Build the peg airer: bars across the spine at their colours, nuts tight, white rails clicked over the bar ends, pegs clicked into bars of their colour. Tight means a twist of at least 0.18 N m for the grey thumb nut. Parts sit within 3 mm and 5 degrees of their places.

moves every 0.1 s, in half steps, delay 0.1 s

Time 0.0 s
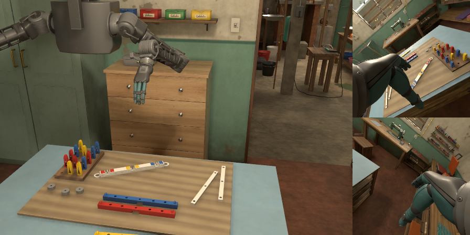C523 R255581560500600501482501402096t515488623i521606624m504606625r487607622e255579661 L467617583500600500518500598096t515512623i521394624m504394625r487393622e507601684

hold
B500502502
B500507508
B500514516
B500522524
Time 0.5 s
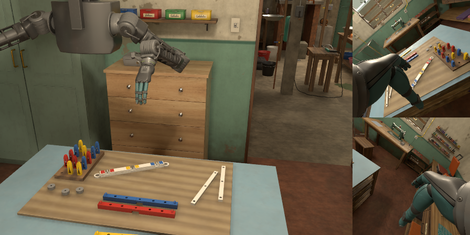C523 R261580557500600501484501401096t515488623i521606624m504606625r487607622e258579657 L471617585500600500516500599096t515512623i521394624m504394625r487393622e510601686

B501530532
B502537539
B503544546
B504550552
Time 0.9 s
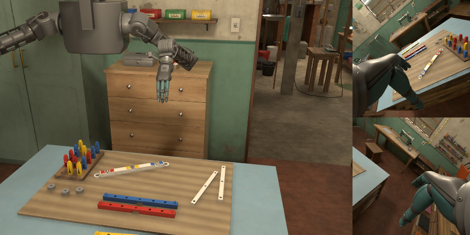C523 R292580541500600501495501400096t515488623i521606624m504606625r487607622e278579641 L498617592500600500505500600096t515512623i521394624m504394625r487393622e525601697

B507556558
B511560562
B514564566
B518567569
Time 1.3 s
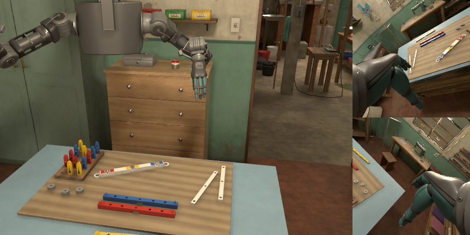C523 R346580520500600501513501401096t515488623i521606624m504606625r487607622e315579615 L540617606500600500487500599096t515512623i521394624m504394625r487393622e548601715

B522568571
B526568572
B530567573
B533565572
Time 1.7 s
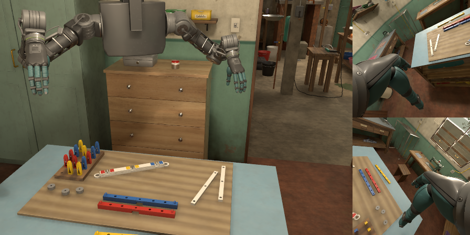C523 R414581502499600501533501406096t515488623i521606624m504606625r487607622e363579588 L585617627500600500466500594096t515512623i521394624m504394625r487393622e570601734

B535562570
B537557568
B537551564
B536545560
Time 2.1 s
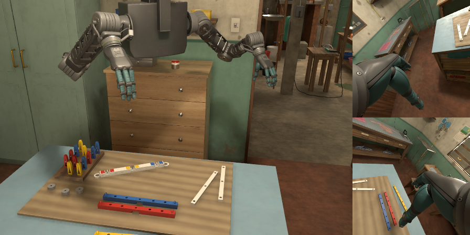C523 R480580492499600501552501414096t515488623i521606624m504606625r487607622e413579567 L623617649500600500448500586096t515512623i521394624m504394625r487393622e587601751

B535539555
B532534549
B529528542
B525522535
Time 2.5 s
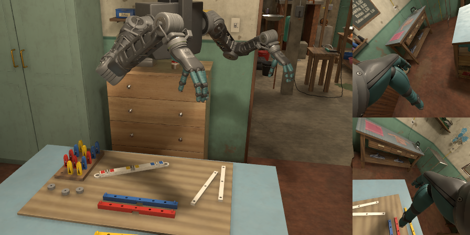C523 R528581490499600501564501423096t515488623i521606624m504606625r487607622e450579554 L646617666501600500436500577096t515512623i521394624m504394625r487393622e595601762

B520516528
B514511520
B508507512
hold
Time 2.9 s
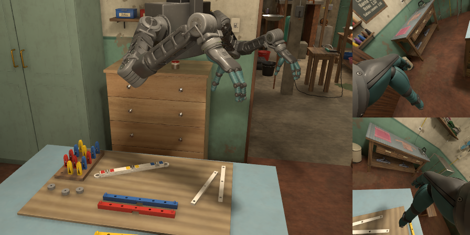C523 R548580490499600500568501427096t515488623i521606624m504606625r487607622e466579549 L655617674500600500432500573096t515512623i521394624m504394625r487393622e598601766

hold
hold
hold
hold
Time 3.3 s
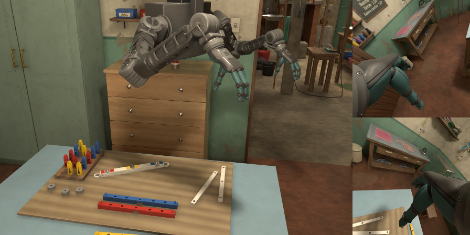C523 R547581490499600500568501427096t515488623i521606624m504606625r487607622e466579549 L654617674500600500432500573096t515512623i521394624m504394625r487393622e598601766

hold
Rr500497501
Ri501500500m501500500r500476499
Ri502500500m502500500r501442481
Ri502500500r502440455
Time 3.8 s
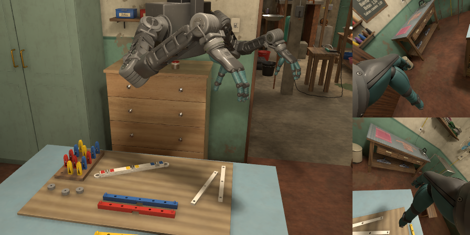C523 R548581490499600500568501427096t515488623i522605624m504606625r487590622e466579549 L655617674500600500432500573096t515512623i521394624m504394625r487393622e598601766

Rr503462450
hold
Rr501499485
Rr500501494
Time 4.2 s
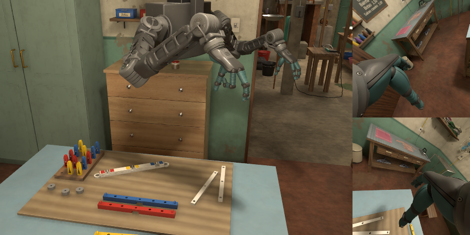C523 R548581490499600500568501427096t515488623i523606624m506606625r490539571e466579549 L655617674500600500432500573096t515512623i521394624m504394625r487393622e598601766

hold
R497496499
R493492497497500502500
R487484494494500501500e482486497
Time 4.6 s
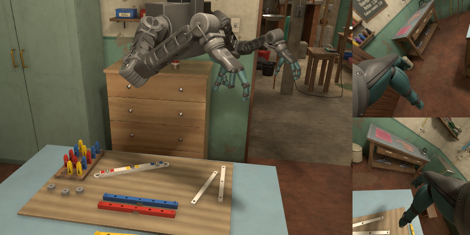C523 R547580490499600500568501427096t515488623i523606624m506606625r490540566e466579549 L655617674500600500432500573096t515512623i521394624m504394625r487393622e598601766

R480478494492502502500e472478496
R473472493488502503500e463472497
R468470494486502504500e457468498
R459468494487502506500e451462499
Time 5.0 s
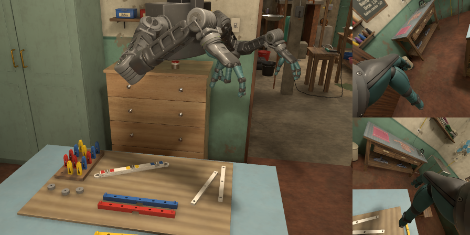C523 R543575488497600493568497427096t515488623i523606624m506606625r490540566e459573548 L655617674500600500432500573096t515512623i521394624m504394625r487393622e598600766

R449466493485502507500e445460503
R445466494485502507500e437454508
R437470496485504507500e433452513
R429474498488506507500e424448520
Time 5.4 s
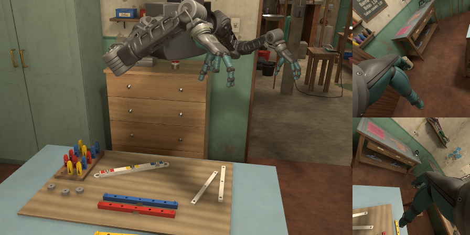C523 R532568486492598482567492426096t515488623i523606624m506606625r490540566e446564550 L655617674500600500432500573096t515512623i521394624m504394625r487393622e598600766

R422480503489506509500e423452528
R414486505491508508500e418450535
R410496510494510506500e419456544
R401504513499512505500e416464555
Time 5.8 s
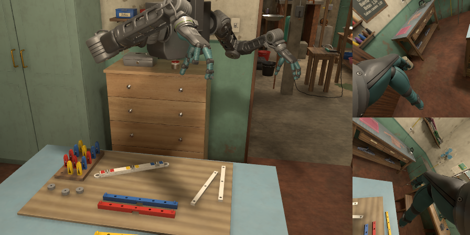C523 R515564487485596475563490423096t515488623i523606624m506606625r490540566e429554557 L655617674500600500432500573096t515512623i521394624m504394625r487393622e598601766

R399510519500512504500e419462563
R398518524501512502500e420466569
R396526530504514500500e424476576
R400530535508514498500e433486578
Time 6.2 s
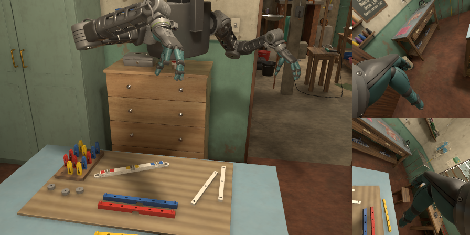C523 R493567491481595476556491418096t515488623i523606624m506606625r490540566e412547572 L655617674500600500432500573096t515512623i521394624m504394625r487393622e598601766

R405534541510514494500e439492581
R413540546511516491500e446500581
R421542548513516490500e452500583
R431542549513514490500e460506578
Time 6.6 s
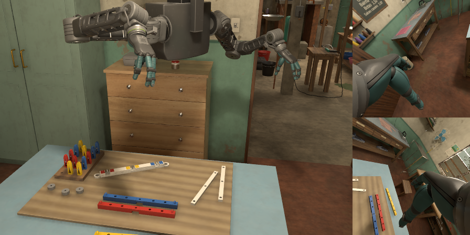C523 R474575500484598485546494412096t515488623i523606624m506606625r490540566e401546589 L654617674500600500432500573096t515512623i521394624m504394625r487393622e598601766

R441540550512514488500e469508572
R452538548511514487500e472514570
R460536543511512487500e479516562
R469530537509510488500e484516554
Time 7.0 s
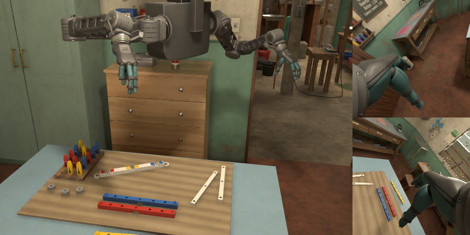C523 R462583511492599494537497407096t515488623i523606624m506606625r490540566e395549604 L655617674500600500432500573096t515512623i521394624m504394625r487393622e598601766

R477524532508508490500e487510545
R483520526506506491500e491510536
R488516519503504493500
R493508511502502496500
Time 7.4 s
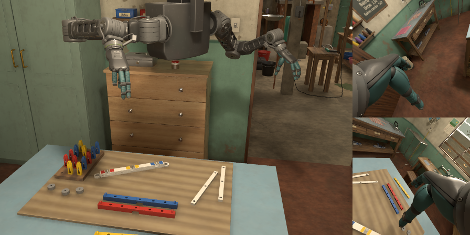C523 R458588517499600499532499405096t515488623i523606624m506606625r490540566e393551612 L655617674500600500432500573096t515512623i521394624m504394625r487393622e598601766

hold
hold
hold
hold
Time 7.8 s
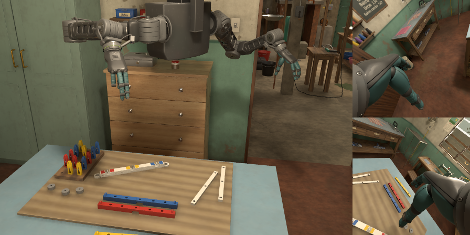C523 R457589519500600500531500405096t515488623i523606624m506606625r490540566e393551612 L655617674500600500432500573096t515512623i521394624m504394625r487393622e598601766

R500502500 L500502500
R500510500e500508500 L500508500e500508500
R500520500e500520500 L500520500e500520500
R500530500e500532500 L500530500e500532500
R500538500e500538500 L500540500e500538500
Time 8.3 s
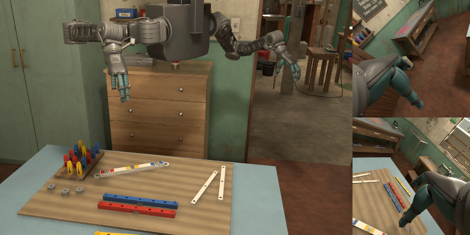C523 R457593519500600500531500405096t515488623i523606624m506606625r490540566e393554612 L655621674500600500432500573096t515512623i521394624m504394625r487393622e598604766

R500548500e500542500 L500548500e498544501
R500554500e500544500 L500554500e496548500
R500552500e500544500 L500550500e496546500
R500542500e500542500 L500542500e500542500
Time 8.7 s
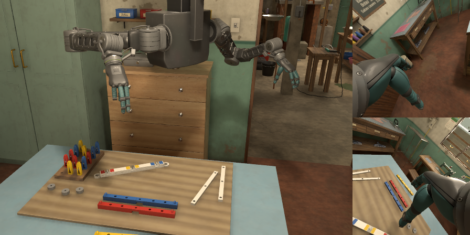C523 R457604518500600500531500405096t515488623i523606624m506606625r490540566e393563612 L654632674500600500432500573096t515512623i521394624m504394625r487393622e597614766

R500538500e500542500 L500538500e502542499
R500542500e500542500 L500540500e500542500
R500540500e500542500 L500540500e500542500
R500542500e500542500 L500542500e500542500
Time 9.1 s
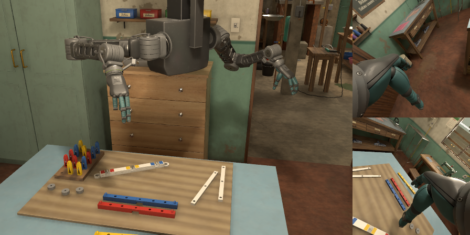C523 R457612518500600500531500405096t515488623i523606624m506606625r490540566e393572612 L654640674500600500432500573096t515512623i521394624m504394625r487393622e597623766

R500544500e500542500 L500544500e500542500
R500542500e500542500 L500542500e500542500
R500542500e500542500 L500542500e500542500
R500540500e500542500 L500540500e502542499
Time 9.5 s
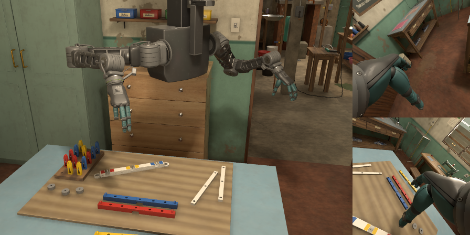C523 R457621519500600500531500405096t515488623i523606624m506606625r490540566e393581613 L654649674500600500432500573096t515512623i521394624m504394625r487393622e597631766

R500544500e500544500 L500544500e500544500
R500542500e500544500 L500542500e500544500
R500544500e500544500 L500544500e500542500
R500542500e500542500 L500542500e500542500
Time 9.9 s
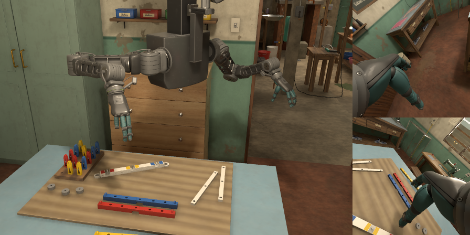C523 R457630518500600500531500405096t515488623i523606624m506606625r490540566e393590613 L654658674500600500432500573096t515512623i521394624m504394625r487393622e597641766

R500540500e500542500 L500540500e502542499
R500540500e500542500 L500540500e502542499
R500540500e500542500 L500540500e502542499
R500534500e501544497 L500534500e504540500
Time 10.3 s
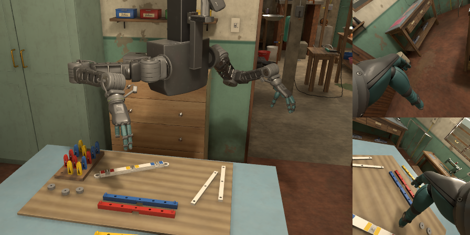C523 R457639519500600500531500405096t515488623i523606624m506606625r490540566e393599613 L654667674500600500432500573096t515512623i521394624m504394625r487393622e597650766

R500524500e501538497 L500524500e506534499
R502514499e501520497 L500514500
hold
hold
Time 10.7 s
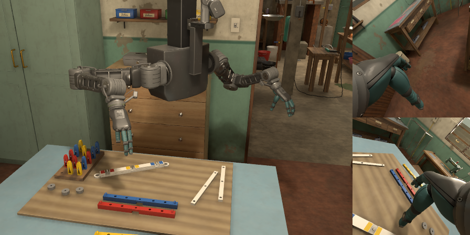C523 R457642518500600500531500405096t515488623i523606624m506606625r490540566e393604612 L655670674501600500432500573096t515512623i521394624m504394625r487393622e598654766

R498502501 L500502500
hold
hold
R499510510t500511501i500485501m500488500
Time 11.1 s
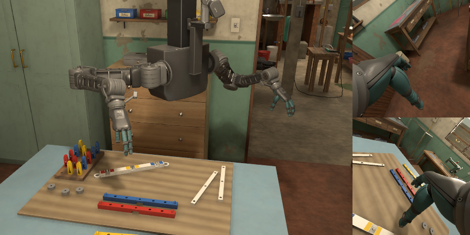C523 R457642519500600500531500405096t515488623i523606624m506606625r490540566e393604612 L655670674500600500432500573096t515512623i521394624m504394625r487393622e598654766

R496522521
R494540536500502500500t500514501i501487500m500488500
R491552547t500512500i501489500m500488500
R489562556t500512500i500488500m500488500e495508561
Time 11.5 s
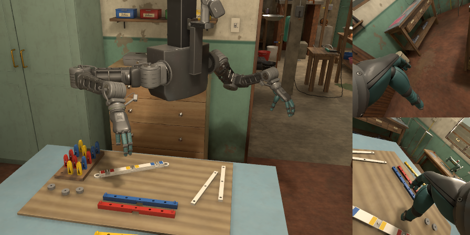C523 R456650525500600500530500405071t515503625i524588625m506591625r490540566e392604620 L655670674500600500432500573096t515512623i521394624m504394625r487393622e598654766

R487566557t500512500i500488500m500488500e499508561
R491564550t500511500i500495500m500488500e501506556 Le500500500
R493558542t500509500i500495500m500495500e501502544
R495546526t500502500m500495500e500502528
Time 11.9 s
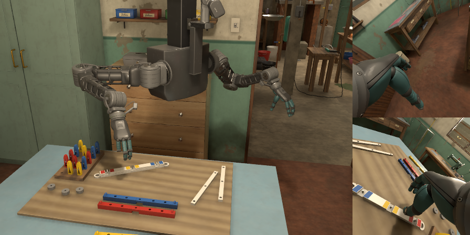C523 R454663536500600500530500405045t515517624i524577625m506577625r490540566e392605632 L655670674500600500432500573096t515512623i521394624m504394625r487393622e598654766

R497534514t500503500i500497500e500502512
R499518505t500503499i500497499m500496499r500500499e499500503
Rt501515497i499492499m500492498r500500497e502502499
Rt500504500i500498500m500498500r500500499
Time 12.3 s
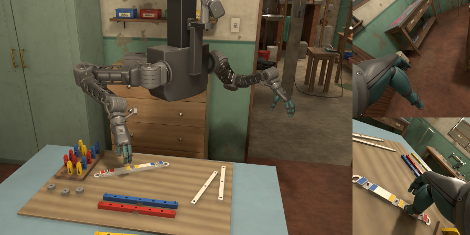C523 R454667538500600500530500405034t515523624i523571625m506572625r490540565e392606633 L655670674500600500432500573096t515512623i521394624m504394625r487393622e598654766

Rt500497501i500502501m501502501r500500501
hold
hold
hold
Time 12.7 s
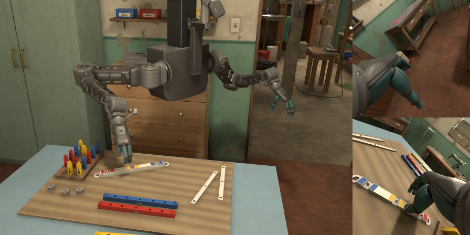C523 R453667538500600500530500405038t515520624i524573626m507574625r490540566e392606633 L655670674500600500432500573096t515512623i521394624m504394625r487393622e598654766

hold
R494512501
R490528503
R490544503e500484493
R496552500e498466478
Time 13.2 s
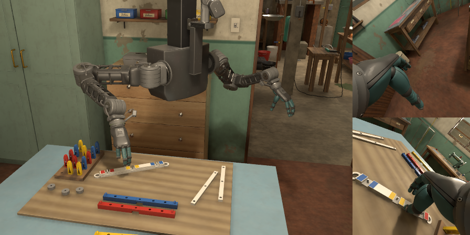C523 R452673538500600500530500405038t515520624i524573626m507574625r490540566e392605633 L655670674500600500432500573096t515512623i521394624m504394625r487393622e598654766

R497548499e500468472
R500536500e499482479
R500520500e499498491
hold
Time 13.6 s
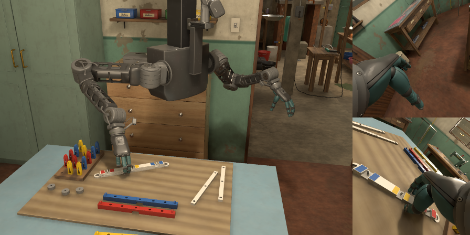C523 R452680538500600500530500405038t515520624i524573626m507574625r490540566e392600629 L655670674500600500432500573096t515512623i521394624m504394625r487393622e598654766

hold
hold
hold
Rt500506500i500494500m500495500
hold
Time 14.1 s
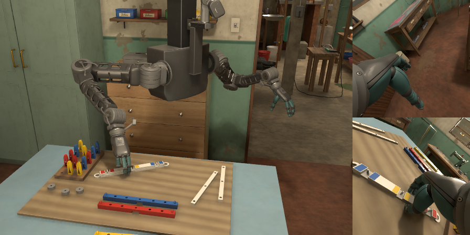C523 R452680538500600500530500405037t515521625i524572626m507573626r490540566e392601629 L655670674500600500432500573096t515512623i521394624m504394625r487393622e598654766

Rt500506500i500494500m500494500
Rt500505500i500493500m500494500
Rt500504500i500494500m500494500
Rt500504500i500493500m500494500
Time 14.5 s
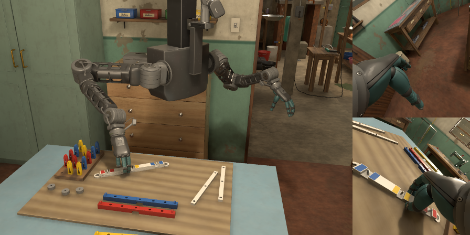C523 R452680538500600500530500405022t515527625i524564626m507565626r490540566e392601629 L655670674500600500432500573096t515512623i521394624m504394625r487393622e598654766

Rt499500500i500499500m500494500
Rt500505499i500496499m499498499
Rt501514496i499493497m499496497r500500498
Rt502522493i498490496m499493496r500500497
Rt502522493i498489496m500492496
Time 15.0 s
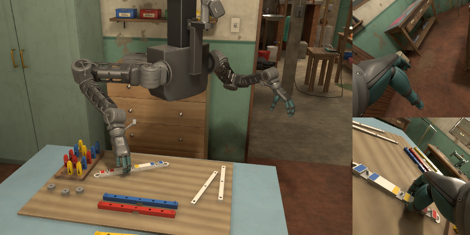C523 R452680538500600500530500405020t515528625i524562626m506563625r490540565e392601629 L655670674500600500432500573096t515512623i521394624m504394625r487393622e598654766

Rm500491496r500500497
Rr500500497
hold
Rr500500497
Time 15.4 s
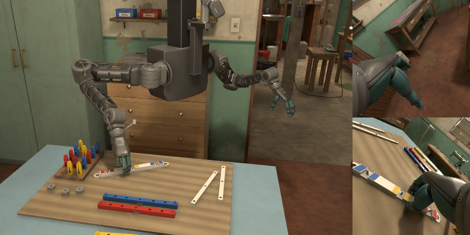C523 R452680538500600500530500405019t515529624i524562626m507563625r490540561e392601629 L655670674500600500432500573096t515512623i521394624m504394625r487393622e598654766

hold
R500496500
R501484497r500501498
R501472490500502500500
R506468468500508500500
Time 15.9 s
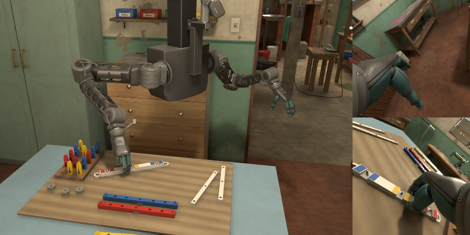C523 R452678538500600500530500405019t515529624i524562626m507563625r490541558e392599629 L655670674500600500432500573096t515512623i521394624m504394625r487393622e598654766

R513472448500514500500m499491497r500501498
R526482431500518500500
R535492427500524500500e507534407
R539508432500524500500e512534408 Le500498500
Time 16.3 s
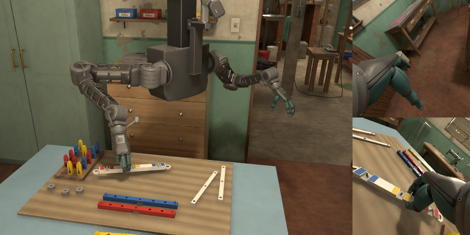C523 R456674527500600500520500402019t515529624i524562626m506563625r490542556e393604614 L654670674500600500432500573096t515512623i521394624m504394625r487393622e598654766

R531522444498520501500
R517532466
R506532487499504498500
R500522500
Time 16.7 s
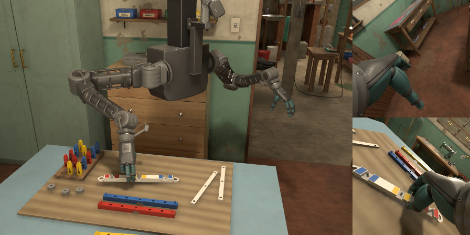C523 R461679517499600500508500400019t515529624i524562626m506563625r490542556e395607603 L655670674500600500432500573096t515512623i521394624m504394625r487393622e598654766

R501508502500500500500
R500500500
hold
hold
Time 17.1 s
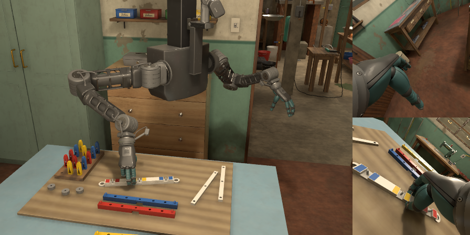C523 R461680517500600500508500400019t515529624i524562626m506563625r490542556e395607602 L655670674500600500432500573096t515512623i521394624m504394625r487393622e598654766

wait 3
R497500499
hold
hold
R500500500
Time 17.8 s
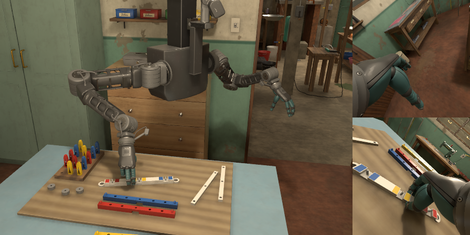C523 R461680517500600500508500400019t515528624i524562626m506563625r490542556e395607602 L655670674500600500432500573096t515512623i521394624m504394625r487393622e598654766

hold
Rt501511497i499494498m500495498
Rt501500500i500499500m500499500
Rt500498500i500502500m500502500
Rt500496500i500504500m500504500
R500502500t500494500i500509500m500508500r500499502
Ri500507500r500499505
Rt500498500m500504500r500500507
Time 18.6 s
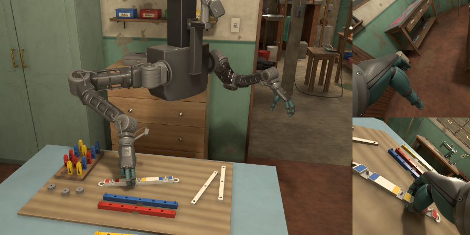C523 R461681517500600500508500400031t515523625i524569626m506569625r490542557e395607602 L655670674500600500432500573096t515512623i521394624m504394625r487393622e598654766

Rt500501500r500499506
Rr500499505
hold
R500488500r500500502
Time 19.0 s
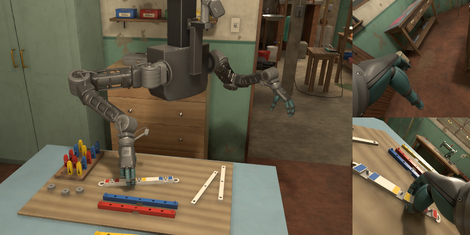C523 R461681517500600500508500400034t515523625i524571626m506571625r490540564e395607602 L655670674500600500432500573096t515512623i521394624m504394625r487393622e598654766

R500470500r500500501
R501454490500504500500
R506448471500508500500
R510452443500514500500e516508453
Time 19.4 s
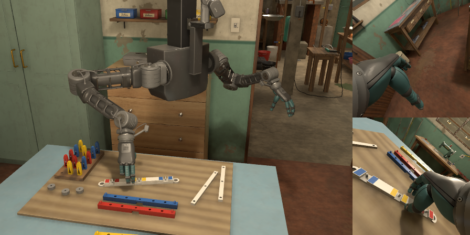C523 R461674515500600500506500400033t515523625i524571626m506571625r490540566e395606602 L654670674500600500432500573096t515512623i521394624m504394625r487393622e598654766

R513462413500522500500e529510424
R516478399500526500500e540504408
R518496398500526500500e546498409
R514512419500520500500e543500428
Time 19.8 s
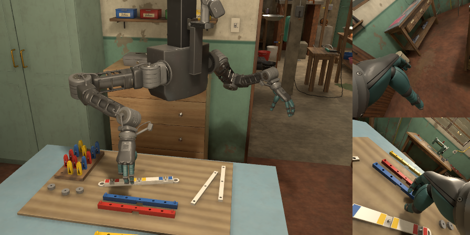C523 R464667497500600500490500400033t515523625i524571626m506571625r490540566e403607584 L655670674500600500432500573096t515512623i521394624m504394625r487393622e598654766

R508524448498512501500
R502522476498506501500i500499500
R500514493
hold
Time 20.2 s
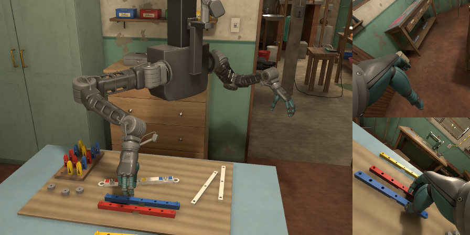C523 R465671488500600500482500402033t515523625i524571626m506571625r490540566e407607578 L655670674500600500432500573096t515512623i521394624m504394625r487393622e598654766

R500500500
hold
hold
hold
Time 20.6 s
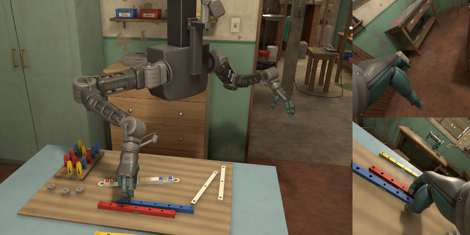C523 R465671488500600500482500402033t515523625i524570626m506571625r490540566e407607578 L655670674500600500432500573096t515512623i521394624m504394625r487393622e598654766

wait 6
R512490493
R527480486
R548486476
R560500471
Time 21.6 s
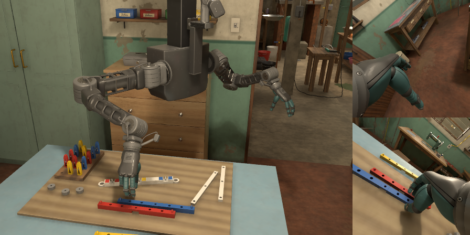C523 R469669486500600500482500402033t515523625i524570626m506571625r490540566e411607574 L654670674500600500432500573096t515512623i521394624m504394625r487393622e598654766

R551514476
R531522486
R512518493
hold
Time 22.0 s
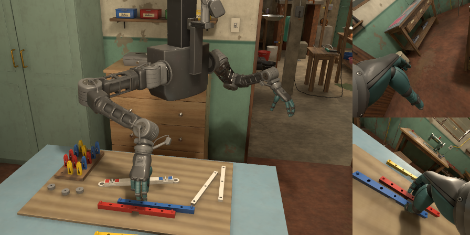C523 R478672481500600500482500402033t515523625i524570626m506571625r490540566e416606567 L655670674500600500432500573096t515512623i521394624m504394625r487393622e598654766

hold
hold
hold
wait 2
R501518502500498500500
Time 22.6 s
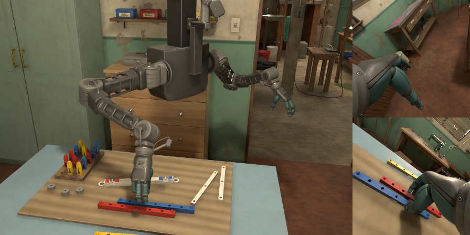C523 R478672481500600500482500402033t515523625i524570626m506571625r490540566e416606567 L655670674500600500432500573096t515512623i521394624m504394625r487393622e598654766

R499536503
R499544503
R500538500
R501530502i500502500
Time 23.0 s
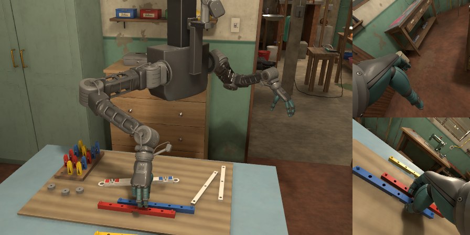C523 R478677480500600498483498401030t515523625i523567624m506568624r490540566e417607567 L654670673500600500432500573096t515512623i521394624m504394625r487393622e598654766

hold
Ri501508502m500505502
Ri501509503m501506503
Rt500506500i501503503m501500503
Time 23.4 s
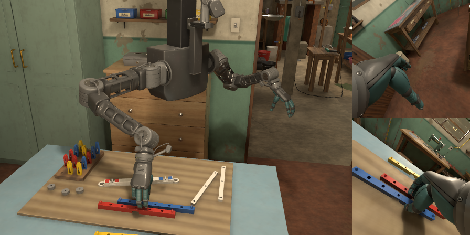C523 R478678480500600497483497401029t515523625i523565624m506567623r490540566e417607567 L654671673500600500432500573096t515512623i521394624m504394625r487393622e598654766

Ri501501502m500499502
Rt500506500i501499502m500498502
Rt500506500i501498501m500497501
Rt500506500m500497501
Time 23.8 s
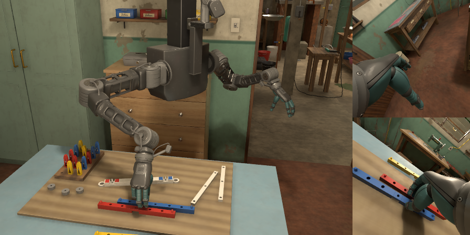C523 R478677479500600497483497402018t515529625i523561624m506563624r490540566e417607567 L654671673500600500432500573096t515512623i521394624m504394625r487393622e598654766

Rt500506500i501499501m500497501
Rt500500499i501500502m500499502
Rt500499500m500505503
Ri501499501
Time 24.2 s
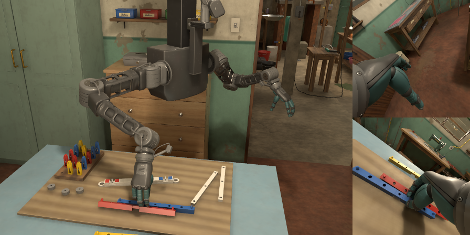C523 R478678480500600498483498401010t515531625i523554624m506557623r490540566e417607566 L654670673500600500432500573096t515512623i521394624m504394625r487393622e598654766

Ri501499501
Ri501498501
Ri500497501
Rt500504499i500499500m500503501
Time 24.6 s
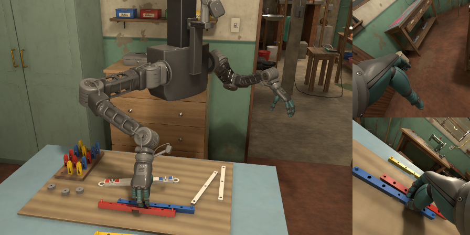C523 R478678480500600498483498401011t515529625i524552625m506559624r490540566e417607566 L654670673500600500432500573096t515512623i521394624m504394625r487393622e598654766

Rt501511497i499499499m500499500r500500499
Rr500500498
Rr500500497
Rt501510498
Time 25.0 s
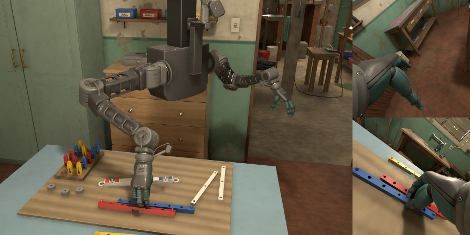C523 R478678480500600498483498401008t514532624i523553625m506558623r490540564e417607566 L654670673500600500432500573096t515512623i521394624m504394625r487393622e598654766

Rt501511497r500501498
hold
Rt502512497i500496499m500498500r500501498
Rt502510497i499495498m500498499r500500497
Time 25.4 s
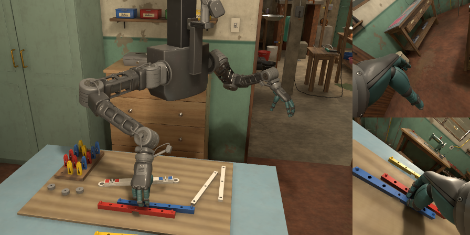C523 R478678480501600499483499401004t514536623i523553625m506558624r490541562e417607566 L654670673500600500432500573096t515512623i521394624m504394625r487393622e598654766

R499522510t502511497m500497499r500500497
R499516510t502512496i499495498
R501500513503494501500t502513496i499494498r500501498
R504484519503484501500t502514495m500497498
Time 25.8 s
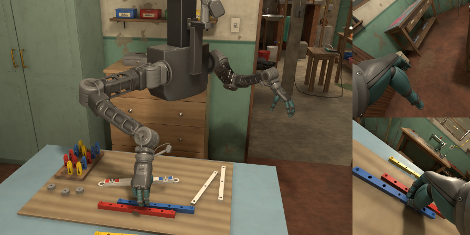C523 R478678481500600499484499401003t515538623i523554625m506557624r490542559e417607567 L655670673500600500432500573096t515512623i521394624m504394625r487393622e598654766

R513470529500458500500t502514495i498492497m500496498
R520462537499436498500t503515494m500494497r500501499
R523470542501426497500e466502544
R524480544501424497500
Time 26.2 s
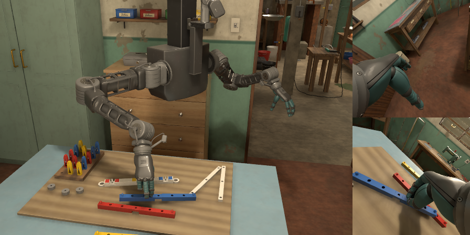C523 R482672488501600500523500403000t515543622i522551624m506556623r490543557e410606574 L654670674500600500432500573096t515512623i521394624m504394625r487393622e598654766

R524488544501422497500t502511496i499493498m499496499r500500499
R524492544501422497500
R525494541501422497500t500496503i501499501m500501503r500497509
R526498543502422499500t500497503m501500503r500497510
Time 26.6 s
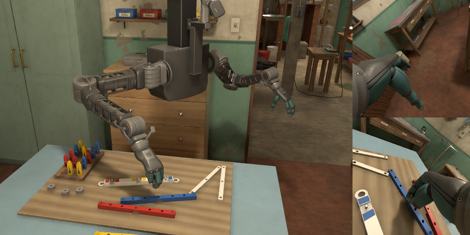C523 R487670498502600502572500430000t515543622i523551625m505553623r490542558e407606578 L654670674500600500432500573096t515512623i521394624m504394625r487393622e598654766

R526502543502422499500t500499502m501499502
R525502541502426499500t500502501m500496501
R514502524502454499500t501507498i499496499m500497499r500500499
Rt502515494i498492497m499494496r500500497
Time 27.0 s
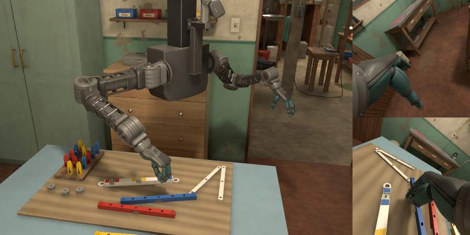C523 R492670505502600504596499471000t515542625i524551626m506552626r490540566e410607575 L655670674500600500432500573096t515512623i521394624m504394625r487393622e598654766

R499502503t502518492i498491496m499493495
Rt501509497i499495498m500496498r500500497
Rt501502499i499498499m500499500r500500497
Rt501501500
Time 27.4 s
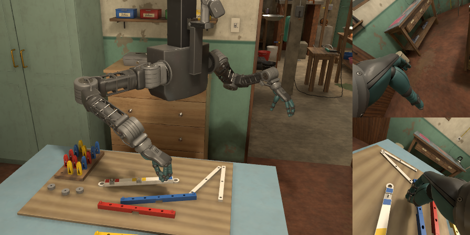C523 R492670506502600504596500471000t515544624i524550625m506552625r490540562e410607575 L655670674500600500432500573096t515512623i521394624m504394625r487393622e598654766

R495490491500516500500t500498500i500502500m500503500r500500499
R487480482498536501500t500489501i501511501m500511501r500500503
R480480475498556501500t500482500i501519501m501517500r500500505
R476488468498570501500t500482500i500517500m500515500
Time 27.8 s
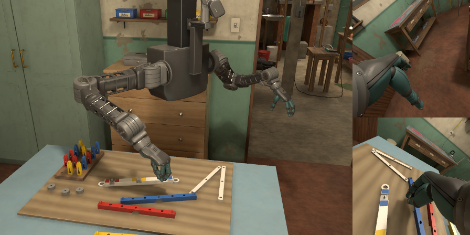C523 R489667502502600503587500450012t515534624i525560626m506562625r490540564e408606577 L654670674500600500432500573096t515512623i521394624m504394625r487393622e598654766

R474494464498576501500i499511499m500509500
R475500462498578501500
R475508462499580503500
R475514462499578503500e513506483 Le500500500
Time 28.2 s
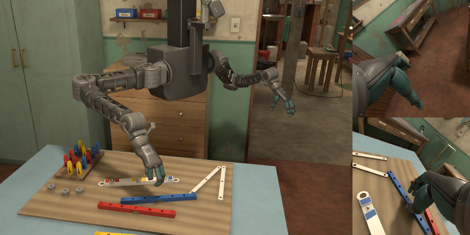C523 R484667494501600501547501412033t515523624i524571625m506570625r490540566e407604578 L654670674500600500432500573096t515512623i521394624m504394625r487393622e598654766

R480522467498566501500
R486528476498548501500
R491524489499526503500
hold
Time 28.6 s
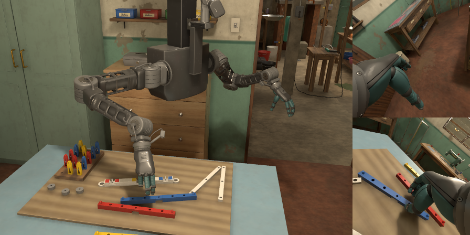C523 R480672489500600500513500401033t515523624i524571625m506570625r490540566e410606574 L655670674500600500432500573096t515512623i521394624m504394625r487393622e598654766

R499502498500502500500
R500500500
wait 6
R502500499
hold
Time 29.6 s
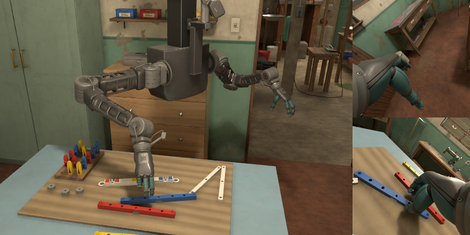C523 R480672489500600500512500401033t515523624i524571625m506570625r490540566e410606574 L655670674500600500432500573096t515512623i521394624m504394625r487393622e598654766

hold
hold
R501518502
R503538501500502500500
R502546499
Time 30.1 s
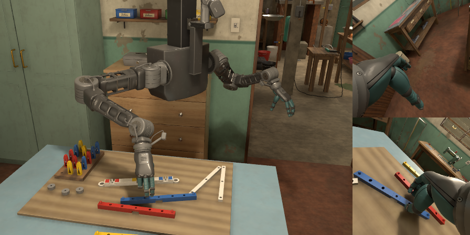C523 R481674489500600500512500401033t515523624i524571625m506570625r490540566e411606573 L654670674500600500432500573096t515512623i521394624m504394625r487393622e598654766

R502540499
R500524500
R500510500
hold
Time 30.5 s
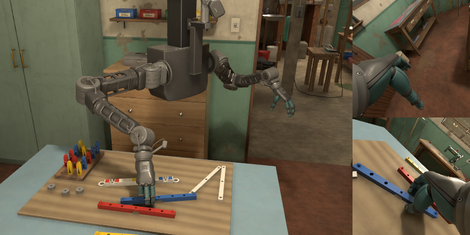C523 R481681489500600500511500401033t515523624i524571625m506570625r490540566e412606572 L655670674500600500432500573096t515512623i521394624m504394625r487393622e598654766

hold
Rt500504500i500496500m500495500
hold
Rt500504500i500496500m500495500
Rt500504500i500496500m500495500
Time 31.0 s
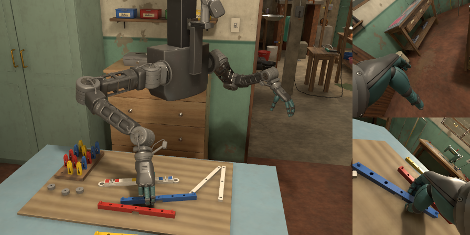C523 R481681489500600500511500401026t515526624i524568625m506566625r490540566e412606572 L655670674500600500432500573096t515512623i521394624m504394625r487393622e598654766

Ri500496500m500495500
Rt500503500i500496500m500495500
Rt500503500i500496500m500495500
Rt500503500i500496500m500500499
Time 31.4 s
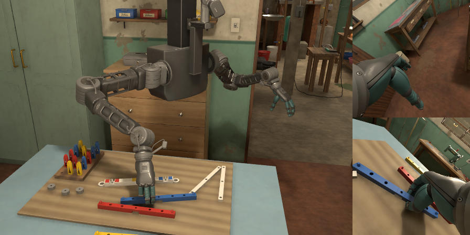C523 R481681489500600500511500401018t515529624i524563625m506561626r490540566e412606572 L655670674500600500432500573096t515512623i521394624m504394625r487393622e598654766

Rt500499500i500496500m500501499
Ri500495500
Rt501505499i499498499m500496499
Rt501513497i499496498m500493498r500501498
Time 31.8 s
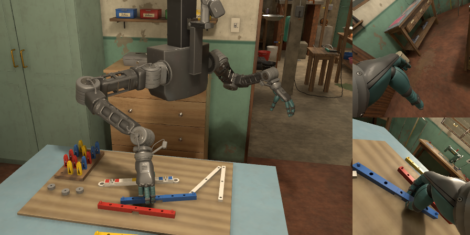C523 R481681489500600500511500401017t515528624i524559626m506561625r490540566e412606572 L655670674500600500432500573096t515512623i521394624m504394625r487393622e598654766

Rt502521494i498493497m500490497r500500497
Ri499492497r500500497
Rt502520493i499491497m499491496r500500497
Rr500500497
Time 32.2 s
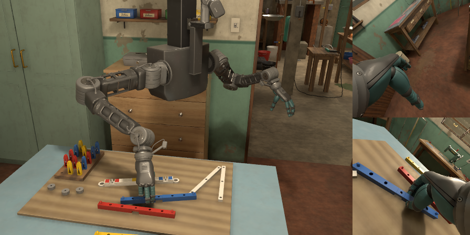C523 R481681489500600500511500401013t515531624i524559625m507559625r490540563e412606572 L654670674500600500432500573096t515512623i521394624m504394625r487393622e598654766

Rm499490496r500500497
Rt502519494r500501497
hold
Rr500501497
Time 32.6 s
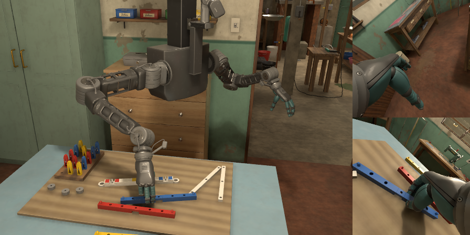C523 R481681489500600500511500401013t515531624i524559625m506559625r490541559e412606572 L655670674500600500432500573096t515512623i521394624m504394625r487393622e598654766

hold
R500498500
R500492500i498492497r500501499
R501476502500496500500
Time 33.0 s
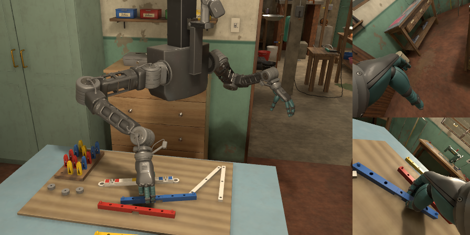C523 R481681489500600500511500401013t515531624i524559625m506559625r490542556e412606572 L655670674500600500432500573096t515512623i521394624m504394625r487393622e598654766

R503458505500490500500
R510448517500466500500
R519450531501440497500
R523462538501426497500e477498528
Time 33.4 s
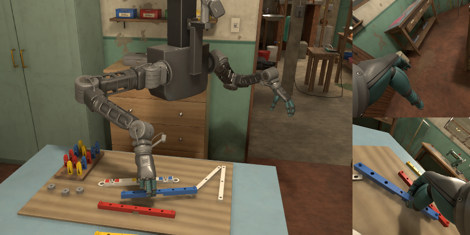C523 R483672492500600500528500404013t515531624i523559625m506559625r490543556e409605576 L655670674500600500432500573096t515512623i521394624m504394625r487393622e598654766

R524476539501422497500e486504520
R525488538501420497500e494506509
R525494538502420496500
R527502540503422498500
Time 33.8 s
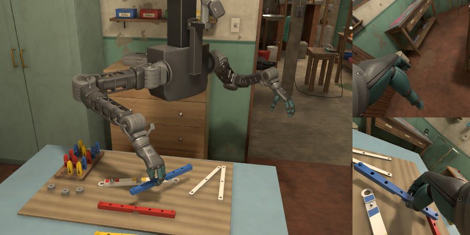C523 R488668500502600502575500434013t515531624i523559625m506559625r490543556e407606578 L655670674500600500432500573096t515512623i521394624m504394625r487393622e598654766

R527506540502420499500t500519493m499490495r500501500
R527514540502420499500
R524520537503424498500
R519528528503442498500
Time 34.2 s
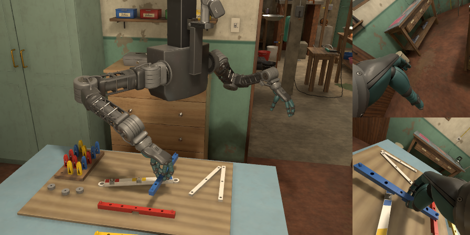C523 R493670509501600504599500485013t515531624i523559625m506559625r490543556e411606572 L655670674500600500432500573096t515512623i521394624m504394625r487393622e598654766

R513530518502462499500
R505522509
hold
R499502498500500500500
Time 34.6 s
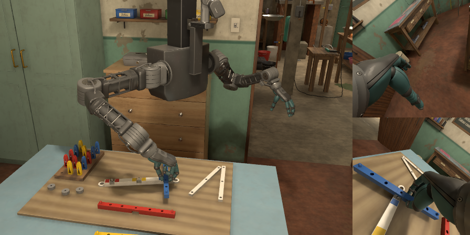C523 R496675512501600506600499508013t515531624i523559625m506559625r490544556e414607569 L655670674500600500432500573096t515512623i521394624m504394625r487393622e598654766

R499500498
hold
hold
hold
R501500502498496501500
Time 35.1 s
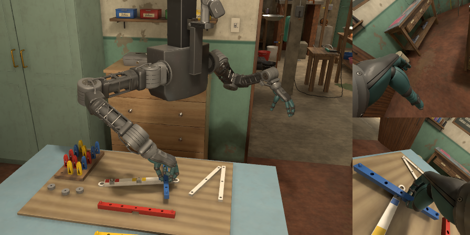C523 R495675512501600506600499508013t515531624i523559625m506559625r490544556e414607569 L655670674500600500432500573096t515512623i521394624m504394625r487393622e598654766

R501502502497492499500
R501506502497494499500
R498508501i499493498
R500508500
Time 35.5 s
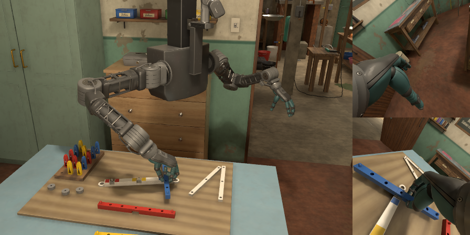C523 R496676512501600504599499512013t515531624i523559625m506559625r490544556e415607569 L655670674500600500432500573096t515512623i521394624m504394625r487393622e598654766

R500508500
R500508500
R500508500
hold
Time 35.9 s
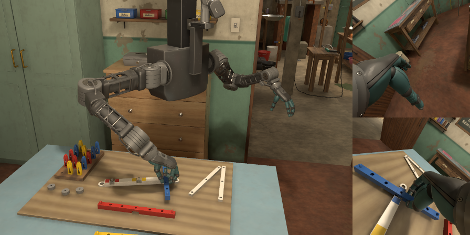C523 R496678512501600504599499512013t515532624i523560625m506559625r490544556e415607569 L655670674500600500432500573096t515512623i521394624m504394625r487393622e598654766

hold
hold
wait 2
R500504500
R500508500
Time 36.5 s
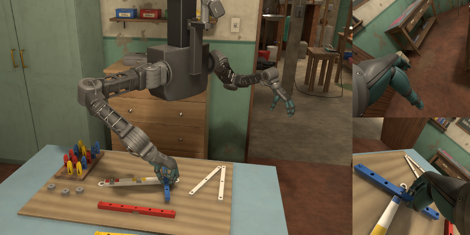C523 R496678512501600504599499512013t515532624i523560625m506559625r490544556e415607569 L655670674500600500432500573096t515512623i521394624m504394625r487393622e598654766

R500512500t500518494m500489495
R500512500
R500512500
R500510500
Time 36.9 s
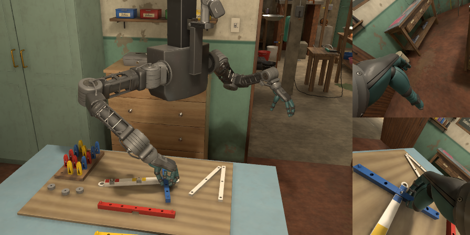C523 R496680512501600504599499512013t515531624i523560625m507559625r490544556e415607568 L655670674500600500432500573096t515512623i521394624m504394625r487393622e598654766

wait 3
Rt500514496i499495498m499492496
Rt500505499i500498500m500497499
Rt500499500i500501500m500501500
Rt500497500i500503500m500503500
Rt500495500i500505500m500505500
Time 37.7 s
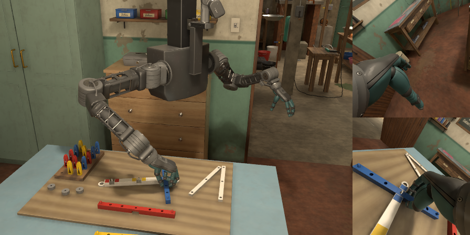C523 R496681512501600504599499512016t515529624i524560625m507560625r490544556e416607568 L655670674500600500432500573096t515512623i521394624m504394625r487393622e598654766

Rt500491500i500511500m500512500r500498504
Rt500494500i500509500m500509500r500497506
Rt500498500i500505500r500497507
R500500500r500499505
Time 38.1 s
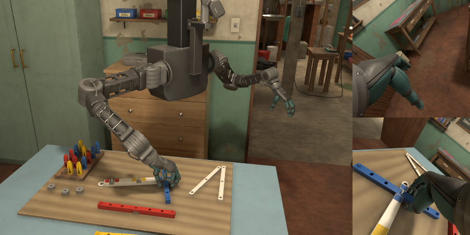C523 R495681512501600504599499512033t515522624i523570625m507570625r490541561e416607568 L655670674500600500432500573096t515512623i521394624m504394625r487393622e598654766

Rr500500504
R500498500
R500484500
R498468497500504500500r500500501
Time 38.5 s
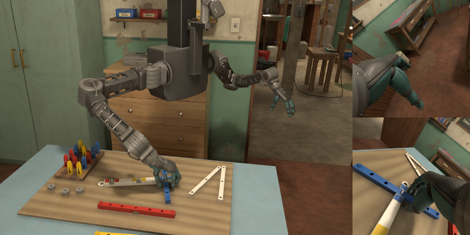C523 R495681512500600504599499512033t515523624i523571625m507571625r490540565e415607568 L655670674500600500432500573096t515512623i521394624m504394625r487393622e598654766

R490462480500516500500
R481464458500530500500
R471472433498550501500
R463478415498564501500
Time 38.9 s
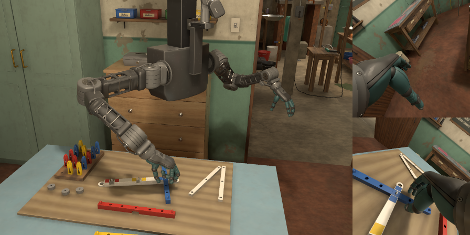C523 R493673506501600504600499497033t515523624i523571625m507571625r490540566e414606570 L655670674500600500432500573096t515512623i521394624m504394625r487393622e598654766

R458484406498572501500
R455486403497572499500
R457492402497574499500
R457494402498574501500
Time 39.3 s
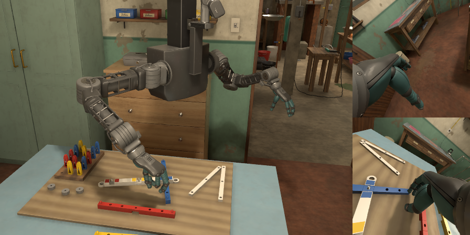C523 R484670487502600502585499448033t515523624i523571625m507571625r490540566e414606570 L654670674500600500432500573096t515512623i521394624m504394625r487393622e598654766

R457498402499574503500
R457500402499574503500
R459504401497576502500
R459506401498574504500e552504455
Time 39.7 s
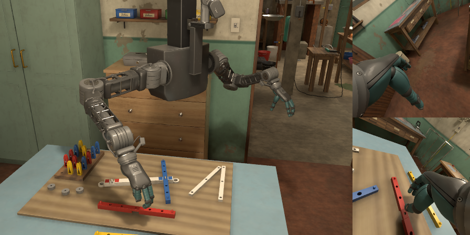C523 R475670466502600501546500411033t515523624i523571625m507571625r490540566e421607563 L654670674500600500432500573096t515512623i521394624m504394625r487393622e598654766

R460512407499570503500e563502450
R465514416499562503500e571500450
R474518438499546503500
R483518461499530503500
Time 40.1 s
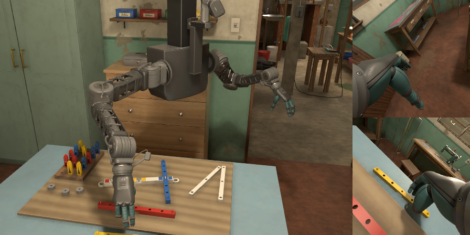C523 R467672447501600500500500400033t515523624i523571625m507571625r490540566e434607554 L655671674500600500432500573096t515512623i521394624m504394625r487393622e598654766

R491516485499514503500
hold
hold
R500500500500500500500
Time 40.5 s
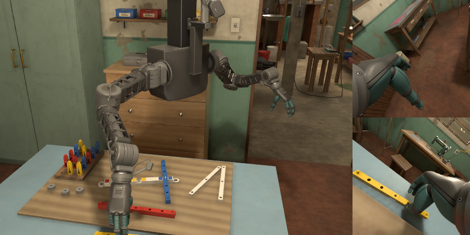C523 R465674444500600500491500400033t515523624i523571625m507571625r490540566e437608553 L655670674500600500432500573096t515512623i521394624m504394625r487393622e598654766

hold
hold
hold
R504518500
R509536499500502500500
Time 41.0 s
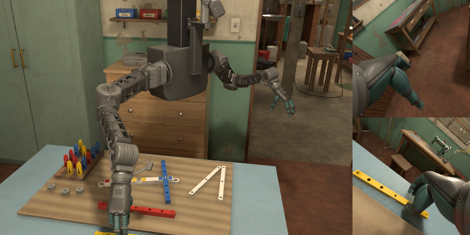C523 R466675444500600500491500400033t515523624i523571625m507571625r490540566e437608552 L654670674500600500432500573096t515512623i521394624m504394625r487393622e598654766

R509544499
R504540500
R500526500
hold
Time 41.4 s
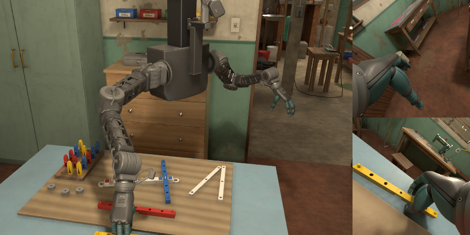C523 R467683444500600500490500401033t515523624i523571625m507571625r490540566e440611551 L655670674500600500432500573096t515512623i521394624m504394625r487393622e598654766

hold
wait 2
Rt500505500i500495500m500496500
hold
Rt500505500i500495500m500496500
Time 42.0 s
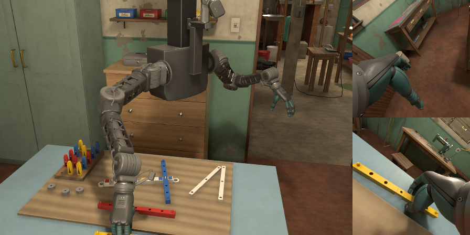C523 R467683444500600500490500401026t515526624i523567625m507568625r490540566e440611551 L655670674500600500432500573096t515512623i521394624m504394625r487393622e598654766

Rt500504500i500495500m500496500
Rt500504500i500495500m500496500
Rt500504500i500495500m500496500
Rt500504500i500494500m500496500
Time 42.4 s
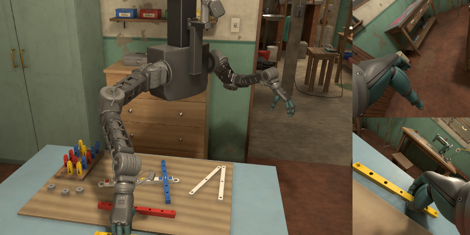C523 R467683444500600500490500401017t515531624i524562626m507563625r490540566e440611551 L655670674500600500432500573096t515512623i521394624m504394625r487393622e598654766

Rt500499500i500499500m500496501
Rm500496500
Rt500503499i500497499m499500500
Rt501512497i499493498m499498498r500500499
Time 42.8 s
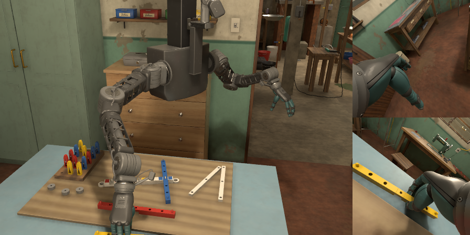C523 R467683444500600500490500401016t515529625i524560626m506560626r490540566e440611551 L655670674500600500432500573096t515512623i521394624m504394625r487393622e598654766

Rt502519494i499490497m499495497r500500497
Rt502523493i498488496m500492496
Rt502521493r500500497
Rm500492496r500500497
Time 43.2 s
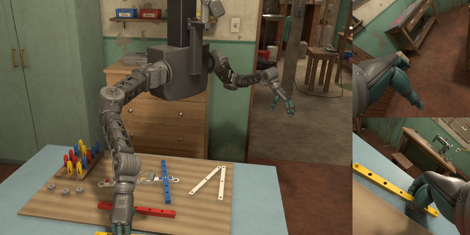C523 R467683444500600500490500401013t515532624i524560626m506561625r490540563e440611551 L655670674500600500432500573096t515512623i521394624m504394625r487393622e598654766

hold
Rr500500497
hold
Rt503520493r500501497
R500496500
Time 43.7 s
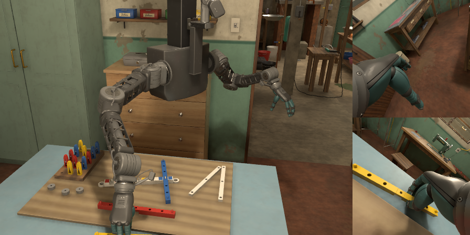C523 R467683444500600500490500401013t514532624i524559626m506561625r490541559e440611551 L655670674500600500432500573096t515512623i521394624m504394625r487393622e598654766

R500492500
R499478503500498500500i497488496r500501498
R501464509500494500500
R500450531500476500500
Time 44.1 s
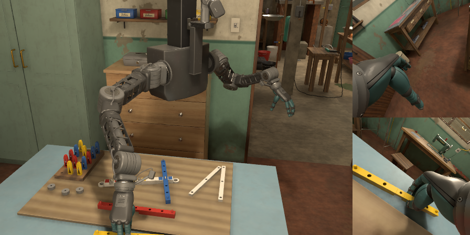C523 R467680445500600500491500400013t515532624i524560626m506560624r490542557e438609552 L655670674500600500432500573096t515512623i521394624m504394625r487393622e598654766

R502444553499458498500
R499450575501442497500
R502460588501432497500
R503472594501426497500
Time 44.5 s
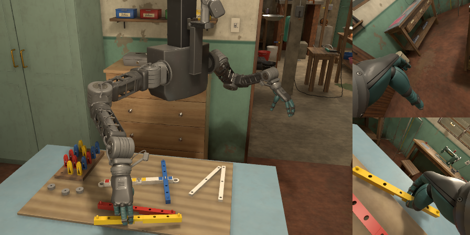C523 R467670457501600500523500403013t515532624i523560626m506560624r490542556e421606563 L654670674500600500432500573096t515512623i521394624m504394625r487393622e598654766

R505478593501426497500
R505486593503426498500
R505490593503426498500
R505494593503426498500e471508534 Le500500500
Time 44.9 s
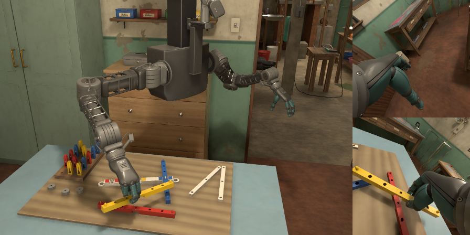C523 R468666476501600502569500428013t515532624i523560626m506560624r490542556e411605573 L654670674500600500432500573096t515512623i521394624m504394625r487393622e598654766

R503500594503426498500
R505506593503426498500
R504512591504428500500
R505522586504432500500
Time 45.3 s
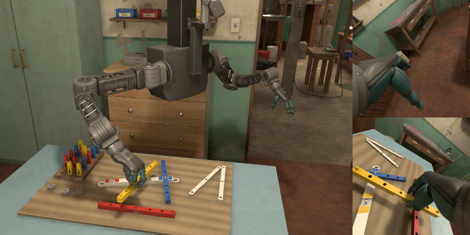C523 R468666495501600503596500472013t515532624i523560626m506560624r490542556e407607578 L654670674500600500432500573096t515512623i521394624m504394625r487393622e598654766

R503532575504440500500
R502536550502460499500
R501532525502480499500
R500520507
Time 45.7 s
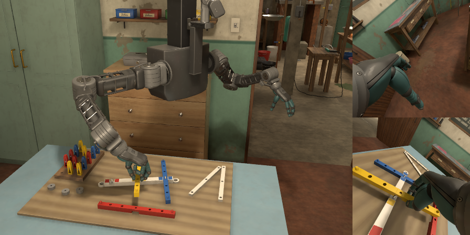C523 R469672509500600505600500507013t515532624i523560626m506560624r490542556e407607579 L655670674500600500432500573096t515512623i521394624m504394625r487393622e598654766

hold
R500500500
Ri498487495m499493497r500501500
hold
hold
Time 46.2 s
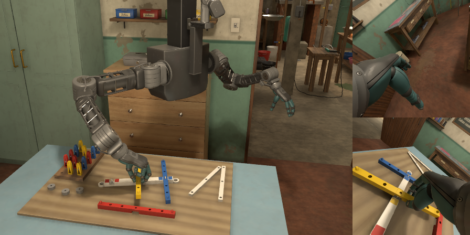C523 R469674509500600505600500509013t515532624i523560626m506560624r490543556e407607579 L655670674500600500432500573096t515512623i521394624m504394625r487393622e598654766

hold
R500502500504502500500
R501506502507504500500
R501508502505504501500
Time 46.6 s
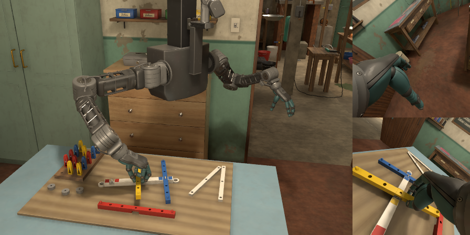C523 R469675509500600508600500507013t515532624i523559626m506560624r490543556e407607578 L655670674500600500432500573096t515512623i521394624m504394625r487393622e598654766

R501508502503502501500
R500508500
R500508500
R500508500
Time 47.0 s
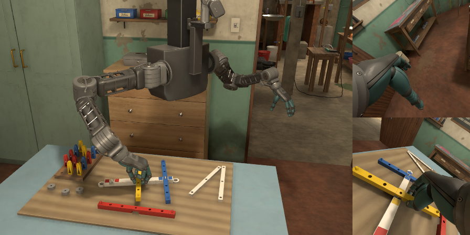C523 R469676510500600509600500507013t515532624i523559626m506560624r490543556e408607577 L655670674500600500432500573096t515512623i521394624m504394625r487393622e598654766

R500508500
hold
hold
hold
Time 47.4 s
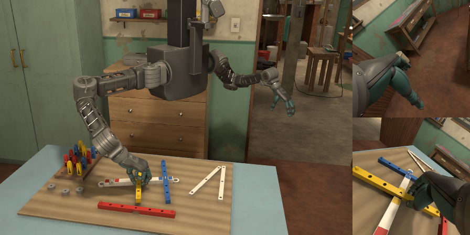C523 R469677510500600509600500507013t515532624i523559626m506560624r490543556e408607577 L655670674500600500432500573096t515512623i521394624m504394625r487393622e598654766

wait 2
R500504500
R500508500
R500512500
R500512500
R500512500
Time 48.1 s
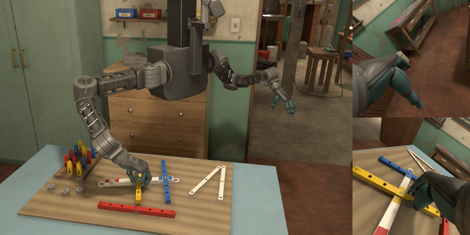C523 R469679510499600509600500507013t515532624i523559626m506560624r490543556e408607577 L655670674500600500432500573096t515512623i521394624m504394625r487393622e598654766

R500510500
hold
Rt502520493i498486494m500494498
hold
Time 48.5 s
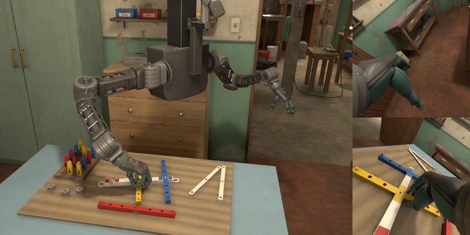C523 R469681510500600509600500507013t514532624i523559626m506560624r490543556e408607577 L654670674500600500432500573096t515512623i521394624m504394625r487393622e598654766

hold
Rt501510497i499493498m500497499
Rt501500500i499500500m500499500
Rt500498500i499502500m500502500
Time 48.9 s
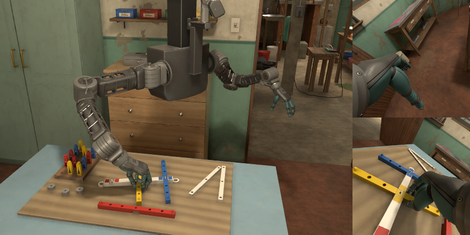C523 R469681510500600509600500507014t514531624i524560626m506561625r490543556e408607577 L655670674500600500432500573096t515512623i521394624m504394625r487393622e598654766

Rt500496500i499504500m500504500
Rt500491500i500512500m500510500r500499502
Rr500498506
Rt501495500i500507500r500497507
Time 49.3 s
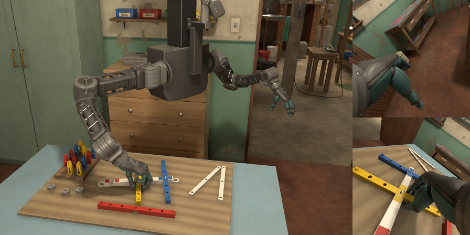C523 R469681510499600509600500507031t514523625i523570626m506569625r490542558e408607577 L655670674500600500432500573096t515512623i521394624m504394625r487393622e598654766

Rt501499500i500501500r500498506
Rr500499504
Rr500500503
R500492500
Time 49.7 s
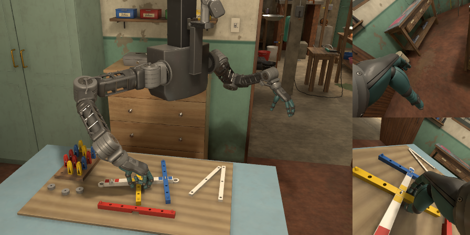C523 R469681510499600509600500507034t515522624i523571626m506571625r490540565e408607577 L655670674500600500432500573096t515512623i521394624m504394625r487393622e598654766

R500476500
R500456500
R500436500
R499426498e492504514
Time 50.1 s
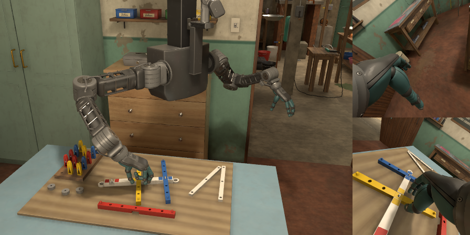C523 R469673510500600509600500507034t515522624i523571626m506571625r490540566e407607578 L655670674500600500432500573096t515512623i521394624m504394625r487393622e598654766

R500422500
R500434500
R500452500
R500472500
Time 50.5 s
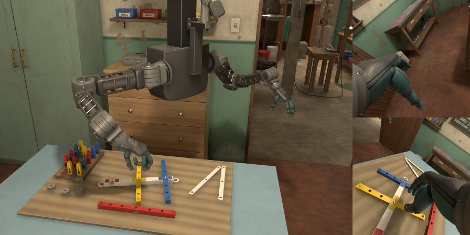C523 R469659510500600509600500507034t515522624i523571626m506571625r490540566e406607580 L655670674500600500432500573096t515512623i521394624m504394625r487393622e598654766

R500488500
hold
R500500500
hold
B500500497
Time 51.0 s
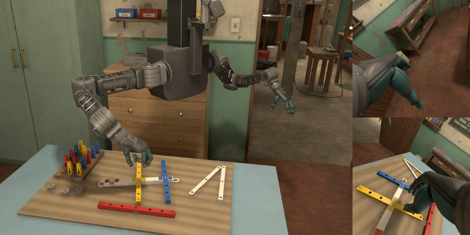C523 R469657510500600509600500507034t515522624i523571626m506571625r490540566e406607580 L655670674500600500432500573096t515512623i521394624m504394625r487393622e598654766

B502501488
B504503475
B505504461
B506505449
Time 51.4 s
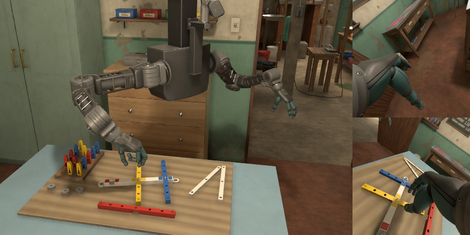C523 R460657513500600509600500500034t515522624i523571626m506571625r490540566e402607587 L656670664500600500436500577096t515512623i521394624m504394625r487393622e605654760

B508507439
B509508432
B509509426
B509510422
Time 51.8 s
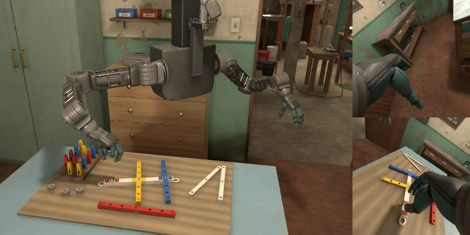C523 R434657525502600509598500481034t515522624i523571626m506571625r490540566e391607609 L656670636501600500453500588096t515512623i521394624m504394625r487393622e624654740

B509511421
B508511424
B506510428
B505510435
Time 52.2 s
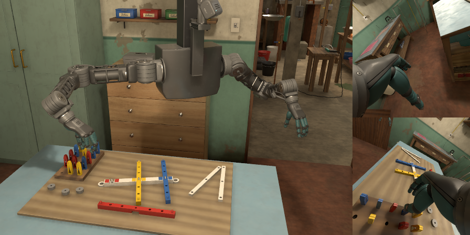C523 R409657546504600508591500459034t515522624i523571626m506571625r490540566e385607638 L649670605501600500473500596096t515512623i521394624m504394625r487393622e642654713

B504509443
B504507454
B502505467
B501503480
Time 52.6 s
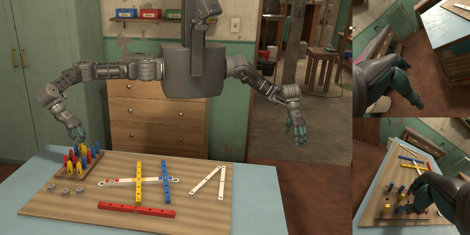C523 R396657563505600507585500447034t515522624i523571626m506571625r490540566e385607657 L642670587501600500487500599096t515512623i521394624m504394625r487393622e650654696

hold
hold
hold
hold
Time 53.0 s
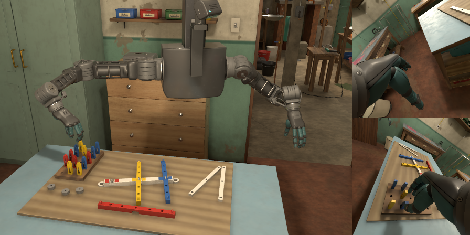C523 R394657565505600508584500446034t515522624i523571626m506571625r490540566e385607659 L641670586500600500488500599096t515512623i521394624m504394625r487393622e650654694

hold
hold
R511500484500506500500
R526502466500514500500
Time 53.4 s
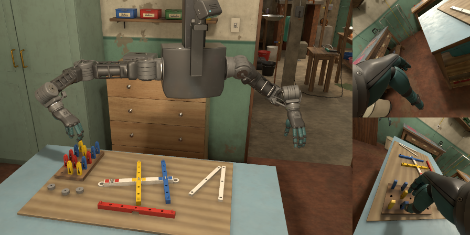C523 R395657564505600508583500445034t515522624i523571626m506571625r490540566e385607658 L641670586500600500488500599096t515512623i521394624m504394625r487393622e650654694

R543506444498522501500
R555508429498528501500
R564508417497530502500
R567506413497532502500
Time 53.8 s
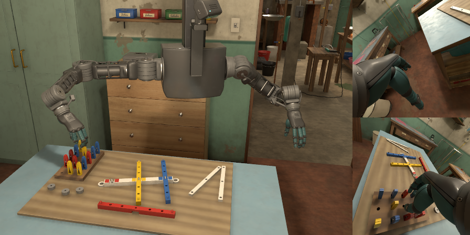C523 R406659550505600506572500430034t515522624i523571626m506571625r490540566e385606650 L641670586500600500488500599096t515512623i521394624m504394625r487393622e650654694

R568508412497534502500
R568508412498536501500
R568508412497534502500
R567510410497534502500
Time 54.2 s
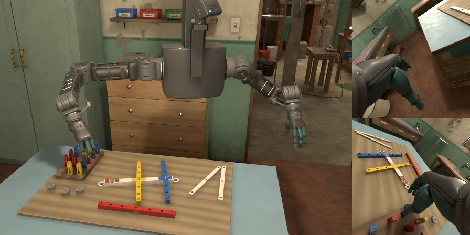C523 R420661531505600504552501415034t515522624i523571626m506571625r490540566e387606637 L641670586501600500488500599096t515512623i521394624m504394625r487393622e650654694

R567510410497534502500
R568510412498534501500e528496415
R567512413499534503500e537494410
R566512411499536503500e544494410
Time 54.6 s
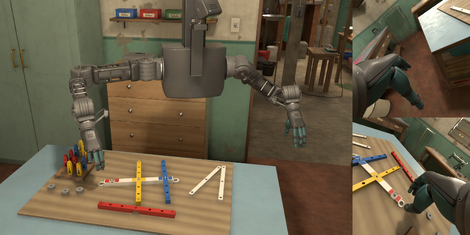C523 R434663512504600502530500405034t515522624i523571626m506571625r490540566e394605619 L641670586501600500488500599096t515512623i521394624m504394625r487393622e650653694

R567514410498536504500e555498409
R567512410498534504500e564498408
R567514413499534503500e575498408
R565518414499534503500e584500412
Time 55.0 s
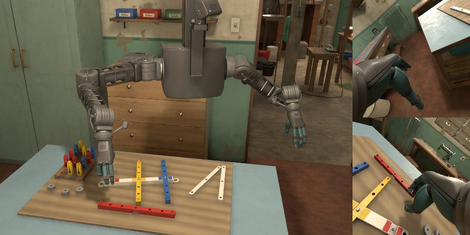C523 R448666494502600500505500400034t515522624i523571626m506571625r490540566e407605600 L641670586501600500488500599096t515512623i521394624m504394625r487393622e650654694

R562520416499534503500
R555522425499530503500
R541524445499522503500
R526522466499514503500
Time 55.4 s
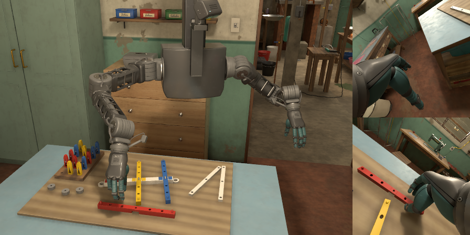C523 R460670478501600500485500401034t515522624i523571626m506571625r490540566e426607585 L641670586501600500488500599096t515512623i521394624m504394625r487393622e650654694

R510514485501508502500
R501504495
hold
hold
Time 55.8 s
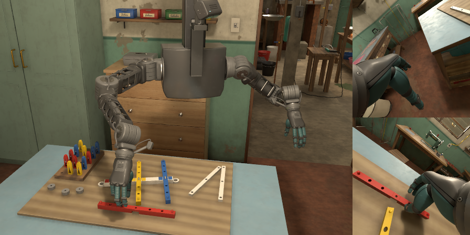C523 R461672476500600500482500402034t515522624i523571626m506571625r490540566e429608583 L641670586500600500488500599096t515512623i521394624m504394625r487393622e650654694

hold
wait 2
R500518500
R501536502
R502546503
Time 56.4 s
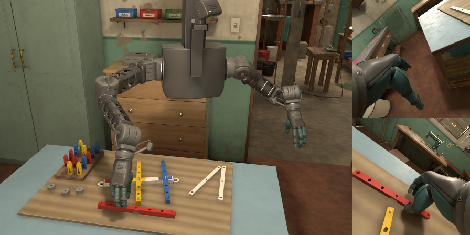C523 R461675476500600500482500402034t515522624i523571626m506571625r490540566e430609583 L641670586500600500488500599096t515512623i521394624m504394625r487393622e650654694

R503540501
R502524499
hold
hold
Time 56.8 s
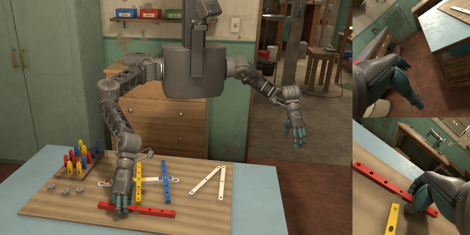C523 R462681476500600500482500402034t515522624i523571626m506571625r490540566e431612582 L641670586500600500488500599096t515512623i521394624m504394625r487393622e650654694

hold
Rt500505500i500493500m500496501
R500500500
Rt500505500i500493499m500495500
Rt500505500i500493500m500494500
Rt500505500i500494500m500494500
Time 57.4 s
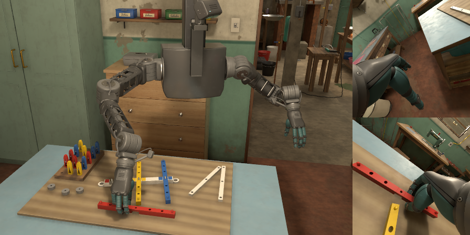C523 R462681476500600500482500402022t515527625i523563625m506567625r490540566e431612582 L641670586500600500488500599096t515512623i521394624m504394625r487393622e650654694

Rt500504500i500495500m500495500
Rt499500500i500501500m500494500
Rm500494500
Rt500503499i500497499m500499499
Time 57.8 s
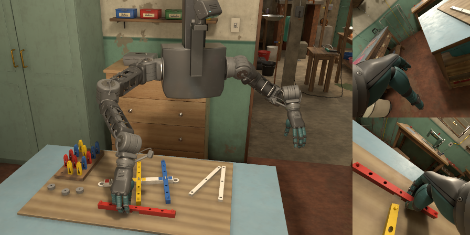C523 R462681476500600500482500402016t515529625i524561626m506560626r490540566e431612582 L641670586500600500488500599096t515512623i521394624m504394625r487393622e650654694

Rt501511497i499493498m500497498r500500499
Rt502519494i499489497m500495496r500500497
Rt502523493i498489497m500491496
Rt502521493i498489496r500500497
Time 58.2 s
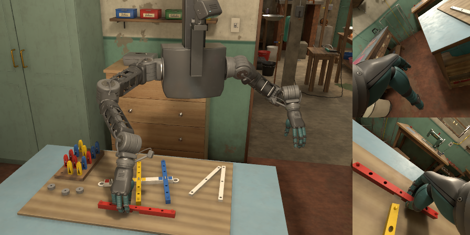C523 R462681477500600500482500402013t515531624i524559626m506559625r490540564e431612582 L641670586500600500488500599096t515512623i521394624m504394625r487393622e650654694

Rr500500497
Rm499491496
Rr500500497
hold
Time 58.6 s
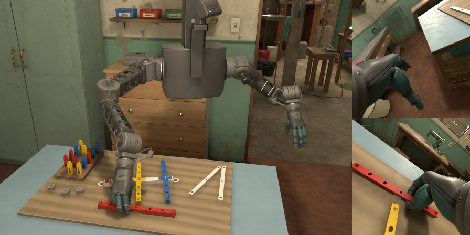C523 R462681476500600500482500402013t515531624i524559626m507559625r490540560e431612582 L641670586500600500488500599096t515512623i521394624m504394625r487393622e650654694

Rr500501497
R500498500
R500496500
R498486501500502500500r500501499
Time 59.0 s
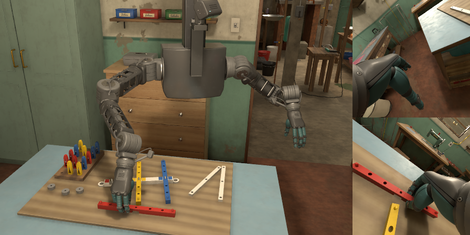C523 R462681477500600500482500402013t515531624i524559626m507560625r490541557e431612583 L641670586500600500488500599096t515512623i521394624m504394625r487393622e650654694

R496472505500504500500e490482503
R488462523499518498500e474468511
R478460548499538498500t503520493r500501499e456466524
R467466573501556497500
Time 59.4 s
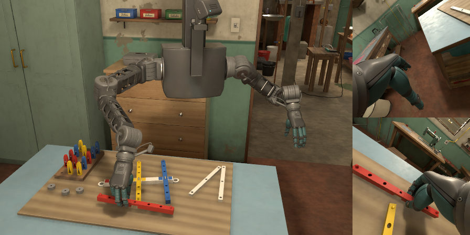C523 R459674481501600499468500405013t515532624i524559626m507559625r490542557e425607585 L641670586500600500488500599096t515512623i521394624m504394625r487393622e650654694

R461474587501566497500
R458482593498572497500
R459486595498574497500e462490530
R457494596501574497500e469492526
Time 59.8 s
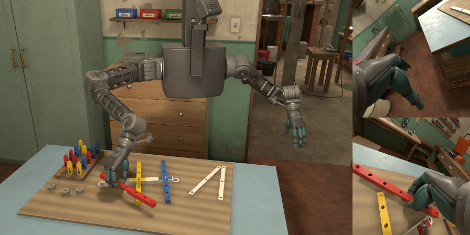C523 R451669500502600497426499432013t515532624i524559626m507559625r490543556e415604592 L641670586500600500488500599096t515512623i521394624m504394625r487393622e650654694

R457500596501574497500e474494523
R460506592499572498500
R463514586500566500500
R472520566500552500500
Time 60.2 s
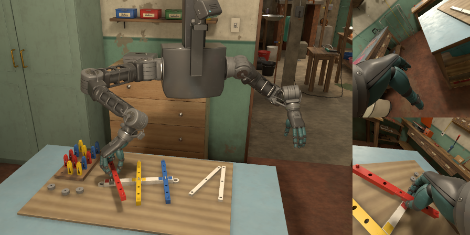C523 R442670519501600494403500477013t515532624i524559626m507559625r490543556e410604597 L641670586500600500488500599096t515512623i521394624m504394625r487393622e650654694

R483526538502530499500
R493522516502514499500
R499512505
hold
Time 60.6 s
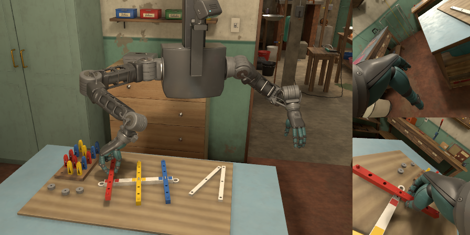C523 R440674524501600494400500491013t515532624i524559626m507559625r490543556e409606598 L641670586500600500488500599096t515512623i521394624m504394625r487393622e650654694

hold
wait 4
R502502499499502503500
R503506498
R502508499
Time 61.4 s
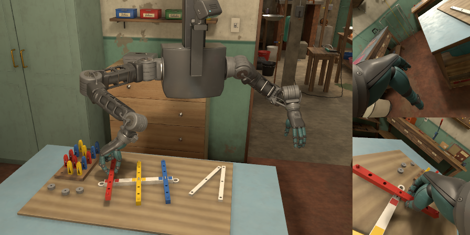C523 R441674524500600494400499492013t515532624i524559626m507559625r490543556e409606597 L641670586500600500488500599096t515512623i521394624m504394625r487393622e650654694

R499508498
R498508501
R500510500
R500510500
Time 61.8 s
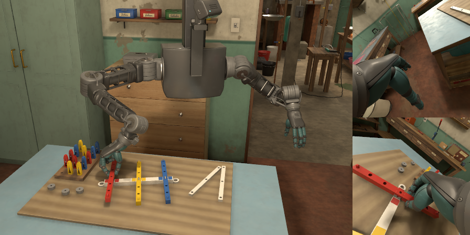C523 R441676524500600494400499492013t515532624i524559626m507559625r490543556e410607597 L641670586500600500488500599096t515512623i521394624m504394625r487393622e650654694

R500508500
hold
hold
hold
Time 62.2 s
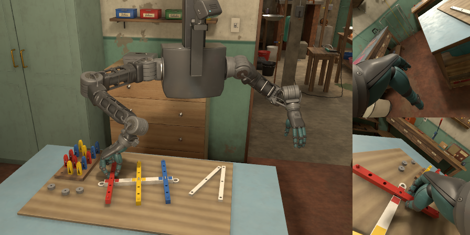C523 R441678524500600494400499492013t515532624i524559626m507559625r490543556e410607597 L641670586500600500488500599096t515512623i521394624m504394625r487393622e650654694

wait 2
R500504500
R500508500
R500512500
R500512500
R500512500
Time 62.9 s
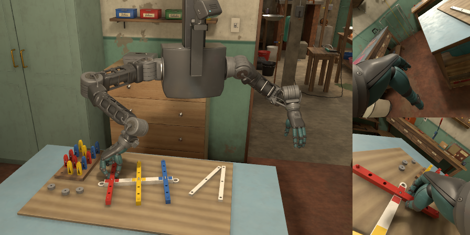C523 R441680524500600494400499492013t515532624i524559626m507559625r490543556e410608597 L641670586500600500488500599096t515512623i521394624m504394625r487393622e650654694

R500510500
hold
hold
L500486500
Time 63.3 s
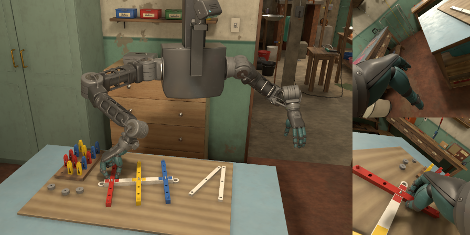C523 R441681524499600494400499492013t515531624i524559626m507559625r490543556e410609597 L641670586500600500488500599096t515512623i521394624m504394625r487393622e650654694

L500470500
L500450500
L501436502
L501430502
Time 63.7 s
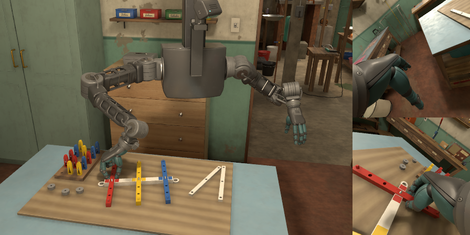C523 R441681524499600494400499492013t515531624i524559626m507559625r490543556e410609597 L641663586500600500489500599096t515512623i521394624m504394625r487393622e653652691

L502434499
L500450500
L500466500
L498482501
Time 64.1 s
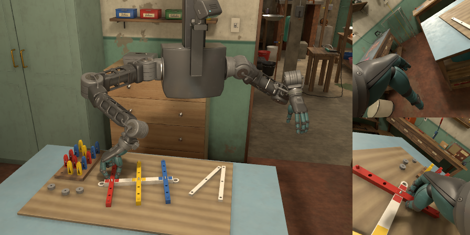C523 R441681524500600494400499492013t515531624i524559626m507559625r490543556e410609597 L641651586500600500488500599096t515512623i521394624m504394625r487393622e657648686

Ri498488496m499492497
L501500502
hold
hold
L499502498
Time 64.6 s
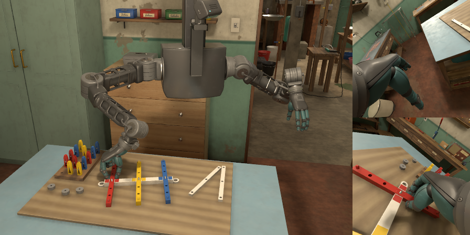C523 R441681524499600494400499492013t515531624i524559626m506559625r490543556e410609597 L641649586500600500488500599096t515512623i521394624m504394625r487393622e658648685

L497502495499500503500
L495504491499500505500
L490506487500502507500e497510488
L484508482499502510500e494516483
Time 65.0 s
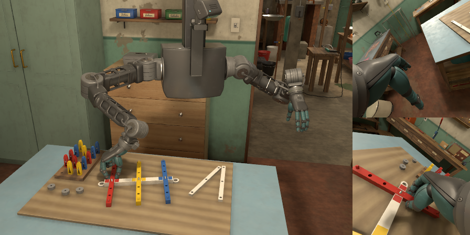C523 R441681524499600494400499492013t515531624i524559626m506559625r490543556e410609597 L640650584497600500489500599096t515512623i521394624m504394625r487393622e657648684

L481510476498502513500e492518479
L476512472497504514500e490520476
L469512467496504516500e489524470
L460510461497506518500e486526462
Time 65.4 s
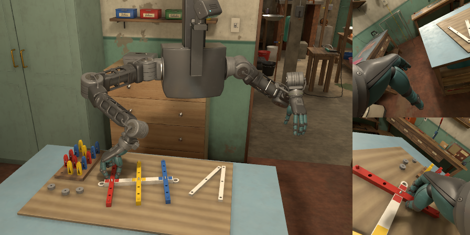C523 R441681524499600494400499492013t515531624i524559626m506559625r490543556e410609597 L634652578487599498491501600096t515512623i521394624m504394625r487393622e656652679

L454510455496506521500e485526455
L447508450496508521500e484524451
L438508448496510521500e483524445
L429504445496512521500e479522438
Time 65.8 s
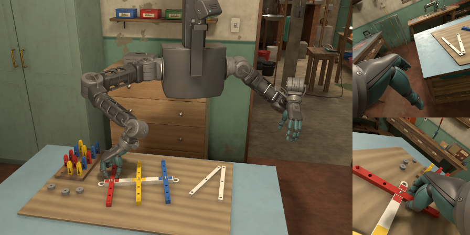C523 R441681524499600494400499492013t515531624i524559626m506559625r490543556e410609597 L622654568472596497497502600096t515512623i521394624m504394625r487393622e653657668

L420500441496514521500e478518432
L412494439496516521500
L403490440497518518500
L393484443498518515500e474502418
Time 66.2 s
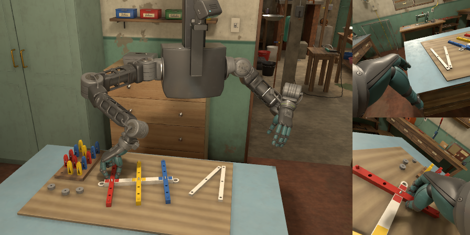C523 R441681524499600494400499492013t515531624i524559626m506559625r490543556e410609597 L604653556459591499508504600096t515512623i521394624m504394625r487393622e647660653

L388480446497520514500e475492417
L383478449497522511500e473486416
L378476457498522508500e469480414
Rt504520494i498487495 L374472462497522507500e469472414
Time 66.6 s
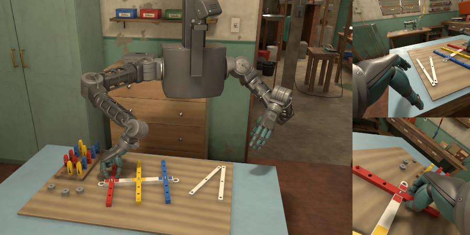C523 R441681524499600494400499492013t515531624i524559626m506559625r490543556e410609597 L579648545452588505523507597096t515512623i521394624m504394625r487393622e642657634

L376474469497522502500e468464416
L380474475496522498500e468456419
L385478480497520495500e467448422
L390482485497518490500e467442426
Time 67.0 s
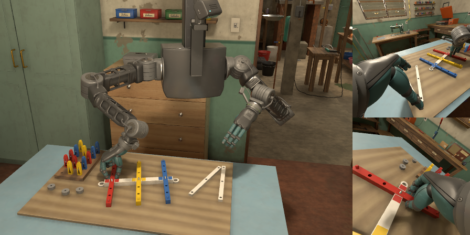C523 R440681524499600494400499492013t516531625i525558626m506559625r490543556e410609597 L553643539454588511538508592096t515512623i521394624m504394625r487393622e635648617

L401486490496518486500e467438434
L409490492495516484500e468436440
L420494492495512484500e471434448
L430498493494510483500e470434455
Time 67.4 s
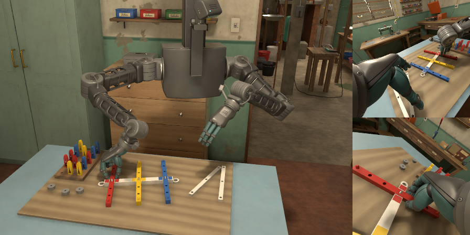C523 R440681524499600494400499492013t516531625i525558626m506559625r490543556e410609597 L534641537466593514550506587096t515512623i521394624m504394625r487393622e628635603

L442500493493508481500e472432461
L453502491491508482500e476434468
L464504487491506482500e476434472
L473504486490502480500e478440478
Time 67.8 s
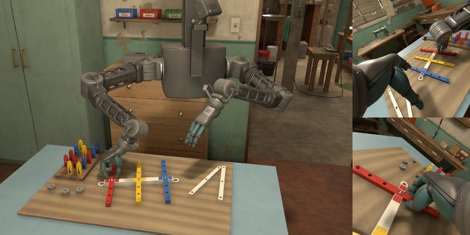C523 R440681524499600494400499492013t516531625i525558626m506559625r490543556e410609597 L524642535480597510555503583096t515512623i521394624m504394625r487393622e622620596

L480504486491500482500e474444481
Rt503520493m500494497 L486502485492500484500e480448486
L492502484493500485500e482454490
L498500485492500486500e483460491
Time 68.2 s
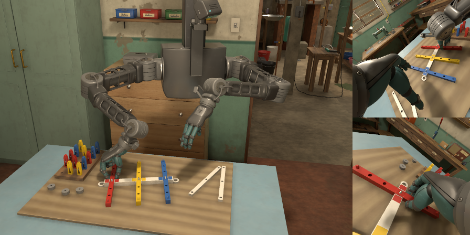C523 R440681524499600494400499492013t516531624i525559626m506559625r490543556e410609597 L521642531492600504555501583096t515512623i521394624m504394625r487393622e617609593

L500500488493500488500e490466495
L501500490495500491500e488474496
L502500492497498495500e495482499
Re500496500 L501500495498500497500
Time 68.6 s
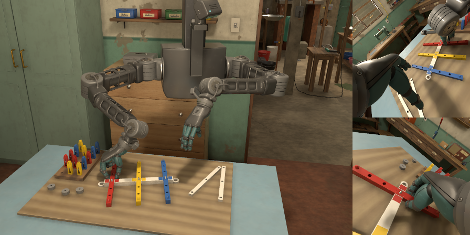C523 R440681524500600494400499492013t516531624i525558626m506559625r490543556e410609597 L521642529499600500555500583096t515512623i521394624m504394625r487393622e615603592

L499500498499500498500
hold
hold
L501500502
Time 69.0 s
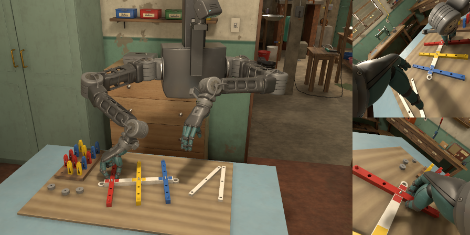C523 R441681524500600494400499492013t516531624i525558626m506559625r490543556e410608597 L521642528500600500555500583096t515512623i521394624m504394625r487393622e615603592

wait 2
Lt501500500i500499500
Lt524485503i501491496m500495499r500499500
Lt552455494i502480490m500483497r499490497
Lt558426475i505465476m500470490r498479491
Lt529412456i505468475m500463481r496475486
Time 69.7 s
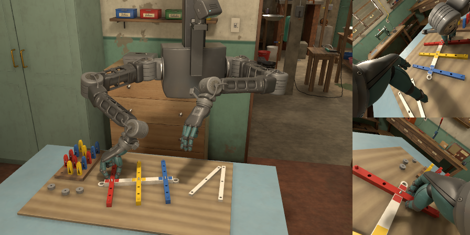C523 R441681524500600494400499492013t516531624i525558626m506559625r490543556e410608597 L521642528500600500555500583089t554486623i522382619m504382624r487387620e615603592

Ri497486494m499494498 Lt493427458i503482484m500476486r496475482
Lt480457474i501495494m500487490r497484486
Lt485482489i500501500m501494494r499495495
Lt493499501i495515514m500508506r500504504
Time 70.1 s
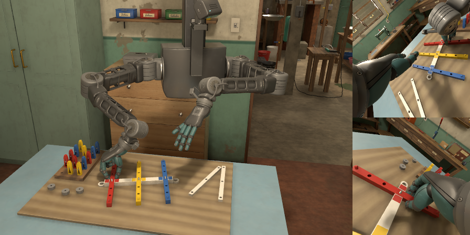C523 R441681524500600494400499492013t516531624i525558625m506559625r490543556e410608597 L521642528500600500555500583032t563401577i526358599m504351607r483359601e615603592

Lt494515510i490546528m499551520r502535519
Lt486530513i491577526m500594500r505581508
Lt476541506i496575512m502589465r507592467
Lt470540495i500546500m503552450r505561447
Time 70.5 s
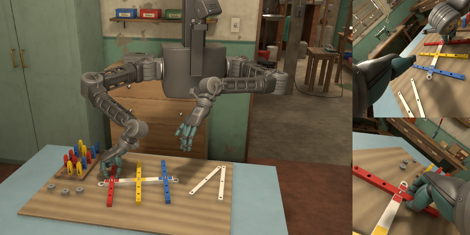C523 R440681524500600494400499492013t516531624i525558625m506559625r490543556e410608597 L521642528500600500555500583000t549420588i516417629m503426619r486421619e615603592

Lt479528493i501518497
Lt487515494
Lt494505497i500503499m500501497r500500495
Rt502513497i497491497m500496499 L497504499498502501500t497503498r500500498
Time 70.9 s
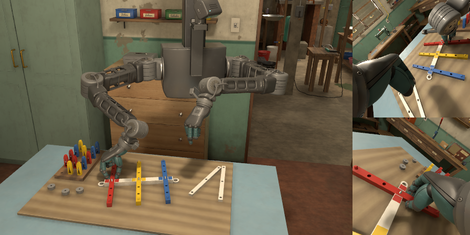C523 R440681524500600494400499492013t516531624i525558625m506559625r490543556e410608597 L521642528500600500555500583000t523454582i517447626m506456575r490460568e615603592

Rt500503499i499498499m500499499 L492514498493506504500i501504499
R500498500t500498500i500502500m500501500 L488526496489510509500t499501499
R500482500t500497500i501503500m500504500 L485534495486514511500
R493462500500494500500t500494500i501509500m500507500r500500501 L484536493484514512500
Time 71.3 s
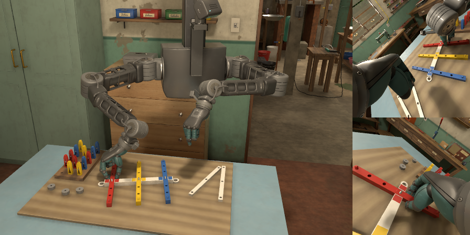C523 R441681524500600494400499492016t515529625i525560626m506561625r490543556e410608597 L519646527496600495559507580000t521456580i517451625m506457575r490460566e616607592

R472446492500478500500t500489500i500514500m500512500r500498505 L481536493483514515500
R449444484500460500500t500492500i499511500r500497506 L480536494483514515500
R425456480503442501500t500496500r500498507 L481538493485514514500
R411468477503430501500r500499505 L483538491485514514500
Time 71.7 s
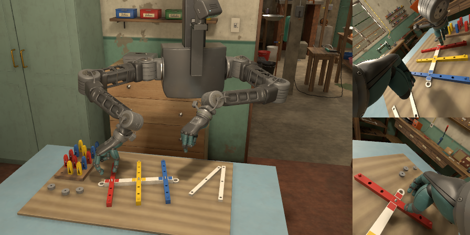C523 R433670522501600495404499472038t515520625i525573626m506572625r490540561e402604606 L515653526485598484566522572000t521456580i518452625m506457575r490460566e619615594

R406480472501424502500 L483538491486514515500
R406488472501424502500r500500502 L483540491486514515500
R406498472502424503500 L483542491486514515500
R409502473501424502500 L483542491486514515500
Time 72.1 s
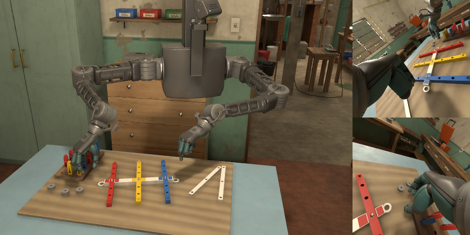C523 R414666517502600498432500426039t515520625i524574626m506573625r490540565e393605621 L511661523473593476570536562000t521456580i518452625m506457575r490460566e619624596

R413504476501430502500 L483540491489514516500
R418506477499436503500 L483540491490514515500
R426510477498440501500 L489534493491510512500
R432514480498446501500e507498484 L494528494494506509500e497510502
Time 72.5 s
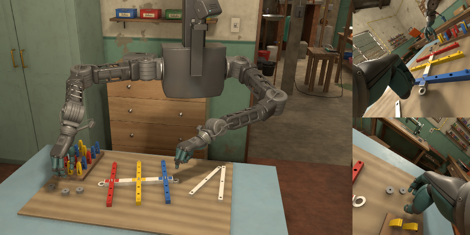C523 R396668512501600500476501403039t515520625i524574626m506573625r490540566e391606624 L507670521461587472571548551000t521456580i518452625m506457575r490460566e618629596

R440516482498452504500 L495524496496504505500e493498497
R453518484498462504500
R468522489499472503500 L499504498
R485514495
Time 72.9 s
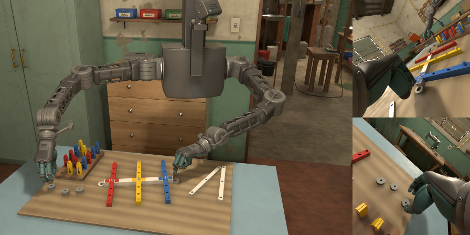C523 R385671508500600500507500400039t515520625i524574626m506573625r490540566e394606619 L506673521457585470571552548000t521456580i518452625m506457575r490460566e617628596

hold
hold
R500500500500500500500
hold
hold
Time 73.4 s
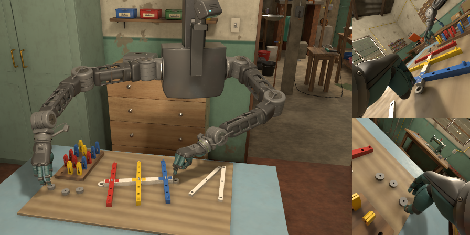C523 R384672508500600500511500401039t515520625i524574626m506573625r490540566e394607618 L506674521457585470571552548000t521456580i518452625m506457575r490460566e617628596

hold
R505516501 L503512501
R509532504 L506526499501500502500
R509540504 L506538499
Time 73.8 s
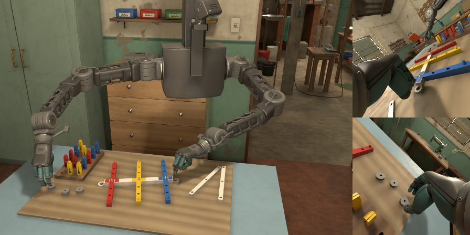C523 R385675508500600500511500401039t515520625i524574626m506573625r490540566e394607618 L506676521457585471570552549000t521456580i518452625m506457575r490460566e617629596

R504536502 L503536501
R499522498 L498532501
L498522501
hold
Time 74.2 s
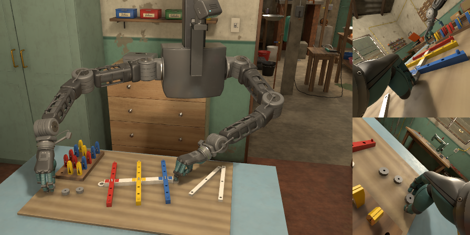C523 R385680508500600500511500401039t515520625i524574626m506573625r490540566e395609618 L506682521456585471570552548000t521456580i518452625m506457575r490460566e615631597

L502506499
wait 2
Rt500506500i499494500m500495500 Li499501500
hold
Rt500506500i500494500m500495500
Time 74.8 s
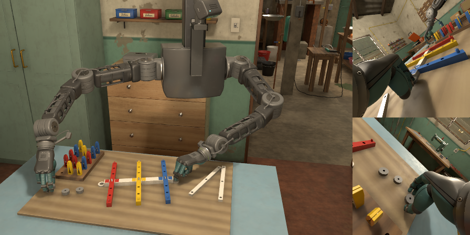C523 R385680508500600500511500401033t515522625i524571626m506571625r490540566e395609618 L506682521456585471570553548000t521456580i517452625m506457575r490460566e615631597

Rt500505500i500494500m500495500 Li500501500
Rt500505500i500494500m500495500 Li500502499
Rt500505500i500494500m500495500 Li500501500
Rt500500499i500500499m500495500
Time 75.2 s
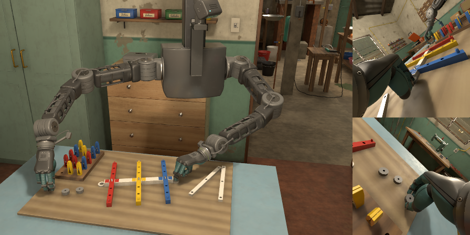C523 R385680508500600500511500401023t515527625i524565626m506565625r490540566e395609618 L506682521456585471570553548000t521456580i517453624m506457575r490460566e615631597

Rt500507498i499496499m500498499 Li499499500
Rt501514496i499493498m500496498r500501498
Rt501517496i499492498r500500497
Rt502515496m500495497r500500497 Li499498501
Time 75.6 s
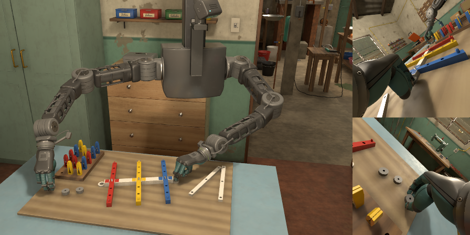C523 R385680508500600500511500401021t515528624i524564626m506564625r490541565e395609618 L506682521456585471570553548000t521456580i517453624m506457575r490460566e615631597

R501500502i499492497r500500497
Rr500500497
Ri498491497m500494498r500500497
hold
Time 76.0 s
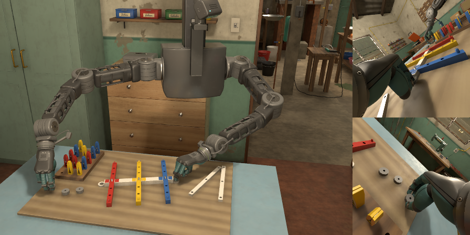C523 R385680508500600500511500401020t515529624i525564625m506564624r490540561e394609618 L506682521456585471570553548000t521456580i517452625m506457575r490460566e615631597

Rt502515496r500501497
hold
Rr500501498
Rr500501498
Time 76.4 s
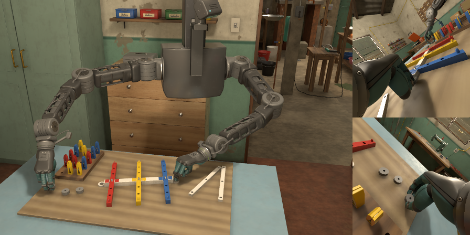C523 R385680508500600500511500401021t515528624i524564625m506564625r490541557e394609618 L506682521456585471570553548000t521456580i517452625m506457575r490460566e615631597

R500498500
R500492500500498500500
R505480501500496500500
R513468502500490500500
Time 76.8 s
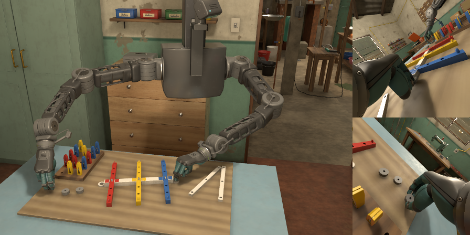C523 R385678508500600500512500401021t515528624i524564625m506564625r490542556e394608618 L506682521456585471570553548000t521456580i517452625m506457575r490460566e615631597

R538460505500470500500
R563460508500450500500
R582468511500436500500
R591476511502428499500t503518495i499490498m500493498r500501500
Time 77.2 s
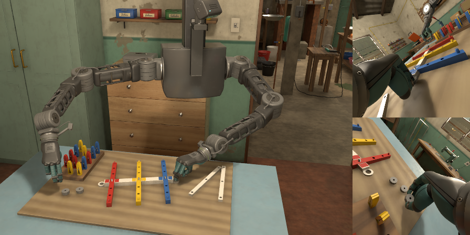C523 R397671510500600499542500409021t515528624i524564625m506564625r490542556e394607618 L506682521456585471570553548000t521456580i517452625m506457575r490460566e615631597

R593484511503426501500t503519494i499489497m500492497
R593488511500426500500e520496467
R592492512500426500500i498488496 Li500499500
R592494512500426500500
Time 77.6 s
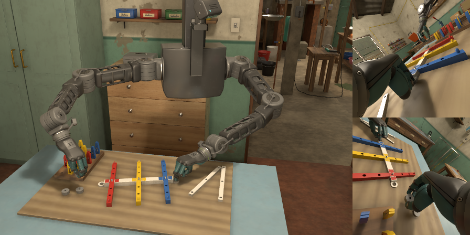C523 R416668512500600500583500444020t515529624i525564626m506564625r490543556e398607611 L506682521456585471570553548000t521456580i517452625m506457575r490460566e615632597

R593500511500428500500
R592504512500428500500 Li499498501
R584510512503432501500
R573514509502442499500e545504452
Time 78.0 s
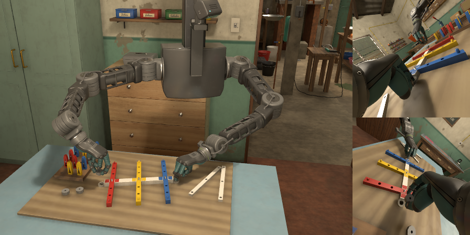C523 R435668515500600500600500493020t515529624i525564626m506564625r490543556e406609601 L506682521456585471570553548000t521456580i517452625m506457575r490460566e615632597

R550520505500462500500
R525522503500480500500
R508518502 Li500501499
R503506501500498500500
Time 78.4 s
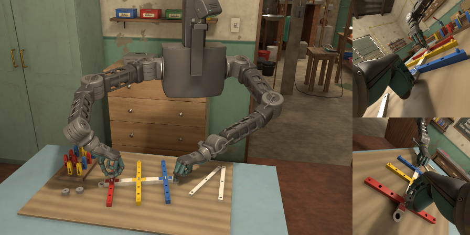C523 R443672516500600500599500512020t515529624i525564626m506564625r490543556e411610596 L506682521456585471570553548000t521456580i517451625m506457575r490460566e615631597

Li499499500
Li500501500
Li499496502
Li499498501
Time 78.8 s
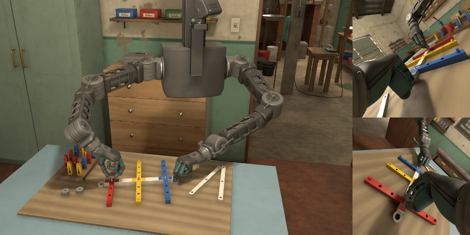C523 R443672516500600500599500512020t515529624i525564626m506564625r490543556e411610596 L506682521456585471570553548000t521456580i517451625m506457575r490460566e615631597

Li499500500
Li500501500
Li500503499
Li500503499
R498500501
R496500500 Li500502499
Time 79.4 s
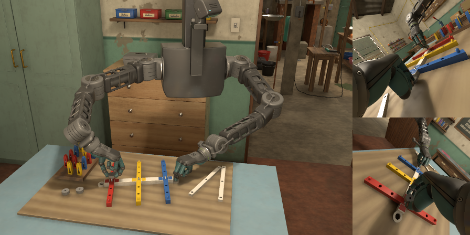C523 R442672515500600500599500512020t515529624i525564626m506564625r490543556e411610596 L506682521456585471570553548000t521456580i517452625m506457575r490460566e615631597

R493502500
R496504500
R498508501
R501510502 L504506502
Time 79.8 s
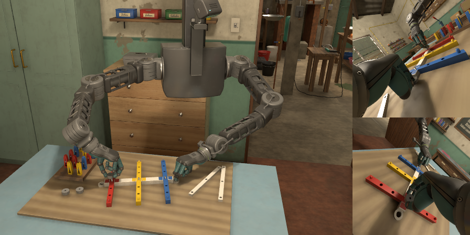C523 R441673515500600500599500512020t515529624i525564626m506564625r490543556e411611596 L506682521456585471570553548000t521456580i517453624m506457575r490460566e615631597

R501508502
R501506502 Li500499500
hold
hold
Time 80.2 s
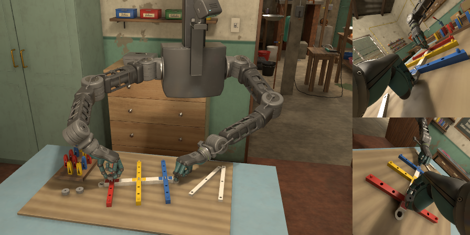C523 R441674515500600500599500512020t515529624i525564626m506563625r490543556e411611596 L506682521456585471570553548000t521456580i517453624m506457575r490460566e615631597

R501498502
R501494502t504519494 Li499499500
R503496501
R503500501 Li499498500
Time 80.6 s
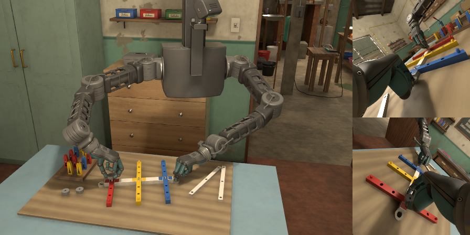C523 R441673515500600500599500512020t517529624i525564626m506563625r490543556e411611596 L506682521456585471570553548000t521456580i517453624m506457575r490460566e615631597

hold
R503502501
R503504501
R501506502 Li499498500
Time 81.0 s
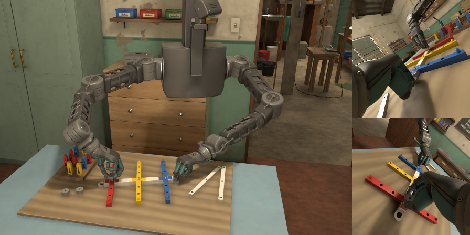C523 R442673515500600500599500512020t517529624i525564626m506563625r490543556e411611596 L506682521456585471570553548000t521456580i517453624m506457575r490460566e615631597

R501508502
R500506500t501519494i497488496 Li499497500
R500504500
hold
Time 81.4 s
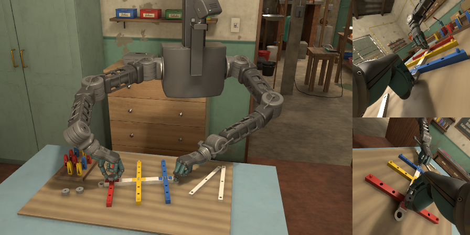C523 R442675516500600500599500512020t517529624i524564626m506563625r490543556e412612596 L506682521456585471570553548000t521456580i517452624m506457575r490460566e615631597

Li499497501
Li499496501
hold
R500504500 Li499498500
R500506500500508500500 Li499497500
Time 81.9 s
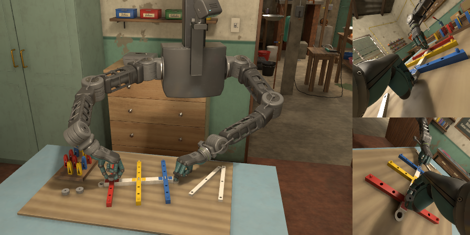C523 R442675516500600500599500512020t516529624i524564626m506563625r490543556e412612596 L506682521456585471570553548000t521456580i517451625m506457575r490460566e615631597

R500506500500546500500
R498504501501584502500e437488566 Li499496501
R498504504500600500500 L501506502500500500500i499495501
R499504503499598498500 Li499495501
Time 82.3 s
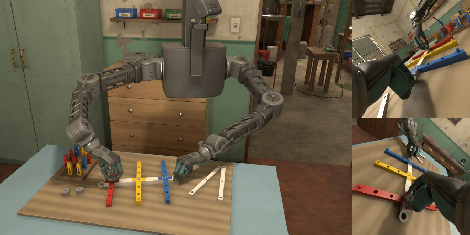C523 R442675515499600500593501464020t515528624i524564625m506563625r490543556e402610606 L506682521456585471570553548000t521456580i517451625m506457575r490460566e615631597

R499504503499590498500e460480554
R499504503499580498500 Li499495501
R499504503499572498500 Li499494501
R499504503502568499500
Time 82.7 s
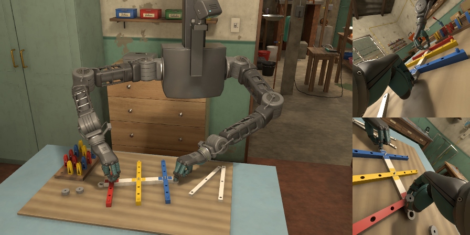C523 R442675515500600500558500418020t515528624i524564625m506563625r490543556e395606616 L506682521456585471570553548000t521456580i517451625m506457575r490460566e615631597

R499504503502566499500
R501504502500566500500
R501504502500568500500 Li499494501
R500504500500574500500
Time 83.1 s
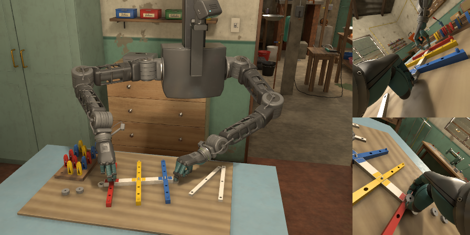C523 R442675515500600500513500401020t515528624i524564625m506563625r490543556e395606617 L506682521456585471570553548000t521456580i517451625m506457575r490460566e615631597

R498504501500582500500 Li498493501
R498504501500592500500
R498504501500602500500e538498440
R500504500501610502500
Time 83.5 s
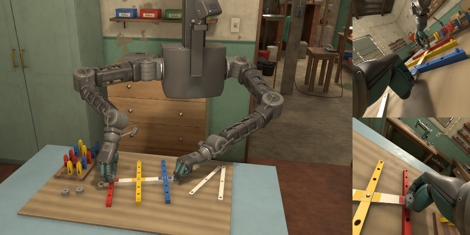C523 R441675516501600500451500413020t515528624i524564625m506563624r490543556e399606609 L507682521456585471570553548000t521456580i517450625m506457575r490460566e615631597

R500504500503614501500
R499504503503614501500e570508423
R499504503503614501500
R499504503501614502500
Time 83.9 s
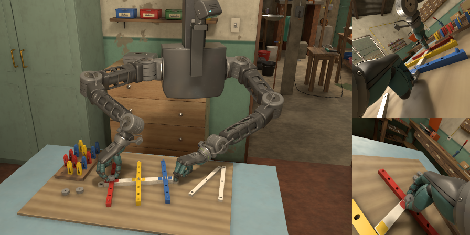C523 R441675515501600500403501475020t515528624i524563625m506563624r490543556e413607594 L507682521456585471570553548000t521456580i517450625m506457575r490460566e615632597

R499506503501614502500e579520441
R499506503503614501500
R501504502502614499500
R500504504502598499500e562514467
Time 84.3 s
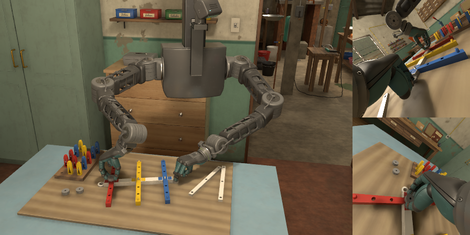C523 R441675515500600499416500554020t514528624i524563625m506563624r490543556e428612584 L507682521456585471570553548000t521456580i517450625m506457575r490460566e615631597

R500504504502556499500
hold
hold
hold
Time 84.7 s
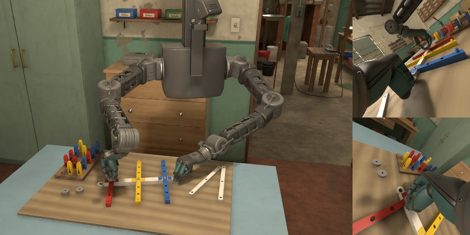C523 R442675516500600500431500573020t515528624i524563625m506563624r490543556e433612582 L506682521456585471570553548000t521456580i517450625m506457575r490460566e615631597

R500500500t503517495i499491497m500495498 Li499494501
R501496502500492500500t501507498i499496499m500498499
R500496500500456500500t500499500i500501500m500501500e474482511
R499496498500416500500t500497500i500502500m500502500
R500498500500394500500t499496500i500504500m500505500 L500504500
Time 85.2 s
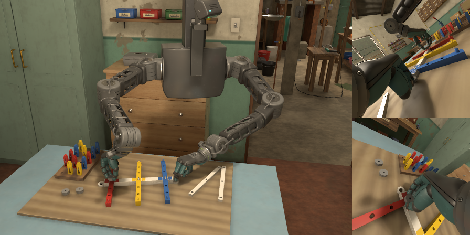C523 R442675516500600500418500557023t515526624i524565625m506564625r490543556e427609584 L507683521456585471570553548000t521456580i517449625m506457575r490460566e615631597

R498498501500390500500t499493500i500508500m500509500r500499504e430474542 Li499495501
R500500500500390500500t500495500r500498506
R500500500500390500500t500497500i500504500m500504501r500497507
R501500502498390501500r500499505e430488566
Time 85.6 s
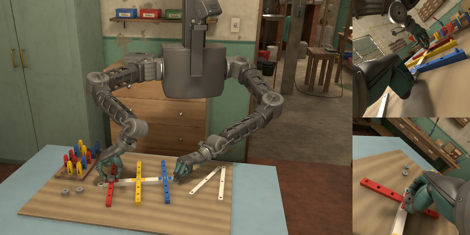C523 R441674515500600500402500480037t515520624i524573625m506573625r490541561e413605594 L507682521456585471570553548000t521456580i517449625m506457575r490460566e615632597

R501500502498392501500t500501500r500499504
R503498501500392500500
R500500500500392500500 Li499496501
R499498498499398498500e457498564 Le501502502
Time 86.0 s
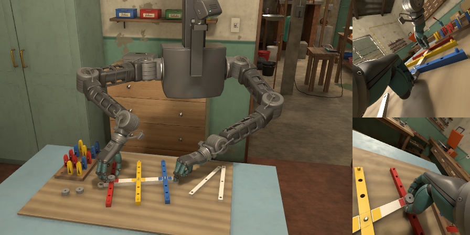C523 R442674516499600500445500416037t515521624i524573625m506573626r490540565e400605609 L507682521456585471570553548000t521456580i517449625m506457575r490460566e615632597

R497500499499404498500 Li499496500
R499498498499414498500e480494533 Li499498500e498502501
R499500498500426500500
R499498498500432500500 Li499497500
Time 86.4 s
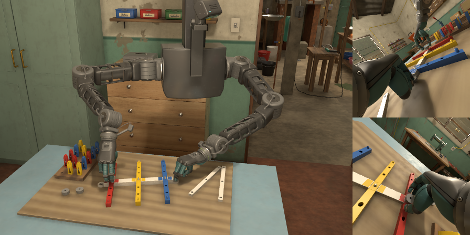C523 R442674516500600500509500400037t515521624i524573625m506573626r490540566e395604616 L507682521456585471570553548000t521456580i517450625m506457575r490460566e615632597

R498502501500434500500
R498500501500434500500 Li499496501
R499500498500434500500
R501500497500432500500
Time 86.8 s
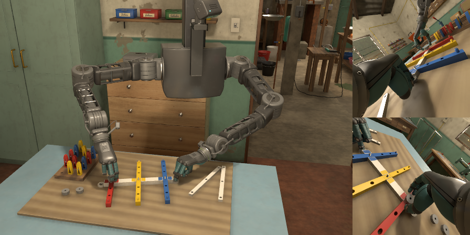C523 R442674516499600500554501416037t515521624i524573625m506573626r490540566e396605615 L506682521456585471570553548000t521456580i517450625m506457575r490460566e615632597

R500500500500424500500e519532470 Li499497500e500502500
R501500502498414501500e527546463
R501502502500406500500
R501500502500398500500
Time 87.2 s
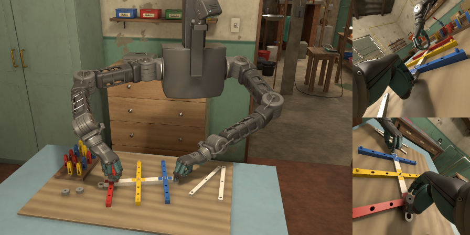C523 R442675516500600500591500458037t515521624i524573625m506573626r490540566e401612607 L506682521456585471570553548000t521456580i517450625m506457575r490460566e616632597

R500500500500392500500
R500502500498390501500 Li499497500
R501502502499412503500 Li499496501
R501500502501456502500
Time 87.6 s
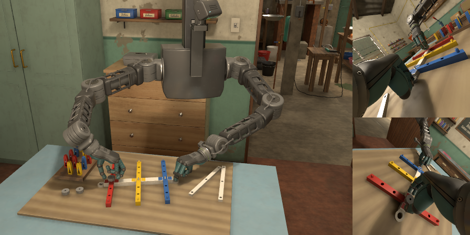C523 R442675516501600499595499532037t515521624i524573625m506573626r490540566e418615591 L506682521456585470570553548000t521456580i517450625m506457575r490460566e616632597

R498500501502488503500
Li499497500
hold
hold
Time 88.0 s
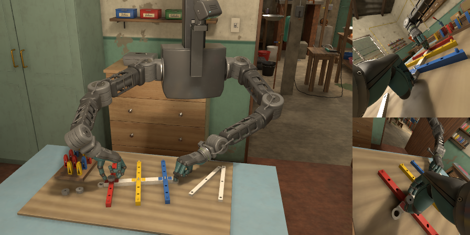C523 R442674516500600500591500543037t515521624i524573625m506573626r490540566e420615589 L507682521456585471570553548000t521456580i517450625m506457575r490460566e616632597

hold
R497502499t500505500i500495500m500495500
R497502495
Rt500505500i500495500m500494500
R499502498t500505500i500495500m500494500
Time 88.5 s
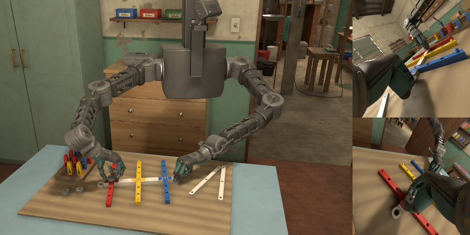C523 R442675515500600500591500542028t515525624i524569625m506568626r490540566e421615588 L506682521456585471570553548000t521456580i517450625m506457575r490460566e616632597

R498502501498502501500t500504500i500495500m500494500
Rt500502500i500494500m500499500
R498500501500502500500i500499499m500498499 Li499496501
R497500499500508500500t501509498i499496499m500495498r500501499
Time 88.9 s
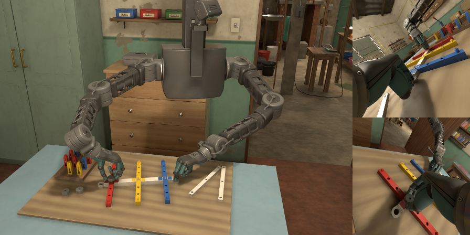C523 R442675515500600500591501542023t515527625i524564626m506565626r490540566e421615589 L507682521456585471570553548000t521456580i517450625m506457575r490460566e616632597

R497502499500544500500t501517495i498493497m499491496r500500497e455494534
R498500501500584500500t502518494i498492497m499490496 Li499497500
R498500501499606498500t502518494r500500497 Li500498500
R499498503499612498500t502519494i499491498m500489496r500500497e415486591
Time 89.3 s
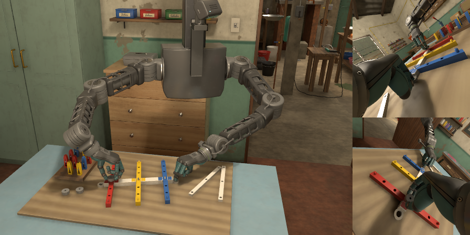C523 R441675515499600500600501503020t515529624i523564625m506565625r490540563e407614600 L506682521456585471570553548000t521456580i517450625m506457575r490460566e615632597

R501498502499604498500
R501498502498594497500r500500497 Li499497500
R500498500498586497500
R500498500499578498500i498491497r500501497
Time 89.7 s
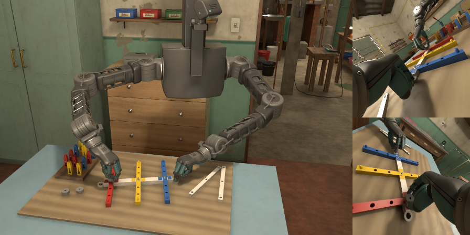C523 R441675515499600500577501436020t515529624i524564625m506565626r490540559e396611614 L506682521456585471570553548000t521456580i517450625m506457575r490460566e615632597

R500498500499572498500
R501498502499570498500
R501500502502570499500r500501499
R500500500502572499500
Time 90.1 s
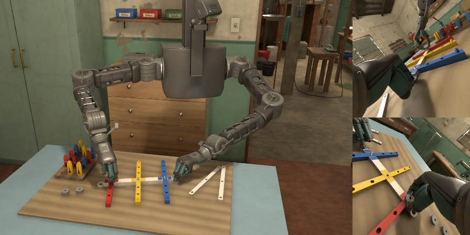C523 R441675516500600500534500406020t515529624i524564625m506565626r490541557e394609618 L506682521456585471570553548000t521456580i517450625m506457575r490460566e615632597

R499498498500574500500
R498498501499580498500r500501499
R498500501499590498500e520502464
R497500499500600500500 Li499496500
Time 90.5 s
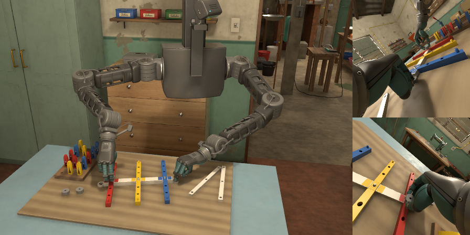C523 R441675516500600500480500402020t515529624i524564625m506565625r490542556e397610614 L506682521456585471570553548000t521456580i517450625m506457575r490460566e615632597

R499500498500606500500
R498500501500612500500e556508426
R497500502502614499500
R497500502502614499500
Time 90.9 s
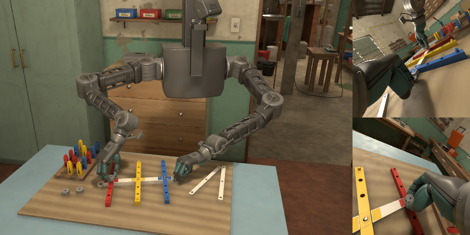C523 R441675516500600499417500444020t515529624i523563625m506564625r490543556e408612600 L506682521456585471570553548000t521456580i517449625m506457575r490460566e615632597

R497502502502614499500e575518434
R499500503503614501500
R499500503503612501500e576510447
R499500503501584502500 Li499497500
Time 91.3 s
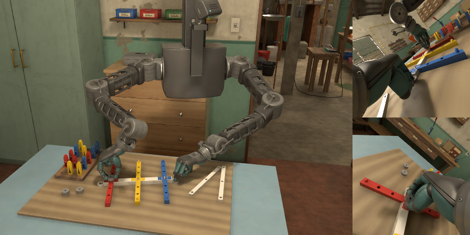C523 R441675516500600500403500523020t515529624i523563625m506564625r490543556e423615587 L506682521456585471570553548000t521456580i517450625m506457575r490460566e615632597

R499500503501540502500e526496484
R498500504500510500500
hold
hold
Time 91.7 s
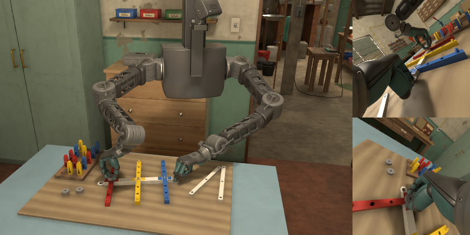C523 R441675517500600500413500549020t515529624i523563625m506564625r490543556e426615585 L506682521456585471570553548000t521456580i517450625m506457575r490460566e615632597

Rt502519494i499492498m499490496
R500498500t501509498i500496499m500495498
R500496500500492500500t500499500i500501500m501500500
R499494498500454500500t500498500i500503500m500502500
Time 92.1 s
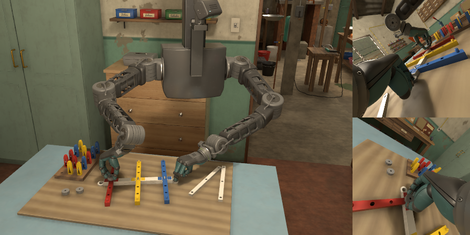C523 R441675516500600500412500547022t515527625i524564625m506565626r490543556e426615585 L506682521456585471570553548000t521456580i517450625m506457575r490460566e615632597

R497496499500414500500t500496500i499504500m500505500e443476534
R498498501498392501500t500493500i500508500m500509500r500499503
R499500503500388500500m500507500r500498506
R501500502500386500500r500498508
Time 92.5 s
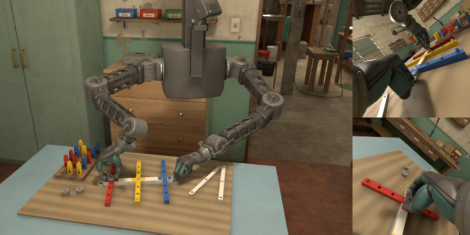C523 R441674516500600500402500479036t515521625i524571625m507573626r490541558e413611595 L506682521456585471570553548000t521456580i517450625m506457575r490460566e615632597

R502500499500386500500t500499500e430488573
R502500499498388501500t500501500r500500504
R501500502500390500500m500499500
R501500502500394500500r500500502
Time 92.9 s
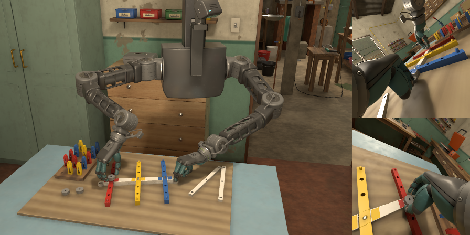C523 R441674516499600501448500414038t515520625i524573625m506573626r490541565e399609609 L506682521456585471570553548000t521456580i517450625m506457575r490460566e615632597

R500500500499398498500e465486554
R500500500499408498500
R499498498499422498500
R499500498499428498500
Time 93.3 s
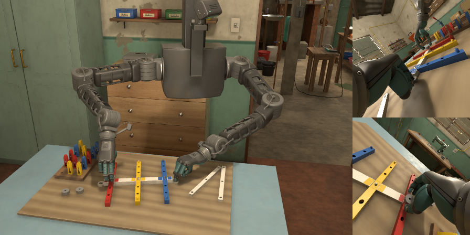C523 R441674516499600500513500401037t515521625i524573625m506573626r490540566e394607618 L506682521456585471570553548000t521456580i517450625m506457575r490460566e615632597

R499500498500430500500
R497500499500432500500
R500500500500432500500
R500500500500428500500
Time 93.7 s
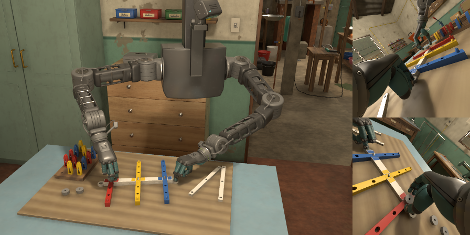C523 R441674516500600500558500419037t515521625i524573625m506573626r490540566e395608617 L506682521456585471570553548000t521456580i517450625m506457575r490460566e615632597

R502500499498420501500
R500500500498412501500e532534453
R501500502500402500500
R501504502501394502500
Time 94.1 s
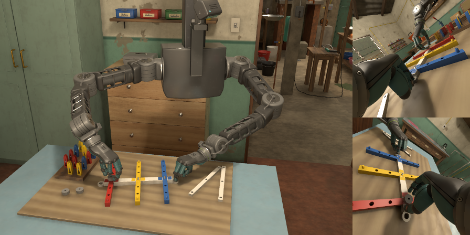C523 R441674516500600500595500469037t515521625i524573625m506573626r490540566e401614607 L506682521456585471570553548000t521456580i517450625m506457575r490460566e615632597

R502500499498388501500
R501502502501388502500e598502406
R501500502501418502500
hold
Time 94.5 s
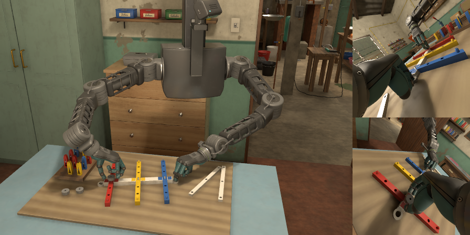C523 R442674516501600500592499540037t515521625i524573625m506573626r490540566e418616590 L507682521456585471570553548000t521456580i517450625m506457575r490460566e615632597

R497498502499492503500
R497500502
hold
hold
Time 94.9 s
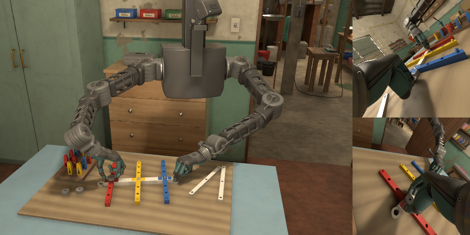C523 R442674516500600499590500543037t515521625i524573625m506573626r490540566e419616590 L506682521456585471570553548000t521456580i517450625m506457575r490460566e615632597

hold
R499504498t500505500i500495500m500495500
R499506498
R499506498t500505500i500495500m500494500
Rt500505500i500495500m500494500
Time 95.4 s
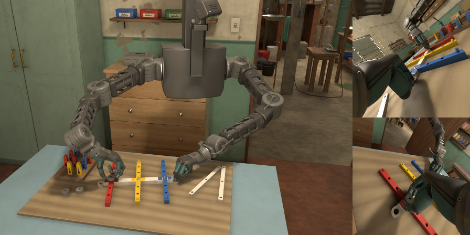C523 R441675516500600500590500543028t515525625i524568625m506568626r490540566e420616589 L506682521456585471570553548000t521456580i517450625m506457575r490460566e615632597

R500502500501502502500t500505500i500495500m500494500
Rt500505500i500495500m500499500
R498500501500502500500t500504499i500499500m500497499
R500502500500508500500t501512496i499496498m500494497r500500498
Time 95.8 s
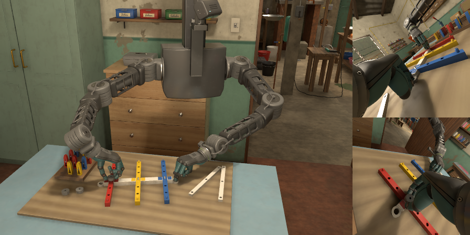C523 R441675516499600500591501542023t515527625i524565626m506566626r490540566e420616589 L506682521456585471570553548000t521456580i517450625m506457575r490460566e615632597

R500502500500544500500t501518494i498492497m499490496r500500497
R500500500500584500500t501514496i499494498m499492497e419492570
R497498502499606498500t501514496m499492497r500500497
R498498501499610498500t502516495i499493498m500491496r500500497
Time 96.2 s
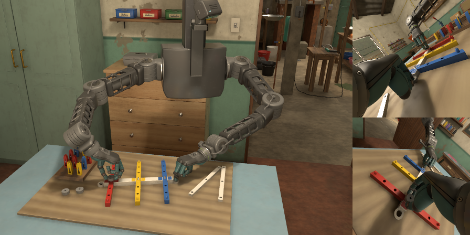C523 R441675516499600500600501503021t515529624i524564625m506565625r490540563e407615601 L506682521456585471570553548000t521456580i517450625m506457575r490460566e615632597

R501498502499604498500t502518495i499492498m500490496
R501498502498594497500t502519494m500489496r500500497
R498498501498586497500e465478554
R498498501499578498500r500501497
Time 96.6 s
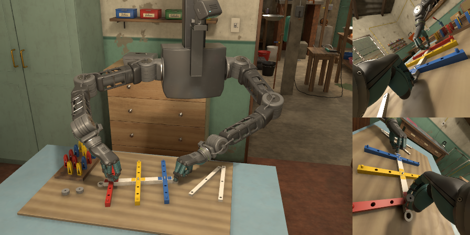C523 R441675516499600500577501437020t515529624i524564625m506565625r490541560e396612615 L506682521456585471570553548000t521456580i517450625m506457575r490460566e615632597

R500498500500572500500
R500500500500572500500
R500498500499572498500t502514496i499493498m499491497r500501498
R498500501499574498500t502513496i499494498
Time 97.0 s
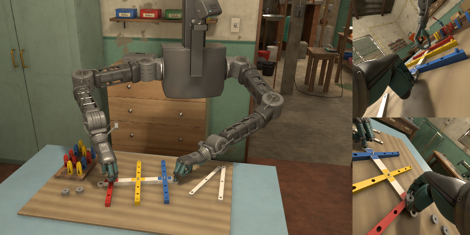C523 R441675516499600500535500406020t515529624i524564625m506565625r490542557e394610619 L506682521456585471570553548000t521456580i517450625m506457575r490460566e615632597

R498500501500576500500t502515496i498493498r500501499
R497498499500584500500t502513497i498494499m500492497
R497500499500590500500i499494498
R497500499500600500500t501513496 Li500497500
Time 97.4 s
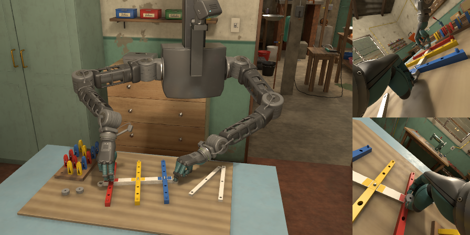C523 R441675517500600500478500402021t516529624i523564625m506565626r490543556e396611614 L506682521456585471570553548000t521456580i517449625m506457575r490460566e615632597

R498500501500608500500e546510433
R498500501500612500500t501514496
R497500502500614500500
R497500502502614499500t501516495e568512431
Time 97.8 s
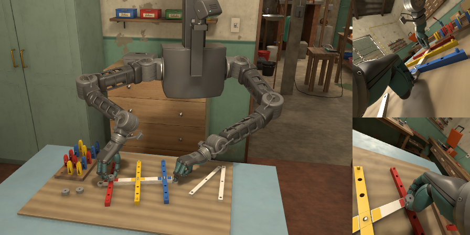C523 R441675517500600500416500445021t516528624i524564625m506564625r490543556e407614600 L506682521456585471570553548000t521456580i517449625m506457575r490460566e615632597

R497500502502614499500t501518495m500492497
R498500504501614502500t501514496i499496499m500494498 Li499498500
R499502505501612502500t502516496i499495499m500493498e573504447
R498500504501580502500t502518495i499494499m499492497e549486466
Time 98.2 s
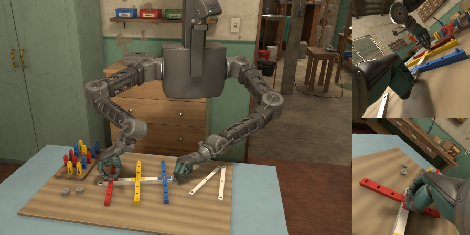C523 R441675517500600500403500525021t515528624i524564625m507564625r490543556e422616588 L506682521456585471570553548000t521456580i517449625m506457575r490460566e615632597

R497500502500536500500t502520494i499493498m499491496
R497500502500508500500m499490496
Rt503520494
hold
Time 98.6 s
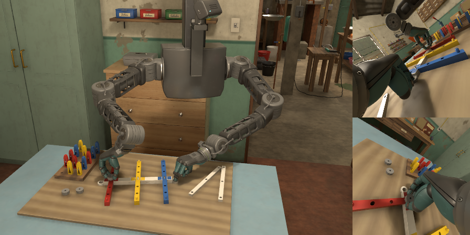C523 R441675517500600500413500549020t514528624i524563625m506564625r490543556e425615586 L506682521456585471570553548000t521456580i517450625m506457575r490460566e615632597

hold
R498498501t502513497i499496499m500494498
R498496501500492500500t500503500i500499500m500498500
R497494499500454500500t500499500i500502500m500502500
R499496498500414500500t500497500i500504500m500504500e445476536
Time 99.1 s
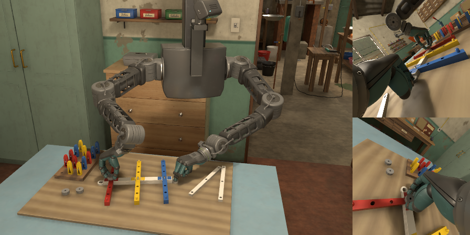C523 R441675517500600500410500544022t515527625i524563625m506564626r490543556e423614587 L506682521456585471570553548000t521456580i517449625m506457575r490460566e615632597

R500498500500392500500t500495499i500507500m500508499r500500501
R501500502500386500500t500494499i500507500m500508499r500499505
R501500502500386500500i500505500m500505500r500499505
R503500501498388501500t500498500i500503500r500499505e431486572
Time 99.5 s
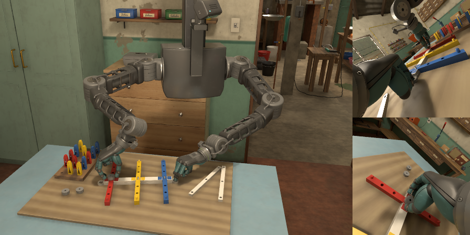C523 R440675517500600500405500468036t515521624i524571625m506572625r490542559e408611599 L506682521456585471570553548000t521456580i517450625m506457575r490460566e615632597

R503498501498388501500t500501500r500499505
R503500501500388500500r500499505
R500500500499392498500m501499500
R500500500499398498500
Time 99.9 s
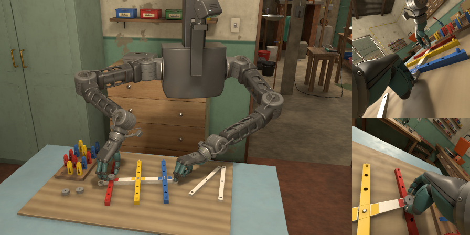C523 R441675517499600501457500410037t515521624i524573625m506573625r490541565e397609614 L506682521456585471570553548000t521456580i517450625m506457575r490460566e615632597

R500498500499410498500
R502498499499422498500
R502500499499428498500
R499500498500430500500e499494498
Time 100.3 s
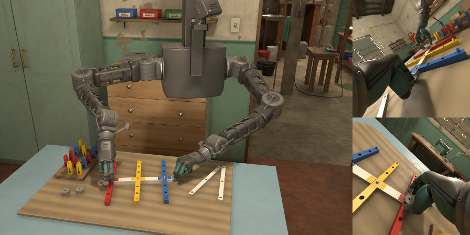C523 R441675517499600500519500402037t515521624i524573625m507572625r490541566e394609620 L506682521456585471570553548000t521456580i517450625m506457575r490460566e615632597

R497500499500430500500
R499498498500430500500
R501502502500426500500
R503500501500420500500
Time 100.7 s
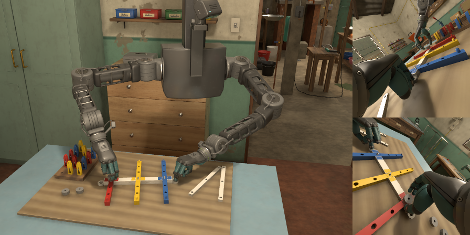C523 R441674517500600500564501423037t515521624i524573625m507572625r490541566e395609616 L506682521456585471570553548000t521456580i517450625m506457575r490460566e615632597

R503500501500414500500e532536453
R501500502500404500500
R499506503500396500500
R502500499498390501500
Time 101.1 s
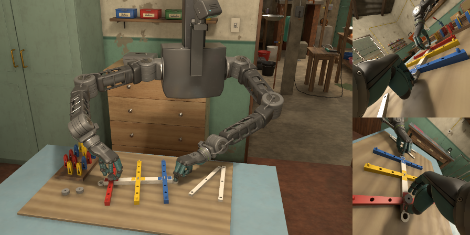C523 R441675517500600500598500478037t515521624i524573625m507572625r490541566e404616604 L506682521456585471570553548000t521456580i517450625m506457575r490460566e615632597

R502500499499388503500e595500405
R501500502501418502500
R500498500501462502500
R497500502 Li499496500
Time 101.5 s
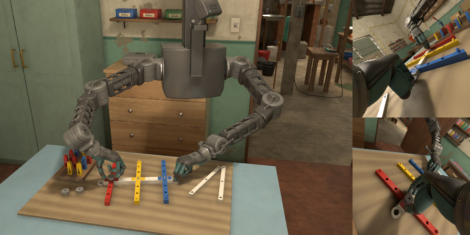C523 R441675517501600500591499542037t515521624i524573625m507572625r490541566e418616591 L506682521456585471570553548000t521456580i517450625m506457575r490460566e615632597

hold
hold
R498502501t500501500i500499500m500498500
R498504504t500504500i500496500m500495500
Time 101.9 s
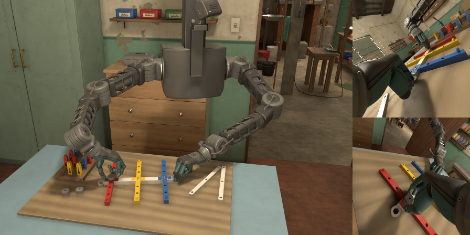C523 R441674517500600500590500543037t515521624i524573625m507572625r490541566e419616590 L506682521456585471570553548000t521456580i517450625m506457575r490460566e615632597

R498504504
R499504503498502501500t500504500i500496500m500495500
R500502500t500503500i500496500m500495500
Rt500503500i500496500m500495500
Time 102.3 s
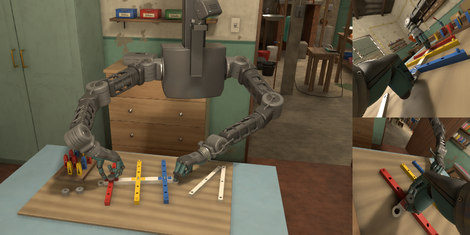C523 R441675518500600500591500542027t515525624i524568625m507567625r490541566e417616591 L506682521456585471570553548000t521456580i517450625m506457575r490460566e615632597

Rt500503500i500496500m500500499
R500500500500508500500t500503500i500496500m500501499
R500500500500546500500t500498500i500496500
R498500501500584500500t500503499i499499499m499496499
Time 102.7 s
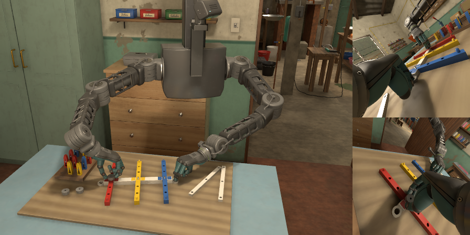C523 R441675518499600500593501537024t515527624i524564625m507567625r490541566e414616594 L506682521456585471570553548000t521456580i517450625m506457575r490460566e615632597

R497500502500606500500t501511497i499496498m499493498r500500497
R497500499499612498500t501519495i499493498m499489497e423480589
R499498498498604497500i499492498m500488496r500500497
R497498499498594497500r500500497
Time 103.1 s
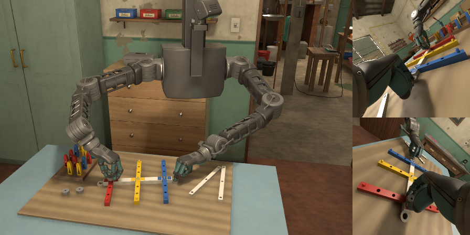C523 R441675518499600500593501465019t516531623i524563625m506567625r490541563e399613611 L506682521456585471570553548000t521456580i517449625m506457575r490460566e615632597

R498498501499586498500m500487495 Li500498500
R497498499499580498500r500500497
R497498499499574498500r500500497
R496498500500572500500
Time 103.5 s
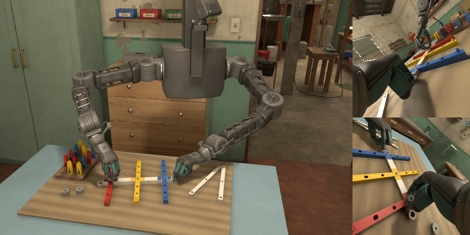C523 R441676518500600500557500418019t516531624i524562625m507567625r490541560e394611619 L506682521456585471570553548000t521456580i517449626m506457575r490460566e615632597

R496500500500574500500r500501497 Li499499500
R495500499500574500500
R495498499498576501500
R495498499498586501500m499488496r500501499
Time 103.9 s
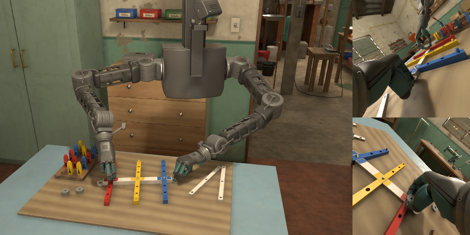C523 R441676518500600501509501400019t517530624i524562625m507566625r490542557e394611619 L506682521456585471570553548000t521456580i517449626m506457575r490460566e615632597

R495500499500596500500 Li500500499
R495500499500604500500
R496500500501610502500e546508430
R497500502501614502500t498517494m499490496r500501500
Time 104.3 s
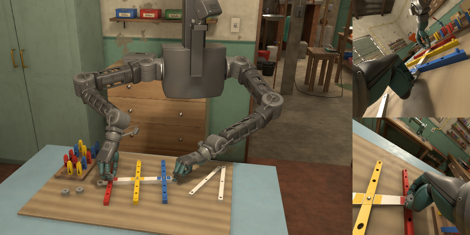C523 R441676518501600500442500418019t517530624i524562625m507565625r490542556e401613608 L506682521456585471570553548000t521456580i517449626m506457575r490460566e615632597

R497500502501614502500 Li500501499
R497500502500614500500
R497500502500614500500
R497502502502614499500e573514442
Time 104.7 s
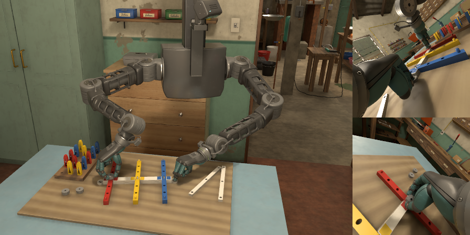C523 R440675518500600499401500487019t516529624i523560624m506565625r490543556e415618594 L506682521456585471570553548000t521456580i517449625m506457575r490460566e615632597

R499502503503610501500e570482446
R499500503501576502500i499496499e549474461
hold
R499502503500506500500
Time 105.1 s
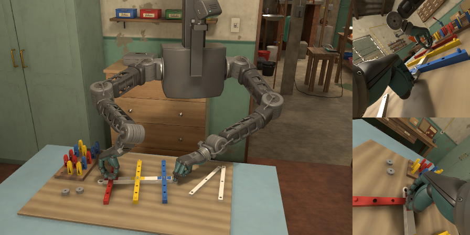C523 R440675518500600500413500549019t515529624i523561625m506565625r490543556e424615586 L506682521456585471570553548000t521456580i517450625m506457575r490460566e615632597

hold
hold
R501498502t500513496i500496498m500492497
R501494502500492500500t500505499i500499499m500497499
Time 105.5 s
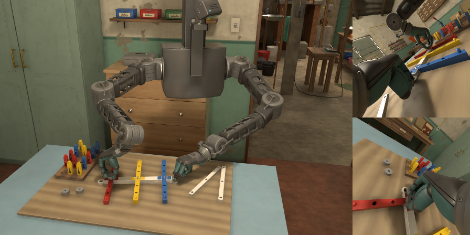C523 R440675518500600500413500550019t515529624i523561625m506565625r490543556e425615586 L506682521456585471570553548000t521456580i517450625m506457575r490460566e615632597

R500494500500454500500t500499500i500501500m500501500e469482519
R500498500500412500500t500497500i500503501m500503500
R498498501500392500500t499495500i500505501m500505500
R501500502500388500500t499493500i500509501m500507500r500498504e427476561 Li500499500
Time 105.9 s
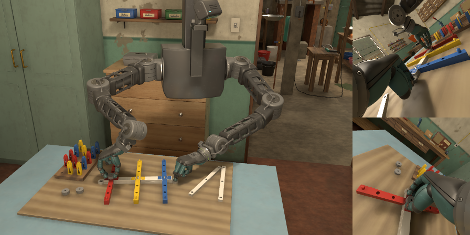C523 R440675518500600500400500500026t516525624i523564625m506568625r490543556e415612592 L506682521456585471570553548000t521456580i517450625m506457575r490460566e615632597

R501500502500386500500t499493500i500508500m500505500r500499505
R501502502500386500500t499494500i500506500m500502500r500499505
R501500502500386500500t500499500r500499505
R503500501500388500500t500502500r500499505
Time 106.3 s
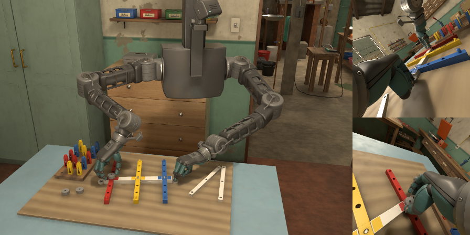C523 R440675518499600501432500427039t515518624i523572625m506573625r490541562e401609607 L506682521456585471570553548000t521456580i517450625m506457575r490460566e615632597

R503500501497392499500r500499504e454488570 Li499498500
R503500501499398498500
R500498500499408498500
R499500498499420498500
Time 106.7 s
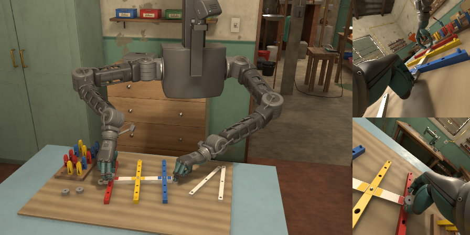C523 R441675518499600501499501400037t515521624i523572625m506573625r490541566e394607618 L506682521456585471570553548000t521456580i517450625m506457575r490460566e615632597

R499500498499428498500
R500500500500430500500
R500500500500432500500
R500500500500432500500
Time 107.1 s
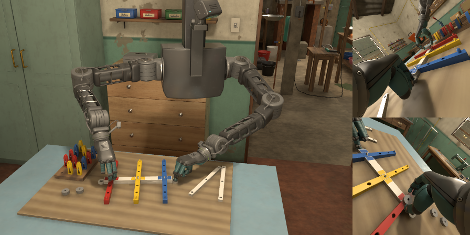C523 R440675518499600501548501412037t515521624i523572625m506573625r490541566e393608620 L506682521456585471570553548000t521456580i517450625m506457575r490460566e615632597

R500500500500428500500
R502500499498422501500 Li499498500
R503500501500418500500e528530457
R503500501500410500500
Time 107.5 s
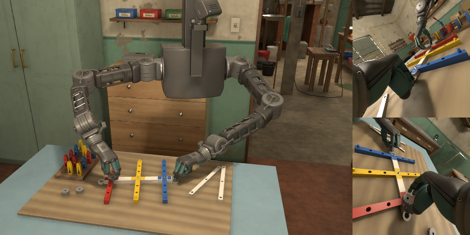C523 R440674518499600500587501450037t515521624i523572625m506573625r490541566e397611613 L506682521456585471570553548000t521456580i517450625m506457575r490460566e615632597

R501504502500398500500
R501502502500390500500
R501502502501386502500 Li499498500
R503500501501410502500e579494426
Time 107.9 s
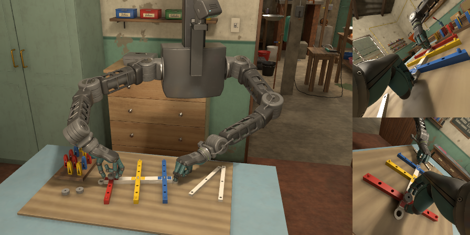C523 R440675518500600500597500524037t515521624i523572625m506573625r490541566e412616596 L506682521456585471570553548000t521456580i517450625m506457575r490460566e615632597

R503498501501454502500
hold
Li499498500
hold
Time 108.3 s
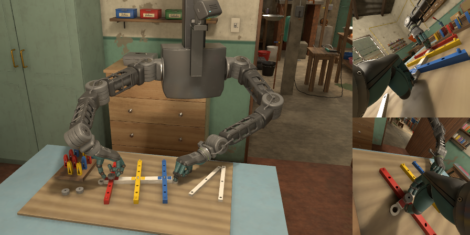C523 R441674519500600500590500543037t515521624i523572625m506573625r490541566e417615591 L506682521456585471570553548000t521456580i517450625m506457575r490460566e615632597

hold
hold
R499504503t500504500i500495500m500495500
R501506506
R501506506i500495500m500495500
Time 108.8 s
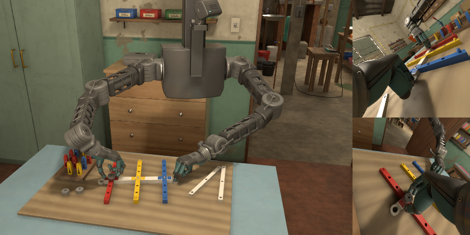C523 R441675519500600500590500543032t515523624i523570625m506570625r490541566e417615592 L506682521456585471570553548000t521456580i517450625m506457575r490460566e615632597

R500504504498502501500t500503500i500495500m500495500 Li499497500
Rt500503500i500495500m500495500
Rt500503500i500498500m500495500
Rt500503500i500501500m500501500
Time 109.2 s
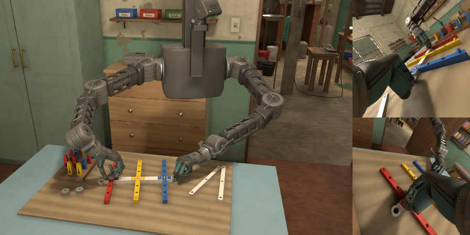C523 R441675519499600500591501542024t515526624i524565626m506565626r490541566e416615593 L506682521456585471570553548000t521456580i517449625m506457575r490460566e615632597

R499500498500508500500i500497499m500498499
R499500498500544500500t501510497i499493498m500494497r500500498
R500500500499582498500t501517495i499489497m499489496r500500497
R498500501499604498500t502518494i498490497 Li499498500
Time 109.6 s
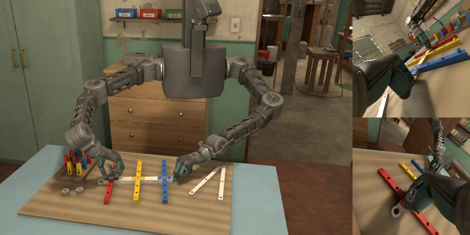C523 R441676519499600500597501523021t515528624i524564625m506565625r490541565e408615599 L506682521456585471570553548000t521456580i517449625m506457575r490460566e615632597

R498498501501608497500i498490497m499489496r500500497
R500498500499602498500r500500497e443480576
R500498500498594497500 Li500499500
R500498500498586497500t502517495i499490497r500500497
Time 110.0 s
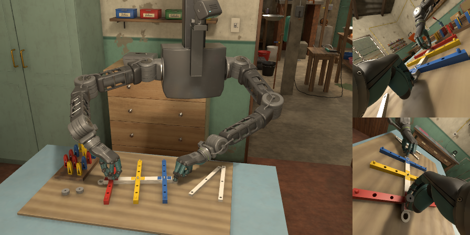C523 R441676519499600501587501451020t515528624i523563625m505564625r490541561e396612615 L506682521456585471570553548000t521456580i517449625m506457575r490460566e615632597

R500498500499578498500
R500498500499572498500
R500498500499570498500r500501498
R500498500500570500500
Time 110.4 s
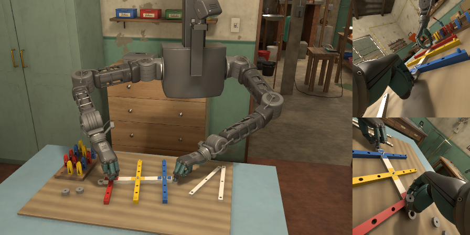C523 R441676519500600500548500412020t515528624i524563625m505564625r490541559e393610621 L506682521456585471570553548000t521456580i517449625m506457575r490460566e615632597

R500500500500572500500
R499498498499576498500r500501499
R499498498499582498500
R499500498500590500500
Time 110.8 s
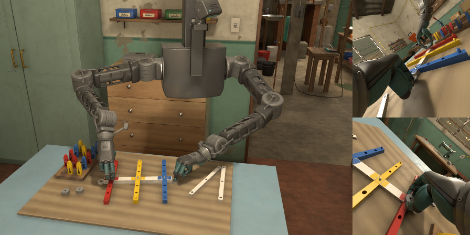C523 R441676519500600500497500400020t515528624i524563625m505563625r490542557e394611619 L506682521456585471570553548000t521456580i517449625m506457575r490460566e615632597

R499500498500598500500e529508447
R499500498500606500500
R499498498500610500500 Li499499500
R498500501500612500500
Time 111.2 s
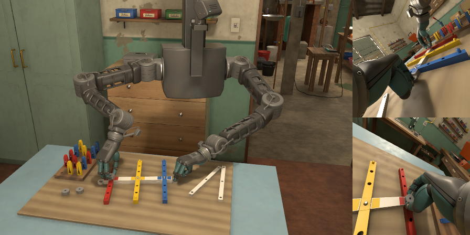C523 R440676519500600500432500427020t515528624i524563625m505563625r490542557e402614607 L506682521456585471570553548000t521456580i517449625m506457575r490460566e615632597

R498500501500610500500e566514427
R498500501502610499500
R498500501502610499500
R499502503502606499500e567510448
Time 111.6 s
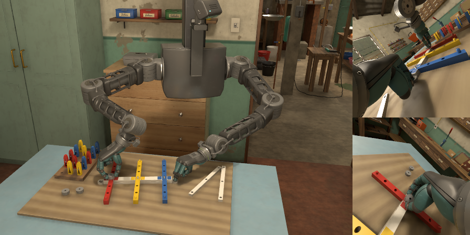C523 R440676519501600500400500498020t515528624i524562625m505563625r490542557e416618593 L506682521456585471570553548000t521456580i517449625m506457575r490460566e615632597

R499500503501570502500
R498500501501528502500e518494487
Li499500500
hold
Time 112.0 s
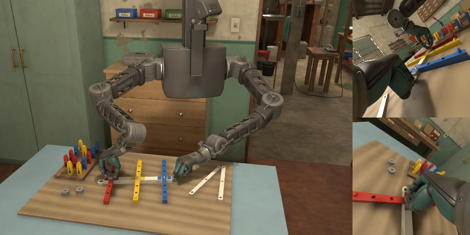C523 R440676519500600500408500538020t514527624i524562625m505563625r490542557e422617589 L506682521456585471570553548000t521456580i517449625m506457575r490460566e615632597

Rt503519494m501491496r499501499 Li500501499
Li500502499
Rt502515496i498493498m500493497
R500498500t501506499i499497499m499497499r501500500 Li500502499
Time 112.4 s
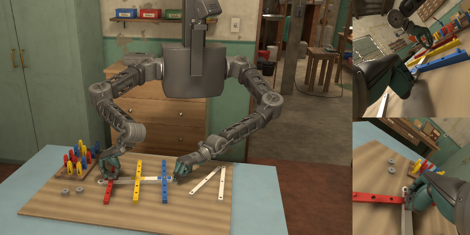C523 R440676519500600500407500538020t515527624i524562625m507563625r489543556e422617589 L506682521456585471570553548000t521456580i517450625m506457575r490460566e615632597

R501494502500496500500t500499500i500501500m499501500r501499501
R500494500500462500500t500498500i501503500m499503500e474482516
R500496500498420501500t500496500i500505500m500505500 Li500501499
R498498501498398501500t500494500i500509500m500508500r500499504
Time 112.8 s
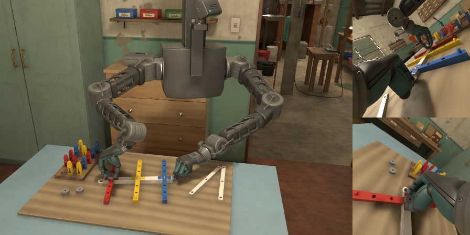C523 R440675519500600500402500520025t515524624i524564625m505565625r490542556e416615592 L506682521456585471570553548000t521456580i517451625m506457575r490460566e615632597

R502502503500392500500t500494500r500498506 Li500500499
R503502501500392500500m501504500r500498506 Li500499500
R503500501500392500500t501500500r500499505e437482570
R501500502500394500500t500502500r500500504
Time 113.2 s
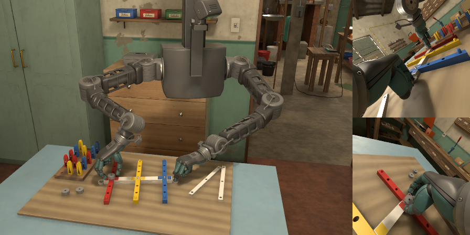C523 R440675519500600500416500446039t515518624i524572625m506572625r490540563e403612605 L506682521456585471570553548000t521456580i517451625m506457575r490460566e615632597

R503498501500394500500 Li499499500
R503500501500396500500 Li499498500
R503500501499400498500
R500500500499410498500
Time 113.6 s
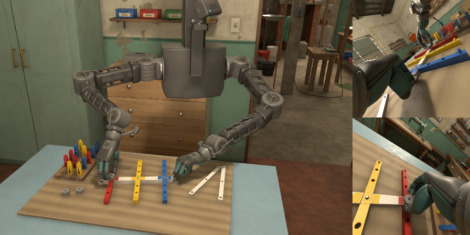C523 R441675519499600501477500403037t515520624i524572625m506573625r490540566e394610618 L506682521456585471570553548000t521456580i517451625m506457575r490460566e615632597

R500500500499420498500 Li499498500
R500500500499426498500
R500500500500430500500
R500500500498432501500e504498488 Li499498500
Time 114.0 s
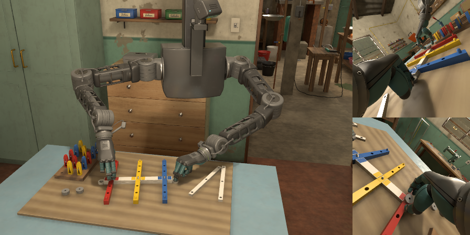C523 R441675519500600500534500406037t515520624i524572625m506573625r490540566e393610621 L506682521456585471570553548000t521456580i517450625m506457575r490460566e615632597

R502500499498430501500
R500500500500426500500 Li499497500
R501502502500422500500
R501500502500416500500 Li499497500
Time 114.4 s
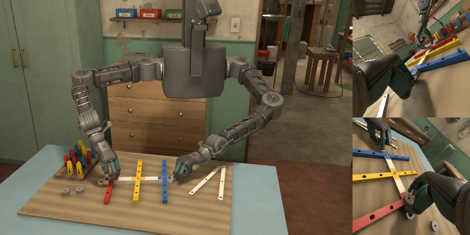C523 R441675519499600500576500435037t515521624i524572625m506573625r490540566e396611616 L506682521456585471570553548000t521456580i517450625m506457575r490460566e615632597

R501502502501406502500
R503502501500398500500
R503502501500394500500
R501500502501400502500 Li499497500
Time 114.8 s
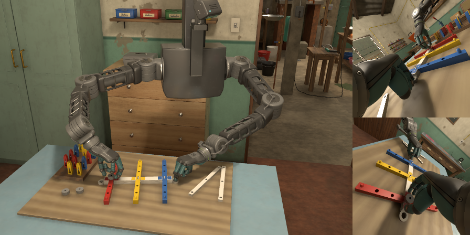C523 R441675519500600500600500498037t515521624i524572625m506573625r490540566e407615601 L506682521456585471570553548000t521456580i517450625m506457575r490460566e615632597

R500500500501434502500
hold
R498500501499496503500
hold
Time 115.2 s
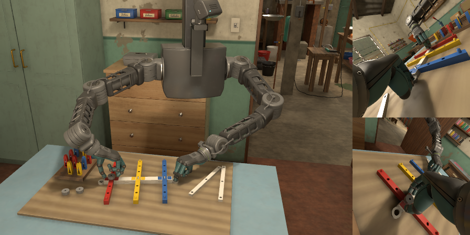C523 R441675519501600500593499535037t515521624i524572625m506573625r490540566e414616594 L506682521456585471570553548000t521456580i517450625m506457575r490460566e615632597

Li499497500
R500502500
hold
hold
R500504500t500505500i500496500m500495500
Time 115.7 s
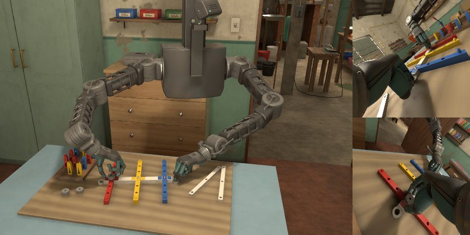C523 R441675519500600500594500535037t515521624i524572625m506573625r490540566e414616594 L506682521456585471570553548000t521456580i517450625m506457575r490460566e615632597

R500506500
R500506500i500496500m500495500
Rt500504500i500496500m500495500
R500502500500502500500t500504500i500496500m500495500
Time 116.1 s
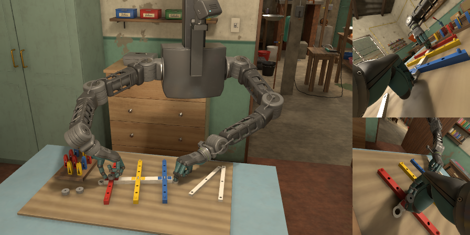C523 R441676519500600500593500536027t515526624i524567625m506567625r490540566e414616594 L506682521456585471570553548000t521456580i517449625m506457575r490460566e615632597

Rt500504500i500496500m500501500
Rt500499500i500496500
R500500500500508500500i500498500
R500500500500544500500t501507498i499498499m500494498r500500499
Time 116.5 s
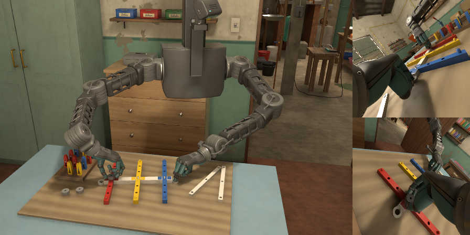C523 R441676519500600500594500533025t515527624i524564625m507568625r490540566e413616595 L506682521456585471570553548000t521456580i517449625m506457575r490460566e615632597

R498500501500582500500t501514497i498495499m499491498r500500497e433490566
R497500502500604500500t501513497i499496499
R499500503499608498500t502513497i499494498m500492498r500500497
R501500502498600497500t502513496i499492497m500491496r500500497
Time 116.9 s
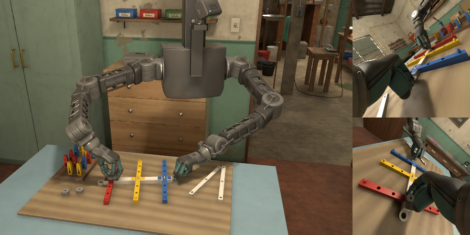C523 R441676519499600500595501468021t515530624i524564625m506566626r490540563e400614610 L506682521456585471570553548000t521456580i517449625m506457575r490460566e615632597

R499498503498588497500t502516495i498491497m500490496
R498498501499582498500t502518494m500489496r500500497
R500498500499576498500
R498500501500574500500r500501497
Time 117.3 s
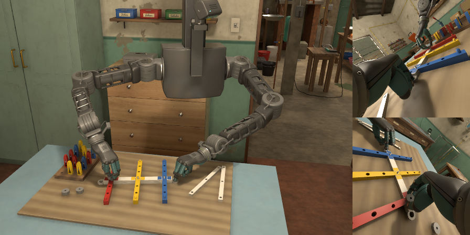C523 R441676519499600500559500420020t515530624i524564625m506566625r490541559e394611620 L506682521456585471570553548000t521456580i517449625m506457575r490460566e615632597

R498500501502572499500
R498500501501572497500e498490501
R498500501499574498500t501517495r500501498
R498498501500578500500
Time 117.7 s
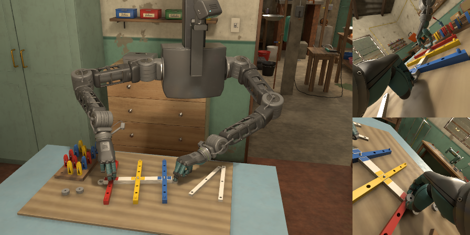C523 R441676520500600500511500401020t515530624i524564625m507566625r490542557e393610621 L506682521456585471570553548000t521456580i517449625m506457575r490460566e615632597

R498500501500588500500 Li500499500
R497500499500596500500
R497500499500604500500
R496500500500608500500
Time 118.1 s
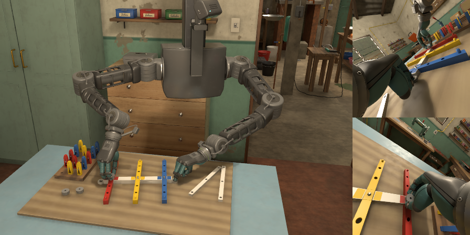C523 R441676520500600500447500415020t515529624i524564625m507565625r490542556e398612612 L506682521456585471570553548000t521456580i517449625m506457575r490460566e615632597

R497500502500612500500
R497500502500612500500
R497500502501610502500e566516432
R498502504503610501500
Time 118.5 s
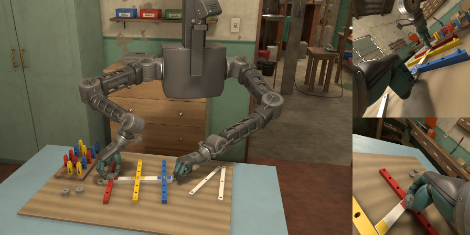C523 R441676520500600499402500479020t515529624i524563625m507565625r490542556e410617598 L506682521456585471570553548000t521456580i517449625m506457575r490460566e615632597

R498502504502610499500e568510443
R499502505502604499500e558486453
R498502504501566502500t500519494i499493498m499491496r499501500 Li499499500
hold
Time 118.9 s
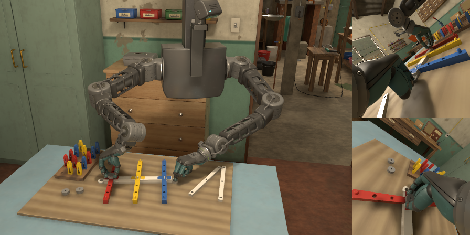C523 R440676520500600500411500545020t514529624i523563625m506565625r490543556e422616588 L506682521456585471570553548000t521456580i517450625m506457575r490460566e615632597

hold
R499500503500500500500
hold
hold
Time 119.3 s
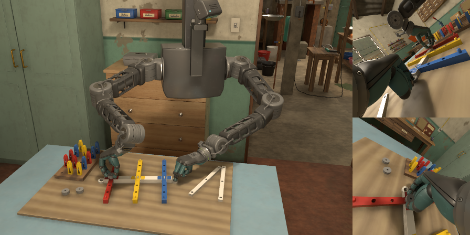C523 R440676520500600500412500547020t514529624i524563625m506565625r489543556e422616588 L506682521456585471570553548000t521456580i517449625m506457575r490460566e615632597

Rt502518494i499494498m500491497
R498498501t501509498i500497499m500496499e497492502
R498496501500492500500t500499500i500501500m500501500e496490500
R499496498500456500500t500498500i500503500m500502500e476486514
R499496498498416501500t500496500i500505500m500504500
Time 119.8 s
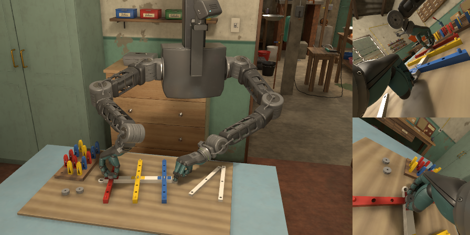C523 R440676520500600500409500542023t514527624i524563625m506566625r489543556e420614589 L506682521456585471570553548000t521456580i517449625m506457575r490460566e615632597

R498498501498394501500t500493500i500507501m500507500r500499503
R501500502500390500500t501493500i500506501m500505500r501498506e434480556
R503500501500390500500i500504501r501497507
R503500501500392500500t501499500i500502500m501501500r500498506
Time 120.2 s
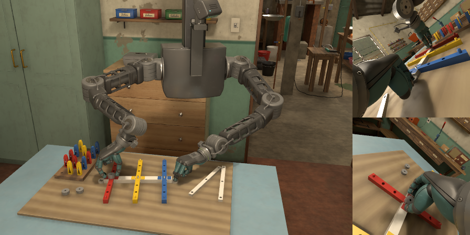C523 R440675520500600500405500469036t514520624i524571626m506572625r490541560e407610600 L506682521456585471570553548000t521456580i517450625m506457575r490460566e615632597

R501500502500392500500t500501500i500502500r500499504
R501500502500392500500r500500503e444488578
R503498501499392498500
R503498501499396498500t500501500
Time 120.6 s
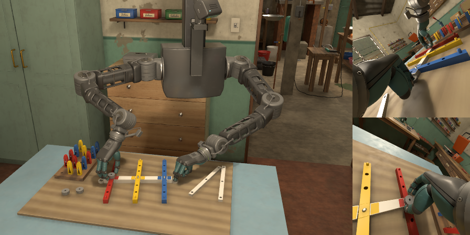C523 R440675520499600501454500411038t515520624i524573626m507573625r490540565e396609615 L506682521456585471570553548000t521456580i517450625m506457575r490460566e615632597

R500500500497408499500
R499500498499420498500
R500500500499426498500
R500500500500430500500
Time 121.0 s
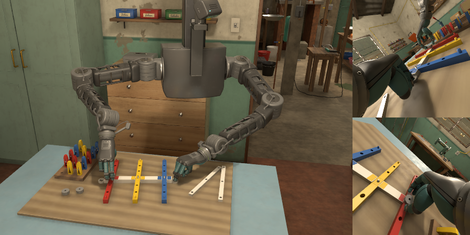C523 R441675520500600500517501402037t515521624i524573626m507573625r490540566e392608622 L506682521456585471570553548000t521456580i517450625m506457575r490460566e615632597

R500500500500430500500
R502500499500430500500
R502500499500426500500e512500474
R501500502500424500500
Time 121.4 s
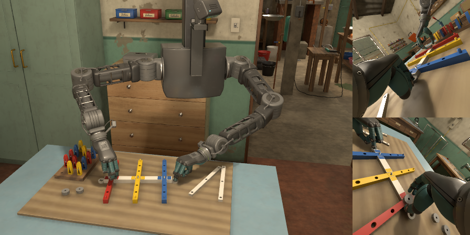C523 R440675520500600500563501422037t515521624i524573626m507573625r490540566e394609619 L506682521456585471570553548000t521456580i517450625m506457575r490460566e615632597

R502498499498420501500e525520457
R501502502500410500500
R502504503500398500500
R503500501500392500500
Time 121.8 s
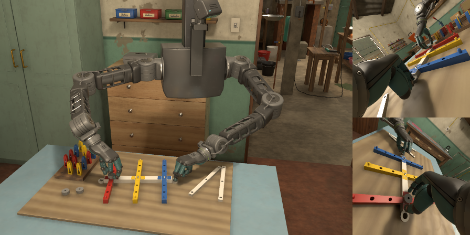C523 R440675520500600500596500473037t515521624i524573626m507573625r490540566e401613608 L506682521456585471570553548000t521456580i517450625m506457575r490460566e615632597

R503502501499390503500e579506410
R503502501499390503500 Li499498500
R500500500501396502500e593492423
R500500500501434502500
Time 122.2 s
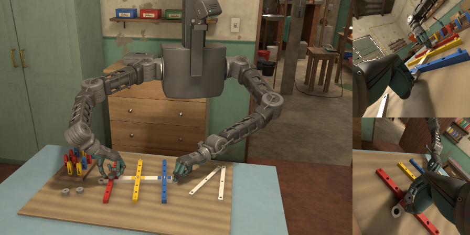C523 R441675520501600499587500549037t515521624i524573626m507573625r490540566e419614590 L506682521456585471570553548000t521456580i517450625m506457575r490460566e615632597

R500498500499474503500
hold
R498500501
hold
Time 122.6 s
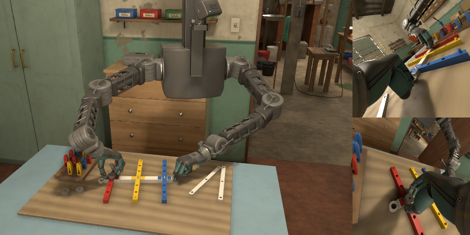C523 R441675521500600500575500566037t515521624i524573626m507573625r490540566e421614588 L506682521456585471570553548000t521456580i517450625m506457575r490460566e615632597

hold
Li499498500
hold
Rt500505500i500494500m500495500
R501502502
R499504503t500505500i500494500m500495500
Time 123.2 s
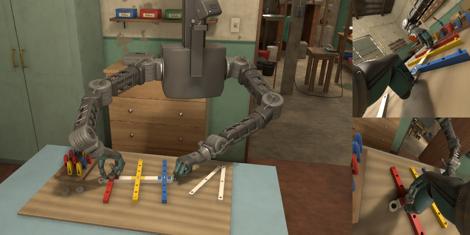C523 R441675520500600499575500566032t515523624i524570626m507570625r490540566e421614588 L506682521456585471570553548000t521456580i517450625m506457575r490460566e615632597

R499506503t500504500i500494500m500495500
Rt500504500i500494500m500495500
Rt500504500i500499500m500495500
Rt500504499i499496499m500498499 Li499498500
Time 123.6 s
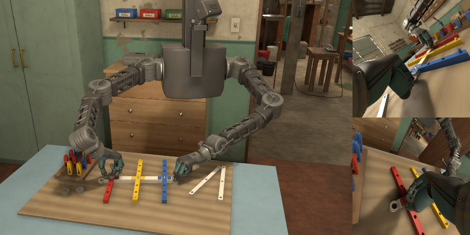C523 R441676521500600500575500566023t515528625i524565626m507565626r490540566e421614588 L506682521456585471570553548000t521456580i517450625m506457575r490460566e615632597

Rt501512497i499493498m499495498r500500498
Rt502518494i498489496m499492496r500500497
R500500504t502519493i498489496m499491496
R501500509t502520493i498488496m500490496r500500497
R501500509t502520494r500500497
hold
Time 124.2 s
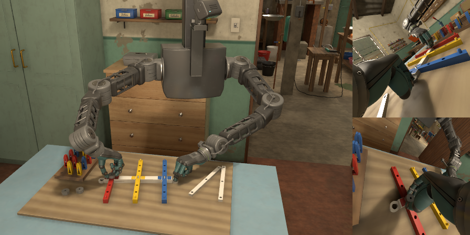C523 R441676522500600499575500566020t515529624i524564625m506564625r490540562e420614589 L506682521456585471570553548000t521456580i517450625m506457575r490460566e615632597

Rm500491497r500500497
hold
Ri498489497r500501497
hold
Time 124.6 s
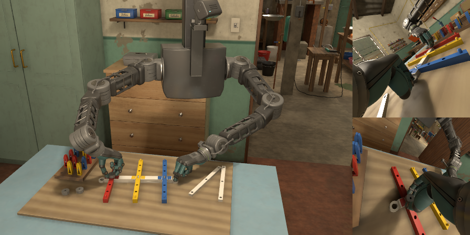C523 R441676522500600499576500566020t515529624i524563625m506564625r490540559e419614589 L506682521456585471570553548000t521456580i517450625m506457575r490460566e615632597

hold
R500500500t503528490i498485495m499487495r500501499
Rt503530488i498484494m499486494
R502500499t503531488i497483494m499485494r500501499
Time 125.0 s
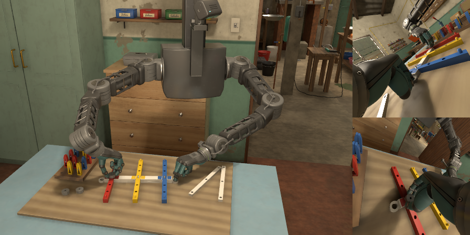C523 R441676522500600500575500566019t515529624i524563625m506564625r490542557e420614589 L506682521456585471570553548000t521456580i517450625m506457575r490460566e615632597

R502500499500508500500r500501499
R502500499500540500500 Li499497500
R500500500500574500500
R498500501502592499500e426496568
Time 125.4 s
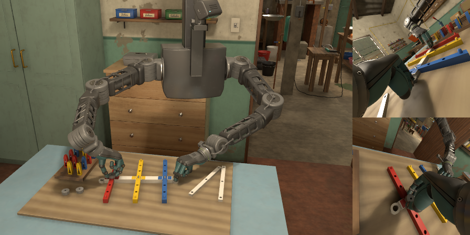C523 R441676521499600500590501543019t514529624i523562625m505564625r490543556e413614594 L506682521456585471570553548000t521456580i517450625m506457575r490460566e615632597

R498498501502598499500
R499498498499600498500
R497500499499598498500e438482579
R497498499499596498500
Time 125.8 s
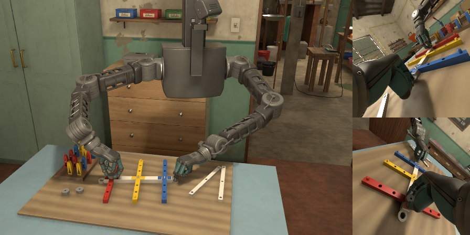C523 R441676521499600501597501474019t513529624i523562625m505564625r490543556e400612610 L506683521456585471570553548000t521456580i517449625m506457575r490460566e615632597

R497498499499594498500
R497498502499586498500
R497498502497576499500
R497498499498572501500 Li500499500
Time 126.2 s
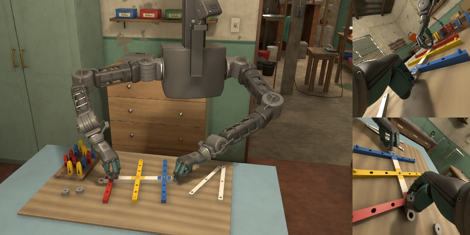C523 R441676522500600500564500423019t514529624i523563625m505564625r490543556e393609621 L506683521456585471570553548000t521456580i517449626m506457575r490460566e615632597

R497498499500570500500
R497498499499570498500
R496498500500572500500
R496498500500578500500
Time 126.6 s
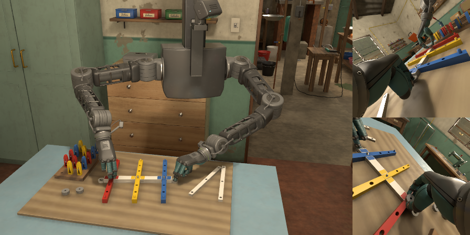C523 R441676522500600500518500402019t514529624i523563625m505564625r490543556e392609623 L506682521456585471570553548000t521456580i517449626m506457575r490460566e615632597

R496498498500578500500 Li500500499
R496498498498552501500
R497498499498522501500
R496498500
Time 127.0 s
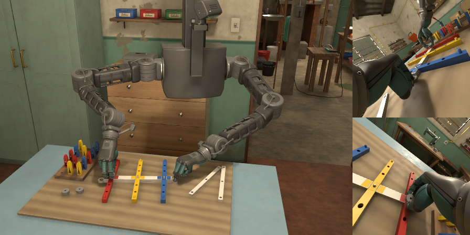C523 R441676522500600499481499402019t513529624i523562625m505564625r490543556e393609620 L506682521456585471570553548000t521456580i517449625m506457575r490460566e615632597

hold
Rt505531488m500485493
Li500501499
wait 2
R496500500502532499500 Li500501499
R496500500502562499500 Li500501499
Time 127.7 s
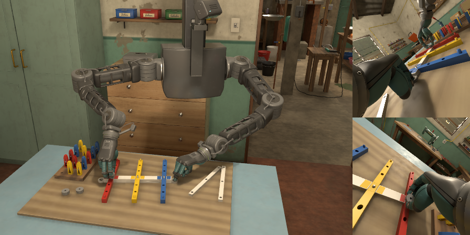C523 R440676522500600500479500402019t514529624i523562625m506564625r490543556e394610619 L506682521456585471570553548000t521456580i517449625m506457575r490460566e615632597

R497498499500576500500
R498500501500572500500
R496500500501548502500t508531487i498486495
R496498500501520502500 Li500502499
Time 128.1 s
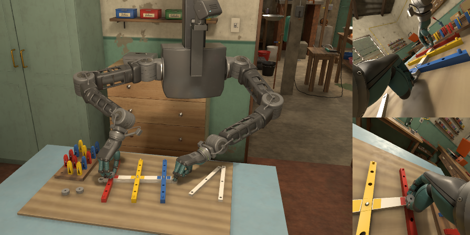C523 R441676522500600499435500424019t510529624i523561625m506564625r490543556e399612610 L506682521456585471570553548000t521456580i517449625m506457575r490460566e615632597

hold
Rt511532487 Li500502499
hold
Li500502499
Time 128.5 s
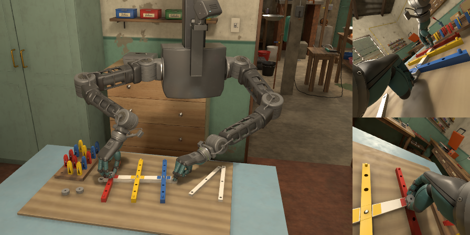C523 R441676522500600499432499427019t511529624i524560625m506564625r490543556e399612610 L506682521456585471570553548000t521456580i517449625m506457575r490460566e615632597

Rt512532487m499484492 Li500502499
Li500502499
Rt509525492i498490497m499488495 Li500502499
R497498499t502509498i499497499m500496499 Li500502499
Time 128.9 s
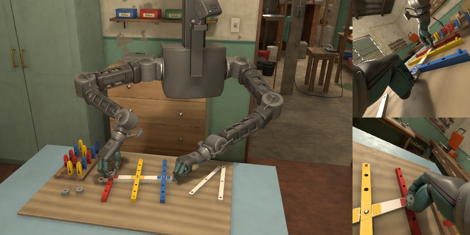C523 R440676522499600499432499427019t512528624i524561625m506564625r490543556e399612610 L506682521456585471570553548000t521456580i517449625m506457575r490460566e615632597

R497496499502496499500t499499500i500501500m500501500 Li500502499
R497496499502466499500t499497500i500503500m500504500 Li500502499
R498498501500434500500t499496499i500505500m500505500
R499500503500418500500t501496499i500509499m500507500r500498504
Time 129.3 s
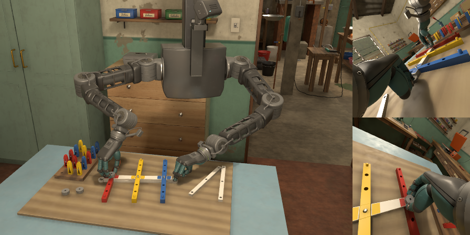C523 R440675521500600500444500417026t512524625i524563625m506566625r490543556e396611615 L506682521456585471570553548000t521456580i517450625m506457575r490460566e615632597

R501500502500414500500t503497500i500507500m500504500r500497506
R503500501500414500500t503499500r500497507 Li500500499
R504500502500416500500r500499506e486488527
R503500501500422500500t501502500
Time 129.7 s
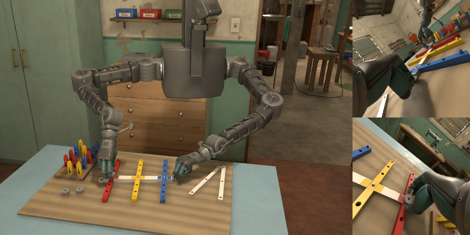C523 R440675522499600500502500400035t514521624i524571625m506571625r490539562e392609623 L506682521456585471570553548000t521456580i517451625m506457575r490460566e615632597

R502500499499426498500 Li500499500
R500502500499444498500r500501501
R500500500499472498500
R503500501 Li499499500
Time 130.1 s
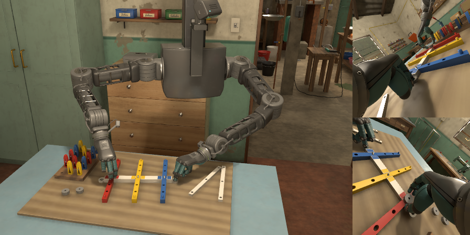C523 R440675522500600500546500411033t514523624i524571625m506571625r490540565e392609623 L506682521456585471570553548000t521456580i517451625m506457575r490460566e615632597

hold
Li499498500
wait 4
R501502502
Li499498500
hold
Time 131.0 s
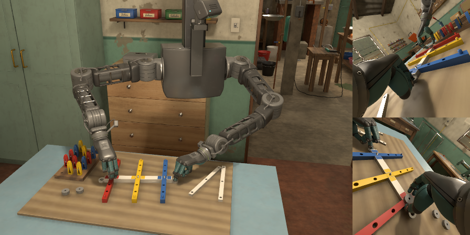C523 R440675522500600500547500412033t515523624i524571625m506571625r490540566e392609623 L506682521456585471570553548000t521456580i517450625m506457575r490460566e615632597

R501500502
Li499498500
Rt500504500i500495500m500495500
R501504502
R501506502i500495500m500495500
R501506502t500503500i500495500m500495500
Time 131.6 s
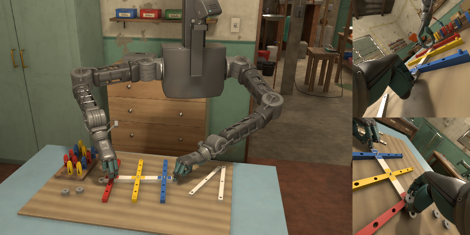C523 R440676522500600500547500412025t515527624i524566625m506567625r490540566e392609623 L506682521456585471570553548000t521456580i517450625m506457575r490460566e615632597

R501504502501502502500t500503500i500499500m500495500 Li499498500
Rt500499500m500495500
Rt501505499i499495499m500497499 Li499497500
Rt502517495i498489497m500493496r500500498
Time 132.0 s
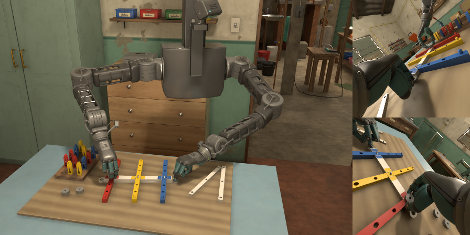C523 R440676522500600500546500411022t515527624i524565626m506564626r490541566e392609623 L506682521456585471570553548000t521456580i517450625m506457575r490460566e615632597

R501504502500504500500t503528490i498484495m499488494r500500497
R501504502500524500500t504529489i498484495m499487494
R499502503500546500500t504529489i497484494m499486494r500500497
R499502503500558500500r500500497
R498502501500558500500t508528489
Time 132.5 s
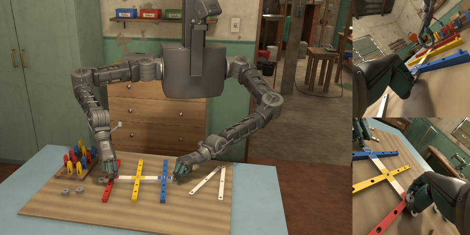C523 R441676522500600500526500403018t510530623i524563625m505563625r490541562e392609623 L506682521456585471570553548000t521456580i517449625m506457575r490460566e615632597

R497500499500538500500t511529489i498486495r500500497
hold
R498500501500504500500
Rt513529488m500485493r500501498
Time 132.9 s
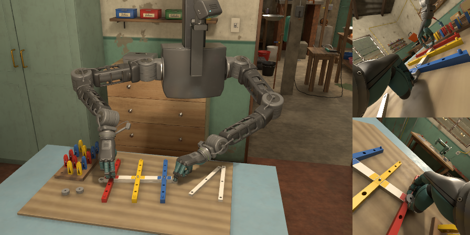C523 R441676522500600500504500400018t509530623i525562625m505563625r490541558e392610623 L506682521456585471570553548000t521456580i517449626m506457575r490460566e615632597

Li499499500
Rt514529488
Rt514529489i496486495r500501499
hold
R498502501500508500500t515529488m499484493r500501499 Li500499500
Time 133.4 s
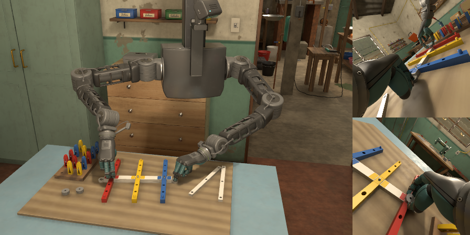C523 R441676522500600500504500400018t510530623i524562625m506564625r490542556e392610623 L506682521456585471570553548000t521456580i517449625m506457575r490460566e615632597

R498502501500540500500
R498502501500572500500 Li500500499
R500502500500562500500
hold
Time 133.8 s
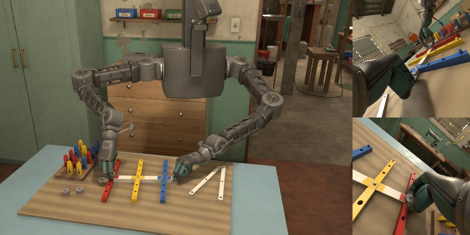C523 R440676522500600500473500404019t510529623i524562625m507564625r490543556e394611619 L506682521456585471570553548000t521456580i517449625m506457575r490460566e615632597

R498502501500508500500t517530488i497485495
hold
hold
R498502501502536499500
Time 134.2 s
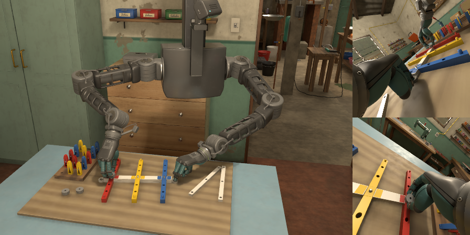C523 R440676522500600499467499405018t510529623i524562625m507564625r490543556e394611618 L506682521456585471570553548000t521456580i517449625m506457575r490460566e615632597

R498502501502566499500t518531487
R500502500500554500500
R499502503t520531487
hold
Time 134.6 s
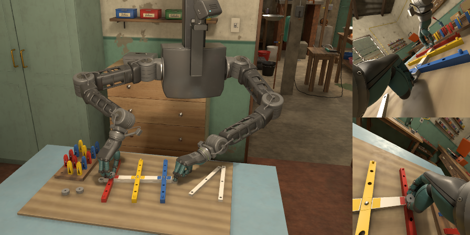C523 R441676522500600499440499420018t517529624i524560625m507564625r490543556e398612613 L506682521456585471570553548000t521456580i517449625m506457575r490460566e615632597

R497502502t509531487i498488495
hold
Li500500499
Rt507531488i497489496
hold
Rt505524492i498492497m499488495
R497502502501492502500t502508498i500497499m500496499
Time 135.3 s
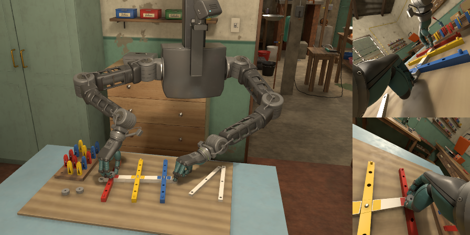C523 R441676522500600499440500420018t518529624i524560625m507564625r490543556e398612613 L506682521456585471570553548000t521456580i517449625m506457575r490460566e615632597

R497498502501482502500t501499500i501501500m500501500
R497486502500486500500t501497500i500503500m500503500
R495472499500492500500t500496500i500505500m500505500
R485466490500486500500t497492499i500511500m500509500r500498504
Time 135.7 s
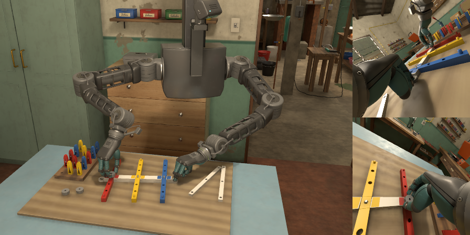C523 R440673522499600500447499415025t520525624i524563625m507567625r490543556e396612615 L506682521456585471570553548000t521456580i517449625m506457575r490460566e615632597

R470468481500476500500t496494500i500510500m500507500r500497506 Li500500499
R446476469500462500500t497497500r500497507
R427482460500450500500t498500500i499502500r500499506
R418490456502442499500t499501500
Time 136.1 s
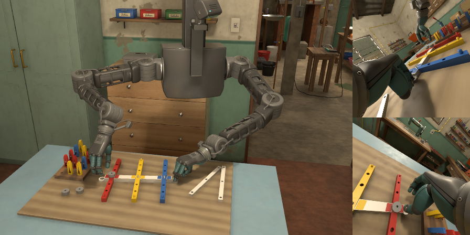C523 R429668516499600500471500404039t516519624i524573625m507573625r490539563e393610620 L506682521456585471570553548000t521456580i517450625m506457575r490460566e615632597

R417494455500440500500r500501503
R419500455498442501500
R423504458498446501500
R427510460500448500500
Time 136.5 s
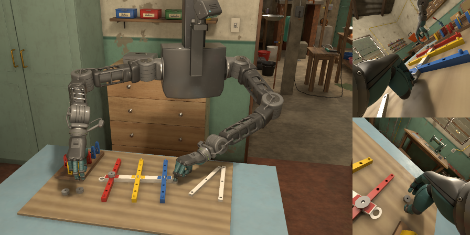C523 R412668507500600501511501401038t515520624i524573625m507573625r490540566e394610619 L506682521456585470570553548000t521456580i517450625m506457575r490460566e615632597

R432516461500450500500
R450522472498462501500e527512456 Li500499500
R469522484498476501500
R484516493498488501500
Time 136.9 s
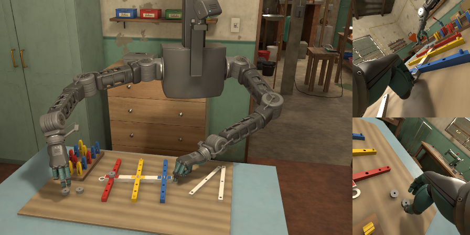C523 R401671501500600500538500408038t515520624i524573625m507573625r490540566e399613610 L506682521456585471570553548000t521456580i517450625m506457575r490460566e615632597

Li499499500
R500504500
hold
Li499498500
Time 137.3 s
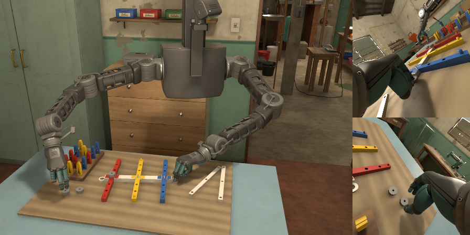C523 R400672500500600500540500408038t515520624i524573625m507573625r490540566e400613609 L506682521456585471570553548000t521456580i517450625m506457575r490460566e615632597

hold
hold
R504516502
R507532503
R507540503
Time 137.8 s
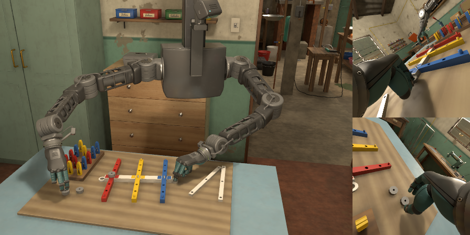C523 R401676500500600500540500408038t515520624i524573625m507573625r490540566e400614610 L506682521456585471570553548000t521456580i517450625m506457575r490460566e615632597

R504534502
R500522500
R500508500
hold
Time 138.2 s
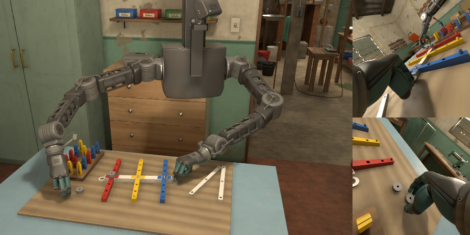C523 R401680501500600500540500408038t515520624i524573625m507573625r490540566e400616609 L506682521456585471570553548000t521456580i517449625m506457575r490460566e615632597

hold
Rt500505500i500496500m500495500
hold
Rm500495500
Rt500504500i500496500m500495500
Rm500495500
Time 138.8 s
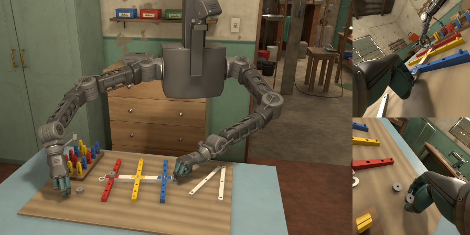C523 R401680501500600500540500408029t516525624i524569625m507568625r490540566e400616609 L506682521456585471570553548000t521456580i517449625m506457575r490460566e615632597

Rt499504500i500496500m500495500
Rt499501500i500496500m500498500
Rt500499500m499500500
Rt500499500i500496501
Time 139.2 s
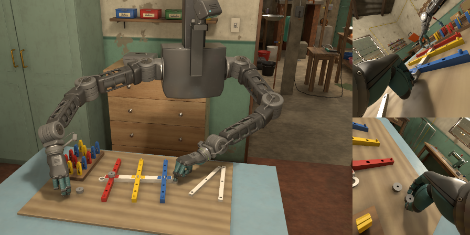C523 R401680501500600500540500408024t515526625i524564625m507565626r490540566e400616609 L506682521456585471570553548000t521456580i517449625m506457575r490460566e615632597

Ri500496501
Ri500495500
Rt500507499i500498499m500497499r500500499
Rt501512497i499497498m500495498r500500497
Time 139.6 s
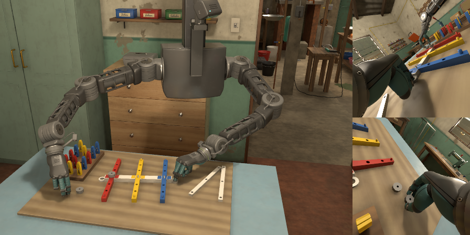C523 R401680501500600500540500408024t515524625i524561626m506565626r490540566e400616609 L506682521456585471570553548000t521456580i517449625m506457575r490460566e615632597

hold
Rt501511497i499495498m500495498r500500497
Rt501511497i499494498m500494498r500500497
Rt501512497i499493498
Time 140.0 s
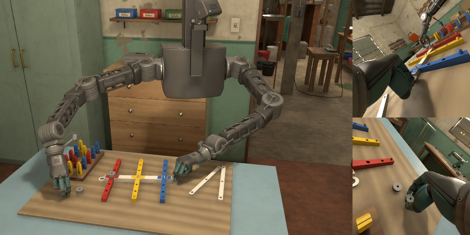C523 R401680501500600500540500408021t515528624i524562625m506564625r490540563e400616609 L506682521456585471570553548000t521456580i517449625m506457575r490460566e615632597

Rr500500497
hold
Rr500501497
hold
hold
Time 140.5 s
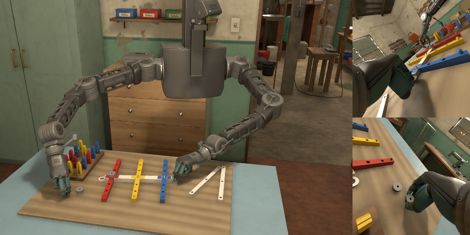C523 R401680501500600500540500408020t515528624i524562625m506564625r490541558e400616609 L506682521456585471570553548000t521456580i517449625m506457575r490460566e615632597

Rr500501498
R500498500
R503492501 Li500499500
R507480503500496500500
R515470505500488500500
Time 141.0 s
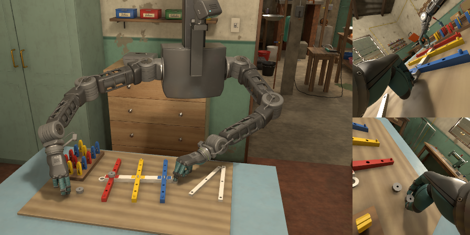C523 R402679501500600500540500408020t515528624i524562625m506564625r490542556e400615610 L506682521456585471570553548000t521456580i517449625m506457575r490460566e615632597

R538464512500470500500
R565464522500450500500
R582472528502436499500
R589478531502428499500t502514496m500493497r500501500e514494477
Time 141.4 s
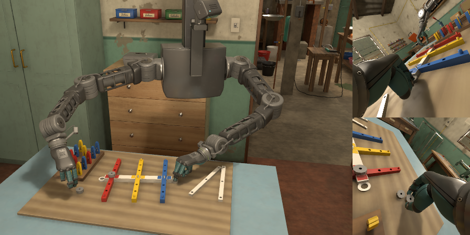C523 R411672504500600499563500422020t515528624i524562625m506564625r490542556e400614609 L506682521456585471570553548000t521456580i517450625m506457575r490460566e615632597

R593484530500426500500t502516496i499492497m500492497
R591486531500426500500t502518495i498491497m500491496 Li499499500
R593492530501426502500
R593496530503428501500
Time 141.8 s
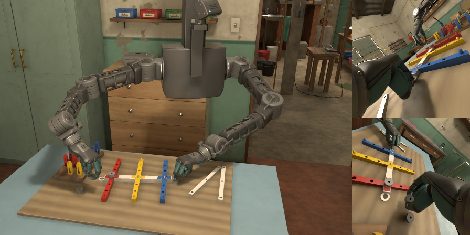C523 R430668510500600500594500465020t515528624i524562625m506563625r490543556e405614603 L506682521456585471570553548000t521456580i517450625m506457575r490460566e615632597

R593496530502428499500i499491497m500492497
R591500531502428499500
R591502531500428500500e544498457 Li499498500
R590506530500428500500t501515496i499493498m500493498
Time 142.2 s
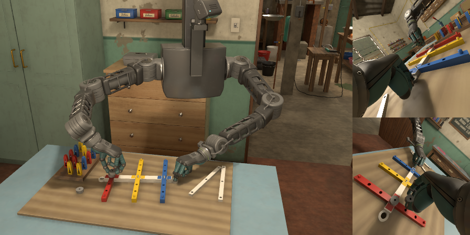C523 R449668517500600500599500517020t515528624i524562625m506563625r490543556e413616595 L506682521456585471570553548000t521456580i517450625m506457575r490460566e615632597

R584510527500434500500t501512497i499494498m500494498
R573516524503444501500
R548520518503462501500
R524522509500480500500
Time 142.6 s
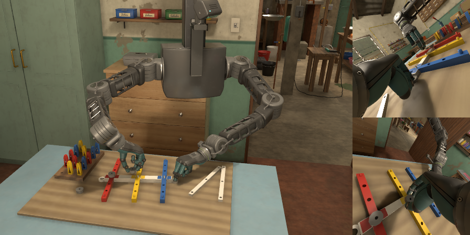C523 R465670522500600500581500558020t515528624i524562625m506564625r490543556e423617588 L506682521456585471570553548000t521456580i517449625m506457575r490460566e615632597

R507516503t501513497
R503506501t501512497
R502500499500500500500
hold
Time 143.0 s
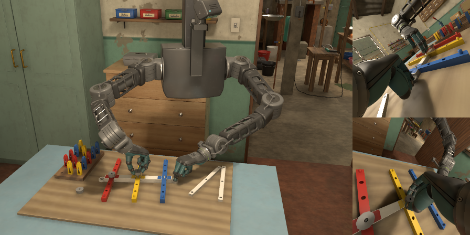C523 R467673522500600500578500563020t515527624i524562625m506564625r490543556e423618587 L506682521456585471570553548000t521456580i517449625m506457575r490460566e615632597

hold
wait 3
R499500503
hold
R498502501
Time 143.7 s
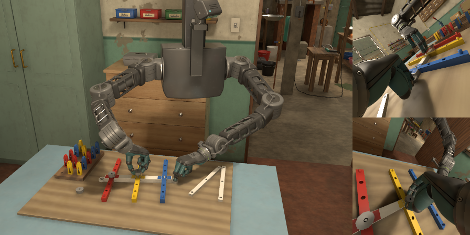C523 R467672523500600500578500563020t515527624i524562625m506564625r490543556e423618588 L506682521456585471570553548000t521456580i517449625m506457575r490460566e615632597

R500506500
R500508500
R501508502
R501506502
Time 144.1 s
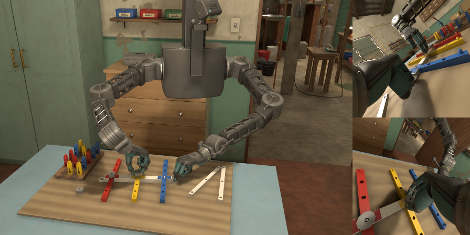C523 R467673523500600500578500563020t515527624i524562625m506564625r490543556e423618588 L506682521456585471570553548000t521456580i517449625m506457575r490460566e615632597

R500506500t502513496
Rt502515496i499493498m499493497
R501506502t502517496i498492498m499492497
Rt501518495
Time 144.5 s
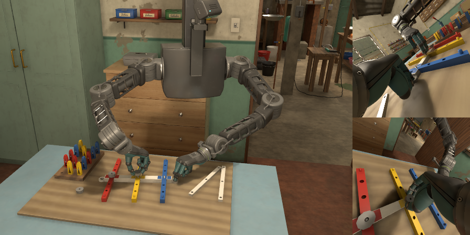C523 R467674522500600500578500563020t516528624i524562625m506563625r490543556e423618588 L506682521456585471570553548000t521456580i517450625m506457575r490460566e615632597

Rm500492497
R501504502t501517495i499491497
R500496500t501514496i499492497m500493497
R500490500t501511497i499494498m500494498
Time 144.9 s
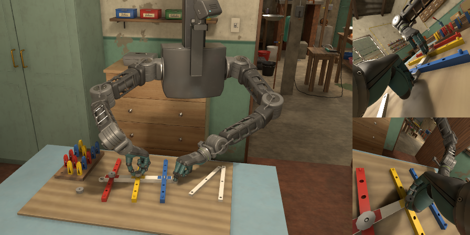C523 R467674523500600500578500563020t516528624i524562625m506563625r490543556e423618588 L506682521456585471570553548000t521456580i517449625m506457575r490460566e615632597

Rt501512497
R503500501
hold
hold
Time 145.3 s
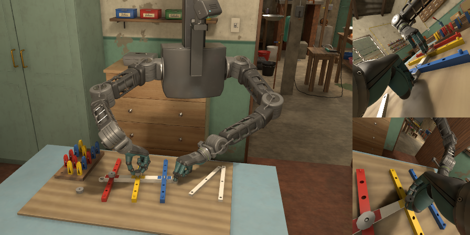C523 R467673523500600500578500563020t516527624i524562625m506564625r490543556e423618588 L506682521456585471570553548000t521456580i517449625m506457575r490460566e615632597

R501504502 Li500499500
R501506502
R500508500
R500506500
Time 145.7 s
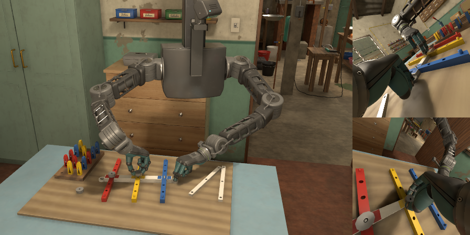C523 R467674523500600500578500563020t516527624i524562625m506564625r490543556e423619588 L506682521456585471570553548000t521456580i517450625m506457575r490460566e615632597

hold
hold
hold
Re499490498 Li499499500
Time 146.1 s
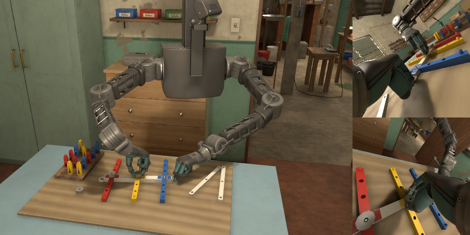C523 R467675523500600500578500563020t516527624i524562625m506564625r490543556e423619588 L506682521456585471570553548000t521456580i517450625m506457575r490460566e615632597

hold
Re497480499
Rt501514496i499493498m500493497
R500502500t500512497i499494498m500494498e501488497
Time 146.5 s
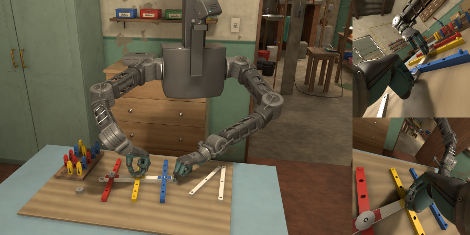C523 R467675523500600500578500563020t516527624i524562625m506563625r490543556e423616587 L506682521456585471570553548000t521456580i517450625m506457575r490460566e615632597

R501506502500504500500t500514497i499493498e497494499
R502506499500540500500t500512497i499494498e467496522
R502506499500580500500t501513497
R500506500500602500500t501515496i499493498m500493497
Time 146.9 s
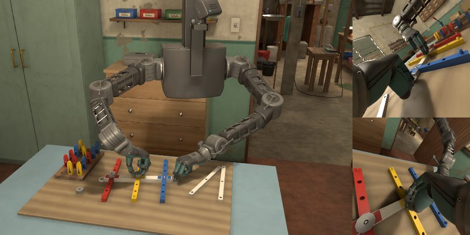C523 R467675522499600500588501547020t515527624i524562625m506563625r490543556e417615592 L506682521456585471570553548000t521456580i517450625m506457575r490460566e615632597

R500506500500608500500t501517495i499492498m500492497e423494570
R500506500501606497500t501518495 Li499498500
R500504500501600497500i498492497m499491497
R500504500499590498500e461480547
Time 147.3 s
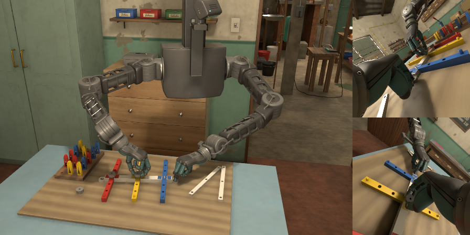C523 R467675522499600501597501475020t515528624i524562625m507564625r490543556e403613605 L506682521456585471570553548000t521456580i517450625m506457575r490460566e615632597

R499504498499580498500
R499504498499574498500
R499504498500572500500
R499504498500572500500e496486505
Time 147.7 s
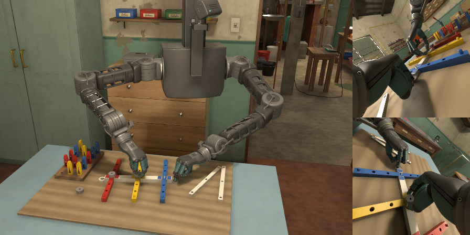C523 R467675522500600501568501426020t515528624i524562625m506563625r490543556e399609611 L506682521456585471570553548000t521456580i517449625m506457575r490460566e615632597

R498506501500570500500
R497506499500574500500
R497506499500582500500
R497506499500590500500e523504468
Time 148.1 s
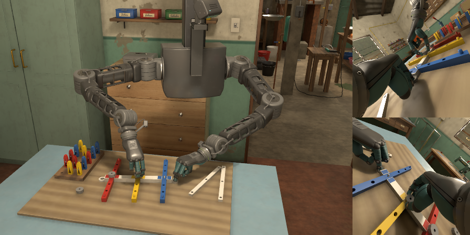C523 R467675522500600501522501402020t515528624i524562625m506563625r490543556e400609609 L506682521456585471570553548000t521456580i517449625m506457575r490460566e615632597

R496506500500600500500 Li500499500
R496506500500606500500
R496506500501610502500e562508432
R494506501501610502500 Le502494499
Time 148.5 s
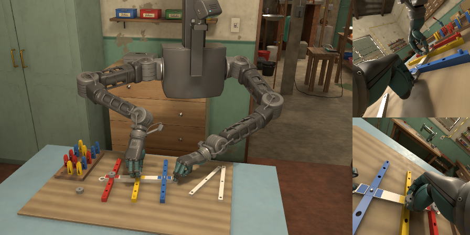C523 R467675522501600500453501412020t515528624i524561625m506563625r490543556e409610598 L506682521456585471570553548000t521456580i517449625m506457575r490460566e615632597

R494506501501610502500
R495506503501610502500
R496506505501610502500e575522450
R496508505501610502500e576496452
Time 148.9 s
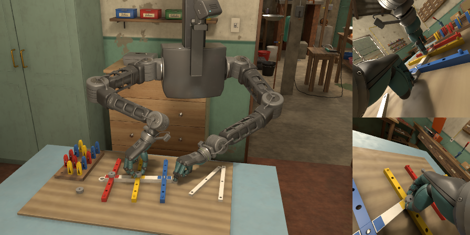C523 R467675522501600500404501471020t515527624i524561625m506562624r490543556e424612586 L506682521456585471570553548000t521456580i517449625m506457575r490460566e615631596

R497508507503610501500e571468459
R497506507503602501500e565462465 Li499499500
R499506505501574502500e548472476
R499506505501546502500i499494498m500493497e530486484
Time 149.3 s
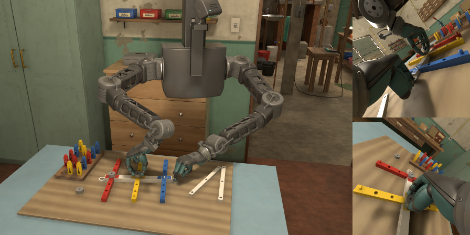C523 R466675522501600500409501542019t515527624i524561624m506562624r490543556e436606580 L506682521456585471570553548000t521456580i517450625m506457575r490460566e615632596

R499506505501532502500
R499508505503528501500e515494493
R500508504503528501500e519488493 Le499496498
R501508506503528501500e531458493
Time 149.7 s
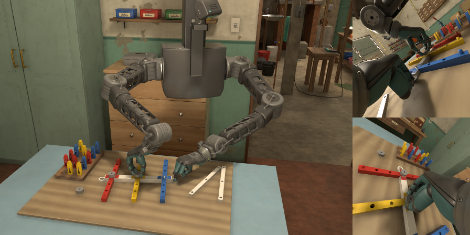C523 R466675522500600500422500562020t515527624i524561624m506563624r490543556e440603578 L506682521456585471570553548000t521456580i517450625m506457575r490460566e615631596

R502510508503526501500e546436491
R500508507500524500500e551430492 Li499498500
R499506505500516500500e535460495
hold
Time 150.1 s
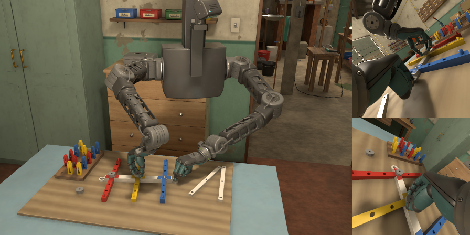C523 R466675522500600500434500575020t515527624i524561624m506563624r490543556e448591577 L506682521456585471570553548000t521456580i517450625m506457575r490460566e615631596

Li499498500
Rt503519494m500493498 Li499498500
hold
hold
Li499497500
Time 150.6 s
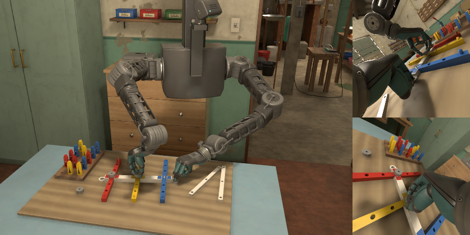C523 R466675522500600500435500576020t515527624i524561624m506563624r490543556e449591577 L506682521456585471570553548000t521456580i517450625m506457575r490460566e615631596

Rt502513497i499496499m500495498
R500500504t500503500i500499500m500499500
R500496504501486502500t500499500i500502500m500502500
R499498503500446500500t500497500i500504500m500504500
R499500503500410500500t500495499i500508500m500508500r500500501e462480514 Li499498500
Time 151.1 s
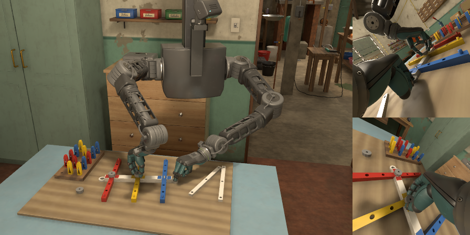C523 R466674522500600500429500570023t515524625i524562625m506564625r490543556e447589578 L506682521456585471570553548000t521456580i517449625m506457575r490460566e615631596

R501500502500394500500t499494499i500509500m500508500r500498505e442486521
R501500502500390500500i500507501r500499505e427500526
R502498499500390500500t500499500r500499505e416512532
R502500499497390499500t500502501m500501501r500499505e408516541
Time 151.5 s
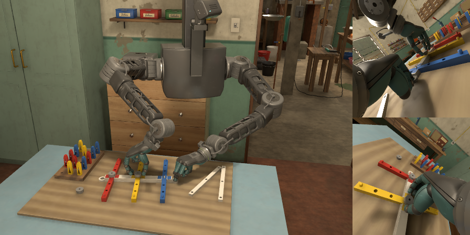C523 R466674522500600501400500502038t515519624i524572625m506572625r490542561e433589583 L506682521456585471570553548000t521456580i517449625m506457575r490460566e615631596

R502500499497392499500
R502498499500392500500r500499503e413518553
R502498499500390500500
R501502502499390498500e415530568
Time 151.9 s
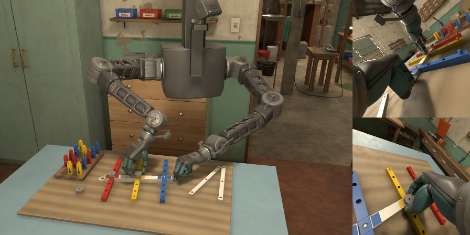C523 R466674522500600501429500430037t515521625i524572626m506573626r490540565e415592594 L506682521456585471570553548000t521456580i517449625m506457575r490460566e615631596

R501500502499392498500
R500500500497396499500
R499500498497406499500
R498502501500416500500
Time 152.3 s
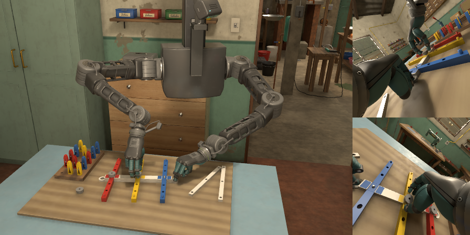C523 R467674522499600500498500400037t515521625i524572626m506573626r490540566e402596606 L506682521456585471570553548000t521456580i517449625m506457575r490460566e615631596

R497502499502426499500
R499500498502432499500e493496511
R499500498499438498500
R500500500498440501500e497518502
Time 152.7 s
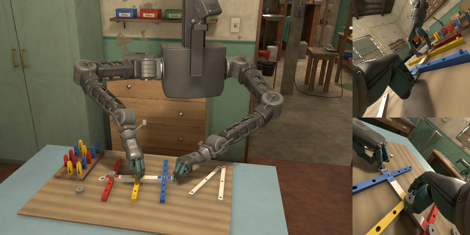C523 R466674522500600501549501413037t515521625i524572626m506573626r490540566e400597609 L506682521456585471570553548000t521456580i517449625m506457575r490460566e615631596

R500502500498438501500e500534496
R500502500500434500500e504542488
R501500502500432500500
R501500502500426500500
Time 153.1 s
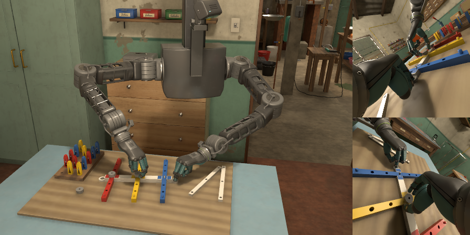C523 R466674522500600500582500443037t515521625i524572626m506573626r490540566e401604607 L506682521456585471570553548000t521456580i517449625m506457575r490460566e615631596

R501502502500414500500 Li499499500
R501502502500402500500
R503502501500394500500e566514435
R503502501500392500500
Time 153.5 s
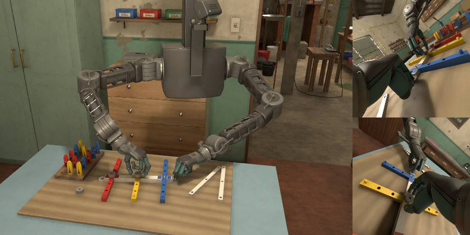C523 R466674522500600500600500503037t515521625i524572626m506573626r490540566e411608596 L506682521456585471570553548000t521456580i517450625m506457575r490460566e615631596

R500500500498390501500
R501502502499390503500e597502432
R501502502499390503500
R500500500499406503500
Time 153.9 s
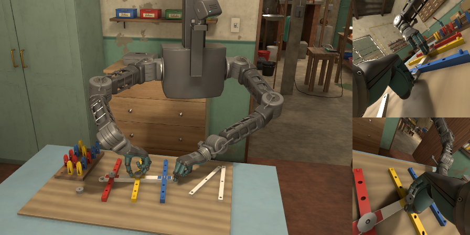C523 R467674523501600500568499573037t515521625i524572626m506573626r490540566e429610583 L506682521456585471570553548000t521456580i517450625m506457575r490460566e615631596

R498500501499446503500
hold
R497500499
hold
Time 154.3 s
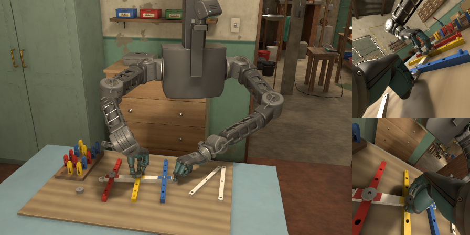C523 R466674523501600500540500592037t515521625i524572626m506573626r490540566e435610581 L506682521456585471570553548000t521456580i517450625m506457575r490460566e615631596

hold
hold
R502502499t500506500i500494500m500494500
R503504498
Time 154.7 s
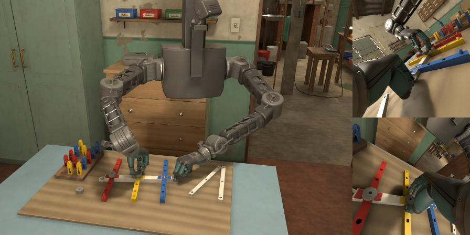C523 R466674522500600500540500592034t515522625i524571626m506572626r490540566e435610580 L506682521456585471570553548000t521456580i517450625m506457575r490460566e615631596

Rt500506500i500494500m500494500
R502504499500502500500t500506500i500494500m500494500
Rt500505500i500494500m500494500
Rt500503499i499497499m500498499
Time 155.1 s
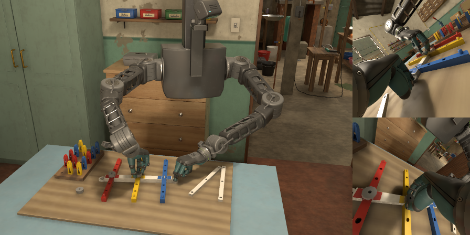C523 R467675522500600500541500591022t515528625i524565626m506565626r490540566e435610580 L506682521456585471570553548000t521456580i517449625m506457575r490460566e615631596

Rt501511496i499494497m500495497r500500499
R500502500500508500500t501518494i498490497m500492496r500500497
R500500500500542500500t502520493i498489496m500490496e470496511
R502500499500580500500i498489497r500500497
R499500498500602500500t503519494r500500497
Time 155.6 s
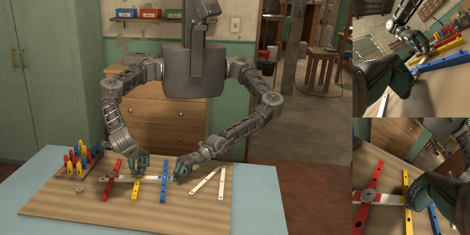C523 R467675522500600500558500582020t514529624i524565625m507565625r490540563e429610583 L506682521456585471570553548000t521456580i517449625m506457575r490460566e615631596

R499498498500608500500e404492562
R499498498499608498500r500500497
R501498497499608498500
R501498497499606498500r500501497e428482567
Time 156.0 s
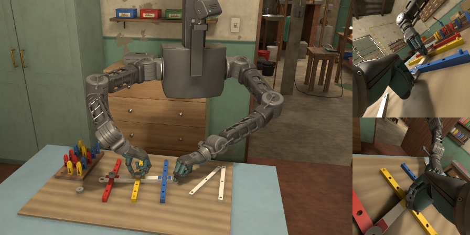C523 R467675522499600500598501519020t515530624i524565625m507565625r490540559e411609596 L506682521456585471570553548000t521456580i517449625m506457575r490460566e615631596

R501498497499604498500 Li500499500
R500498500499590498500e457470549 Le501502502
R500498500499576498500r500501499
R500498500499570498500
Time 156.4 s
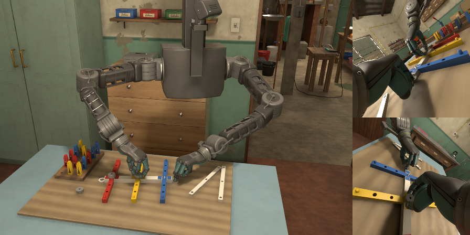C523 R467675521499600501587501452020t515529624i524565625m507565625r490541557e402603606 L506682521456585471570553548000t521456580i517449625m506457575r490460566e615631596

R500498500499566498500r500501499
R500498500500564500500t503513497i499492498m499493498r499501499e497474507
R502498499502562499500
R502498499502562499500e506484494
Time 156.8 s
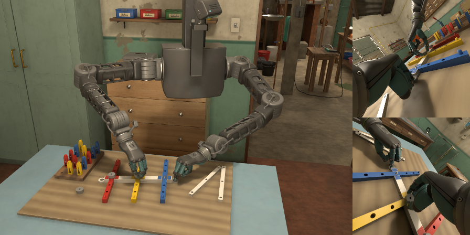C523 R467675521499600500556501417021t515529624i524565626m506565625r490543556e400599609 L506682521456585471570553548000t521456580i517449625m506457575r490460566e615631596

R500500500500568500500t502514496m500494497
R499500498500574500500
R499500498500580500500e521492473
R499500498500592500500t502516495i498491497
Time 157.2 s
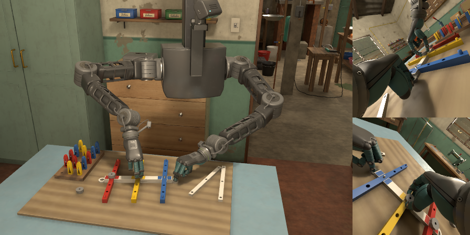C523 R467675521500600501509501400021t515529624i524565626m506564625r489543556e403598605 L506682521456585471570553548000t521456580i517449625m506457575r490460566e615631596

R499500498500604500500
R499500498500608500500t502517495m499493498e562494437
R498500497500608500500t503519494i499490497
R498500497500608500500t503521493m499492497
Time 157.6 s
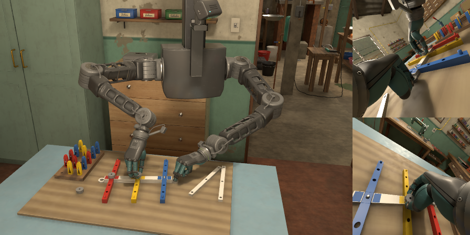C523 R467675521500600500440500420020t515529624i524564625m506564625r489543556e415597593 L506682521456585471570553548000t521456580i517449625m506457575r490460566e615631596

R497500499501610502500e575510446
R498500501501610502500i498490497m500493497
R497500499501608502500t503520494
R497502499502608499500e565528465 Li499500499
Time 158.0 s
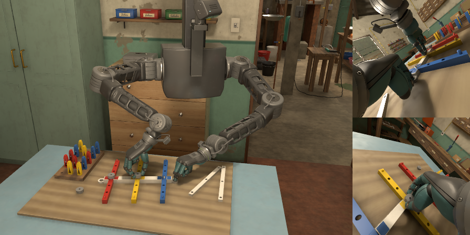C523 R467675521500600499401499485020t515529624i524564625m506563625r489543556e430601583 L506682521456585471570553548000t521456580i517449625m506457575r490460566e615631596

R498502501502592499500
R498500501502552499500
R497500502500518500500
hold
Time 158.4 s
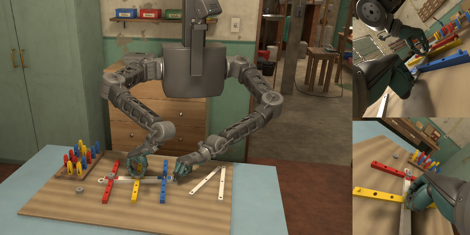C523 R467675521500600500407500536020t515529624i524564625m506563625r489543556e437604579 L506682521456585471570553548000t521456580i517450625m506457575r490460566e615631596

hold
R497498499t502518495i498491498m500494498
R497496499502492499500t501507498i499496499m500498499
R497496499502456499500t500499500i500501500m500501500
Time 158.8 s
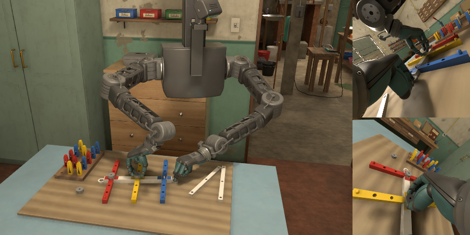C523 R467675521499600500406499535021t515528625i524564626m506563625r489543556e437604579 L506682521456585471570553548000t521456580i517450625m506457575r490460566e615631596

R497496499500418500500t500497500i500503500m500503500e456472520
R498496501500396500500t499496500i500505500m500505500 Le503504501
R500500500500392500500t499494500i500508500m500508500r500499504e434472538
R501502502500392500500t499495499r500499505
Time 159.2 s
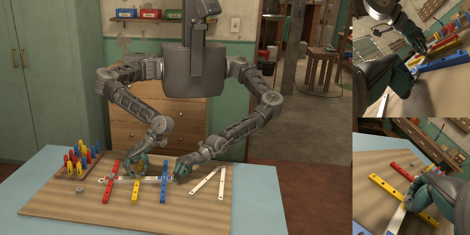C523 R466675520499600500405499470032t515522625i524569626m506569625r489543556e426599585 L506682521456585471570553548000t521456580i517450625m506457575r490460566e615631596

R501498502499392498500r501499505e424480555
R501502502502392499500t500499500i500501500r501499505 Li499499500
R504500502500392500500t500501500r500499505
R504500502499392498500r500499504e433504566 Li499498500
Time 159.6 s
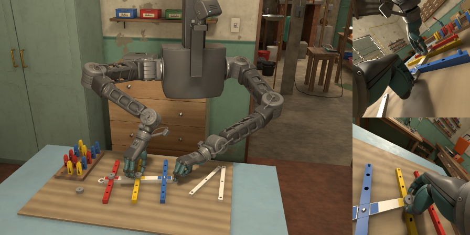C523 R467674520499600500454500411038t515520624i524573626m506573625r490541564e410597597 L506682521456585471570553548000t521456580i517450625m506457575r490460566e615631596

R501500502499396498500t500501500m501500500 Li499498500
R500500500499408498500e459502548
R500500500501418497500e476494531
R502500499502426499500
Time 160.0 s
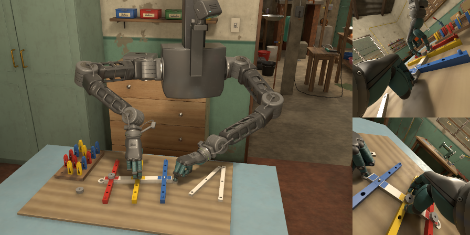C523 R467674521499600500521501402037t515521624i524573626m507573625r490540566e402597607 L506682521456585471570553548000t521456580i517450625m506457575r490460566e615631596

R499500498500432500500
R499500498500436500500
R499500498500438500500e497522502
R502500499500438500500e500540496
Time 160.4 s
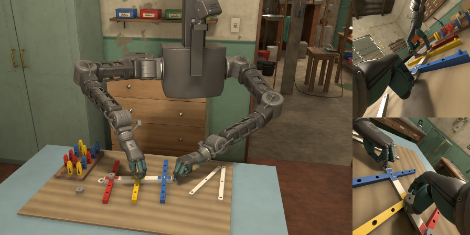C523 R467674520499600501563501422037t515521624i524573626m507573625r490540566e401598608 L506682521456585471570553548000t521456580i517450625m506457575r490460566e615631596

R501502502500434500500 Li499498500
R501500502499430498500
R501500502499422498500
R501502502500410500500
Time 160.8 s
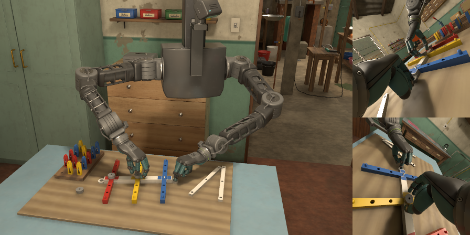C523 R467674520500600501593500463037t515521624i524573626m507573625r490540566e404605604 L506682521456585471570553548000t521456580i517450625m506457575r490460566e615631596

R501502502498400501500e556516438
R503500501498394501500 Li499498500
R501500502500392500500
R501502502501392502500e596508430
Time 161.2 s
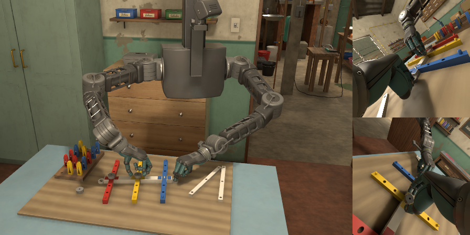C523 R467674521500600500593500536037t515521624i524573626m507573625r490540566e417609591 L506682521456585471570553548000t521456580i517450625m506457575r490460566e615631596

R500502500499392503500
R500502500499392503500
R499504503499412503500
R500500500499452503500
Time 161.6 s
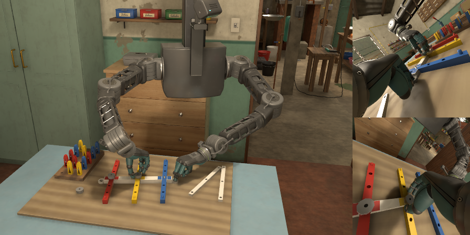C523 R467674521501600500546499589037t515521624i524573626m507573625r490540566e436610580 L506682521456585471570553548000t521456580i517450625m506457575r490460566e615631596

Li499498500
R497500499
hold
hold
R500504500t500505500i500495500m500496500
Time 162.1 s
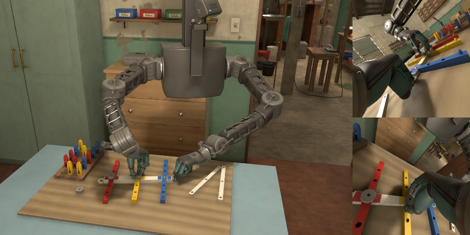C523 R467674521500600500540500592037t515521624i524573626m507573625r490540566e437610579 L506682521456585471570553548000t521456580i517450625m506457575r490460566e615631596

R499506498
Ri500494500m500496500
R500502500501502502500t500504500i500494500m500496500
Ri500494500m500496500
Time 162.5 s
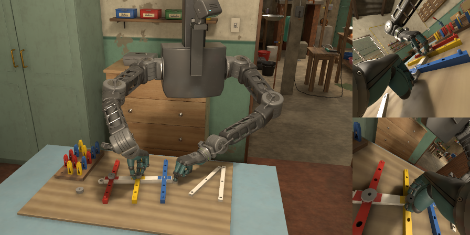C523 R467675520500600500541500591026t515526624i524566626m507568625r490540566e438611579 L506682521456585471570553548000t521456580i517450625m506457575r490460566e615631596

Rt500504500i500494500m500495500
Rt500501500i499498500m499500500
R500500500499508498500t501508498i499496498m499497499r500500499e493494500
R501502497499542498500t501516495i498492497m499494497r500500497e465494516
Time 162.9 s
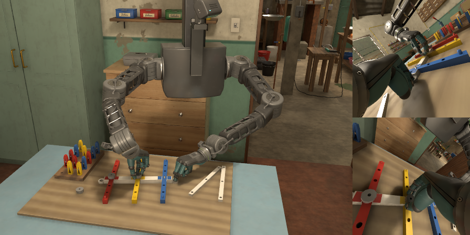C523 R467675520499600500543500590023t515527624i524564626m506566625r490540565e438610579 L506682521456585471570553548000t521456580i517449625m506457575r490460566e615631596

R502500499500580500500t501516495i499491497m500492497
R500500500500602500500t501512497i499492498m500494498r500500497
R500498500499606498500t502514496i499491497m500492497r500500497e399492561
R500498500499608498500t503516495i498491497
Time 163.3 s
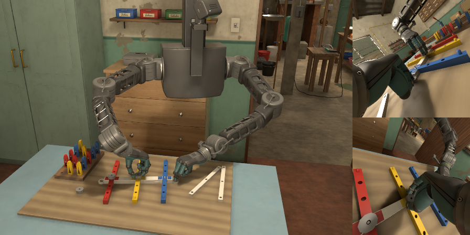C523 R467675520499600500589501546020t514529624i524563625m506566625r490541561e421610588 L506682521456585471570553548000t521456580i517449625m506457575r490460566e615631596

R500498500499608498500t503517495i498490497m500491497r500500497e411484573
R500498500499606498500i498491497r500501497
R499498498499602498500e438476563
R499498498499588498500e457470549 Le500500500
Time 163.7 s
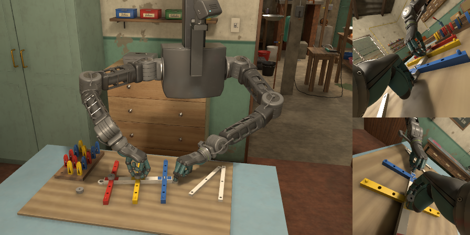C523 R467675520499600501596501472020t514530624i524563625m507566625r490541558e405606602 L506682521456585471570553548000t521456580i517449625m506457575r490460566e615631596

R497498499499574498500m499491496r500501498
R497498499499568498500t503514496i498492498m499492497
R498498501498566501500t504515495i498491497m499491496
R498498501498562501500t504516495i498490497r500501499
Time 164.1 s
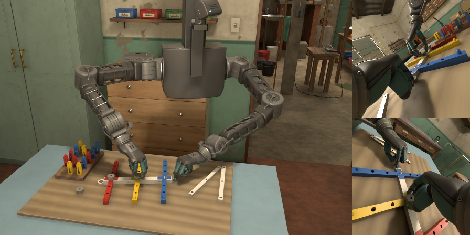C523 R467676520500600500569501428020t515530624i524564625m506566625r490542556e401601608 L506682521456585471570553548000t521456580i517449625m506457575r490460566e615631596

R497498499500562500500t503516495
R497498499502566499500t502510497i498492498m500494498
R497498499501570502500t502513496i498491497m500493497 Li500499500
R497498499500576500500t502515496i498490497m500492497
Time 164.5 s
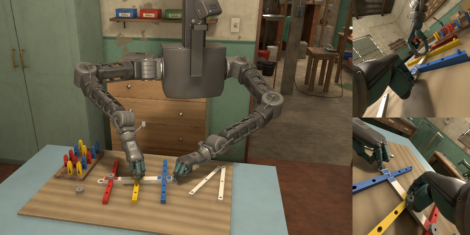C523 R467675521500600501530501404020t516530624i524564626m506566625r490543555e401600608 L506682521456585471570553548000t521456580i517449625m506457575r490460566e615631596

R497498499500584500500t501514496 Li500500499
R496498498500594500500t501515495
R496500498501604502500t501517495i498489497m500492497
R496500498500608500500e562496437
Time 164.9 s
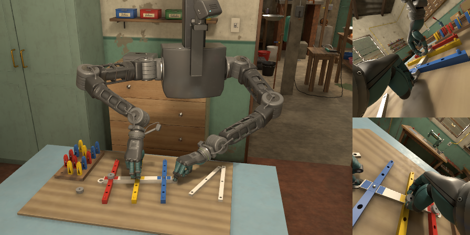C523 R467675520500600501465501406020t516529624i524563625m506565625r490543555e407601600 L506682521456585471570553548000t521456580i517449625m506457575r490460566e615631596

R496500500501610502500i499491497
R495500503501608502500
R497500502501608502500e573510447 Li500501499
R497500502501608502500 Li500501499
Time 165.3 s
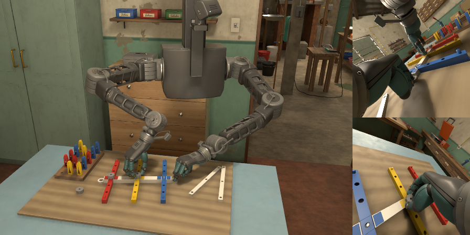C523 R467675520500600500409500458020t515528624i524562625m506564624r490543555e422602587 L506682521456585471570553548000t521456580i517449625m506457575r490460566e615632596

R497500502501608502500 Li500501499
R498502504502608499500e564520463 Li500501499
R498500504502590499500e554500474 Li500501499e500494500
R499500503503548501500
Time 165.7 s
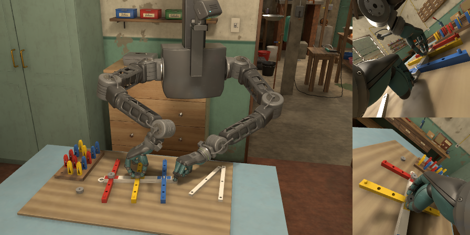C523 R466675521500600500405500530020t514528624i524562625m506565625r490543555e435605580 L506682521456585471570553548000t521456580i517450625m506457575r490460566e615631596

hold
R498500501500502500500
hold
hold
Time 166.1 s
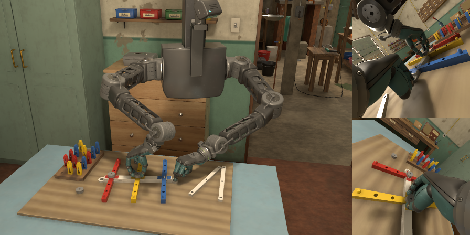C523 R466675521499600500407499536020t513528624i524561625m506565625r490543555e437604580 L506682521456585471570553548000t521456580i517450625m506457575r490460566e615631596

R498498501t503515496i498494498m500494498
R498494501502492499500t501506498i499498499m500498499e498480501 Le500500500
R497494499502456499500t500499500i500501500m500501500e484464508
R499496498499418498500t500497500i501503500m500503500 Li500500499
R498500501501396497500t499497500i501505500m500505500
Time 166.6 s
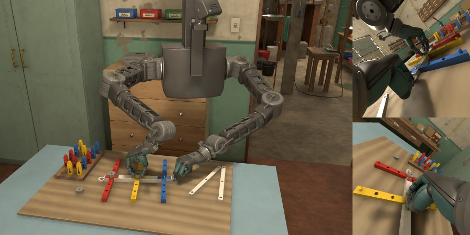C523 R466674520499600500401499517024t514525624i524562625m506565625r490543555e433599581 L506682521456585471570553548000t521456580i517450625m506457575r490460566e615631596

R501500502502390499500t499495499i500509500m500508500r500498504
R502502503502390499500t500496499i500508500m500505500r500497506
R504502502500390500500t501497500r500497507e426490552 Li500499500
R502502503500390500500t501500500r500499506
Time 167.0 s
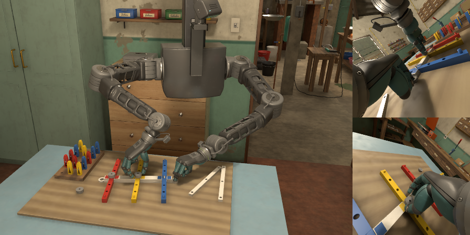C523 R466674520499600500417500444037t514520624i524571625m506573625r490541560e418596590 L506682521456585471570553548000t521456580i517450625m506457575r490460566e615631596

R504500502502390499500r500500504e427496565
R504500502502392499500r500500503
R504500502499394498500
R504500502499404498500r500500501e459504548 Li499498500
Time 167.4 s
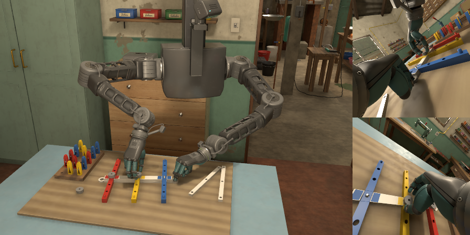C523 R466674520499600501480500402037t515520624i524573625m506573625r490540565e405597603 L506682521456585471570553548000t521456580i517450625m506457575r490460566e615631596

R501500502499416498500 Li499498500
R502498499501424497500
R501502502501432497500
R500500500499436498500
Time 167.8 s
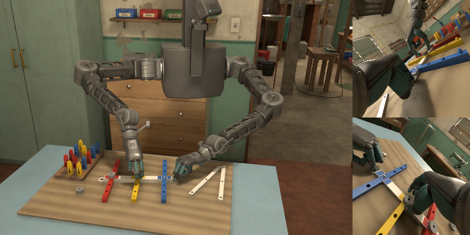C523 R467675521499600501539501408037t515520624i524573625m506573625r490540566e401597608 L506682521456585471570553548000t521456580i517450625m506457575r490460566e615631596

R500500500498438501500
R500500500498438501500e501530495
R503500501500434500500
R501502502500432500500
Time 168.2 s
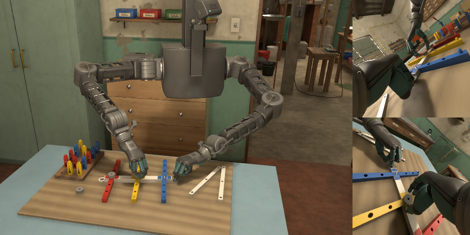C523 R466675520499600500575501434037t515520624i524573625m506573625r490540566e401602607 L506682521456585471570553548000t521456580i517450625m506457575r490460566e615631596

R503500501500422500500
R501500502500410500500
R501500502500400500500
R501502502500396500500
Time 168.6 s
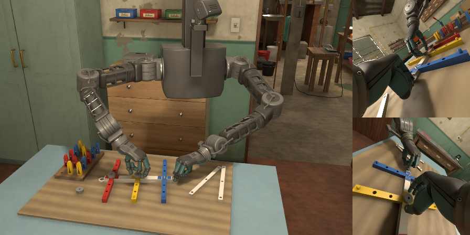C523 R467674521500600500599501487037t515520624i524573625m506573625r490540566e409607598 L506682521456585471570553548000t521456580i517450625m506457575r490460566e615631596

R503502501500392500500e585510428
R503502501501392502500 Li499498500
R500500500499392503500
R498502501499392503500
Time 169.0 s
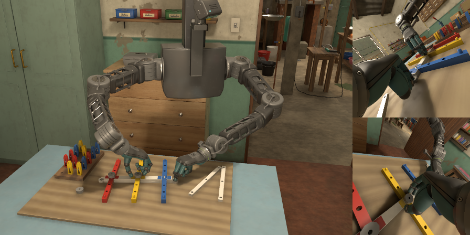C523 R467674521500600500580500560037t515520624i524573625m506573625r490540566e427610584 L506682521456585471570553548000t521456580i517450625m506457575r490460566e615631596

R498502501499412503500e578496462
R500500500499452503500
hold
hold
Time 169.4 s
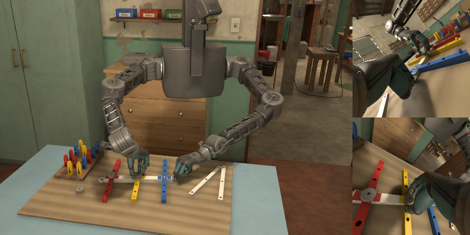C523 R467674521501600500541500591037t515520624i524573625m506573625r490540566e437610580 L506682521456585471570553548000t521456580i517449625m506457575r490460566e615631596

hold
R500502500501500502500
hold
hold
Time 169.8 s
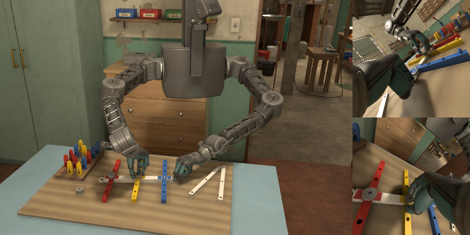C523 R466674521500600500541500591037t515520624i524573625m506573625r490540566e437610579 L506682521456585471570553548000t521456580i517449625m506457575r490460566e615631596

R501500502
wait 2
R501502502t500504501i499496501m500496501
R502504503
R502506503500502500500t500504500i500495500m500495500
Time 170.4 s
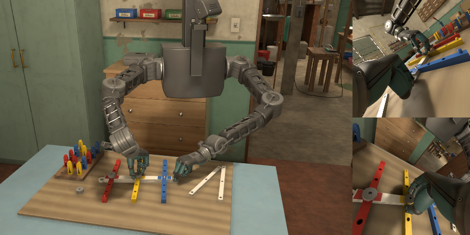C523 R467675521499600500541500591034t515522624i524571626m506571625r490540566e437610580 L506682521456585471570553548000t521456580i517449625m506457575r490460566e615631596

R502504503t500505500i500493500m500494500
Rt500505500i500494500m500494500
Rt500504500i500494500m500495500
R502500499500502500500t500499500i500493500m500499500
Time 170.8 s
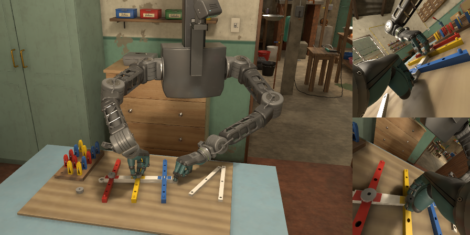C523 R467675522499600500542500591023t515527625i524564626m506565626r490540566e436610580 L506682521456585471570553548000t521456580i517449625m506457575r490460566e615631596

Rt500505499i500496499m500497499
Rt501514496i499494497m500493497r500501498
R500502500499508498500t502520494i498493496m500491496r500500497
R500500500499542498500t501515496i498494498m500493497r500500497
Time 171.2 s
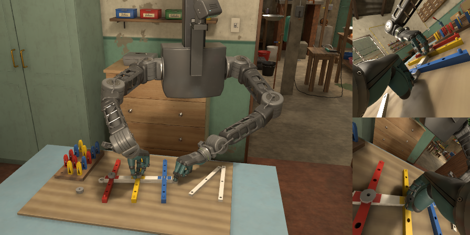C523 R467675522499600500543500590020t515528624i524562625m506564626r490540565e436610580 L506682521456585471570553548000t521456580i517449625m506457575r490460566e615631596

R500500500500580500500i498493498m500492497r500500497
R500498500500602500500i499492498r500500497e409496550
R500498500500608500500t502516496i499491498m499490497r500500497
R500498500499610498500t502518495i499490497m499489496r500500497e407486566
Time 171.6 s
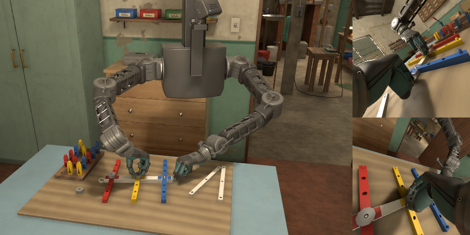C523 R467675521499600500585501553020t515528624i524562625m507564626r490540561e419610589 L506683521456585471570553548000t521456580i517449625m506457575r490460566e615631596

R500498500499610498500t503520494i498490497r500501497
R499498498499608498500r500501497
R499498498499604498500e441474561
R500498500498592497500m500489495r500501498
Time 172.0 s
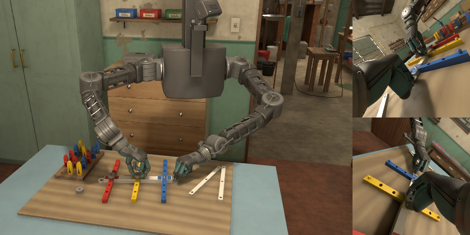C523 R467676521499600501597501478019t515529624i524562626m506564626r490541557e404606603 L506682521456585471570553548000t521456580i517449625m506457575r490460566e615631596

R500498500499576498500e474470534 Li500499500e500500500
R500498500499568498500
R500498500500566500500
R500498500500564500500e497476507
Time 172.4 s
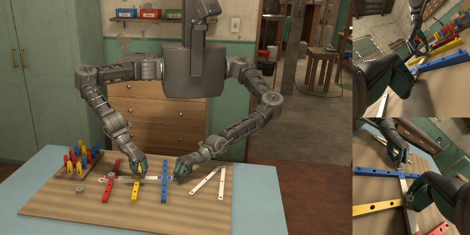C523 R467676521500600500571500429019t515529624i524562626m507564626r490542556e400601608 L506682521456585471570553548000t521456580i517449625m506457575r490460566e615631596

R500498500500562500500
R500498500500564500500
R500500500500570500500e511492487
R499498498499576498500
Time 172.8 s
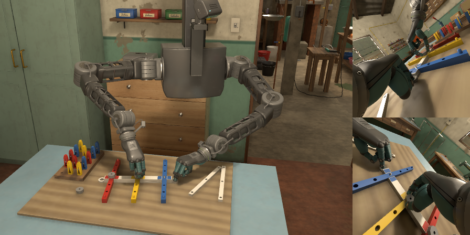C523 R467676521499600501532501405019t515529624i524562626m507564625r490542556e401598607 L506682521456585471570553548000t521456580i517449625m506457575r490460566e615631596

R499498498499584498500
R499500498500596500500e541494452 Li499499500
R499500498500604500500
R497500499500608500500 Li500500499
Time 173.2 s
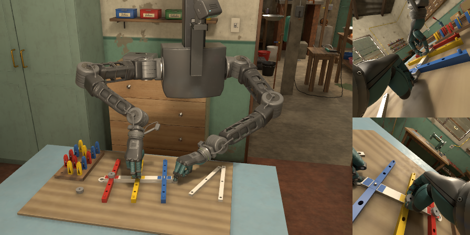C523 R467676521500600500469500405019t516528624i524562626m507564625r490542556e409597599 L506682521456585471570553548000t521456580i517449625m506457575r490460566e615631596

R498500501500610500500e575502434
R498500501501610502500
R498500501501610502500e576508447
R498500501500610500500
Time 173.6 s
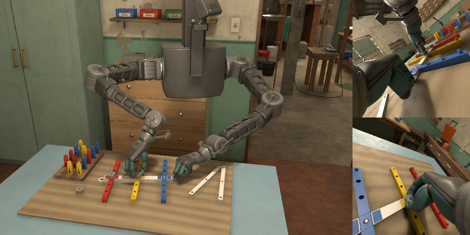C523 R467676521500600500411500455019t516528624i524562626m507564625r490542556e424599586 L506682521456585471570553548000t521456580i517450625m506457575r490460566e615631596

R498500501500610500500
R499500503502608499500e563524469 Le500500500
R499500503503592501500e556506476
R499500503501552502500
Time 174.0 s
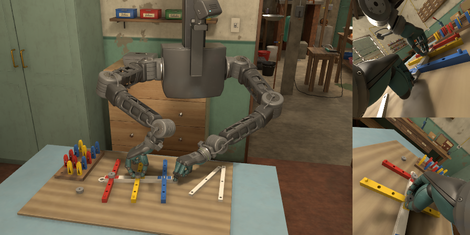C523 R467675521500600500405500531019t516528624i524562626m507564625r490542556e437603579 L506682521456585471570553548000t521456580i517450625m506457575r490460566e615631596

Li499499500
hold
hold
R500498500t501513497i499494498m499494498r500501500 Li499498500
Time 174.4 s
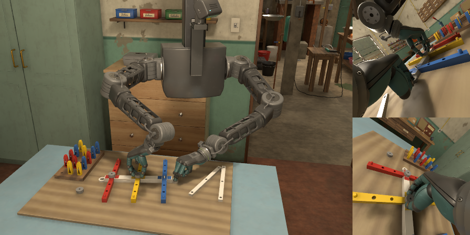C523 R467675522499600500410499544019t515528624i524562626m507564625r490542556e438603579 L506682521456585471570553548000t521456580i517450625m506457575r490460566e615631596

R500494500500492500500t500502500i500499500m500499500r500501500
R500494500500456500500t500498500i500502500m500502500r500499500e478478511
R499496498500416500500t500497500i500504500m501504500r500499500
R500498500500396500500t499493499i500510499m500508499r500499502
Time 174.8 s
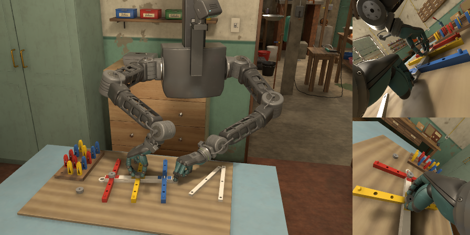C523 R467675521499600500401500515025t516525625i524564626m507566625r490542556e434599581 L506682521456585471570553548000t521456580i517450625m506457575r490460566e615631596

R501500502500390500500t499493499i500510500m500508500r500499505e432470539
R501500502500390500500i500507500m499505500r500498506
R501500502500390500500t500499500r500499506e424480553
R501500502500392500500t500502500r500500505
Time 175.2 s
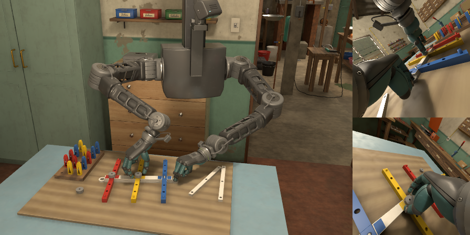C523 R467675521499600500420500440039t515519624i524573626m506573625r490540562e420595590 L506682521456585471570553548000t521456580i517450625m506457575r490460566e615631596

R501500502500392500500r500500504
R500500500500392500500e428504567
R500500500499392498500
R502498499499404498500
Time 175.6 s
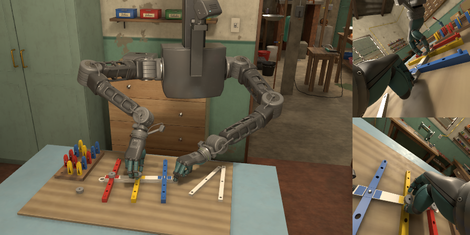C523 R467675521499600500487500401037t515521624i524573626m506573625r490540566e405595603 L506682521456585471570553548000t521456580i517450625m506457575r490460566e615631596

R500500500499418498500e471504536
R500500500500426500500
R499500498500432500500
R499500498500438500500
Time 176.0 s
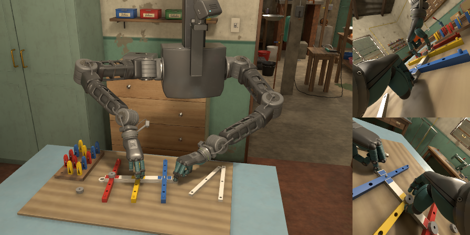C523 R467675521499600500541500409037t515521624i524573626m506573625r490540566e401596608 L506682521456585471570553548000t521456580i517450625m506457575r490460566e615631596

R499500498500442500500e497518502 Li499498500
R500500500500440500500e496538500
R501502502500436500500
R499502503500432500500
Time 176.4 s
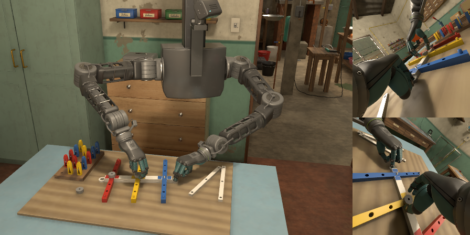C523 R467675521499600500576501435037t515521624i524573626m506573625r490540566e401601608 L506682521456585471570553548000t521456580i517450625m506457575r490460566e615631596

R500500500500426500500
R503500501500416500500
R503502501500404500500
R503502501500396500500
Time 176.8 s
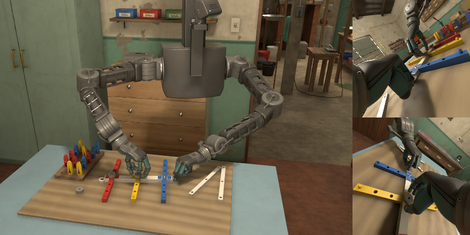C523 R467675521499600500599501489037t515521624i524573626m506573625r490540566e407607600 L506682521456585471570553548000t521456580i517450625m506457575r490460566e615631596

R501500502500392500500e579512426
R501500502498390501500
R500500500499390503500
R500502500499390503500e600502442 Li499497500
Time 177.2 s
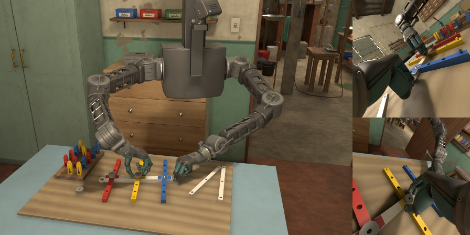C523 R467675521501600500578500562037t515521624i524573626m506573625r490540566e424610586 L506682521456585471570553548000t521456580i517450625m506457575r490460566e615631596

R500502500499396503500
R498500501499434503500
R498500501500474504500
hold
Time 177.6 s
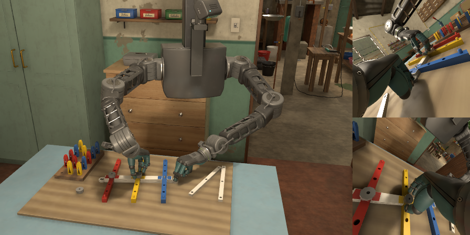C523 R467675522501600500539500592037t515521624i524573626m506573625r490540566e437610580 L506682521456585471570553548000t521456580i517449625m506457575r490460566e615631596

hold
hold
hold
R500504500t500504500i500494500m500495500
R500506500
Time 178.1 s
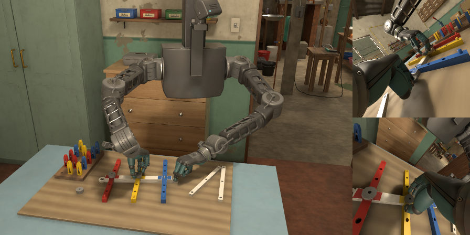C523 R467675521499600500539500592036t515522624i524572626m506572625r490540566e437610580 L506682521456585471570553548000t521456580i517449625m506457575r490460566e615631596

Rt500504500i500494500m500495500
R500502500500502500500t500503500i500494500m500495500
Rt500503500i500494500m500495500 Li500498500
Rt500503500i499494500m500495500
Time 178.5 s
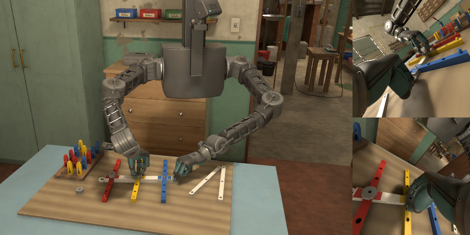C523 R467675522499600500540500592024t516526624i524565626m506566626r490540566e437610580 L506682521456585471570553548000t521456580i517449625m506457575r490460566e615631596

Rt499503500i499500499m500500499
R499500498499508498500t499500500i499497499m500499499
R499502498499544498500t500507498i499494498m500495498r500500499 Li499499500
R500500500500582500500t501514496i499489497m500490497r500500497e431498532
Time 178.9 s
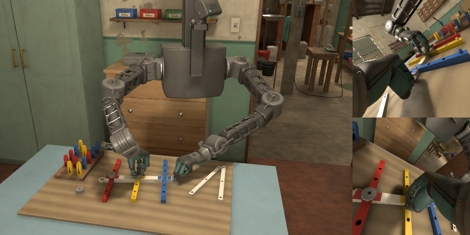C523 R467675521500600500551500586022t514527624i524563625m506566625r490540566e434610581 L506682521456585471570553548000t521456580i517449625m506457575r490460566e615631596

R500500500500602500500t503519494i499489497m500489496
R500500500500608500500r500500497e403490561
R500498500499610498500m499489496r500500497
R500498500501610497500e414484571
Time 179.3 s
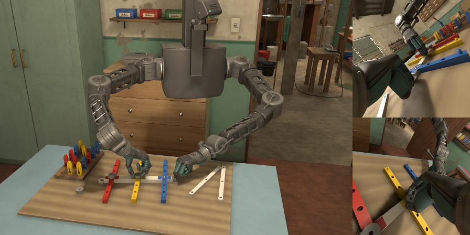C523 R467676521499600500596501528019t515529624i525561625m507565625r490540562e415609592 L506682521456585471570553548000t521456580i517449625m506457575r490460566e615631596

R499498498499608498500r500500497
R499498498499604498500r500501497e438474563
R500498500498592497500
R498498501499578498500e472472538
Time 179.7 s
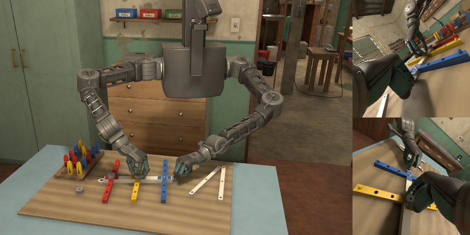C523 R467676521499600500590501456019t515529624i525561625m506564625r490541558e403604605 L506682521456585471570553548000t521456580i517449625m506457575r490460566e615631596

R498498501500568500500r500501498
R500498500500564500500
R500498500500562500500e495472510
R500498500500562500500r500501499
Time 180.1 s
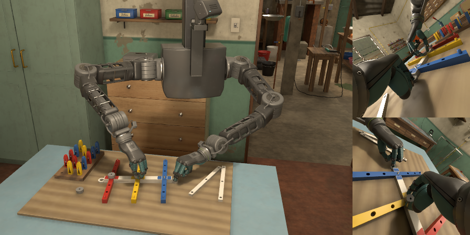C523 R467676521499600501560501420019t516529624i525562625m506564625r490542556e400599608 L506682521456585471570553548000t521456580i517449625m506457575r490460566e615631596

R500498500500562500500 Li500500499
R498500501500566500500e508492490
R497498499499572498500
R499498498500578500500
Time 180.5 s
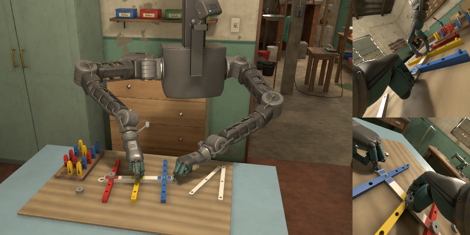C523 R467676521500600500517500401019t516529624i525562625m506564625r490543556e402597607 L506682521456585471570553548000t521456580i517449625m506457575r490460566e615631596

R499500498500592500500e534496459
R499500498500604500500
R497500499500610500500e564494436
R498500501500610500500
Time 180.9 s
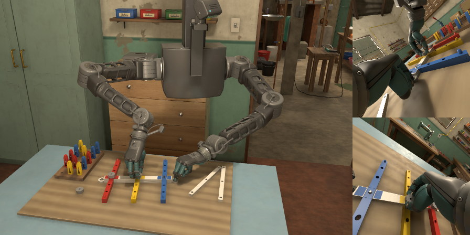C523 R467676521500600500448500414019t516528624i525561625m506563625r490543556e411597596 L506682521456585471570553548000t521456580i517449625m506457575r490460566e615631596

R498500501500610500500e577504437
R498500501503610501500
R498500501503608501500e573512454
R499500503500608500500
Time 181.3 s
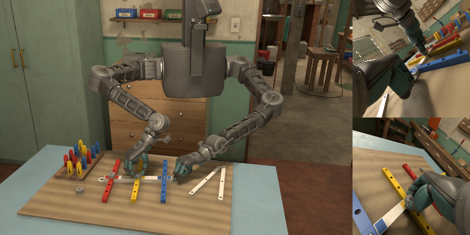C523 R467676521500600500403500477019t516528624i525561625m506563625r490543556e427599584 L506682521456585471570553548000t521456580i517450625m506457575r490460566e615631596

R499500503500610500500
R499502503501600502500e556520473 Le500500500
R498500501501560502500 Li500499500
hold
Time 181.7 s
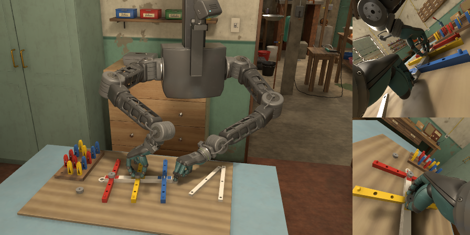C523 R467676521499600500409500541019t516528624i525561625m506563625r490543556e438603579 L506682521456585471570553548000t521456580i517450625m506457575r490460566e615631596

R498500501500502500500
hold
hold
R500498500t501514496i498494498m500494498 Li499498500
R500494500500492500500t500504499i500498499m500498499 Li499498500
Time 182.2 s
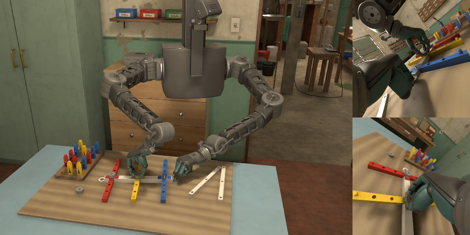C523 R467676521499600500409499542019t516528624i524561625m506563625r490543556e438603579 L506682521456585471570553548000t521456580i517450625m506457575r490460566e615631596

R500494500500456500500t500499500i500501500m500501500
R500496500500416500500t500497500i500503500m500503500e457468521
R500498500500394500500t499495500i500507500m500506500
R499500503500390500500t499492500i500511500m500509500r500498505
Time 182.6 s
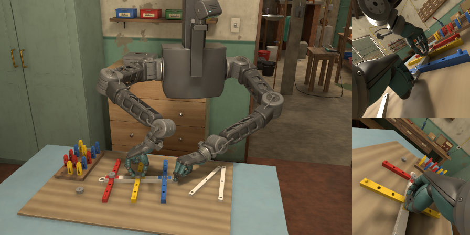C523 R467675521499600500400499493027t516523624i524564625m506567625r490543556e430598583 L506682521456585471570553548000t521456580i517450625m506457575r490460566e615632596

R499500503500390500500t498493500m500506500r500499505e428480543
R501500502500392500500t499499500i499505500r500500506
R503500501500392500500r500499506e425492557
R503500501499390498500t500503500
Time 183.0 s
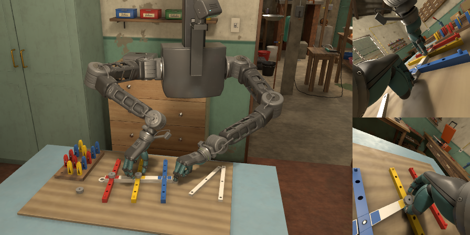C523 R467675521499600500435500424038t515519624i524573625m506572625r490541563e415595593 L506682521456585471570553548000t521456580i517450625m506457575r490460566e615631596

R501500502499390498500r500499503e431502567
R500500500500394500500
R500498500500406500500
R500498500499418498500e471502536 Li499498500
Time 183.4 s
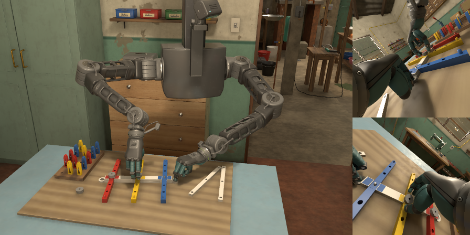C523 R467675521499600500505500400037t515521624i524573625m506572625r490540566e403596605 L506682521456585471570553548000t521456580i517450625m506457575r490460566e615631596

R499500498501424497500
R499502498500432500500
R499500498500438500500
R500500500500440500500e495524503 Li499497500
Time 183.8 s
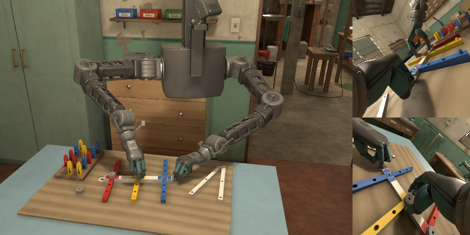C523 R467675521499600501553501415037t515521624i524573625m506572625r490540566e401596608 L506682521456585471570553548000t521456580i517450625m506457575r490460566e615631596

R499500498500440500500
R498502501500438500500
R500500500500434500500
R503500501500430500500
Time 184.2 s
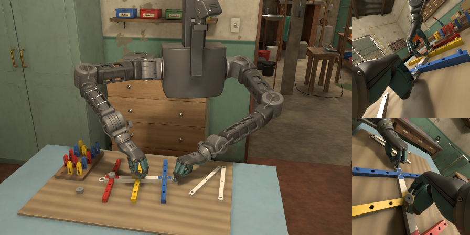C523 R466675521499600501584501446037t515521624i524573625m506572625r490540566e402602606 L506682521456585471570553548000t521456580i517450625m506457575r490460566e615631596

R503500501500418500500
R501502502500406500500
R501502502498396501500e562516437
R503502501498392501500
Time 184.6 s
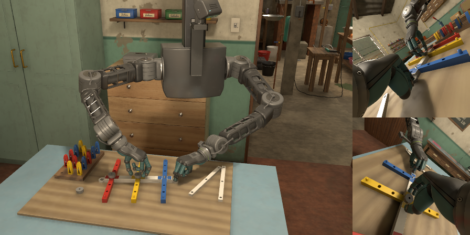C523 R467675521500600500600500509037t515521624i524573625m506572625r490540566e411607596 L506682521456585471570553548000t521456580i517450625m506457575r490460566e615631596

R500500500500390500500
R499502503501390502500e599508431
R499502503499390503500
R500500500499390503500
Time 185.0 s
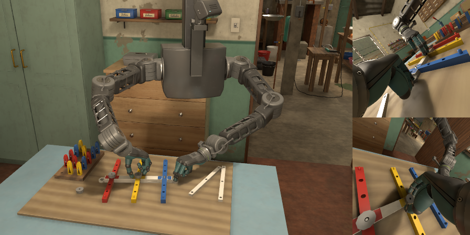C523 R467675521501600500564500577037t515521624i524573625m506572625r490540566e430609583 L506682521456585471570553548000t521456580i517449625m506457575r490460566e615631596

R498502501499388503500e584492465
R498502501499394503500
R497500499499430503500
R497500499500470504500
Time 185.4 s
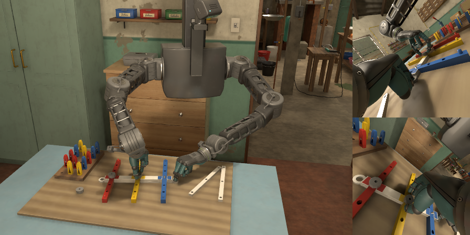C523 R467675522501600501500499600037t515521624i524573625m506572625r490540566e443608577 L506682521456585471570553548000t521456580i517449625m506457575r490460566e615631596

hold
hold
hold
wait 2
R502504499t500504500i500495500m500495500
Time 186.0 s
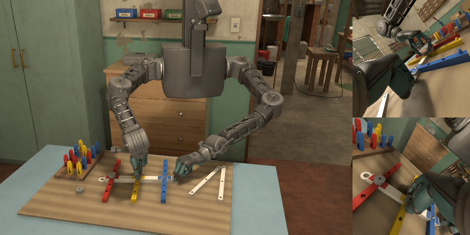C523 R467675522500600500497500600037t515521624i524573625m506572625r490540566e444608577 L506682521456585471570553548000t521456580i517449625m506457575r490460566e615631596

R503506498
Rt500504500i500495500m500495500
R503502501t500504500i500495500m500495500
Ri500495500m500495500
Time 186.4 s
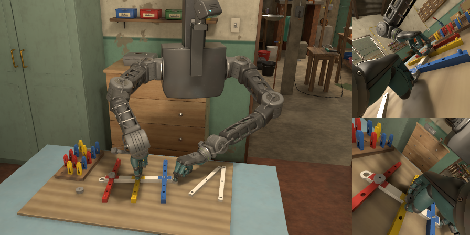C523 R467676521500600500497500600027t515525624i524568625m506567625r490540566e445608577 L506682521456585471570553548000t521456580i517449625m506457575r490460566e615631596

Rt500504500i500495500m500495500
Rt500501500i500500499m501500500
Rt500506499i499497499m500497499
R499500503t501514496i499493498m500493497r500500497
R500500507t502519494i499489497m499490495
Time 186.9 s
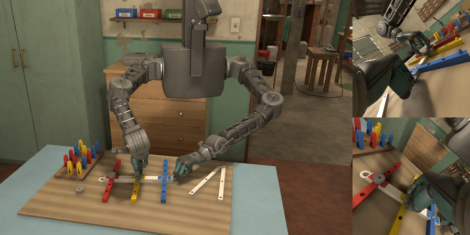C523 R467676521500600500497500600022t515527624i524565625m506564626r490540566e444608577 L506682521456585471570553548000t521456580i517449625m506457575r490460566e615631596

Rm499491496r500500497
R500500504t502520494i499490497m500491496r500500497
Rm500491497
Rr500500497
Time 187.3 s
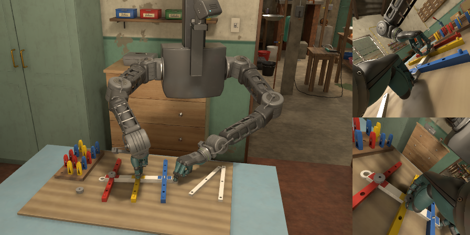C523 R467676522500600500497500600020t515528624i524564625m506563625r490540561e443608577 L506682521456585471570553548000t521456580i517449625m506457575r490460566e615631596

Rr500501497
hold
hold
R500500500t503528490i497486496m499488495r500501498 Li500498500
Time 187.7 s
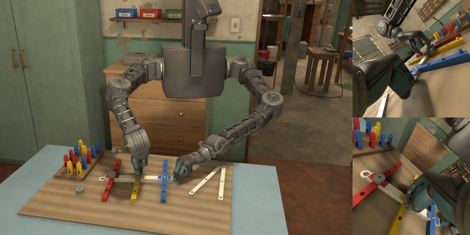C523 R467676522500600500497500600020t515528624i524563625m506562625r490541558e443608577 L506682521456585471570553548000t521456580i517449625m506457575r490460566e615631596

R499500498t503530488i497485495m499487494
R499500498499502498500t504531488i497484495m500486494
R500500500499508498500r500501499
R502500499498542501500
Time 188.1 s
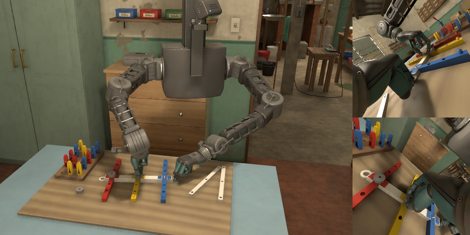C523 R467676522500600500500500600019t515529624i523564625m507563625r490543556e443608577 L506682521456585471570553548000t521456580i517449625m506457575r490460566e615631596

R501500497500580500500e463506513
R499500498499602498500
R499500498500606500500e420498534 Li499499500
R499500498500606500500
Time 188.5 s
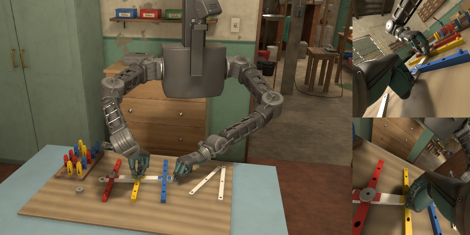C523 R467676522499600500560501580019t515529624i524564626m507563625r490543556e431609582 L506682521456585471570553548000t521456580i517449625m506457575r490460566e615631596

R499498498499606498500
R499498498499606498500e405490567
R497498499499606498500
R500498500499606498500e422480568
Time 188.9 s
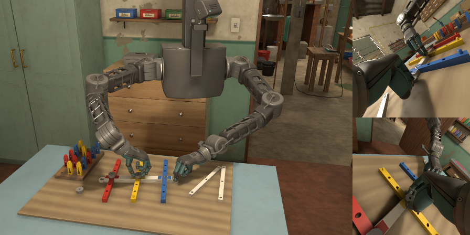C523 R467676521499600500599501516019t515529624i524564626m507563625r490543556e413608594 L506682521456585471570553548000t521456580i517449625m506457575r490460566e615631596

R500498500498604497500
R500498500498592497500e451472555 Le500504500
R500498500499578498500
R500498500500570500500
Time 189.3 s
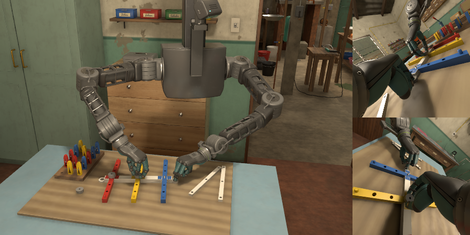C523 R467676521500600500587501451019t515529624i524564626m507563625r490543556e402602605 L506682521456585471570553548000t521456580i517449625m506457575r490460566e615631596

R501498502500566500500e488470519
R499498503499562498500
R501498502499560498500e491496512
R501498502502564499500e494518506
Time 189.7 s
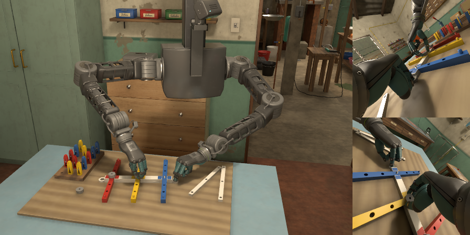C523 R467676522500600500557500418019t515529624i524564626m507563625r490543556e400599609 L506682521456585471570553548000t521456580i517450625m506457575r490460566e615631596

R500498500502570499500e495532503
R499498498500572500500e500536496
R497498499498582501500
R497498499500596500500t508530488m498484493
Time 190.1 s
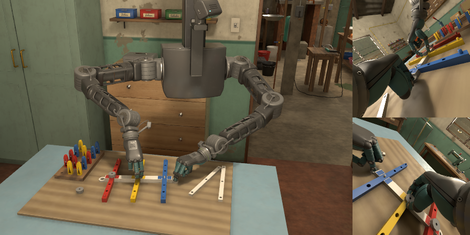C523 R467676522500600500508500400019t512529624i524563625m507563626r490543556e401605608 L506682521456585471570553548000t521456580i517449625m506457575r490460566e615631596

R498498497500578500500
R499498498498540501500t510531488
hold
R497498499500502500500t512531488
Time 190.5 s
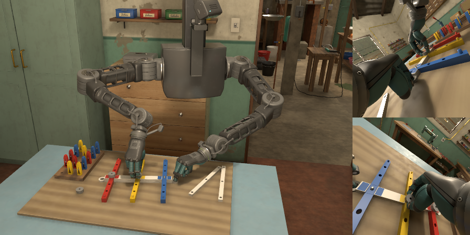C523 R467676522499600499473499404019t511529624i524562625m506563626r490543556e405606603 L506682521456585471570553548000t521456580i517449625m506457575r490460566e615631596

hold
hold
R497498499502546499500
R497498499502584499500t513531487 Li500500499
R500498500500568500500
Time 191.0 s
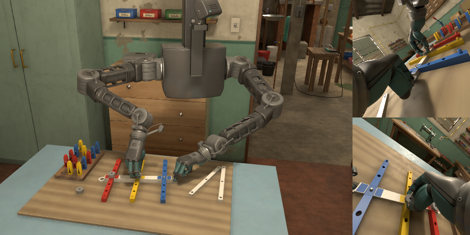C523 R467676522500600500454500411019t510529624i524562625m506563626r490543556e409607598 L506682521456585471570553548000t521456580i517449625m506457575r490460566e615631596

hold
Rt517532487
Li500501499
Li500501499
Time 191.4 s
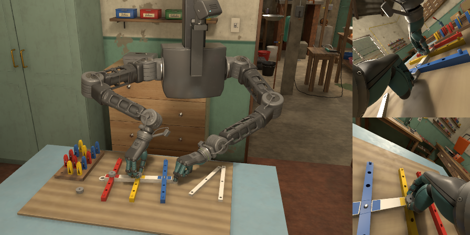C523 R467676522500600499438499422018t509528624i524561625m506563626r490543556e411607596 L506682521456585471570553548000t521456580i517449625m506457575r490460566e615631596

Rt518532487 Li500501499
R496498498 Li500501499
Rt519533486 Li500501499
Rt515525491i498490496m500488494
Rt505509498i499496499m500496498
R496496498500496500500t499499500i500501500m500501500 Li500502499
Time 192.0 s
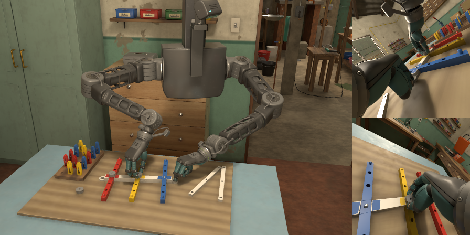C523 R467676522500600499438499422020t511527624i524561625m506563626r490543556e411607596 L506682521456585471570553548000t521456580i517449625m506457575r490460566e615631596

R497496499500460500500t499498500i500504500m499503500
R500498500502418499500t500496500i500505500m499505500e451492551 Li500501499
R499500503501396502500t503495500i500508500m500507500r500498504
R501502502500394500500t504497500r500499505e454490556
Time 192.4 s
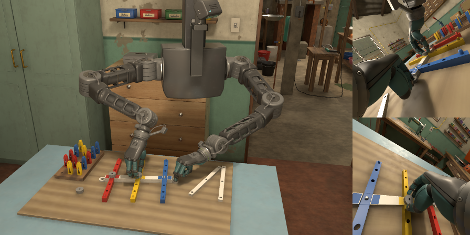C523 R467675521500600500471500404027t510524624i524565625m505567625r490543556e403606604 L506682521456585471570553548000t521456580i517451625m506457575r490460566e615631596

R502502503499404498500t504499500m501503500r500499506 Li500499500
R501500502499418498500t503501500r500499506
R501502502500430500500e490492515 Le502502499
R503500501499456498500t501501500r500499503
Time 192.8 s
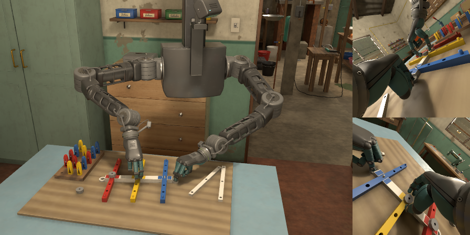C523 R467675522499600500535500406034t514522624i524571625m506571625r490541564e399604610 L506682521456585470570553548000t521456580i517451625m506457575r490460566e615631596

Li499498500
Rr500500501
hold
hold
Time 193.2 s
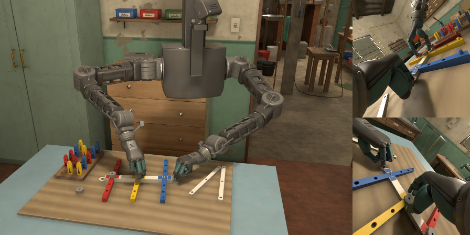C523 R467675522500600500547500412033t515522624i524571625m506571625r490540566e399604610 L506682521456585470570553548000t521456580i517450625m506457575r490460566e615631596

R499502503t500505500i500495500m500495500
R500506504
Ri500495500m500495500 Li499498500
R501504502t500504500i500495500m500495500
R501502502500502500500t500504500i499500500m500495500
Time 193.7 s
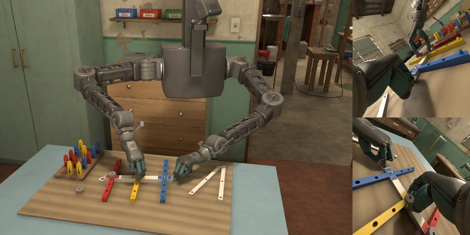C523 R467676522500600500547500412024t515527624i524566626m506566626r490541566e399604610 L506682521456585471570553548000t521456580i517450625m506457575r490460566e615631596

Rt500499500i499499500m500499500
Rt501511497i499494498m500495497r500500499 Li499497500
R501502502500506500500t502521493i499487496m500490495r500500497
R499502503501528502500t502521493
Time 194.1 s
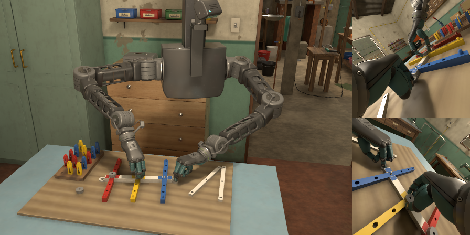C523 R467676522500600500545500411021t515529624i524565625m506564625r490541565e399604610 L506682521456585471570553548000t521456580i517450625m506457575r490460566e615631596

R499500503500552500500m499490496r500500497
R501500502500566500500t504521493i498488496m499489495r500500497
R498500501500566500500t507524491i497487496m499486494
R497500499500544500500t510527490i497487496m499484494r500500497
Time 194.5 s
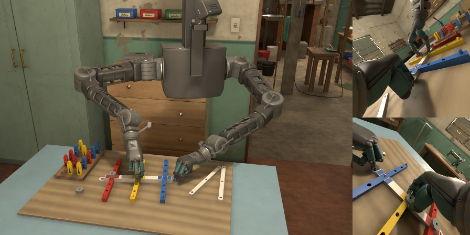C523 R467676522500600500510500401019t509530623i525563625m506565625r490541561e401605607 L506682521456585471570553548000t521456580i517449625m506457575r490460566e615631596

Rt514529489m499483493
R496500500500506500500t516529489r500501497
Rt517529489
hold
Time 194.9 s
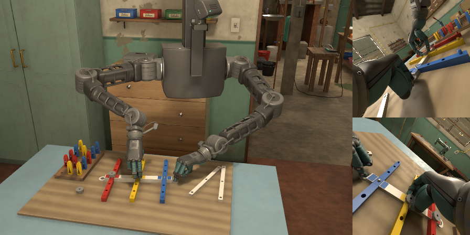C523 R467676522500600499497499400018t506530623i525561625m507565625r490541558e401606607 L506682521456585471570553548000t521456580i517449625m506457575r490460566e615631596

Rt519529488i497488495m498483492r500501498 Li500499500
hold
hold
R498500501502528499500t520530488r500501500e512494481 Li500500499
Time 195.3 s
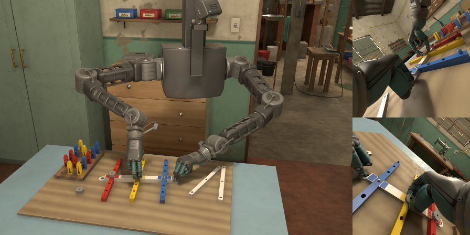C523 R467676522500600499497499400017t508530623i525562625m505564625r490542556e401606607 L506682521456585471570553548000t521456580i517449625m506457575r490460566e615631596

R500500500502552499500i496485495m501485494
R502500499500542500500
hold
hold
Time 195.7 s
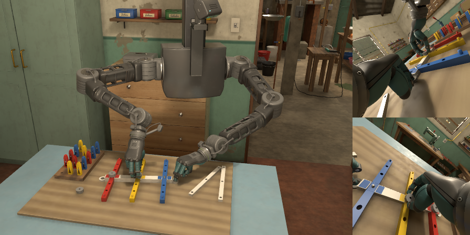C523 R467676522500600499474499404018t513530624i525563625m506563625r490543556e404605603 L506682521456585471570553548000t521456580i517449625m506457575r490460566e615631596

hold
hold
R498500501500492500500t508516495i497492497m499492497 L501486502
R498498501500482500500t499500500i500499500m500499500 L498466504
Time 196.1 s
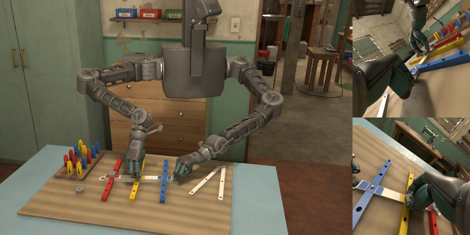C523 R467676522500600499476499403018t514530624i525563625m506563625r490543556e404605603 L506682521456585471570553548000t521456580i517450625m506457575r490460566e615630596

R498486501500486500500t500498500i500502500m500502500 L480450517498496501500
R496472498502494499500t500496500i500504500m501504500 L457448533498492504500i500499500
R481464493500490500500t500491500i500510500m501510500r500499502 L434458549494488506500i500499500
R459468487500482500500t501492500i499509500r500498506 L419466556492484507500i500499500
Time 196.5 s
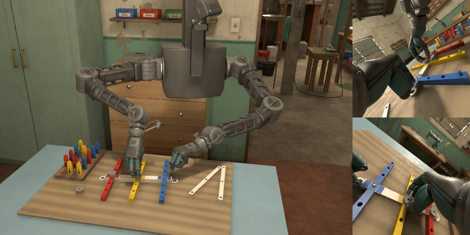C523 R465672522500600500485500401028t514525624i526568625m506568625r490543556e402604606 L499672527456584467567555550000t521456580i517454624m506457575r490460566e613643601

R441478480500474500500t501495500i498505500r500497507 L412480563492482510500i500499500
R430484477500468500500m500501500r500498506 L410488564492482510500i500499500
R426490474500464500500r500499504e480496536 L415494561491482508500i500499500
R427492472500464500500r500500503e484494528 L424494555492484507500i500499500
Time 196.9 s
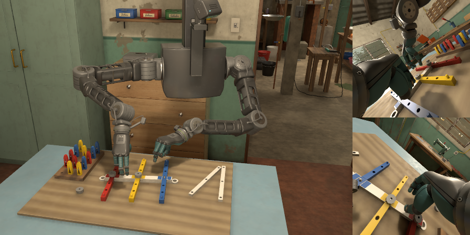C523 R452668517500600500506500400038t515520624i524573625m507573626r490540564e397603614 L480669539456579457556561555000t521456580i518455624m506457575r490460566e595663612

R427496472498464501500e487500522 L441498542494488506500
R427498472498464501500e492502514 L459500529495492503500i500499500e458518523
R427500472498464501500 L480502514i499497501e481504507
R427502472500464500500 L493502504498498501500e496500500
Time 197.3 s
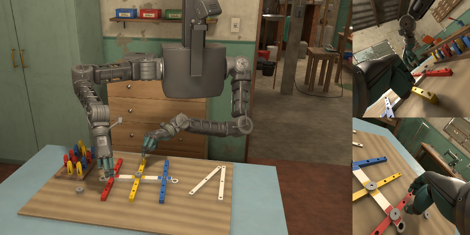C523 R436667511500600500532500405038t515520624i524573625m506573626r490540566e395603617 L471668546457576452551564557000t521456580i518455624m506457575r490460566e585668618

R425506473500464500500 Li500498501
R426508474501466502500 Li500498501
R429512475499466503500
R436516475498466501500
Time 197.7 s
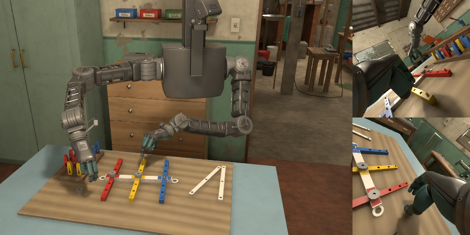C523 R421669506500600500554500416038t515520624i524573625m506573626r490540566e397606612 L471669546457576452550565557000t521456580i518453624m506457575r490460566e586668618

R449520482500474500500
R468520489500484500500
R485514495498492501500
R495506499
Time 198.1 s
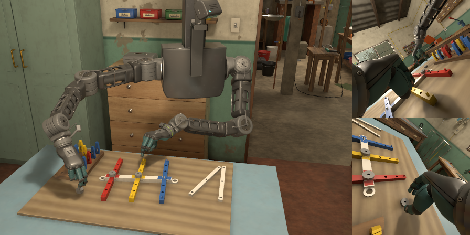C523 R413672503500600500565500424038t515520624i524573625m506573626r490540566e401609607 L471669546457576452550565557000t521456580i518453624m506457575r490460566e586668618

hold
hold
hold
hold
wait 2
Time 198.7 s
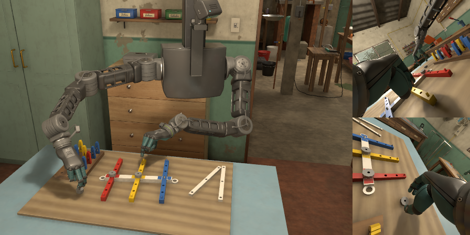C523 R413672503500600499565500424038t515520624i524573625m506573626r490540566e401609607 L471669546457576452550565557000t521456580i518453624m506457575r490460566e586668618

hold
R499498498
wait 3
R503516501 L502516499e507496496
R504532500 L503534498e512494493
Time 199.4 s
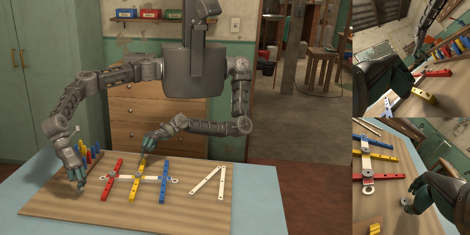C523 R413672503500600499565500424038t515520624i524573625m506573626r490540566e401609607 L471669546457576452550565557000t521456580i518453624m506457575r490460566e586668618

R504540500 L503544498501500497500
R503536498 L502542499
R500522500 L498534501500500500500
L498526501
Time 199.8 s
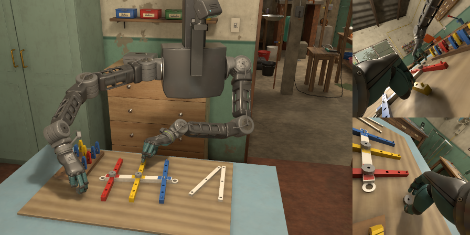C523 R414680502500600500565500424038t515520624i524573625m506573626r490540566e403612606 L471677546458577452551564557000t521456580i518453624m506457575r490460566e587669619

hold
hold
hold
Rt500505501i500495500m500494500
hold
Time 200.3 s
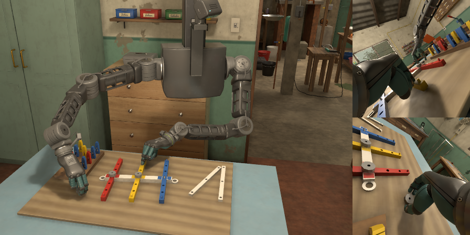C523 R414680502500600499565500424038t515520624i524573625m506573626r490540566e402612606 L471679546457576452551565557000t521456580i517451625m506457575r490460566e587670620

Rt500505500i500495500m500494500 Li499501500
Rt500506500i500495500m500494500
Rt500506500i500495500m500494500
Rt500505500i500495500m500494500 L502510499i500502499
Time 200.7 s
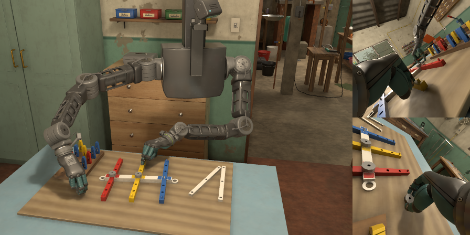C523 R414680502500600499565500424024t515526625i524566626m506565626r490540566e402612606 L471679546457576452551565557000t521456580i517451625m506457575r490460566e587670620

Rt500502499i500499499m500498499 Li500503499
Rt501509498i499496499m500496498r500500499
Rt502517495i499493498m499493496r500500497
Rt502520494i499491498m499491496
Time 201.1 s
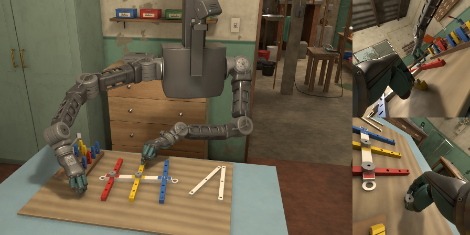C523 R414680502500600499565500424021t515527625i524565625m507563626r490540565e402612606 L471679546457576452551565557000t521456580i517451625m506457575r490460566e587670620

Ri499491497r500500497
Rt501519494i498489497m500491497r500500497
Li500504499
Rr500500497
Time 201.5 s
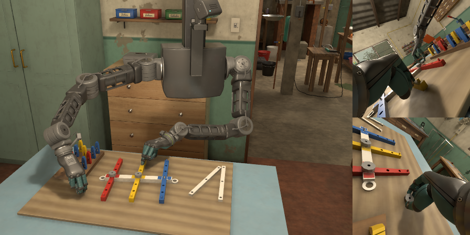C523 R414680502500600499565500424019t515529624i524565625m506562625r490540561e402612606 L471679546457576452551565557000t521456580i517451625m506457575r490460566e587670620

hold
Rt502519494r500501497
hold
hold
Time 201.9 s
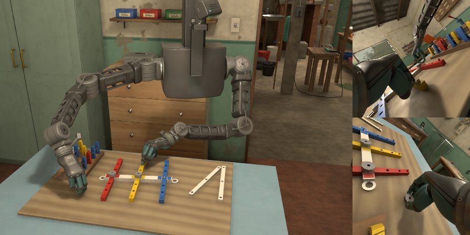C523 R413680502500600499565500424019t515529624i524564626m506562626r490541557e402612606 L471679546457576452551565557000t521456580i517452625m506457575r490460566e587670620

Rr500501499
R501498502
R503492501
R508480502502496499500r500501499
R520468506502488499500
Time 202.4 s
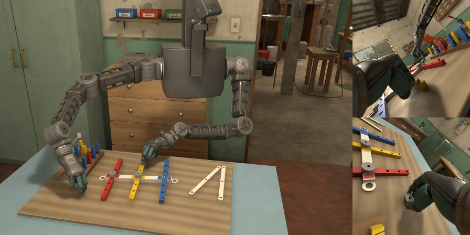C523 R414678502500600500566500425019t515529624i524564626m506562626r490542557e402611606 L471679546457576452551565557000t521456580i517452625m506457575r490460566e587670620

R549464512500472500500
R577466519500456500500e506484491
R600472522500444500500
R606476525500438500500 Li500502499
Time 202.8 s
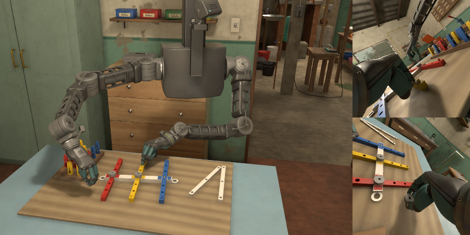C523 R428671506500600500584500447019t515529624i524564626m506562626r490543556e403609604 L471679546457576452551565557000t521456580i517452624m506457575r490460566e587669620

R610484527500436500500
R610488527500436500500
R612492526503436501500e545494454
R612494526503436501500
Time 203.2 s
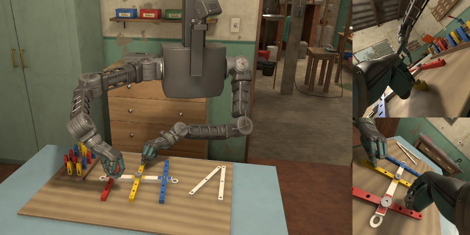C523 R451668511500600500600500491019t515529624i524564626m506562626r490543556e410609597 L471679546457576451551565557000t521456580i517453624m506457575r490460566e587669620

R609496525500436500500
R610502527500436500500
R610502527502436499500e571500450
R609504525502438499500
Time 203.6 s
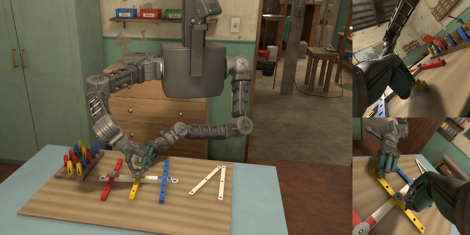C523 R474668516500600500593500537019t515529624i524564626m506562626r490543556e423609587 L471679546457576451551565557000t521456580i517453624m506457575r490460566e587670620

R601508523500442500500
R588516522500450500500
R561522517500466500500 Li500501499
R531524509500482500500 Li500501499
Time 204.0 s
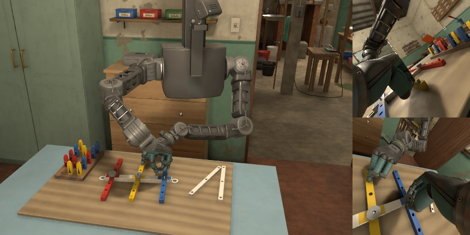C523 R492670520500600500574500567019t515529624i524564626m506562626r490543556e437611579 L471679546457576452551565557000t521456580i517453624m506457575r490460566e587670620

R510516505 Li500500499
R504506502500498500500
hold
hold
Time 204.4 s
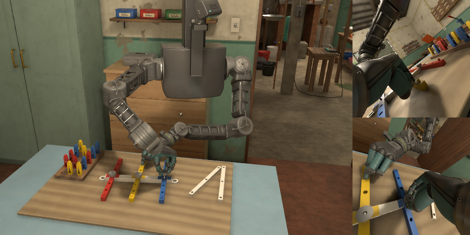C523 R493672521500600500572500570019t515529624i524564626m506562626r490543556e439612579 L471679546457576452551565557000t521456580i517453624m506457575r490460566e587670620

Li500499500
Rt503519494
Li499498500
Li499498500
Li499497500
hold
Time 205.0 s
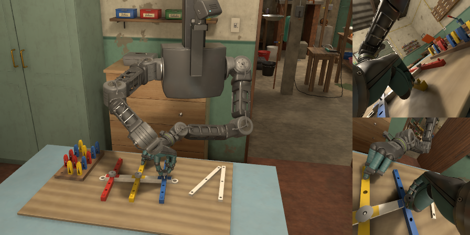C523 R494672521500600500572500569019t515529624i524565626m506562626r490543556e439612579 L471679546457576452551565557000t521456580i517452625m506457575r490460566e587670620

Li499497500
Li499496500
R501500497
R501500495
R501502495 L502508499i499496501
R501506497
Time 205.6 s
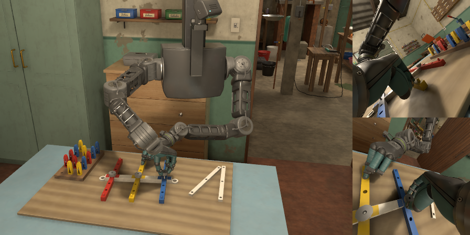C523 R494672520500600500572500569019t515529624i524565626m506562626r490543556e440612579 L471679546457576452551565557000t521456580i517451625m506457575r490460566e587670620

R500508500 Li499495501
R500508500 Li499495501
R500506500 Li499495501
R500504500
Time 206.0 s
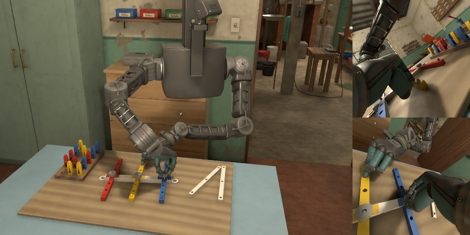C523 R494674520500600500572500569019t515529624i524565626m506562626r490543556e440613579 L471679546457576452551565557000t521456580i517450625m506457575r490460566e587670620

R500502500
Li499495501
hold
hold
R500504500
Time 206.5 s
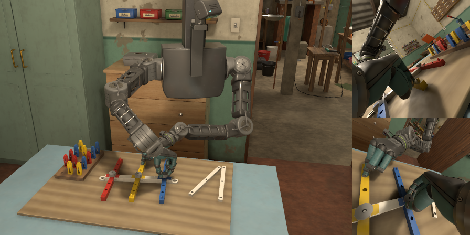C523 R494674520500600500572500569019t515529624i524565626m506562626r490543556e440613579 L471679546457576452551565557000t521456580i517450625m506457575r490460566e587670620

R499506498500506500500e497496499
R499506498500542500500t501518494e459494513
R499504498500582500500
R497504499500602500500
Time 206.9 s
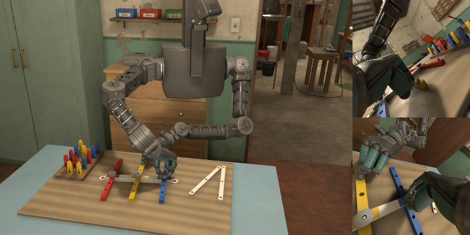C523 R494675520499600500589501546019t515529624i524564626m506562625r490543556e432612582 L471679546457576452551565557000t521456580i517450625m506457575r490460566e587670620

R496502498500604500500e407484554
R496502498499600498500 Li499495501
R497502499499594498500e440464541
R497502499501584497500
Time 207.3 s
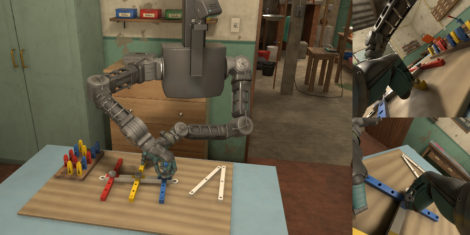C523 R493675520499600500597501477019t515529624i524564626m506562625r490543556e416607591 L471679546457576452551565557000t521456580i517450625m506457575r490460566e587670620

R497502499501572497500e476458522 Le498502501
R497502499499564498500
R500502500500562500500
R498502501500560500500e498480504
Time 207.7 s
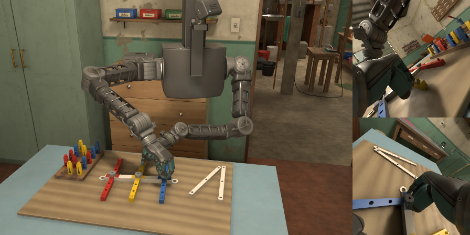C523 R493675520500600500575500434019t514528624i524564625m506562625r490543556e413599595 L471679546457576452551565557000t521456580i517450625m506457575r490460566e587670620

R498502501501560502500e500500500
R498502501501560502500
R498502501500568500500
R498502501500580500500
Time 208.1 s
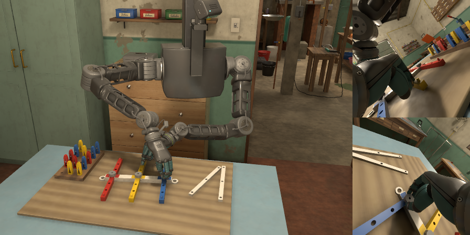C523 R493675520500600500539500408019t514528624i524564625m506562625r490543556e413599594 L471679546457576452551565557000t521456580i517450625m506457575r490460566e587670620

R498504501500590500500t504519495e536502471
R498504501500598500500
R498502501502604499500e564502455
R498504501502606499500
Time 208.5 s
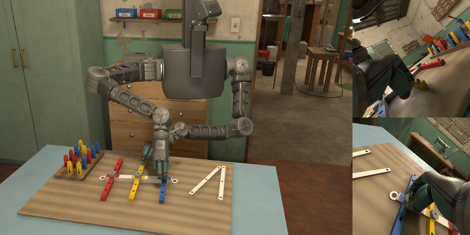C523 R493675520501600500472500404019t515528624i524564625m506561625r490543556e422600587 L471679546457576452551565557000t521456580i517450625m506457575r490460566e587670620

R498504501501606502500e586508453
R499504503501606502500 Le502502496
R499504503503606501500
R499504503503606501500
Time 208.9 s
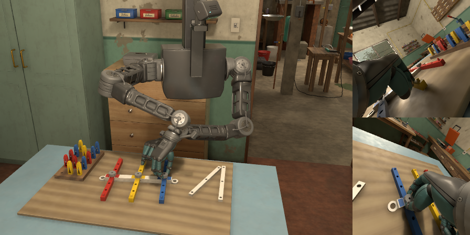C523 R493675520500600499413500450019t515528625i524563625m506561625r490543556e439602579 L471679546457576452551565557000t521456580i517449625m506457575r490460566e587669620

R501504502503606501500
R501506502503606501500e577508481
R499506503502604499500e580476485 Le500500500
R501504502500604500500e578472490 Li499496500e500502500
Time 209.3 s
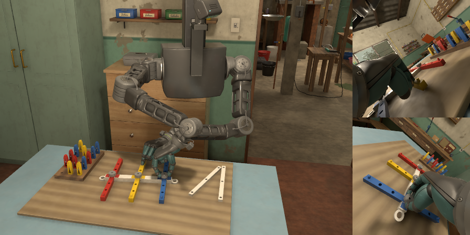C523 R493675521500600500403500524019t515528625i523563625m506561625r490543556e455603575 L471679546457576452551565557000t521456580i517450625m506457575r490460566e587669620

R501504502500590500500e558488495
R501504502500552500500
Rm500494498
hold
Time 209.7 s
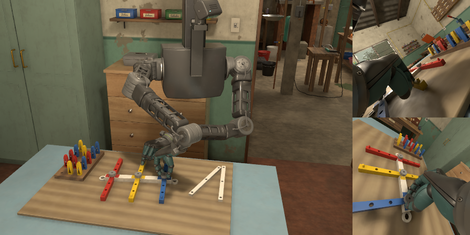C523 R493675521499600500421499561019t515528625i523563625m506561625r490543556e463602574 L471679546457576452551565557000t521456580i517450625m506457575r490460566e587670620

hold
R498500501t502512497i499494498m500496498
R498496501501492497500t500502500i500499500m500499500
R500496500501454497500t500498500i500502500m500502500
R499498498500414500500t500497500i500504500m500504500e466460506
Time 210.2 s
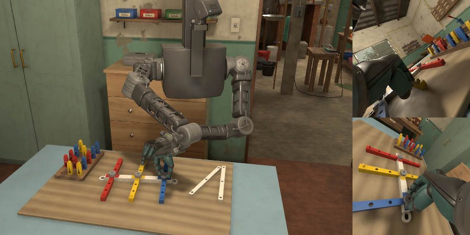C523 R493674521500600500414500551022t515526625i524564626m507562626r490543556e461601574 L471679546457576452551565557000t521456580i517449625m506457575r490460566e587670620

R499498498500392500500t500493500i500508500m500510500r500499502
R499498498500388500500t500492499i500509499m500512499r500499505e446448514 Li499497500
R500500500500388500500t500496500i500505500m500508500r500499505
R503500501500388500500t500500499m500503500r500499506e430460524
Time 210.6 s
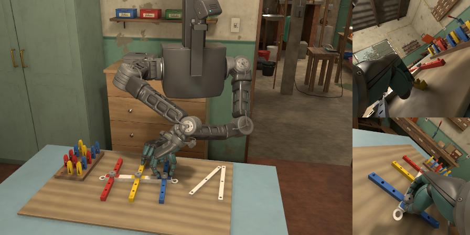C523 R493674520499600500404499474040t515519624i524573625m507573625r490542560e450591577 L471679546457576452551565557000t521456580i517450625m506457575r490460566e587670620

R503500501500388500500t500502500r500499505
R501500502500388500500m500499500r500499504
R501500502499388498500e403502540
R500498500499388498500
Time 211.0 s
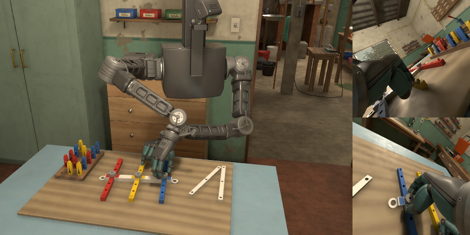C523 R493674521499600500453500412038t515520624i524573625m507573625r490540565e433587583 L471679546457576452551565557000t521456580i517450625m506457575r490460566e587670620

R500498500500388500500e403530549
R500498500500392500500
R499500498499408498500
R498500497501426497500
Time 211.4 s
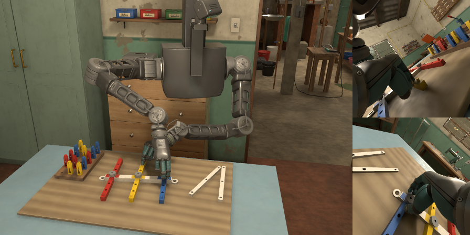C523 R494674521499600500528500404037t515521624i524573625m507573625r490540565e417591592 L471679546457576452551565557000t521456580i517450625m506457575r490460566e587669620

R499500498502434499500e487494513
R499500498500438500500
R501498497499440498500
R499500498499442498500e488540503
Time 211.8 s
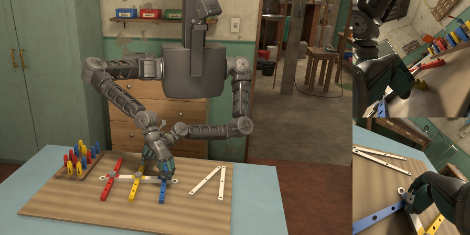C523 R494674521500600500567501426037t515521624i524573625m507573625r490540566e415592594 L471679546457576452551565557000t521456580i517450625m506457575r490460566e587670620

R499500498500442500500e488564500
R498502501498438501500e495572496
R500502500498430501500
R500502500500424500500
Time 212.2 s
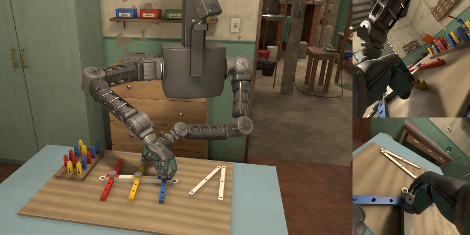C523 R493674521499600500593501463037t515521624i524573625m507573625r490540566e414604593 L471679546457576452551565557000t521456580i517450625m506457575r490460566e587670620

R500500500500410500500
R501500502500398500500e569526451
R501500502498390501500
R500500500498386501500
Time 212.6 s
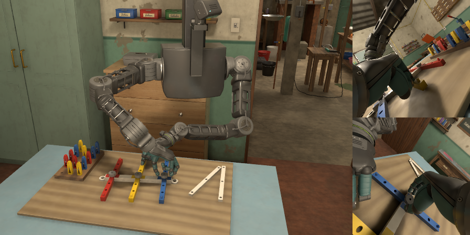C523 R493674521500600500595500532037t515521624i524573625m507573625r490540566e427611584 L471679546457576452551565557000t521456580i517450625m506457575r490460566e587670620

R500502500500386500500e619506449
R501502502499388503500
R501500502499418503500
R498502501499462503500
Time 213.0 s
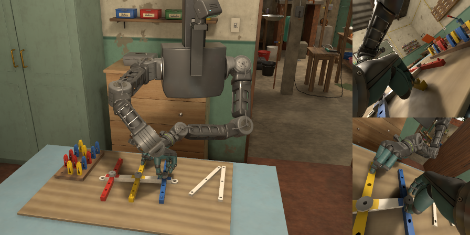C523 R494674521501600500549499587037t515521624i524573625m507573625r490540566e449612576 L471679546457576452551565557000t521456580i517450625m506457575r490460566e587669620

hold
hold
hold
hold
R498502497t500505500i500495500m500495500
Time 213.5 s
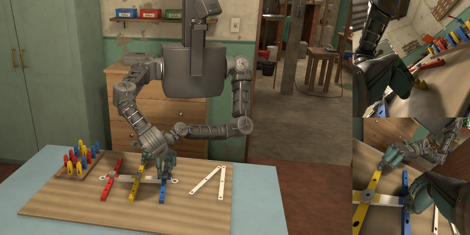C523 R493674521500600500545500589037t515521624i524573625m507573625r490540566e450612576 L471679546457576452551565557000t521456580i517450625m506457575r490460566e587669620

R496504493
R495504496t500505500i500495500m500495500
R499502498501502502500t500504500i500495500m500495500
Rt500504500i500495500m500495500
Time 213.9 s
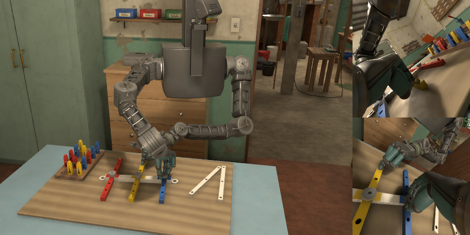C523 R493675520500600500545500589027t515526624i524568625m507568625r490540566e451612576 L471679546457576452551565557000t521456580i517450625m506457575r490460566e587669620

Rt500504500i500494500m499500500
Rt500501500i500499500m500499500
R497500499500508500500t500507498i499496499m500495498
R499502498498542501500t501514496i499493498m500491497r500500497
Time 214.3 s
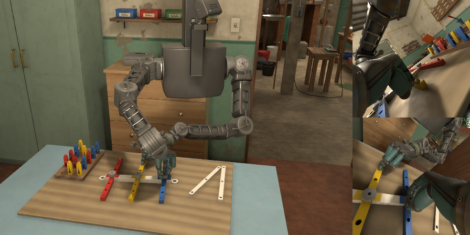C523 R493675520500600501547500588024t515528625i524565626m506567626r490540566e450612576 L471679546457576452551565557000t521456580i517450625m506457575r490460566e587669620

R499502498498578501500i499492497e411496526
R499500498499598498500t502514496i498491497m499491497r500500497
R500498500499604498500t502516495i498491497m499490496r500500497e390490546
R500498500499606498500t502518494i498490497m500489496
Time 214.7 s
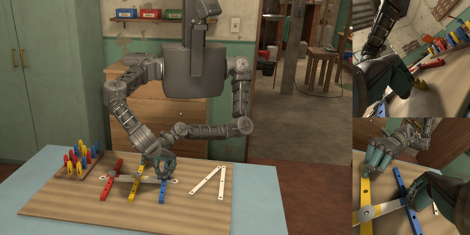C523 R493675520499600500586501551020t515530624i524564625m506566625r490540562e431611583 L471679546457576452551565557000t521456580i517449625m506457575r490460566e587670620

R501498497499606498500m500490496r500500497e412478551
R501498497501598497500r500501497
R502498499498590497500e446462538
R502498499498580497500
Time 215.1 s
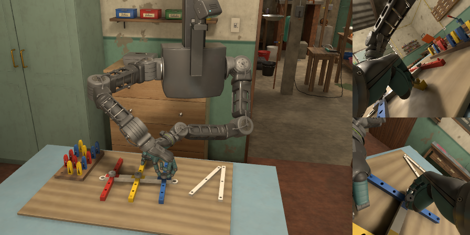C523 R493675520499600501598501481020t516530624i524564625m506565625r490541558e416606592 L471679546457576452551565557000t521456580i517449625m506457575r490460566e587669620

R502496499499570498500i498490497r500501498e479452520
R502498499501562497500 Li500498500
R502498499502560499500
R500498500502560499500e499482503
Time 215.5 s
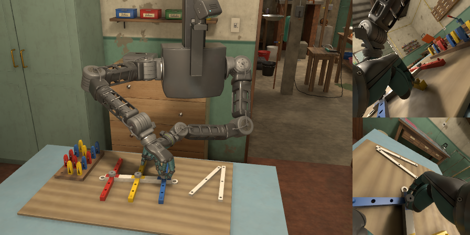C523 R493675520500600500577500436020t515529624i524564625m506565625r490542556e413597595 L471679546457576452551565557000t521456580i517449625m506457575r490460566e587669620

R500498500500562500500
R500498500500564500500
R500498500500570500500
R500500500500578500500 Li499498500
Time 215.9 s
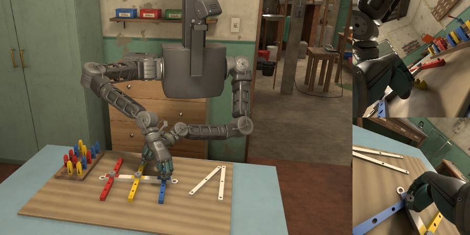C523 R493675520500600500542501409020t515530624i524564625m506565625r490542556e414597593 L471679546457576452551565557000t521456580i517450625m506457575r490460566e587670620

R500500500500588500500
R500500500500598500500
R500500500500602500500e566502455
R498500501500604500500
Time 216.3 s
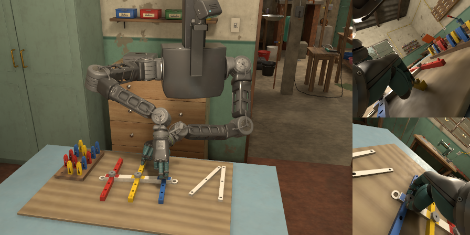C523 R493675520500600500478500402020t515530624i524564625m506565625r490542556e424598586 L471679546457576452551565557000t521456580i517450625m506457575r490460566e587670620

R498500501500606500500e584504457
R499500503500606500500
R498500504501606502500
R498500504503606501500
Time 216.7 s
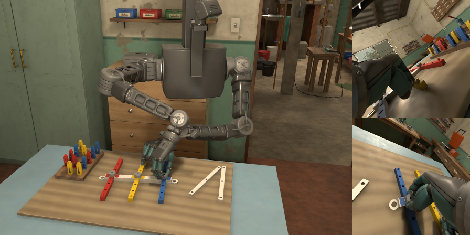C523 R493675520500600499417500444020t515530624i524564625m506565625r490542556e441602578 L471679546457576452551565557000t521456580i517450625m506457575r490460566e587670619

R498502504503604501500e575526478
R499502505501604502500e574500483 Le499496503
R499502505501592502500e568482489 Li499497500
R499500503500554500500
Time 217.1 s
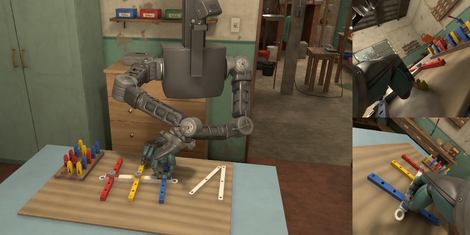C523 R493675520500600500401500516020t516529624i524564625m506565625r490542556e456603575 L471679546457576452551565557000t521456580i517451625m506457575r490460566e587669620

R499500503500518500500t500518494i498490497m500492497r500501499 Li499496501
R498500504500502500500
hold
R498500501
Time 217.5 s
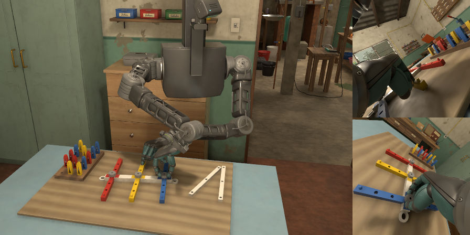C523 R493675521499600500405499532020t516529624i524563625m506565625r490543555e458603574 L471679546457576452551565557000t521456580i517450625m506457575r490460566e587669620

Li499497500
Rt499512496i499494498m500495498
R498498501t500503500i500499500m500499500e501484502
R498494501500486500500t500499500i500502500m500501500e498474501
R498494501500448500500t500497500i500504500m500504500e480458505
R497498499500414500500t500494500i500508500m500507500r500499501
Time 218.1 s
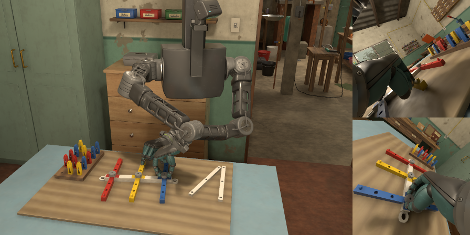C523 R493674521499600500403499525024t516527624i524565625m506566625r490543555e456598575 L471679546457576452551565557000t521456580i517450625m506457575r490460566e587669620

R498502501500398500500t499493500m500507500r500499505
R500500500500394500500m500504500r500497506
R502498499499394498500t499498500i499502500r500498507
R502500499500396500500r500499505
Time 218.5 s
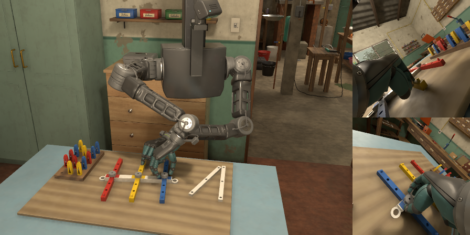C523 R493674520499600500412499453037t515520624i524572626m506573625r490541560e442591579 L471679546457576452551565557000t521456580i517450625m506457575r490460566e587670620

R501500502500396500500t500501500r500500504e420486534
R501500502500396500500
R500498500502396499500e419494544
R500500500502398499500r500500501
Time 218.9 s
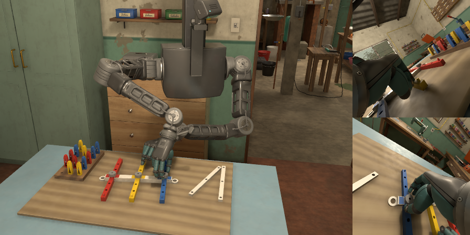C523 R493674520499600500468500405037t515521624i523573626m506573625r490540565e426589586 L471679546457576452551565557000t521456580i517450625m506457575r490460566e587669620

R502498499499398498500
R500502500499404498500e455496534
R499500498499422498500
R500498496499438498500 Li499497500
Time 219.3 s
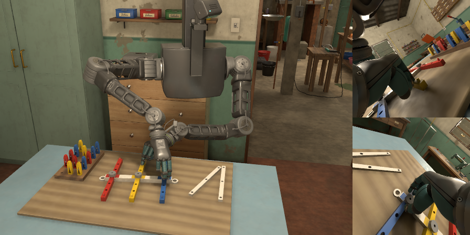C523 R493674521499600500538500408037t515521624i523573626m506573625r490540566e417589593 L471679546457576452551565557000t521456580i517450625m506457575r490460566e587670620

R499500498500444500500
R499498498500444500500e489528502 Li499496500
R501498497500444500500e483554503
R500502500500442500500e485570502
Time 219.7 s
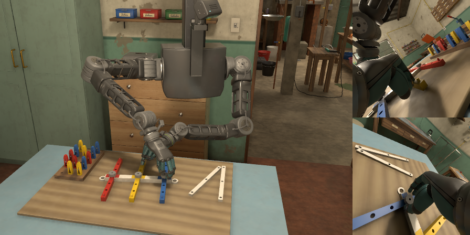C523 R493674520499600500572500430037t515521624i523573626m506573625r490540566e414594594 L471679546457576452551565557000t521456580i517450625m506457575r490460566e587669620

R501502502500440500500e493572500 Le501502502
R500500500500432500500e506576491 Le498500501
R497500499498420501500e525574480
R498502501498408501500
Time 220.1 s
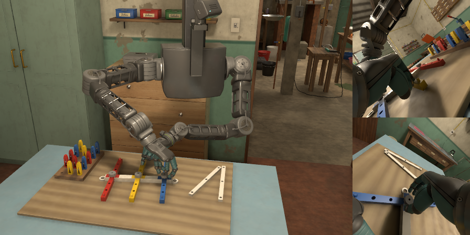C523 R493674521499600501595501470037t515521624i523573626m506573625r490540566e415610592 L471679546457576452551565557000t521456580i517450625m506457575r490460566e587670620

R500500500500400500500
R502498499500396500500
R502500499500396500500
R501502502498394501500e607494449
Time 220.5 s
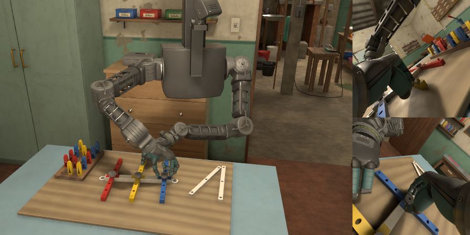C523 R493674521500600500592500540037t515521624i523573626m506573625r490540566e432616582 L471679546457576452551565557000t521456580i517450625m506457575r490460566e587670620

R501502502499394503500
R501498497499414503500
R501498497499454503500
R497500499
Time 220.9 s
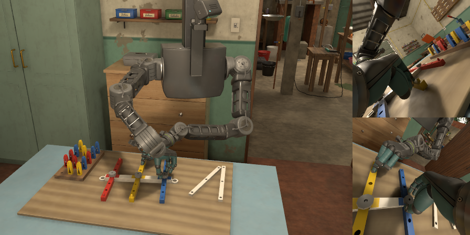C523 R494674521501600501548499588037t515521624i523573626m506573625r490540566e450614576 L471679546457576452551565557000t521456580i517450625m506457575r490460566e587670620

hold
hold
hold
R497502499t500505500i500495500m500495500
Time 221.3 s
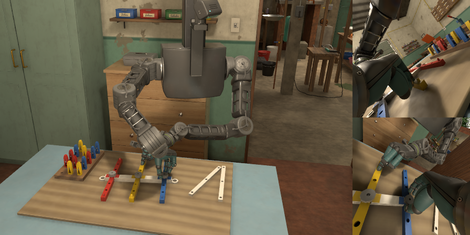C523 R493674521500600500546500589037t515521624i523573626m506573625r490540566e450614576 L471679546457576452551565557000t521456580i517450625m506457575r490460566e587670620

R496504498
R496506498i500495500
Rt500504500i500494500m500495500
Rt500504500i500495500
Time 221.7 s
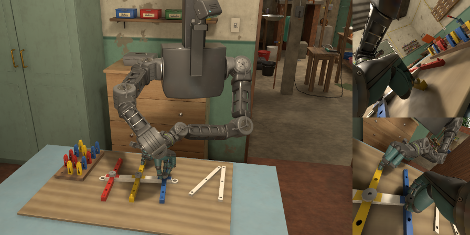C523 R493675521500600500546500589026t515526624i523567626m506568625r490540566e450615576 L471679546457576452551565557000t521456580i517450625m506457575r490460566e587670620

R498500501500502500500t500504500i500494500m500501500e496490500
Rt500502499i500498499m500498499e496492500 Li499496500
R499500498498508501500t501510497i499495498m500495498r500500498
R500500500498544501500t502517495i499492497m500490497r500500497
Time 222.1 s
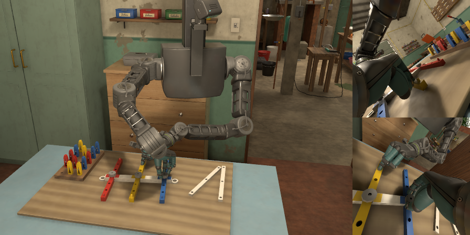C523 R493675521500600500548500588023t515528624i524565625m506566625r490540566e449614576 L471679546457576452551565557000t521456580i517450625m506457575r490460566e587670620

R500500500500584500500t501513497i499493498m500493498
R499498498501608497500t501514496i499492498m500493498r500500497e386502543
R500498500499614498500t502515495m500492497r500500497
R500498500499612498500t502517495i498490497m500491497e394484557
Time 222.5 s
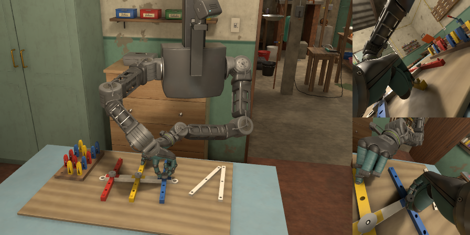C523 R493675521499600500593501537021t515529624i524564625m506566625r490540562e428614584 L471679546457576452551565557000t521456580i517449625m506457575r490460566e587669620

R502498499499608498500t503518495r500500497
R502498499501598497500e435464544
R502498499499584498500r500501497
R499498498499576498500
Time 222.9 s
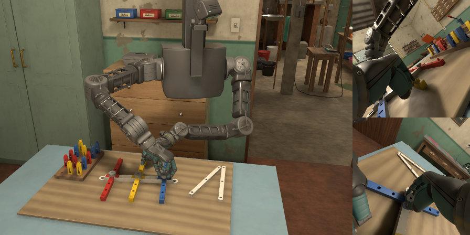C523 R493675521499600500595501468021t516529624i524564625m506566625r490541558e414608593 L471679546457576452551565557000t521456580i517449625m506457575r490460566e587670620

R500498500499570498500
R500498500501566497500t502516495r500501499 Li500498500
R503498501502564499500t502517495e498464504
R501498502500564500500r500501499
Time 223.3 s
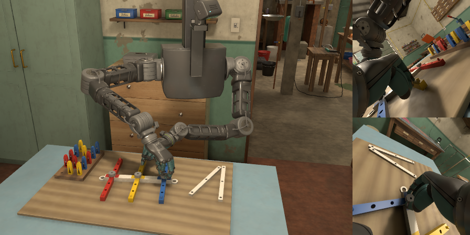C523 R493675521499600500568501427021t515529624i524564625m506566625r490542557e411602595 L471679546457576452551565557000t521456580i517449625m506457575r490460566e587670620

R501500502500568500500t502516495r499501499
R500500500500572500500t503518494m499490496
R500500500500578500500e524498478
R498500501502592499500 Li499497500
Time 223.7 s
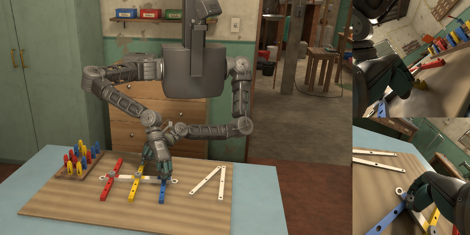C523 R493675521499600500524500403021t516530624i524565625m506566625r489543556e414600593 L471679546457576452551565557000t521456580i517450625m506457575r490460566e587669620

R498500501502608499500t502517495i498489497e558502456
R498500501500614500500 Li499497500
R499500503501616502500e586510448
R499500503501616502500
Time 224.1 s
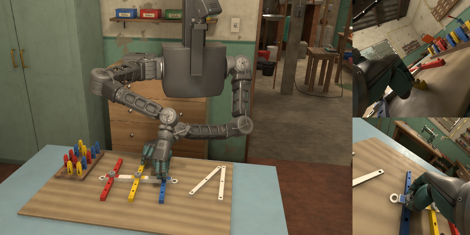C523 R493675520501600500448500415020t517530624i524565626m506565625r489543556e428601584 L471679546457576452551565557000t521456580i517450625m506457575r490460566e587669620

R499500503501616502500e590518460
R499500505503614501500
R499502505503614501500e584518473
R500504507503614501500e583498478 Li499497500
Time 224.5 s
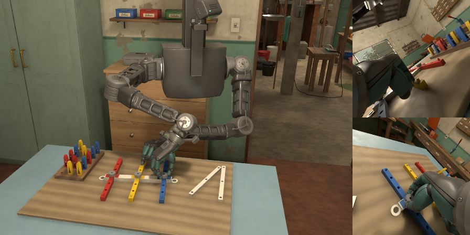C523 R493675521500600500402500481020t518529624i524565626m506564625r489543556e446606576 L471679546457576452551565557000t521456580i517450625m506457575r490460566e587670620

R500502507501604502500t499518494m500493497e577478484 Le500498500
R500500504500564500500
hold
Li499496501
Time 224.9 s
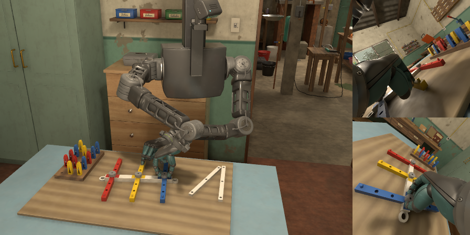C523 R493675521499600499404500529021t517528624i524564625m506564624r489543556e456603574 L471679546457576452551565557000t521456580i517451625m506457575r490460566e587670620

R499502503502500499500
Rt498519494
Li499495501
R499500503t499514496i499493498m500496498
R499498503t500504499i500498499m500499499e500490500
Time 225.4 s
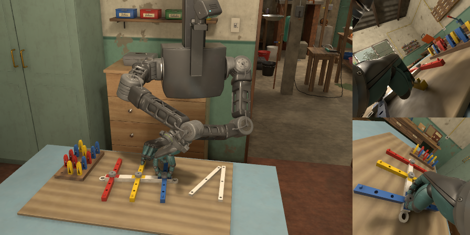C523 R493675521499600500404500529021t517528624i524564626m506564625r489543556e456604574 L471679546457576452551565557000t521456580i517450625m506457575r490460566e587670620

R499496503500488500500t500499500i500501500m500501500e500476500
R498496501500448500500t500497500i500504500m500503500e480458505 Li499495501
R499498498500410500500t500495500i500507500m500506500 Li499495501
R499498498502390499500t499493500i500508500m500509501r500498505
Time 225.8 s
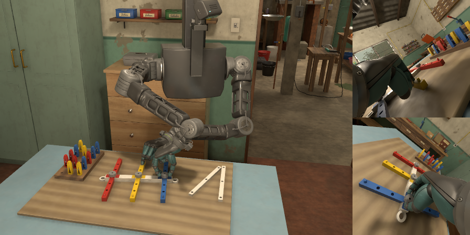C523 R493674521499600499400499496028t517524624i524568625m506567624r489543556e452597576 L471679546457576452551565557000t521456580i517450625m506457575r490460566e587670620

R500500500502386499500t498496500i500505500m500506501r501497506
R502498499500386500500r501497507
R502500499500388500500m501500500r501499505e416476535
R503500501499388498500r500500504
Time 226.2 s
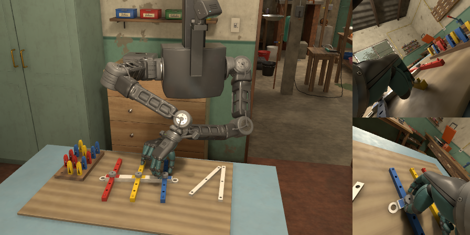C523 R493675521499600500435500424038t515520624i524573626m506573625r490540563e436591581 L471679546457576452551565557000t521456580i517450625m506457575r490460566e587670620

R503500501499388498500e411492547
R500500500500388500500e420496549
R501498497500392500500
R499498498499406498500e452498536
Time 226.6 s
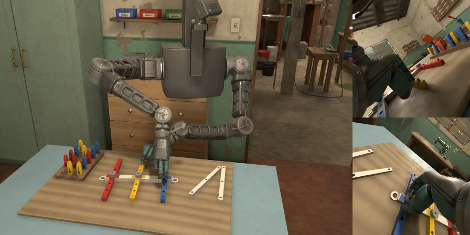C523 R494675521499600500510500401038t515520624i524573626m507573625r490540566e420590590 L471679546457576452551565557000t521456580i517450625m506457575r490460566e587670620

R499500498501422497500
R501498497502432499500
R501498497500438500500
R498500497499442498500
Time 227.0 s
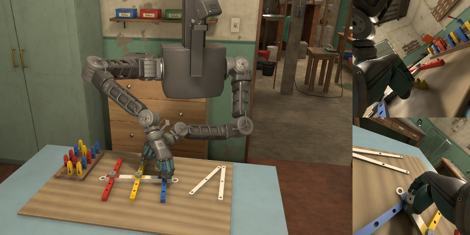C523 R494674521499600500559501419038t515520624i524573626m507573625r490540566e415590594 L471679546457576452551565557000t521456580i517450625m506457575r490460566e587670620

R498500497499444498500e484540505
R501500497498444501500e485562502
R500500500499440503500e492572498 Li499496501
R500500500500432500500e505576492 Le500500500
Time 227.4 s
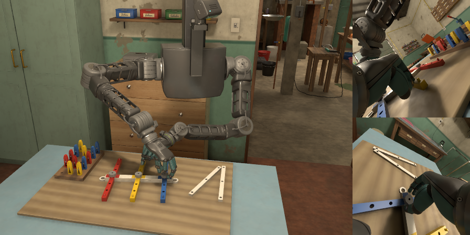C523 R494674521499600500586501449038t515520624i524573626m507573625r490540566e413601594 L471679546457576452551565557000t521456580i517450625m506457575r490460566e587670620

R500500500500424500500
R500502500500414500500 Li499497500
R502500499498402501500
R502500499498392501500
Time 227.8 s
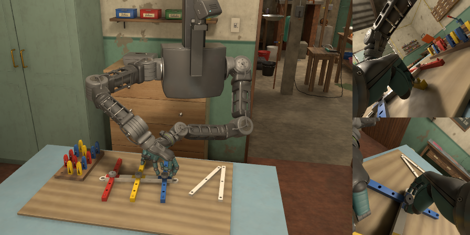C523 R493675521499600500600501508038t515520624i524573626m507573625r490540566e421611588 L471679546457576452551565557000t521456580i517450625m506457575r490460566e587670620

R502500499500388500500e599512447
R500502500500386500500
R500500500499386503500
R500500500499414503500
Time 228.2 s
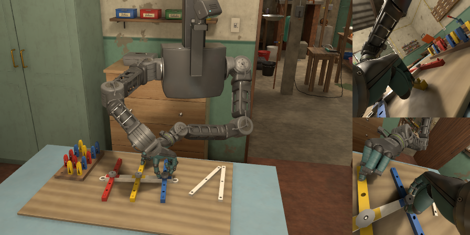C523 R493675522501600500563499578038t515520624i524573626m507573625r490540566e442614578 L471679546457576452551565557000t521456580i517450625m506457575r490460566e587670620

R502498499499458503500
R497500499e515490493 Li499496501
hold
hold
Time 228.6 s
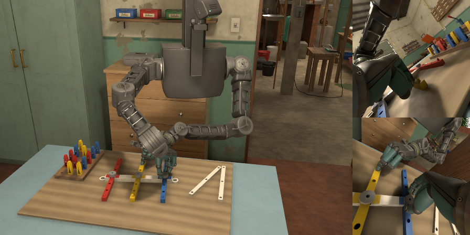C523 R493674522500600500547500588038t515520624i524573626m507573625r490540566e448612576 L471679546457576452551565557000t521456580i517450625m506457575r490460566e587669620

Li499497500
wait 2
R501502497t500505500i500495500m500495500
R501504497500502500500 Li499496501
Rt500505500i500494500m500495500 Li499497500
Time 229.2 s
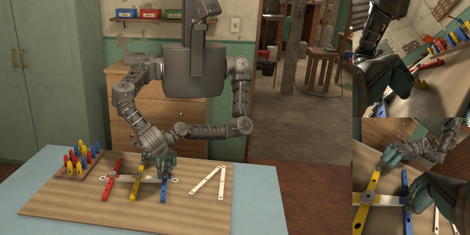C523 R493675521500600500547500588033t515523624i524570626m507570625r490540566e449613576 L471679546457576452551565557000t521456580i517450625m506457575r490460566e587669620

R500504500t500504500i500494500m500495500 Li499496501
Rt500504500i500494500m500495500 Li499497500
R500500500500502500500t500505500i500494500m500495500
Rt500504499i499498499m500498499
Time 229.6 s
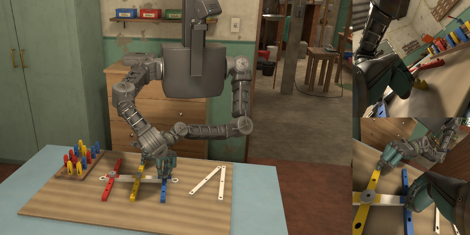C523 R493675521500600500548500588023t515526625i524564626m507565626r490540566e449613576 L471679546457576452551565557000t521456580i517450625m506457575r490460566e587669620

R499500498500508500500t501512497i499495498m499496498r500501498 Li499496500
R502500499500544500500t502519494i498492497m499492496r500500497
R502500499500584500500t502520494i499490497m499491496r500500497
R500498500499606498500t502520494i498489497m500490497r500500497e386498543
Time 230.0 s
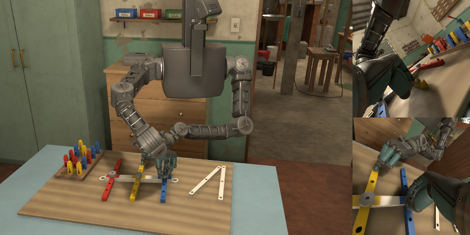C523 R493675521499600500566501575021t515528624i524564625m506564625r490540563e439614579 L471679546457576452551565557000t521456580i517450625m506457575r490460566e587669620

R502498499499612498500r500500497
R502498499499610498500e401480553
R502498499499608498500m500490496r500501497
R502498499501596497500e439462542
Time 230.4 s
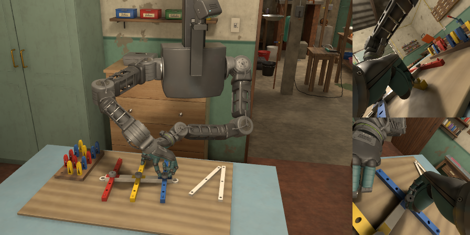C523 R493676521498600500600502506020t515528624i524563626m506564625r490540560e419610590 L471679546457576452551565557000t521456580i517450625m506457575r490460566e587670620

R502498499501582497500
R502498499499574498500r500501498
R502498499499570498500
R502498499499566498500
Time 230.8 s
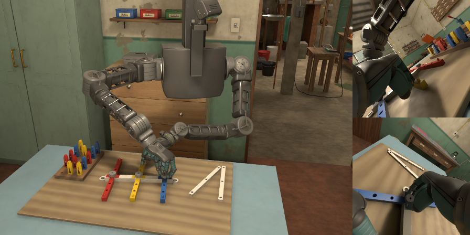C523 R494676521499600500586501449020t515528624i524563625m507564625r490542557e412603595 L471679546457576452551565557000t521456580i517450625m506457575r490460566e587670620

R502498499502562499500t503518494i499491497m499491496r500501499e494486506
R503498501502564499500t503514496i499493498m499493497
R502500499500570500500
R502498499500574500500t503515496m500492497
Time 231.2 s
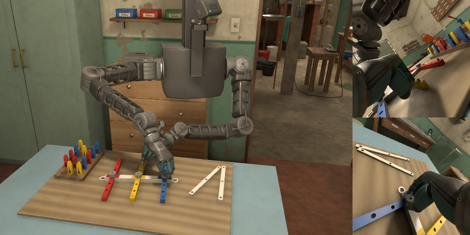C523 R494676521499600500554501416020t514528624i524563625m506565625r490543556e412601595 L471679546457576452551565557000t521456580i517450625m506457575r490460566e587670620

R502498499500580500500t503518495i498491497m500491496
R500500500500594500500t504520494i498490497m500490496
R500500500500608500500e559506455
R500500500500614500500m499489496
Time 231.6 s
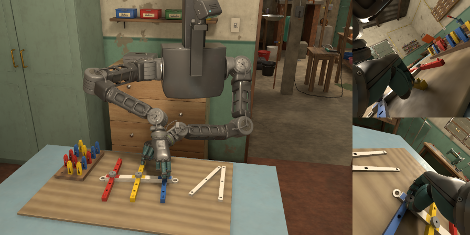C523 R494676521500600500495500400020t515529624i524563626m507565625r490543556e420603589 L471679546457576452551565557000t521456580i517450625m506457575r490460566e587670620

R500500500500614500500e584510449
R499500503501614502500
R499500503503616501500e592518459
R499500503503616501500t502519494m500490496
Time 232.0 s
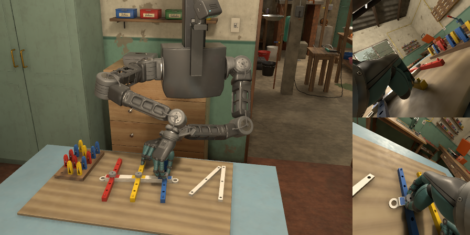C523 R494675521500600499424500435020t516529624i524563626m506564625r490543556e437606579 L471679546457576452551565557000t521456580i517450625m506457575r490460566e587669620

R500502504503614501500t502518494m500491496e588508472
R501504506503612501500t502520494m500490496e586484476
R501502506501598502500e575470485 Le500504500
R500500504501558502500t501520494
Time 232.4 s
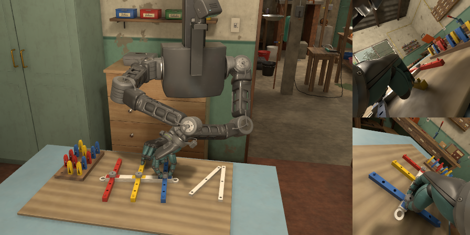C523 R494675522500600500401500511020t516528624i524563626m507564625r490543556e454604575 L471679546457576452551565557000t521456580i517451625m506457575r490460566e587670620

R500500504500520500500 Li499495501
hold
hold
R500498500t501518494i499491497m499492497e500490500 Li499495501e500500500
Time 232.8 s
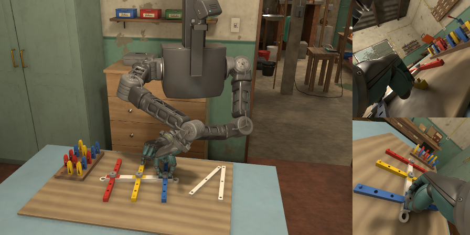C523 R494675522499600499404499528020t516528624i524563626m507564625r490543556e456604574 L471679546457576452551565557000t521456580i517450625m506457575r490460566e587670620

R500496500502492499500t500508498i499496499m500496499e501476502
R500496500500454500500t500499500i500501500m500501500e480464505
R500496500500412500500t500498500i500503500m500502500e455456511
R498496501500390500500t500496500i500504500m500505500
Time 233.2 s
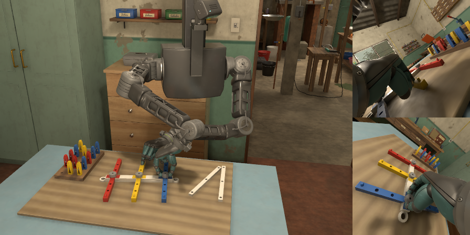C523 R494675522499600500400499507023t517526625i524565626m507565626r490543556e453597575 L471679546457576452551565557000t521456580i517449625m506457575r490460566e587669620

R500498500500388500500t499492500i499509500m500509500r500499503
R502498499500388500500t499494500r500499505
R502500499500388500500t499498500i500504500m500504500r500499505
R502500499500388500500r500499505e416482539
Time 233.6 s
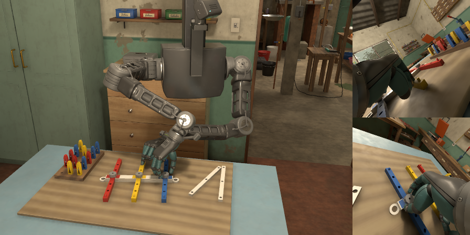C523 R494675522499600500427499432038t516520625i523573626m507573625r490542560e436592581 L471679546457576452551565557000t521456580i517449625m506457575r490460566e587670620

R500500500500390500500r500499505
R500498500499390498500r500499504
R500498500499392498500e427502546
R500500500499406498500
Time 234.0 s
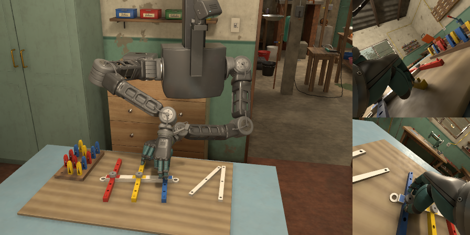C523 R494675522499600500498500400037t515521625i524573626m507573625r490541565e420591590 L471679546457576452551565557000t521456580i517449625m506457575r490460566e587670620

R502500499502420499500
R501502497502430499500e485494514
R500498496499436498500
R498498497499442498500
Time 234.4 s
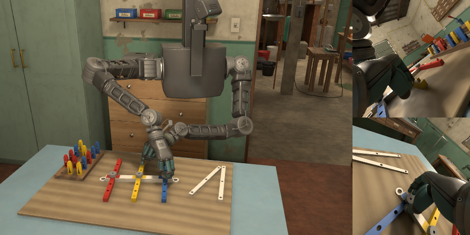C523 R495675522499600500553501415037t515521625i524573626m507573625r490541566e416590594 L471679546457576452551565557000t521456580i517449625m506457575r490460566e587670620

R499498498500444500500e488538503 Li499496500
R501500497498444501500e485564502
R500502500498438501500e492572498
R498500501500432500500e501574495 Le500500500
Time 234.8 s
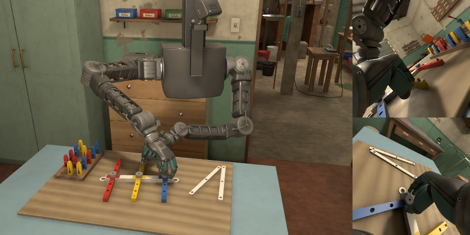C523 R494675522499600500582500443037t515521625i524573626m507573625r490541566e413601594 L471679546457576452551565557000t521456580i517450625m506457575r490460566e587670620

R500500500500426500500e514574489
R500502500498416501500e537570473
R500500500498400501500
R500500500500390500500
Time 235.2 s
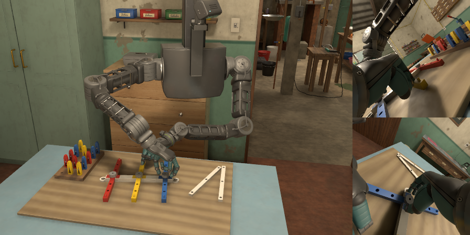C523 R494675522499600500600501497037t515521625i524573626m507573625r490541566e420614589 L471679546457576452551565557000t521456580i517450625m506457575r490460566e587670620

R502500499500388500500e602510441
R503500501498388501500
R502498499499388503500e618484452
R500498500499418503500
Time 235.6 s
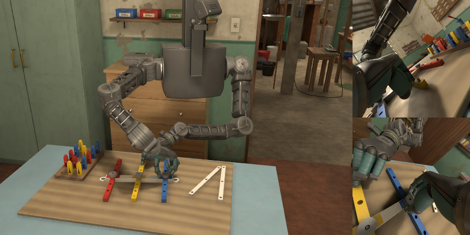C523 R494675522501600500571499570037t515521625i524573626m507573625r490541566e442615578 L471679546457576452551565557000t521456580i517450625m506457575r490460566e587670620

R501496497
R496500498499492503500
R497500499 Li499497500
hold
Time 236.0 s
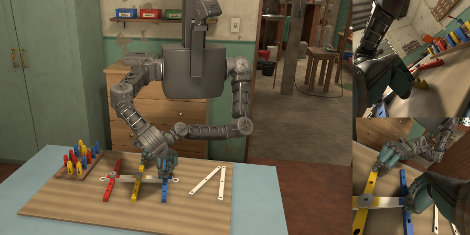C523 R494675522501600501550499586037t515521625i524573626m507573625r490541566e447614577 L471679546457576452551565557000t521456580i517450625m506457575r490460566e587670620

hold
R498502497t500503500i500496500m500497500
R500504496t500505500i500493500m500495500
R501504497498502501500t500505500i500493500m500495500
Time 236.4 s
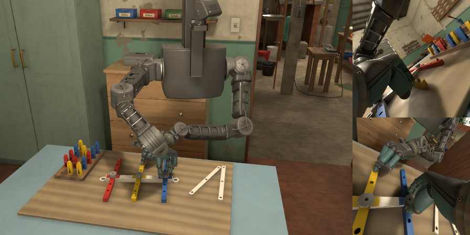C523 R494675522500600500551500586034t515522625i524571626m507572625r490541566e447614577 L471679546457576452551565557000t521456580i517450625m506457575r490460566e587670620

Rt500505500i500493500m500495500
R499500498t500505500i500493500m500495500
R499500498t500505500i500498499m500495500
Rt500501500i499496499m500499500
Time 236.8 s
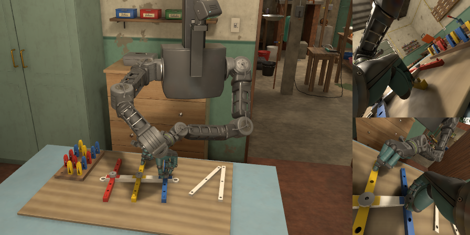C523 R494675522500600500551500586023t515527625i524565627m507566626r490541566e447614577 L471679546457576452551565557000t521456580i517450625m506457575r490460566e587670620

R499500498500508500500t500508498i499492498m500496498r500500499
R499500498500542500500t501515495i498489497m499493496r500500497
R499500498500580500500i498489497m499492497e418498526
R500500500500600500500t502517495i498489496m499492497r500500497
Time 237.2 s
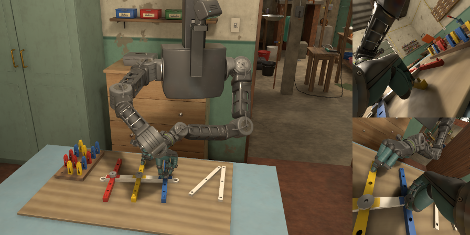C523 R494675521499600499567501574021t515529624i524564626m506565625r490541564e439615579 L471679546457576452551565557000t521456580i517449625m506457575r490460566e587670620

R502498499499604498500t502518494i498488496m500491497r500500497 Li500497500
R502498499499606498500t503519494i498488496e402488554
R502498499500606496500r500500497
R502498499500596496500t503517495i498489497m500493497e437474543
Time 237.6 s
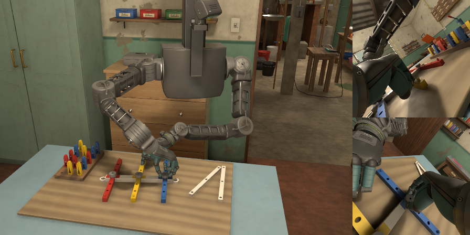C523 R494676521498600500600502508020t514529624i524563626m506564625r490541560e419612589 L471679546457576452551565557000t521456580i517449625m506457575r490460566e587670620

R503496501499584498500t503519494i498488496m500492497r500501497
R503498501499576498500e470460523 Li499497500
R503498501501570497500r500501498
R503496501501566497500t504520494r500501498
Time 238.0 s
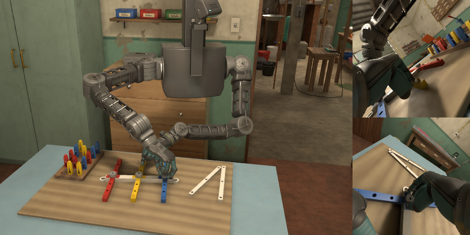C523 R494676521499600500587501450020t514529624i525562626m506564625r490542557e412605595 L471679546457576452551565557000t521456580i517450625m506457575r490460566e587669620

R503498501502566499500e498466504
R503498501500566500500
R503498501500568500500
R503498501500570500500
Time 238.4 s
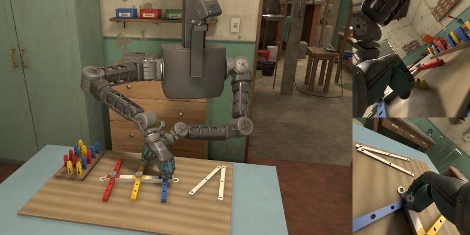C523 R494676521499600500555500416020t513529624i525562626m506565625r490542556e412601595 L471679546457576452551565557000t521456580i517450625m506457575r490460566e587670620

R500500500500580500500t506520494r500501500
R500500500500594500500e540502466
R500500500500602500500
R502500499500606500500e573500451
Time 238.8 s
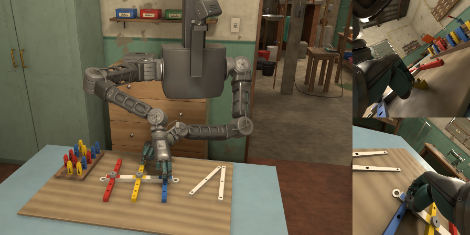C523 R494676522500600500497500400020t515529624i525562626m506565625r490543556e420601589 L471679546457576452551565557000t521456580i517450625m506457575r490460566e587669620

R499500498500608500500 Le501504497
R500498500501608502500
R500500500503608501500
R501502502503608501500
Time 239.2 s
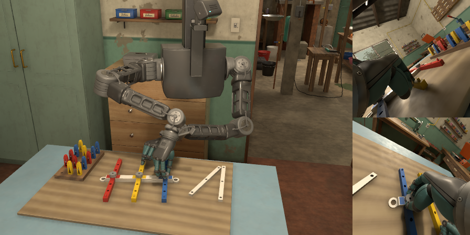C523 R494676521500600499429500429020t515529624i525563626m506564625r490543556e436603580 L471679546457576452551565557000t521456580i517450625m506457575r490460566e587670620

R499500503503608501500
R500502504503606501500e582506476
R500502504503606501500e585474482 Le499498503
R500502504503604501500e581464486 Le499502503
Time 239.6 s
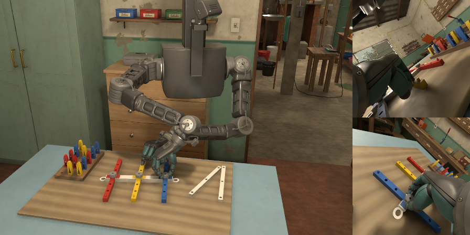C523 R494675521500600499400500498020t516529624i525563626m506564625r490543556e452604575 L471679546457576452551565557000t521456580i517450625m506457575r490460566e587669620

R500500504501572502500e556478492
R502500503501530502500
R499500503500506500500t503518494i497489496m499493497 Li499496501
Rt503519494i497488496
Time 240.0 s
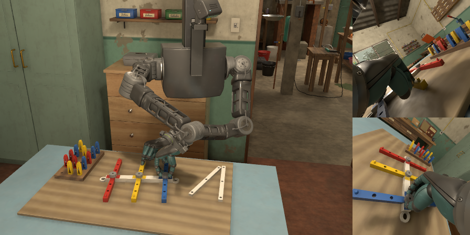C523 R494675522499600500408499539020t517528624i525563626m506564625r490543556e459602574 L471679546457576452551565557000t521456580i517450625m506457575r490460566e587669620

Rt503520493
Ri497488496 Li499497500
R501500502t502518495i497490497m500494498
R501498502t501507498i499496499m500498499
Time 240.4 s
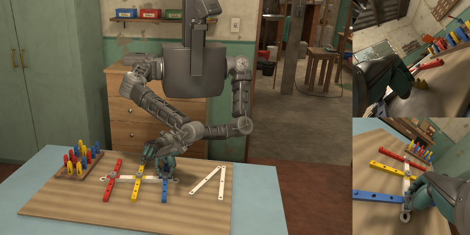C523 R494675522499600499408500540020t517528624i524563626m506563624r490543556e459602574 L471679546457576452551565557000t521456580i517449625m506457575r490460566e587669620

R501496502502496499500t500499500i501500500m500501500
R501496502500462500500t500497500i501502500m500503500 Li500498500
R500496500500420500500t500496500i500504500m500505500
R500496500500394500500t499492500i500510499m500509500r500498504e444456512
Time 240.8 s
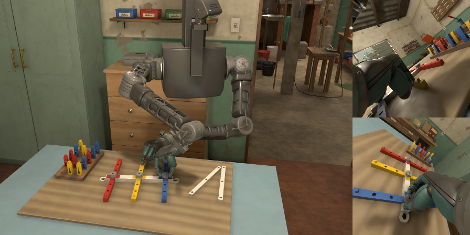C523 R494675522500600499403500522025t518526624i525565626m506566625r490543556e455599575 L471679546457576452551565557000t521456580i517450625m506457575r490460566e587669620

R500500500500386500500t498494500i499509499m500506500r500497506
R501500502500386500500t498497500i499505499r500497507e430458524
R501500502500388500500m501501500r500499506 Li499498500
R501498502500388500500t499501500r500500504
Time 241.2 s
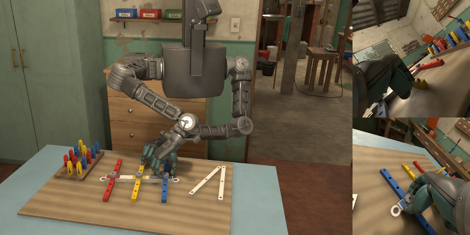C523 R494675522500600500417500444038t516520624i524574625m506572625r490540562e441591579 L471679546457576452551565557000t521456580i517450625m506457575r490460566e587670620

R500500500500388500500e416482539
R501500502500388500500r500500501
R501500502500388500500r500500501e408522549
R500500500499398498500
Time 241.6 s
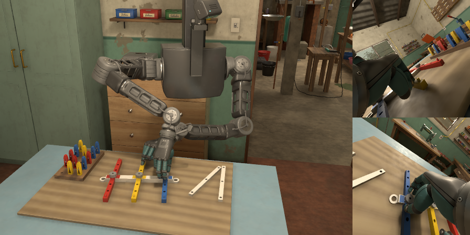C523 R495675522499600500484500401038t515521624i524573625m507573625r490540565e423590588 L471679546457576452551565557000t521456580i517450625m506457575r490460566e587670620

R499500498499410498500e451508534
R501500497500420500500
R499498498500430500500 Li499497500
R499500498500438500500
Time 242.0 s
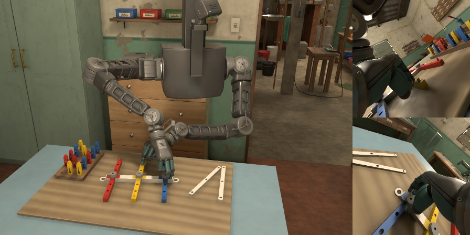C523 R495675522499600500547501412037t515521624i524573625m507573625r490540566e416591593 L471679546457576452551565557000t521456580i517450625m506457575r490460566e587670620

R499500498500442500500
R501500497500444500500e488540503
R499500498500440500500
R498502501500436500500
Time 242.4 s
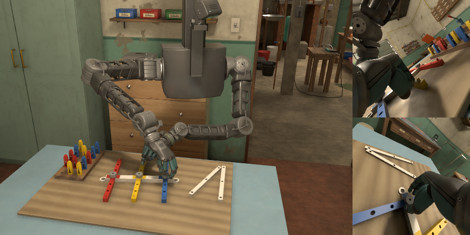C523 R495675522499600500579501438037t515521624i524573625m507573625r490540566e414597594 L471679546457576452551565557000t521456580i517450625m506457575r490460566e587670620

R500500500500434500500
R501500502500428500500
R501500502500414500500
R501502502500402500500e560530459
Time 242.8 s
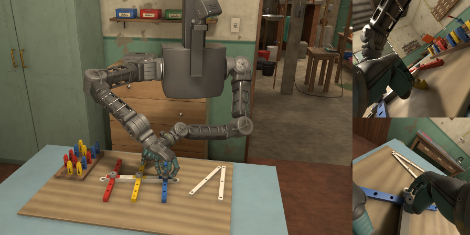C523 R495675522499600500599501484037t515521624i524573625m507573625r490540566e418606590 L471679546457576452551565557000t521456580i517450625m506457575r490460566e587670620

R500502500500394500500
R500500500498390501500
R501502502498386501500e610510450
R501502502499386503500
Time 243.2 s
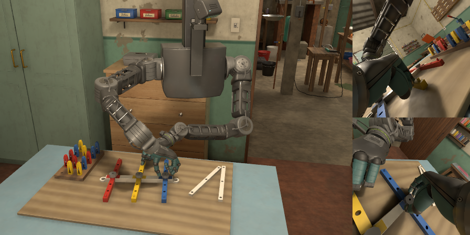C523 R495675522500600500582500557037t515521624i524573625m507573625r490540566e437611580 L471679546457576452551565557000t521456580i517450625m506457575r490460566e587670620

R500500500499386503500
R498502501499398503500e604496475
R498500501500440504500 Li499497500
hold
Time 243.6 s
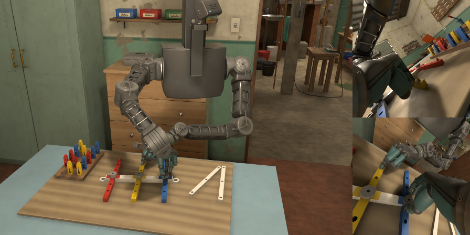C523 R495675522501600500521499598038t515521624i524573625m507573625r490540566e457610575 L471679546457576452551565557000t521456580i517450625m506457575r490460566e587670620

R496500498499498503500
R499500498
hold
hold
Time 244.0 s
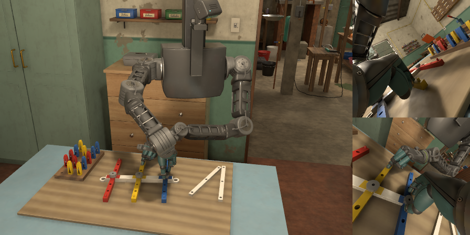C523 R495675522500600500518500598038t515521624i524573625m507573625r490540566e457610575 L471679546457576452551565557000t521456580i517450625m506457575r490460566e587670620

R501504497t500502500i500499500m500499500
R500506496t500505500i500496500m500496500 Li499497500
R500506496
R500504496t500504500i500497500m500496500
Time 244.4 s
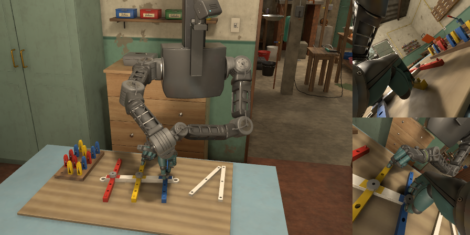C523 R494675521500600500518500598032t515524624i524571625m507571625r490540566e459611574 L471679546457576452551565557000t521456580i517450625m506457575r490460566e587670620

Rt500504500i500497500m500496500
Rt500504500i500497500m500496500
Rt500504500i500497500m500496500
Rt500499500i500497501m500499501
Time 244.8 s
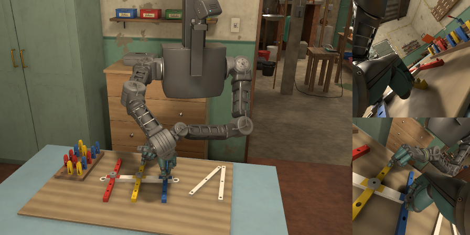C523 R494676521500600500518500598024t515528625i524567625m507566625r490540566e459611574 L471679546457576452551565557000t521456580i517450625m506457575r490460566e587670620

R502500503i500496500m500501500
R506500506t500502500i500501500m500499500
Rt501511497i499499499m500496498r500500499
R504500502t501517496i499495499m499493498r500500497
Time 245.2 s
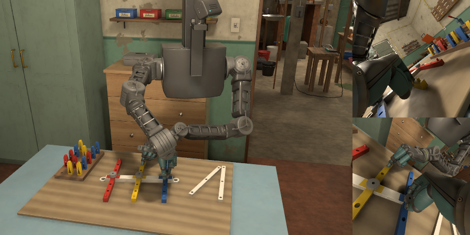C523 R495676521499600500519500598024t516527625i524566625m507565625r490540566e459611574 L471679546457576452551565557000t521456580i517450625m506457575r490460566e587670620

Rt501517495i499494498
Rt501518495i499493498m500493498r500500497
Rt501520494i499493498m500492497r500500497 Li499496500
Ri499492498
Rr500500497
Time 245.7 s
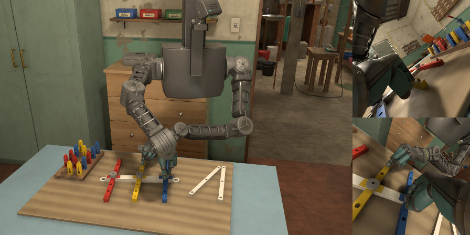C523 R495676521499600500519500598021t515528624i524565625m506564625r490540561e459611574 L471679546457576452551565557000t521456580i517450625m506457575r490460566e587670620

Rr500501497
hold
R502500503
R501500506r500501498
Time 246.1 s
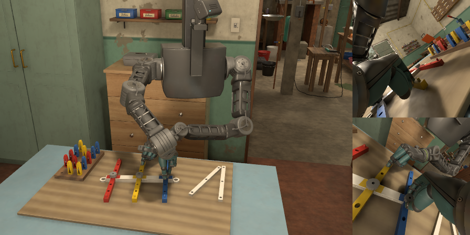C523 R495676522499600500519500598021t515528624i524565625m506564625r490541558e458611574 L471679546457576452551565557000t521456580i517450625m506457575r490460566e587670620

hold
R502500503
R502500503500498500500t503521493r500501499 Li499496501
hold
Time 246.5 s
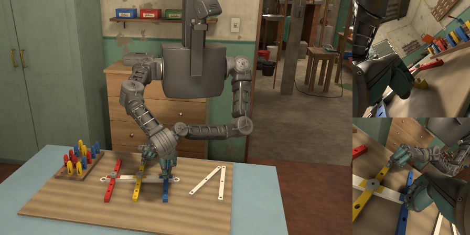C523 R495676522499600500519500598021t515528624i524565625m506564625r490542556e458611575 L471679546457576452551565557000t521456580i517450625m506457575r490460566e587670620

R501500502 Li499495501
hold
hold
R502500503
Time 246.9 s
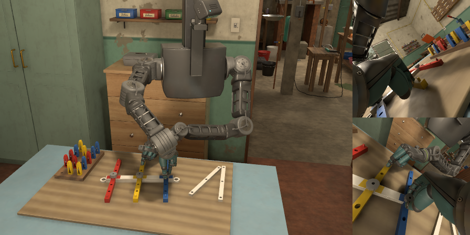C523 R495676522500600500518500598021t515529624i524565625m506564625r490543556e458611574 L471679546457576452551565557000t521456580i517449625m506457575r490460566e587670620

hold
R502500503
hold
Li499496501
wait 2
R499500503t503528489i498488496m499488495 Li499497500
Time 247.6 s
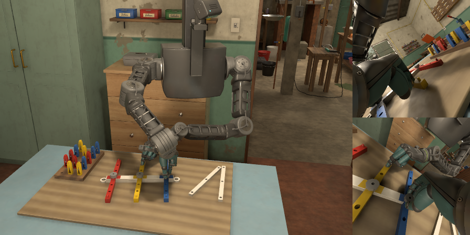C523 R496676522500600500518500598021t515528624i524565625m506564625r490543556e458611575 L471679546457576452551565557000t521456580i517449625m506457575r490460566e587670620

R498500501500502500500t504530488 Li500498500
Rt504531488i498487496m500487494
R498500501500508500500t504530488
R500500500500542500500
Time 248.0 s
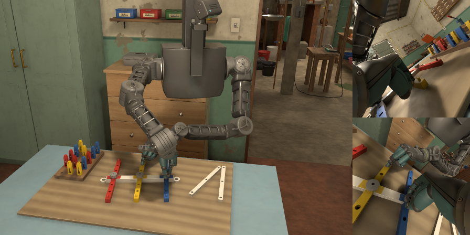C523 R495676522500600500520500598020t515529624i524564625m506564625r490543556e457611575 L471679546457576452551565557000t521456580i517450625m506457575r490460566e587670620

R499500498500580500500 Li499498500
R497500499499600498500t503527490i498489496m499488495e397496523
R497498499499604498500t503528489i498488496m499487494
R499498498499606498500t504530488i498487495m499486494
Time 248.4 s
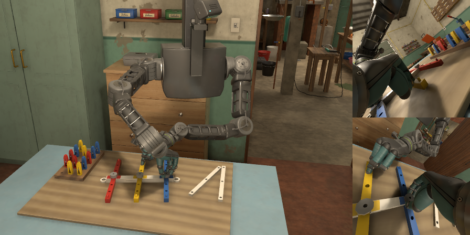C523 R495676522499600499575501567020t515529624i524565625m506564625r490543556e439611579 L471679546457576452551565557000t521456580i517450625m506457575r490460566e587670620

R500498500501606497500e399488545
R500498500499606498500
R500498500499602498500t503527490i497489497m499488495
R502498499498592497500t504530488i497487496m499486494e440468541
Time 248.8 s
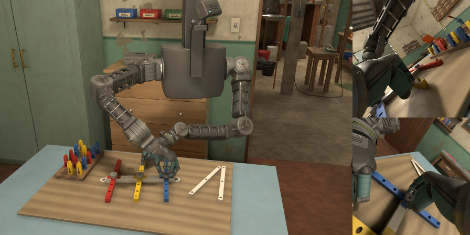C523 R495676522498600500600502497020t516529624i524565625m506564625r490543556e419607589 L471679546457576452551565557000t521456580i517450625m506457575r490460566e587670620

R502496499500582496500t503527490i498488497m500488495
R502498499501574497500t503530488i498486495m500487494e479446520
R503498498499566498500
R502498499500558500500
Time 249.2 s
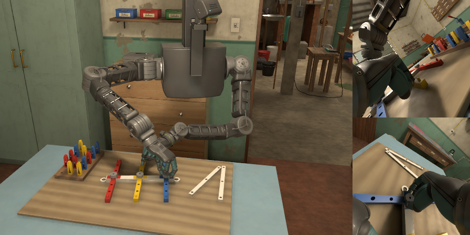C523 R495676522499600500584500446020t515529624i524564625m506564625r490543556e414598594 L471679546457576452551565557000t521456580i517450625m506457575r490460566e587670620

R502498499502554499500
R502498499502556499500e500498500
R502498499500562500500t504527490i498489497m499488495e492528502
R502498499499568498500t505530488i498488496m499486494e495548499
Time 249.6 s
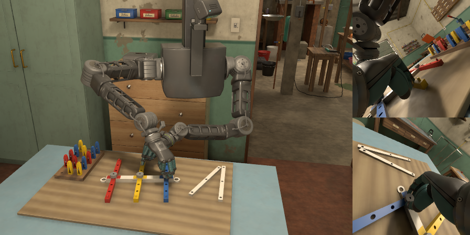C523 R495676522499600500556501417020t514529624i524564625m506564625r490543556e414596594 L471679546457576452551565557000t521456580i517450625m506457575r490460566e587670620

R501498497499576498500e500552496
R499498498500588500500
R499498498500600500500
R499498498500606500500
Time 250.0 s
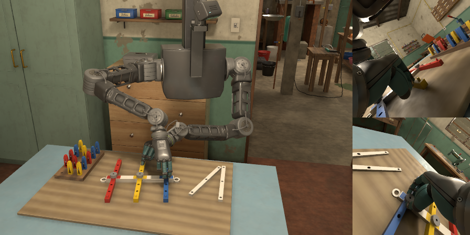C523 R495676522500600500498500400020t514530624i524564625m505564625r490543556e417604590 L471679546457576452551565557000t521456580i517449625m506457575r490460566e587671619

R499498498500608500500
R499500498501606502500i498487496e582512453
R498500501501590502500t507529489e576498459
R499500503501552502500
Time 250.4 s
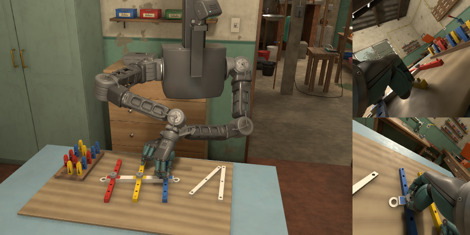C523 R495676522500600499433499426019t511530624i525564625m505564625r490543556e432605581 L471679546457576452551565557000t521456580i517449625m506457575r490460566e587670620

R498498504t510529489
R497498502503504501500
Rt511528489i496486495
hold
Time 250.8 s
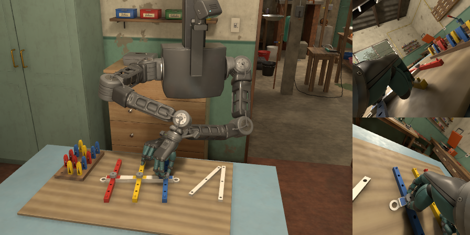C523 R495676522500600500427500431018t511531624i525564625m505564625r490543556e434605580 L471679546457576452551565557000t521456580i517449625m506457575r490460566e587670620

hold
R497500502500542500500t512528489
R497500502500576500500
R502500503502560499500
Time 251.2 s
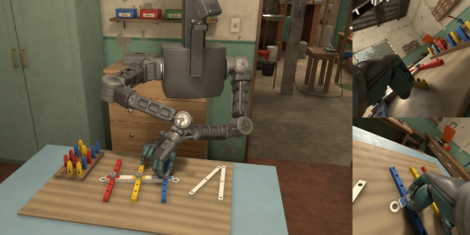C523 R494676522500600499412499452018t512531624i525564625m505564625r490543556e440608578 L471679546457576452551565557000t521456580i517449625m506457575r490460566e587670620

R500500504503524501500
hold
Rt513528489m500485493
hold
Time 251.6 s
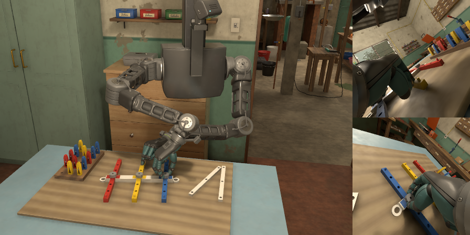C523 R495676522500600500408499462018t512531624i525564625m505564625r490543556e442609578 L471679546457576452551565557000t521456580i517450625m506457575r490460566e587670620

hold
R498500504500528500500e517500494
R498500504500552500500e536498490 Le502498499
R500500504502542499500t514528488i496485494
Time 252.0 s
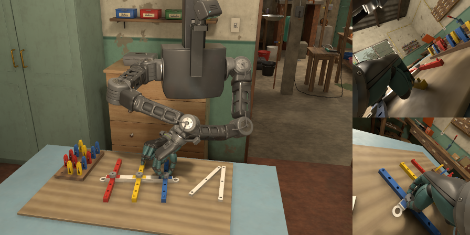C523 R495676522500600499402499478018t512531624i525564625m505564625r490543556e446609577 L471679546456576452551565557000t521456580i517450625m506457575r490460566e587670619

R500500504502518499500
hold
hold
Rm500488495
Li499497500
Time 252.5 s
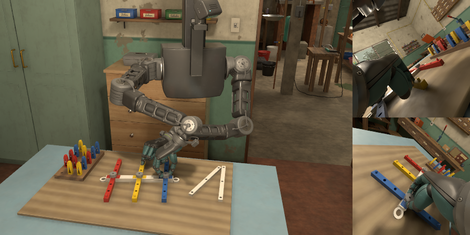C523 R495676522500600500401500485018t514531624i523565625m505562624r490543556e447609576 L471679546457576452551565557000t521456580i517450625m506457575r490460566e587669620

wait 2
R500500500500528500500e525484494 Le499500498
R500500500500550500500e540472490 Li499497500
R502500499500540500500 Li499497500
R500500500t515529488 Li499496500
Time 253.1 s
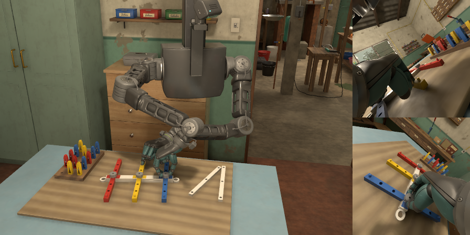C523 R495676522500600499400500507018t511531624i523565624m505563624r490543556e452605575 L471679546457576452551565557000t521456580i517450625m506457575r490460566e587669620

hold
hold
Rt517529488
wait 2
R500498500500492500500t509515496i498492498m500494498 L501490497
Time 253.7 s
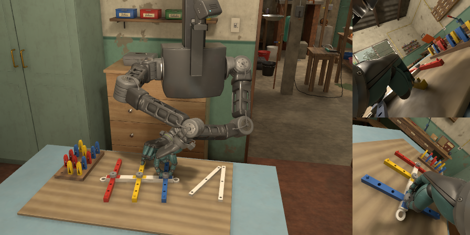C523 R495676523500600500400500508017t513531624i523565624m505561624r490543556e452605575 L471679546457576452551565557000t521456580i517450625m506457575r490460566e587669620

R499498498500482500500t499500500i500499500m500501500 L503474498
R499498498500486500500t499498500i500502500m500503500 L521462504502500499500
Rt499496500i500504500m500505500 L543462509i500501500
L570462516503498498500
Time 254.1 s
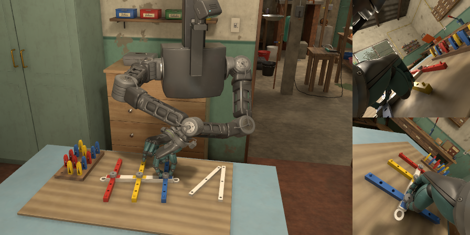C523 R494676522500600500400500499023t512527624i523567625m505564624r490543556e450605575 L475673547457577452551564558000t521456580i517451625m506457575r490460566e592668618

R503498501i500501500 L587460520504498495500i500501500
R503486501t501497500i500498500m500502501r500499504e503484501 L596462524504498495500e589486500
R504472500500494500500t502498500i500499500m501502501r500497506e504466500 L601464523504496495500e592482505
R520468498500470500500t502498500r500497507e504454502 L601466523505496497500e592478510
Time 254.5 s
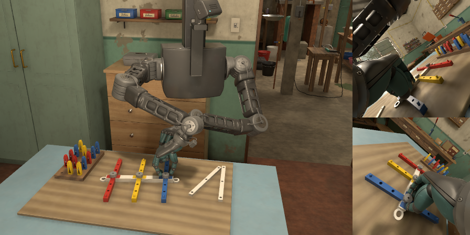C523 R495673522500600499400500498028t513525624i523568625m505568625r490541559e451601575 L495665552461579454551561560000t521456580i517453624m506457575r490460566e609665618

R536474497501446502500i500501500m501502500r500499505e501460502 L601464523505498497500e591474515
R548482499501430502500t501500500r500500504e498470504 L602466522504498495500e591468520
R553488498500424500500e489480504 L601466521506498494500
R550492498500422500500r500500502e483484506 L601466512507498496500
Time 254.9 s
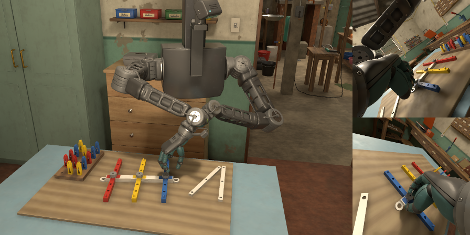C523 R504668522499600500412500453030t514524624i523569625m506569625r490540565e450594576 L516657556464582456552557563000t521456580i517453624m506457575r490460566e629659622

R549494496500422500500e480496505 L600466503505498497500
R551496495500422500500e478496506 L601468493504496495500
R552498497499424498500e478496506 L603466485504496495500
R552498497499424498500e476494507 L603466480505498497500
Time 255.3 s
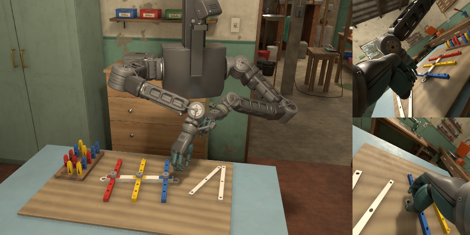C523 R515667521499600500451500413030t514524624i523569625m506570625r490540566e446593577 L538650556467584457552554566000t521456580i517453624m506457575r490460566e647647629

R550500498500422500500e476496507 L603470480505498497500
R550500498500422500500e484498505 L603472485505498497500
R550502498500422500500e484502505 L604474491505498497500
R551502495500424500500e488508503 L607474499505496497500
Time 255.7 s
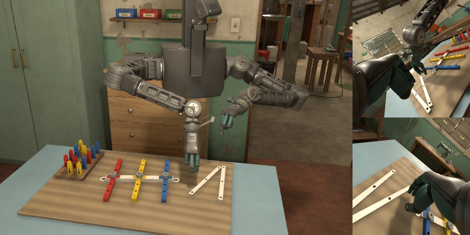C523 R525668520499600500505500400030t514524624i523569625m506570625r490540566e443593578 L560644553469586460552550569000t521456580i517453624m506457575r490460566e661632639

R551502495500424500500e496508500 L605476507505496497500
R551504495499422498500 L604476514505498497500
R549506496499422498500 L603476520505498497500
R547506497500426500500 L596478524
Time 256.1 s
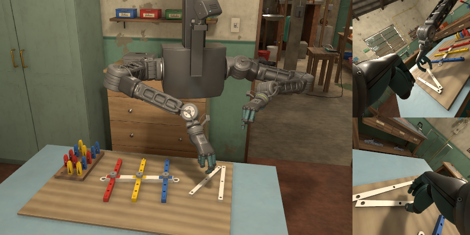C523 R536669519499600500558500418030t514524624i523569625m506570625r490540566e443595578 L582639556472588462552547572000t521456580i517453624m506457575r490460566e670616657

R546506495500430500500 L588478529503498498500
R544510495500432500500 L583478534505498497500
R544514495500432500500 L582478539
R540518497500438500500 L583478545505498497500
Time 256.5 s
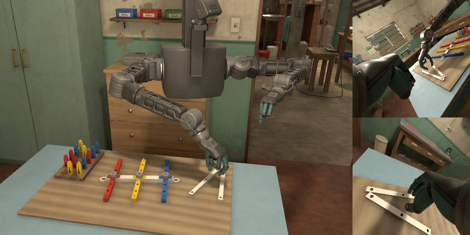C523 R546670519499600500590501456030t514524624i523569625m506570625r490540566e450604576 L600634563475590464552544573000t521456580i517453624m506457575r490460566e671602675

R532522499499448498500 L585476552505498497500
R521520499497464499500 L576474559505498497500
R509512499 L562476563
L542480559504500500500
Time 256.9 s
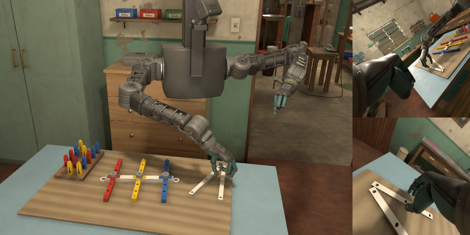C523 R551674518500600500598500481030t514524624i523569625m506570625r490540566e457612575 L617629575478591466551541576000t521456580i517453624m506457575r490460566e666590694

L523484547504500500500
L511490530
L504496514502500499500
L502500503
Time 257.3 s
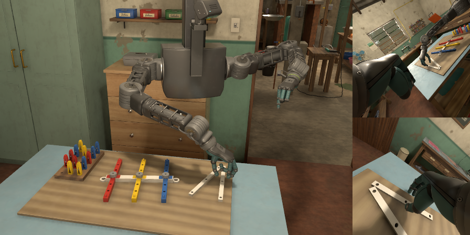C523 R551674518500600499598500481030t514524624i523569625m506570625r490540566e456612575 L620627582478592467551539576000t521456580i517453624m506457575r490460566e663589702

hold
hold
hold
R501516497
R501532497
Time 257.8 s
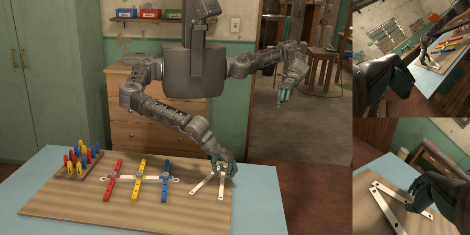C523 R551675518500600499598500481030t514524624i523569625m506570625r490540566e457613575 L620627582478592468551539576000t521456580i517453624m506457575r490460566e663589702

R502538499
R500534500
R500520500
R500508500
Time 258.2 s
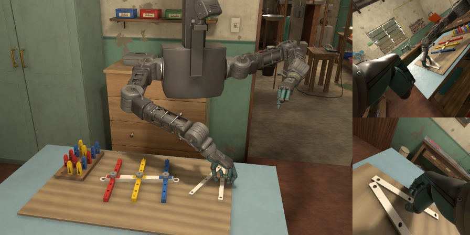C523 R551682518500600499598500481030t515524624i523569625m506570625r490540566e458616575 L620627582478592468551539576000t521456580i517453624m506457575r490460566e663589702

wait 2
R500502500t500504500i500497500m500495500
hold
Ri500497500m500495500
Rt500505500i500497500m500495500
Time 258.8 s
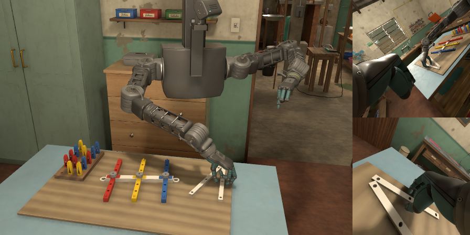C523 R551682518500600499598500481026t515525624i523566625m506565625r490540566e458616575 L620627582478592468551539576000t521456580i517453624m506457575r490460566e663589702

Rt500505500i500497500m500495500
Rt500506500i500497501m500495500
R501504502502500499500t500507499i500497500m500495500
Rt500508499i500496500m500495500
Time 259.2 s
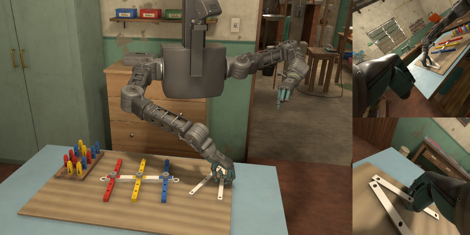C523 R550681518499600500598501481020t515526625i523563626m506560625r490540566e458616575 L620627582478592468551539576000t521456580i517453624m506457575r490460566e663589702

R503504501t500509499i500494500m500495500
Rm500500499
Rt500503499i500495500
Ri500494500m500501500
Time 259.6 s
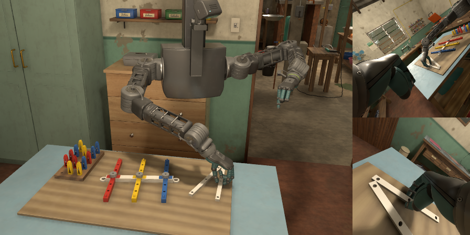C523 R550681518499600500598501481014t515528625i524557626m506557625r490540566e458616575 L620627582478592468551539576000t521456580i517453624m506457575r490460566e663589702

Rt500510498i500497499m500497500
Rt501518495i499495497m500493498r500500497
Rt502526492i498493496m499490496
Ri498491496r500500497
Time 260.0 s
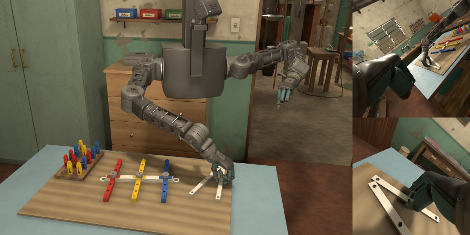C523 R550681518499600500598501481012t515529625i524556625m506556625r490540565e458617575 L620627582478592468551539576000t521456580i517453624m506457575r490460566e663589702

Rm499491495r500500497
hold
Rr500500497
Rm500492496r500500497
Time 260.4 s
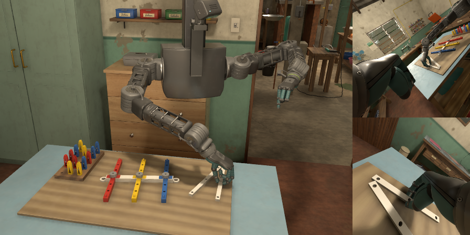C523 R550681518499600500598501481011t515530625i524556625m506555625r490540561e458617575 L620627582478592468551539576000t521456580i517453624m506457575r490460566e663589702

hold
Rr500501497
R503502501
R503498501
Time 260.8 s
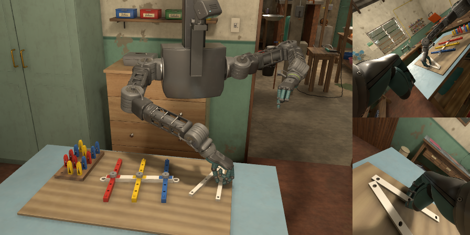C523 R550681518499600500598501481011t515530625i524556625m506555625r490541557e458617575 L620627582478592468551539576000t521456580i517453624m506457575r490460566e663589702

R500488500r500501499
R493474497500504500500
R470464490500514500500
R444462480500526500500e444462508
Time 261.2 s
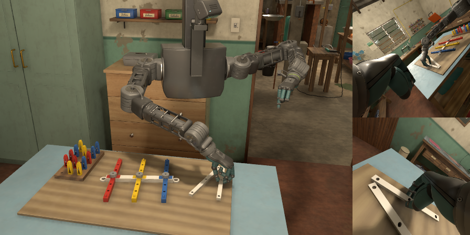C523 R550678518499600500598501479011t515531625i524556625m506556625r490542556e455614575 L620627582478592468551539576000t521456580i517453624m506457575r490460566e663589702

R418466472500538500500e432458511 Le501504502
R406472468500544500500e426458517
R403482467502546499500e430468519 Le501508502
R402482466502548499500e436468522
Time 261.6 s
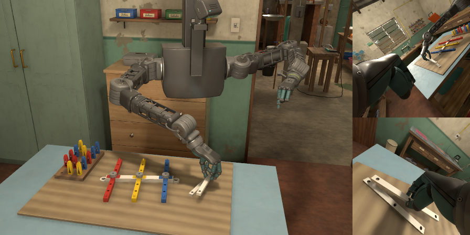C523 R532671512500600500588500453011t515531625i524556625m507556625r490542556e441606578 L620627582478592468551539576000t521456580i517453624m506457575r490460566e663588702

R400488467501548502500e443474522
R399486465500548500500e447472525
R399492465500548500500
R399494465502548499500
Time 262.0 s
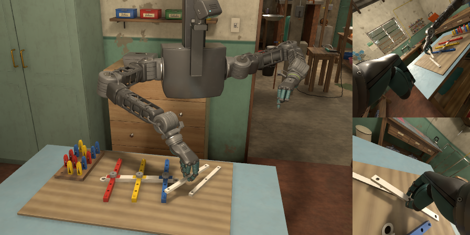C523 R511669504500600500566500425011t515531625i524556625m507556625r490542556e429601583 L620627582478592468551539576000t521456580i517453624m506457575r490460566e663590702

R402494466503548501500
R399498465501550502500t503522492i498490496m499490495r500501500
R401500464500550500500e476492514
R399504465500548500500e479490515
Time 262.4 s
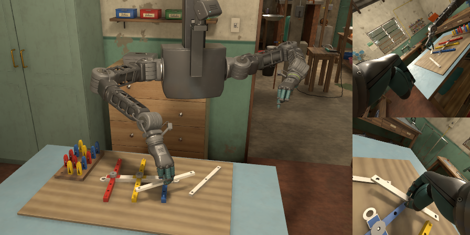C523 R490668497500600501536501407010t515531625i524556625m506556625r490543556e423599587 L620627582478592468551539576000t521456580i517453624m506457575r490460566e663590702

R405506466500544500500e484494512
R414512470500540500500e490506506
R435514478500532500500e495504503
R461522486500520500500
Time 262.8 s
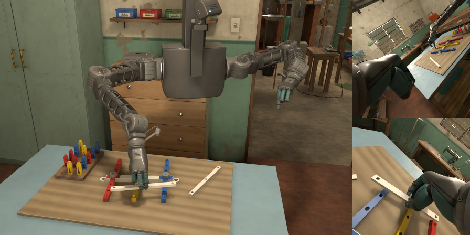C523 R471670490501600501505501400010t515531624i524556625m506556625r490543556e420599589 L620627582478592468551539576000t521456580i517453624m506457575r490460566e663589702

R484518493500510500500
R495510499
hold
hold
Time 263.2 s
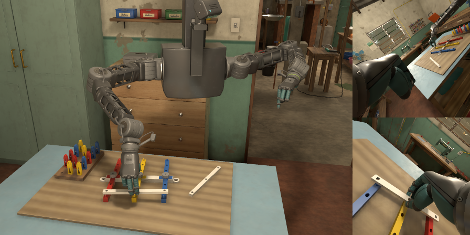C523 R468673489502600501499501400010t515531624i524556625m506556625r490543556e420600588 L620627582478592468551539576000t521456580i517453624m506457575r490460566e663589702

hold
hold
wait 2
R497502499499498503500
R497506499499498505500
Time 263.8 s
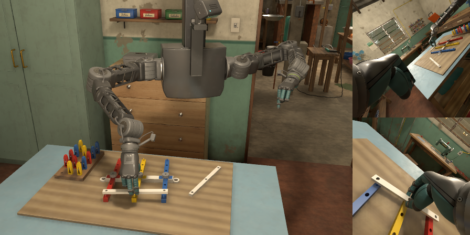C523 R467673489501600501499501400010t515531624i524556625m506556625r490543556e420600588 L620627582478592468551539576000t521456580i517453624m506457575r490460566e663589702

R497508499
R500508500
R498506501
R500506500
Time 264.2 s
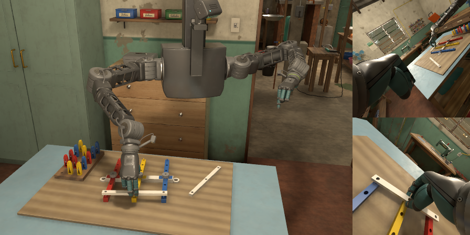C523 R467674489499600500500500400010t515531624i524556625m506556625r490543556e421601588 L620627582478592468551539576000t521456580i517453624m506457575r490460566e663589702

R500508500
R500510500
R500512500500498500500
R500512500
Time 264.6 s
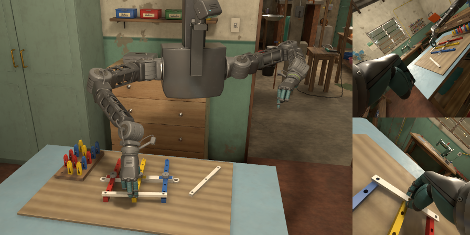C523 R467676489499600500500500400010t515531624i524556625m506556625r490543556e421602588 L620627582478592468551539576000t521456580i517453624m506457575r490460566e663589702

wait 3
R500500500t502511497i498495498m500495498
R500498500t500499500i500499500m500499500
R500494500t500498500i500502500m500502500
R500490500t500496500i501504500m500504500
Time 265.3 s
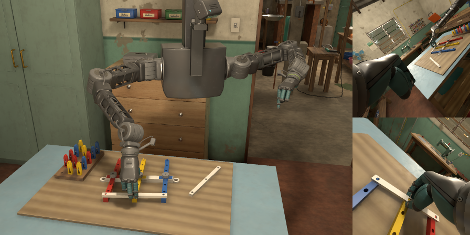C523 R467677489499600500500500400013t515528625i524557625m507556625r490543556e421602588 L620627582478592468551539576000t521456580i517453624m506457575r490460566e663589702

R500488500499500498500t500497500i500508500m500508500r500499502
R500488500t500498500m500507500r500499505
R500490500t500502500r500499505
Rr500499506
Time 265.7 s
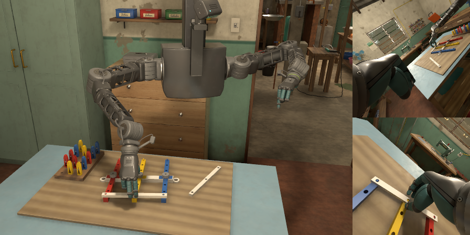C523 R467674489500600500500500400024t515526625i524564625m506564625r490542559e420601589 L620627582478592468551539576000t521456580i517453624m506457575r490460566e663589702

Rt500503500r500499505
Rr500499504
hold
hold
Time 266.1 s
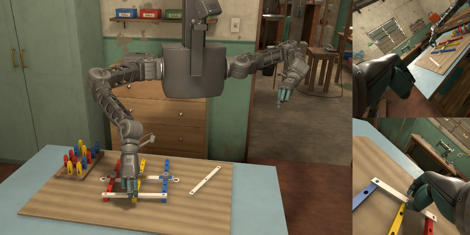C523 R467674489500600500500500400021t515529625i524565625m506565625r490541566e420601589 L620627582478592468551539576000t521456580i517453624m506457575r490460566e663589702

R501498502500502500500t500506500i500495500m500495500
R502498503
R502498503500502500500t500506500i499494500m500495500
R502500503500502500500t500506500i499494500m500495500
R501498502500502500500t500505500i500494500m500495500
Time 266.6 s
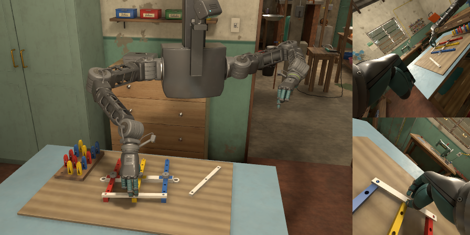C523 R467674490500600500499500400010t515535625i524559626m506560625r490541566e420601589 L620627582478592468551539576000t521456580i517453624m506457575r490460566e663589702

Rt500506500i500494500m500495500
R500502500t500506500i500494500m500495500
R500506500m500495500
R499514505t500505498i499497498m500498499
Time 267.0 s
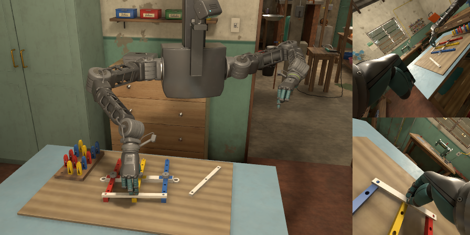C523 R467674490500600500498500400000t515541625i524553626m507553625r490541566e420601589 L620627582478592468551539576000t521456580i517453624m506457575r490460566e663589702

R498520508t500510497i499495498m499496498r500500499
R496528512r500500497
R493540516
R494550520m500498499r500500497e498508501
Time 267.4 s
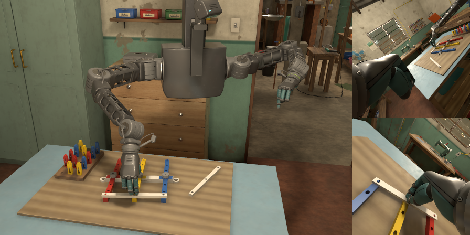C523 R467674490500600499498499400000t515543625i524551626m506551625r490541564e419601589 L620627581478592468551539576000t521456580i517453624m506457575r490460566e663589702

R491558524t500507497r500500499e497512502
hold
R492558521t500509497i499495498
Rt501512496i498493498m500496498r500501499
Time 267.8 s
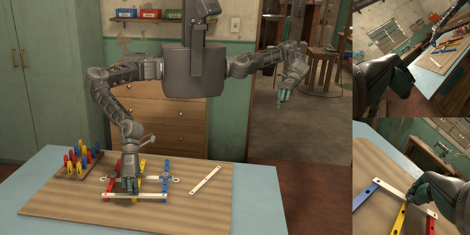C523 R467675490501600497499497400000t515543624i524551626m506551625r490541562e418601590 L620627581478592467551539576000t521456580i517453624m506457575r490460566e663589702

R493558523t501514495i498493497m500495498r500501498
hold
Rt500510496i498494497m500497498r500500498
R494554520t500511496
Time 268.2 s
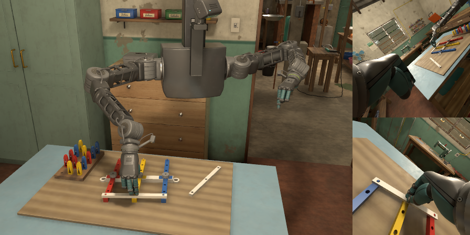C523 R467675490501600497499497400000t516543624i524552626m506550624r490542560e418601590 L620627581478592467551539576000t521456580i517453624m506457575r490460566e663589702

R495540515t500504498i499499499m500502500r500500501
R498524508t500491500i501510501m500511501r500499504
R501510502t499482500i501515500m500517501r500499506
R502496499t500481500i501516500m500515501r500499505
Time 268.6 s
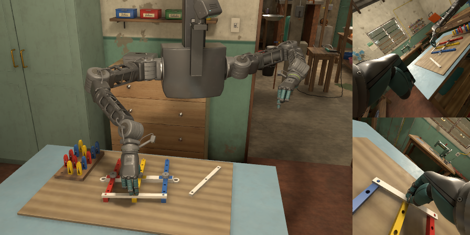C523 R467675490500600499499499400000t515540624i524554625m507557625r490541562e419601589 L620627581478592468551539576000t521456580i517453624m506457575r490460566e663589702

R506482499501498502500i501518500m500512501
R515470502500494500500t500495500i499509500m500504500
R538472517500484500500i499502500
R560480529500474500500i499498501e503484498
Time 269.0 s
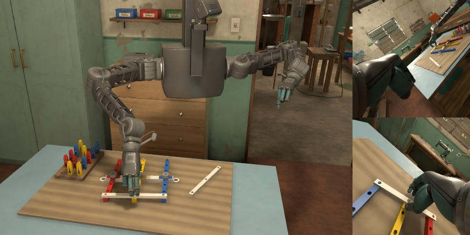C523 R469671491500600500501500400032t515524624i524572625m507570625r490540566e419600589 L620627582478592468551539576000t521456580i517453624m506457575r490460566e663589702

R579488539500468500500
R588490541500464500500
R591494543500462500500
R590498541500462500500e517492490
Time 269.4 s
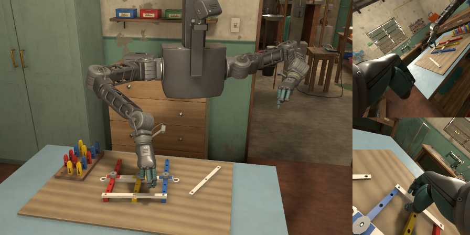C523 R486668499500600500525500403031t515524624i524569626m507570625r490540566e421598588 L620627582478592468551539576000t521456580i517453624m506457575r490460566e663589702

R589500542500464500500
R590500541500464500500
R590502541502462499500
R589506542502462499500
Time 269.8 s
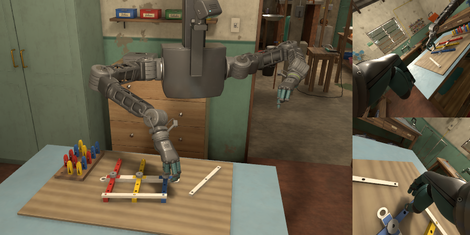C523 R505668508499600499550500414031t515524624i524569626m507570625r490540566e426598585 L620627582478592468551539576000t521456580i517453624m506457575r490460566e663589702

R589508542500464500500e534502482
R589510542500464500500e540506478
R588512541500464500500e543510479 Le500498500
R578518537500468500500e544512480
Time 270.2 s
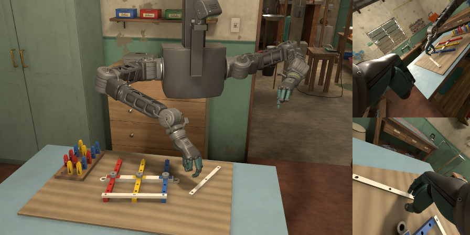C523 R524669517499600500572500430031t515524624i524569626m507570625r490540566e434599581 L620626582478592468551539577000t521456580i517453624m506457575r490460566e663588702

R556524527500476500500
R535520516500484500500
R516514507
hold
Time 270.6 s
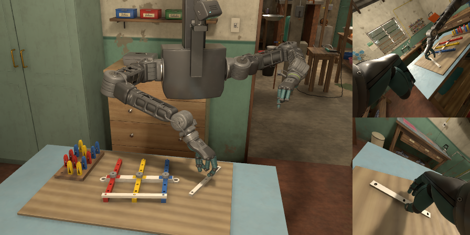C523 R535674522499600500582501443031t515524624i524569626m507570625r490540566e439602579 L620627582478592468551539576000t521456580i517453624m506457575r490460566e663590702

hold
hold
R500500500
hold
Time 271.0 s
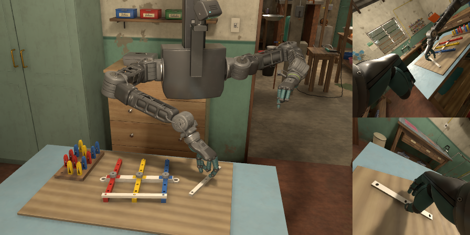C523 R535674522499600500582500442031t515524624i524569626m507570625r490540566e439602579 L620627582478592468551539576000t521456580i517453624m506457575r490460566e663590702

hold
R499516498
R501532497502498499500
R501540497
R500534500
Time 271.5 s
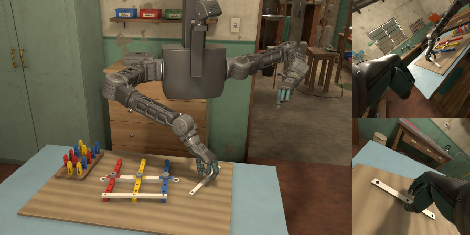C523 R535679521500600501582501443031t515524624i524569626m507570625r490540566e440605578 L620627582478592468551539576000t521456580i517453624m506457575r490460566e663590702

R500520500
R500508500
hold
hold
Rt500505500i500494500m500495500
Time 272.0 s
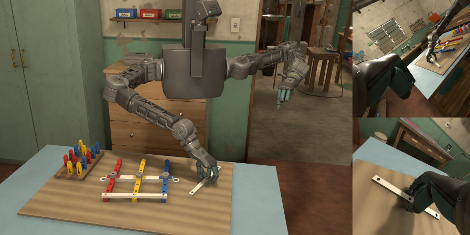C523 R535682521500600500582500443031t515524624i524569626m507570625r490540566e440606578 L620627582478592468551539576000t521456580i517453624m506457575r490460566e663590702

hold
Rt500505500i500493500m500495500
Rt500505500i500493499m500495500
Ri500492499m500495500
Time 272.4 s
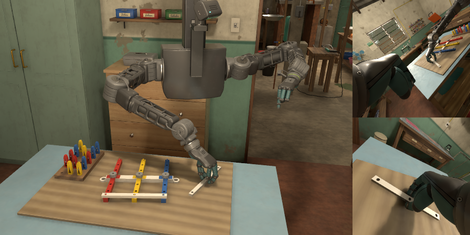C523 R535681521500600500582500443019t515529624i524563626m507564625r490540566e440606578 L620627582478592468551539576000t521456580i517453624m506457575r490460566e663590702

Rt500504500i500493499m500495500
Rt500505500m500495500
R500502500t500499500i499500500m500495500
Rt500504499i499497499m500498499
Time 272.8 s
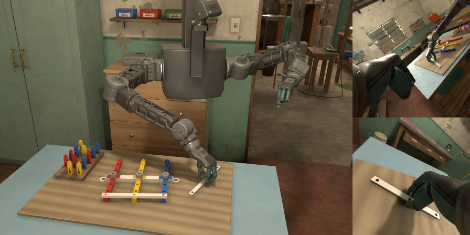C523 R535681521500600501582501443013t515531625i524559626m507559626r490540566e440606578 L620627582478592468551539576000t521456580i517453624m506457575r490460566e663590702

Rt501512496i499494498m499496497r500500498
Rt502520493i499490497m499493496r500500497
Rt502522492i498490496m499492496
Rr500500497
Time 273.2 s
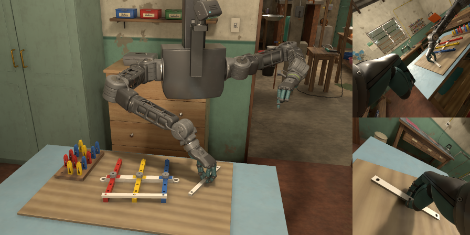C523 R535682521500600501582501443011t515532624i524558625m506558625r490540563e440606578 L620627582478592468551539576000t521456580i517453624m506457575r490460566e663590702

Rr500500497
Rt502520493
Rr500500497
hold
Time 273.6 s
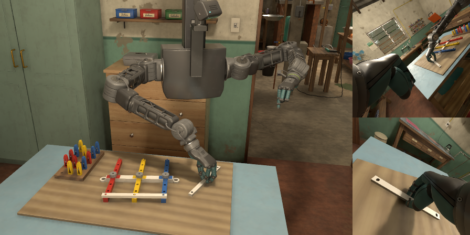C523 R535682521500600501582501443011t515532624i524558625m506558625r490540560e440606578 L620627582478592468551539576000t521456580i517453624m506457575r490460566e663590702

Rr500501497
R500500500
R500496500
R497486502499502498500r500501499
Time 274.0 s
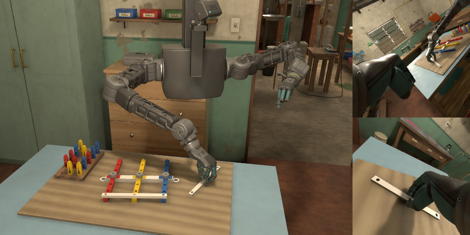C523 R535682522500600501582501443011t515533624i524558625m506558625r490541557e440606578 L620627582478592468551539576000t521456580i517453624m506457575r490460566e663590702

R491470505499504498500
R471462513500512500500
R446460526501524502500r500501499e447458525
R424466537501532502500
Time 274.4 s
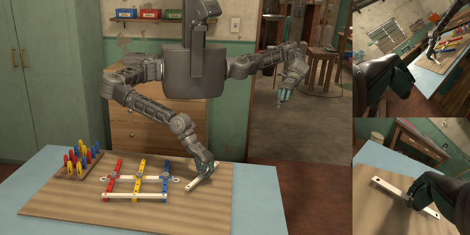C523 R529675524500600500577500436011t515533624i524558625m506558625r490542556e433601581 L620627582478592468551539576000t521456580i517453624m506457575r490460566e663591702

R414472543500536500500
R412478544502538499500
R414484543502538499500
R414488543503538501500
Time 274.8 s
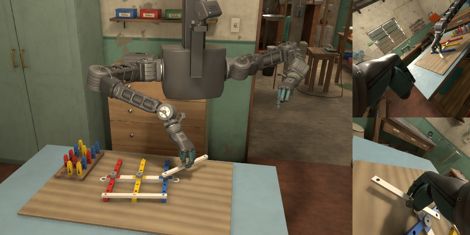C523 R511670533501600500557500418011t515533624i524558625m506558625r490543556e417598592 L620627582478592468551539576000t521456580i517453624m506457575r490460566e663591702

R414492543503538501500e438496556
R414494543501538502500
R414496543501536502500
R414500543502536499500
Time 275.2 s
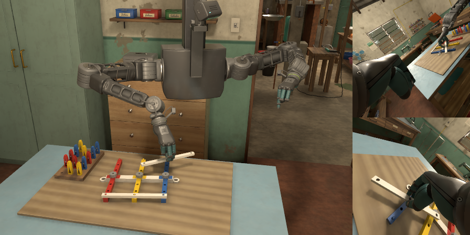C523 R492668542500600501532500405011t515533624i524558625m506558625r490543556e404599604 L620627582478592468551539576000t521456580i517453624m506457575r490460566e663591702

R413502541502538499500
R414506540501536502500
R421510539501534502500
R439516530500528500500
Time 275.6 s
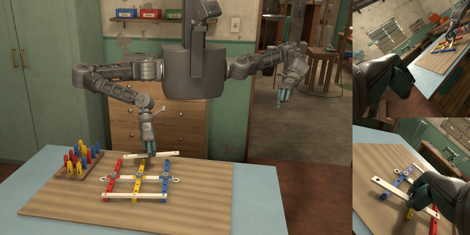C523 R475669551501600501506501400011t515533624i524558625m506558625r490543556e394603620 L620627582478592468551539576000t521456580i517453624m506457575r490460566e663591702

R463522520500518500500
R483520510
R494510501501502502500
hold
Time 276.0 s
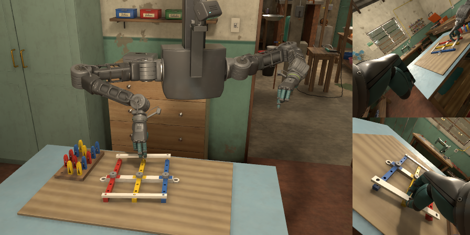C523 R469673554501600501498501400011t515533624i524558625m506558625r490543556e391605624 L620627582478592468551539576000t521456580i517453624m506457575r490460566e663591702

hold
R500500500t501520493
hold
hold
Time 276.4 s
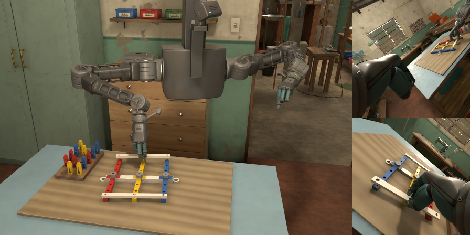C523 R469673554501600501498501400011t514533624i524558625m506559625r490543556e392605624 L620627582478592468551539576000t521456580i517453624m506457575r490460566e663591702

hold
R500502500499502498500
R500506500
R500508500
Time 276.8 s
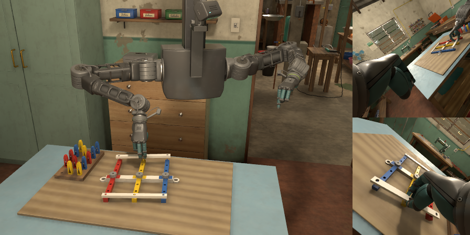C523 R469673554501600500497500400011t514533624i523558625m506559625r490543556e391605624 L620627582478592468551539576000t521456580i517453624m506457575r490460566e663591702

R499508498
R499506498
R500506500e502492499
R500508500
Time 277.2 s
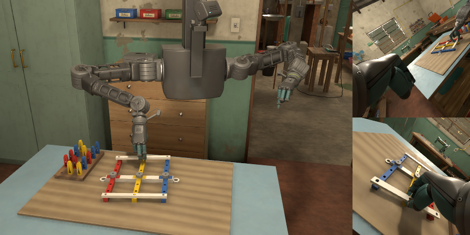C523 R469675554501600500497500400011t514533624i523558625m506559625r490543556e392605623 L620627582478592468551539576000t521456580i517453624m506457575r490460566e663590702

R500510500
R501514502
R499518503
hold
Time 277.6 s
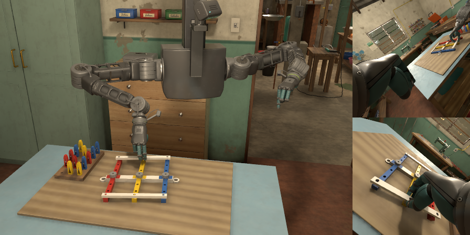C523 R469675553502600500497500400010t514532624i523557625m506558624r490543556e392605623 L620627582478592468551539576000t521456580i517453624m506457575r490460566e663590702

R499516503
hold
hold
R500506504
R500498504
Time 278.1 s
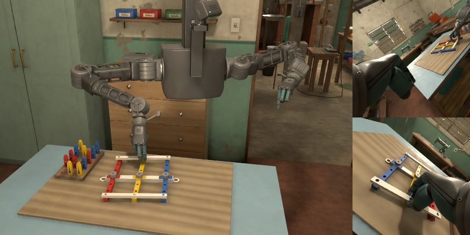C523 R469675553502600500497500400011t514532624i523557625m506558624r490543556e392605623 L620627582478592468551539576000t521456580i517453624m506457575r490460566e663590702

R499490503500500500500
R499486503
R500488500
hold
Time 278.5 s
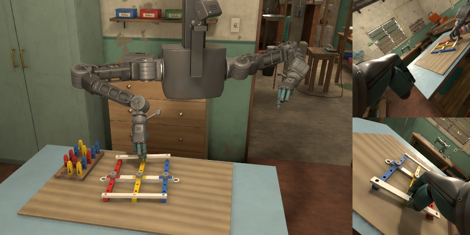C523 R469673554502600500497500400011t514532624i523557625m506558625r490543556e391605624 L620627582478592468551539576000t521456580i517453624m506457575r490460566e663590702

hold
hold
hold
R500502500496504500500
R502504499493508500500
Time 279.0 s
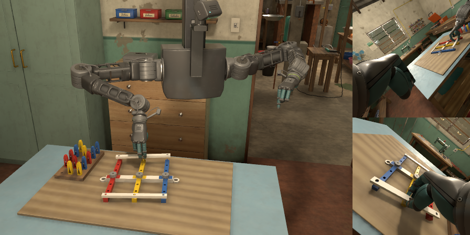C523 R469673553501600499496499400011t514532624i523557625m506558625r490543556e392605624 L620627582478592468551539576000t521456580i517453624m506457575r490460566e663590702

R503506501
R500506500t503520493
R499506498
R500506500
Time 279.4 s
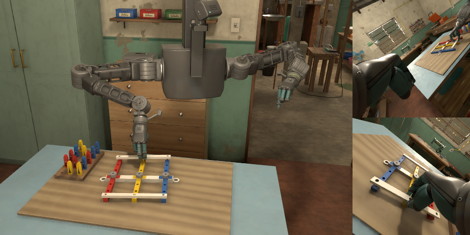C523 R469674553502600497494497400011t514532624i523557625m506558625r490543556e392605623 L620627582478592468551539576000t521456580i517453624m506457575r490460566e663590702

R501504502
R501502502
hold
R498500501
R497500499
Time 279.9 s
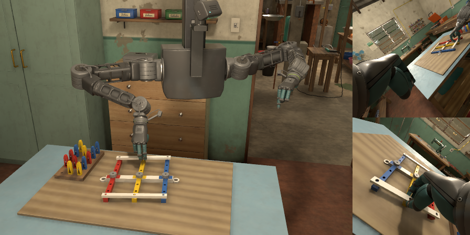C523 R469675554502600497494497400011t514532624i523557625m506558625r490543556e392605623 L620627582478592468551539576000t521456580i517453624m506457575r490460566e663590702

R496500498
hold
R501500497
R502500499
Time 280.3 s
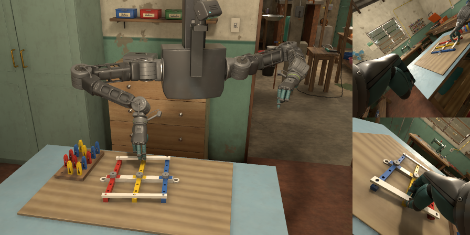C523 R469675553502600497494497400011t514532624i523557625m506558625r490543556e392605623 L620627582478592468551539576000t521456580i517453624m506457575r490460566e663590702

R504500500
hold
R503500501
R499504503
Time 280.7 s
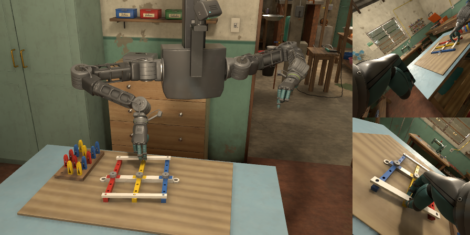C523 R470675553502600497494497400011t514532624i523557625m506558625r490543556e392605623 L620627582478592468551539576000t521456580i517453624m506457575r490460566e663590702

R498508501
R498510501
R500510500
hold
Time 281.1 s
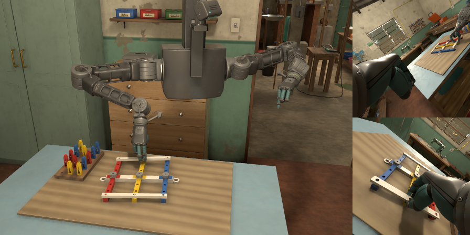C523 R469676553502600497494497400011t514532624i523557625m506558625r490543556e392606623 L620627582478592468551539576000t521456580i517453624m506457575r490460566e663590702

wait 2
Rt502511497i499495498m500496498
Rt500499500i500499500m500499500
Rt500498500i500502500m500502500
Rt500496500i500504500m500504500
R500500500
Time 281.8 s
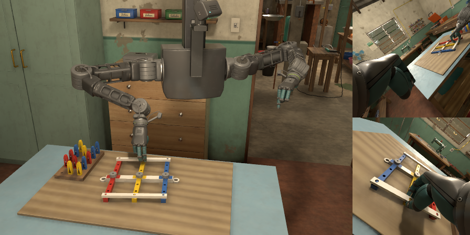C523 R469677553502600497494497400015t514529624i523559625m506560625r490543556e392606623 L620627582478592468551539576000t521456580i517453624m506457575r490460566e663590702

hold
Rt500501500i500503500m500502500r500498504
Rt501501500r500497506
R500498500501500502500i500502500m500502500r500498508
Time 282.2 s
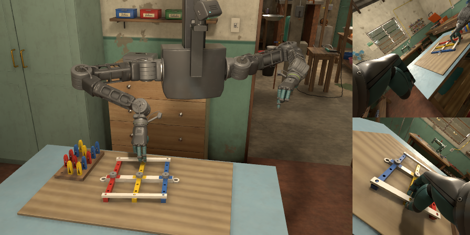C523 R469677553502600497494497400020t514528624i523563625m506563625r490541558e392606623 L620627582478592468551539576000t521456580i517453624m506457575r490460566e663590702

R500494500
R500488500503500501500i500501500r500500504
R500486500505500501500
R499488498
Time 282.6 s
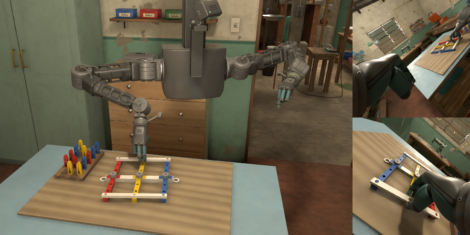C523 R469675553501600498494498400021t515528624i523564625m506565625r490540565e392605622 L620627582478592468551539576000t521456580i517453624m506457575r490460566e663590702

hold
R500498500
hold
hold
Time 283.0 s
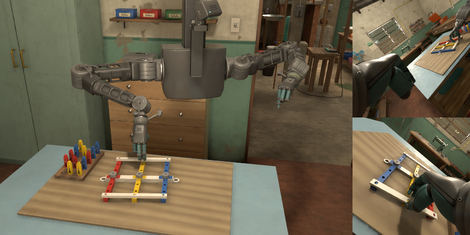C523 R469674553500600500494500400021t515528624i523565625m506565625r490540566e392605622 L620627582478592468551539576000t521456580i517453624m506457575r490460566e663590702

hold
R501498502500498500500t500505500i500496500m500496500
R500498504501496502500
R500496504500494500500t500505500
R499496503500494500500t500504500i500496500m500496500
Rt500504500i500496500
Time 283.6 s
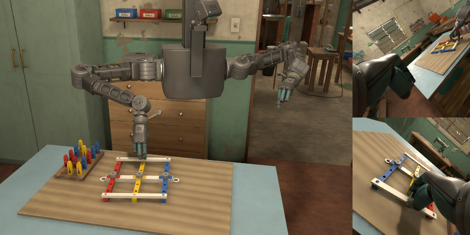C523 R469673554500600500497500400012t515533624i523561625m506561625r490540566e392605623 L620627582478592468551539576000t521456580i517453624m506457575r490460566e663590702

Rt500504500i500496500m500496500
R500502500t500504500i500496500m500496500
R500506500t500504500i500496500m500496500
R500510504t500504500i500496500m500496500
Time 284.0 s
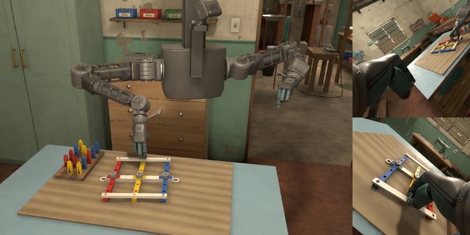C523 R469674554500600500498500400003t515538624i524556625m506556625r490540566e392605623 L620627582478592468551539576000t521456580i517453624m506457575r490460566e663590702

R498514508t500504500i500496500m500496500
R496518512t500501500i500499500m500500501
R496526516t500506498i499497499m500498499
R496532521t501513495i498494497m500495497r500500497
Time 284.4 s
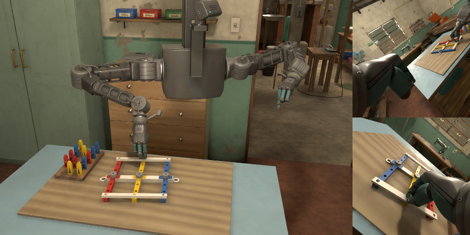C523 R469675554500600498498498400000t515541624i524553625m506553625r490540566e391606625 L620627581478592468551539576000t521456580i517453624m506457575r490460566e663590702

R496536524t502519492i498490496m499491496
Rt501514494i498491497m499494497r500500497
Rt500508497i499493498m500497499r500500497
Rt500507498i498493498r500500497
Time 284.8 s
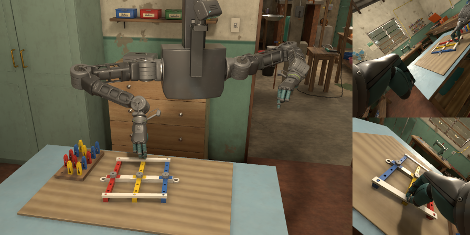C523 R469675555501600496498496400000t516546623i524553625m505550624r490540562e391606626 L620627581478592467551539576000t521456580i517453624m506457575r490460566e663590702

Rt500508497r500501498
R497536523t500510496i498493497m500496498r500501498
Rt501511495i497492497m499495497
R498536520t501512495i497491497r500501498
R499524514t501513495i497490497m499494497
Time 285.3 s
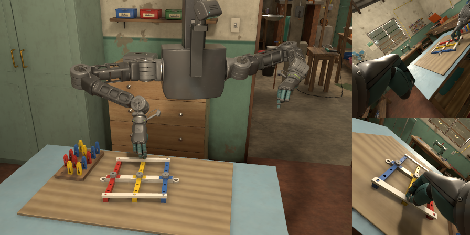C523 R469675555501600496498496400000t516546623i524553625m506550624r490541559e391606626 L620627581478592467551539576000t521456580i517453624m506457575r490460566e663590702

R500514507t501514494i498490496m500494497
R501504502t501515494i498489496r500501499
R503494498t501515493i497489495m500493496r500501498
R503482498
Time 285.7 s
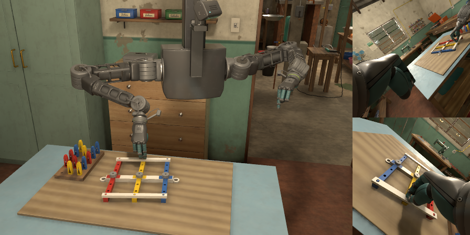C523 R469674555500600499498499400000t516547623i525552626m506550624r490542557e391606624 L620627582478592468551539576000t521456580i517453624m506457575r490460566e663590702

R502472496t500508497i498493498m499497499r500501498
R499470498t499499500i500498500m499501501
R500474500r500500501
R501486502t500500499r500499503
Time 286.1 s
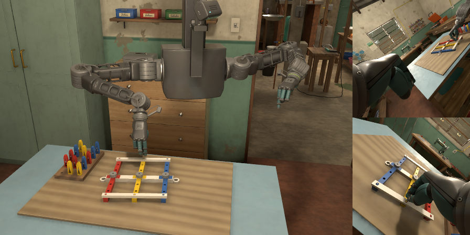C523 R469669554500600500498500400000t516545623i525553626m505551625r490543555e391604625 L620627582478592468551539576000t521456580i517453624m506457575r490460566e663590702

R500496500t500501499r500498504
Ri499498499
Rr500499502
hold
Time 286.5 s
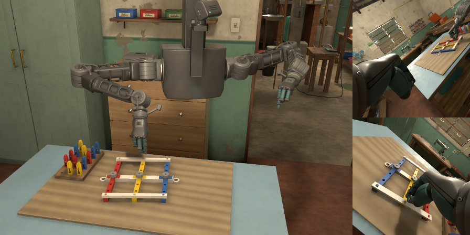C523 R469668554500600500498500400000t516544623i524552626m505551625r490541560e391604625 L620627582478592468551539576000t521456580i517453624m506457575r490460566e663590702

R500500500t500496501i501506501m500498497
Rt499478504i500523504m499490485r500500501
Rt499464504i496539502m499488466r500499503
Rt499457500i492543497m499495458r500499505
Rt500464496i493529495m501503469r500499505
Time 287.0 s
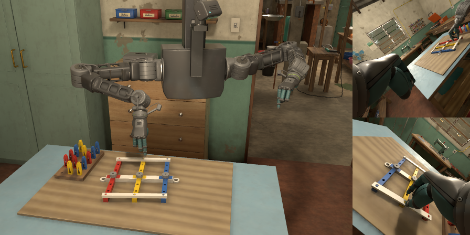C523 R469668554500600500498500400027t515518627i523583629m504538598r490541562e391604625 L620627582478592468551539576000t521456580i517453624m506457575r490460566e663590702

Rt500478496i494516495m502505485
Rt500488497m502502495
Rt500495499m501501498
hold
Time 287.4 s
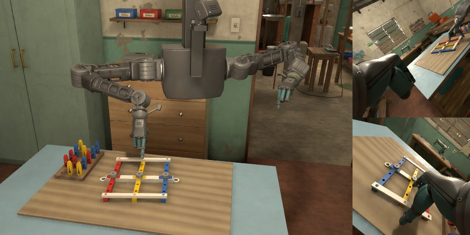C523 R469668554500600500498500400068t515489623i516602625m506543575r490540566e391604625 L620627582478592468551539576000t521456580i517453624m506457575r490460566e663590702

hold
hold
R492486498t500505501i500494500
R481470495t500512501i500488500
R463464485502502499500t500514501
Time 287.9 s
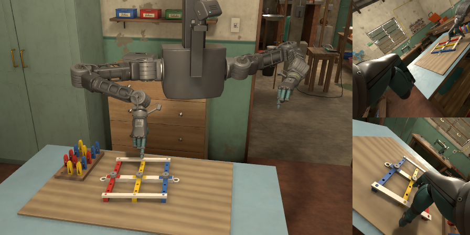C523 R468666554500600500498500400065t515491624i515598626m506544575r490540566e390604627 L620627582478592468551539576000t521456580i517453624m506457575r490460566e663590702

R446470476504504500500t500513500i500489500
R425472480504506500500t500512500i500487500
R409476492503506501500t500513500i500487500
R401480511503508501500t500513500i500488500
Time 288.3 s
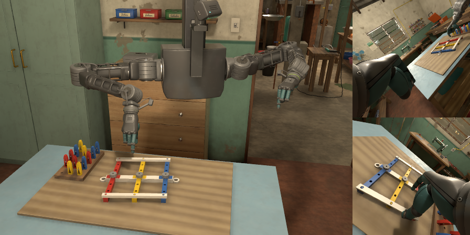C523 R456659550500600502495503400040t515507624i515581625m506544575r490540566e387606637 L620627582478592468551539576000t521456580i517453624m506457575r490460566e663590702

R401484525504508500500t500511500i500488500e490530588
R402488536504508500500t500509500i500489500e494536590
R405492543504506500500t500509500i500495500e501538591
R407498551505506501500t500509500i500496500e507536589
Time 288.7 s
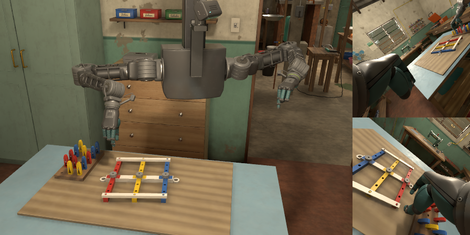C523 R435656556501600505489505401020t515521624i515567625m506544575r490540566e385613656 L620627582478592468551539576000t521456580i517453624m506457575r490460566e663590702

R414502552505508501500t500503499i500494499m500500499
R432506550504506500500t500502500i500498500
R450510544504506500500t500505499i500495499
R467514534t501512497i502490497m500500497r500500498
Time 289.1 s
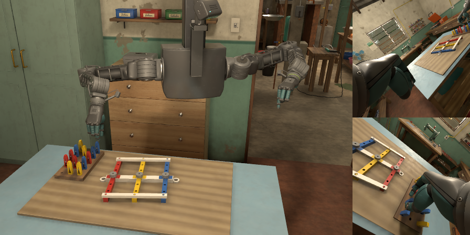C523 R419657567502600508485509401012t515527624i516563625m506544574r490540566e388619672 L620627582478592468551539576000t521456580i517453624m506457575r490460566e663590702

R478518522503502501500t500501500i500499500m500500501r500501500
R490514511i499505501r500500501
Rm500500502
hold
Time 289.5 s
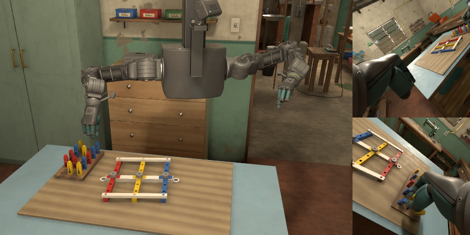C523 R415660571502599510484510402008t515530624i516562625m506544574r490540566e389619676 L620627582478592468551539576000t521456580i517453624m506457575r490460566e663590702

hold
hold
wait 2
R503518501500504500500
R505538501500508500500e501504502
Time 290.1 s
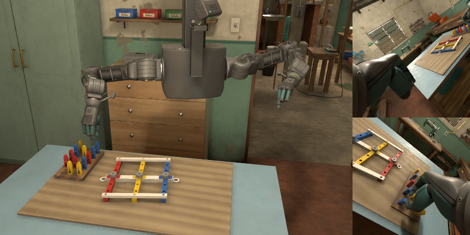C523 R415660571502599510483510402010t515529624i515564625m506544574r490540566e389619676 L620627582478592468551539576000t521456580i517453624m506457575r490460566e663590702

R507546503
R504542502
R500528500
hold
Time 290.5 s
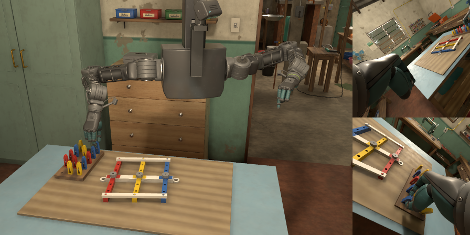C523 R416669572502599510480510403010t515529624i515564625m506544574r490540566e389619677 L620627582478592468551539576000t521456580i517453624m506457575r490460566e663590702

hold
hold
Rt500504500i500496500
hold
Rt500504500i500496500
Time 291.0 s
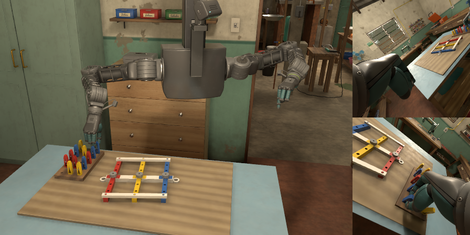C523 R416669571502599510480510403008t515530624i515563625m506544574r490540566e389619677 L620627582478592468551539576000t521456580i517453624m506457575r490460566e663590702

Rt500503500i501496500
Rt500503500i501496500
Rt500503500i501496500
Rt500501499i500498499
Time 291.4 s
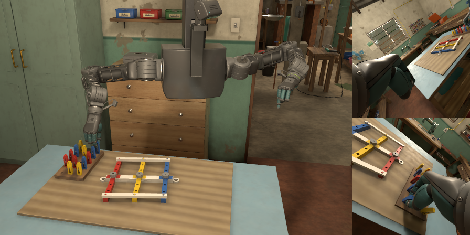C523 R416669571502599510480510403003t515533624i516559626m506544574r490540566e389619677 L620627582478592468551539576000t521456580i517453624m506457575r490460566e663590702

Rt501508498i501492497m500500498r500500498
Rt501514495i502486494m500500497r500500497
Rt501516494i502485494m500500497r500500497
Rm500500497r500500497
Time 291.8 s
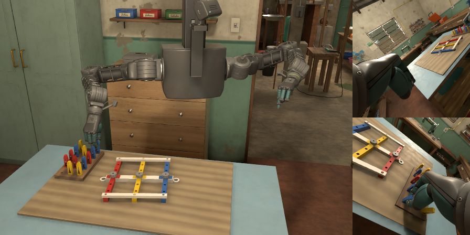C523 R416669571502599510480510403001t515535624i516557625m507544572r490540564e389619677 L620627582478592468551539576000t521456580i517453624m506457575r490460566e663590702

Ri503485494m500500497r500500497
Rt502515495m500500497r500500497
Rm500500497r500500497
R500498500
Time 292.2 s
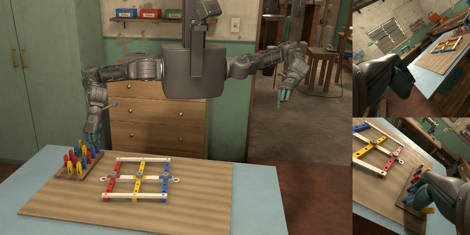C523 R416669571502599510480510403000t515535623i517557625m507544569r490540560e389619677 L620627582478592468551539576000t521456580i517453624m506457575r490460566e663590702

R500496500m500500497r500501497
R502486499
R503472498m500500497
R512464486m500500497r500501499
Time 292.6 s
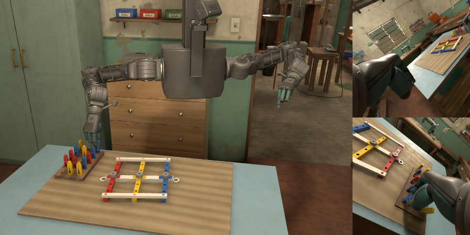C523 R416667571502599510480510403000t515535623i517557625m507544565r490541557e389619676 L620627582478592468551539576000t521456580i517453624m506457575r490460566e663590702

R526462466500498500500
R546468449500496500500e483486426
R567474441500496500500m500501499r499501499
R578482436500496500500
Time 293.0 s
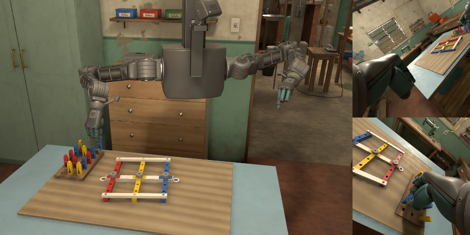C523 R423660563502599510482510402000t515535623i517557625m507544563r490542557e386615662 L620627582478592468551539576000t521456580i517453624m506457575r490460566e663590702

R581488433500496500500
R579492429497494499500
R578494427497494499500
R578498427
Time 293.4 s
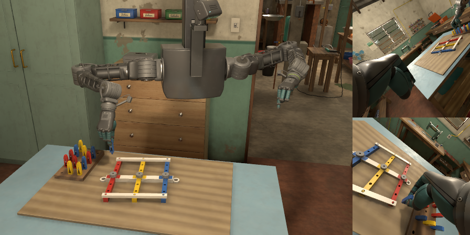C523 R439658549501600509485509402001t515535623i517557625m507545562r489543556e387606639 L620627582478592468551539576000t521456580i517453624m506457575r490460566e663590702

R578498427499496498500
R578500427499494498500
R579502429498494501500
R579504429498496501500e557466405
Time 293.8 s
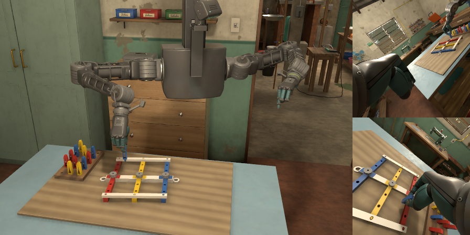C523 R456657534501600509489509401001t515535623i517557625m507545562r489543556e395599617 L620627582478592468551539576000t521456580i517453624m506457575r490460566e663590702

R576504428499496498500
R575502427499494498500
R576508428t503515495
R579510429498496501500
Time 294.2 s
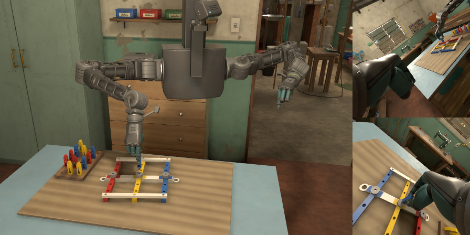C523 R472658518501600509492509401001t515535623i517557625m507545562r489543556e409594599 L620627582478592468551539577000t521456580i517453624m506457575r490460566e663590702

R579512429497494499500
R574514432497494499500e575498443
R563518438
R549520454498498501500
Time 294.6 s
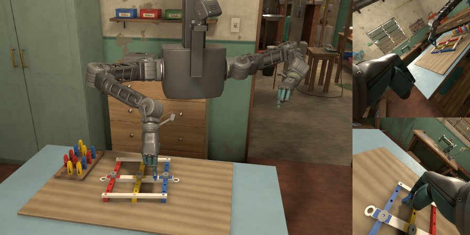C523 R488661504501600509496509400001t516535623i517557625m507545562r489543556e425595586 L620627582478592468551539577000t521456580i517453624m506457575r490460566e663590702

R530524472
R513518487
hold
hold
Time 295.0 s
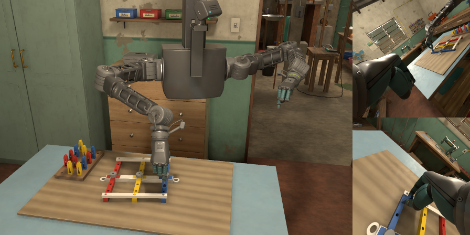C523 R494665499500600508496508400001t516535623i517557625m507545562r489543556e431597583 L620627582478592468551539576000t521456580i517453624m506457575r490460566e663590702

hold
R500500500
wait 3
R497500499499496498500
R495502496496494498500
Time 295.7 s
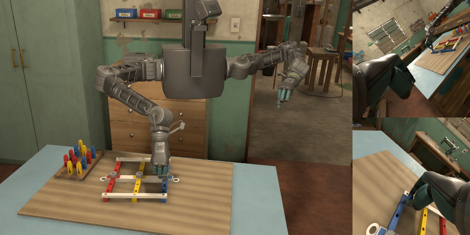C523 R494665498500600508497508400001t516535623i517557625m507545562r489543556e430597583 L620627582478592468551539576000t521456580i517453624m506457575r490460566e663590702

R496506498497496499500
R499510498
R500510500
R500508500
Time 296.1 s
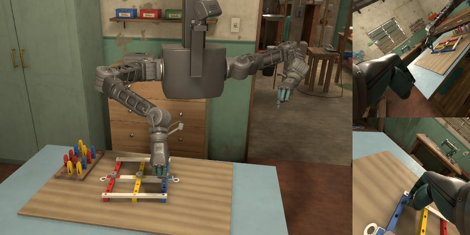C523 R493667498501600506499506400001t516536623i517557625m507545562r489543556e430598583 L620627582478592468551539576000t521456580i517453624m506457575r490460566e663590702

R498508501
hold
R498506504
hold
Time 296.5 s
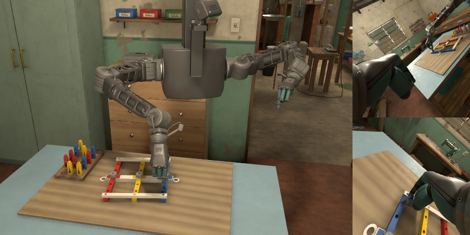C523 R493667498501600506499506400000t516536623i517557625m507545562r489543556e429598583 L620627582478592468551539576000t521456580i517453624m506457575r490460566e663590702

R499506503
hold
hold
R498510504500500500500t504522491i503477490m500500501
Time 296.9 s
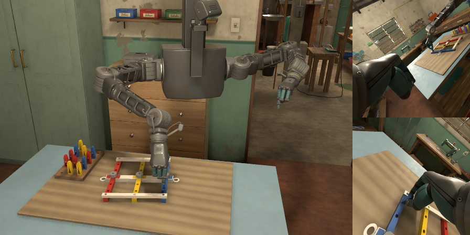C523 R493667498501600506499506400000t516536623i517557625m507545562r489543556e429598583 L620627582478592468551539576000t521456580i517453624m506457575r490460566e663590702

R499514505498500501500t505527488i504473487
R496524509500500500500
R496536512504500500500t505527488i505473486
R496542512i505473486
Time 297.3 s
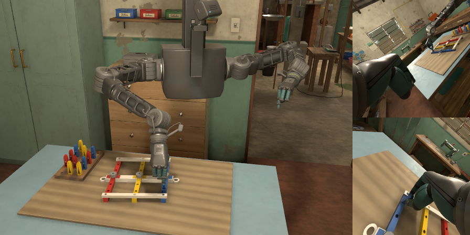C523 R493668498501600505499505400000t517536623i517557625m507545563r489543556e428599584 L620627581478592468551539576000t521456580i517453624m506457575r490460566e663590702

R497548514505500501500t502527488
R498544515505500501500
hold
hold
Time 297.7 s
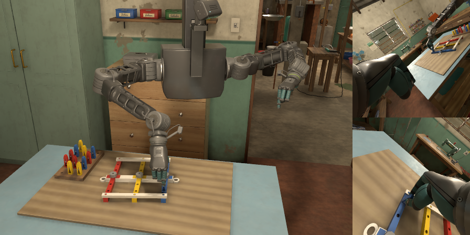C523 R493670498502600506500506400000t518536623i516556624m507545563r489543556e429600584 L620627581478592468551539576000t521456580i517453624m506457575r490460566e663590702

hold
R496520509501500502500t500514495i502486494
R500504504498500504500t500499500i500499500e503492501
R499500503497500502500t500498500i500502500
R500498500t500496500i500503500
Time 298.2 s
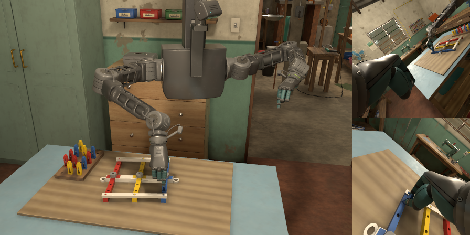C523 R493669498501600505500505400002t517535623i516558625m507545563r489543556e429599584 L620627582478592468551539576000t521456580i517453624m506457575r490460566e663591702

R498482501t500497500
R498464501i500502500
R489454509500502500500
R473458521t500499500m500499502r500499502
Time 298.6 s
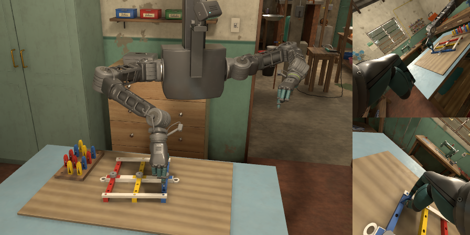C523 R493664498501600504500504400006t517532623i516561625m507545563r489543556e427597585 L620627582478592468551539576000t521456580i517453624m506457575r490460566e663591702

R447466539501504502500t499499500i499502500m500500502r500499504
R428476555503504501500t498498501m500498504r501499505e429484552
R415482565503506501500i499503501m500499507r501499506
R413486569503506501500r500499505
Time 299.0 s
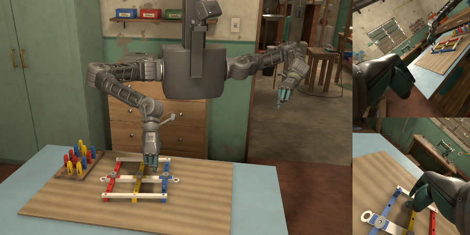C523 R481658508501600505497505400008t516530624i515563625m507544566r490541560e414594595 L620627582478592468551539576000t521456580i517453624m506457575r490460566e663590702

R411490570503506501500t499499500i500501500m499500505r500499504
R411492570503506501500
R410494568m500500502r500500502
R410496568503504501500m500501502
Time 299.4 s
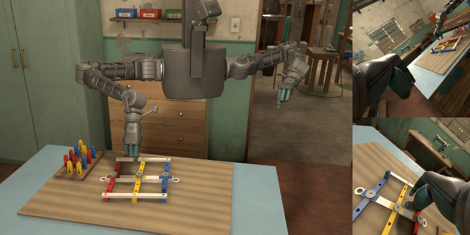C523 R462656522501600506492506400010t515529624i515564625m506543573r490540565e398597612 L620627582478592468551539576000t521456580i517453624m506457575r490460566e663590702

R410498568504506500500
R411498570504506500500
R411500570502506499500
R409502569503506501500
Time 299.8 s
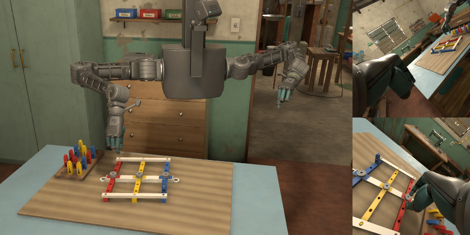C523 R443655537501600508489508401010t515529624i515565625m506544574r490540566e388604633 L620627582478592468551539576000t521456580i517453624m506457575r490460566e663590702

R409504569503506501500
R412506567503506501500e489544605
R415510565503506501500
R424514560503504501500
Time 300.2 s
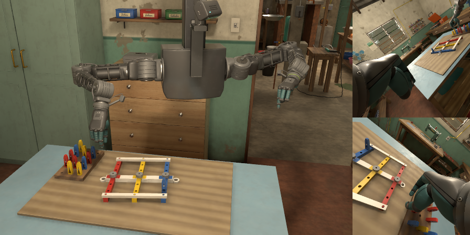C523 R424656551502600509484509402010t515529624i515565625m506544574r490540566e385613655 L620627582478592468551539576000t521456580i517453624m506457575r490460566e663590702

R441518545503504501500
R463516527
R484510512
R495504503
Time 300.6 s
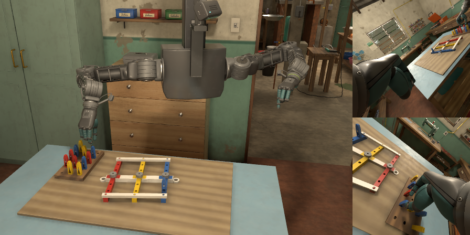C523 R414659560502599510482510402011t515529624i515565625m506544574r490540566e386616665 L620627582478592468551539576000t521456580i517453624m506457575r490460566e663590702

hold
hold
hold
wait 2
R500520500500502500500
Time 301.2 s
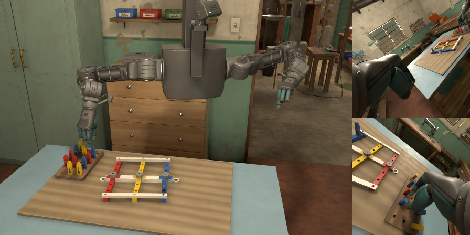C523 R413659560502599510482510402011t515529624i515565625m506544574r490540566e386616665 L620627582478592468551539576000t521456580i517453624m506457575r490460566e663590702

R501540502500504500500
R501550502e501504502
R500544500e501508502
R499526498
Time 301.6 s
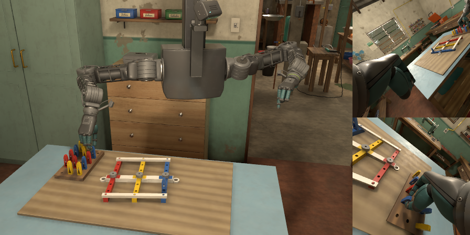C523 R414668560502599510481510402011t515529624i515565625m506544574r490540566e387617665 L620627582478592468551539576000t521456580i517453624m506457575r490460566e663590702

R500508500
hold
R500500500
Rt500505500i500496500
hold
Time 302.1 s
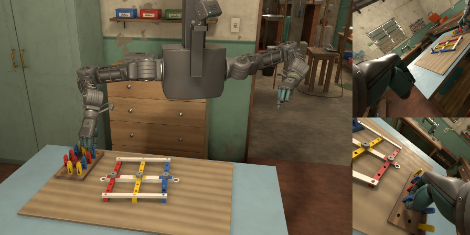C523 R414669560502599510480510402009t515530624i515564625m506544574r490540566e387617665 L620627582478592468551539576000t521456580i517453624m506457575r490460566e663590702

Ri500496500
Rt500504500i501496500
Rt500504500i501496500
Ri501495500
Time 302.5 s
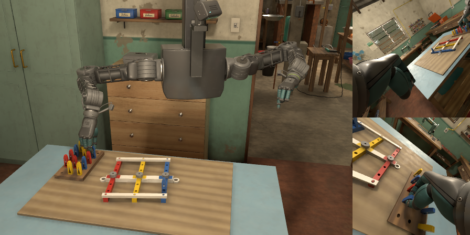C523 R414669560502599510480510402002t515534624i516560626m506544574r490540566e387617665 L620627582478592468551539576000t521456580i517453624m506457575r490460566e663590702

Rt500503499i500496499
Rt501509496i501490496m500500497r500500497
Rt501516494i502485494
Ri503485494m500500497r500500497
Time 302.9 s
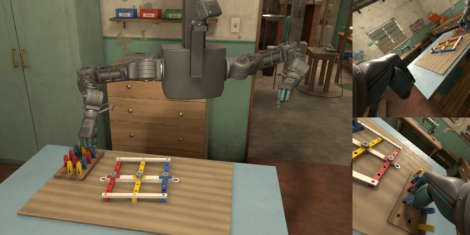C523 R414669560502599510480510402001t515535624i516557625m506544572r490541564e387617665 L620627582478592468551539576000t521456580i517453624m506457575r490460566e663590702

Rt502516494m500500497r500500497
Rm500500497
Ri502485494m500500497r500500497
Rm500500497r500501497
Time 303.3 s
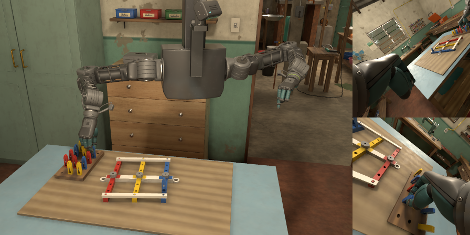C523 R414669560502599510480510402000t515536624i517558625m506544569r490541561e387617665 L620627582478592468551539576000t521456580i517453624m506457575r490460566e663590702

hold
R500496500m500500497r500501497
R500492500
R502480499m500500497r500501498
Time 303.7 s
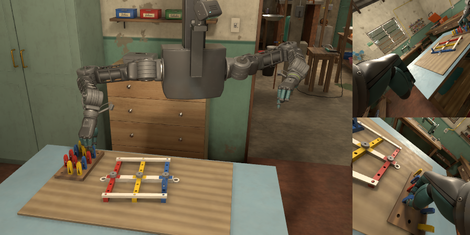C523 R414669560502599510480510402000t515536624i516558625m506544565r490542557e387617665 L620627582478592468551539576000t521456580i517453624m506457575r490460566e663590702

R508472498
R530470491500498500500
R553472484500496500500
R578478474500496500500
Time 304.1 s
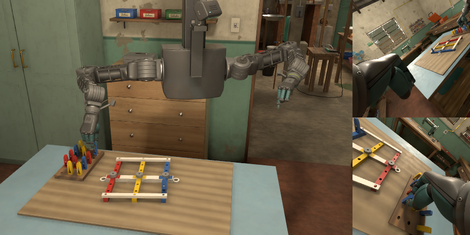C523 R419663558502600510482510402000t515536623i516558625m506544564r490543556e386615661 L620627582478592468551539576000t521456580i517453624m506457575r490460566e663590702

R592482470500494500500
R601486467497494499500
R601490467497494499500
R602494469500494500500
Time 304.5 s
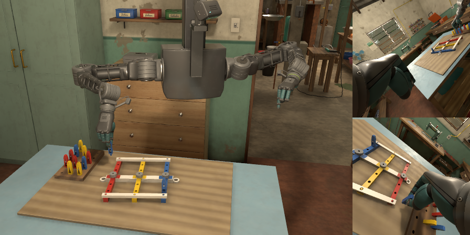C523 R439660552501600509485509401000t515536623i516558625m506544564r490543556e386608644 L620627582478592468551539576000t521456580i517453624m506457575r490460566e663590702

R602496469500494500500
R603498466499494498500e530456403
R601500467499494498500e537454403
R600498465497494499500e548464401
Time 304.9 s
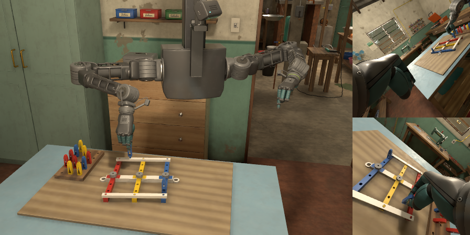C523 R461659545501600508490508401000t515536623i516558625m506544564r490543556e392600623 L620627582478592468551539577000t521456580i517453624m506457575r490460566e663590702

R602504469500492500500e554472404
R602506469500492500500e560470410
R600508468497494499500
R590512471497496499500
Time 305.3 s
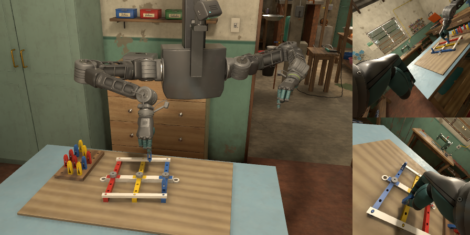C523 R482660538500600508495508400000t515536623i516558625m506544564r490543556e405594604 L620627582478592468551539577000t521456580i517453624m506457575r490460566e663590702

R579516476499496498500
R552520482500496500500
R527520491
R508516498
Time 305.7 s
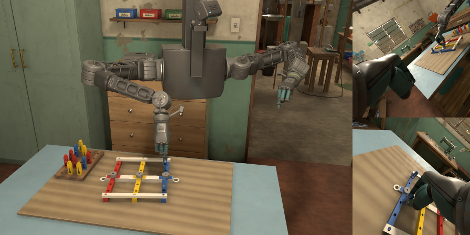C523 R494664534500600508497508400000t515536623i516558625m506544564r490543556e414594594 L620627582478592468551539576000t521456580i517453624m506457575r490460566e663590702

R503506501499500498500t503515495m500501499
hold
hold
hold
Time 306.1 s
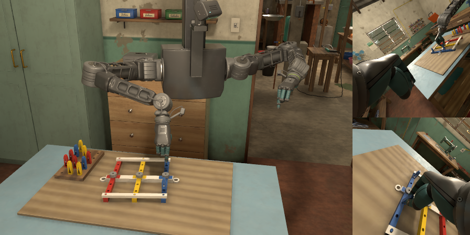C523 R495665534500600507497507400001t516536624i516557625m506545563r490543556e414594594 L620627582478592468551539576000t521456580i517453624m506457575r490460566e663590702

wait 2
R497500499497500499500
R497502499495498499500
R498508501495498499500
R498510501
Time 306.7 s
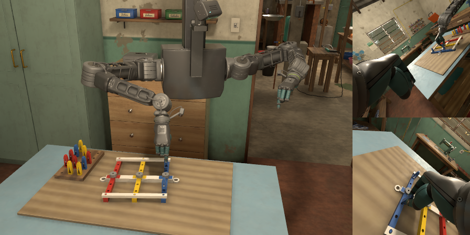C523 R494665534501600504498504400001t516536624i516557625m506545563r490543556e413595595 L620627582478592468551539576000t521456580i517453624m506457575r490460566e663590702

R500510500
R500508500
hold
R499504503
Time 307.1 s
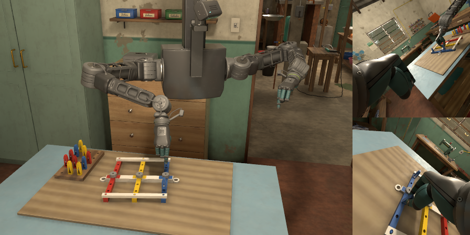C523 R494667534501600504498504400001t516536624i516557625m506545563r490543556e413596595 L620627582478592468551539576000t521456580i517453624m506457575r490460566e663590702

hold
hold
hold
R499508503t504523491i504477490
R499512503t504528488i505473486
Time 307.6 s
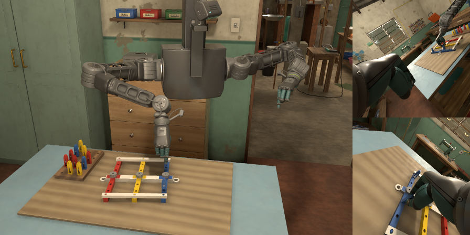C523 R494667534501600504498504400000t516536624i516557625m506545563r490543556e413596595 L620627582478592468551539576000t521456580i517453624m506457575r490460566e663590702

R499520505503500501500i505472486r500501500e505498497
R498526508505500501500i506472486
R497532511
R497534511504500500500
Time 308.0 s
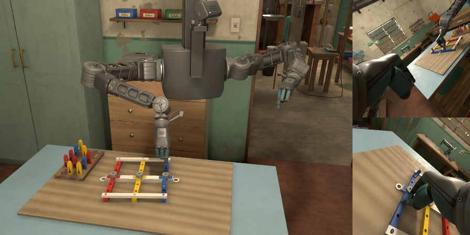C523 R494669534501600505498505400000t516537624i516557625m506545563r490543556e413596595 L620627581478592468551539576000t521456580i517453624m506457575r490460566e663591702

R496532512t503528487
hold
hold
R497514507502502503500t501514495i503485494
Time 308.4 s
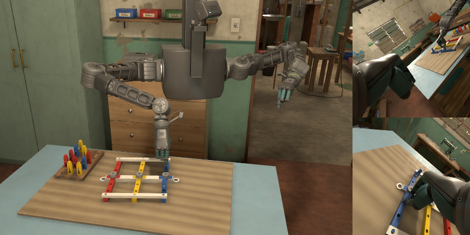C523 R494670534502600505499505400000t516537623i516557625m506545563r490543556e413596595 L620627581478592468551539576000t521456580i517453624m506457575r490460566e663591702

R499502503499502503500t500499500i500499500
R500500500t500498500i500502500
R500496500t500496500i499504500
R500482500500500500500t500496500
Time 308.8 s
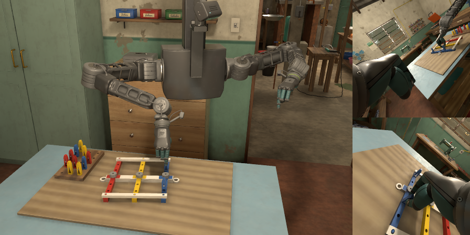C523 R494669534501600504498504400004t516534624i516560625m506545563r490543556e414596594 L620627582478592468551539576000t521456580i517453624m506457575r490460566e663591702

R498464501i499503500
R488458503t500497500m500500502r500499503
R472460508i500502500m500498507r500498506
R445466517500504500500t499498501m500499504r500497507e457492545
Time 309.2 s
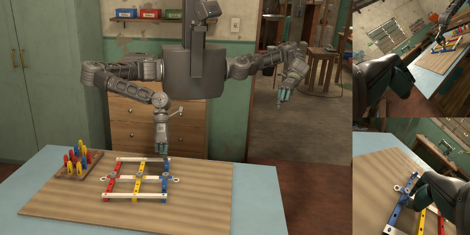C523 R492661535501600504498504400009t516530624i515564625m506545565r490542559e411594598 L620627582478592468551539576000t521456580i517453624m506457575r490460566e663591702

R419474525i500501500m500499507r500498506e443496565
R404480530503504501500m500501504r500499504e435512579
R399486530503506501500e434522589
R398490531503506501500m500500502
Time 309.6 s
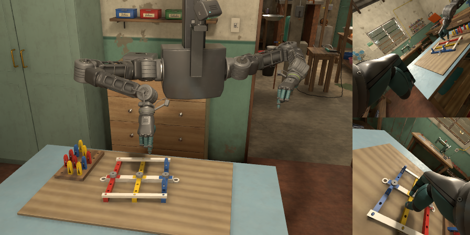C523 R473657541501600505494505400010t515529625i515565625m507544571r490540565e398596613 L620627582478592468551539576000t521456580i517453624m506457575r490460566e663590702

R398492531503506501500m500499503
R396492533503506501500
R396494533503506501500
R396498530503506501500
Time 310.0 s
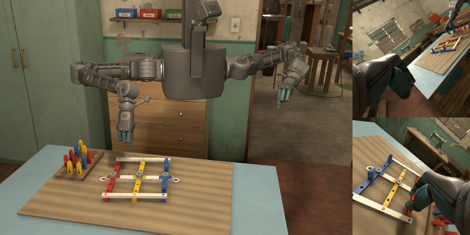C523 R451655547502600507490507401010t515529625i515565625m507543574r490540565e388604634 L620627582478592468551539576000t521456580i517453624m506457575r490460566e663591702

R396500530
R396500530503504501500
R396502533503506501500
R396504533501506502500
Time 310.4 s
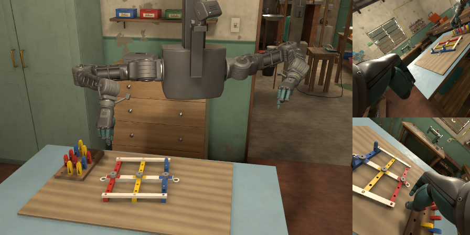C523 R429655554502600508487508401010t515529625i515565625m507543574r490540566e385612653 L620627582478592468551539576000t521456580i517453624m506457575r490460566e663591702

R398506531503506501500e506536571
R403508528503506501500e508532560
R414512524e509526550
R435518520501504502500
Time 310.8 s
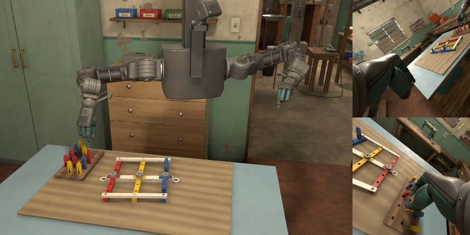C523 R409657560502600509483509402010t515529625i515565625m507543574r490540566e387619667 L620627582478592468551539576000t521456580i517453624m506457575r490460566e663590702

R459518513
R481510504
hold
R500500500
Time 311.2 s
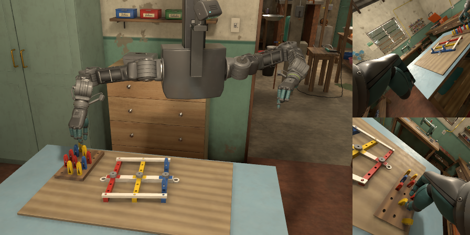C523 R404659562502600509482510402010t515529625i515565625m507543574r490540566e388620670 L620627582478592468551539576000t521456580i517453624m506457575r490460566e663590702

hold
hold
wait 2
R500520500
R500542500
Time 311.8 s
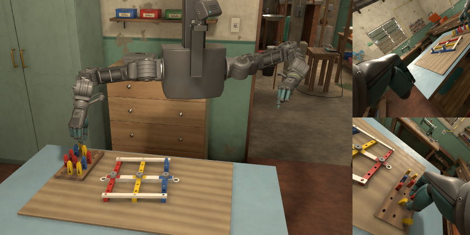C523 R404660562501600509482510402010t515529625i515565625m507543574r490540566e388620670 L620627582478592468551539576000t521456580i517453624m506457575r490460566e663590702

R501550502
R501544502
R500528500e501506502
hold
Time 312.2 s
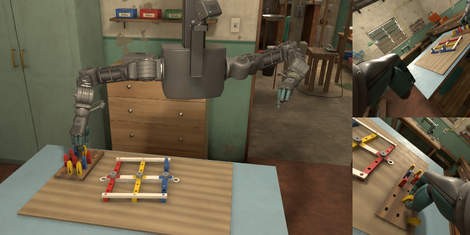C523 R404669562502600510482510402010t515529625i515565625m507543574r490540566e388620671 L620627582478592468551539576000t521456580i517453624m506457575r490460566e663590702

hold
hold
Rt500506500i500496500
hold
Rt500506500i500495500
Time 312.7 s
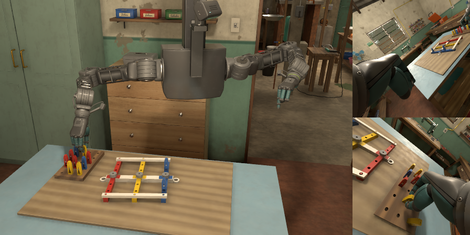C523 R404669562502600509482510402006t515532625i515563625m507543574r490540566e388620671 L620627582478592468551539576000t521456580i517453624m506457575r490460566e663590702

Rt500505500i501495500
Rt500505500i501495500
Rt500504499i500497499
Rt501510496i501491496m500500498r500500498
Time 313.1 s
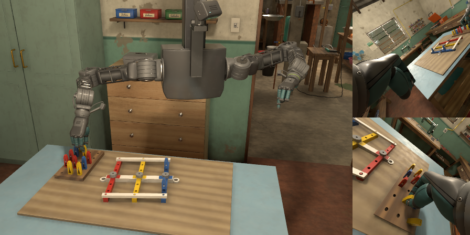C523 R404669562502600509482510402001t515536625i516560626m507543574r490540566e388620671 L620627582478592468551539576000t521456580i517453624m506457575r490460566e663590702

Rt501516494i502485494m500500497r500500497
Rt502517493i503484493m500500497
Ri503484494m500500497r500500497
Rm500500497r500500497
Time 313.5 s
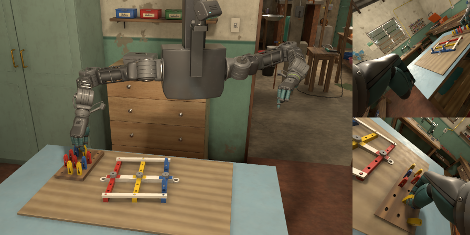C523 R404669562502600509482510402000t515537624i516559625m507544571r490540563e388620671 L620627582478592468551539576000t521456580i517453624m506457575r490460566e663590702

Rm500500497
Rm500500497r500501497
R500498500
R500492500m500500497r500501497
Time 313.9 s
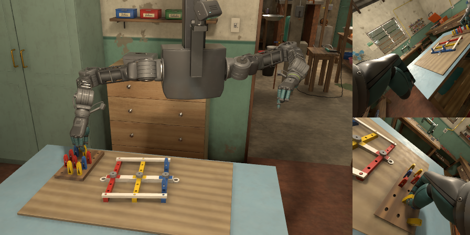C523 R404669562502600509482510402000t515537624i516559625m507544568r490541559e388620671 L620627582478592468551539576000t521456580i517453624m506457575r490460566e663590702

R500476500
R500460500m500500497r500501498
R503442498502500499500
R513432490
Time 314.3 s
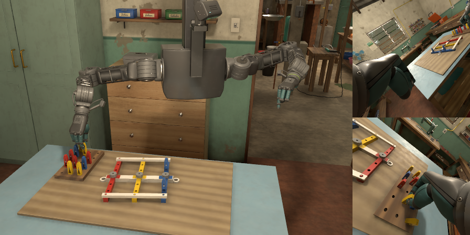C523 R404663562502600510482510402000t515538624i516559625m507544564r490542556e388619670 L620627582478592468551539576000t521456580i517453624m506457575r490460566e663590702

R531438467500498500500i502483494m500501499r500501499
R553452445500496500500
R568468431500496500500
R576480424498494501500
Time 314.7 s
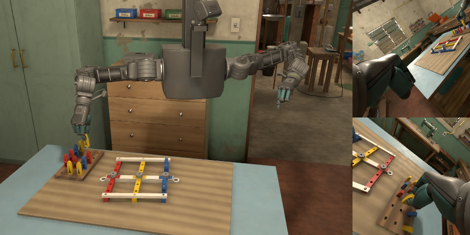C523 R412651554502599510483510402000t515538624i516559625m507545563r490543555e385613656 L620627582478592468551539576000t521456580i517453624m506457575r490460566e663590702

R578492425498494501500
R578500425497494499500
R577504423497494499500
R577508423e528458404
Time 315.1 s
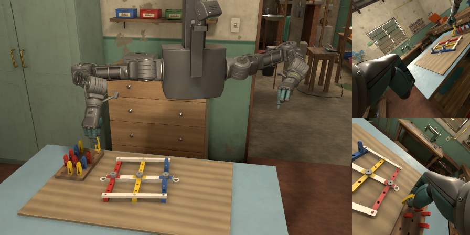C523 R428650538501600509488509401000t515538624i516559625m507545563r490543555e388605636 L620627582478592468551539576000t521456580i517453624m506457575r490460566e663590702

R577510423498494501500e534456405
R577512423497494499500
R576518424497494499500
R577520426497494499500
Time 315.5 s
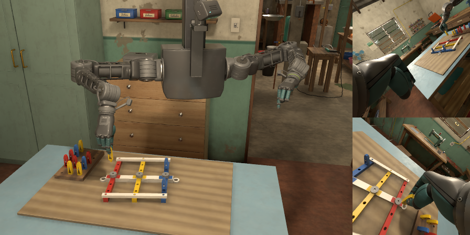C523 R444652522501600508491508401000t515538624i516559625m507545563r490543555e396597616 L620627582478592468551539576000t521456580i517453624m506457575r490460566e663590702

R577522426
R575526427499496498500
R568532431497494499500e565496426
R560536441
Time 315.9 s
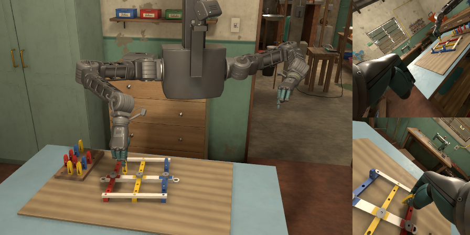C523 R460657506501600508495508400000t515538624i516559625m507545563r490543555e409595599 L620627582478592468551539576000t521456580i517453624m506457575r490460566e663590702

R541538459498498501500
R522532478
R506520491
hold
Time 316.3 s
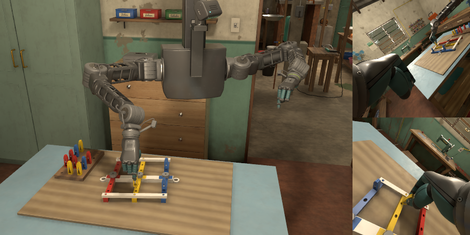C523 R468665498500600507497507400000t515538624i516559625m507545563r490543555e416597592 L620627582478592468551539576000t521456580i517453624m506457575r490460566e663590702

hold
Rt502515495i503483493
hold
hold
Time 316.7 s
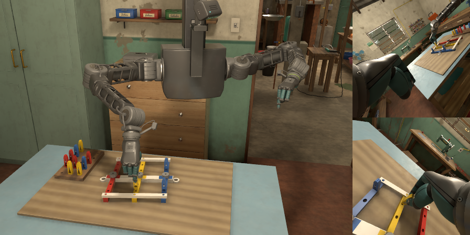C523 R468665498500600507497507400000t515537624i516559625m507545563r490543555e416597592 L620627582478592468551539576000t521456580i517453624m506457575r490460566e663590702

hold
R496502505492506498500
R495504508485512498500
R496508509487508498500
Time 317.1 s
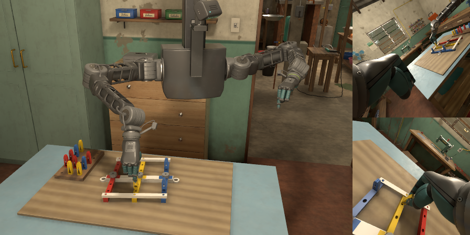C523 R467665499501600503494503400000t515537624i516558625m507545563r490543555e414597594 L620627582478592468551539576000t521456580i517453624m506457575r490460566e663590702

R499510503
R500510500
R499508498
R498506501
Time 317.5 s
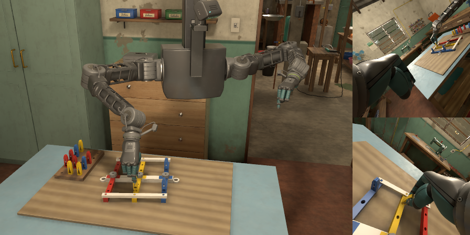C523 R467667499501600499492499400000t515537624i516558625m507545563r490543555e413598595 L620627582478592468551539576000t521456580i517453624m506457575r490460566e663590702

R499506503
hold
hold
hold
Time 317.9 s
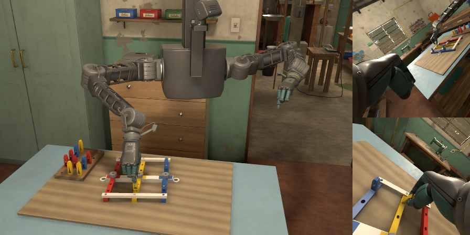C523 R467667499501600499492499400000t515537624i516558625m507545563r490543555e413598595 L620627582478592468551539576000t521456580i517453624m506457575r490460566e663590702

R501510502501502502500t504524490i505477489r500500501
R502514503500502504500t504528487i505472486
R500524507502500503500t505529487i506472486
R497534511t504528487
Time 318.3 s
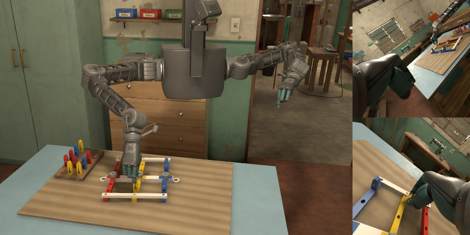C523 R467668499500600498491498400000t516538624i516558625m507545563r490543556e413598594 L620627582478592468551539576000t521456580i517453624m506457575r490460566e663590702

R496542512505500501500e504508495
R496542512507500500500e506506494
R495544515t503528486
hold
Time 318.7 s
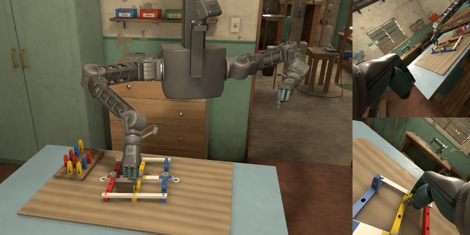C523 R467670499500600499492499400000t516538623i516558625m507545563r490543556e414598594 L620627581478592468551539576000t521456580i517453624m506457575r490460566e663590702

hold
R498520508501500502500t502522491i504478491
R500502504498500504500t500508498i501492498
R501500502t500499500i500501500
R500498500500500500500t500497500i499502499
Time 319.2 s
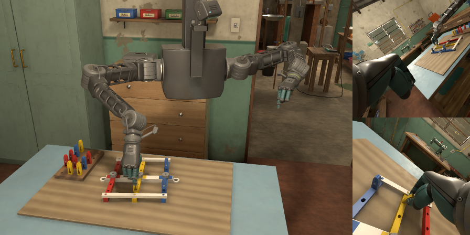C523 R467669499499600498492498400000t515537624i516559625m507545563r490543556e414598594 L620627582478592468551539576000t521456580i517453624m506457575r490460566e663591702

R500482500t500496500i499504500
R498464501i500503500
R489454509
R474458523501502502500t500497500m500499504r500498504e474482527
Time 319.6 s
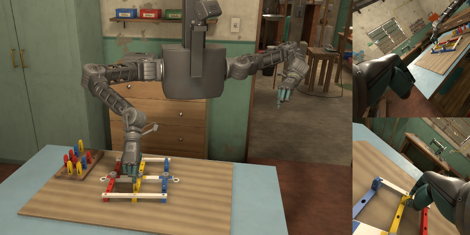C523 R467664500500600498491498400005t515533624i515563625m507545563r490543556e412597596 L620627582478592468551539576000t521456580i517453624m506457575r490460566e663590702

R453464542503504501500t500496500i500501500r500497506e459486544
R435472558504504500500t500496501m500498505r500498507e446496561
R420482569506504499500m499500506r500499505e435508579
R418486573506504499500r500500504e438514584
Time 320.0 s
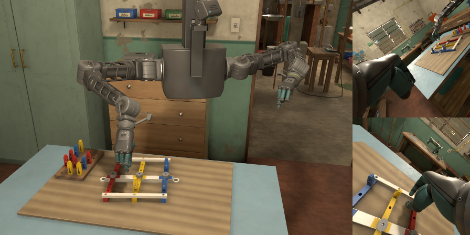C523 R456657509499600500489500401009t515529624i516564625m507543568r490540563e401596608 L620627582478592468551539576000t521456580i517453624m506457575r490460566e663590702

R418488573506504499500m500501504
R418492573506504499500m500500502
R418496573507504500500m500500502
R416500574m500500502
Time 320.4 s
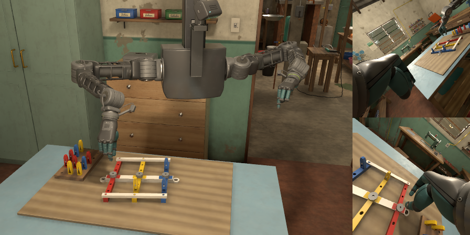C523 R439655525501600504486504401010t515529625i516564625m506543573r490540566e391601627 L620627582478592468551539576000t521456580i517453624m506457575r490460566e663590702

R418502573506504499500
R418504573506504499500
R422508568506504499500
R428514562504504500500e494536576
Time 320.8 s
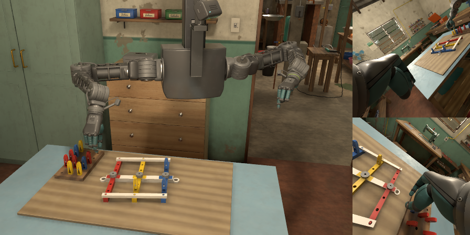C523 R421656540502600507484507402010t515529625i516564625m507543574r490540566e386609646 L620627582478592468551539576000t521456580i517453624m506457575r490460566e663590702

R448518545504502500500e498530555
R468520529e500520535
R486512511e500508516
hold
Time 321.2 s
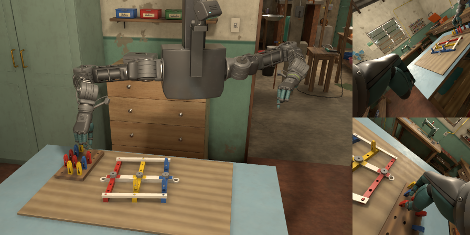C523 R412659549502600510483510402010t515529625i516564625m507543574r490540566e386614655 L620627582478592468551539576000t521456580i517453624m506457575r490460566e663590702

R499500498
hold
hold
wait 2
R500520500
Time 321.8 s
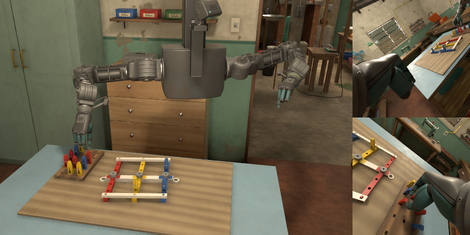C523 R411659549502599510483510402010t515529625i516564625m507543574r490540566e386613655 L620627582478592468551539576000t521456580i517453624m506457575r490460566e663590702

R500540500
R501550502
R500544500
R500526500
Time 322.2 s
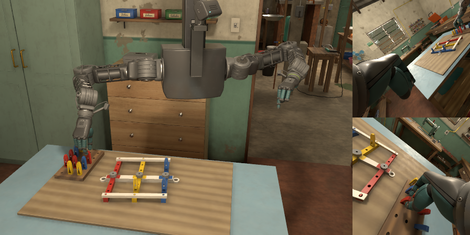C523 R411667549502599510483510402010t515529625i516564625m507543574r490540566e385613655 L620627582478592468551539576000t521456580i517453624m506457575r490460566e663590702

hold
R500500500
hold
Rt500506500i500496500
hold
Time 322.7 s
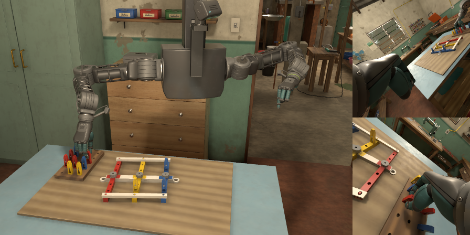C523 R411669549502599510483510402009t515530625i516564625m507543574r490540566e386613655 L620627582478592468551539576000t521456580i517453624m506457575r490460566e663590702

Ri500496500
Rt500505500i500496500
Rt500505500i500496500
Rt500501500i500499500
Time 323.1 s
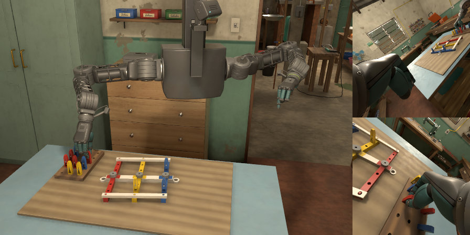C523 R411669549502599510483510402001t515535625i516560626m507543574r490540566e386613655 L620627582478592468551539576000t521456580i517453624m506457575r490460566e663590702

Rt500507498i501494498m500500499r500500499
Rt501513495i502487495m500500497r500500497
Rt502517493i503484493
Rm500500497r500500497
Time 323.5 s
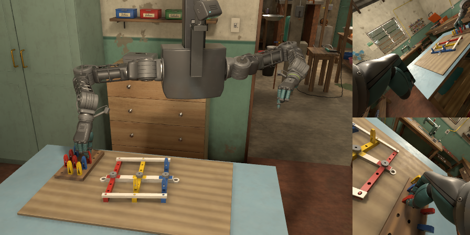C523 R411669549502599510483510402000t515537624i516558625m507544572r490540563e386613655 L620627582478592468551539576000t521456580i517453624m506457575r490460566e663590702

Rt502517494i503484494m500500497r500500497
Rm500500497
Rm500500497r500500497
R500498500
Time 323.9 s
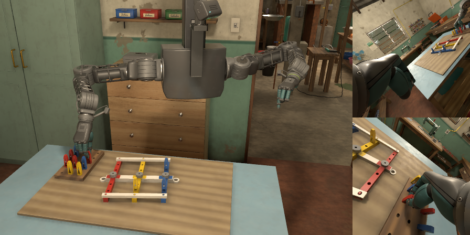C523 R411669549502600510482510402000t515537624i516559625m507544569r490540560e386613655 L620627582478592468551539576000t521456580i517453624m506457575r490460566e663590702

R500492500i502483494m500500497r500501497
R502480499
R504470495m500500497r500501498
R514468477500498500500
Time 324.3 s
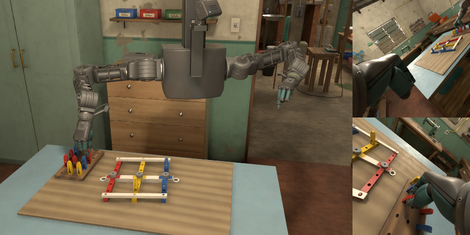C523 R412666549502600510482510402000t515537624i516558625m507544566r490541557e385613655 L620627582478592468551539576000t521456580i517453624m506457575r490460566e663590702

R525470457498496501500m500501498r500501499
R538474435498494501500
R546480421498494501500
R551488413497494499500
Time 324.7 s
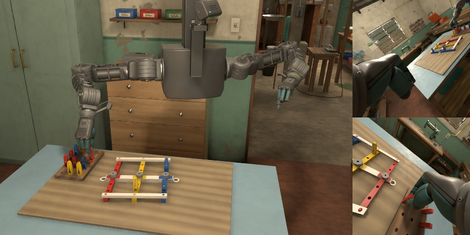C523 R419660537501600509486509401000t515537624i516558625m507545564r490542556e386607641 L620627582478592468551539576000t521456580i517453624m506457575r490460566e663590702

R552492412497492499500
R553496414497492499500e533460408
R551500413496492500500e536466413
R550500412496494500500e543472413
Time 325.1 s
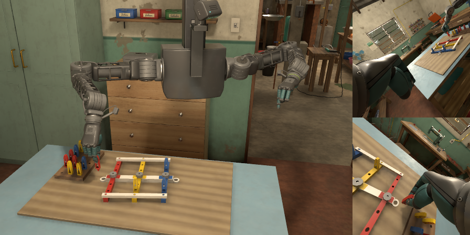C523 R430659518501600507492507401000t515537624i516558625m507545564r490542556e393599621 L620627582478592468551539577000t521456580i517453624m506457575r490460566e663590702

R550510416498494501500e548478417
R548512424497494499500
R539518437497494499500
R524522458
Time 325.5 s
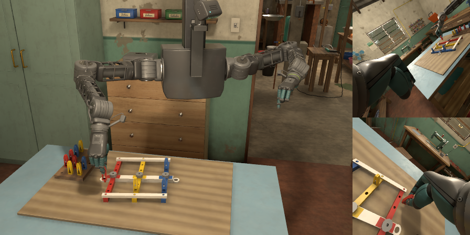C523 R439662502501600506496506400000t515537624i516558625m507545564r490542556e403596606 L620627582478592468551539576000t521456580i517453624m506457575r490460566e663590702

R513524478
R505516492
hold
hold
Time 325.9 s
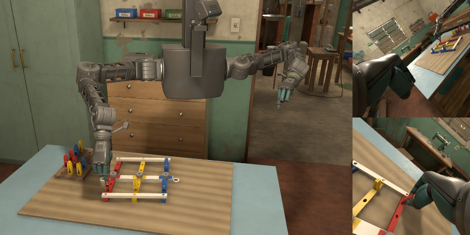C523 R441665499500600506496506400000t515537624i516558625m507545564r490542556e405597602 L620627582478592468551539576000t521456580i517453624m506457575r490460566e663590702

hold
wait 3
R499500503497504499500
R498502504495508499500
R499508503
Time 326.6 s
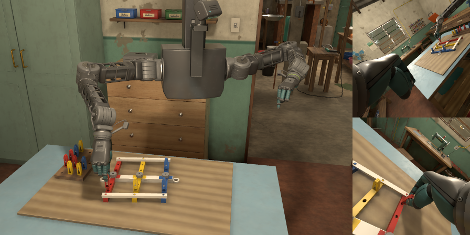C523 R441665499501600504494504400000t515537624i516558625m507545564r490542556e404597603 L620627582478592468551539576000t521456580i517453624m506457575r490460566e663590702

R501510502
R500510500
R500508500
R498506501
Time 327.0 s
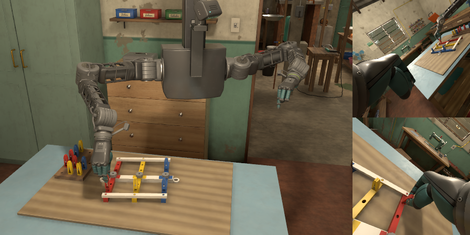C523 R441667499501600503493503400000t515537624i516558625m507545564r490542556e404598604 L620627582478592468551539576000t521456580i517453624m506457575r490460566e663590702

R499506503
R499506503
hold
hold
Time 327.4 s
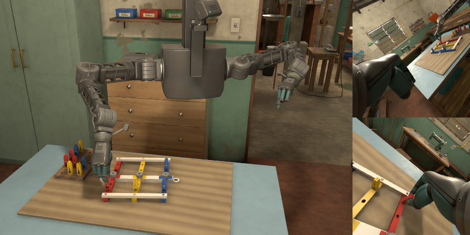C523 R441667499501600503493503400000t515537624i516558625m507545564r490542556e404598604 L620627582478592468551539576000t521456580i517453624m506457575r490460566e663590702

R499510503t504524490i505476489m500500499r500501500
R500514504499500503500t505529487i506472486
R500524507501500502500t505530486i506471485
R497534511505500501500
R496540512
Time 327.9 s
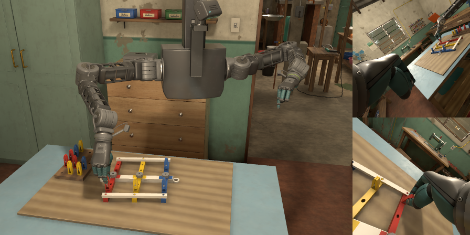C523 R441668499501600502493502400000t515537624i516558625m507545563r490543556e404599604 L620627582478592468551539576000t521456580i517453624m506457575r490460566e663590702

R498546515507500500500
R498542515t503530486
hold
R494540518
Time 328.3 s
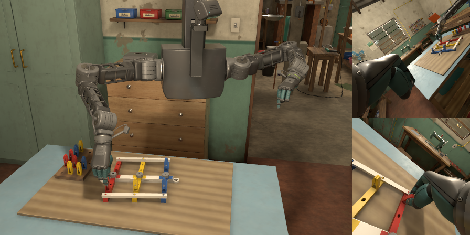C523 R441669499501600503493504400000t516537624i516557625m507545563r490543556e404599603 L620627581478592468551539576000t521456580i517453624m506457575r490460566e663590702

hold
hold
R498520508501500502500t501516494i502485494
R499502503497500502500t500499500i500499500e502492499
R501500502t500498500i500502500e502492499
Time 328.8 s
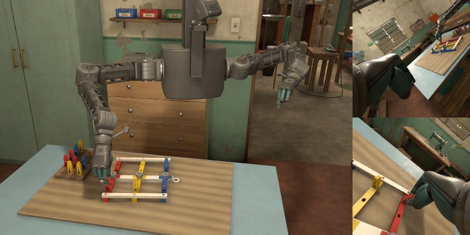C523 R441669500501600502493502400000t516537624i516559625m507545563r490543556e404599604 L620627582478592468551539576000t521456580i517453624m506457575r490460566e663590702

R500498500t500496500i500503500
R500484500t500493500i500505500m500500502r500499502
R498468501t499493500i499506500m500497504r500498506
R494454506t499496500i499503500m500499507r500497507
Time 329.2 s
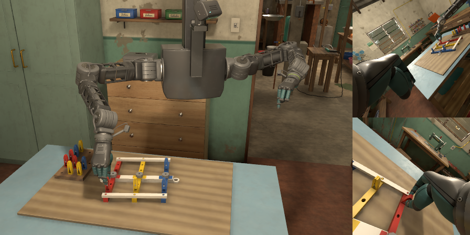C523 R441666500501600502493502400009t515530624i516564625m507544565r490542559e404598604 L620627582478592468551539576000t521456580i517453624m506457575r490460566e663590702

R482452513501502502500t500499500m500500504r500498506
R462458530503504501500m500500503r500499504
R442466547504506500500m499500502
R427478558506508499500
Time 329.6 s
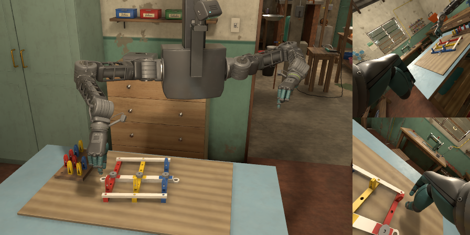C523 R434657505500600503490503401010t515529624i515565625m507543570r490540565e399597611 L620627582478592468551539576000t521456580i517453624m506457575r490460566e663590702

R425484562506508499500m500500502r500500501
R423494563504506500500m500500502
R423498563504506500500m500500502
R427508558507506500500m500500502
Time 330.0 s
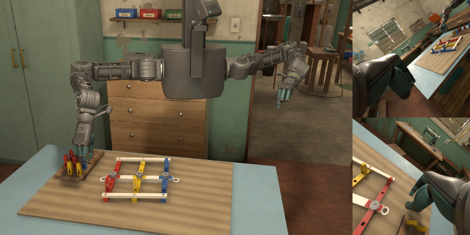C523 R418655519501600507485507401010t515529624i515565625m506543572r490540566e391601626 L620627582478592468551539576000t521456580i517453624m506457575r490460566e663590702

R437514550507506500500
R455520534m500501502
R475522520502504499500
R489514509
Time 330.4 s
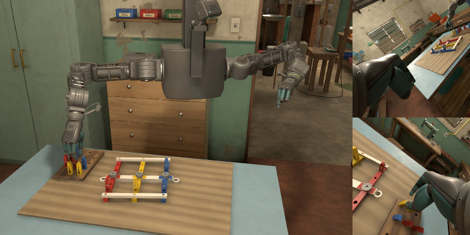C523 R408659527502600510482510402010t515529624i515565625m507543574r490540566e388605634 L620627582478592468551539576000t521456580i517453624m506457575r490460566e663590702

hold
hold
hold
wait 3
R500520500
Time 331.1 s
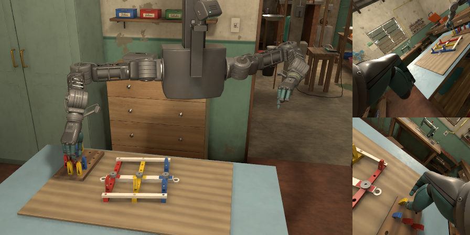C523 R407659527502599510482510402010t515529624i515565625m506544574r490540566e388605635 L620627582478592468551539576000t521456580i517453624m506457575r490460566e663590702

R500540500
R500550500500502500500
R501544502
R500528500
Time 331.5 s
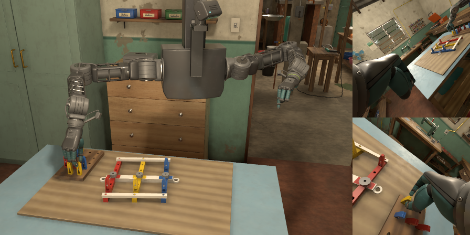C523 R407668527502599510481510402010t515529624i515565625m506544574r490540566e388606634 L620627582478592468551539576000t521456580i517453624m506457575r490460566e663590702

hold
hold
hold
Rt500504500i501496500
hold
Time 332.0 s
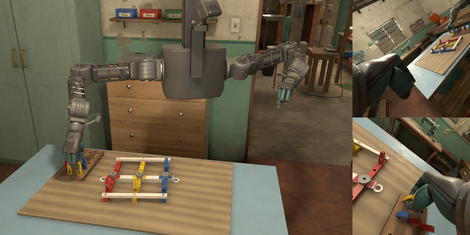C523 R407669527502600510481510402009t515530624i515564625m506544574r490540566e388606634 L620627582478592468551539576000t521456580i517453624m506457575r490460566e663590702

Rt500504500i501496500
Rt500504500i500496500
Ri500496500
Rt500503500i500496500
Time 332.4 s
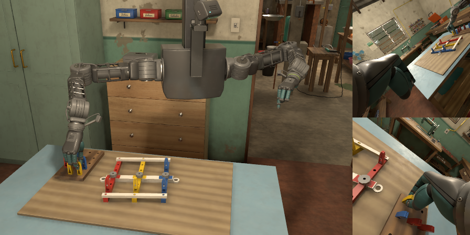C523 R407669527502600510481510402002t515534624i516560626m506544574r490540566e388606634 L620627582478592468551539576000t521456580i517453624m506457575r490460566e663590702

hold
Rt500508497i501492497m500500498r500500498
Rt501515495i502486494m500500497r500500497
Rt502516494i503485494m500500497
Rt502516494i503484494m500500497r500500497
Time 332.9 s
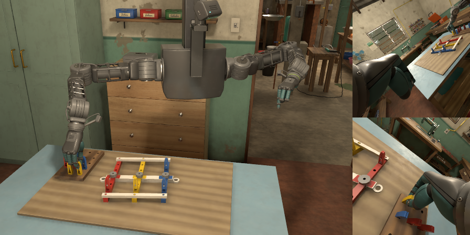C523 R407669527502600510481510402000t515535624i516558625m507544572r490540564e388606634 L620627582478592468551539576000t521456580i517453624m506457575r490460566e663590702

Rm500500497r500500497
Rm500500497
Rm500500497r500501497
R500498500
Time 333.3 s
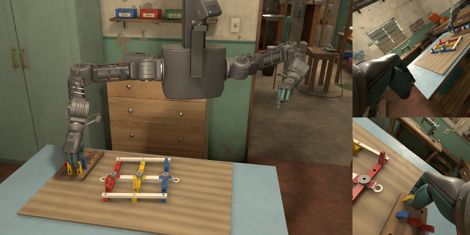C523 R407669527502600510481510402000t515536624i517558625m507544569r490540561e388606634 L620627582478592468551539576000t521456580i517453624m506457575r490460566e663590702

R500496500m500500497r500501497
R501486502
R503474501t502515495m500500497r500501498
R518468503500498500500
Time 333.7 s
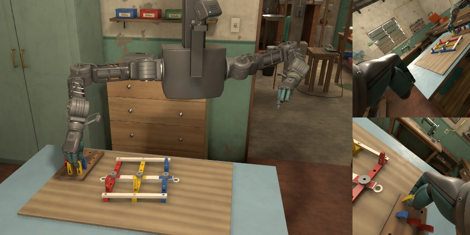C523 R407667527502600510481510402000t515536624i517558625m507544565r490541557e388606634 L620627582478592468551539576000t521456580i517453624m506457575r490460566e663590702

R541468506498496501500
R568474508498494501500m500501498r500501499
R589480512498494501500
R601486512497492499500e506488482
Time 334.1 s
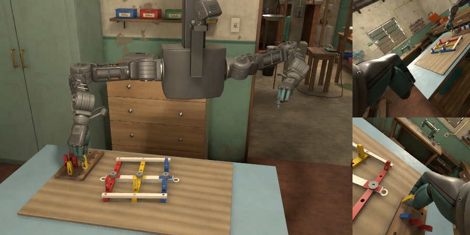C523 R418661528501600509484509402000t515536624i517558625m507545563r490543556e388605633 L620627582478592468551539576000t521456580i517453624m506457575r490460566e663590702

R604490514497492499500e509484476
R604496514497492499500e514482468
R606500513497492499500
R603500512497492499500
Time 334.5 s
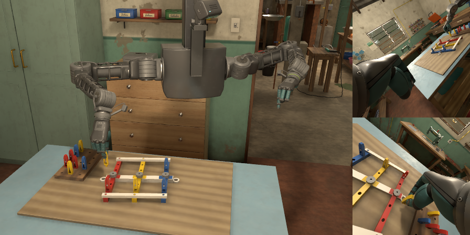C523 R439660531501600506489506401000t515536624i517558625m507545562r490543556e390601627 L620627582478592468551539576000t521456580i517453624m506457575r490460566e663590702

R604506514498492501500
R599510513497492499500
R589516512499492498500e527482451
R566520509499494498500
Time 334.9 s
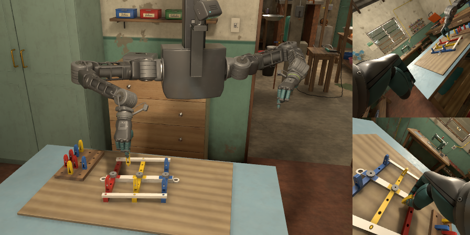C523 R461661534500600504495504400000t515536624i517558625m507545562r490543556e395598617 L620627582478592468551539576000t521456580i517453624m506457575r490460566e663590702

R540522504
R518522503
hold
hold
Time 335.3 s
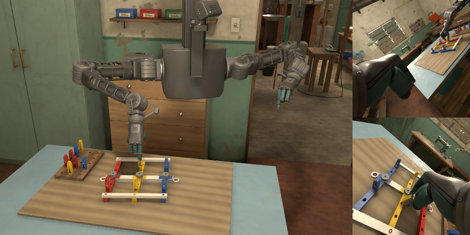C523 R468665535500600504497504400000t515536624i517558625m507545562r490543556e398598613 L620627582478592468551539576000t521456580i517453624m506457575r490460566e663590702

hold
hold
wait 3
R500500500498504501500t503515495
R500500500498508501500
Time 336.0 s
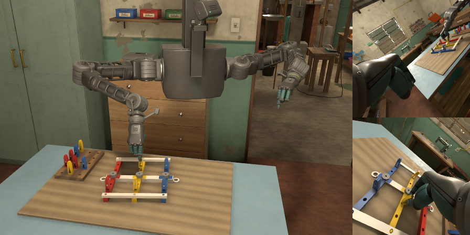C523 R468665535500600504496504400000t515536624i517558625m507545562r490543556e397598613 L620627582478592468551539576000t521456580i517453624m506457575r490460566e663590702

R500504500
R500508500500504500500
R500510500
R500508500
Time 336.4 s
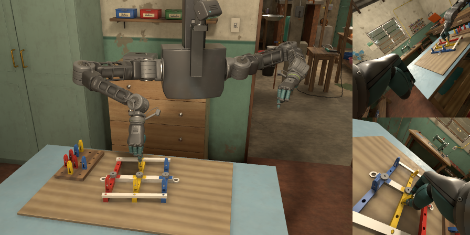C523 R468666535500600503492503400000t516536624i517558625m507545562r490543556e398598612 L620627582478592468551539576000t521456580i517453624m506457575r490460566e663590702

R500506500
hold
R499504503
hold
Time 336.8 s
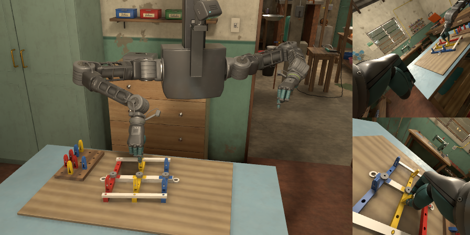C523 R468667535500600503492503400000t516536624i517558625m507545562r490543556e398598612 L620627582478592468551539576000t521456580i517453624m506457575r490460566e663590702

hold
hold
R499508503501498502500t504523490i504477489m500500501
R500512504499496503500t504528487i505473486
R500520507501496502500i505472486
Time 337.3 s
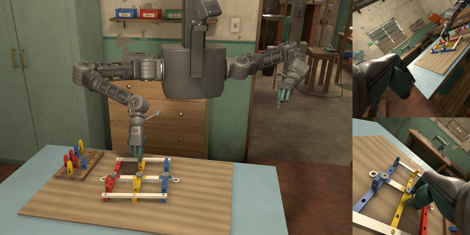C523 R468667535500600503493503400000t516536624i516557625m507545563r490543556e398598612 L620627582478592468551539576000t521456580i517453624m506457575r490460566e663590702

R497528511t504528487
R496532512504500500500
R496536512
Rt502528488
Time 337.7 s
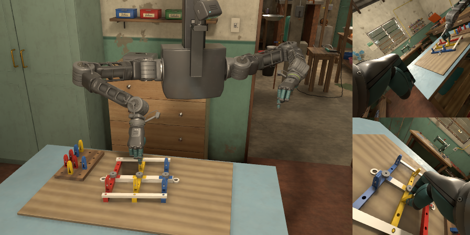C523 R468669535500600503495503400000t517537623i517558625m507545563r490543556e398599613 L620627581478592468551539576000t521456580i517453624m506457575r490460566e663590702

R497530514
hold
hold
R498516508503500501500t501514495i502485494
R501502502501500502500t500500499i500499500
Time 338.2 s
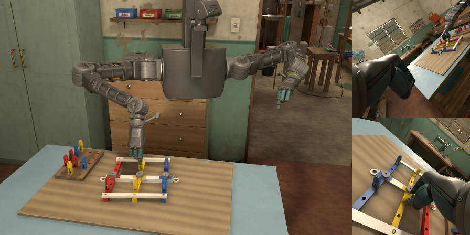C523 R468669535500600503495503400000t516537623i517558625m507545563r490543556e398599613 L620627581478592468551539576000t521456580i517453624m506457575r490460566e663590702

R500500500498502501500t500498500i500502500
R500498500t500496500i500503500
R498484501500500500500t500495500i500505499m500500502r500499502
R497466499t499494501i499505500m500499506r500498506e499486505
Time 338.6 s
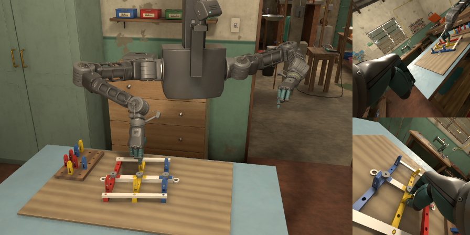C523 R468668535500600502494502400005t516533623i516562625m507545564r490543556e398599613 L620627582478592468551539576000t521456580i517453624m506457575r490460566e663590702

R488456500i499503500m500499504r500498508e496486512
R475456501m500501504r500498506e488492523
R448464503503502501500m499501504r500499504
R423470507503504501500
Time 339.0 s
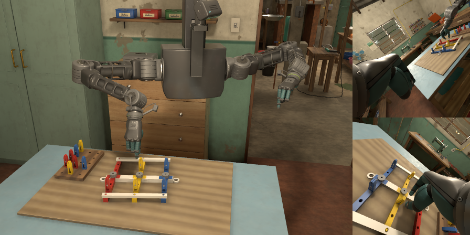C523 R462659535499600503494503400011t515529624i516565625m507545569r490540564e395598618 L620627582478592468551539576000t521456580i517453624m506457575r490460566e663590702

R405478508502506499500r500500502
R397484508503506498500m500500502
R395490505504506500500
R395492505503506501500
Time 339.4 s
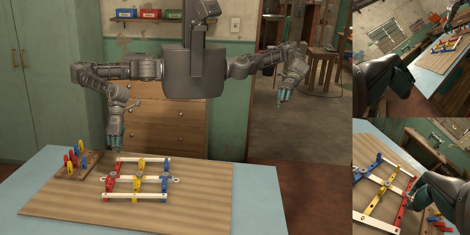C523 R442655537501600505490505401011t515528624i516565625m506545572r490540566e389603632 L620627582478592468551539576000t521456580i517453624m506457575r490460566e663590702

R395496507503506501500m500499501
R393498509504506500500
R395502507504506500500m500499501
R396504506503506501500
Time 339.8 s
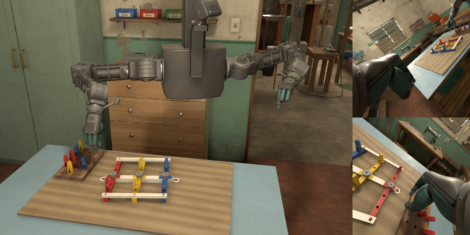C523 R420655539501600508485508401011t515528624i516565625m506544573r490540566e386608643 L620627582478592468551539576000t521456580i517453624m506457575r490460566e663590702

R403508505503506501500m500500501e500520531
R413514506
R437518503503502501500
R462520502503502501500
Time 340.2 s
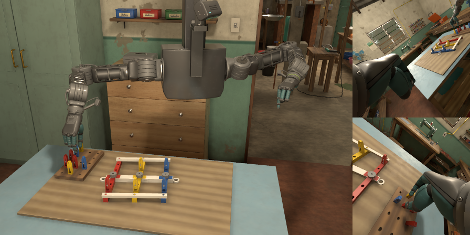C523 R402658540502600510483510402011t515528624i516565625m506544574r490540566e386611648 L620627582478592468551539576000t521456580i517453624m506457575r490460566e663590702

R484512500
hold
hold
R500500500
hold
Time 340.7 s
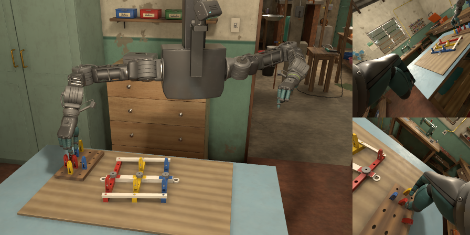C523 R399659540502599510482510402011t515528624i516565625m506544574r490540566e386611648 L620627582478592468551539576000t521456580i517453624m506457575r490460566e663590702

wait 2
R500520500
R500540500
R500550500
R500544500
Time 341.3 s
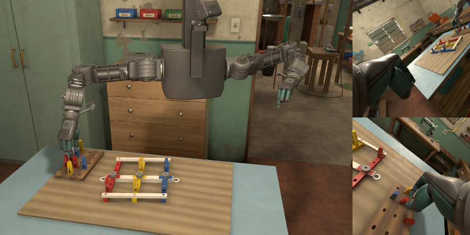C523 R399664540501599510482510402011t515528624i516565625m506544574r490540566e386611648 L620627582478592468551539576000t521456580i517453624m506457575r490460566e663590702

R500528500
hold
hold
hold
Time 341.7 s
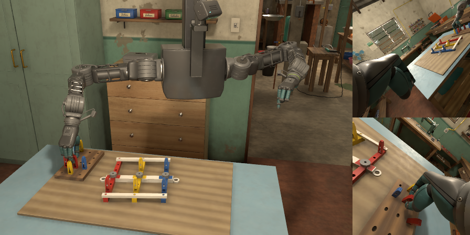C523 R399669540501599510482510402011t515528624i516565625m506544574r490540566e386611648 L620627582478592468551539576000t521456580i517453624m506457575r490460566e663590702

Rt500505500i500496500
hold
Rt500505500i500496500
Rt500505500i500496500
Rt500505500i500496500
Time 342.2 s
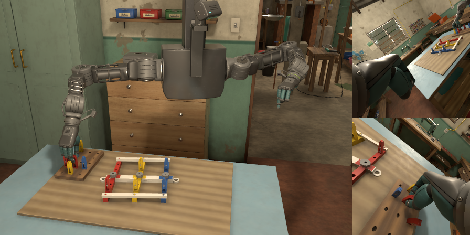C523 R399669540501599510482510402003t515534625i516560625m506544574r490540566e386611648 L620627582478592468551539576000t521456580i517453624m506457575r490460566e663590702

Rt499505500i500496500
Rt500504499i501496499
Rt501510496i502490496m500500497r500501498
Rt502516493i503484493r500500497
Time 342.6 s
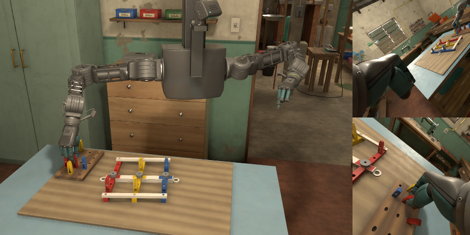C523 R399669540501599510482510402000t515536625i516559625m506544574r490540566e386611648 L620627582478592468551539576000t521456580i517453624m506457575r490460566e663590702

Rt502517494m500500497r500500497
Rt502517494i502484494m500500497r500500497
Rm500500497r500500497
Rm500500497r500500497
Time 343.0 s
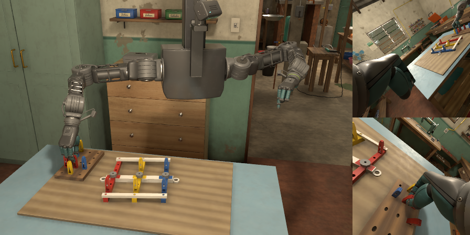C523 R399669540501599510482510402000t515537624i516558625m506544570r490540561e386611648 L620627582478592468551539576000t521456580i517453624m506457575r490460566e663590702

Rm500500497r500501497
R500498500
R500496500m500500497r500501497
R500486500
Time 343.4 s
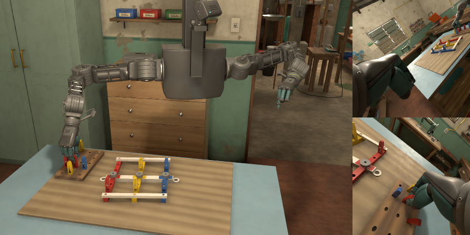C523 R399669540501599510482510402000t515537624i516558625m506544567r490541558e386611648 L620627582478592468551539576000t521456580i517453624m506457575r490460566e663590702

R500472500m500500497r500501498
R502452499
R504434500
R518426499500498500500m500501498r500501499
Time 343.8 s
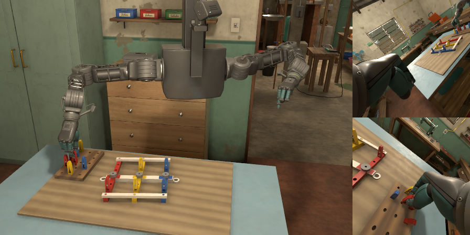C523 R400660540502600510482510402000t515537624i516558625m506544564r490542556e386610648 L620627582478592468551539576000t521456580i517453624m506457575r490460566e663590702

R540432497498496501500
R566450493496494500500
R585470491496492500500
R596490489497490499500
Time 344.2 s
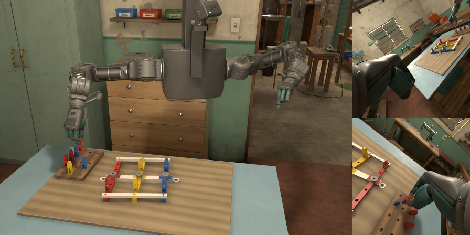C523 R412649539501600507486507401000t515537624i516558625m506545562r490543555e386608645 L620627582478592468551539576000t521456580i517453624m506457575r490460566e663590702

R599506489497490499500
R596522489496490500500
R593534491496492500500
R582546493497492499500
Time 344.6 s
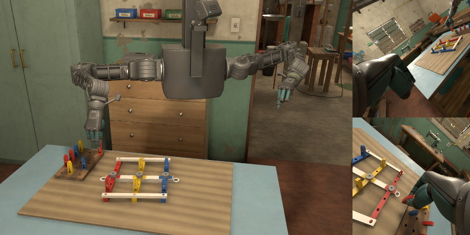C523 R432652536500600505493505400000t515537624i516558625m506545562r490543555e387605637 L620627582478592468551539576000t521456580i517453624m506457575r490460566e663590702

R566554493497494499500e510488466
R544554495497496499500e507490473 Le498494501
R521544497
R506528499500498500500
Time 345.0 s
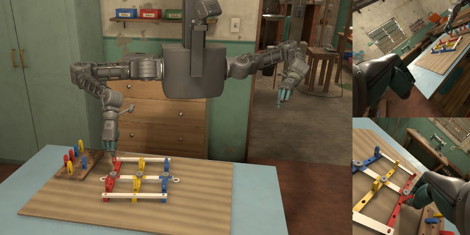C523 R442663535500600503496503400000t515537624i516558625m506545562r490543555e389604631 L620627582478592468551539577000t521456580i517453624m506457575r490460566e663590702

hold
R500504500
hold
hold
hold
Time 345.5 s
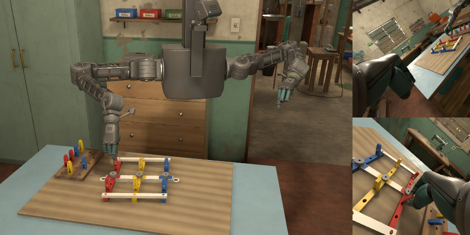C523 R442665535500600504497504400000t515537624i516558625m506545562r490543555e389604631 L620627582478592468551539576000t521456580i517453624m506457575r490460566e663590702

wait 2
R498502501502508499500
R497504502502516496500
R498506501
R500508500500504500500
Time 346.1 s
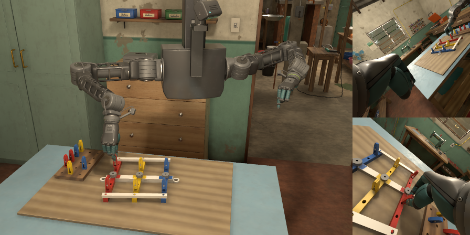C523 R442665535501600504490505401000t515537624i516558625m506545562r490543555e389604630 L620627582478592468551539576000t521456580i517453624m506457575r490460566e663590702

R500510500
R500508500
R498506501
hold
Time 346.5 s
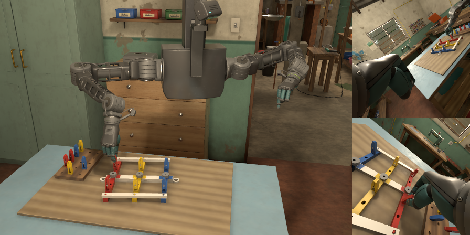C523 R442667535501600504489504401000t515537624i516558625m506545562r490543555e389604630 L620627582478592468551539576000t521456580i517453624m506457575r490460566e663590702

R499504503
hold
Rt504517494i503485494
hold
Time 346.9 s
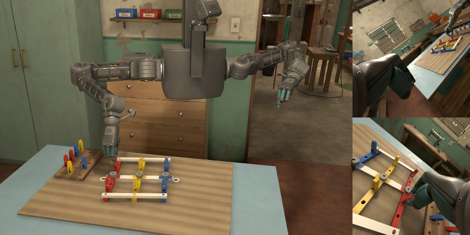C523 R442667535501600504489504401000t515537624i516558625m506545562r490543555e389604630 L620627582478592468551539576000t521456580i517453624m506457575r490460566e663590702

hold
R501506502501500502500t503524490i503477490m500500501r500500501
R504512502502500503500t504529487i505473487
R503520505t504529486i504472486
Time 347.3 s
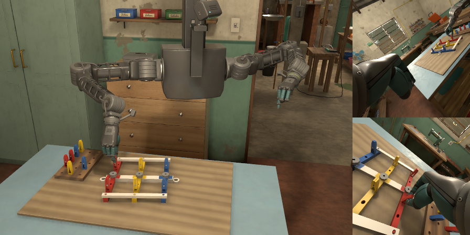C523 R442667535500600504489504401000t516537624i519558625m506545563r490543556e389604630 L620627582478592468551539576000t521456580i517453624m506457575r490460566e663590702

R499528510504500502500
R497532511505500501500r500500499
R498536513
R498530513504500500500
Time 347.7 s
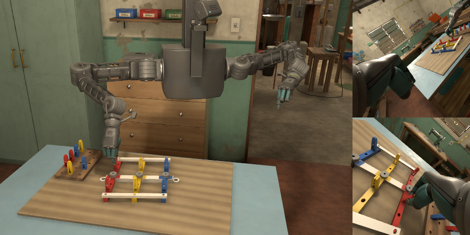C523 R442669535499600505489505401000t516538624i516558625m507545563r490543556e390604629 L620627581478592468551539576000t521456580i517453624m506457575r490460566e663590702

Rt503528487m500500499
hold
hold
R500514507501502502500t502515495i503485495
R501502502499500503500t501500500i500499500m500500501
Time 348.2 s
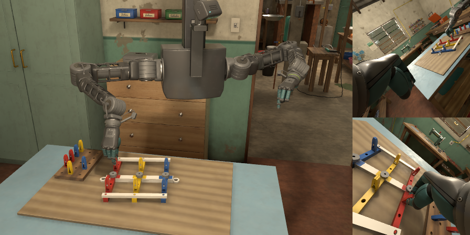C523 R442669535500600505489505401000t516538624i516558625m507545562r490543555e389604629 L620627581478592468551539576000t521456580i517453624m506457575r490460566e663590702

R502500499498500501500t500498500i500502500
R502498499t500496500i499504500
R500484500t500496500i499504500
R498466501
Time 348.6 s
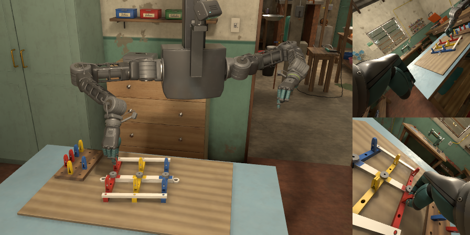C523 R442669535499600504489504401004t516534624i516561625m507545563r490543555e389604629 L620627582478592468551539576000t521456580i517453624m506457575r490460566e663590702

R491452501t500497500m500498503r500498504
R478450502503502501500t500497500m500500504r500497506
R451454504504504500500i500501500m500499507r500498508
R426464505503504498500m500500504
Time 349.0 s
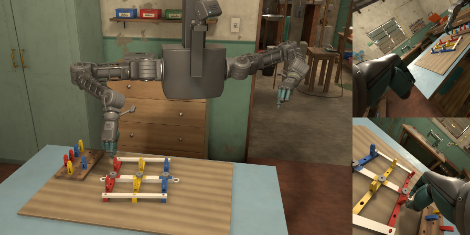C523 R439659536499600505488505401009t515530624i515564625m507544566r490541560e388604633 L620627582478592468551539576000t521456580i517453624m506457575r490460566e663590702

R406478507503506498500r500500504
R402490508503506498500m500500502
R406504507506506499500r500500502
R418512507504506500500
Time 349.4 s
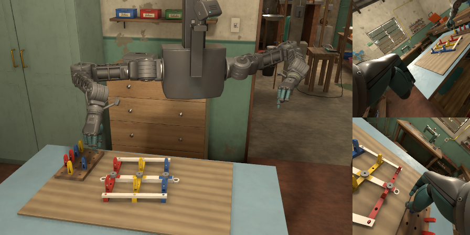C523 R420655537501600508484508402010t515530624i515565625m507544570r490540565e386607642 L620627582478592468551539576000t521456580i517453624m506457575r490460566e663590702

R442520505m499500502
R469522502502502499500
R488516500m500500502
Rm500500502
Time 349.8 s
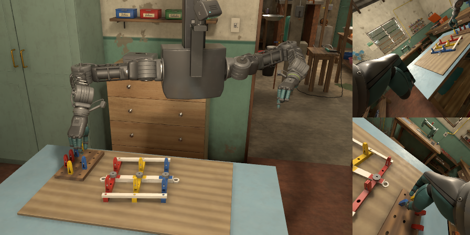C523 R410659538502599510482510402010t515530624i515565625m506544572r490540566e386608645 L620627582478592468551539576000t521456580i517453624m506457575r490460566e663590702

hold
R500500500
hold
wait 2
R500520500500502500500
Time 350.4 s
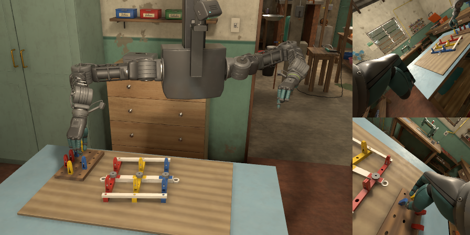C523 R409659538502599510482510402010t515530624i515565625m506543574r490540566e386608645 L620627582478592468551539576000t521456580i517453624m506457575r490460566e663590702

R501540502
R499550503500502500500
R500542500
R500526500
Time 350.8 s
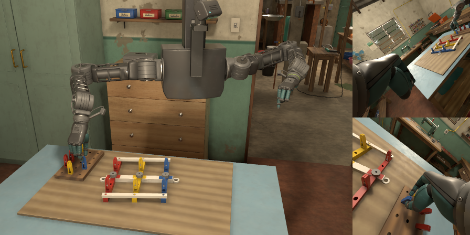C523 R409668538502599510481510402010t515530624i515565625m506543574r490540566e386609644 L620627582478592468551539576000t521456580i517453624m506457575r490460566e663590702

R500510500
hold
hold
Rt499504500i500495500
hold
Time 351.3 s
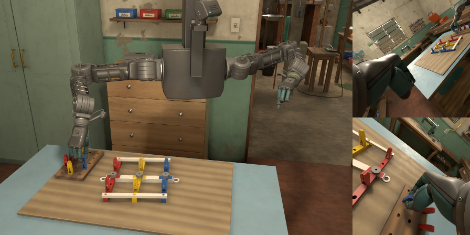C523 R409669538502600510481510402009t515530624i515565625m506543574r490540566e386609644 L620627582478592468551539576000t521456580i517453624m506457575r490460566e663590702

Ri501495500
Rt500503500i501495500
Rt500503500i500495500
Rt501501501i500498500
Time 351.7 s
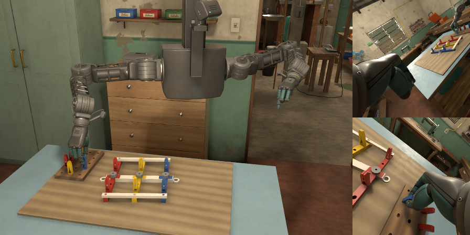C523 R409669538502600510481510402003t515534624i516559626m506544574r490540566e386609644 L620627582478592468551539576000t521456580i517453624m506457575r490460566e663590702

Rt501505499i501494498m500500499r500500499
Rt501512496i502488495m500500497r500500497
Rt502517493i503484493
Rm500500497r500500497
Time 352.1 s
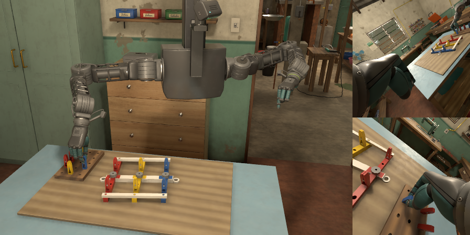C523 R409669538502600510481510402001t515534624i516557625m506544572r490541564e386609644 L620627582478592468551539576000t521456580i517453624m506457575r490460566e663590702

Rt502517494i503483494m500500497r500500497
Rm500500497
Rm500500497r500500497
R500498500
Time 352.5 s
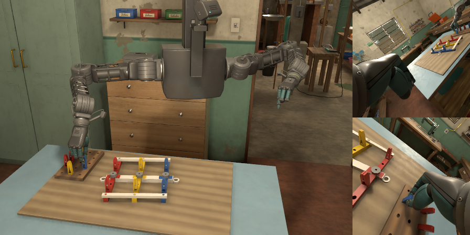C523 R409669538502600510481510402000t515535624i517557626m506544569r490541561e386609644 L620627582478592468551539576000t521456580i517453624m506457575r490460566e663590702

R500492500m500500497r500501497
R503480501
R509470499m500500497r500501498
R532470490500498500500
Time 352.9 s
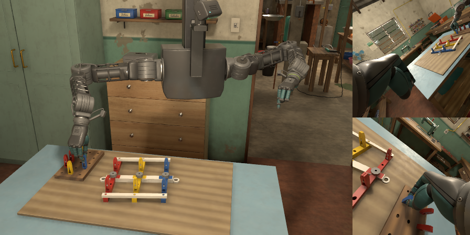C523 R410666538502600510481510402000t515535624i517557626m506544566r490541558e386608644 L620627582478592468551539576000t521456580i517453624m506457575r490460566e663590702

R558474479498496501500m500501498r500501499
R582480469498496501500
R597484467498496501500
R603488466497494499500
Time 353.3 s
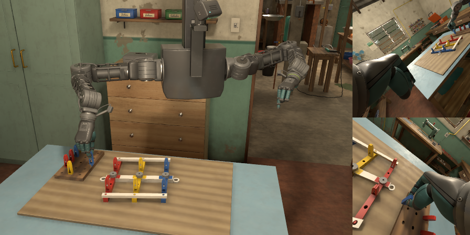C523 R423661533501600509483509402000t514535624i517557626m506545564r490542556e388605634 L620627582478592468551539576000t521456580i517453624m506457575r490460566e663590702

R605492465497494499500
R607494464497494499500e532472422
R607496464497494499500e537472422
R604496463497494499500
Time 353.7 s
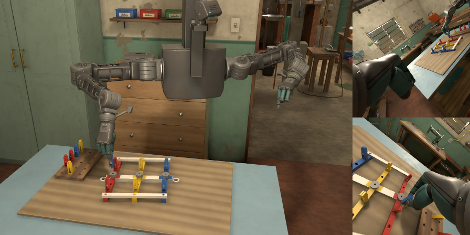C523 R445660526501600507487507401000t514535624i517557626m506545563r490543556e394600619 L620627582478592468551539576000t521456580i517453624m506457575r490460566e663590702

R603500466498494501500
R605500465497494499500
R605504465497494499500
R605506465497494499500e564488428
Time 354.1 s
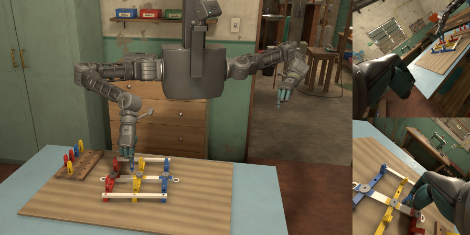C523 R467660518501600505492505401000t514535624i517557626m506545563r490543556e405597602 L620627582478592468551539576000t521456580i517453624m506457575r490460566e663590702

R602508464497494499500e569488433
R594512466497494499500t504516495m500500499r500501499
R583516471497494499500
R557520482
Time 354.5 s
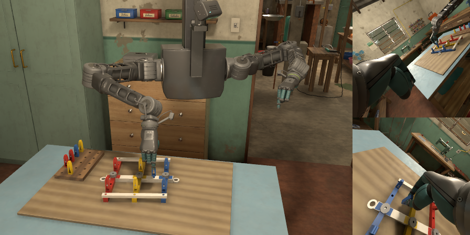C523 R488662511500600504496504400001t515535624i517557626m506545563r490543556e419596590 L620627582478592468551539576000t521456580i517453624m506457575r490460566e663590702

R532522490
R510516497
hold
hold
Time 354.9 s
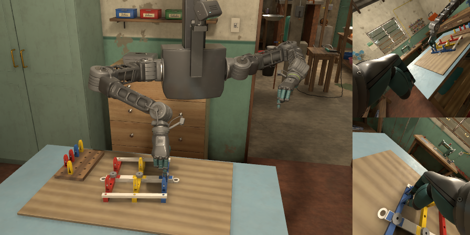C523 R494665509500600503497503400000t516535624i517557626m506545563r490543556e423598587 L620627582478592468551539576000t521456580i517453624m506457575r490460566e663590702

hold
hold
R500500500
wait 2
R499500498499500498500
R496500498498502497500
R496504498
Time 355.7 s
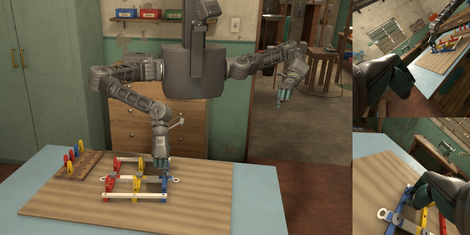C523 R494665509501600503497503400000t516535624i517557626m506545563r490543556e422598588 L620627582478592468551539576000t521456580i517453624m506457575r490460566e663590702

R499508498
R502510499
R501508502
R499506503
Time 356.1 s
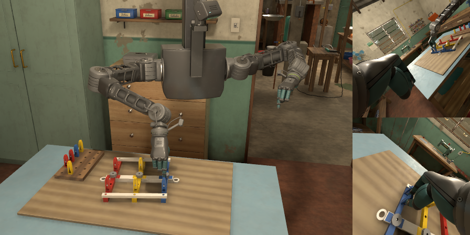C523 R493666508502600502496502400000t516535624i517557626m506545563r490543556e422599587 L620627582478592468551539576000t521456580i517453624m506457575r490460566e663590702

R498508504
hold
hold
hold
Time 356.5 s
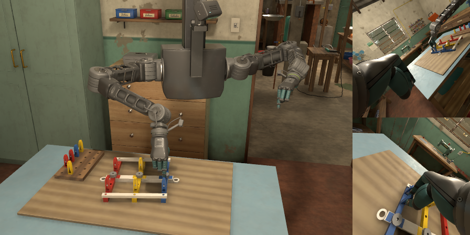C523 R493667509502600502496502400000t516536624i517557626m506545563r490543556e422599588 L620627582478592468551539576000t521456580i517453624m506457575r490460566e663590702

R499510503498500501500t504524490i504475488
R499514505t504528487i505471485
R496524509500500500500t504529487i505470484
R496534512504500500500i506470484e498504501
R496540512
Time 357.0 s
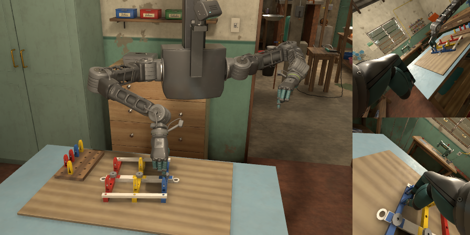C523 R493668509503600501496501400000t516537624i516557626m506545563r490543556e421599588 L620627582478592468551539576000t521456580i517453624m506457575r490460566e663590702

R497546514507500500500
R497540514
R494540513
hold
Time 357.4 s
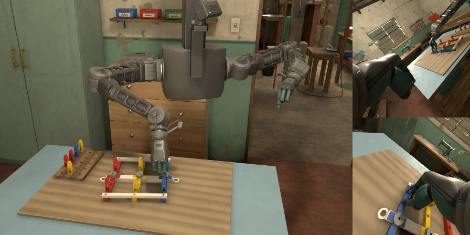C523 R493669509504600502496502400000t516536624i516556625m506545563r490543556e421600588 L620627581478592468551539576000t521456580i517453624m506457575r490460566e663590702

hold
R496520509500500504500t501515495i502484494
R499502503498500504500t500501500i500499500
R498500501497500502500t500498500i500502500
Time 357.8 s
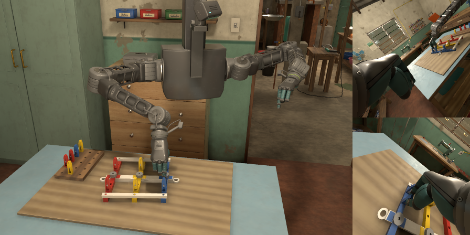C523 R493669509502600501496501400001t516535624i516557626m506545563r490543556e422600588 L620627582478592468551539576000t521456580i517453624m506457575r490460566e663590702

R498498501t500496500i500504500
R498484501t500494499i500507499m500500502r500499502
R498466501t499494500i499507499m500497504r500499505
R490458506t499497501i499505500m500500505r500499505
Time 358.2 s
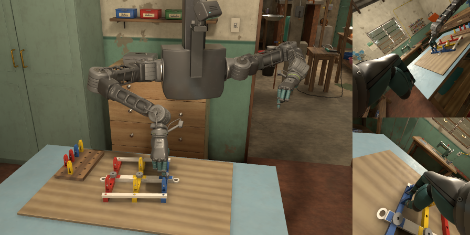C523 R493666509502600500497500400010t516529624i516563625m506544565r490543558e421599588 L620627582478592468551539576000t521456580i517453624m506457575r490460566e663590702

R475462513500502500500i499501501m500498506r500499505
R452468524503502501500t500501500m500500507r500499505e458482535
R431476537503504501500i500499500r500499504e445488547
R416482546503504501500m500501504r500499503e434496561
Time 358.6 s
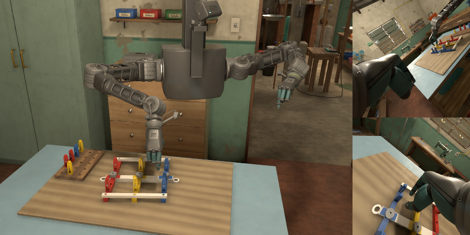C523 R484659514502600501495501400010t515529624i515565626m506543572r490541564e413596595 L620627582478592468551539576000t521456580i517453624m506457575r490460566e663590702

R411486549503504501500r500499502
R409490550503504501500
R409492550503504501500
R409492550503504501500
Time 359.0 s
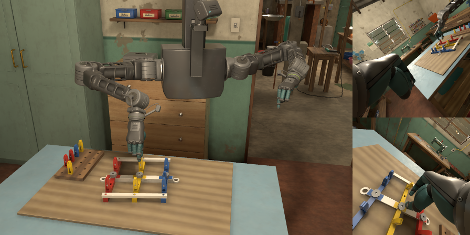C523 R465656524502600502492502400010t515529624i515565626m506543574r490540566e399598611 L620627582478592468551539576000t521456580i517453624m506457575r490460566e663590702

R409494550504504500500
R409496550
R407498551504504502500
R407498551504504502500
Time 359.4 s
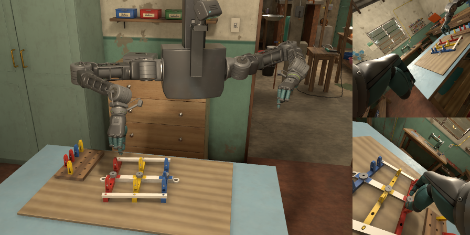C523 R446655535502600504489504401010t515529624i515565626m506543574r490540566e390603629 L620627582478592468551539576000t521456580i517453624m506457575r490460566e663590702

R409498550503504501500
R408500549503504501500
R408500549503504501500e490532588
R409502550504504500500e496538582
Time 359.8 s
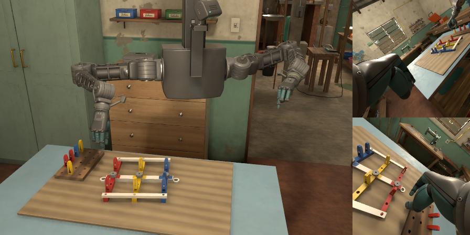C523 R426655546501600506486506401010t515529624i515565626m506543574r490540566e386609648 L620627582478592468551539576000t521456580i517453624m506457575r490460566e663590702

R409502550504504500500e500532577
R409506550503504501500e504528577
R409508550503504501500
R414508547503504501500
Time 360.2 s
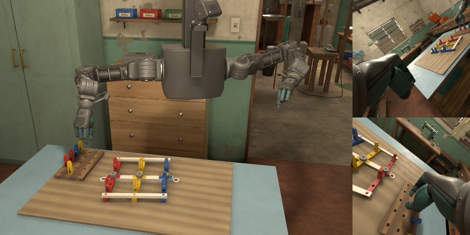C523 R407656557502600508484508402010t515529624i515565626m506543574r490540566e386616664 L620627582478592468551539576000t521456580i517453624m506457575r490460566e663590702

R423512542
R443514530501502502500
R465516519
R484512508
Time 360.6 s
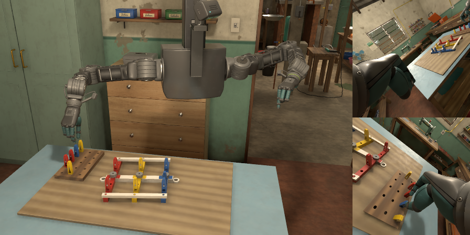C523 R395658564502600509482509402010t515529624i515565626m506543574r490540566e388618673 L620627582478592468551539576000t521456580i517453624m506457575r490460566e663590702

hold
hold
hold
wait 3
R500520500502502499500e501508497
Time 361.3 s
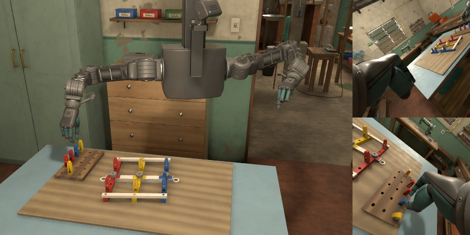C523 R394659564502600509482509402010t515529624i515565626m506543574r490540566e388618673 L620627582478592468551539576000t521456580i517453624m506457575r490460566e663589702

R500540500
R500548500500502500500
R501544502
R501528502
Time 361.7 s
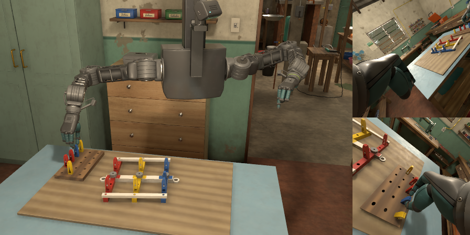C523 R394668564502600510481510402010t515529624i515565626m506543574r490540566e388618674 L620627582478592468551539576000t521456580i517453624m506457575r490460566e663590702

R500510500
hold
hold
Rt500504500i501495500
hold
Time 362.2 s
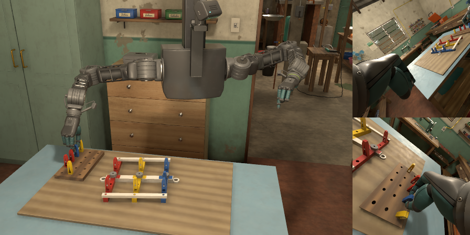C523 R394669564502600510481510402010t515529624i515565626m506543574r490540566e388618674 L620627582478592468551539576000t521456580i517453624m506457575r490460566e663590702

Ri500494500
Rt500503500i500494500
Rt499503500i500494500
Rt499501500i500497500
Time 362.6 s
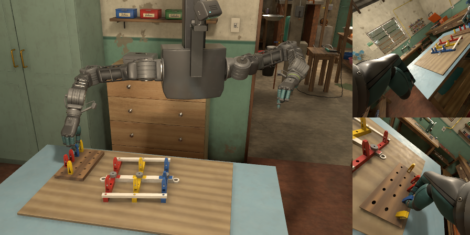C523 R394669564502600510481510402003t515533624i516558626m506543574r490540566e388618674 L620627582478592468551539576000t521456580i517453624m506457575r490460566e663590702

Rt500505498i501493497m500500499r500500499
Rt501512496i502488495m500500497r500500497
Rt502517494i503484493
Rm500500497r500500497
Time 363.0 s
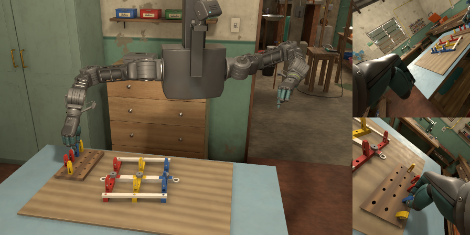C523 R394669564502600510481510402001t515534624i516556625m506544572r490540564e388618674 L620627582478592468551539576000t521456580i517453624m506457575r490460566e663590702

Ri503484494m500500497r500500497
Rm500500497
Rt502516495m500500497r500500497
R500498500
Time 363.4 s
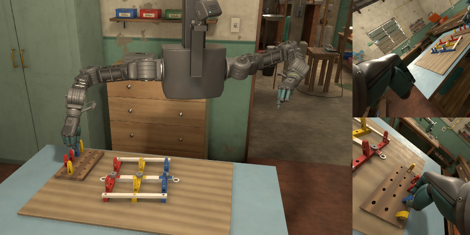C523 R394669564502600509481510402001t515534624i517556625m507544569r490540561e388618674 L620627582478592468551539576000t521456580i517453624m506457575r490460566e663590702

R500492500m500500497r500501497
R504480500
R511470498t503516494m500500497r500501498
R534468494
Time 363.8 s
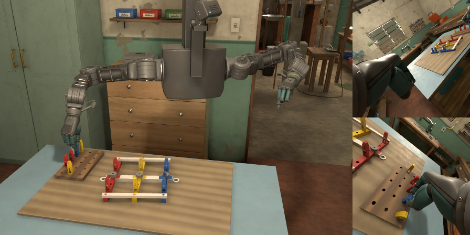C523 R395667564502600509481510402000t515534624i517556626m507544566r490541558e388618673 L620627582478592468551539576000t521456580i517453624m506457575r490460566e663590702

R561474489500498500500m500501498r500501499e495498477
R587480482500496500500e492494467
R603484480498494501500e491490459
R610488481498494501500e491484450
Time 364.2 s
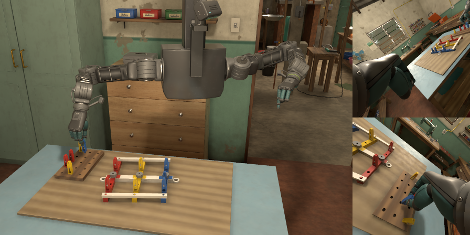C523 R408661561501600509483509402000t516535623i517557626m507545563r490542557e387616667 L620627582478592468551539576000t521456580i517453624m506457575r490460566e663590702

R611490479497494499500e491480442
R609494476e493476427
R610494473499496498500
R610496473497494499500
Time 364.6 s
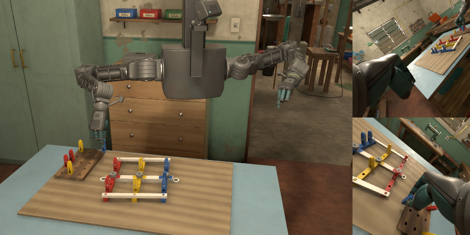C523 R431659556501600508486508401000t516535623i517557626m507545563r490542556e385611652 L620627582478592468551539577000t521456580i517453624m506457575r490460566e663590702

R610498473497494499500
R608500474497494499500
R609500476497494499500
R611502482499494498500e537462396
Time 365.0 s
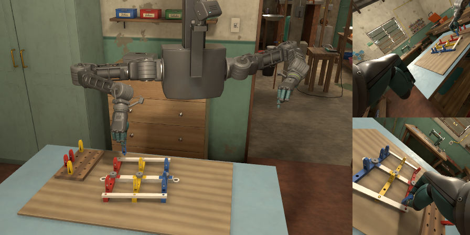C523 R454659551500600506490506401000t516535623i517557626m507545563r490542556e389604631 L620627582478592468551539576000t521456580i517453624m506457575r490460566e663590702

R613504486499494498500e546462395
R611504487497496499500e558466395
R610508485498496501500t503515495i502483493m500500499r500501499e563472399
R603512485497494499500e567476410
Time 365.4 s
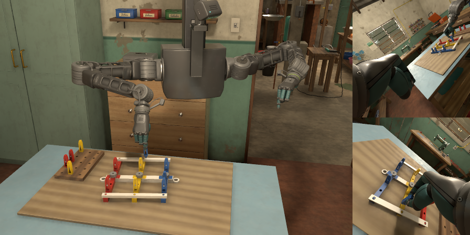C523 R478660548500600505494505400000t516535623i517557626m507545563r490542556e400597609 L620627582478592468551539576000t521456580i517453624m506457575r490460566e663590702

R588516484e561490426
R559520490e544500450
R532522495500498500500e529502471
R511514498e510502489
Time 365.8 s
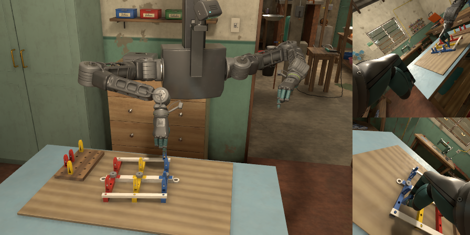C523 R494664545500600504496504400001t516535624i516556626m507545563r490543556e410596597 L620627582478592468551539576000t521456580i517453624m506457575r490460566e663590702

hold
R500500500
hold
hold
hold
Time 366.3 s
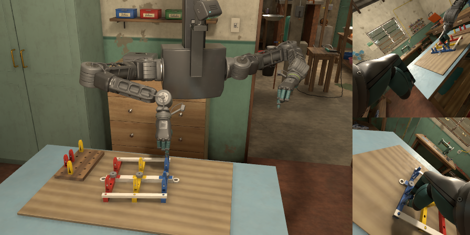C523 R495665545500600504497504400001t516535624i516556626m507545563r490543556e411596597 L620627582478592468551539576000t521456580i517453624m506457575r490460566e663589702

hold
R499502498497504499500
R497502499496506498500
R497506499
R497508499
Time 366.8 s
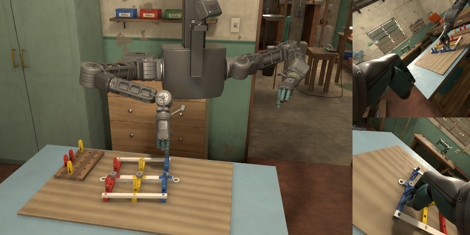C523 R495665544501600502494502400001t516535624i516556626m507545563r490543556e410596597 L620627582478592468551539576000t521456580i517453624m506457575r490460566e663589702

R499510498
R500508500
R501506502
R499506503
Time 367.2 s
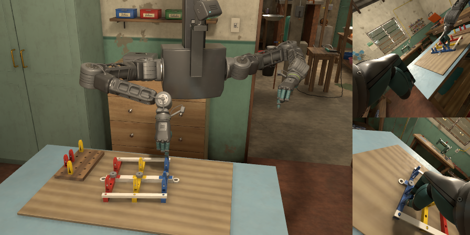C523 R495667544501600502494502400001t516535624i516556626m507545563r490543556e410597597 L620627582478592468551539576000t521456580i517453624m506457575r490460566e663589702

hold
hold
hold
R499508503t502522491i505476488m500500501
R498514504t503527488i506471485
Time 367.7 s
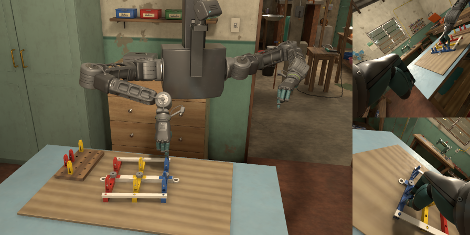C523 R495667544501600502494502400000t516535623i516556626m507545563r490543556e410597597 L620627582478592468551539576000t521456580i517453624m506457575r490460566e663589702

R497522507502500499500t503528488i506471485
R496526509m500500499
R496532512504500500500
R497532511
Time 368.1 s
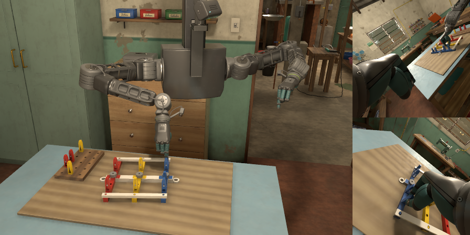C523 R494669545502600501494502400000t516535623i516556625m507545563r490543556e410599598 L620627582478592468551539576000t521456580i517453624m506457575r490460566e663589702

hold
R496530512
R494530513
hold
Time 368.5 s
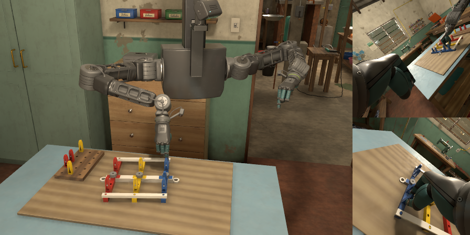C523 R494669544503600502495502400000t517536623i516556625m507545562r490543556e410599598 L620627581478592468551539576000t521456580i517453624m506457575r490460566e663589702

hold
R497514507501502502500t501515495i503484494
R500502500t499500500i500499500
R502500499509504504500t500498500i500502500
R502502499516506504500t500496500i499504500
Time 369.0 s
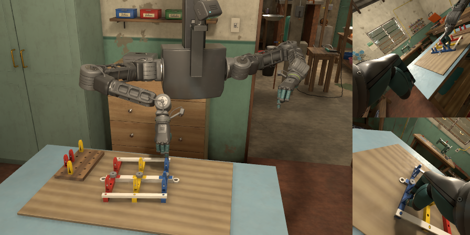C523 R495669545502600502494502400002t516534624i516557626m507545562r490543556e411598597 L620627582478592468551539576000t521456580i517453624m506457575r490460566e663590702

R503500501513506502500e514488489
hold
Rt500501500i500502500m500500501r500499501
Rt500501500
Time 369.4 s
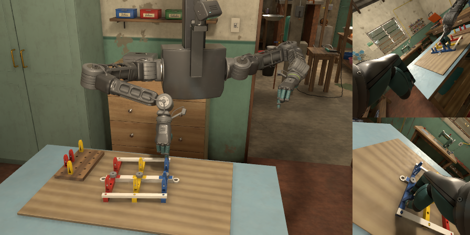C523 R495669545501600509490509401007t516531624i516561626m507545562r490543556e412597595 L620627582478592468551539576000t521456580i517453624m506457575r490460566e663590702

Rt499503501i501494500m499499512r500497510
Ri500494500
R500502500t499503501i501493500
R500502500t499505500i500499499
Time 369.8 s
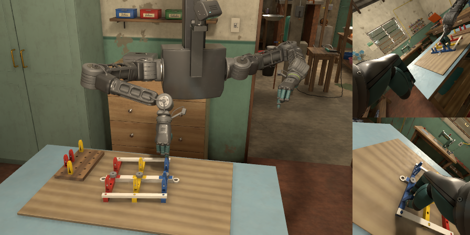C523 R495669545501600509490509401003t516534625i516559626m506543573r490540565e412597595 L620627582478592468551539576000t521456580i517453624m506457575r490460566e663590702

Rt500503499i501494498
Rt501509497i502488496m501500498r500500499
Rt501514495i503482494m501500497r500500497
Rt501515494i503481493m500500497
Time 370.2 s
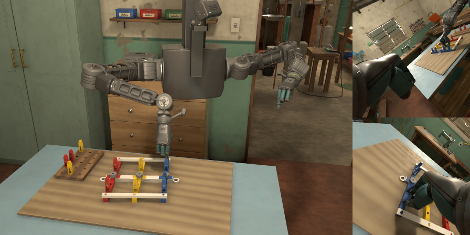C523 R495669545501600509490509401001t516535624i516557626m506544573r490540565e412597595 L620627582478592468551539576000t521456580i517453624m506457575r490460566e663590702

Rm500500497r500500497
Rm500500497r500500497
Rm500500497
Rm500500497r500500497
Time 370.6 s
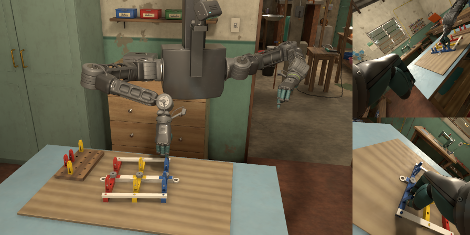C523 R495669545501600509490509401000t516535624i516557626m506544569r490540561e412597595 L620627582478592468551539576000t521456580i517453624m506457575r490460566e663590702

R501500502503498501500
R501500502503492501500t502515495m500500497r500501497
R501502502500484500500
R501502502500480500500m500500497
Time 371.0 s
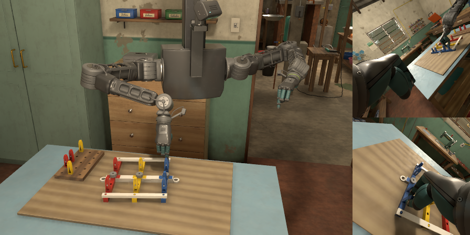C523 R495669545500600510496510401001t516535624i516557626m506544566r490541557e412597596 L620627582478592468551539576000t521456580i517453624m506457575r490460566e663590702

R501502502500482500500m500500497r500501499
R501502502500488500500
hold
Rt500516495m500501499r500501499
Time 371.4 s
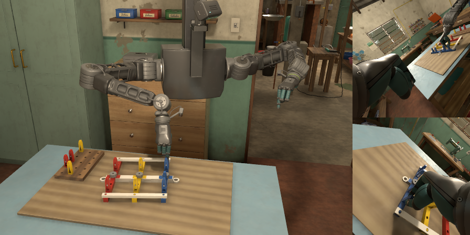C523 R495669544499600509505509401001t517535624i516557626m506544563r490542556e410598597 L620627582478592468551539576000t521456580i517453624m506457575r490460566e663590702

hold
hold
R501502502502510499500t500508497i501491497
R501502502502518499500t500500499i500499500m500499500r500499501
R501502502500514500500t500498500i500502500
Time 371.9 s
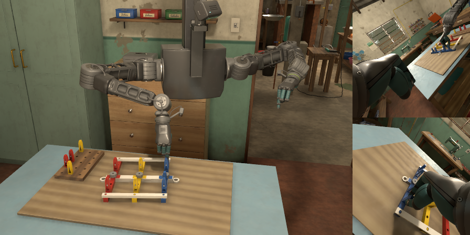C523 R495669545500599510499510401002t517534624i516557626m506545562r490543556e411598596 L620627582478592468551539576000t521456580i517453624m506457575r490460566e663590702

R501498502t501496500i500504500
R499484503t500493500i499509499m500500502r500499502
R498466501t499495500i499508499m500499504r500499505
R488458503t498498500i499505499m500499509r500499505
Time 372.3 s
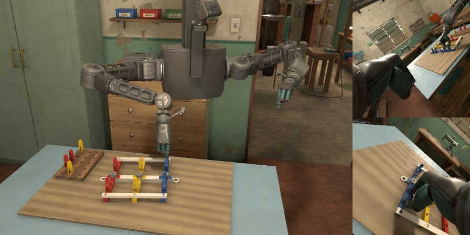C523 R495666545500600510496510401012t517528624i515565625m507544564r490541559e411597597 L620627582478592468551539576000t521456580i517453624m506457575r490460566e663590702

R472460508t499501500i499500500r500499506e474486527
R446466514500502500500i500498500m500500504r500500505e457488549
R422474521500504500500m500500502
R405482525500506500500m500500502r500500502
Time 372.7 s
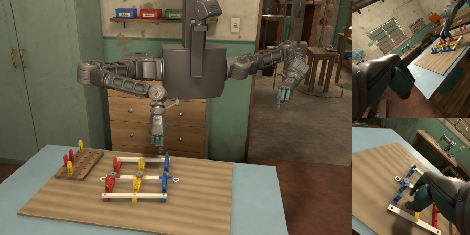C523 R485659548500600510495510401010t516529624i515565625m507543571r490540565e403595606 L620627582478592468551539576000t521456580i517453624m506457575r490460566e663590702

R400484523
R396490518500504500500m500500502
R395492512501504502500m500501502
R395494512501504502500
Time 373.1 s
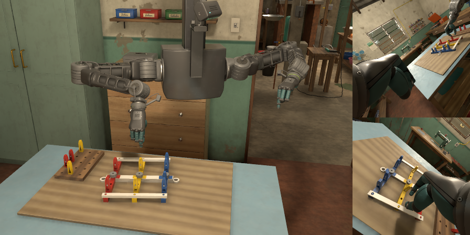C523 R463656552501600509492510401010t516529624i515565625m507543574r490540566e391602627 L620627582478592468551539576000t521456580i517453624m506457575r490460566e663590702

R394494515500504500500
R394496522500504500500
R396498530501506502500
R400498535
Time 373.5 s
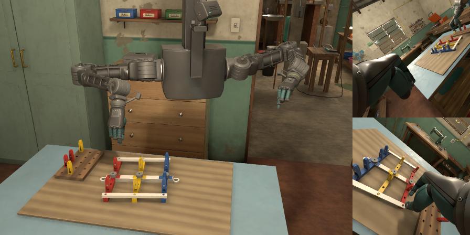C523 R441655556501600510489510401011t516529624i515565625m507544574r490540566e386609647 L620627582478592468551539576000t521456580i517453624m506457575r490460566e663590702

R403498540500504500500e502542597
R404500546500504500500
R406502550500504500500
R405506548501506502500
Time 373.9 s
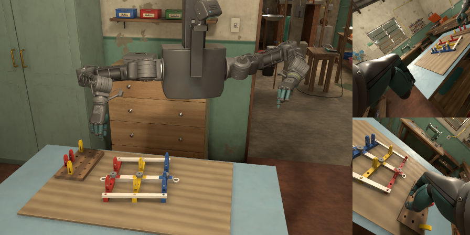C523 R421655566502600510486510401011t516529624i515565625m507544574r490540566e387618668 L620627582478592468551539576000t521456580i517453624m506457575r490460566e663590702

R404506542e520526572
R407508535500504500500e521524558
R416512527500504500500e517518544
R437516519e512510528
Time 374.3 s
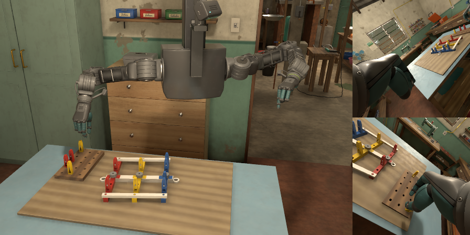C523 R401657574502600510483510402011t516529624i515565625m507544574r490540566e391622681 L620627582478592468551539576000t521456580i517453624m506457575r490460566e663590702

R460516510501502502500
R481510504
hold
hold
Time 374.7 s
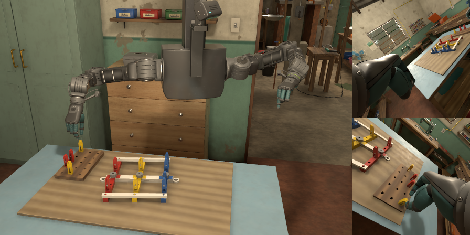C523 R396659575502599510482510402011t516529624i515565625m507544574r490540566e392623683 L620627582478592468551539576000t521456580i517453624m506457575r490460566e663590702

hold
R500500500
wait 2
R500520500
R500540500499502498500
R501550502
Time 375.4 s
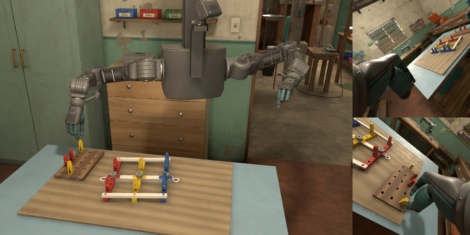C523 R396663575502599510482510402011t516529624i515565625m507544574r490540566e392623684 L620627582478592468551539576000t521456580i517453624m506457575r490460566e663590702

R500544500e503506505
R500526500e503508505
hold
hold
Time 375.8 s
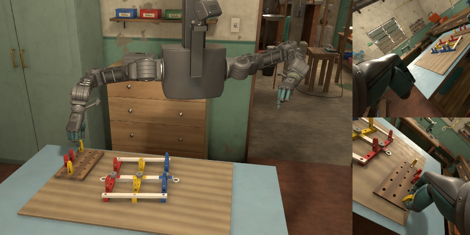C523 R396669575502600510481510402011t516529624i515565625m507544574r490540566e393624685 L620627582478592468551539576000t521456580i517453624m506457575r490460566e663590702

hold
Rt499504500i500495500
hold
Ri500495500
Rt500504500i501495500
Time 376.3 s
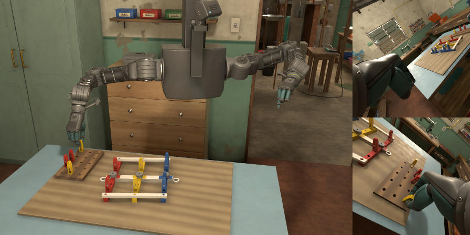C523 R396669575502600510481510402005t515532624i516560625m507544574r490540566e393624685 L620627582478592468551539576000t521456580i517453624m506457575r490460566e663590702

Ri500495500
Rt500504500i500495500
Rt501503499i501496498
R500502500t501510497i502490496m500500497r500500498
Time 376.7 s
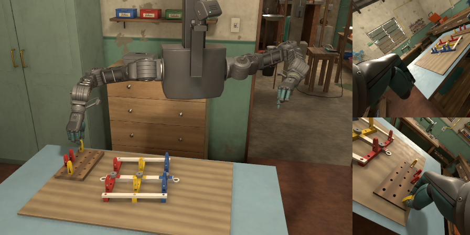C523 R396669575502600510481510402002t515533625i516558626m507544574r490540566e393624685 L620627582478592468551539576000t521456580i517453624m506457575r490460566e663590702

Rt502516494i503484493r500500497
Rt502516494m500500497
Rt502516494i503484493m500500497r500500497
Ri503483494m500500497r500500497
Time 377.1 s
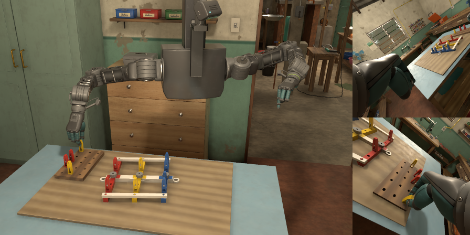C523 R396669575502600510481510402000t515535624i516557625m507544571r490540563e393624685 L620627582478592468551539576000t521456580i517453624m506457575r490460566e663590702

Rm500500497
Rm500500497r500500497
R500498500
R501496502m500500497r500501497
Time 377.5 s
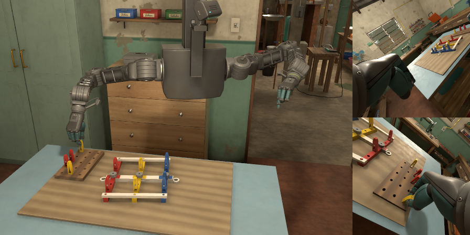C523 R396669575502600510481510402000t515535624i517557626m507544567r490540559e393624685 L620627582478592468551539576000t521456580i517453624m506457575r490460566e663590702

R503486501500498500500
R504474500500494500500m500500497r500501498
R517468494501478502500
R537470484500452500500e491498477
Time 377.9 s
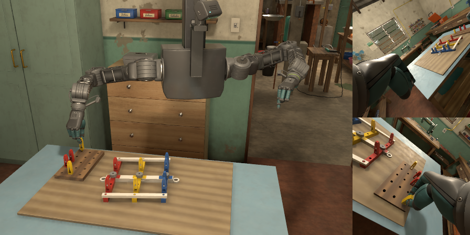C523 R398665575501600510488510401000t515535624i517557626m507544564r490541557e392623684 L620627582478592468551539576000t521456580i517453624m506457575r490460566e663590702

R552476478498432501500m500501499r500501499e488498465
R560482475498424501500e485496460
R563488476497422499500e484490447
R563492476499420498500e483486440
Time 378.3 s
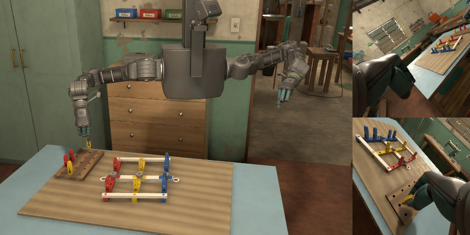C523 R409661570496600508539509408000t515536624i517557626m507545563r490542556e389622675 L620627582478592468551539576000t521456580i517453624m506457575r490460566e663590702

R562494474499420498500e482480436
R560494475499420498500e484476428
R561496477499420498500e487472421
R561496477500420500500t503515495r500501500
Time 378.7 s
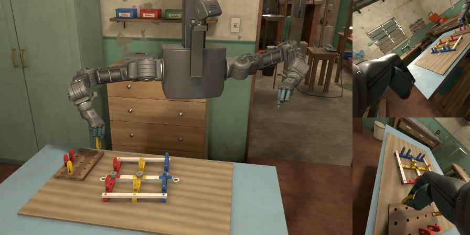C523 R422659565494600504583507445000t515536624i517557626m507545563r490542556e386617660 L620627582478592468551539576000t521456580i517453624m506457575r490460566e663589702

R563498476500420500500
R562498474499420498500
R560500475499420498500
R561500477499420498500
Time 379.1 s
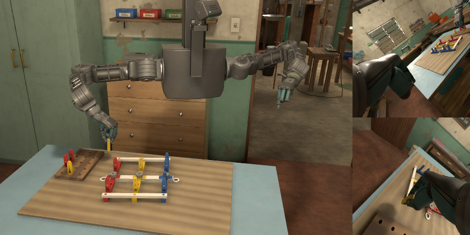C523 R435659559493600500600507500000t515535624i517557626m507545563r490543556e387607640 L620627582478592468551539576000t521456580i517453624m506457575r490460566e663589702

R561500477499420498500
R560502475502420499500
R560502475502420499500e552460392
R562504474500420500500e558464399
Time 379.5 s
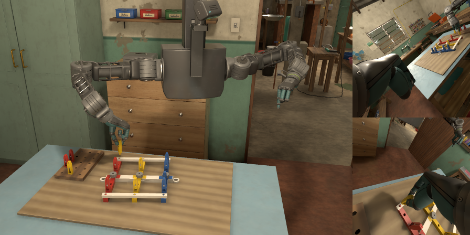C523 R448659554495600498583505555000t515535624i517557626m507545563r490543556e395598618 L620627582478592468551539576000t521456580i517453624m506457575r490460566e663590702

R560504475500420500500t504515495i502483493e564472405
R561506477502420499500e570480411
R563508476502422499500e574486418
R560512475500422500500e578488425
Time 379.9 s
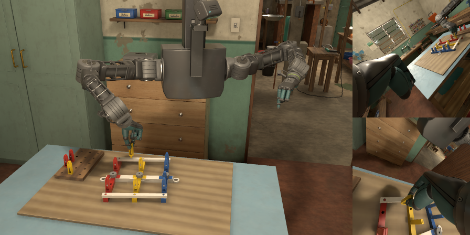C523 R461660549498600497539504592001t516535624i519557626m507545563r490543556e409593599 L620627582478592468551539577000t521456580i517453624m506457575r490460566e663590702

R550518479500432500500
R534522487500454500500
R517520494500476500500
R505510497
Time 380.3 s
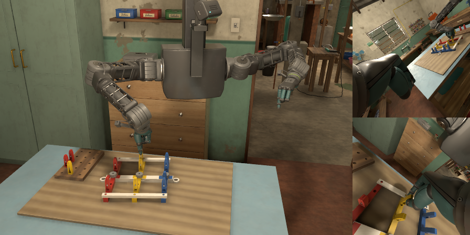C523 R469664546499600497504503600001t516535624i519557626m507545563r490543556e420594590 L620627582478592468551539576000t521456580i517453624m506457575r490460566e663590702

hold
R500500500
hold
hold
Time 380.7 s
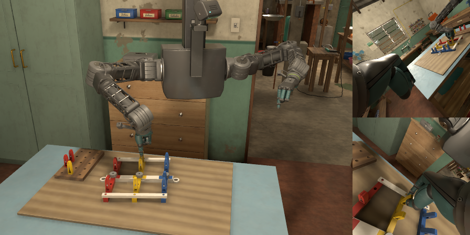C523 R469665546499600497503503600001t516535624i519557626m507545563r490543556e420594589 L620627582478592468551539576000t521456580i517453624m506457575r490460566e663590702

hold
hold
R499500498503492498500
R501502497506486499500t504515495i500483492
R502506499504490500500
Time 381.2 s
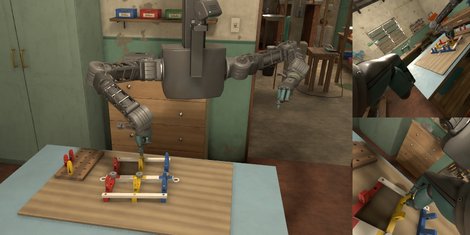C523 R469665546500600499498501600001t517535624i518556626m507545563r490543556e421594589 L620627582478592468551539576000t521456580i517453624m506457575r490460566e663590702

R503508501
R500508500i503485494
R500508500
R500508500
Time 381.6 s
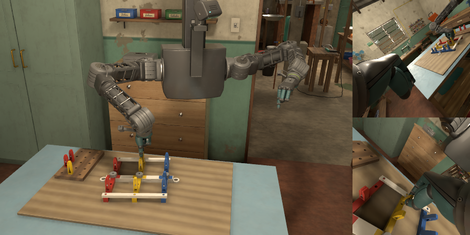C523 R469666546500600499497501600001t519535624i517556625m507545563r490543556e422595588 L620627582478592468551539576000t521456580i517453624m506457575r490460566e663590702

R499508503t500516495
hold
hold
hold
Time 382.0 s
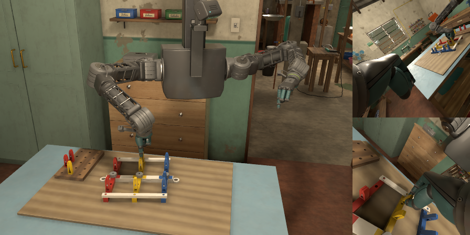C523 R469666546500600499497501600001t519535624i517556625m507545563r490543556e422595588 L620627582478592468551539576000t521456580i517453624m506457575r490460566e663590702

R499512505497490499500t500524490i503477489
R497516507492484498500t501529487i505473486
R498522508492488498500i505472485
R496530509
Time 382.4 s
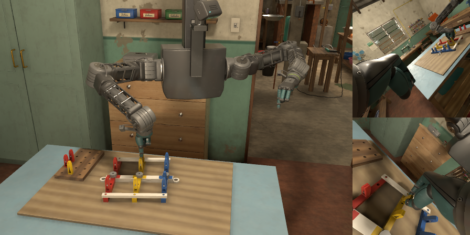C523 R469666546502600495489505599000t518535624i516555625m507545563r490543556e420595589 L620627582478592468551539576000t521456580i517453624m506457575r490460566e663590702

R496536509498498501500t501529487e497506502
R496540509e500504500
R501524506500500500500e500504500
hold
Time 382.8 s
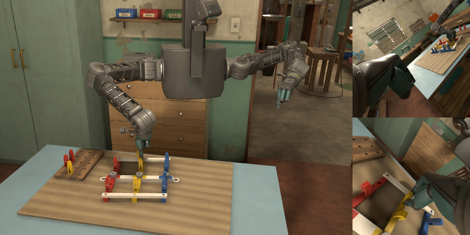C523 R469671547501600494488506599001t518533624i517554624m507545563r490543556e420595589 L620627582478592468551539576000t521456580i517453624m506457575r490460566e663590702

R499510503
hold
hold
hold
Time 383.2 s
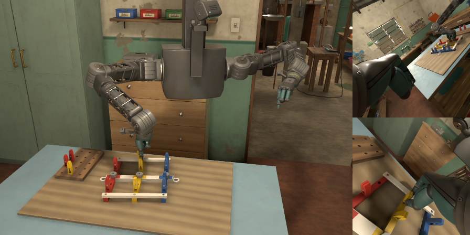C523 R469671547501600494489506599001t518534624i516554624m507545563r490543556e420595589 L620627582478592468551539576000t521456580i517453624m506457575r490460566e663590702

R503504498503500501500
R504502495504500500500
R504500495504500500500
R501500497
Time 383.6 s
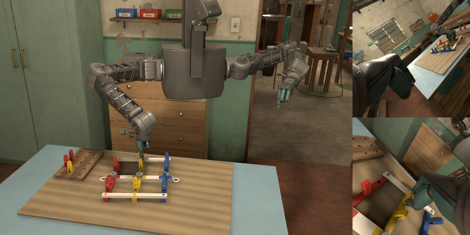C523 R469671546501600496489504599001t517534624i516554624m507545563r490543556e422596588 L620627582478592468551539576000t521456580i517453624m506457575r490460566e663590702

R500500500
hold
hold
hold
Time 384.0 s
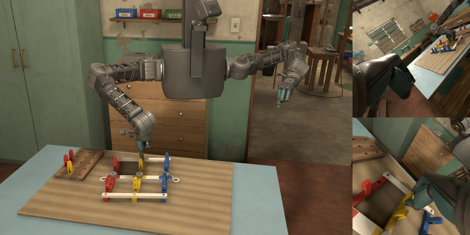C523 R469670546501600496489504599001t517534624i516554624m507545563r490543556e422596588 L620627582478592468551539576000t521456580i517453624m506457575r490460566e663590702

hold
R502488499500506500500t502527489i504477489
R503474498500512500500t502524490i504480491
R503468498500512500500t502522492i503481492
R502472499500510500500t502520492i503482492
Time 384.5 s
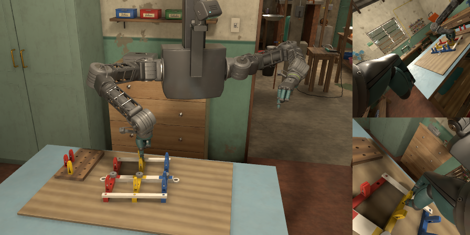C523 R469667546501600496494504600001t517534624i516555625m507545563r490543556e421595589 L620627582478592468551539576000t521456580i517453624m506457575r490460566e663590702

R500482500t502519493i502482492
R500494500500504500500t503518494
Rt504517494i501483492
Ri503484493
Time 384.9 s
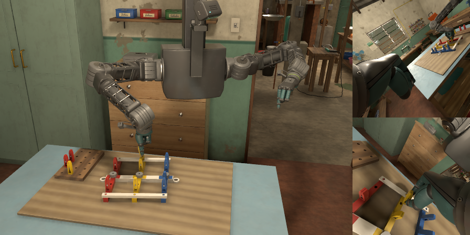C523 R470664546501600496498504600001t516534624i516555625m507545563r490543556e420594589 L620627582478592468551539576000t521456580i517453624m506457575r490460566e663590702

hold
Rt503517494
hold
hold
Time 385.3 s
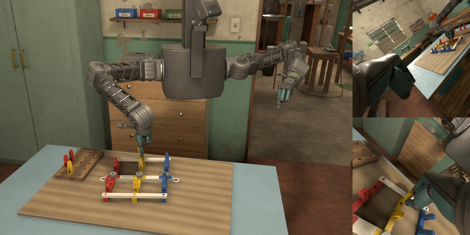C523 R470664546501600496498504600001t518534624i516555625m507545563r490543556e420594589 L620627582478592468551539576000t521456580i517453624m506457575r490460566e663590702

R500486500
R497470502500502500500e494484509
R481466507498512501500t501516495e479482520
R460474510497524502500e463486532
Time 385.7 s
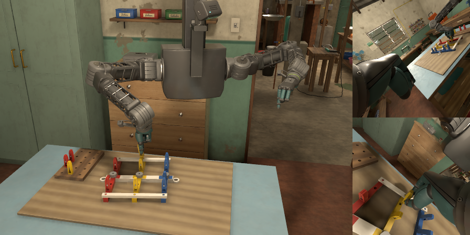C523 R469660546501600496499504600001t519534624i516555625m507545563r490543556e419592591 L620627582478592468551539576000t521456580i517453624m506457575r490460566e663590702

R436482518498540504500
R418486524496552505500
R408492525497558507500
R404498527497560507500
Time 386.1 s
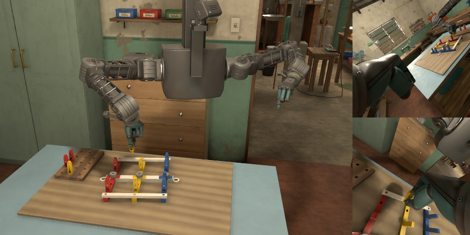C523 R455657550496600493530508595001t519534624i516555625m507545563r490543556e405593604 L620627582478592468551539576000t521456580i517453624m506457575r490460566e663590702

R406504526498562508500
R405508525498562508500e449520578
R405512525501560509500
R407514524500560507500
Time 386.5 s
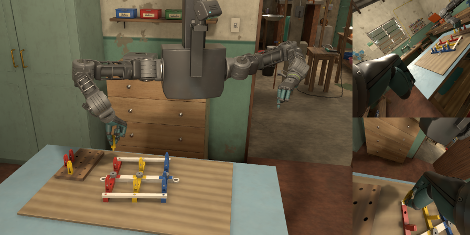C523 R434658556488599495568512573001t519534624i516555625m507545563r490543556e394598620 L620627582478592468551539576000t521456580i517453624m506457575r490460566e663590702

R413522522501554509500
R425526519501546506500
R449528512500532504500
R471526506499518503500
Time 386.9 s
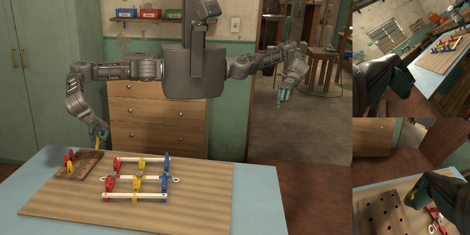C523 R417662560483598502589515543001t519534624i516555625m507545563r490543556e389604632 L620627582478592468551539576000t521456580i517453624m506457575r490460566e663590702

R489516502501508502500
Rt500516495
hold
hold
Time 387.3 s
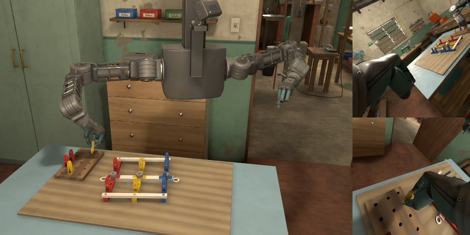C523 R415665561482598503591516538001t519534625i516555625m507545563r490543556e388604633 L620627582478592468551539576000t521456580i517453624m506457575r490460566e663590702

hold
hold
hold
R497504495508500490500
R495506491515502479500
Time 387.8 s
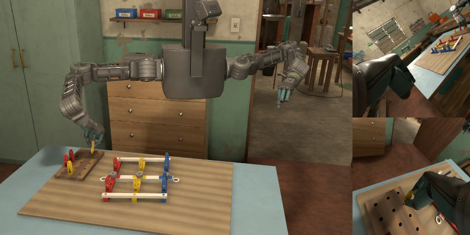C523 R415665561484599505591513539001t518534625i516555625m507545563r490543556e389604631 L620627582478592468551539576000t521456580i517453624m506457575r490460566e663590702

R493506488518502475500
R494506490518502475500
R494508490521502476500
R496508489519502477500
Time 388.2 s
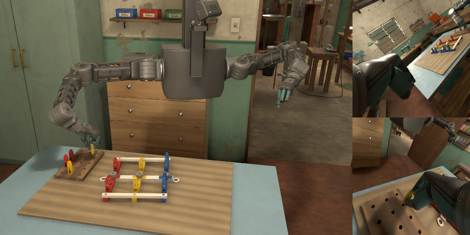C523 R414667559502598519592491537001t518534625i516555625m507545563r490543556e392603623 L620627582478592468551539576000t521456580i517453624m506457575r490460566e663590702

R498504492510500485500
hold
R498500501500500500500
hold
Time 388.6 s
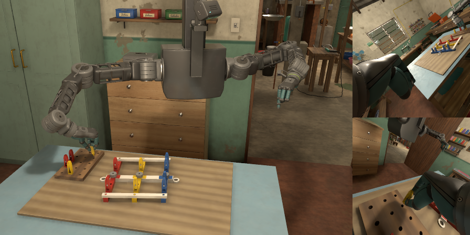C523 R414667558509597523592483536001t518534625i516555625m507545563r490543556e394603619 L620627582478592468551539577000t521456580i517453624m506457575r490460566e663590702

hold
hold
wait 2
R504508500499500503500
R507516500500500507500
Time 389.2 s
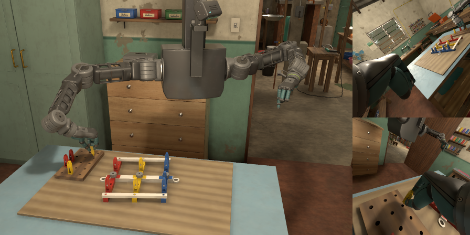C523 R414667558509597523592483536001t518534625i516555625m507545563r490543556e394603619 L620627582478592468551539576000t521456580i517453624m506457575r490460566e663590702

R505516501
R504510502
R500508500
R500508500
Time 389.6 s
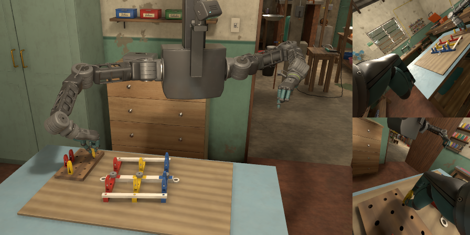C523 R415670558506597523592486536001t518534625i516555625m507545563r490543556e394603619 L620627582478592468551539576000t521456580i517453624m506457575r490460566e663590702

R500510500
R500510500
R500512500
R501514502
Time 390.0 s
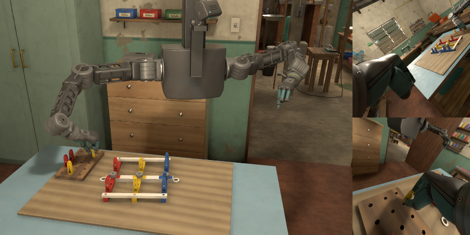C523 R414671558506597523592486536001t518534625i516555624m507545563r490543556e394604618 L620627582478592468551539576000t521456580i517453624m506457575r490460566e663590702

hold
hold
hold
hold
hold
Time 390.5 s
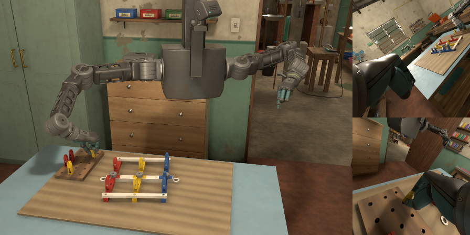C523 R414671558506597523592486536001t519533625i516554624m507545563r490543556e394604618 L620627582478592468551539576000t521456580i517453624m506457575r490460566e663590702

R503504505
R503496505
R503490505
R501486502
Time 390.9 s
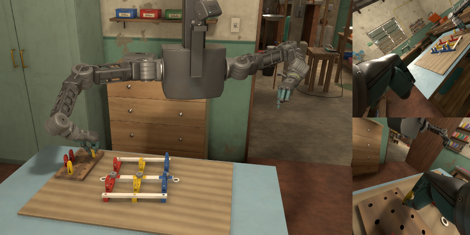C523 R415670558506597523592486536002t519533625i516554624m507545563r490543556e394604619 L620627582478592468551539576000t521456580i517453624m506457575r490460566e663590702

R499488498
hold
hold
hold
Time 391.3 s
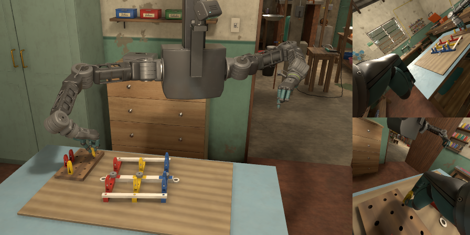C523 R415669558506597523592486536002t519533625i516554624m507545563r490543556e394603619 L620627582478592468551539576000t521456580i517453624m506457575r490460566e663590702

hold
R503504501496498516500
R507508503491496531500
R507508503492496526500
R503508501
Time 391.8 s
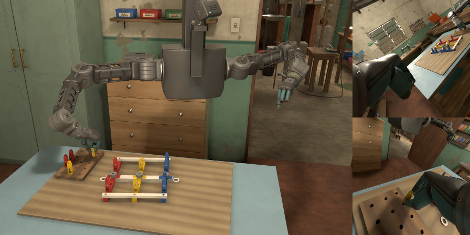C523 R415670558492598519592500538002t519533625i516554624m507545563r490543556e393603621 L620627582478592468551539576000t521456580i517453624m506457575r490460566e663590702

R499508498
R499508498
R500510500
R501510502t499517494
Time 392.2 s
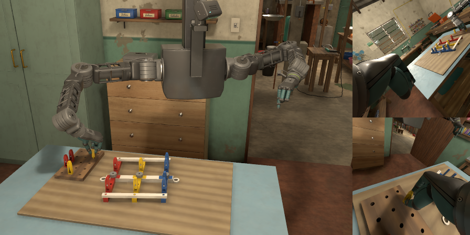C523 R415672558490598519592502539002t519533625i516554624m507545563r490543556e393603621 L620627582478592468551539576000t521456580i517453624m506457575r490460566e663590702

R500510500
R500508500
hold
hold
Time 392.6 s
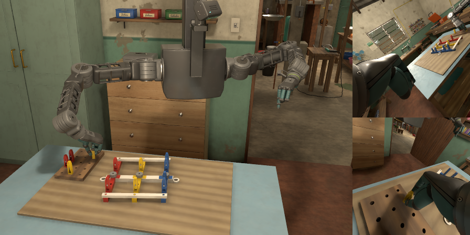C523 R415673558490598519592502539002t518533625i516554624m507545563r490543556e393603621 L620627582478592468551539576000t521456580i517453624m506457575r490460566e663590702

hold
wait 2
Rt500509497i501492497
Rt501500500i500499500
Rt500498500i500502500
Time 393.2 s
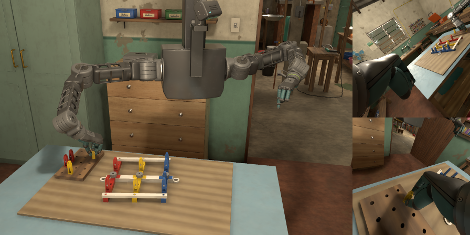C523 R415673558490598519592502539002t517533625i516555624m507545563r490543556e393603621 L620627582478592468551539576000t521456580i517453624m506457575r490460566e663590702

Rt500496500i500504500
Rt499496500i499507500m500500502r500499502
Rt498497500i499508501m500500504r500498506
Rt498499500m500500505r500497507
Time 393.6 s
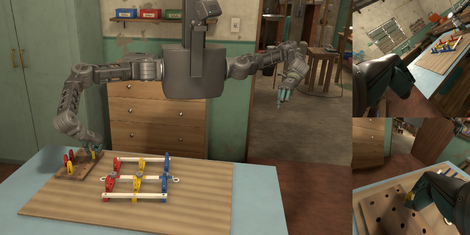C523 R415673558490598519592502539009t517528625i516560625m507545564r490543557e393603621 L620627582478592468551539576000t521456580i517453624m506457575r490460566e663590702

Rm500497506r500498506
Rt499501500m499498505r500499504
Rm499500505r500500503
R500490500
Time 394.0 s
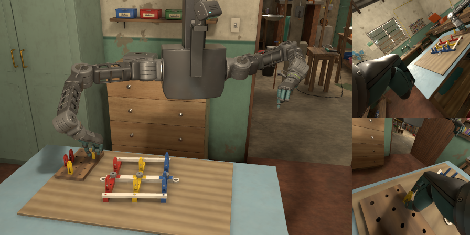C523 R415673558490598519592502539011t515528625i515565625m506543571r490540564e393603621 L620627582478592468551539576000t521456580i517453624m506457575r490460566e663590702

R500474500m500500502
R498456501497502499500m500500502
R497442502490504499500
R495444508484506500500
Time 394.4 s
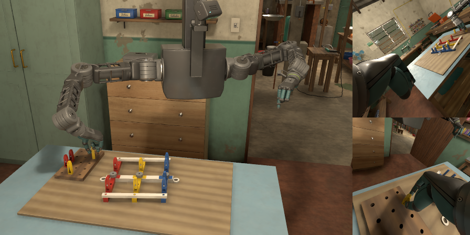C523 R415667558490598518593502538010t515529625i515565625m506543574r490540566e391603624 L620627582478592468551539576000t521456580i517453624m506457575r490460566e663590702

R495458510479506501500
R495474510477506500500
R495488508477508500500
R496494505481506500500
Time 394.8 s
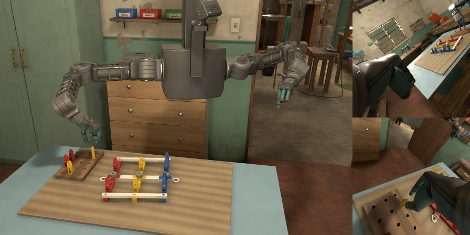C523 R414659560491600503594508533011t515529625i515565625m506543574r490540566e388605635 L620627582478592468551539576000t521456580i517453624m506457575r490460566e663590702

R498498504
hold
hold
hold
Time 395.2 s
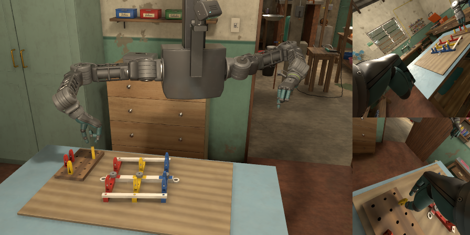C523 R413659560491600497595510531011t515529625i515565625m506543574r490540566e387606638 L620627582478592468551539576000t521456580i517453624m506457575r490460566e663590702

hold
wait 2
R501522502500496500500
R501542502500494500500
R501552502
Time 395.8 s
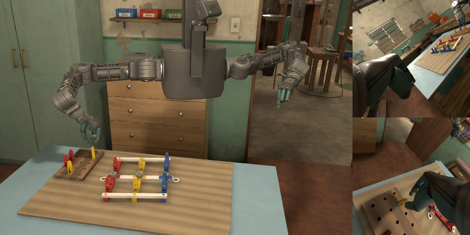C523 R413662560491600497594510532011t515529625i515565625m506543574r490540566e387606637 L620627582478592468551539576000t521456580i517453624m506457575r490460566e663590702

R500546500500498500500
R500528500
hold
R500500500
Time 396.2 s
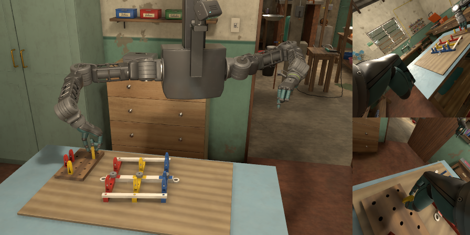C523 R414669560491600497594510534011t515529625i515565625m506543574r490540566e387607637 L620627582478592468551539576000t521456580i517453624m506457575r490460566e663590702

hold
Rt500507500i500495500
hold
Rt499507500i500494500
Rt500506500i501494500
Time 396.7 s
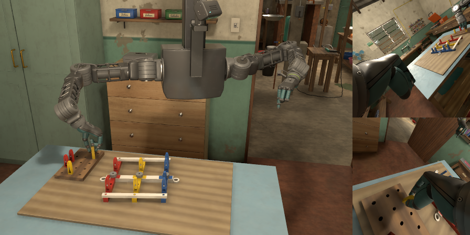C523 R413669560491600497594510534002t515535625i516560626m506543574r490540566e387607637 L620627582478592468551539576000t521456580i517453624m506457575r490460566e663590702

Rt500503500i500497500
Rt501508497i501493497m500500499
Rt501514495i502487495m500500497r500500497
Rt502518493i503483493
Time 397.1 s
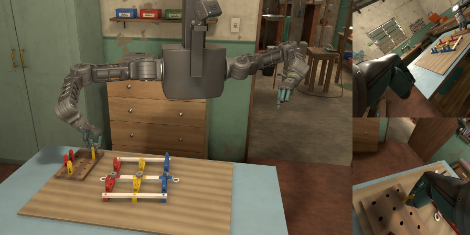C523 R413669560491600497594510534000t515536625i516559625m506544573r490540565e387607637 L620627582478592468551539576000t521456580i517453624m506457575r490460566e663590702

Rm500500497r500500497
Rt502518493i503483493m500500497r500500497
Rm500500497
Rm500500497r500500497
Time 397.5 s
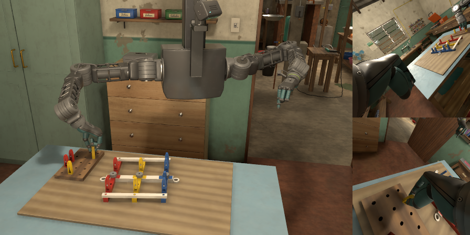C523 R414669560491600497594510534000t515537624i516558625m506544569r490540561e387607637 L620627582478592468551539576000t521456580i517453624m506457575r490460566e663590702

hold
R500496500m500500497r500501497
R500492500
R502480499
R506470499500496500500m500500497r500501498
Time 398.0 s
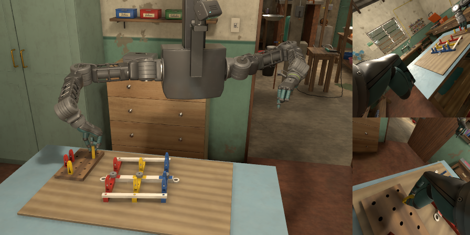C523 R414668560491600497594510534000t515537624i516559625m506544566r490541558e387607637 L620627582478592468551539576000t521456580i517453624m506457575r490460566e663590702

R524466493500484500500
R547470488502470499500
R570474481502456499500t502517494m500501498r500501499e520472441
R587482478501448497500e527464425
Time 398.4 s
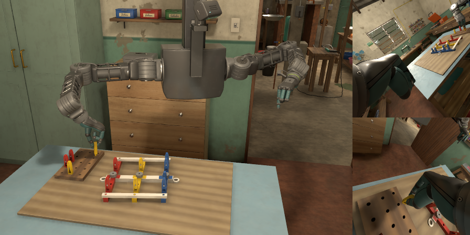C523 R420661559492600496588509547000t515537624i516559625m506544564r490542556e389603630 L620627582478592468551539576000t521456580i517453624m506457575r490460566e663590702

R595486475502442496500
R597492474503440498500
R597496474503440498500
R597500474503440498500e560474414
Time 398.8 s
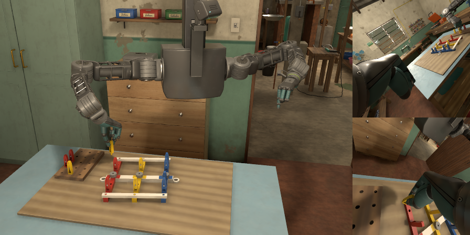C523 R440659553496600495560507579000t515537624i516559625m506545562r490543555e398597612 L620627582478592468551539576000t521456580i517453624m506457575r490460566e663589702

R597504474503440498500e571474413
R594506474503442498500
R586512476503448498500
R573518482502456499500
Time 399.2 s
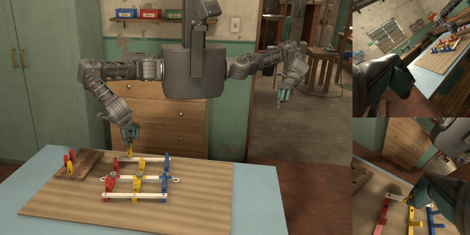C523 R460660548499600497522503598000t515537624i516558625m506545562r490543555e414593595 L620627582478592468551539576000t521456580i517453624m506457575r490460566e663590702

R547522488500470500500
R523524495500484500500
R506516499
hold
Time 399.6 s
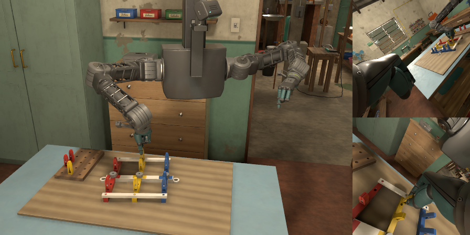C523 R469664546500600498503502600000t515537624i516558625m506545562r490543555e420595589 L620627582478592468551539576000t521456580i517453624m506457575r490460566e663590702

hold
hold
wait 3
R499500498499510498500
R498502497497518499500
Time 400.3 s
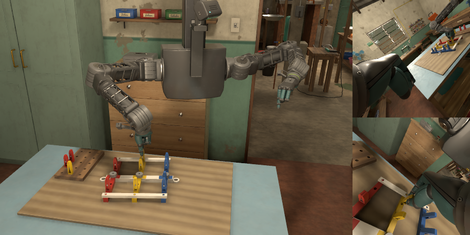C523 R469665546500600497504503600000t515537624i516558625m506545562r490543555e420595590 L620627582478592468551539576000t521456580i517453624m506457575r490460566e663590702

R496506498497514499500
R499510498e500498500
R500510500
R500508500
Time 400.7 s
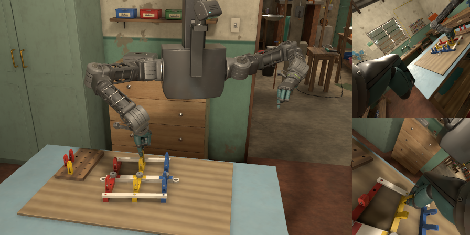C523 R469666545500600496512504599000t515537624i516558625m506545562r490543555e419595590 L620627582478592468551539576000t521456580i517453624m506457575r490460566e663590702

R498506501
R498504501
hold
hold
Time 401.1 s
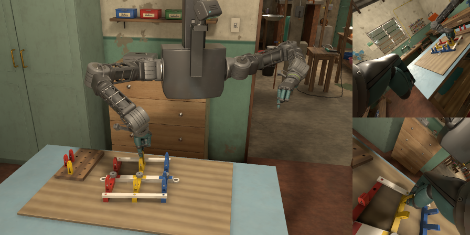C523 R469667545501600496512504599000t515537624i516558625m506545562r490543555e419595590 L620627582478592468551539576000t521456580i517453624m506457575r490460566e663590702

hold
R499508503498500501500t504525489i505475489m500500501r500500501
R499512503494500501500t505530486i506471486
R499518505
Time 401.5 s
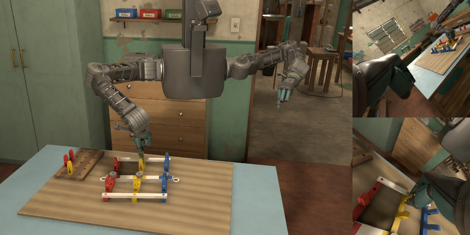C523 R468667545500600494512506599000t515538624i516558625m506545563r490543556e418595591 L620627582478592468551539576000t521456580i517453624m506457575r490460566e663589702

R497524507496500500500i506470485
R498528504m500500499
R498530504498500501500
R500530504t503530486
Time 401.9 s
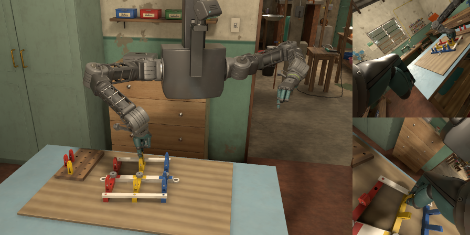C523 R468669546500600491512508599000t516538624i516558625m506545562r490543556e417596592 L620627581478592468551539576000t521456580i517453624m506457575r490460566e663589702

hold
hold
hold
R499510503503500501500t502516494i503484494
R503502501505500501500t501500500i500499500
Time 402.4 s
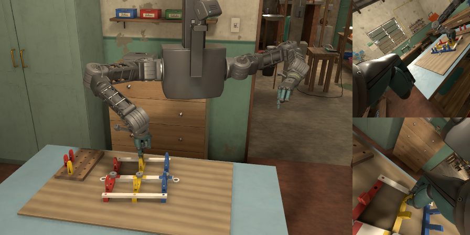C523 R468669545500600491512509599000t515538624i516558625m507545562r490543556e417596591 L620627581478592468551539576000t521456580i517453624m506457575r490460566e663590702

R506500499501498502500t500498500i500502500
R506498499494498501500t500497500i499504500
R504500500494498501500t500497500i500504500
hold
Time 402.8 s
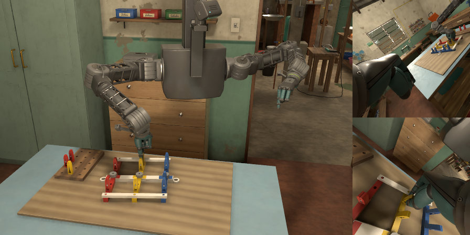C523 R469669545499600490511510599004t515534624i516561625m507545562r490543556e418596591 L620627582478592468551539576000t521456580i517453624m506457575r490460566e663590702

R502500499t500497500i500501500m500499503r500499503
Rm500499504r500498506
Rt500506500i500495500m500499512r500498509
Rt500506500
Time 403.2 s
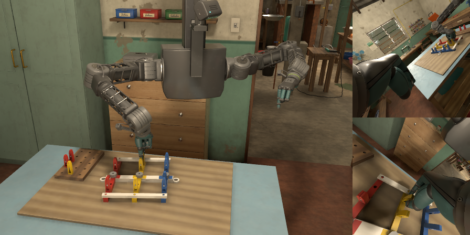C523 R469669545499600490510510599007t515531624i516563625m507544566r490541561e418596591 L620627582478592468551539576000t521456580i517453624m506457575r490460566e663590702

Ri500495500
Ri500498500
Rt500507498i501493498m500500499
Rt501512495i502487495m500500497r500500497
Rt502516494i503483494
Ri503484494m500500497r500500497
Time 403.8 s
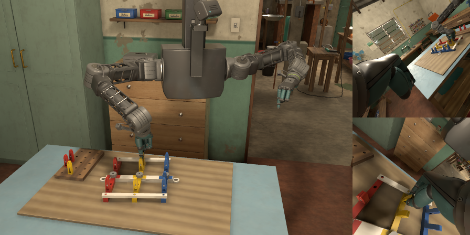C523 R469669545499600490510510599000t515537624i516559625m507544573r490541564e418596591 L620627582478592468551539576000t521456580i517453624m506457575r490460566e663590702

Rm500500497r500500497
Rm500500497
R500500500498498501500m500500497r500500497
R500500500498492501500e505492497
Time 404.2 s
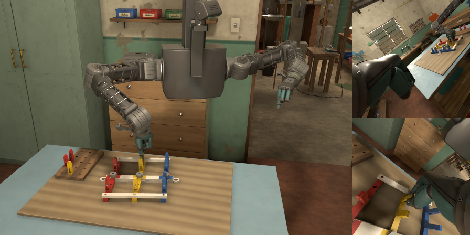C523 R469669545499600490510510599000t515537624i516559625m507544569r490541561e418596591 L620627582478592468551539576000t521456580i517453624m506457575r490460566e663590702

R497500499500484500500m500500497r500501497e509492495
R497502499500478500500
R499502498500478500500m500500497r500501498
R500502500
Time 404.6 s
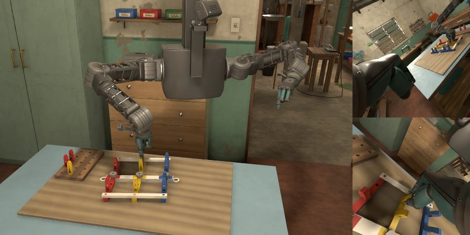C523 R469669545500599490498510599000t516537624i516559625m507544566r490542558e419595590 L620627582478592468551539576000t521456580i517453624m506457575r490460566e663590702

Rt499516494m500500497r500501499
hold
hold
hold
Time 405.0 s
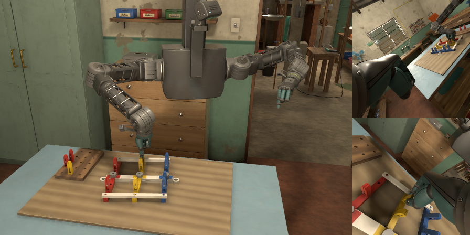C523 R469669545500600490495510599000t517537624i516559625m507544563r490543556e419595590 L620627582478592468551539576000t521456580i517453624m506457575r490460566e663590702

R500502500500508500500t500508498i501492498
R500502500500514500500t501500500i500499500
R500502500500512500500t500498500i500502500
R500498500t500496500i500504500
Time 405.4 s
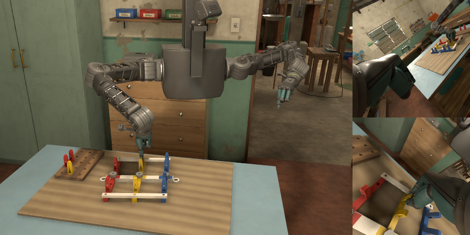C523 R469669545500600490501510600001t517536625i516560626m507544563r490543556e419595590 L620627582478592468551539576000t521456580i517453624m506457575r490460566e663590702

R500484500t500494500i500506500m500500502r500499502
R498466501t499494500i499505500m500500504r500499505
R490458499t499496500i499502500m500498506r500498506
R476458498500502500500m499499508r500499506e486478515
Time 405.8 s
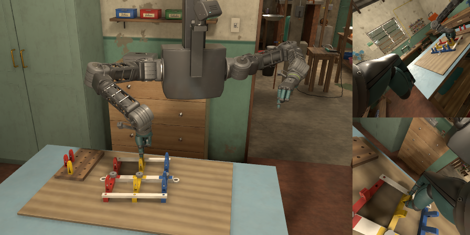C523 R469664545500599490502510599010t516530624i516566626m507544566r490542560e418594591 L620627582478592468551539576000t521456580i517453624m506457575r490460566e663590702

R450464498500504500500r500499505
R424472497500504500500m500501504
R405480497500504500500
R397484496500506500500m500501502e462500537
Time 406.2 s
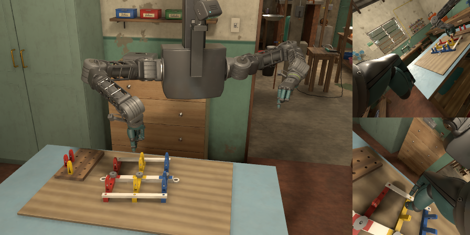C523 R457657545500599490505510599011t516529624i515566626m506543573r490540566e411592598 L620627582478592468551539576000t521456580i517453624m506457575r490460566e663590702

R395490496501506502500
R395492496501506502500
R395494496500506500500
R395496496498506501500
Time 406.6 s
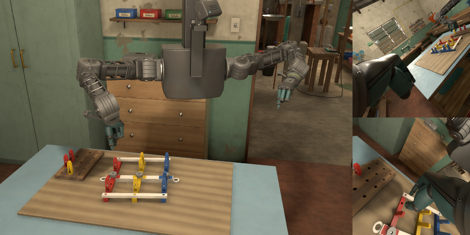C523 R435655544500600490509510599011t516529624i515565626m506544574r490540566e404594605 L620627582478592468551539576000t521456580i517453624m506457575r490460566e663590702

R395498496499506503500e483502522
R396500495501506502500e489500516
R396502495500506500500e491504512
R397508496498506501500e492508507
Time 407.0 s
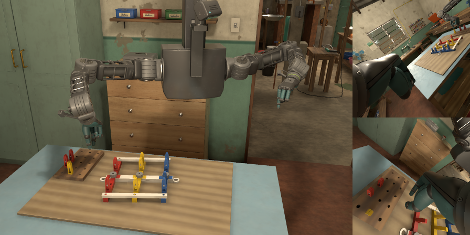C523 R412655543499600490514510599011t516529624i515565626m506544574r490540566e401595609 L620627582478592468551539576000t521456580i517453624m506457575r490460566e663590702

R402510496499506503500e498508501
R414512496e503508493
R437516496500502500500e506504494
R461518498500502500500e505506492
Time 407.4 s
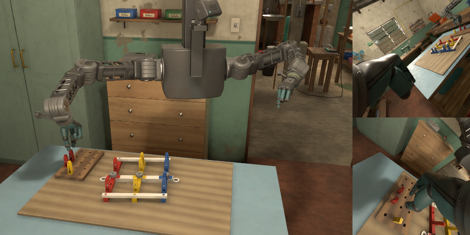C523 R393657542499600490517510598011t516529624i515565626m506544574r490540566e401596608 L620627582478592468551539576000t521456580i517453624m506457575r490460566e663590702

R483512499
hold
R500500500
hold
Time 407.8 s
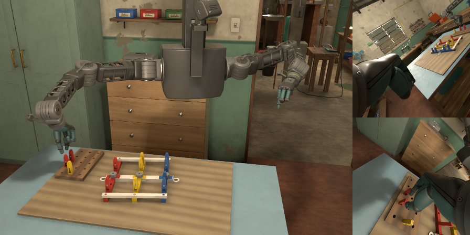C523 R390659542499600490518510598011t516529624i515565626m506544574r490540566e401597607 L620627582478592468551539576000t521456580i517453624m506457575r490460566e663589702

hold
hold
hold
R499520498
R499540498500502500500
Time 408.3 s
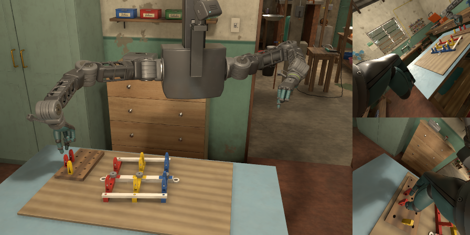C523 R389660542498600490518510598011t516529624i515565626m506544574r490540566e401597607 L620627582478592468551539576000t521456580i517453624m506457575r490460566e663589702

R500548500
R500542500
R499526498
hold
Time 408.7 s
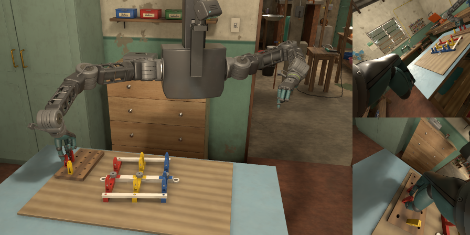C523 R389669542498600490519510598011t516529624i515565626m506544574r490540566e402600606 L620627582478592468551539576000t521456580i517453624m506457575r490460566e663589702

hold
hold
Rt499505500i500494500
hold
Rt500505500i501493500
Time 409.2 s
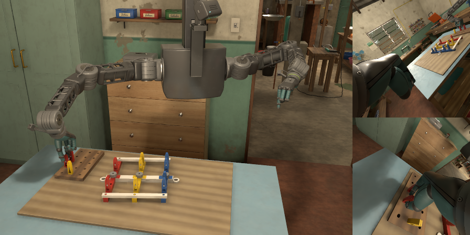C523 R389669542498600490519510598006t515532624i515561626m506544574r490540566e402600606 L620627582478592468551539576000t521456580i517453624m506457575r490460566e663589702

Rt500505500i501493500
Rt500505500i501493500
Rt500503499i500495498
Rt501510496i502489495m500500498r500500498
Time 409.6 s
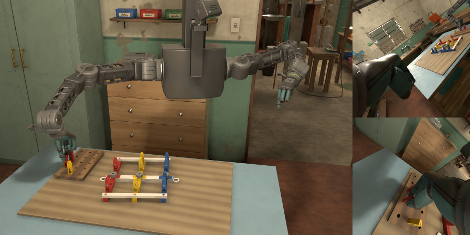C523 R389668542498600490519510598002t515534625i516557627m506544574r490540566e402600606 L620627582478592468551539576000t521456580i517453624m506457575r490460566e663589702

Rt502516494i503484493m500500497r500500497
Rt502518493i503483493m500500497
Rm500500497r500500497
Rt502517494m500500497r500500497
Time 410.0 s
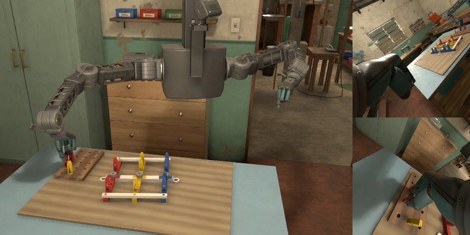C523 R389669542498600490519510598000t515535624i516557625m506544571r490540563e402600606 L620627582478592468551539576000t521456580i517453624m506457575r490460566e663589702

Rm500500497
Rm500500497r500500497
R500498500
R502492499m500500497r500501497
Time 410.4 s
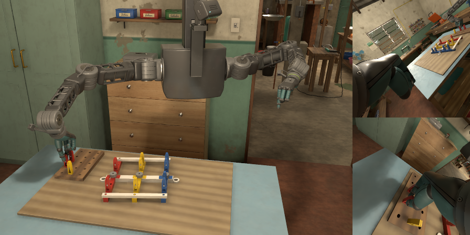C523 R389669542498600490519510598000t515535624i516557625m506544567r490540559e402600606 L620627582478592468551539576000t521456580i517453624m506457575r490460566e663589702

R502478499
R507466500
R532462502501498502500m500500497r500501499
R561466505503494501500
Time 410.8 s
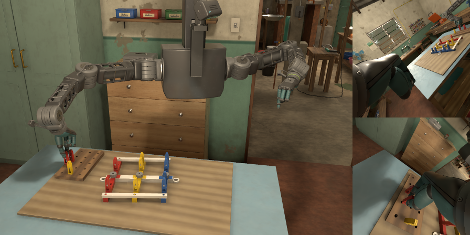C523 R392663542498600490518510598000t515535624i516557625m506544565r490542557e401599607 L620627582478592468551539576000t521456580i517453624m506457575r490460566e663589702

R589476507504492500500
R600482507503492498500m500501499r500501499
R607488508503490498500
R608494509506490499500e514488485
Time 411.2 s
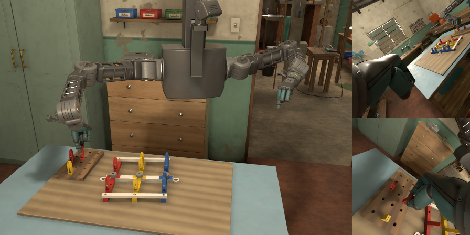C523 R412658543499600492512508599001t515535624i516557625m506545563r490543556e401597608 L620627582478592468551539576000t521456580i517453624m506457575r490460566e663589702

R608500509506492499500
R607504508504492500500
R600512507503492498500
R587518506503492498500
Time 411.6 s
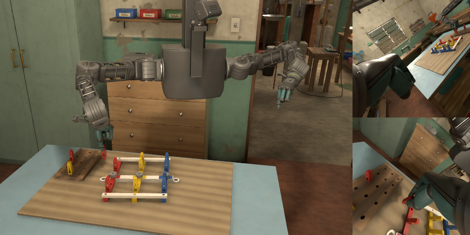C523 R434659545499600496505504600001t515535624i516557625m506545563r490543556e405596602 L620627582478592468551539576000t521456580i517453624m506457575r490460566e663590702

R559524504503494498500e520498479
R532524502
R510516501
hold
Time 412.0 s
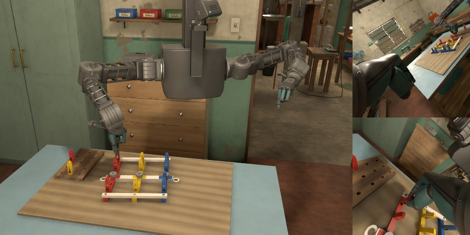C523 R443664546500600497503503600001t515535624i516557625m506545563r490543556e408596599 L620627582478592468551539576000t521456580i517453624m506457575r490460566e663590702

hold
hold
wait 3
R497502499498506497500
R496504500499512494500
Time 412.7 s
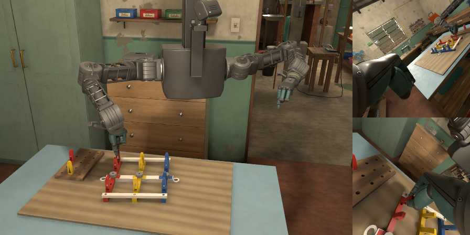C523 R443664546500600497503503600001t515535624i516557625m506545563r490543556e408597600 L620627582478592468551539576000t521456580i517453624m506457575r490460566e663590702

R497508502499510494500
R498510501
R500510500
R500508500
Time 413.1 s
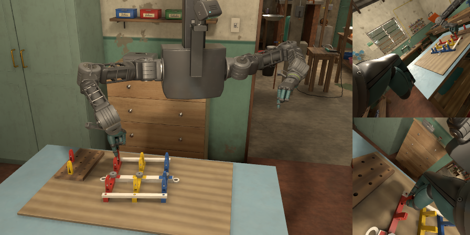C523 R442666546503600496509504600001t515535624i516557625m506545563r490543556e407598601 L620627582478592468551539576000t521456580i517453624m506457575r490460566e663590702

R500506500
hold
hold
hold
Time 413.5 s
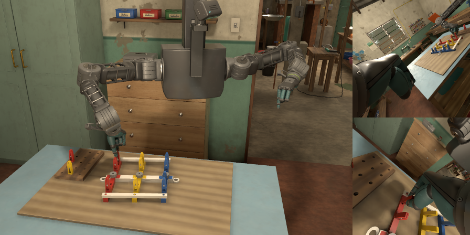C523 R442666546503600496509504600001t515535624i516557625m506545563r490543556e407598601 L620627582478592468551539576000t521456580i517453624m506457575r490460566e663590702

hold
R499510503t504525490i505476489
R499514503t505529487i506471486
R499522505498500501500t505530486i506471485
R500528507497500502500
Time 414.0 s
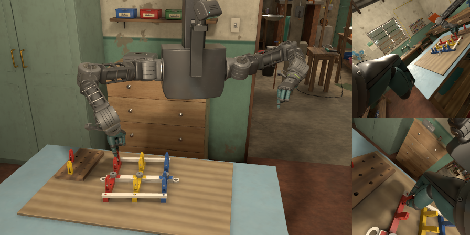C523 R442666546503600496509504600000t515536624i516556625m506545563r490543556e406598601 L620627582478592468551539576000t521456580i517453624m506457575r490460566e663590702

R502534508t503529487
R505538509
hold
hold
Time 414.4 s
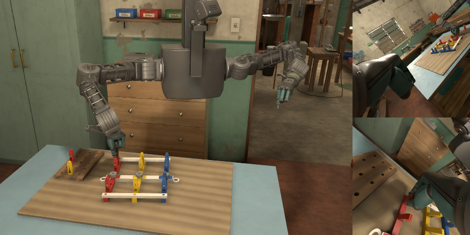C523 R442671547503600494509505599000t514535624i516555625m506545563r490543556e406599601 L620627582478592468551539576000t521456580i517453624m506457575r490460566e663590702

hold
hold
Rt507529487
hold
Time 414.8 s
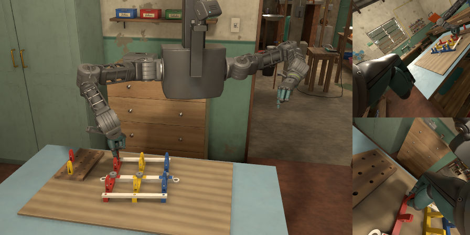C523 R442671547503600494509505599000t512536624i516556625m506545563r490543556e406600601 L620627582478592468551539576000t521456580i517453624m506457575r490460566e663590702

hold
R502506496502500499500
R505506492504500500500
R506504494
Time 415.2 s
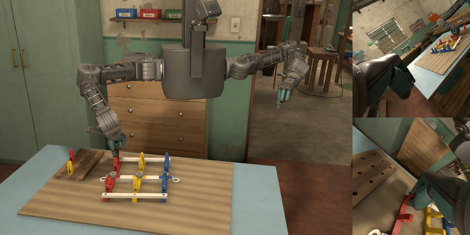C523 R442671547503600495509504600000t514535624i516556625m506545563r490543556e407600600 L620627582478592468551539576000t521456580i517453624m506457575r490460566e663590702

R505500497
hold
R500502500
hold
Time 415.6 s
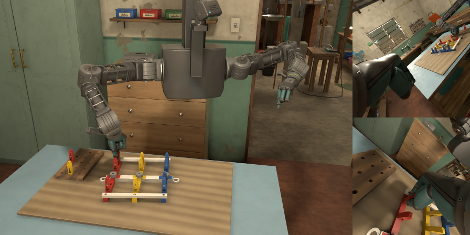C523 R442670546503600496509503600000t515535624i516556625m506545563r490543556e407600600 L620627582478592468551539576000t521456580i517453624m506457575r490460566e663590702

hold
Rt506530486
hold
hold
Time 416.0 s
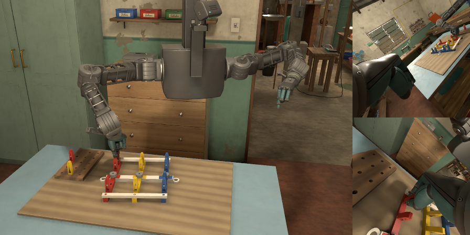C523 R442670546503600496509503600000t515535624i516556625m506545563r490543556e407600600 L620627582478592468551539576000t521456580i517453624m506457575r490460566e663590702

Rt502516494i502485494
Rt499500500i500499500
Rt499498500i500502500
Rt500496500i500504500
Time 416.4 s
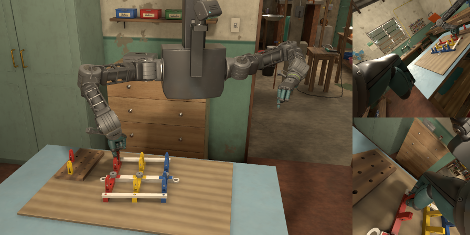C523 R442670546503600496509503600003t515533624i516556625m506545563r490543556e407600600 L620627582478592468551539576000t521456580i517453624m506457575r490460566e663590702

Rt500494500i499508500m500500502r500499502
Rt500494500i499509500m500498507r500498506
Rt500498500i499506500m500499505r500498508
Ri500502500m500499507r500498506
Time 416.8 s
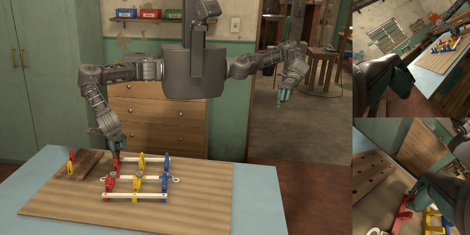C523 R442671546503600496509504600012t515527624i515565625m507544567r490541559e407600600 L620627582478592468551539576000t521456580i517453624m506457575r490460566e663590702

Rt500501500m500501504r500499504
Rm500501504r500500503
R500496500498496501500m499500503
R502488499493492504500
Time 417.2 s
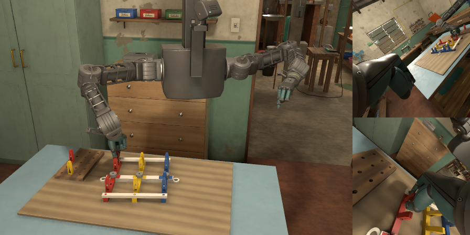C523 R442671546503600496509504600012t515528624i515566625m507545572r490540565e407600600 L620627582478592468551539576000t521456580i517453624m506457575r490460566e663590702

R501482497491490505500
R501484497491492505500m500500501
R500490500495494503500
hold
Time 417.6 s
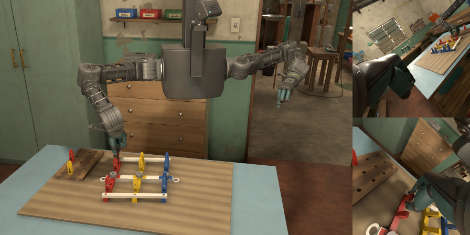C523 R442668546500600491502509600012t515528624i516566625m506544574r490540566e406598601 L620627582478592468551539576000t521456580i517453624m506457575r490460566e663590702

R500498500
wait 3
Rt500504500i500495500
hold
Rt500504500i500495500
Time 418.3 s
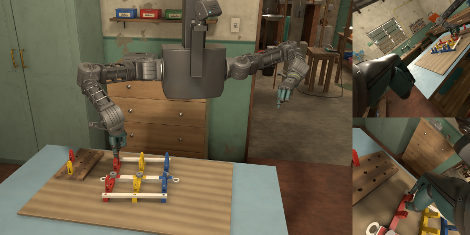C523 R442667546500600490501510600009t515530624i516564626m506544574r490540566e406598601 L620627582478592468551539576000t521456580i517453624m506457575r490460566e663590702

Rt500504500i500495500
Rt500504500i501495500
Rt500504500i501494500
Rt500504499i501494498
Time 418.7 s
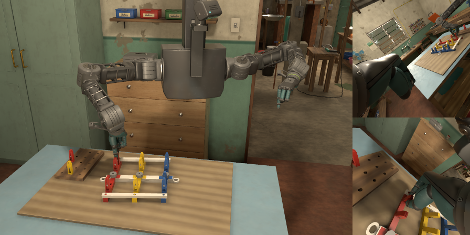C523 R442667546500600490501510600003t515534624i516559626m506544574r490540566e406598601 L620627582478592468551539576000t521456580i517453624m506457575r490460566e663590702

Rt501515494i502484493m500500498r500500498
Rt503526488i505474487m500500497r500500497
Rt504530486i506472485
Rt503529487m500500497r500500497
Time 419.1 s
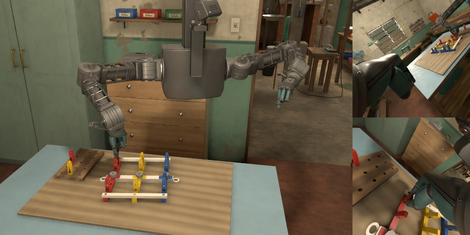C523 R442667546500600491501509600000t516535624i516556625m506544572r490540564e406598601 L620627582478592468551539576000t521456580i517453624m506457575r490460566e663590702

Rm500500497r500500497
Rm500500497
Rm500500497r500500497
hold
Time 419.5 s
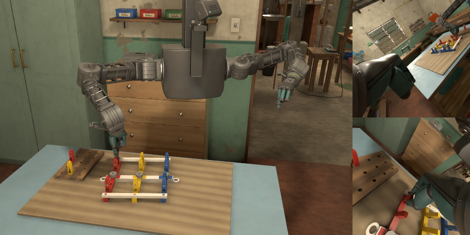C523 R442667546500600491501509600000t516535624i516556625m506544569r490540561e406598601 L620627582478592468551539576000t521456580i517453624m506457575r490460566e663590702

Rm500500497r500501497
R501498497497502499500
Rm500500497r500501498
R500500500500502500500
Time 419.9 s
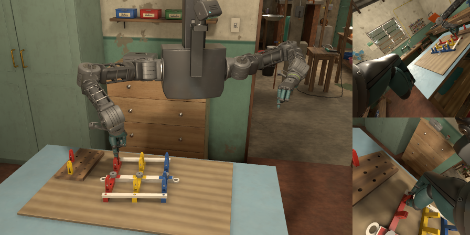C523 R443667546500599490502510599000t515535624i516556625m506544566r490541557e406598601 L620627582478592468551539576000t521456580i517453624m506457575r490460566e663590702

R500502500500502500500m500500497r500501499
R499508503
R499518505496500500500
R497526507
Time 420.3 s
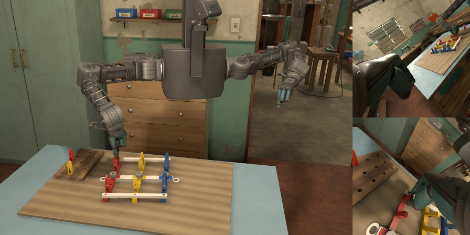C523 R442668546500599490503510599000t515535624i516556625m506545563r490542556e405598602 L620627582478592468551539576000t521456580i517453624m506457575r490460566e663590702

R497530507497500499500e496502505
R500530507
hold
hold
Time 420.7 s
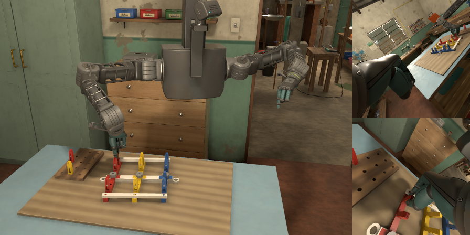C523 R442669546500599487503513599000t514535624i516555624m506545563r490542556e405598603 L620627581478592468551539576000t521456580i517453624m506457575r490460566e663590702

hold
R500510500504500502500t502515495i503486495
R502500496505500501500t500501500i500499500
R501500495t500498500i499502500
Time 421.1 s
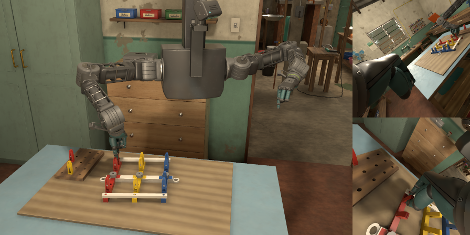C523 R443669546499599489503511599001t515534624i517557625m506545563r490542556e406598602 L620627582478592468551539576000t521456580i517453624m506457575r490460566e663590702

R499498498t500496500i499503499
R499482498t500495500i499505500m500500502r500499502
R497462499i499506500m500499507r500499505
R487452501502500499500m500499505r500499505
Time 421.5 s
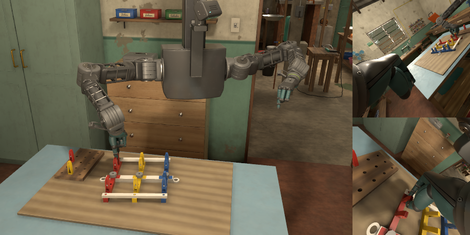C523 R442665545500599489503511599009t514529624i515562625m506544565r490542558e406597602 L620627582478592468551539576000t521456580i517453624m506457575r490460566e663590702

R471452506503502501500m500498505r500499506
R438458509500506500500t501500500m500499504r500499505e476490531
R412468513500508500500e469492542
R394480515500510500500r500500502
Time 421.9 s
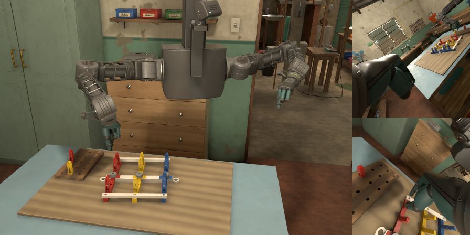C523 R431656547500599490507510599010t515529624i515565625m506542571r490540565e401595608 L620627582478592468551539576000t521456580i517453624m506457575r490460566e663590702

R390488515501510502500m500500502
R388494516501510502500
R390500515500508500500m500501502
R394508515500508500500
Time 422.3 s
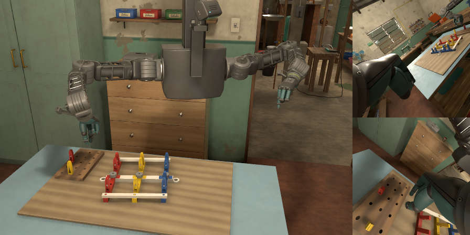C523 R408655551499600490514510599010t515529624i515565625m506542573r490540566e396598616 L620627582478592468551539576000t521456580i517453624m506457575r490460566e663590702

R405512513499508503500e489504521
R432518511499506503500m500501501
R457520507
R480516502500502500500
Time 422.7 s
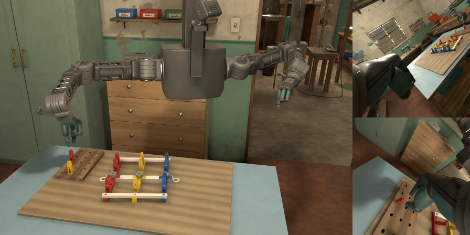C523 R392658553498599490518510598010t515529624i515565625m507543574r490540566e394599620 L620627582478592468551539576000t521456580i517453624m506457575r490460566e663590702

hold
hold
hold
hold
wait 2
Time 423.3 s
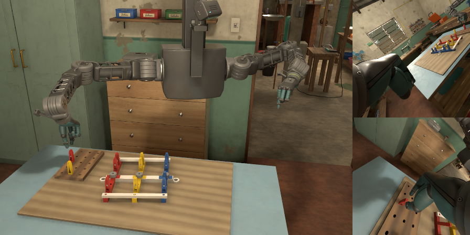C523 R392659553498599490518510598010t515529624i515565625m507543574r490540566e394599619 L620627582478592468551539576000t521456580i517453624m506457575r490460566e663590702

R500522500
R500542500
R501550502
R502544499
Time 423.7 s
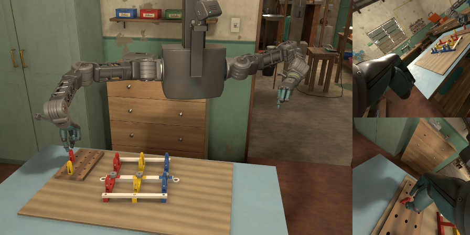C523 R392665553498599490518510598010t515529624i515565625m507543574r490540566e394601619 L620627582478592468551539576000t521456580i517453624m506457575r490460566e663590702

R500528500
hold
hold
hold
Rt500504500i500497500
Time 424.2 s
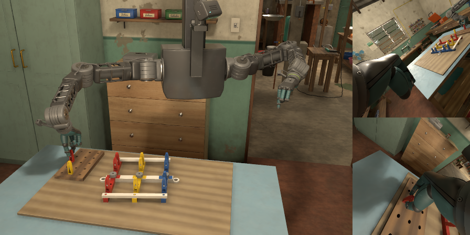C523 R392669553498599490518510598010t515529624i515565625m507543574r490540566e394602618 L620627582478592468551539576000t521456580i517453624m506457575r490460566e663590702

hold
Rt500504500i501497500
Rt500503500i501496500
Rt499503500
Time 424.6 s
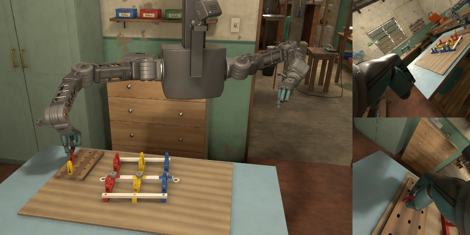C523 R392669553498599490518510598004t515533624i516561625m507543574r490540566e394602618 L620627582478592468551539576000t521456580i517453624m506457575r490460566e663590702

Rt500503500i500497500
Rt500504500i500496500
Rt501503499i500497499
Rt501509497i501491497m500500497r500500498
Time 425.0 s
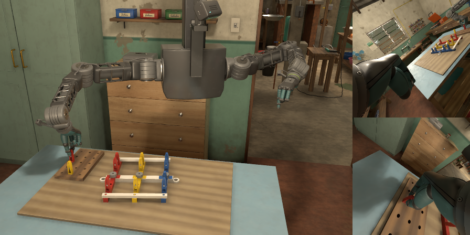C523 R392669553498599490518510598001t515535625i516559626m507544574r490540566e394602618 L620627582478592468551539576000t521456580i517453624m506457575r490460566e663590702

Rt502515494i503485494r500500497
Rt501515494m500500497
Rt501515495i502484494m500500497r500500497
Ri502484494m500500497r500500497
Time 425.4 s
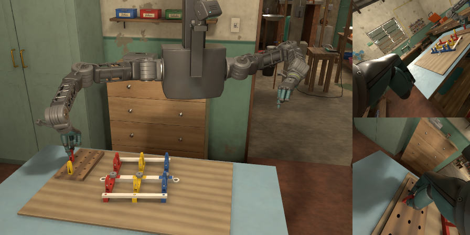C523 R392669553498599490518510598000t515537623i516558625m507544571r490541562e394602618 L620627582478592468551539576000t521456580i517453624m506457575r490460566e663590702

Rm500500497
R502498499m500500497r500500497
R502496499
R501486497500502500500i502485494m500500497r500501497
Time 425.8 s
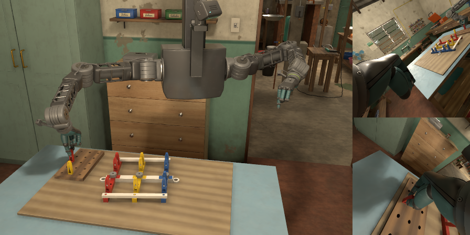C523 R392669553498599490518510598000t515536624i517558625m507544567r490541559e394602618 L620627582478592468551539576000t521456580i517453624m506457575r490460566e663590702

R502472496500506500500
R512466488500522500500m500500497
R529470475502548499500m500501498r500501499
R541476464502568499500e516488472
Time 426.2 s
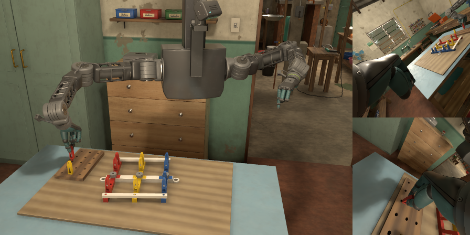C523 R394663550497600491535510593000t515536624i517558625m507544564r490542557e395601617 L620627582478592468551539576000t521456580i517453624m506457575r490460566e663590702

R545484459502576499500e515488475
R545488459502578499500
R546492460501580497500
R546492460501580497500
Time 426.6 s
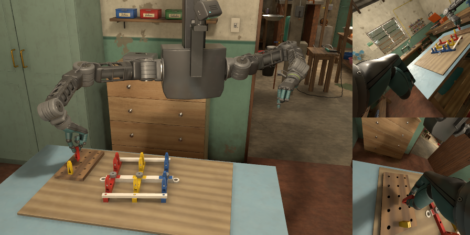C523 R404660542493600495579509560000t515536624i517558625m507545563r490542556e397599613 L620627582478592468551539576000t521456580i517453624m506457575r490460566e663590702

R546494460501580497500t503515494m500500499r500501499
R545496459501578497500
R545496459499578498500e488498523
R545498459499580498500e487496524
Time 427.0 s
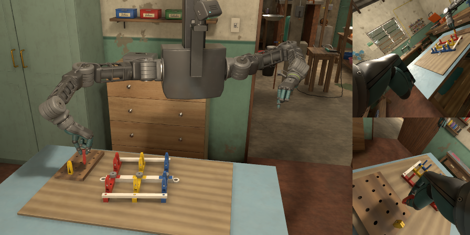C523 R414659533492600500599508507000t515537623i517558625m507545562r490543555e396600615 L620627582478592468551539576000t521456580i517453624m506457575r490460566e663590702

R546498460498580497500e485500525
R546500460498580497500e487502524
R544500461498580497500e488500523
R543502460497578499500
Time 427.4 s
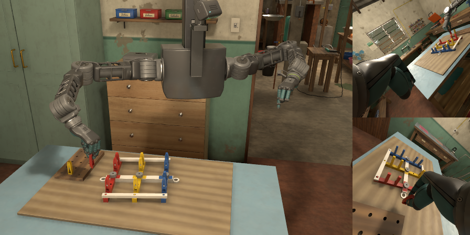C523 R423659525495600504587506451000t515537623i517558625m507545562r490543555e394600620 L620627582478592468551539576000t521456580i517453624m506457575r490460566e663590702

R545502459497578499500
R546504460497578499500
R544506461496574498500
R544506464496572498500
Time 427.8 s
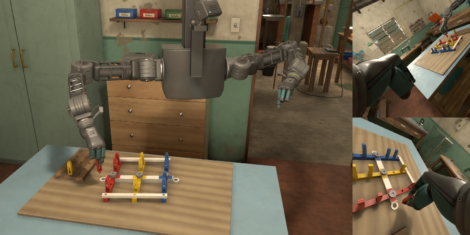C523 R433660516497600505548505413000t515537623i517558625m507545562r490543555e394598619 L620627582478592468551539576000t521456580i517453624m506457575r490460566e663590702

R542510465499572498500e518490468
R539514465499568498500e523496460
R530520472497552499500e523502460
R518522484497534499500
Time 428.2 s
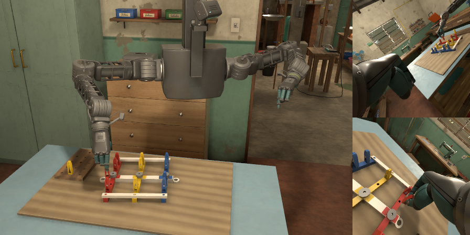C523 R441663510500600504505504400000t515537623i517558625m507545562r490543555e398597612 L620627582478592468551539576000t521456580i517453624m506457575r490460566e663590702

R508516493
R502506499500506500500
hold
hold
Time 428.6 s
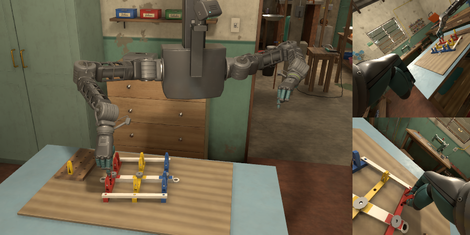C523 R442665509500600503497503400000t515537623i517558625m507545562r490543555e399597610 L620627582478592468551539576000t521456580i517453624m506457575r490460566e663590702

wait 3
R499502505500504500500
R498506508499508498500
R500510507
R499512503
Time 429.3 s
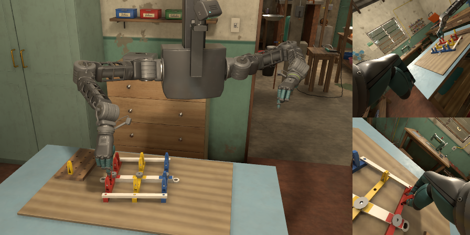C523 R442665510501600503494503400000t515537623i517558625m507545562r490543555e399598611 L620627582478592468551539576000t521456580i517453624m506457575r490460566e663590702

R500510500t503514495
R500508500
R498506501
R499506503
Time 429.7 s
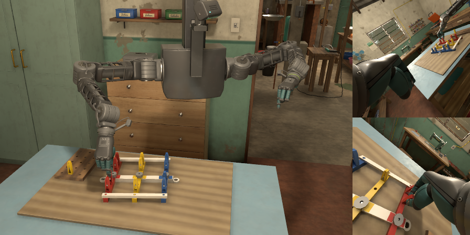C523 R442667510501600503494503400000t516537623i517558625m507545562r490543555e399598611 L620627582478592468551539576000t521456580i517453624m506457575r490460566e663590702

R499506503501502502500
hold
R499506503500500500500
hold
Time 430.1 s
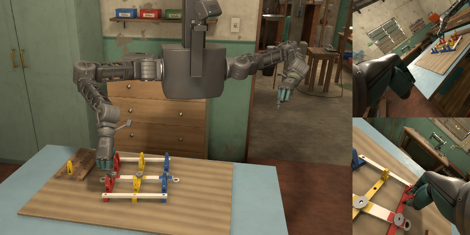C523 R441667510500600503493503400000t516537623i517558625m507545562r490543555e399598611 L620627582478592468551539576000t521456580i517453624m506457575r490460566e663590702

hold
R501504502
Rt503518494i503481492m500500501
R499508503501496502500t504526489i504473487r500500501
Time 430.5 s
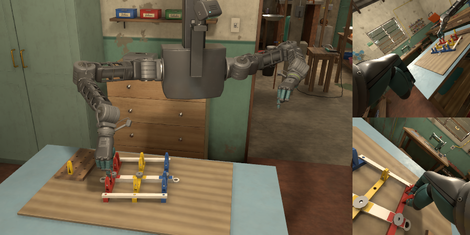C523 R441667510500600502493502400000t516537623i517558625m507545562r490543555e399598611 L620627582478592468551539576000t521456580i517453624m506457575r490460566e663590702

R499514505501492502500t504527488i504472486
R498524508i503471485
R497532511504498500500i504472486
R496538512505498501500
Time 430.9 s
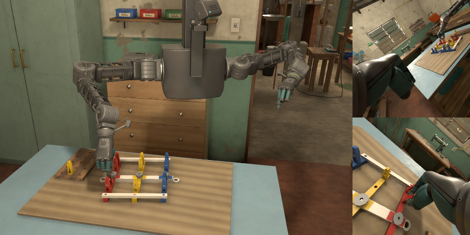C523 R441668510500600502497502400000t516537623i516558625m507545563r490543556e398599612 L620627582478592468551539576000t521456580i517453624m506457575r490460566e663590702

R497544514507500500500
R498540515t502527487m500500499r500500499
hold
hold
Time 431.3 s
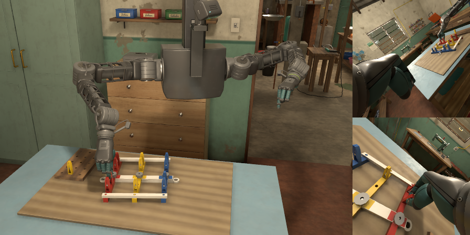C523 R442670510501600503497503400000t516538623i516558625m507545563r490543556e398599611 L620627581478592468551539576000t521456580i517453624m506457575r490460566e663590702

R496518509502500503500t502521492i504479491
R499502503498500504500t500507498i501492498
R498500501t500499500i500501500
R498498501t500497500i500503500
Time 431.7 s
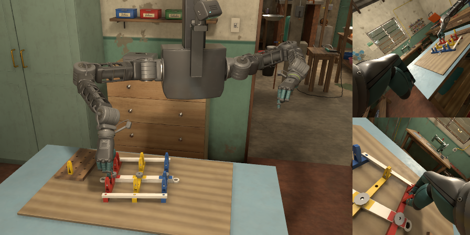C523 R442669510499600502497502400001t516536623i516559625m507545562r490543555e398599611 L620627582478592468551539576000t521456580i517453624m506457575r490460566e663590702

R497484499t500496500i500504500
R498466501t500497500e497488507
R489452504t500497500i500501500m500500502r500500501e494482513
R476452510502502499500t500497501i500501500m500497504r500499505e487490524
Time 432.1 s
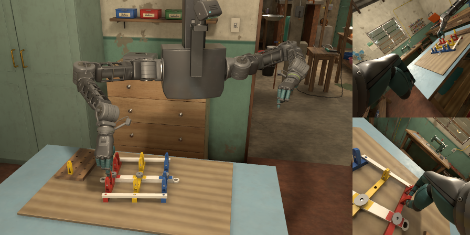C523 R440663511499600502497502400006t516532623i516563625m507545563r490543556e398597613 L620627582478592468551539576000t521456580i517453624m506457575r490460566e663590702

R447458520502506499500t499497501m500500505r500497507e477504540
R423466530504508500500i499501500m500498506r500497507e473506549
R408476537506510499500i499501500m499500507r500499505
R404484539506510499500t500499500m499500505r500500503
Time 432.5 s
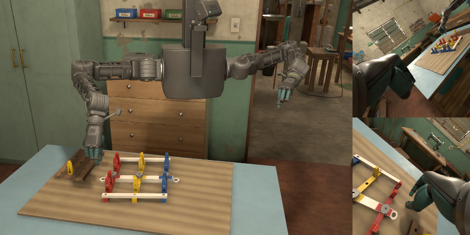C523 R426656516500600504492504400009t515530624i515564625m507542570r490540564e393599622 L620627582478592468551539576000t521456580i517453624m506457575r490460566e663590702

R403494540504510500500m500501504r500500502
R403498540505510501500
R408506537506510499500r500500501
R416512532504508500500
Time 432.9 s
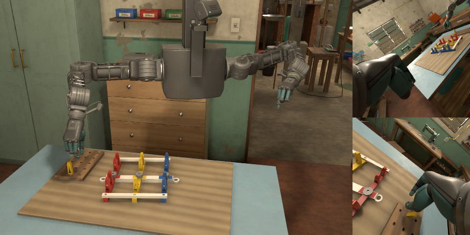C523 R406655525501600508485508401010t515529624i515565625m507543574r490540566e388604633 L620627582478592468551539576000t521456580i517453624m506457575r490460566e663590702

R439520523503506501500
R464522514503504501500
R485514507
hold
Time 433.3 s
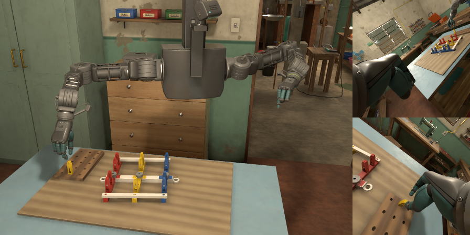C523 R397659528502599510482510402010t515529624i515565625m507543574r490540566e387606637 L620627582478592468551539576000t521456580i517453624m506457575r490460566e663590702

hold
hold
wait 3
R501522502
R502542503
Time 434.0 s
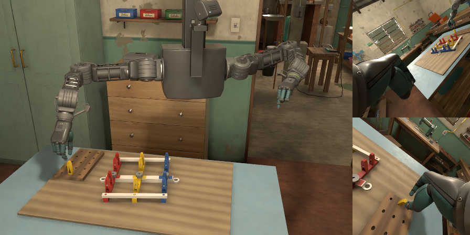C523 R397659528502600510482510402010t515529624i515565625m507543574r490540566e387606637 L620627582478592468551539576000t521456580i517453624m506457575r490460566e663590702

R503552505
R501544502
R500528500
hold
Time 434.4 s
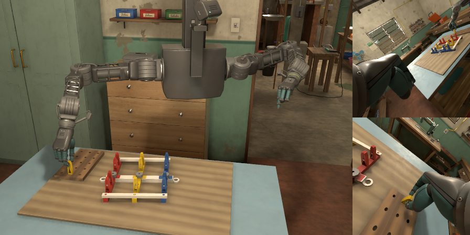C523 R398669529501599510482510402010t515529624i515565625m507543574r490540566e387607637 L620627582478592468551539576000t521456580i517453624m506457575r490460566e663590702

hold
hold
Rt500505500i501495500
hold
Ri501495500
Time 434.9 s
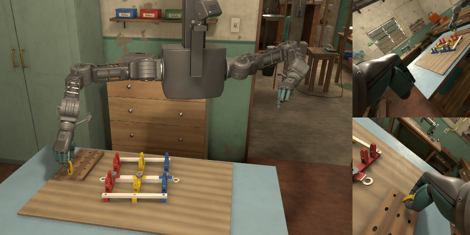C523 R398669529501600510482510402005t515532624i516561626m507543574r490540566e387607637 L620627582478592468551539576000t521456580i517453624m506457575r490460566e663590702

Rt500504500i500495500
Rt500504500i500495500
Rt500501500i500499500
Rt500506498i501493498r500500499
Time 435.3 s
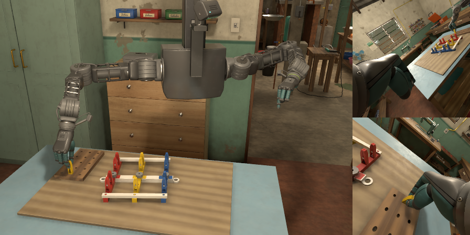C523 R398669529501600510482510402002t515534625i516559626m507543574r490540566e387607637 L620627582478592468551539576000t521456580i517453624m506457575r490460566e663590702

Rt501512496i502487495m500500497r500500497
Rt502517494i503483493
Rm500500497r500500497
Rt502518494i503483494m500500497r500500497
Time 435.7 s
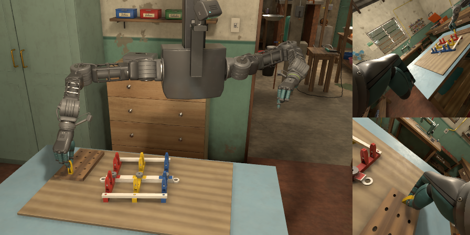C523 R398669529501600510482510402000t515535624i516557625m507543571r490540563e387607637 L620627582478592468551539576000t521456580i517453624m506457575r490460566e663590702

Rm500500497
Rm500500497r500500497
hold
R500498500t502517494i503482493m500500497r500501497
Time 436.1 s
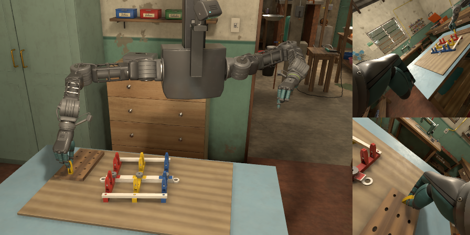C523 R398669529501600510482510402000t515536624i516557626m507544568r490540559e387607637 L620627582478592468551539576000t521456580i517453624m506457575r490460566e663590702

R500496500
R502488499
R504476500m500500497r500501498
R517468497
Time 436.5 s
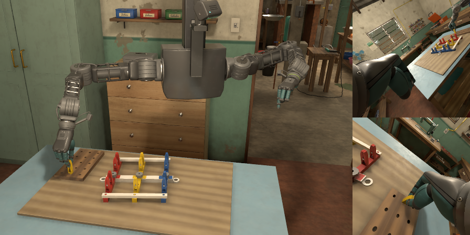C523 R398667529501600510482510402000t515536624i516557626m507544565r490542557e387606637 L620627582478592468551539576000t521456580i517453624m506457575r490460566e663590702

R540468490500498500500
R568474480497496499500m500501499r500501500
R588480475497494499500
R598486473498494501500e517476455
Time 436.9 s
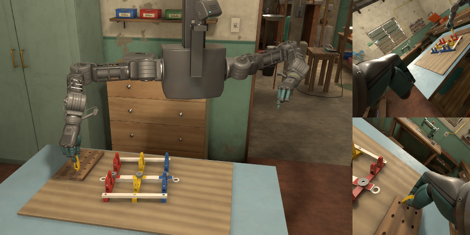C523 R410661525501600508484509402000t515536624i516557626m507545563r490543556e388604633 L620627582478592468551539576000t521456580i517453624m506457575r490460566e663590702

R603490473498494501500
R602490471497492499500
R603498473497492499500
R603500473497494499500
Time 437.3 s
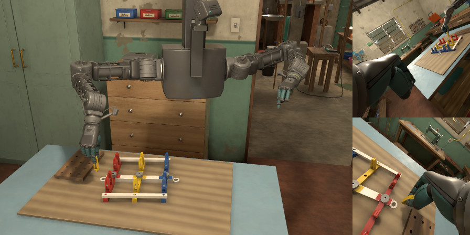C523 R432659519501600507489507401000t515536624i516557626m507545563r490543556e393599622 L620627582478592468551539576000t521456580i517453624m506457575r490460566e663589702

R605500472497494499500e536476436
R602502471497494499500e542470435
R602504471497494499500e547476434
R596512473497494499500
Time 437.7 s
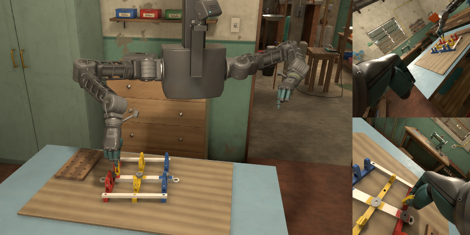C523 R453660513500600505493505400000t515536624i516557626m507545563r490543556e401594608 L620627582478592468551539576000t521456580i517453624m506457575r490460566e663590702

R587516478497494499500
R567518483
R540522490498498501500
R516520495
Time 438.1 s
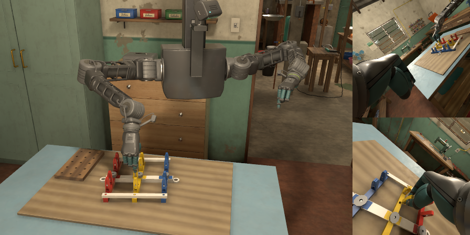C523 R468664509500600504496504400000t515536624i516557626m507545563r490543556e409594599 L620627582478592468551539576000t521456580i517453624m506457575r490460566e663590702

hold
R500502500
hold
hold
hold
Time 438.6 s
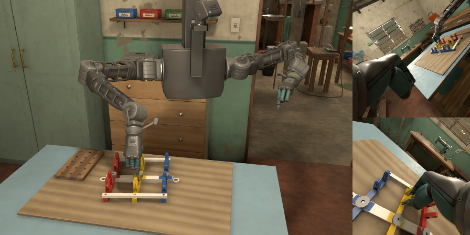C523 R468665509500600504496504400000t515536624i516557626m507545563r490543556e409594599 L620627582478592468551539576000t521456580i517453624m506457575r490460566e663590702

hold
hold
R497500499502506499500
R495500499502512499500
R496504500502510499500
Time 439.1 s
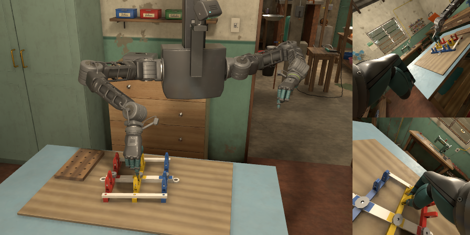C523 R468665509500600504492504400000t515536624i516557626m507545563r490543556e410594598 L620627582478592468551539576000t521456580i517453624m506457575r490460566e663590702

R498508501
R500510500
R500508500
R500506500
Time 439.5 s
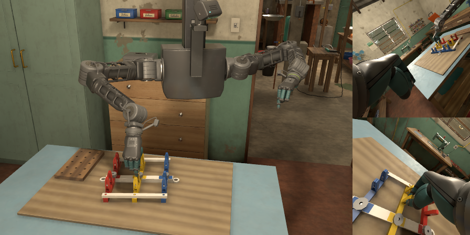C523 R468666509501600505491505401000t515536624i516557626m507545563r490543556e410595598 L620627582478592468551539576000t521456580i517453624m506457575r490460566e663590702

R499506503
R499506503
hold
hold
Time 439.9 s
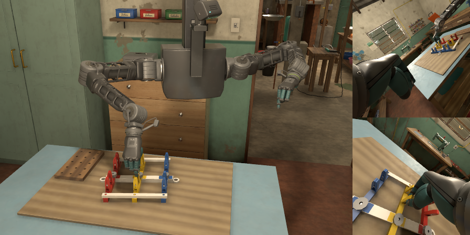C523 R468667509501600504491504401000t515536624i516557626m507545563r490543556e410595598 L620627582478592468551539576000t521456580i517453624m506457575r490460566e663590702

R499508503t503524490i505475488
R499514505498500501500t504529487i506471485
R498524508t504530486i506469484e500500500
R496532509503500501500
R496538512
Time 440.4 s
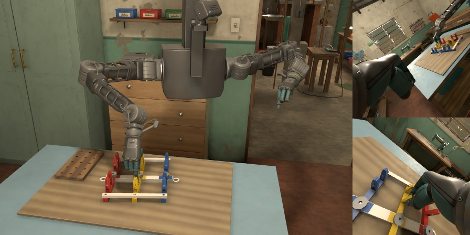C523 R467669510500600503491503400000t515536624i516557626m507545563r490543556e410595598 L620627582478592468551539576000t521456580i517453624m506457575r490460566e663590702

R497542514506500499500
R495540515
hold
hold
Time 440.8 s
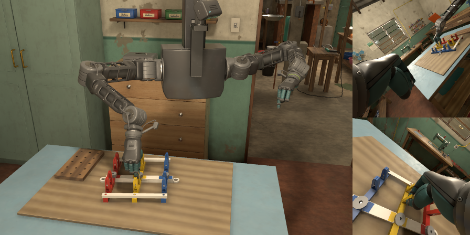C523 R467669509502600504491504400000t516536624i516557625m507545563r490543556e409596598 L620627581478592468551539576000t521456580i517453624m506457575r490460566e663589702

R496520509502502503500t502523491i504477490
R499504503498502504500t500508497i501492497
R500500500t500499500i500501500
R498498501t500497500i500503500
R498484501t501495500i500504500
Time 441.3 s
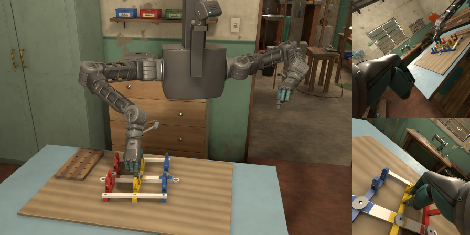C523 R468669509500600503490503401002t515535624i516558626m507545563r490543556e410596598 L620627582478592468551539576000t521456580i517453624m506457575r490460566e663590702

R499466498500496500500t500493500i499507499m500499505r500498504
R495448496498480501500t500496500m500499504r500497506
R489442493498462501500i499503500m499499508r500497507e481486523
R484446489497444499500r500499506e479492524
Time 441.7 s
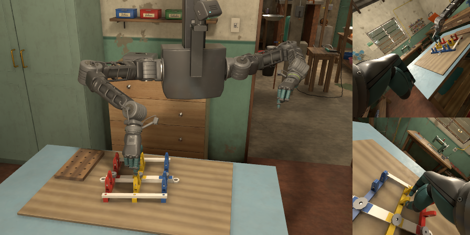C523 R467661509500600502500502400011t515529624i515565625m507544567r490540561e407593601 L620627582478592468551539576000t521456580i517453624m506457575r490460566e663590702

R482458485499432498500m499501504e484500519
R479468485499430498500m500500502
R479472485497430499500m500500502
R479474485498428501500m500500502
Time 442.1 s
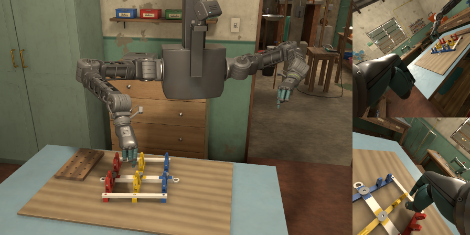C523 R463653506500600502545502411011t515529624i515565626m506543572r490540565e405595603 L620627582478592468551539576000t521456580i517453624m506457575r490460566e663590702

R479476485498426501500m500500502
R482478485497430499500
R486482488499436498500
R491488494499458498500
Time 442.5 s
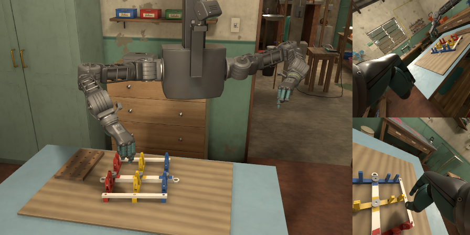C523 R459647503500600500583500444010t515529624i515565626m506543574r490540565e410599598 L620627582478592468551539576000t521456580i517453624m506457575r490460566e663590702

Rr500500501
hold
hold
hold
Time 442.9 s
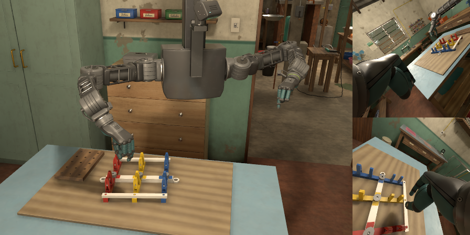C523 R458646503501600500589500455010t515529624i515565626m506543574r490540566e411599596 L620627582478592468551539576000t521456580i517453624m506457575r490460566e663590702

R499500498
hold
hold
hold
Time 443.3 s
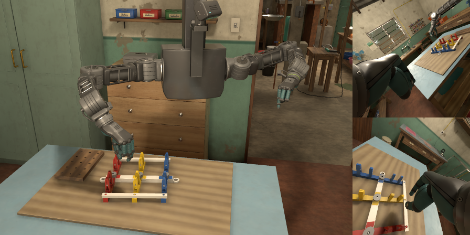C523 R458646502500600500589500455010t515529624i515565626m506543574r490540566e411599596 L620627582478592468551539576000t521456580i517453624m506457575r490460566e663590702

hold
hold
hold
hold
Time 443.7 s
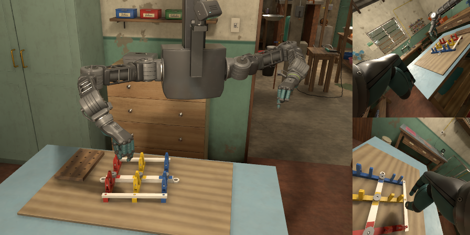C523 R458646502500600500589500455010t515529624i515565626m506543574r490540566e411599596 L620627582478592468551539576000t521456580i517453624m506457575r490460566e663590702

hold
hold
hold
hold
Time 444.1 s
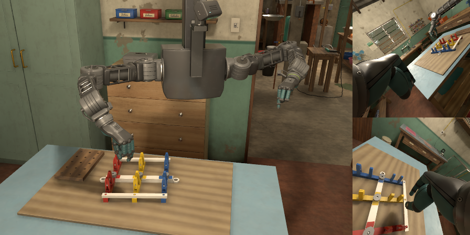C523 R458646502500600500589500455010t515529624i515565626m506543574r490540566e411599596 L620627582478592468551539576000t521456580i517453624m506457575r490460566e663590702

done
